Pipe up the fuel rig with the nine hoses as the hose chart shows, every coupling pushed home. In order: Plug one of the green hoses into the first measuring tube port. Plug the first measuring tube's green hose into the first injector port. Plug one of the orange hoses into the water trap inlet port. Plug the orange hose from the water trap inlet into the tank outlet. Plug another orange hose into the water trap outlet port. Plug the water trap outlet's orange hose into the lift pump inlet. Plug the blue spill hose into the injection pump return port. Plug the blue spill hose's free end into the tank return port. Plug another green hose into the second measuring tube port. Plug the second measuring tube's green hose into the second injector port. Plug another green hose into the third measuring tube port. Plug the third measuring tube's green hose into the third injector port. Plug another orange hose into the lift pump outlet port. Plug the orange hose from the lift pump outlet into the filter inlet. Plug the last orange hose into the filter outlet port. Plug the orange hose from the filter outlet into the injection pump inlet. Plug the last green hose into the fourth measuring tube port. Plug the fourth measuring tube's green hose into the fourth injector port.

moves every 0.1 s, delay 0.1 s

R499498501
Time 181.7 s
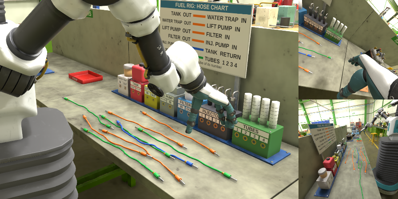C520 R544589445500600500591500542096t515488623i521606624m504606625r487607622l472604602e484490383

hold
Ri501500500r500489501l500498501
Ri502500500m501500500r500458494l502476507
Ri502500500m502500500r502437467l506446496
Rm502500500r503450447l507439468
Rr502477457l505462455
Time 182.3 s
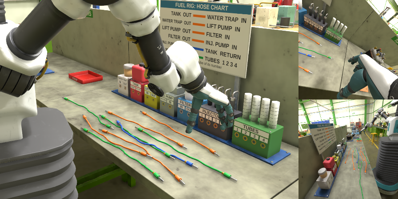C520 R544589445500600500591500542096t515488623i523605624m505606625r488562613l474577609e484490383

Rl501489465
Rl500500486
Rr500500498l500501494
R498496501r500500498
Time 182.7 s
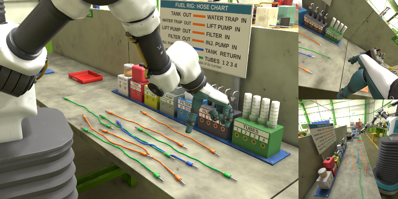C520 R544589445500600500591500542096t515488623i523606624m506606625r490539571l478538563e484490383

R498489501r500500498e499492497
R498479501r500500498e499483498
R499471501e498476498
R498472500r500500498e498476499
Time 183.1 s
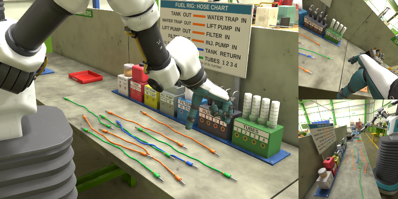C520 R544585445500600500591500542096t515488623i523606624m506606625r490539568l478539560e483486383

R499476500r500501499e499479499
R499479501r500501499e501481499
R499482501e502483499
R499485501e504485498
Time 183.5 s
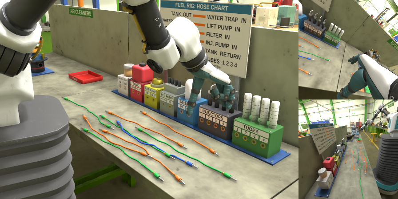C520 R544575445500600500591500542096t515488623i523606624m506606625r490540567l478539560e482476383

hold
hold
hold
hold
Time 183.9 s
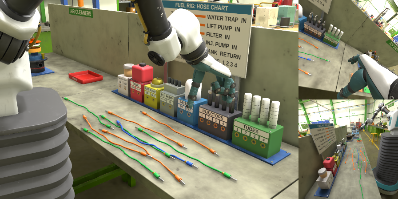C520 R544571445500600500591500542096t515488623i523606624m506606625r490540566l478539560e484472384

hold
hold
B500498504
B500495512
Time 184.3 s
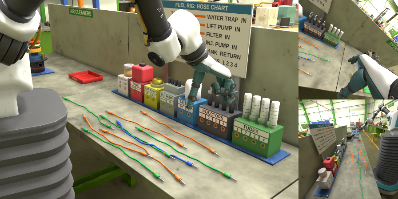C520 R544571445500600500591500542096t515488623i523606624m506606625r490540566l478539560e483472384

B499491521
B499488529
B499485536
B499482544
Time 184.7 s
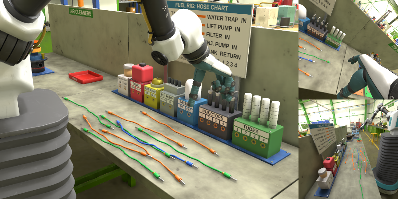C520 R545571449500600500588500547096t515488623i523606624m506606625r490540566l478539560e488472384

B499479551
B499476557
B500473563
B500471569
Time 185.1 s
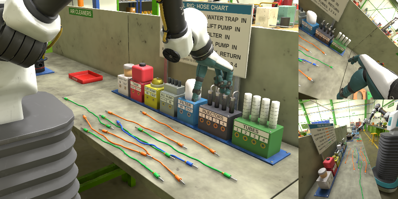C520 R547571459500600500582500557096t515488623i523606624m506606625r490540566l478539560e501472389

B499469573
B499467578
B500466581
B500465584
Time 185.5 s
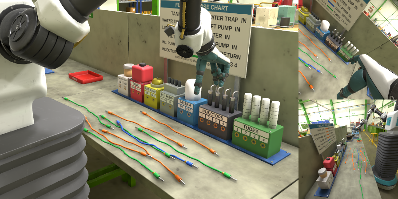C520 R549571480500600500567500574096t515488623i523606624m506606625r490540566l478539560e518472400

B500465585
R499499502 B500464588
B500464587
B499463587
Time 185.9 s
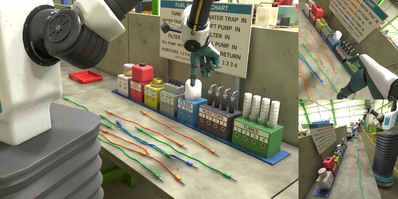C520 R545571501500600500547500588096t515488623i523606624m506606625r490540566l478539560e534472416

B499464586
B500465583
B500466581
B500468577
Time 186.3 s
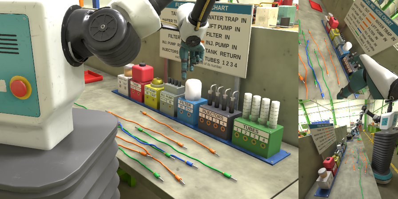C520 R536571521500600500523500597096t515488623i523606624m506606625r490540566l478539560e546472436

B499470572
B499472567
B499474562
B500477555
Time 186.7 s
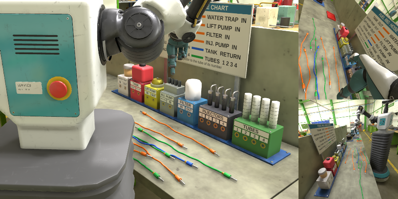C520 R524571536500600500502500600096t515488623i523606624m506606625r490540566l478539560e552472455

B499480548
B499483542
B499486534
B500489526
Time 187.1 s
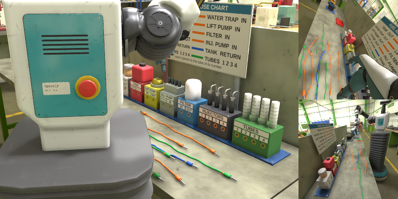C520 R516571544500600500489500599096t515488623i523606624m506606625r490540566l478539560e554472469

B500492518
B500496510
hold
hold
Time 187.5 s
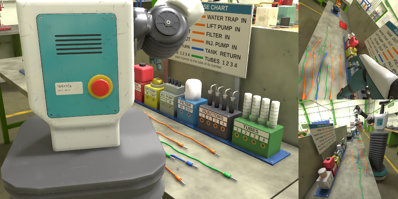C520 R510571548500600500482500598096t515488623i523606624m506606625r490540566l478539560e554472474

hold
hold
hold
hold
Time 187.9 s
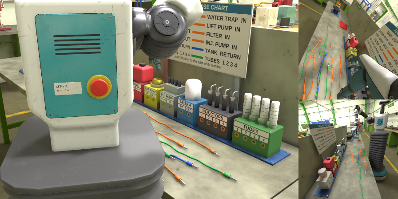C520 R510571548500600500482500598096t515488623i523606624m506606625r490540566l478539560e554472474

R498498499500499500500
R497496500501497501500
R495494502502495502500
R495492503503492503500
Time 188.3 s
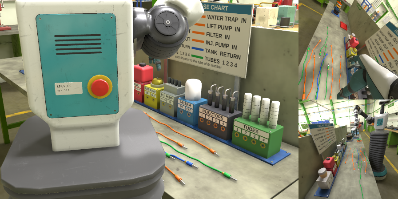C520 R510571548500600500481500598096t515488623i523606624m506606625r490540566l478539560e555472474

R494490504505488503500
R494488504506485503500
R495487503507483504500
R496485502508481504500
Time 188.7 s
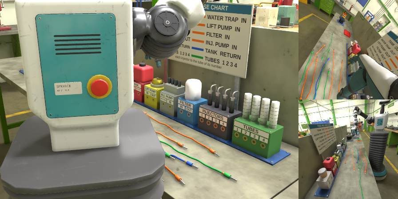C520 R508568550495600506465493593096t515488623i523606624m506606625r490540566l478539560e560475472

R498485500509478503500
R501486497510476501500
R505490494511475500500
R508494490511473499500
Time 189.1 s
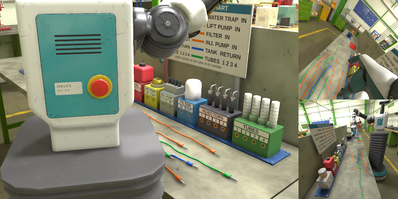C520 R507562551488598515439481577096t515488623i523606624m506606625r490540566l478539560e569482468

R514499486511472497500
R519505483511473495500
R524512480510473493500
R528518477509472491500
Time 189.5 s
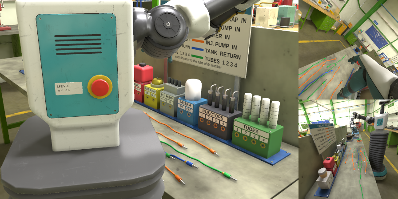C520 R513562546484595526414473544096t515488623i523606624m506606625r490540566l478539560e579494462

R531525474508473490500
R535532472506474489500
R538538469503475488500
R539542467501476487500
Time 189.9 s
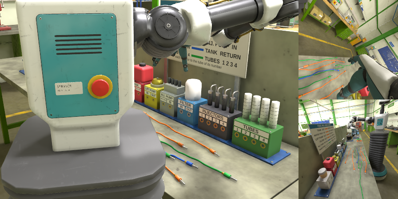C520 R526572536485594532402483505096t515488623i523606624m506606625r490540566l478539560e587509454

R539545466499477488500
R539546464496479488500
R537546462494480489500
R534544462493482490500e500535488
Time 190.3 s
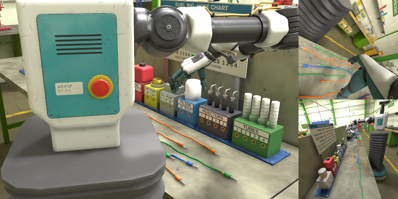C520 R543591523491596528404499473096t515488623i523606624m506606625r490540566l478539560e591526448

R531541462491483491500e498532488
R528537463490485492500e497530490
R524534464489487493500e495529490
R520528467490489494500
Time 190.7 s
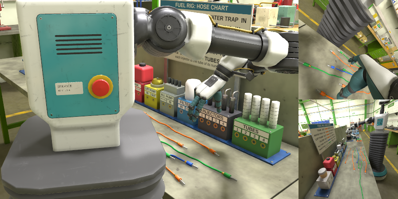C520 R556609507497599516414506450096t515488623i523606624m506606625r490540566l478539560e590540443

R516523470490490496500
R512519475491492497500
R508514480493494498500
R506510484494495498500
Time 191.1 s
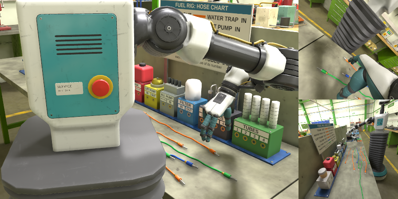C520 R563619495501600504422503438096t515488623i523606624m506606625r490540566l478539560e588549440

R504506489496497498500
R501503494498499499500
hold
R499498500499500500500
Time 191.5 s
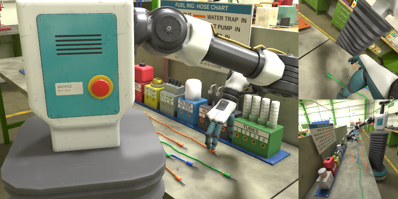C520 R566624489503600497425500433096t515488623i523606624m506606625r490540566l478539560e587552439

R499498500
hold
hold
hold
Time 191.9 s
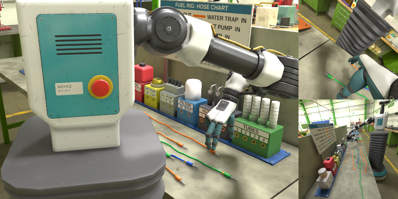C520 R566624489503600496425500433096t515488623i523606624m506606625r490540566l478539560e587552439

R498497500
R498496500
R498497500
hold
hold
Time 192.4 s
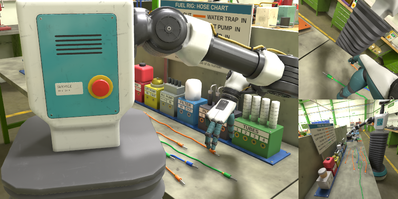C520 R566623489503600496426500433096t515488623i523606624m506606625r490540566l478539560e587552439

R499501500t500502501i500497501m500498500
R499504500t500512501i500485501m500488500
R500509500t500511501
R500512499t500513501i501489500m500488500
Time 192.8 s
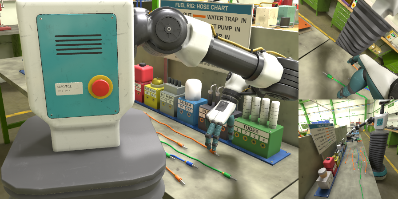C520 R566624489503600496425500433095t515492624i523600626m506602625r490540566l478539560e587553439

R500516499t500512500i501490500m500488500
R500516499t500512500i500489500m500488500
R500517499t500511500i500489500m500488500
R500517499t500511500i500488500m500488500
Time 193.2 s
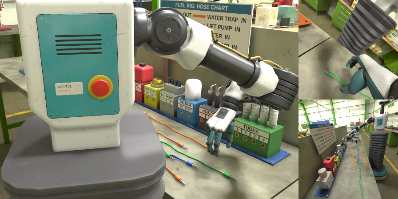C520 R566632489503600496425500433058t515510625i524582626m506584625r490540566l478539560e584560438

R500517499t500510500i500488500m500488500
R501516498t500509500i500492500m500488500
R502515497t500510500i500494500m500495500
R502514496t500503500i500496500m500495500
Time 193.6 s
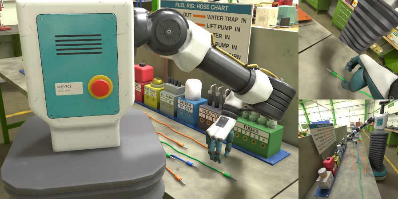C520 R567639488503600496425500433033t515521625i524569626m506569626r490540566l478539560e581566438

R501511497t500504500
R501506498t500503499i500497499m500497499l501500499
R500502499t500509498i499496499m500496499r500500498l501500498
Rt500502500i500501500m501500500r500500499l501500500
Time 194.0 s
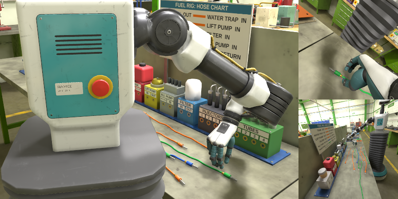C520 R568644487503600496425500433023t515527624i524565625m506566625r490540566l479539560e579569438

Rm500501500
Rr500500501l500500501
hold
R500500498
R502502496500501500500
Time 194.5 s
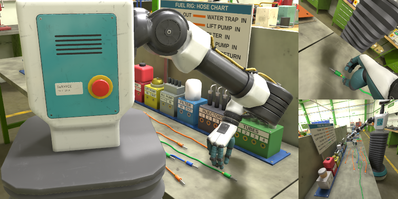C520 R568644487503600496425500433023t515528624i524566625m506566625r490540566l479539560e579569438

R505505493500502499500
R507508490500502499500
R506511491
R504512493500501500500
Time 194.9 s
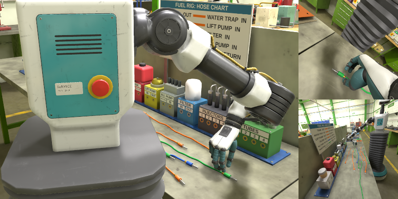C520 R570647484504600496424500435023t515528625i524566625m506566625r490540566l479539560e579568436

R501511497
R500509500
R498506501
R499503500
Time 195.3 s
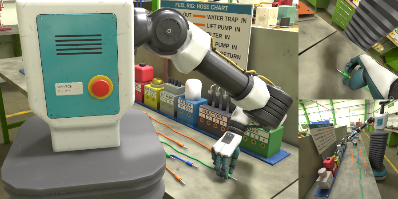C520 R572652483504600496424500436023t515528625i524566625m506566625r490540566l479539560e578571436

R499501500m500500501
hold
hold
Rt500506500i500495500m500496501
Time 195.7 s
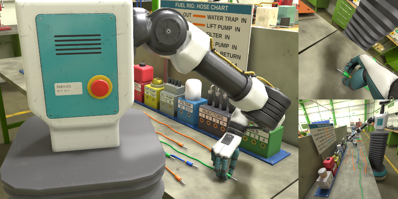C520 R571652483504600496424500435023t515528625i524566625m506565625r490540566l479539560e577571436

hold
Ri500494500m500496500
Rt499506500i500494500m500495500
Rt499506500i500494500
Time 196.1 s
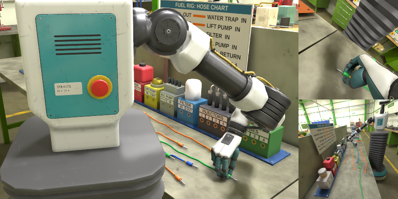C520 R571652483504600496424500435014t516532625i524561626m506561625r490540566l479539560e577571436

Rt499504499i500498499m500496500
R499501499t500507498i499497499m500499499
Rt501515494i498493497m500495497r500500497l500500498
R499501500t502523491i498490496m500492496l501500497
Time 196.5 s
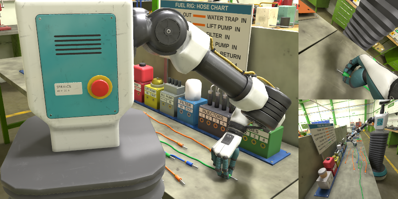C520 R571652483504600496424501435011t515533625i524558626m506559625r490540566l479539560e577571436

Rt502523491i498489496r500500497
Rt502521492m499491496r500500497l501501497
Rr500500497
Ri498489496r500500497l500500498
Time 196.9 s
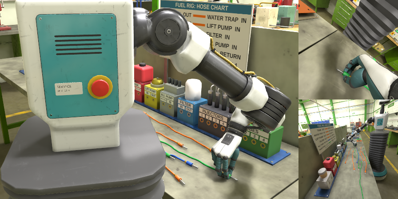C520 R572652483504600496424500435008t515535624i524558625m506559625r490540562l479540556e577571436

Rr500500497l500500498
hold
Rr500501497l500501498
hold
R499497500
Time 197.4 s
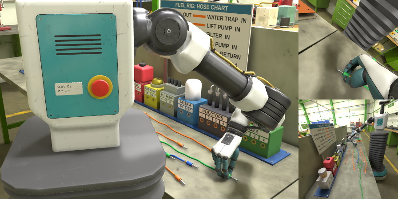C520 R572652483504600496424500435008t515535624i524558625m506559625r490540558l478540553e577571436

R499492500501499500500r500501499l500501498
R499483500501497499500
R499472501501495498500
R499469505502490497500r499501499
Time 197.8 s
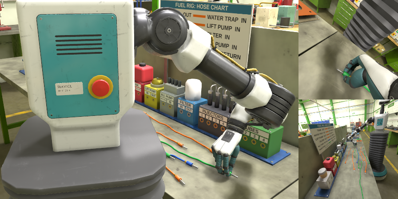C520 R572648483505600497425502433008t515535624i524558625m506559625r490541557l478542551e579569435

R499475510504484497500
R500483517506479496500
R502490523507475495500
R503494526508472495500
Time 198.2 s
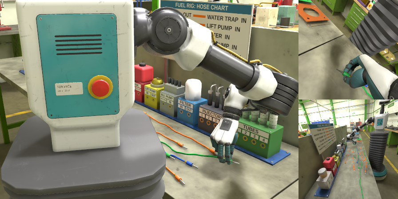C520 R572640487509600504440508420008t515535624i524558625m506559625r490542556l478542551e583563437

R503496526508471496500
R503496525509472497500
R504496526510472498500
R504496526510471499500
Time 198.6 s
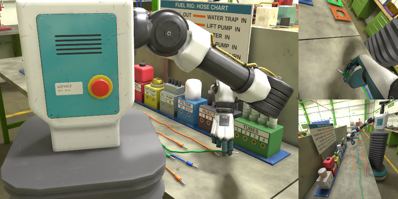C520 R574638500509597522482523405008t515535624i524558625m506559625r490542556l478542551e580566441

R504496526509471499500
R505496526509472500500
R505496526510472502500
R505496526509472503500
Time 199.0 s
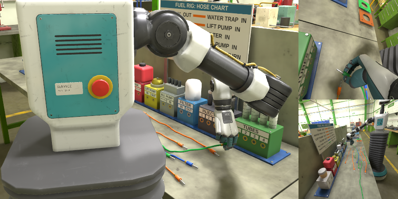C520 R576637510499594535516534408008t515535624i524558625m506559625r490542556l478542551e580566443

R506497526509472503500
R509500525508476503500
R514505522506482502500
R514508518504488502500
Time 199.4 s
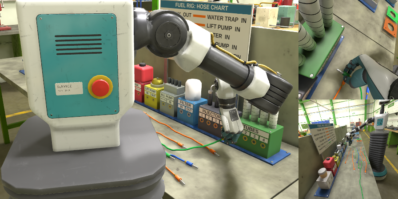C520 R578637521480588542547547425008t515535624i524558625m506559625r490542556l478542551e581564444

R512508512502493501500
R507505506
hold
hold
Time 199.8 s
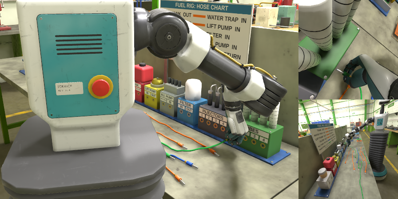C520 R583640527473587542554550433008t515535624i524558625m506559625r490542556l478542551e578566447

hold
hold
hold
R501498502
R502498503
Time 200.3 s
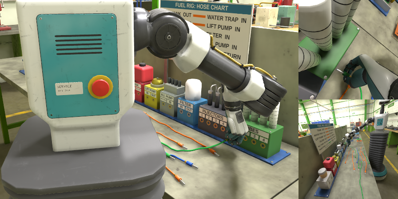C520 R583640527473587542554550433008t515535624i524558625m506559625r490542556l478542551e578567447

R502497504
R502498504
R503498504
R504498503
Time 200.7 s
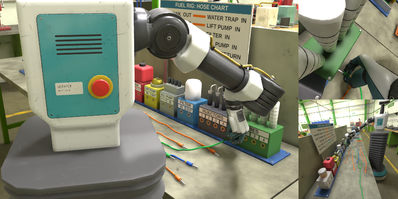C520 R585640529473586542554550433008t515535624i524558625m506559625r490542556l478542551e577567448

R504498502
R503498503
R503497504
R503497504
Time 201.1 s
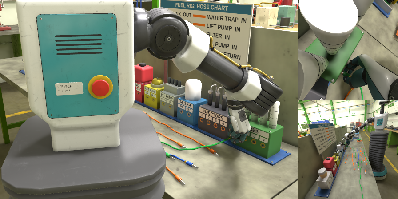C520 R587640530473587542554550432008t515535624i524558625m506559625r490542556l478542551e577567450

R503497503
R503497503
R499498500500500500500
hold
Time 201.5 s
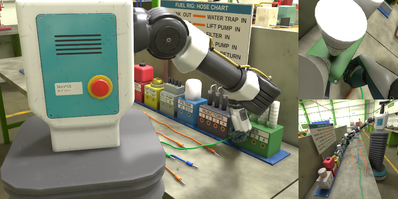C520 R587640531473587542554550432008t515535624i524558626m506559625r490542556l478542551e576568451

Rt503520492i498488495r500501500
hold
hold
hold
hold
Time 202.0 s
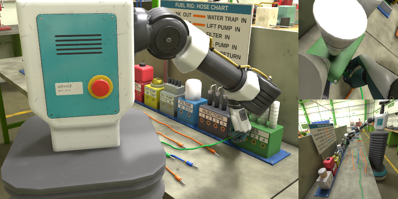C520 R587640531473587542554550432008t515535624i524558625m506559625r490543556l478542551e576568451

R501496501
R502496502
R502496502
R503498501501500499500
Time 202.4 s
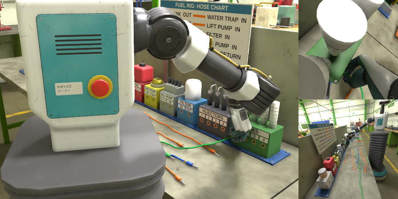C520 R587640531472587542554550432008t515535624i524559625m506559624r490543556l478542551e576567451

R503499501
R503499502
R502499503
R501499503
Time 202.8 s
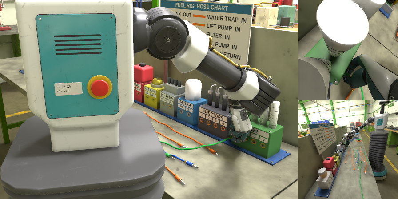C520 R588640531473586542554550432008t515535624i524558625m506559625r490543556l478542551e576567451

hold
R499498502
R499496502
R499496502
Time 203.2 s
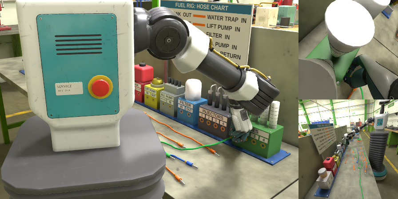C520 R589640532473587542554550432008t515535624i524558625m506559625r490543556l478542551e575568452

R500497501
hold
hold
R502497502
R504498504
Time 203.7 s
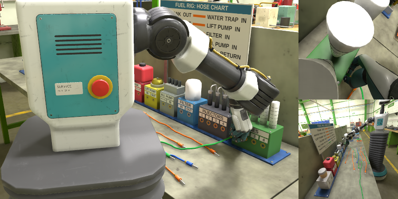C520 R589640532473587542554550432008t515535624i524559625m506559625r490543556l478542551e575568452

R504498504
hold
hold
R502497503t505520493i498487496
Rt504515495i498490497m500493497
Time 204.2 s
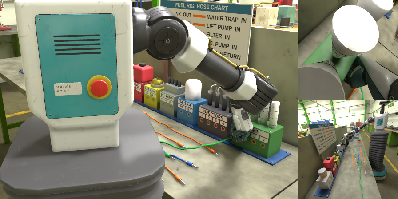C520 R589640532473587542554550432008t514535624i524558625m506559625r490543556l478542551e575568453

R500497501t501505499i499497499m500498499
R498498500t500499500i500501500m500501500
R497498500t500497500i500504500m500503500
R497498499m500503500
R494499497501502499500
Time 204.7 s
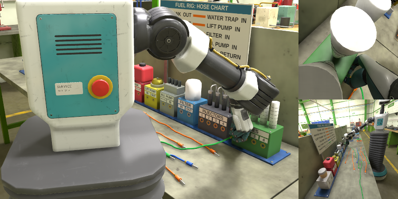C520 R589640532473586543554550433012t513533624i524560626m506560625r490543556l478542551e575568452

R491500494502505498500t501499500r500499501l500499501
R489500492502507498500t501499500i500501500r500500503
R488500492503508497500t501499500r500499504l500499504
R488501493503507497500r500498507
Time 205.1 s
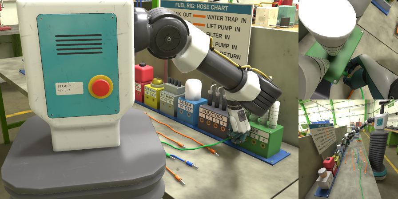C520 R587640531478586546551550430016t514532624i524562626m506563625r490542557l478541551e576568450

R490501494502506498500m501501501l501499506
R494500496501503499500r500499505
R497499498r500500502l501499504
Rr500500502
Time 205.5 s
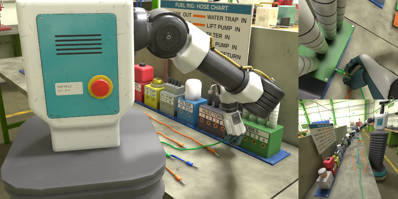C520 R583641529484585550547551428017t514531624i524563626m506563625r490540564l478540557e577568447

Rt501505500i500494500m500494500
hold
Ri500494499m500494499
Rt500504500i500494499m500494499
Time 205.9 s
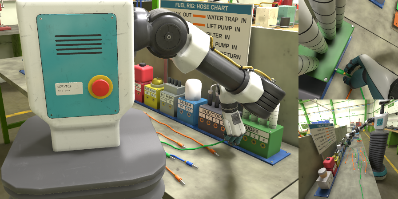C520 R583641528484585550547551428010t515534624i524559626m507559626r490540566l479539559e577568446

Rt500504500i500495500m500494500
Rt500504500i500501500
Rt500505500m500494500
Rt500501499m500493499
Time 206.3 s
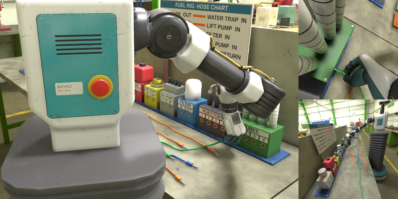C520 R583641528484585550547551428004t515536625i524556626m507554626r490540566l479539559e577568446

Rt500508497i499496499m499495497
Rt502522491i498488496m498489493r500500497l500500498
Rt504536483i496482493m498483489l501500497
Rt504533485i497485494m498484491r500500497
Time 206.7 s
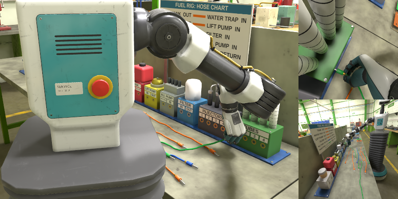C520 R583641528484585550547551428003t515536625i523555625m506553626r490540566l479539559e577568446

Rt504530487i498486495m499485492r500500497l501501497
Rt504530486i498485494r500500497
Rt504534484i496484493m497483491r500500497l500500498
Rt504537480i496482491m496481489r500500497l500500498
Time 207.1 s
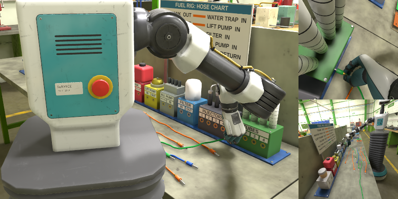C520 R583641528484585550547551428002t516537625i524554626m508553626r490540561l479540555e577568446

Rt505538480l500500498
Rt506540478i499480490m498481488r500501497l500501498
R500498501t506538480i502482491m498482489l500501498
R502498503t504530486i503485494m499485492r500501498
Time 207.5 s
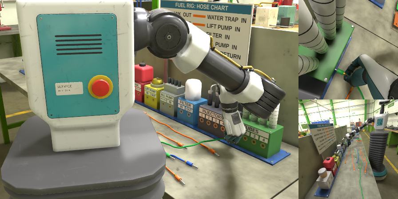C520 R583641528484585550547551428001t515538625i518555625m506553626r490540558l479540553e577568446

R505498505t503528488i498487494m499486492r500501498l500501499
R507497507t504531486i494487495m499484491
R508497508t506535483i495485493m501482490r500502499
R509497509t507538480i496482492m502481489
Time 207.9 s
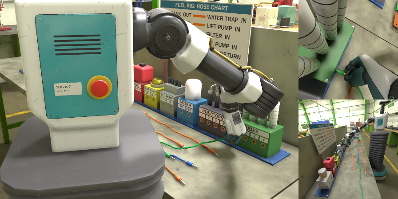C520 R584641529484585550547551428000t513538624i523554625m502553626r490541556l478541551e577568447

R511497511t507539479i496481491m500480488
R511498511
R508498509
R507498507i498479490
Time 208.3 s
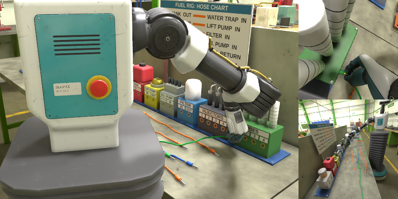C520 R586641530483585549547551428000t513539624i522555626m505552625r490543556l478541551e576569449

hold
hold
hold
R508497509
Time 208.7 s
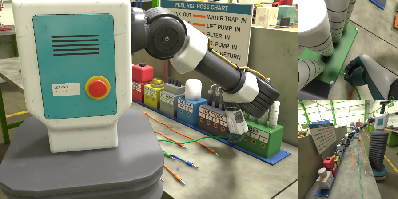C520 R586641530483585549547551428000t513539624i523555626m505552625r490543556l478541551e576569450

R508497508
R502498503
R495498498
R495499498
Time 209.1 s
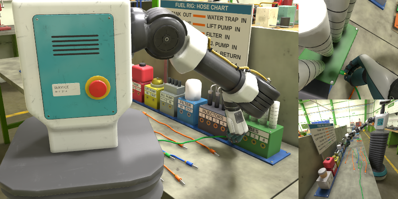C520 R586641530483585549547551428000t513539624i523555626m505552625r490543556l478541551e576569449

Rt506537480i496481491
Rt505527487i497488494m500488492r500499502l500499501
Rt502506497i499501499m501502498r500498507l501499503
Rt501491500i501511500m500512500r500498506l501498507
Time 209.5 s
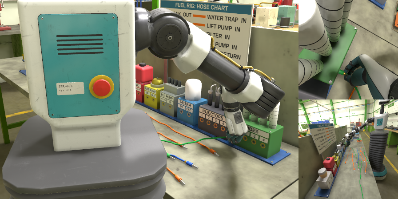C520 R585641530484585550547551428000t514539624i523555625m506553626r490543556l478541551e577568448

Rt500488500i500510500m499513500l500499505
Rt499486501i500509500m499511501r500500502
Rt500494500i500503500m499504500r500500502l500500502
Rt500499500
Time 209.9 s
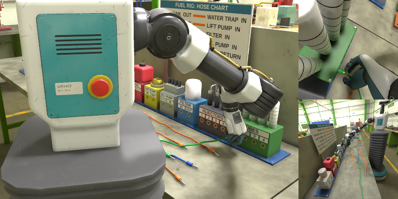C520 R585641530484585550547551428022t515529624i524566625m507566625r490541562l478539557e577568448

Ri500499500m500499500r500500502
Rr500500502l501500501
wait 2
R497494498
R495489497
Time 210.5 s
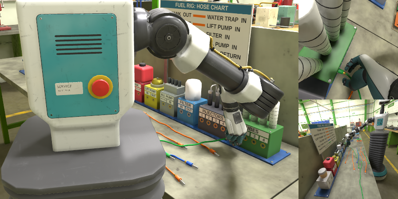C520 R585641530484585550547551428023t515528624i524566625m506566625r490541566l479539559e577568448

R493481494
R491478493
R491479493
R493486495
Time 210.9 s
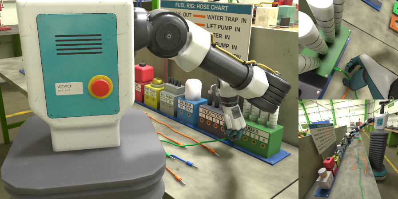C520 R582634527485585550547551428023t515528624i524566625m506566625r490541566l479539559e580564446

R496492497
hold
hold
hold
B501502500
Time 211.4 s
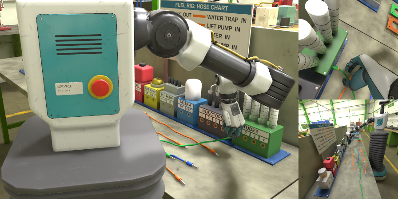C520 R581631526484585550547551428023t515528624i524566625m506566625r490541566l479539559e582561445

B505507500
B510515500
B516523499
B521531499
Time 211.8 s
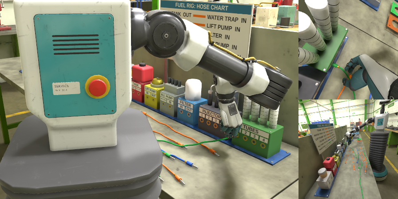C520 R579632527484585550547551428023t515528624i524566625m506566625r490541566l479539559e579561446

B525539499
B529545500
B533550499
B536554499
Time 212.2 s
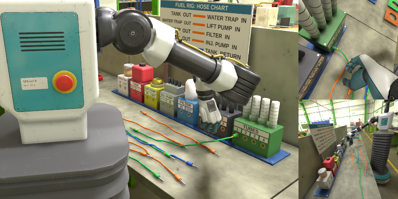C520 R561631535484585550547551428023t515528624i524566625m506566625r490541566l479539559e562561453

B538557499
R499499501 B539560499
B540561499
B540561499
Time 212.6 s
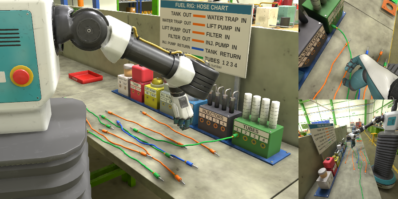C520 R533631547484585550547551428023t515528624i524566625m506566625r490541566l479539559e537561464

B539558499
B538556499
B536554499
B532549499
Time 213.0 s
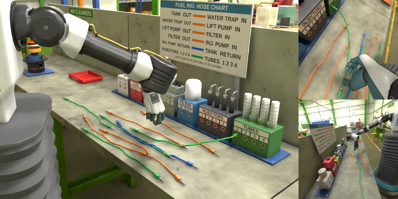C520 R509631557485585550547551428023t515528624i524566625m506566625r490541566l479539559e510561475

B528543499
B524536500
B520530500
B515522500
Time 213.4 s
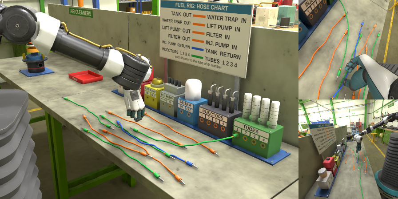C520 R489631566485585550547551428023t515528624i524566625m506566625r490541566l479539559e489561484

B509513499
hold
hold
hold
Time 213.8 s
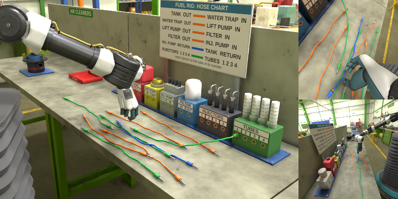C520 R482631569485585550546551427023t515528624i524566625m506566625r490541566l479539559e482561487

hold
hold
hold
hold
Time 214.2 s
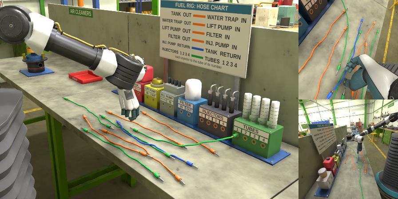C520 R483631568485585550546551428023t515528624i524566625m506566625r490541566l479539559e483561487

hold
hold
R501498500499497499500
R502498500498492499500
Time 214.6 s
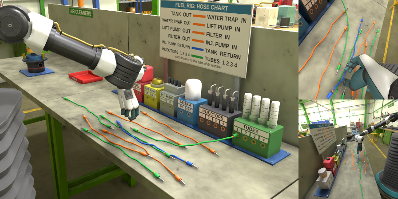C520 R483631568485585550547551428023t515528624i524566625m506566625r490541566l479539559e483561487

R504498501496486498500
R507498501495480496500
R509498501494476495500
R510498501493474494500
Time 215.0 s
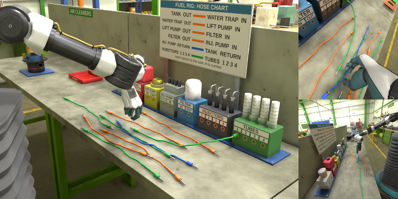C520 R485631568478589541564545437023t515528624i524566625m506566625r490541566l479539559e482561488

R510498502493473494500
R509498502494473493500
R509498501495473492500
R508498501496473492500
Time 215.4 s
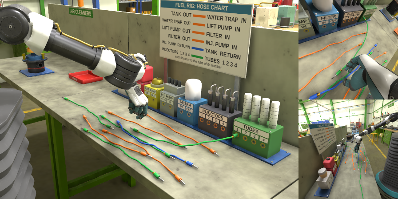C520 R489631569473593524585535459023t515528624i524566625m506566625r490541566l479539559e482561489

R508498501497474492500
R508498501498474492500
R508498501499473491500
R508498500499473491500
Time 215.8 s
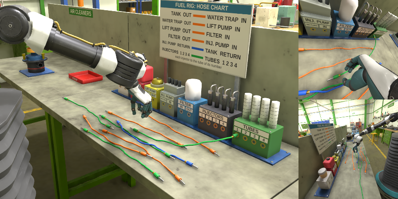C520 R493631569478597510597523493023t515528624i524566625m506566625r490541566l479539559e483559487

R508498500500473491500
R507499500501474491500
R505504501502476492500
R503511502502478493500
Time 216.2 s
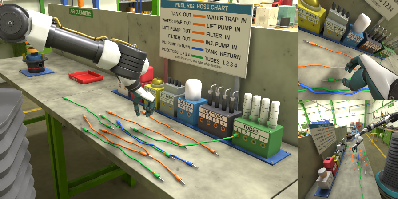C520 R497632568488599503595511531023t515528624i524566625m506566625r490541566l479539559e487553484

R500520502502481494500
R497525502502486496500
R496521502502490497500
R497514502501494498500
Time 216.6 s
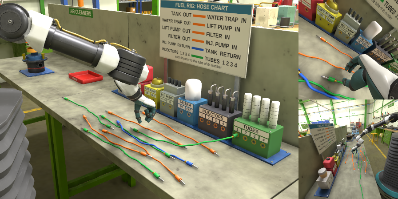C520 R498641569496600503582502557023t515528624i524566625m506566625r490541566l479539559e486556481

R498505501
hold
R499498500
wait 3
R496500501500498500500
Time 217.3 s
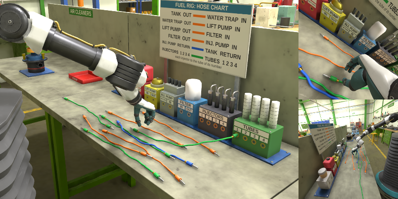C520 R497643570497600504580500560023t515528624i524566625m506566625r490541566l479539559e484560480

R493502502500496500500
R487505503500494500500
R482508504500493500500
R481511505501492500500
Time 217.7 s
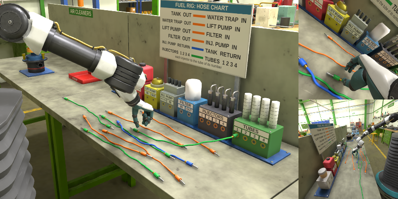C520 R494645571496600504576500565023t515528624i524566625m506566625r490541566l479539559e483562480

R484511505501493500500
R491511502
R496511501
R498509500
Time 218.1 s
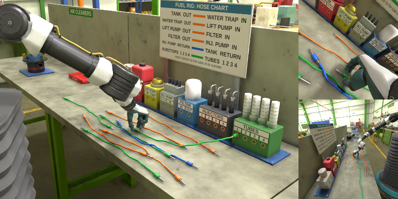C520 R489650573496600504571500570023t515528624i524566625m506566625r490541566l479539559e480568480

R499505500
hold
hold
Rt500504500i500495500m500496500
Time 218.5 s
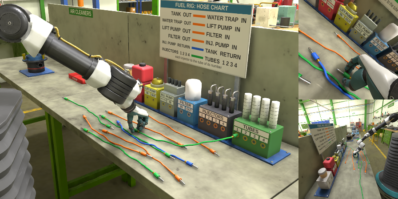C520 R489652573496600504571500570023t515528624i524566625m506565625r490541566l479539559e478570480

R498501499499500500500
Rt500504500i500495500
R499501499t500504500i500495500m500496501
Rt500504500i500495500m500496501
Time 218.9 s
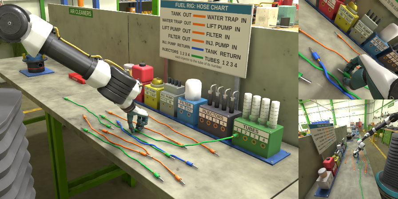C520 R489652573496600504571500571016t515530624i524561625m506561625r490541566l479539559e478571480

Rt500505500i500495500m500496500
Rt499500500i500499500m500495500
Rm500498500
Rt501509497i499495498m500497498
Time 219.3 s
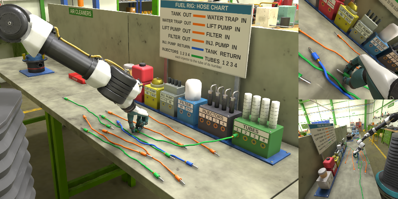C520 R489652573496600504571500571011t515531625i524558626m506557625r490541566l479539559e478570480

Rt502518494i498491497m500495497r500500497l500500498
Rt502524492i498489496m499492496
Ri498489496l500500497
Rt502521493m499491496r500500497
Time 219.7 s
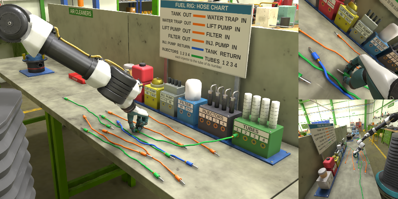C520 R489652573496600504571500571008t515533624i524557625m506557625r490541563l479539557e478570480

Rl501501498
Rr499500497l501501498
R499500499
R500498498500501500500r500500497l500500498
R502493498499503501500
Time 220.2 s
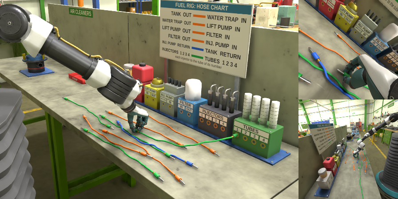C520 R489652573496600504571500571008t515534624i524557626m506557625r490541560l479540555e478570480

R505485497498506502500r500501497l500500498
R507477496498508502500
R509474495498509503500
R509475496497509503500i498488495r500501499l500501499
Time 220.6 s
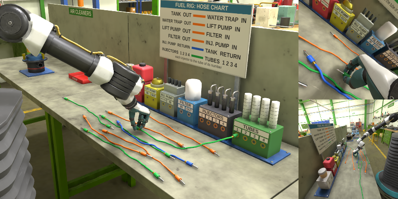C520 R491648571494600502576503565008t515534624i524557626m506557625r490541557l479540552e481566481

R507481497498507502500
R503486498499505501500
R501493498499502501500
hold
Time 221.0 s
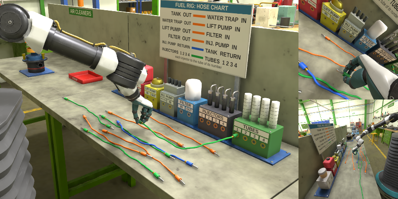C520 R494640570491600501582507557008t515533624i525556625m506557625r490542556l478541551e485559482

hold
hold
hold
B504499495
B512497487
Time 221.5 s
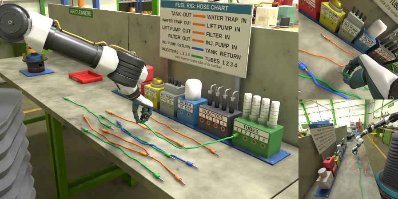C520 R494640570491600500582508556008t515533624i525556625m506557625r490542556l478541551e485558482

B521495477
B529493468
B535491460
B541489453
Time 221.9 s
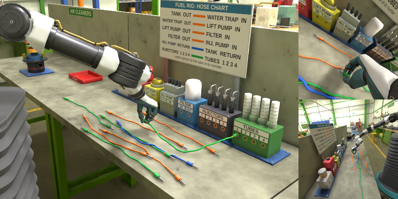C520 R501639569491600501585508552008t515533624i525556625m506557625r490542556l478541551e486559483

B545488448
B549487444
B551486442
B550486443
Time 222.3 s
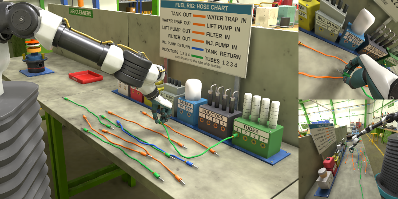C520 R516640568491600502591508540008t515533624i525556625m506557625r490542556l478541551e491558483

B548487445
B544488449
B541489453
B535491460
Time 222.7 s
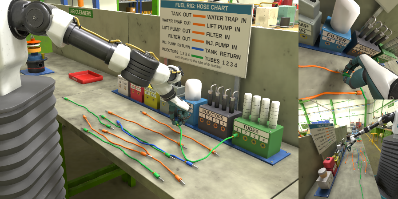C520 R534640564491600503596508525008t515533624i525556625m506557625r490542556l478541551e496558484

B528493469
Rt504521492r499501500 B519495478
B511498488
hold
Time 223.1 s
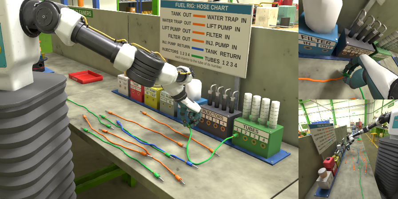C520 R546640560491600504599508515008t515533624i525556625m506557625r490542556l478541551e499558484

hold
hold
hold
hold
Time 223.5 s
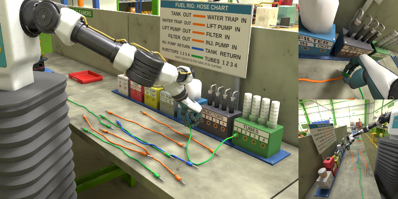C520 R547639558492600504599508513008t516534624i525556625m506557625r490543556l478541551e499558484

hold
hold
hold
hold
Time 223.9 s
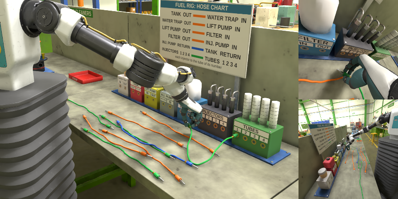C520 R548640559492600504599508513008t516534624i525556625m506557625r490543556l478541551e499558484

R499498500500503501500
R499497500500507503500
R500497501500514506500
R500496501500519509500
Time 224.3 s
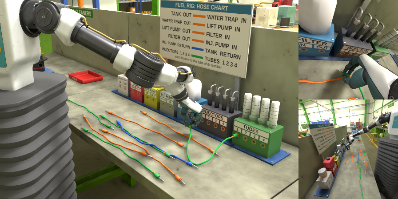C520 R547639558490599505599510509008t516534624i525556625m506557625r490543556l478541551e499559485

R500496502500523511500
R501495501501525511500
R501496501502526511500
R501496500503526510500
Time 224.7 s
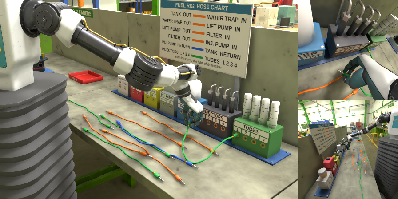C520 R547638559478597511595524479008t516534624i525556625m506557625r490543556l478541551e499563490

R500496500505526510500
R500496499505526509500
R501496499506524508500
R503499502506523508500t502521492i496487495
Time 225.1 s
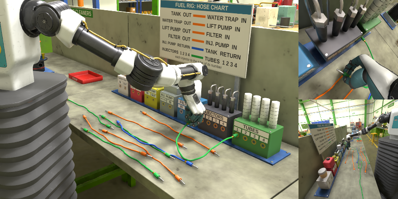C520 R548637560472593524579537451008t516534624i525556625m506557625r490543556l478541551e499564495

R508503505505518506500
R511508508504512504500
R511508508502507502500
R507506507
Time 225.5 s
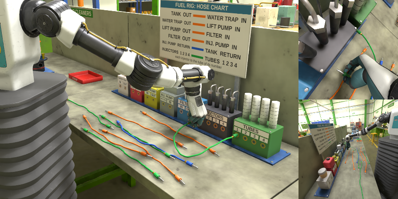C520 R550638562472587540558549434008t515534624i523556625m506557625r490543556l478541551e499565500

R503502503
hold
R499497499500500499500
hold
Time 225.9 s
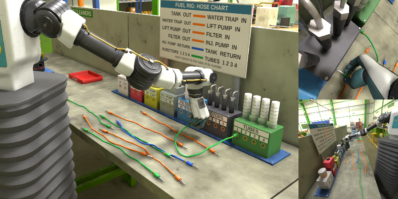C520 R554641564472586542554550432008t515534624i523557626m506557625r490543556l478541551e498567505

R499498500
hold
R500498502
R502497503
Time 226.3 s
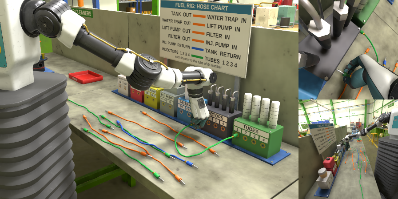C520 R554641564473587542554550432008t515534624i523557626m506557625r490543556l478541551e498567505

R503496504
R503496504
R502497504
R502498504
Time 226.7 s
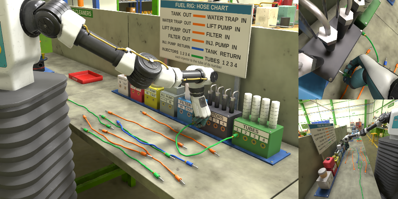C520 R555640566473587542554550432008t515534624i523557626m506557625r490543556l478541551e498566507

R502498504
R503498503
R503498503
R503498503
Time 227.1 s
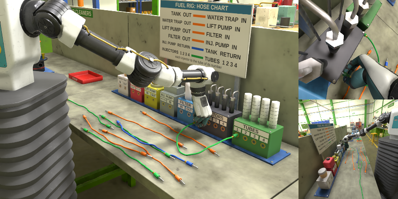C520 R557640567473587542554550432008t515534624i523557626m506557625r490543556l478541551e498566511

R502498503
R502498503
R503497504
R498498500
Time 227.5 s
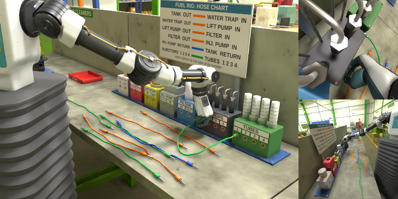C520 R558641568472587542554550432008t514534624i523556626m506557625r490543556l478541551e498566513

hold
hold
Rt502520493i498488495m500491495
hold
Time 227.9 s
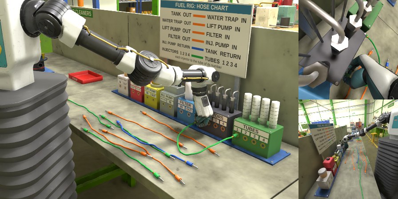C520 R558640568473587542554550432008t515534624i523557626m506557625r490543556l478541551e498566513

hold
R502498503
R505497505
R504497506
hold
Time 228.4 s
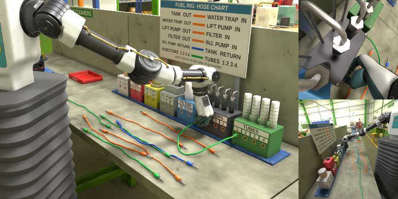C520 R559640568473587542554550432008t514533624i523556625m506557624r490543556l478541551e498565515

hold
hold
R499497500t502511497i499494498m500496498
R497497499t501500500i500500501m500499500
R496498499t500498500i500502500m500502500
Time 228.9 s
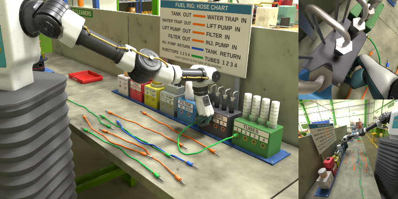C520 R559641569472587542554550432008t514533624i523556625m506557624r490543556l478541551e498565516

R496498499t499496500i500504500m500504500
R494499498501503499500i500503499
R491499495502505498500
R489499493503507497500t500500499
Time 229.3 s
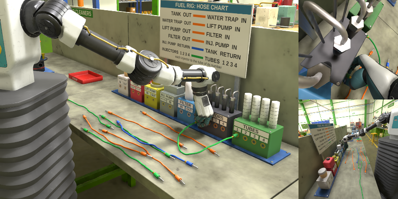C520 R558641569474587543554550432016t514530624i523560626m507561625r490543556l478541551e498566513

R487499492503507497500t501501500i500502500m500501500r500499504l500499503
R487500493503507498500m500502500
R489500494503506498500r501497504l501497504
R494499497r500499505l501499505
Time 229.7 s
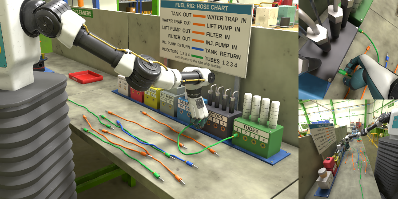C520 R554641566481586548549551429017t514530624i523562625m507562625r490542559l478540554e498567503

Rr500499505
Rr500501503
Rt500505500i500495500m500496501r500500502l500500502
hold
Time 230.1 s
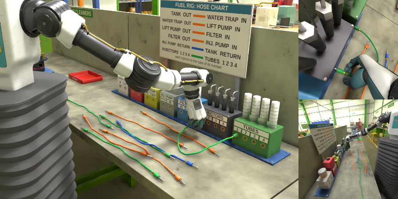C520 R553641565484585550547551428018t515530624i523563625m507563625r490540564l479539558e498567500

Rt500505500i500495500m500495500
Rt500505500i500495500m500494500r500500501
Rt500505500i500495500m500494500
Rt500505500i500494500m500494500
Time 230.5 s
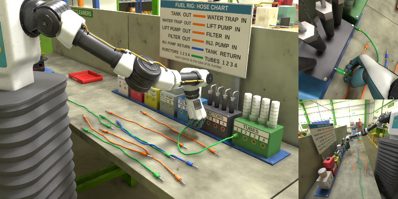C520 R553641565484585550547551428008t515535624i523558626m507559625r490540566l478539560e497567501

Rt500506499i500500499m500493499
Rt500507500i500500499m499493499
Rt500504499i500498499m499496499
Rt501517494i498489497m499491495r500500498l501500499
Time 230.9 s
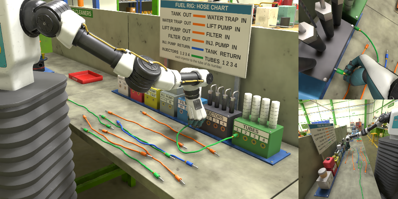C520 R553641565484585550547551428003t515537626i524556626m507554627r490540566l478539560e498567500

Rt503530486i496482494m498484490r500500497l501500497
Rt506541477i494477490m498479487
R499498502r500500497l501500497
R502498504r500500497l501500497
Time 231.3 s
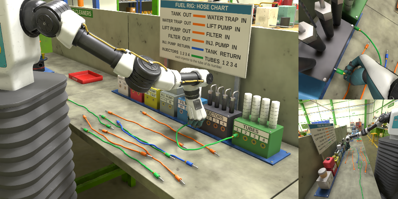C520 R553641565484585550547551428000t515540625i524553626m509553626r490540564l479539557e498567500

R503497506
R505497508r500500497l500500498
R507497510l500500498
R509496511r500501497l500500498
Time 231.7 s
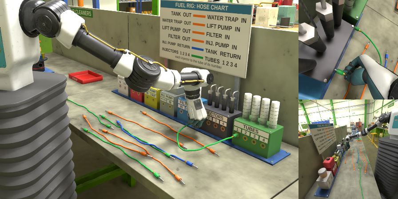C520 R554641565483585549547551428000t514540625i524552626m506553626r490540560l479539555e497568502

R511496513l500501498
R512496514
R508497512r499501498
Rl500501499
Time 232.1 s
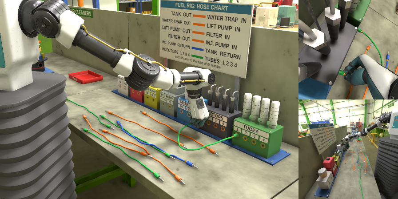C520 R556642567483585549546551428000t513541624i524552626m505553626r490541558l479540552e497568507

Rr500501499
Rt508536480r500502499l500501499
hold
Rl500501500
R507495511
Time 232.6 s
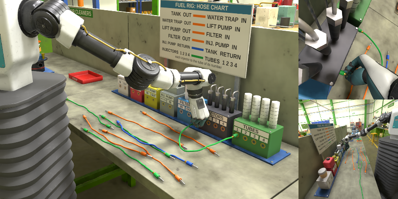C520 R556642567483586549546551427000t512543623i524552626m505551625r490543556l478541551e497568508

R508495511
R502495506502500498500
R494496500
R492497499
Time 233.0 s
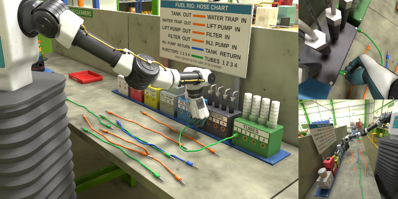C520 R556641567483585549546551427000t512543623i524553626m505551625r490543556l478542551e497568508

R493497499t508535480
Rt507528486i495484493m499487492r500499501l501499501
R496496500t504507496i498497497m500500497r500498504l501497503
Rt502488500i499507499m500513500r500499506l501498507
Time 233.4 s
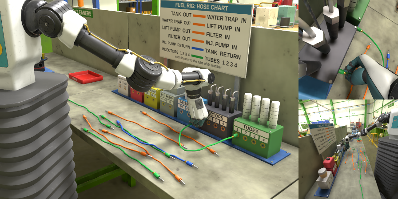C520 R555641567484585550546551428000t513543624i525554626m506551625r490543556l478542551e498567503

Rt502484501i499510499m499514500r500498508l500499504
Rt500482501i499511499m499514500l500500503
Rt500492501i499508500m500506500l500500502
Rt500498500i499502500m500501500r500500502
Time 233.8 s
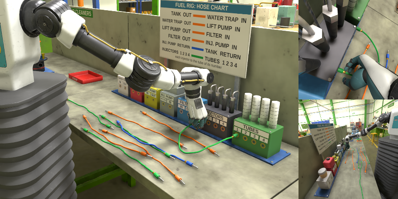C520 R554641567484585550547551428020t515529624i525564625m506565625r490540564l478540557e497567503

Rt500501500l500500502
Rt500501500
Rl501500501
hold
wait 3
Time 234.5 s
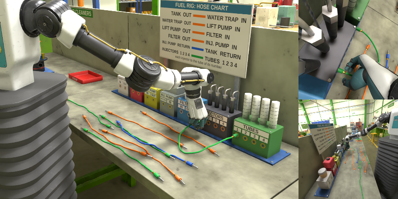C520 R554641567484585550547551428024t515527624i524566625m506566625r490540566l479539559e497567503

R499498499
hold
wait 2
R497494499
R496488498
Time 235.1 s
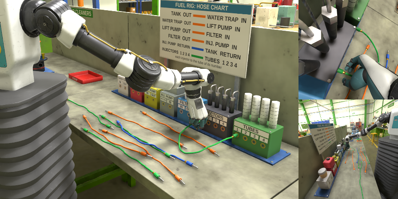C520 R555641567484585550547551428024t515527624i524566625m506566625r490540566l479539559e498567503

R494479496
R493472495
R492468494
R492469494
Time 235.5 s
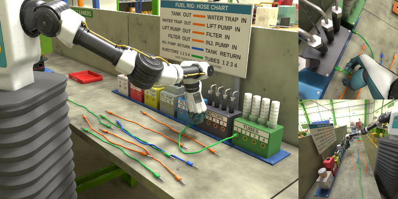C520 R553634565484585550547551428024t515527624i524566625m506566625r490540566l479539559e499563498

R493475496
R496484498
R498492499
hold
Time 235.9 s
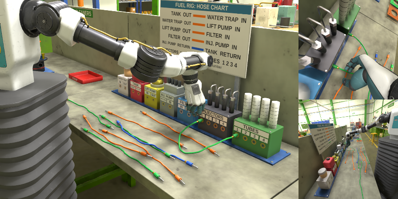C520 R551625563484585550547551428024t515527624i524566625m506566625r490540566l479539559e502556492

hold
hold
B500507506
B500519515
B500533527
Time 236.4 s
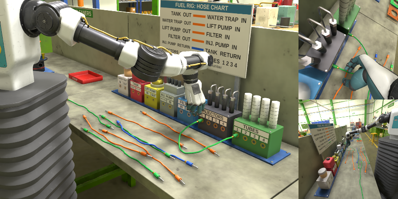C520 R550624564484585550547552428024t515527624i524566625m506566625r490540566l479539559e502556493

B499544536
B499555545
B498562550
R499499499 B498566554
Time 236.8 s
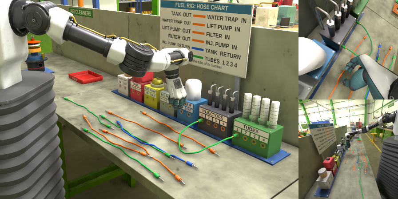C520 R532624581480585549553551432024t515527624i524566625m506566625r490540566l479539559e488555508

B498564554
B498562552
B498557547
B499547539
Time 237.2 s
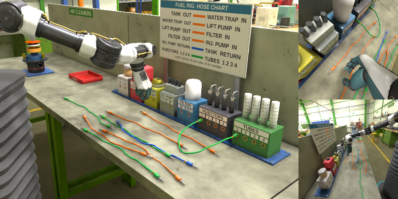C520 R493624610473585545563551441024t515527624i524566625m506566625r490540566l479539559e461556531

B500537531
B500523519
B500510508
hold
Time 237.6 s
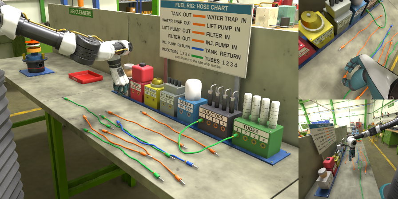C520 R463624626468585542569551448024t515527624i524566625m506566625r490540566l479539559e443556543

hold
hold
hold
hold
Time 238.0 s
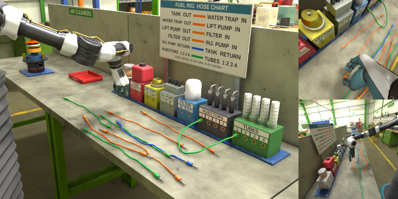C520 R465625626467585542568552449024t515527624i524566625m506566625r490540566l479539559e443556543

hold
hold
hold
R499499499499496499500
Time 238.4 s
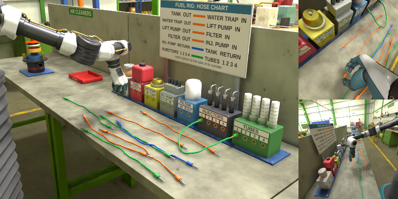C520 R463624626468585542569551449024t515527624i524566625m506566625r490540566l479539559e443556543

R498498499498491497500
R497497498496484495500
R496498498495478493500
R496502497495473492500
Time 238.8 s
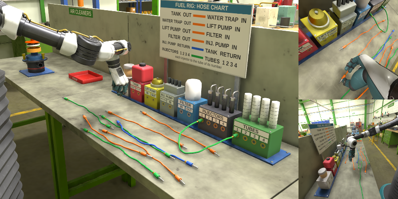C520 R463624626466587535576547456024t515527624i524566625m506566625r490540566l479539559e443556543

R496507497495471491500
R496512497496471490500
R495514496497472490500
R494514496499472489500
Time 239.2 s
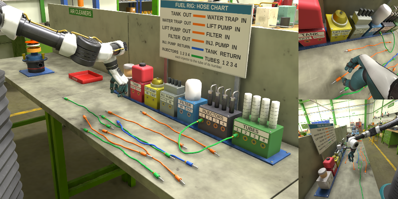C520 R462627624468593515593534487024t515527624i524566625m506566625r490540566l479539559e443557542

R495511496500472489500
R495509495501471489500
R495508495501472490500
R494508495502472490500
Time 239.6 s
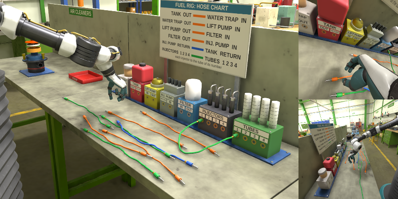C520 R461633622477597504595522521024t515527624i524566625m506566625r490540566l479539559e444556537

R494509496504473490500
R493512497504475491500
R493516499504478493500
R494515501503484496500
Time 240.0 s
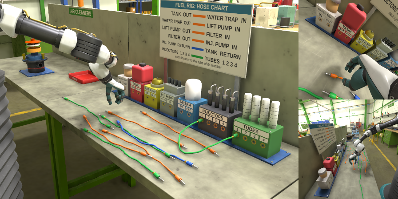C520 R460637620491600501581507558024t515527624i524566625m506566625r490540566l479539559e446552533

R495512502502491497500
R496506502
hold
hold
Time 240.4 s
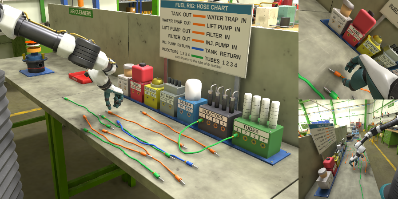C520 R458643621496600503568500573024t515527624i524566625m506566625r490540566l479539559e444557531

hold
R498500501500500500500
R496502503
R493506506500499500500
R490509508
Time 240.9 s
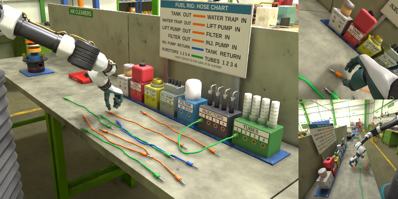C520 R457644621496600503568500573024t515527624i524566625m506566625r490540566l479539559e443558531

R490512508500499500500
R493512506500499500500
R496511502
R498509500
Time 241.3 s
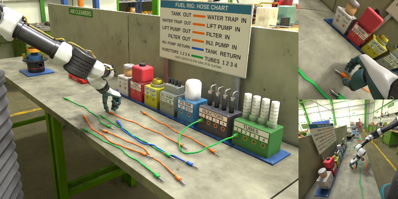C520 R454649624496600503567500574024t515527624i524566625m506566625r490540566l479539559e439566532

R499506500
R499503500
hold
Rt500504499i500499500m500499500
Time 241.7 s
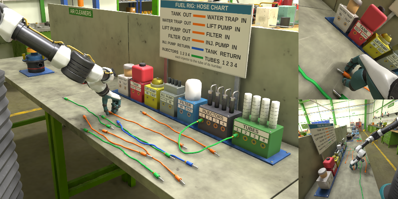C520 R454652625496600503567500574024t515527624i524566625m506566625r490540566l479539559e437569532

Rt501511498i499495499m500496499r500500497l500500498
Rt502518495i499492498m499493498
Rt502518494i499491497m499492497r500500497l500500497
Rt501514495i499492498m500493498r500500497
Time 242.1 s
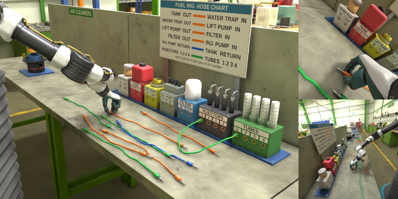C520 R454653625496600503567500574011t516536622i523562624m506563624r490540564l479539558e437570532

Rt501512496i499491498m500493498r500500497l501501498
Rr500500497l501501498
Rt501514495i499491497m500492497r500500497l501501498
Ri499491497l500500498
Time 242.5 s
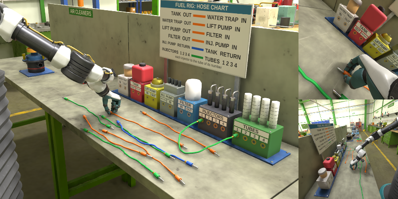C520 R454653625496600504567500574009t516537622i523561625m506561624r490540561l479540555e437569532

Rr500501497l500500498
R499495500500501501500
R499488500500502501500l500501498
R499477500499504501500
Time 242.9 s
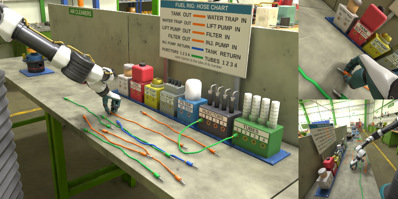C520 R454652624496600503568500574009t516537623i524560624m507561624r490541558l479541553e437569532

R499470500498506501500t501516494r499501499
R499471501497511502500
R499478501497517504500
R499487501496522506500i498491497m499492497r500501499
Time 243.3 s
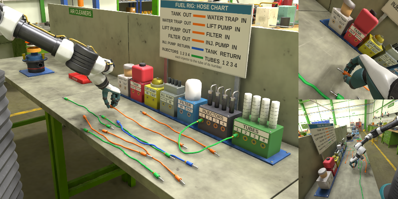C520 R454644624495600502572502569008t516537623i524560624m507561624r490541557l478541551e441562533

R500493501496523506500
R499497500496518505500
R499497500497512503500
R499498500498506502500
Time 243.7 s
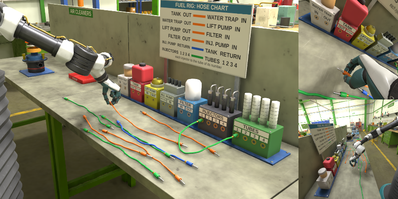C520 R454639625486599500590513542008t516537623i523560625m506561624r490542556l478541551e440564537

hold
hold
hold
B502500500
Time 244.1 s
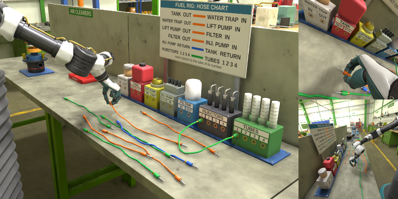C520 R454639625484599499592515537008t516537623i523560625m506561624r490542556l478541551e439565538

B506502499
B513503497
B521505495
B529506494
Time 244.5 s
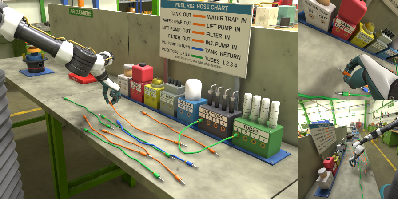C520 R454639626484599499592515537008t516537623i523560625m506561624r490542556l478541551e438565540

B535508493
B540509492
B544510490
B548511489
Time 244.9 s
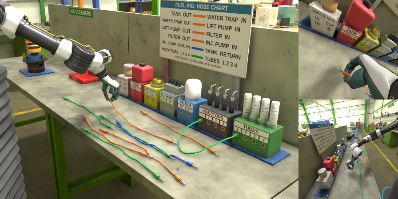C520 R452639638484599499592515535008t516537623i523560625m506561624r490542556l478541551e435566552

B551512489
B552512489
B553512489
B552512489
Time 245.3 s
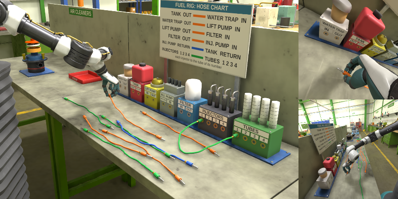C520 R450639653484599500593515532008t516537623i523560625m506561624r490542556l478541551e430565568

B551511489
B548511490
B543510491
B539509492
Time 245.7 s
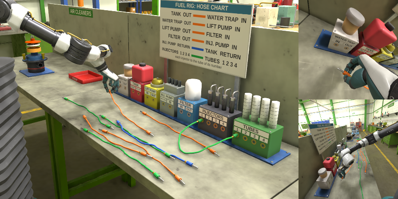C520 R448639673484599500595515529008t516537623i523560625m506561624r490542556l478541551e426565586

B534507492
B528506494
B520505496
B513503497
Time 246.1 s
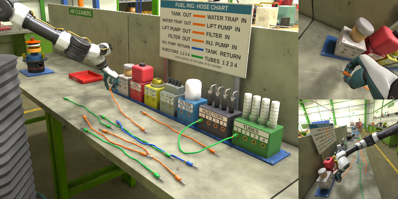C520 R447639683484599500595515527008t516537623i523560625m506561624r490542556l478541551e423565598

B506501498
hold
hold
hold
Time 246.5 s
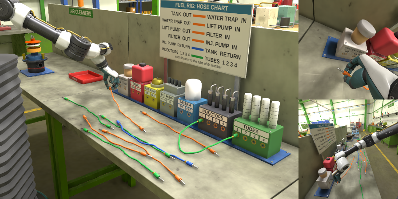C520 R447639685484599501595515527008t516537623i523560625m506561624r490542556l478541551e423565600

hold
hold
R499498501500504501500
R499498500500509503500
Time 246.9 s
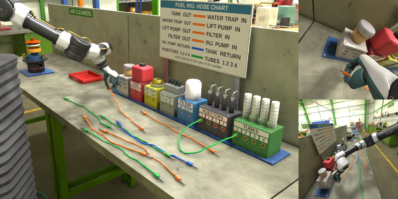C520 R447639685484599501595515526008t516537623i523560625m506561624r490542556l478541551e422565600

R499497500499516505500
R499496501499522507500
R498496502500526508500
R498496501501528509500
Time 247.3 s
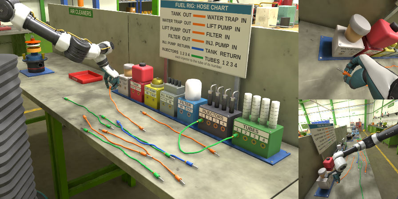C520 R447638685477597505597523502008t516537623i523560625m506561624r490542556l478541551e421567604

R498496500501529509500
R499496500502528508500
R498496500503528508500
R497496500504528508500
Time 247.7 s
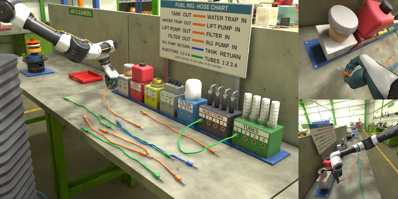C520 R446637686470594519586535464008t516537623i523560624m506561624r490542556l478541551e420568609

R498497501505527508500
R500498501505526507500
R506503505504521505500
R510507508503515504500
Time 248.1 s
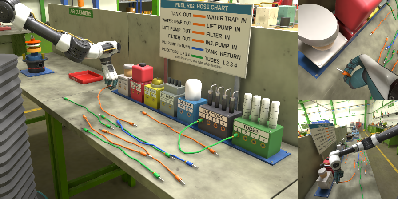C520 R446637687471588536563547438008t515537623i523560624m506561624r490542556l478541551e420568610

R510509509502509502500
R508506506
R504503503
R501499501500500500500
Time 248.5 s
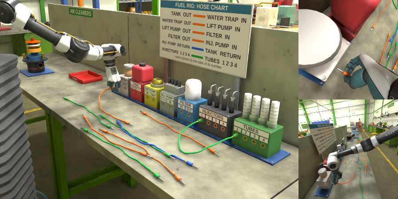C520 R451641691473587542555550433008t515537623i523560624m506561624r490542556l478541551e418570615

hold
R499498499
hold
R500498501
R501497503
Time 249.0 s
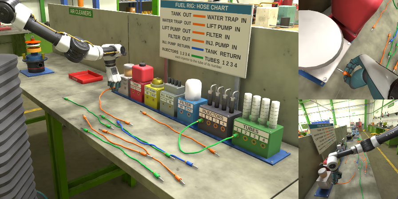C520 R451641691472587542555550433008t515537623i523560624m506561624r490542556l478541551e418570616

R502496504
R502496504
R502497504
R503498504501501500500t502515495m499491496r500501500
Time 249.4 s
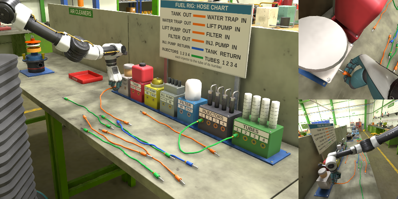C520 R452640692472587542555550433008t515537623i523560624m506561624r490542556l478541551e417570618

R503498503
R503498502
R503497503500500499500
R503497504
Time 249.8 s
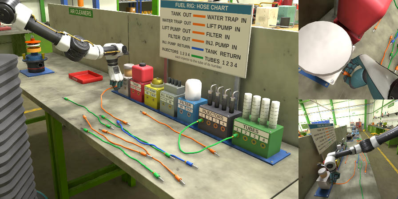C520 R454640694473586542554550433008t516537623i523560624m505560624r490543556l478541551e417569620

R502498503
R502498503
R504498503
R499498500500500500500
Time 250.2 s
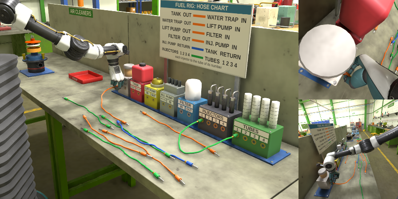C520 R455640695473587542554550432008t515537623i522560624m505560624r490543556l478541551e416569623

hold
hold
hold
hold
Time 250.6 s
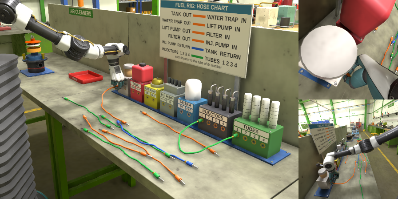C520 R455640695473587542554550432008t516537623i523560624m505560624r490543556l478541551e416569623

hold
R501498502
R504498504
R504498504
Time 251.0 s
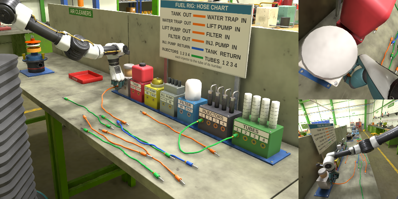C520 R456640695473587542554550432008t515537623i523560624m505560624r490543556l478541551e416569623

hold
hold
hold
R498497500t501508497i500496499m500496498
R496497499t501500500i500501500m500499500
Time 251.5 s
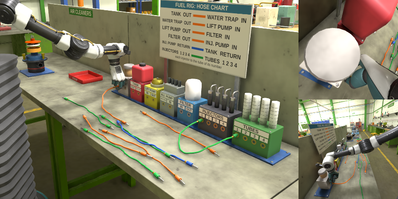C520 R456640696473587542554550432008t515537623i522560624m505560624r490543556l478541551e416568625

R496498498t500498500i500501500m500501500
Rm500501500
R495499497501502499500
R492499495502505498500
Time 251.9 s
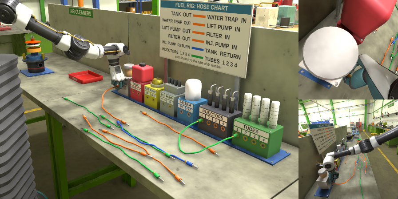C520 R456640696473587542554550432012t516535623i523562625m505562624r490543556l478541551e416569623

R490500493503507497500
R489500492503507497500m500499500
R490501492503507497500
R491501493503506498500m500499500
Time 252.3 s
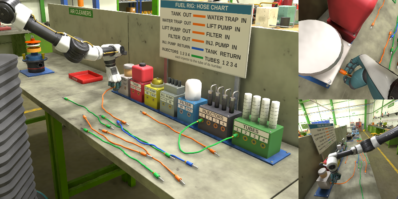C520 R453641694480586547550550430012t515535623i523562625m505562624r490543556l478541551e417570617

R494500496502504499500t500498500r500499501l500499501
Rt500497501m500501501r500500503l500499504
Rt500497501i501501501m501502501r500498506l500499503
Rt500502501i501498501m501497501r500498509l501498507
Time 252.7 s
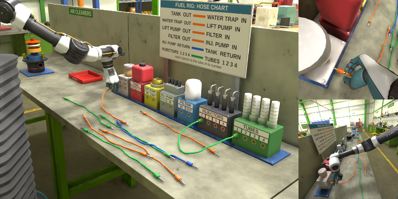C520 R451641692484585551547551428014t515532624i523561625m505561625r490542558l478540553e418571613

Rt500504500i501497500
Rt500505500i500495500m500495500
Rt500505500i500495500m500495500r500500501
Ri500495500m500495500
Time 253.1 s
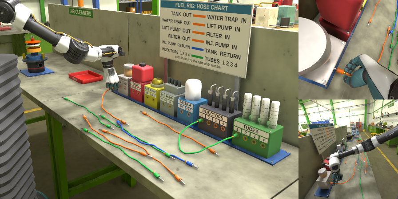C520 R451641692484585550547551428008t515535624i524559625m506558625r490540566l479539559e418571613

Rt500504500i500494500m500494500
Rt500505500i500499500m500494500
Rt500506499m500493499
Rt500504499i499498499m500496498
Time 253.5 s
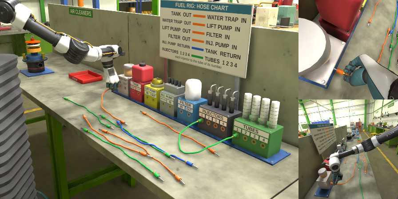C520 R451641692484585550547551428003t515537625i524556626m507554627r490540566l479539559e418571613

Rt501518493i498488496m499490494r500500498l500501499
Rt503531486i496482493m498484490r500500497l500500498
Rt502528488i496484494m498485492l501500497
Rr500500497l501500497
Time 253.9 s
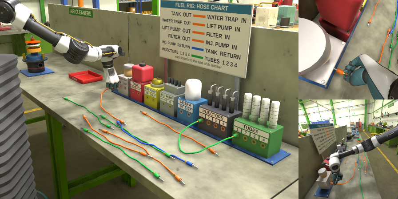C520 R451641692484585550547551428000t515539625i524554626m506554626r490540565l479539558e418571613

Rr500500497
Rt505531486i497483493m501484491r500500497l500500498
Rt505534483i497481492m501482490r500500497l500500498
Rt506538480i495480490m500481488l500501498
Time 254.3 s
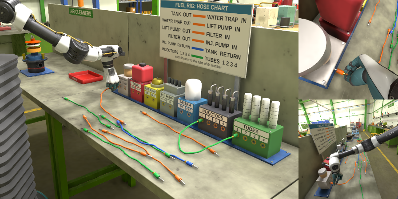C520 R451641692484585550547551428000t514539625i524554626m504553626r490540561l479539555e418571613

Rt506539478i495479490m499480488r500501497l500501498
R500498501i498478489l500501498
R502498504
R504497506r499501498l500501499
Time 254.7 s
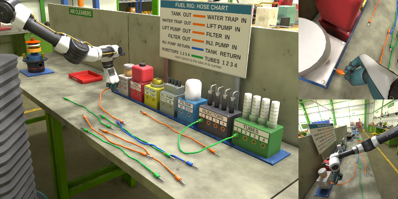C520 R451641692484585550547551428000t515542624i523553626m506552626r490541558l479540552e418571613

R506497507l500501499
R508496508
R510497510r500502499l500501499
R511496511
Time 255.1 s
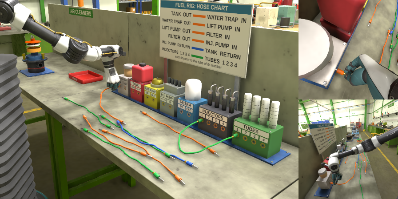C520 R452641692483585550547551428000t514543623i523553626m506552626r490542556l478541551e417571615

R510497512
R508496510t506535480
hold
hold
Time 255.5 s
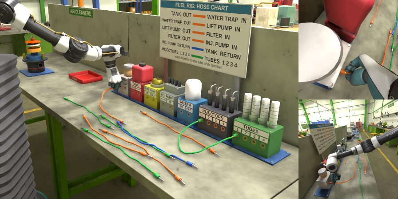C520 R454641694483585549546551428000t512544623i523555626m506550625r490543556l478542550e416571619

hold
R509495508
hold
R503496502
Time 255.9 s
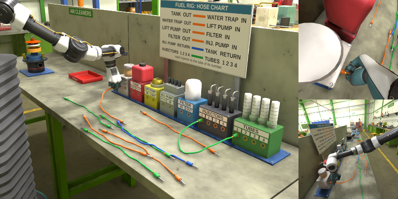C520 R454641694483585549546551427000t512544623i523554626m505550625r490543556l478542550e416571620

R495496496
R494497496
Rt507533481
Rt506523489i497486494m499490493r500499502l500499501
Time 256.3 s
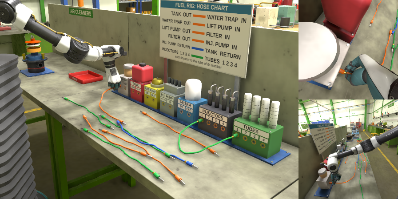C520 R453642694484585550547551428000t512544623i523554626m506550625r490543556l478542550e417571616

R497496498t503501498i500503499m500505498r500498505l501498505
Rt502486502i501511500m501514501r500496507l501498508
Rt502482502i501512500m502515501r500498507l501498506
Rt501483502i500509499m503514501l500499504
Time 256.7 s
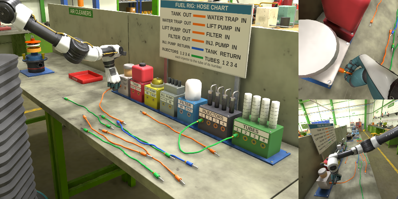C520 R452641694484585550547551428001t515542623i524559626m505555624r490541561l479540555e417571616

Rt500493500i499502499m501505500r500501503l500500502
Rt500499500m501501500r500500502
Rm500498500
hold
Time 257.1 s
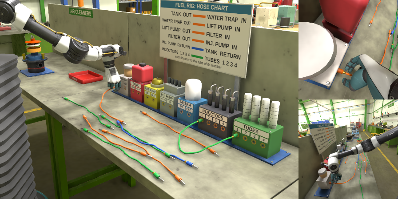C520 R453641693484585550547551428025t515527624i523566625m507567625r490540566l478539559e417571615

hold
R497493498
R494487495
R492480490499502500500
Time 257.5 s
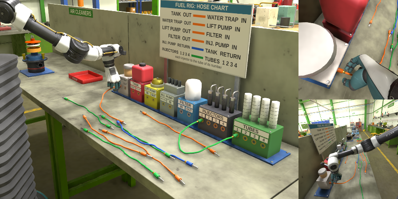C520 R452640693484585550547551428023t515527624i523566625m507566625r490540566l478539559e417570615

R491476483498505499500
R493479473495512499500
R497486463492518499500
R501493457490524499500
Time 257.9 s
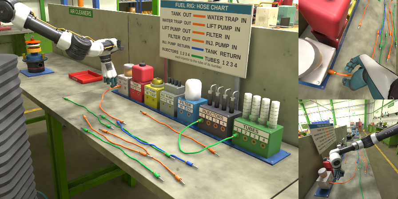C520 R450633687490587549541548423023t515527624i523566625m507566625r490540566l479539559e422565608

R504496453489527499500
R505499452488528500500
R505500452488528501500
R505504452488528502500
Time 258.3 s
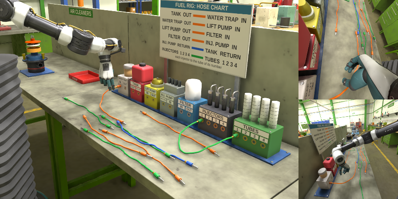C520 R452632665508594534506533406023t515527624i523566625m507566625r490540566l478539559e426558601

R506507452489528503500
R506509453489528504500
R506509452489528505500
R506507454490527506500
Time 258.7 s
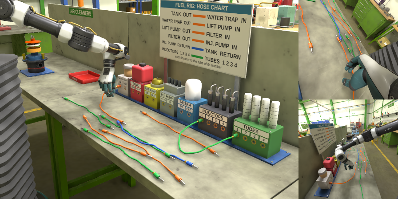C520 R455635645513598514466518408023t515527624i523566625m507566625r490540566l478539559e428554597

R506504457492525506500
R504501468494518505500
R502500479496511503500
R500499490498506502500
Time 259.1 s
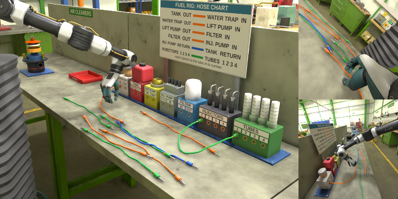C520 R457638628507600500439505421023t515527624i523566625m507566625r490540566l479539559e428553595

hold
hold
hold
hold
hold
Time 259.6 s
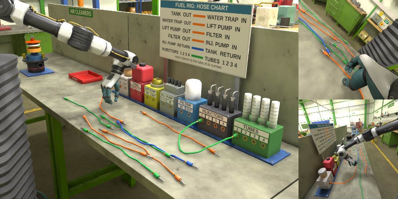C520 R457638627506600499436503424023t515527624i523566625m507566625r490540566l479539559e428553594

B498498496
B493493484
B488488470
B485485463
B486486467
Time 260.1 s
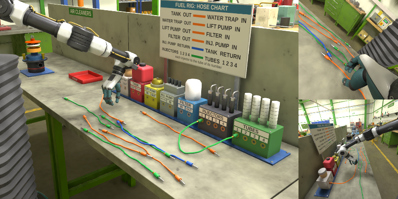C520 R459637622506600498434503425023t515527624i523566625m507566625r490540566l479539559e430554587

B492491480
R496497502
hold
R496496505499500499500
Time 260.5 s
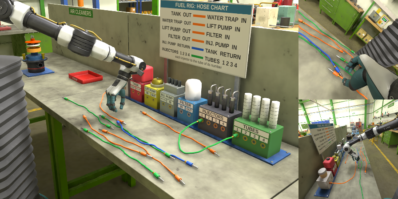C520 R466638602506600499428503431023t515527624i523566625m507566625r490540566l479539559e433553574

hold
hold
hold
hold
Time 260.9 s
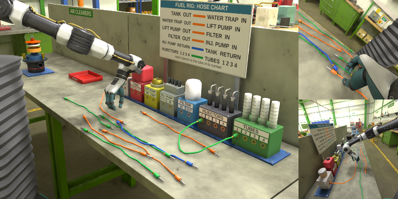C520 R465638604507600498428503431023t515527624i523566625m507566625r490540566l479539559e432553575

hold
hold
R499500500500501500500
R500504499499503501500
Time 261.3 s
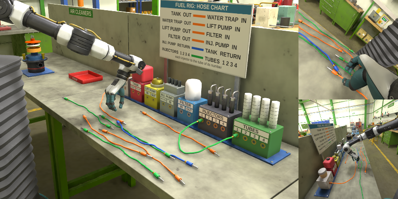C520 R465638604506600498428503431023t515527624i523566625m507566625r490540566l479539559e432553575

R501508497499504501500
R501510497499505502500
R501508497499504501500
R499506499499503501500
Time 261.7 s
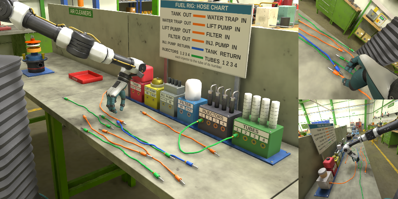C520 R466641603505600497425502434023t515527624i523566625m507566625r490540566l479539559e431558577

hold
hold
hold
hold
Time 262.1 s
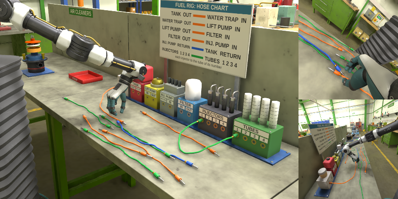C520 R466643602503600496423500437023t515527624i523566625m507566625r490540566l479539559e430560579

R499495500500501500500
R499492500
R498490500500501500500
R498490500500501500500
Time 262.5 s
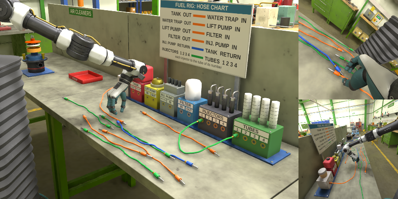C520 R466642602503600496422500437023t515527624i523566625m507566625r490540566l479539559e430559579

R498493500
hold
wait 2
B498496502
B495490507
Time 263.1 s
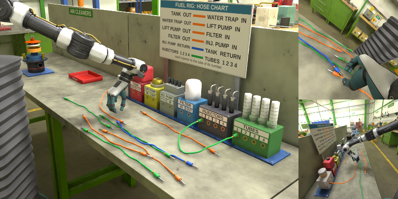C520 R466640602503600496421500438023t515527624i523566625m507566625r490540566l479539559e431558578

B491482512
B488476516
B486471519
B485469521
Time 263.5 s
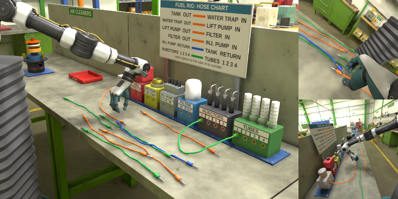C520 R471640603503600496423500436023t515527624i523566625m507566625r490540566l479539559e437558578

B485469520
B486471518
B488476516
B491483512
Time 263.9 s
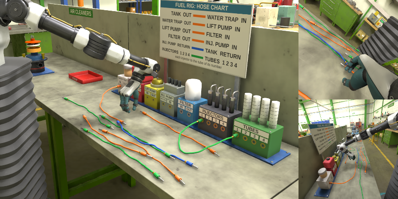C520 R482640604503600496427500432023t515527624i523566625m507566625r490540566l479539559e450558576

B494490508
hold
hold
hold
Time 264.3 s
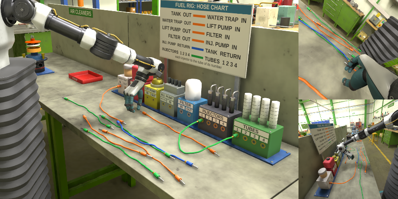C520 R487640605503600496429500430023t515527624i523566625m507566625r490540566l479539559e455557576

hold
hold
hold
hold
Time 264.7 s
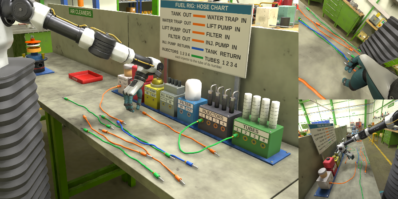C520 R486640605503600496429500430023t515527624i523566625m507566625r490540566l479539559e454558576

hold
R492498499
R485498498500501499500
R474498495500502499500
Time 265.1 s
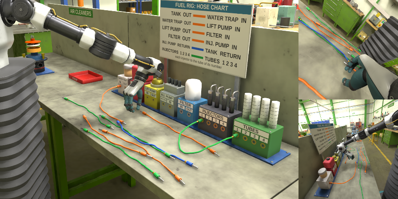C520 R486640605503600496429500430023t515527624i523566625m507566625r490540566l479539559e454557576

R464498494500504500500
R459501493500505500500
R462504494500505500500
R474505496500505501500
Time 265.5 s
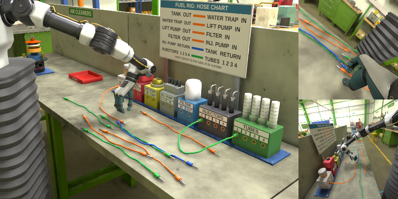C520 R475640603504600496426500432023t515527624i523566625m507566625r490540566l479539559e457550569

R487504498500504501500
R495502500
R498500500
hold
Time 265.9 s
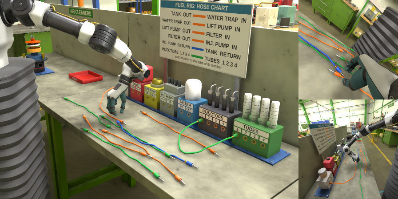C520 R466643601503600496422500437023t515527624i523566625m507566625r490540566l479539559e457550566

hold
R501499498
R504500495
R508501490
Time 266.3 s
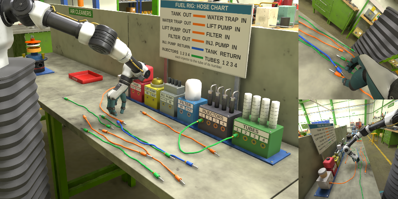C520 R467644601503600496422500437023t515527624i523566625m507566625r490540566l479539559e456550566

R512502487
R515503484
R516504483
R516504482500501500500
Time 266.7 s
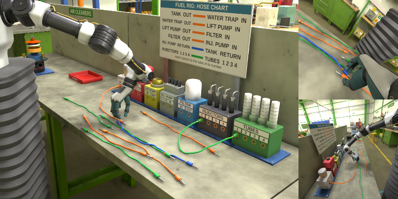C520 R471645596503600496422500437023t515527624i523566625m507566625r490540566l479539559e456550566

R515504483
R512506486
R508508491
R502509496
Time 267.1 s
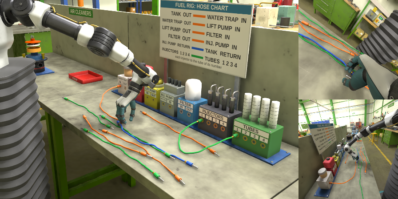C520 R479649589503600496422500438023t515527624i523566625m507566625r490540566l479539559e455552565

R497508501
R492504506
R487500509
R486498510
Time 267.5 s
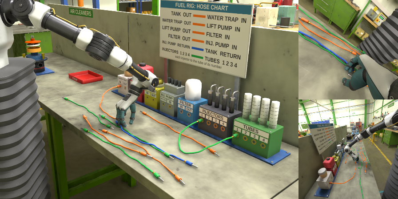C520 R477652589503600496422500438023t515527624i523566625m507566625r490540566l479539559e453557565

R487499510
R489499511m499500500
R489499511
R490500510
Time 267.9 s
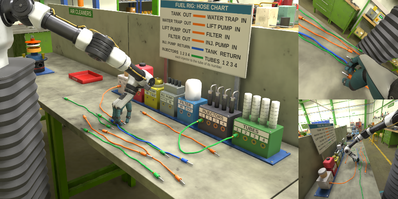C520 R473652594503600496422500437023t515527624i523566625m506566625r490540566l479539559e453557565

R491500510
R493500508
R495500505
R497500503t499500500m500501501
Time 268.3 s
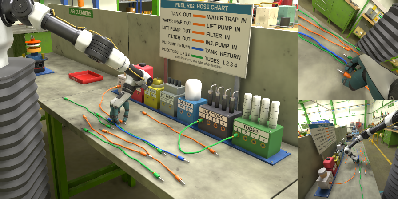C520 R470652597503600496422500438023t516528624i523566625m506565625r490540566l479539559e452559566

Rt498500500
hold
Rt499505500i500496500m500496501
hold
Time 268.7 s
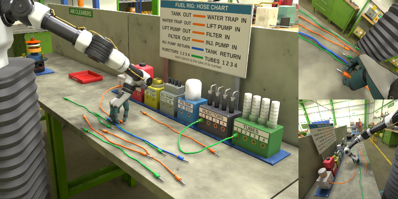C520 R470652597503600496422500438022t515528624i523566625m506565625r490540566l479539559e452559566

Ri500496500m500495500
Rt500505500i500496500m500495500
Ri500496500m500495500
Rt500502500i500496500m500501500
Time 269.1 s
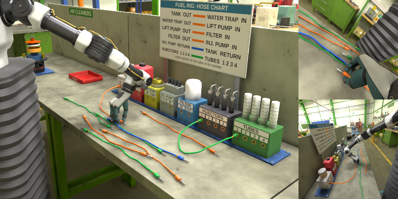C520 R469652597503600496422500438012t515533625i523560625m506560625r490540566l479539559e452560566

Ri500499500m500499500
Rt500510497i499497498m500496498r500500499l500500499
Rt501517494i499493497m500492497r500500497l501500497
Rt502522491i498490496m499490495
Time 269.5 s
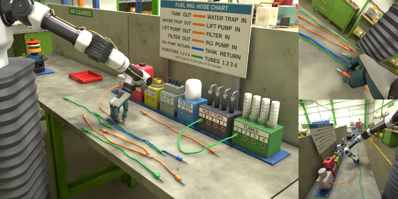C520 R469652597503600496422500438010t515534625i523559625m506559625r490540566l478539559e452559566

Rt502521492m499490496r500500497
Rr500500497l500500498
Rl500500498
Rr500500497l500501498
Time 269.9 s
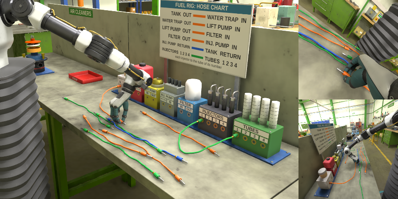C520 R470652597503600496422500438008t515536624i523559625m506559625r490540562l479539556e452560566

Rr500500497l501501498
hold
R499495500499501501500r500501498l500501498
R499488500498501502500
R500477502497502504500
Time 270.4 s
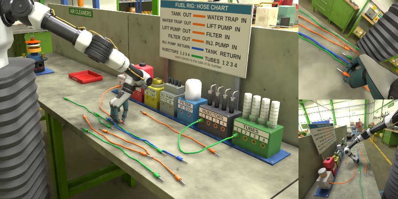C520 R469652597502600496422499438008t515536624i523559625m506559625r490540558l479541553e452559566

R501469504496501505500r500501499l500501498
R504470509497495503500
R507477515500488500500
R511486522504481496500m500490495r499501499
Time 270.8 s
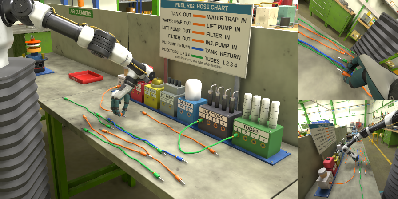C520 R470643598497600491421492439008t515536624i523559625m506559625r490541557l478542551e455554568

R513492527507476494500
R513495531509473494500
R510495533510472494500
R506496534510472495500
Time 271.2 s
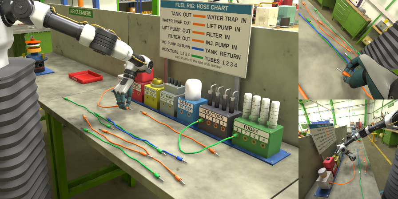C520 R475639608504600498442501419008t516536624i523559625m507559625r490542556l478542551e456553572

R503496534510472496500
R499496536511472497500
R497496537511473498500
R493497538511473499500
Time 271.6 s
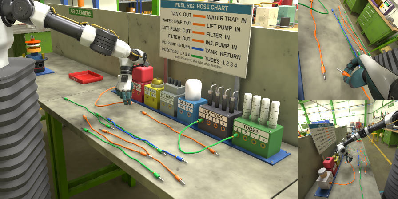C520 R478638625507598518484519403008t516536624i523559625m507559625r490542556l478542551e456554575

R490497539511473500500
R487497541511472502500
R484496542511472503500
R482498543511473504500
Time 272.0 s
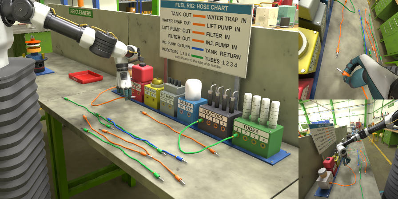C520 R475637639499595532517532407008t516536624i523559625m507559625r490542556l478542551e454557577

R483499543510474504500
R491503537508480503500
R499507530506485502500
R505509518503491501500
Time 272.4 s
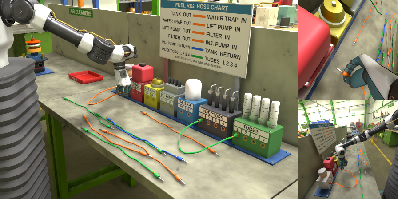C520 R468636657479589541547546425008t516536624i523559625m507559625r490542556l478542551e451565582

R507507510501496501500
R504503504
hold
hold
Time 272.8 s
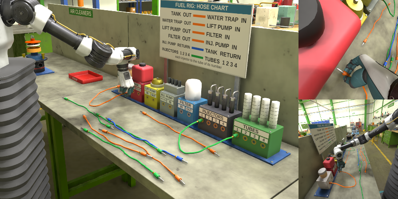C520 R470640665472587542554550432008t516536624i523559625m507559625r490542556l478542551e448569587

R499498499
hold
R501498501
R502498503
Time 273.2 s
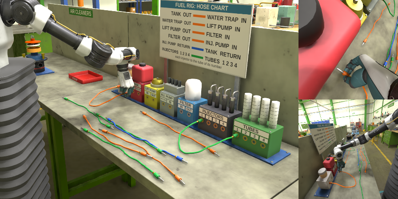C520 R471640665473587542554550432008t516536624i523559625m507559625r490542556l478542551e448569587

R502497505
R502497505
R503497505
R503498504
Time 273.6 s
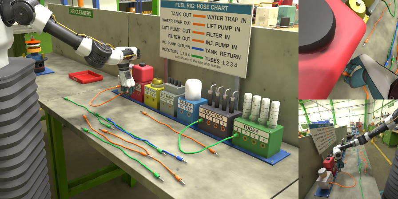C520 R472640667473587542554550432008t515536624i523559625m507559625r490542556l478542551e447569589

R503498503t501520493m499489495r500501499
R503498503
R503498503i499492498
R504498503
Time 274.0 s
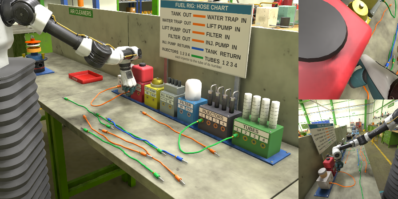C520 R474640668473587542554550432008t515535624i523559625m507558625r490543556l478542550e447570591

R504498503
R503499502
R503498502501500499500
R503498503
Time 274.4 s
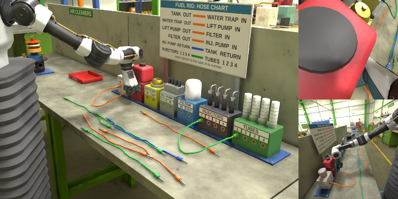C520 R475640669473587542554550432008t515536624i523559625m507559625r490543556l478542550e446570593

R504498503
R498498500500500500500
hold
hold
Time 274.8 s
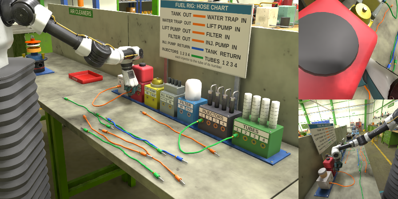C520 R476640669473586542554550433008t515536624i523559625m507559625r490543556l478542550e446570593

hold
hold
hold
R502498502
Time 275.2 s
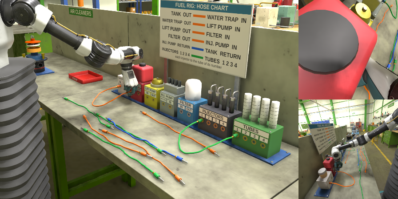C520 R476640669473586542554550433008t515536624i523559625m507559625r490543556l478542550e446570593

R505498504
hold
R502498502
hold
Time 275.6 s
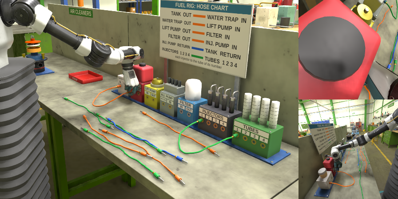C520 R477640670472586542554550432008t515536624i523559625m507559625r490543556l478542550e446570594

hold
R499497500t502510497i500496499m499494498
R497497499t501500500i500501500m500499500
R497498498t500498500i500502500m500502500
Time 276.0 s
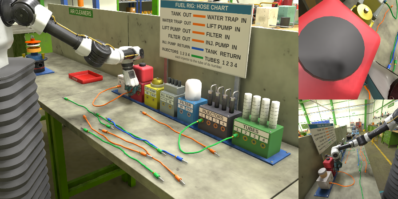C520 R477640670473586542554550433009t515535624i523559626m506559625r490543556l478542550e446570594

R497498498t499496500i499504500m500504500
R495499497501502499500
R492500496502505498500i500502500
R490501494503507497500t500498500r500499502l500498502
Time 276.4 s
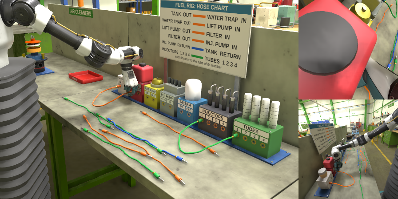C520 R476640669474586544553550432017t515531625i523563626m506563626r490543556l478542550e446570593

R489501493503508497500t500499500r500499503l500499503
R489500493503507497500i501500500r500498507l501498506
R491500495502506498500r500500505l501498505
R495499497r500499503l500500502
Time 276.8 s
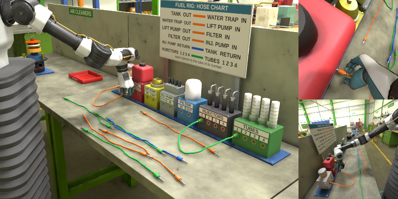C520 R472641667482585549549551429018t514530625i523563626m506563626r490541559l478540554e447570587

R497499499r500500502l500500502
R499499500500500500500r500500502
R499499500t501506500i500494500m500494500r500500503l501499503
hold
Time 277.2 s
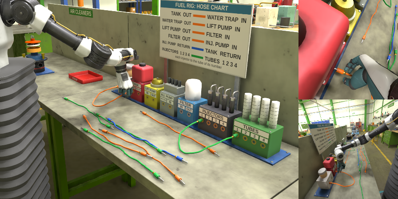C520 R471641667484585550547551428018t514530625i524563626m506563626r490541564l478539558e447570586

Rt500506500i500494500m500494500r500499502
Rt500505500i500494500m500494500
Rt500505500i500494500m500494500
Rt500505499i500496499m500494499
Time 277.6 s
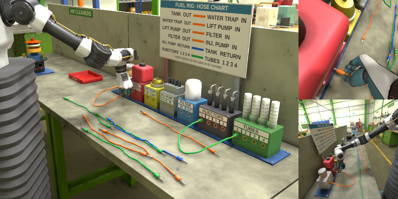C520 R471641666484585550547551428004t515537625i524556626m506556626r490540566l479539559e447570586

Rt500507500i499499499m500492499
Rt500505500
Rt501512496i498492498m499493496r500500499
Rt502527488i497484495m498485491r500500497l500501498
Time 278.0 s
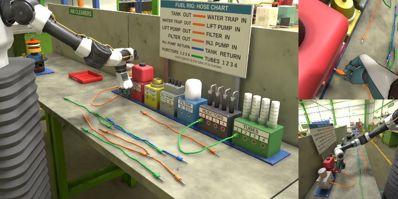C520 R471641666484585550547551428003t515537626i524556626m507554628r490540566l479539559e447570586

Rt505540479i495478491m498479487l500500497
Rt506542476i494477489m499478486r500500497l501500497
Rt507541477r500500497l501501498
Rm499480487r500500497l501501498
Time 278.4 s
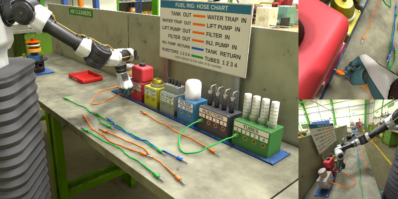C520 R471641666484585550547551428000t514543624i524553626m505552626r490540563l479539556e447570586

Rr500500497l500500498
Rr500500497l500500498
Rl500500498
Rr500501497l500501498
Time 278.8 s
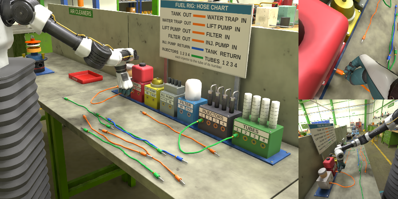C520 R471641666484585550547551428000t515543624i524553626m506552626r490540559l479540554e447570586

R501498503l500501498
R503498505
R506497507r500501499l500501499
R508497508t506536479m498480488
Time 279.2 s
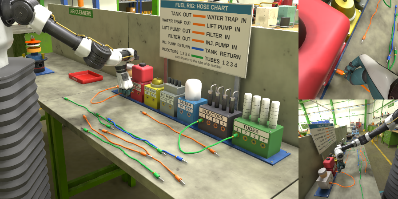C520 R471641666484585550547551428000t514543624i524553626m506552626r490541557l479541552e447570586

R509497510r499502499
R510497511
R510497512
R509497511
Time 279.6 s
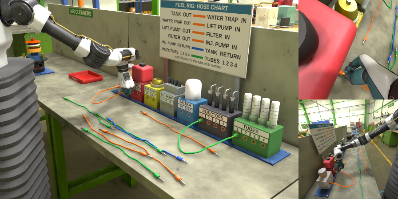C520 R474641668484585549547551428000t514543624i523553626m506552626r490542556l478542551e446571589

hold
hold
hold
R508496510
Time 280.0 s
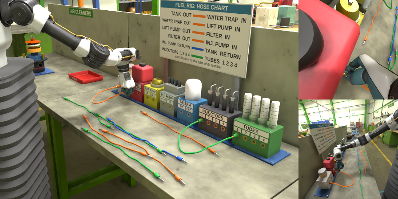C520 R474641668483585549547551428000t514543624i523553626m506552626r490542556l478542551e446571590

hold
R500497504
R493497498
R492498498
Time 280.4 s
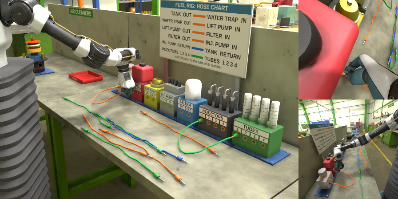C520 R474641668484585550547551428000t513544624i523553626m506552626r490542556l478542551e446571590

Ri495479490
Rt505524487i497487494m499488492r500500502l500500501
Rt502502497i500503499m500502497r500499503l500499503
Rt501486501i501511500m500512499r500498508l501497506
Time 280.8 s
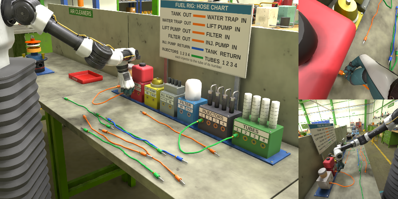C520 R473641668485585550547551428000t514544623i524554626m507552626r490542557l478542552e447570587

Rt501483502i500513500m500514500r500499505l501498506
Rt500485501i500510499m500512501
Rt500493500i499504499m500505500r500500502
Rt500499500m499500500r500500502l500500502
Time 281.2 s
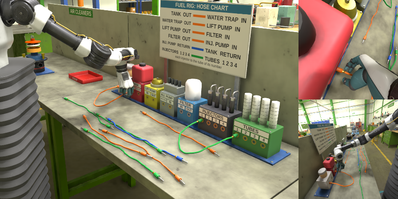C520 R472641668484585550547551428025t515527624i524567625m507567625r490541563l479539558e447570587

R500498500i500499500m500498500r500500502
Rr500500502
hold
Rr500499501
hold
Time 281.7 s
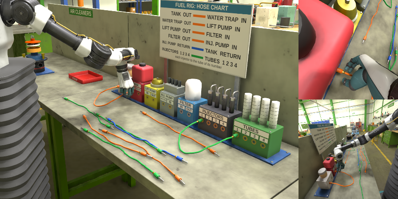C520 R472641668484585550547551428024t515527624i524566625m506566625r490540566l478539560e447570587

hold
R498494499
R497489498
R495480496
R492473495
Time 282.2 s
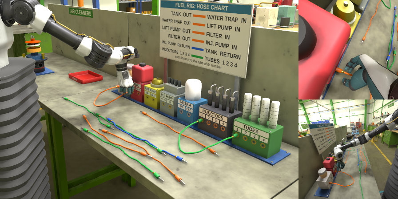C520 R472639667484585550547551428024t515527624i524566625m506566625r490540566l478539560e448569586

R492468494
R492469494
R494477496
R495485498
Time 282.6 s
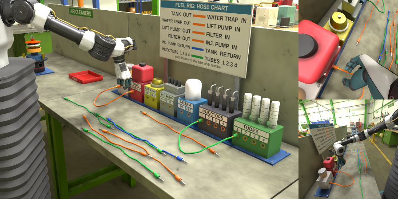C520 R469626665484585550547551428024t515527624i524566625m506566625r490540566l478539560e453561582

R497492499
hold
hold
hold
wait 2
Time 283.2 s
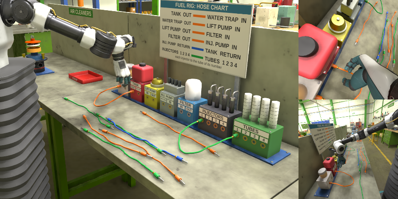C520 R468624664484585550547551428024t515527624i524566625m506566625r490540566l478539560e454557582

B494499500
B483496500
B470493500
B459491499
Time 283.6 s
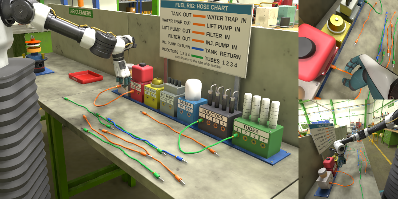C520 R469625662484585550547551428024t515527624i524566625m506566625r490540566l478539560e455558579

B452489499
B449488499
B449488499
B453490499
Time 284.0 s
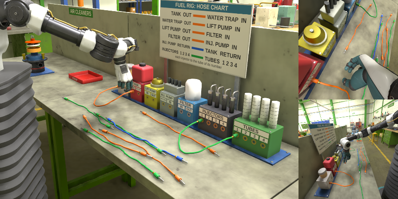C520 R472624642484585550547551428024t515527624i524566625m506566625r490540566l478539560e458557559

B459491499
B469493499
B481496499
hold
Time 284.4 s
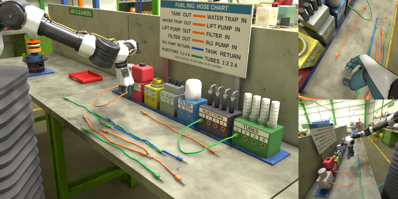C520 R476624622484585551547551428024t515527624i524566625m506566625r490540566l478539560e461558542

hold
hold
hold
hold
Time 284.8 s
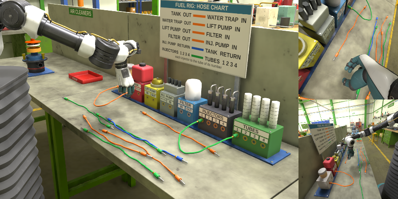C520 R475624623484585550547551428024t515527624i524566625m506566625r490540566l478539560e461558540

hold
hold
hold
hold
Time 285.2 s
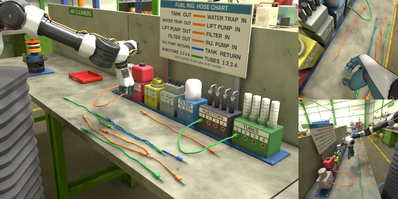C520 R476624622484585550547551428024t515527624i524566625m506566625r490540566l478539560e461558540

R501499501499496499500
R504498500498492498500
R509498499496485497500
R513497498494478496500
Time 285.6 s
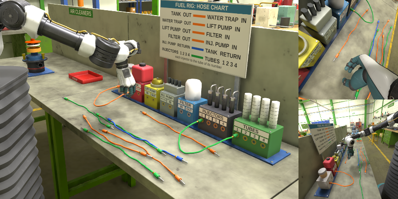C520 R477624622482586547553549431024t515527624i524566625m506566625r490540566l478539560e461557540

R516498498493474495500
R516498498493472494500
R516498499493472493500
R516498499494472492500
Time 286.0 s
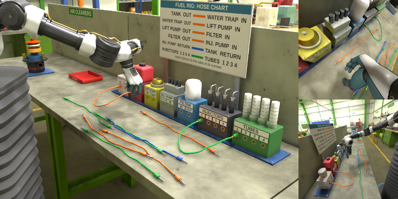C520 R483624621474592530578538451024t515527624i524566625m506566625r490540566l478539560e461557541

R515502498495472491500
R515507497496472491500
R515514497497472491500
R515519497498472491500
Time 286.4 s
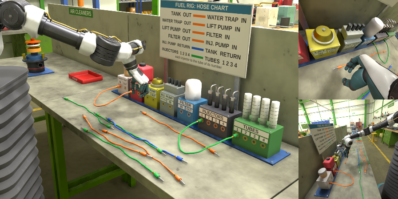C520 R490627620476596513595526484024t515527624i524566625m506566625r490540566l478539560e462556540

R514520497499472490500
R514517497500472490500
R514513497501472490500
R513510497502472491500
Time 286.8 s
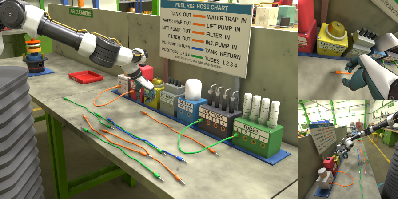C520 R497635618486599504596513523024t515527624i524566625m506566625r490540566l478539560e462556537

R510512498502475492500
R506514501502479493500
R501515503502486495500
R498511503502492497500
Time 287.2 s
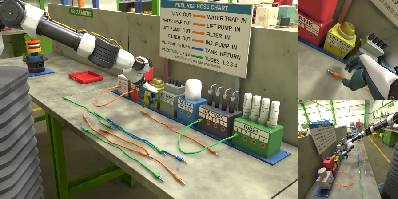C520 R502641618496600503584502555024t515527624i524566625m506566625r490540566l478539560e461557534

R497505502
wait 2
R498498500
hold
R497500502
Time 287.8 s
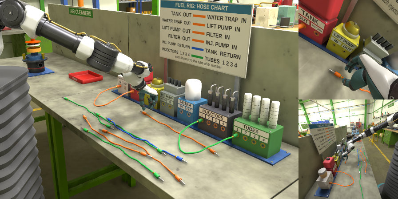C520 R501643618497600504581500558024t515527624i524566625m506566625r490540566l478539560e460560534

R495503504
R493507507
R491509509
R491511508
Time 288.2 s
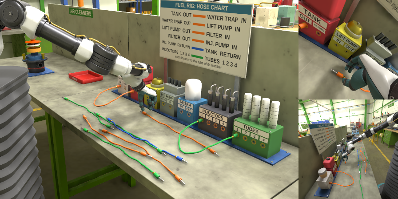C520 R500646620497600504581500558024t515527624i524566625m506566625r490540566l478539560e459562535

R494512506
R496511503
R498509501
R498506500
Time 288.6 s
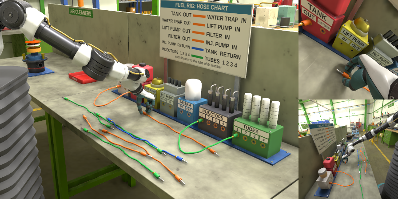C520 R498651623497600504581500558024t515527624i524566625m506566625r490540566l478539560e455569537

R499503500
hold
hold
hold
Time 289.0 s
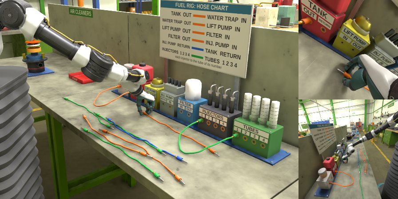C520 R498652623497600505581500558023t515527624i524566625m506565625r490540566l478539560e454570538

Rt500505500i500496500m500496501
hold
Rt500506500i500496500m500495500
R498502499499500500500t500505500i500496500m500495500
Rt500505500i500496500m500495500
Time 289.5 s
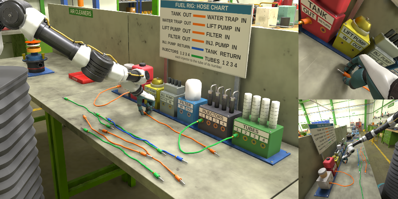C520 R498652623497600505581500558014t515532625i524562625m506561625r490540566l478539560e454570538

Rt500505500i500495500m500495500
Rt500500499i500495500m500501500
Rt500507498i499498499m500498499r500500499
Rt501516495i498495498m499494497r500500497l501500498
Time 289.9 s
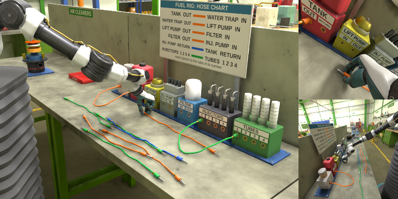C520 R498652623497600504581500558011t515532625i525558626m507559625r490540566l478539560e454570538

Rt502524492i498492497m499491496
Rt503523491i498491496m499490495r500500497l501501497
Ri498490496m499489495r500500497
Rr500500497l501500498
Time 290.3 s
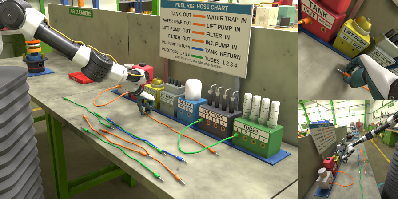C520 R498652623497600504581500558008t515535624i523559625m506558625r490540563l479540557e454570538

Rt502522492r500500497l500500498
hold
R499500499r500501497l500500498
R499496499500501500500
R499489499500502501500r500501498l500501498
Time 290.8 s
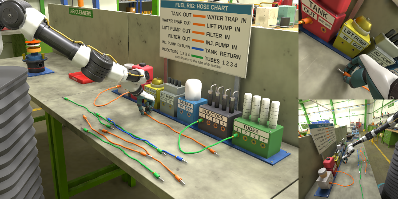C520 R498652623497600504581500558008t515535624i523559625m505558625r490540559l479540554e454570538

R498476499499503501500
R499465499499505501500r500501498l500501498
R498460500499506502500
R499458501498506502500
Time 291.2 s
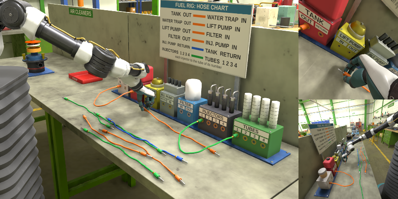C520 R498645622496600504584501555008t515535624i523559625m505558625r490541557l478541552e458564536

R499459501498505502500r499502499l500501499
R499463500498505502500
R499471500499504502500
R499481500499503501500
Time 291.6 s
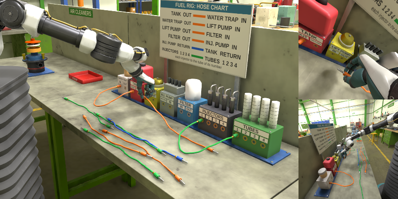C520 R498629623493600502588505548008t515535624i523559625m505558625r490543556l478542551e464551536

R498490500
hold
R499498500
R499498500
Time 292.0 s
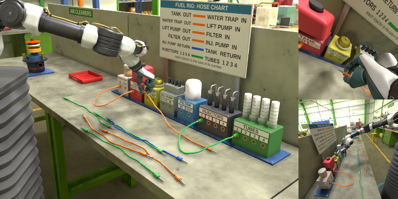C520 R498624623493600501589506545008t515535624i523559625m505558625r489543556l478542551e465547536

hold
B504503498
B511509495
B519517491
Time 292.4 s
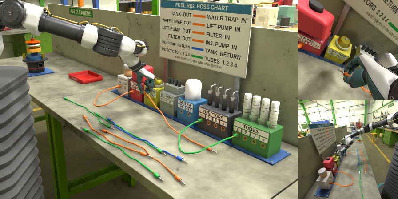C520 R498624623492600501589506545008t515535624i523559625m505558625r489543556l478542551e465547537

B526523487
Rt501521492 B533529484
B540534481
B545538479
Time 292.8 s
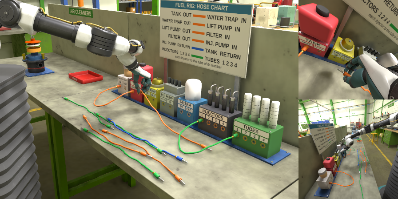C520 R492624628493600502590506542008t514535624i523559625m505558625r489543556l478542551e457547543

B548540477
B551542476
B553544474
B553544474
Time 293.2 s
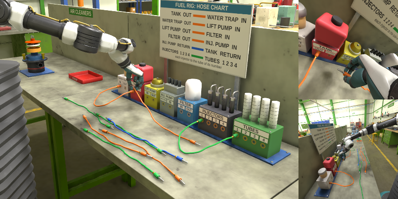C520 R483624638493600502593506536008t514535624i523559625m505558625r489543556l478542551e442547556

B551544475
B548541477
B544537479
B540533481
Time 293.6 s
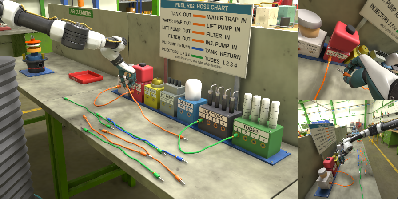C520 R473624651493600502595506530008t514535624i523559625m505558625r489543556l478542551e426547571

B533528484
B527523487
B519516491
B511510495
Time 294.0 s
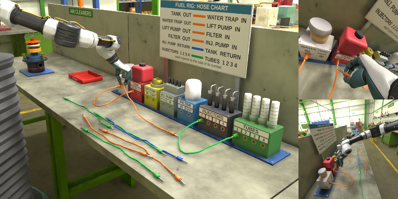C520 R468624660493600503597506525008t514535624i523559625m505558625r489543556l478542551e417547582

hold
hold
hold
hold
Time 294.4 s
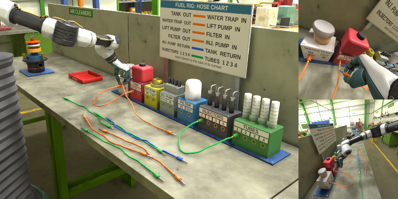C520 R467624661493600503597506524008t514535624i523559625m505558625r489543556l478542551e415547585

hold
hold
hold
hold
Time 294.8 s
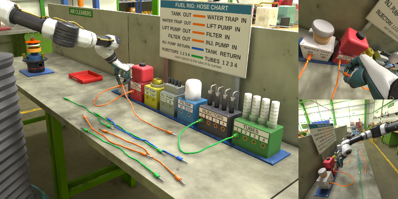C520 R466624661493600503597506524008t514535624i523559625m505558625r489543556l478542551e415547584

hold
R498499501500504501500
R496498504500508503500
R493498509499515506500
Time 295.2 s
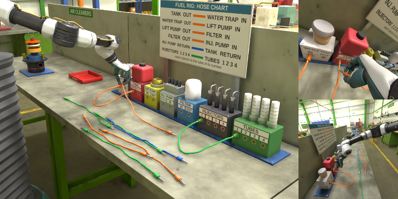C520 R466624661493600503597506524008t514535624i523559625m505558625r489543556l478542551e415548585

R490498512499522509500
R488499514500526511500
R488499514501527511500
R488499514502527511500
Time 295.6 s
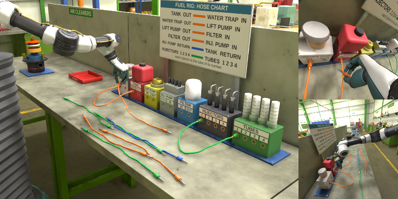C520 R463624666482598507598518494008t514535624i523558625m505558625r489543556l478542551e412558592

R488498513503528511500
R487498513504528510500
R487499512505528509500
R488501512505526509500
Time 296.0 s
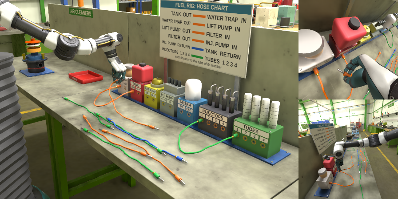C520 R458624672472594520585534459008t514535624i523558625m505558625r489543556l478542551e410564602

R491505511505524508500
R497514511505518506500
R503522509504513504500
R507528508502508502500
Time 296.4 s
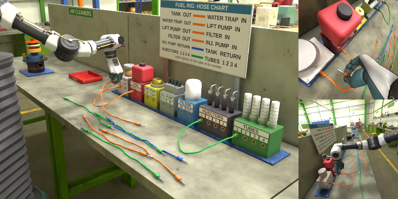C520 R455627677471589537562546437008t514535624i523558625m505558625r489543556l478542551e408567609

R508530507501505501500
R507524505501503500500
R504514503501502500500
R501505501
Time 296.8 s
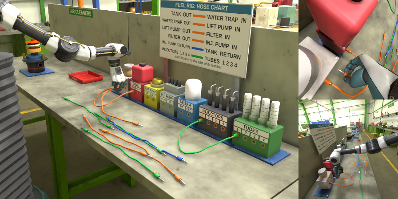C520 R458638680472587541555549433008t514535624i523558625m505558625r489543556l478542551e405569617

hold
hold
hold
hold
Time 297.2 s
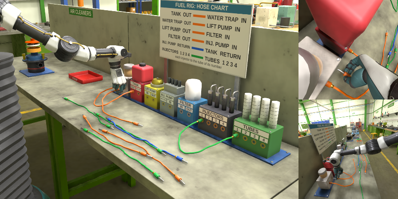C520 R459641681473587542555550433008t514535624i523558625m505558625r489543556l478542551e405569619

hold
R501497501
R502496503
R502496504
R502497504
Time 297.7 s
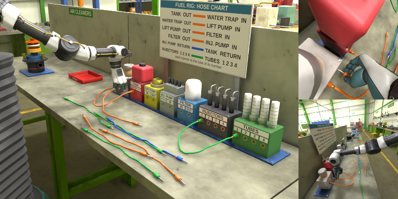C520 R460640682472587542555550433008t514535624i523558625m505558625r489543556l478542551e405569620

R503497503
R503497503
R503497503
R502498502
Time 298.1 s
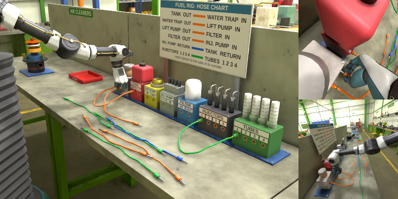C520 R461640684472587542555550433008t514535624i523558625m505558625r489543556l478542551e405567623

R502497503t502520493i498489496
R503497503
R503497503
R502498503
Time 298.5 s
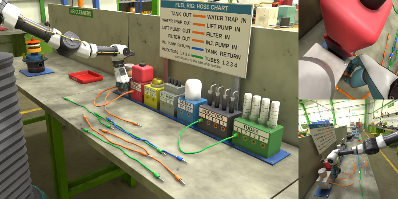C520 R463640685473587542554550433008t514535624i523559625m505558625r489543556l478542551e406565627

R502497503
R503497503
R498498499
hold
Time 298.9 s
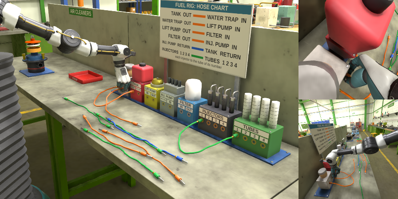C520 R465640686472587542554550433008t513535624i522558625m505558625r489543556l478542551e406563630

hold
hold
hold
hold
R500497501500501500500
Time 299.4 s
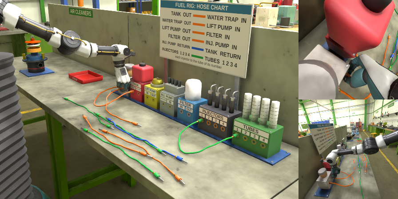C520 R464640685473587542555550433008t514535624i523558625m505558625r489543556l478542551e406564629

R502497503
hold
hold
hold
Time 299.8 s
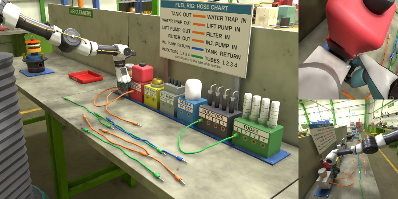C520 R465640686473587542554550432008t513535624i523558625m505558625r489543556l478542551e406562631

R498497499t501511497i500494498m500494498
R496497498t501500500i500500501m500499500
R495497498t500498500i500502500m500502500
R495498498t499496500i499504500m500504500
R494498496501502499500
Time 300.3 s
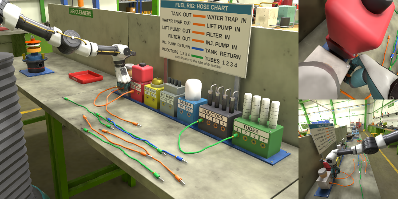C520 R465640686473587542554550432011t514533625i523560626m505560626r489543556l478542551e406563629

R491499494502504498500
R489500492503507497500
R487500492503508497500t501499500i501500500r500498502l501499502
R488500492503507497500l501498502
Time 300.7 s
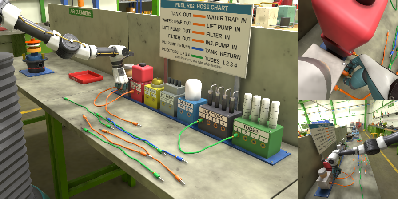C520 R462640685476586544552550431017t513530625i522563626m505563626r489543556l478542551e405568623

R490500494503506498500m501500500r501497503l500499502
R493500497r500499505l501498503
Rt501500500r500500505l501499505
Rr500500504
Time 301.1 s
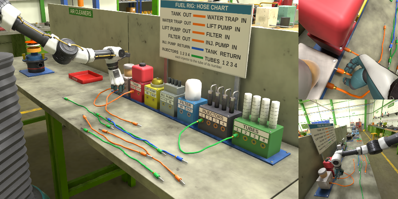C520 R459641682484585550547551428018t514530625i523563626m506563626r490540558l478540553e404572615

Rt501507500i501494500m500494500r500500505l500500504
R499498499l500500503
Rt500506500i500494500m500494500r500500502
Rt500506499i500493499m500494499
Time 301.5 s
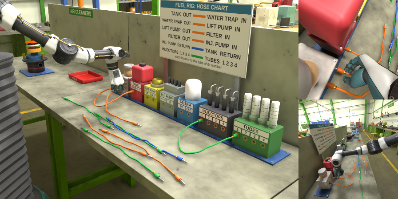C520 R458641682484585550547551428009t515535625i524559626m506559626r490540566l479539559e404572615

Rt500506500i500493500m500494500
Ri500499500m500494500
Rt500503499m500493499
Rt500505498i499497498m500496498
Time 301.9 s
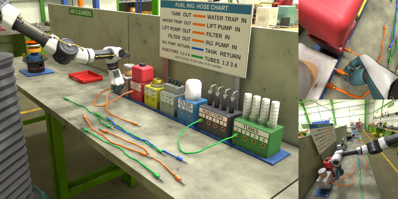C520 R459641682484585550547551428002t515537626i525555627m506554627r490540566l479539560e404572614

Rt501519493i497487496m499491494r500500499l500500499
Rt503533485i495481493m498485490r500500497l501500497
Rt505541478i494477490m498480488
Ri495477489r500500497l501501497
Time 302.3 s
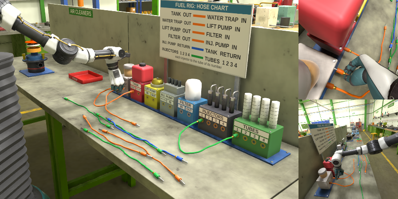C520 R459641682484585550547551428000t515540625i523554626m507552625r490540565l479539559e404572615

Rt506536481i498477490m498483490r500500497l501500498
Rt505535481i496478490l500500498
Rt504538479i493477489m498483489r500500497l500500498
Rl500500498
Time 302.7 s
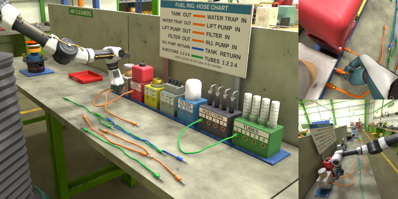C520 R458641682484585550547551428000t516541624i525555627m507550625r490540561l479540555e404572614

R500497501r500501497l500501498
R503497503l500501498
R505497505r500501498l500501498
R506496507r500501498
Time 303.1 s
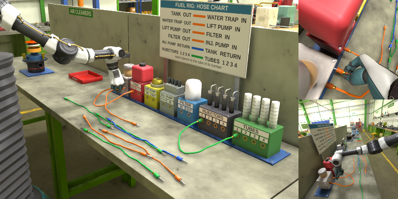C520 R459641682484585550547551428000t517541624i526554627m507550625r490541558l479540553e404571615

R507495509l500501499
R509496509r499501499
R511495510r499502499
R511495510
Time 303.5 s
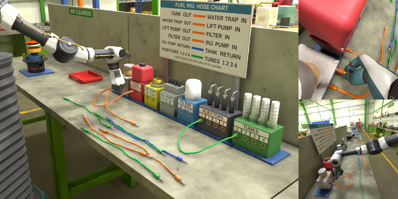C520 R460641683483585550546551428000t516542624i526554627m507549624r490542556l478542551e404571619

R509495508
Rt505537479
hold
R508494507
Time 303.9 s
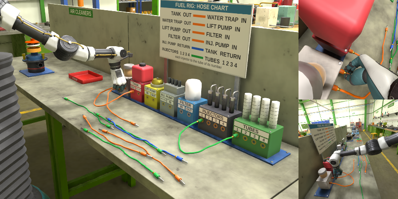C520 R461642684483585549546551427000t515542624i526554627m507549624r490543556l478542551e404569622

hold
Rm498485491
hold
R509494508
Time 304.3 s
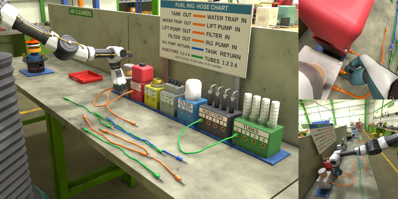C520 R461642684483585549546551427000t515542624i526554627m506549624r490543556l478542551e404569622

R507494506
R499494499
R493495495
hold
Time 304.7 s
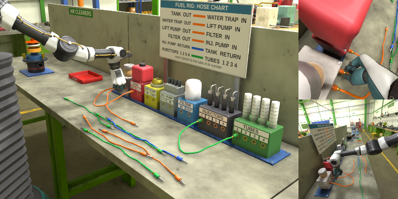C520 R461641684484585550546551428000t515542624i526554627m506549624r490543556l478542551e404570620

R495495497t505534481i492479490m499487491
Rt503519490i495489495m500497496r500499502l501499502
Rt500496499i498504499m500511501r500498506l500499503
Rt499484501i499510499m501517502r500498509l500499505
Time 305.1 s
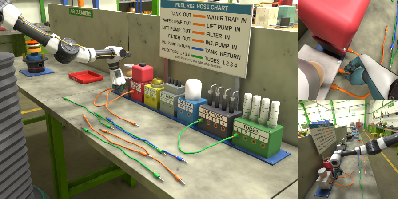C520 R460641684484585550547551428000t516544623i526556627m506550623r490542557l478541552e405571617

Rt498481502i498510499m500517502l500499504
Ri498510499r500499505
Rt500495500i499503499m500503500r500500502l500500502
Rm500499500
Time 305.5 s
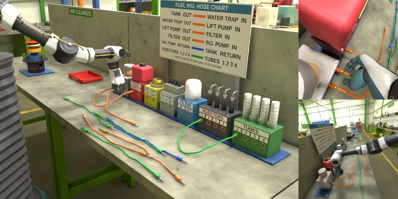C520 R460641683484585550547551428026t514527624i523567625m506568625r490540566l478540557e404571616

Rt500501500i500498500l500500502
Rl501500501
hold
Rl501499501
hold
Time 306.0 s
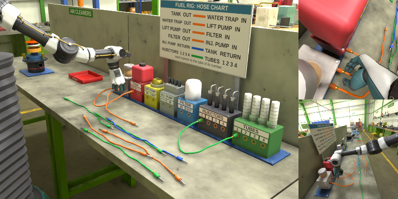C520 R460641683484585550547551428023t515527624i523566625m506566625r490541566l479540559e404571616

R498497499
R498493498
R496486497
R494477496
R492471494500501500500
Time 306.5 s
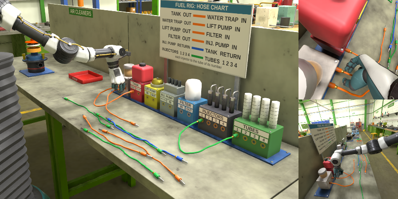C520 R459639683484585550547551428023t515527624i523565625m506566625r490541566l479539559e405571615

R491468491499502500500
R490470487498504500500
R490477480496510499500
R489486473495516499500
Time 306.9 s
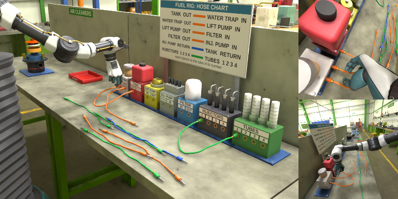C520 R456627679486586549545550426023t515527624i523565625m506566625r490541566l479539559e408567607

R488493468493521499500
R487496464491523499500
R487498462491524500500
R488498462491525500500
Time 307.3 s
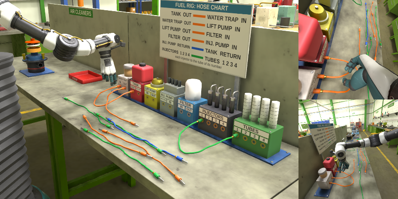C520 R453624668498590544527543414023t515527624i523565625m506566625r490541566l479539559e410564598

R489498464491524501500
R490498470492520501500
R493498479495514501500
R495498488497509501500
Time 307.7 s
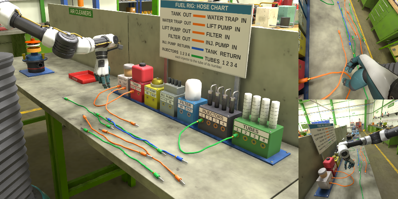C520 R448624651512595530493531405023t515527624i523565625m506566625r490541566l479539559e411559592

R498498495
hold
R499499500
hold
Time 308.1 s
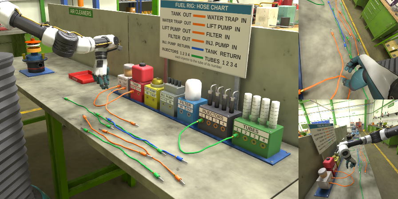C520 R448624648513596526485528405023t515527624i523565625m506566625r490541566l479539559e412558591

B500499500
B498496501
B495491503
B492486505
B489481507
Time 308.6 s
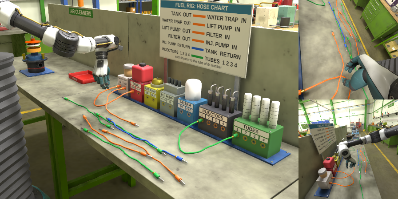C520 R449624647513596526486528405023t515527624i523565625m506566625r490541566l479539559e413558590

B487476508
B485472509
B483469510
B482466511
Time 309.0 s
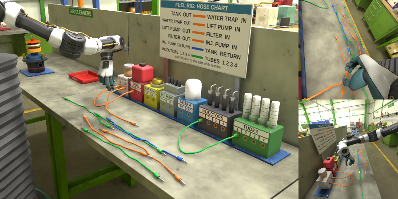C520 R457624642513596527488528405023t515527624i523565625m506566625r490541566l479539559e421558585

B481465512
B481464512
B481464512
B481464512
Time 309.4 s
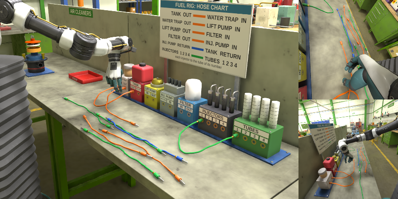C520 R467624636512596527491528404023t515527624i523565625m506566625r490541566l479539559e434558578

B482467512
B483470510
B485473509
B487477508
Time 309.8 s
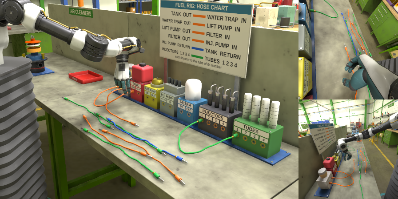C520 R477624631511596527494528404023t515527624i523565625m506566625r490541566l479539559e446558571

B490482506
B493486504
B496491503
hold
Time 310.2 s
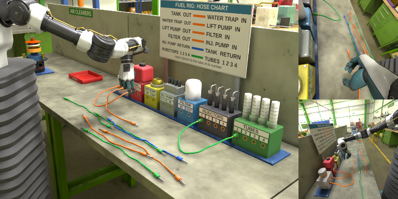C520 R483624628510596528496528404023t515527624i523565625m506566625r490541566l479539559e454558567

hold
hold
hold
hold
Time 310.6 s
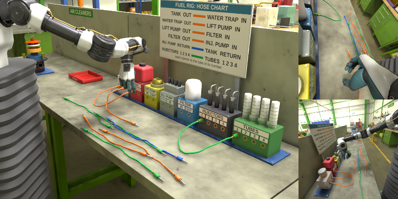C520 R483624628510596528496528404023t515527624i523565625m506566625r490541566l479539559e454558567

R500500499
R499502495499503500500
R497506489497508501500
R496513479495515502500
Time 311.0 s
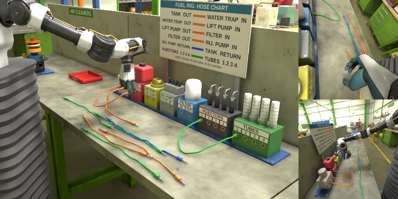C520 R483625627511596526494527404023t515527624i523565625m506566625r490541566l479539559e454558567

R495519470493520503500
R495521464492524504500
R495519462492526504500
R495515461492527505500
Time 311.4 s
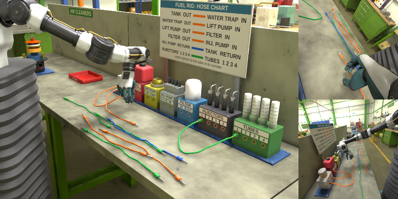C520 R482633614512598513464517408023t515527624i523565625m506566625r490541566l479539559e453560565

R496512462492526506500
R498513467493524506500
R500515475494520505500
R501514485496513504500
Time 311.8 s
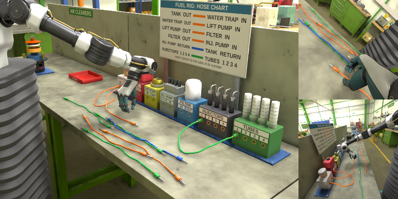C520 R481640599506600499433504426023t515527624i523565625m506566625r490541566l479539559e453560562

R501510494498507502500
R500504499
R498500500500501500500
hold
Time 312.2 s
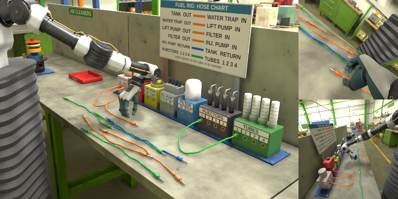C520 R481644596503600496426500432023t515527624i523565625m506566625r490541566l479539559e451564564

R499498500
hold
R499499500
R500500498
R502502496
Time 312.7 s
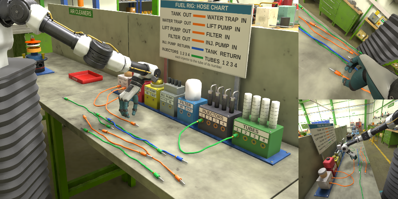C520 R481644596503600496426500433023t515527624i523565625m506566625r490541566l479539559e451564564

R504506493500499499500
R506509491500498499500
R506511491
R504511493500499500500
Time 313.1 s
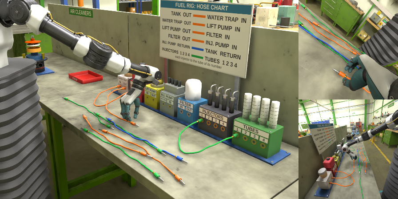C520 R484647593504600496427500431023t515527624i523565625m506566625r490541566l479539559e451565565

R501510497
R499509499
R499506500
R498503500
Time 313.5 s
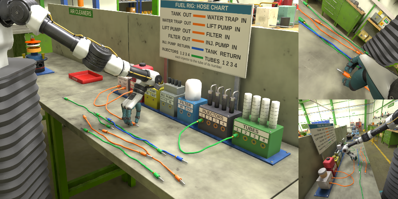C520 R485652591503600497428500431023t515527624i523565625m506566625r490541566l479539559e449567567

Rt500505500i500497500m500496500
hold
R499501500i500496501
Rt500506500i500496501m500496501
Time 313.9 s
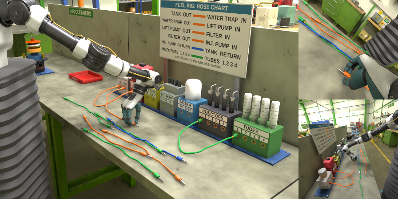C520 R485652591504600497428501431019t515529625i523563625m506563625r490541566l479539559e449568568

Rt500506500i500495500
Rt500506500i500493500m500496501
Rt500501499i500493499m500499500
Rt501507498i500497499m500498499
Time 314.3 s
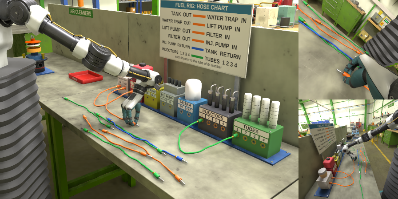C520 R485652591504600497428500431011t515533625i524559626m506560625r490541566l479539559e449568568

Rt502515495i499495497m500495497r500500497l500500498
Rt503523492i498492496m499492496
Rt503523491i498490496m499491496r500500497l501500497
Rr500500497
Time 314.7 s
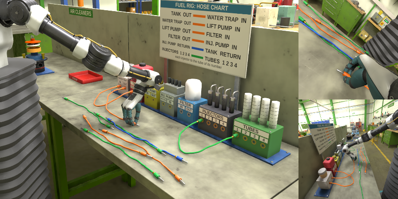C520 R485652591504600497428500431009t515534624i524558625m506559625r490540564l479539558e449568568

Rl501501498
Rr500500497l501500498
Rt502521492l500500498
Rr500501497l500500498
R498496500500498500500
R498490500501496499500r500501497l500501498
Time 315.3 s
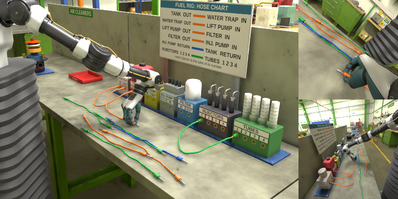C520 R485652591504600497428500431008t515535624i524558625m506559625r490540560l479540554e449568568

R499479500502492498500
R500470502503488497500
R501470511505484497500t503521492i498489496r500501499l500501499
R502476523506481496500
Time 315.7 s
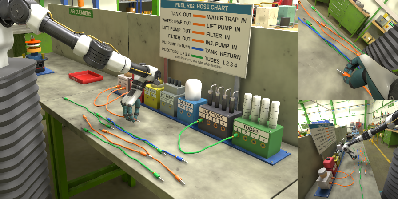C520 R485647592506600499434503425008t515535624i524558625m506559625r490541557l478541552e452562561

R505485536507479496500
R507491546507477497500
R506495548508475497500
R505496547509474497500
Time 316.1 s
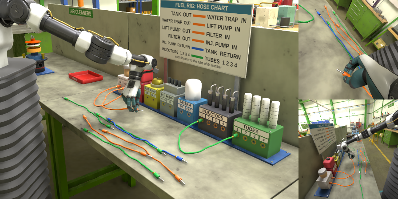C520 R487639603510599510457513411008t515535624i524558625m506559625r490542557l478541551e453560563

R504496541509473498500
R503496537509473499500
R501496531510473500500
R499496526510473500500
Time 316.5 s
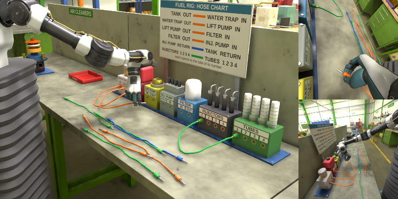C520 R490638624505596527498527404008t515535624i524558625m506559625r490542556l478541551e451564569

R498496521510473501500
R496496516509474502500
R496497512508475503500
R497499510508476504500
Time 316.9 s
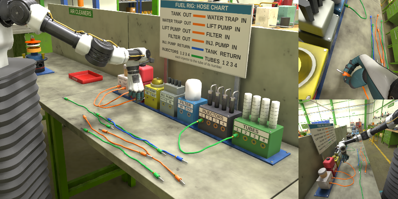C520 R489637633490592539533540414008t515535624i524558625m506559625r490542556l478541551e452562567

R504503510506481503500
R509508511504487502500
R510509510503492502500
R508506507
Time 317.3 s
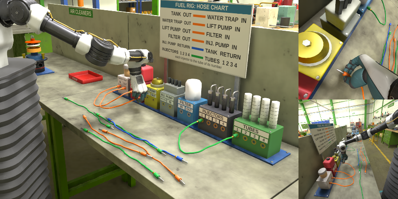C520 R489638637476588542551548429008t515535624i524558625m506559625r490542556l478541551e452563567

R504502503
R500500501
R498499500500500499500
R498498500
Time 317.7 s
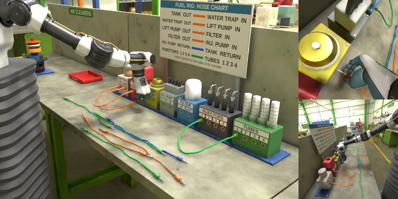C520 R492641640472586542554550433008t515535624i524558625m506559625r490542556l478541551e451565570

hold
hold
R501497502i497488495r499501499
R502496503
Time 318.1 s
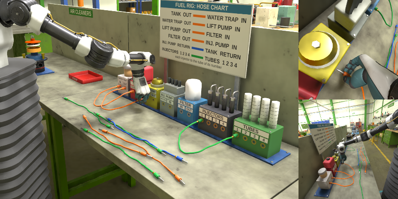C520 R492641640473586542554550433008t515535624i524558625m506559625r490542556l478541551e451565570

R502496504
R502497504
R503497504
R503497504
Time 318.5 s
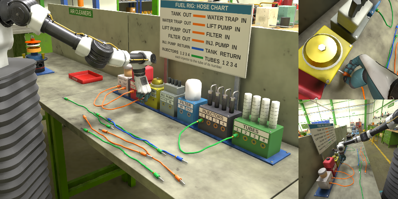C520 R494640641473586542554550433008t515535624i524558625m506559625r489543556l478541551e451565572

R503498503
R503498503
R503498504500500500500
R503498504
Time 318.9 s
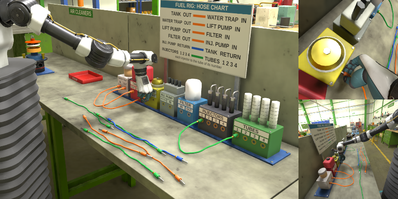C520 R495640643473586542554550433008t515535624i524558625m506559625r489543556l478541551e450566575

R503498504
R503498503
R503497503
R498498500
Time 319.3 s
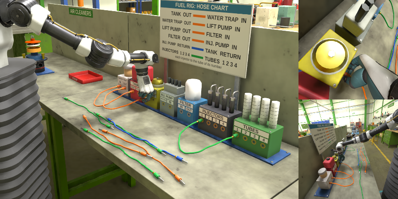C520 R497640644472587542554550432008t514535624i524558625m506559625r489543556l478541551e450566578

hold
hold
hold
R499497500
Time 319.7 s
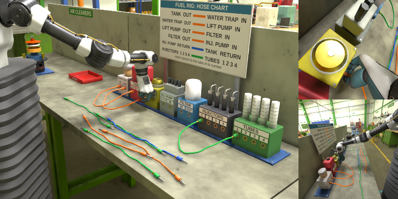C520 R496640644473586542554550432008t515535624i524558625m506559625r489543556l478541551e450566577

hold
hold
R501496502
R502496502
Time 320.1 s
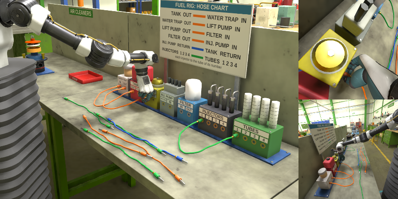C520 R496640644473586542554550432008t515535624i524558625m506559625r489543556l478541551e450566577

R502497502
R502498502t505521493m500491496
R502499502
R502499502
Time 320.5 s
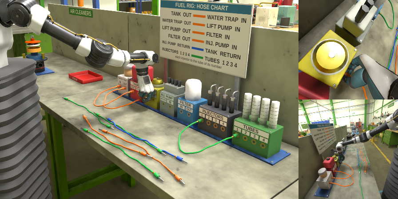C520 R497640644472587542554550432008t514535624i524558625m506559625r489543556l478541551e450566578

R501499503
R500499503
R500498503
R499497503
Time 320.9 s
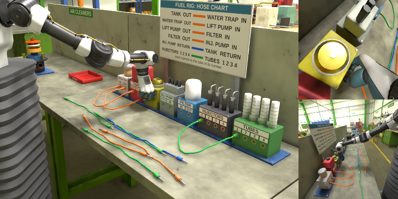C520 R497640644472587542554550432008t515534625i524557625m506558625r489543556l478541551e450566579

R499497503
R499497502
R500497501
hold
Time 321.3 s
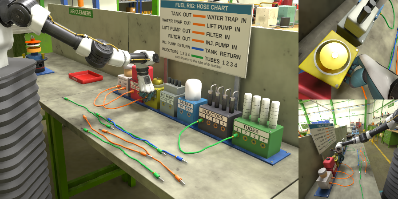C520 R497640645473587542554550432008t515535625i524558625m506558625r489543556l478541551e450566579

R500498500
hold
hold
hold
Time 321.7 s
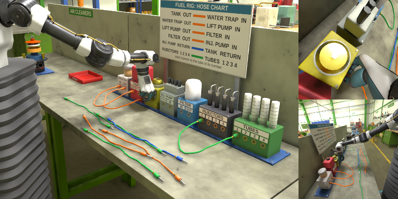C520 R498640645473586542554550432008t515535625i524558625m506558625r489543556l478541551e450566579

R502498503
R503498504
hold
R502497503
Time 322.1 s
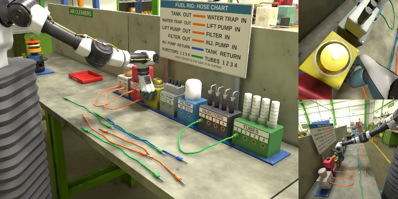C520 R498640645472587542554550432008t514535625i524557625m506558625r489543556l478541551e450566580

hold
hold
R500497502t504517494i498491497m500493497
R498497500t501506498i499497499m500498499
R498498500t500499500i500501500m500501500
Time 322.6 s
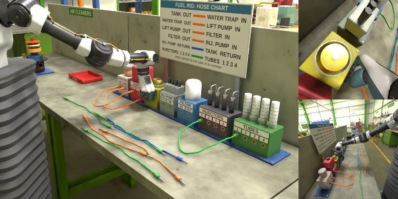C520 R498640645472587542554550432009t514535625i523558625m506558625r489543556l478541551e450566580

R498498500t500497500i500503500m500503500
R495499498501502499500t500496500i500504500m500504500
R491499495502505498500
R488500493503507497500t500497500m500501500r500500501l500500501
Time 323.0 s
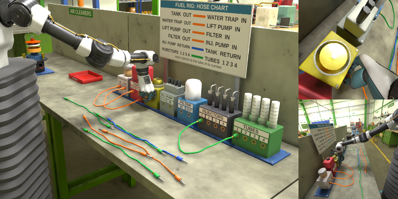C520 R497640645474586543553550432016t514531625i523561625m506562625r489543556l478541551e450566578

R487500492503508497500t500499500r500498504
R488501493503507498500t501500500r500499503l501498505
R489501494502506498500t501501500i500501500m500501501r500498506l501499503
Rl501497504
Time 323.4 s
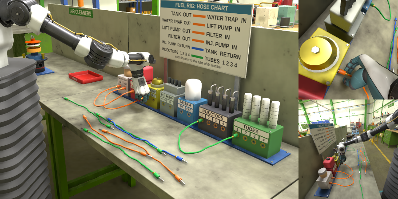C520 R493641642482585549548551429018t514529625i523562625m506563625r490541559l478540554e451566570

R497498499r500500504l501498503
Rr500500502
Rt500506500i500495500m500494500r500500503l500501503
hold
Rt500506500i500495500m500494500
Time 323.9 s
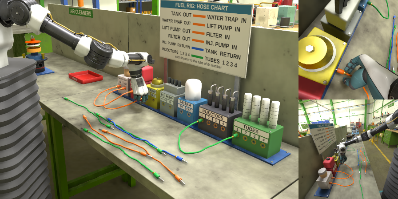C520 R492641642484585550547551428016t515531625i523562625m506562626r490540565l479538558e451565568

Rt500506500i500495500m500494500
Rt500505500i500495500m500494500
Rt500506500i500494500m500493499
Rt500501499i500499499m500492498
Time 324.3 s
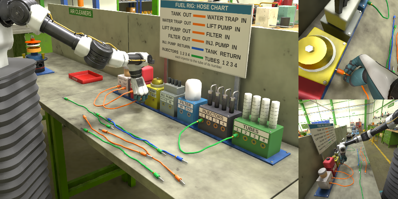C520 R492641641484585550547551428004t515537625i524557626m506556627r490540566l478539560e451565568

Ri500500499m500494498
Rt501519494i498490497m499490495r500500499l501500499
Rt503534486i496484494m498485491r500500497l501500497
Rt506543477i495479490m498480487
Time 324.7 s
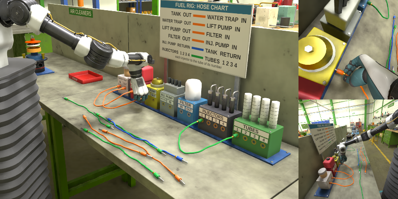C520 R492641641484585550547551428002t515536625i524555625m507553626r490540566l479539560e451565568

Rr500500497l501500497
Rr500500497l501500497
hold
Rt507537479i495481491r500500497l500500498
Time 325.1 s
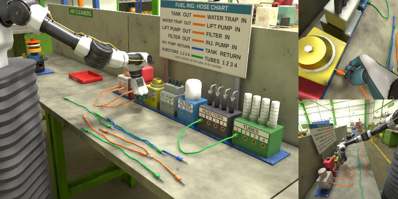C520 R492641641484585550547551428000t514542624i524553625m506552626r490540563l479539556e451565568

Rr500501497l500500498
Rl500500498
R500498502r500501497l500501498
R502498504
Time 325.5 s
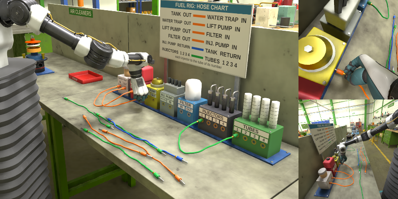C520 R492641641484585550547551428000t513542624i524553625m506552626r490541559l479539553e451565568

R504498506r500501498
R507497507l500501499
R509497509r500501499
R510497510r500502499l500501499
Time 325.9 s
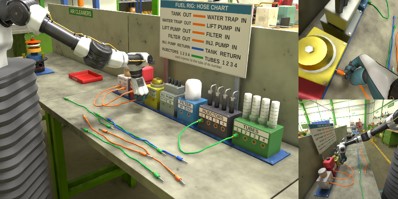C520 R492641641483585549547551428000t513543624i524553625m506552626r490542557l478541552e450566570

R509497511
R508496510
R508496509
hold
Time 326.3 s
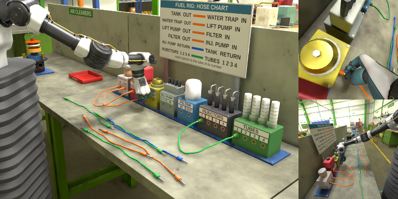C520 R495641643483586549547551428000t513543624i524553625m505552626r490543556l478541551e450567573

hold
hold
R509496510
R508496510
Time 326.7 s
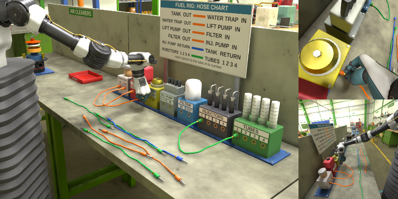C520 R495641643483586549547551428000t513543624i524553625m505552626r490543556l478542551e450567574

R501496504502501498500
R494497498
R493497498t508535480
R494497499m499481488
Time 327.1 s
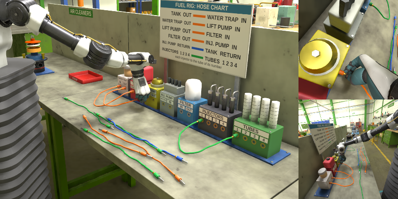C520 R495641643484585550547551428000t512544623i524553626m505552626r490543556l478542551e450566571

Rt506524488i497488494m499488492r499499502l500499501
R496497500t504501498i499502498m500502497r500499503l501499503
Rt503485501i499511499m502512499r500497508l501498507
Rt502481502i499512500m503514500r500499505l501499505
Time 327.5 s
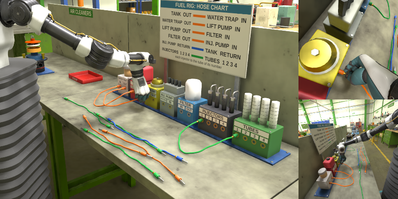C520 R494641643485585550547551428000t512545623i525554626m503551625r490543557l478541551e451566570

Rt500481502i500510501m503513501
Rt500492501i500504501m501505501r500500502l500500502
Rt500499500i500499500m500501500
Rm499498500r500500502l500500502
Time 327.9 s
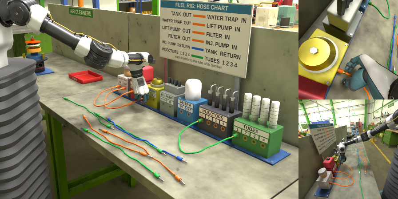C520 R493641643484585550547551428026t515526625i524567626m507567625r490541563l479540557e450566570

Rt500502500r500500502
hold
Rr500499501
hold
R499497499
R498493499
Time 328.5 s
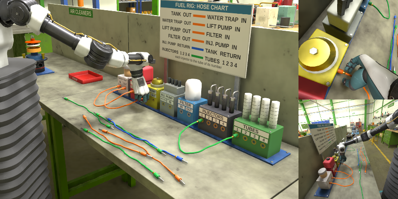C520 R493641643484585550547551428023t515527625i524566625m506566625r490540566l478539559e451566570

R496488498
R494478497
R492469495
R490466493499502500500
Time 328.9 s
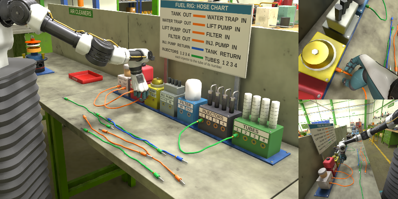C520 R492635642485585550547551428023t515527625i524566625m506566625r490540566l478539559e452562567

R487469490498504500500
R481477487496509500500
R476487485494515499500
R473494483493520499500
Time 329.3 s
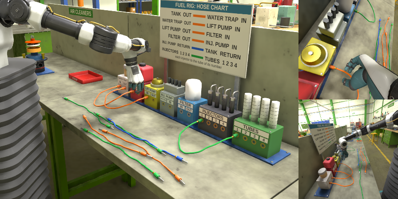C520 R488625638488587549542549424023t515527625i524566625m506566625r490540566l478539559e457549562

R471496481492522499500
R468498479490524499500
R467498478490526500500
R467498478490527501500
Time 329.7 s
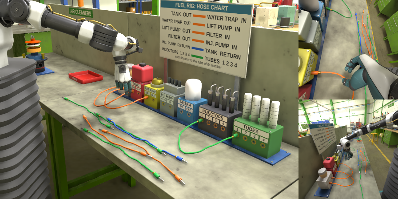C520 R476624629504592539517538409023t515527625i524566625m506566625r490540566l478539559e458547561

R467498477490527503500
R466499478490527504500
R467499478490527504500
R468498479490526505500
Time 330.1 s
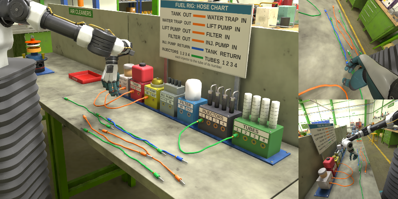C520 R463624619513596523480525405023t515527625i524566625m506566625r490540566l478539559e456552560

R471498480491524505500
R478498485494518504500
R486499490496512502500
R493499496498506501500
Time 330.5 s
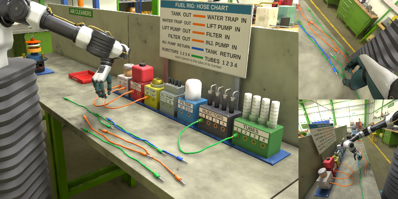C520 R451624610512599506447512416023t515527625i524566625m506566625r490540566l478539559e455553558

R497499499
hold
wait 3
R499499501
hold
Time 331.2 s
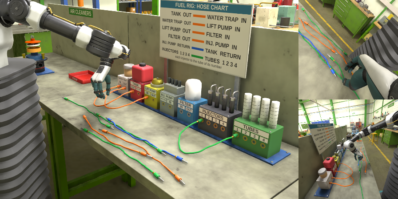C520 R450624609512599505444510417023t515527625i524566625m506566625r490540566l478539559e455553558

R499499501
hold
R499499501
hold
B499499500
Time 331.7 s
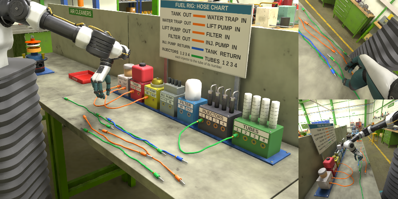C520 R450624610512599505444510417023t515527625i524566625m506566625r490540566l478539559e455553558

B497497500
B495494500
B492491500
B490488500
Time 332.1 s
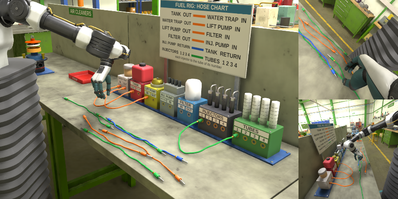C520 R451624609512599504445510417023t515527625i524566625m506566625r490540566l478539559e456553556

B487485500
B486483500
B484482501
B482480501
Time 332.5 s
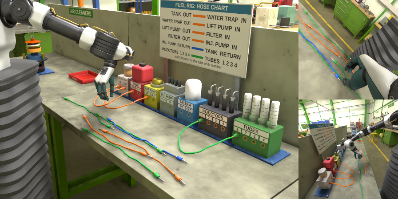C520 R456624603512599505444510417023t515527625i524566625m506566625r490540566l478539559e461553551

B480477500
B478475500
B477473500
B476472501
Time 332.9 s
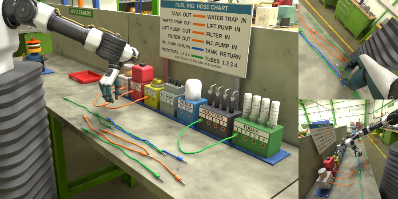C520 R463624594512599504445510417023t515527625i524566625m506566625r490540566l478539559e469553541

B475470501
B473469501
B472468500
B471467500
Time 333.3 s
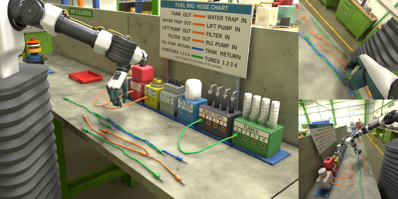C520 R474624581512599505445510417023t515527625i524566625m506566625r490540566l478539559e479553529

B471466500
B470466501
B470465501
B471466501
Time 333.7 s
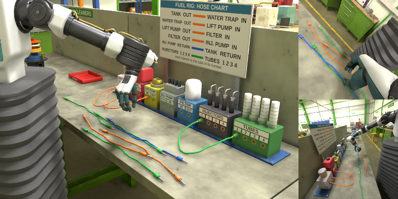C520 R485624567512599505445510417023t515527625i524566625m506566625r490540566l478539559e491553515

B470466500
B470466500
B471467501
B472467501
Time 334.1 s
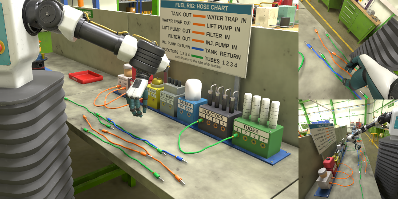C520 R497624552512599505445510417023t515527625i524566625m506566625r490540566l478539559e502553500

B473468501
B473469500
B474471500
B476472500
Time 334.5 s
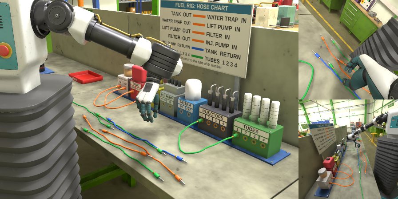C520 R508624539512599505445510417023t515527625i524566625m506566625r490540566l478539559e514553487

R498498501500500500500 B477473501
B479476501
B481478500
B483480500
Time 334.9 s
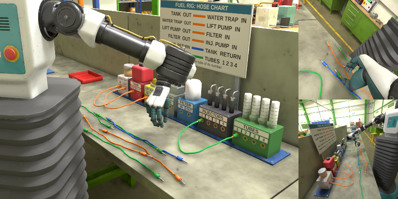C520 R518624528511599505445510417023t515527625i524566625m506566625r490540566l478539559e523553476

B484482500
B487485501
B489487500
B491489500
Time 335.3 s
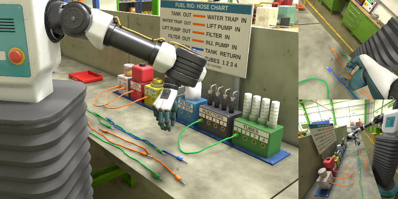C520 R524624520511599505445510417023t515527625i524566625m506566625r490540566l478539559e529553468

B493492500
B495494500
hold
hold
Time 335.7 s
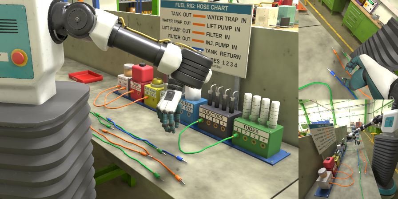C520 R527624516511599505445510417023t515527625i524566625m506566625r490540566l478539559e533553465

hold
hold
hold
hold
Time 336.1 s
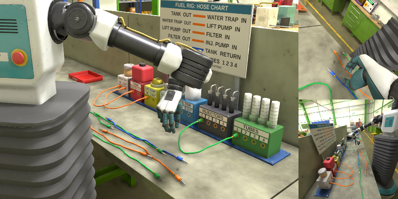C520 R527624516511599505445510417023t515527625i524566625m506566625r490540566l478539559e533553464

R500504500500502501500
R500510500499505501500
R501520500498509502500
R502528500497512503500
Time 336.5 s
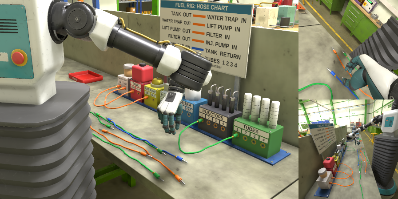C520 R528626516510599504443509419023t515527625i524566625m506566625r490540566l478539559e532556464

R502533499496513504500
R501532499497513504500
R501525499498511503500
R500514500498507501500
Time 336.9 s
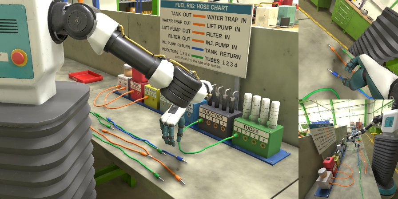C520 R528639516505600498429502430023t515527625i524566625m506566625r490540566l478539559e525569466

R499506500499503500500
R499501500
hold
hold
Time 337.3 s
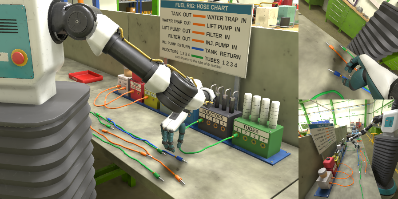C520 R529644515503600496424500435023t515527625i524566625m506566625r490540566l478539559e523572467

hold
R501500499
R502502497500499500500
R505506493500497500500
R507510491500496500500
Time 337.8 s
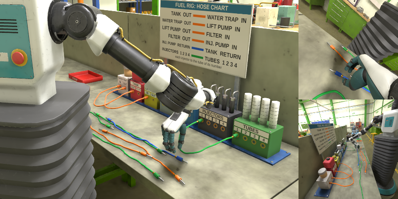C520 R530644514503600496425500434023t515527625i524566625m506566625r490540566l478539559e523572467

R507512491
R505512494500498500500
R502511497
R499509500
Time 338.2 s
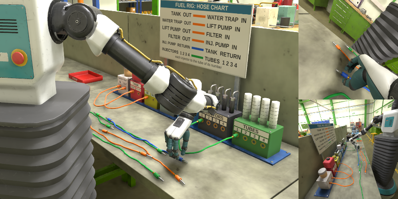C520 R532650511503600496428500431023t515527625i524566625m506566625r490540566l478539559e522573467

R499506501
R499503501
R499501500
hold
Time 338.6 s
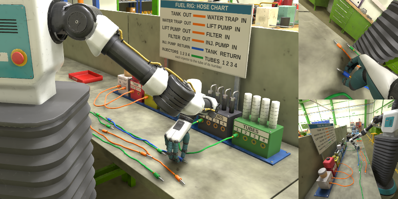C520 R532652511503600496428500431023t515528625i524566625m506566625r490540566l478539559e521575468

Rt500506500i500495500m500496501
hold
Ri500495500m500495500
Rt500506500i500494500m500495500
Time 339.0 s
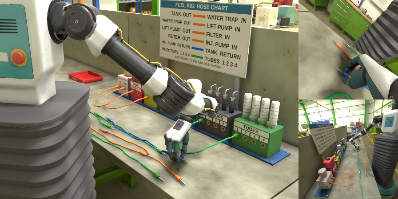C520 R532652511503600496428500431015t515532625i524561626m506562625r490540566l478539559e521574468

Rt500506500i500494500m500495500
Rt500502499i500498499m500495500
R499502500t500509497i499496498m500497498
Rt501517494i498493497m500495497r500500497l501500498
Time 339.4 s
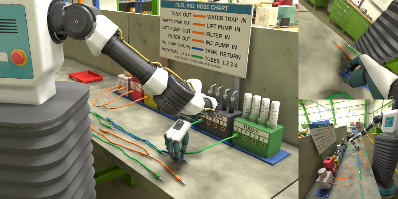C520 R532652511503600496428500431011t515532625i524558626m506558626r490540566l478539559e521574468

Rt502525491i498490497m500493496
Rt502523491i498490496m499492496r500500497l501500497
Ri498489496m499491496r500500497
Rr500500497l500500498
Rr500500497l500500498
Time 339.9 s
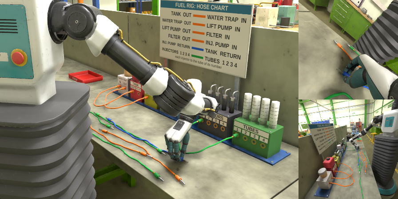C520 R533652511504600496428500431008t515535624i523558625m506558625r490540562l479540556e521575468

hold
Rr500501497l500501498
R498498500
R498493500500499500500
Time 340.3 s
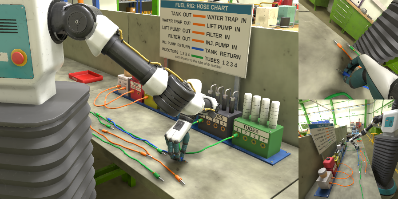C520 R533652511504600496428500431008t515535624i523558625m506558625r490540559l479540553e521575468

R499483500501497499500t502521492r500501498l500501498
R499471500501496499500
R499462500502495499500
R499459500502494499500r499502499
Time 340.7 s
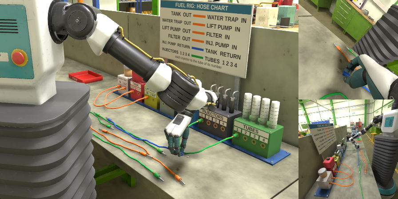C520 R532644511505600498431502428008t515535624i523558625m506558625r490541556l478541551e524570466

R499460500502494498500
R499460499501494498500
R499466500501495499500
R499476500501496500500
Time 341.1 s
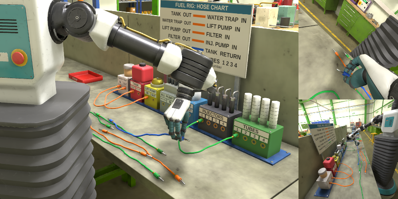C520 R533628511508600501438506422008t515535624i523558625m506558625r490543556l478541551e532553463

R499487500
R499494500
hold
hold
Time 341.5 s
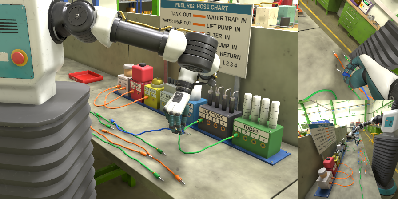C520 R532624511507600502439506421008t515535624i523558625m506558625r490543556l478541551e536542464

B501501500
B505505502
B514514506
B524525511
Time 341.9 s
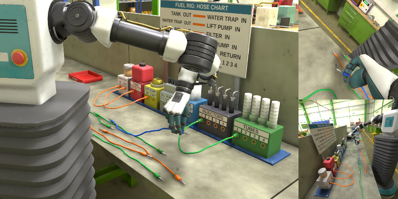C520 R532624512507600502440506420008t515535624i523558625m506558625r490543556l478541551e536542465

B533535515
B540542518
B543546519
B544547520
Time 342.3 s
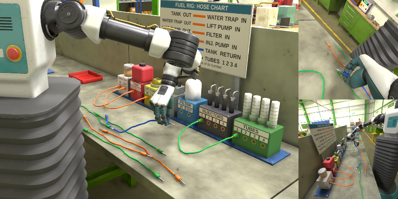C520 R517624534507600502443506418008t515535624i523558625m506558625r490543556l478541551e525543484

B541543519
B536538517
B530531514
B521522509
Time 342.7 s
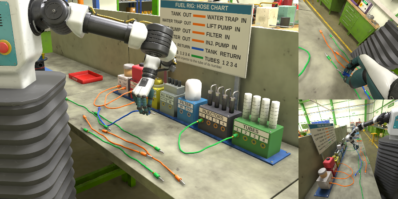C520 R500624560507600502448506415008t515535624i523558625m506558625r490543556l478541551e510542510

R500498498 B511510505
hold
hold
hold
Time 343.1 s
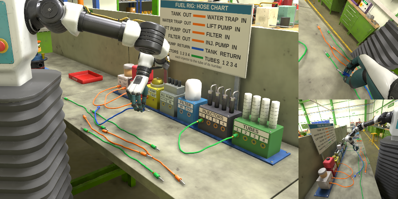C520 R496624565507600503449506414008t515535624i523558625m506558625r490543556l478541551e505542519

hold
hold
hold
hold
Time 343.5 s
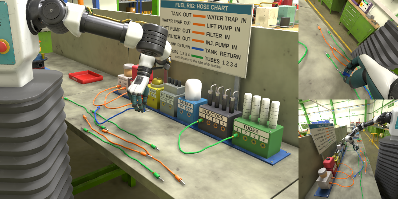C520 R496624565507600503449506414008t515535624i523558625m506558625r490543556l478541551e505542518

hold
hold
hold
hold
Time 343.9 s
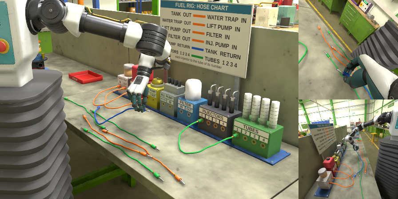C520 R496624565507600503449506414008t515535624i523558625m506558625r490543556l478541551e505542519

R502498506501497499500
R507498513502494499500
R514499524504488498500
R520499533506483497500
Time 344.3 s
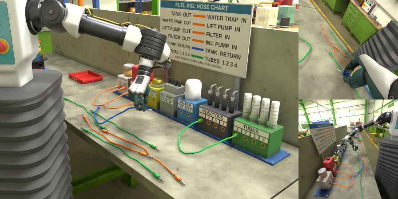C520 R498624567508600505452508412008t515535624i523558625m506558625r490543556l478541551e504546519

R523499539508478497500
R523498542509476497500
R520498542509474497500
R516498541510473498500
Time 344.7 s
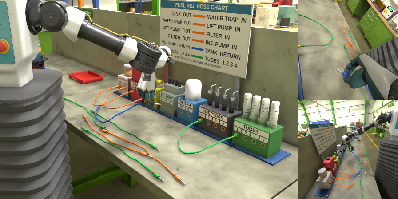C520 R508624585507598519483520403008t515535624i523558625m506559625r490543556l478541551e499559525

R511499538511473499500
R506499534511473500500
R500499530511472501500
R495499527510473502500
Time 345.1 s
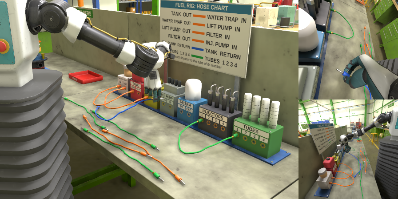C520 R512624600497594534520534408008t515535624i523558625m506559625r490543556l478541551e497563531

R492502523509475503500
R491506520508477503500
R496515515507483503500t503520493m499490495
R503523512505489502500
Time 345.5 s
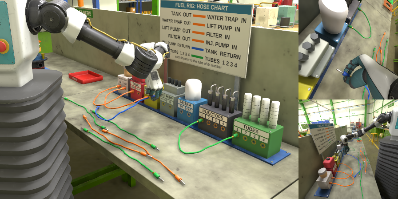C520 R508626610479589541548546425008t515535624i523558625m506558625r490543556l478541551e496565532

R508529509503493501500
R508528508501495501500
R507522505501497501500
R504514503501498500500
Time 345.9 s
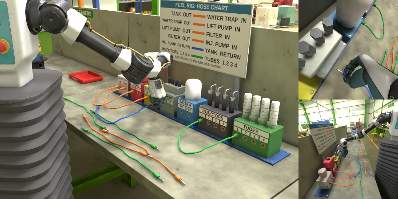C520 R511638614473587542554549432008t515535624i523558625m505558625r490543556l478541551e492570534

hold
R499500500
hold
hold
hold
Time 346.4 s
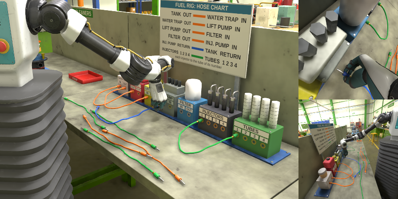C520 R512641614473586542555550433008t515535624i523558625m505558625r490543556l478541551e490572536

R501498501
R502498503
R503497505
R503497505
R503497504
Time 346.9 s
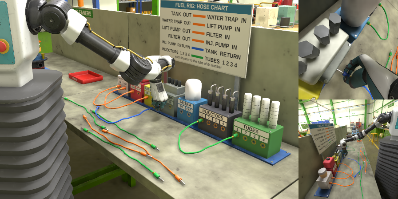C520 R513641615473586542555550433008t515535624i523558625m505558625r490543556l478541551e490572537

R503498503
R503497503
R503498503
R503498503
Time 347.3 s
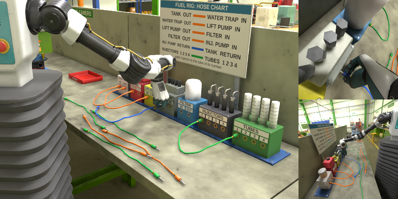C520 R515640617473586542555550433008t515535624i523558625m505558625r490543556l478541551e489572539

R503498503
R503498503
R503498503
R503498503
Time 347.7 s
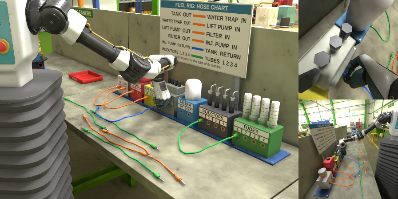C520 R517640618472587542554550433008t515535624i523558625m505558625r490543556l478541551e489572541

R504498504
R498498500
hold
hold
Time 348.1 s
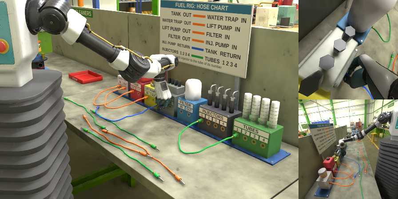C520 R518640619473586542554550433008t515535624i523558625m505558624r490543556l478541551e489572542

hold
hold
hold
R502498502
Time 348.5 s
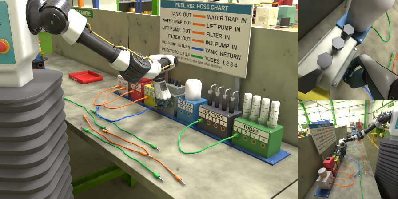C520 R517640619473587542555550433008t516534624i523558625m505558624r490543556l478541551e489572541

R505498504t501521492m500492496
R504498504
hold
R501498502
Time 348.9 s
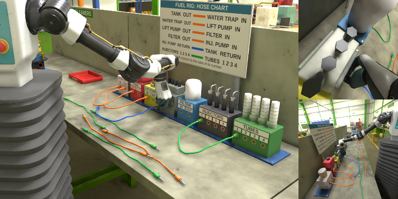C520 R518640619472587542554550433008t514535624i523558625m505558625r490543556l478541551e488572543

hold
Rt502516495i499491497m500493497
R499498500t501505499i500497499m500498499
R497498499t500499500i500501500m500501500
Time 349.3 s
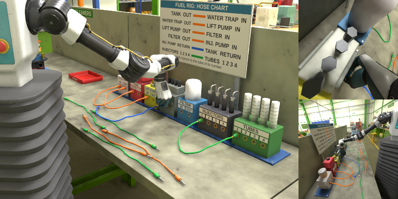C520 R518640619472587542554550432009t514534624i523558625m505558625r490543556l478541551e488572543

R497498499t500497500i500503500m500503500
R497498499500501500500t500497500i499504500m500504500
R494498497501503499500
R491499495502505498500t500498500m500501500r500500501l500500501
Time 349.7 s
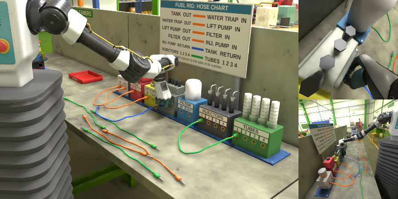C520 R518640619473586542554550432014t514532625i523561625m505561625r490543556l478541551e489572542

R489500493503506497500t500499500i501501500r500498504l500500503
R489501493503507497500m501500500r500499503l500499503
R489501493502507498500t501500500r500498506l501498505
R490500495502507498500r500500504l501499503
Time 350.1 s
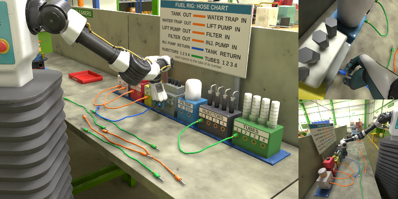C520 R514641617481586548550551429018t514530625i524563626m506563625r490542559l478541554e489573537

R494499497r500500504l500500503
Rr500500502l500500502
Rr500500502
Rt500506500i500494500m500496501r500499502l501499502
Rr500499502
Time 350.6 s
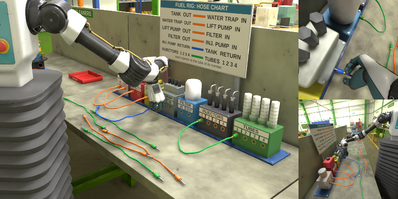C520 R512641616484585550547551428018t515530625i524563626m506563625r490541564l478540558e489573534

Rt500506500i500494500m500495500
Rt500505500i500494500m500494500
Rt500505500i500494500m500494500
Rt500505500i500499500m500494500
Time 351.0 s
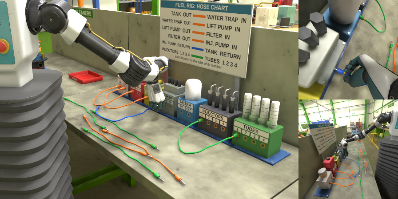C520 R512641616484585550547551428005t515537625i524556626m506557626r490540566l479539560e489573534

Rt500507499i499500499m500493499
Rt500503499m500492499
Rt500510497i499493498m499494497
Rt502521492i498488496m499490494r500501498l500501498
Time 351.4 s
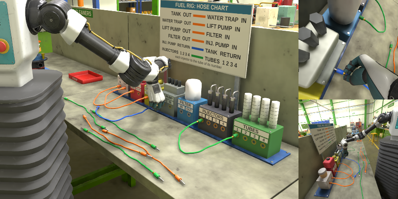C520 R512641616484585550547551428003t515538626i524556626m507554627r490540566l479539560e489573534

Rt503533485i496483493m498485490r500500497l501500497
Rt505540479i495479491m498481488r500500497l501500497
Rt505541477i495479490m497481488r500500497l501501497
Rr500500497l501500498
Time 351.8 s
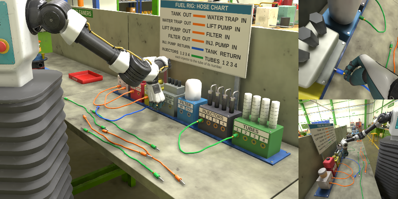C520 R512641616484585550547551428000t515540625i522554626m507552626r490540563l479539557e489573534

Ri496479490r500500497l500500498
Rr500500497l500500498
Rl500500498
Rr500501497l500501498
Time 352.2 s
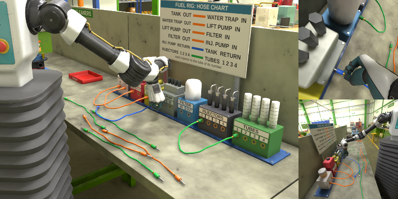C520 R512641616484585550547551428000t515541624i523553626m507553626r490540560l479540554e489573534

R501498503t506539478l500501498
R503498505
R506498506r500501499l500501499
R508497508
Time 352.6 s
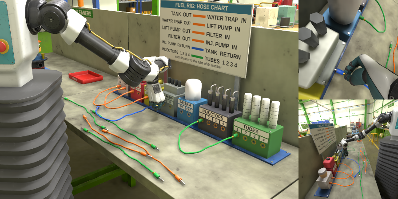C520 R512641616484585550547551428000t515541624i523553626m507553626r490541557l478541552e489573535

R509497510r500501499
R511497511r499501499
R510498511
R508497510r500501499
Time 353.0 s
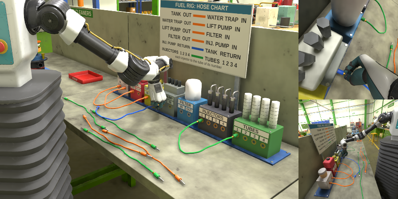C520 R514641617484585549547551428000t514541624i523553626m507553625r490542556l478541551e489573538

R508497509
Rr500501500
hold
hold
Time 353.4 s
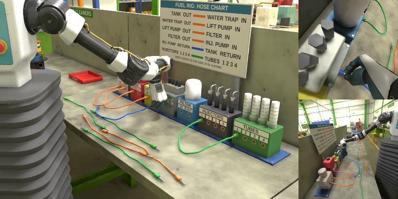C520 R515641618483586549546551427000t514541624i523553626m506553625r490543556l478542551e488574539

R500497503
R493498497
R493498498
Rt506538479
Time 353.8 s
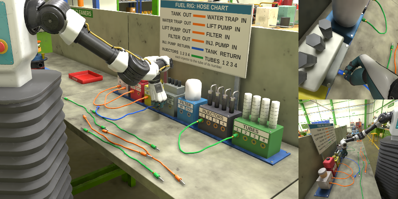C520 R515641617484585549547551428000t514541624i523553626m507553626r490543556l478542551e489573537

Rt504527486i497487494m498488492r500499502l500499501
Rt502505497i500504500m499502498r500498506l500499503
Rt501489500i501511500m500511500r500498505l501497506
Rt501485501i501512500m502513500r500498507l501498507
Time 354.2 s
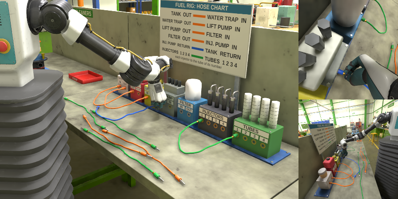C520 R514641617485585550547551428000t514542624i523555626m504554625r490542558l478541552e489573536

Rt499485501i501510499m502511501r500499505
Rt499493500i500504499m501505500r500499503
Rt500499500i500500499m500501500r500500502
R500499500m499498500
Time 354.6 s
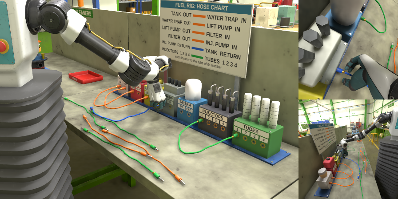C520 R513641617484585550547551428026t515526624i524567625m507568625r490540565l479539559e489573536

Ri500499500
Rm500499500
hold
hold
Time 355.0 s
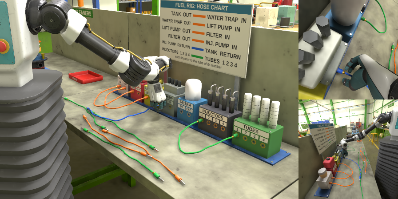C520 R513641617484585550547551428023t515528624i524566625m506566625r490540566l479539559e489573536

hold
hold
R499498499
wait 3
R498494499
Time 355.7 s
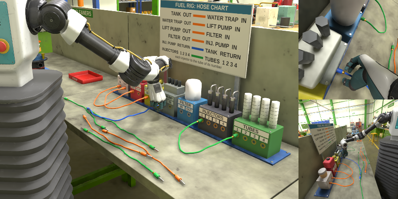C520 R513641617484585550547551428023t515528624i524566625m506566625r490540566l479539559e489573536

R497488498
R495479496
R493472495
R492469494
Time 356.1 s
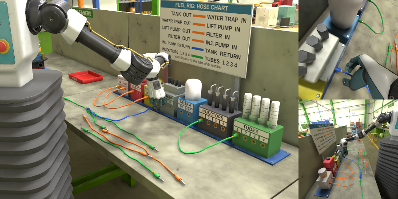C520 R512637616484585550547551428023t515528624i524566625m506566625r490540566l479539559e491571534

R492470494
R493476496
R495484497
R497492499
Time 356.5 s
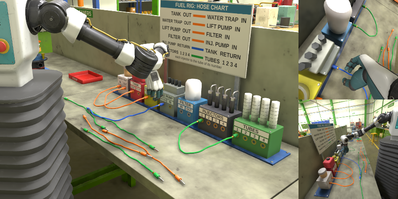C520 R509625614484585550547551428023t515528624i524566625m506566625r490540566l479539559e496565531

hold
hold
hold
B501505499
B504513498
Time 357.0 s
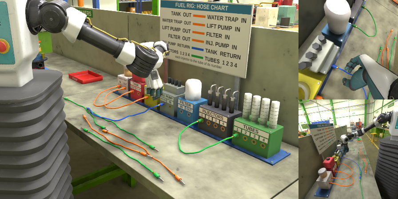C520 R509624614484585550547551428023t515528624i524566625m506566625r490540566l479539559e497563530

B506522497
B509531496
B511540494
B514548493
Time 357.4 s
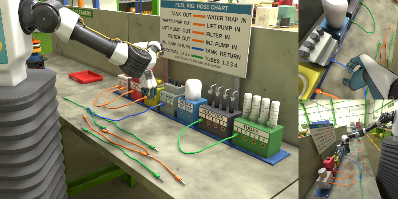C520 R500624615484585550546551427023t515528624i524566625m506566625r490540566l479539559e489563532

B516554492
B518559491
B519564491
B519568490
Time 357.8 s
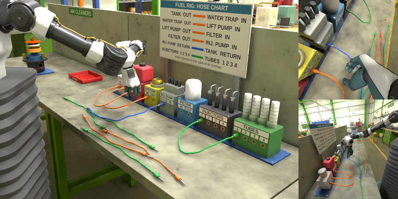C520 R480624621486585550544551426023t515528624i524566625m506566625r490540566l479539559e468563537

B519569490
B520570490
B520569490
B520567490
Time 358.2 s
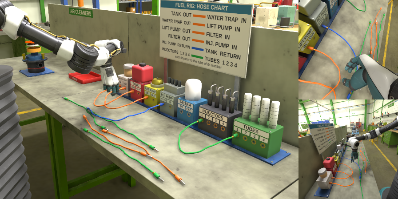C520 R454624628487585551542551425023t515528624i524566625m506566625r490540566l479539559e440563544

B519564491
B518560491
B515553492
B513547493
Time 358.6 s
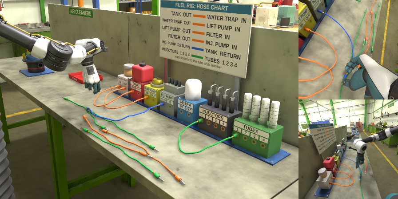C520 R434624634488585551540551424023t515528624i524566625m506566625r490540566l479539559e414563552

B511539495
B509531495
B506522497
B504513498
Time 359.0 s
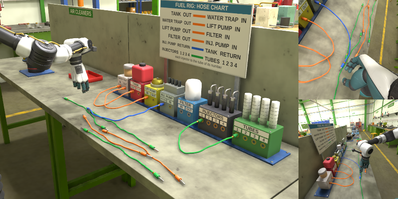C520 R419624639489585551539551423023t515528624i524566625m506566625r490540566l479539559e398563557

hold
hold
hold
hold
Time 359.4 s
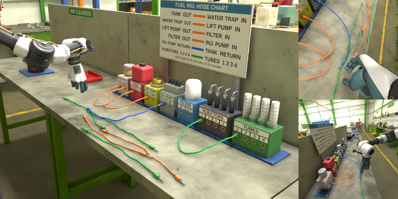C520 R416624640489585551539551423023t515528624i524566625m506566625r490540566l479539559e395563559

hold
hold
hold
hold
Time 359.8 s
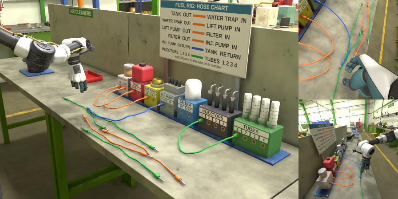C520 R416624640490585551539551423023t515528624i524566625m506566625r490540566l479539559e395563558

hold
R500498500499497499500
R501498499498492499500
R503498499496485498500
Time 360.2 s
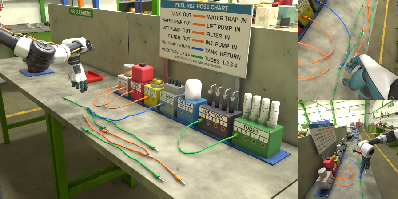C520 R416624640489586551540550423023t515528624i524566625m506566625r490540566l479539559e395563559

R506498498493479497500
R506498498492475495500
R506498498493474494500
R506498498493473494500
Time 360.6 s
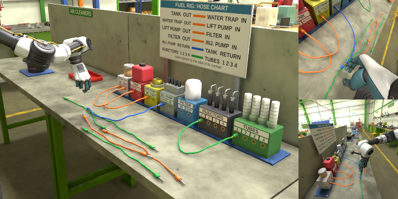C520 R419624639479591537565541436023t515528624i524566625m506566625r490540566l479539559e395564560

R506498498494473494500
R506498498495472493500
R506498497495472492500
R505498498496473491500
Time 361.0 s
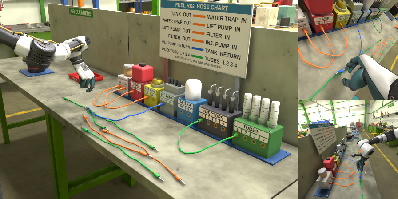C520 R422624637477595520588529464023t515528624i524566625m506566625r490540566l479539559e395562558

R505498497497473491500
R504498497498473491500
R504499497498473491500
R503503498499475492500
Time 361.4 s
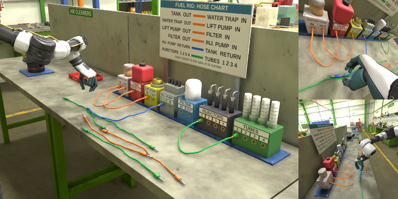C520 R424624635484598508599517500023t515528624i524566625m506566625r490540566l479539559e397557554

R502510499500477492500
R500520501501480493500
R498529502501482494500
R497533503501485495500
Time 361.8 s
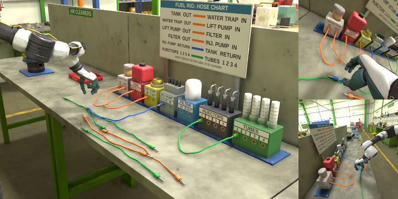C520 R426629635492600504596507528023t515528624i524566625m506566625r490540566l479539559e398554550

R497531503501487496500
R497523502501491497500
R497515501501494498500
R498506501
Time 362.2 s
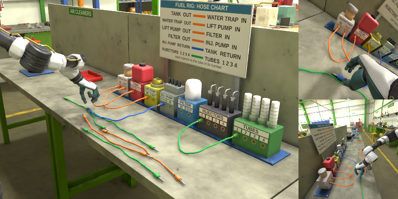C520 R425642636497600504588501547023t515528624i524566625m506566625r490540566l479539559e393564548

hold
hold
hold
R500500498500499499500
R501503494
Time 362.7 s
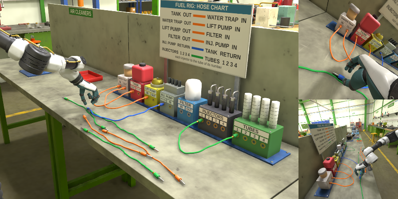C520 R425643636497600504588500548023t515528624i524566625m506566625r490540566l479539559e393565548

R502507489500499500500
R503510486501498500500
R503512487
R502513491500499500500
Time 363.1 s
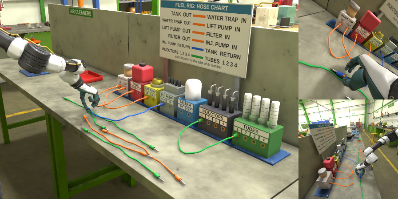C520 R426647632498600505586500550023t515528624i524566625m506566625r490540566l479539559e393564546

R501512498
R500509504
R497505508
R494501511
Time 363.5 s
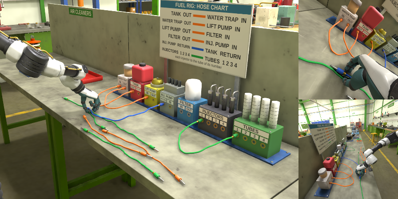C520 R427652631497600505586500551023t515528624i524566625m506566625r490540566l479539559e391568546

R492502512
R492502512
R493502509500500500500
R495502506t503503501i500496500m500495500
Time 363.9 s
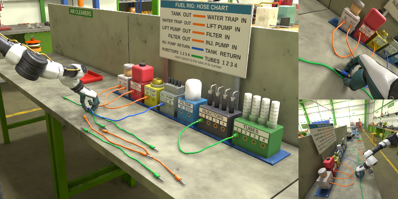C520 R425652635497600505586500551022t512529624i524566625m506566625r490540566l479539559e389571548

hold
Ri500496500m500495500
Rt503504500i500496500m500495500
Rt503505500i500496500m500495500
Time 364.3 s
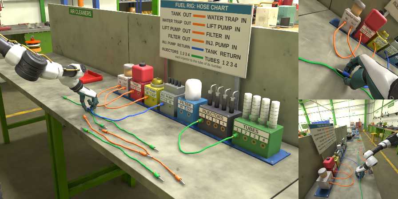C520 R424652636497600504586500551015t512531624i524562625m506561625r490540566l479539559e388572549

Rt503500500i500496500m500495500
Ri500496500m500500499
Rm500501499
Rt504509498i499497499m500495498r500500499
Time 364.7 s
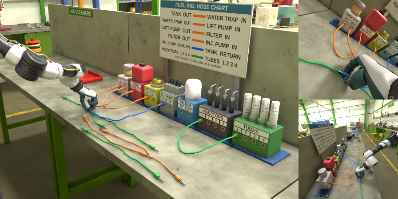C520 R424652636497600504586500551012t512531624i524558625m506558625r490540566l479539559e388572549

Rt505518496i498494498m499491497r500500497l500501498
Rt505524492i498491496m499488495l501500497
Rr500500497l501501497
Rr500500497l501501497
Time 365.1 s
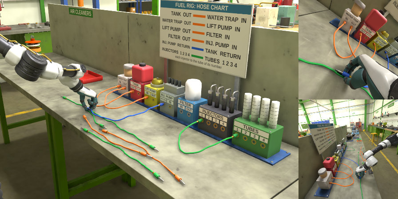C520 R424652636497600505586500551009t512533624i523557625m506557625r490540564l479539558e388572549

Rr500500497
Rr500500497l500500498
R499501501r500500497l500500498
R499497501500502500500
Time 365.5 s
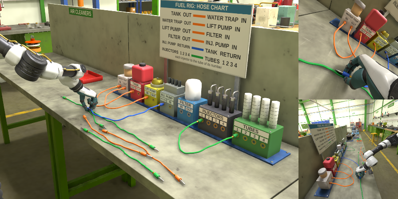C520 R424652636497600505586500551008t512533624i524557625m506557625r490540561l479540554e388572549

R499490501500504501500r500501498l500501498
R500478501499509503500
R499466501498512504500
R499459500498514505500r500501498l500501499
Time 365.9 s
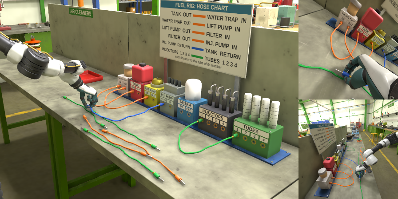C520 R424648636495600504589502545008t513534624i524557625m506557625r490541558l479541552e390570549

R499459500498514505500
R500460500498515505500
R500463500498514505500r499502499
R499471500498510504500
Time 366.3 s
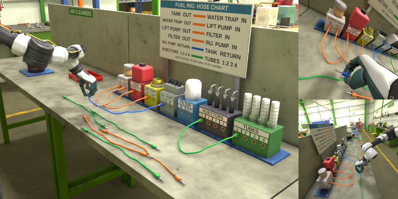C520 R424630636489599504597510523008t513534624i524557625m506557625r490541556l478542551e396560551

R499481500499506502500
R499490500499503501500
hold
Rt504515496i499494498m499492497
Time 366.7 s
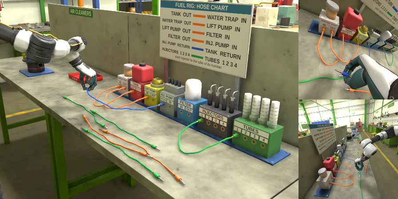C520 R424624636486599503598513515008t513534624i524557625m506557625r490543556l478542551e398556552

hold
hold
Ri498494498m500491496
B502498500
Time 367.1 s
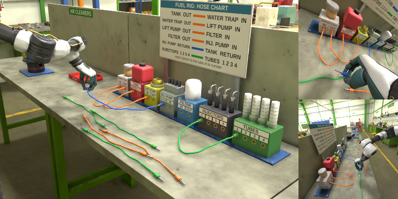C520 R424624636486599503598514515008t513534624i524557625m506557626r490543556l478542551e398556553

B508491500
B517481500
B527469499
B534460499
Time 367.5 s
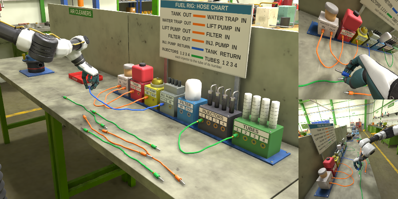C520 R429623639486599503598513516009t514534624i523557625m507557626r490543556l478542551e402556555

B539455499
B541454500
Rt502515495 B539457499
B533463499
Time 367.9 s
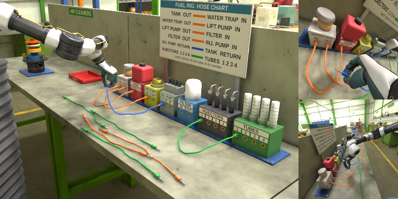C520 R452625653485599503598514515009t514533624i523557625m507557626r490543556l478542551e422556567

B525471499
B515482500
hold
hold
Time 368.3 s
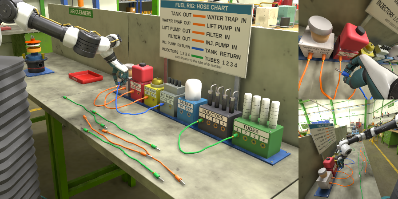C520 R464625660486599503598514515009t514534624i523558625m507557626r490543556l478542551e436555576

Rt501515495
hold
hold
hold
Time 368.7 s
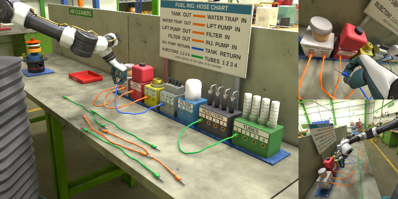C520 R462623659486599503598513515009t514534624i523557625m507557626r490543556l478542551e436556576

hold
hold
hold
hold
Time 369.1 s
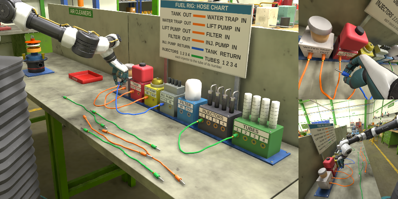C520 R463624660486599503598514515009t513534624i523557625m507557626r490543556l478542551e436556576

hold
Rt500515495i499494498
R500499500500501500500
R501499499500504501500
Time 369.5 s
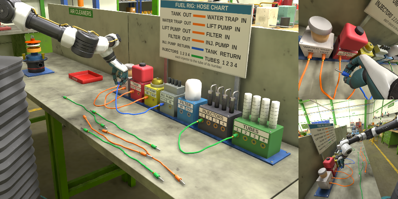C520 R463624659486599503598514515008t513534624i524557625m507557626r490543556l478542551e436556576

R502498498500508503500
R505498495500514506500
R507498493500520508500
R509499492500524509500
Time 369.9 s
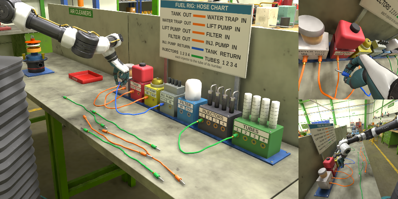C520 R464624659482598505598518504008t513534624i524557625m507557626r490543556l478542551e436556577

R510499491501526509500
R510499490502526509500
R510498490503526509500
R509498490504526509500
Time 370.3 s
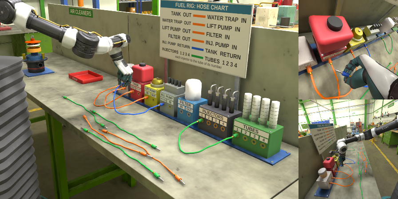C520 R468624655472594517588532466008t513534624i524557625m507557626r490543556l478542551e436557579

R509499490505526508500
R509502491505524507500
R509508494505521506500
R509516499504515504500
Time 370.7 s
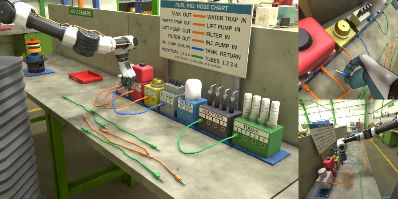C520 R473625652470589534567545441008t512534624i524557625m507557626r490543556l478542551e437555579

R509524503502510502500
R509528505501506501500
R508528506501505501500
R505521505t502517494m499489495
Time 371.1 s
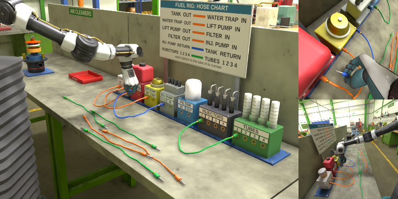C520 R477635653472587541556549433008t512534624i524557625m507557626r490543556l478542551e434562584

R502512503t502519493i499493497m499488494
R501504501500501499500t503521492i499492497
R499500500t502514495i499496498m499490495
Ri499496499
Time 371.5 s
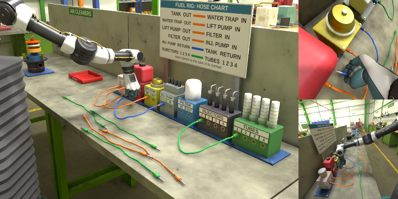C520 R479641655473587542554550432008t512534624i524557625m507557626r490543556l478542551e431566589

hold
hold
hold
R500498500
R502498501
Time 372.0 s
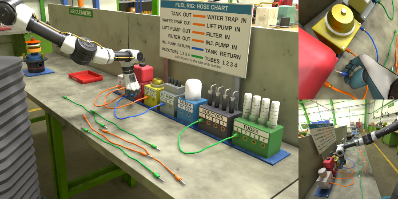C520 R478641654473587542554549432008t512534624i524557625m507557626r490543556l478542551e431566588

R504498502501500501500
R504498502
R504499502
R504499502
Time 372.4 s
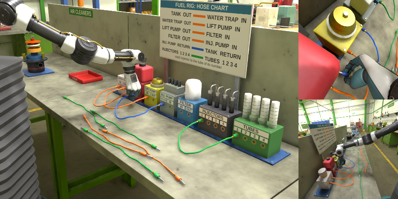C520 R480641655472586543554551433008t512534624i524557625m507557626r490543556l478542551e431566590

R503498503
R503498503
R503498503
R503497504500500499500t504516495
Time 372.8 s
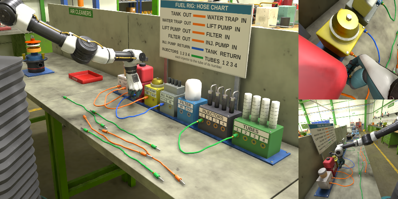C520 R482641656472586542554551433008t512534624i524557625m507557626r490543556l478542551e431566593

R497498500500500500500t505519494i499495498m499488494
Rt506519494
Ri499494498
hold
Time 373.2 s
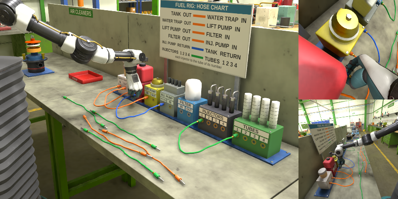C520 R482641656472586542554550432008t512534624i524557625m507557626r490543556l478542551e431566594

R499497500
hold
Rt504521493i498493497m498486493
R496498497
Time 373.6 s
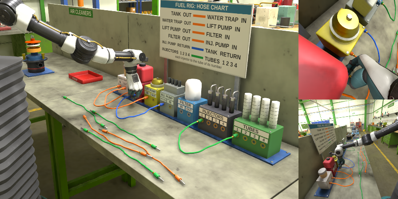C520 R482641656472586542554551433008t513534624i524557625m507557626r490543556l478542551e431566594

R491498494
R489498491t503514496i499496499m498489495
R489498491
R492498494
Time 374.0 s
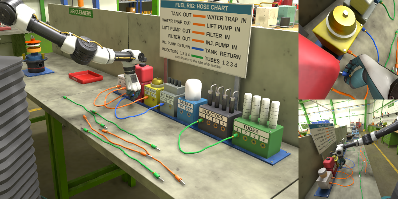C520 R480641654472586542554550432008t513534624i524557625m506557626r490543556l478542551e431566589

Rm500491495
hold
hold
R499498501
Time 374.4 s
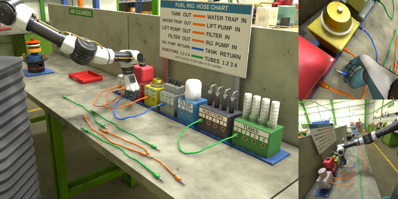C520 R478641653472586542554550432008t514534624i524558625m506556625r490543556l478542551e432565587

R500498503
R500499505
R500500505
R500499505
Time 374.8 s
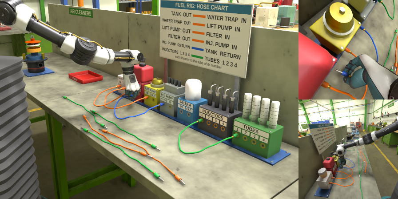C520 R478641654472586542554551433008t514534624i524558625m506556625r490543556l478542551e431566588

R501498505
R502498504
R503499503t501515495i499494498
R503499503
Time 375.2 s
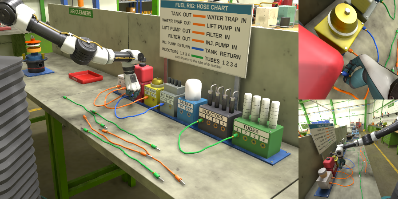C520 R479641656472586542554551433008t514534624i524558625m506556625r490543556l478542551e431566591

R502497503
R501496503
R501495502
R500495502
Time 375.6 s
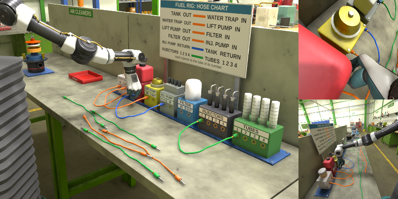C520 R481641657472586542554551433008t513534624i524557625m506556625r490543556l478542551e430566594

R501495502
R502496503t503517494i498494498m500489495
R503498504t504519493i498493497m500488494
R499498500500500500500t505520493m499487494
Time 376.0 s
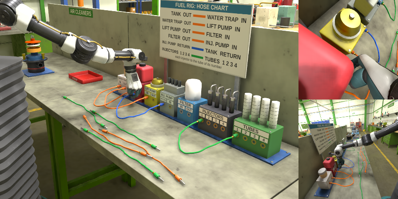C520 R481640658472586542554550432007t511534624i524556625m506557625r490543556l478542551e430566595

R497498499m498486493
Rt507520493
hold
hold
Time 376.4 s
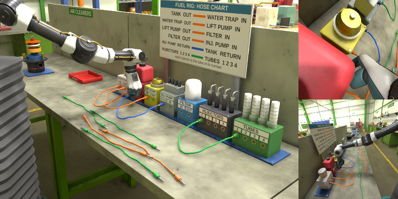C520 R481641658471586542554551432007t511534624i523555624m505557626r490543556l478542551e430566595

hold
Rt506519494i499495498m500488494
R499498500500500499500t505514496i499497499m500490495
R500497502
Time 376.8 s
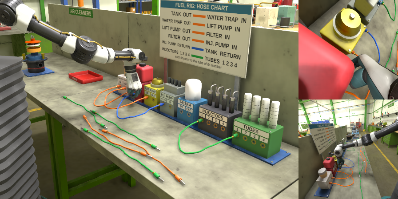C520 R481640658471586542554551432007t511534624i523556625m505557625r490543556l478542551e431566595

R502496503t505516494i499496498m500489494
R503497502t506519494i499494498m500488494
Rt507521493m500487493
R501500503t507520493i499494498
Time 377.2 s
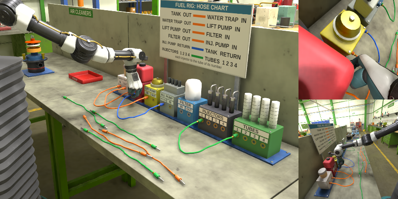C520 R482640658472587542554550432007t510535624i523556624m505557625r490543556l478542551e430566596

R501500504
R500500504
R499499503
R498499502i498492497
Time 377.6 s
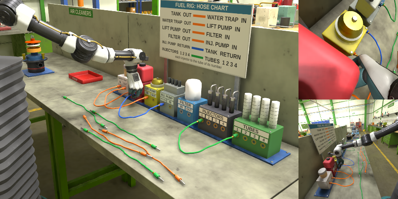C520 R482641659472586542554550433005t511536623i524556625m506556625r490543556l478542551e430566597

R498497502
R499496502
R500496502
R500497501
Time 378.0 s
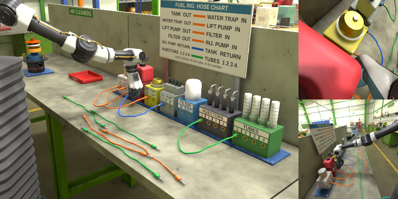C520 R482641659472587542554550432005t511536623i523556625m506556624r490543556l478542551e430566598

R500498500t506520493i498491497m500490496
hold
hold
hold
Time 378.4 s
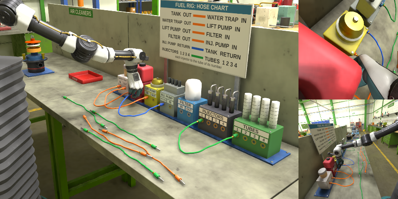C520 R483641659472586542554550432005t511536624i523557625m506556625r490543556l478542551e430565598

hold
R503498503
R505498506
hold
R501498503t507520493i499490496m499489495
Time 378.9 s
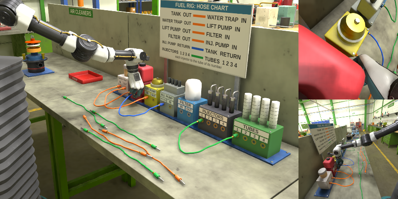C520 R484641660472586542554550433004t510537623i523557625m506556625r490543556l478542551e430565601

hold
hold
hold
R499496500
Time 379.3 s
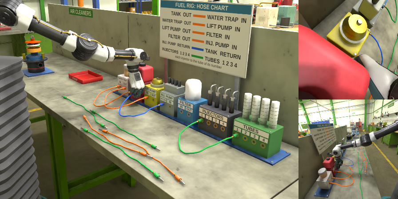C520 R484641661472586541554550433002t509538623i524556625m505555625r490543556l478542551e430564602

R499494500
R500495499
R501498498
R501500499
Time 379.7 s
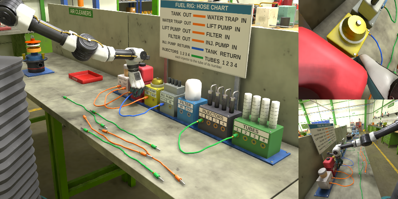C520 R485640661472586542554550433002t509538623i524556625m505554625r490543556l478542551e430564601

R501501500
R499501502
R498500503
R497498504
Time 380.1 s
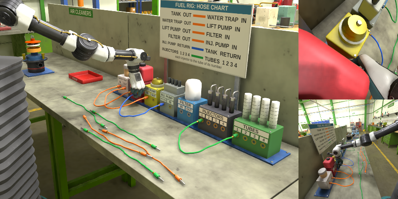C520 R485641660472586542554550433002t509538623i524556625m505554625r490543556l478542551e430564602

R497497504
R498495504
R499494503
R500495501
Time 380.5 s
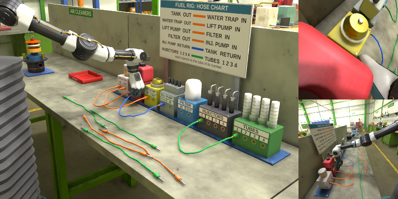C520 R484641661472587541554550432002t509538623i524556625m505554625r490543556l478542551e430564603

R501497499
hold
hold
hold
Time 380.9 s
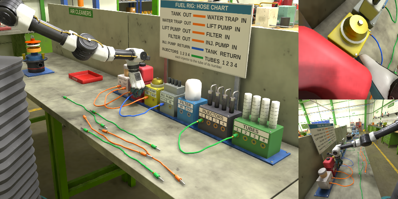C520 R485641661472587541554550432001t509539623i525556625m505554625r490543556l478542551e430564603

Rt508516494i497491497m500492496r500500501
Rt507505498i499498499m501500498r501498503l501499503
Rt506493501i500506500m501509500r500499505l501498507
Rt506489501i500509500m501511500r500499505l500498505
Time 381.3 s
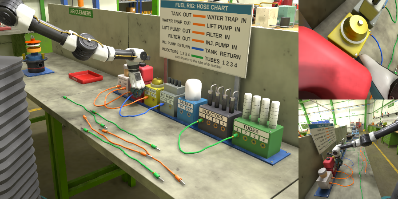C520 R485641661472587541554550432002t509538623i524557625m505555625r490542557l478542552e430564603

R499498500t505489502i500508500m501511501r500499504
Rt502493501i499505500m501506500r500500503l500500502
Rt500498500i500501500m500502500r500500502
Rm500499500r500500502
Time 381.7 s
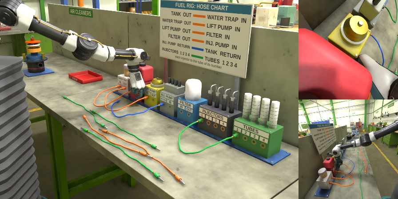C520 R485641662472586542554550432024t515527624i524566625m506567625r490541563l478540557e430564603

R497497499r500500502l501500501
R496496498t500501500
R495493497r500499501
R494490495r500499501l500499501
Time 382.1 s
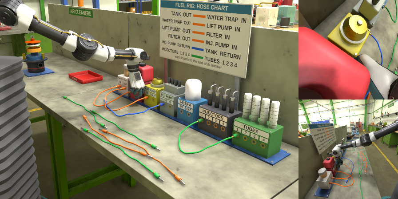C520 R485640661472586542554550432023t515528624i524566625m506566625r490541565l479540559e430564602

R492488493
R490487493
R489487493
R490487494
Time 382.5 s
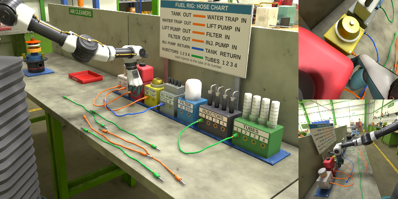C520 R482636659472587542554550432023t515528624i524566625m506566625r490540566l479539560e431565595

R491489495
R494492496
R496495498
hold
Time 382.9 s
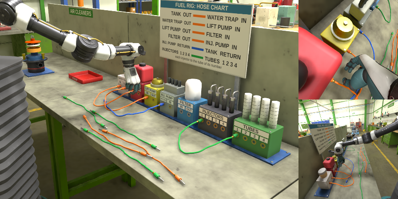C520 R479633657472587542554550432023t515528624i524566625m506566625r490540566l479539560e433563590

hold
hold
R496495498
R493490495
R489482491
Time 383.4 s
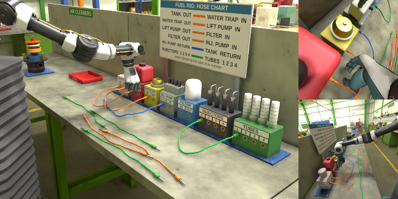C520 R478632657472586542554550432023t515528624i524566625m506566625r490540566l479539560e433563589

R486478488
R487480490
R490486493
R495493497500500501500
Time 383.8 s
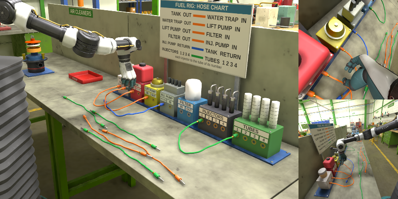C520 R473625653473587542554550432023t515528624i524566625m506566625r490540566l479539560e436556581

R498497499
hold
hold
hold
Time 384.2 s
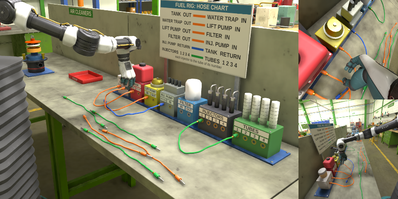C520 R473624652472586542554550432023t515528624i524566625m506566625r490540566l479539560e437554579

B502507498
B505519494
B508534489
B511546486
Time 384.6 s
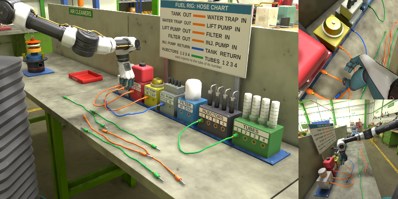C520 R470625652472586542553551432023t515528624i524566625m506566625r490540566l479539560e434554580

B514555484
B516561482
B517563480
B516561481
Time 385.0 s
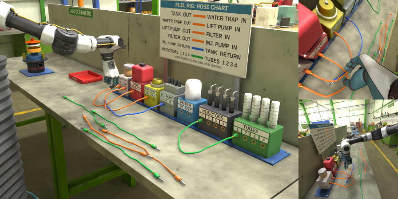C520 R452623654474586543550550430023t515528624i524566625m506566625r490540566l479539560e414554583

B515556483
B512547485
B509536488
B505523493
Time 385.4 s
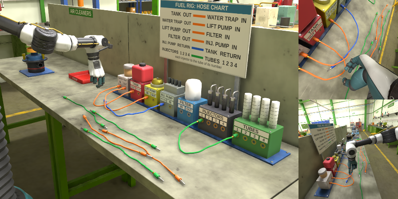C520 R434624658476586544547550427023t515528624i524566625m506566625r490540566l479539560e391555589

hold
hold
hold
hold
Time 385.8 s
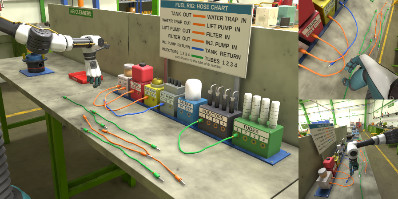C520 R430624658477586545546550427023t515528624i524566625m506566625r490540566l479539560e385555590

hold
hold
hold
hold
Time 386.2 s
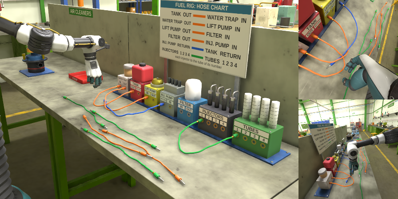C520 R430624658477586545546550427023t515528624i524566625m506566625r490540566l479539560e386554590

hold
R501499500499497499500
R503498501497492498500
R506497502495485495500
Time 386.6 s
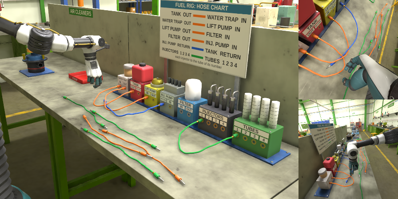C520 R430624658477587544547550427023t515528624i524566625m506566625r490540566l479539560e386555590

R508498503494480493500
R510498503493476492500
R511498503493475491500
R512498503493474490500
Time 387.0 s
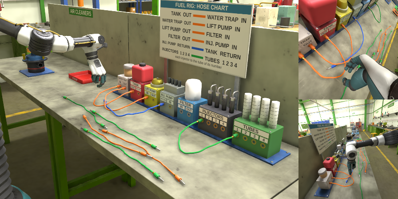C520 R434624659474592528572538442023t515528624i524566625m506566625r490540566l479539560e385557593

R511499503494474490500
R510498503495474489500
R510499502497474489500
R509503502498475489500
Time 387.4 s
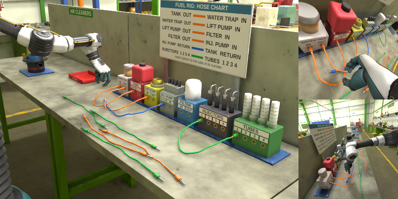C520 R440624659481598511593522471023t515528624i524566625m506566625r490540566l479539560e385557593

R507510502499477490500
R503520503500480491500
R499528503500484492500
R497533503501486493500
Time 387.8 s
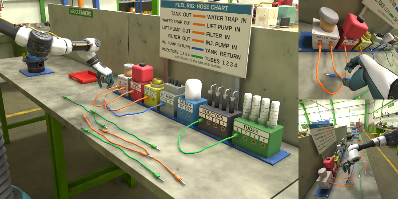C520 R443630660491599505600509501023t515528624i524566625m506566625r490540566l479539560e384557589

R497531503501487494500
R498524503501490495500
R498514502500494497500
R498506501
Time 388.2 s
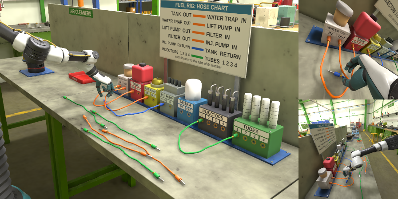C520 R442642661498600505599501517023t515528624i524566625m506566625r490540566l479539560e380565589

hold
hold
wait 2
R498494499
R496491497
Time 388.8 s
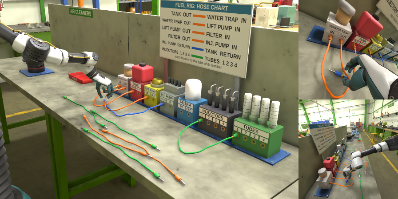C520 R442644661498600505598501519023t515528624i524566625m506566625r490540566l479539560e380566590

R492488494
R486488492500499500500
R481491490500498499500
R477497488500498500500
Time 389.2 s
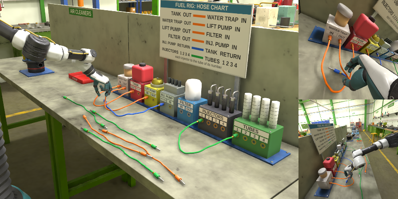C520 R439640659499600505598500520023t515528624i524566625m506566625r490540566l479539560e382562585

R475500487500498500500
R475501486500497500500
R474501486500497500500
R475502487500497501500
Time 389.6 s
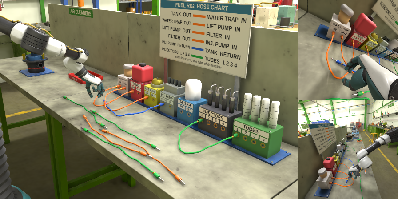C520 R429640653499600505597499523023t515528624i524566625m506566625r490540566l479539560e384553579

R475503488
R477505489500498501500
R483509491
R490513495500499500500
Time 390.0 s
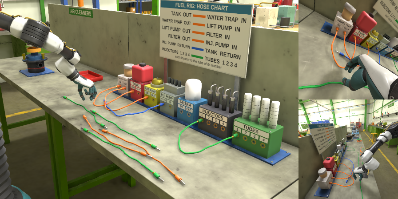C520 R420643648499600506596500526023t515528624i524566625m506566625r490540566l479539560e386545577

R499513500
R505510505
R509505510
R511501512
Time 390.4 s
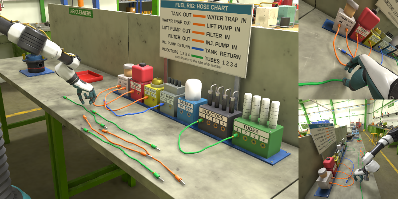C520 R420648648498600506596500527023t515528624i524566625m506566625r490540566l479539560e382552575

R513498513
R514498512
R514499512
R514499512
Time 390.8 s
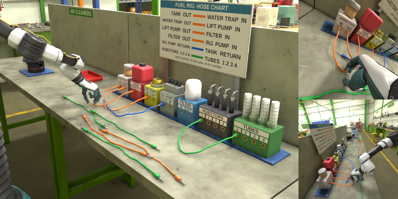C520 R425648653498600505596500527023t515528624i524566625m506566625r490540566l479539560e380559577

R514498512
R513498512
R513499513
R513499512
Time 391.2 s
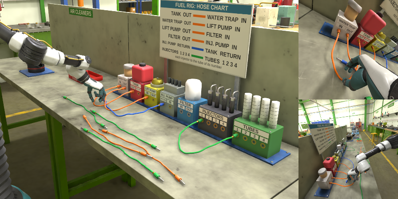C520 R432648658498600505596500527023t515528624i524566625m506566625r490540566l479539560e379564582

R514498512
R514498512
R513498513
R513499512
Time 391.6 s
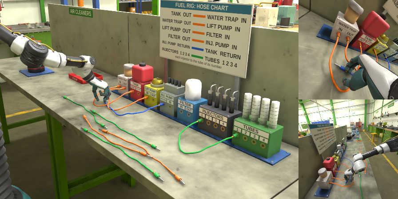C520 R438648663498600505596500527022t515528624i524565625m506565625r490540566l479539560e378569588

R510501509i500501500m500502500
R506505506
R502506503
R499507501
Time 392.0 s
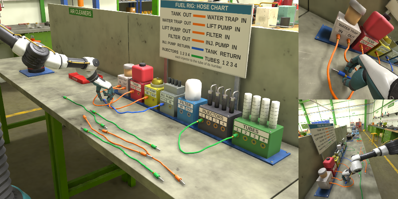C520 R442650666498600505596500527022t515528624i524564625m506565625r490540566l479539560e377572595

R499504500i500502501
hold
R499499501i500502500
Ri500501500m501502501
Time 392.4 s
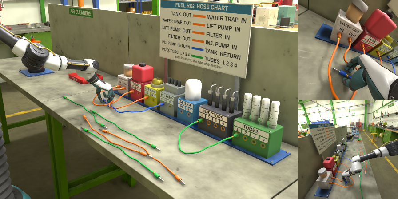C520 R442652666498600506596500527023t515528624i524566626m506566625r490540566l479539560e376573596

hold
hold
Ri500499500
hold
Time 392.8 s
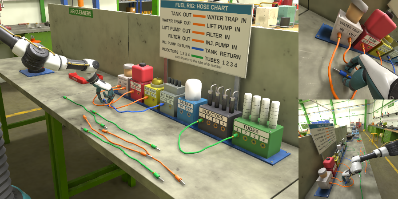C520 R442652667499600506596500526023t515528624i524567626m507566625r490540566l479539560e376573596

hold
R498499503m500502501
R496500506
R495501509499499500500
R495501509
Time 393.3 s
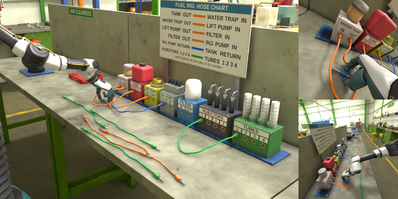C520 R441652667499600506596500526022t515528624i524566626m506565625r490540566l479539560e376574597

R496501506m500503502
R497501503m500504502
hold
Rt500504500i500494499m501498501
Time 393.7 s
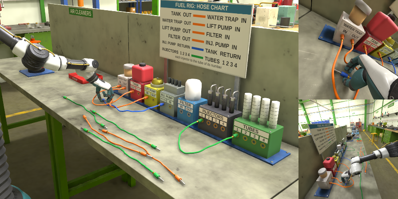C520 R441652669499600505596500527022t515528624i524566626m506565625r490540566l479539560e375575599

Ri500494500m501496501
Rt500504500i500495500m500496500
Rt500504500i500496500m500495500
Rt500504500i500495500m500496500
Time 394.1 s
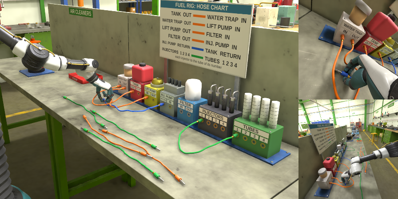C520 R441652670499600505596500527014t515531624i524560626m506560625r490540566l479539560e375575599

Rt501504500i500495500m500496500
Rt501503499i500498499m500499500
Rt502513497i499494498m500495498r500500498l500501498
Rt502521493i498490496m500492496r500500497l501500497
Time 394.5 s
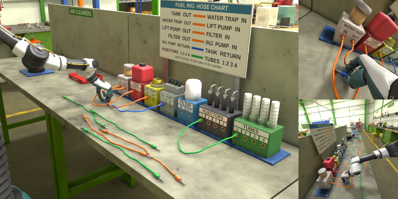C520 R440652670499600505596500527010t514532625i524557626m506556625r490540566l479539560e375575599

Rt503524492i497489496m499490496l501501497
Rr500500497l501501497
Ri498489496r500500497
Rm500491495r500500497l500500498
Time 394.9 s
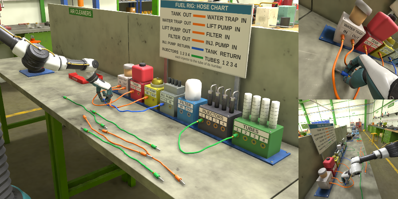C520 R440652670499600505596500527007t514534624i523556625m506555625r490540563l479539557e375575599

Rt503523491i498488496r500500497l500500498
hold
Rr500501497l500501498
R498500500500501500500
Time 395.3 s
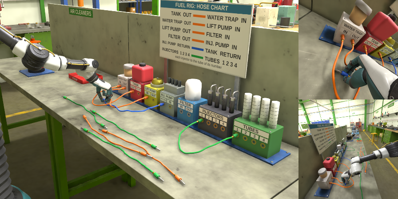C520 R440652670499600505596500527007t514534624i524556626m506555625r490540559l479540554e375575599

R499495500500502501500
R499487500499505502500m500490495r500501499l500501498
R499476500499508503500
R499466501499510505500
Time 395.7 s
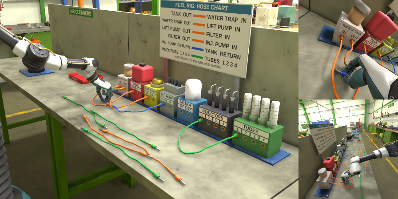C520 R440651670498600505597501525007t514534624i524556626m506555625r490541557l478541552e376574598

R500461500500512506500t503523492r499501499
R501459501500513506500
R501460500499513506500
R501463496499513506500
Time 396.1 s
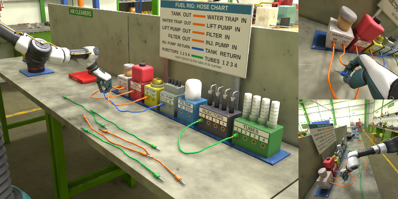C520 R440637670491599505599509508007t514534624i524556626m507555625r490542556l478542551e380568597

R504469486499514506500
R507478474500514507500
R510487461501515507500
R511494456501517507500
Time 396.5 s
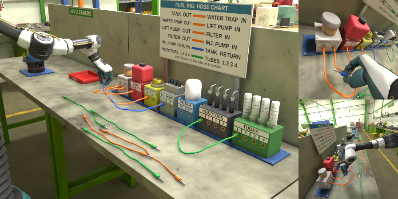C520 R442626666484599507598516491007t514534625i524556626m507556625r490542556l478542551e384560595

R508497458502518508500
R504498467502517508500
R501498478501514506500
R498498489501509504500
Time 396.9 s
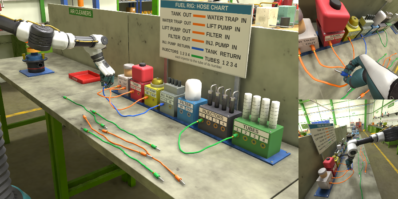C520 R446624649476596515590528466007t514534624i524556626m507556626r490542556l478542551e387550588

R498498495500504502500
hold
hold
hold
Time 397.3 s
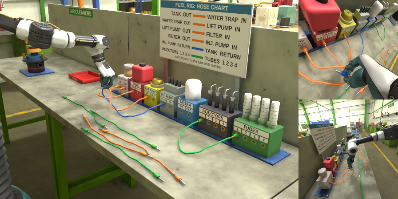C520 R446624646474595518586532459007t513534624i524556626m507556626r490542556l478542551e387549587

B500497500
B499492500
R499498499 B498485500
B497478500
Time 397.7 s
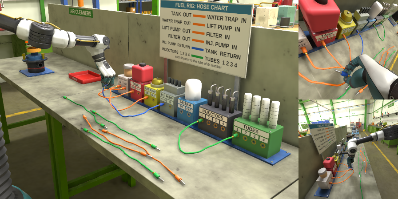C520 R447624645474595518586531459007t513534624i524556626m507556626r490542556l478542551e389549587

B496472500
B496467500
Ri499493497m499494497r500501500 B495463500
Rt500495502i501501501m500501502r500499504l501498504 B495461499
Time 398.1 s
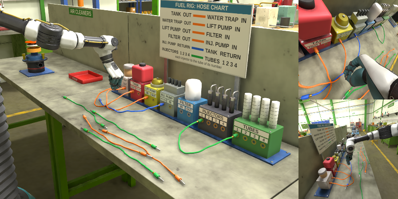C520 R459624640473595518586532459000t515544622i523551624m507551623r490542556l478542551e399549582

Rt500498502i501499501m500500502r500498510l501497509 B502515500
Rt500499502i500499501
Rt500502501
Rt501506498i499496499m499496499r500500501l500500501
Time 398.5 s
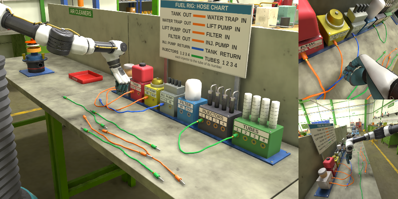C520 R463626636472594520584534458000t515541624i524551626m506551625r490540565l479539559e400548581

Rt502515494i498492497m499492496r500500497l500501498
R515509488t502520491i497489495m499490494l501500497
Rt502520491r500500497l501501497
Rr500500497l501501497
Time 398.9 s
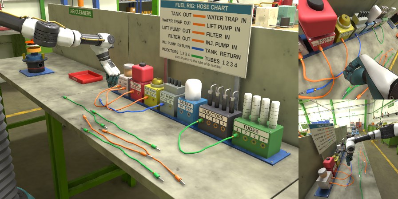C520 R454623642474595517586531459000t515544623i524549625m506549624r490540563l479539557e398548583

R501500502t502518492i497492496m499492496
Rt502517492r500500497l500500498
R493494504m499493496r500501497l500500498 B500502501
Rt502516492i498492496m499493496l500500498
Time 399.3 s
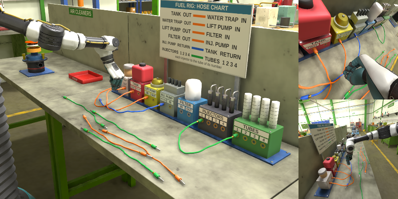C520 R458624640473595518585532459000t515545623i524550625m505549624r490540560l479540555e399549582

Rr500501497l500501498
Rt502515492i498492497l500501498
R502501499t502512493m501495497r500501498
Rt501508495i498494498m501497498r500501500
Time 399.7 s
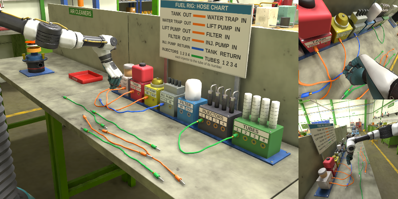C520 R456624640474595518586532459000t515548621i525550625m503546623r490541557l478541552e398548582

Rt500496500i500503500m501506501r500499502l500500503
Rt499482502i501515502m501517503r500498507l501498507
Rt498478503i500517501m501520503r500499505
Rr500500503l500499502
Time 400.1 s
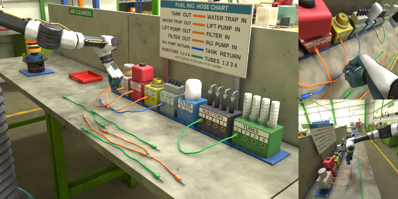C520 R456624640473595518586532459003t515539622i526559626m505557625r490540561l479540556e398548582

Ri499506500r500500502l500500502
Rt500497501i499501500r500500502
Rt501500501m501500500r500500502
Ri499499499r500500502
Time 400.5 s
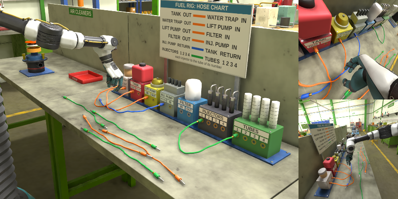C520 R456624640473595518586532459026t514526624i525567626m505567626r490540564l478539559e398548582

Rr500500502
hold
Rt500501500
Ri499499500m500499500
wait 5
R499497499
hold
hold
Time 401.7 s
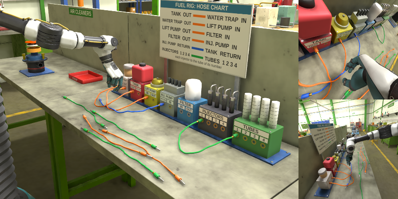C520 R456624640473595518586532459023t515527624i523565625m506566626r490540566l478539559e398548582

R498499500
hold
B501508499
B504522499
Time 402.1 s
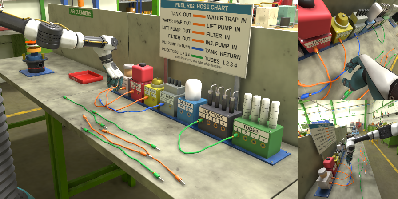C520 R456624640473595518586532459023t515527624i523565625m506566626r490540566l478539559e398548581

B508537500
B510549500
B512557500
B512560499
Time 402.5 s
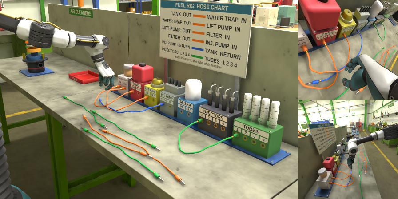C520 R442624647473595518586532459023t515527624i523565625m506566626r490540566l478539559e387547587

B511555499
R503501498 B509547500
B507535500
B504519500
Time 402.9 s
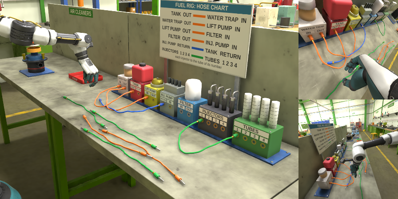C520 R421623658474595518586531459023t515527624i523565625m506566626r490540566l478539559e365548598

hold
hold
hold
hold
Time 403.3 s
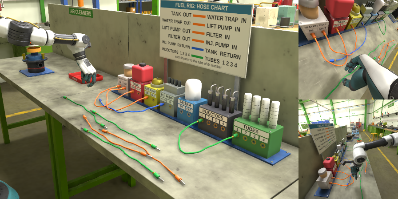C520 R420624658473595518585532459023t515527624i523565625m506566626r490540566l478539559e361549601

hold
hold
hold
hold
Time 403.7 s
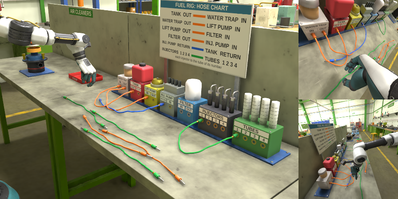C520 R419624659474595518586531459023t515527624i523565625m506566626r490540566l478539559e361548600

hold
R501499504500498499500
R503498511499495498500
R506498522498491495500
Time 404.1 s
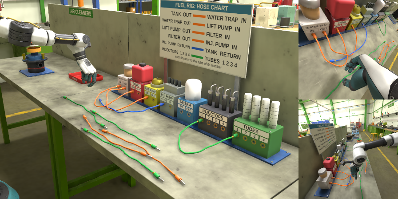C520 R420624660474595517587531461023t515527624i523565625m506566626r490540566l478539559e361548601

R510498533498486493500
R514498542498482491500
R516499545498481490500
R515503543498481489500
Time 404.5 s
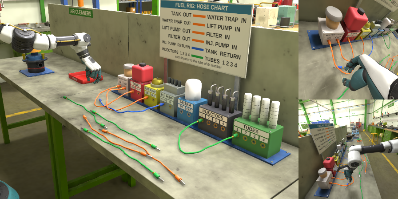C520 R425624673480598510595521479023t515527624i523565625m506566626r490540566l478539559e359557611

R512507538499481490500
R508516526500483491500
R504523514501485491500
R500528504501488492500
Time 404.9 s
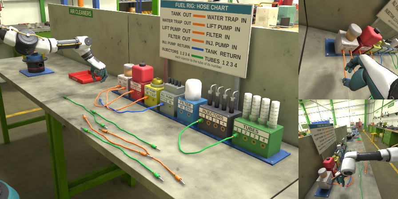C520 R431629687491599505600509503023t515527624i523565625m506566626r490540566l478539559e356563625

R498528500501490494500
R498521499501493495500
R498513499501495497500
R499505499
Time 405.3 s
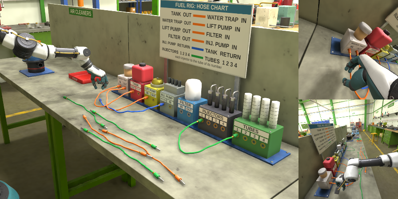C520 R431639688498600505599502516023t515527624i523565625m506566626r490540566l478539559e353567626

R498500499
hold
hold
hold
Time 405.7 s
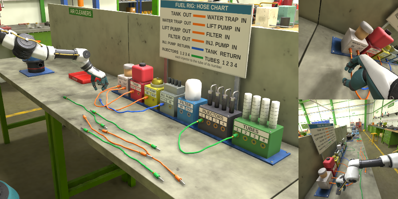C520 R431641687499600505598500518023t515527624i523565625m506566626r490540566l478539559e353568626

hold
hold
R498497500
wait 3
R498501500
R498505500
R498511500
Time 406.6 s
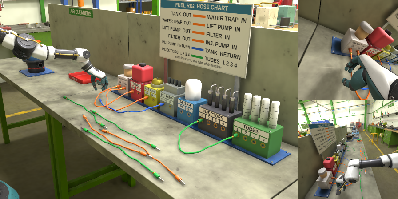C520 R431641687499600505598500518023t515527624i523565625m506566626r490540566l478539559e353568626

R498516500
R498519499
R498517497
R499512491
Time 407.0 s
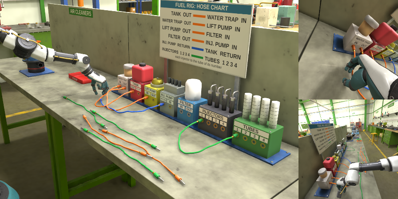C520 R431649688498600506598501518023t515527624i523565625m506566626r490540566l478539559e352568631

R500505486500500499500
R501500481
R501498480m500500499
R501497480
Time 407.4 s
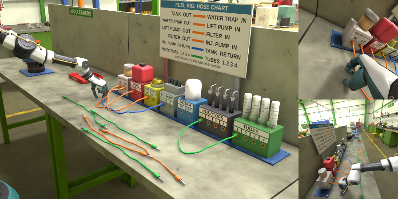C520 R432652683499600505598500518023t515527624i523565625m506566626r490540566l478539559e351569630

R500498481
R501498481
R501498483
R500498487
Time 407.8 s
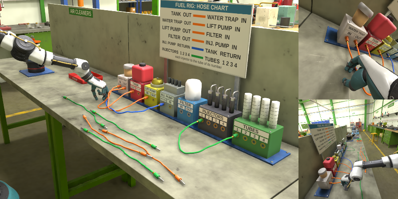C520 R433652675499600505598500518023t515527624i523565625m506566625r490540566l478539559e352569623

R500497491m500500501
hold
hold
hold
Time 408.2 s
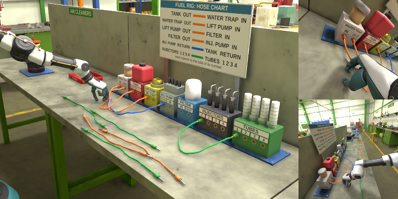C520 R434652671499600505598500518023t515527624i523565625m507566625r490540566l478539559e353569620

hold
hold
R497498500
hold
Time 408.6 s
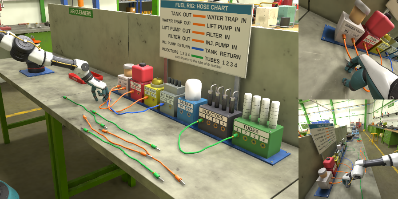C520 R434652672499600505598500518023t515527624i523565625m507565625r490540566l478539559e352569620

hold
Rm499501500
hold
R497498499
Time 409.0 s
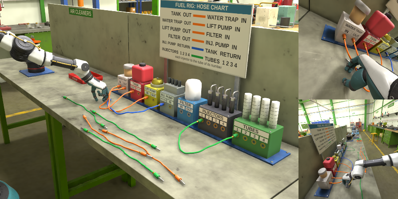C520 R434652672499600505598500518023t515527624i523565625m506566625r490540566l478539559e352569620

R497500499
R498501499
R498501499
hold
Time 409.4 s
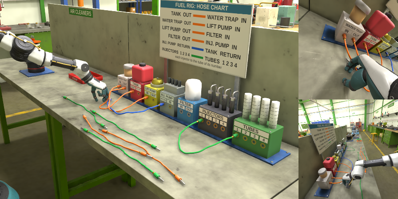C520 R434652672499600506598500518023t515527624i523565625m506565625r490540566l478539559e352569621

Rm500502501
Rt500505500i500495500m500497501
Rm500496500
Ri500495500m500496500
R496501499499500501500t500504500i500495500m500496500
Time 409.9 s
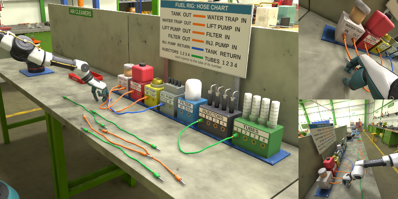C520 R434652672500600506598499518017t515530624i523562625m506563625r490540566l478539559e352569621

Rt500504500i500495500m500496500
Rt500504500i500495500m500496501
Rt500505500i500494500m500496501
Rt500506500i500494500m500496501
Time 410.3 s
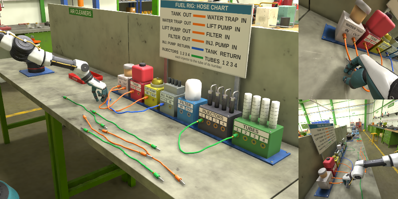C520 R434652671499600505598500518009t515533625i524556626m506557625r490540566l478539559e352569621

Rt500506499i500494499m500495500
R497501500t500506499i500494498m500495500
Rt500506500i500496499m500495500
Rm500496501
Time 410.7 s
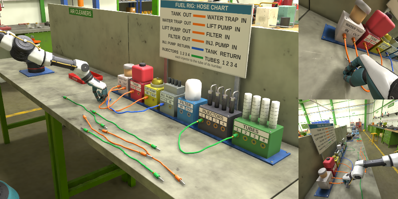C520 R434652671499600505598500518000t515538624i524549625m506551625r490540566l478539559e352569621

Rt500506500
Rt500508499
Rt501509497i499496498m500497498
Rt501517493i497492497m499493496r500500497l501500498
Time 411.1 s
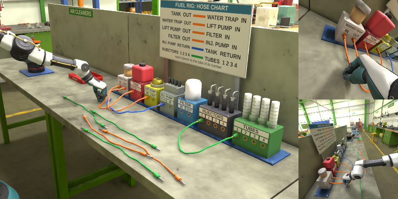C520 R434652672499600505598500518000t515539626i524548625m506548626r490540566l478539559e352569621

Rt502526490i496489495m499489494
Rt502527490r500500497l501500497
Rr500500497
Rm501492495r500500497l500500498
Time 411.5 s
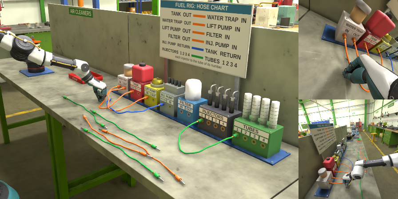C520 R434652672499600505598500518000t515544625i525546624m504546625r490540564l479539557e352569621

Rr500500497l500500498
Rt502514493m500497498r500500497l500501498
Rl500501498
Rr500501497l500501498
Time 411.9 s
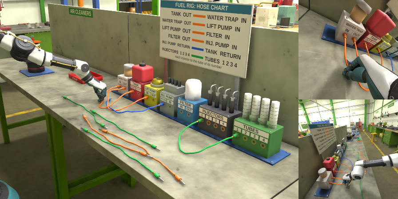C520 R434653671499600505598500518000t516553622i526546624m505540621r490540560l479540554e352569621

Rl500501498
hold
Rr499501499l500501499
Rl500501499
Rr500501499
Rr500502499
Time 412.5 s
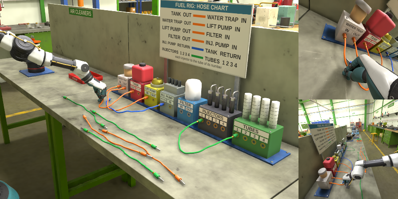C520 R434653671499600505598500518000t516552622i526546624m505539621r490542556l478542551e352569621

hold
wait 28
R497494501t501511495i495493497m500500499r500500501l500500501
R497487502500501500500t500497499i498502500m501509502r500499502l501498502
R498475505500502499500t499483502i499514501m501521504r500499505l501497507
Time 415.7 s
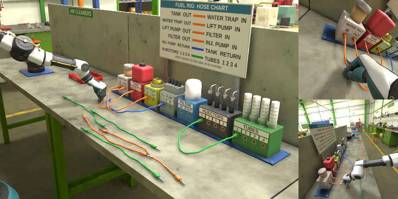C520 R434652671499600505598501518000t516552622i526547625m505540621r490543556l478542551e352569621

R497466507499503500500t499478502i499517501m502524505r500498505l501498507
R497460508499503500500t499475504i500514501m501521506l500499506
R496458508499503500500t499472505i501514501r500500502
R497459507499503500500t499488502i499507500m500509503r500500502
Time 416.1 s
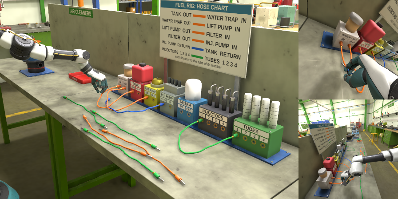C520 R433639674499600504599500514012t515534624i524563625m507560624r490541562l478539559e355566615

R498462503500503500500i499503500m500505501r500500502
R499470490499504500500i499500500r500500502
R501479475499505500500t500501500m500501500r500500502
R503488460499506500500i500499500
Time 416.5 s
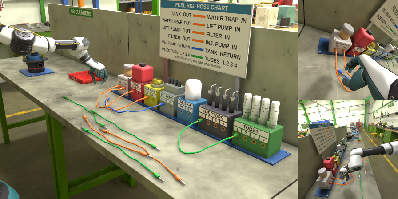C520 R433626674500600503600500510024t515527625i524567625m506566625r490541564l478539559e358559610

R504494454499507500500r500499501
R502497462499505501500r500499501
R501498476499503501500
R500498489
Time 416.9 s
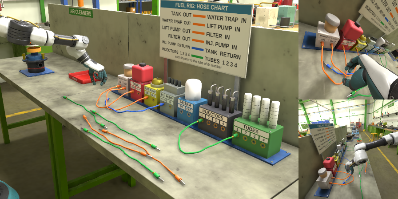C520 R435624658500600502600500501023t515528625i524566625m506566625r490540566l478539559e361547599

R499498496
hold
hold
hold
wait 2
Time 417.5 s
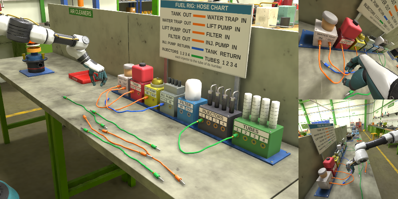C520 R435624655499600501600501500023t515528625i524566625m506566625r490540566l478539559e362545598

R499499500
hold
hold
hold
B501498499
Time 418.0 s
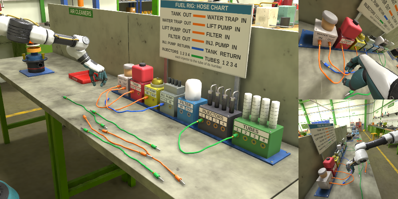C520 R435624655499600501600501500023t515528625i524566625m506566625r490540566l478539559e361545598

B502491497
B504481494
B506472491
R503501499 B509463488
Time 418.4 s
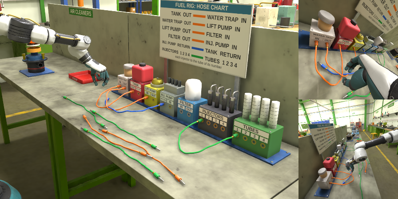C520 R440623652500600501600500499023t515528625i524566625m506566625r490540566l478539559e365545597

B510457486
B511452484
B511451484
B511451484
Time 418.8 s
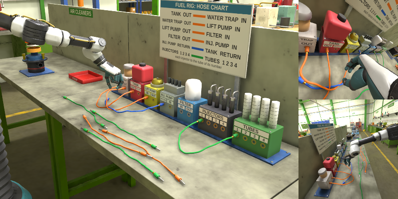C520 R460624643499600501600501495023t515528625i524566625m506566625r490540566l478539559e381546591

B511454485
B510459486
B508465488
B506474491
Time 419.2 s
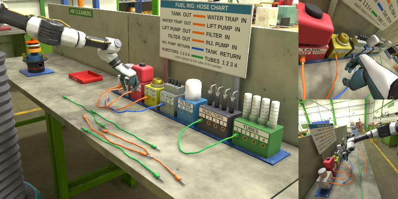C520 R480624632499600501600501491023t515528625i524566625m506566625r490540566l478539559e399545583

B504482494
hold
hold
hold
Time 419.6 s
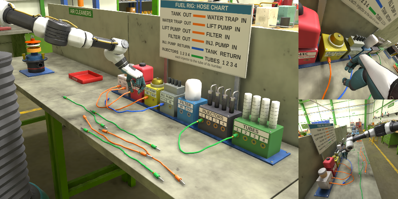C520 R486624628499600501599501489023t515528625i524566625m506566625r490540566l478539559e407544580

hold
hold
hold
hold
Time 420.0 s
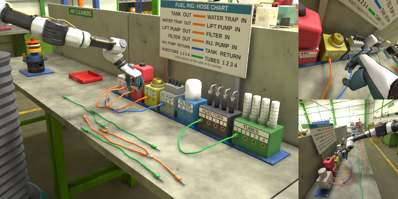C520 R485624628500600501599500489023t515528625i524566625m506566625r490540566l478539559e406545580

hold
hold
hold
hold
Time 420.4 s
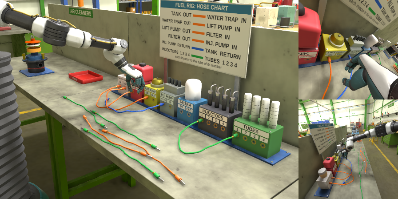C520 R486624628500600501599501489023t515528625i524566625m506566625r490540566l478539559e406545580

R499502500
R499507500500501500500
R500514499500503500500
R500520499499504500500
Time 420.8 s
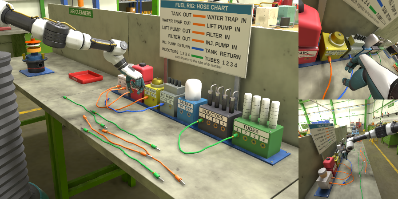C520 R486626628499600501599501488023t515528625i524566625m506566625r490540566l478539559e406547580

R500524500499505500500
R500523500499504499500
R500517500499503499500
R499511500
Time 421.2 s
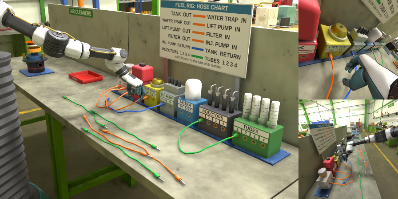C520 R487636628500600500598500482023t515528625i524566625m506566625r490540566l478539559e403557585

R498504500500501500500
hold
R499497500
hold
R499498501
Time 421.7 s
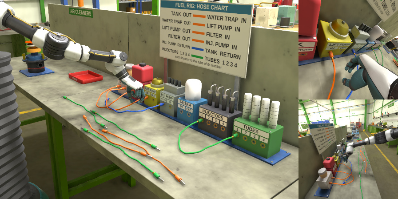C520 R487639628499600500598501481023t515528625i524566625m506566625r490540566l478539559e403560587

R498501501
R499504500
R499510500
R499516500
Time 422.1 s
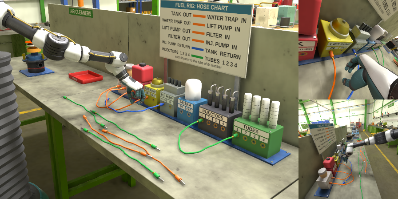C520 R487640628500600500598500481023t515528625i524566625m506566625r490540566l478539559e402560588

R498520500
R498520500
R497517497
R496514493
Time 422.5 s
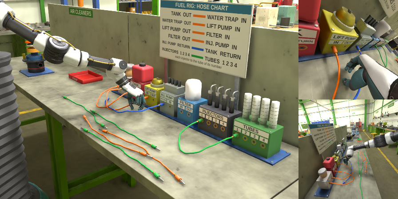C520 R487648628499600500598501481023t515528625i524566625m506566625r490540566l478539559e401565593

R493507487
R491501482
R489498478
R489498478
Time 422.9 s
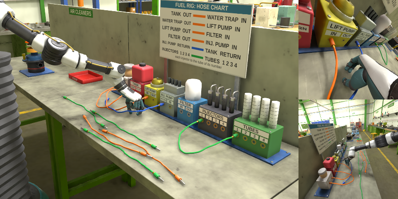C520 R485652622500600500598500481023t515528624i524566625m506566625r490540566l478539559e400566590

R489498478
R489498479
R489498480
R490498479
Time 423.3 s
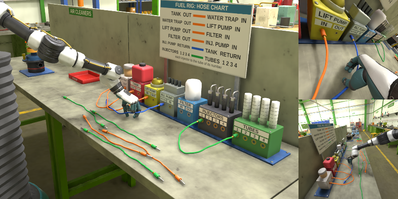C520 R481652614500600500598500481023t515528624i524566625m507566625r490540566l478539559e399562581

R492498478
R494498477
R496498477
R497498477
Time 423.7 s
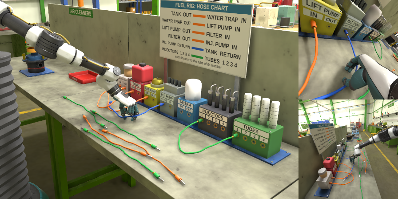C520 R479652605500600500598500481023t515529624i524566625m507567626r490540566l478539559e400556574

R497498475t500498500m499498499
R497498476t500499500m499498499
R498498477m499498499
R501498478
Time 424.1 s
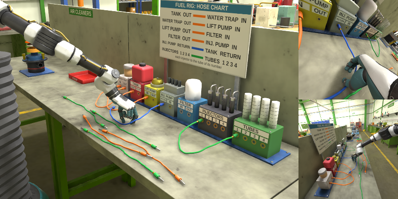C520 R478652595499600500598501481023t515528624i524566625m507566625r490540566l478539559e400552571

R504498479m499499500
R505498479
R506498478
R506498478
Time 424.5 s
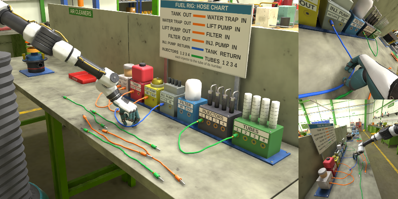C520 R480652587500600500598500482022t515529624i524566625m506565625r490540566l478539559e399552569

R504499479
R501501482t500496501m498499500
R498501486t500495501
hold
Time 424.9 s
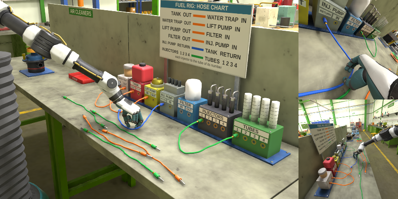C520 R484652579500600500598500482022t515529624i524566625m506566625r490540566l478539559e398555570

hold
Rt499500500
Rm500501500
hold
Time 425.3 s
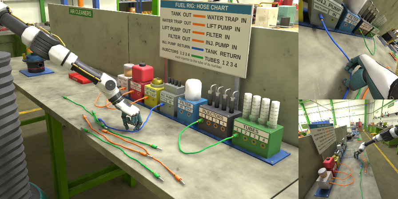C520 R484652578500600500598500481023t515527625i524566625m505565625r490540566l478539559e397556569

R497498503t500501500
R497497505t501501500m501501501
R497497505
Rm501500500
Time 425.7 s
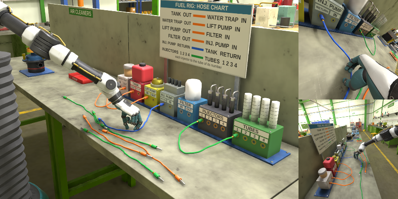C520 R483652579499600500598501481023t514528624i524566625m506566626r490540566l478539559e397556569

R498497503
hold
hold
R497493502
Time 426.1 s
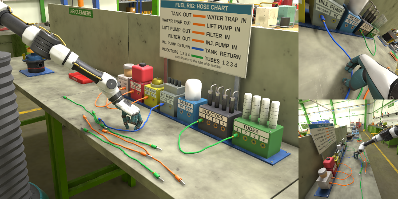C520 R484652579499600500598501481023t515528624i524566625m506566625r490540566l478539559e397555570

R497488503
R497480505
R497474507
R497474507
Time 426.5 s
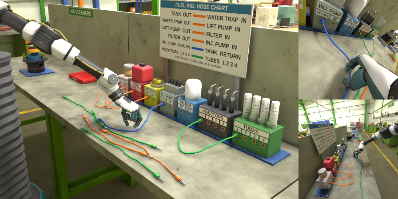C520 R483649580500600500598500481023t515528624i524566625m506566625r490540566l478539559e399550568

R496478505
R496481504
R496484505
R496490505
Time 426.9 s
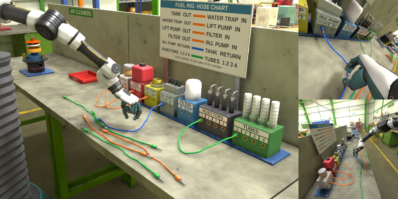C520 R483640582500600500598500481023t515528624i524566625m506566625r490540566l478539559e405536571

hold
R496495501
hold
hold
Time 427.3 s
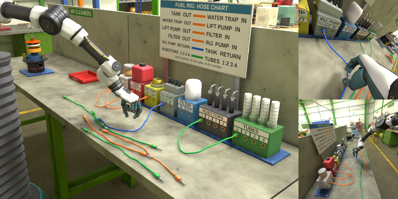C520 R483639582500600500598501481023t515528624i524566625m506566625r490540566l478539559e407531576

hold
hold
R496495501498501500500
R496494502496502500500
R496491503492504501500e503497506
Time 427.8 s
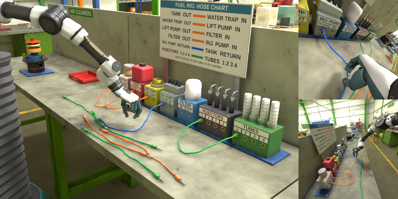C520 R483639582499600499598500480023t515528624i524566625m506566625r490540566l478539559e408531577

R496489503489505502500e498503497
R497487503487506501500e495511489
R496488502487507501500
R497488502486507501500
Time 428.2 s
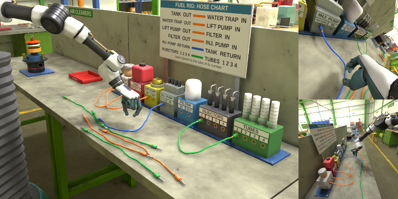C520 R483637583497599486597499474023t515528624i524566625m506566625r490540566l478539559e408531577

R497489501486507502500
R498490502487506502500
R498490502487506502500
R498492502490505501500
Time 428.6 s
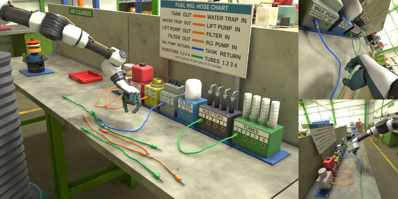C520 R483633583493595469594496465023t515528624i524566625m506566625r490540566l478539559e406540575

R498494502493504501500
hold
hold
hold
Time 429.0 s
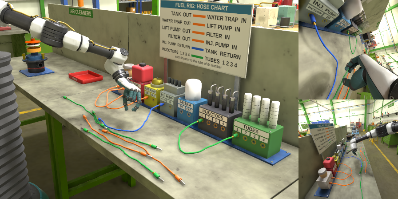C520 R482631583489591459592493461023t515528624i524566625m506566625r490540566l478539559e405546577

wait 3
R499497500
R499497498
hold
hold
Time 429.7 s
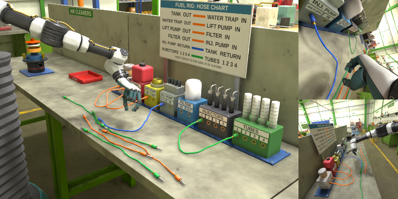C520 R483631582489591459592493461023t515528624i524566625m506566625r490540566l478539559e405546577

R498498500
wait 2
B498499501
B493498503
B487496506
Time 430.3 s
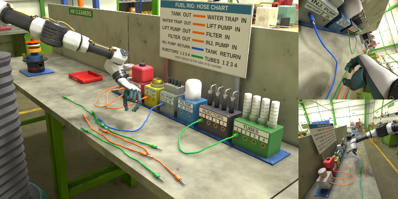C520 R483631582489591459592493461023t515528624i524566625m506566625r490540566l478539559e405545577

B481494509
B475492512
B470491514
B464490517
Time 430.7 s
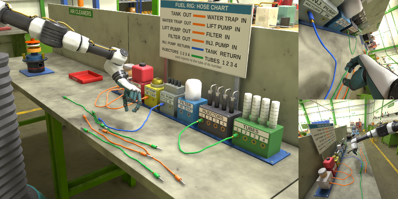C520 R483631580490591459593493463023t515528624i524566625m506566625r490540566l478539559e405546572

B460488519
B457486521
B454485522
B450484523
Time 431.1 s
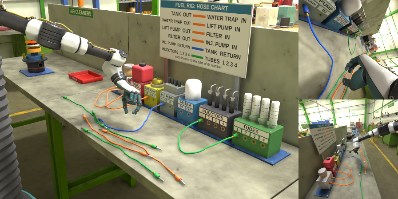C520 R483631573493591458595493468023t515528624i524566625m506566625r490540566l478539559e406546562

B449484524
R498497499 B447483525
B447483526
B447483525
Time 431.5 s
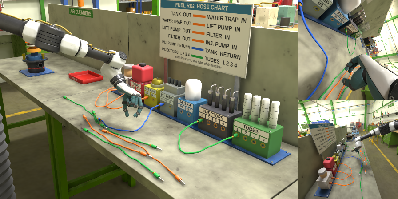C520 R485631565495591458597493475023t515528624i524566625m506566625r490540566l478539559e409546548

B448484525
B449484524
B452485523
B455486521
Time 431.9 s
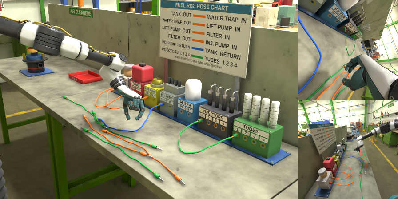C520 R487631556498591458598493482023t515528624i524566625m506566625r490540566l478539559e412545534

B458487520
B461488519
B466489517
B471491514
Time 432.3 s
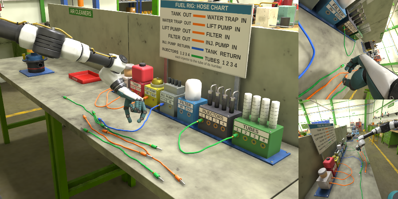C520 R489631549501591458599493488023t515528624i524566625m506566625r490540566l478539559e415545523

B476493511
B482495508
B488497505
B494498503
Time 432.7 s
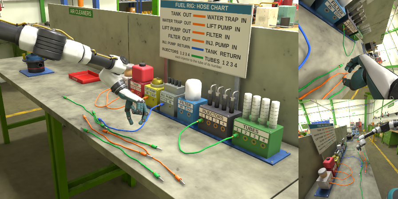C520 R490631545502591458599493491023t515528624i524566625m506566625r490540566l478539559e418546517

hold
hold
hold
hold
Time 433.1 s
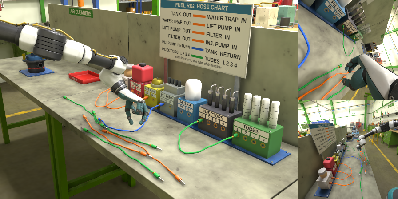C520 R491631545503591458599493492023t515528624i524566625m506566625r490540566l478539559e418546516

hold
R493498505501499500500
R486498513502497500500
R476497525504495500500
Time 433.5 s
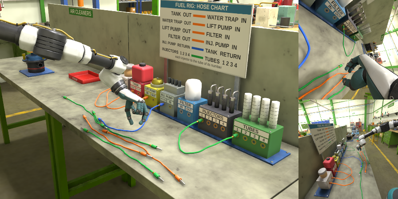C520 R491631545503591458599493492023t515528624i524566625m506566625r490540566l478539559e418545516

R467497535505492501500
R462498540507491501500
R460500542508491501500
R460502543508490502500
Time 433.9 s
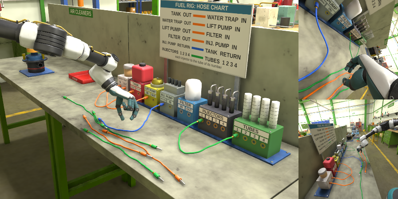C520 R480631557506593464600494500023t515528624i524566625m506566625r490540566l478539559e419542515

R461504543508489503500
R462507543509489503500
R463507543510488503500
R463507543512485504500
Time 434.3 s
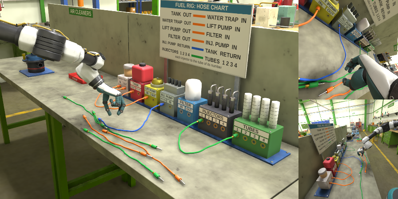C520 R465633575507597476599496514023t515528624i524566625m506566625r490540566l478539559e418547515

R466508540513483506500
R472512535513483507500
R479515527512484507500
R488515516509488505500
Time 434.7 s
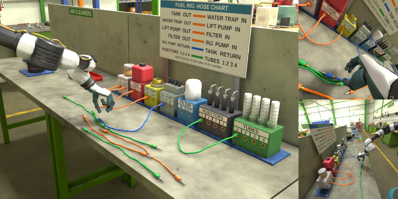C520 R449638595503600496593499537023t515528624i524566625m506566625r490540566l478539559e415555515

R494512508505493503500
R498507502502497501500
hold
hold
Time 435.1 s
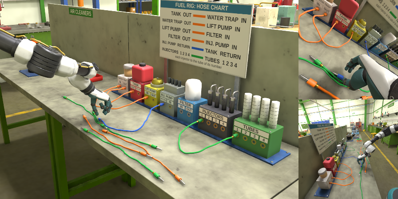C520 R446643600498600504588500548023t515528624i524566625m506566625r490540566l478539559e413559514

R499498500
hold
R498500501498500499500
R497502502496500498500
R496505505492500496500
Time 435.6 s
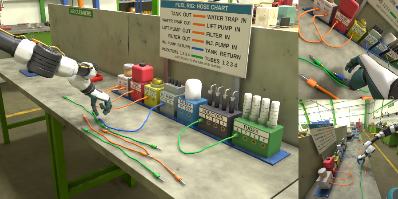C520 R446643600498600503588500548023t515528624i524566625m506566625r490540566l478539559e413560515

R495507507489499494500
R495509506491499495500
R497510504495500497500
R500509502498500498500
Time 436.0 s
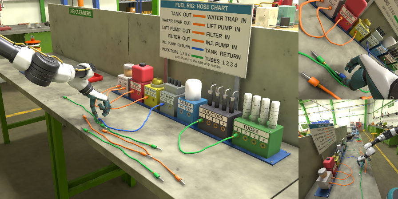C520 R444647601504600491587501549023t515528624i524566625m506566625r490540566l478539559e408569519

R503506502
R505503503
R506501504
R506501504
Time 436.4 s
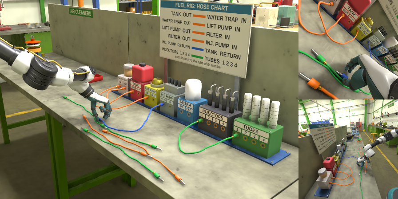C520 R446650602506599489587500549023t515528624i524566625m506566625r490540566l478539559e405572522

R505500503
hold
hold
hold
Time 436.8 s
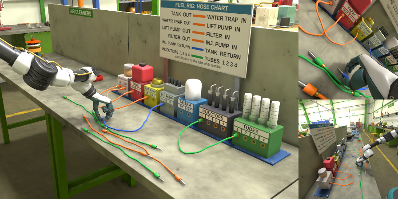C520 R448651604506599489587500549023t515528624i524566625m506566625r490540566l478539559e405573524

hold
R499499500
R500499500
hold
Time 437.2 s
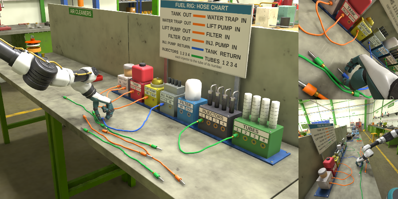C520 R448651604506599490587500549023t515528624i524566625m506566625r490540566l478539559e405573524

hold
hold
R498499499500504500500
R498500499501508501500
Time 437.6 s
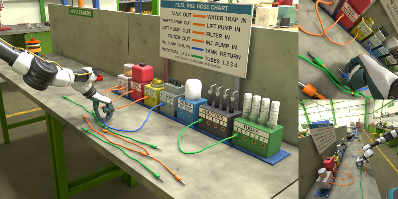C520 R448651604506599490587500549023t515528624i524566625m506566625r490540566l478539559e405573524

R497500499502509501500
R497499499502508501500
R497499499501505500500
hold
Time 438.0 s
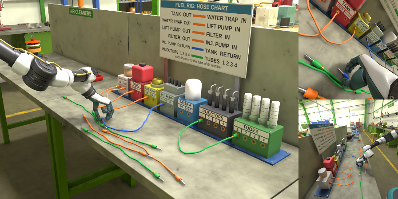C520 R448652603504600491592500539023t515528624i524566625m506566625r490540566l478539559e404574524

hold
Rt500505500i500495500m500495500
hold
Rt500505500i500495500m500495500
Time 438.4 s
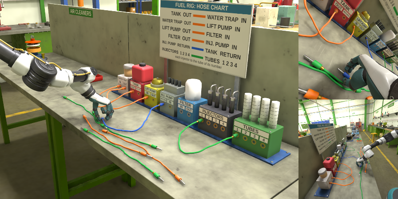C520 R447652603504600491593500537021t515529624i524565625m506565625r490540566l478539559e404574525

Rt500505500i500495500m500495500
Rt500500499i500495500m500495500
R499498500t500499500i500500499m500495500
Rt500505499i500497499m500498499
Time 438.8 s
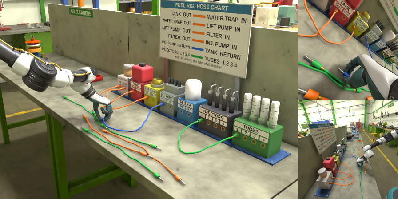C520 R447652603504600491593500537012t515533625i524560626m506558626r490540566l478539559e404574525

Rt501516496i499495498m500497498r500500498l501500498
Rt502523492i498490497m499494496r500500497
Rt502523491i498489496m499491495l501500497
Ri498488496m499490495r500500497
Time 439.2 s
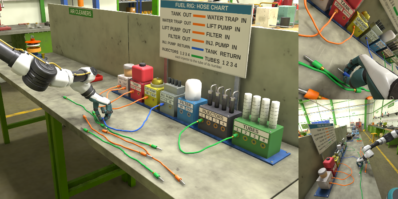C520 R447652603504600491593500537009t515535624i524559625m507558625r490540564l479539558e404574525

Rt503520492r500500497l501500497
Rr500500497
Rr500500497l500500498
Rr500500497l500500498
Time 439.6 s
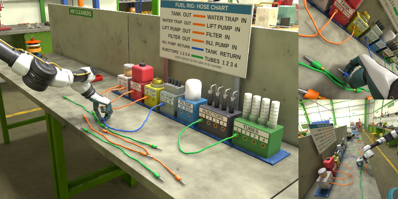C520 R447652603504600491593500537008t515535624i524559625m506558625r490540560l479539555e404574525

R499498500
R499494500500502501500r500501498l500501498
R499487500500504502500
R500476500500507504500
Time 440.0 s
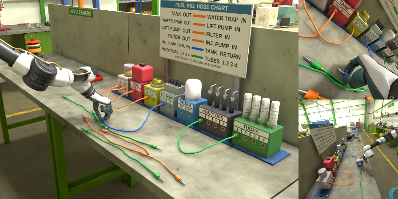C520 R447650603502600491593501536008t515535624i524559625m506558625r491540558l479540552e404574525

R500468500500510505500r499501499l500501499
R501462500500513506500
R500461500500513506500
R500461500500513506500r500502499l500501500
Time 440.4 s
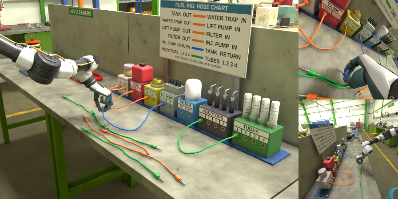C520 R448638603494599492597508521008t515535624i524558625m506558625r490541557l478541551e408568525

R500463500500512506500
R500472499500509505500
R500481499500506503500
R499490499
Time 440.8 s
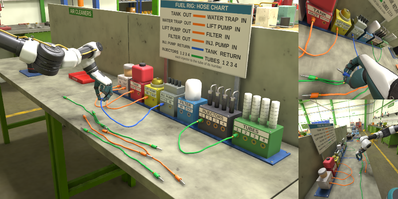C520 R448625603486599494599515507008t515535624i524558625m506558625r490543556l478542551e412560527

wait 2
R499499500
hold
B504500499
B510499496
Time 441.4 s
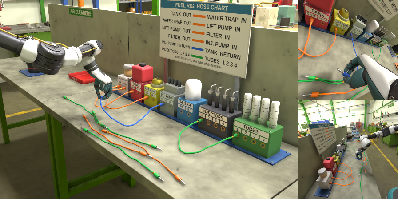C520 R448624603485599494599515505008t515535624i524558625m506558625r490543556l478542551e413559527

B517499493
R499500503499500501500 B524498491
B531498489
B537497486
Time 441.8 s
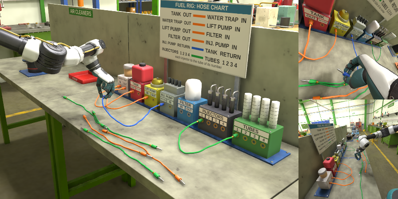C520 R450624607484599494599516503008t515535624i524558625m506558625r490543556l478542551e414560531

R500499501 B542497484
Rt504520493i497488495 B546496482
B549496481
B550496481
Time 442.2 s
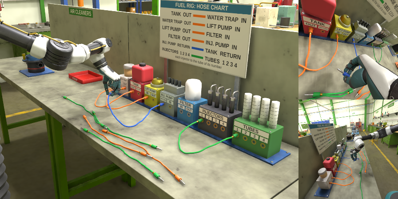C520 R456624616484599495599516499008t515535624i524558625m506558625r490543556l478542551e417560543

B552496480
B552496480
B551496480
B549496481
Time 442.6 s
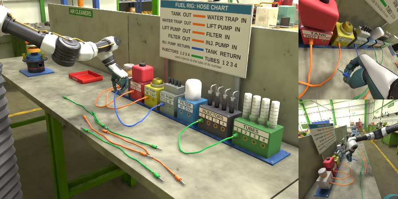C520 R465624628483598495598516493008t515534624i523558625m506557625r490543556l478542551e421559556

B545496482
B540497485
B536497486
B531497488
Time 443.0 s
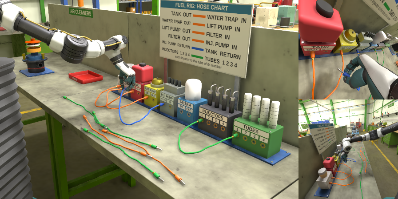C520 R474624639483598496598516488008t515534624i523558625m506557625r490543556l478542551e426559569

B524498491
B517499494
B510500496
hold
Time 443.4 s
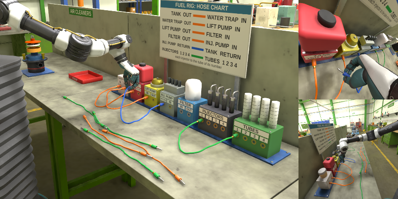C520 R478624644483598497598516486008t515534624i523558625m506557625r490543556l478542551e429559575

hold
hold
hold
hold
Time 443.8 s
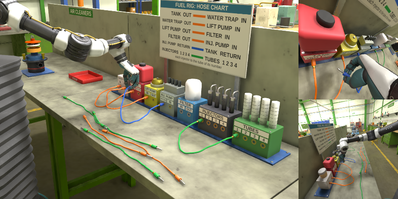C520 R478624643483599497598516485008t515534624i523558625m506557625r490543556l478542551e429559576

hold
hold
hold
hold
hold
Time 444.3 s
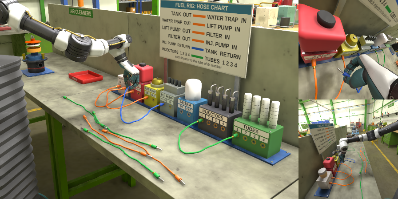C520 R478624644483598497598516485008t515534624i523558625m506557625r490543556l478542551e429559576

Rt502521492m499492496
hold
R499498500500501500500
R498498501501504501500
R497498503502508503500
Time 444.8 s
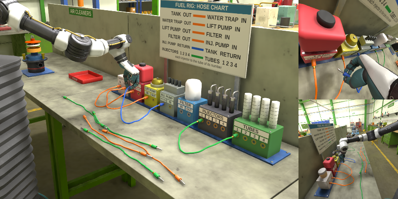C520 R478624644483598497598516485008t514534624i522558625m506557625r490543556l478542551e429559576

R496498504504514505500
R495499506505519507500
R495499506506522509500
R494499507507524509500
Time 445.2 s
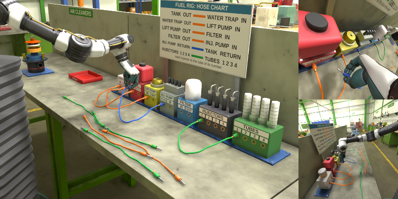C520 R477624645477597506592524468008t514534624i522558625m505557625r490543556l478542551e428561579

R494498506508525508500
R493499506509523508500
R495503506509521507500
R498510507507518505500
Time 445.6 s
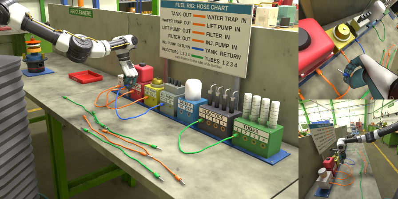C520 R475624649471593523575537446008t514534624i522558625m505557625r490543556l478542551e428562583

R502519507505513503500
R505525507504509502500
R507528506503505501500
R507525506502504500500
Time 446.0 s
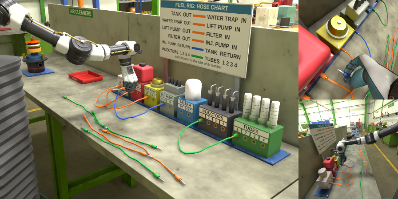C520 R476632652472587539557548434008t514534624i522558625m505557625r490543556l478542551e426565587

R505518504
R502511502500502500500
hold
R499499499
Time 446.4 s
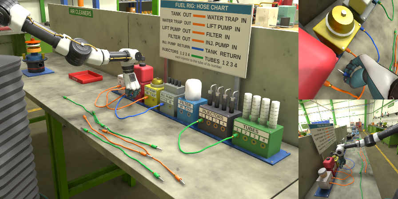C520 R478640655473587542555550433008t514534624i522558625m505557625r490543556l478542551e424568593

hold
hold
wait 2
R500497501
R501497503
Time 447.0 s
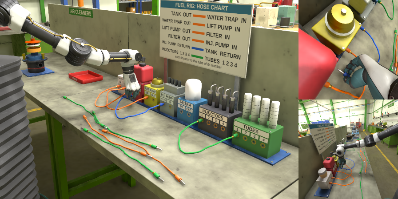C520 R478641654473587542554550432008t514534624i522558625m505557625r490543556l478542551e424568593

R502497504
R502497504501500500500
R502497505
R502497505
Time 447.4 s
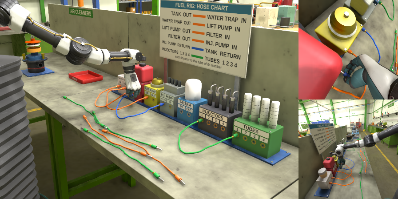C520 R480640656473587542554550432008t514534624i522558625m505557625r490543556l478542551e424567596

R502497505
R502497503
R502497503
R503498502
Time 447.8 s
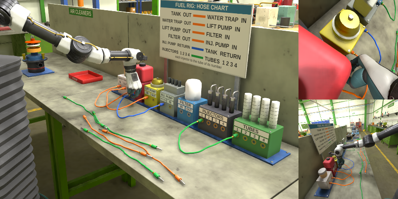C520 R481640658472586543554551433008t514534624i522558625m505557625r490543556l478542551e424566599

R503498503t504520493i499488495
R504498502
R503499502
R502499502
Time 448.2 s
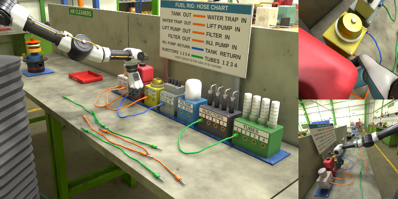C520 R483640659473586543554551433008t514534624i523557625m505557625r490543556l478542551e424565603

R502498503
R503497503
R498498499t506521492i498489496
R497497499
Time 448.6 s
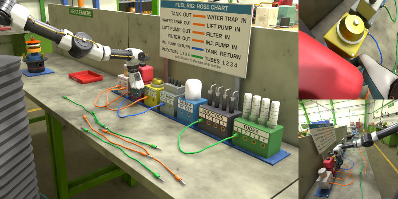C520 R485640660472586542554550432008t513534624i523557624m505557625r490543556l478542551e425563606

hold
R497498499
hold
hold
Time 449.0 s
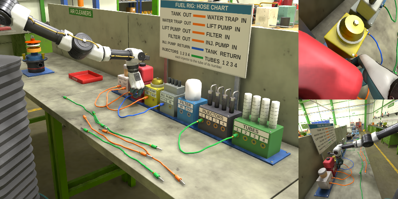C520 R485640660473586543554550433008t514534624i524557625m506557625r490543556l478542551e424564605

R501498502
R504498504
R503497504
hold
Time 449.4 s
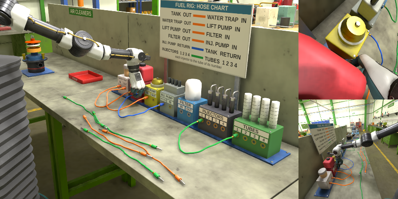C520 R486640660472586542554551433008t513534624i524557625m505557625r490543556l478542551e425562608

R500497502500500499500
hold
hold
R498497500t505516495i498492497m500493497
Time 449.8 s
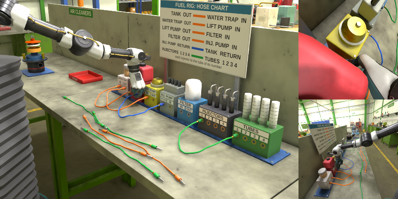C520 R486640660472586542554550432008t513534624i524557625m505557625r490543556l478542551e425561609

R496497499t502506499i499497499m500498499
Rt500499500i500501500m500501500
R496498499t499497500i500503500m500503500
R494498497501502499500t499496500i500503500m500504500
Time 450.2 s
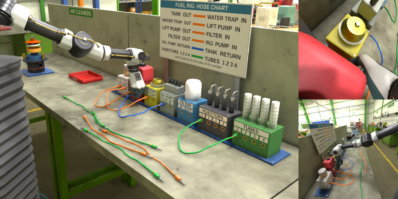C520 R485640660473586542554550433011t513533625i523558625m506559625r490543556l478542551e425562607

R490499494502505498500
R488499492503507497500i500501500
R487500492503507497500t501500500m500501500r500499502l500499501
R488500493503507497500i500501500m500501500r500498504l501498503
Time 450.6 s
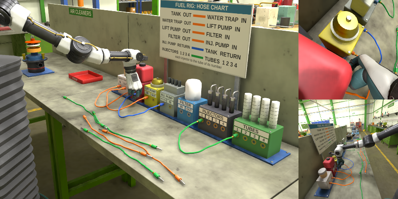C520 R483641659478586546551550430017t513529625i523561625m506562625r490543556l478542551e424567599

R489500494503506498500t502501500i500502500r500499503l500499503
R493499497r500499506l501499505
hold
Rm501500500r500499505l500500503
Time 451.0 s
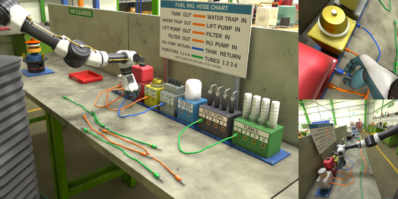C520 R479641657484585550547551428018t514530625i523563625m506563625r490541562l478540556e423569591

Rt500506500i500496500m501495500r500500503l500499503
R498498499r500500502
Rt500506500m500495500
Rt500505500i500496500m500495500
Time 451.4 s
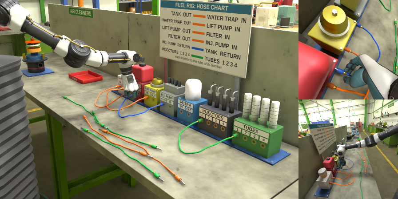C520 R479641657484585550547551429011t515534625i523560625m507559625r490540566l478539559e423569591

Rt500505500m500495500
Rt500505500i500496500m500495500
Rt500507499i500495500m500494499
Rt500507499i500501500m500493499
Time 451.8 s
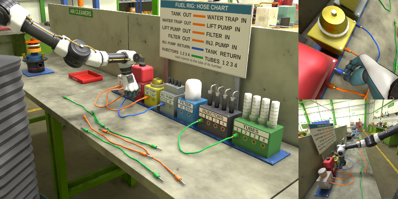C520 R479641657484585550547551428003t515538625i524557626m507555627r490540566l478539560e423569591

Rt500504498i500498499m499496498
Rt501519493i498491497m498490495r500500499l501501499
Rt503533485i497484494m498483490r500500497l501500497
R499498500500501500500t504534484i497484493l501500497
Rt504531486i497486494r500500497l501500497
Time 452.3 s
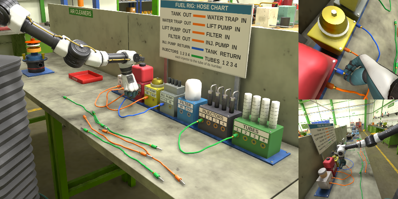C520 R479641657484585550548551429000t514540625i524555625m505554626r490540565l479539558e423569591

Rt505529486r500500497l501500497
Rt505530485
Ri496486494r500500497l500500498
Rt505531485i497485494m501483491l500500498
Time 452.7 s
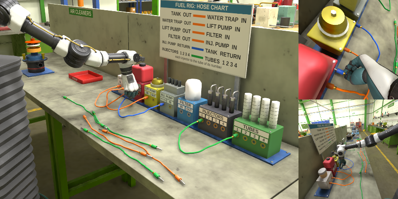C520 R479641657484585550547551428000t513542624i524555625m503554626r490540561l480539555e424569591

Rt506531484i497484493r500501497l500501498
hold
R500498502t505536479i494482491m498480488l500501499
R503498504t505538478m497480488r499501498l500501499
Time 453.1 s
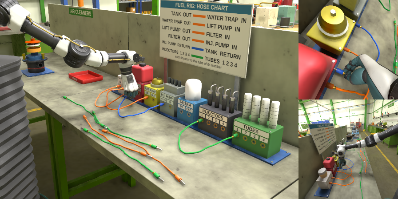C520 R479641656484585550547551428000t515543624i526555625m508553626r491541558l479540552e423569591

R505497506
R506496508i492485493l500501499
R508496510r500502499
R509496511
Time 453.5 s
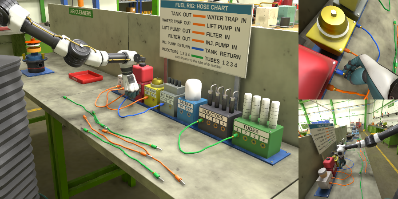C520 R480642656483585550546551427000t515544624i528552625m506553626r490542556l479541551e423569593

R509496512t506536479i493484492
R508496510
R507496510
Rt508534480i500481491
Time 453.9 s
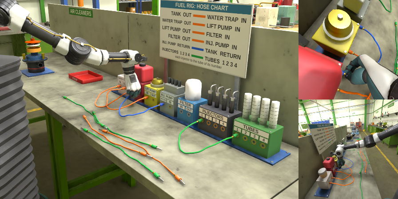C520 R482641659483585550546551428000t512546623i520554625m505553626r490543556l478541551e423568598

hold
hold
R507496508
R508496509
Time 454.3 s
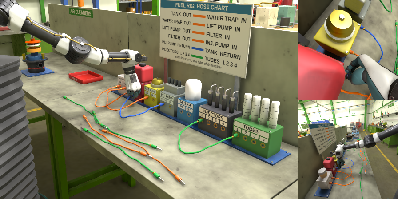C520 R482641659483585550546551428000t511546623i520555625m505554626r490543556l478541551e423568599

R502496503
R494497498
R493497497
hold
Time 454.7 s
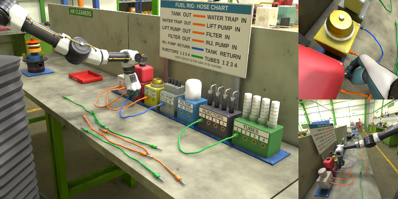C520 R482641659484585550547551428000t510546623i520555625m506553626r490543556l478541551e423568597

Rt507522488i501487494m499487491r500499502l500499501
Rt505500498i502500498m500502497r500499504l501499505
Rt504483502i502510500m501512500r500496507l501497506
Rt502479502i501510500m502514500r500498508l500499506
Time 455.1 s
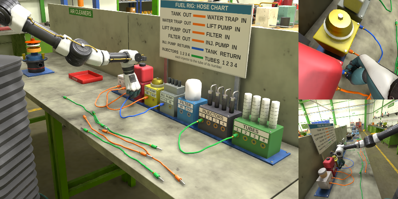C520 R482641659484585550547551428000t512547622i522556625m503553625r490543557l478541551e424569595

R500497498t501482502i501509501m502513501r500499505
Rt500493500i501503500m501504500r500501503l500500503
Rt500499500
Rt499502500i500499500m500498500r500500501
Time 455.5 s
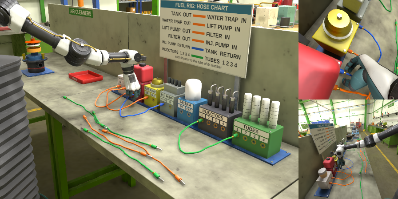C520 R481641659484585550547551428026t516526624i524567626m506567625r490540565l478539558e423569595

hold
Rt500501500
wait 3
R498494498
R496488497
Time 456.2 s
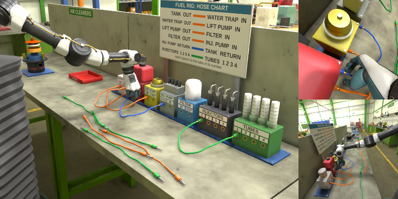C520 R481641659484585550547551428023t515528624i524566625m506566625r490540566l479539560e423569595

R494479496
R493472495
R492468494
R492468494
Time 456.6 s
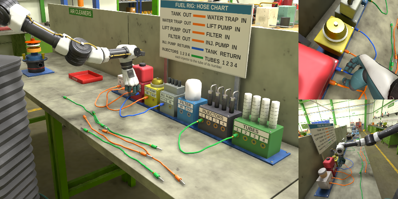C520 R479633657484585550547551428023t515528624i524566625m506566625r490540566l479539560e425567590

R493476495
R496484497
R497492499
hold
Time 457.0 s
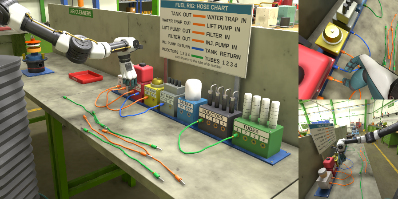C520 R477624655484585550547551428023t515528624i524566625m506566625r490540566l479539560e428563584

hold
hold
B499499500
B497496500
B494492500
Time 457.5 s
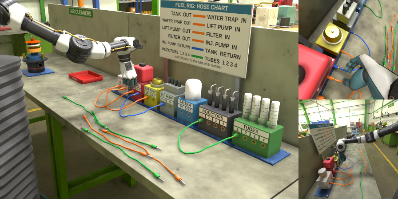C520 R477624656484585550547551428023t515528624i524566625m506566625r490540566l479539560e428563583

B492488500
B489484500
B486480500
B483477500
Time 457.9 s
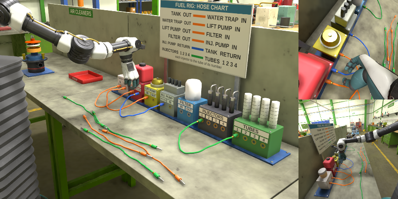C520 R481624651484585550547551428023t515528624i524566625m506566625r490540566l479539560e431563579

B480474500
B479471500
B477469500
B477467499
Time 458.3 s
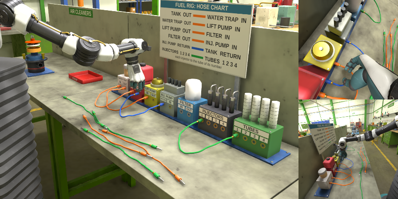C520 R488624643484585550547551428023t515528624i524566625m506566625r490540566l479539560e440563569

B475466499
R499498499 B475465500
B475465500
B475466500
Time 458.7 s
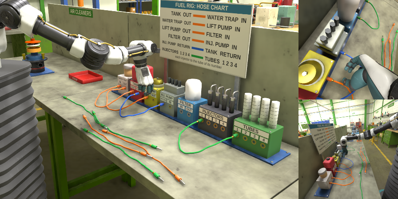C520 R500624627484585550547551428023t515528624i524566625m506566625r490540566l479539560e450563555

B476467500
B477468500
B479470500
B480473500
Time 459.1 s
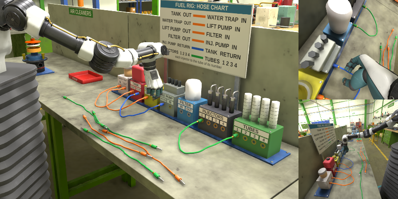C520 R509624615484585550547551428023t515528624i524566625m506566625r490540566l479539560e461562542

B483476500
B485479500
B488483500
B490487500
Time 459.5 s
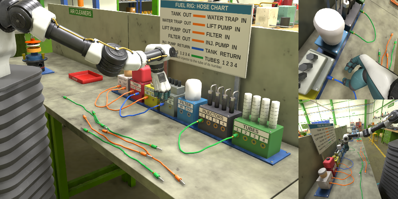C520 R519624603484585551547552428023t515528624i524566625m506566625r490540566l479539560e469562532

B493491500
B496494500
hold
hold
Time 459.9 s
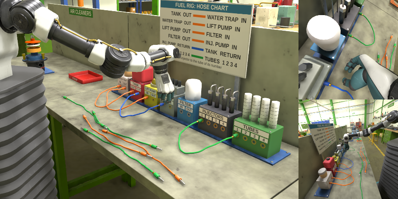C520 R522624599484585550547551428023t515528624i524566625m506566625r490540566l479539560e472562527

hold
hold
hold
hold
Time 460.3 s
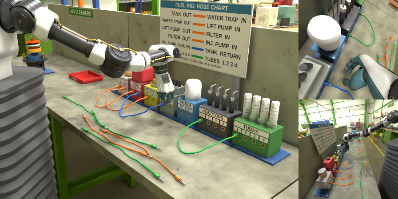C520 R522624600484585550547551428023t515528624i524566625m506566625r490540566l479539560e472562528

R500498495499504500500
R501498489497508499500
R504497480493515498500
R505498472491521498500
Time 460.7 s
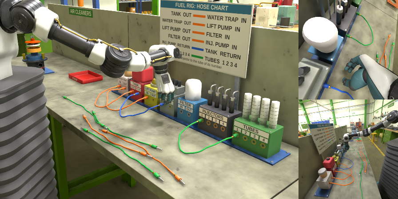C520 R523624597487586550543550425023t515528624i524566625m506566625r490540566l479539560e473562527

R503497465489525499500
R499498461488527499500
R493497457488527500500
R487498454488527501500
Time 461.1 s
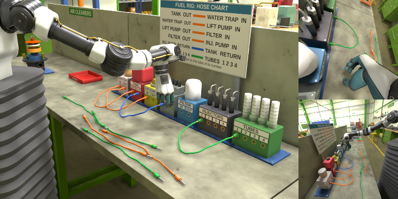C520 R525624584504592538516537408023t515528624i524566625m506566625r490540566l479539560e474560524

R482498453488527503500
R478501453488526504500
R475508454490524504500
R473515455491522505500
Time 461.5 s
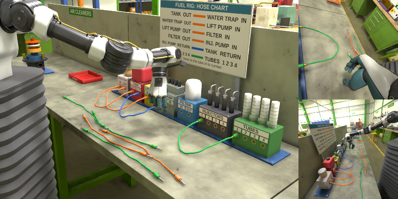C520 R519624564512598519479521405023t515528624i524566625m506566625r490540566l479539560e475555517

R472521458493520505500
R473526461493518505500
R479528468494516505500
R486528475495515505500
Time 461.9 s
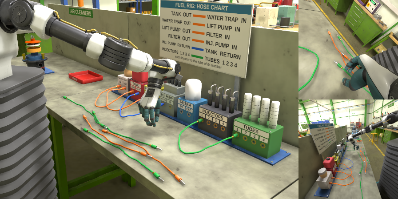C520 R508633546510599504451508413023t515528624i524566625m506566625r490540566l479539560e474553509

R494521485496512503500
R498514493497507502500
R500506498499503501500
hold
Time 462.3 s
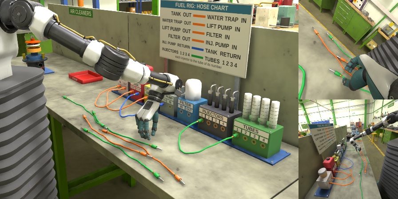C520 R505642538505600497437501422023t515528624i524566625m506566625r490540566l479539560e471561510

hold
hold
R500500499
R502502498
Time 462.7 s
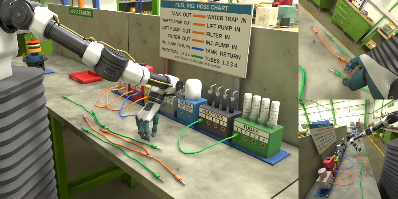C520 R505644538504600497436500423023t515528624i524566625m506566625r490540566l479539560e471561510

R505506495499499500500
R507509493
R506511493500499500500
R505511495
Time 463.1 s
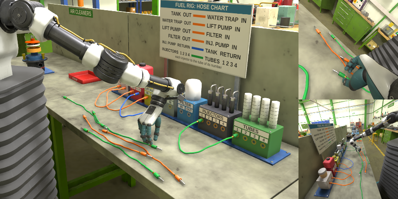C520 R507647535504600496437500423023t515528624i524566625m506566625r490540566l479539560e470563512

R502510498
R499509500
R498506500
R499503500
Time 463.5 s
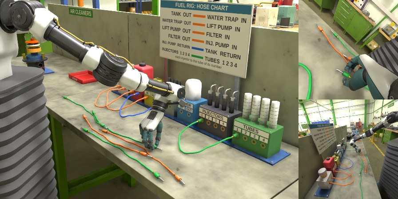C520 R508652534504600497437500422023t515528624i524566625m506566625r490540566l479539560e469566514

hold
hold
hold
Rt500504500i500495500m500496501
hold
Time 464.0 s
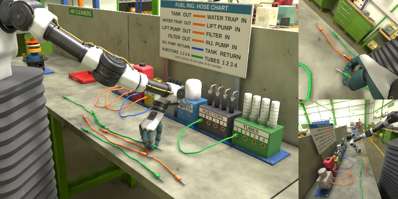C520 R508652534504600497437500422023t515528624i524566625m506565625r490540566l479539560e468567515

Rt500504500i500494500m500496500
Rt500504500i500494500m500495500
Rt500504500i500494500
Rt500504500i500494499m500496500
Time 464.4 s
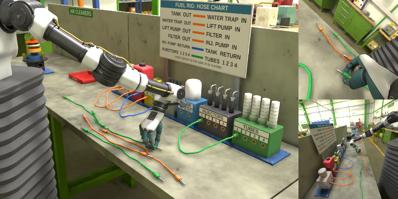C520 R509652534504600497437500422014t515531624i524560626m506560625r490540566l479539560e468567515

R499501501t500501499i499498499m500499500
Rt501509497i498495498m500497498r500500499l500501499
Rt502517494i498492497m500493497r500500497l501500497
Rt502522492i498489496m499491496
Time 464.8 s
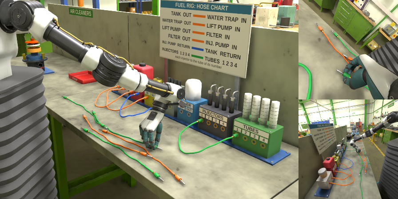C520 R509652534504600497437500422010t515533624i524557626m506558625r490540566l478539559e468567515

Rr500500497l501501497
Rt502520493r500500497l501501497
Rr500500497
Rr500500497l500500498
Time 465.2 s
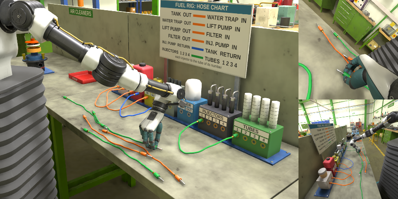C520 R509652534504600497437500422008t515534624i524557625m506558625r490540562l479540556e468567515

hold
R499500501r500501497l500500498
R499495501
R499488501499500500500
R499476501498500500500r499501498l500501499
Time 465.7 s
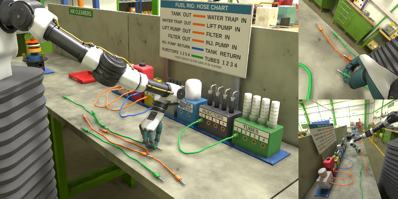C520 R509652534504600497437500422008t515534624i524557626m506558625r491541558l479540553e468567515

R498466501498499500500
R498460501497499499500
R498458500497500500500r500502499l500501499
R499459500497500500500
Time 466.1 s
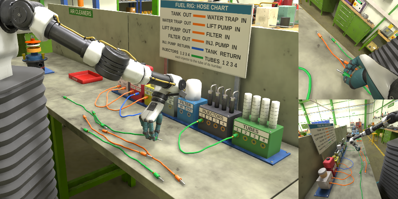C520 R509640535504600494438498422008t515534624i524557626m506558625r490542556l478541552e472559510

R499463500
R499471501498500500500
R499480501
R498489500
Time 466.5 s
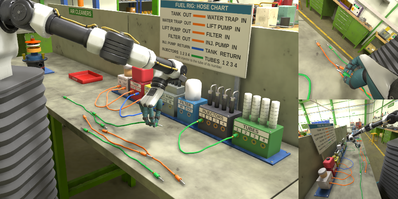C520 R509626535505599490438495422008t515534624i524557626m506558625r490543556l478542551e476546508

hold
hold
hold
B500499500
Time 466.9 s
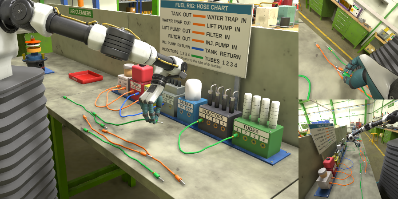C520 R508624535504599490438495422008t515534624i524557626m506558625r490543556l478542551e477544508

B498497500
B496494500
B494490500
B492486499
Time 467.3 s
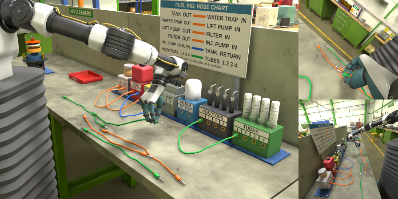C520 R510624533505599490438495422008t515534624i524557626m506558625r490543556l478542551e478544507

R500499499 B489483499
B487480499
B486477499
B485474499
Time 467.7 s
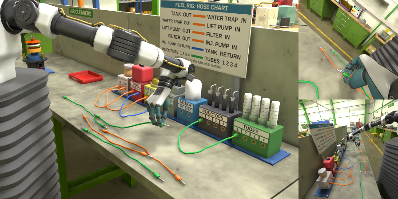C520 R516624526504599490438495422008t515534624i524557626m506558625r490543556l478542551e483544501

B483471499
B482470499
B480468498
B480466498
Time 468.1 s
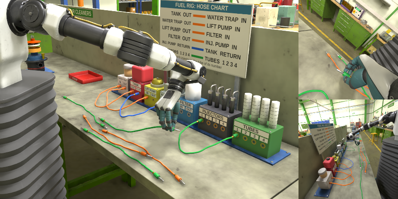C520 R525624516504599490437495422008t515534624i524557626m506558625r490543556l478542551e492544491

B479465499
B478464499
B478465499
B479464498
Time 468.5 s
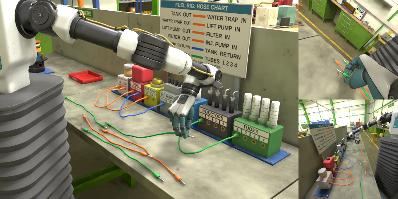C520 R537624503504599490437495423008t515534624i524557626m506558625r490543556l478542551e503544478

B479465498
B479465498
B480467499
B480467499
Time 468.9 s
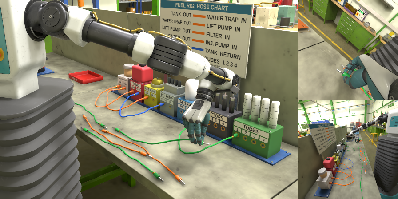C520 R548624489504599490437495423008t515534624i524557626m506558625r490543556l478542551e515544465

B481469499
B483472499
B484474499
B486476499
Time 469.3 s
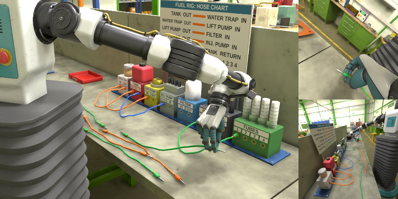C520 R558624478504599490436495423008t515534624i524557626m506558625r490543556l478542551e525544453

B487479499
B489483499
B491486499
B494489500
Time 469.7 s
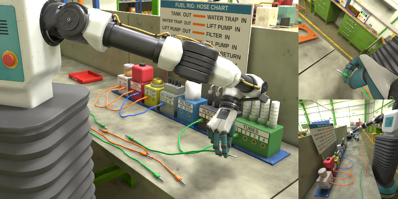C520 R564624471504599490436495423008t515534624i524557626m506558625r490543556l478542551e532544445

B496492500
hold
Rt501519493m500491495
hold
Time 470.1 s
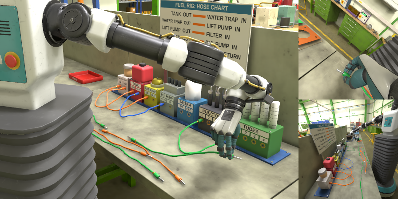C520 R567624468504599490436495423008t515534624i524557626m506558625r490543556l478542551e535544442

hold
hold
hold
R500498503501497499500
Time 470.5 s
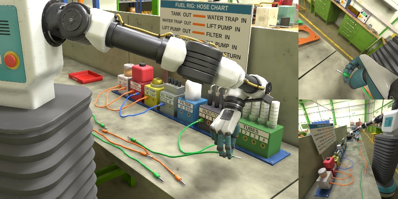C520 R567624468504599490436495423008t514534624i524557625m506558624r490543556l478542551e534544442

R501498509503492499500
R504497517505485498500
R507498524507480497500
R509498529509476496500
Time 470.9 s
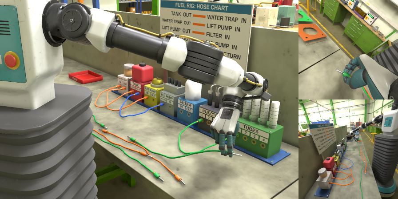C520 R569624473507600496448500415008t514534624i524557625m506558624r490543556l478542551e535544442

R509498531511475497500
R510498531511474497500
R511498531511474498500
R512499531511473499500
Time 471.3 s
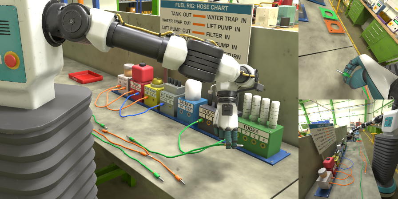C520 R573624486510599514482515403008t514534624i524557625m506558624r490543556l478542551e535543443

R512499531511474501500
R511499531511474502500
R512498531511475502500
R512499530511475503500
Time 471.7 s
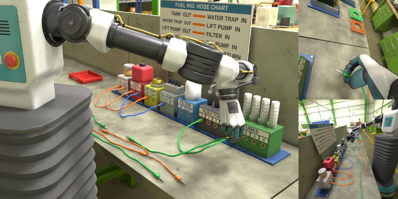C520 R578624498501596529514529405008t514534624i524557625m506558624r490543556l478542551e535545445

R512500529510476504500t503519494i498489496
R511503527509478504500
R512507525507481503500
R512515519505486502500
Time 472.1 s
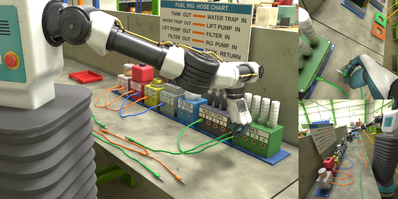C520 R583625512482590541544544422008t515534624i524557625m506558624r490543556l478542551e534551449

R511523514504490502500
R510529510503493502500
R509529508502496501500
R506522505500498500500
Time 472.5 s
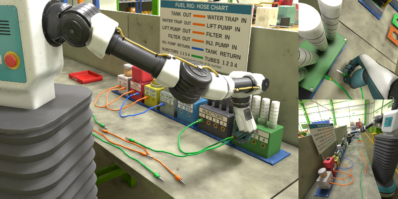C520 R588635518473586542553550431008t515534624i524557625m506558624r490543556l478542551e531561458

R502514503500498499500
R500505501500499499500
hold
hold
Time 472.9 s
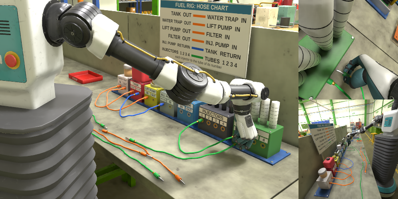C520 R589641519472586542554550433008t515534624i524557625m506558624r490543556l478542551e529565465

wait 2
R499498500t503520493m499491496
R501498501
R503497502
R503497503
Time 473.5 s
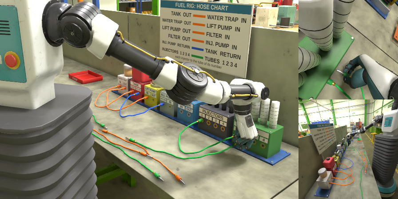C520 R590641519473587542554550432008t515534624i524557626m506558625r490543556l478542551e529565465

R503497504
R502498504
R502498503
R502498503
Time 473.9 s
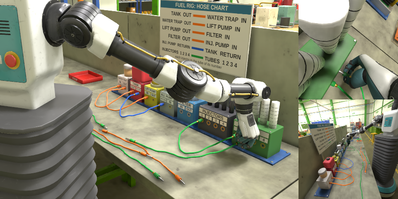C520 R592641520473586542554550433008t515534624i524557626m506558625r490543556l478542551e529564469

R503497503
R502497504
R501497504
R501497504
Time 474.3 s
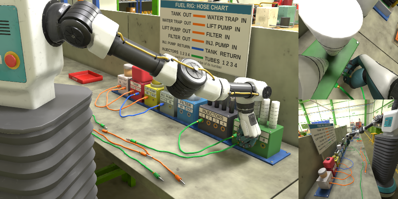C520 R593640522473586542554550433008t515534624i524557626m506558625r490543556l478542551e530563473

R501497503
R502497504
R498498500
R497497500
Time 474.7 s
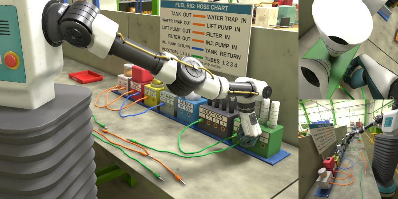C520 R594641523472587542554550432008t514534624i524557626m506558625r490543556l478542551e530562476

hold
R498497500
hold
hold
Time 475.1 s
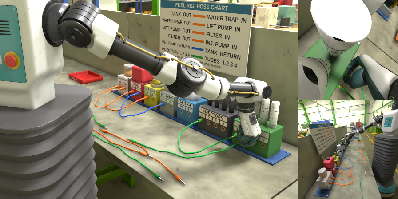C520 R594641523473587542554550432008t514534624i524557626m506558625r490543556l478542551e530563475

R500496502
R501495503
R502496503t505520492i497488495
R502497502
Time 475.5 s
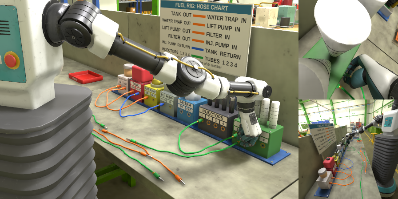C520 R594640523473587542554550432008t514534624i524557626m505558625r490543556l478542551e530562476

R501498501
R500499500
R499499501
R499499502
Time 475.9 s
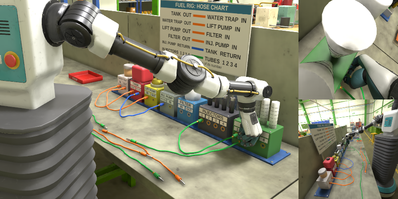C520 R595640523472586542554550432008t515534624i524556625m505558624r490543556l478542551e530561477

R499498502
R498497503
hold
R499496502
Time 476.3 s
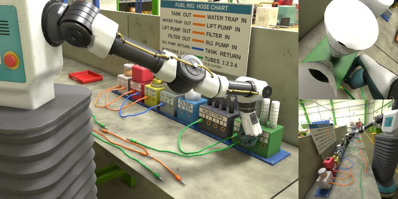C520 R595640524473587542554550432008t515534624i524557625m505557624r490543556l478542551e530561478

hold
R499497500
hold
hold
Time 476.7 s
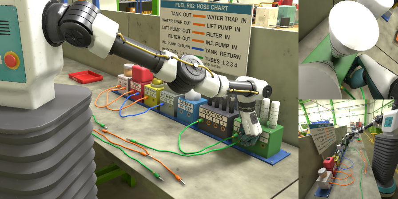C520 R595640524473587542554550432008t515534624i524557625m505557624r490543556l478542551e530561478

hold
R502497502
R503497504
R502497504
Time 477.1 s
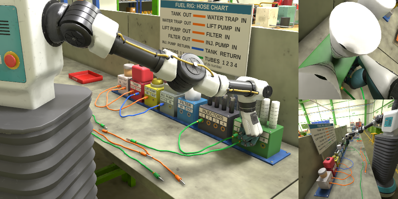C520 R596640524472587542554550432008t514534624i524556625m505557624r490543556l478542551e530560479

hold
R501497503
hold
Rt505516495i498492497m500494497
R499497501t502505499i499497499m500498499
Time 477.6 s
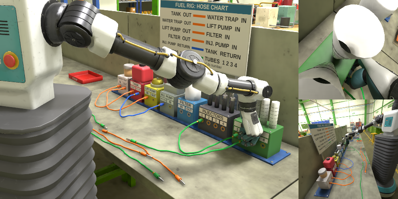C520 R596640524472587542554550432008t513534624i523556625m505557624r490543556l478542551e530559482

R497497500t500499500i500501500m500501500
R496497500t501497500i501503500m500503500
R496498499t501497500i500503500m500504500
R494498497501503499500i500502500
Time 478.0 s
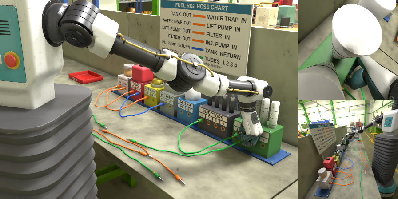C520 R596640524473587542554550432011t512532624i523558625m505558625r490543556l478542551e530561479

R490498494502505498500t500499500i500503500m500501500r500499501l500500501
R487499491503507497500t501500500i500503500m500501500r500498504l500498504
R486500491503507497500r500499503l500499503
R487500493503507498500m501501501r500498507l501498505
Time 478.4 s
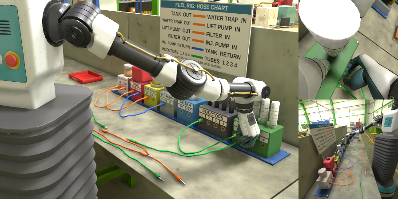C520 R593641523478586545551550430017t514530624i523562625m505562624r490542557l478541552e529564470

R489500495503506498500m501501501r500499505l500500503
R492499497r500500504l500500503
Rt501500500r500500502l500500502
R499498500r500500502
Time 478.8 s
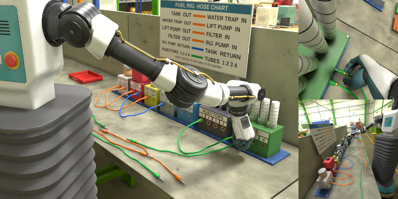C520 R589641521484585550547551428018t514530624i523563625m506563625r490541564l478540557e529566461

Rt501504500i500495500m500495500r500499502l501499502
hold
Rt500504500i500495500m500494500
Rt500504500i500495500m500494500
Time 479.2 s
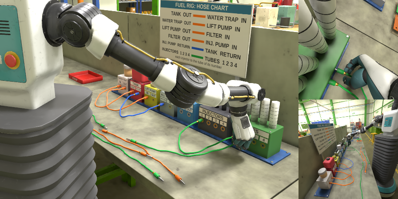C520 R589641521484585550547551428014t515532624i523561626m506561626r490540566l478539559e529565461

Ri500495500m500494500
Rt500503501i500494500m500494500
Rt500504500i500496499m500494499
Rt500506500i500499499m500493499
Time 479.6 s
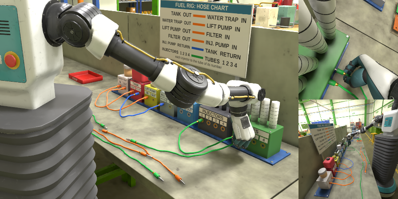C520 R589641520484585550547551428004t515535625i524555626m507554626r490540566l479539559e529565461

Rt500503499i500497499m500497499
Rt501518494i498490497m499491495r500500499l500500499
Rt503532485i495482493m497483490r500500497l501500497
Rt505541478i494478490m497479487
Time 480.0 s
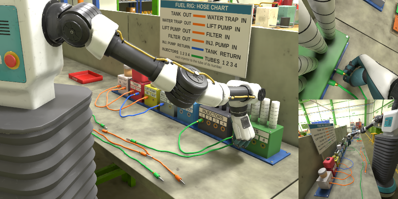C520 R589641520484585550547551428002t515536625i525554626m507552627r490540566l479539559e529565461

Rt505540478i496478489r500500497l501501497
Rr500500497l501500497
Rr500500497l500500498
Rt506535480i495480490r500500497l500500498
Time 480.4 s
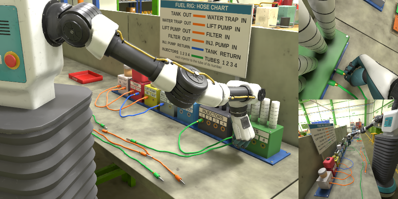C520 R589642520484585550547551428000t514541623i523552626m506551626r490540562l479539555e529565461

Rr500500497l500500498
R499497502l500501498
R501497503r500501498
R503497505l500501499
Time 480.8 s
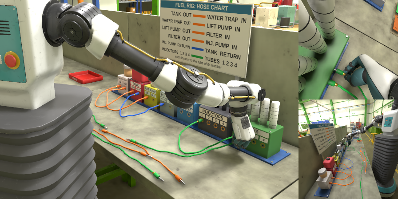C520 R589642520484585550547551428000t514541623i524551626m506551626r491540559l479539553e529565461

R505496507l500501499
R508495509r499501499
R509495510l500501499
R509496511r499501499
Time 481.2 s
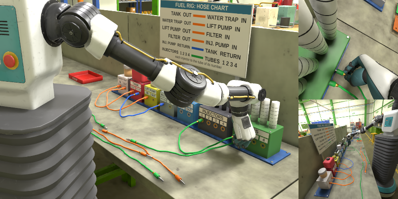C520 R590642521483585549547551428000t514541623i524551625m506551626r490541557l478541551e529566464

R509496511r500501499
R508495510r500502499
hold
hold
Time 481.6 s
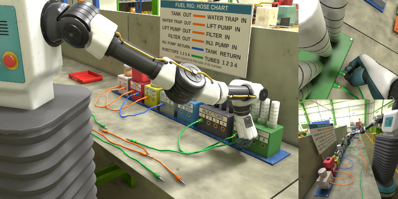C520 R592642522482585549547551428000t514542623i524551625m506551626r490542556l478542551e529565468

R507495510
hold
Rt508533481
R502494506
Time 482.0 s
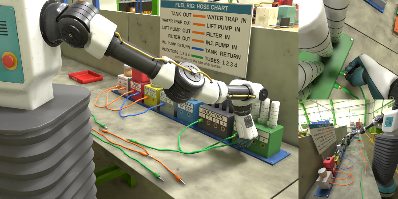C520 R592642522482586549546551428000t512543622i524551625m506549625r490543556l478542551e529565470

R495495500
R492496498
R493496498
Rt507529485i494483492m498485490r500500501l500500501
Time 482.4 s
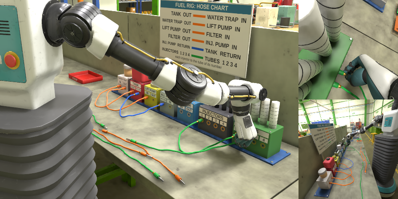C520 R592642522484585550547551428000t512543622i525551626m506550625r490543556l478542551e529565465

Rt504512495i497495497m500497496r500498503l501499503
Rt502492501i499509500m500512500r500499505l501498507
Rt501484502i499512500m499514500r500498505l500498505
Rt500481502i501511499m499514500l500499503
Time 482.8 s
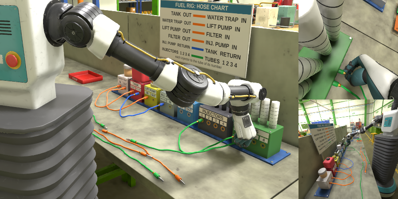C520 R591641522484585550547551428000t515544622i525556626m507554625r490542559l479540554e529565464

R499497498t500489501i499508499m500508500r500500502l500500502
Rt500497501i499503500m500502500r500500502
Rt500501500i499500500r500500502
Rr500500502l501500501
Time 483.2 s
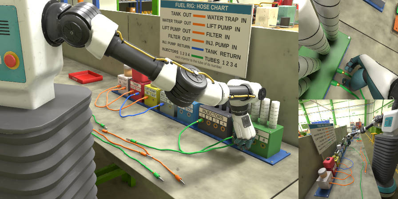C520 R590641521484585550547551428026t515526624i524567625m506567625r490541563l478539558e529565463

Rr500500502
Rl501500501
Rl500500501
hold
R498496499
R498492499
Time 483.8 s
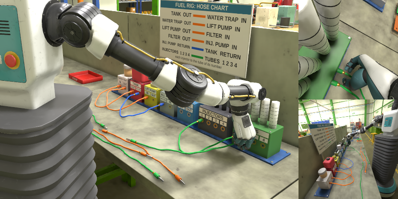C520 R591641522484585550547551428023t515528624i524566625m506566625r490541565l479539560e529565463

R496484497
R494475495
R492469494
R492468494
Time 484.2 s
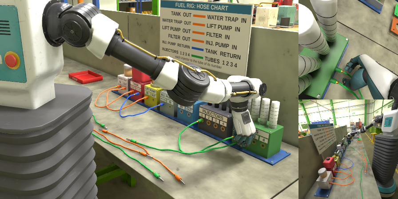C520 R590636521484585550547551428023t515528624i524566625m506566625r490541566l479539560e530563459

R492472495
R494479497
R496488499
hold
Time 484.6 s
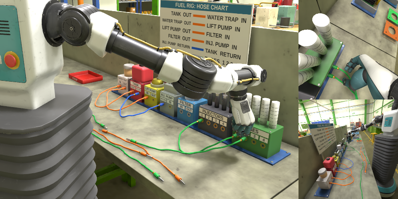C520 R587625518484585550547551428023t515528624i524566625m506566625r490541566l479539560e533555452

hold
hold
B499503500
B497511500
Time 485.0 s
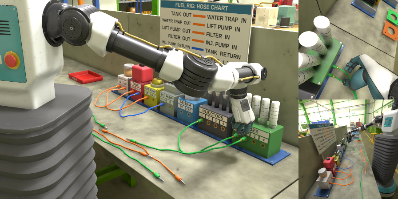C520 R587624519484585550547551428023t515528624i524566625m506566625r490541566l479539560e533554451

B494523501
B491535501
B488544502
B487552502
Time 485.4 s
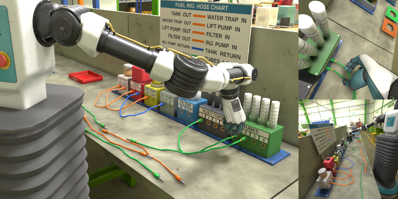C520 R576625520483585550547551428023t515528624i524566625m506566625r490541566l479539560e525554451

B486556502
B485557502
B485553502
B487548502
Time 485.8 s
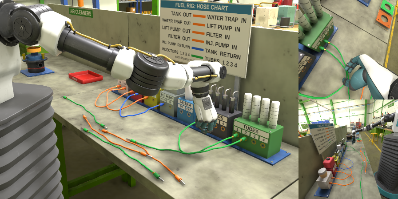C520 R551624521483585550548551429023t515528624i524566625m506566625r490541566l479539560e502554453

B490540502
B492530501
B495519501
hold
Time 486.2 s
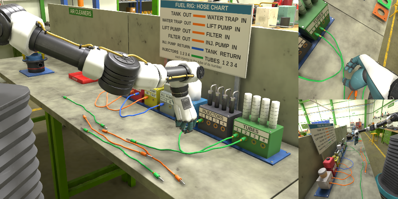C520 R535624522483585550548551429023t515528624i524566625m506566625r490541566l479539560e484554455

hold
hold
hold
hold
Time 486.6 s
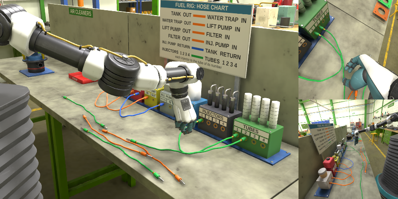C520 R536625522483585550548552429023t515528624i524566625m506566625r490541566l479539560e482554455

hold
hold
hold
hold
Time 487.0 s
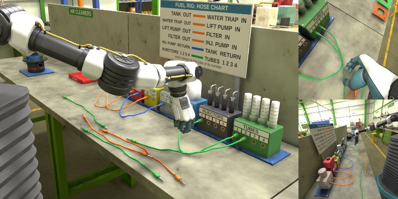C520 R534624523483585550548551429023t515528624i524566625m506566625r490541566l479539560e482554455

hold
R496498502499497499500
R491498504498492499500
R485498507496485497500
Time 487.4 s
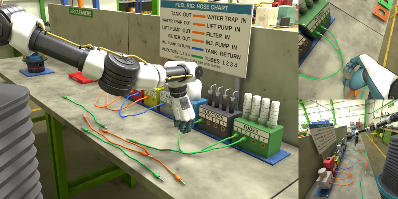C520 R534624523483585549549551429023t515528624i524566625m506566625r490541566l479539560e482554455

R480498510495479496500
R477497512494475495500
R475497513494473495500
R474498514494473495500
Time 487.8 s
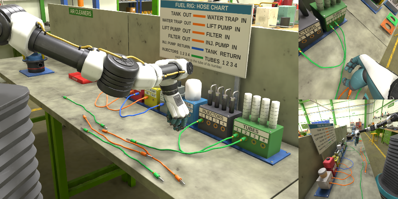C520 R527624526475589538569544443023t515528624i524566625m506566625r490541566l479539560e482555454

R473499514495473494500
R473498514496472493500
R473498513497472493500
R473498513497473492500
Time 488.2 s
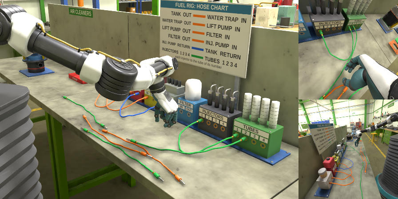C520 R515624532472594518592532476023t515528624i524566625m506566625r490541566l479539560e480557454

R473498513498473492500
R472498513499473492500
R472498513500473492500
R472499512501473492500
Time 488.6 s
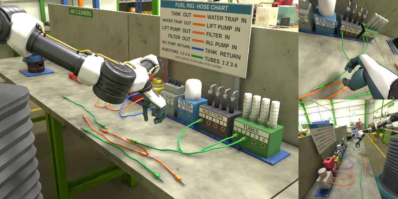C520 R505624536479598506597520512023t515528624i524566625m506566625r490541566l479539560e479559452

R473499512501473492500
R476504511502474493500
R480510509502476494500
R486520506502480495500
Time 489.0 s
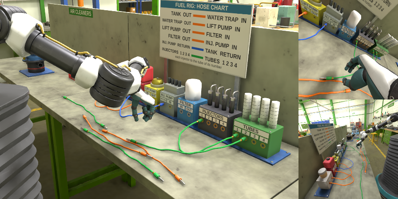C520 R496625540487599501589511545023t515528624i524566625m506566625r490541566l479539560e478560449

R490529505503483495500
R494533503503485496500
R496532502502487497500
R497523502502490498500
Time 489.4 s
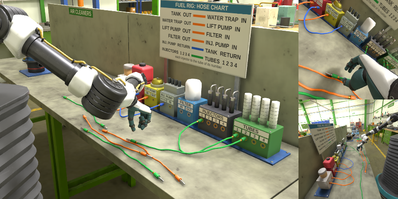C520 R492636542494600502575503567023t515528624i524566625m506566625r490541566l479539560e473568447

R497515501501494498500
R499506501501497499500
hold
hold
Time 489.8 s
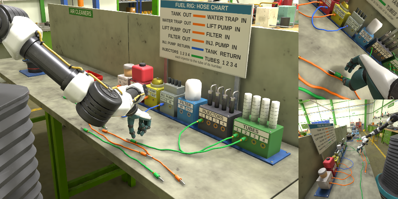C520 R491643543496600503567500574023t515528624i524566625m506566625r490541566l479539560e469573447

hold
R497501502500501500500
R495503504500502500500
R492507507500504500500
R491510509500505499500
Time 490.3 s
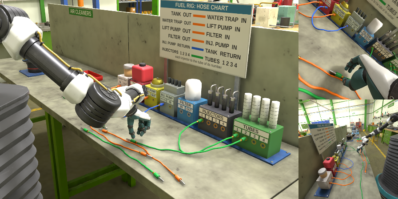C520 R491644543496600504568500574023t515528624i524566625m506566625r490541566l479539560e468574447

R492512508500505499500
R495510505
R500506505
R504501507500500500500
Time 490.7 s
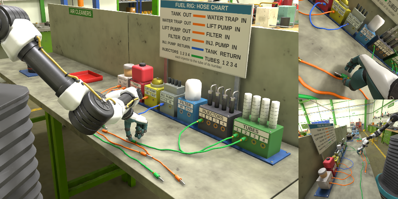C520 R488649547497600504572500569023t515528624i524566625m506566625r490541566l479539560e463581450

R505499509
R505498509
R506498510
R505499508
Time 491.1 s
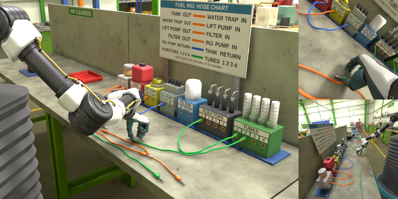C520 R490650550496600504572500569023t515528624i524566625m506566625r490541566l479539560e462583454

R501501504
R498503498
R497506496
R497508497
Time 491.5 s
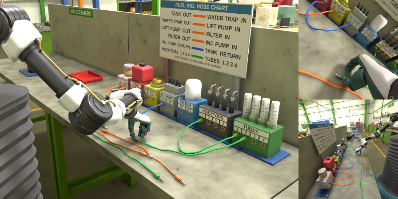C520 R491650551496600504572500569023t515528624i524566625m506566625r490541566l479539560e461584455

R498506499
hold
hold
R500501498499499500500
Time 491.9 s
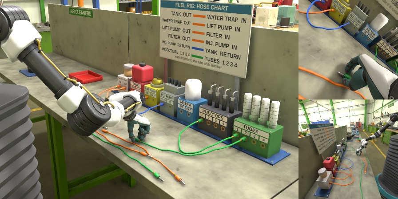C520 R491652551496600504572500569023t515527624i524566625m506565625r490541566l479539560e461585455

R500501496499498500500
R500501495500497500500
R500501495m500501501
R500501496500499500500
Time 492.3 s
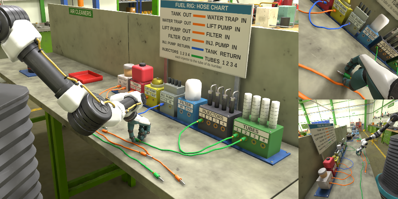C520 R491652550496600504570500571023t515528624i524566625m506566625r490541566l479539560e461584454

hold
hold
Rt499504500i500496500m500496500
hold
Rt500504500i500496500m500496500
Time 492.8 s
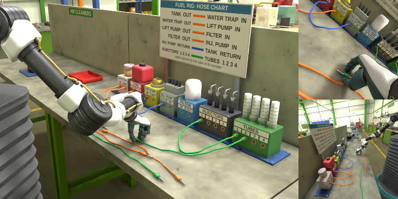C520 R491652549497600504570499572022t515529624i524565625m506565625r490541566l479539560e462583453

R500501499499500500500t500504500i500495500m500496500
Rt500504500m500496500
Rt499505500i500495500m500496500
Rt499501500i500495500m500498500
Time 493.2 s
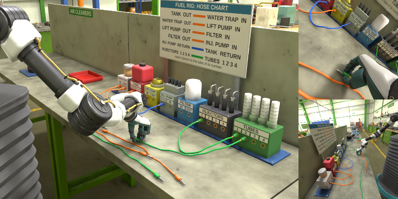C520 R491652549496600504570500572013t516532625i524559625m506560625r490541566l479539560e462583454

Rt499502499i500498500m499500500
Rt500510497i499497499m500497499l500500499
Rt501519494i498494497m500493497r500500497l500500497
Rt502524492i498491496m500490496l501500497
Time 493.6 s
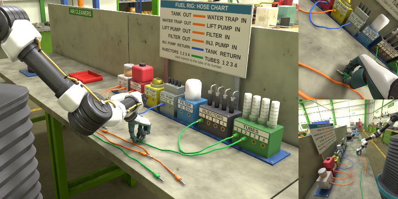C520 R491652549496600504570500572011t515532625i524557626m506559625r490541566l478539560e462583454

Rt502522492i498490496r500500497
Rr500500497l501501498
Rl501501498
Rr500500497l500500498
Rr500500497l500500498
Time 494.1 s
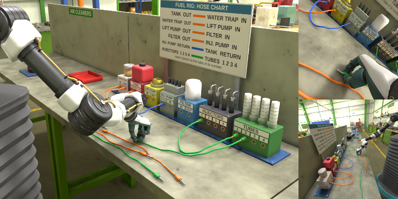C520 R491652549497600504570500572008t516534624i524557625m507558625r490541561l479540555e462583454

R500498500500501501500
R501494499499503501500i498489496r500501497l500501498
R503486499499506501500
R505477499499508501500
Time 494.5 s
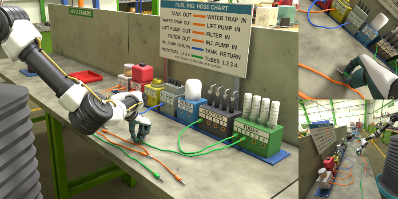C520 R492651549496600503572501570008t516535624i524557625m507558625r490541557l479541553e462583454

R506473498498509502500m499490495r499501499l500501499
R506475498498509502500
R504481499498507501500
R502488500499505501500
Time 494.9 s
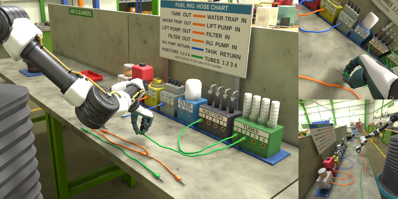C520 R495642548493600502580504560008t516534624i524557625m507558625r490542556l478542552e467578454

R501493500
hold
hold
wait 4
R498499501
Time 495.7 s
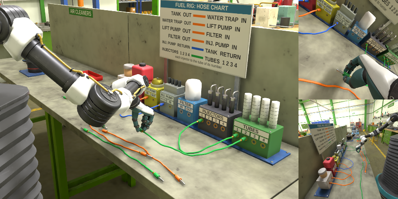C520 R495640548493600501582505558008t516534624i524557625m507558625r490542556l478542551e468577454

hold
hold
hold
B502497501
B506487506
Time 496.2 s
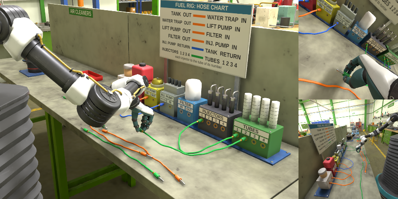C520 R495640548493600501582505558008t516534624i524557625m507558625r490542556l478542551e468577454

B513472512
B519459518
R506503501 B524450521
B526447522
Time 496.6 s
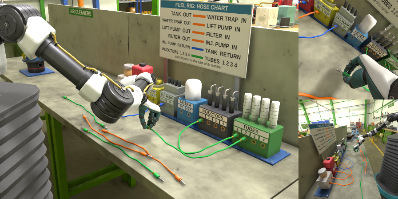C520 R505639555493600501579505561008t516534624i524557625m507558625r490542556l478542551e479577459

B524450521
B520458518
B514471513
B507485507
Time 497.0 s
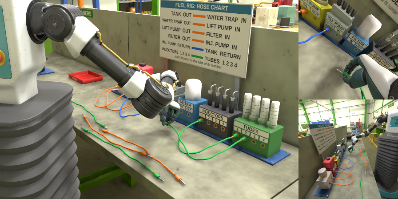C520 R524641567492600500576506565008t516534624i524557625m507558625r490542556l478542551e503577470

hold
hold
hold
hold
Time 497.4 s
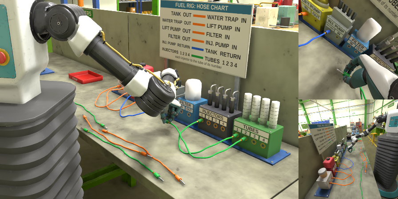C520 R523639569493600501575505566008t516534624i524557625m507558625r490542556l478542551e507577472

hold
hold
hold
hold
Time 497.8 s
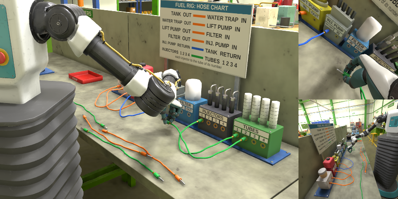C520 R524640569492600501575505566008t516534624i524557625m507558625r490542556l478542551e507577473

hold
hold
hold
R503493499499504501500
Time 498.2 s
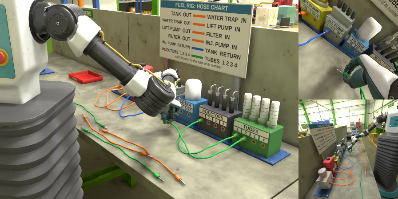C520 R524640569493600501575505566008t516534624i524557625m507558625r490542556l478542551e507577473

R506486497499509502500
R511474494498516504500
R515467491496522506500
R519466490496527507500
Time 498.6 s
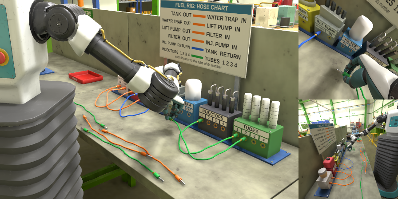C520 R527635567490599500582508556008t516534624i524557625m507558625r490542556l478542551e509574473

R519473490496529508500t503520493m499489495r500501499l500500499
R520484489497529508500
R520493489498528508500
R520498488499529508500
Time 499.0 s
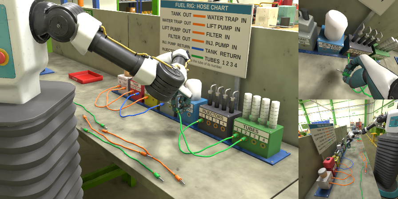C520 R535624562478597503597522514008t517534624i524557625m507557625r490543556l478542551e514567477

R519498488500529509500
R519498487501529508500
R519498488502529508500
R518499487502529508500
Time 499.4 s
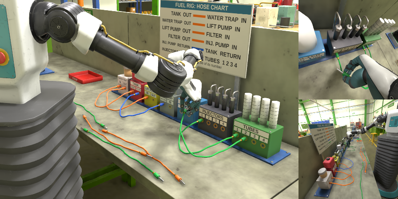C520 R544624558469594515591534474008t517534624i524557625m507557625r490543555l478542551e516564479

R518499487503528507500
R518501488504527506500
R517504490504525506500t501521492m499491495
R515513495504520505500
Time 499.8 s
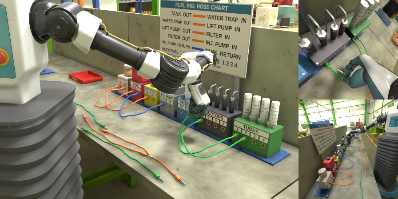C520 R551624554469590530573543447008t517534624i524557625m507557625r490543555l478542551e518561479

R514522501503514503500
R511529505502508501500
R510530507501505501500
R507524506500504500500
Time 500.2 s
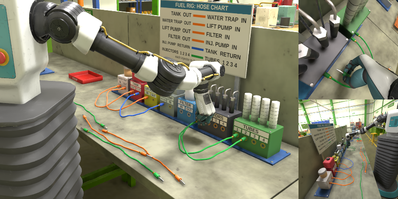C520 R557633554471587541557549434008t516534624i524557625m507557625r490543555l478542551e516564483

R503515504
R501506501500501499500
hold
hold
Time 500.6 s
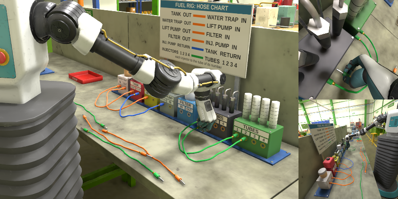C520 R559641556473587542554550432008t516534624i524557625m507557625r490543555l478542551e513568489

hold
hold
Rt500520493
R499497499
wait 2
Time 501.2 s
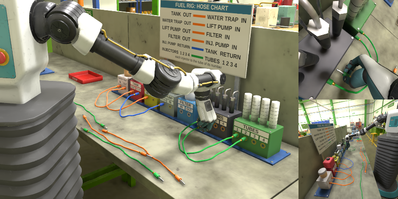C520 R560641556473587542554550432008t516534624i524557625m507558625r490543555l478542551e513568489

hold
R500497501
R501497503
R502497504
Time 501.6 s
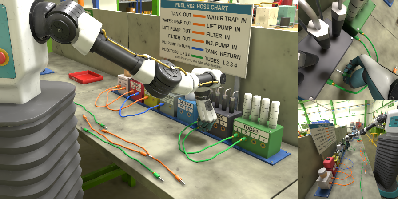C520 R560641556473587542554550432008t516534624i524557625m507557625r490543555l478542551e513568489

R503498503
R503497503501500500500
R503497503
R503498503500500500500
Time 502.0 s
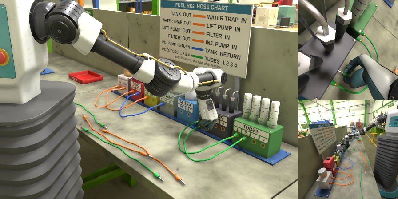C520 R561640558473586542554550433008t516534624i524557625m507557625r490543555l478542551e513568491

R503498503
R502498503
R502497504
R502497504
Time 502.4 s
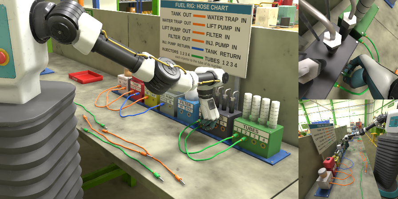C520 R563640559473586542554550433008t516534624i524557625m507557624r490543555l478542551e513567494

R502497503
R503497503
R503497504
R498498500500500500500
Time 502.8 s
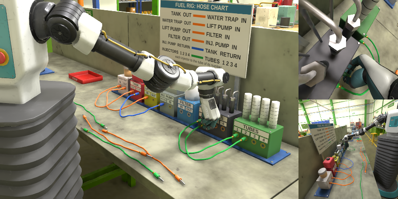C520 R564640560472586542554550432008t515534624i523557625m507557624r490543555l478542551e512566497

hold
hold
hold
hold
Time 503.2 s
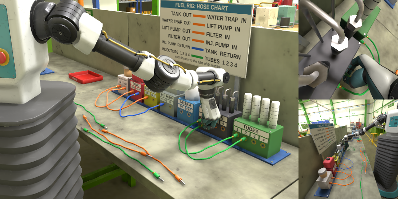C520 R564640560472586542554550432008t516534625i524557625m507557624r490543555l478542551e512566497

hold
R502497502
R505497504
R504497505501500499500
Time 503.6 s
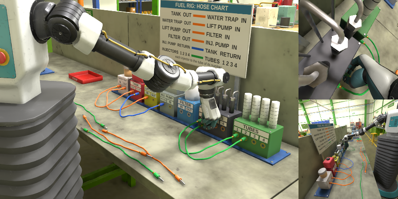C520 R564640560472586542554550432008t516534625i524557625m507557624r490543555l478542551e512566498

hold
Rt503520493m499491496
hold
R500497502t502516495i499492497m499493497
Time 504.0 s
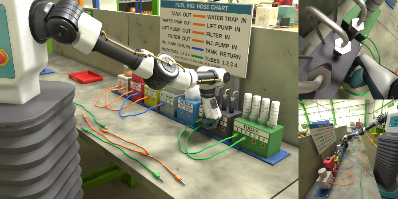C520 R566640561472586542554550432008t515534624i523557625m507557624r490543555l478542551e512565500

R498497500t501505499i500497499m500497499
R496497499t500499500i500501500m500501500
R496497499t500497500i500503500m501503500
Rt499496500i500504500m500504500
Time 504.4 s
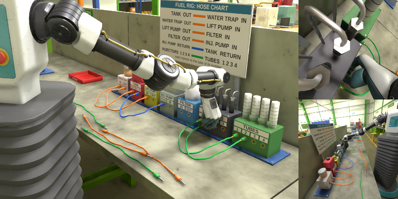C520 R565640561473586542554550433010t516533625i524558626m507558625r490543555l478542551e512566499

R495498497501502499500
R491499495502505498500
R489500492503507497500i499502500r500499501l500499501
R488500492503508497500t500501500m500501500r500499502
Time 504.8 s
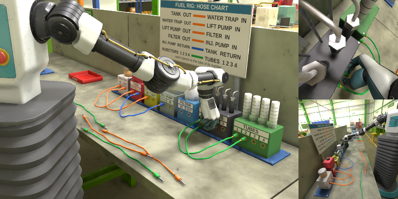C520 R564640560475586544553550432018t515529625i524562626m507562625r490543555l478542551e512567495

R488500493503507498500i500501500r500499505l501498505
R489500495502506498500r500499504l501499504
R493499497r500499506l501499506
R496499499501501500500r500499505
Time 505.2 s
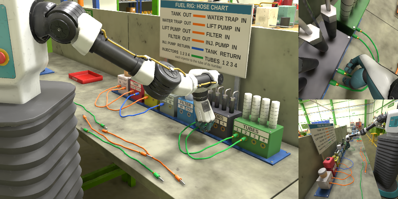C520 R560641558483585550548551428018t515530625i524563626m507563625r490541560l478540555e513569486

R499498500r500499505l501499504
Rt500507500i500494500m500496501
hold
Rt500507500i500494500m500495500
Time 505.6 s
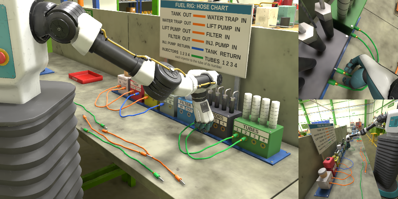C520 R559641558484585551547552428016t515531625i524562626m507562625r490540566l479539559e513569485

Rt500506499i500494499m500494499
Rt500506499i500494499m500494499
Rt500506500i500499500m500494500
Rm500494500
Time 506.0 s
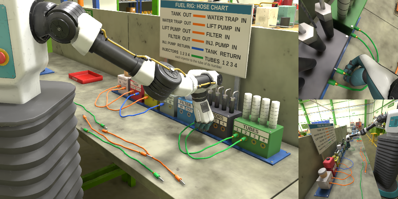C520 R559641557484585550547552428004t515537625i524556626m507556626r490540566l479539560e513569485

Rt500502499i499499499m499493499
Rt501512496i498492498m499493497
Rt502527488i497485495m498487492r500500498l500501498
Rt503534485i497484494m498485491r500500497l501500497
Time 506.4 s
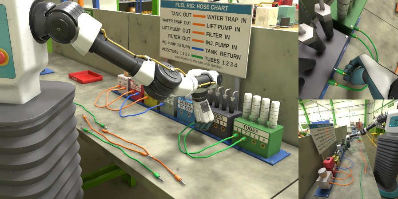C520 R559641557484585550547552428003t515537626i524556626m507554627r490540566l479539560e513569485

Rt504535484i496484493m499484491l501500497
Rt504537481i495482492m498482490r500500497l501501497
Rt505540479i494480491m496481489r500500497l501500497
Rt507541477i496479490m500480488l500500498
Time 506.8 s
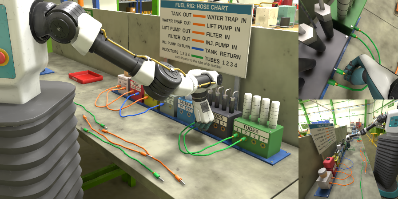C520 R559641557484585551547552428000t514539625i523555626m506554626r490540563l479539557e513569485

Rr500500497l500500498
Rl500500498
Rr500501497l500501498
R499498502l500501498
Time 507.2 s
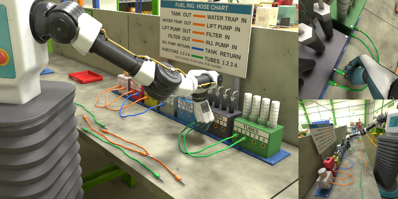C520 R559641557484585550547552428000t514543624i525553626m506553626r490540560l479539554e513569485

R501497504
R503497506r500501499l500501499
R505496507l500501499
R507496509r500501499
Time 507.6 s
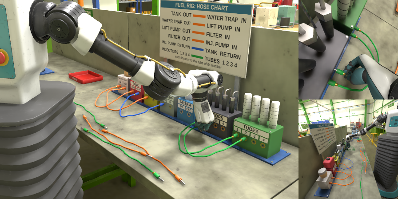C520 R559641557483585550547551428000t514543624i525553625m505553626r490541557l478540552e512569487

R509496510r499501499
R510496512r499501499
R509497512r500502499
R507496510
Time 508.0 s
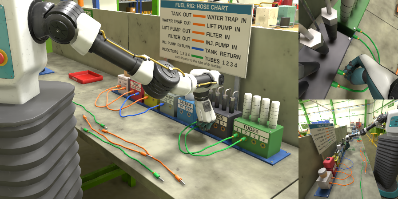C520 R562641559483585550547551428000t514544624i525553625m505553625r490542556l478541551e512569490

R506495510r500501500
hold
hold
R508495511
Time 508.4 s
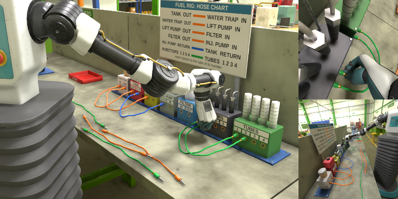C520 R562641559483585549546551428000t514544624i525553625m505553625r490543556l478541551e512569492

hold
R500496505
R493496499
R492497498
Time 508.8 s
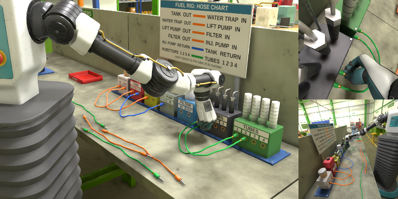C520 R562641559483585550546551428000t514544624i525553625m505553625r490543556l478541551e512569492

Rt506536479i494482491m499481489
Rt504525487i496489494m500488492r500499502l500499501
Rt502502497i499502499m500502498r500499503l501498505
Rt500485501i500511500m499511500r500498508l501497506
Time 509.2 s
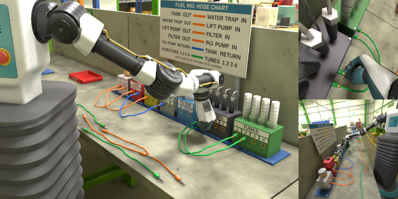C520 R562641559484585550547551428000t514544624i524553626m506553625r490543556l478541551e513569487

Rt499482501i499512500m499512500r500498507l501499506
Rt498484501i499510500m499511501l500500504
Rt500494500i499504500m500504500r500499503l500501503
Ri499500500
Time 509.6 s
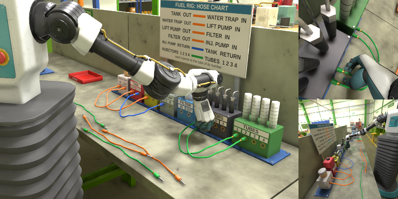C520 R560641559484585550547552428019t515530624i524565626m506564625r490541564l479539558e513569487

Rt500502500i500498500
Rm500499500
hold
hold
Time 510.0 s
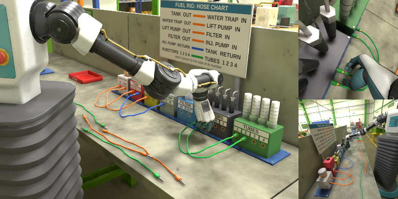C520 R560641559484585550547552428024t515528624i524566626m506566625r490540566l478539560e513569487

R498493499
R496486498
R494476495
R491468493
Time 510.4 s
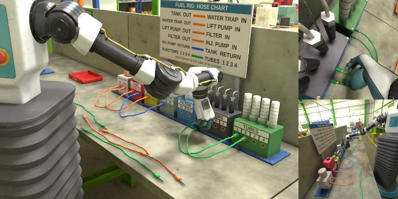C520 R559638558484585550547552428023t515528624i524566626m506566625r490540566l478539560e513568486

R488465491499503500500
R484469489499506501500
R479479486497512502500
R474487483495518503500
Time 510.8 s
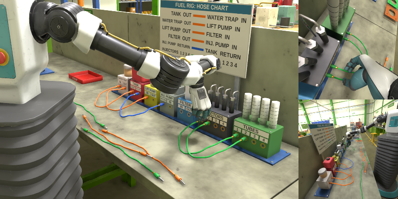C520 R555625554487585550542551425023t515528624i524566626m506566625r490540566l479539560e518561478

R469494480494522503500
R467496478493525503500
R465497476492526503500
R465498474491527504500
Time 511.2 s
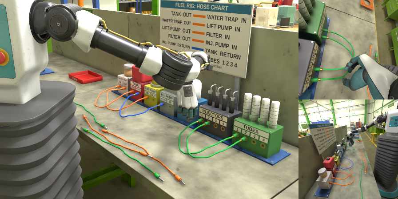C520 R543623546499589545514545412023t515528624i524566626m506566625r490540566l479539560e520556473

R463499472490528504500
R463499471489528504500
R463498470488527504500
R463499469487527504500
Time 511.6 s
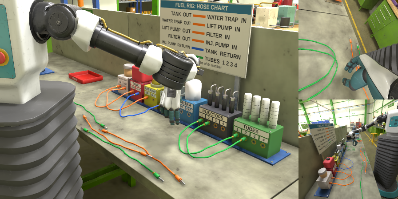C520 R528623533510595530476532408023t515528624i524566626m506566625r490540566l479539560e520555469

R464500469487527504500
R466501470487525504500
R474500477490519503500
R483500486493512502500
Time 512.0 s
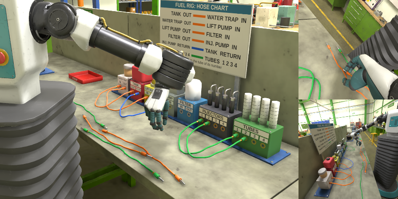C520 R515623520512599509444514418023t515528624i524566626m506566625r490540566l479539560e520554466

R491499494497506501500
R496499498
hold
hold
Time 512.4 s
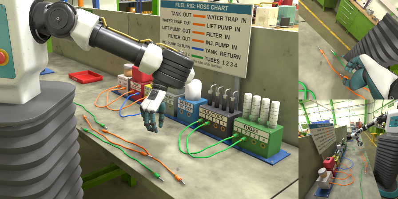C520 R511624517511599504437510423023t515528624i524566626m506566625r490540566l479539560e520554464

hold
hold
R499499501
R499500502
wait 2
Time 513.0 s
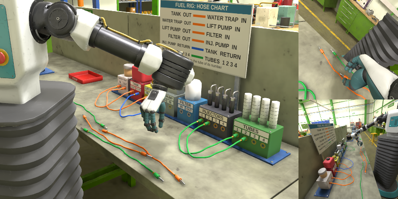C520 R511624517511599504438510423023t515528624i524566626m506566625r490540566l479539560e519554464

hold
B501502500
B506508502
B512517504
B519526506
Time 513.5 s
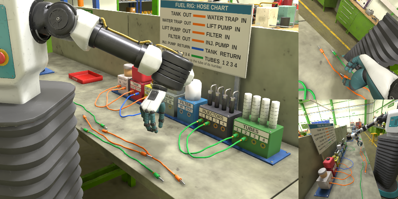C520 R511624518511599504438510422023t515528624i524566626m506566625r490540566l479539560e518555465

B524534508
B530542509
B534549511
B537553512
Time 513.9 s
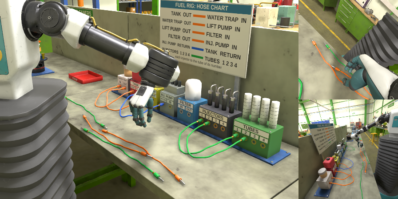C520 R498624532511599505439510421023t515528624i524566626m506566625r490540566l479539560e507555480

R500499500 B539556513
B540557513
B540557513
B540556513
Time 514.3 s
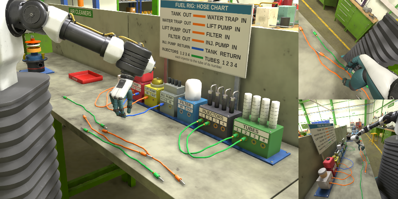C520 R477624556511599505442510419023t515528624i524566626m506566625r490540566l479539560e488554503

B538553512
B534549511
B530543510
B525536508
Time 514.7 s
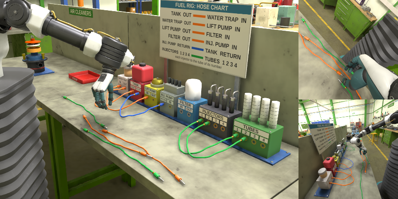C520 R455624578511599505445510417023t515528624i524566626m506566625r490540566l479539560e468554525

B520528506
B513519504
B507510503
hold
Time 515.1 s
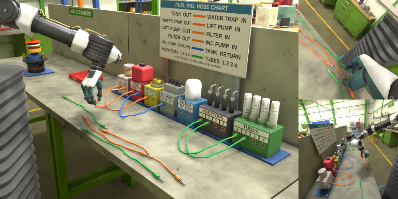C520 R442624590511599505447510416023t515528624i524566626m506566625r490540566l479539560e456554537

hold
hold
hold
hold
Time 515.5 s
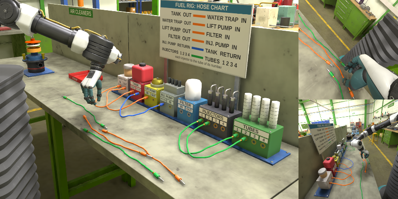C520 R442624590511599505447510416023t515528624i524566626m506566625r490540566l479539560e455554538

hold
hold
hold
hold
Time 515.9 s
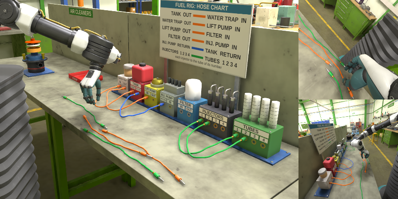C520 R441624590511599505447510416023t515528624i524566626m506566625r490540566l479539560e455554538

R500504500500502500500
R501510501499504501500
R502520502497508502500
R504528503496512503500
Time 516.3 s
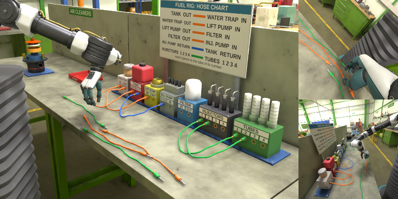C520 R442626590510599505445510417023t515528624i524566626m506566625r490540566l479539560e454557538

R504533502496514504500
R505531502497513503500
R503524502498510502500
R501515501499506501500
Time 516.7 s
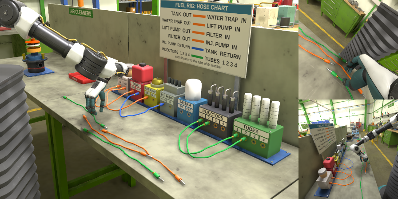C520 R444639591505600498430502428023t515528624i524566626m506566625r490540566l479539560e447570540

R500507500
R500501500500501500500
hold
hold
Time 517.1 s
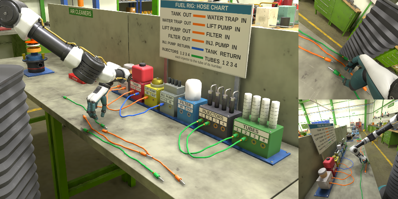C520 R445644591504600496426500432023t515528624i524566626m506566625r490540566l479539560e445573541

R500500498
R502503496500501500500
R506506492500503500500
R509509489500504500500
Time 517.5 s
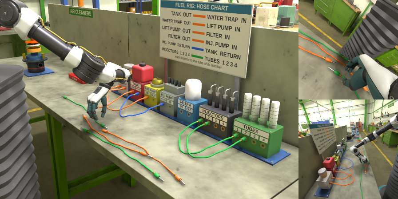C520 R445644590503600496426500433023t515528624i524566626m506566625r490540566l479539560e445572541

R509511489500503500500
R506511492499502500500
R502511496
R500510499
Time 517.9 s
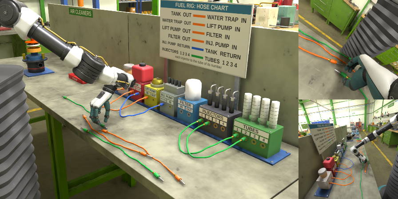C520 R449649586503600496423500436023t515528624i524566626m506566625r490540566l479539560e446572539

R499507500
R499504501
hold
Rt500504500i500494500m500496501
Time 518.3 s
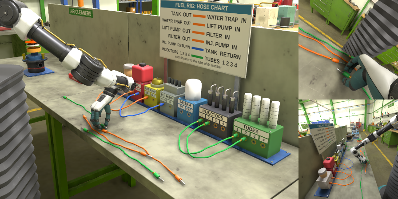C520 R449652586503600495423499436023t515528624i524566626m506566625r490540566l479539560e444574540

hold
Rt500505500i500494500m500496501
Rt500505500i500494500m500495500
Ri500494500m500495500
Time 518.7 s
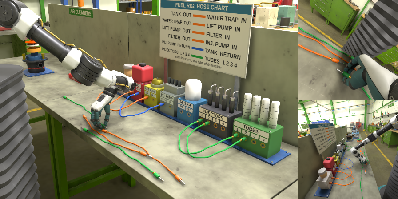C520 R449652586503600496423499436015t515531624i524560626m506562625r490540566l479539560e444574540

Ri500498500m500495500
Ri499497499m500499500
Rt500510497i498494498m500497499r500500499l500500499
Rt501518493i498490496m500494496r500500497l501500497
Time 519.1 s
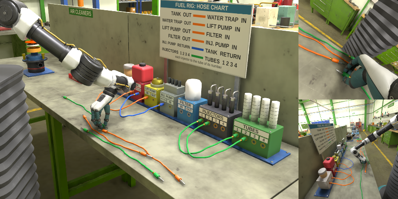C520 R449652586503600496423499436011t516532625i524558626m506559625r490540566l479539560e444574540

Rt502523491i498488495m499491495
Rt502521492r500500497
Rt502521492i497488495m499491496r500500497l501500498
Rl500500498
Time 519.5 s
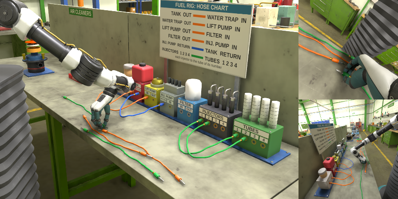C520 R449652586503600495423499436008t515534624i525557626m506558624r490540563l479539557e444574540

Rr500500497l500500498
R499501500r500500497l500500498
R499498500
R499493500r500501498l500501498
R499483500
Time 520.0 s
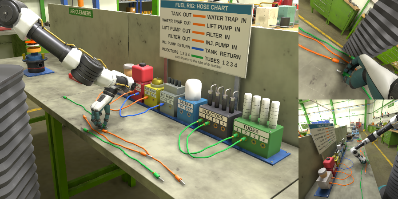C520 R449652586503600495423500436008t515534624i524557626m506558625r490540559l479540554e444574540

R499472500
R499470500r499501499l500501498
R498476500
R498485500
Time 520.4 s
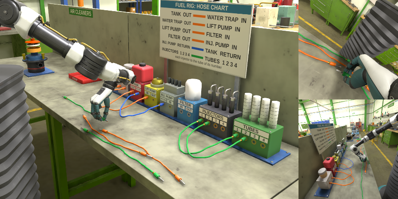C520 R449644586503600496423500436008t515534624i524557626m506558625r490541557l478541552e448568538

Rr500501499
hold
hold
hold
B498498500
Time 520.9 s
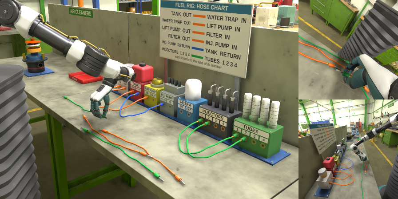C520 R449640586503600495423500436008t515534624i524557626m506558625r490542556l478541551e450565537

B496496500
B494494500
B493492500
B491490500
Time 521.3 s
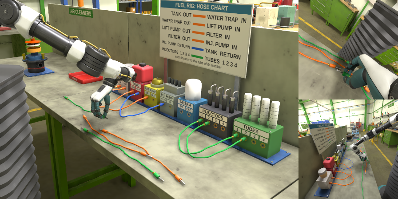C520 R450640584503600495423499436008t515534624i524557626m506558625r490542556l478541551e451565536

B489488500
B487487501
R499498500 B485485501
B483483500
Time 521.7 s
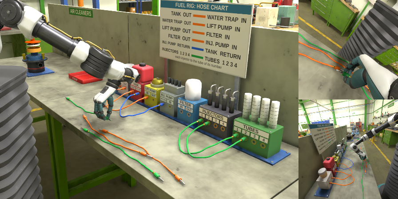C520 R454640580503600495423499436008t515534624i524557626m506558625r490542556l478541551e456565531

B481481500
B480479500
B479478501
B477476500
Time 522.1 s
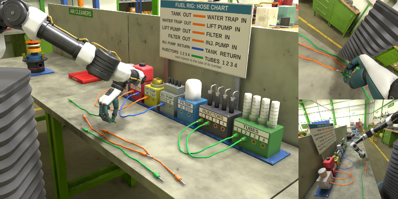C520 R462640572503600495423499436008t515534624i524557626m506558625r490542556l478541551e463565524

B476475501
B475474501
Rt504521493r500501499 B473472501
B472471500
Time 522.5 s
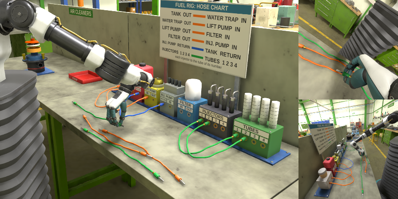C520 R470640563503600495423499436008t515534624i524557626m506558625r490542556l478541551e472565513

B471470500
B470469500
B469469501
B469468501
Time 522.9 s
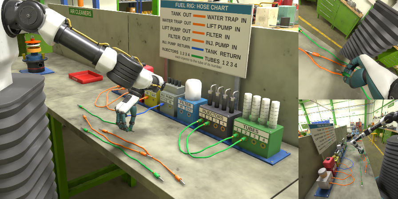C520 R483640549503600495423499436008t515534624i524557626m506558625r490543556l478541551e484565501

B468467501
B468466500
B468467501
B468466501
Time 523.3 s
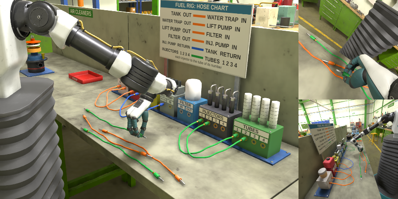C520 R495640535503600495423499436008t515534624i524557626m506558625r490543556l478541551e497565487

B468467501
B467466500
B467467500
B468467501
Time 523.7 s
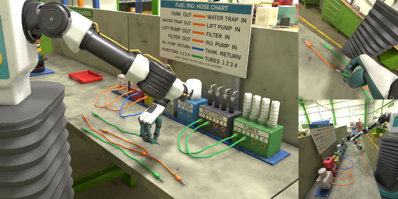C520 R507640523503600495424499436008t515534624i524557626m506558625r490543556l478541551e510565473

B469467501
B469468501
B470469500
B471470501
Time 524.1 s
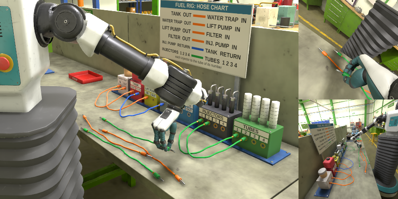C520 R520640509503600496424500435008t515534624i524557626m506558625r490543556l478541551e523565460

B471470501
B472471501
B474473500
B475474500
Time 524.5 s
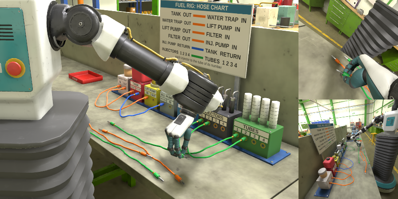C520 R533640495503600496424499435008t515534624i524557626m506558625r490543556l478541551e535565447

B476475500
B477477501
B479478501
B480480500
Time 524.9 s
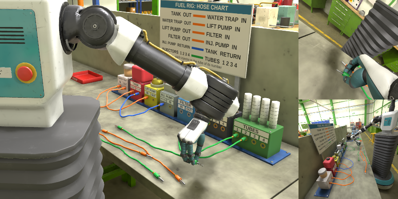C520 R542640486503600496424499435008t515534624i524557626m506558625r490543556l478541551e545565437

B482482500
B484483500
B486484501
B487487500
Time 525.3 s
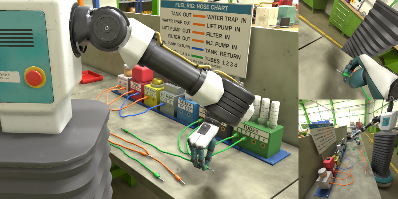C520 R550640477503600496424500435008t515534624i524557626m506558625r490543556l478541551e552565429

B489489500
B491491500
Rt503521492i498488496 B493492501
B494494500
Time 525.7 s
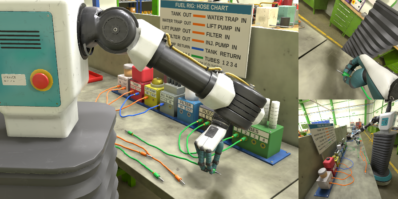C520 R555640472503600496424500435008t515534624i524557626m506558625r490543556l478541551e557565424

hold
hold
hold
hold
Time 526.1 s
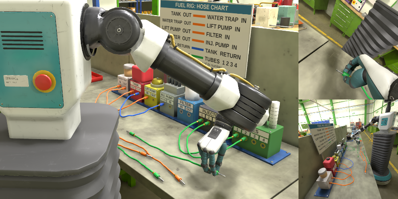C520 R557640470503600496424499435008t515534624i524557626m506558625r490543556l478541551e558565422

hold
hold
R502493503501496499500
R505485507502491498500
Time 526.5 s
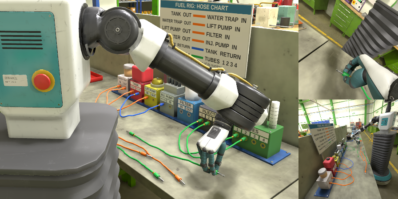C520 R556640471503600495424499435008t515534624i524557626m506558625r490543556l478541551e558565422

R511473514504484497500
R516465519506478495500
R520466522508474495500
R521473523509472495500
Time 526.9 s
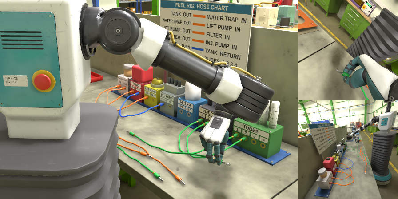C520 R561631476508600502439506421008t515534624i524557626m506558625r490543556l478541551e562560425

R522484523509472496500
R522492523509472497500
R521498523509472498500
R522499524510471498500
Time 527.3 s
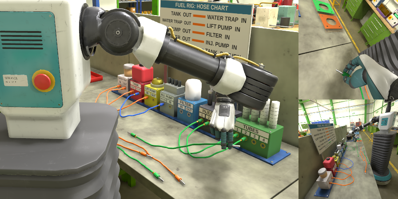C520 R570624485510598516470519406008t515534624i524557626m506558625r490543556l478541551e564555428

R522499523510472499500
R523499523510472500500
R523499522509472501500
R522499522509473502500
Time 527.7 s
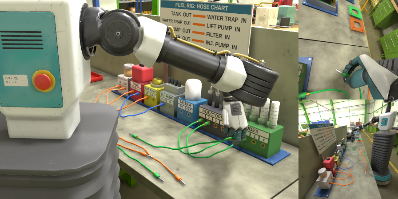C520 R579624495501595532509532406008t515534624i524557626m506558625r490543556l478541551e565553429

R521501521509475503500
R520504521508477503500
R517513517506482502500
R514522514504488501500
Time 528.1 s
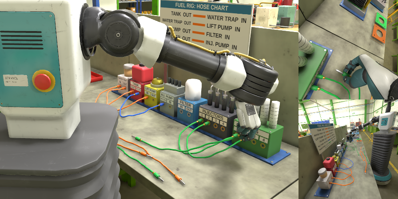C520 R589625505481589541544545422008t515534624i524557626m506558625r490543556l478541551e564553431

R512530510502492501500
R510531508502495501500
R507525506501497501500
R503516503501498500500
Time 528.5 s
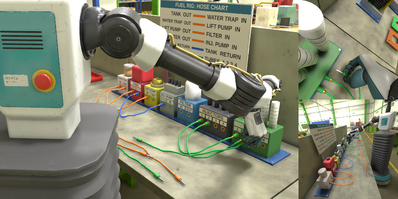C520 R595636510473587542553550431008t515534624i524557626m506558625r490543556l478541551e559563437

R500506501
R499501500
hold
hold
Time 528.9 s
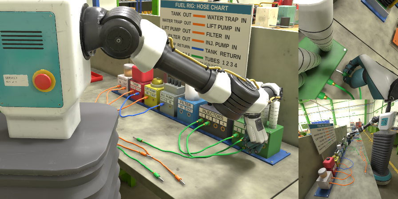C520 R596641511472586542554550433008t515534624i524557626m506558625r490543556l478541551e558565440

hold
hold
R498498499
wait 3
R500497500
R502497501
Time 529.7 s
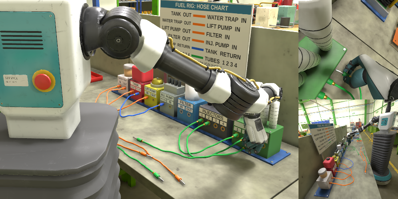C520 R596641511473586542554550433008t515534624i524557626m506558625r490543556l478541551e558565440

R504497503
R503498503
R503498503
R503498503
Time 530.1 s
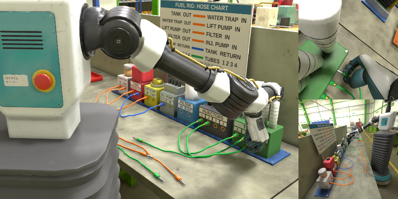C520 R597640512473586542554550433008t515534624i524557626m506558625r490543556l478541551e557565442

R503498503
R503498503
R502497504
R501497504
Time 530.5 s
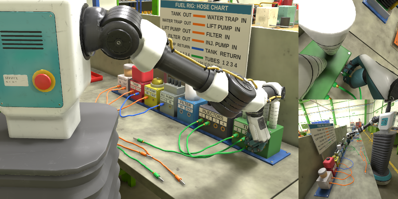C520 R599640514473586542554550433008t515534624i524557626m506558625r490543556l478541551e557565444

R501497504i497487495m500491497
R502497504
R503497504
R498498499
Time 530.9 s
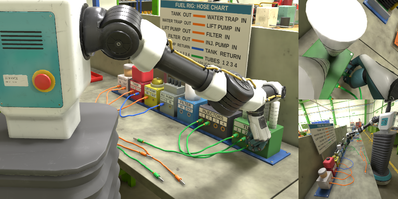C520 R600640515472586542554550432008t515534624i524557626m507558625r490543556l478541551e556565447

R497497499
hold
R499497501500500500500
hold
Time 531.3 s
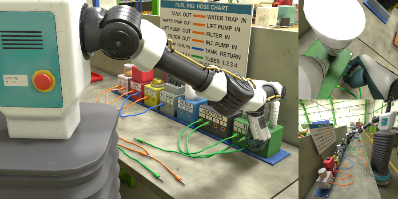C520 R600640515472586542554550432008t516534624i525557626m507558625r490543556l478541551e556565446

hold
R500496502
R501496503
R502496502
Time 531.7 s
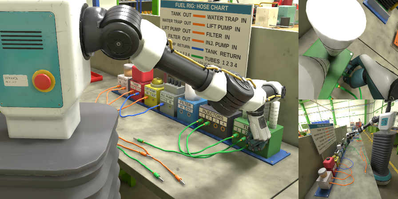C520 R600640515472587542554550432008t516534624i525557626m507558625r490543556l478541551e556565447

R502497501
R502498502
R502499502
R501499503
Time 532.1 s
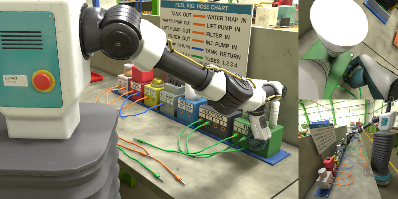C520 R600640515472587542554550432008t515534624i524557626m507558625r490543556l478541551e556565448

R501498504
R501498504t505521492m499491496
R500497504
hold
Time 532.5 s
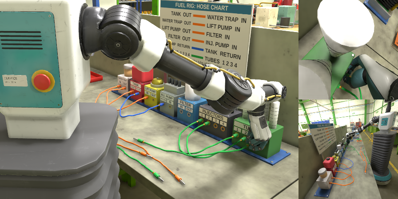C520 R601640516472586542554550432008t515534624i524557626m507558625r490543556l478541551e556565449

R500496503
R501497502
R501497501
hold
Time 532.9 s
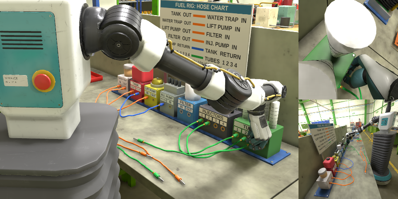C520 R601640516472587542554550432008t516534624i524557626m506558625r490543556l478541551e556565449

hold
R503497503
R505497505
hold
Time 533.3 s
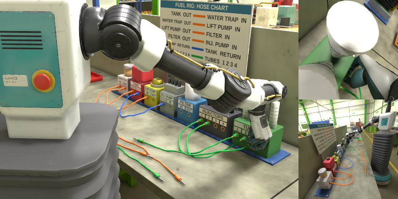C520 R601640516472586542554550432008t515534624i524557626m506558625r490543556l478541551e555565450

hold
hold
R500497502t503511497i498493498m500496498
R498497500t501500500i500501500m500499500
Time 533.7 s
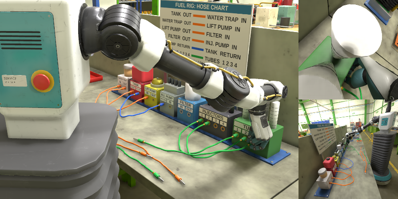C520 R602640516472587542554550432008t514534624i524557626m506558625r490543556l478541551e555565451

R498498500t500498500i500502500m500502500
R497498500t500496500i500504500m500504500
R495498498501502498500t500496499i500507499m500505499r500499502l500499501
R491499495502505498500r500498506l501498505
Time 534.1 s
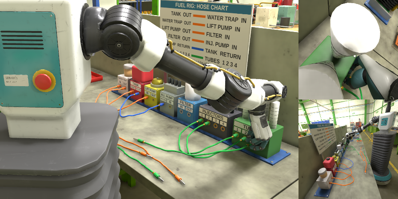C520 R601640517473586542554550432015t514531624i524560626m506561626r490543556l478541551e556565450

R489500493503507497500t501500500i500503499m500502500r500499504l500499504
R487500492503508497500i499500500r500499503l500499503
R488500492503507498500i500499500r500499505l500499504
R489500494502506498500i500499500
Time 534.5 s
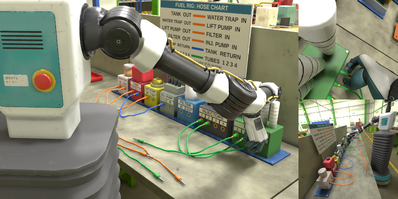C520 R598641515480586547550550430020t515530624i524565625m506564625r490541560l478540555e557566442

Rr500500504l501500504
R496499499501501500500l501500502
hold
R499499499500500500500t500505500i500495500m500495500
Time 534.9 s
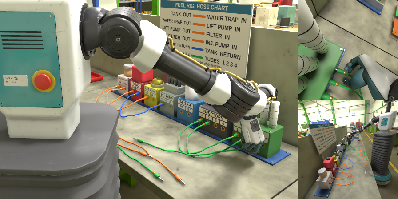C520 R596641513484585550547551428019t515530624i524564625m506564625r490540566l479539559e557566438

hold
Ri500495500m500495500
Rt500504500i500495500m500495500
Rt500504500i500495500m500495500
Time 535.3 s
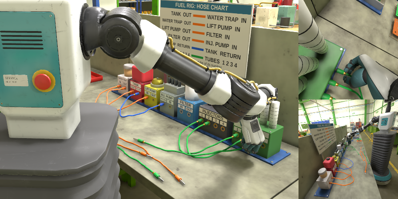C520 R596641513484585550547551428009t515535624i524559625m506559625r490540566l479539560e557566438

Rt500504500i500495500m500495500
Rt500505500i500497500m500494500
Rt500501499i499500499m500494499
Ri499500499m500493499
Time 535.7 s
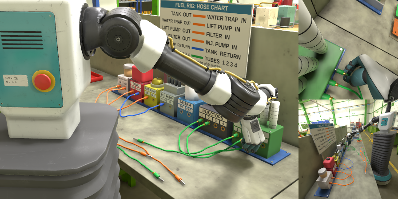C520 R596641513484585550547551428004t515537625i525555626m506555626r490540566l479539560e557566438

Rt500510497i499494498m499495497
Rt501521494i498490497m499492495r500500498l500501498
Rt502523492i498489496m499491494r500500497l501500497
Ri498490496l501500497
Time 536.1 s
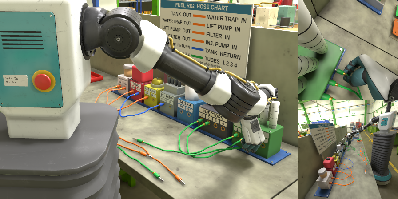C520 R596641513484585550547551428001t515538625i524554626m506553626r490540565l479539558e557566438

Rt502523491i497488496m499488494r500500497l501500497
Rr500500497
Rt503524490i497488495l500500498
Rt503528488i497486494m498487493r500500497l500500498
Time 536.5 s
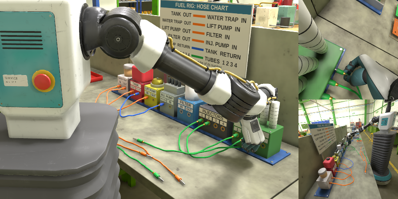C520 R596641513484585550547551428000t515538625i524554626m507553626r490540561l479539555e557566438

R499498501t504533484i496483493m497484491l500500498
R501498503t505536481i495482491m497482489r500501497l500501498
R504498505t505540478i493480490m496481488
R506497506l500501499
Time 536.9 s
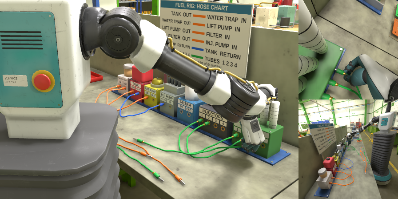C520 R596641513484585550547551428000t514540624i523554626m507552625r490541558l479540553e557566438

R507497507r499501499l500501499
R509497509t507537479
R509497510r499501499l500501499
R508496509r500501499
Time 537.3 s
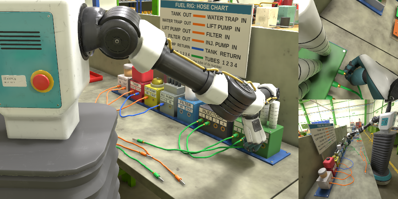C520 R597641514483585550547551428000t513544623i525553626m506552625r490541557l478541552e556567441

R508495508
R509495508r500501499
hold
hold
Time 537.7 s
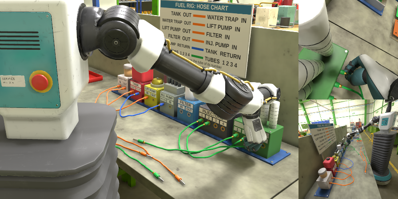C520 R598642515483585549546551427000t512543623i525553626m506551625r490542556l478542551e556567444

R509495509
R509495508
R502495503
R496495497
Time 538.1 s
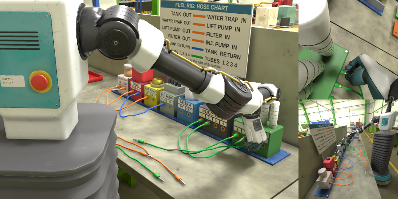C520 R598642515483585549546551427000t512543623i525553626m506551625r490543556l478542551e555567445

R495496497
Rt508534481
Rt506523488i496488494m499490493r500499502l500499501
Rt504502498i499501499m500504499r500498506l501498506
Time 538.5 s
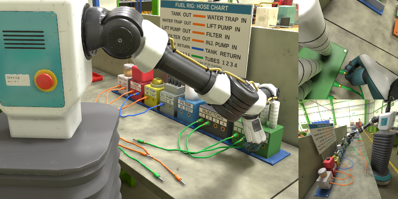C520 R598642515484585550546551428000t512543623i525553626m506551625r490543556l478542551e557566440

Rt503486501i499510500m500513501r500497507l501498505
Rt501483502i499512500m501515501r500499507
Rt500483502i499510500m501514501l500500502
Rt500493501i499504500m500505500r500501503
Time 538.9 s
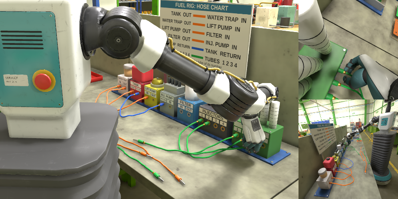C520 R597641514484585550547551428019t515531624i524565626m506564625r490540564l479539556e557566440

Rt500499500m499500500r500500502l500500502
Ri500499500m500498500
Rl500500502
R499498500t500501500
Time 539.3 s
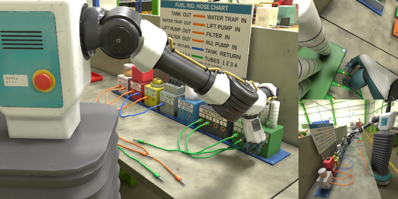C520 R597641514484585550547551428024t515527624i524566626m506566625r490540566l478539558e557566440

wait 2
R498494499l501500500
R497488498
R495479496
R492472495
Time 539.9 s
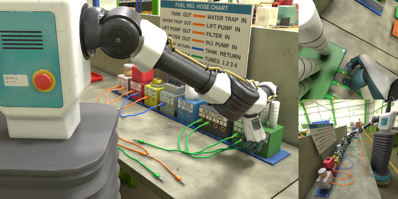C520 R597639514484585550547551428023t515528624i524566626m507566625r490540566l479539559e558565439

R492468494
R492469494
R494476496
R496484497
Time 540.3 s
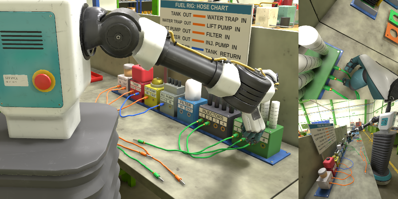C520 R594628512484585550547551428023t515528624i524566626m507566625r490540566l479539559e563557433

R497492499
hold
hold
hold
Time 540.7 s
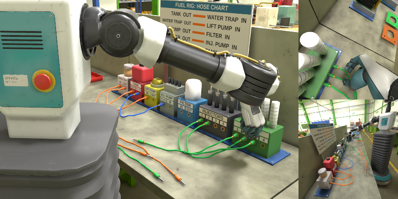C520 R593624511484585550547551428023t515528624i524566626m507566625r490540566l479539559e564553432

hold
B502507500
B506518500
B510531500
B514543500
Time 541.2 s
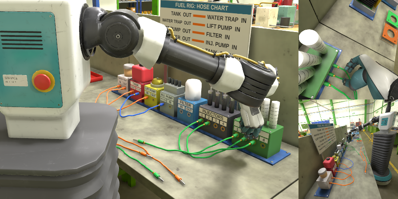C520 R593625512484585550547552428023t515528624i524566626m507566625r490540566l479539559e561553433

B518553499
B520559499
B521562499
B521562500
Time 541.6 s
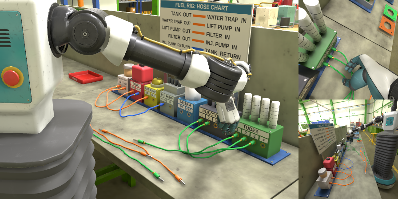C520 R570624520484585550547551428023t515528624i524566626m507566625r490540566l479539559e542553440

B520559500
B518554500
B515546500
B512535500
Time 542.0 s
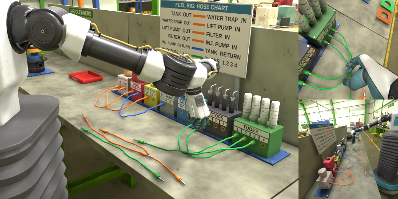C520 R546624529484585550547551428023t515528624i524566626m507566625r490540566l479539559e517554450

B507522500
B503510500
hold
hold
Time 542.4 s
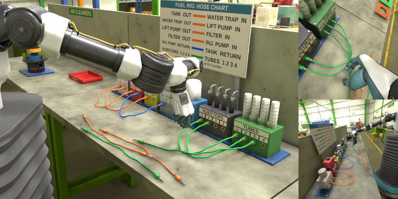C520 R535624534484585550547551428023t515528624i524566626m507566625r490540566l479539559e506554454

R499498499
hold
hold
hold
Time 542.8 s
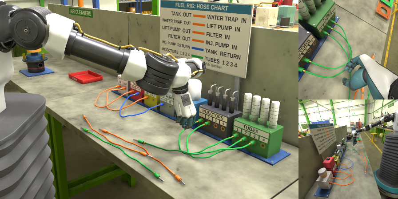C520 R537624533484585550547551428023t515528624i524566626m507566625r490540566l479539559e507553454

hold
hold
R497499500499496499500
R493498502498491499500
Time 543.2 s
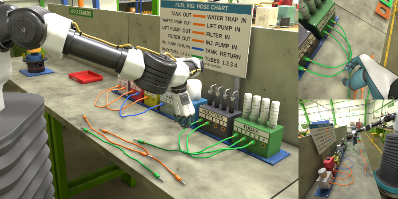C520 R536624533484585550547551428023t515528624i524566626m507566625r490540566l479539559e507553454

R487498503496484497500
R483497505495477496500
R480498506494473495500
R480498507494472495500
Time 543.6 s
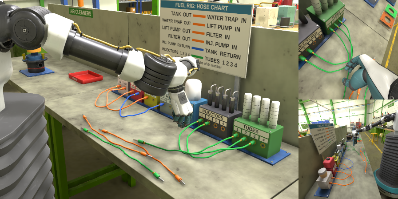C520 R532624534477588542563546437023t515528624i524566626m507566625r490540566l479539559e506555454

R479498507495471494500
R479498506495471494500
R479498506496471493500
R478498506497471493500
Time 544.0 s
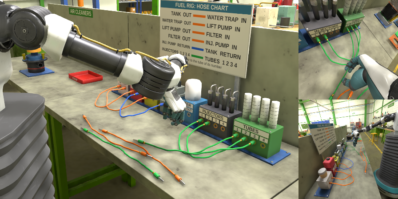C520 R523624536471593524587536465023t515528624i524566626m507566625r490540566l479539559e505557455

R478498506498471492500
R478498505498471492500
R478498505499471492500
R478499505500472492500
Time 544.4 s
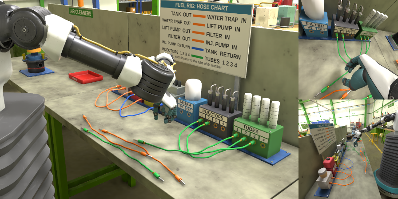C520 R515624538475596508597525503023t515528624i524566626m507566625r490540566l479539559e505559453

R478499505501471492500
R478499505502472493500
R479502505503472493500
R481508504503474493500
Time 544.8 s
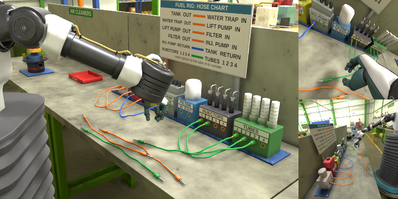C520 R507624540484599501589514543023t515528624i524566626m507566625r490540566l479539559e505558450

R486518503503477494500
R490528503503481496500
R494533502503484497500
R495533502503486497500
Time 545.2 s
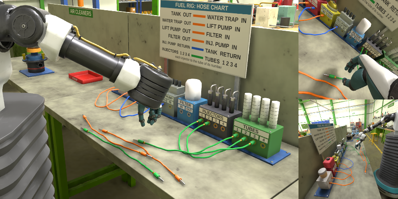C520 R501631541493600501571505570023t515528624i524566626m507566625r490540566l479539559e503562447

R496526501502489498500
R497517501502493498500
R498506501501497499500
R499501500
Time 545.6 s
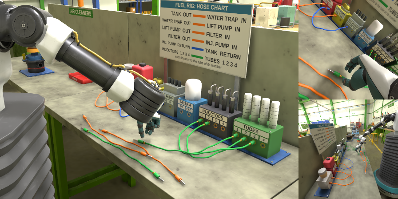C520 R500642542495600502559501581023t515528624i524566626m507566625r490540566l479539559e498570444

hold
hold
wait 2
R500502500500498500500
R501506500500497500500
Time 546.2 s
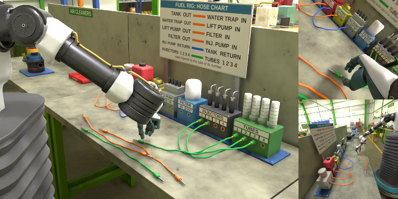C520 R500643542496600503558500581023t515528624i524566626m507566625r490540566l479539559e498570444

R502512500500495500500
R502515500500494500500
R501516500
R498513501
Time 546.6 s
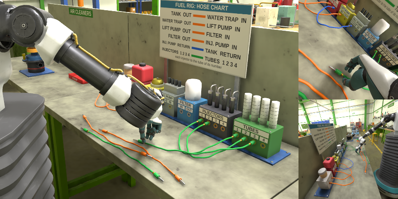C520 R501649542495600502552500585023t515528624i524566626m507566625r490540566l479539559e496573444

R493507504
R489502507
R487500507
R488501507
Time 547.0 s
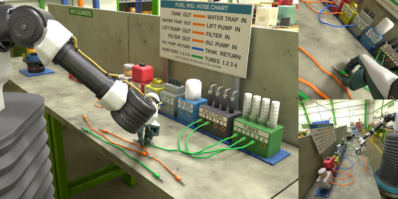C520 R499652543495600503552500586023t515528624i524566626m507565625r490540566l479539559e492577445

R490501505
R493501503
R496501501500500500500
hold
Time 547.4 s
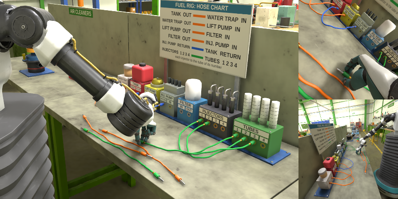C520 R496652545495600503552500586023t514528624i524566626m507565625r490540566l479539559e490580446

Rm499501501
Rt501504500i500494500m500496501
hold
Rt500505500i500494500m500495500
Rt500504500i500494500m500495500
Rt500504500i500494500m500495500
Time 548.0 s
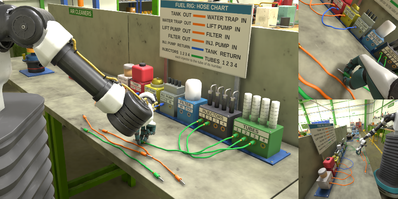C520 R495652546496600503552500586014t515532624i524560626m506561625r490540566l479539559e490580447

Rt500499500i500499499m500496500
Rt501505498i499496498m500499499
Rt501514495i498493497m500496497r500500497l500500498
Rt502522492i498490496m499493496
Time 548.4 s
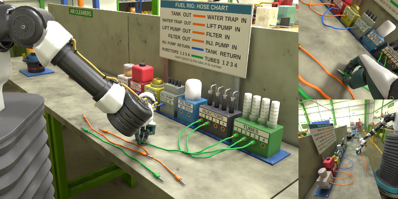C520 R495652546496600503552500586011t515532624i524558625m506558625r490540566l479539559e490580447

Rt502522492i498489496m499492496r500500497l500500497
Rr500500497
Rr500500497l501501498
Rr500500497l501501498
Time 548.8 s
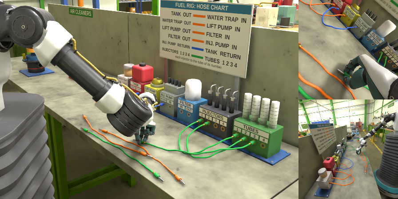C520 R495652545495600503552500586008t515534624i524557625m506558624r490540563l479539556e490580447

Rr500500497l500501498
hold
R501498499499501500500r500501497l500500498
R502493499499503500500
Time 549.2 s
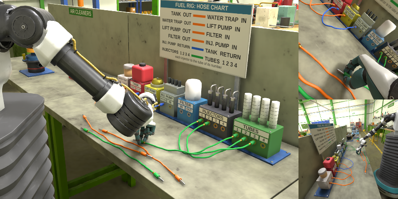C520 R495652545495600503552500586008t515534624i524557625m506558624r490540560l479541554e490580446

R503483499499507501500t503520493l500501498
R504471498498511502500
R506462498497514503500r499501499
R507459498497516503500
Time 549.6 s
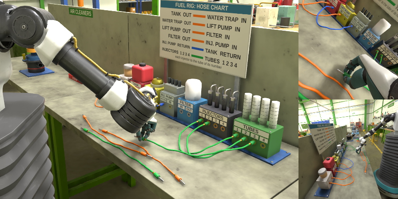C520 R496648545494600502557501582008t514534624i524557625m506558624r490541557l478541552e493577447

R507459498497516503500
R506461498496515503500r500502499l500500499
R505467498497512502500
R504475499498509501500
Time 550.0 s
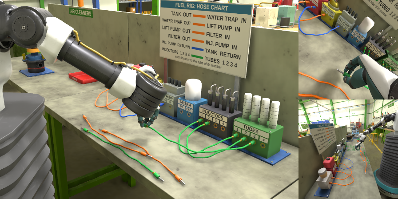C520 R499632544490600500574507567008t515534624i524557625m506558624r490542556l478542551e500567450

R502486499498505501500
hold
hold
R499498500
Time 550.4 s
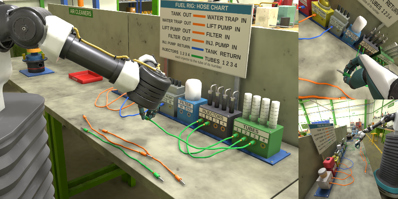C520 R501624543488599498581511558008t515534624i524557625m506558624r490543556l478542551e503563451

hold
B501497500
B503489500
B506477500
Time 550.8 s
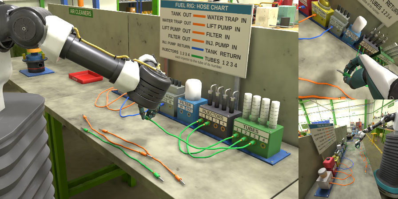C520 R501624543488599498581511558008t515534624i524557625m506558624r490543556l478542551e503563452

B509465500
B511456499
B512452499
B512452500
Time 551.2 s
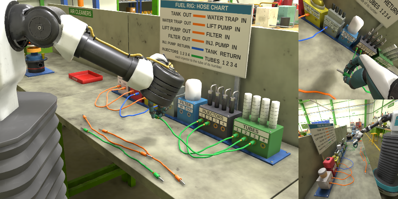C520 R514624546488599498581511558008t515534624i524557625m506558624r490543556l478542551e516563454

B511457500
B509465500
B506475500
B503487500
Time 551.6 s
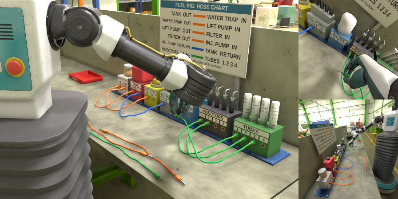C520 R532624549487599498581512558008t515534624i524557625m506558624r490543556l478542551e534563458

hold
hold
hold
hold
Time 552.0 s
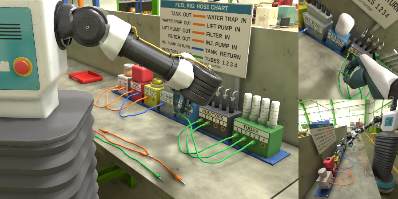C520 R536623550488599498581511558008t515534624i524557625m506558624r490543556l478542551e537563458

hold
hold
hold
hold
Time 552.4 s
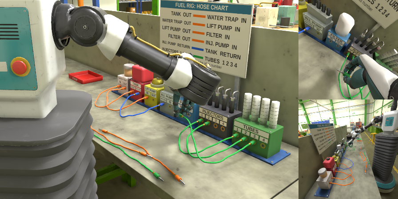C520 R536624550488599498581511558008t515534624i524557625m506558624r490543556l478542551e537563458

hold
R501498499500503501500
R504499499499508502500
R509499498498515503500
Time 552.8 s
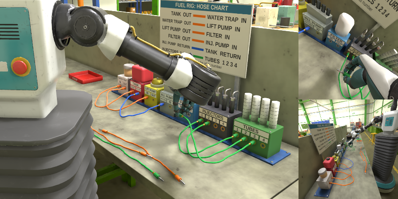C520 R536624550487599498581512557008t515534624i524557625m506558624r490543556l478542551e538563458

R512499497497521505500
R515499497497526506500
R516499496498527507500
R516498496498527507500
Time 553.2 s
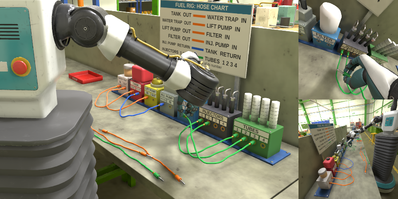C520 R540624549481598499591518536008t515534624i524557625m506558624r490543556l478542551e536565461

R516498495499528507500
R515499495500528507500
R515499494500528507500
R516498495501527507500
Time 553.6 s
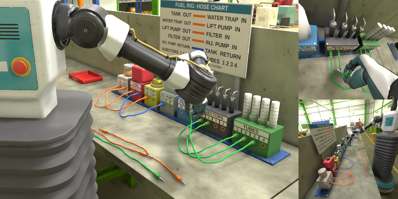C520 R547624547472596507596528498008t515534624i524557625m506558624r490543556l478542551e536565465

R516498495502527507500
R515499494503528507500
R514499494504528507500
R514502495504525506500
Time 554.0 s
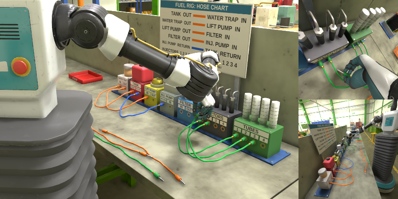C520 R554624546467592521584538462008t515534624i524557625m506558624r490543556l478542551e537563466

R514506497503522505500
R513515500503517503500
R511523504502512502500
R510529506501508501500
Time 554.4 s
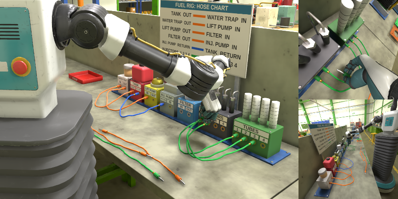C520 R561627545471588538561548437008t515534624i524557625m506558624r490543556l478542551e537563467

R508529507501505501500
R506522505
R504513503501501500500
R502504501500501499500
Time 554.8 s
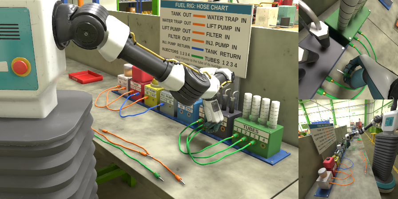C520 R564638548472587541555550433008t515534624i524557625m506558624r490543556l478542551e532569473

hold
R499498499
hold
hold
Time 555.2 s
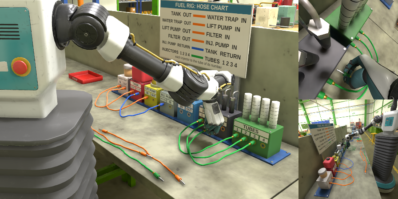C520 R566641548473587542555549432008t515534624i524557625m506558624r490543556l478542551e531569474

R501498501501500500500
R503497503
R503497504
R503497504
R503497503
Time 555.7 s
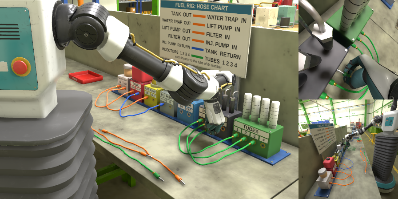C520 R567640549473586542554550433008t515534624i524557625m506558624r490543556l478542551e531569475

R503497503
R502498503
R503498503
R503498503
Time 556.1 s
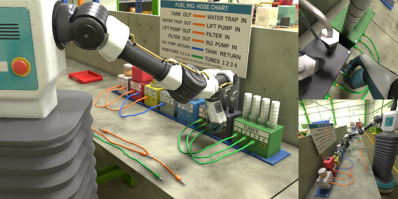C520 R568640551473586542554550433008t515534624i524557625m506558624r490543556l478542551e531569478

R503498503
R502498503
R502498503
R503498503
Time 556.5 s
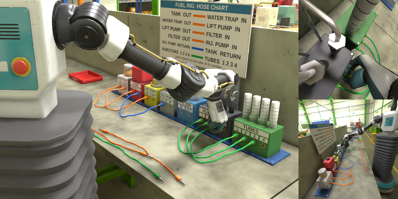C520 R570640552473586542554550433008t515534624i524557625m506558624r490543556l478542551e530568481

R503497504
R498498499
hold
hold
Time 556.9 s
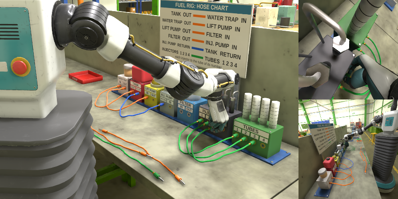C520 R571640553473586542554550433008t515534624i524558625m506558624r490543556l478542551e530568482

hold
hold
hold
R502497502
R505497505
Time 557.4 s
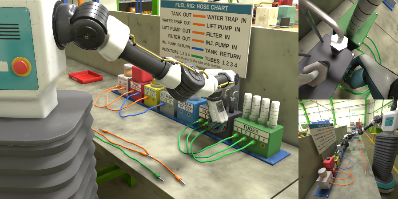C520 R571640553473586542554550433008t515534624i524558625m506558624r490543556l478542551e530568481

R504497505
hold
hold
R499498500t502515495i498491497m500494498
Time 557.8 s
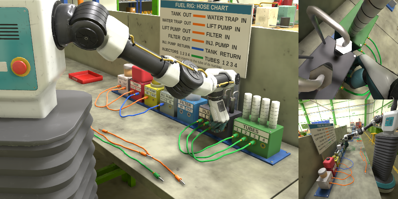C520 R572640554472587542554550432008t514535624i524557625m506558624r490543556l478542551e529567484

R497498499t501505498i499497499m500498499
R496497499t500499500i500501500m500501500
R496498498t500497500i500503500m500503500
R494498497501502499500t499497500i500503500m500503500
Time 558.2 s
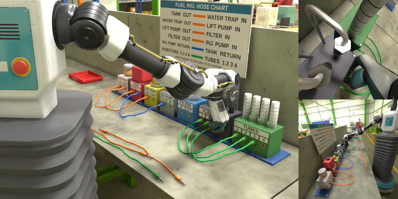C520 R571640553473586542554550433011t515533624i524559626m506559625r490543556l478542551e530568483

R491499495502505498500
R489500493503507497500t500499500
R488500492503508497500
R488500492503507498500i500502500r500498504l500499503
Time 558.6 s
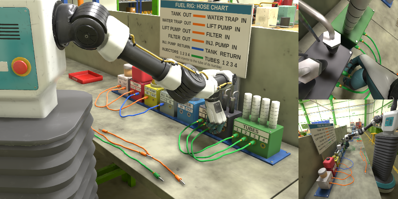C520 R569641552476586545552550431016t514531624i524562626m506562625r490543556l478542551e530569478

R489500494503506498500m500501500
Rr500498507l501498506
R497499499r500500504l501499503
Rr500500504
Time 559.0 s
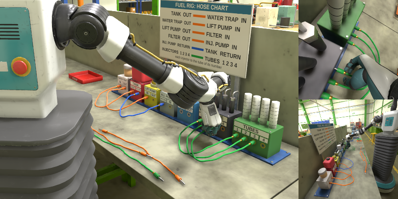C520 R565641550484585551547551429017t514530624i524563626m506563625r490541560l478540554e531570472

Rt501504501i500494500m500496501r500499504l501499504
R499498499
Rt501504500i500493499m500496500l500500503
Rt500506500i500493500m500494500
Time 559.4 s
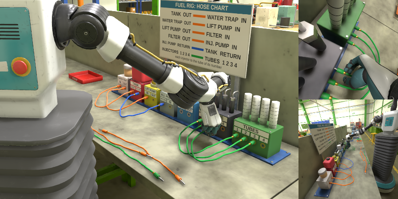C520 R565641550484585550547552429012t515533625i524559626m506560626r490540566l479539559e531570471

Rt500506500i500494500
Rt500505500i499500500m500495500
Rt500506500m500494500
Rt500508499m500493499
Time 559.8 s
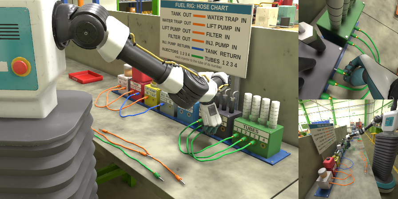C520 R565641550484585550547551429004t515537625i525555627m506556626r490540566l478539560e531570471

Rt500507499m500492498
Rt501518494i499490497m499490495r500500499l501500499
Rt503532485i497483493m498484490r500500497l501500497
Rt505542476i495478490m498478486
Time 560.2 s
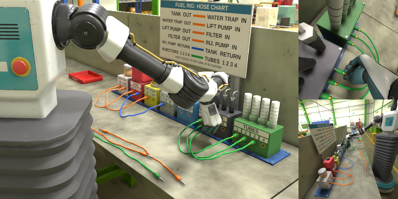C520 R565641550484585550547551429001t515539626i524555626m506554627r490540566l479539559e532570471

Rr500500497l501500497
Rr500500497l501500497
Rt505537478i494481491r500500497
Rr500500497l500500498
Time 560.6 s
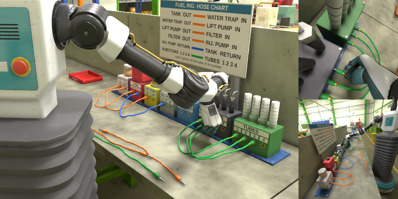C520 R565641549484585550547551428000t515543624i525553625m506553626r490540562l479539555e531570471

Rr500500497l500500498
Rl500500498
R501498503r500501498l500501498
R503498504
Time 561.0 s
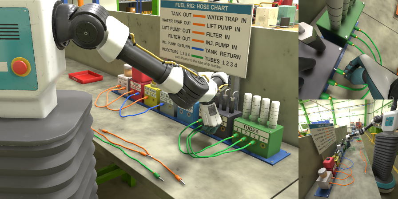C520 R565641550484585550547551429000t515544624i523554626m505552625r490539559l479539553e531570471

R505497506r500501499l500501499
R508498508r500501499l500501499
R509498509
R510497510r499501499l500501499
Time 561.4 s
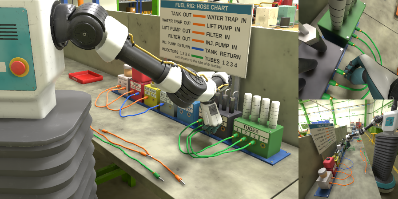C520 R566641550483585550547551428000t515544624i523554626m505552625r490541557l478541551e531570473

R509498510r499501499
R508497510r499502499
hold
R507497509
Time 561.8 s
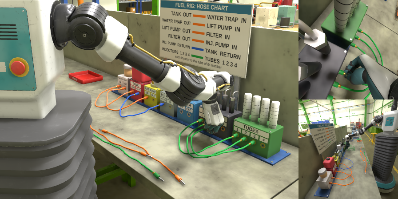C520 R568641551483585550547551428000t514544624i522554626m505552625r490542556l478542551e530570476

R507497509501501499500
hold
Rm499480488
R501497504
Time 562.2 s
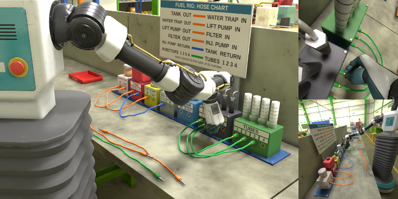C520 R568641552483585549546551428000t514545623i522554625m505553626r490543556l478542551e530570477

R494498498
R493498498
Rt506535479
Rt504526486i498487493m499487491r500500502l500499501
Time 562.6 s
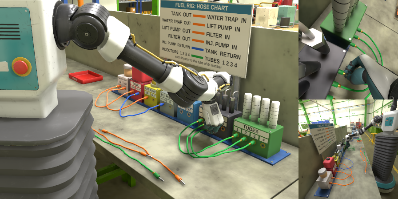C520 R568641551484585550547551428000t515545624i523554625m506553626r490543556l478542551e531570474

Rt502504497i500501499m500500497r501497503l501499503
R496498500t501486501i501512501m500511500r500498508l501497506
Rt500481501i501511500m501513500r500499505l501499505
Rt499482501i500510499m501512500r500500503l500499503
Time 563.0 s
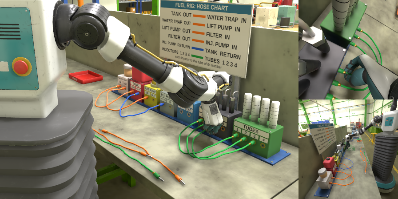C520 R567641552484585551547552428007t516538624i523561626m506560625r490540562l479539555e531570474

Rt499492500i500503499m500505500r500500502l500500502
Rt500499500m500500501r500500502
Rm500498500r500500502l500500502
Ri500499501r500500502
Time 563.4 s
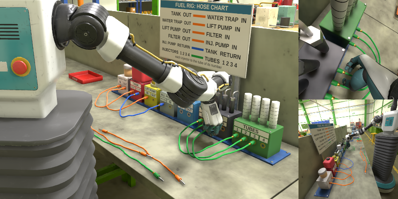C520 R567641551484585550547552428026t515526624i524567625m506567625r490540564l478539558e531570474

hold
Rl501500501
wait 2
R498494499
R496489498
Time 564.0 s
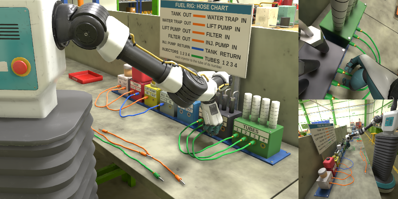C520 R567641551484585550547552428023t515527624i524566626m507566625r490540566l479539560e531570474

R495480496
R494473495
R492469494
R492468494
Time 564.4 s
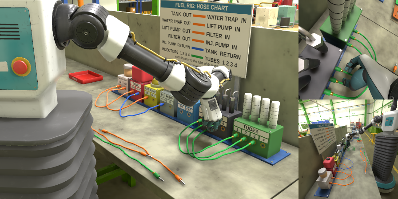C520 R566636550484585550547551428023t515527624i524566626m507566625r490540566l479539560e534567470

R493475495
R495483497
R497491499
hold
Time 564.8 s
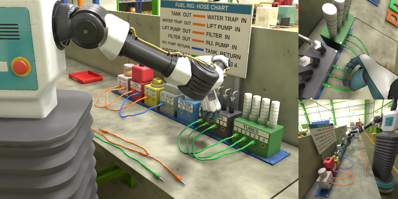C520 R563625548484585550547551428023t515527624i524566626m507566625r490540566l479539560e538561466

hold
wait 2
B500502500
B501509502
B503520504
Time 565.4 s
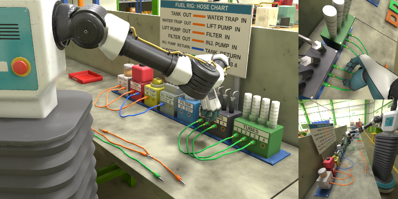C520 R563624548484585550547552428023t515527624i524566626m507566625r490540566l479539560e538561466

B505533506
B507543508
B508553510
B508559511
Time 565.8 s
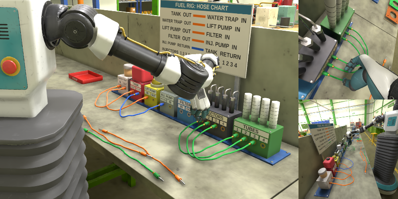C520 R550624552483585550548552429023t515527624i524566626m507566625r490540566l479539560e526561470

B509565512
B509568513
B510569513
B509567513
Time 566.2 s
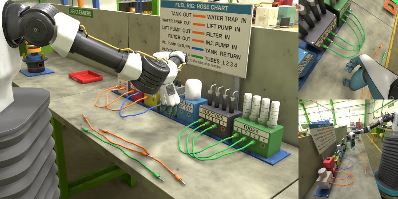C520 R520624562481585549550552431023t515527624i524566626m507566625r490540566l479539560e499561479

B509564513
B508559512
B508552510
B506543508
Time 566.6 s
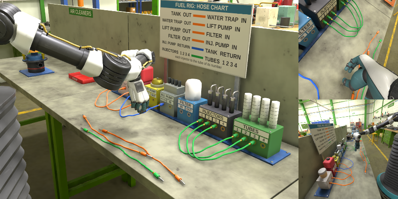C520 R489624571480585549553551433023t515527624i524566626m507566625r490540566l479539560e472561487

B504532506
B503522504
B502510502
hold
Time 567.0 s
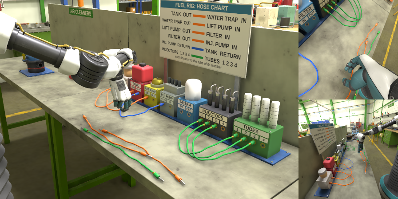C520 R473624574479585548554551433023t515527624i524566626m507566625r490540566l479539560e456561491

hold
hold
hold
hold
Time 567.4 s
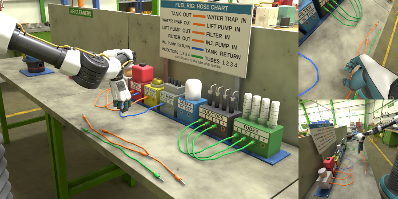C520 R473625575478585548554552434023t515527624i524566626m507566625r490540566l479539560e456561491

hold
hold
hold
R499499499499496499500
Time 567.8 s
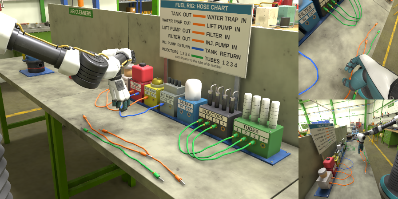C520 R472624575479585548554551434023t515527624i524566626m507566625r490540566l479539560e456561491

R498498499498492498500
R496498498497485497500
R494497497495479496500
R493498496494474495500
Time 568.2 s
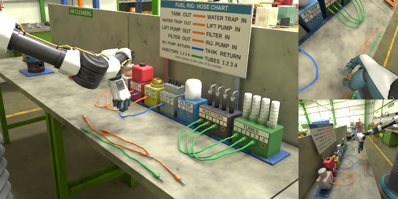C520 R472624574477586545560549437023t515527624i524566626m507566625r490540566l479539560e456561491

R493498497494472494500
R493498497495472493500
R493498497496472492500
R493499496497472492500
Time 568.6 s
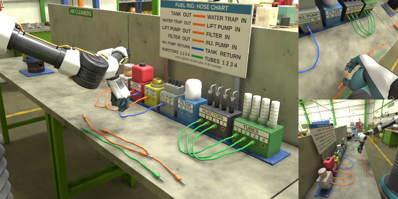C520 R469624572469592526585539464023t515527624i524566626m507566625r490540566l479539560e456561490

R492501496497472492500
R492506496498472492500
R492512497499472492500
R492517496500472492500
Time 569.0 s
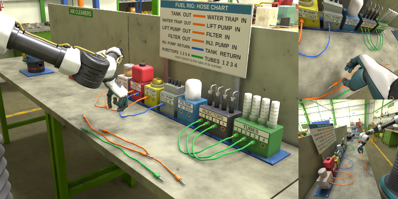C520 R466625571472595511596528495023t515527624i524566626m507566625r490540566l479539560e457560486

R491519496501473492500
R492517495502473492500
R491514495503472492500
R492509495503472492500
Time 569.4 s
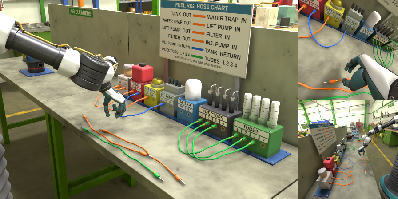C520 R463634568482598501591516538023t515527624i524566626m507566625r490540566l479539560e458560481

R491508495504473492500
R491511497504476493500
R491515499504480495500
R493514502503486497500
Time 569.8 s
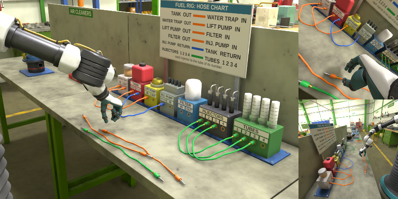C520 R461638566493600501571504570023t515527624i524566626m507566625r490540566l479539560e460556476

R495511502501492498500
R497505501
R498501500500499500500
hold
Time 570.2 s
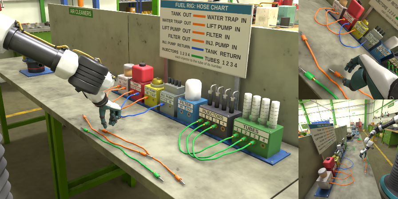C520 R459644567496600503560500580023t515527624i524566626m507566625r490540566l479539560e458561474

hold
R501500499
R503503497
R506507493
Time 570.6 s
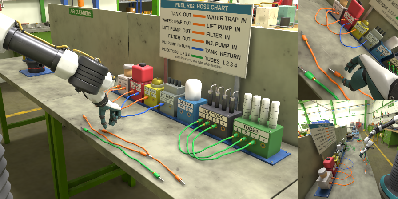C520 R459644567496600503560500580023t515527624i524566626m507566625r490540566l479539560e458561474

R509511491500501500500
R508513493
R504513496
R498510500
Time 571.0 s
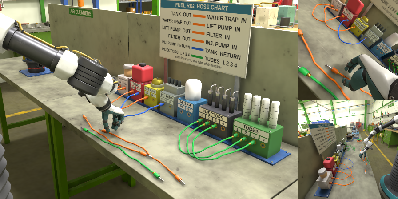C520 R462647564496600503561500580023t515527624i524566626m507566625r490540566l479539560e457562473

R494507504
R490503507
R488501508
R487499509
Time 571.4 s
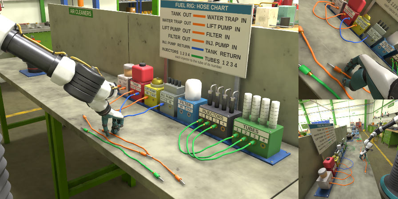C520 R461652565496600503561500580023t515527624i524566626m507566625r490540566l479539560e454567473

R487500509
R489500508
R489500507
R492501505i500501500m500501501
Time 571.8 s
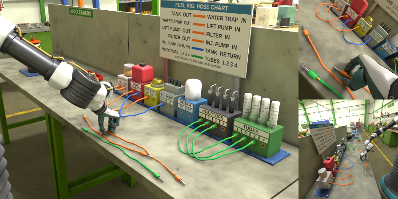C520 R456652569496600503561500579023t515527624i523565626m507565625r490540566l479539560e451572474

R494501503
hold
hold
hold
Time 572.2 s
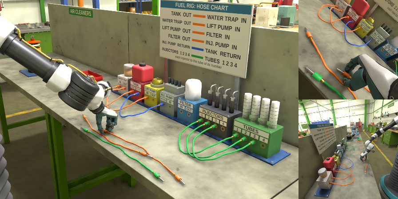C520 R454652570496600503561500580023t515528624i523566626m506565625r490540566l479539560e450574475

Rt500504501i500495500m500496501
hold
R499501500t501505500i500494500m500496500
Rt501507500i500494500m500495500
Rt501508499i500494500m500495500
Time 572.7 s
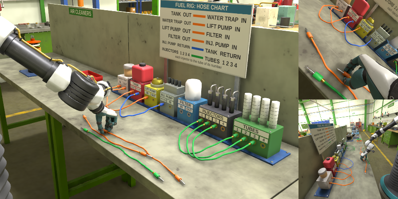C520 R454652570496600503560500580017t514529625i523561626m506561625r490540566l479539560e450573475

Ri500494499m500495500
Rt501505498i500498499m500499499
Rt501512496i499495498m500496498r500500499l500500499
Rt502521493i498492497m499493497r500500497l500500497
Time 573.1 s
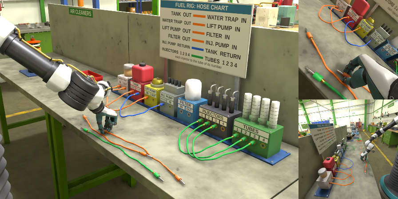C520 R454652570496600503560500580011t514531625i524557626m506558625r490540566l479539560e450573475

Rt503525491i498489496m499491496
Rr500500497l501500497
Rt503523492m500490496r500500497l501501497
hold
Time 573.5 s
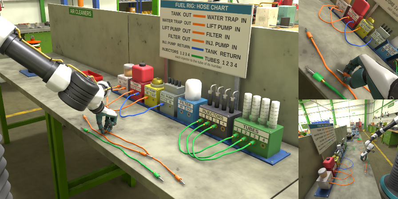C520 R454652570496600503560500580008t514534624i524556626m506558625r490540563l479539556e450574475

Rr500500497l500500498
Rl500500498
R500498499r500501497l500500498
R499493499
R499483500
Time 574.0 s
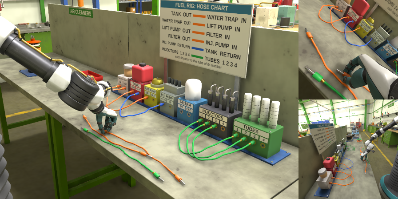C520 R454652570496600503561500580008t515534625i524557626m507558625r490540559l479540553e450573475

R499471500t503522492m498490495r500501498l500501499
R499463500
R499459500
R499459500500500500500i497488495r499501499l500501499
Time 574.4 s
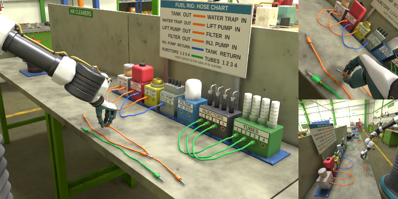C520 R454642570496600503561500579008t515534625i524557626m506558625r490542557l479541552e456565475

R499460500
R499467500
R499476500
R499486500
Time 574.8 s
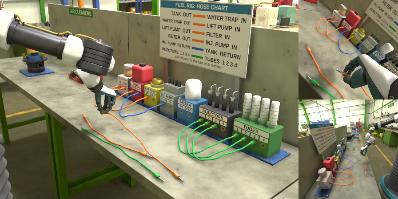C520 R454627570496600504561500579008t514534625i524557626m506558625r490543556l478542551e463547479

hold
hold
hold
hold
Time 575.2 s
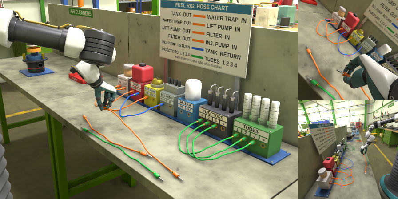C520 R454624570496600503561500579008t514534625i524557626m506558625r490543556l478542551e465542480

hold
B503500499
B509500496
B516500493
B523500491
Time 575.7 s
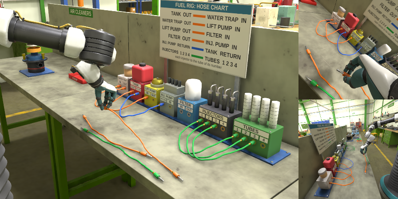C520 R455624571496600504561500579008t514534625i524557626m506558625r490543556l478542551e464542481

B530499489
B535499487
B540499485
B544499483
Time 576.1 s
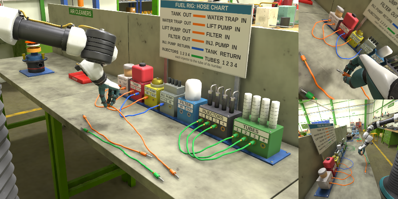C520 R458624580496600504564500577008t514534625i524557626m506558625r490543556l478542551e464542488

B548499481
B550499480
B552499480
B553499479
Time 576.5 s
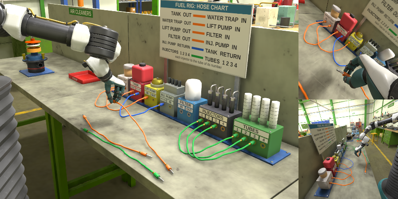C520 R463624593496600504568500573008t514534625i524557626m506558625r490543556l478542551e465542501

B553499479
B553499479
Rm500489494 B551499480
B548499481
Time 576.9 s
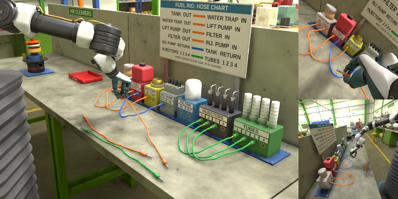C520 R470624608496600504572500569008t514534625i524557626m506558625r490543556l478542551e466542515

B545499482
B541499484
B537499486
B531499489
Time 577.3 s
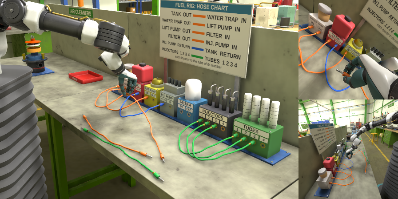C520 R477624620496600504576500565008t514534625i524556625m507557625r490543556l478542551e468542528

B525500491
B518500493
R498497498 B511500495
hold
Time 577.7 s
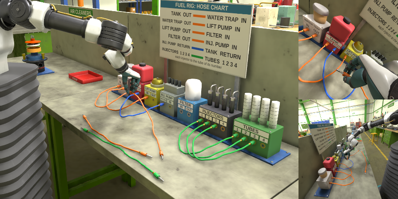C520 R480624626496600504577500563008t514534625i524556625m507557625r490543556l478542551e469541535

hold
hold
R500498500499504501500
R502499501499509502500
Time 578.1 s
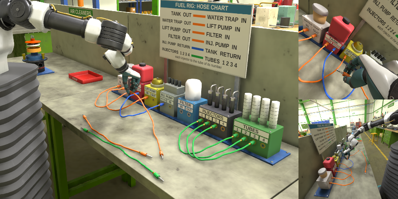C520 R480624625497600504578500563008t514534625i524556625m507557625r490543556l478542551e469541536

R505499501497516504500
R508499501496522506500
R508499501496526508500
R509499500497528509500
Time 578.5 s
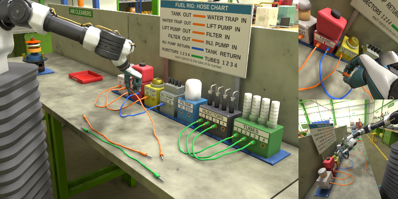C520 R483624626490599502591508542008t514534625i524556625m507557625r490543556l478542551e467550537

R509498500498529509500
R509498499498528509500
R509499499499528509500
R509499499500528509500
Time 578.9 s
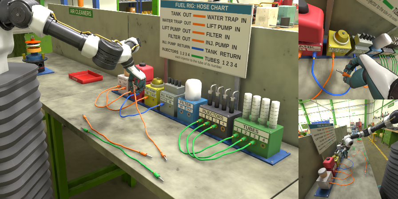C520 R486624626478597505598522502008t514534625i524556625m507557625r490543556l478542551e464559542

R509499499501529509500
R509498498502529509500
R509499498503528509500
R509499498504527508500
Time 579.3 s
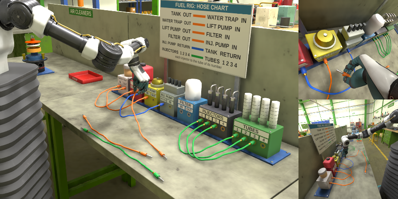C520 R490624626470593519587535464008t514534625i524556625m507557625r490543556l478542551e462563548

R508501498505527507500
R508504499505525506500
R509513501504519505500
R510522504503513503500
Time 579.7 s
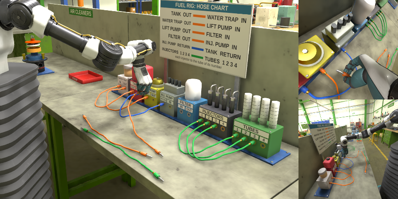C520 R494625626471589536564546439008t514534625i524556625m507557625r490543556l478542551e462563550

R510529507502508502500
R510530507501505501500
R507523506501504500500
R504514503
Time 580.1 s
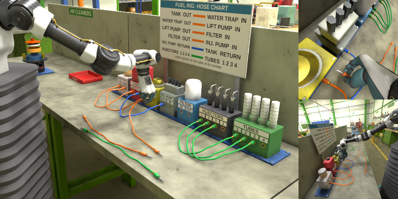C520 R498636628472587541556550434008t514534625i524556625m507557625r490543556l478542551e459568556

R501506501
hold
hold
hold
R500497500
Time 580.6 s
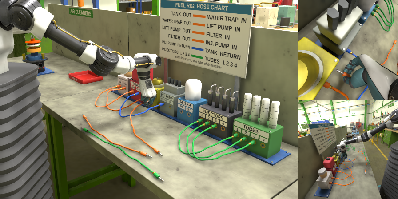C520 R500641629473587542555550433008t514534625i524556625m507557625r490543556l478542551e457570559

R502497502
R503497503
R503498504
R504498503
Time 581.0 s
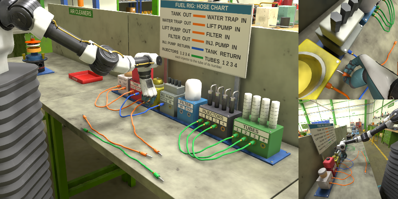C520 R501640630473587542555550433008t514534625i524556625m507557625r490543556l478542551e457570560

R503498504
R503498503
R502498503
R503497503
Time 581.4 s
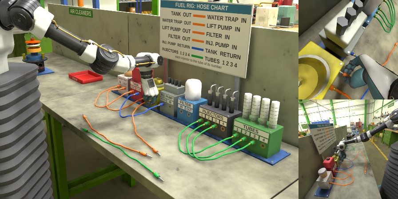C520 R503640632473587542555550433008t514534625i524556625m507557625r490543556l478542551e457569563

R502497504
R502497504
R502497503
R503497503
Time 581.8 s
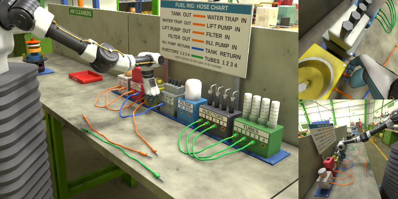C520 R504640633473587542555550433008t515534625i524557625m507557625r490543556l478542551e456569566

R503497503
R499498500500500500500
hold
R498498500
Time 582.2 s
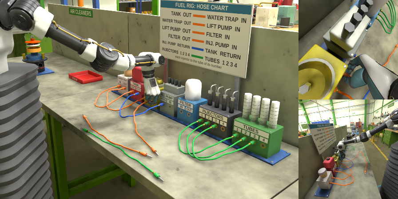C520 R505640634473587542555550433008t514534625i524557625m507557625r490543556l478542551e456568568

hold
hold
Rt504521492
R499497500
R500496501
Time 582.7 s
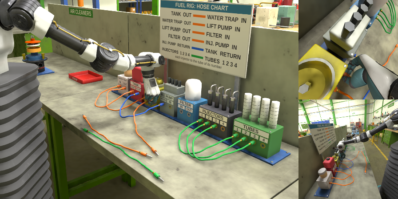C520 R504640634473587542554550433008t515534625i524557625m507557625r490543556l478542551e456568567

R501495502
R502496502
R503497502
R502498502
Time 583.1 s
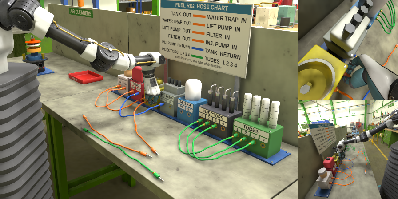C520 R505640634472587541554550432008t514534625i524556625m507557625r490543556l478542551e456568568

R502499502
R502499502
R501499502
R499498503
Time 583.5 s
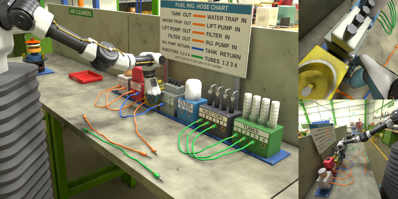C520 R505640634472587542554550432008t514534625i524556625m507557625r490543556l478542551e456568569

hold
R499497503
R499496502
hold
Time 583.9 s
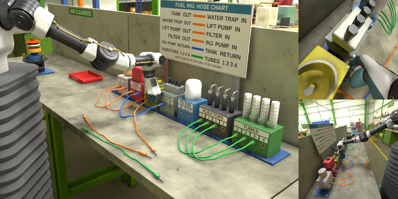C520 R506640635473587542554550432008t515534625i524556625m507557625r490543556l478542551e456568570

R500497501
hold
hold
R499497500t504520494m499491496
R498498499t502509497i499495498m499496498
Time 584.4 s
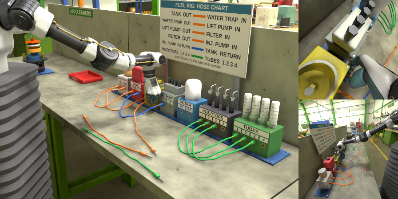C520 R506640635472587542554550432008t515534624i524557625m507557625r490543556l478542551e456568570

Rt500499500i500501500m500501500
R497498499501501500500t500498500i500503500m500503500
R495498498501503499500t500496500i500504500m501504500
R492499495502505498500i500503500m500503500
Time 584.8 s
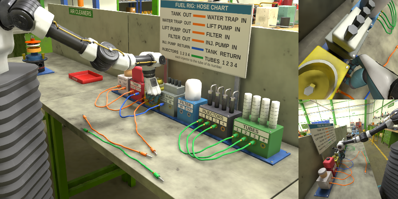C520 R506640635473586542554550433012t515532625i524559626m507559625r490543556l478542551e456568569

R489500494503506497500m500502500
R487500492503507497500i500502500
R488500494503507498500t500501500m500501500r500498503l500499501
R490500495502506498500r500498506l501498505
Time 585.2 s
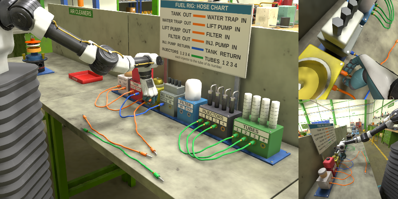C520 R503641633479586547551550430018t515529625i524562626m507562625r490543556l478542551e456570561

R493500497501504499500r500499505l500498504
Rr500500503l501498504
Rm499501501r500500502l501499505
Rt500506500i500494500m499496501r500499505
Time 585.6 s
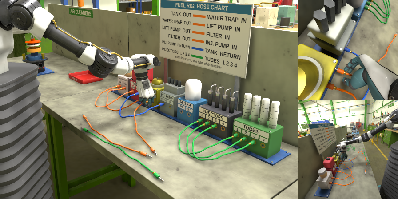C520 R500641632484585550547551428018t515530625i524563626m507563625r490541561l478539555e456571558

Rm499495500
Rt500506500i499494500m500494500
Rt500506500i499494500m500494500
Rt500506500i500499500m500495500
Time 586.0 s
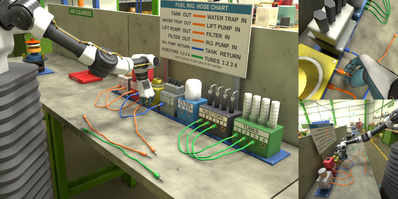C520 R500641632484585550547551428008t515535625i524558626m506558626r490540566l479539560e456571558

Rt500506499i500500499m500494499
Rt500501499m500493499
R499498500m500495499
Rt501515495i499493498m499494496r500501499l500501499
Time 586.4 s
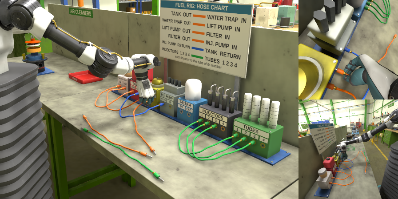C520 R500641631484585550547551428004t515537625i524557625m507555627r490540566l479539560e456571558

Rt502524492i498490497m499491494r500500497l501500497
Rl501500497
Rr500500497l501500497
Ri498490496r500500497l501500497
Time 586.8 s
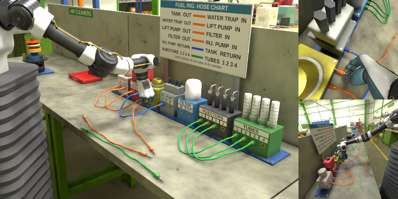C520 R500641632484585550547551428000t514540625i524556625m506554626r490540564l479539558e456571558

Rt503521492r500500497
Rt503521491i498489496r500500497l500500498
Rt503523491m499489494r500501497l500500498
R502498502t503523490
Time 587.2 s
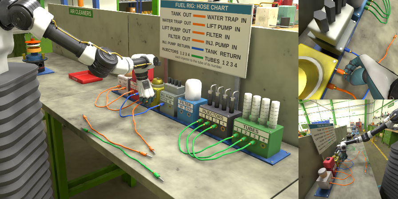C520 R500641631484585550547551428000t515540625i524556625m507554626r490540560l479539554e456571558

R504498504t503525489i497487495m498487493r500501498l500501498
R506497506t504529486i496485494m498486492r500501498
R507497507t505532484i496484493m499484491
R508497509501500499500t506535481i496482492m500482490r500501499l500501499
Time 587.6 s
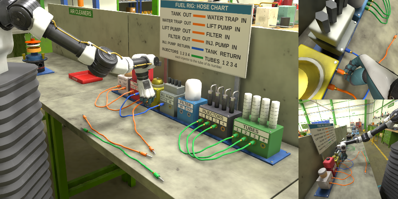C520 R501641632483585549547551428000t513541624i524556626m505554626r490541557l479540552e456571559

R509497510t507538479i496480491m500481489r500501499
R510496510l500501499
R508497509t507537479r499501499l500501500
hold
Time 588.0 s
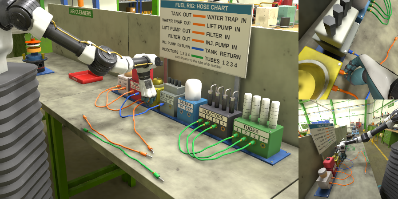C520 R502641633483585549547551428000t513542624i525555625m506554625r490542556l478541551e456571563

hold
Ri494483492r500501500
R508495509
hold
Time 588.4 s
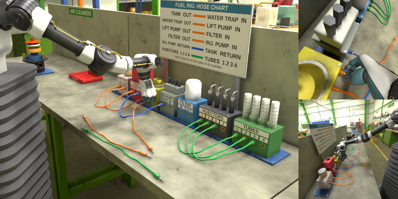C520 R502641633483585549546551427000t513543624i524554625m506554625r490543556l478542551e456571564

R507496507i499480491
R506496505i500479490
R500496500
R493496495
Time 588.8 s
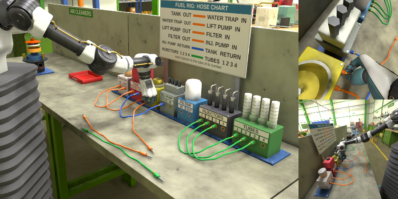C520 R503641634483585549546551427000t509544623i521556626m506554625r490543556l478542551e456571564

R493496495
Ri496480491
R495496496t507524488i497487494m498488493r500499502l500499501
Rt505502498i500501499m499502498r500498506l501498505
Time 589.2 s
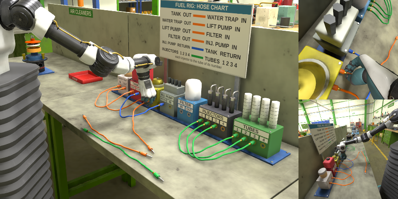C520 R502641634484585550547551428000t511544623i524556626m507553626r490543556l478542551e456571560

R496497496t504485501i501508499m500511500r500498505
Rt503482501i500509499m501514500r500498507l501499506
Rt500482502i500509500m501513501r500499505
Rt500493501i500504501m501505501r500499503l500499502
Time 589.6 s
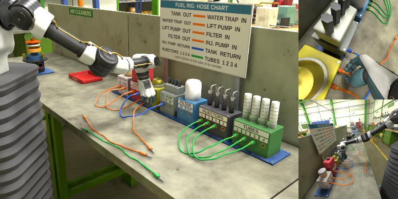C520 R501641633484585550547551428014t515534624i524563625m506562625r490541562l479539556e456571559

Rt500499500i500500501m501500500r500500502l500500502
Rt500502500i500498500m500498500
hold
hold
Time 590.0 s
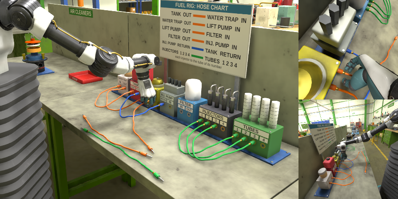C520 R501641633484585550547551428025t515527624i524567626m507567625r490540566l478539559e456571559

hold
hold
R497494499
R496488498
R495478496
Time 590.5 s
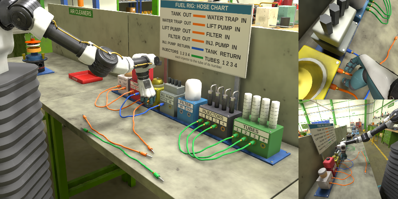C520 R501640633484585550547551428023t515528625i524565625m506566625r490540566l478539560e456571559

R493471493
R490467491500502500500
R489469489499504500500
R487476484497510500500
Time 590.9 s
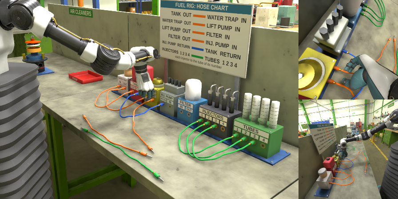C520 R499630630485585550546551427023t515528625i524565625m506566625r490540566l478539560e460566553

R485485478494516499500
R484493474492521499500
R483496471492524499500
R483498470492526500500
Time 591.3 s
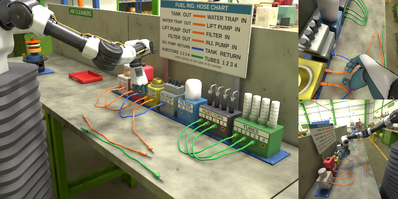C520 R494624623494588547534546418023t515528625i524565625m506566625r490540566l478539560e463561547

R483498470491526501500
R484499471491526502500
R485498473492524501500
R489498480494517501500
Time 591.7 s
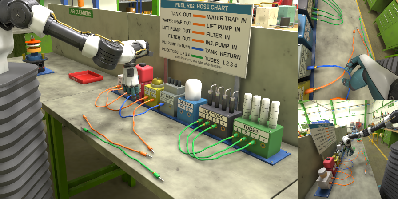C520 R488624611509593536502536407023t515528625i524565625m506566625r490540566l478539560e464559543

R492498487496511501500
R496499494498506501500
hold
hold
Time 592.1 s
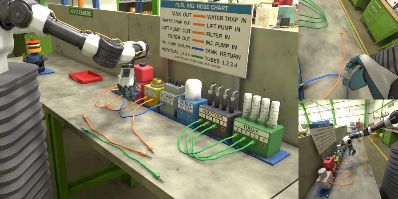C520 R484624602515595526480528406023t515528625i524565625m506566625r490540566l478539560e464558541

hold
hold
hold
B498497498
B495491496
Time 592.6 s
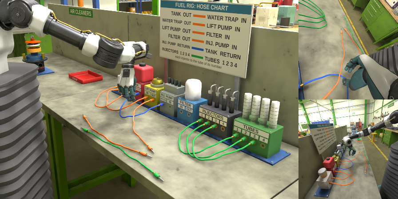C520 R485624603515596525479528406023t515528625i524565625m506566625r490540566l478539560e464558542

B491484493
B488478491
B486472488
B484469487
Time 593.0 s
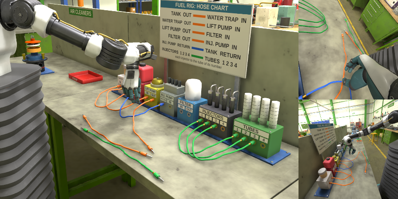C520 R492624595516596525477528407023t515528625i524565625m506566625r490540566l478539560e469558535

B482467486
B482467485
B482467485
B483469486
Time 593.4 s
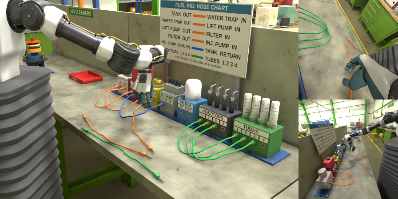C520 R506624579517596525473528408023t515528625i524565625m506566625r490540566l478539560e480558521

B486473489
B489478491
B491484493
B495491496
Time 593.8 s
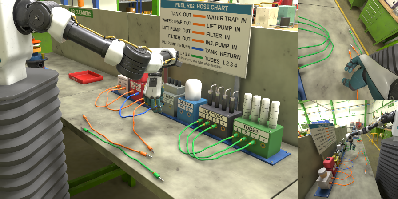C520 R516624566517595524470528409023t515528625i524565625m506566625r490540566l478539560e489558508

hold
hold
hold
hold
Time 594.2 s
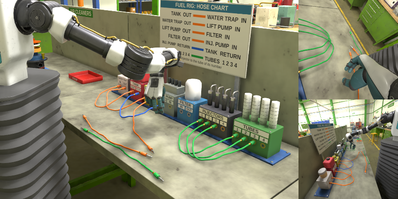C520 R517624564518595524470528409023t515528625i524565625m506566625r490540566l478539560e491558505

hold
hold
hold
hold
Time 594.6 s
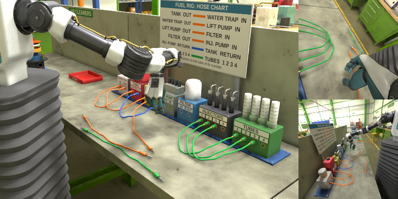C520 R517624564517596524470528409023t515528625i524565625m506566625r490540566l478539560e491558506

hold
R496502496499504501500
R493506491498509502500
R488514483495516503500
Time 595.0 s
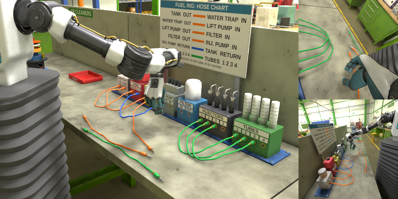C520 R516625563517596522466527410023t515528625i524565625m506566625r490540566l478539560e491558505

R484519476494522504500
R481520471493526506500
R481518469493528507500
R480514469494528508500
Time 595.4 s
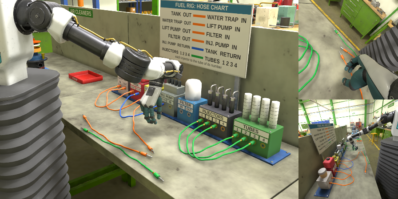C520 R510633553516598509438517423023t515528625i524565625m506566625r490540566l478539560e489560503

R481511469495528508500
R485512473496525507500
R490515477496522507500
R495514486498515505500
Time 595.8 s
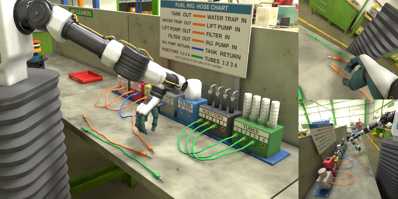C520 R504638541508600498415506448023t515528625i524565625m506566625r490540566l478539560e489558496

R498511492499509503500
R499506497
hold
hold
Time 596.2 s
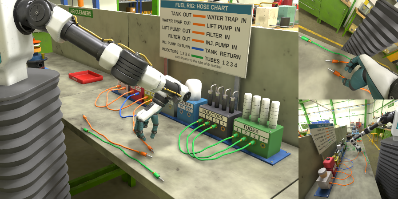C520 R502643537502600495408500462023t515528625i524565625m506566625r490540566l478539560e487560495

hold
R500500499
R501502496
R502506492
R503510488499499500500
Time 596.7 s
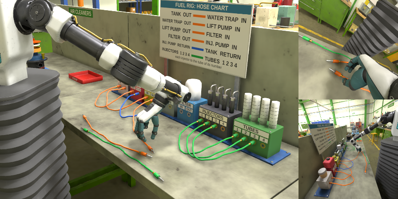C520 R503644536502600495408500461023t515528625i524565625m506566625r490540566l478539560e487561495

R503512489
R502511493500499500500
R501510496
R500510499
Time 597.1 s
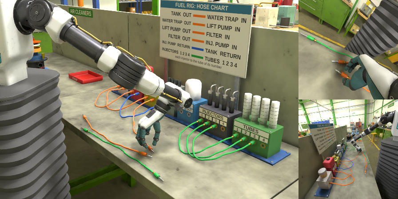C520 R504649532502600495408500460023t515528625i524565625m506566625r490540566l478539560e485563495

R499507501
R499504501
hold
hold
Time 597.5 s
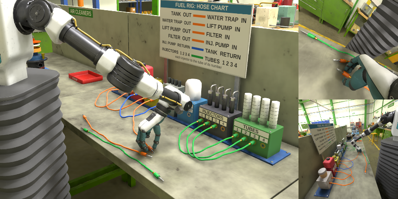C520 R504652531502600495408500460023t515528625i524565625m506566625r490540566l478539560e484566496

Rt500505500i500495500m500496500
hold
Ri500494500m500496500
Rt500506500i500494500m500496501
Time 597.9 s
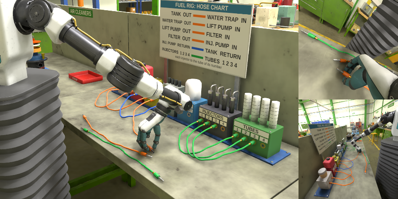C520 R505652532502600495408500460017t516529625i524561626m506562625r490540566l478539560e484566496

Rt499506500i500494500m500496501
Rt499507499i500494499m500495500
Rt499503499i500499500m500495500
Rt500506498i499498499m500499499
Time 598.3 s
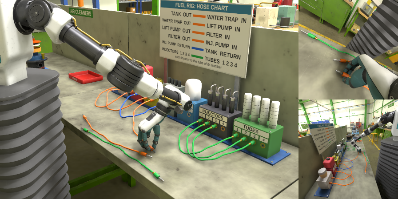C520 R505652531502600495408500460011t515531626i524556626m506558626r490540566l478539560e484566496

Rt501514496i498494498m500497498r500500498l500500499
Rt502522493i498490497m500494497r500500497l501500497
Rt502526491i498488496m499490496r500500497
Ri498488495r500500497l501501497
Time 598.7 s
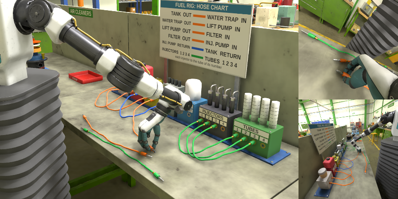C520 R505652532502600495408500460009t515533625i524556626m507558625r490540564l479539558e484566496

Rr500500497
R498501500r500500497l500500498
Rr500500497l500500498
hold
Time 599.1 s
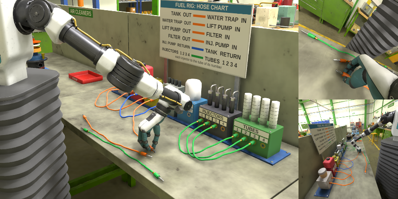C520 R505652531502600495408500460008t515533625i525555626m506557625r490540561l479540555e484566496

Rr500501497l500501498
R498498500500499500500
R498493501500497499500
R499483503501493498500r500501498l500501498
R499472506502489497500
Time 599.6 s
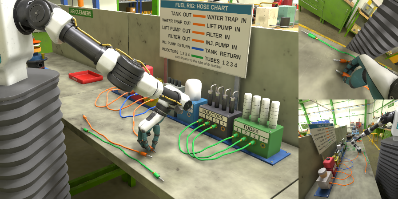C520 R504652531503600495409500459008t515533625i525555626m506557625r490541558l478541553e484565495

R501469512502485497500
R505473522503481496500t503524491m500490495r499502499
R511482534504478495500
R515490543505475495500
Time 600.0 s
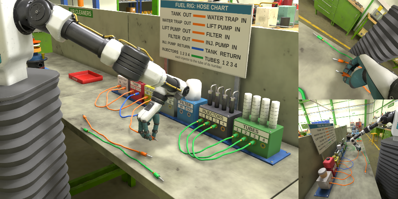C520 R505642535507600499417505444008t515533625i525555626m506557625r490541556l478542551e489556495

R517496547505474495500
R518497546506473495500
R517497543507472496500
R516496540507471496500
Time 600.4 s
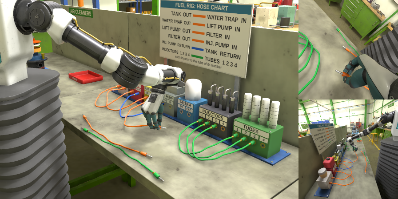C520 R513639555513598512447517417008t515533625i525555626m507557625r490543556l478542551e486566506

R515497537508470497500
R515497533508470498500
R514497529508471499500
R512496525509471499500
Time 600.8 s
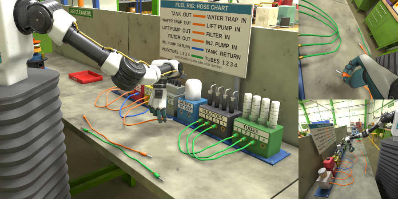C520 R520638571508596527486528405008t515533625i525555626m507557625r490543556l478542551e485570514

R511497522509471500500
R510496518508471501500
R509497515508472502500
R509497513508472503500t504524491
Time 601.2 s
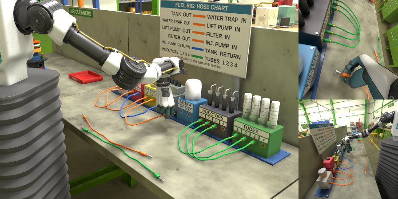C520 R525637581493592539524539411008t515533625i525555626m507557625r490543556l478542551e485570516

R511501512507476503500
R515505513505481502500
R514509513503488501500
R511508510502493500500
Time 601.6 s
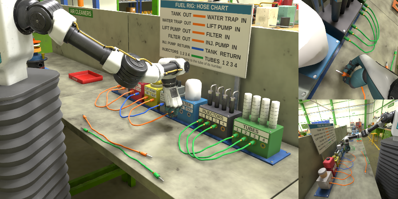C520 R528637586477588542548548427008t516533625i525555626m507557625r490543556l478542551e486569517

R506505506
R502501502
hold
hold
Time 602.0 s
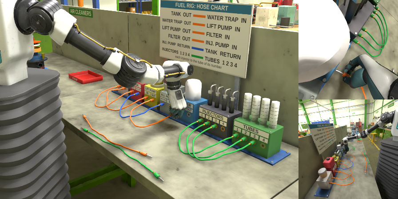C520 R533641589473586542555550433008t516533625i525555626m507557625r490543556l478542551e485570522

hold
hold
R500498500
R503498501
R504498502
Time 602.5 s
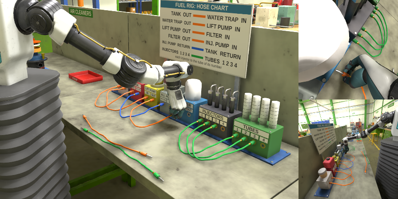C520 R533641589473587542554550433008t516533625i525555626m507557625r490543556l478542551e485570522

R504498503
R503498502
R503497503
R503498503
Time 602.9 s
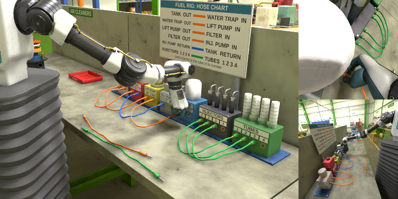C520 R535641590473586542554550433008t516533625i525555626m507557625r490543556l478542551e485570525

R503498503
R502497504500500500500
R502497505t504524491i496487495m499490494
R502497505
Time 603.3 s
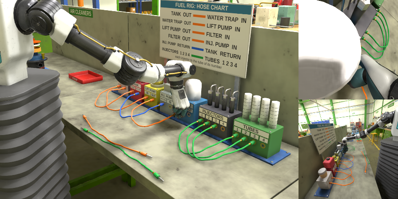C520 R537641592473587542554550432008t516533625i525556626m507557625r490543556l478542551e485570527

R502497504
R503497504
R498498499
hold
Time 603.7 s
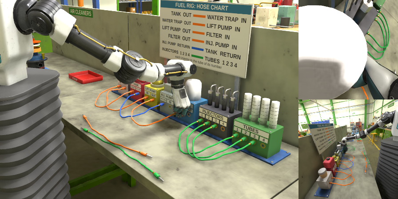C520 R538640593473587542554550432008t516533625i523556626m507557624r490543556l478542551e485569530

hold
hold
hold
hold
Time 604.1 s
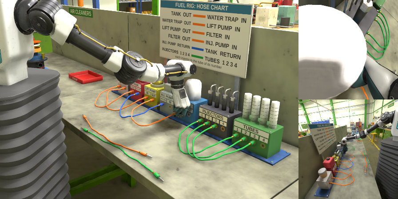C520 R537640593473587542554550433008t516533625i523556626m507556624r490543556l478542551e485569529

R502498503
R505498505
R505497505
hold
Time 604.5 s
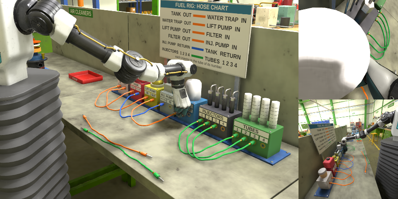C520 R538640593473587542554550432008t516533625i523556626m507557624r490543556l478542551e485569531

Rt504524491m499491496
hold
Rt503518494i499490496m499493497
R498498500t501506499i500497499m500498499
R496498499t500499500i500501500m500501500
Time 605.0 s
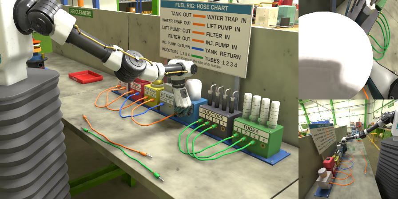C520 R539640594472587542554550432008t515533625i524556626m506557625r490543556l478542551e485569532

Rt500497500i500503500m500503500
R497498499t499495500i500505500m500505500
R495498497501502499500t499496499i500507499m500506500r500498504l501498503
R492498496502505498500t499499499m500503500r500499504l500499503
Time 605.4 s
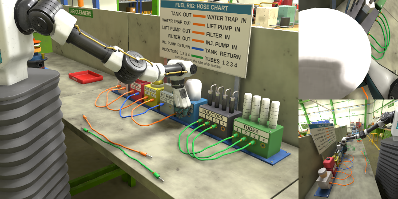C520 R538641594473587542554550432015t516530625i524559626m506560625r490543556l478542551e485569530

R489500494503507497500t500502499i500502499r500498507l501498505
R488500494503508497500t500502500l500499503
R488500494503507498500i500499500r500500504
R490500496502506498500t500501500r500500502l500500502
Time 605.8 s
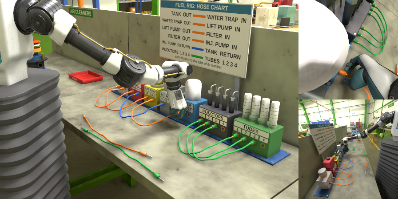C520 R534641592481586548549551429019t515529624i524564625m506563625r490540563l478539556e485571523

R493500498r500500502
hold
Rr500500502l501500502
Rt500505500i500496500m500496500r500500501
hold
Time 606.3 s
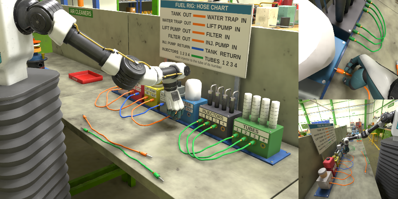C520 R532641591484585550547551428018t515530624i524563625m506563625r490540565l478539558e485571520

R499498499i500496500m500496500
Rt500504500i500496500m500496500
Rt500504500i500496500m500496500
Rt500504500i500496500m500496500
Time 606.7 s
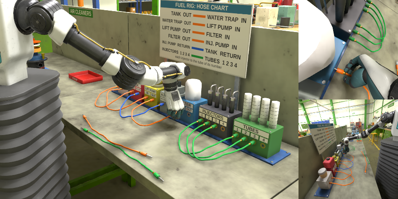C520 R532641591484585550547551428008t515535624i524558625m506558625r490541566l479539560e485571519

Rt500504500i500495500m500496500
Rt500505500i499500500m500495500
Rt500506500i499501500m500494500
Rt500505499m500493499
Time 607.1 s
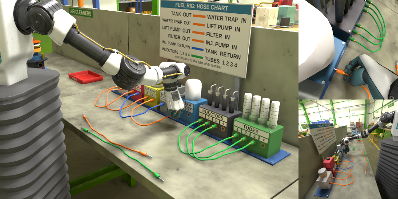C520 R532641590484585550547551428004t515537625i524556626m507556626r490541566l479539560e485571519

Rt500511496i499494498m499494497
Rt502526489i498486495m498487492r500500497l500500498
Rt504538481i497481492m498482489
Rt503530487i497485495m499485492r500500497l501500497
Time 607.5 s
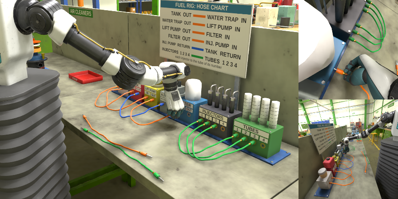C520 R532641590484585550547551428002t516538625i523556625m507554627r490540566l479539559e485571519

Rt503527488i496488495m499486493r500500497
Rt503531486i493487495m498485492l501501498
Rt504534483i494483492m496484491r500500497l500500498
Rt505536481i495483492m500483490l500500498
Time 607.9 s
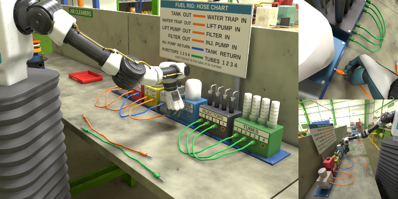C520 R532641590484585550547551428000t515539625i525554626m506553625r490540562l479540556e485571519

Rt507539479i496480491m500481490r500501497l500500498
Rt506540477i495479490m498481489l500501498
R499499501r500501497l500501498
R502499503l500501498
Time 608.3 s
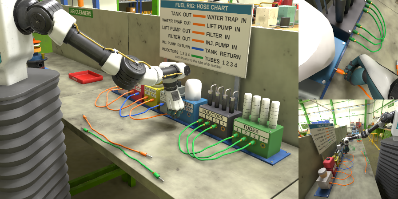C520 R532641591484585550547551428000t514540625i523556626m506553625r490541559l479540554e485571519

R504498505r500501498
R506497507l500501499
R508497509r500501499
R509497510r500501499
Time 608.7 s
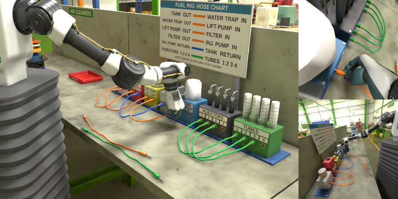C520 R533641591483586549547551428000t514540625i525553626m507553625r490542556l478541551e484571521

R511496512
R513496513
R511497512
Rt506540478
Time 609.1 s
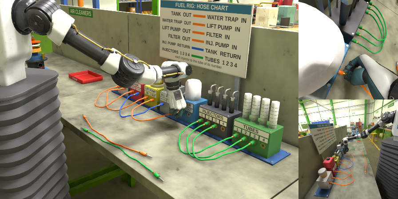C520 R535641592483586549547551427000t514540625i525553625m507553625r490543556l478542551e484571525

hold
hold
R508497510
hold
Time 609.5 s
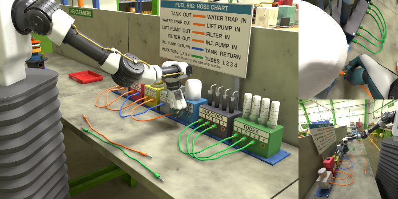C520 R535641592483586548546551427000t514540625i525553626m506553625r490543556l478542551e484571526

R501497504
R493497498
R492498498
R494498499501500500500t506539478i494482491
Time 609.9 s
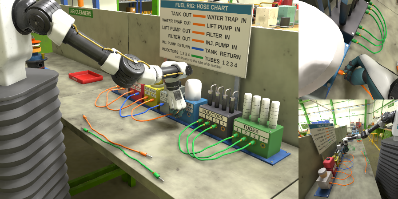C520 R535641592484586549547551428000t515541625i526553626m507554625r490543556l478542551e485571523

Rt504528486i495488494m498488493r500499502l500499501
Rt502505496i499501498m499501498r500498506l501499503
Rt501488500i500510500m500511501r500497507l501498507
Rt501485500i500511500m502512501r500499507l501499504
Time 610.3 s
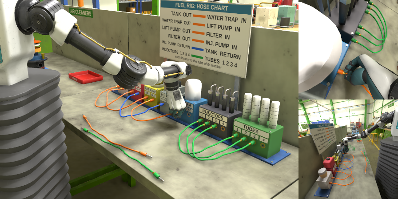C520 R534641592484585550547551428000t514542624i524556625m505555624r490541558l478541552e485571521

Rt499485501i499510500m501511501
Rt499494500i499504500m500504500r500500502l500500502
Rt500499500r500500502
Ri500499500m500499500
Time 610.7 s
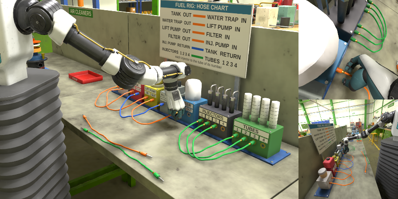C520 R533641592484585550547551428026t515526624i524567625m506567625r490540565l479540557e485571521

Rm500499500l500500501
Rt500501500
Rl500499501
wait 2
R498494499
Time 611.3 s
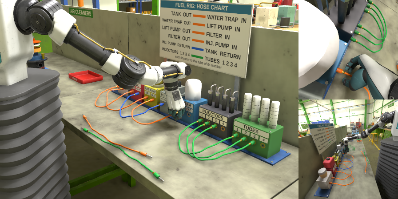C520 R533641592484585550547551428023t515528624i524566625m506566625r490540566l478539560e485571521

R497489498
R495479497
R492472495
R492468494
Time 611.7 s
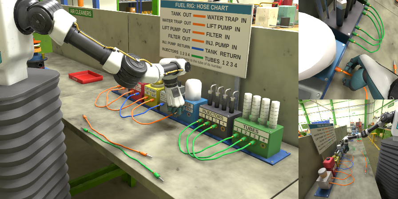C520 R533637591484585550547551428023t515528624i524566625m506566625r490540566l478539560e486569519

R492469494
R494475496
R495483498
R497492499
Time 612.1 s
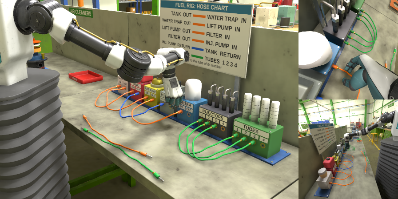C520 R530625589484585550547551428023t515528624i524566625m506566625r490540566l478539560e490563513

hold
hold
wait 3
B497498503
B492493508
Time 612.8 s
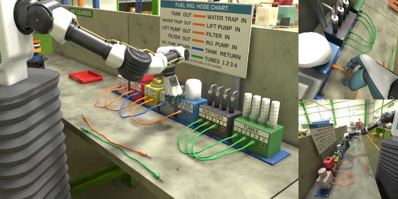C520 R530624589484585550547551428023t515528624i524566625m506566625r490540566l478539560e490561512

B485488513
B480483518
B475479523
B472475526
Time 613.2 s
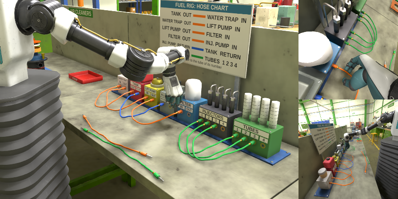C520 R530624588482585549549551430023t515528624i524566625m506566625r490540566l478539560e493561509

B469474528
B469473529
B469473530
B470474529
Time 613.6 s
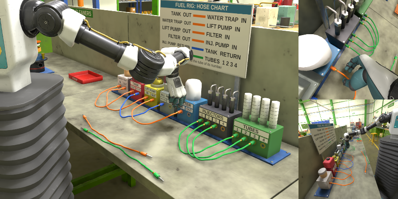C520 R532624586479585548554551433023t515528624i524566625m506566625r490540566l478539560e502561505

B472476527
B475479523
B480483518
B485488513
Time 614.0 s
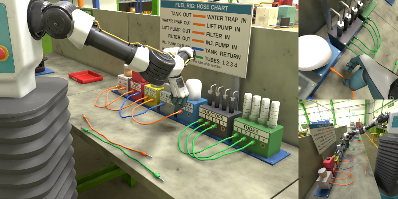C520 R534624584475585546560551439023t515528624i524566625m506566625r490540566l478539560e510561501

B492493508
hold
hold
hold
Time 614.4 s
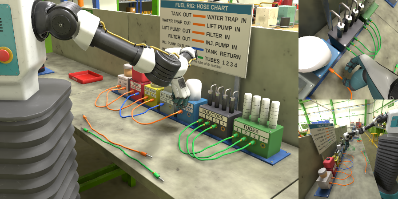C520 R535624582473585546562551440023t515528624i524566625m506566625r490540566l478539560e513561500

hold
hold
hold
hold
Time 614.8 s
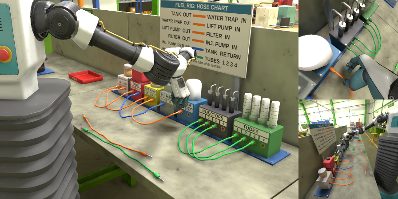C520 R535624583473585545562551440023t515528624i524566625m506566625r490540566l478539560e513561500

hold
hold
R496498496499503499500
R492498490498506499500
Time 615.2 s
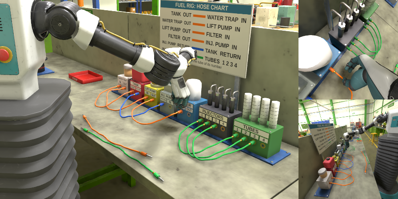C520 R535624583473585545561551440023t515528624i524566625m506566625r490540566l478539560e513561500

R485498482496511498500
R480498476494515497500
R476498471493519497500
R475497469493521497500
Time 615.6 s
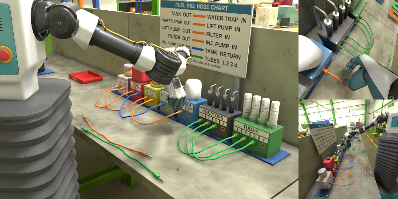C520 R530624577482588544553546429023t515528624i524566625m506566625r490540566l478539560e514560496

R473498466492523498500
R471499465491524499500
R470501464490525499500
R470504463489526500500
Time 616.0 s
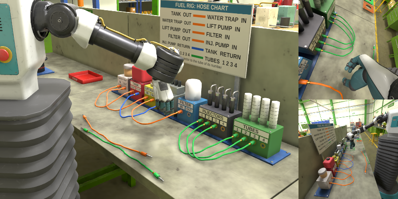C520 R520624563499593537529536411023t515528624i524566625m506566625r490540566l478539560e515557492

R470512462489527501500
R470518462490527502500
R470521463490526503500
R471520463490526504500
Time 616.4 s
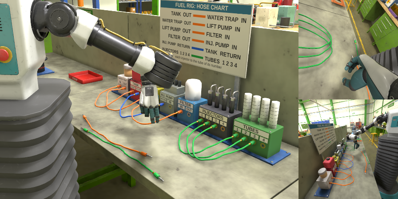C520 R508629547510597522494523403023t515528624i524566625m506566625r490540566l478539560e513561488

R472516463491527504500
R473513464491527505500
R479513469492524505500
R487516476493520505500
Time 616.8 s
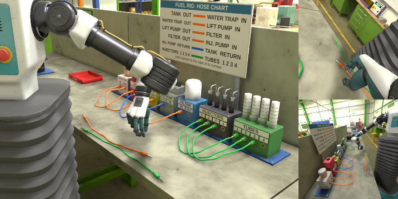C520 R497636531509599505457509410023t515528624i524566625m506566625r490540566l478539560e511564481

R494515486496514503500
R499511493498508502500
R500505498499503501500
hold
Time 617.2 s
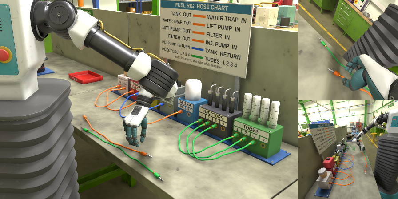C520 R494643523505600497438501421023t515528624i524566625m506566625r490540566l478539560e510565477

R499499501
R500499501500500500500
hold
hold
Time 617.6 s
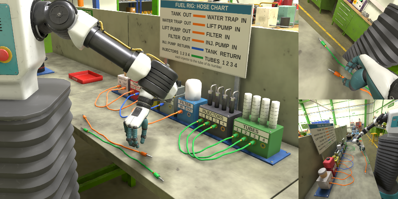C520 R494643523504600497438500422023t515528624i524566625m506566625r490540566l478539560e510565477

R501500499
R503502498
R506506495
R508510493500499500500
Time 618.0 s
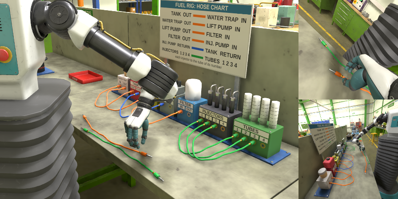C520 R495644523504600497438500422023t515528624i524566625m506566625r490540566l478539560e510565477

R508512493
R506512495
R503511498
R500510500
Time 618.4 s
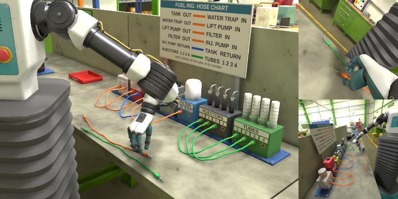C520 R498648520504600497438500421023t515528624i524566625m506566625r490540566l478539560e509566476

R499507501
R499504501
hold
hold
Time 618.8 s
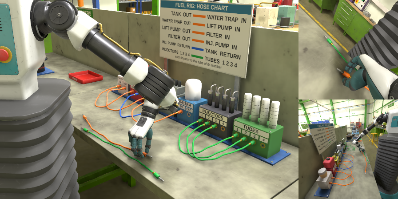C520 R498652520504600497438500421023t515528624i524566625m506566625r490540566l478539560e507569476

Rt500505499i500497500m500498500r500500499l501500499
Rt501512497i499494499m500495499r500500497l501500497
Rt502519494i499491497m500491497
R499500501t502517494i499491497m500491497r500500497l501500497
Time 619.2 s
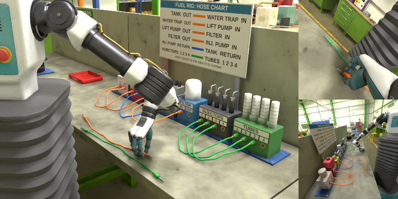C520 R498652520504600497439500421012t516535622i523562625m506563624r490540564l479539558e507570476

Rt501513496i499492498r500500497l501500497
hold
Rm499493498r500500497l500500498
Rt501514495i499491497m499492497r499500497l500500498
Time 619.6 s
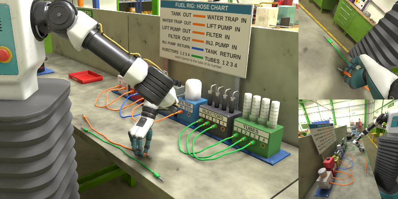C520 R498653520504600497438500421009t516538622i523561625m507561624r491540561l480539555e507570476

Rl500501498
Rr500501498
hold
Rr500501498l500501499
R500497502
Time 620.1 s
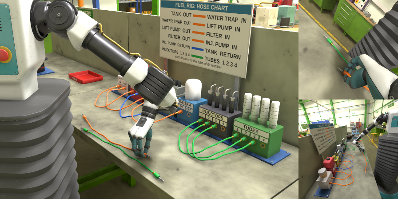C520 R498652520504600497438500421008t516537622i523561624m506561624r491541558l479540552e507570476

R501494503
R506490506r500501499l500501499
R512488511
R518488516
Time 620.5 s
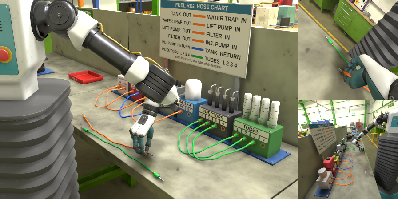C520 R500650521504600497438500421008t516537622i523561624m506561624r490541556l478541551e508568477

R521487519t501515494r499502499
R521483518
R517477515
R513470511
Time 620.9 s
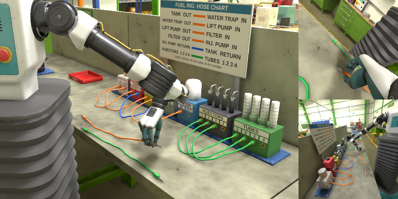C520 R508646528504600497438500421008t516537622i523561624m506561624r490543556l478542551e509567482

R510465509
R508463508
R508464509501498500500
R510470513503494499500
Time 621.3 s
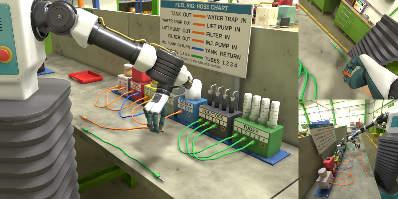C520 R513633532504600497438500421008t516537622i523561624m506561624r490543556l478542551e515558485

R511478519506488499500
R512487524509482499500
R513494528512477499500
R514497530513475499500
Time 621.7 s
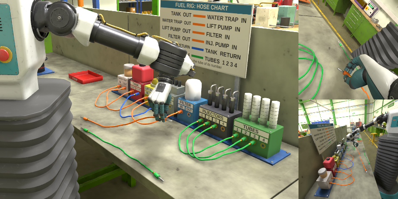C520 R518624539505600505451507413008t516537622i523561624m506561624r490543556l478542551e517552488

R514498531513474498500
R515499530512474498500
R514499530512474498500
R514499529511474499500
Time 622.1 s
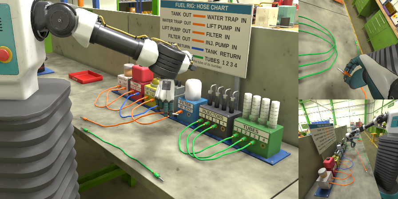C520 R525623554500596526490526404008t516537622i523561624m506561624r490543556l478542551e517554491

R514499529511473499500
R515500529510473499500
R515500529510473499500
R514503528509475499500
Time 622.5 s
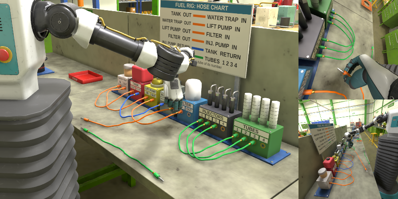C520 R531624566488592538526540412008t516537622i523561624m506561624r490543556l478542551e516556494

R513507525507478499500
R512516520505483499500
R512524514504488500500
R511530510503493501500
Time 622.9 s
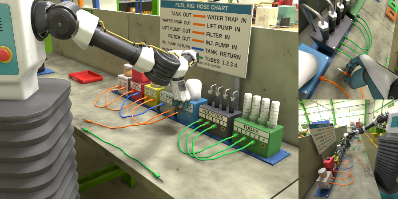C520 R536627575478588541548547426008t516537622i523561624m506561624r490543556l478542551e513561499

R510530507502495501500
R506522505501497500500
R503513503
R501505501
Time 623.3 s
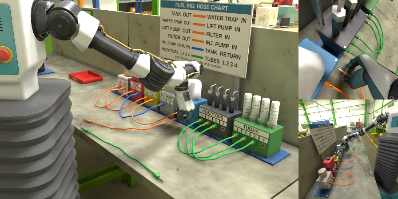C520 R540639579473587542554550432008t516537622i523561624m506561624r490543556l478542551e509568504

hold
hold
hold
R499498501
R500497503
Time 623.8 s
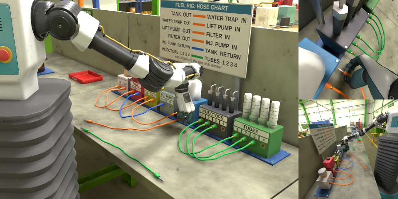C520 R541641579473587542554549432008t516537622i523561624m506561624r490543556l478542551e508569505

R501497505
R501496505501499500500
R500497504
R502497504500500500500
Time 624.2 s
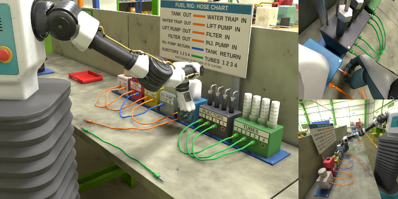C520 R541640581473586542555550433008t516537622i523561624m506561624r490543556l478542551e507569507

R502498504
R503498503
R503498502
R504498502
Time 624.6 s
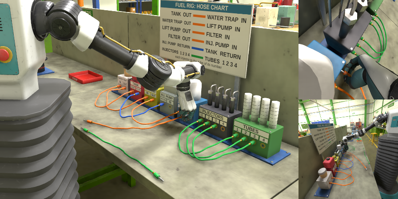C520 R543640583473587542554550432008t516537622i523561624m506561624r490543556l478542551e507569509

R504498502
R503498503
R503498503
R503498503
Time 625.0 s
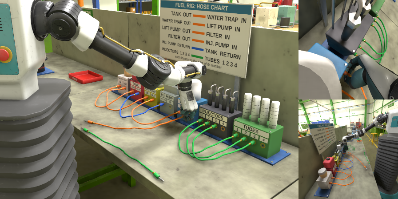C520 R545640584473587542554550432008t515537622i523561624m506561624r490543556l478542551e506568512

R499498499
hold
hold
hold
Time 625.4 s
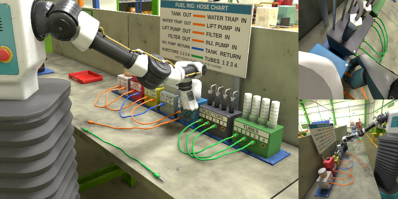C520 R545640584473587542554550433008t516537622i523561624m506561624r490543556l478542551e506568512

hold
hold
R502498502
R504498504
R504497504
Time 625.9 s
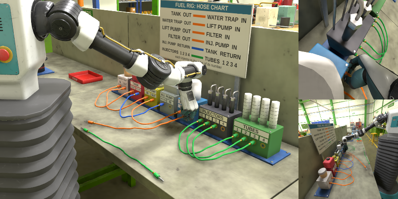C520 R545640584473587542554550432008t515537622i523561624m506561624r490543556l478542551e506568512

hold
hold
hold
R499498499t501509498i499495499m500495499
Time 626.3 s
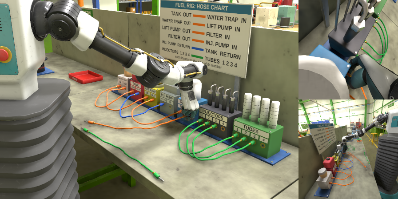C520 R546640585472587542554550432008t515537622i523561624m506561624r490543556l478542551e506568514

R497498498t500501500i500499500m500499500
Rt500499500i500501500m500501500
R496498498t500500499
R494498497501502499500
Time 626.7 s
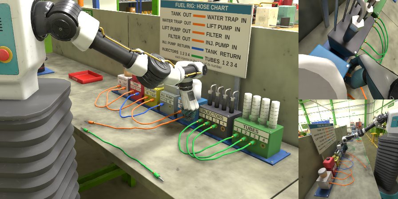C520 R546640585473587542554550432011t515536623i523561625m506562625r490543556l478542551e506568513

R492499495502505498500
R490501493503507497500
R489501492503508497500t499501500i500499500m500498500
R489501492503507498500i500498500
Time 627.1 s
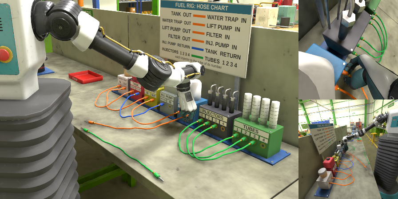C520 R543640583478586546552550431012t515536622i523562625m506562624r490543556l478542551e507569508

R491500494503506498500i500499500m500499500
R494500496t500499501r500499501l500500501
Rt500497501m500501500r500498504l500499503
Rt500496501i500501500m500502500
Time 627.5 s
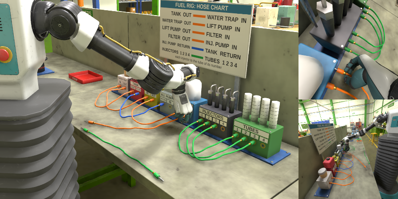C520 R540641581484585550547551428009t515537622i523561625m506561624r490543556l478542551e508570503

Rt500501502i500497501m500497501r500498509l501498508
Rt500502501m500497501
Rt501503500i500496500m500496500
Rt501506500i500494500m500495500
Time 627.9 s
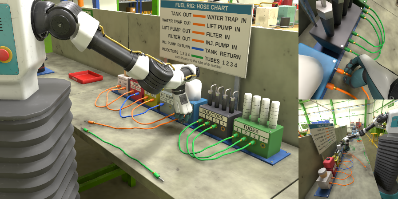C520 R540641581484585550547551428009t514535625i523559626m506559625r490540564l479539558e508570503

Rt500504500i500494500m500495500
Rt500504500i500494500m500496500
Rt500506500i500499499m500494500
Rt500507500
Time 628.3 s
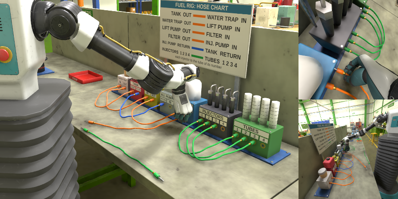C520 R540641581484585550547551428003t515537625i524556627m506556626r490540566l479539560e508569502

Rt500503499m500493499
Rt501512496i498491498m500493496
Rt503527488i497484495m499486492r500501498l500500498
Rt505540479i495479491m498481488r500500497
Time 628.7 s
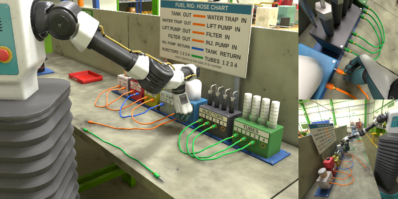C520 R540641581484585550547551428003t515537626i524556626m506554627r490540566l479539560e508569502

Rt505542476i494478489m497480487l501500497
Rt505540477r500500497
Ri494480490r500500497l501501498
Rl501500498
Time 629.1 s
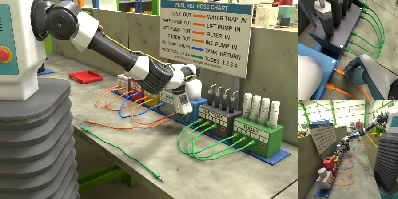C520 R540641580484585550547551428000t515543624i525553626m507553626r490540563l479539557e508569502

Rr500500497l500500498
Ri494479490l500500498
R500498502r500501497l500500498
R502498504l500501498
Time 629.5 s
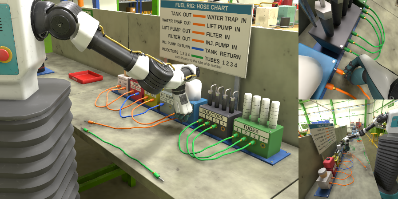C520 R540641581484585550547551428000t515543624i524553626m507553625r490540560l479540554e508569502

R504497506r500501498l500501498
R506497507r500501498
R508497509m497481489l500501499
R510497510r500501499
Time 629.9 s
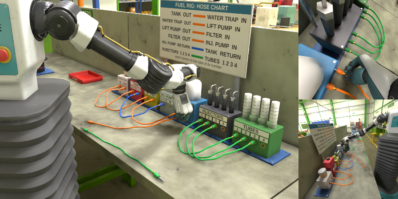C520 R541641581483585550547551428000t515543624i524553626m507553625r490541557l478541552e507570504

R511496511r500502499
R513496513t506536479
R508497510
R507496509
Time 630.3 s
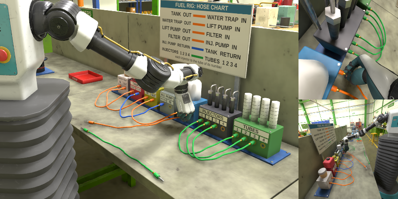C520 R543641582483585549546551428000t514543624i524553626m507552625r490543556l478542551e506570507

hold
hold
R508496510
R507496509
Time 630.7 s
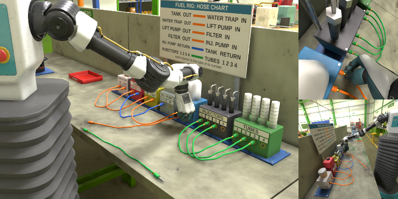C520 R543641582483585549547551428000t514543624i524553626m507552625r490543556l478542551e506570508

R500497504
R493497498
R493497498
R494497499i494480490
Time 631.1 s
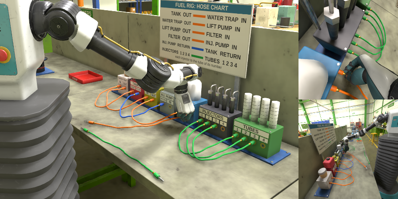C520 R543641582484585550547551428000t514543624i524553626m507553625r490543556l478542551e507570505

Rt504525487i496488494m498489493r499499502l500499501
Rt502503497i499503499m499502498r500498506l501497503
Rt501486501i500511500m500512500r500499506l501498507
Rt501482501i500512500m500513500r500498508
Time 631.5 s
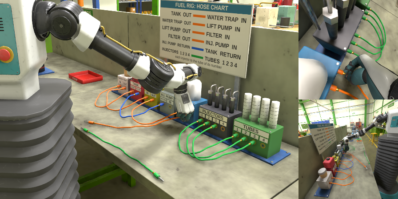C520 R542641582484585550547551428000t514544623i524555626m506554625r490542558l478540552e508569504

Rt499484501i500510500m500511501r500499505l500500504
Rt500493500i500504499m500504500r500499503
Rt500499500r500500501l500500501
Rt500502500i500499500m500499500
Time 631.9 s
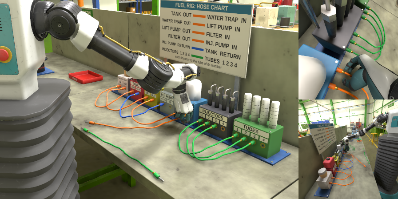C520 R541641582484585550547551428025t515526624i524567626m506567625r490540565l479539558e507569504

hold
hold
hold
R498493499
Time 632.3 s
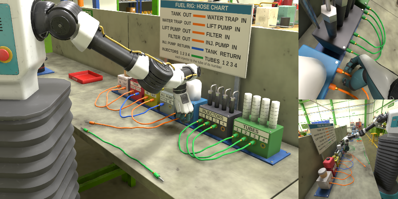C520 R542641582484585550547551428023t515528624i524566625m506566625r490540566l478539559e507569504

R496487498
R494477496
R492469494
R491466493499497500500
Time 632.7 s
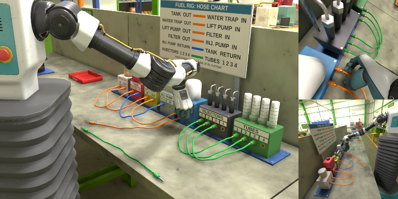C520 R540635581484585550547551428023t515528624i524566625m506566625r490540566l478539559e509567502

R489469494498493499500
R488478497497486498500
R488488501496480497500
R487494502494475496500
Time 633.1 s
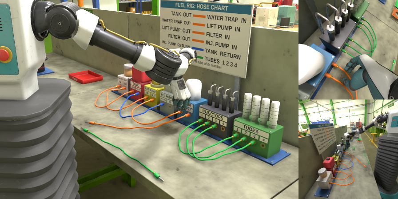C520 R536625579479587545558548434023t515528624i524566625m506566625r490540566l478539559e514560497

R486497503494472495500
R485498503494471495500
R485498502495472494500
R485498502496471493500
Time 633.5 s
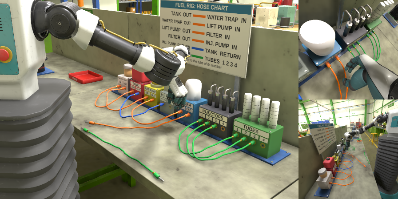C520 R530624579471592527582538458023t515528624i524566625m506566625r490540566l478539559e513561498

R485498502497471493500
R485498503497472493500
R485498503498472492500
R484498502499472492500
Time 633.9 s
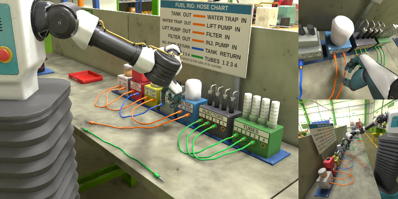C520 R525624580473596511596528494023t515528624i524566625m506566625r490540566l478539559e513561496

R484498502500471492500
R484498501501471492500
R484498501502471492500
R484498501502473493500
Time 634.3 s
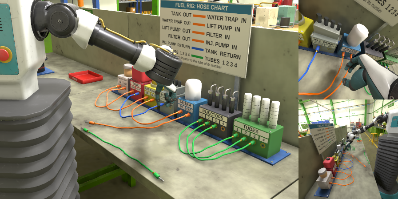C520 R519624580482598502593517534023t515528624i524566625m506566625r490540566l478539559e514559492

R485499501502475494500
R488499501502481495500
R492498500502488497500
R496498500501494499500
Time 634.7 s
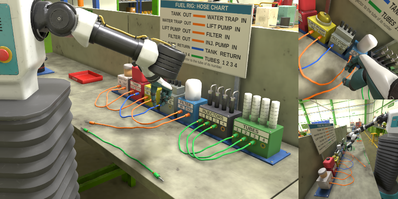C520 R514624580489599500579509560023t515528624i524566625m506566625r490540566l478539559e517554489

hold
hold
hold
hold
R499499501
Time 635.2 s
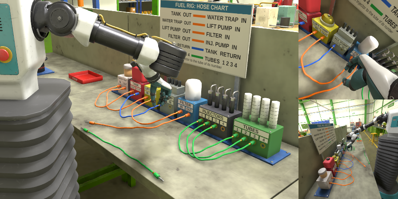C520 R514624580490600500576507565023t515528624i524566625m506566625r490540566l478539559e517552489

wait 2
R500499500
hold
R499499500
B499503502
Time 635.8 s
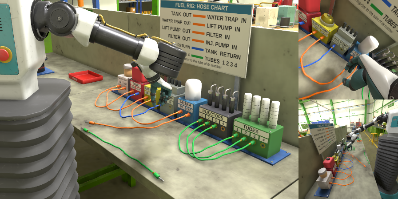C520 R514624580490600500576508564023t515528624i524566625m506566625r490540566l478539559e517553489

B497511508
B494522516
B490534524
B487544530
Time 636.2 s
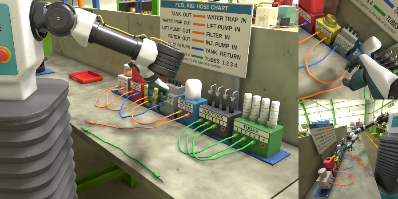C520 R511625581490599500575508566023t515528624i524566625m506566625r490540566l478539559e513553490

B485551535
B484554538
B484554538
B484552537
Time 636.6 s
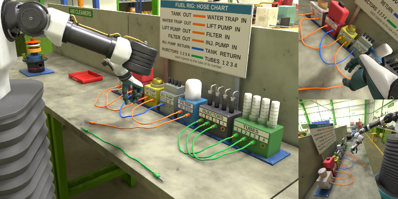C520 R482624587490600499569507572023t515528624i524566625m506566625r490540566l478539559e492553497

B486546533
B488539528
B492530521
B495517512
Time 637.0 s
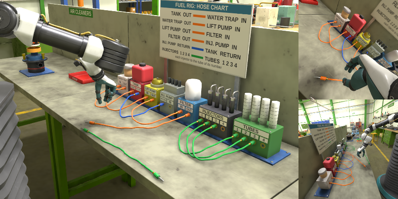C520 R448624590490600498561507579023t515528624i524566625m506566625r490540566l478539559e472553501

hold
hold
hold
hold
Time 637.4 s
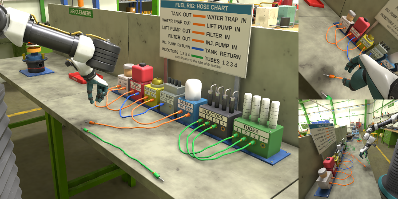C520 R442624590491600498559507580023t515528624i524566625m506566625r490540566l478539559e467553502

hold
hold
hold
hold
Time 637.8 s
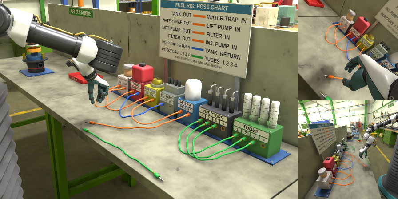C520 R442624590490600498559507580023t515528624i524566625m506566625r490540566l478539559e467553502

hold
hold
R498504500500498500500
R497510500501495499500
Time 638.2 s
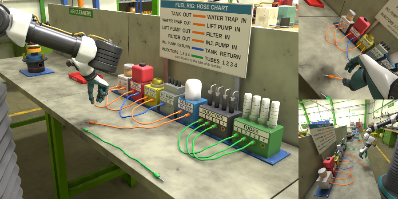C520 R442624590490600498559508580023t515528624i524566625m506566625r490540566l478539559e467553502

R497520501502492498500
R496528501503489498500
R496533501503486498500
R496532501503486497500
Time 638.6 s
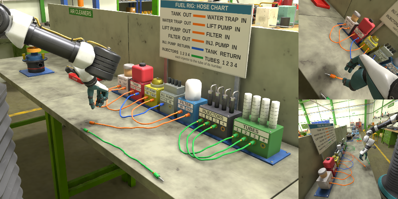C520 R442632591492600499550505586023t515528624i524566625m506566625r490540566l478539559e465560499

R497524501503490498500
R497515500502494499500
R499506500501497499500
hold
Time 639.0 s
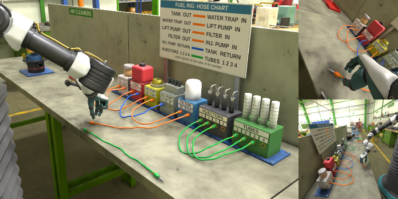C520 R441643591495600502536500593023t515528624i524566625m506566625r490540566l478539559e460568496

R499498500
hold
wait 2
R497500501
R494503502
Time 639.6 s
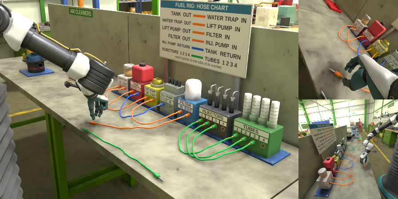C520 R441643591495600502536500593023t515528624i524566625m506566625r490540566l478539559e460568496

R491507504
R488510505
R489512504
R491512503
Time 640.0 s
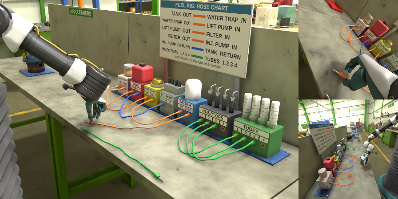C520 R438646592495600502536500593023t515528624i524566625m506566625r490540566l478539559e456574496

R495511501
R498509500
R500507500
R499504500
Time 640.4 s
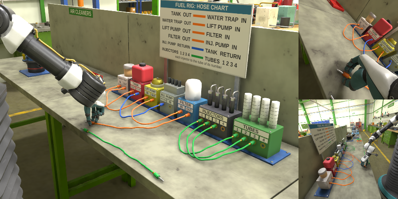C520 R436652593495600502536500593023t515528624i524566625m506566625r490540566l478539559e452579496

hold
hold
Rt501504500i500495500m500496501
hold
Rt501505500i500495500m500496500
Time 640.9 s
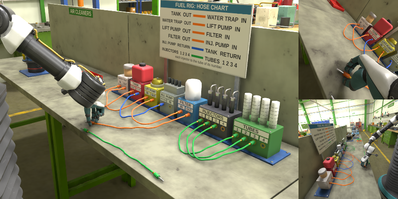C520 R436652593495600502535500593023t514528624i524566625m506565625r490540566l478539559e451579496

Rt500504500i500495500m500495500
Rt500504500i500495500
Rt500504500i500494500m500496500
Rt500503499i499498499m500499500
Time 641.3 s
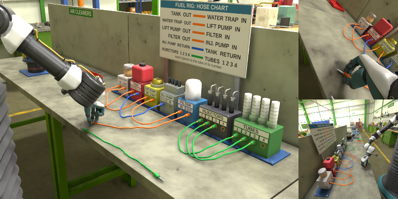C520 R436652593495600502535500594012t515532624i524559626m506559625r490540566l478539559e451579496

Rt501511497i498495498m500496498r500500498l501500499
Rt502519493i498491496m499492496r500500497l501500497
Rt502522492i498490496m499491496
Ri498489496m499491496r500500497l501500497
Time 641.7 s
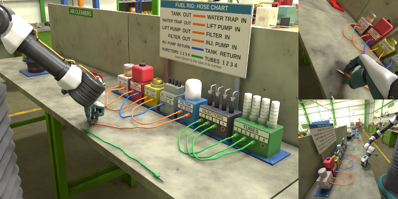C520 R436652593495600502536500593009t515534624i524558625m506558625r490540564l479539558e451579496

Rr500500497
Rl500500498
Rr500500497l500500498
hold
R500500499499501500500r500501497l500501498
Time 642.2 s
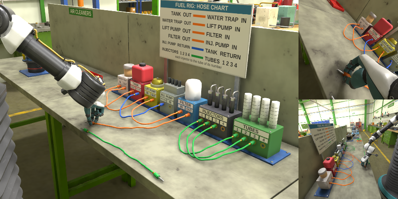C520 R436652593495600502536500593008t515534624i524557625m506558625r490540560l479539554e451579496

R501496499499503500500
R502489499499505501500
R503476500498508501500r499501499l500501499
R505466500497512501500
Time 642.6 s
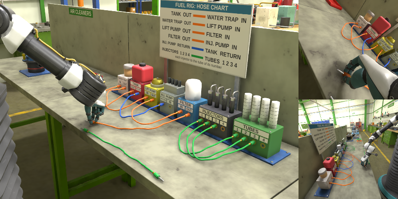C520 R437650593494600501540501592008t515534624i524557625m506558625r490541557l479540552e452578496

R506460500497515502500
R506459499496516502500r500501499l500501499
R506459499496515502500
R505463500496514502500
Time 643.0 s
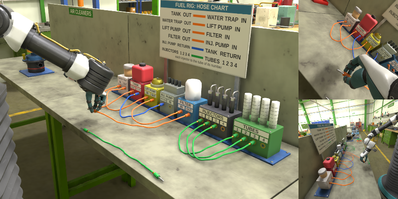C520 R439634593491600498558507581008t515534624i524557625m506558625r490542556l478542551e458570500

R504471500497511501500
R502480500498507501500
hold
R499496500500501500500
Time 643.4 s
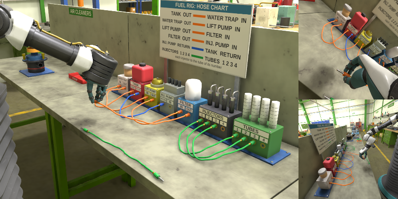C520 R441624593489599496569511572008t514534624i524557625m506558625r490542556l478542551e462563504

hold
hold
hold
B503494498
B507482493
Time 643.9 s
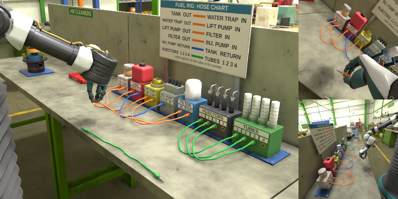C520 R441624593489599496569510572008t514534624i524557625m506558625r490542556l478542551e462563504

B512469488
B515458485
B519449482
B520445481
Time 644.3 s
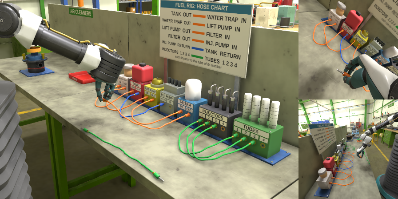C520 R454623595489599497571510570008t514534624i524557625m506558625r490542556l478542551e473562507

R500499500 B520445480
B519448481
B517455484
B513465488
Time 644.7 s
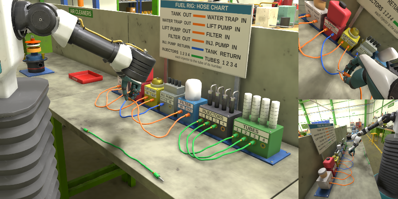C520 R483624602489599497575511565008t514534624i524557625m506558625r490542556l478542551e496562511

B508476491
B504489495
hold
hold
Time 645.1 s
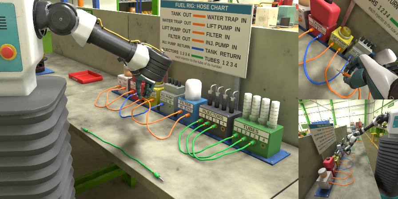C520 R496624604488599497577511563008t515534624i524557625m506558625r490542556l478542551e507562513

hold
hold
hold
hold
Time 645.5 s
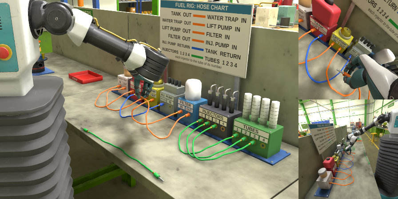C520 R495624603489599497577510564008t515534624i524557625m506558625r490542556l478542551e506562513

hold
hold
hold
R500498499500504501500
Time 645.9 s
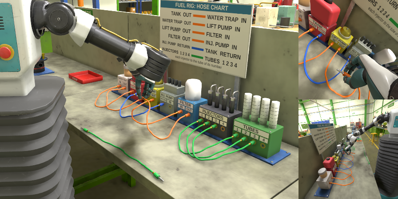C520 R496624604489599497577510563008t515534624i524557625m506558625r490542556l478542551e506562513

R504499499499508502500
R508499499498516503500
R510499499497522505500
R511499498497527506500
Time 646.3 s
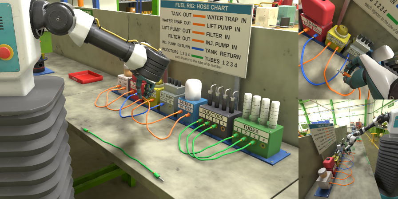C520 R497624603486599498583513554008t515534624i524557625m506558625r490542556l478542551e506563514

R512498498497528507500
R512498498498529507500
R513499497498528507500
R513499496499528507500
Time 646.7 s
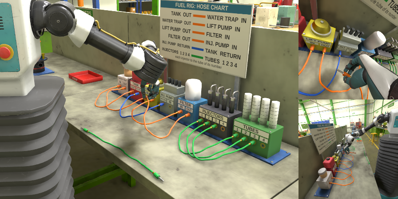C520 R502624603476597502596524517008t515534624i524557625m506558625r490542556l478542551e503566518

R512498496500529507500
R512498497501529507500
R512498496502528507500
R512498496503528507500
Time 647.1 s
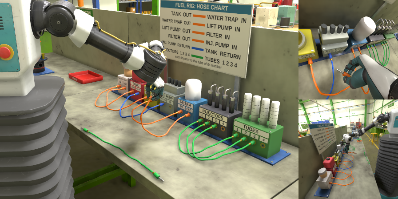C520 R506624602469594511593533482008t514534624i524557625m506558625r490542556l478542551e503565521

R512499496504528507500
R511501497504527506500
R511505498504525505500
R510514500503519504500
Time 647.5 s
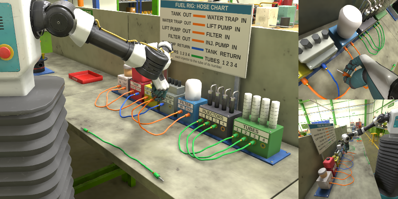C520 R512624601468590529575543450008t514534624i524557625m506558625r490542556l478542551e505562521

R510523503502513503500
R510528506501508501500
R509530507501505501500
R507523506501503500500
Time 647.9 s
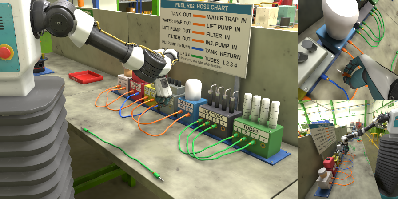C520 R518633603472587540557549434008t514534624i524557625m506558625r490542556l478542551e502566523

R504514503
R502505501
hold
hold
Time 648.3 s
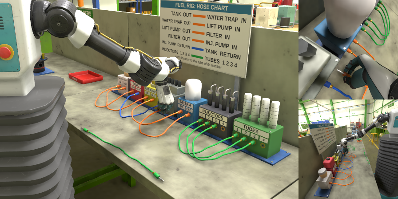C520 R520640605473587542555550433008t514534624i524557625m506558625r490542556l478542551e499570526

R499498499
R499498499500501500500
hold
R500498500
R502498502
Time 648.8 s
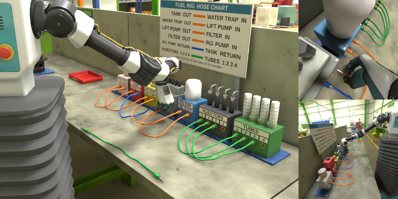C520 R520641604473587542554550432008t514534624i524557625m506558625r490542556l478542551e499570526

R503497503
R503497504
R503497503
R503498503
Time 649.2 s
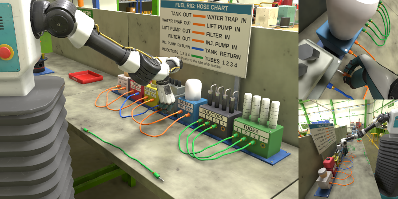C520 R521640606473587542554550432008t514534624i524557625m506558625r490542556l478542551e498570528

R503498503
R503498503
R503498503
R503498503
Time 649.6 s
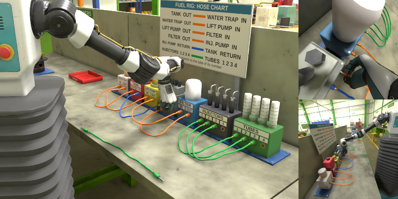C520 R523640607473587542554550432008t514534624i524557625m506558625r490542556l478542551e497570530

R503498503501500500500
R503498503
R502498503
R503497503
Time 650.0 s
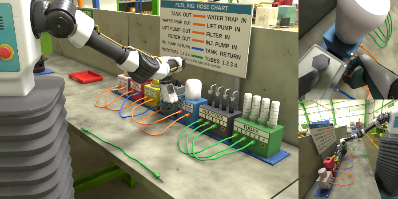C520 R525640608473586542554550432008t514534624i524557625m505558625r490542556l478542551e497569531

R499498500
R498498499
hold
hold
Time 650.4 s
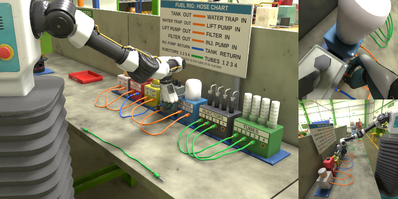C520 R525640609473586543554550433008t515534624i524557625m505558625r490542556l478542551e497569532

hold
hold
R502497502t501520492i497488495r500501500
R506497505
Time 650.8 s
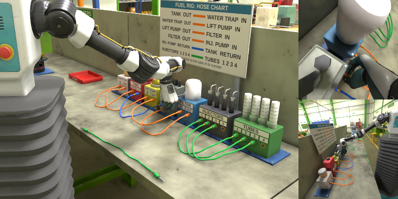C520 R525640609473586543554550433008t515534624i524557625m505558625r490542556l478542551e497569532

hold
R502498502
hold
hold
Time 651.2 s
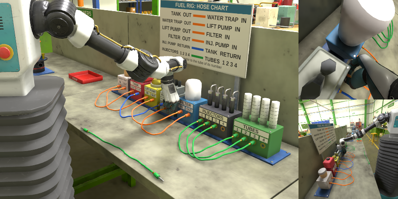C520 R526640610473586542554550432008t513534624i523557625m505558625r490543556l478542551e496569534

R499497500t502515495i499491497m500494497
R497497499t501505499i500497499m500498499
Rt500499500i500501500m500501500
R497498499t499497500i499503500m500503500
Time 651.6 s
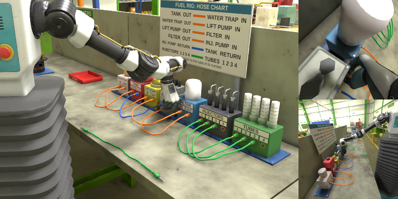C520 R526640610473586542554550433009t514534624i523558626m505558625r490543556l478542551e496569533

R495499497501502499500t499497500i499503500m500503500
R491499495502505498500
R489500493502507497500t500499500
R488500492503508497500t501500500i501502500m500501500r500500503l500499501
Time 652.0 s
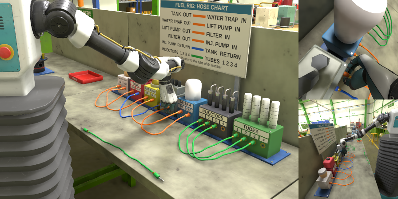C520 R525640609475586544553550431016t513531624i522561626m505561625r490543556l478542551e497570531

R488501493503507498500r500500504l501498505
R489501494503506498500m501501500r500499503l500499504
Rt501500500i501501500m501501500r500497504l501498504
Rr500499504l501499504
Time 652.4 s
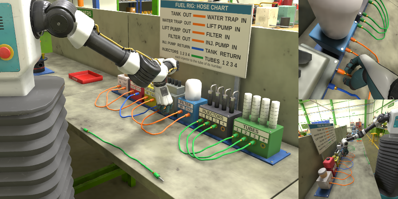C520 R520641606484585550547551428017t514530624i523563626m506562625r490542560l478540555e498571525

R499498500l501499504
Rt500504501i500494500m500496501r500500504l500500503
Rr500499503
Rt500505500i500494500m500495500
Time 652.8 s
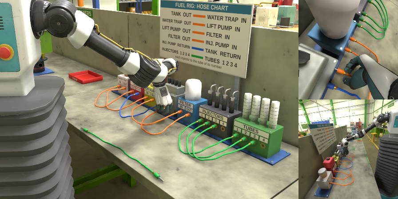C520 R520641606484585550547551428016t515531624i524562626m506562625r490541564l479539559e498571525

Rt500507500i500494500m500494500
Rt500506500i500494500m500494500
Rt500506500i500498500m500494500
Rt500504499m500493499
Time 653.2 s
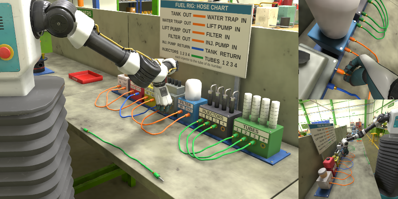C520 R520641606484585550547551428003t515537625i524556627m506555626r490540566l478539559e498571525

Rt500503499i499499499m500493499
Rt500505498i499495498m500497498
R499498500t502517495i498490497m499492496r500500498l500500499
Rt502524492i498487496m498490494r500500497l501500497
Rt502523491
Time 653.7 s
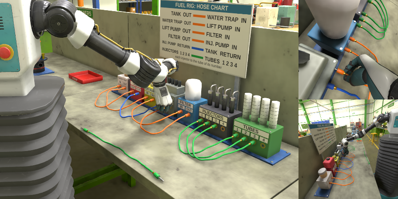C520 R520641606484585550547551428002t515537625i524555626m507553626r490540566l478539559e498571525

R501498501t503522491m499489494r500500497l501501497
R503498504t503522491i496487495m500488494r500500497
R505497506t504526489i495486494m499487493l500500498
R508497507t504530486i495484493m498485491r500500497l500500498
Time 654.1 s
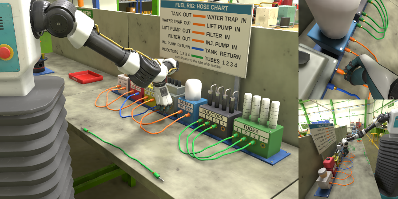C520 R520641606484585550547551428000t514541625i525554626m507553626r490540562l479540556e498571525

R509497508t505533483i495481491m498483490l500500498
R510497508t507536481i496479490m500482489r500501497l500501498
R509497509t508539478i494478489m500480488l500501498
R507496508t507538478i494479490r500501498
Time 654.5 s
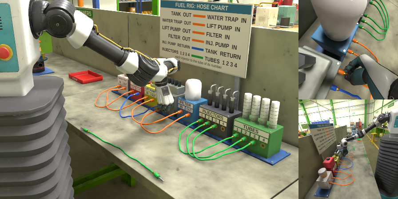C520 R523641608483585550547551428000t513542624i525554626m506553626r490540559l479540553e497571528

R507496507l500501499
Rr499501499l500501499
hold
Ri495478489r499501499
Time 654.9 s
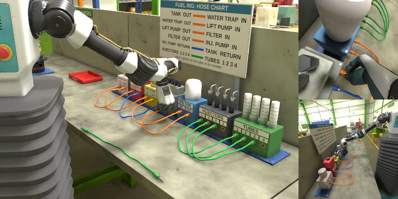C520 R523641608483585549546551428000t511542624i523554626m506552626r490541557l478541552e496571529

Rr500501499
R508496508
R509496509
R503496504
R496496498
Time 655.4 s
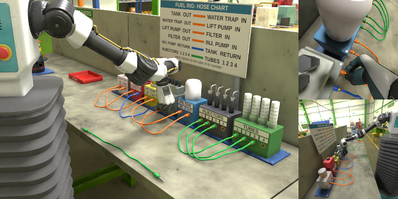C520 R523641609483585549546551427000t511543624i524554626m506552625r490543556l478542551e496571530

R495497497
Rt508537479i494478490
Rt507527486i496485493m499487492r500500502l500499501
Rt504506496i499501499m500501497r500498506l501498503
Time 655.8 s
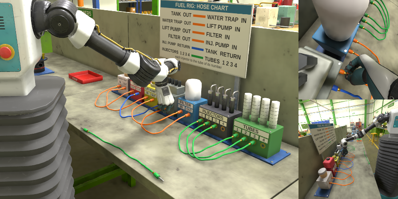C520 R523642608484585550546551428000t512543624i525554626m506552626r490543556l478542551e498571527

Rt503488500i499510499m500512499r500498505l500499505
R498497498500500500500t502484501i500511500m499514500r500498507l501498507
Rt501482502i500510499m499513501
Rt500492501i500504500m500505501r500500504
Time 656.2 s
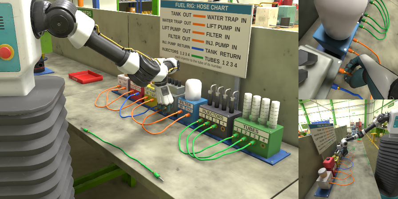C520 R522641608484585550547551428013t515535623i524563626m506562624r490540562l478540556e498571527

Rt500499500
Ri500499500m500498500
R499499500
Rm500499500
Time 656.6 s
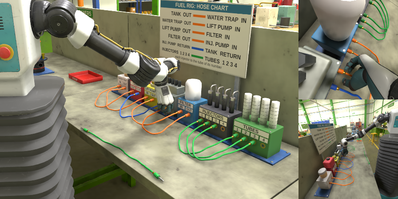C520 R522641608484585550547551428025t515527624i524567626m506567625r490540566l479539559e498571526

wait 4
R499498499
hold
hold
hold
R498494498
R496488497
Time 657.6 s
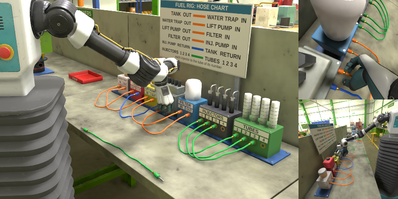C520 R522641608484585550547551428023t515528624i524566625m506566625r490540566l479539559e498571526

R495479496
R493472495
R492469494
R492469495
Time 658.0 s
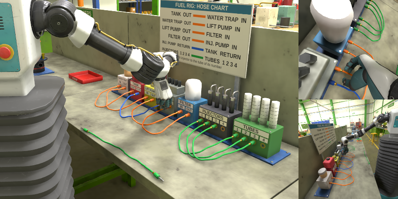C520 R520634606484585550547551428023t515528624i524566625m506566625r490540566l479539559e501568523

R494476496
R496484497
R498492498
hold
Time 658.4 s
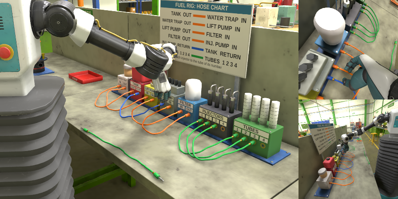C520 R518625605484585550547551428023t515528624i524566625m506566625r490540566l479539559e505562521

hold
hold
B502506500
B505516500
B509527500
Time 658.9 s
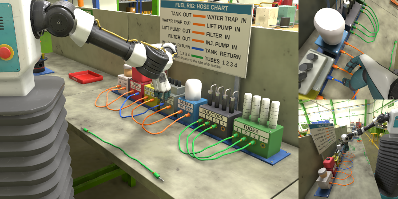C520 R518624605484585550547552428023t515528624i524566625m506566625r490540566l479539559e505562521

B512538500
B515548499
B518555499
B520561499
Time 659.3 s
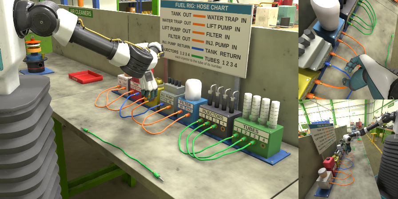C520 R500624609484585550547551428023t515528624i524566625m506566625r490540566l479539559e490562524

B521565500
B521566500
B521564500
B520561499
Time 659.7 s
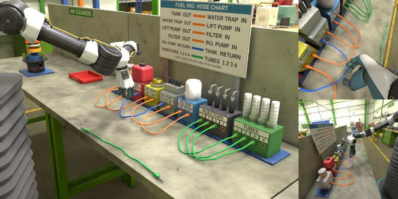C520 R472624616484585550547551428023t515528624i524566625m506566625r490540566l479539559e463562531

B518557499
B516549499
B513540500
R501499499 B510530500
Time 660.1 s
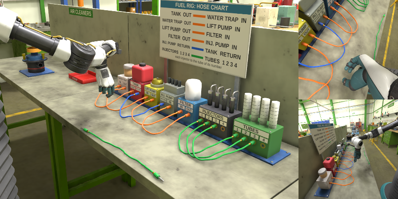C520 R450624621485585550547551428023t515528624i524566625m506566625r490540566l479539559e439562537

B506519500
B503509500
hold
hold
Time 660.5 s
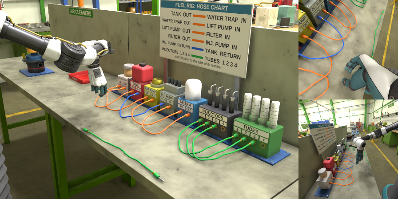C520 R443624624484585550546551428023t515528624i524566625m506566625r490540566l479539559e430562540

hold
hold
hold
hold
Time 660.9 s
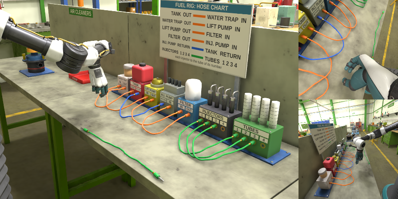C520 R443624623484585551546552428023t515528624i524566625m506566625r490540566l479539559e430562540

hold
hold
R499498493497500499500
R496498486493501498500
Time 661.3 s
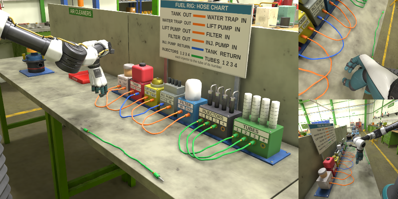C520 R443624623484585550546551428023t515528624i524566625m506566625r490540566l479539559e430562540

R493497472488502497500
R490497461485502496500
R488497452485502495500
R485499449486501496500
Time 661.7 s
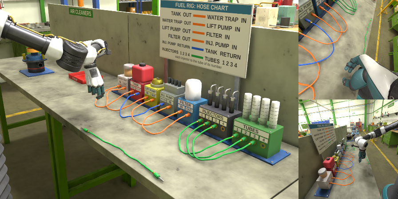C520 R440624610490593535547536419023t515528624i524566625m506566625r490540566l479539559e431560537

R484501447488501497500
R484504448489501498500
R484511450491501498500
R484518453492501498500
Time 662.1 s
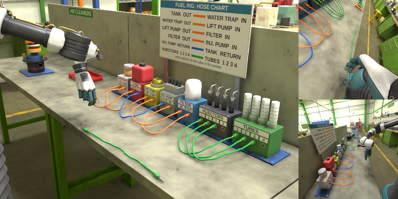C520 R434626588495598520547520414023t515528624i524566625m506566625r490540566l479539559e437550529

R484523455492501499500
R485525457492501499500
R488526466492501498500
R491525477491501498500
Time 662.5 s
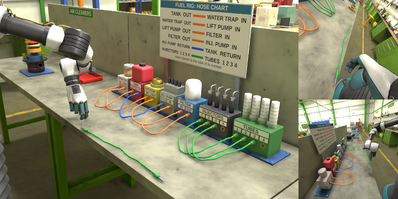C520 R429634571497599511546511412023t515528624i524566625m506566625r490540566l479539559e438547524

R495519489493501498500
R497512497495501499500
R499505501497500499500
R499501501
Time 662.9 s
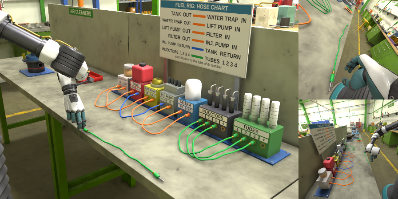C520 R427643565499600501545501411023t515528624i524566625m506566625r490540566l479539559e432561519

hold
hold
R499502500
R499506501
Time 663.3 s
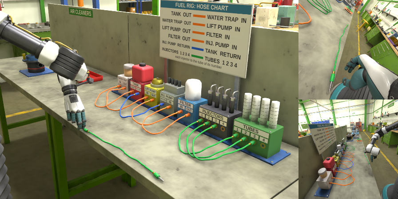C520 R427644565500600500545500411023t515528624i524566625m506566625r490540566l479539559e431563519

R498512501
R499516501
R503516503
R507512507
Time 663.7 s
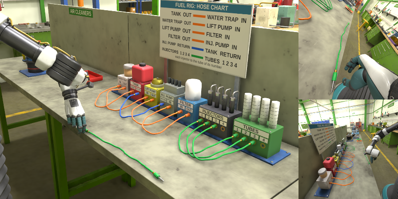C520 R427649565500600500545500411023t515528624i524566625m506566625r490540566l479539559e428568518

R512506511
R516501514
R518499516
R518499516
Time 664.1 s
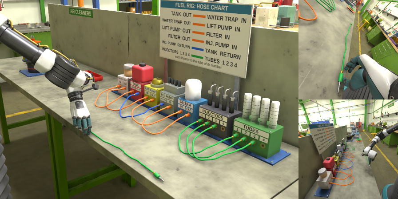C520 R433652569500600500545500411023t515528624i524566625m506566625r490540566l479539559e426571521

R517499516
R517499515
R517498515
R516496514i499499500
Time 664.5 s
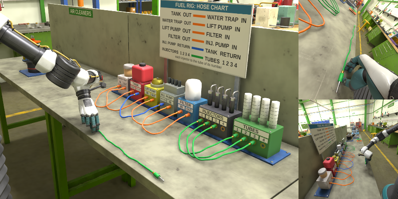C520 R440652575500600500545500411023t515528624i524566625m506566625r490540566l479539559e425573526

R510488509
R503480503
R497474499
R495474497
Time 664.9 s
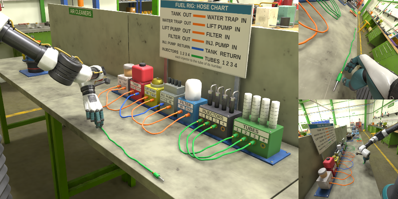C520 R445647579500600500545500411023t515528624i523565625m506566625r490540566l479539559e426571529

R496479497i501501500
R497486498
R498492499
hold
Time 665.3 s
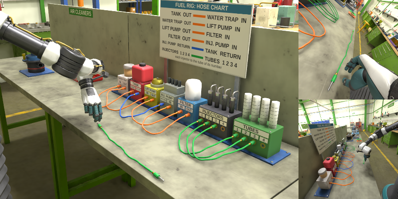C520 R443640578500600500546500411023t515528624i524566625m506566625r490540566l479539559e430564528

hold
hold
R496498496500503500500
R491498491500506500500
R483497482500511499500
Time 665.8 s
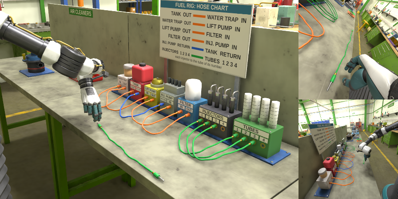C520 R443640577500600500543500410023t515528624i524566625m506566625r490540566l479539559e431563527

R476497475500516499500
R469497470500520499500
R464497470500523499500
R459497473500524499500
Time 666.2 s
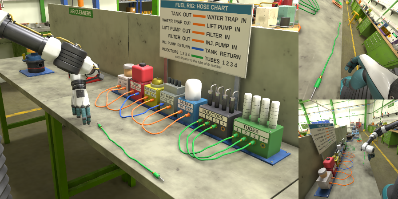C520 R432639566502600500521500402023t515528624i524566625m506566625r490540566l479539559e433559523

R455497478500526500500
R451497484500526500500
R447498490500527500500
R445498496499526500500
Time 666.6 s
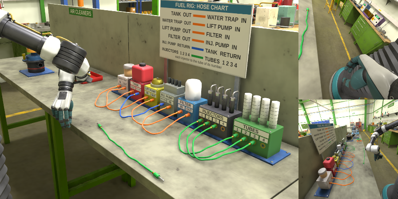C520 R416639558503600500489500401023t515528624i524566625m506566625r490540566l479539559e434558519

R445498502499525500500
R446497507499523499500
R451498509500520499500
R463498508500515500500
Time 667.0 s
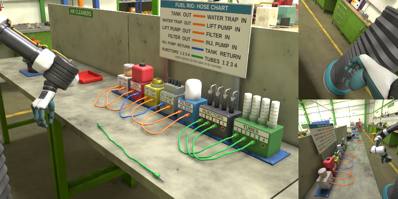C520 R394638558504600498455500411023t515528624i524566625m506566625r490540566l479539559e426570515

R476499506500510500500
R489499503
R496499501
hold
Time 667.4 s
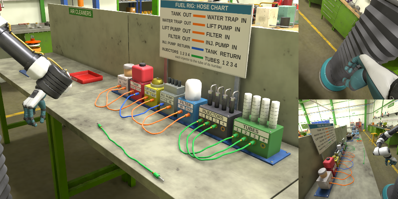C520 R383638560504600497442500419023t515528624i524566625m506566625r490540566l479539559e420578515

hold
hold
hold
R499499501
R499499502
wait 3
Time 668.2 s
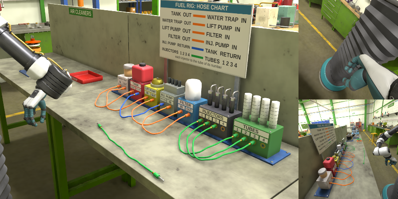C520 R384638561504600497442500419023t515528624i524566625m506566625r490540566l479539559e420578515

hold
B499497499
R499499500 B497494498
B496490497
B495487496
B493484495
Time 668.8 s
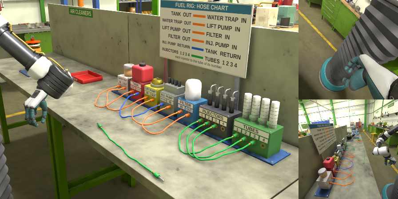C520 R385638560504600497442500419023t515528624i524566625m506566625r490540566l479539559e422578514

B492481494
B491478493
B489476492
B488473492
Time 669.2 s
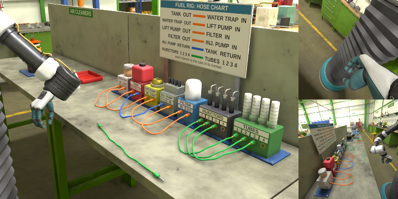C520 R394638556504600497440500420023t515528624i524566625m506566625r490540566l479539559e430578509

B487470491
B486468490
B485466489
B485464489
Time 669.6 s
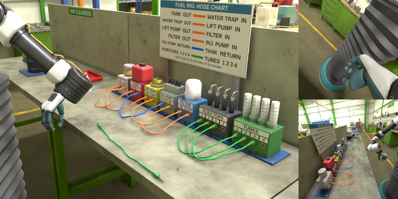C520 R408638549504600497438500421023t515528624i524566625m506566625r490540566l479539559e442578501

B484462488
B483461487
B482460487
B482459487
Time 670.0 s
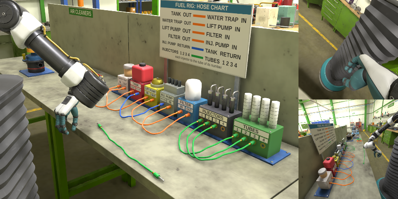C520 R424638540504600497436500424023t515528624i524566625m506566625r490540566l479539559e457578491

B482458487
B481457486
B481458487
B481457486
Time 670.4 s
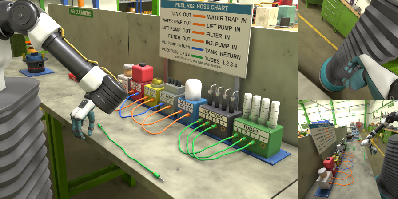C520 R443638529504600497433500426023t515528624i524566625m506566625r490540566l479539559e473578479

B482457486
B482458487
B482459487
B483461488
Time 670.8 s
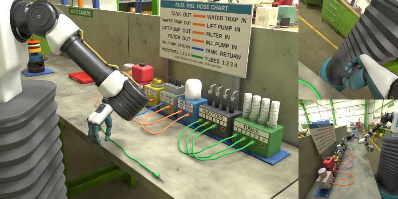C520 R461638517503600497430500429023t515528624i524566625m506566625r490540566l479539559e490578466

B483462488
B484463488
B485465488
B486466489
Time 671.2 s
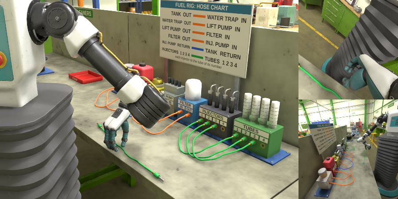C520 R478638506503600497427500431023t515528624i524566625m506566625r490540566l479539559e504578454

B486468490
B487471491
B488474492
B490477493
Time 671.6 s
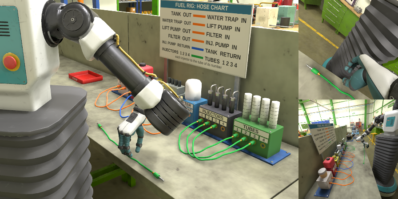C520 R491638496503600497425500434023t515528624i524566625m506566625r490540566l479539559e516578443

B491479494
B493482494
B494485495
B495488496
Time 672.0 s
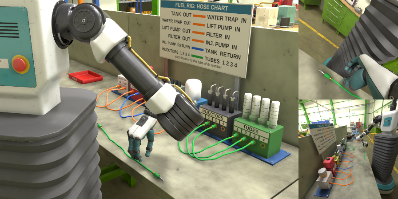C520 R499638489503600497424500435023t515528624i524566625m506566625r490540566l479539559e523578436

B496492498
B498495498
hold
hold
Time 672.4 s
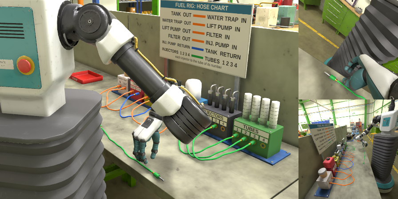C520 R503638486503600497423500436023t515528624i524566625m506566625r490540566l479539559e527578433

hold
R501502502500501500500
R504505502500502500500
R506508503500503500500
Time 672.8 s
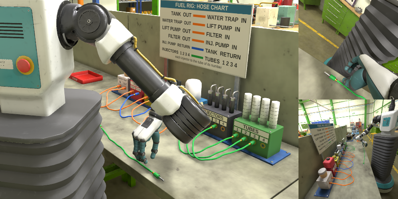C520 R503638486503600496423500436023t515528624i524566625m506566625r490540566l479539559e527578433

R507510504499503500500
R506509504499503500500
R504506504500503500500
R501503503
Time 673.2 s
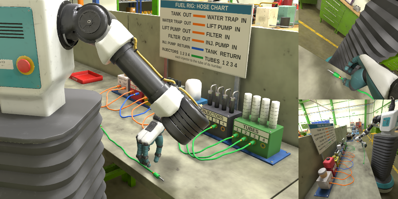C520 R506642487503600496421499439023t515528624i524566625m506566625r490540566l479539559e526580434

hold
R499499500
hold
hold
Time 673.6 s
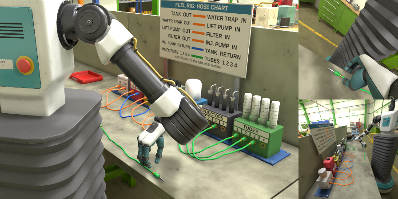C520 R507643488503600496420500441023t515528624i524566625m506566625r490540566l479539559e526580434

R500500499
R502503497
R505507493
R507510491
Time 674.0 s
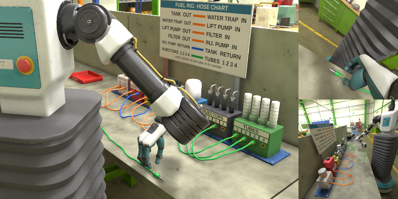C520 R507644487503600496420500441023t515528624i524566625m506566625r490540566l479539559e526579433

R506511492500499499500
R504512494
R501511497
R500509499
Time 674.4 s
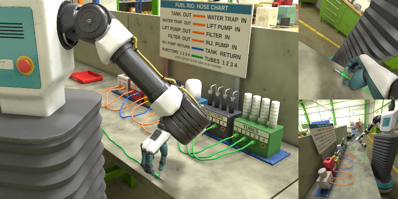C520 R510648484503600496420500440023t515528624i524566625m506566625r490540566l479539559e526579431

R499507501
R499504502
hold
hold
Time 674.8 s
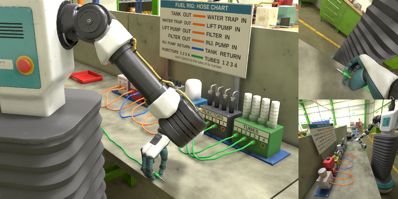C520 R510652483503600496420500440023t515528624i524566625m506565625r490540566l479539559e524580431

Rt500504500i500495500m500496501
hold
R500501501t500504500i500495500
Rt500504500i500495500m500496500
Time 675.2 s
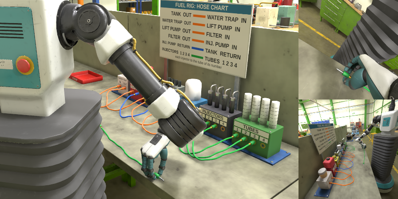C520 R510652483503600496420500440016t515531624i524562625m506562625r490540566l479539559e524580432

Ri500495500m500496500
Rt500504500i499495500m500496500
Rt500501499i499499499m500501500
Rt500509497i499495498m500497499r500500499l500501499
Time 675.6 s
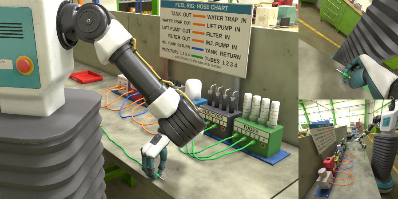C520 R510652483503600496420500440011t515533625i524559626m506559625r490540566l479539559e524580431

Rt501517494i498492497m499494497r500500497l500500498
Rt502521492i498489496m499491496l501500497
Rt502520493r500500497l501501497
Rr500500497l501501497
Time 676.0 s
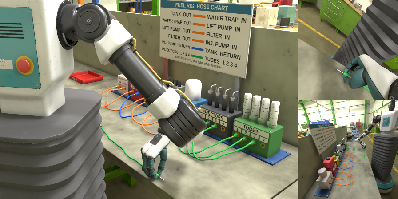C520 R510652483503600496420500440009t515535624i524558625m506559624r490540564l479539557e524580431

Rr500500497
Rr500500497l500500498
hold
R500500501m500491496r500501497l500500498
R501498502
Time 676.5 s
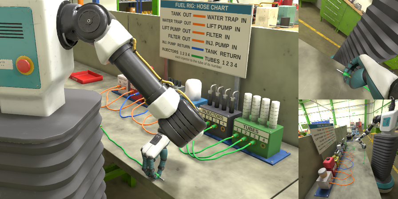C520 R510652483503600496420500440008t515535624i524558625m506559624r490540559l479540554e524580431

R502494503
R507490508r500501498l500501499
R513488513
R520489518
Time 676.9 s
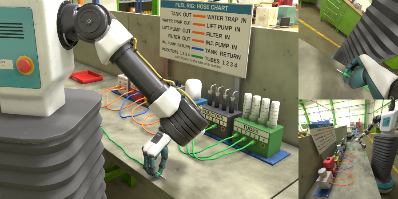C520 R511651484503600496420500440008t515535624i524558625m507559624r490541557l479540552e525580432

R524491521t503519493r499501499l500501499
R524488521
R522483519500501499500
R518475516501502498500
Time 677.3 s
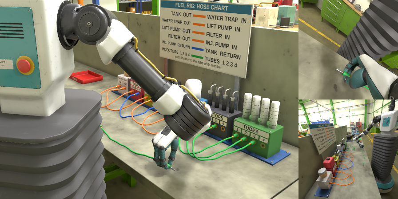C520 R520647491503600496420500440008t515535624i524558625m507559624r490542556l478541551e528579439

R514468513502502498500
R512463510502501498500
R511462510502501498500
R513467511504498498500
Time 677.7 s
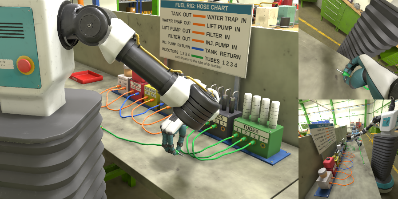C520 R528635497505600498419503442008t515535624i524558625m507559624r490542556l478542551e535572442

R515473513507494499500
R520482516511487499500
R524489518514480499500
R526494518515476498500
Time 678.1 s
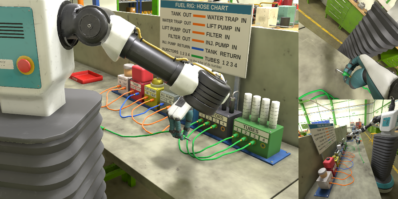C520 R535624503507599508424511436008t515535624i524558625m507559625r490542556l478542551e541563444

R527496518515475497500
R526498517514474497500
R526498517513472496500
R526499515511472496500
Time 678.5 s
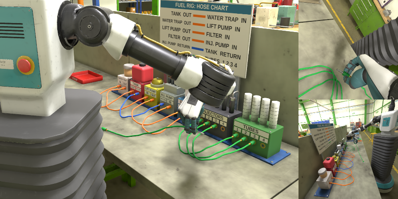C520 R546623511503595530451528417008t515535624i524558625m507559625r490542556l478542551e544558445

R527499514510472495500
R526500513509472495500
R525500512508471494500
R525500511506471493500
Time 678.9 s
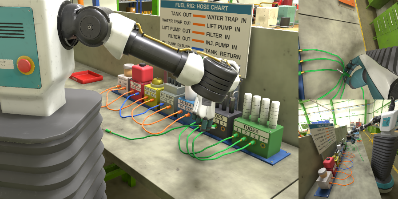C520 R556623517495590543484541410008t515535624i524558625m507559625r490542556l478542551e545556446

R526500510505471493500
R524501508503472493500
R522501506502474493500
R516500505502480495500
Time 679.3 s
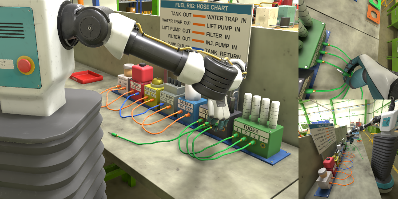C520 R567623522483588545529548417008t515535624i524558625m507559625r490542556l478542551e545555447

R510499503501487497500
R504499501501494498500
hold
R499498500
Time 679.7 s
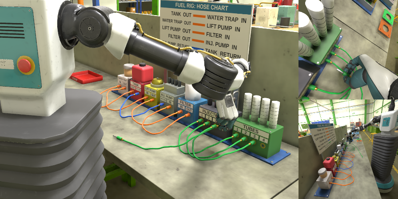C520 R572624523478588543547548426008t515535624i524558625m507559625r490542556l478542551e546555448

hold
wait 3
R499498499
hold
hold
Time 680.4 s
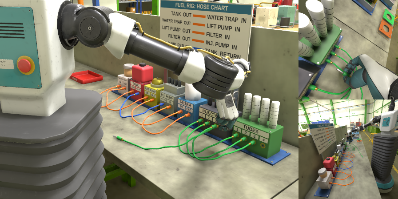C520 R573624523478588543548548427008t515535624i524558625m507559625r490542556l478542551e546554447

hold
B499498500
B496494501
B491488502
B487483502
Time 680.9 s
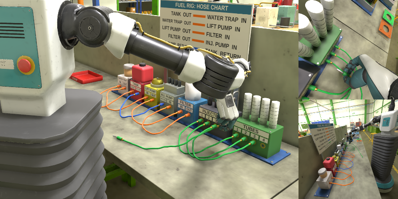C520 R573624523478588543548548426008t515535624i524558625m507559625r490542556l478542551e547554446

B483477503
B480473503
B477470504
R498498500 B477469504
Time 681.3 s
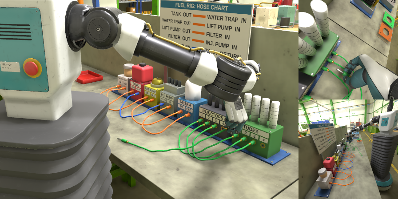C520 R579624517478588543548548427008t515535624i524558625m507559625r490542556l478542551e554554439

B477470504
B478471504
B480474504
B484478503
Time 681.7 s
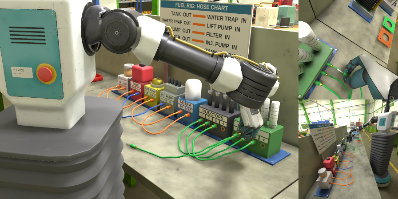C520 R590624505477587543549548428008t515535624i524558625m507559625r490542556l478542551e565554429

B488483502
Rt504518493m499490495r500501500 B492489501
B496495501
hold
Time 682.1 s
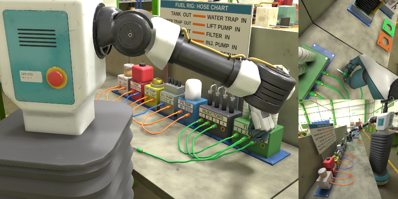C520 R596624499477587543550548428008t515535624i524558625m507558624r490543556l478542551e571554423

hold
hold
hold
hold
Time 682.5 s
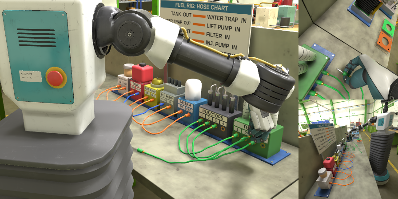C520 R596624500477588542550548428008t516535624i524558625m506558624r490543556l478542551e572554423

hold
hold
Rt502518494m499491496
hold
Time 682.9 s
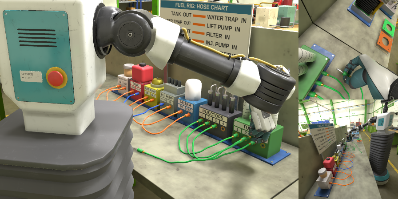C520 R596624500477588543550548428008t516535624i524558625m506558624r490543556l478542551e571554423

hold
R501503501
R502508502500499500500
R505517504501497500500
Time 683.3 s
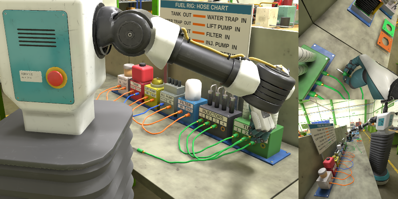C520 R596624500477588542550548428008t516534624i524558625m506558624r490543556l478542551e571555423

R507524506501496501500
R509528508501496501500
R508527508501497500500
R506521506501498500500
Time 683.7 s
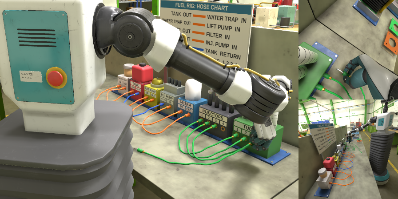C520 R599634502474587542553550431008t516534624i524558625m506558624r490543556l478542551e568563427

R504512503500498500500
R501504501t501519493
R500500500500500499500
hold
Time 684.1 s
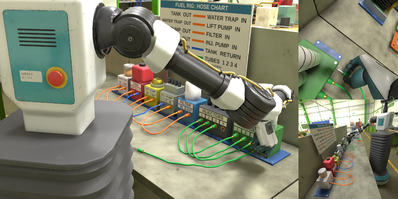C520 R602641504472586542554550433008t516534624i524558625m506558624r490543556l478542551e565568431

hold
R499498501
R501497503
R502497504
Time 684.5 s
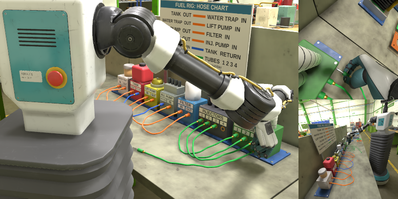C520 R602641504473587542554550432008t515535624i524558625m506558624r490543556l478542551e565568431

R502496504
R501496504
R502497504
R503498504
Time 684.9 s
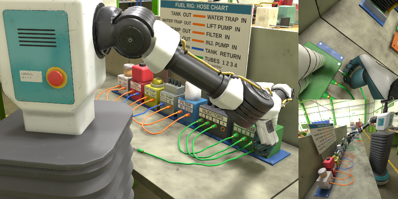C520 R603640506473587542554550432008t515535624i524558625m506558624r490543556l478542551e565568434

R503498504
R504498503
R504498503
R504499502
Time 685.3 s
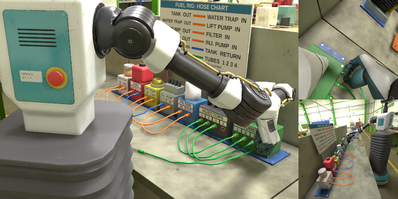C520 R605640507473587542554550432008t515535624i524558625m506558624r490543556l478542551e564568436

R503499502
R503498503
R503498504
R498498500
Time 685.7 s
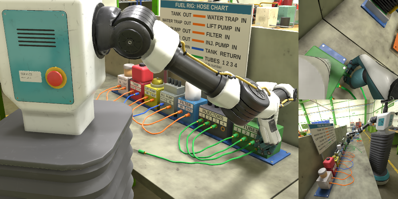C520 R606640508472587542554550432008t514535624i524558625m506558624r490543556l478542551e564569438

hold
hold
hold
hold
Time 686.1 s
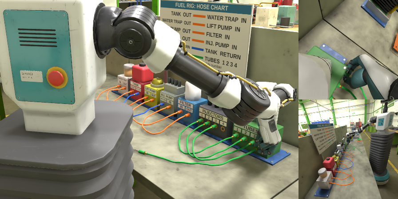C520 R606640508473587542554550432008t515535624i524558625m506558624r490543556l478542551e564568438

hold
R502498502
R505498504
R505497504
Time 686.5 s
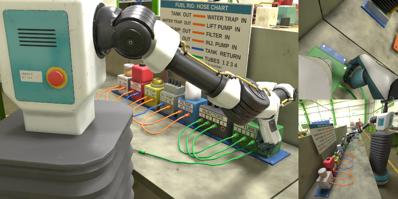C520 R607640508473587542554550432008t515535624i524558625m506558624r490543556l478542551e564569438

hold
hold
hold
R499497500t501510497i499495498m500495498
R496497499t501500500i500501500m500499500
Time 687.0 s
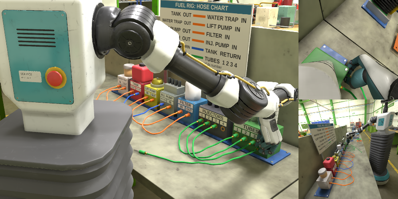C520 R607640509472587542554550432008t514535624i524558625m506558624r490543556l478542551e563568440

Rt500498500i500502500m500502500
R497498498t499497500i500503500m500504500
R495499497501502499500
R492500495502505498500m500501500
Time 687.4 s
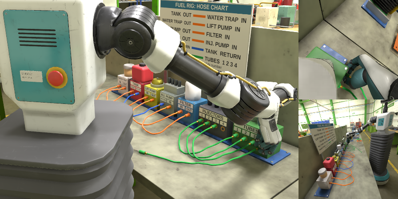C520 R607640509473587542554550432012t515532624i524560625m506560625r490543556l478542551e564568439

R489500493503507497500t500499500i500502500m500501500r500498504l500499503
R488500493503507497500r500499503
R489501494503507497500t501499500r500498507l501498506
R490501495503506498500l500499504
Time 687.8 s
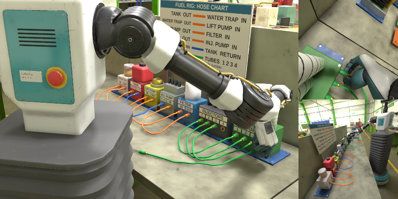C520 R604641506480586547550550430017t514531624i524563625m506562625r490542559l478541553e564568432

R493500497502504499500m500501500r500500504l500500503
Rr500500502l500500502
Rr500500502
Rt500504500i500495500m500496500r500499502l501499502
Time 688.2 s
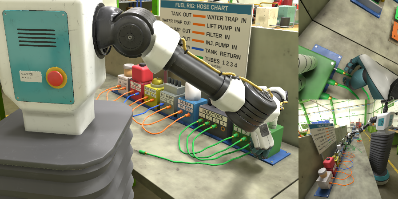C520 R601641505485585551547551428018t515530624i524563625m506563625r490541564l478540558e564568429

hold
R499498500t500504500i500495500m500496500
Rt500504500i500495500m500496500
Rt500504500i500495500m500496500
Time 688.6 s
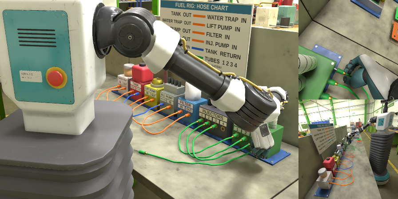C520 R601641505484585550547551428009t515534624i524558625m506559625r490540566l479539559e565568429

Rt500504500i500495500m500496500
Rt500504500i500499499m500496500
Rt500505500m500496500
Rt500505500i499500499m500495500
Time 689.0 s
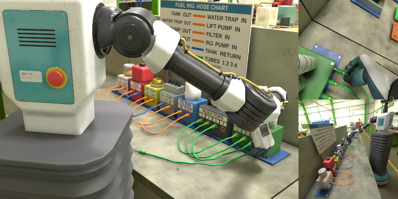C520 R601641505484585550547551428004t515537625i524556626m506555626r490540566l479539559e565568429

Rm500494500
Rt500504499m500498499
Rt501519493i498492497m499491495r500500499l500500499
Rt503533485i497485494m499485490r500500497l501500498
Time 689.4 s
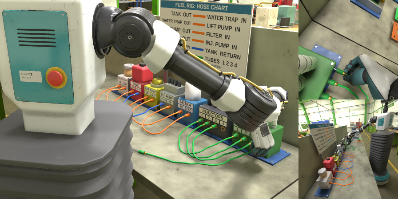C520 R601641505484585550547551428003t515537626i524556625m506554627r490540566l479539559e565568429

Rt504534484i497484494m499483491l501501497
Rt504530486i498486495m501485492r500500497
Rt506533483i497485493m503484491r500500497l501501497
Rt506537480i496483492m501482489
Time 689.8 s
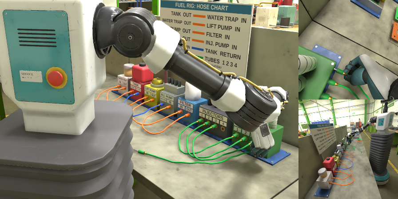C520 R601641505484585550547551428000t514540625i524554625m504554626r490540562l479540556e565568429

Rt506538479m501481489r500500497l500500498
Rt506537479i495483492r500501497l500500498
Rm499481489l500500498
R500498502i492485493r500501498l500501498
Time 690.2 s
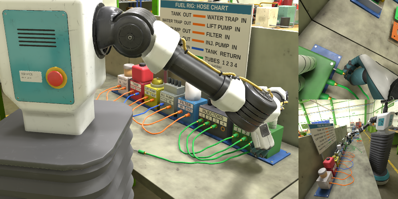C520 R601642505484585550547551428000t515543624i528553625m506553625r490540559l479540554e565568429

R503497504r500501498
R505497506i493484492l500501499
R507498506i496480491r500501499l500501499
R509498507i498479490r499501499
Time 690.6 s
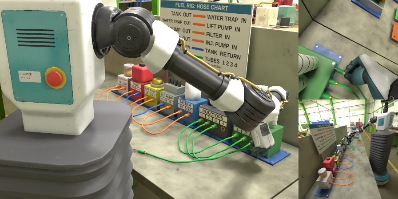C520 R602641506484585550547551428000t515544623i520557626m505552624r490542557l478541552e564568430

R511498508
R512497511r500501499
R509498510
R509496509
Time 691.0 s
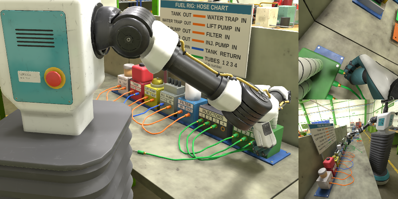C520 R604641507483585550547551428000t516544623i524555626m506552625r490543556l478542551e564569433

hold
R509497509
hold
hold
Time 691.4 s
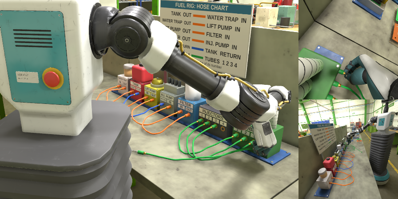C520 R604641507483585549547551428000t516544623i523555626m506552625r490543556l478542551e563570434

R501497502
R494498497
R493499496
Rt504534480i496481491
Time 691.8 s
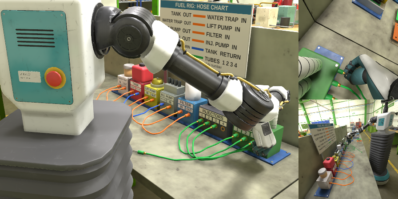C520 R603641507484585550548551429000t516544623i524555626m506552625r490543556l478542551e564569431

R495497498t502524487i497488494m499489493r500499502l500499501
Rt500501497i500501498m500503498r500498507l500499503
Rt499485501i501510500m501512501r500498506l501497506
Rt499482502i500510500m502513501l501498507
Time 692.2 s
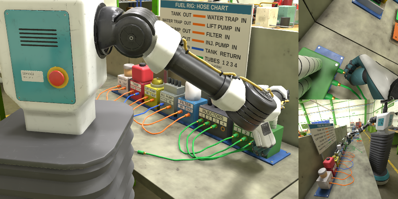C520 R603641507485585551548551429000t517543622i524558625m505556624r490541560l478541553e565568430

Rt496482502i500508501m501510502r500500502
Rt494483501i500503500m500504500r500500502
Rt493483501r500500502l500500501
Rt492483502i500499500m500499500r500500502
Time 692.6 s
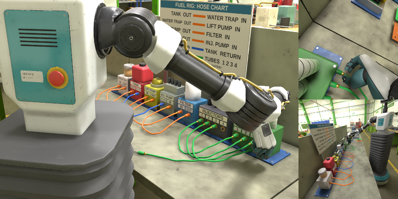C520 R603641505485585550547551428017t520534623i524566626m506567626r490541563l479539559e564568430

Rt491483502r500500502
R495495502t490483502
Rt493490501
Rt501506500
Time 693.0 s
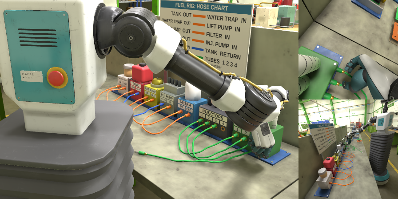C520 R602641506484585551547551428031t512519625i523566626m506566625r490541565l479539559e564568430

Rt504510500
hold
R500500499
R500499499t501502500
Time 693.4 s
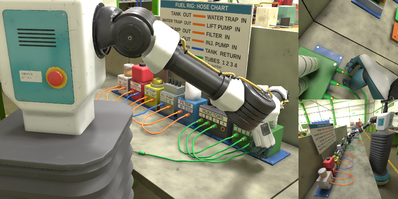C520 R602641506484585550547551428024t514526625i523565626m506566625r490541566l479539559e564568430

hold
R499498500
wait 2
R498494499
R496488498
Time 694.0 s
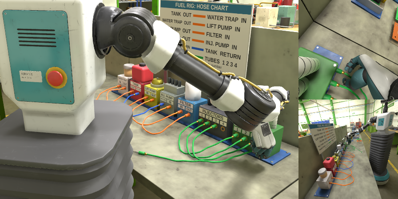C520 R603641506484585550547551428023t515528625i523565626m506566625r490541566l479539559e564568430

R495479497
R493472495
R492469494
R492469494
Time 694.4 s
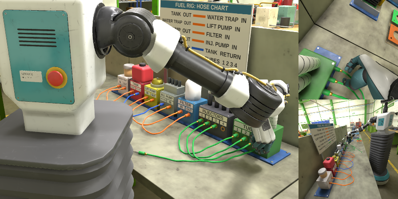C520 R601634505485585550547551428023t515528625i523565626m506566625r490541566l479539559e567563426

R494476496
R496484498
R497491499
R498496500
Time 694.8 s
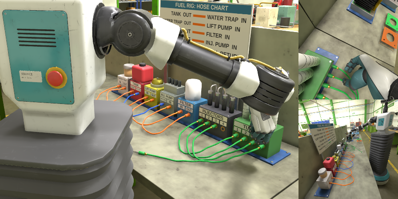C520 R599625503485585550547551428023t515528625i523565626m506566625r490541566l479539559e571555423

hold
hold
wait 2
R498498500
R498497501
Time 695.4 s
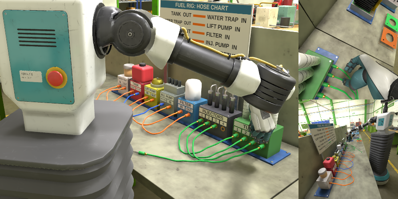C520 R599624503484585550547551428023t515528625i523565626m506566625r490541566l479539559e571554423

hold
hold
hold
B499503501
B497511504
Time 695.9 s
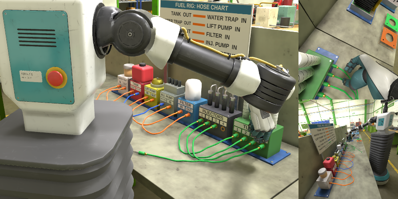C520 R598624503484585550547551428023t515528625i523565626m506566625r490541566l479539559e572554423

B495524508
B492536512
B489547516
B487553519
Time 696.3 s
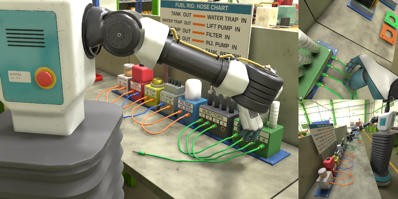C520 R586624506483585550549551429023t515528625i523565626m506566625r490541566l479539559e563554425

B487556519
B487555519
B488552518
B489546516
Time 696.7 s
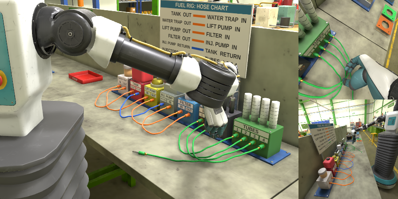C520 R557623512480585549553551432023t515528625i523565626m506566625r490541566l479539559e540554429

B492535512
B494524509
B497512505
hold
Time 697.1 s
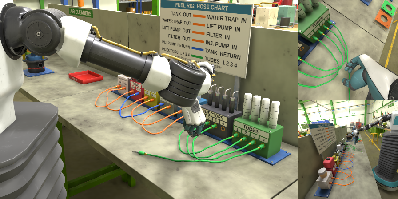C520 R540623514479585548555551434023t515528625i523565626m506566625r490541566l479539559e524554431

hold
hold
hold
hold
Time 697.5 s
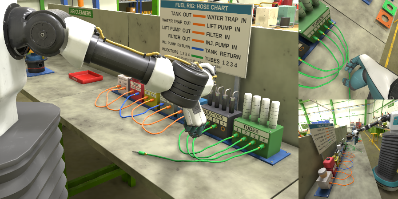C520 R542624514478585548555552434023t515528625i523565626m506566625r490541566l479539559e523554432

hold
hold
hold
hold
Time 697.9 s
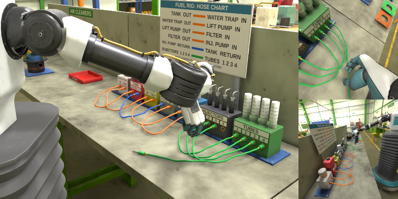C520 R541624514479585548555551434023t515528625i523565626m506566625r490541566l479539559e523554432

hold
R496498501499497499500
R493498501498492498500
R488498502497485497500
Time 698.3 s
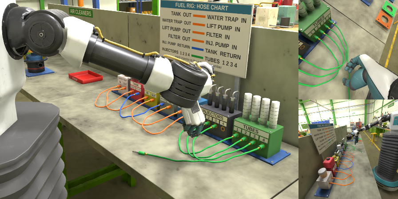C520 R541624514478585547556551435023t515528625i523565626m506566625r490541566l479539559e523554432

R484498504496479496500
R481498505495475496500
R479498505495473495500
R478498505495473494500
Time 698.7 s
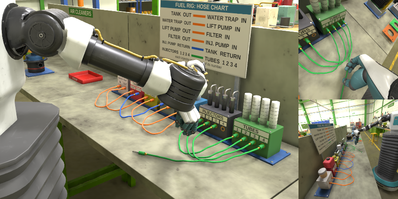C520 R534624515470589533577543453023t515528625i523565626m506566625r490541566l479539559e522557433

R478498505496473494500
R478498505497473494500
R479498504498472493500
R478499504498472492500
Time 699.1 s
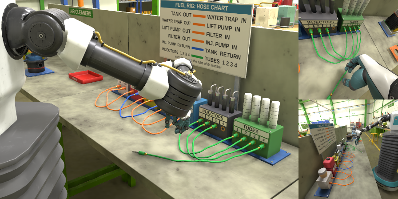C520 R525624517468593516593534485023t515528625i523565626m506566625r490541566l479539559e520561433

R477499504499473492500
R477498505500473493500
R478498504500473493500
R477499504501472493500
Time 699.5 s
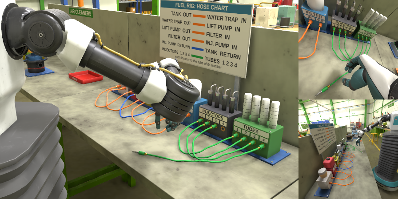C520 R516624518475597504595524522023t515528625i523565626m506566625r490541566l479539559e519564432

R477499504502473493500
R477498503503473493500
R478499503503473493500
R480504503503475494500
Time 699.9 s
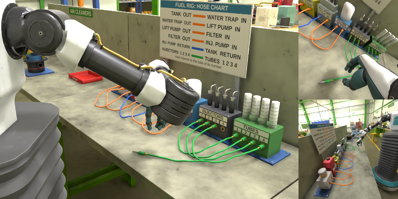C520 R508624519485599498580513558023t515528625i523565626m506566625r490541566l479539559e518565429

R483511503504477495500
R488521502504480496500
R492529501503482497500
R494532501503485498500
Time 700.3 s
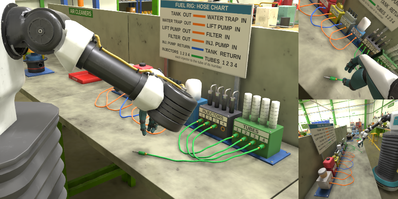C520 R502631520493600499558505581023t515528625i523565626m506566625r490541566l479539559e517567426

R495531501503487498500
R496524501503490498500
R497515501502494499500
R498506500
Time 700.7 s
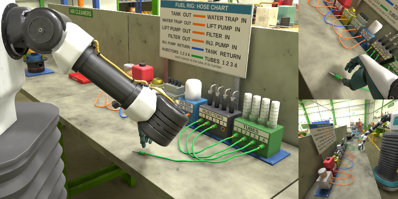C520 R501642521495600502544500590023t515528625i523565626m506566625r490541566l479539559e511575422

R499501500500499500500
hold
hold
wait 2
R499498501
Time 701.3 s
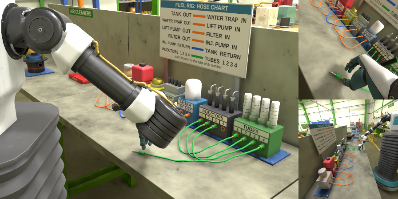C520 R501643521495600502542500591023t515528625i523565626m506566625r490541566l479539559e510576422

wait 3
R497501501500499500500
R495503501500498500500
R492507501500496500500
R490511501500495500500
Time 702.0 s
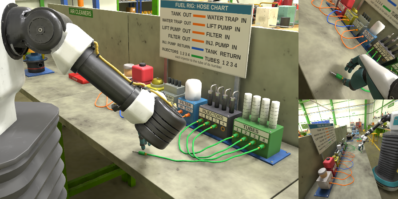C520 R500644521495600502541500591023t515528625i523565626m506566625r490541566l479539559e509577422

R491513500500495500500
R494512500
R497511500
R498509500500499499500
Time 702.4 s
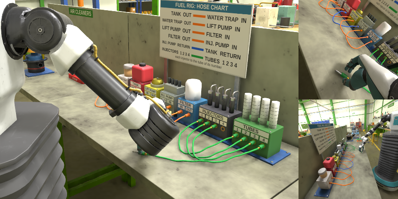C520 R497649521495600502535500594023t515528625i523565626m506566625r490541566l479539559e505581421

R499506500
R499503500
R499502500
Rm500501500
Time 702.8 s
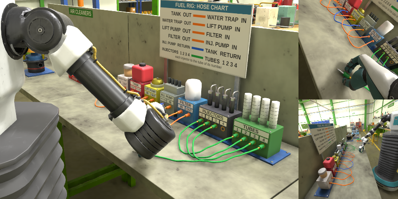C520 R497652521496600502534500594023t515527625i523565626m506565625r490541566l479539559e503583421

hold
Rt501506500i500495500m500496500
hold
Ri500494500m500495500
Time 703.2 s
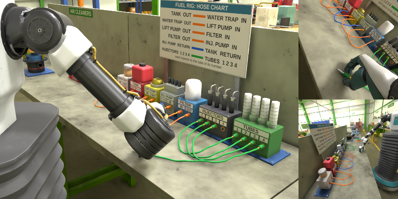C520 R497652521495600502534500594022t514528625i524564626m506565625r490541566l479539559e503583422

Rt501508499i500494500m500495500
Ri500494500m500495500
Rt500507499i500494499m500495500
Rt500505499i500497499m500499500
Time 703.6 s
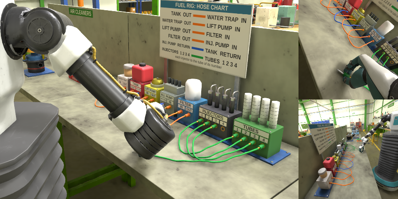C520 R497652521495600502534500594011t515532625i524557626m506558625r490541566l479539559e503583422

R500502500t501514496i499494498m500496498r500500498l500501499
Rt502522492i498491496m499493496r500500497l501500497
Rt503524491i497489496m499491496l501501497
Rt502524491i497488495m499490495r500500497
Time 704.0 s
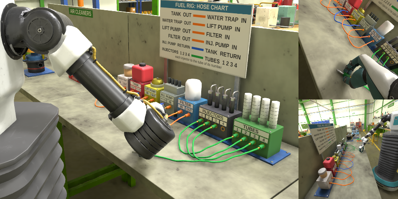C520 R497652521495600502534500594009t515533625i524557626m506557625r490541563l479539557e503583422

Rr500500497l501500498
Rl500500498
Rr500500497l500500498
hold
R500501500500501500500r499501497l500501498
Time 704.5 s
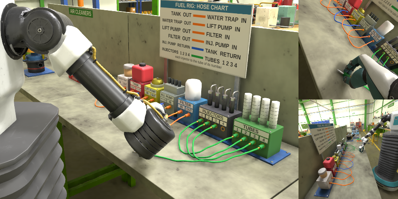C520 R497652521495600502534500594008t515534625i524557626m506557625r491540560l479540555e503583422

R501496500499503500500
R502489500499505500500
R504477500499509501500r500501498l500501498
R505467499498512502500
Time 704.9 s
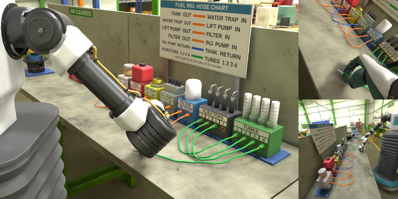C520 R497650521495600501539501592008t514534625i524556626m506557625r490541557l478541552e504582422

R506460499497515502500
R507458500496516502500
R507459500496516501500
R506463499496514501500
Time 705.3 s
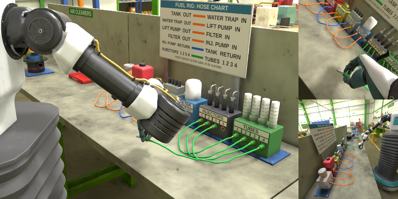C520 R501634521492600499558506581008t514534625i524556626m506557625r490542556l478542551e512574424

R504472499497510501500
R503481500498507501500
R501490500
hold
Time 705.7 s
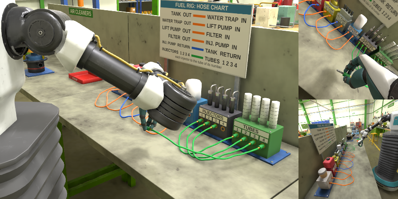C520 R503624520490599496568510572008t514534625i524556626m506557625r490542556l478542551e517567428

hold
R498499500500500500500
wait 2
B505498498
B514495495
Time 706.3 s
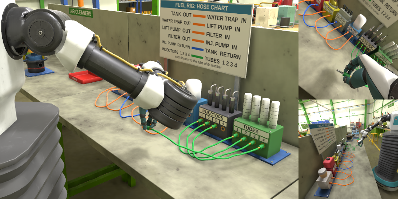C520 R502624520490599496568510572008t514534625i524556626m506557625r490542556l478542551e517567428

R500500502 B524490491
B533486488
B540483485
B545482483
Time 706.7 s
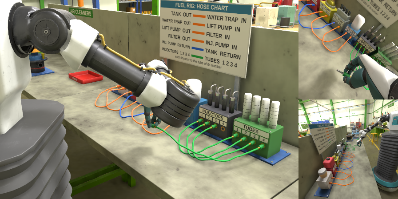C520 R508624526490599497570509571008t514534625i524556626m506557625r490542556l478542551e521567434

Rt504523491r500501500 B547481482
B547481482
B544482483
B538484485
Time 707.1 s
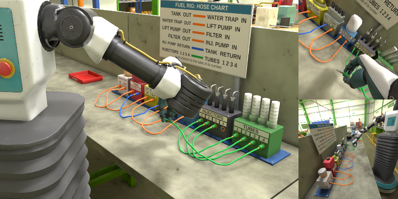C520 R522624540489599497574510567008t515534624i524557626m506557625r490543556l478542551e530567447

B531487488
B523490491
B514494495
hold
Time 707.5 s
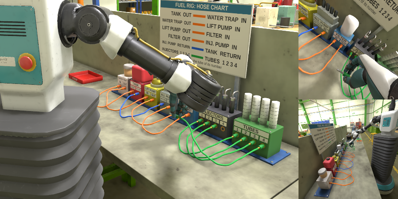C520 R533624549489599497576510564008t515534624i524557626m506557625r490543556l478542551e537566455

hold
hold
hold
hold
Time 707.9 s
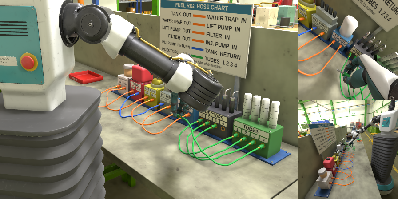C520 R533624549490599498576509564008t515534624i524557626m506557625r490543556l478542551e538566456

hold
hold
hold
hold
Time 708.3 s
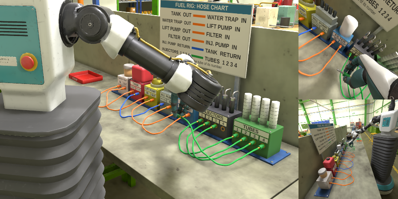C520 R534624549489599498576510564008t515534624i524557626m506557625r490543556l478542551e538567456

R501498499500504501500
R506498498499509502500
R512499496498516503500
R517499494497522504500
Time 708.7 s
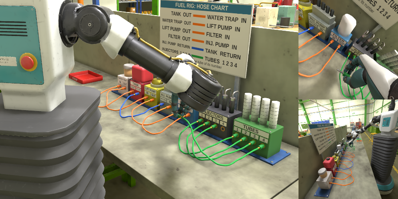C520 R534624549488599498578510561008t515534624i524557626m506557625r490543556l478542551e538567457

R520499493497526505500
R521498492497528506500
R522498491498529506500
R521498491499529506500
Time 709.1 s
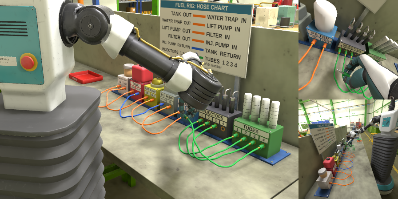C520 R541624546481598499593518533008t515534624i524557626m506557625r490543556l478542551e538566459

R521499491499529506500
R521499491500528507500
R522499491501529507500
R522498490502529506500
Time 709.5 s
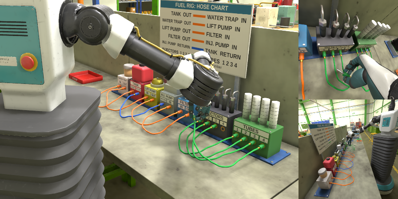C520 R551624542472596509595529488008t515534624i524557626m506557625r490543556l478542551e540564461

R520498490502528506500
R520499490503528506500
R519501491503527505500
R518505493503525504500
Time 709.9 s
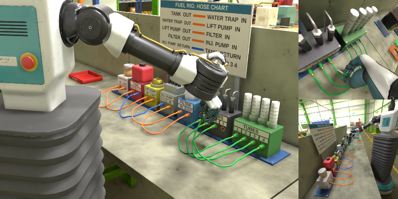C520 R559624539470593522582537456008t515534624i524557626m506557625r490543556l478542551e542560461

R516514498503519504500
R514523502502513503500
R511529505501508501500
R510529507501506500500
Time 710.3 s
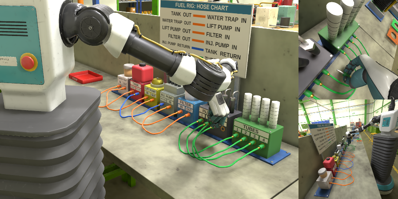C520 R568630538474590536560544434008t515534624i524557626m506557625r490543556l478542551e541562463

R507523506t502523492
R504514504500502500500
R501506501
hold
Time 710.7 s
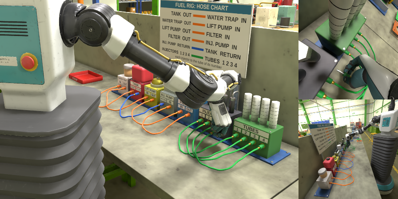C520 R571639540475589538557545431008t515534625i524557626m506557625r490543556l478542551e537569468

hold
hold
hold
R500498500
R501498501501500500500
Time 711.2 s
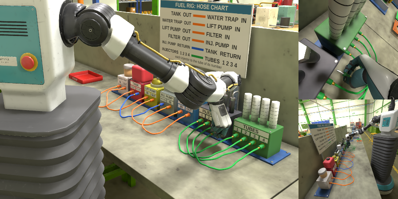C520 R572641541475589538556545430008t514534625i524556626m506557625r490543556l478542551e536569469

R503497503
R504497504
R504498504
R503498503
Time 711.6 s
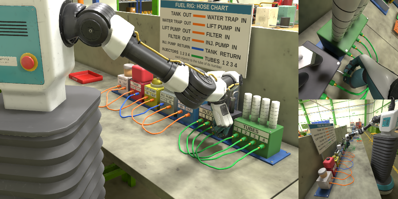C520 R573640542475589539556546431008t514534625i524556626m506557625r490543556l478542551e536569470

R503498503
R503498503
R503498503
R503498503
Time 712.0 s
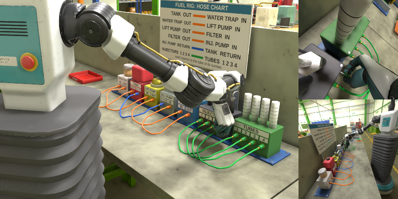C520 R575640543475589539556546431008t514534625i524556626m506557625r490543556l478542551e536570472

R503498504
R502497504
R502497503
R503498503
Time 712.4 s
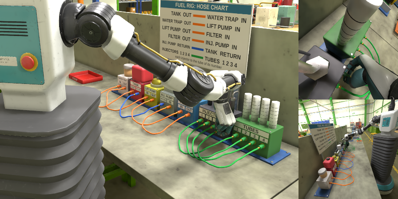C520 R576640544475589539556546431008t514534625i524557626m506557625r490543556l478542551e536570474

R503498504
R499498500500500500500
R498498500t505523491
hold
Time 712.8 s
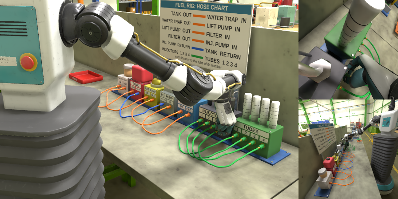C520 R577640545475589539556546431008t515534625i524556626m506557625r490543556l478542551e535570476

hold
hold
hold
R499498500500500499500
R502498503
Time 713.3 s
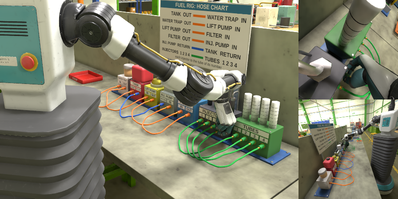C520 R577640545475589538556546431008t515534625i524557626m506557625r490543556l478542551e536570475

R505498505
hold
R502497503
hold
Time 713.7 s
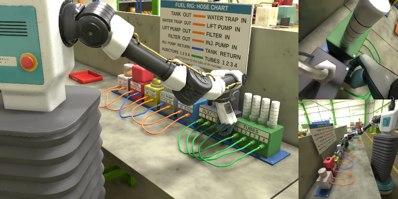C520 R578640546475589538556545430008t514534625i523556626m506557625r490543556l478542551e535570477

hold
R499498501t503518494i499491497m500493497
R497498499t501506498i500497499m500497499
Rt500499500i500501500m500501500
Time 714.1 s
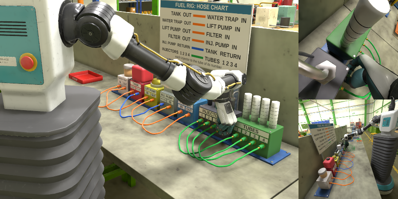C520 R578640546475589538556545430008t514534625i524557626m506557625r490543556l478542551e535570477

R497498499t499497500i499503500m500503500
R494498498502502499500t499496500i500505500m500505500
R491499495503505498500i500504500
R489500493503507497500
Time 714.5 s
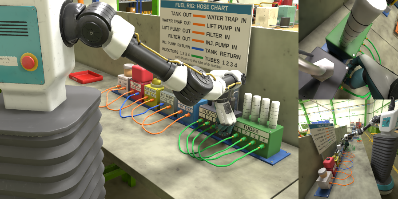C520 R577640545477589539556546431015t514530625i524560626m506561625r490543556l478542551e535570475

R487500492503507497500t501500500i500502500r500500503l500499504
R488501493503507497500t501501500r500499504l500499503
R489501495502506498500r500498507l501498505
R493500497501504499500r500499504l500500503
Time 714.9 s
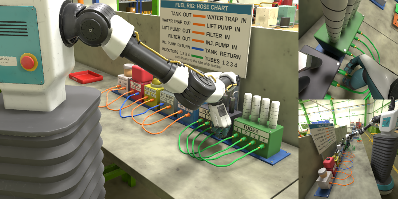C520 R573641543485588545551546427019t515529625i524563626m506563625r490542558l478541553e536570468

Rt500501500r500501503l500500503
Rr500500502l500500503
Rt500506500i500494500m500495500r500499503l501499503
Rt500506500
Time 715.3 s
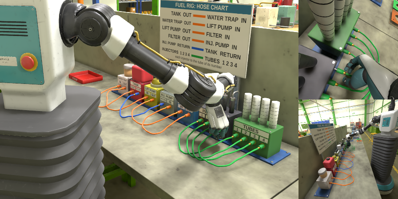C520 R572641542487587547548547426018t515530625i524563626m506563625r490542563l478540557e536570466

Rt500506500i500493500m500495500r500499502
Rt500506500i500493500m500495500
Rt500506499i500493499m500495500
Rt500506500i499497499m500495500
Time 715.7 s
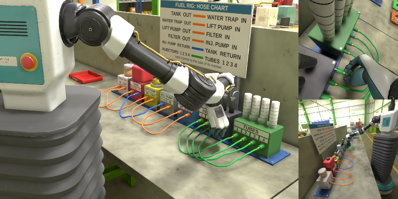C520 R572641542487587547548547426005t515537625i524556626m506557625r490540566l479539559e536570467

Rt500508500i499498499m500494500
Rt500503499m500493499
Rt501511496i499493498m499494497
Rt502529489i496483494m498485492r500500498l500500498
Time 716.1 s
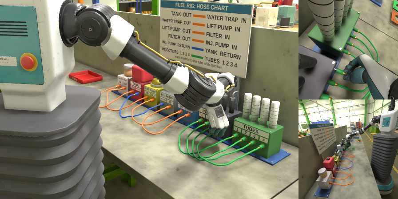C520 R572641542487587547548547426003t515538627i524556626m507555627r490540566l479539559e536570466

Rt505542481i494478491m497480489r500500497
Rt505541481l501500497
Rt506543478i493476489m498478487r500500497
R499498501t506543477r500500497l501501497
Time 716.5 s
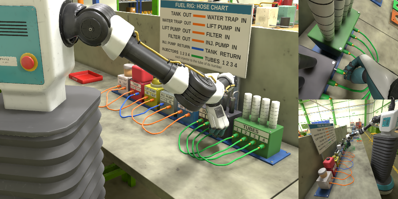C520 R572641542487588547548547426000t515541626i526554627m507553627r490540564l479539557e536570466

hold
Rr500500497l500500498
Rl500500498
R499498501r500500497l500500498
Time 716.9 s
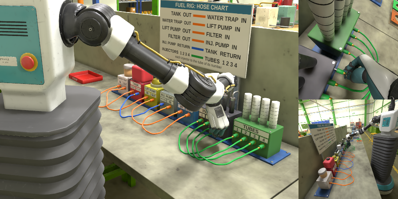C520 R572641542487588547548547426000t514541626i525555627m506552627r491540560l479540554e536570467

R501498503l500501498
R503498504r499501498
R506498506m498479487l500501499
R508497508r499501499l500501499
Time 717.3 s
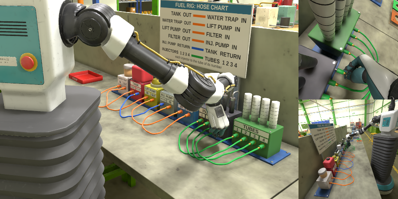C520 R572641542487588546548547426000t514542626i525555627m506552626r491540558l479540552e536570467

R509497509r500502499
R510497510
R509498510
R508497508r500501499
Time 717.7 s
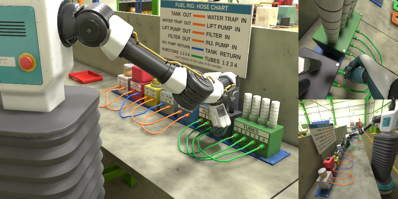C520 R574641544486588546548547426000t514542625i525555627m506552627r490542556l478542551e535571470

R508496508
hold
hold
R509497509
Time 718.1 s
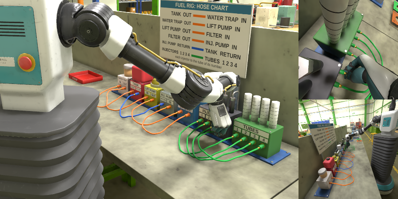C520 R574641544486588546548547425000t513542625i525555627m506552627r490543556l478542551e535571472

hold
R502497503
R495498498
R494498497
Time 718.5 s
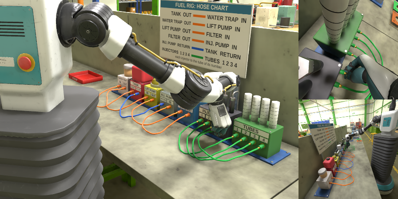C520 R574641544486588546548547425000t513542625i525555627m506552627r490543556l478542551e535571472

Rt506541478i493478490
Rt505530486i495485494m498487491r500499502l500499501
Rt502506496i498498498m499502497r500499504l501498506
R497498500t501488499i498510499m499512499r500498508l501498505
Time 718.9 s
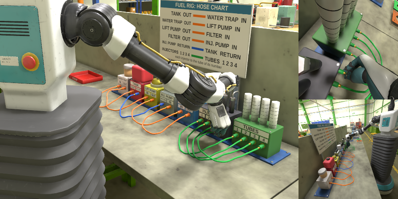C520 R574641544487587547548547426000t514542625i526555627m508553627r490542556l478541551e536570468

Rt500484499i500510499m497513499r500499505l500499503
R499498498t499483500i499512499m499512500l500500502
Rt499492500i499505499m500504500r500500502l500500502
Rt500499500i499500499
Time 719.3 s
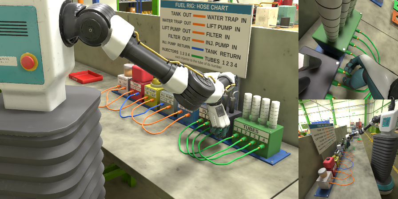C520 R573641544487587547548547426022t515529624i524566626m506566625r490541563l478539556e536570468

Ri500498500r500500502l500500502
Rr500500502
hold
Rl501500501
R499498500
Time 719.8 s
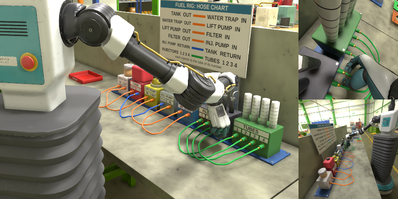C520 R573641543487587547548547426024t515527624i524566625m507566625r490541566l479539559e536570468

hold
R498495499
R497490498
R495481496
R493475495
R489470494
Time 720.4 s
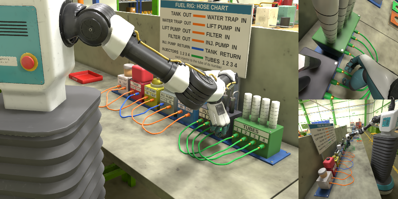C520 R573639543487587547548547426024t515527624i524566625m507566625r490541566l479539560e537568466

R486470493t500494500i500506500m500506500
R478470493t500487500i500513500m500513500
R468471493
R459473494
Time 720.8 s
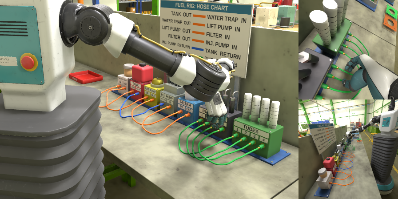C520 R568627540487587547548547426030t515525624i524569626m507569625r490541566l479539560e542560461

R455474494
R455476494
R458478494
R469483496
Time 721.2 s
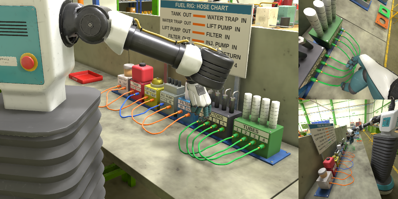C520 R550616537487588547549546426049t515515624i524579625m507579625r490541566l479539560e545551457

R480489498
R490495500
hold
hold
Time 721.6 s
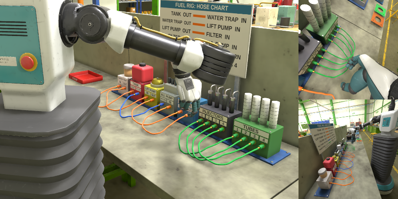C520 R541611536487587547548547426050t515514624i524579625m507579625r490541566l479539560e546548457

hold
hold
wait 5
R499498500
hold
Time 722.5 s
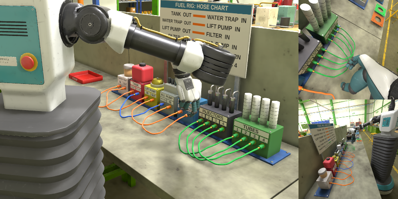C520 R540611536487587547548547426050t515514624i524579625m507579625r490541566l479539560e546549457

hold
hold
hold
hold
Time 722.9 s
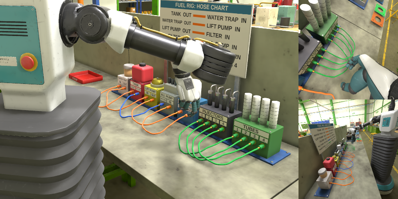C520 R540611536487587547548547426050t515514624i524579625m507579625r490541566l479539560e546548457

done
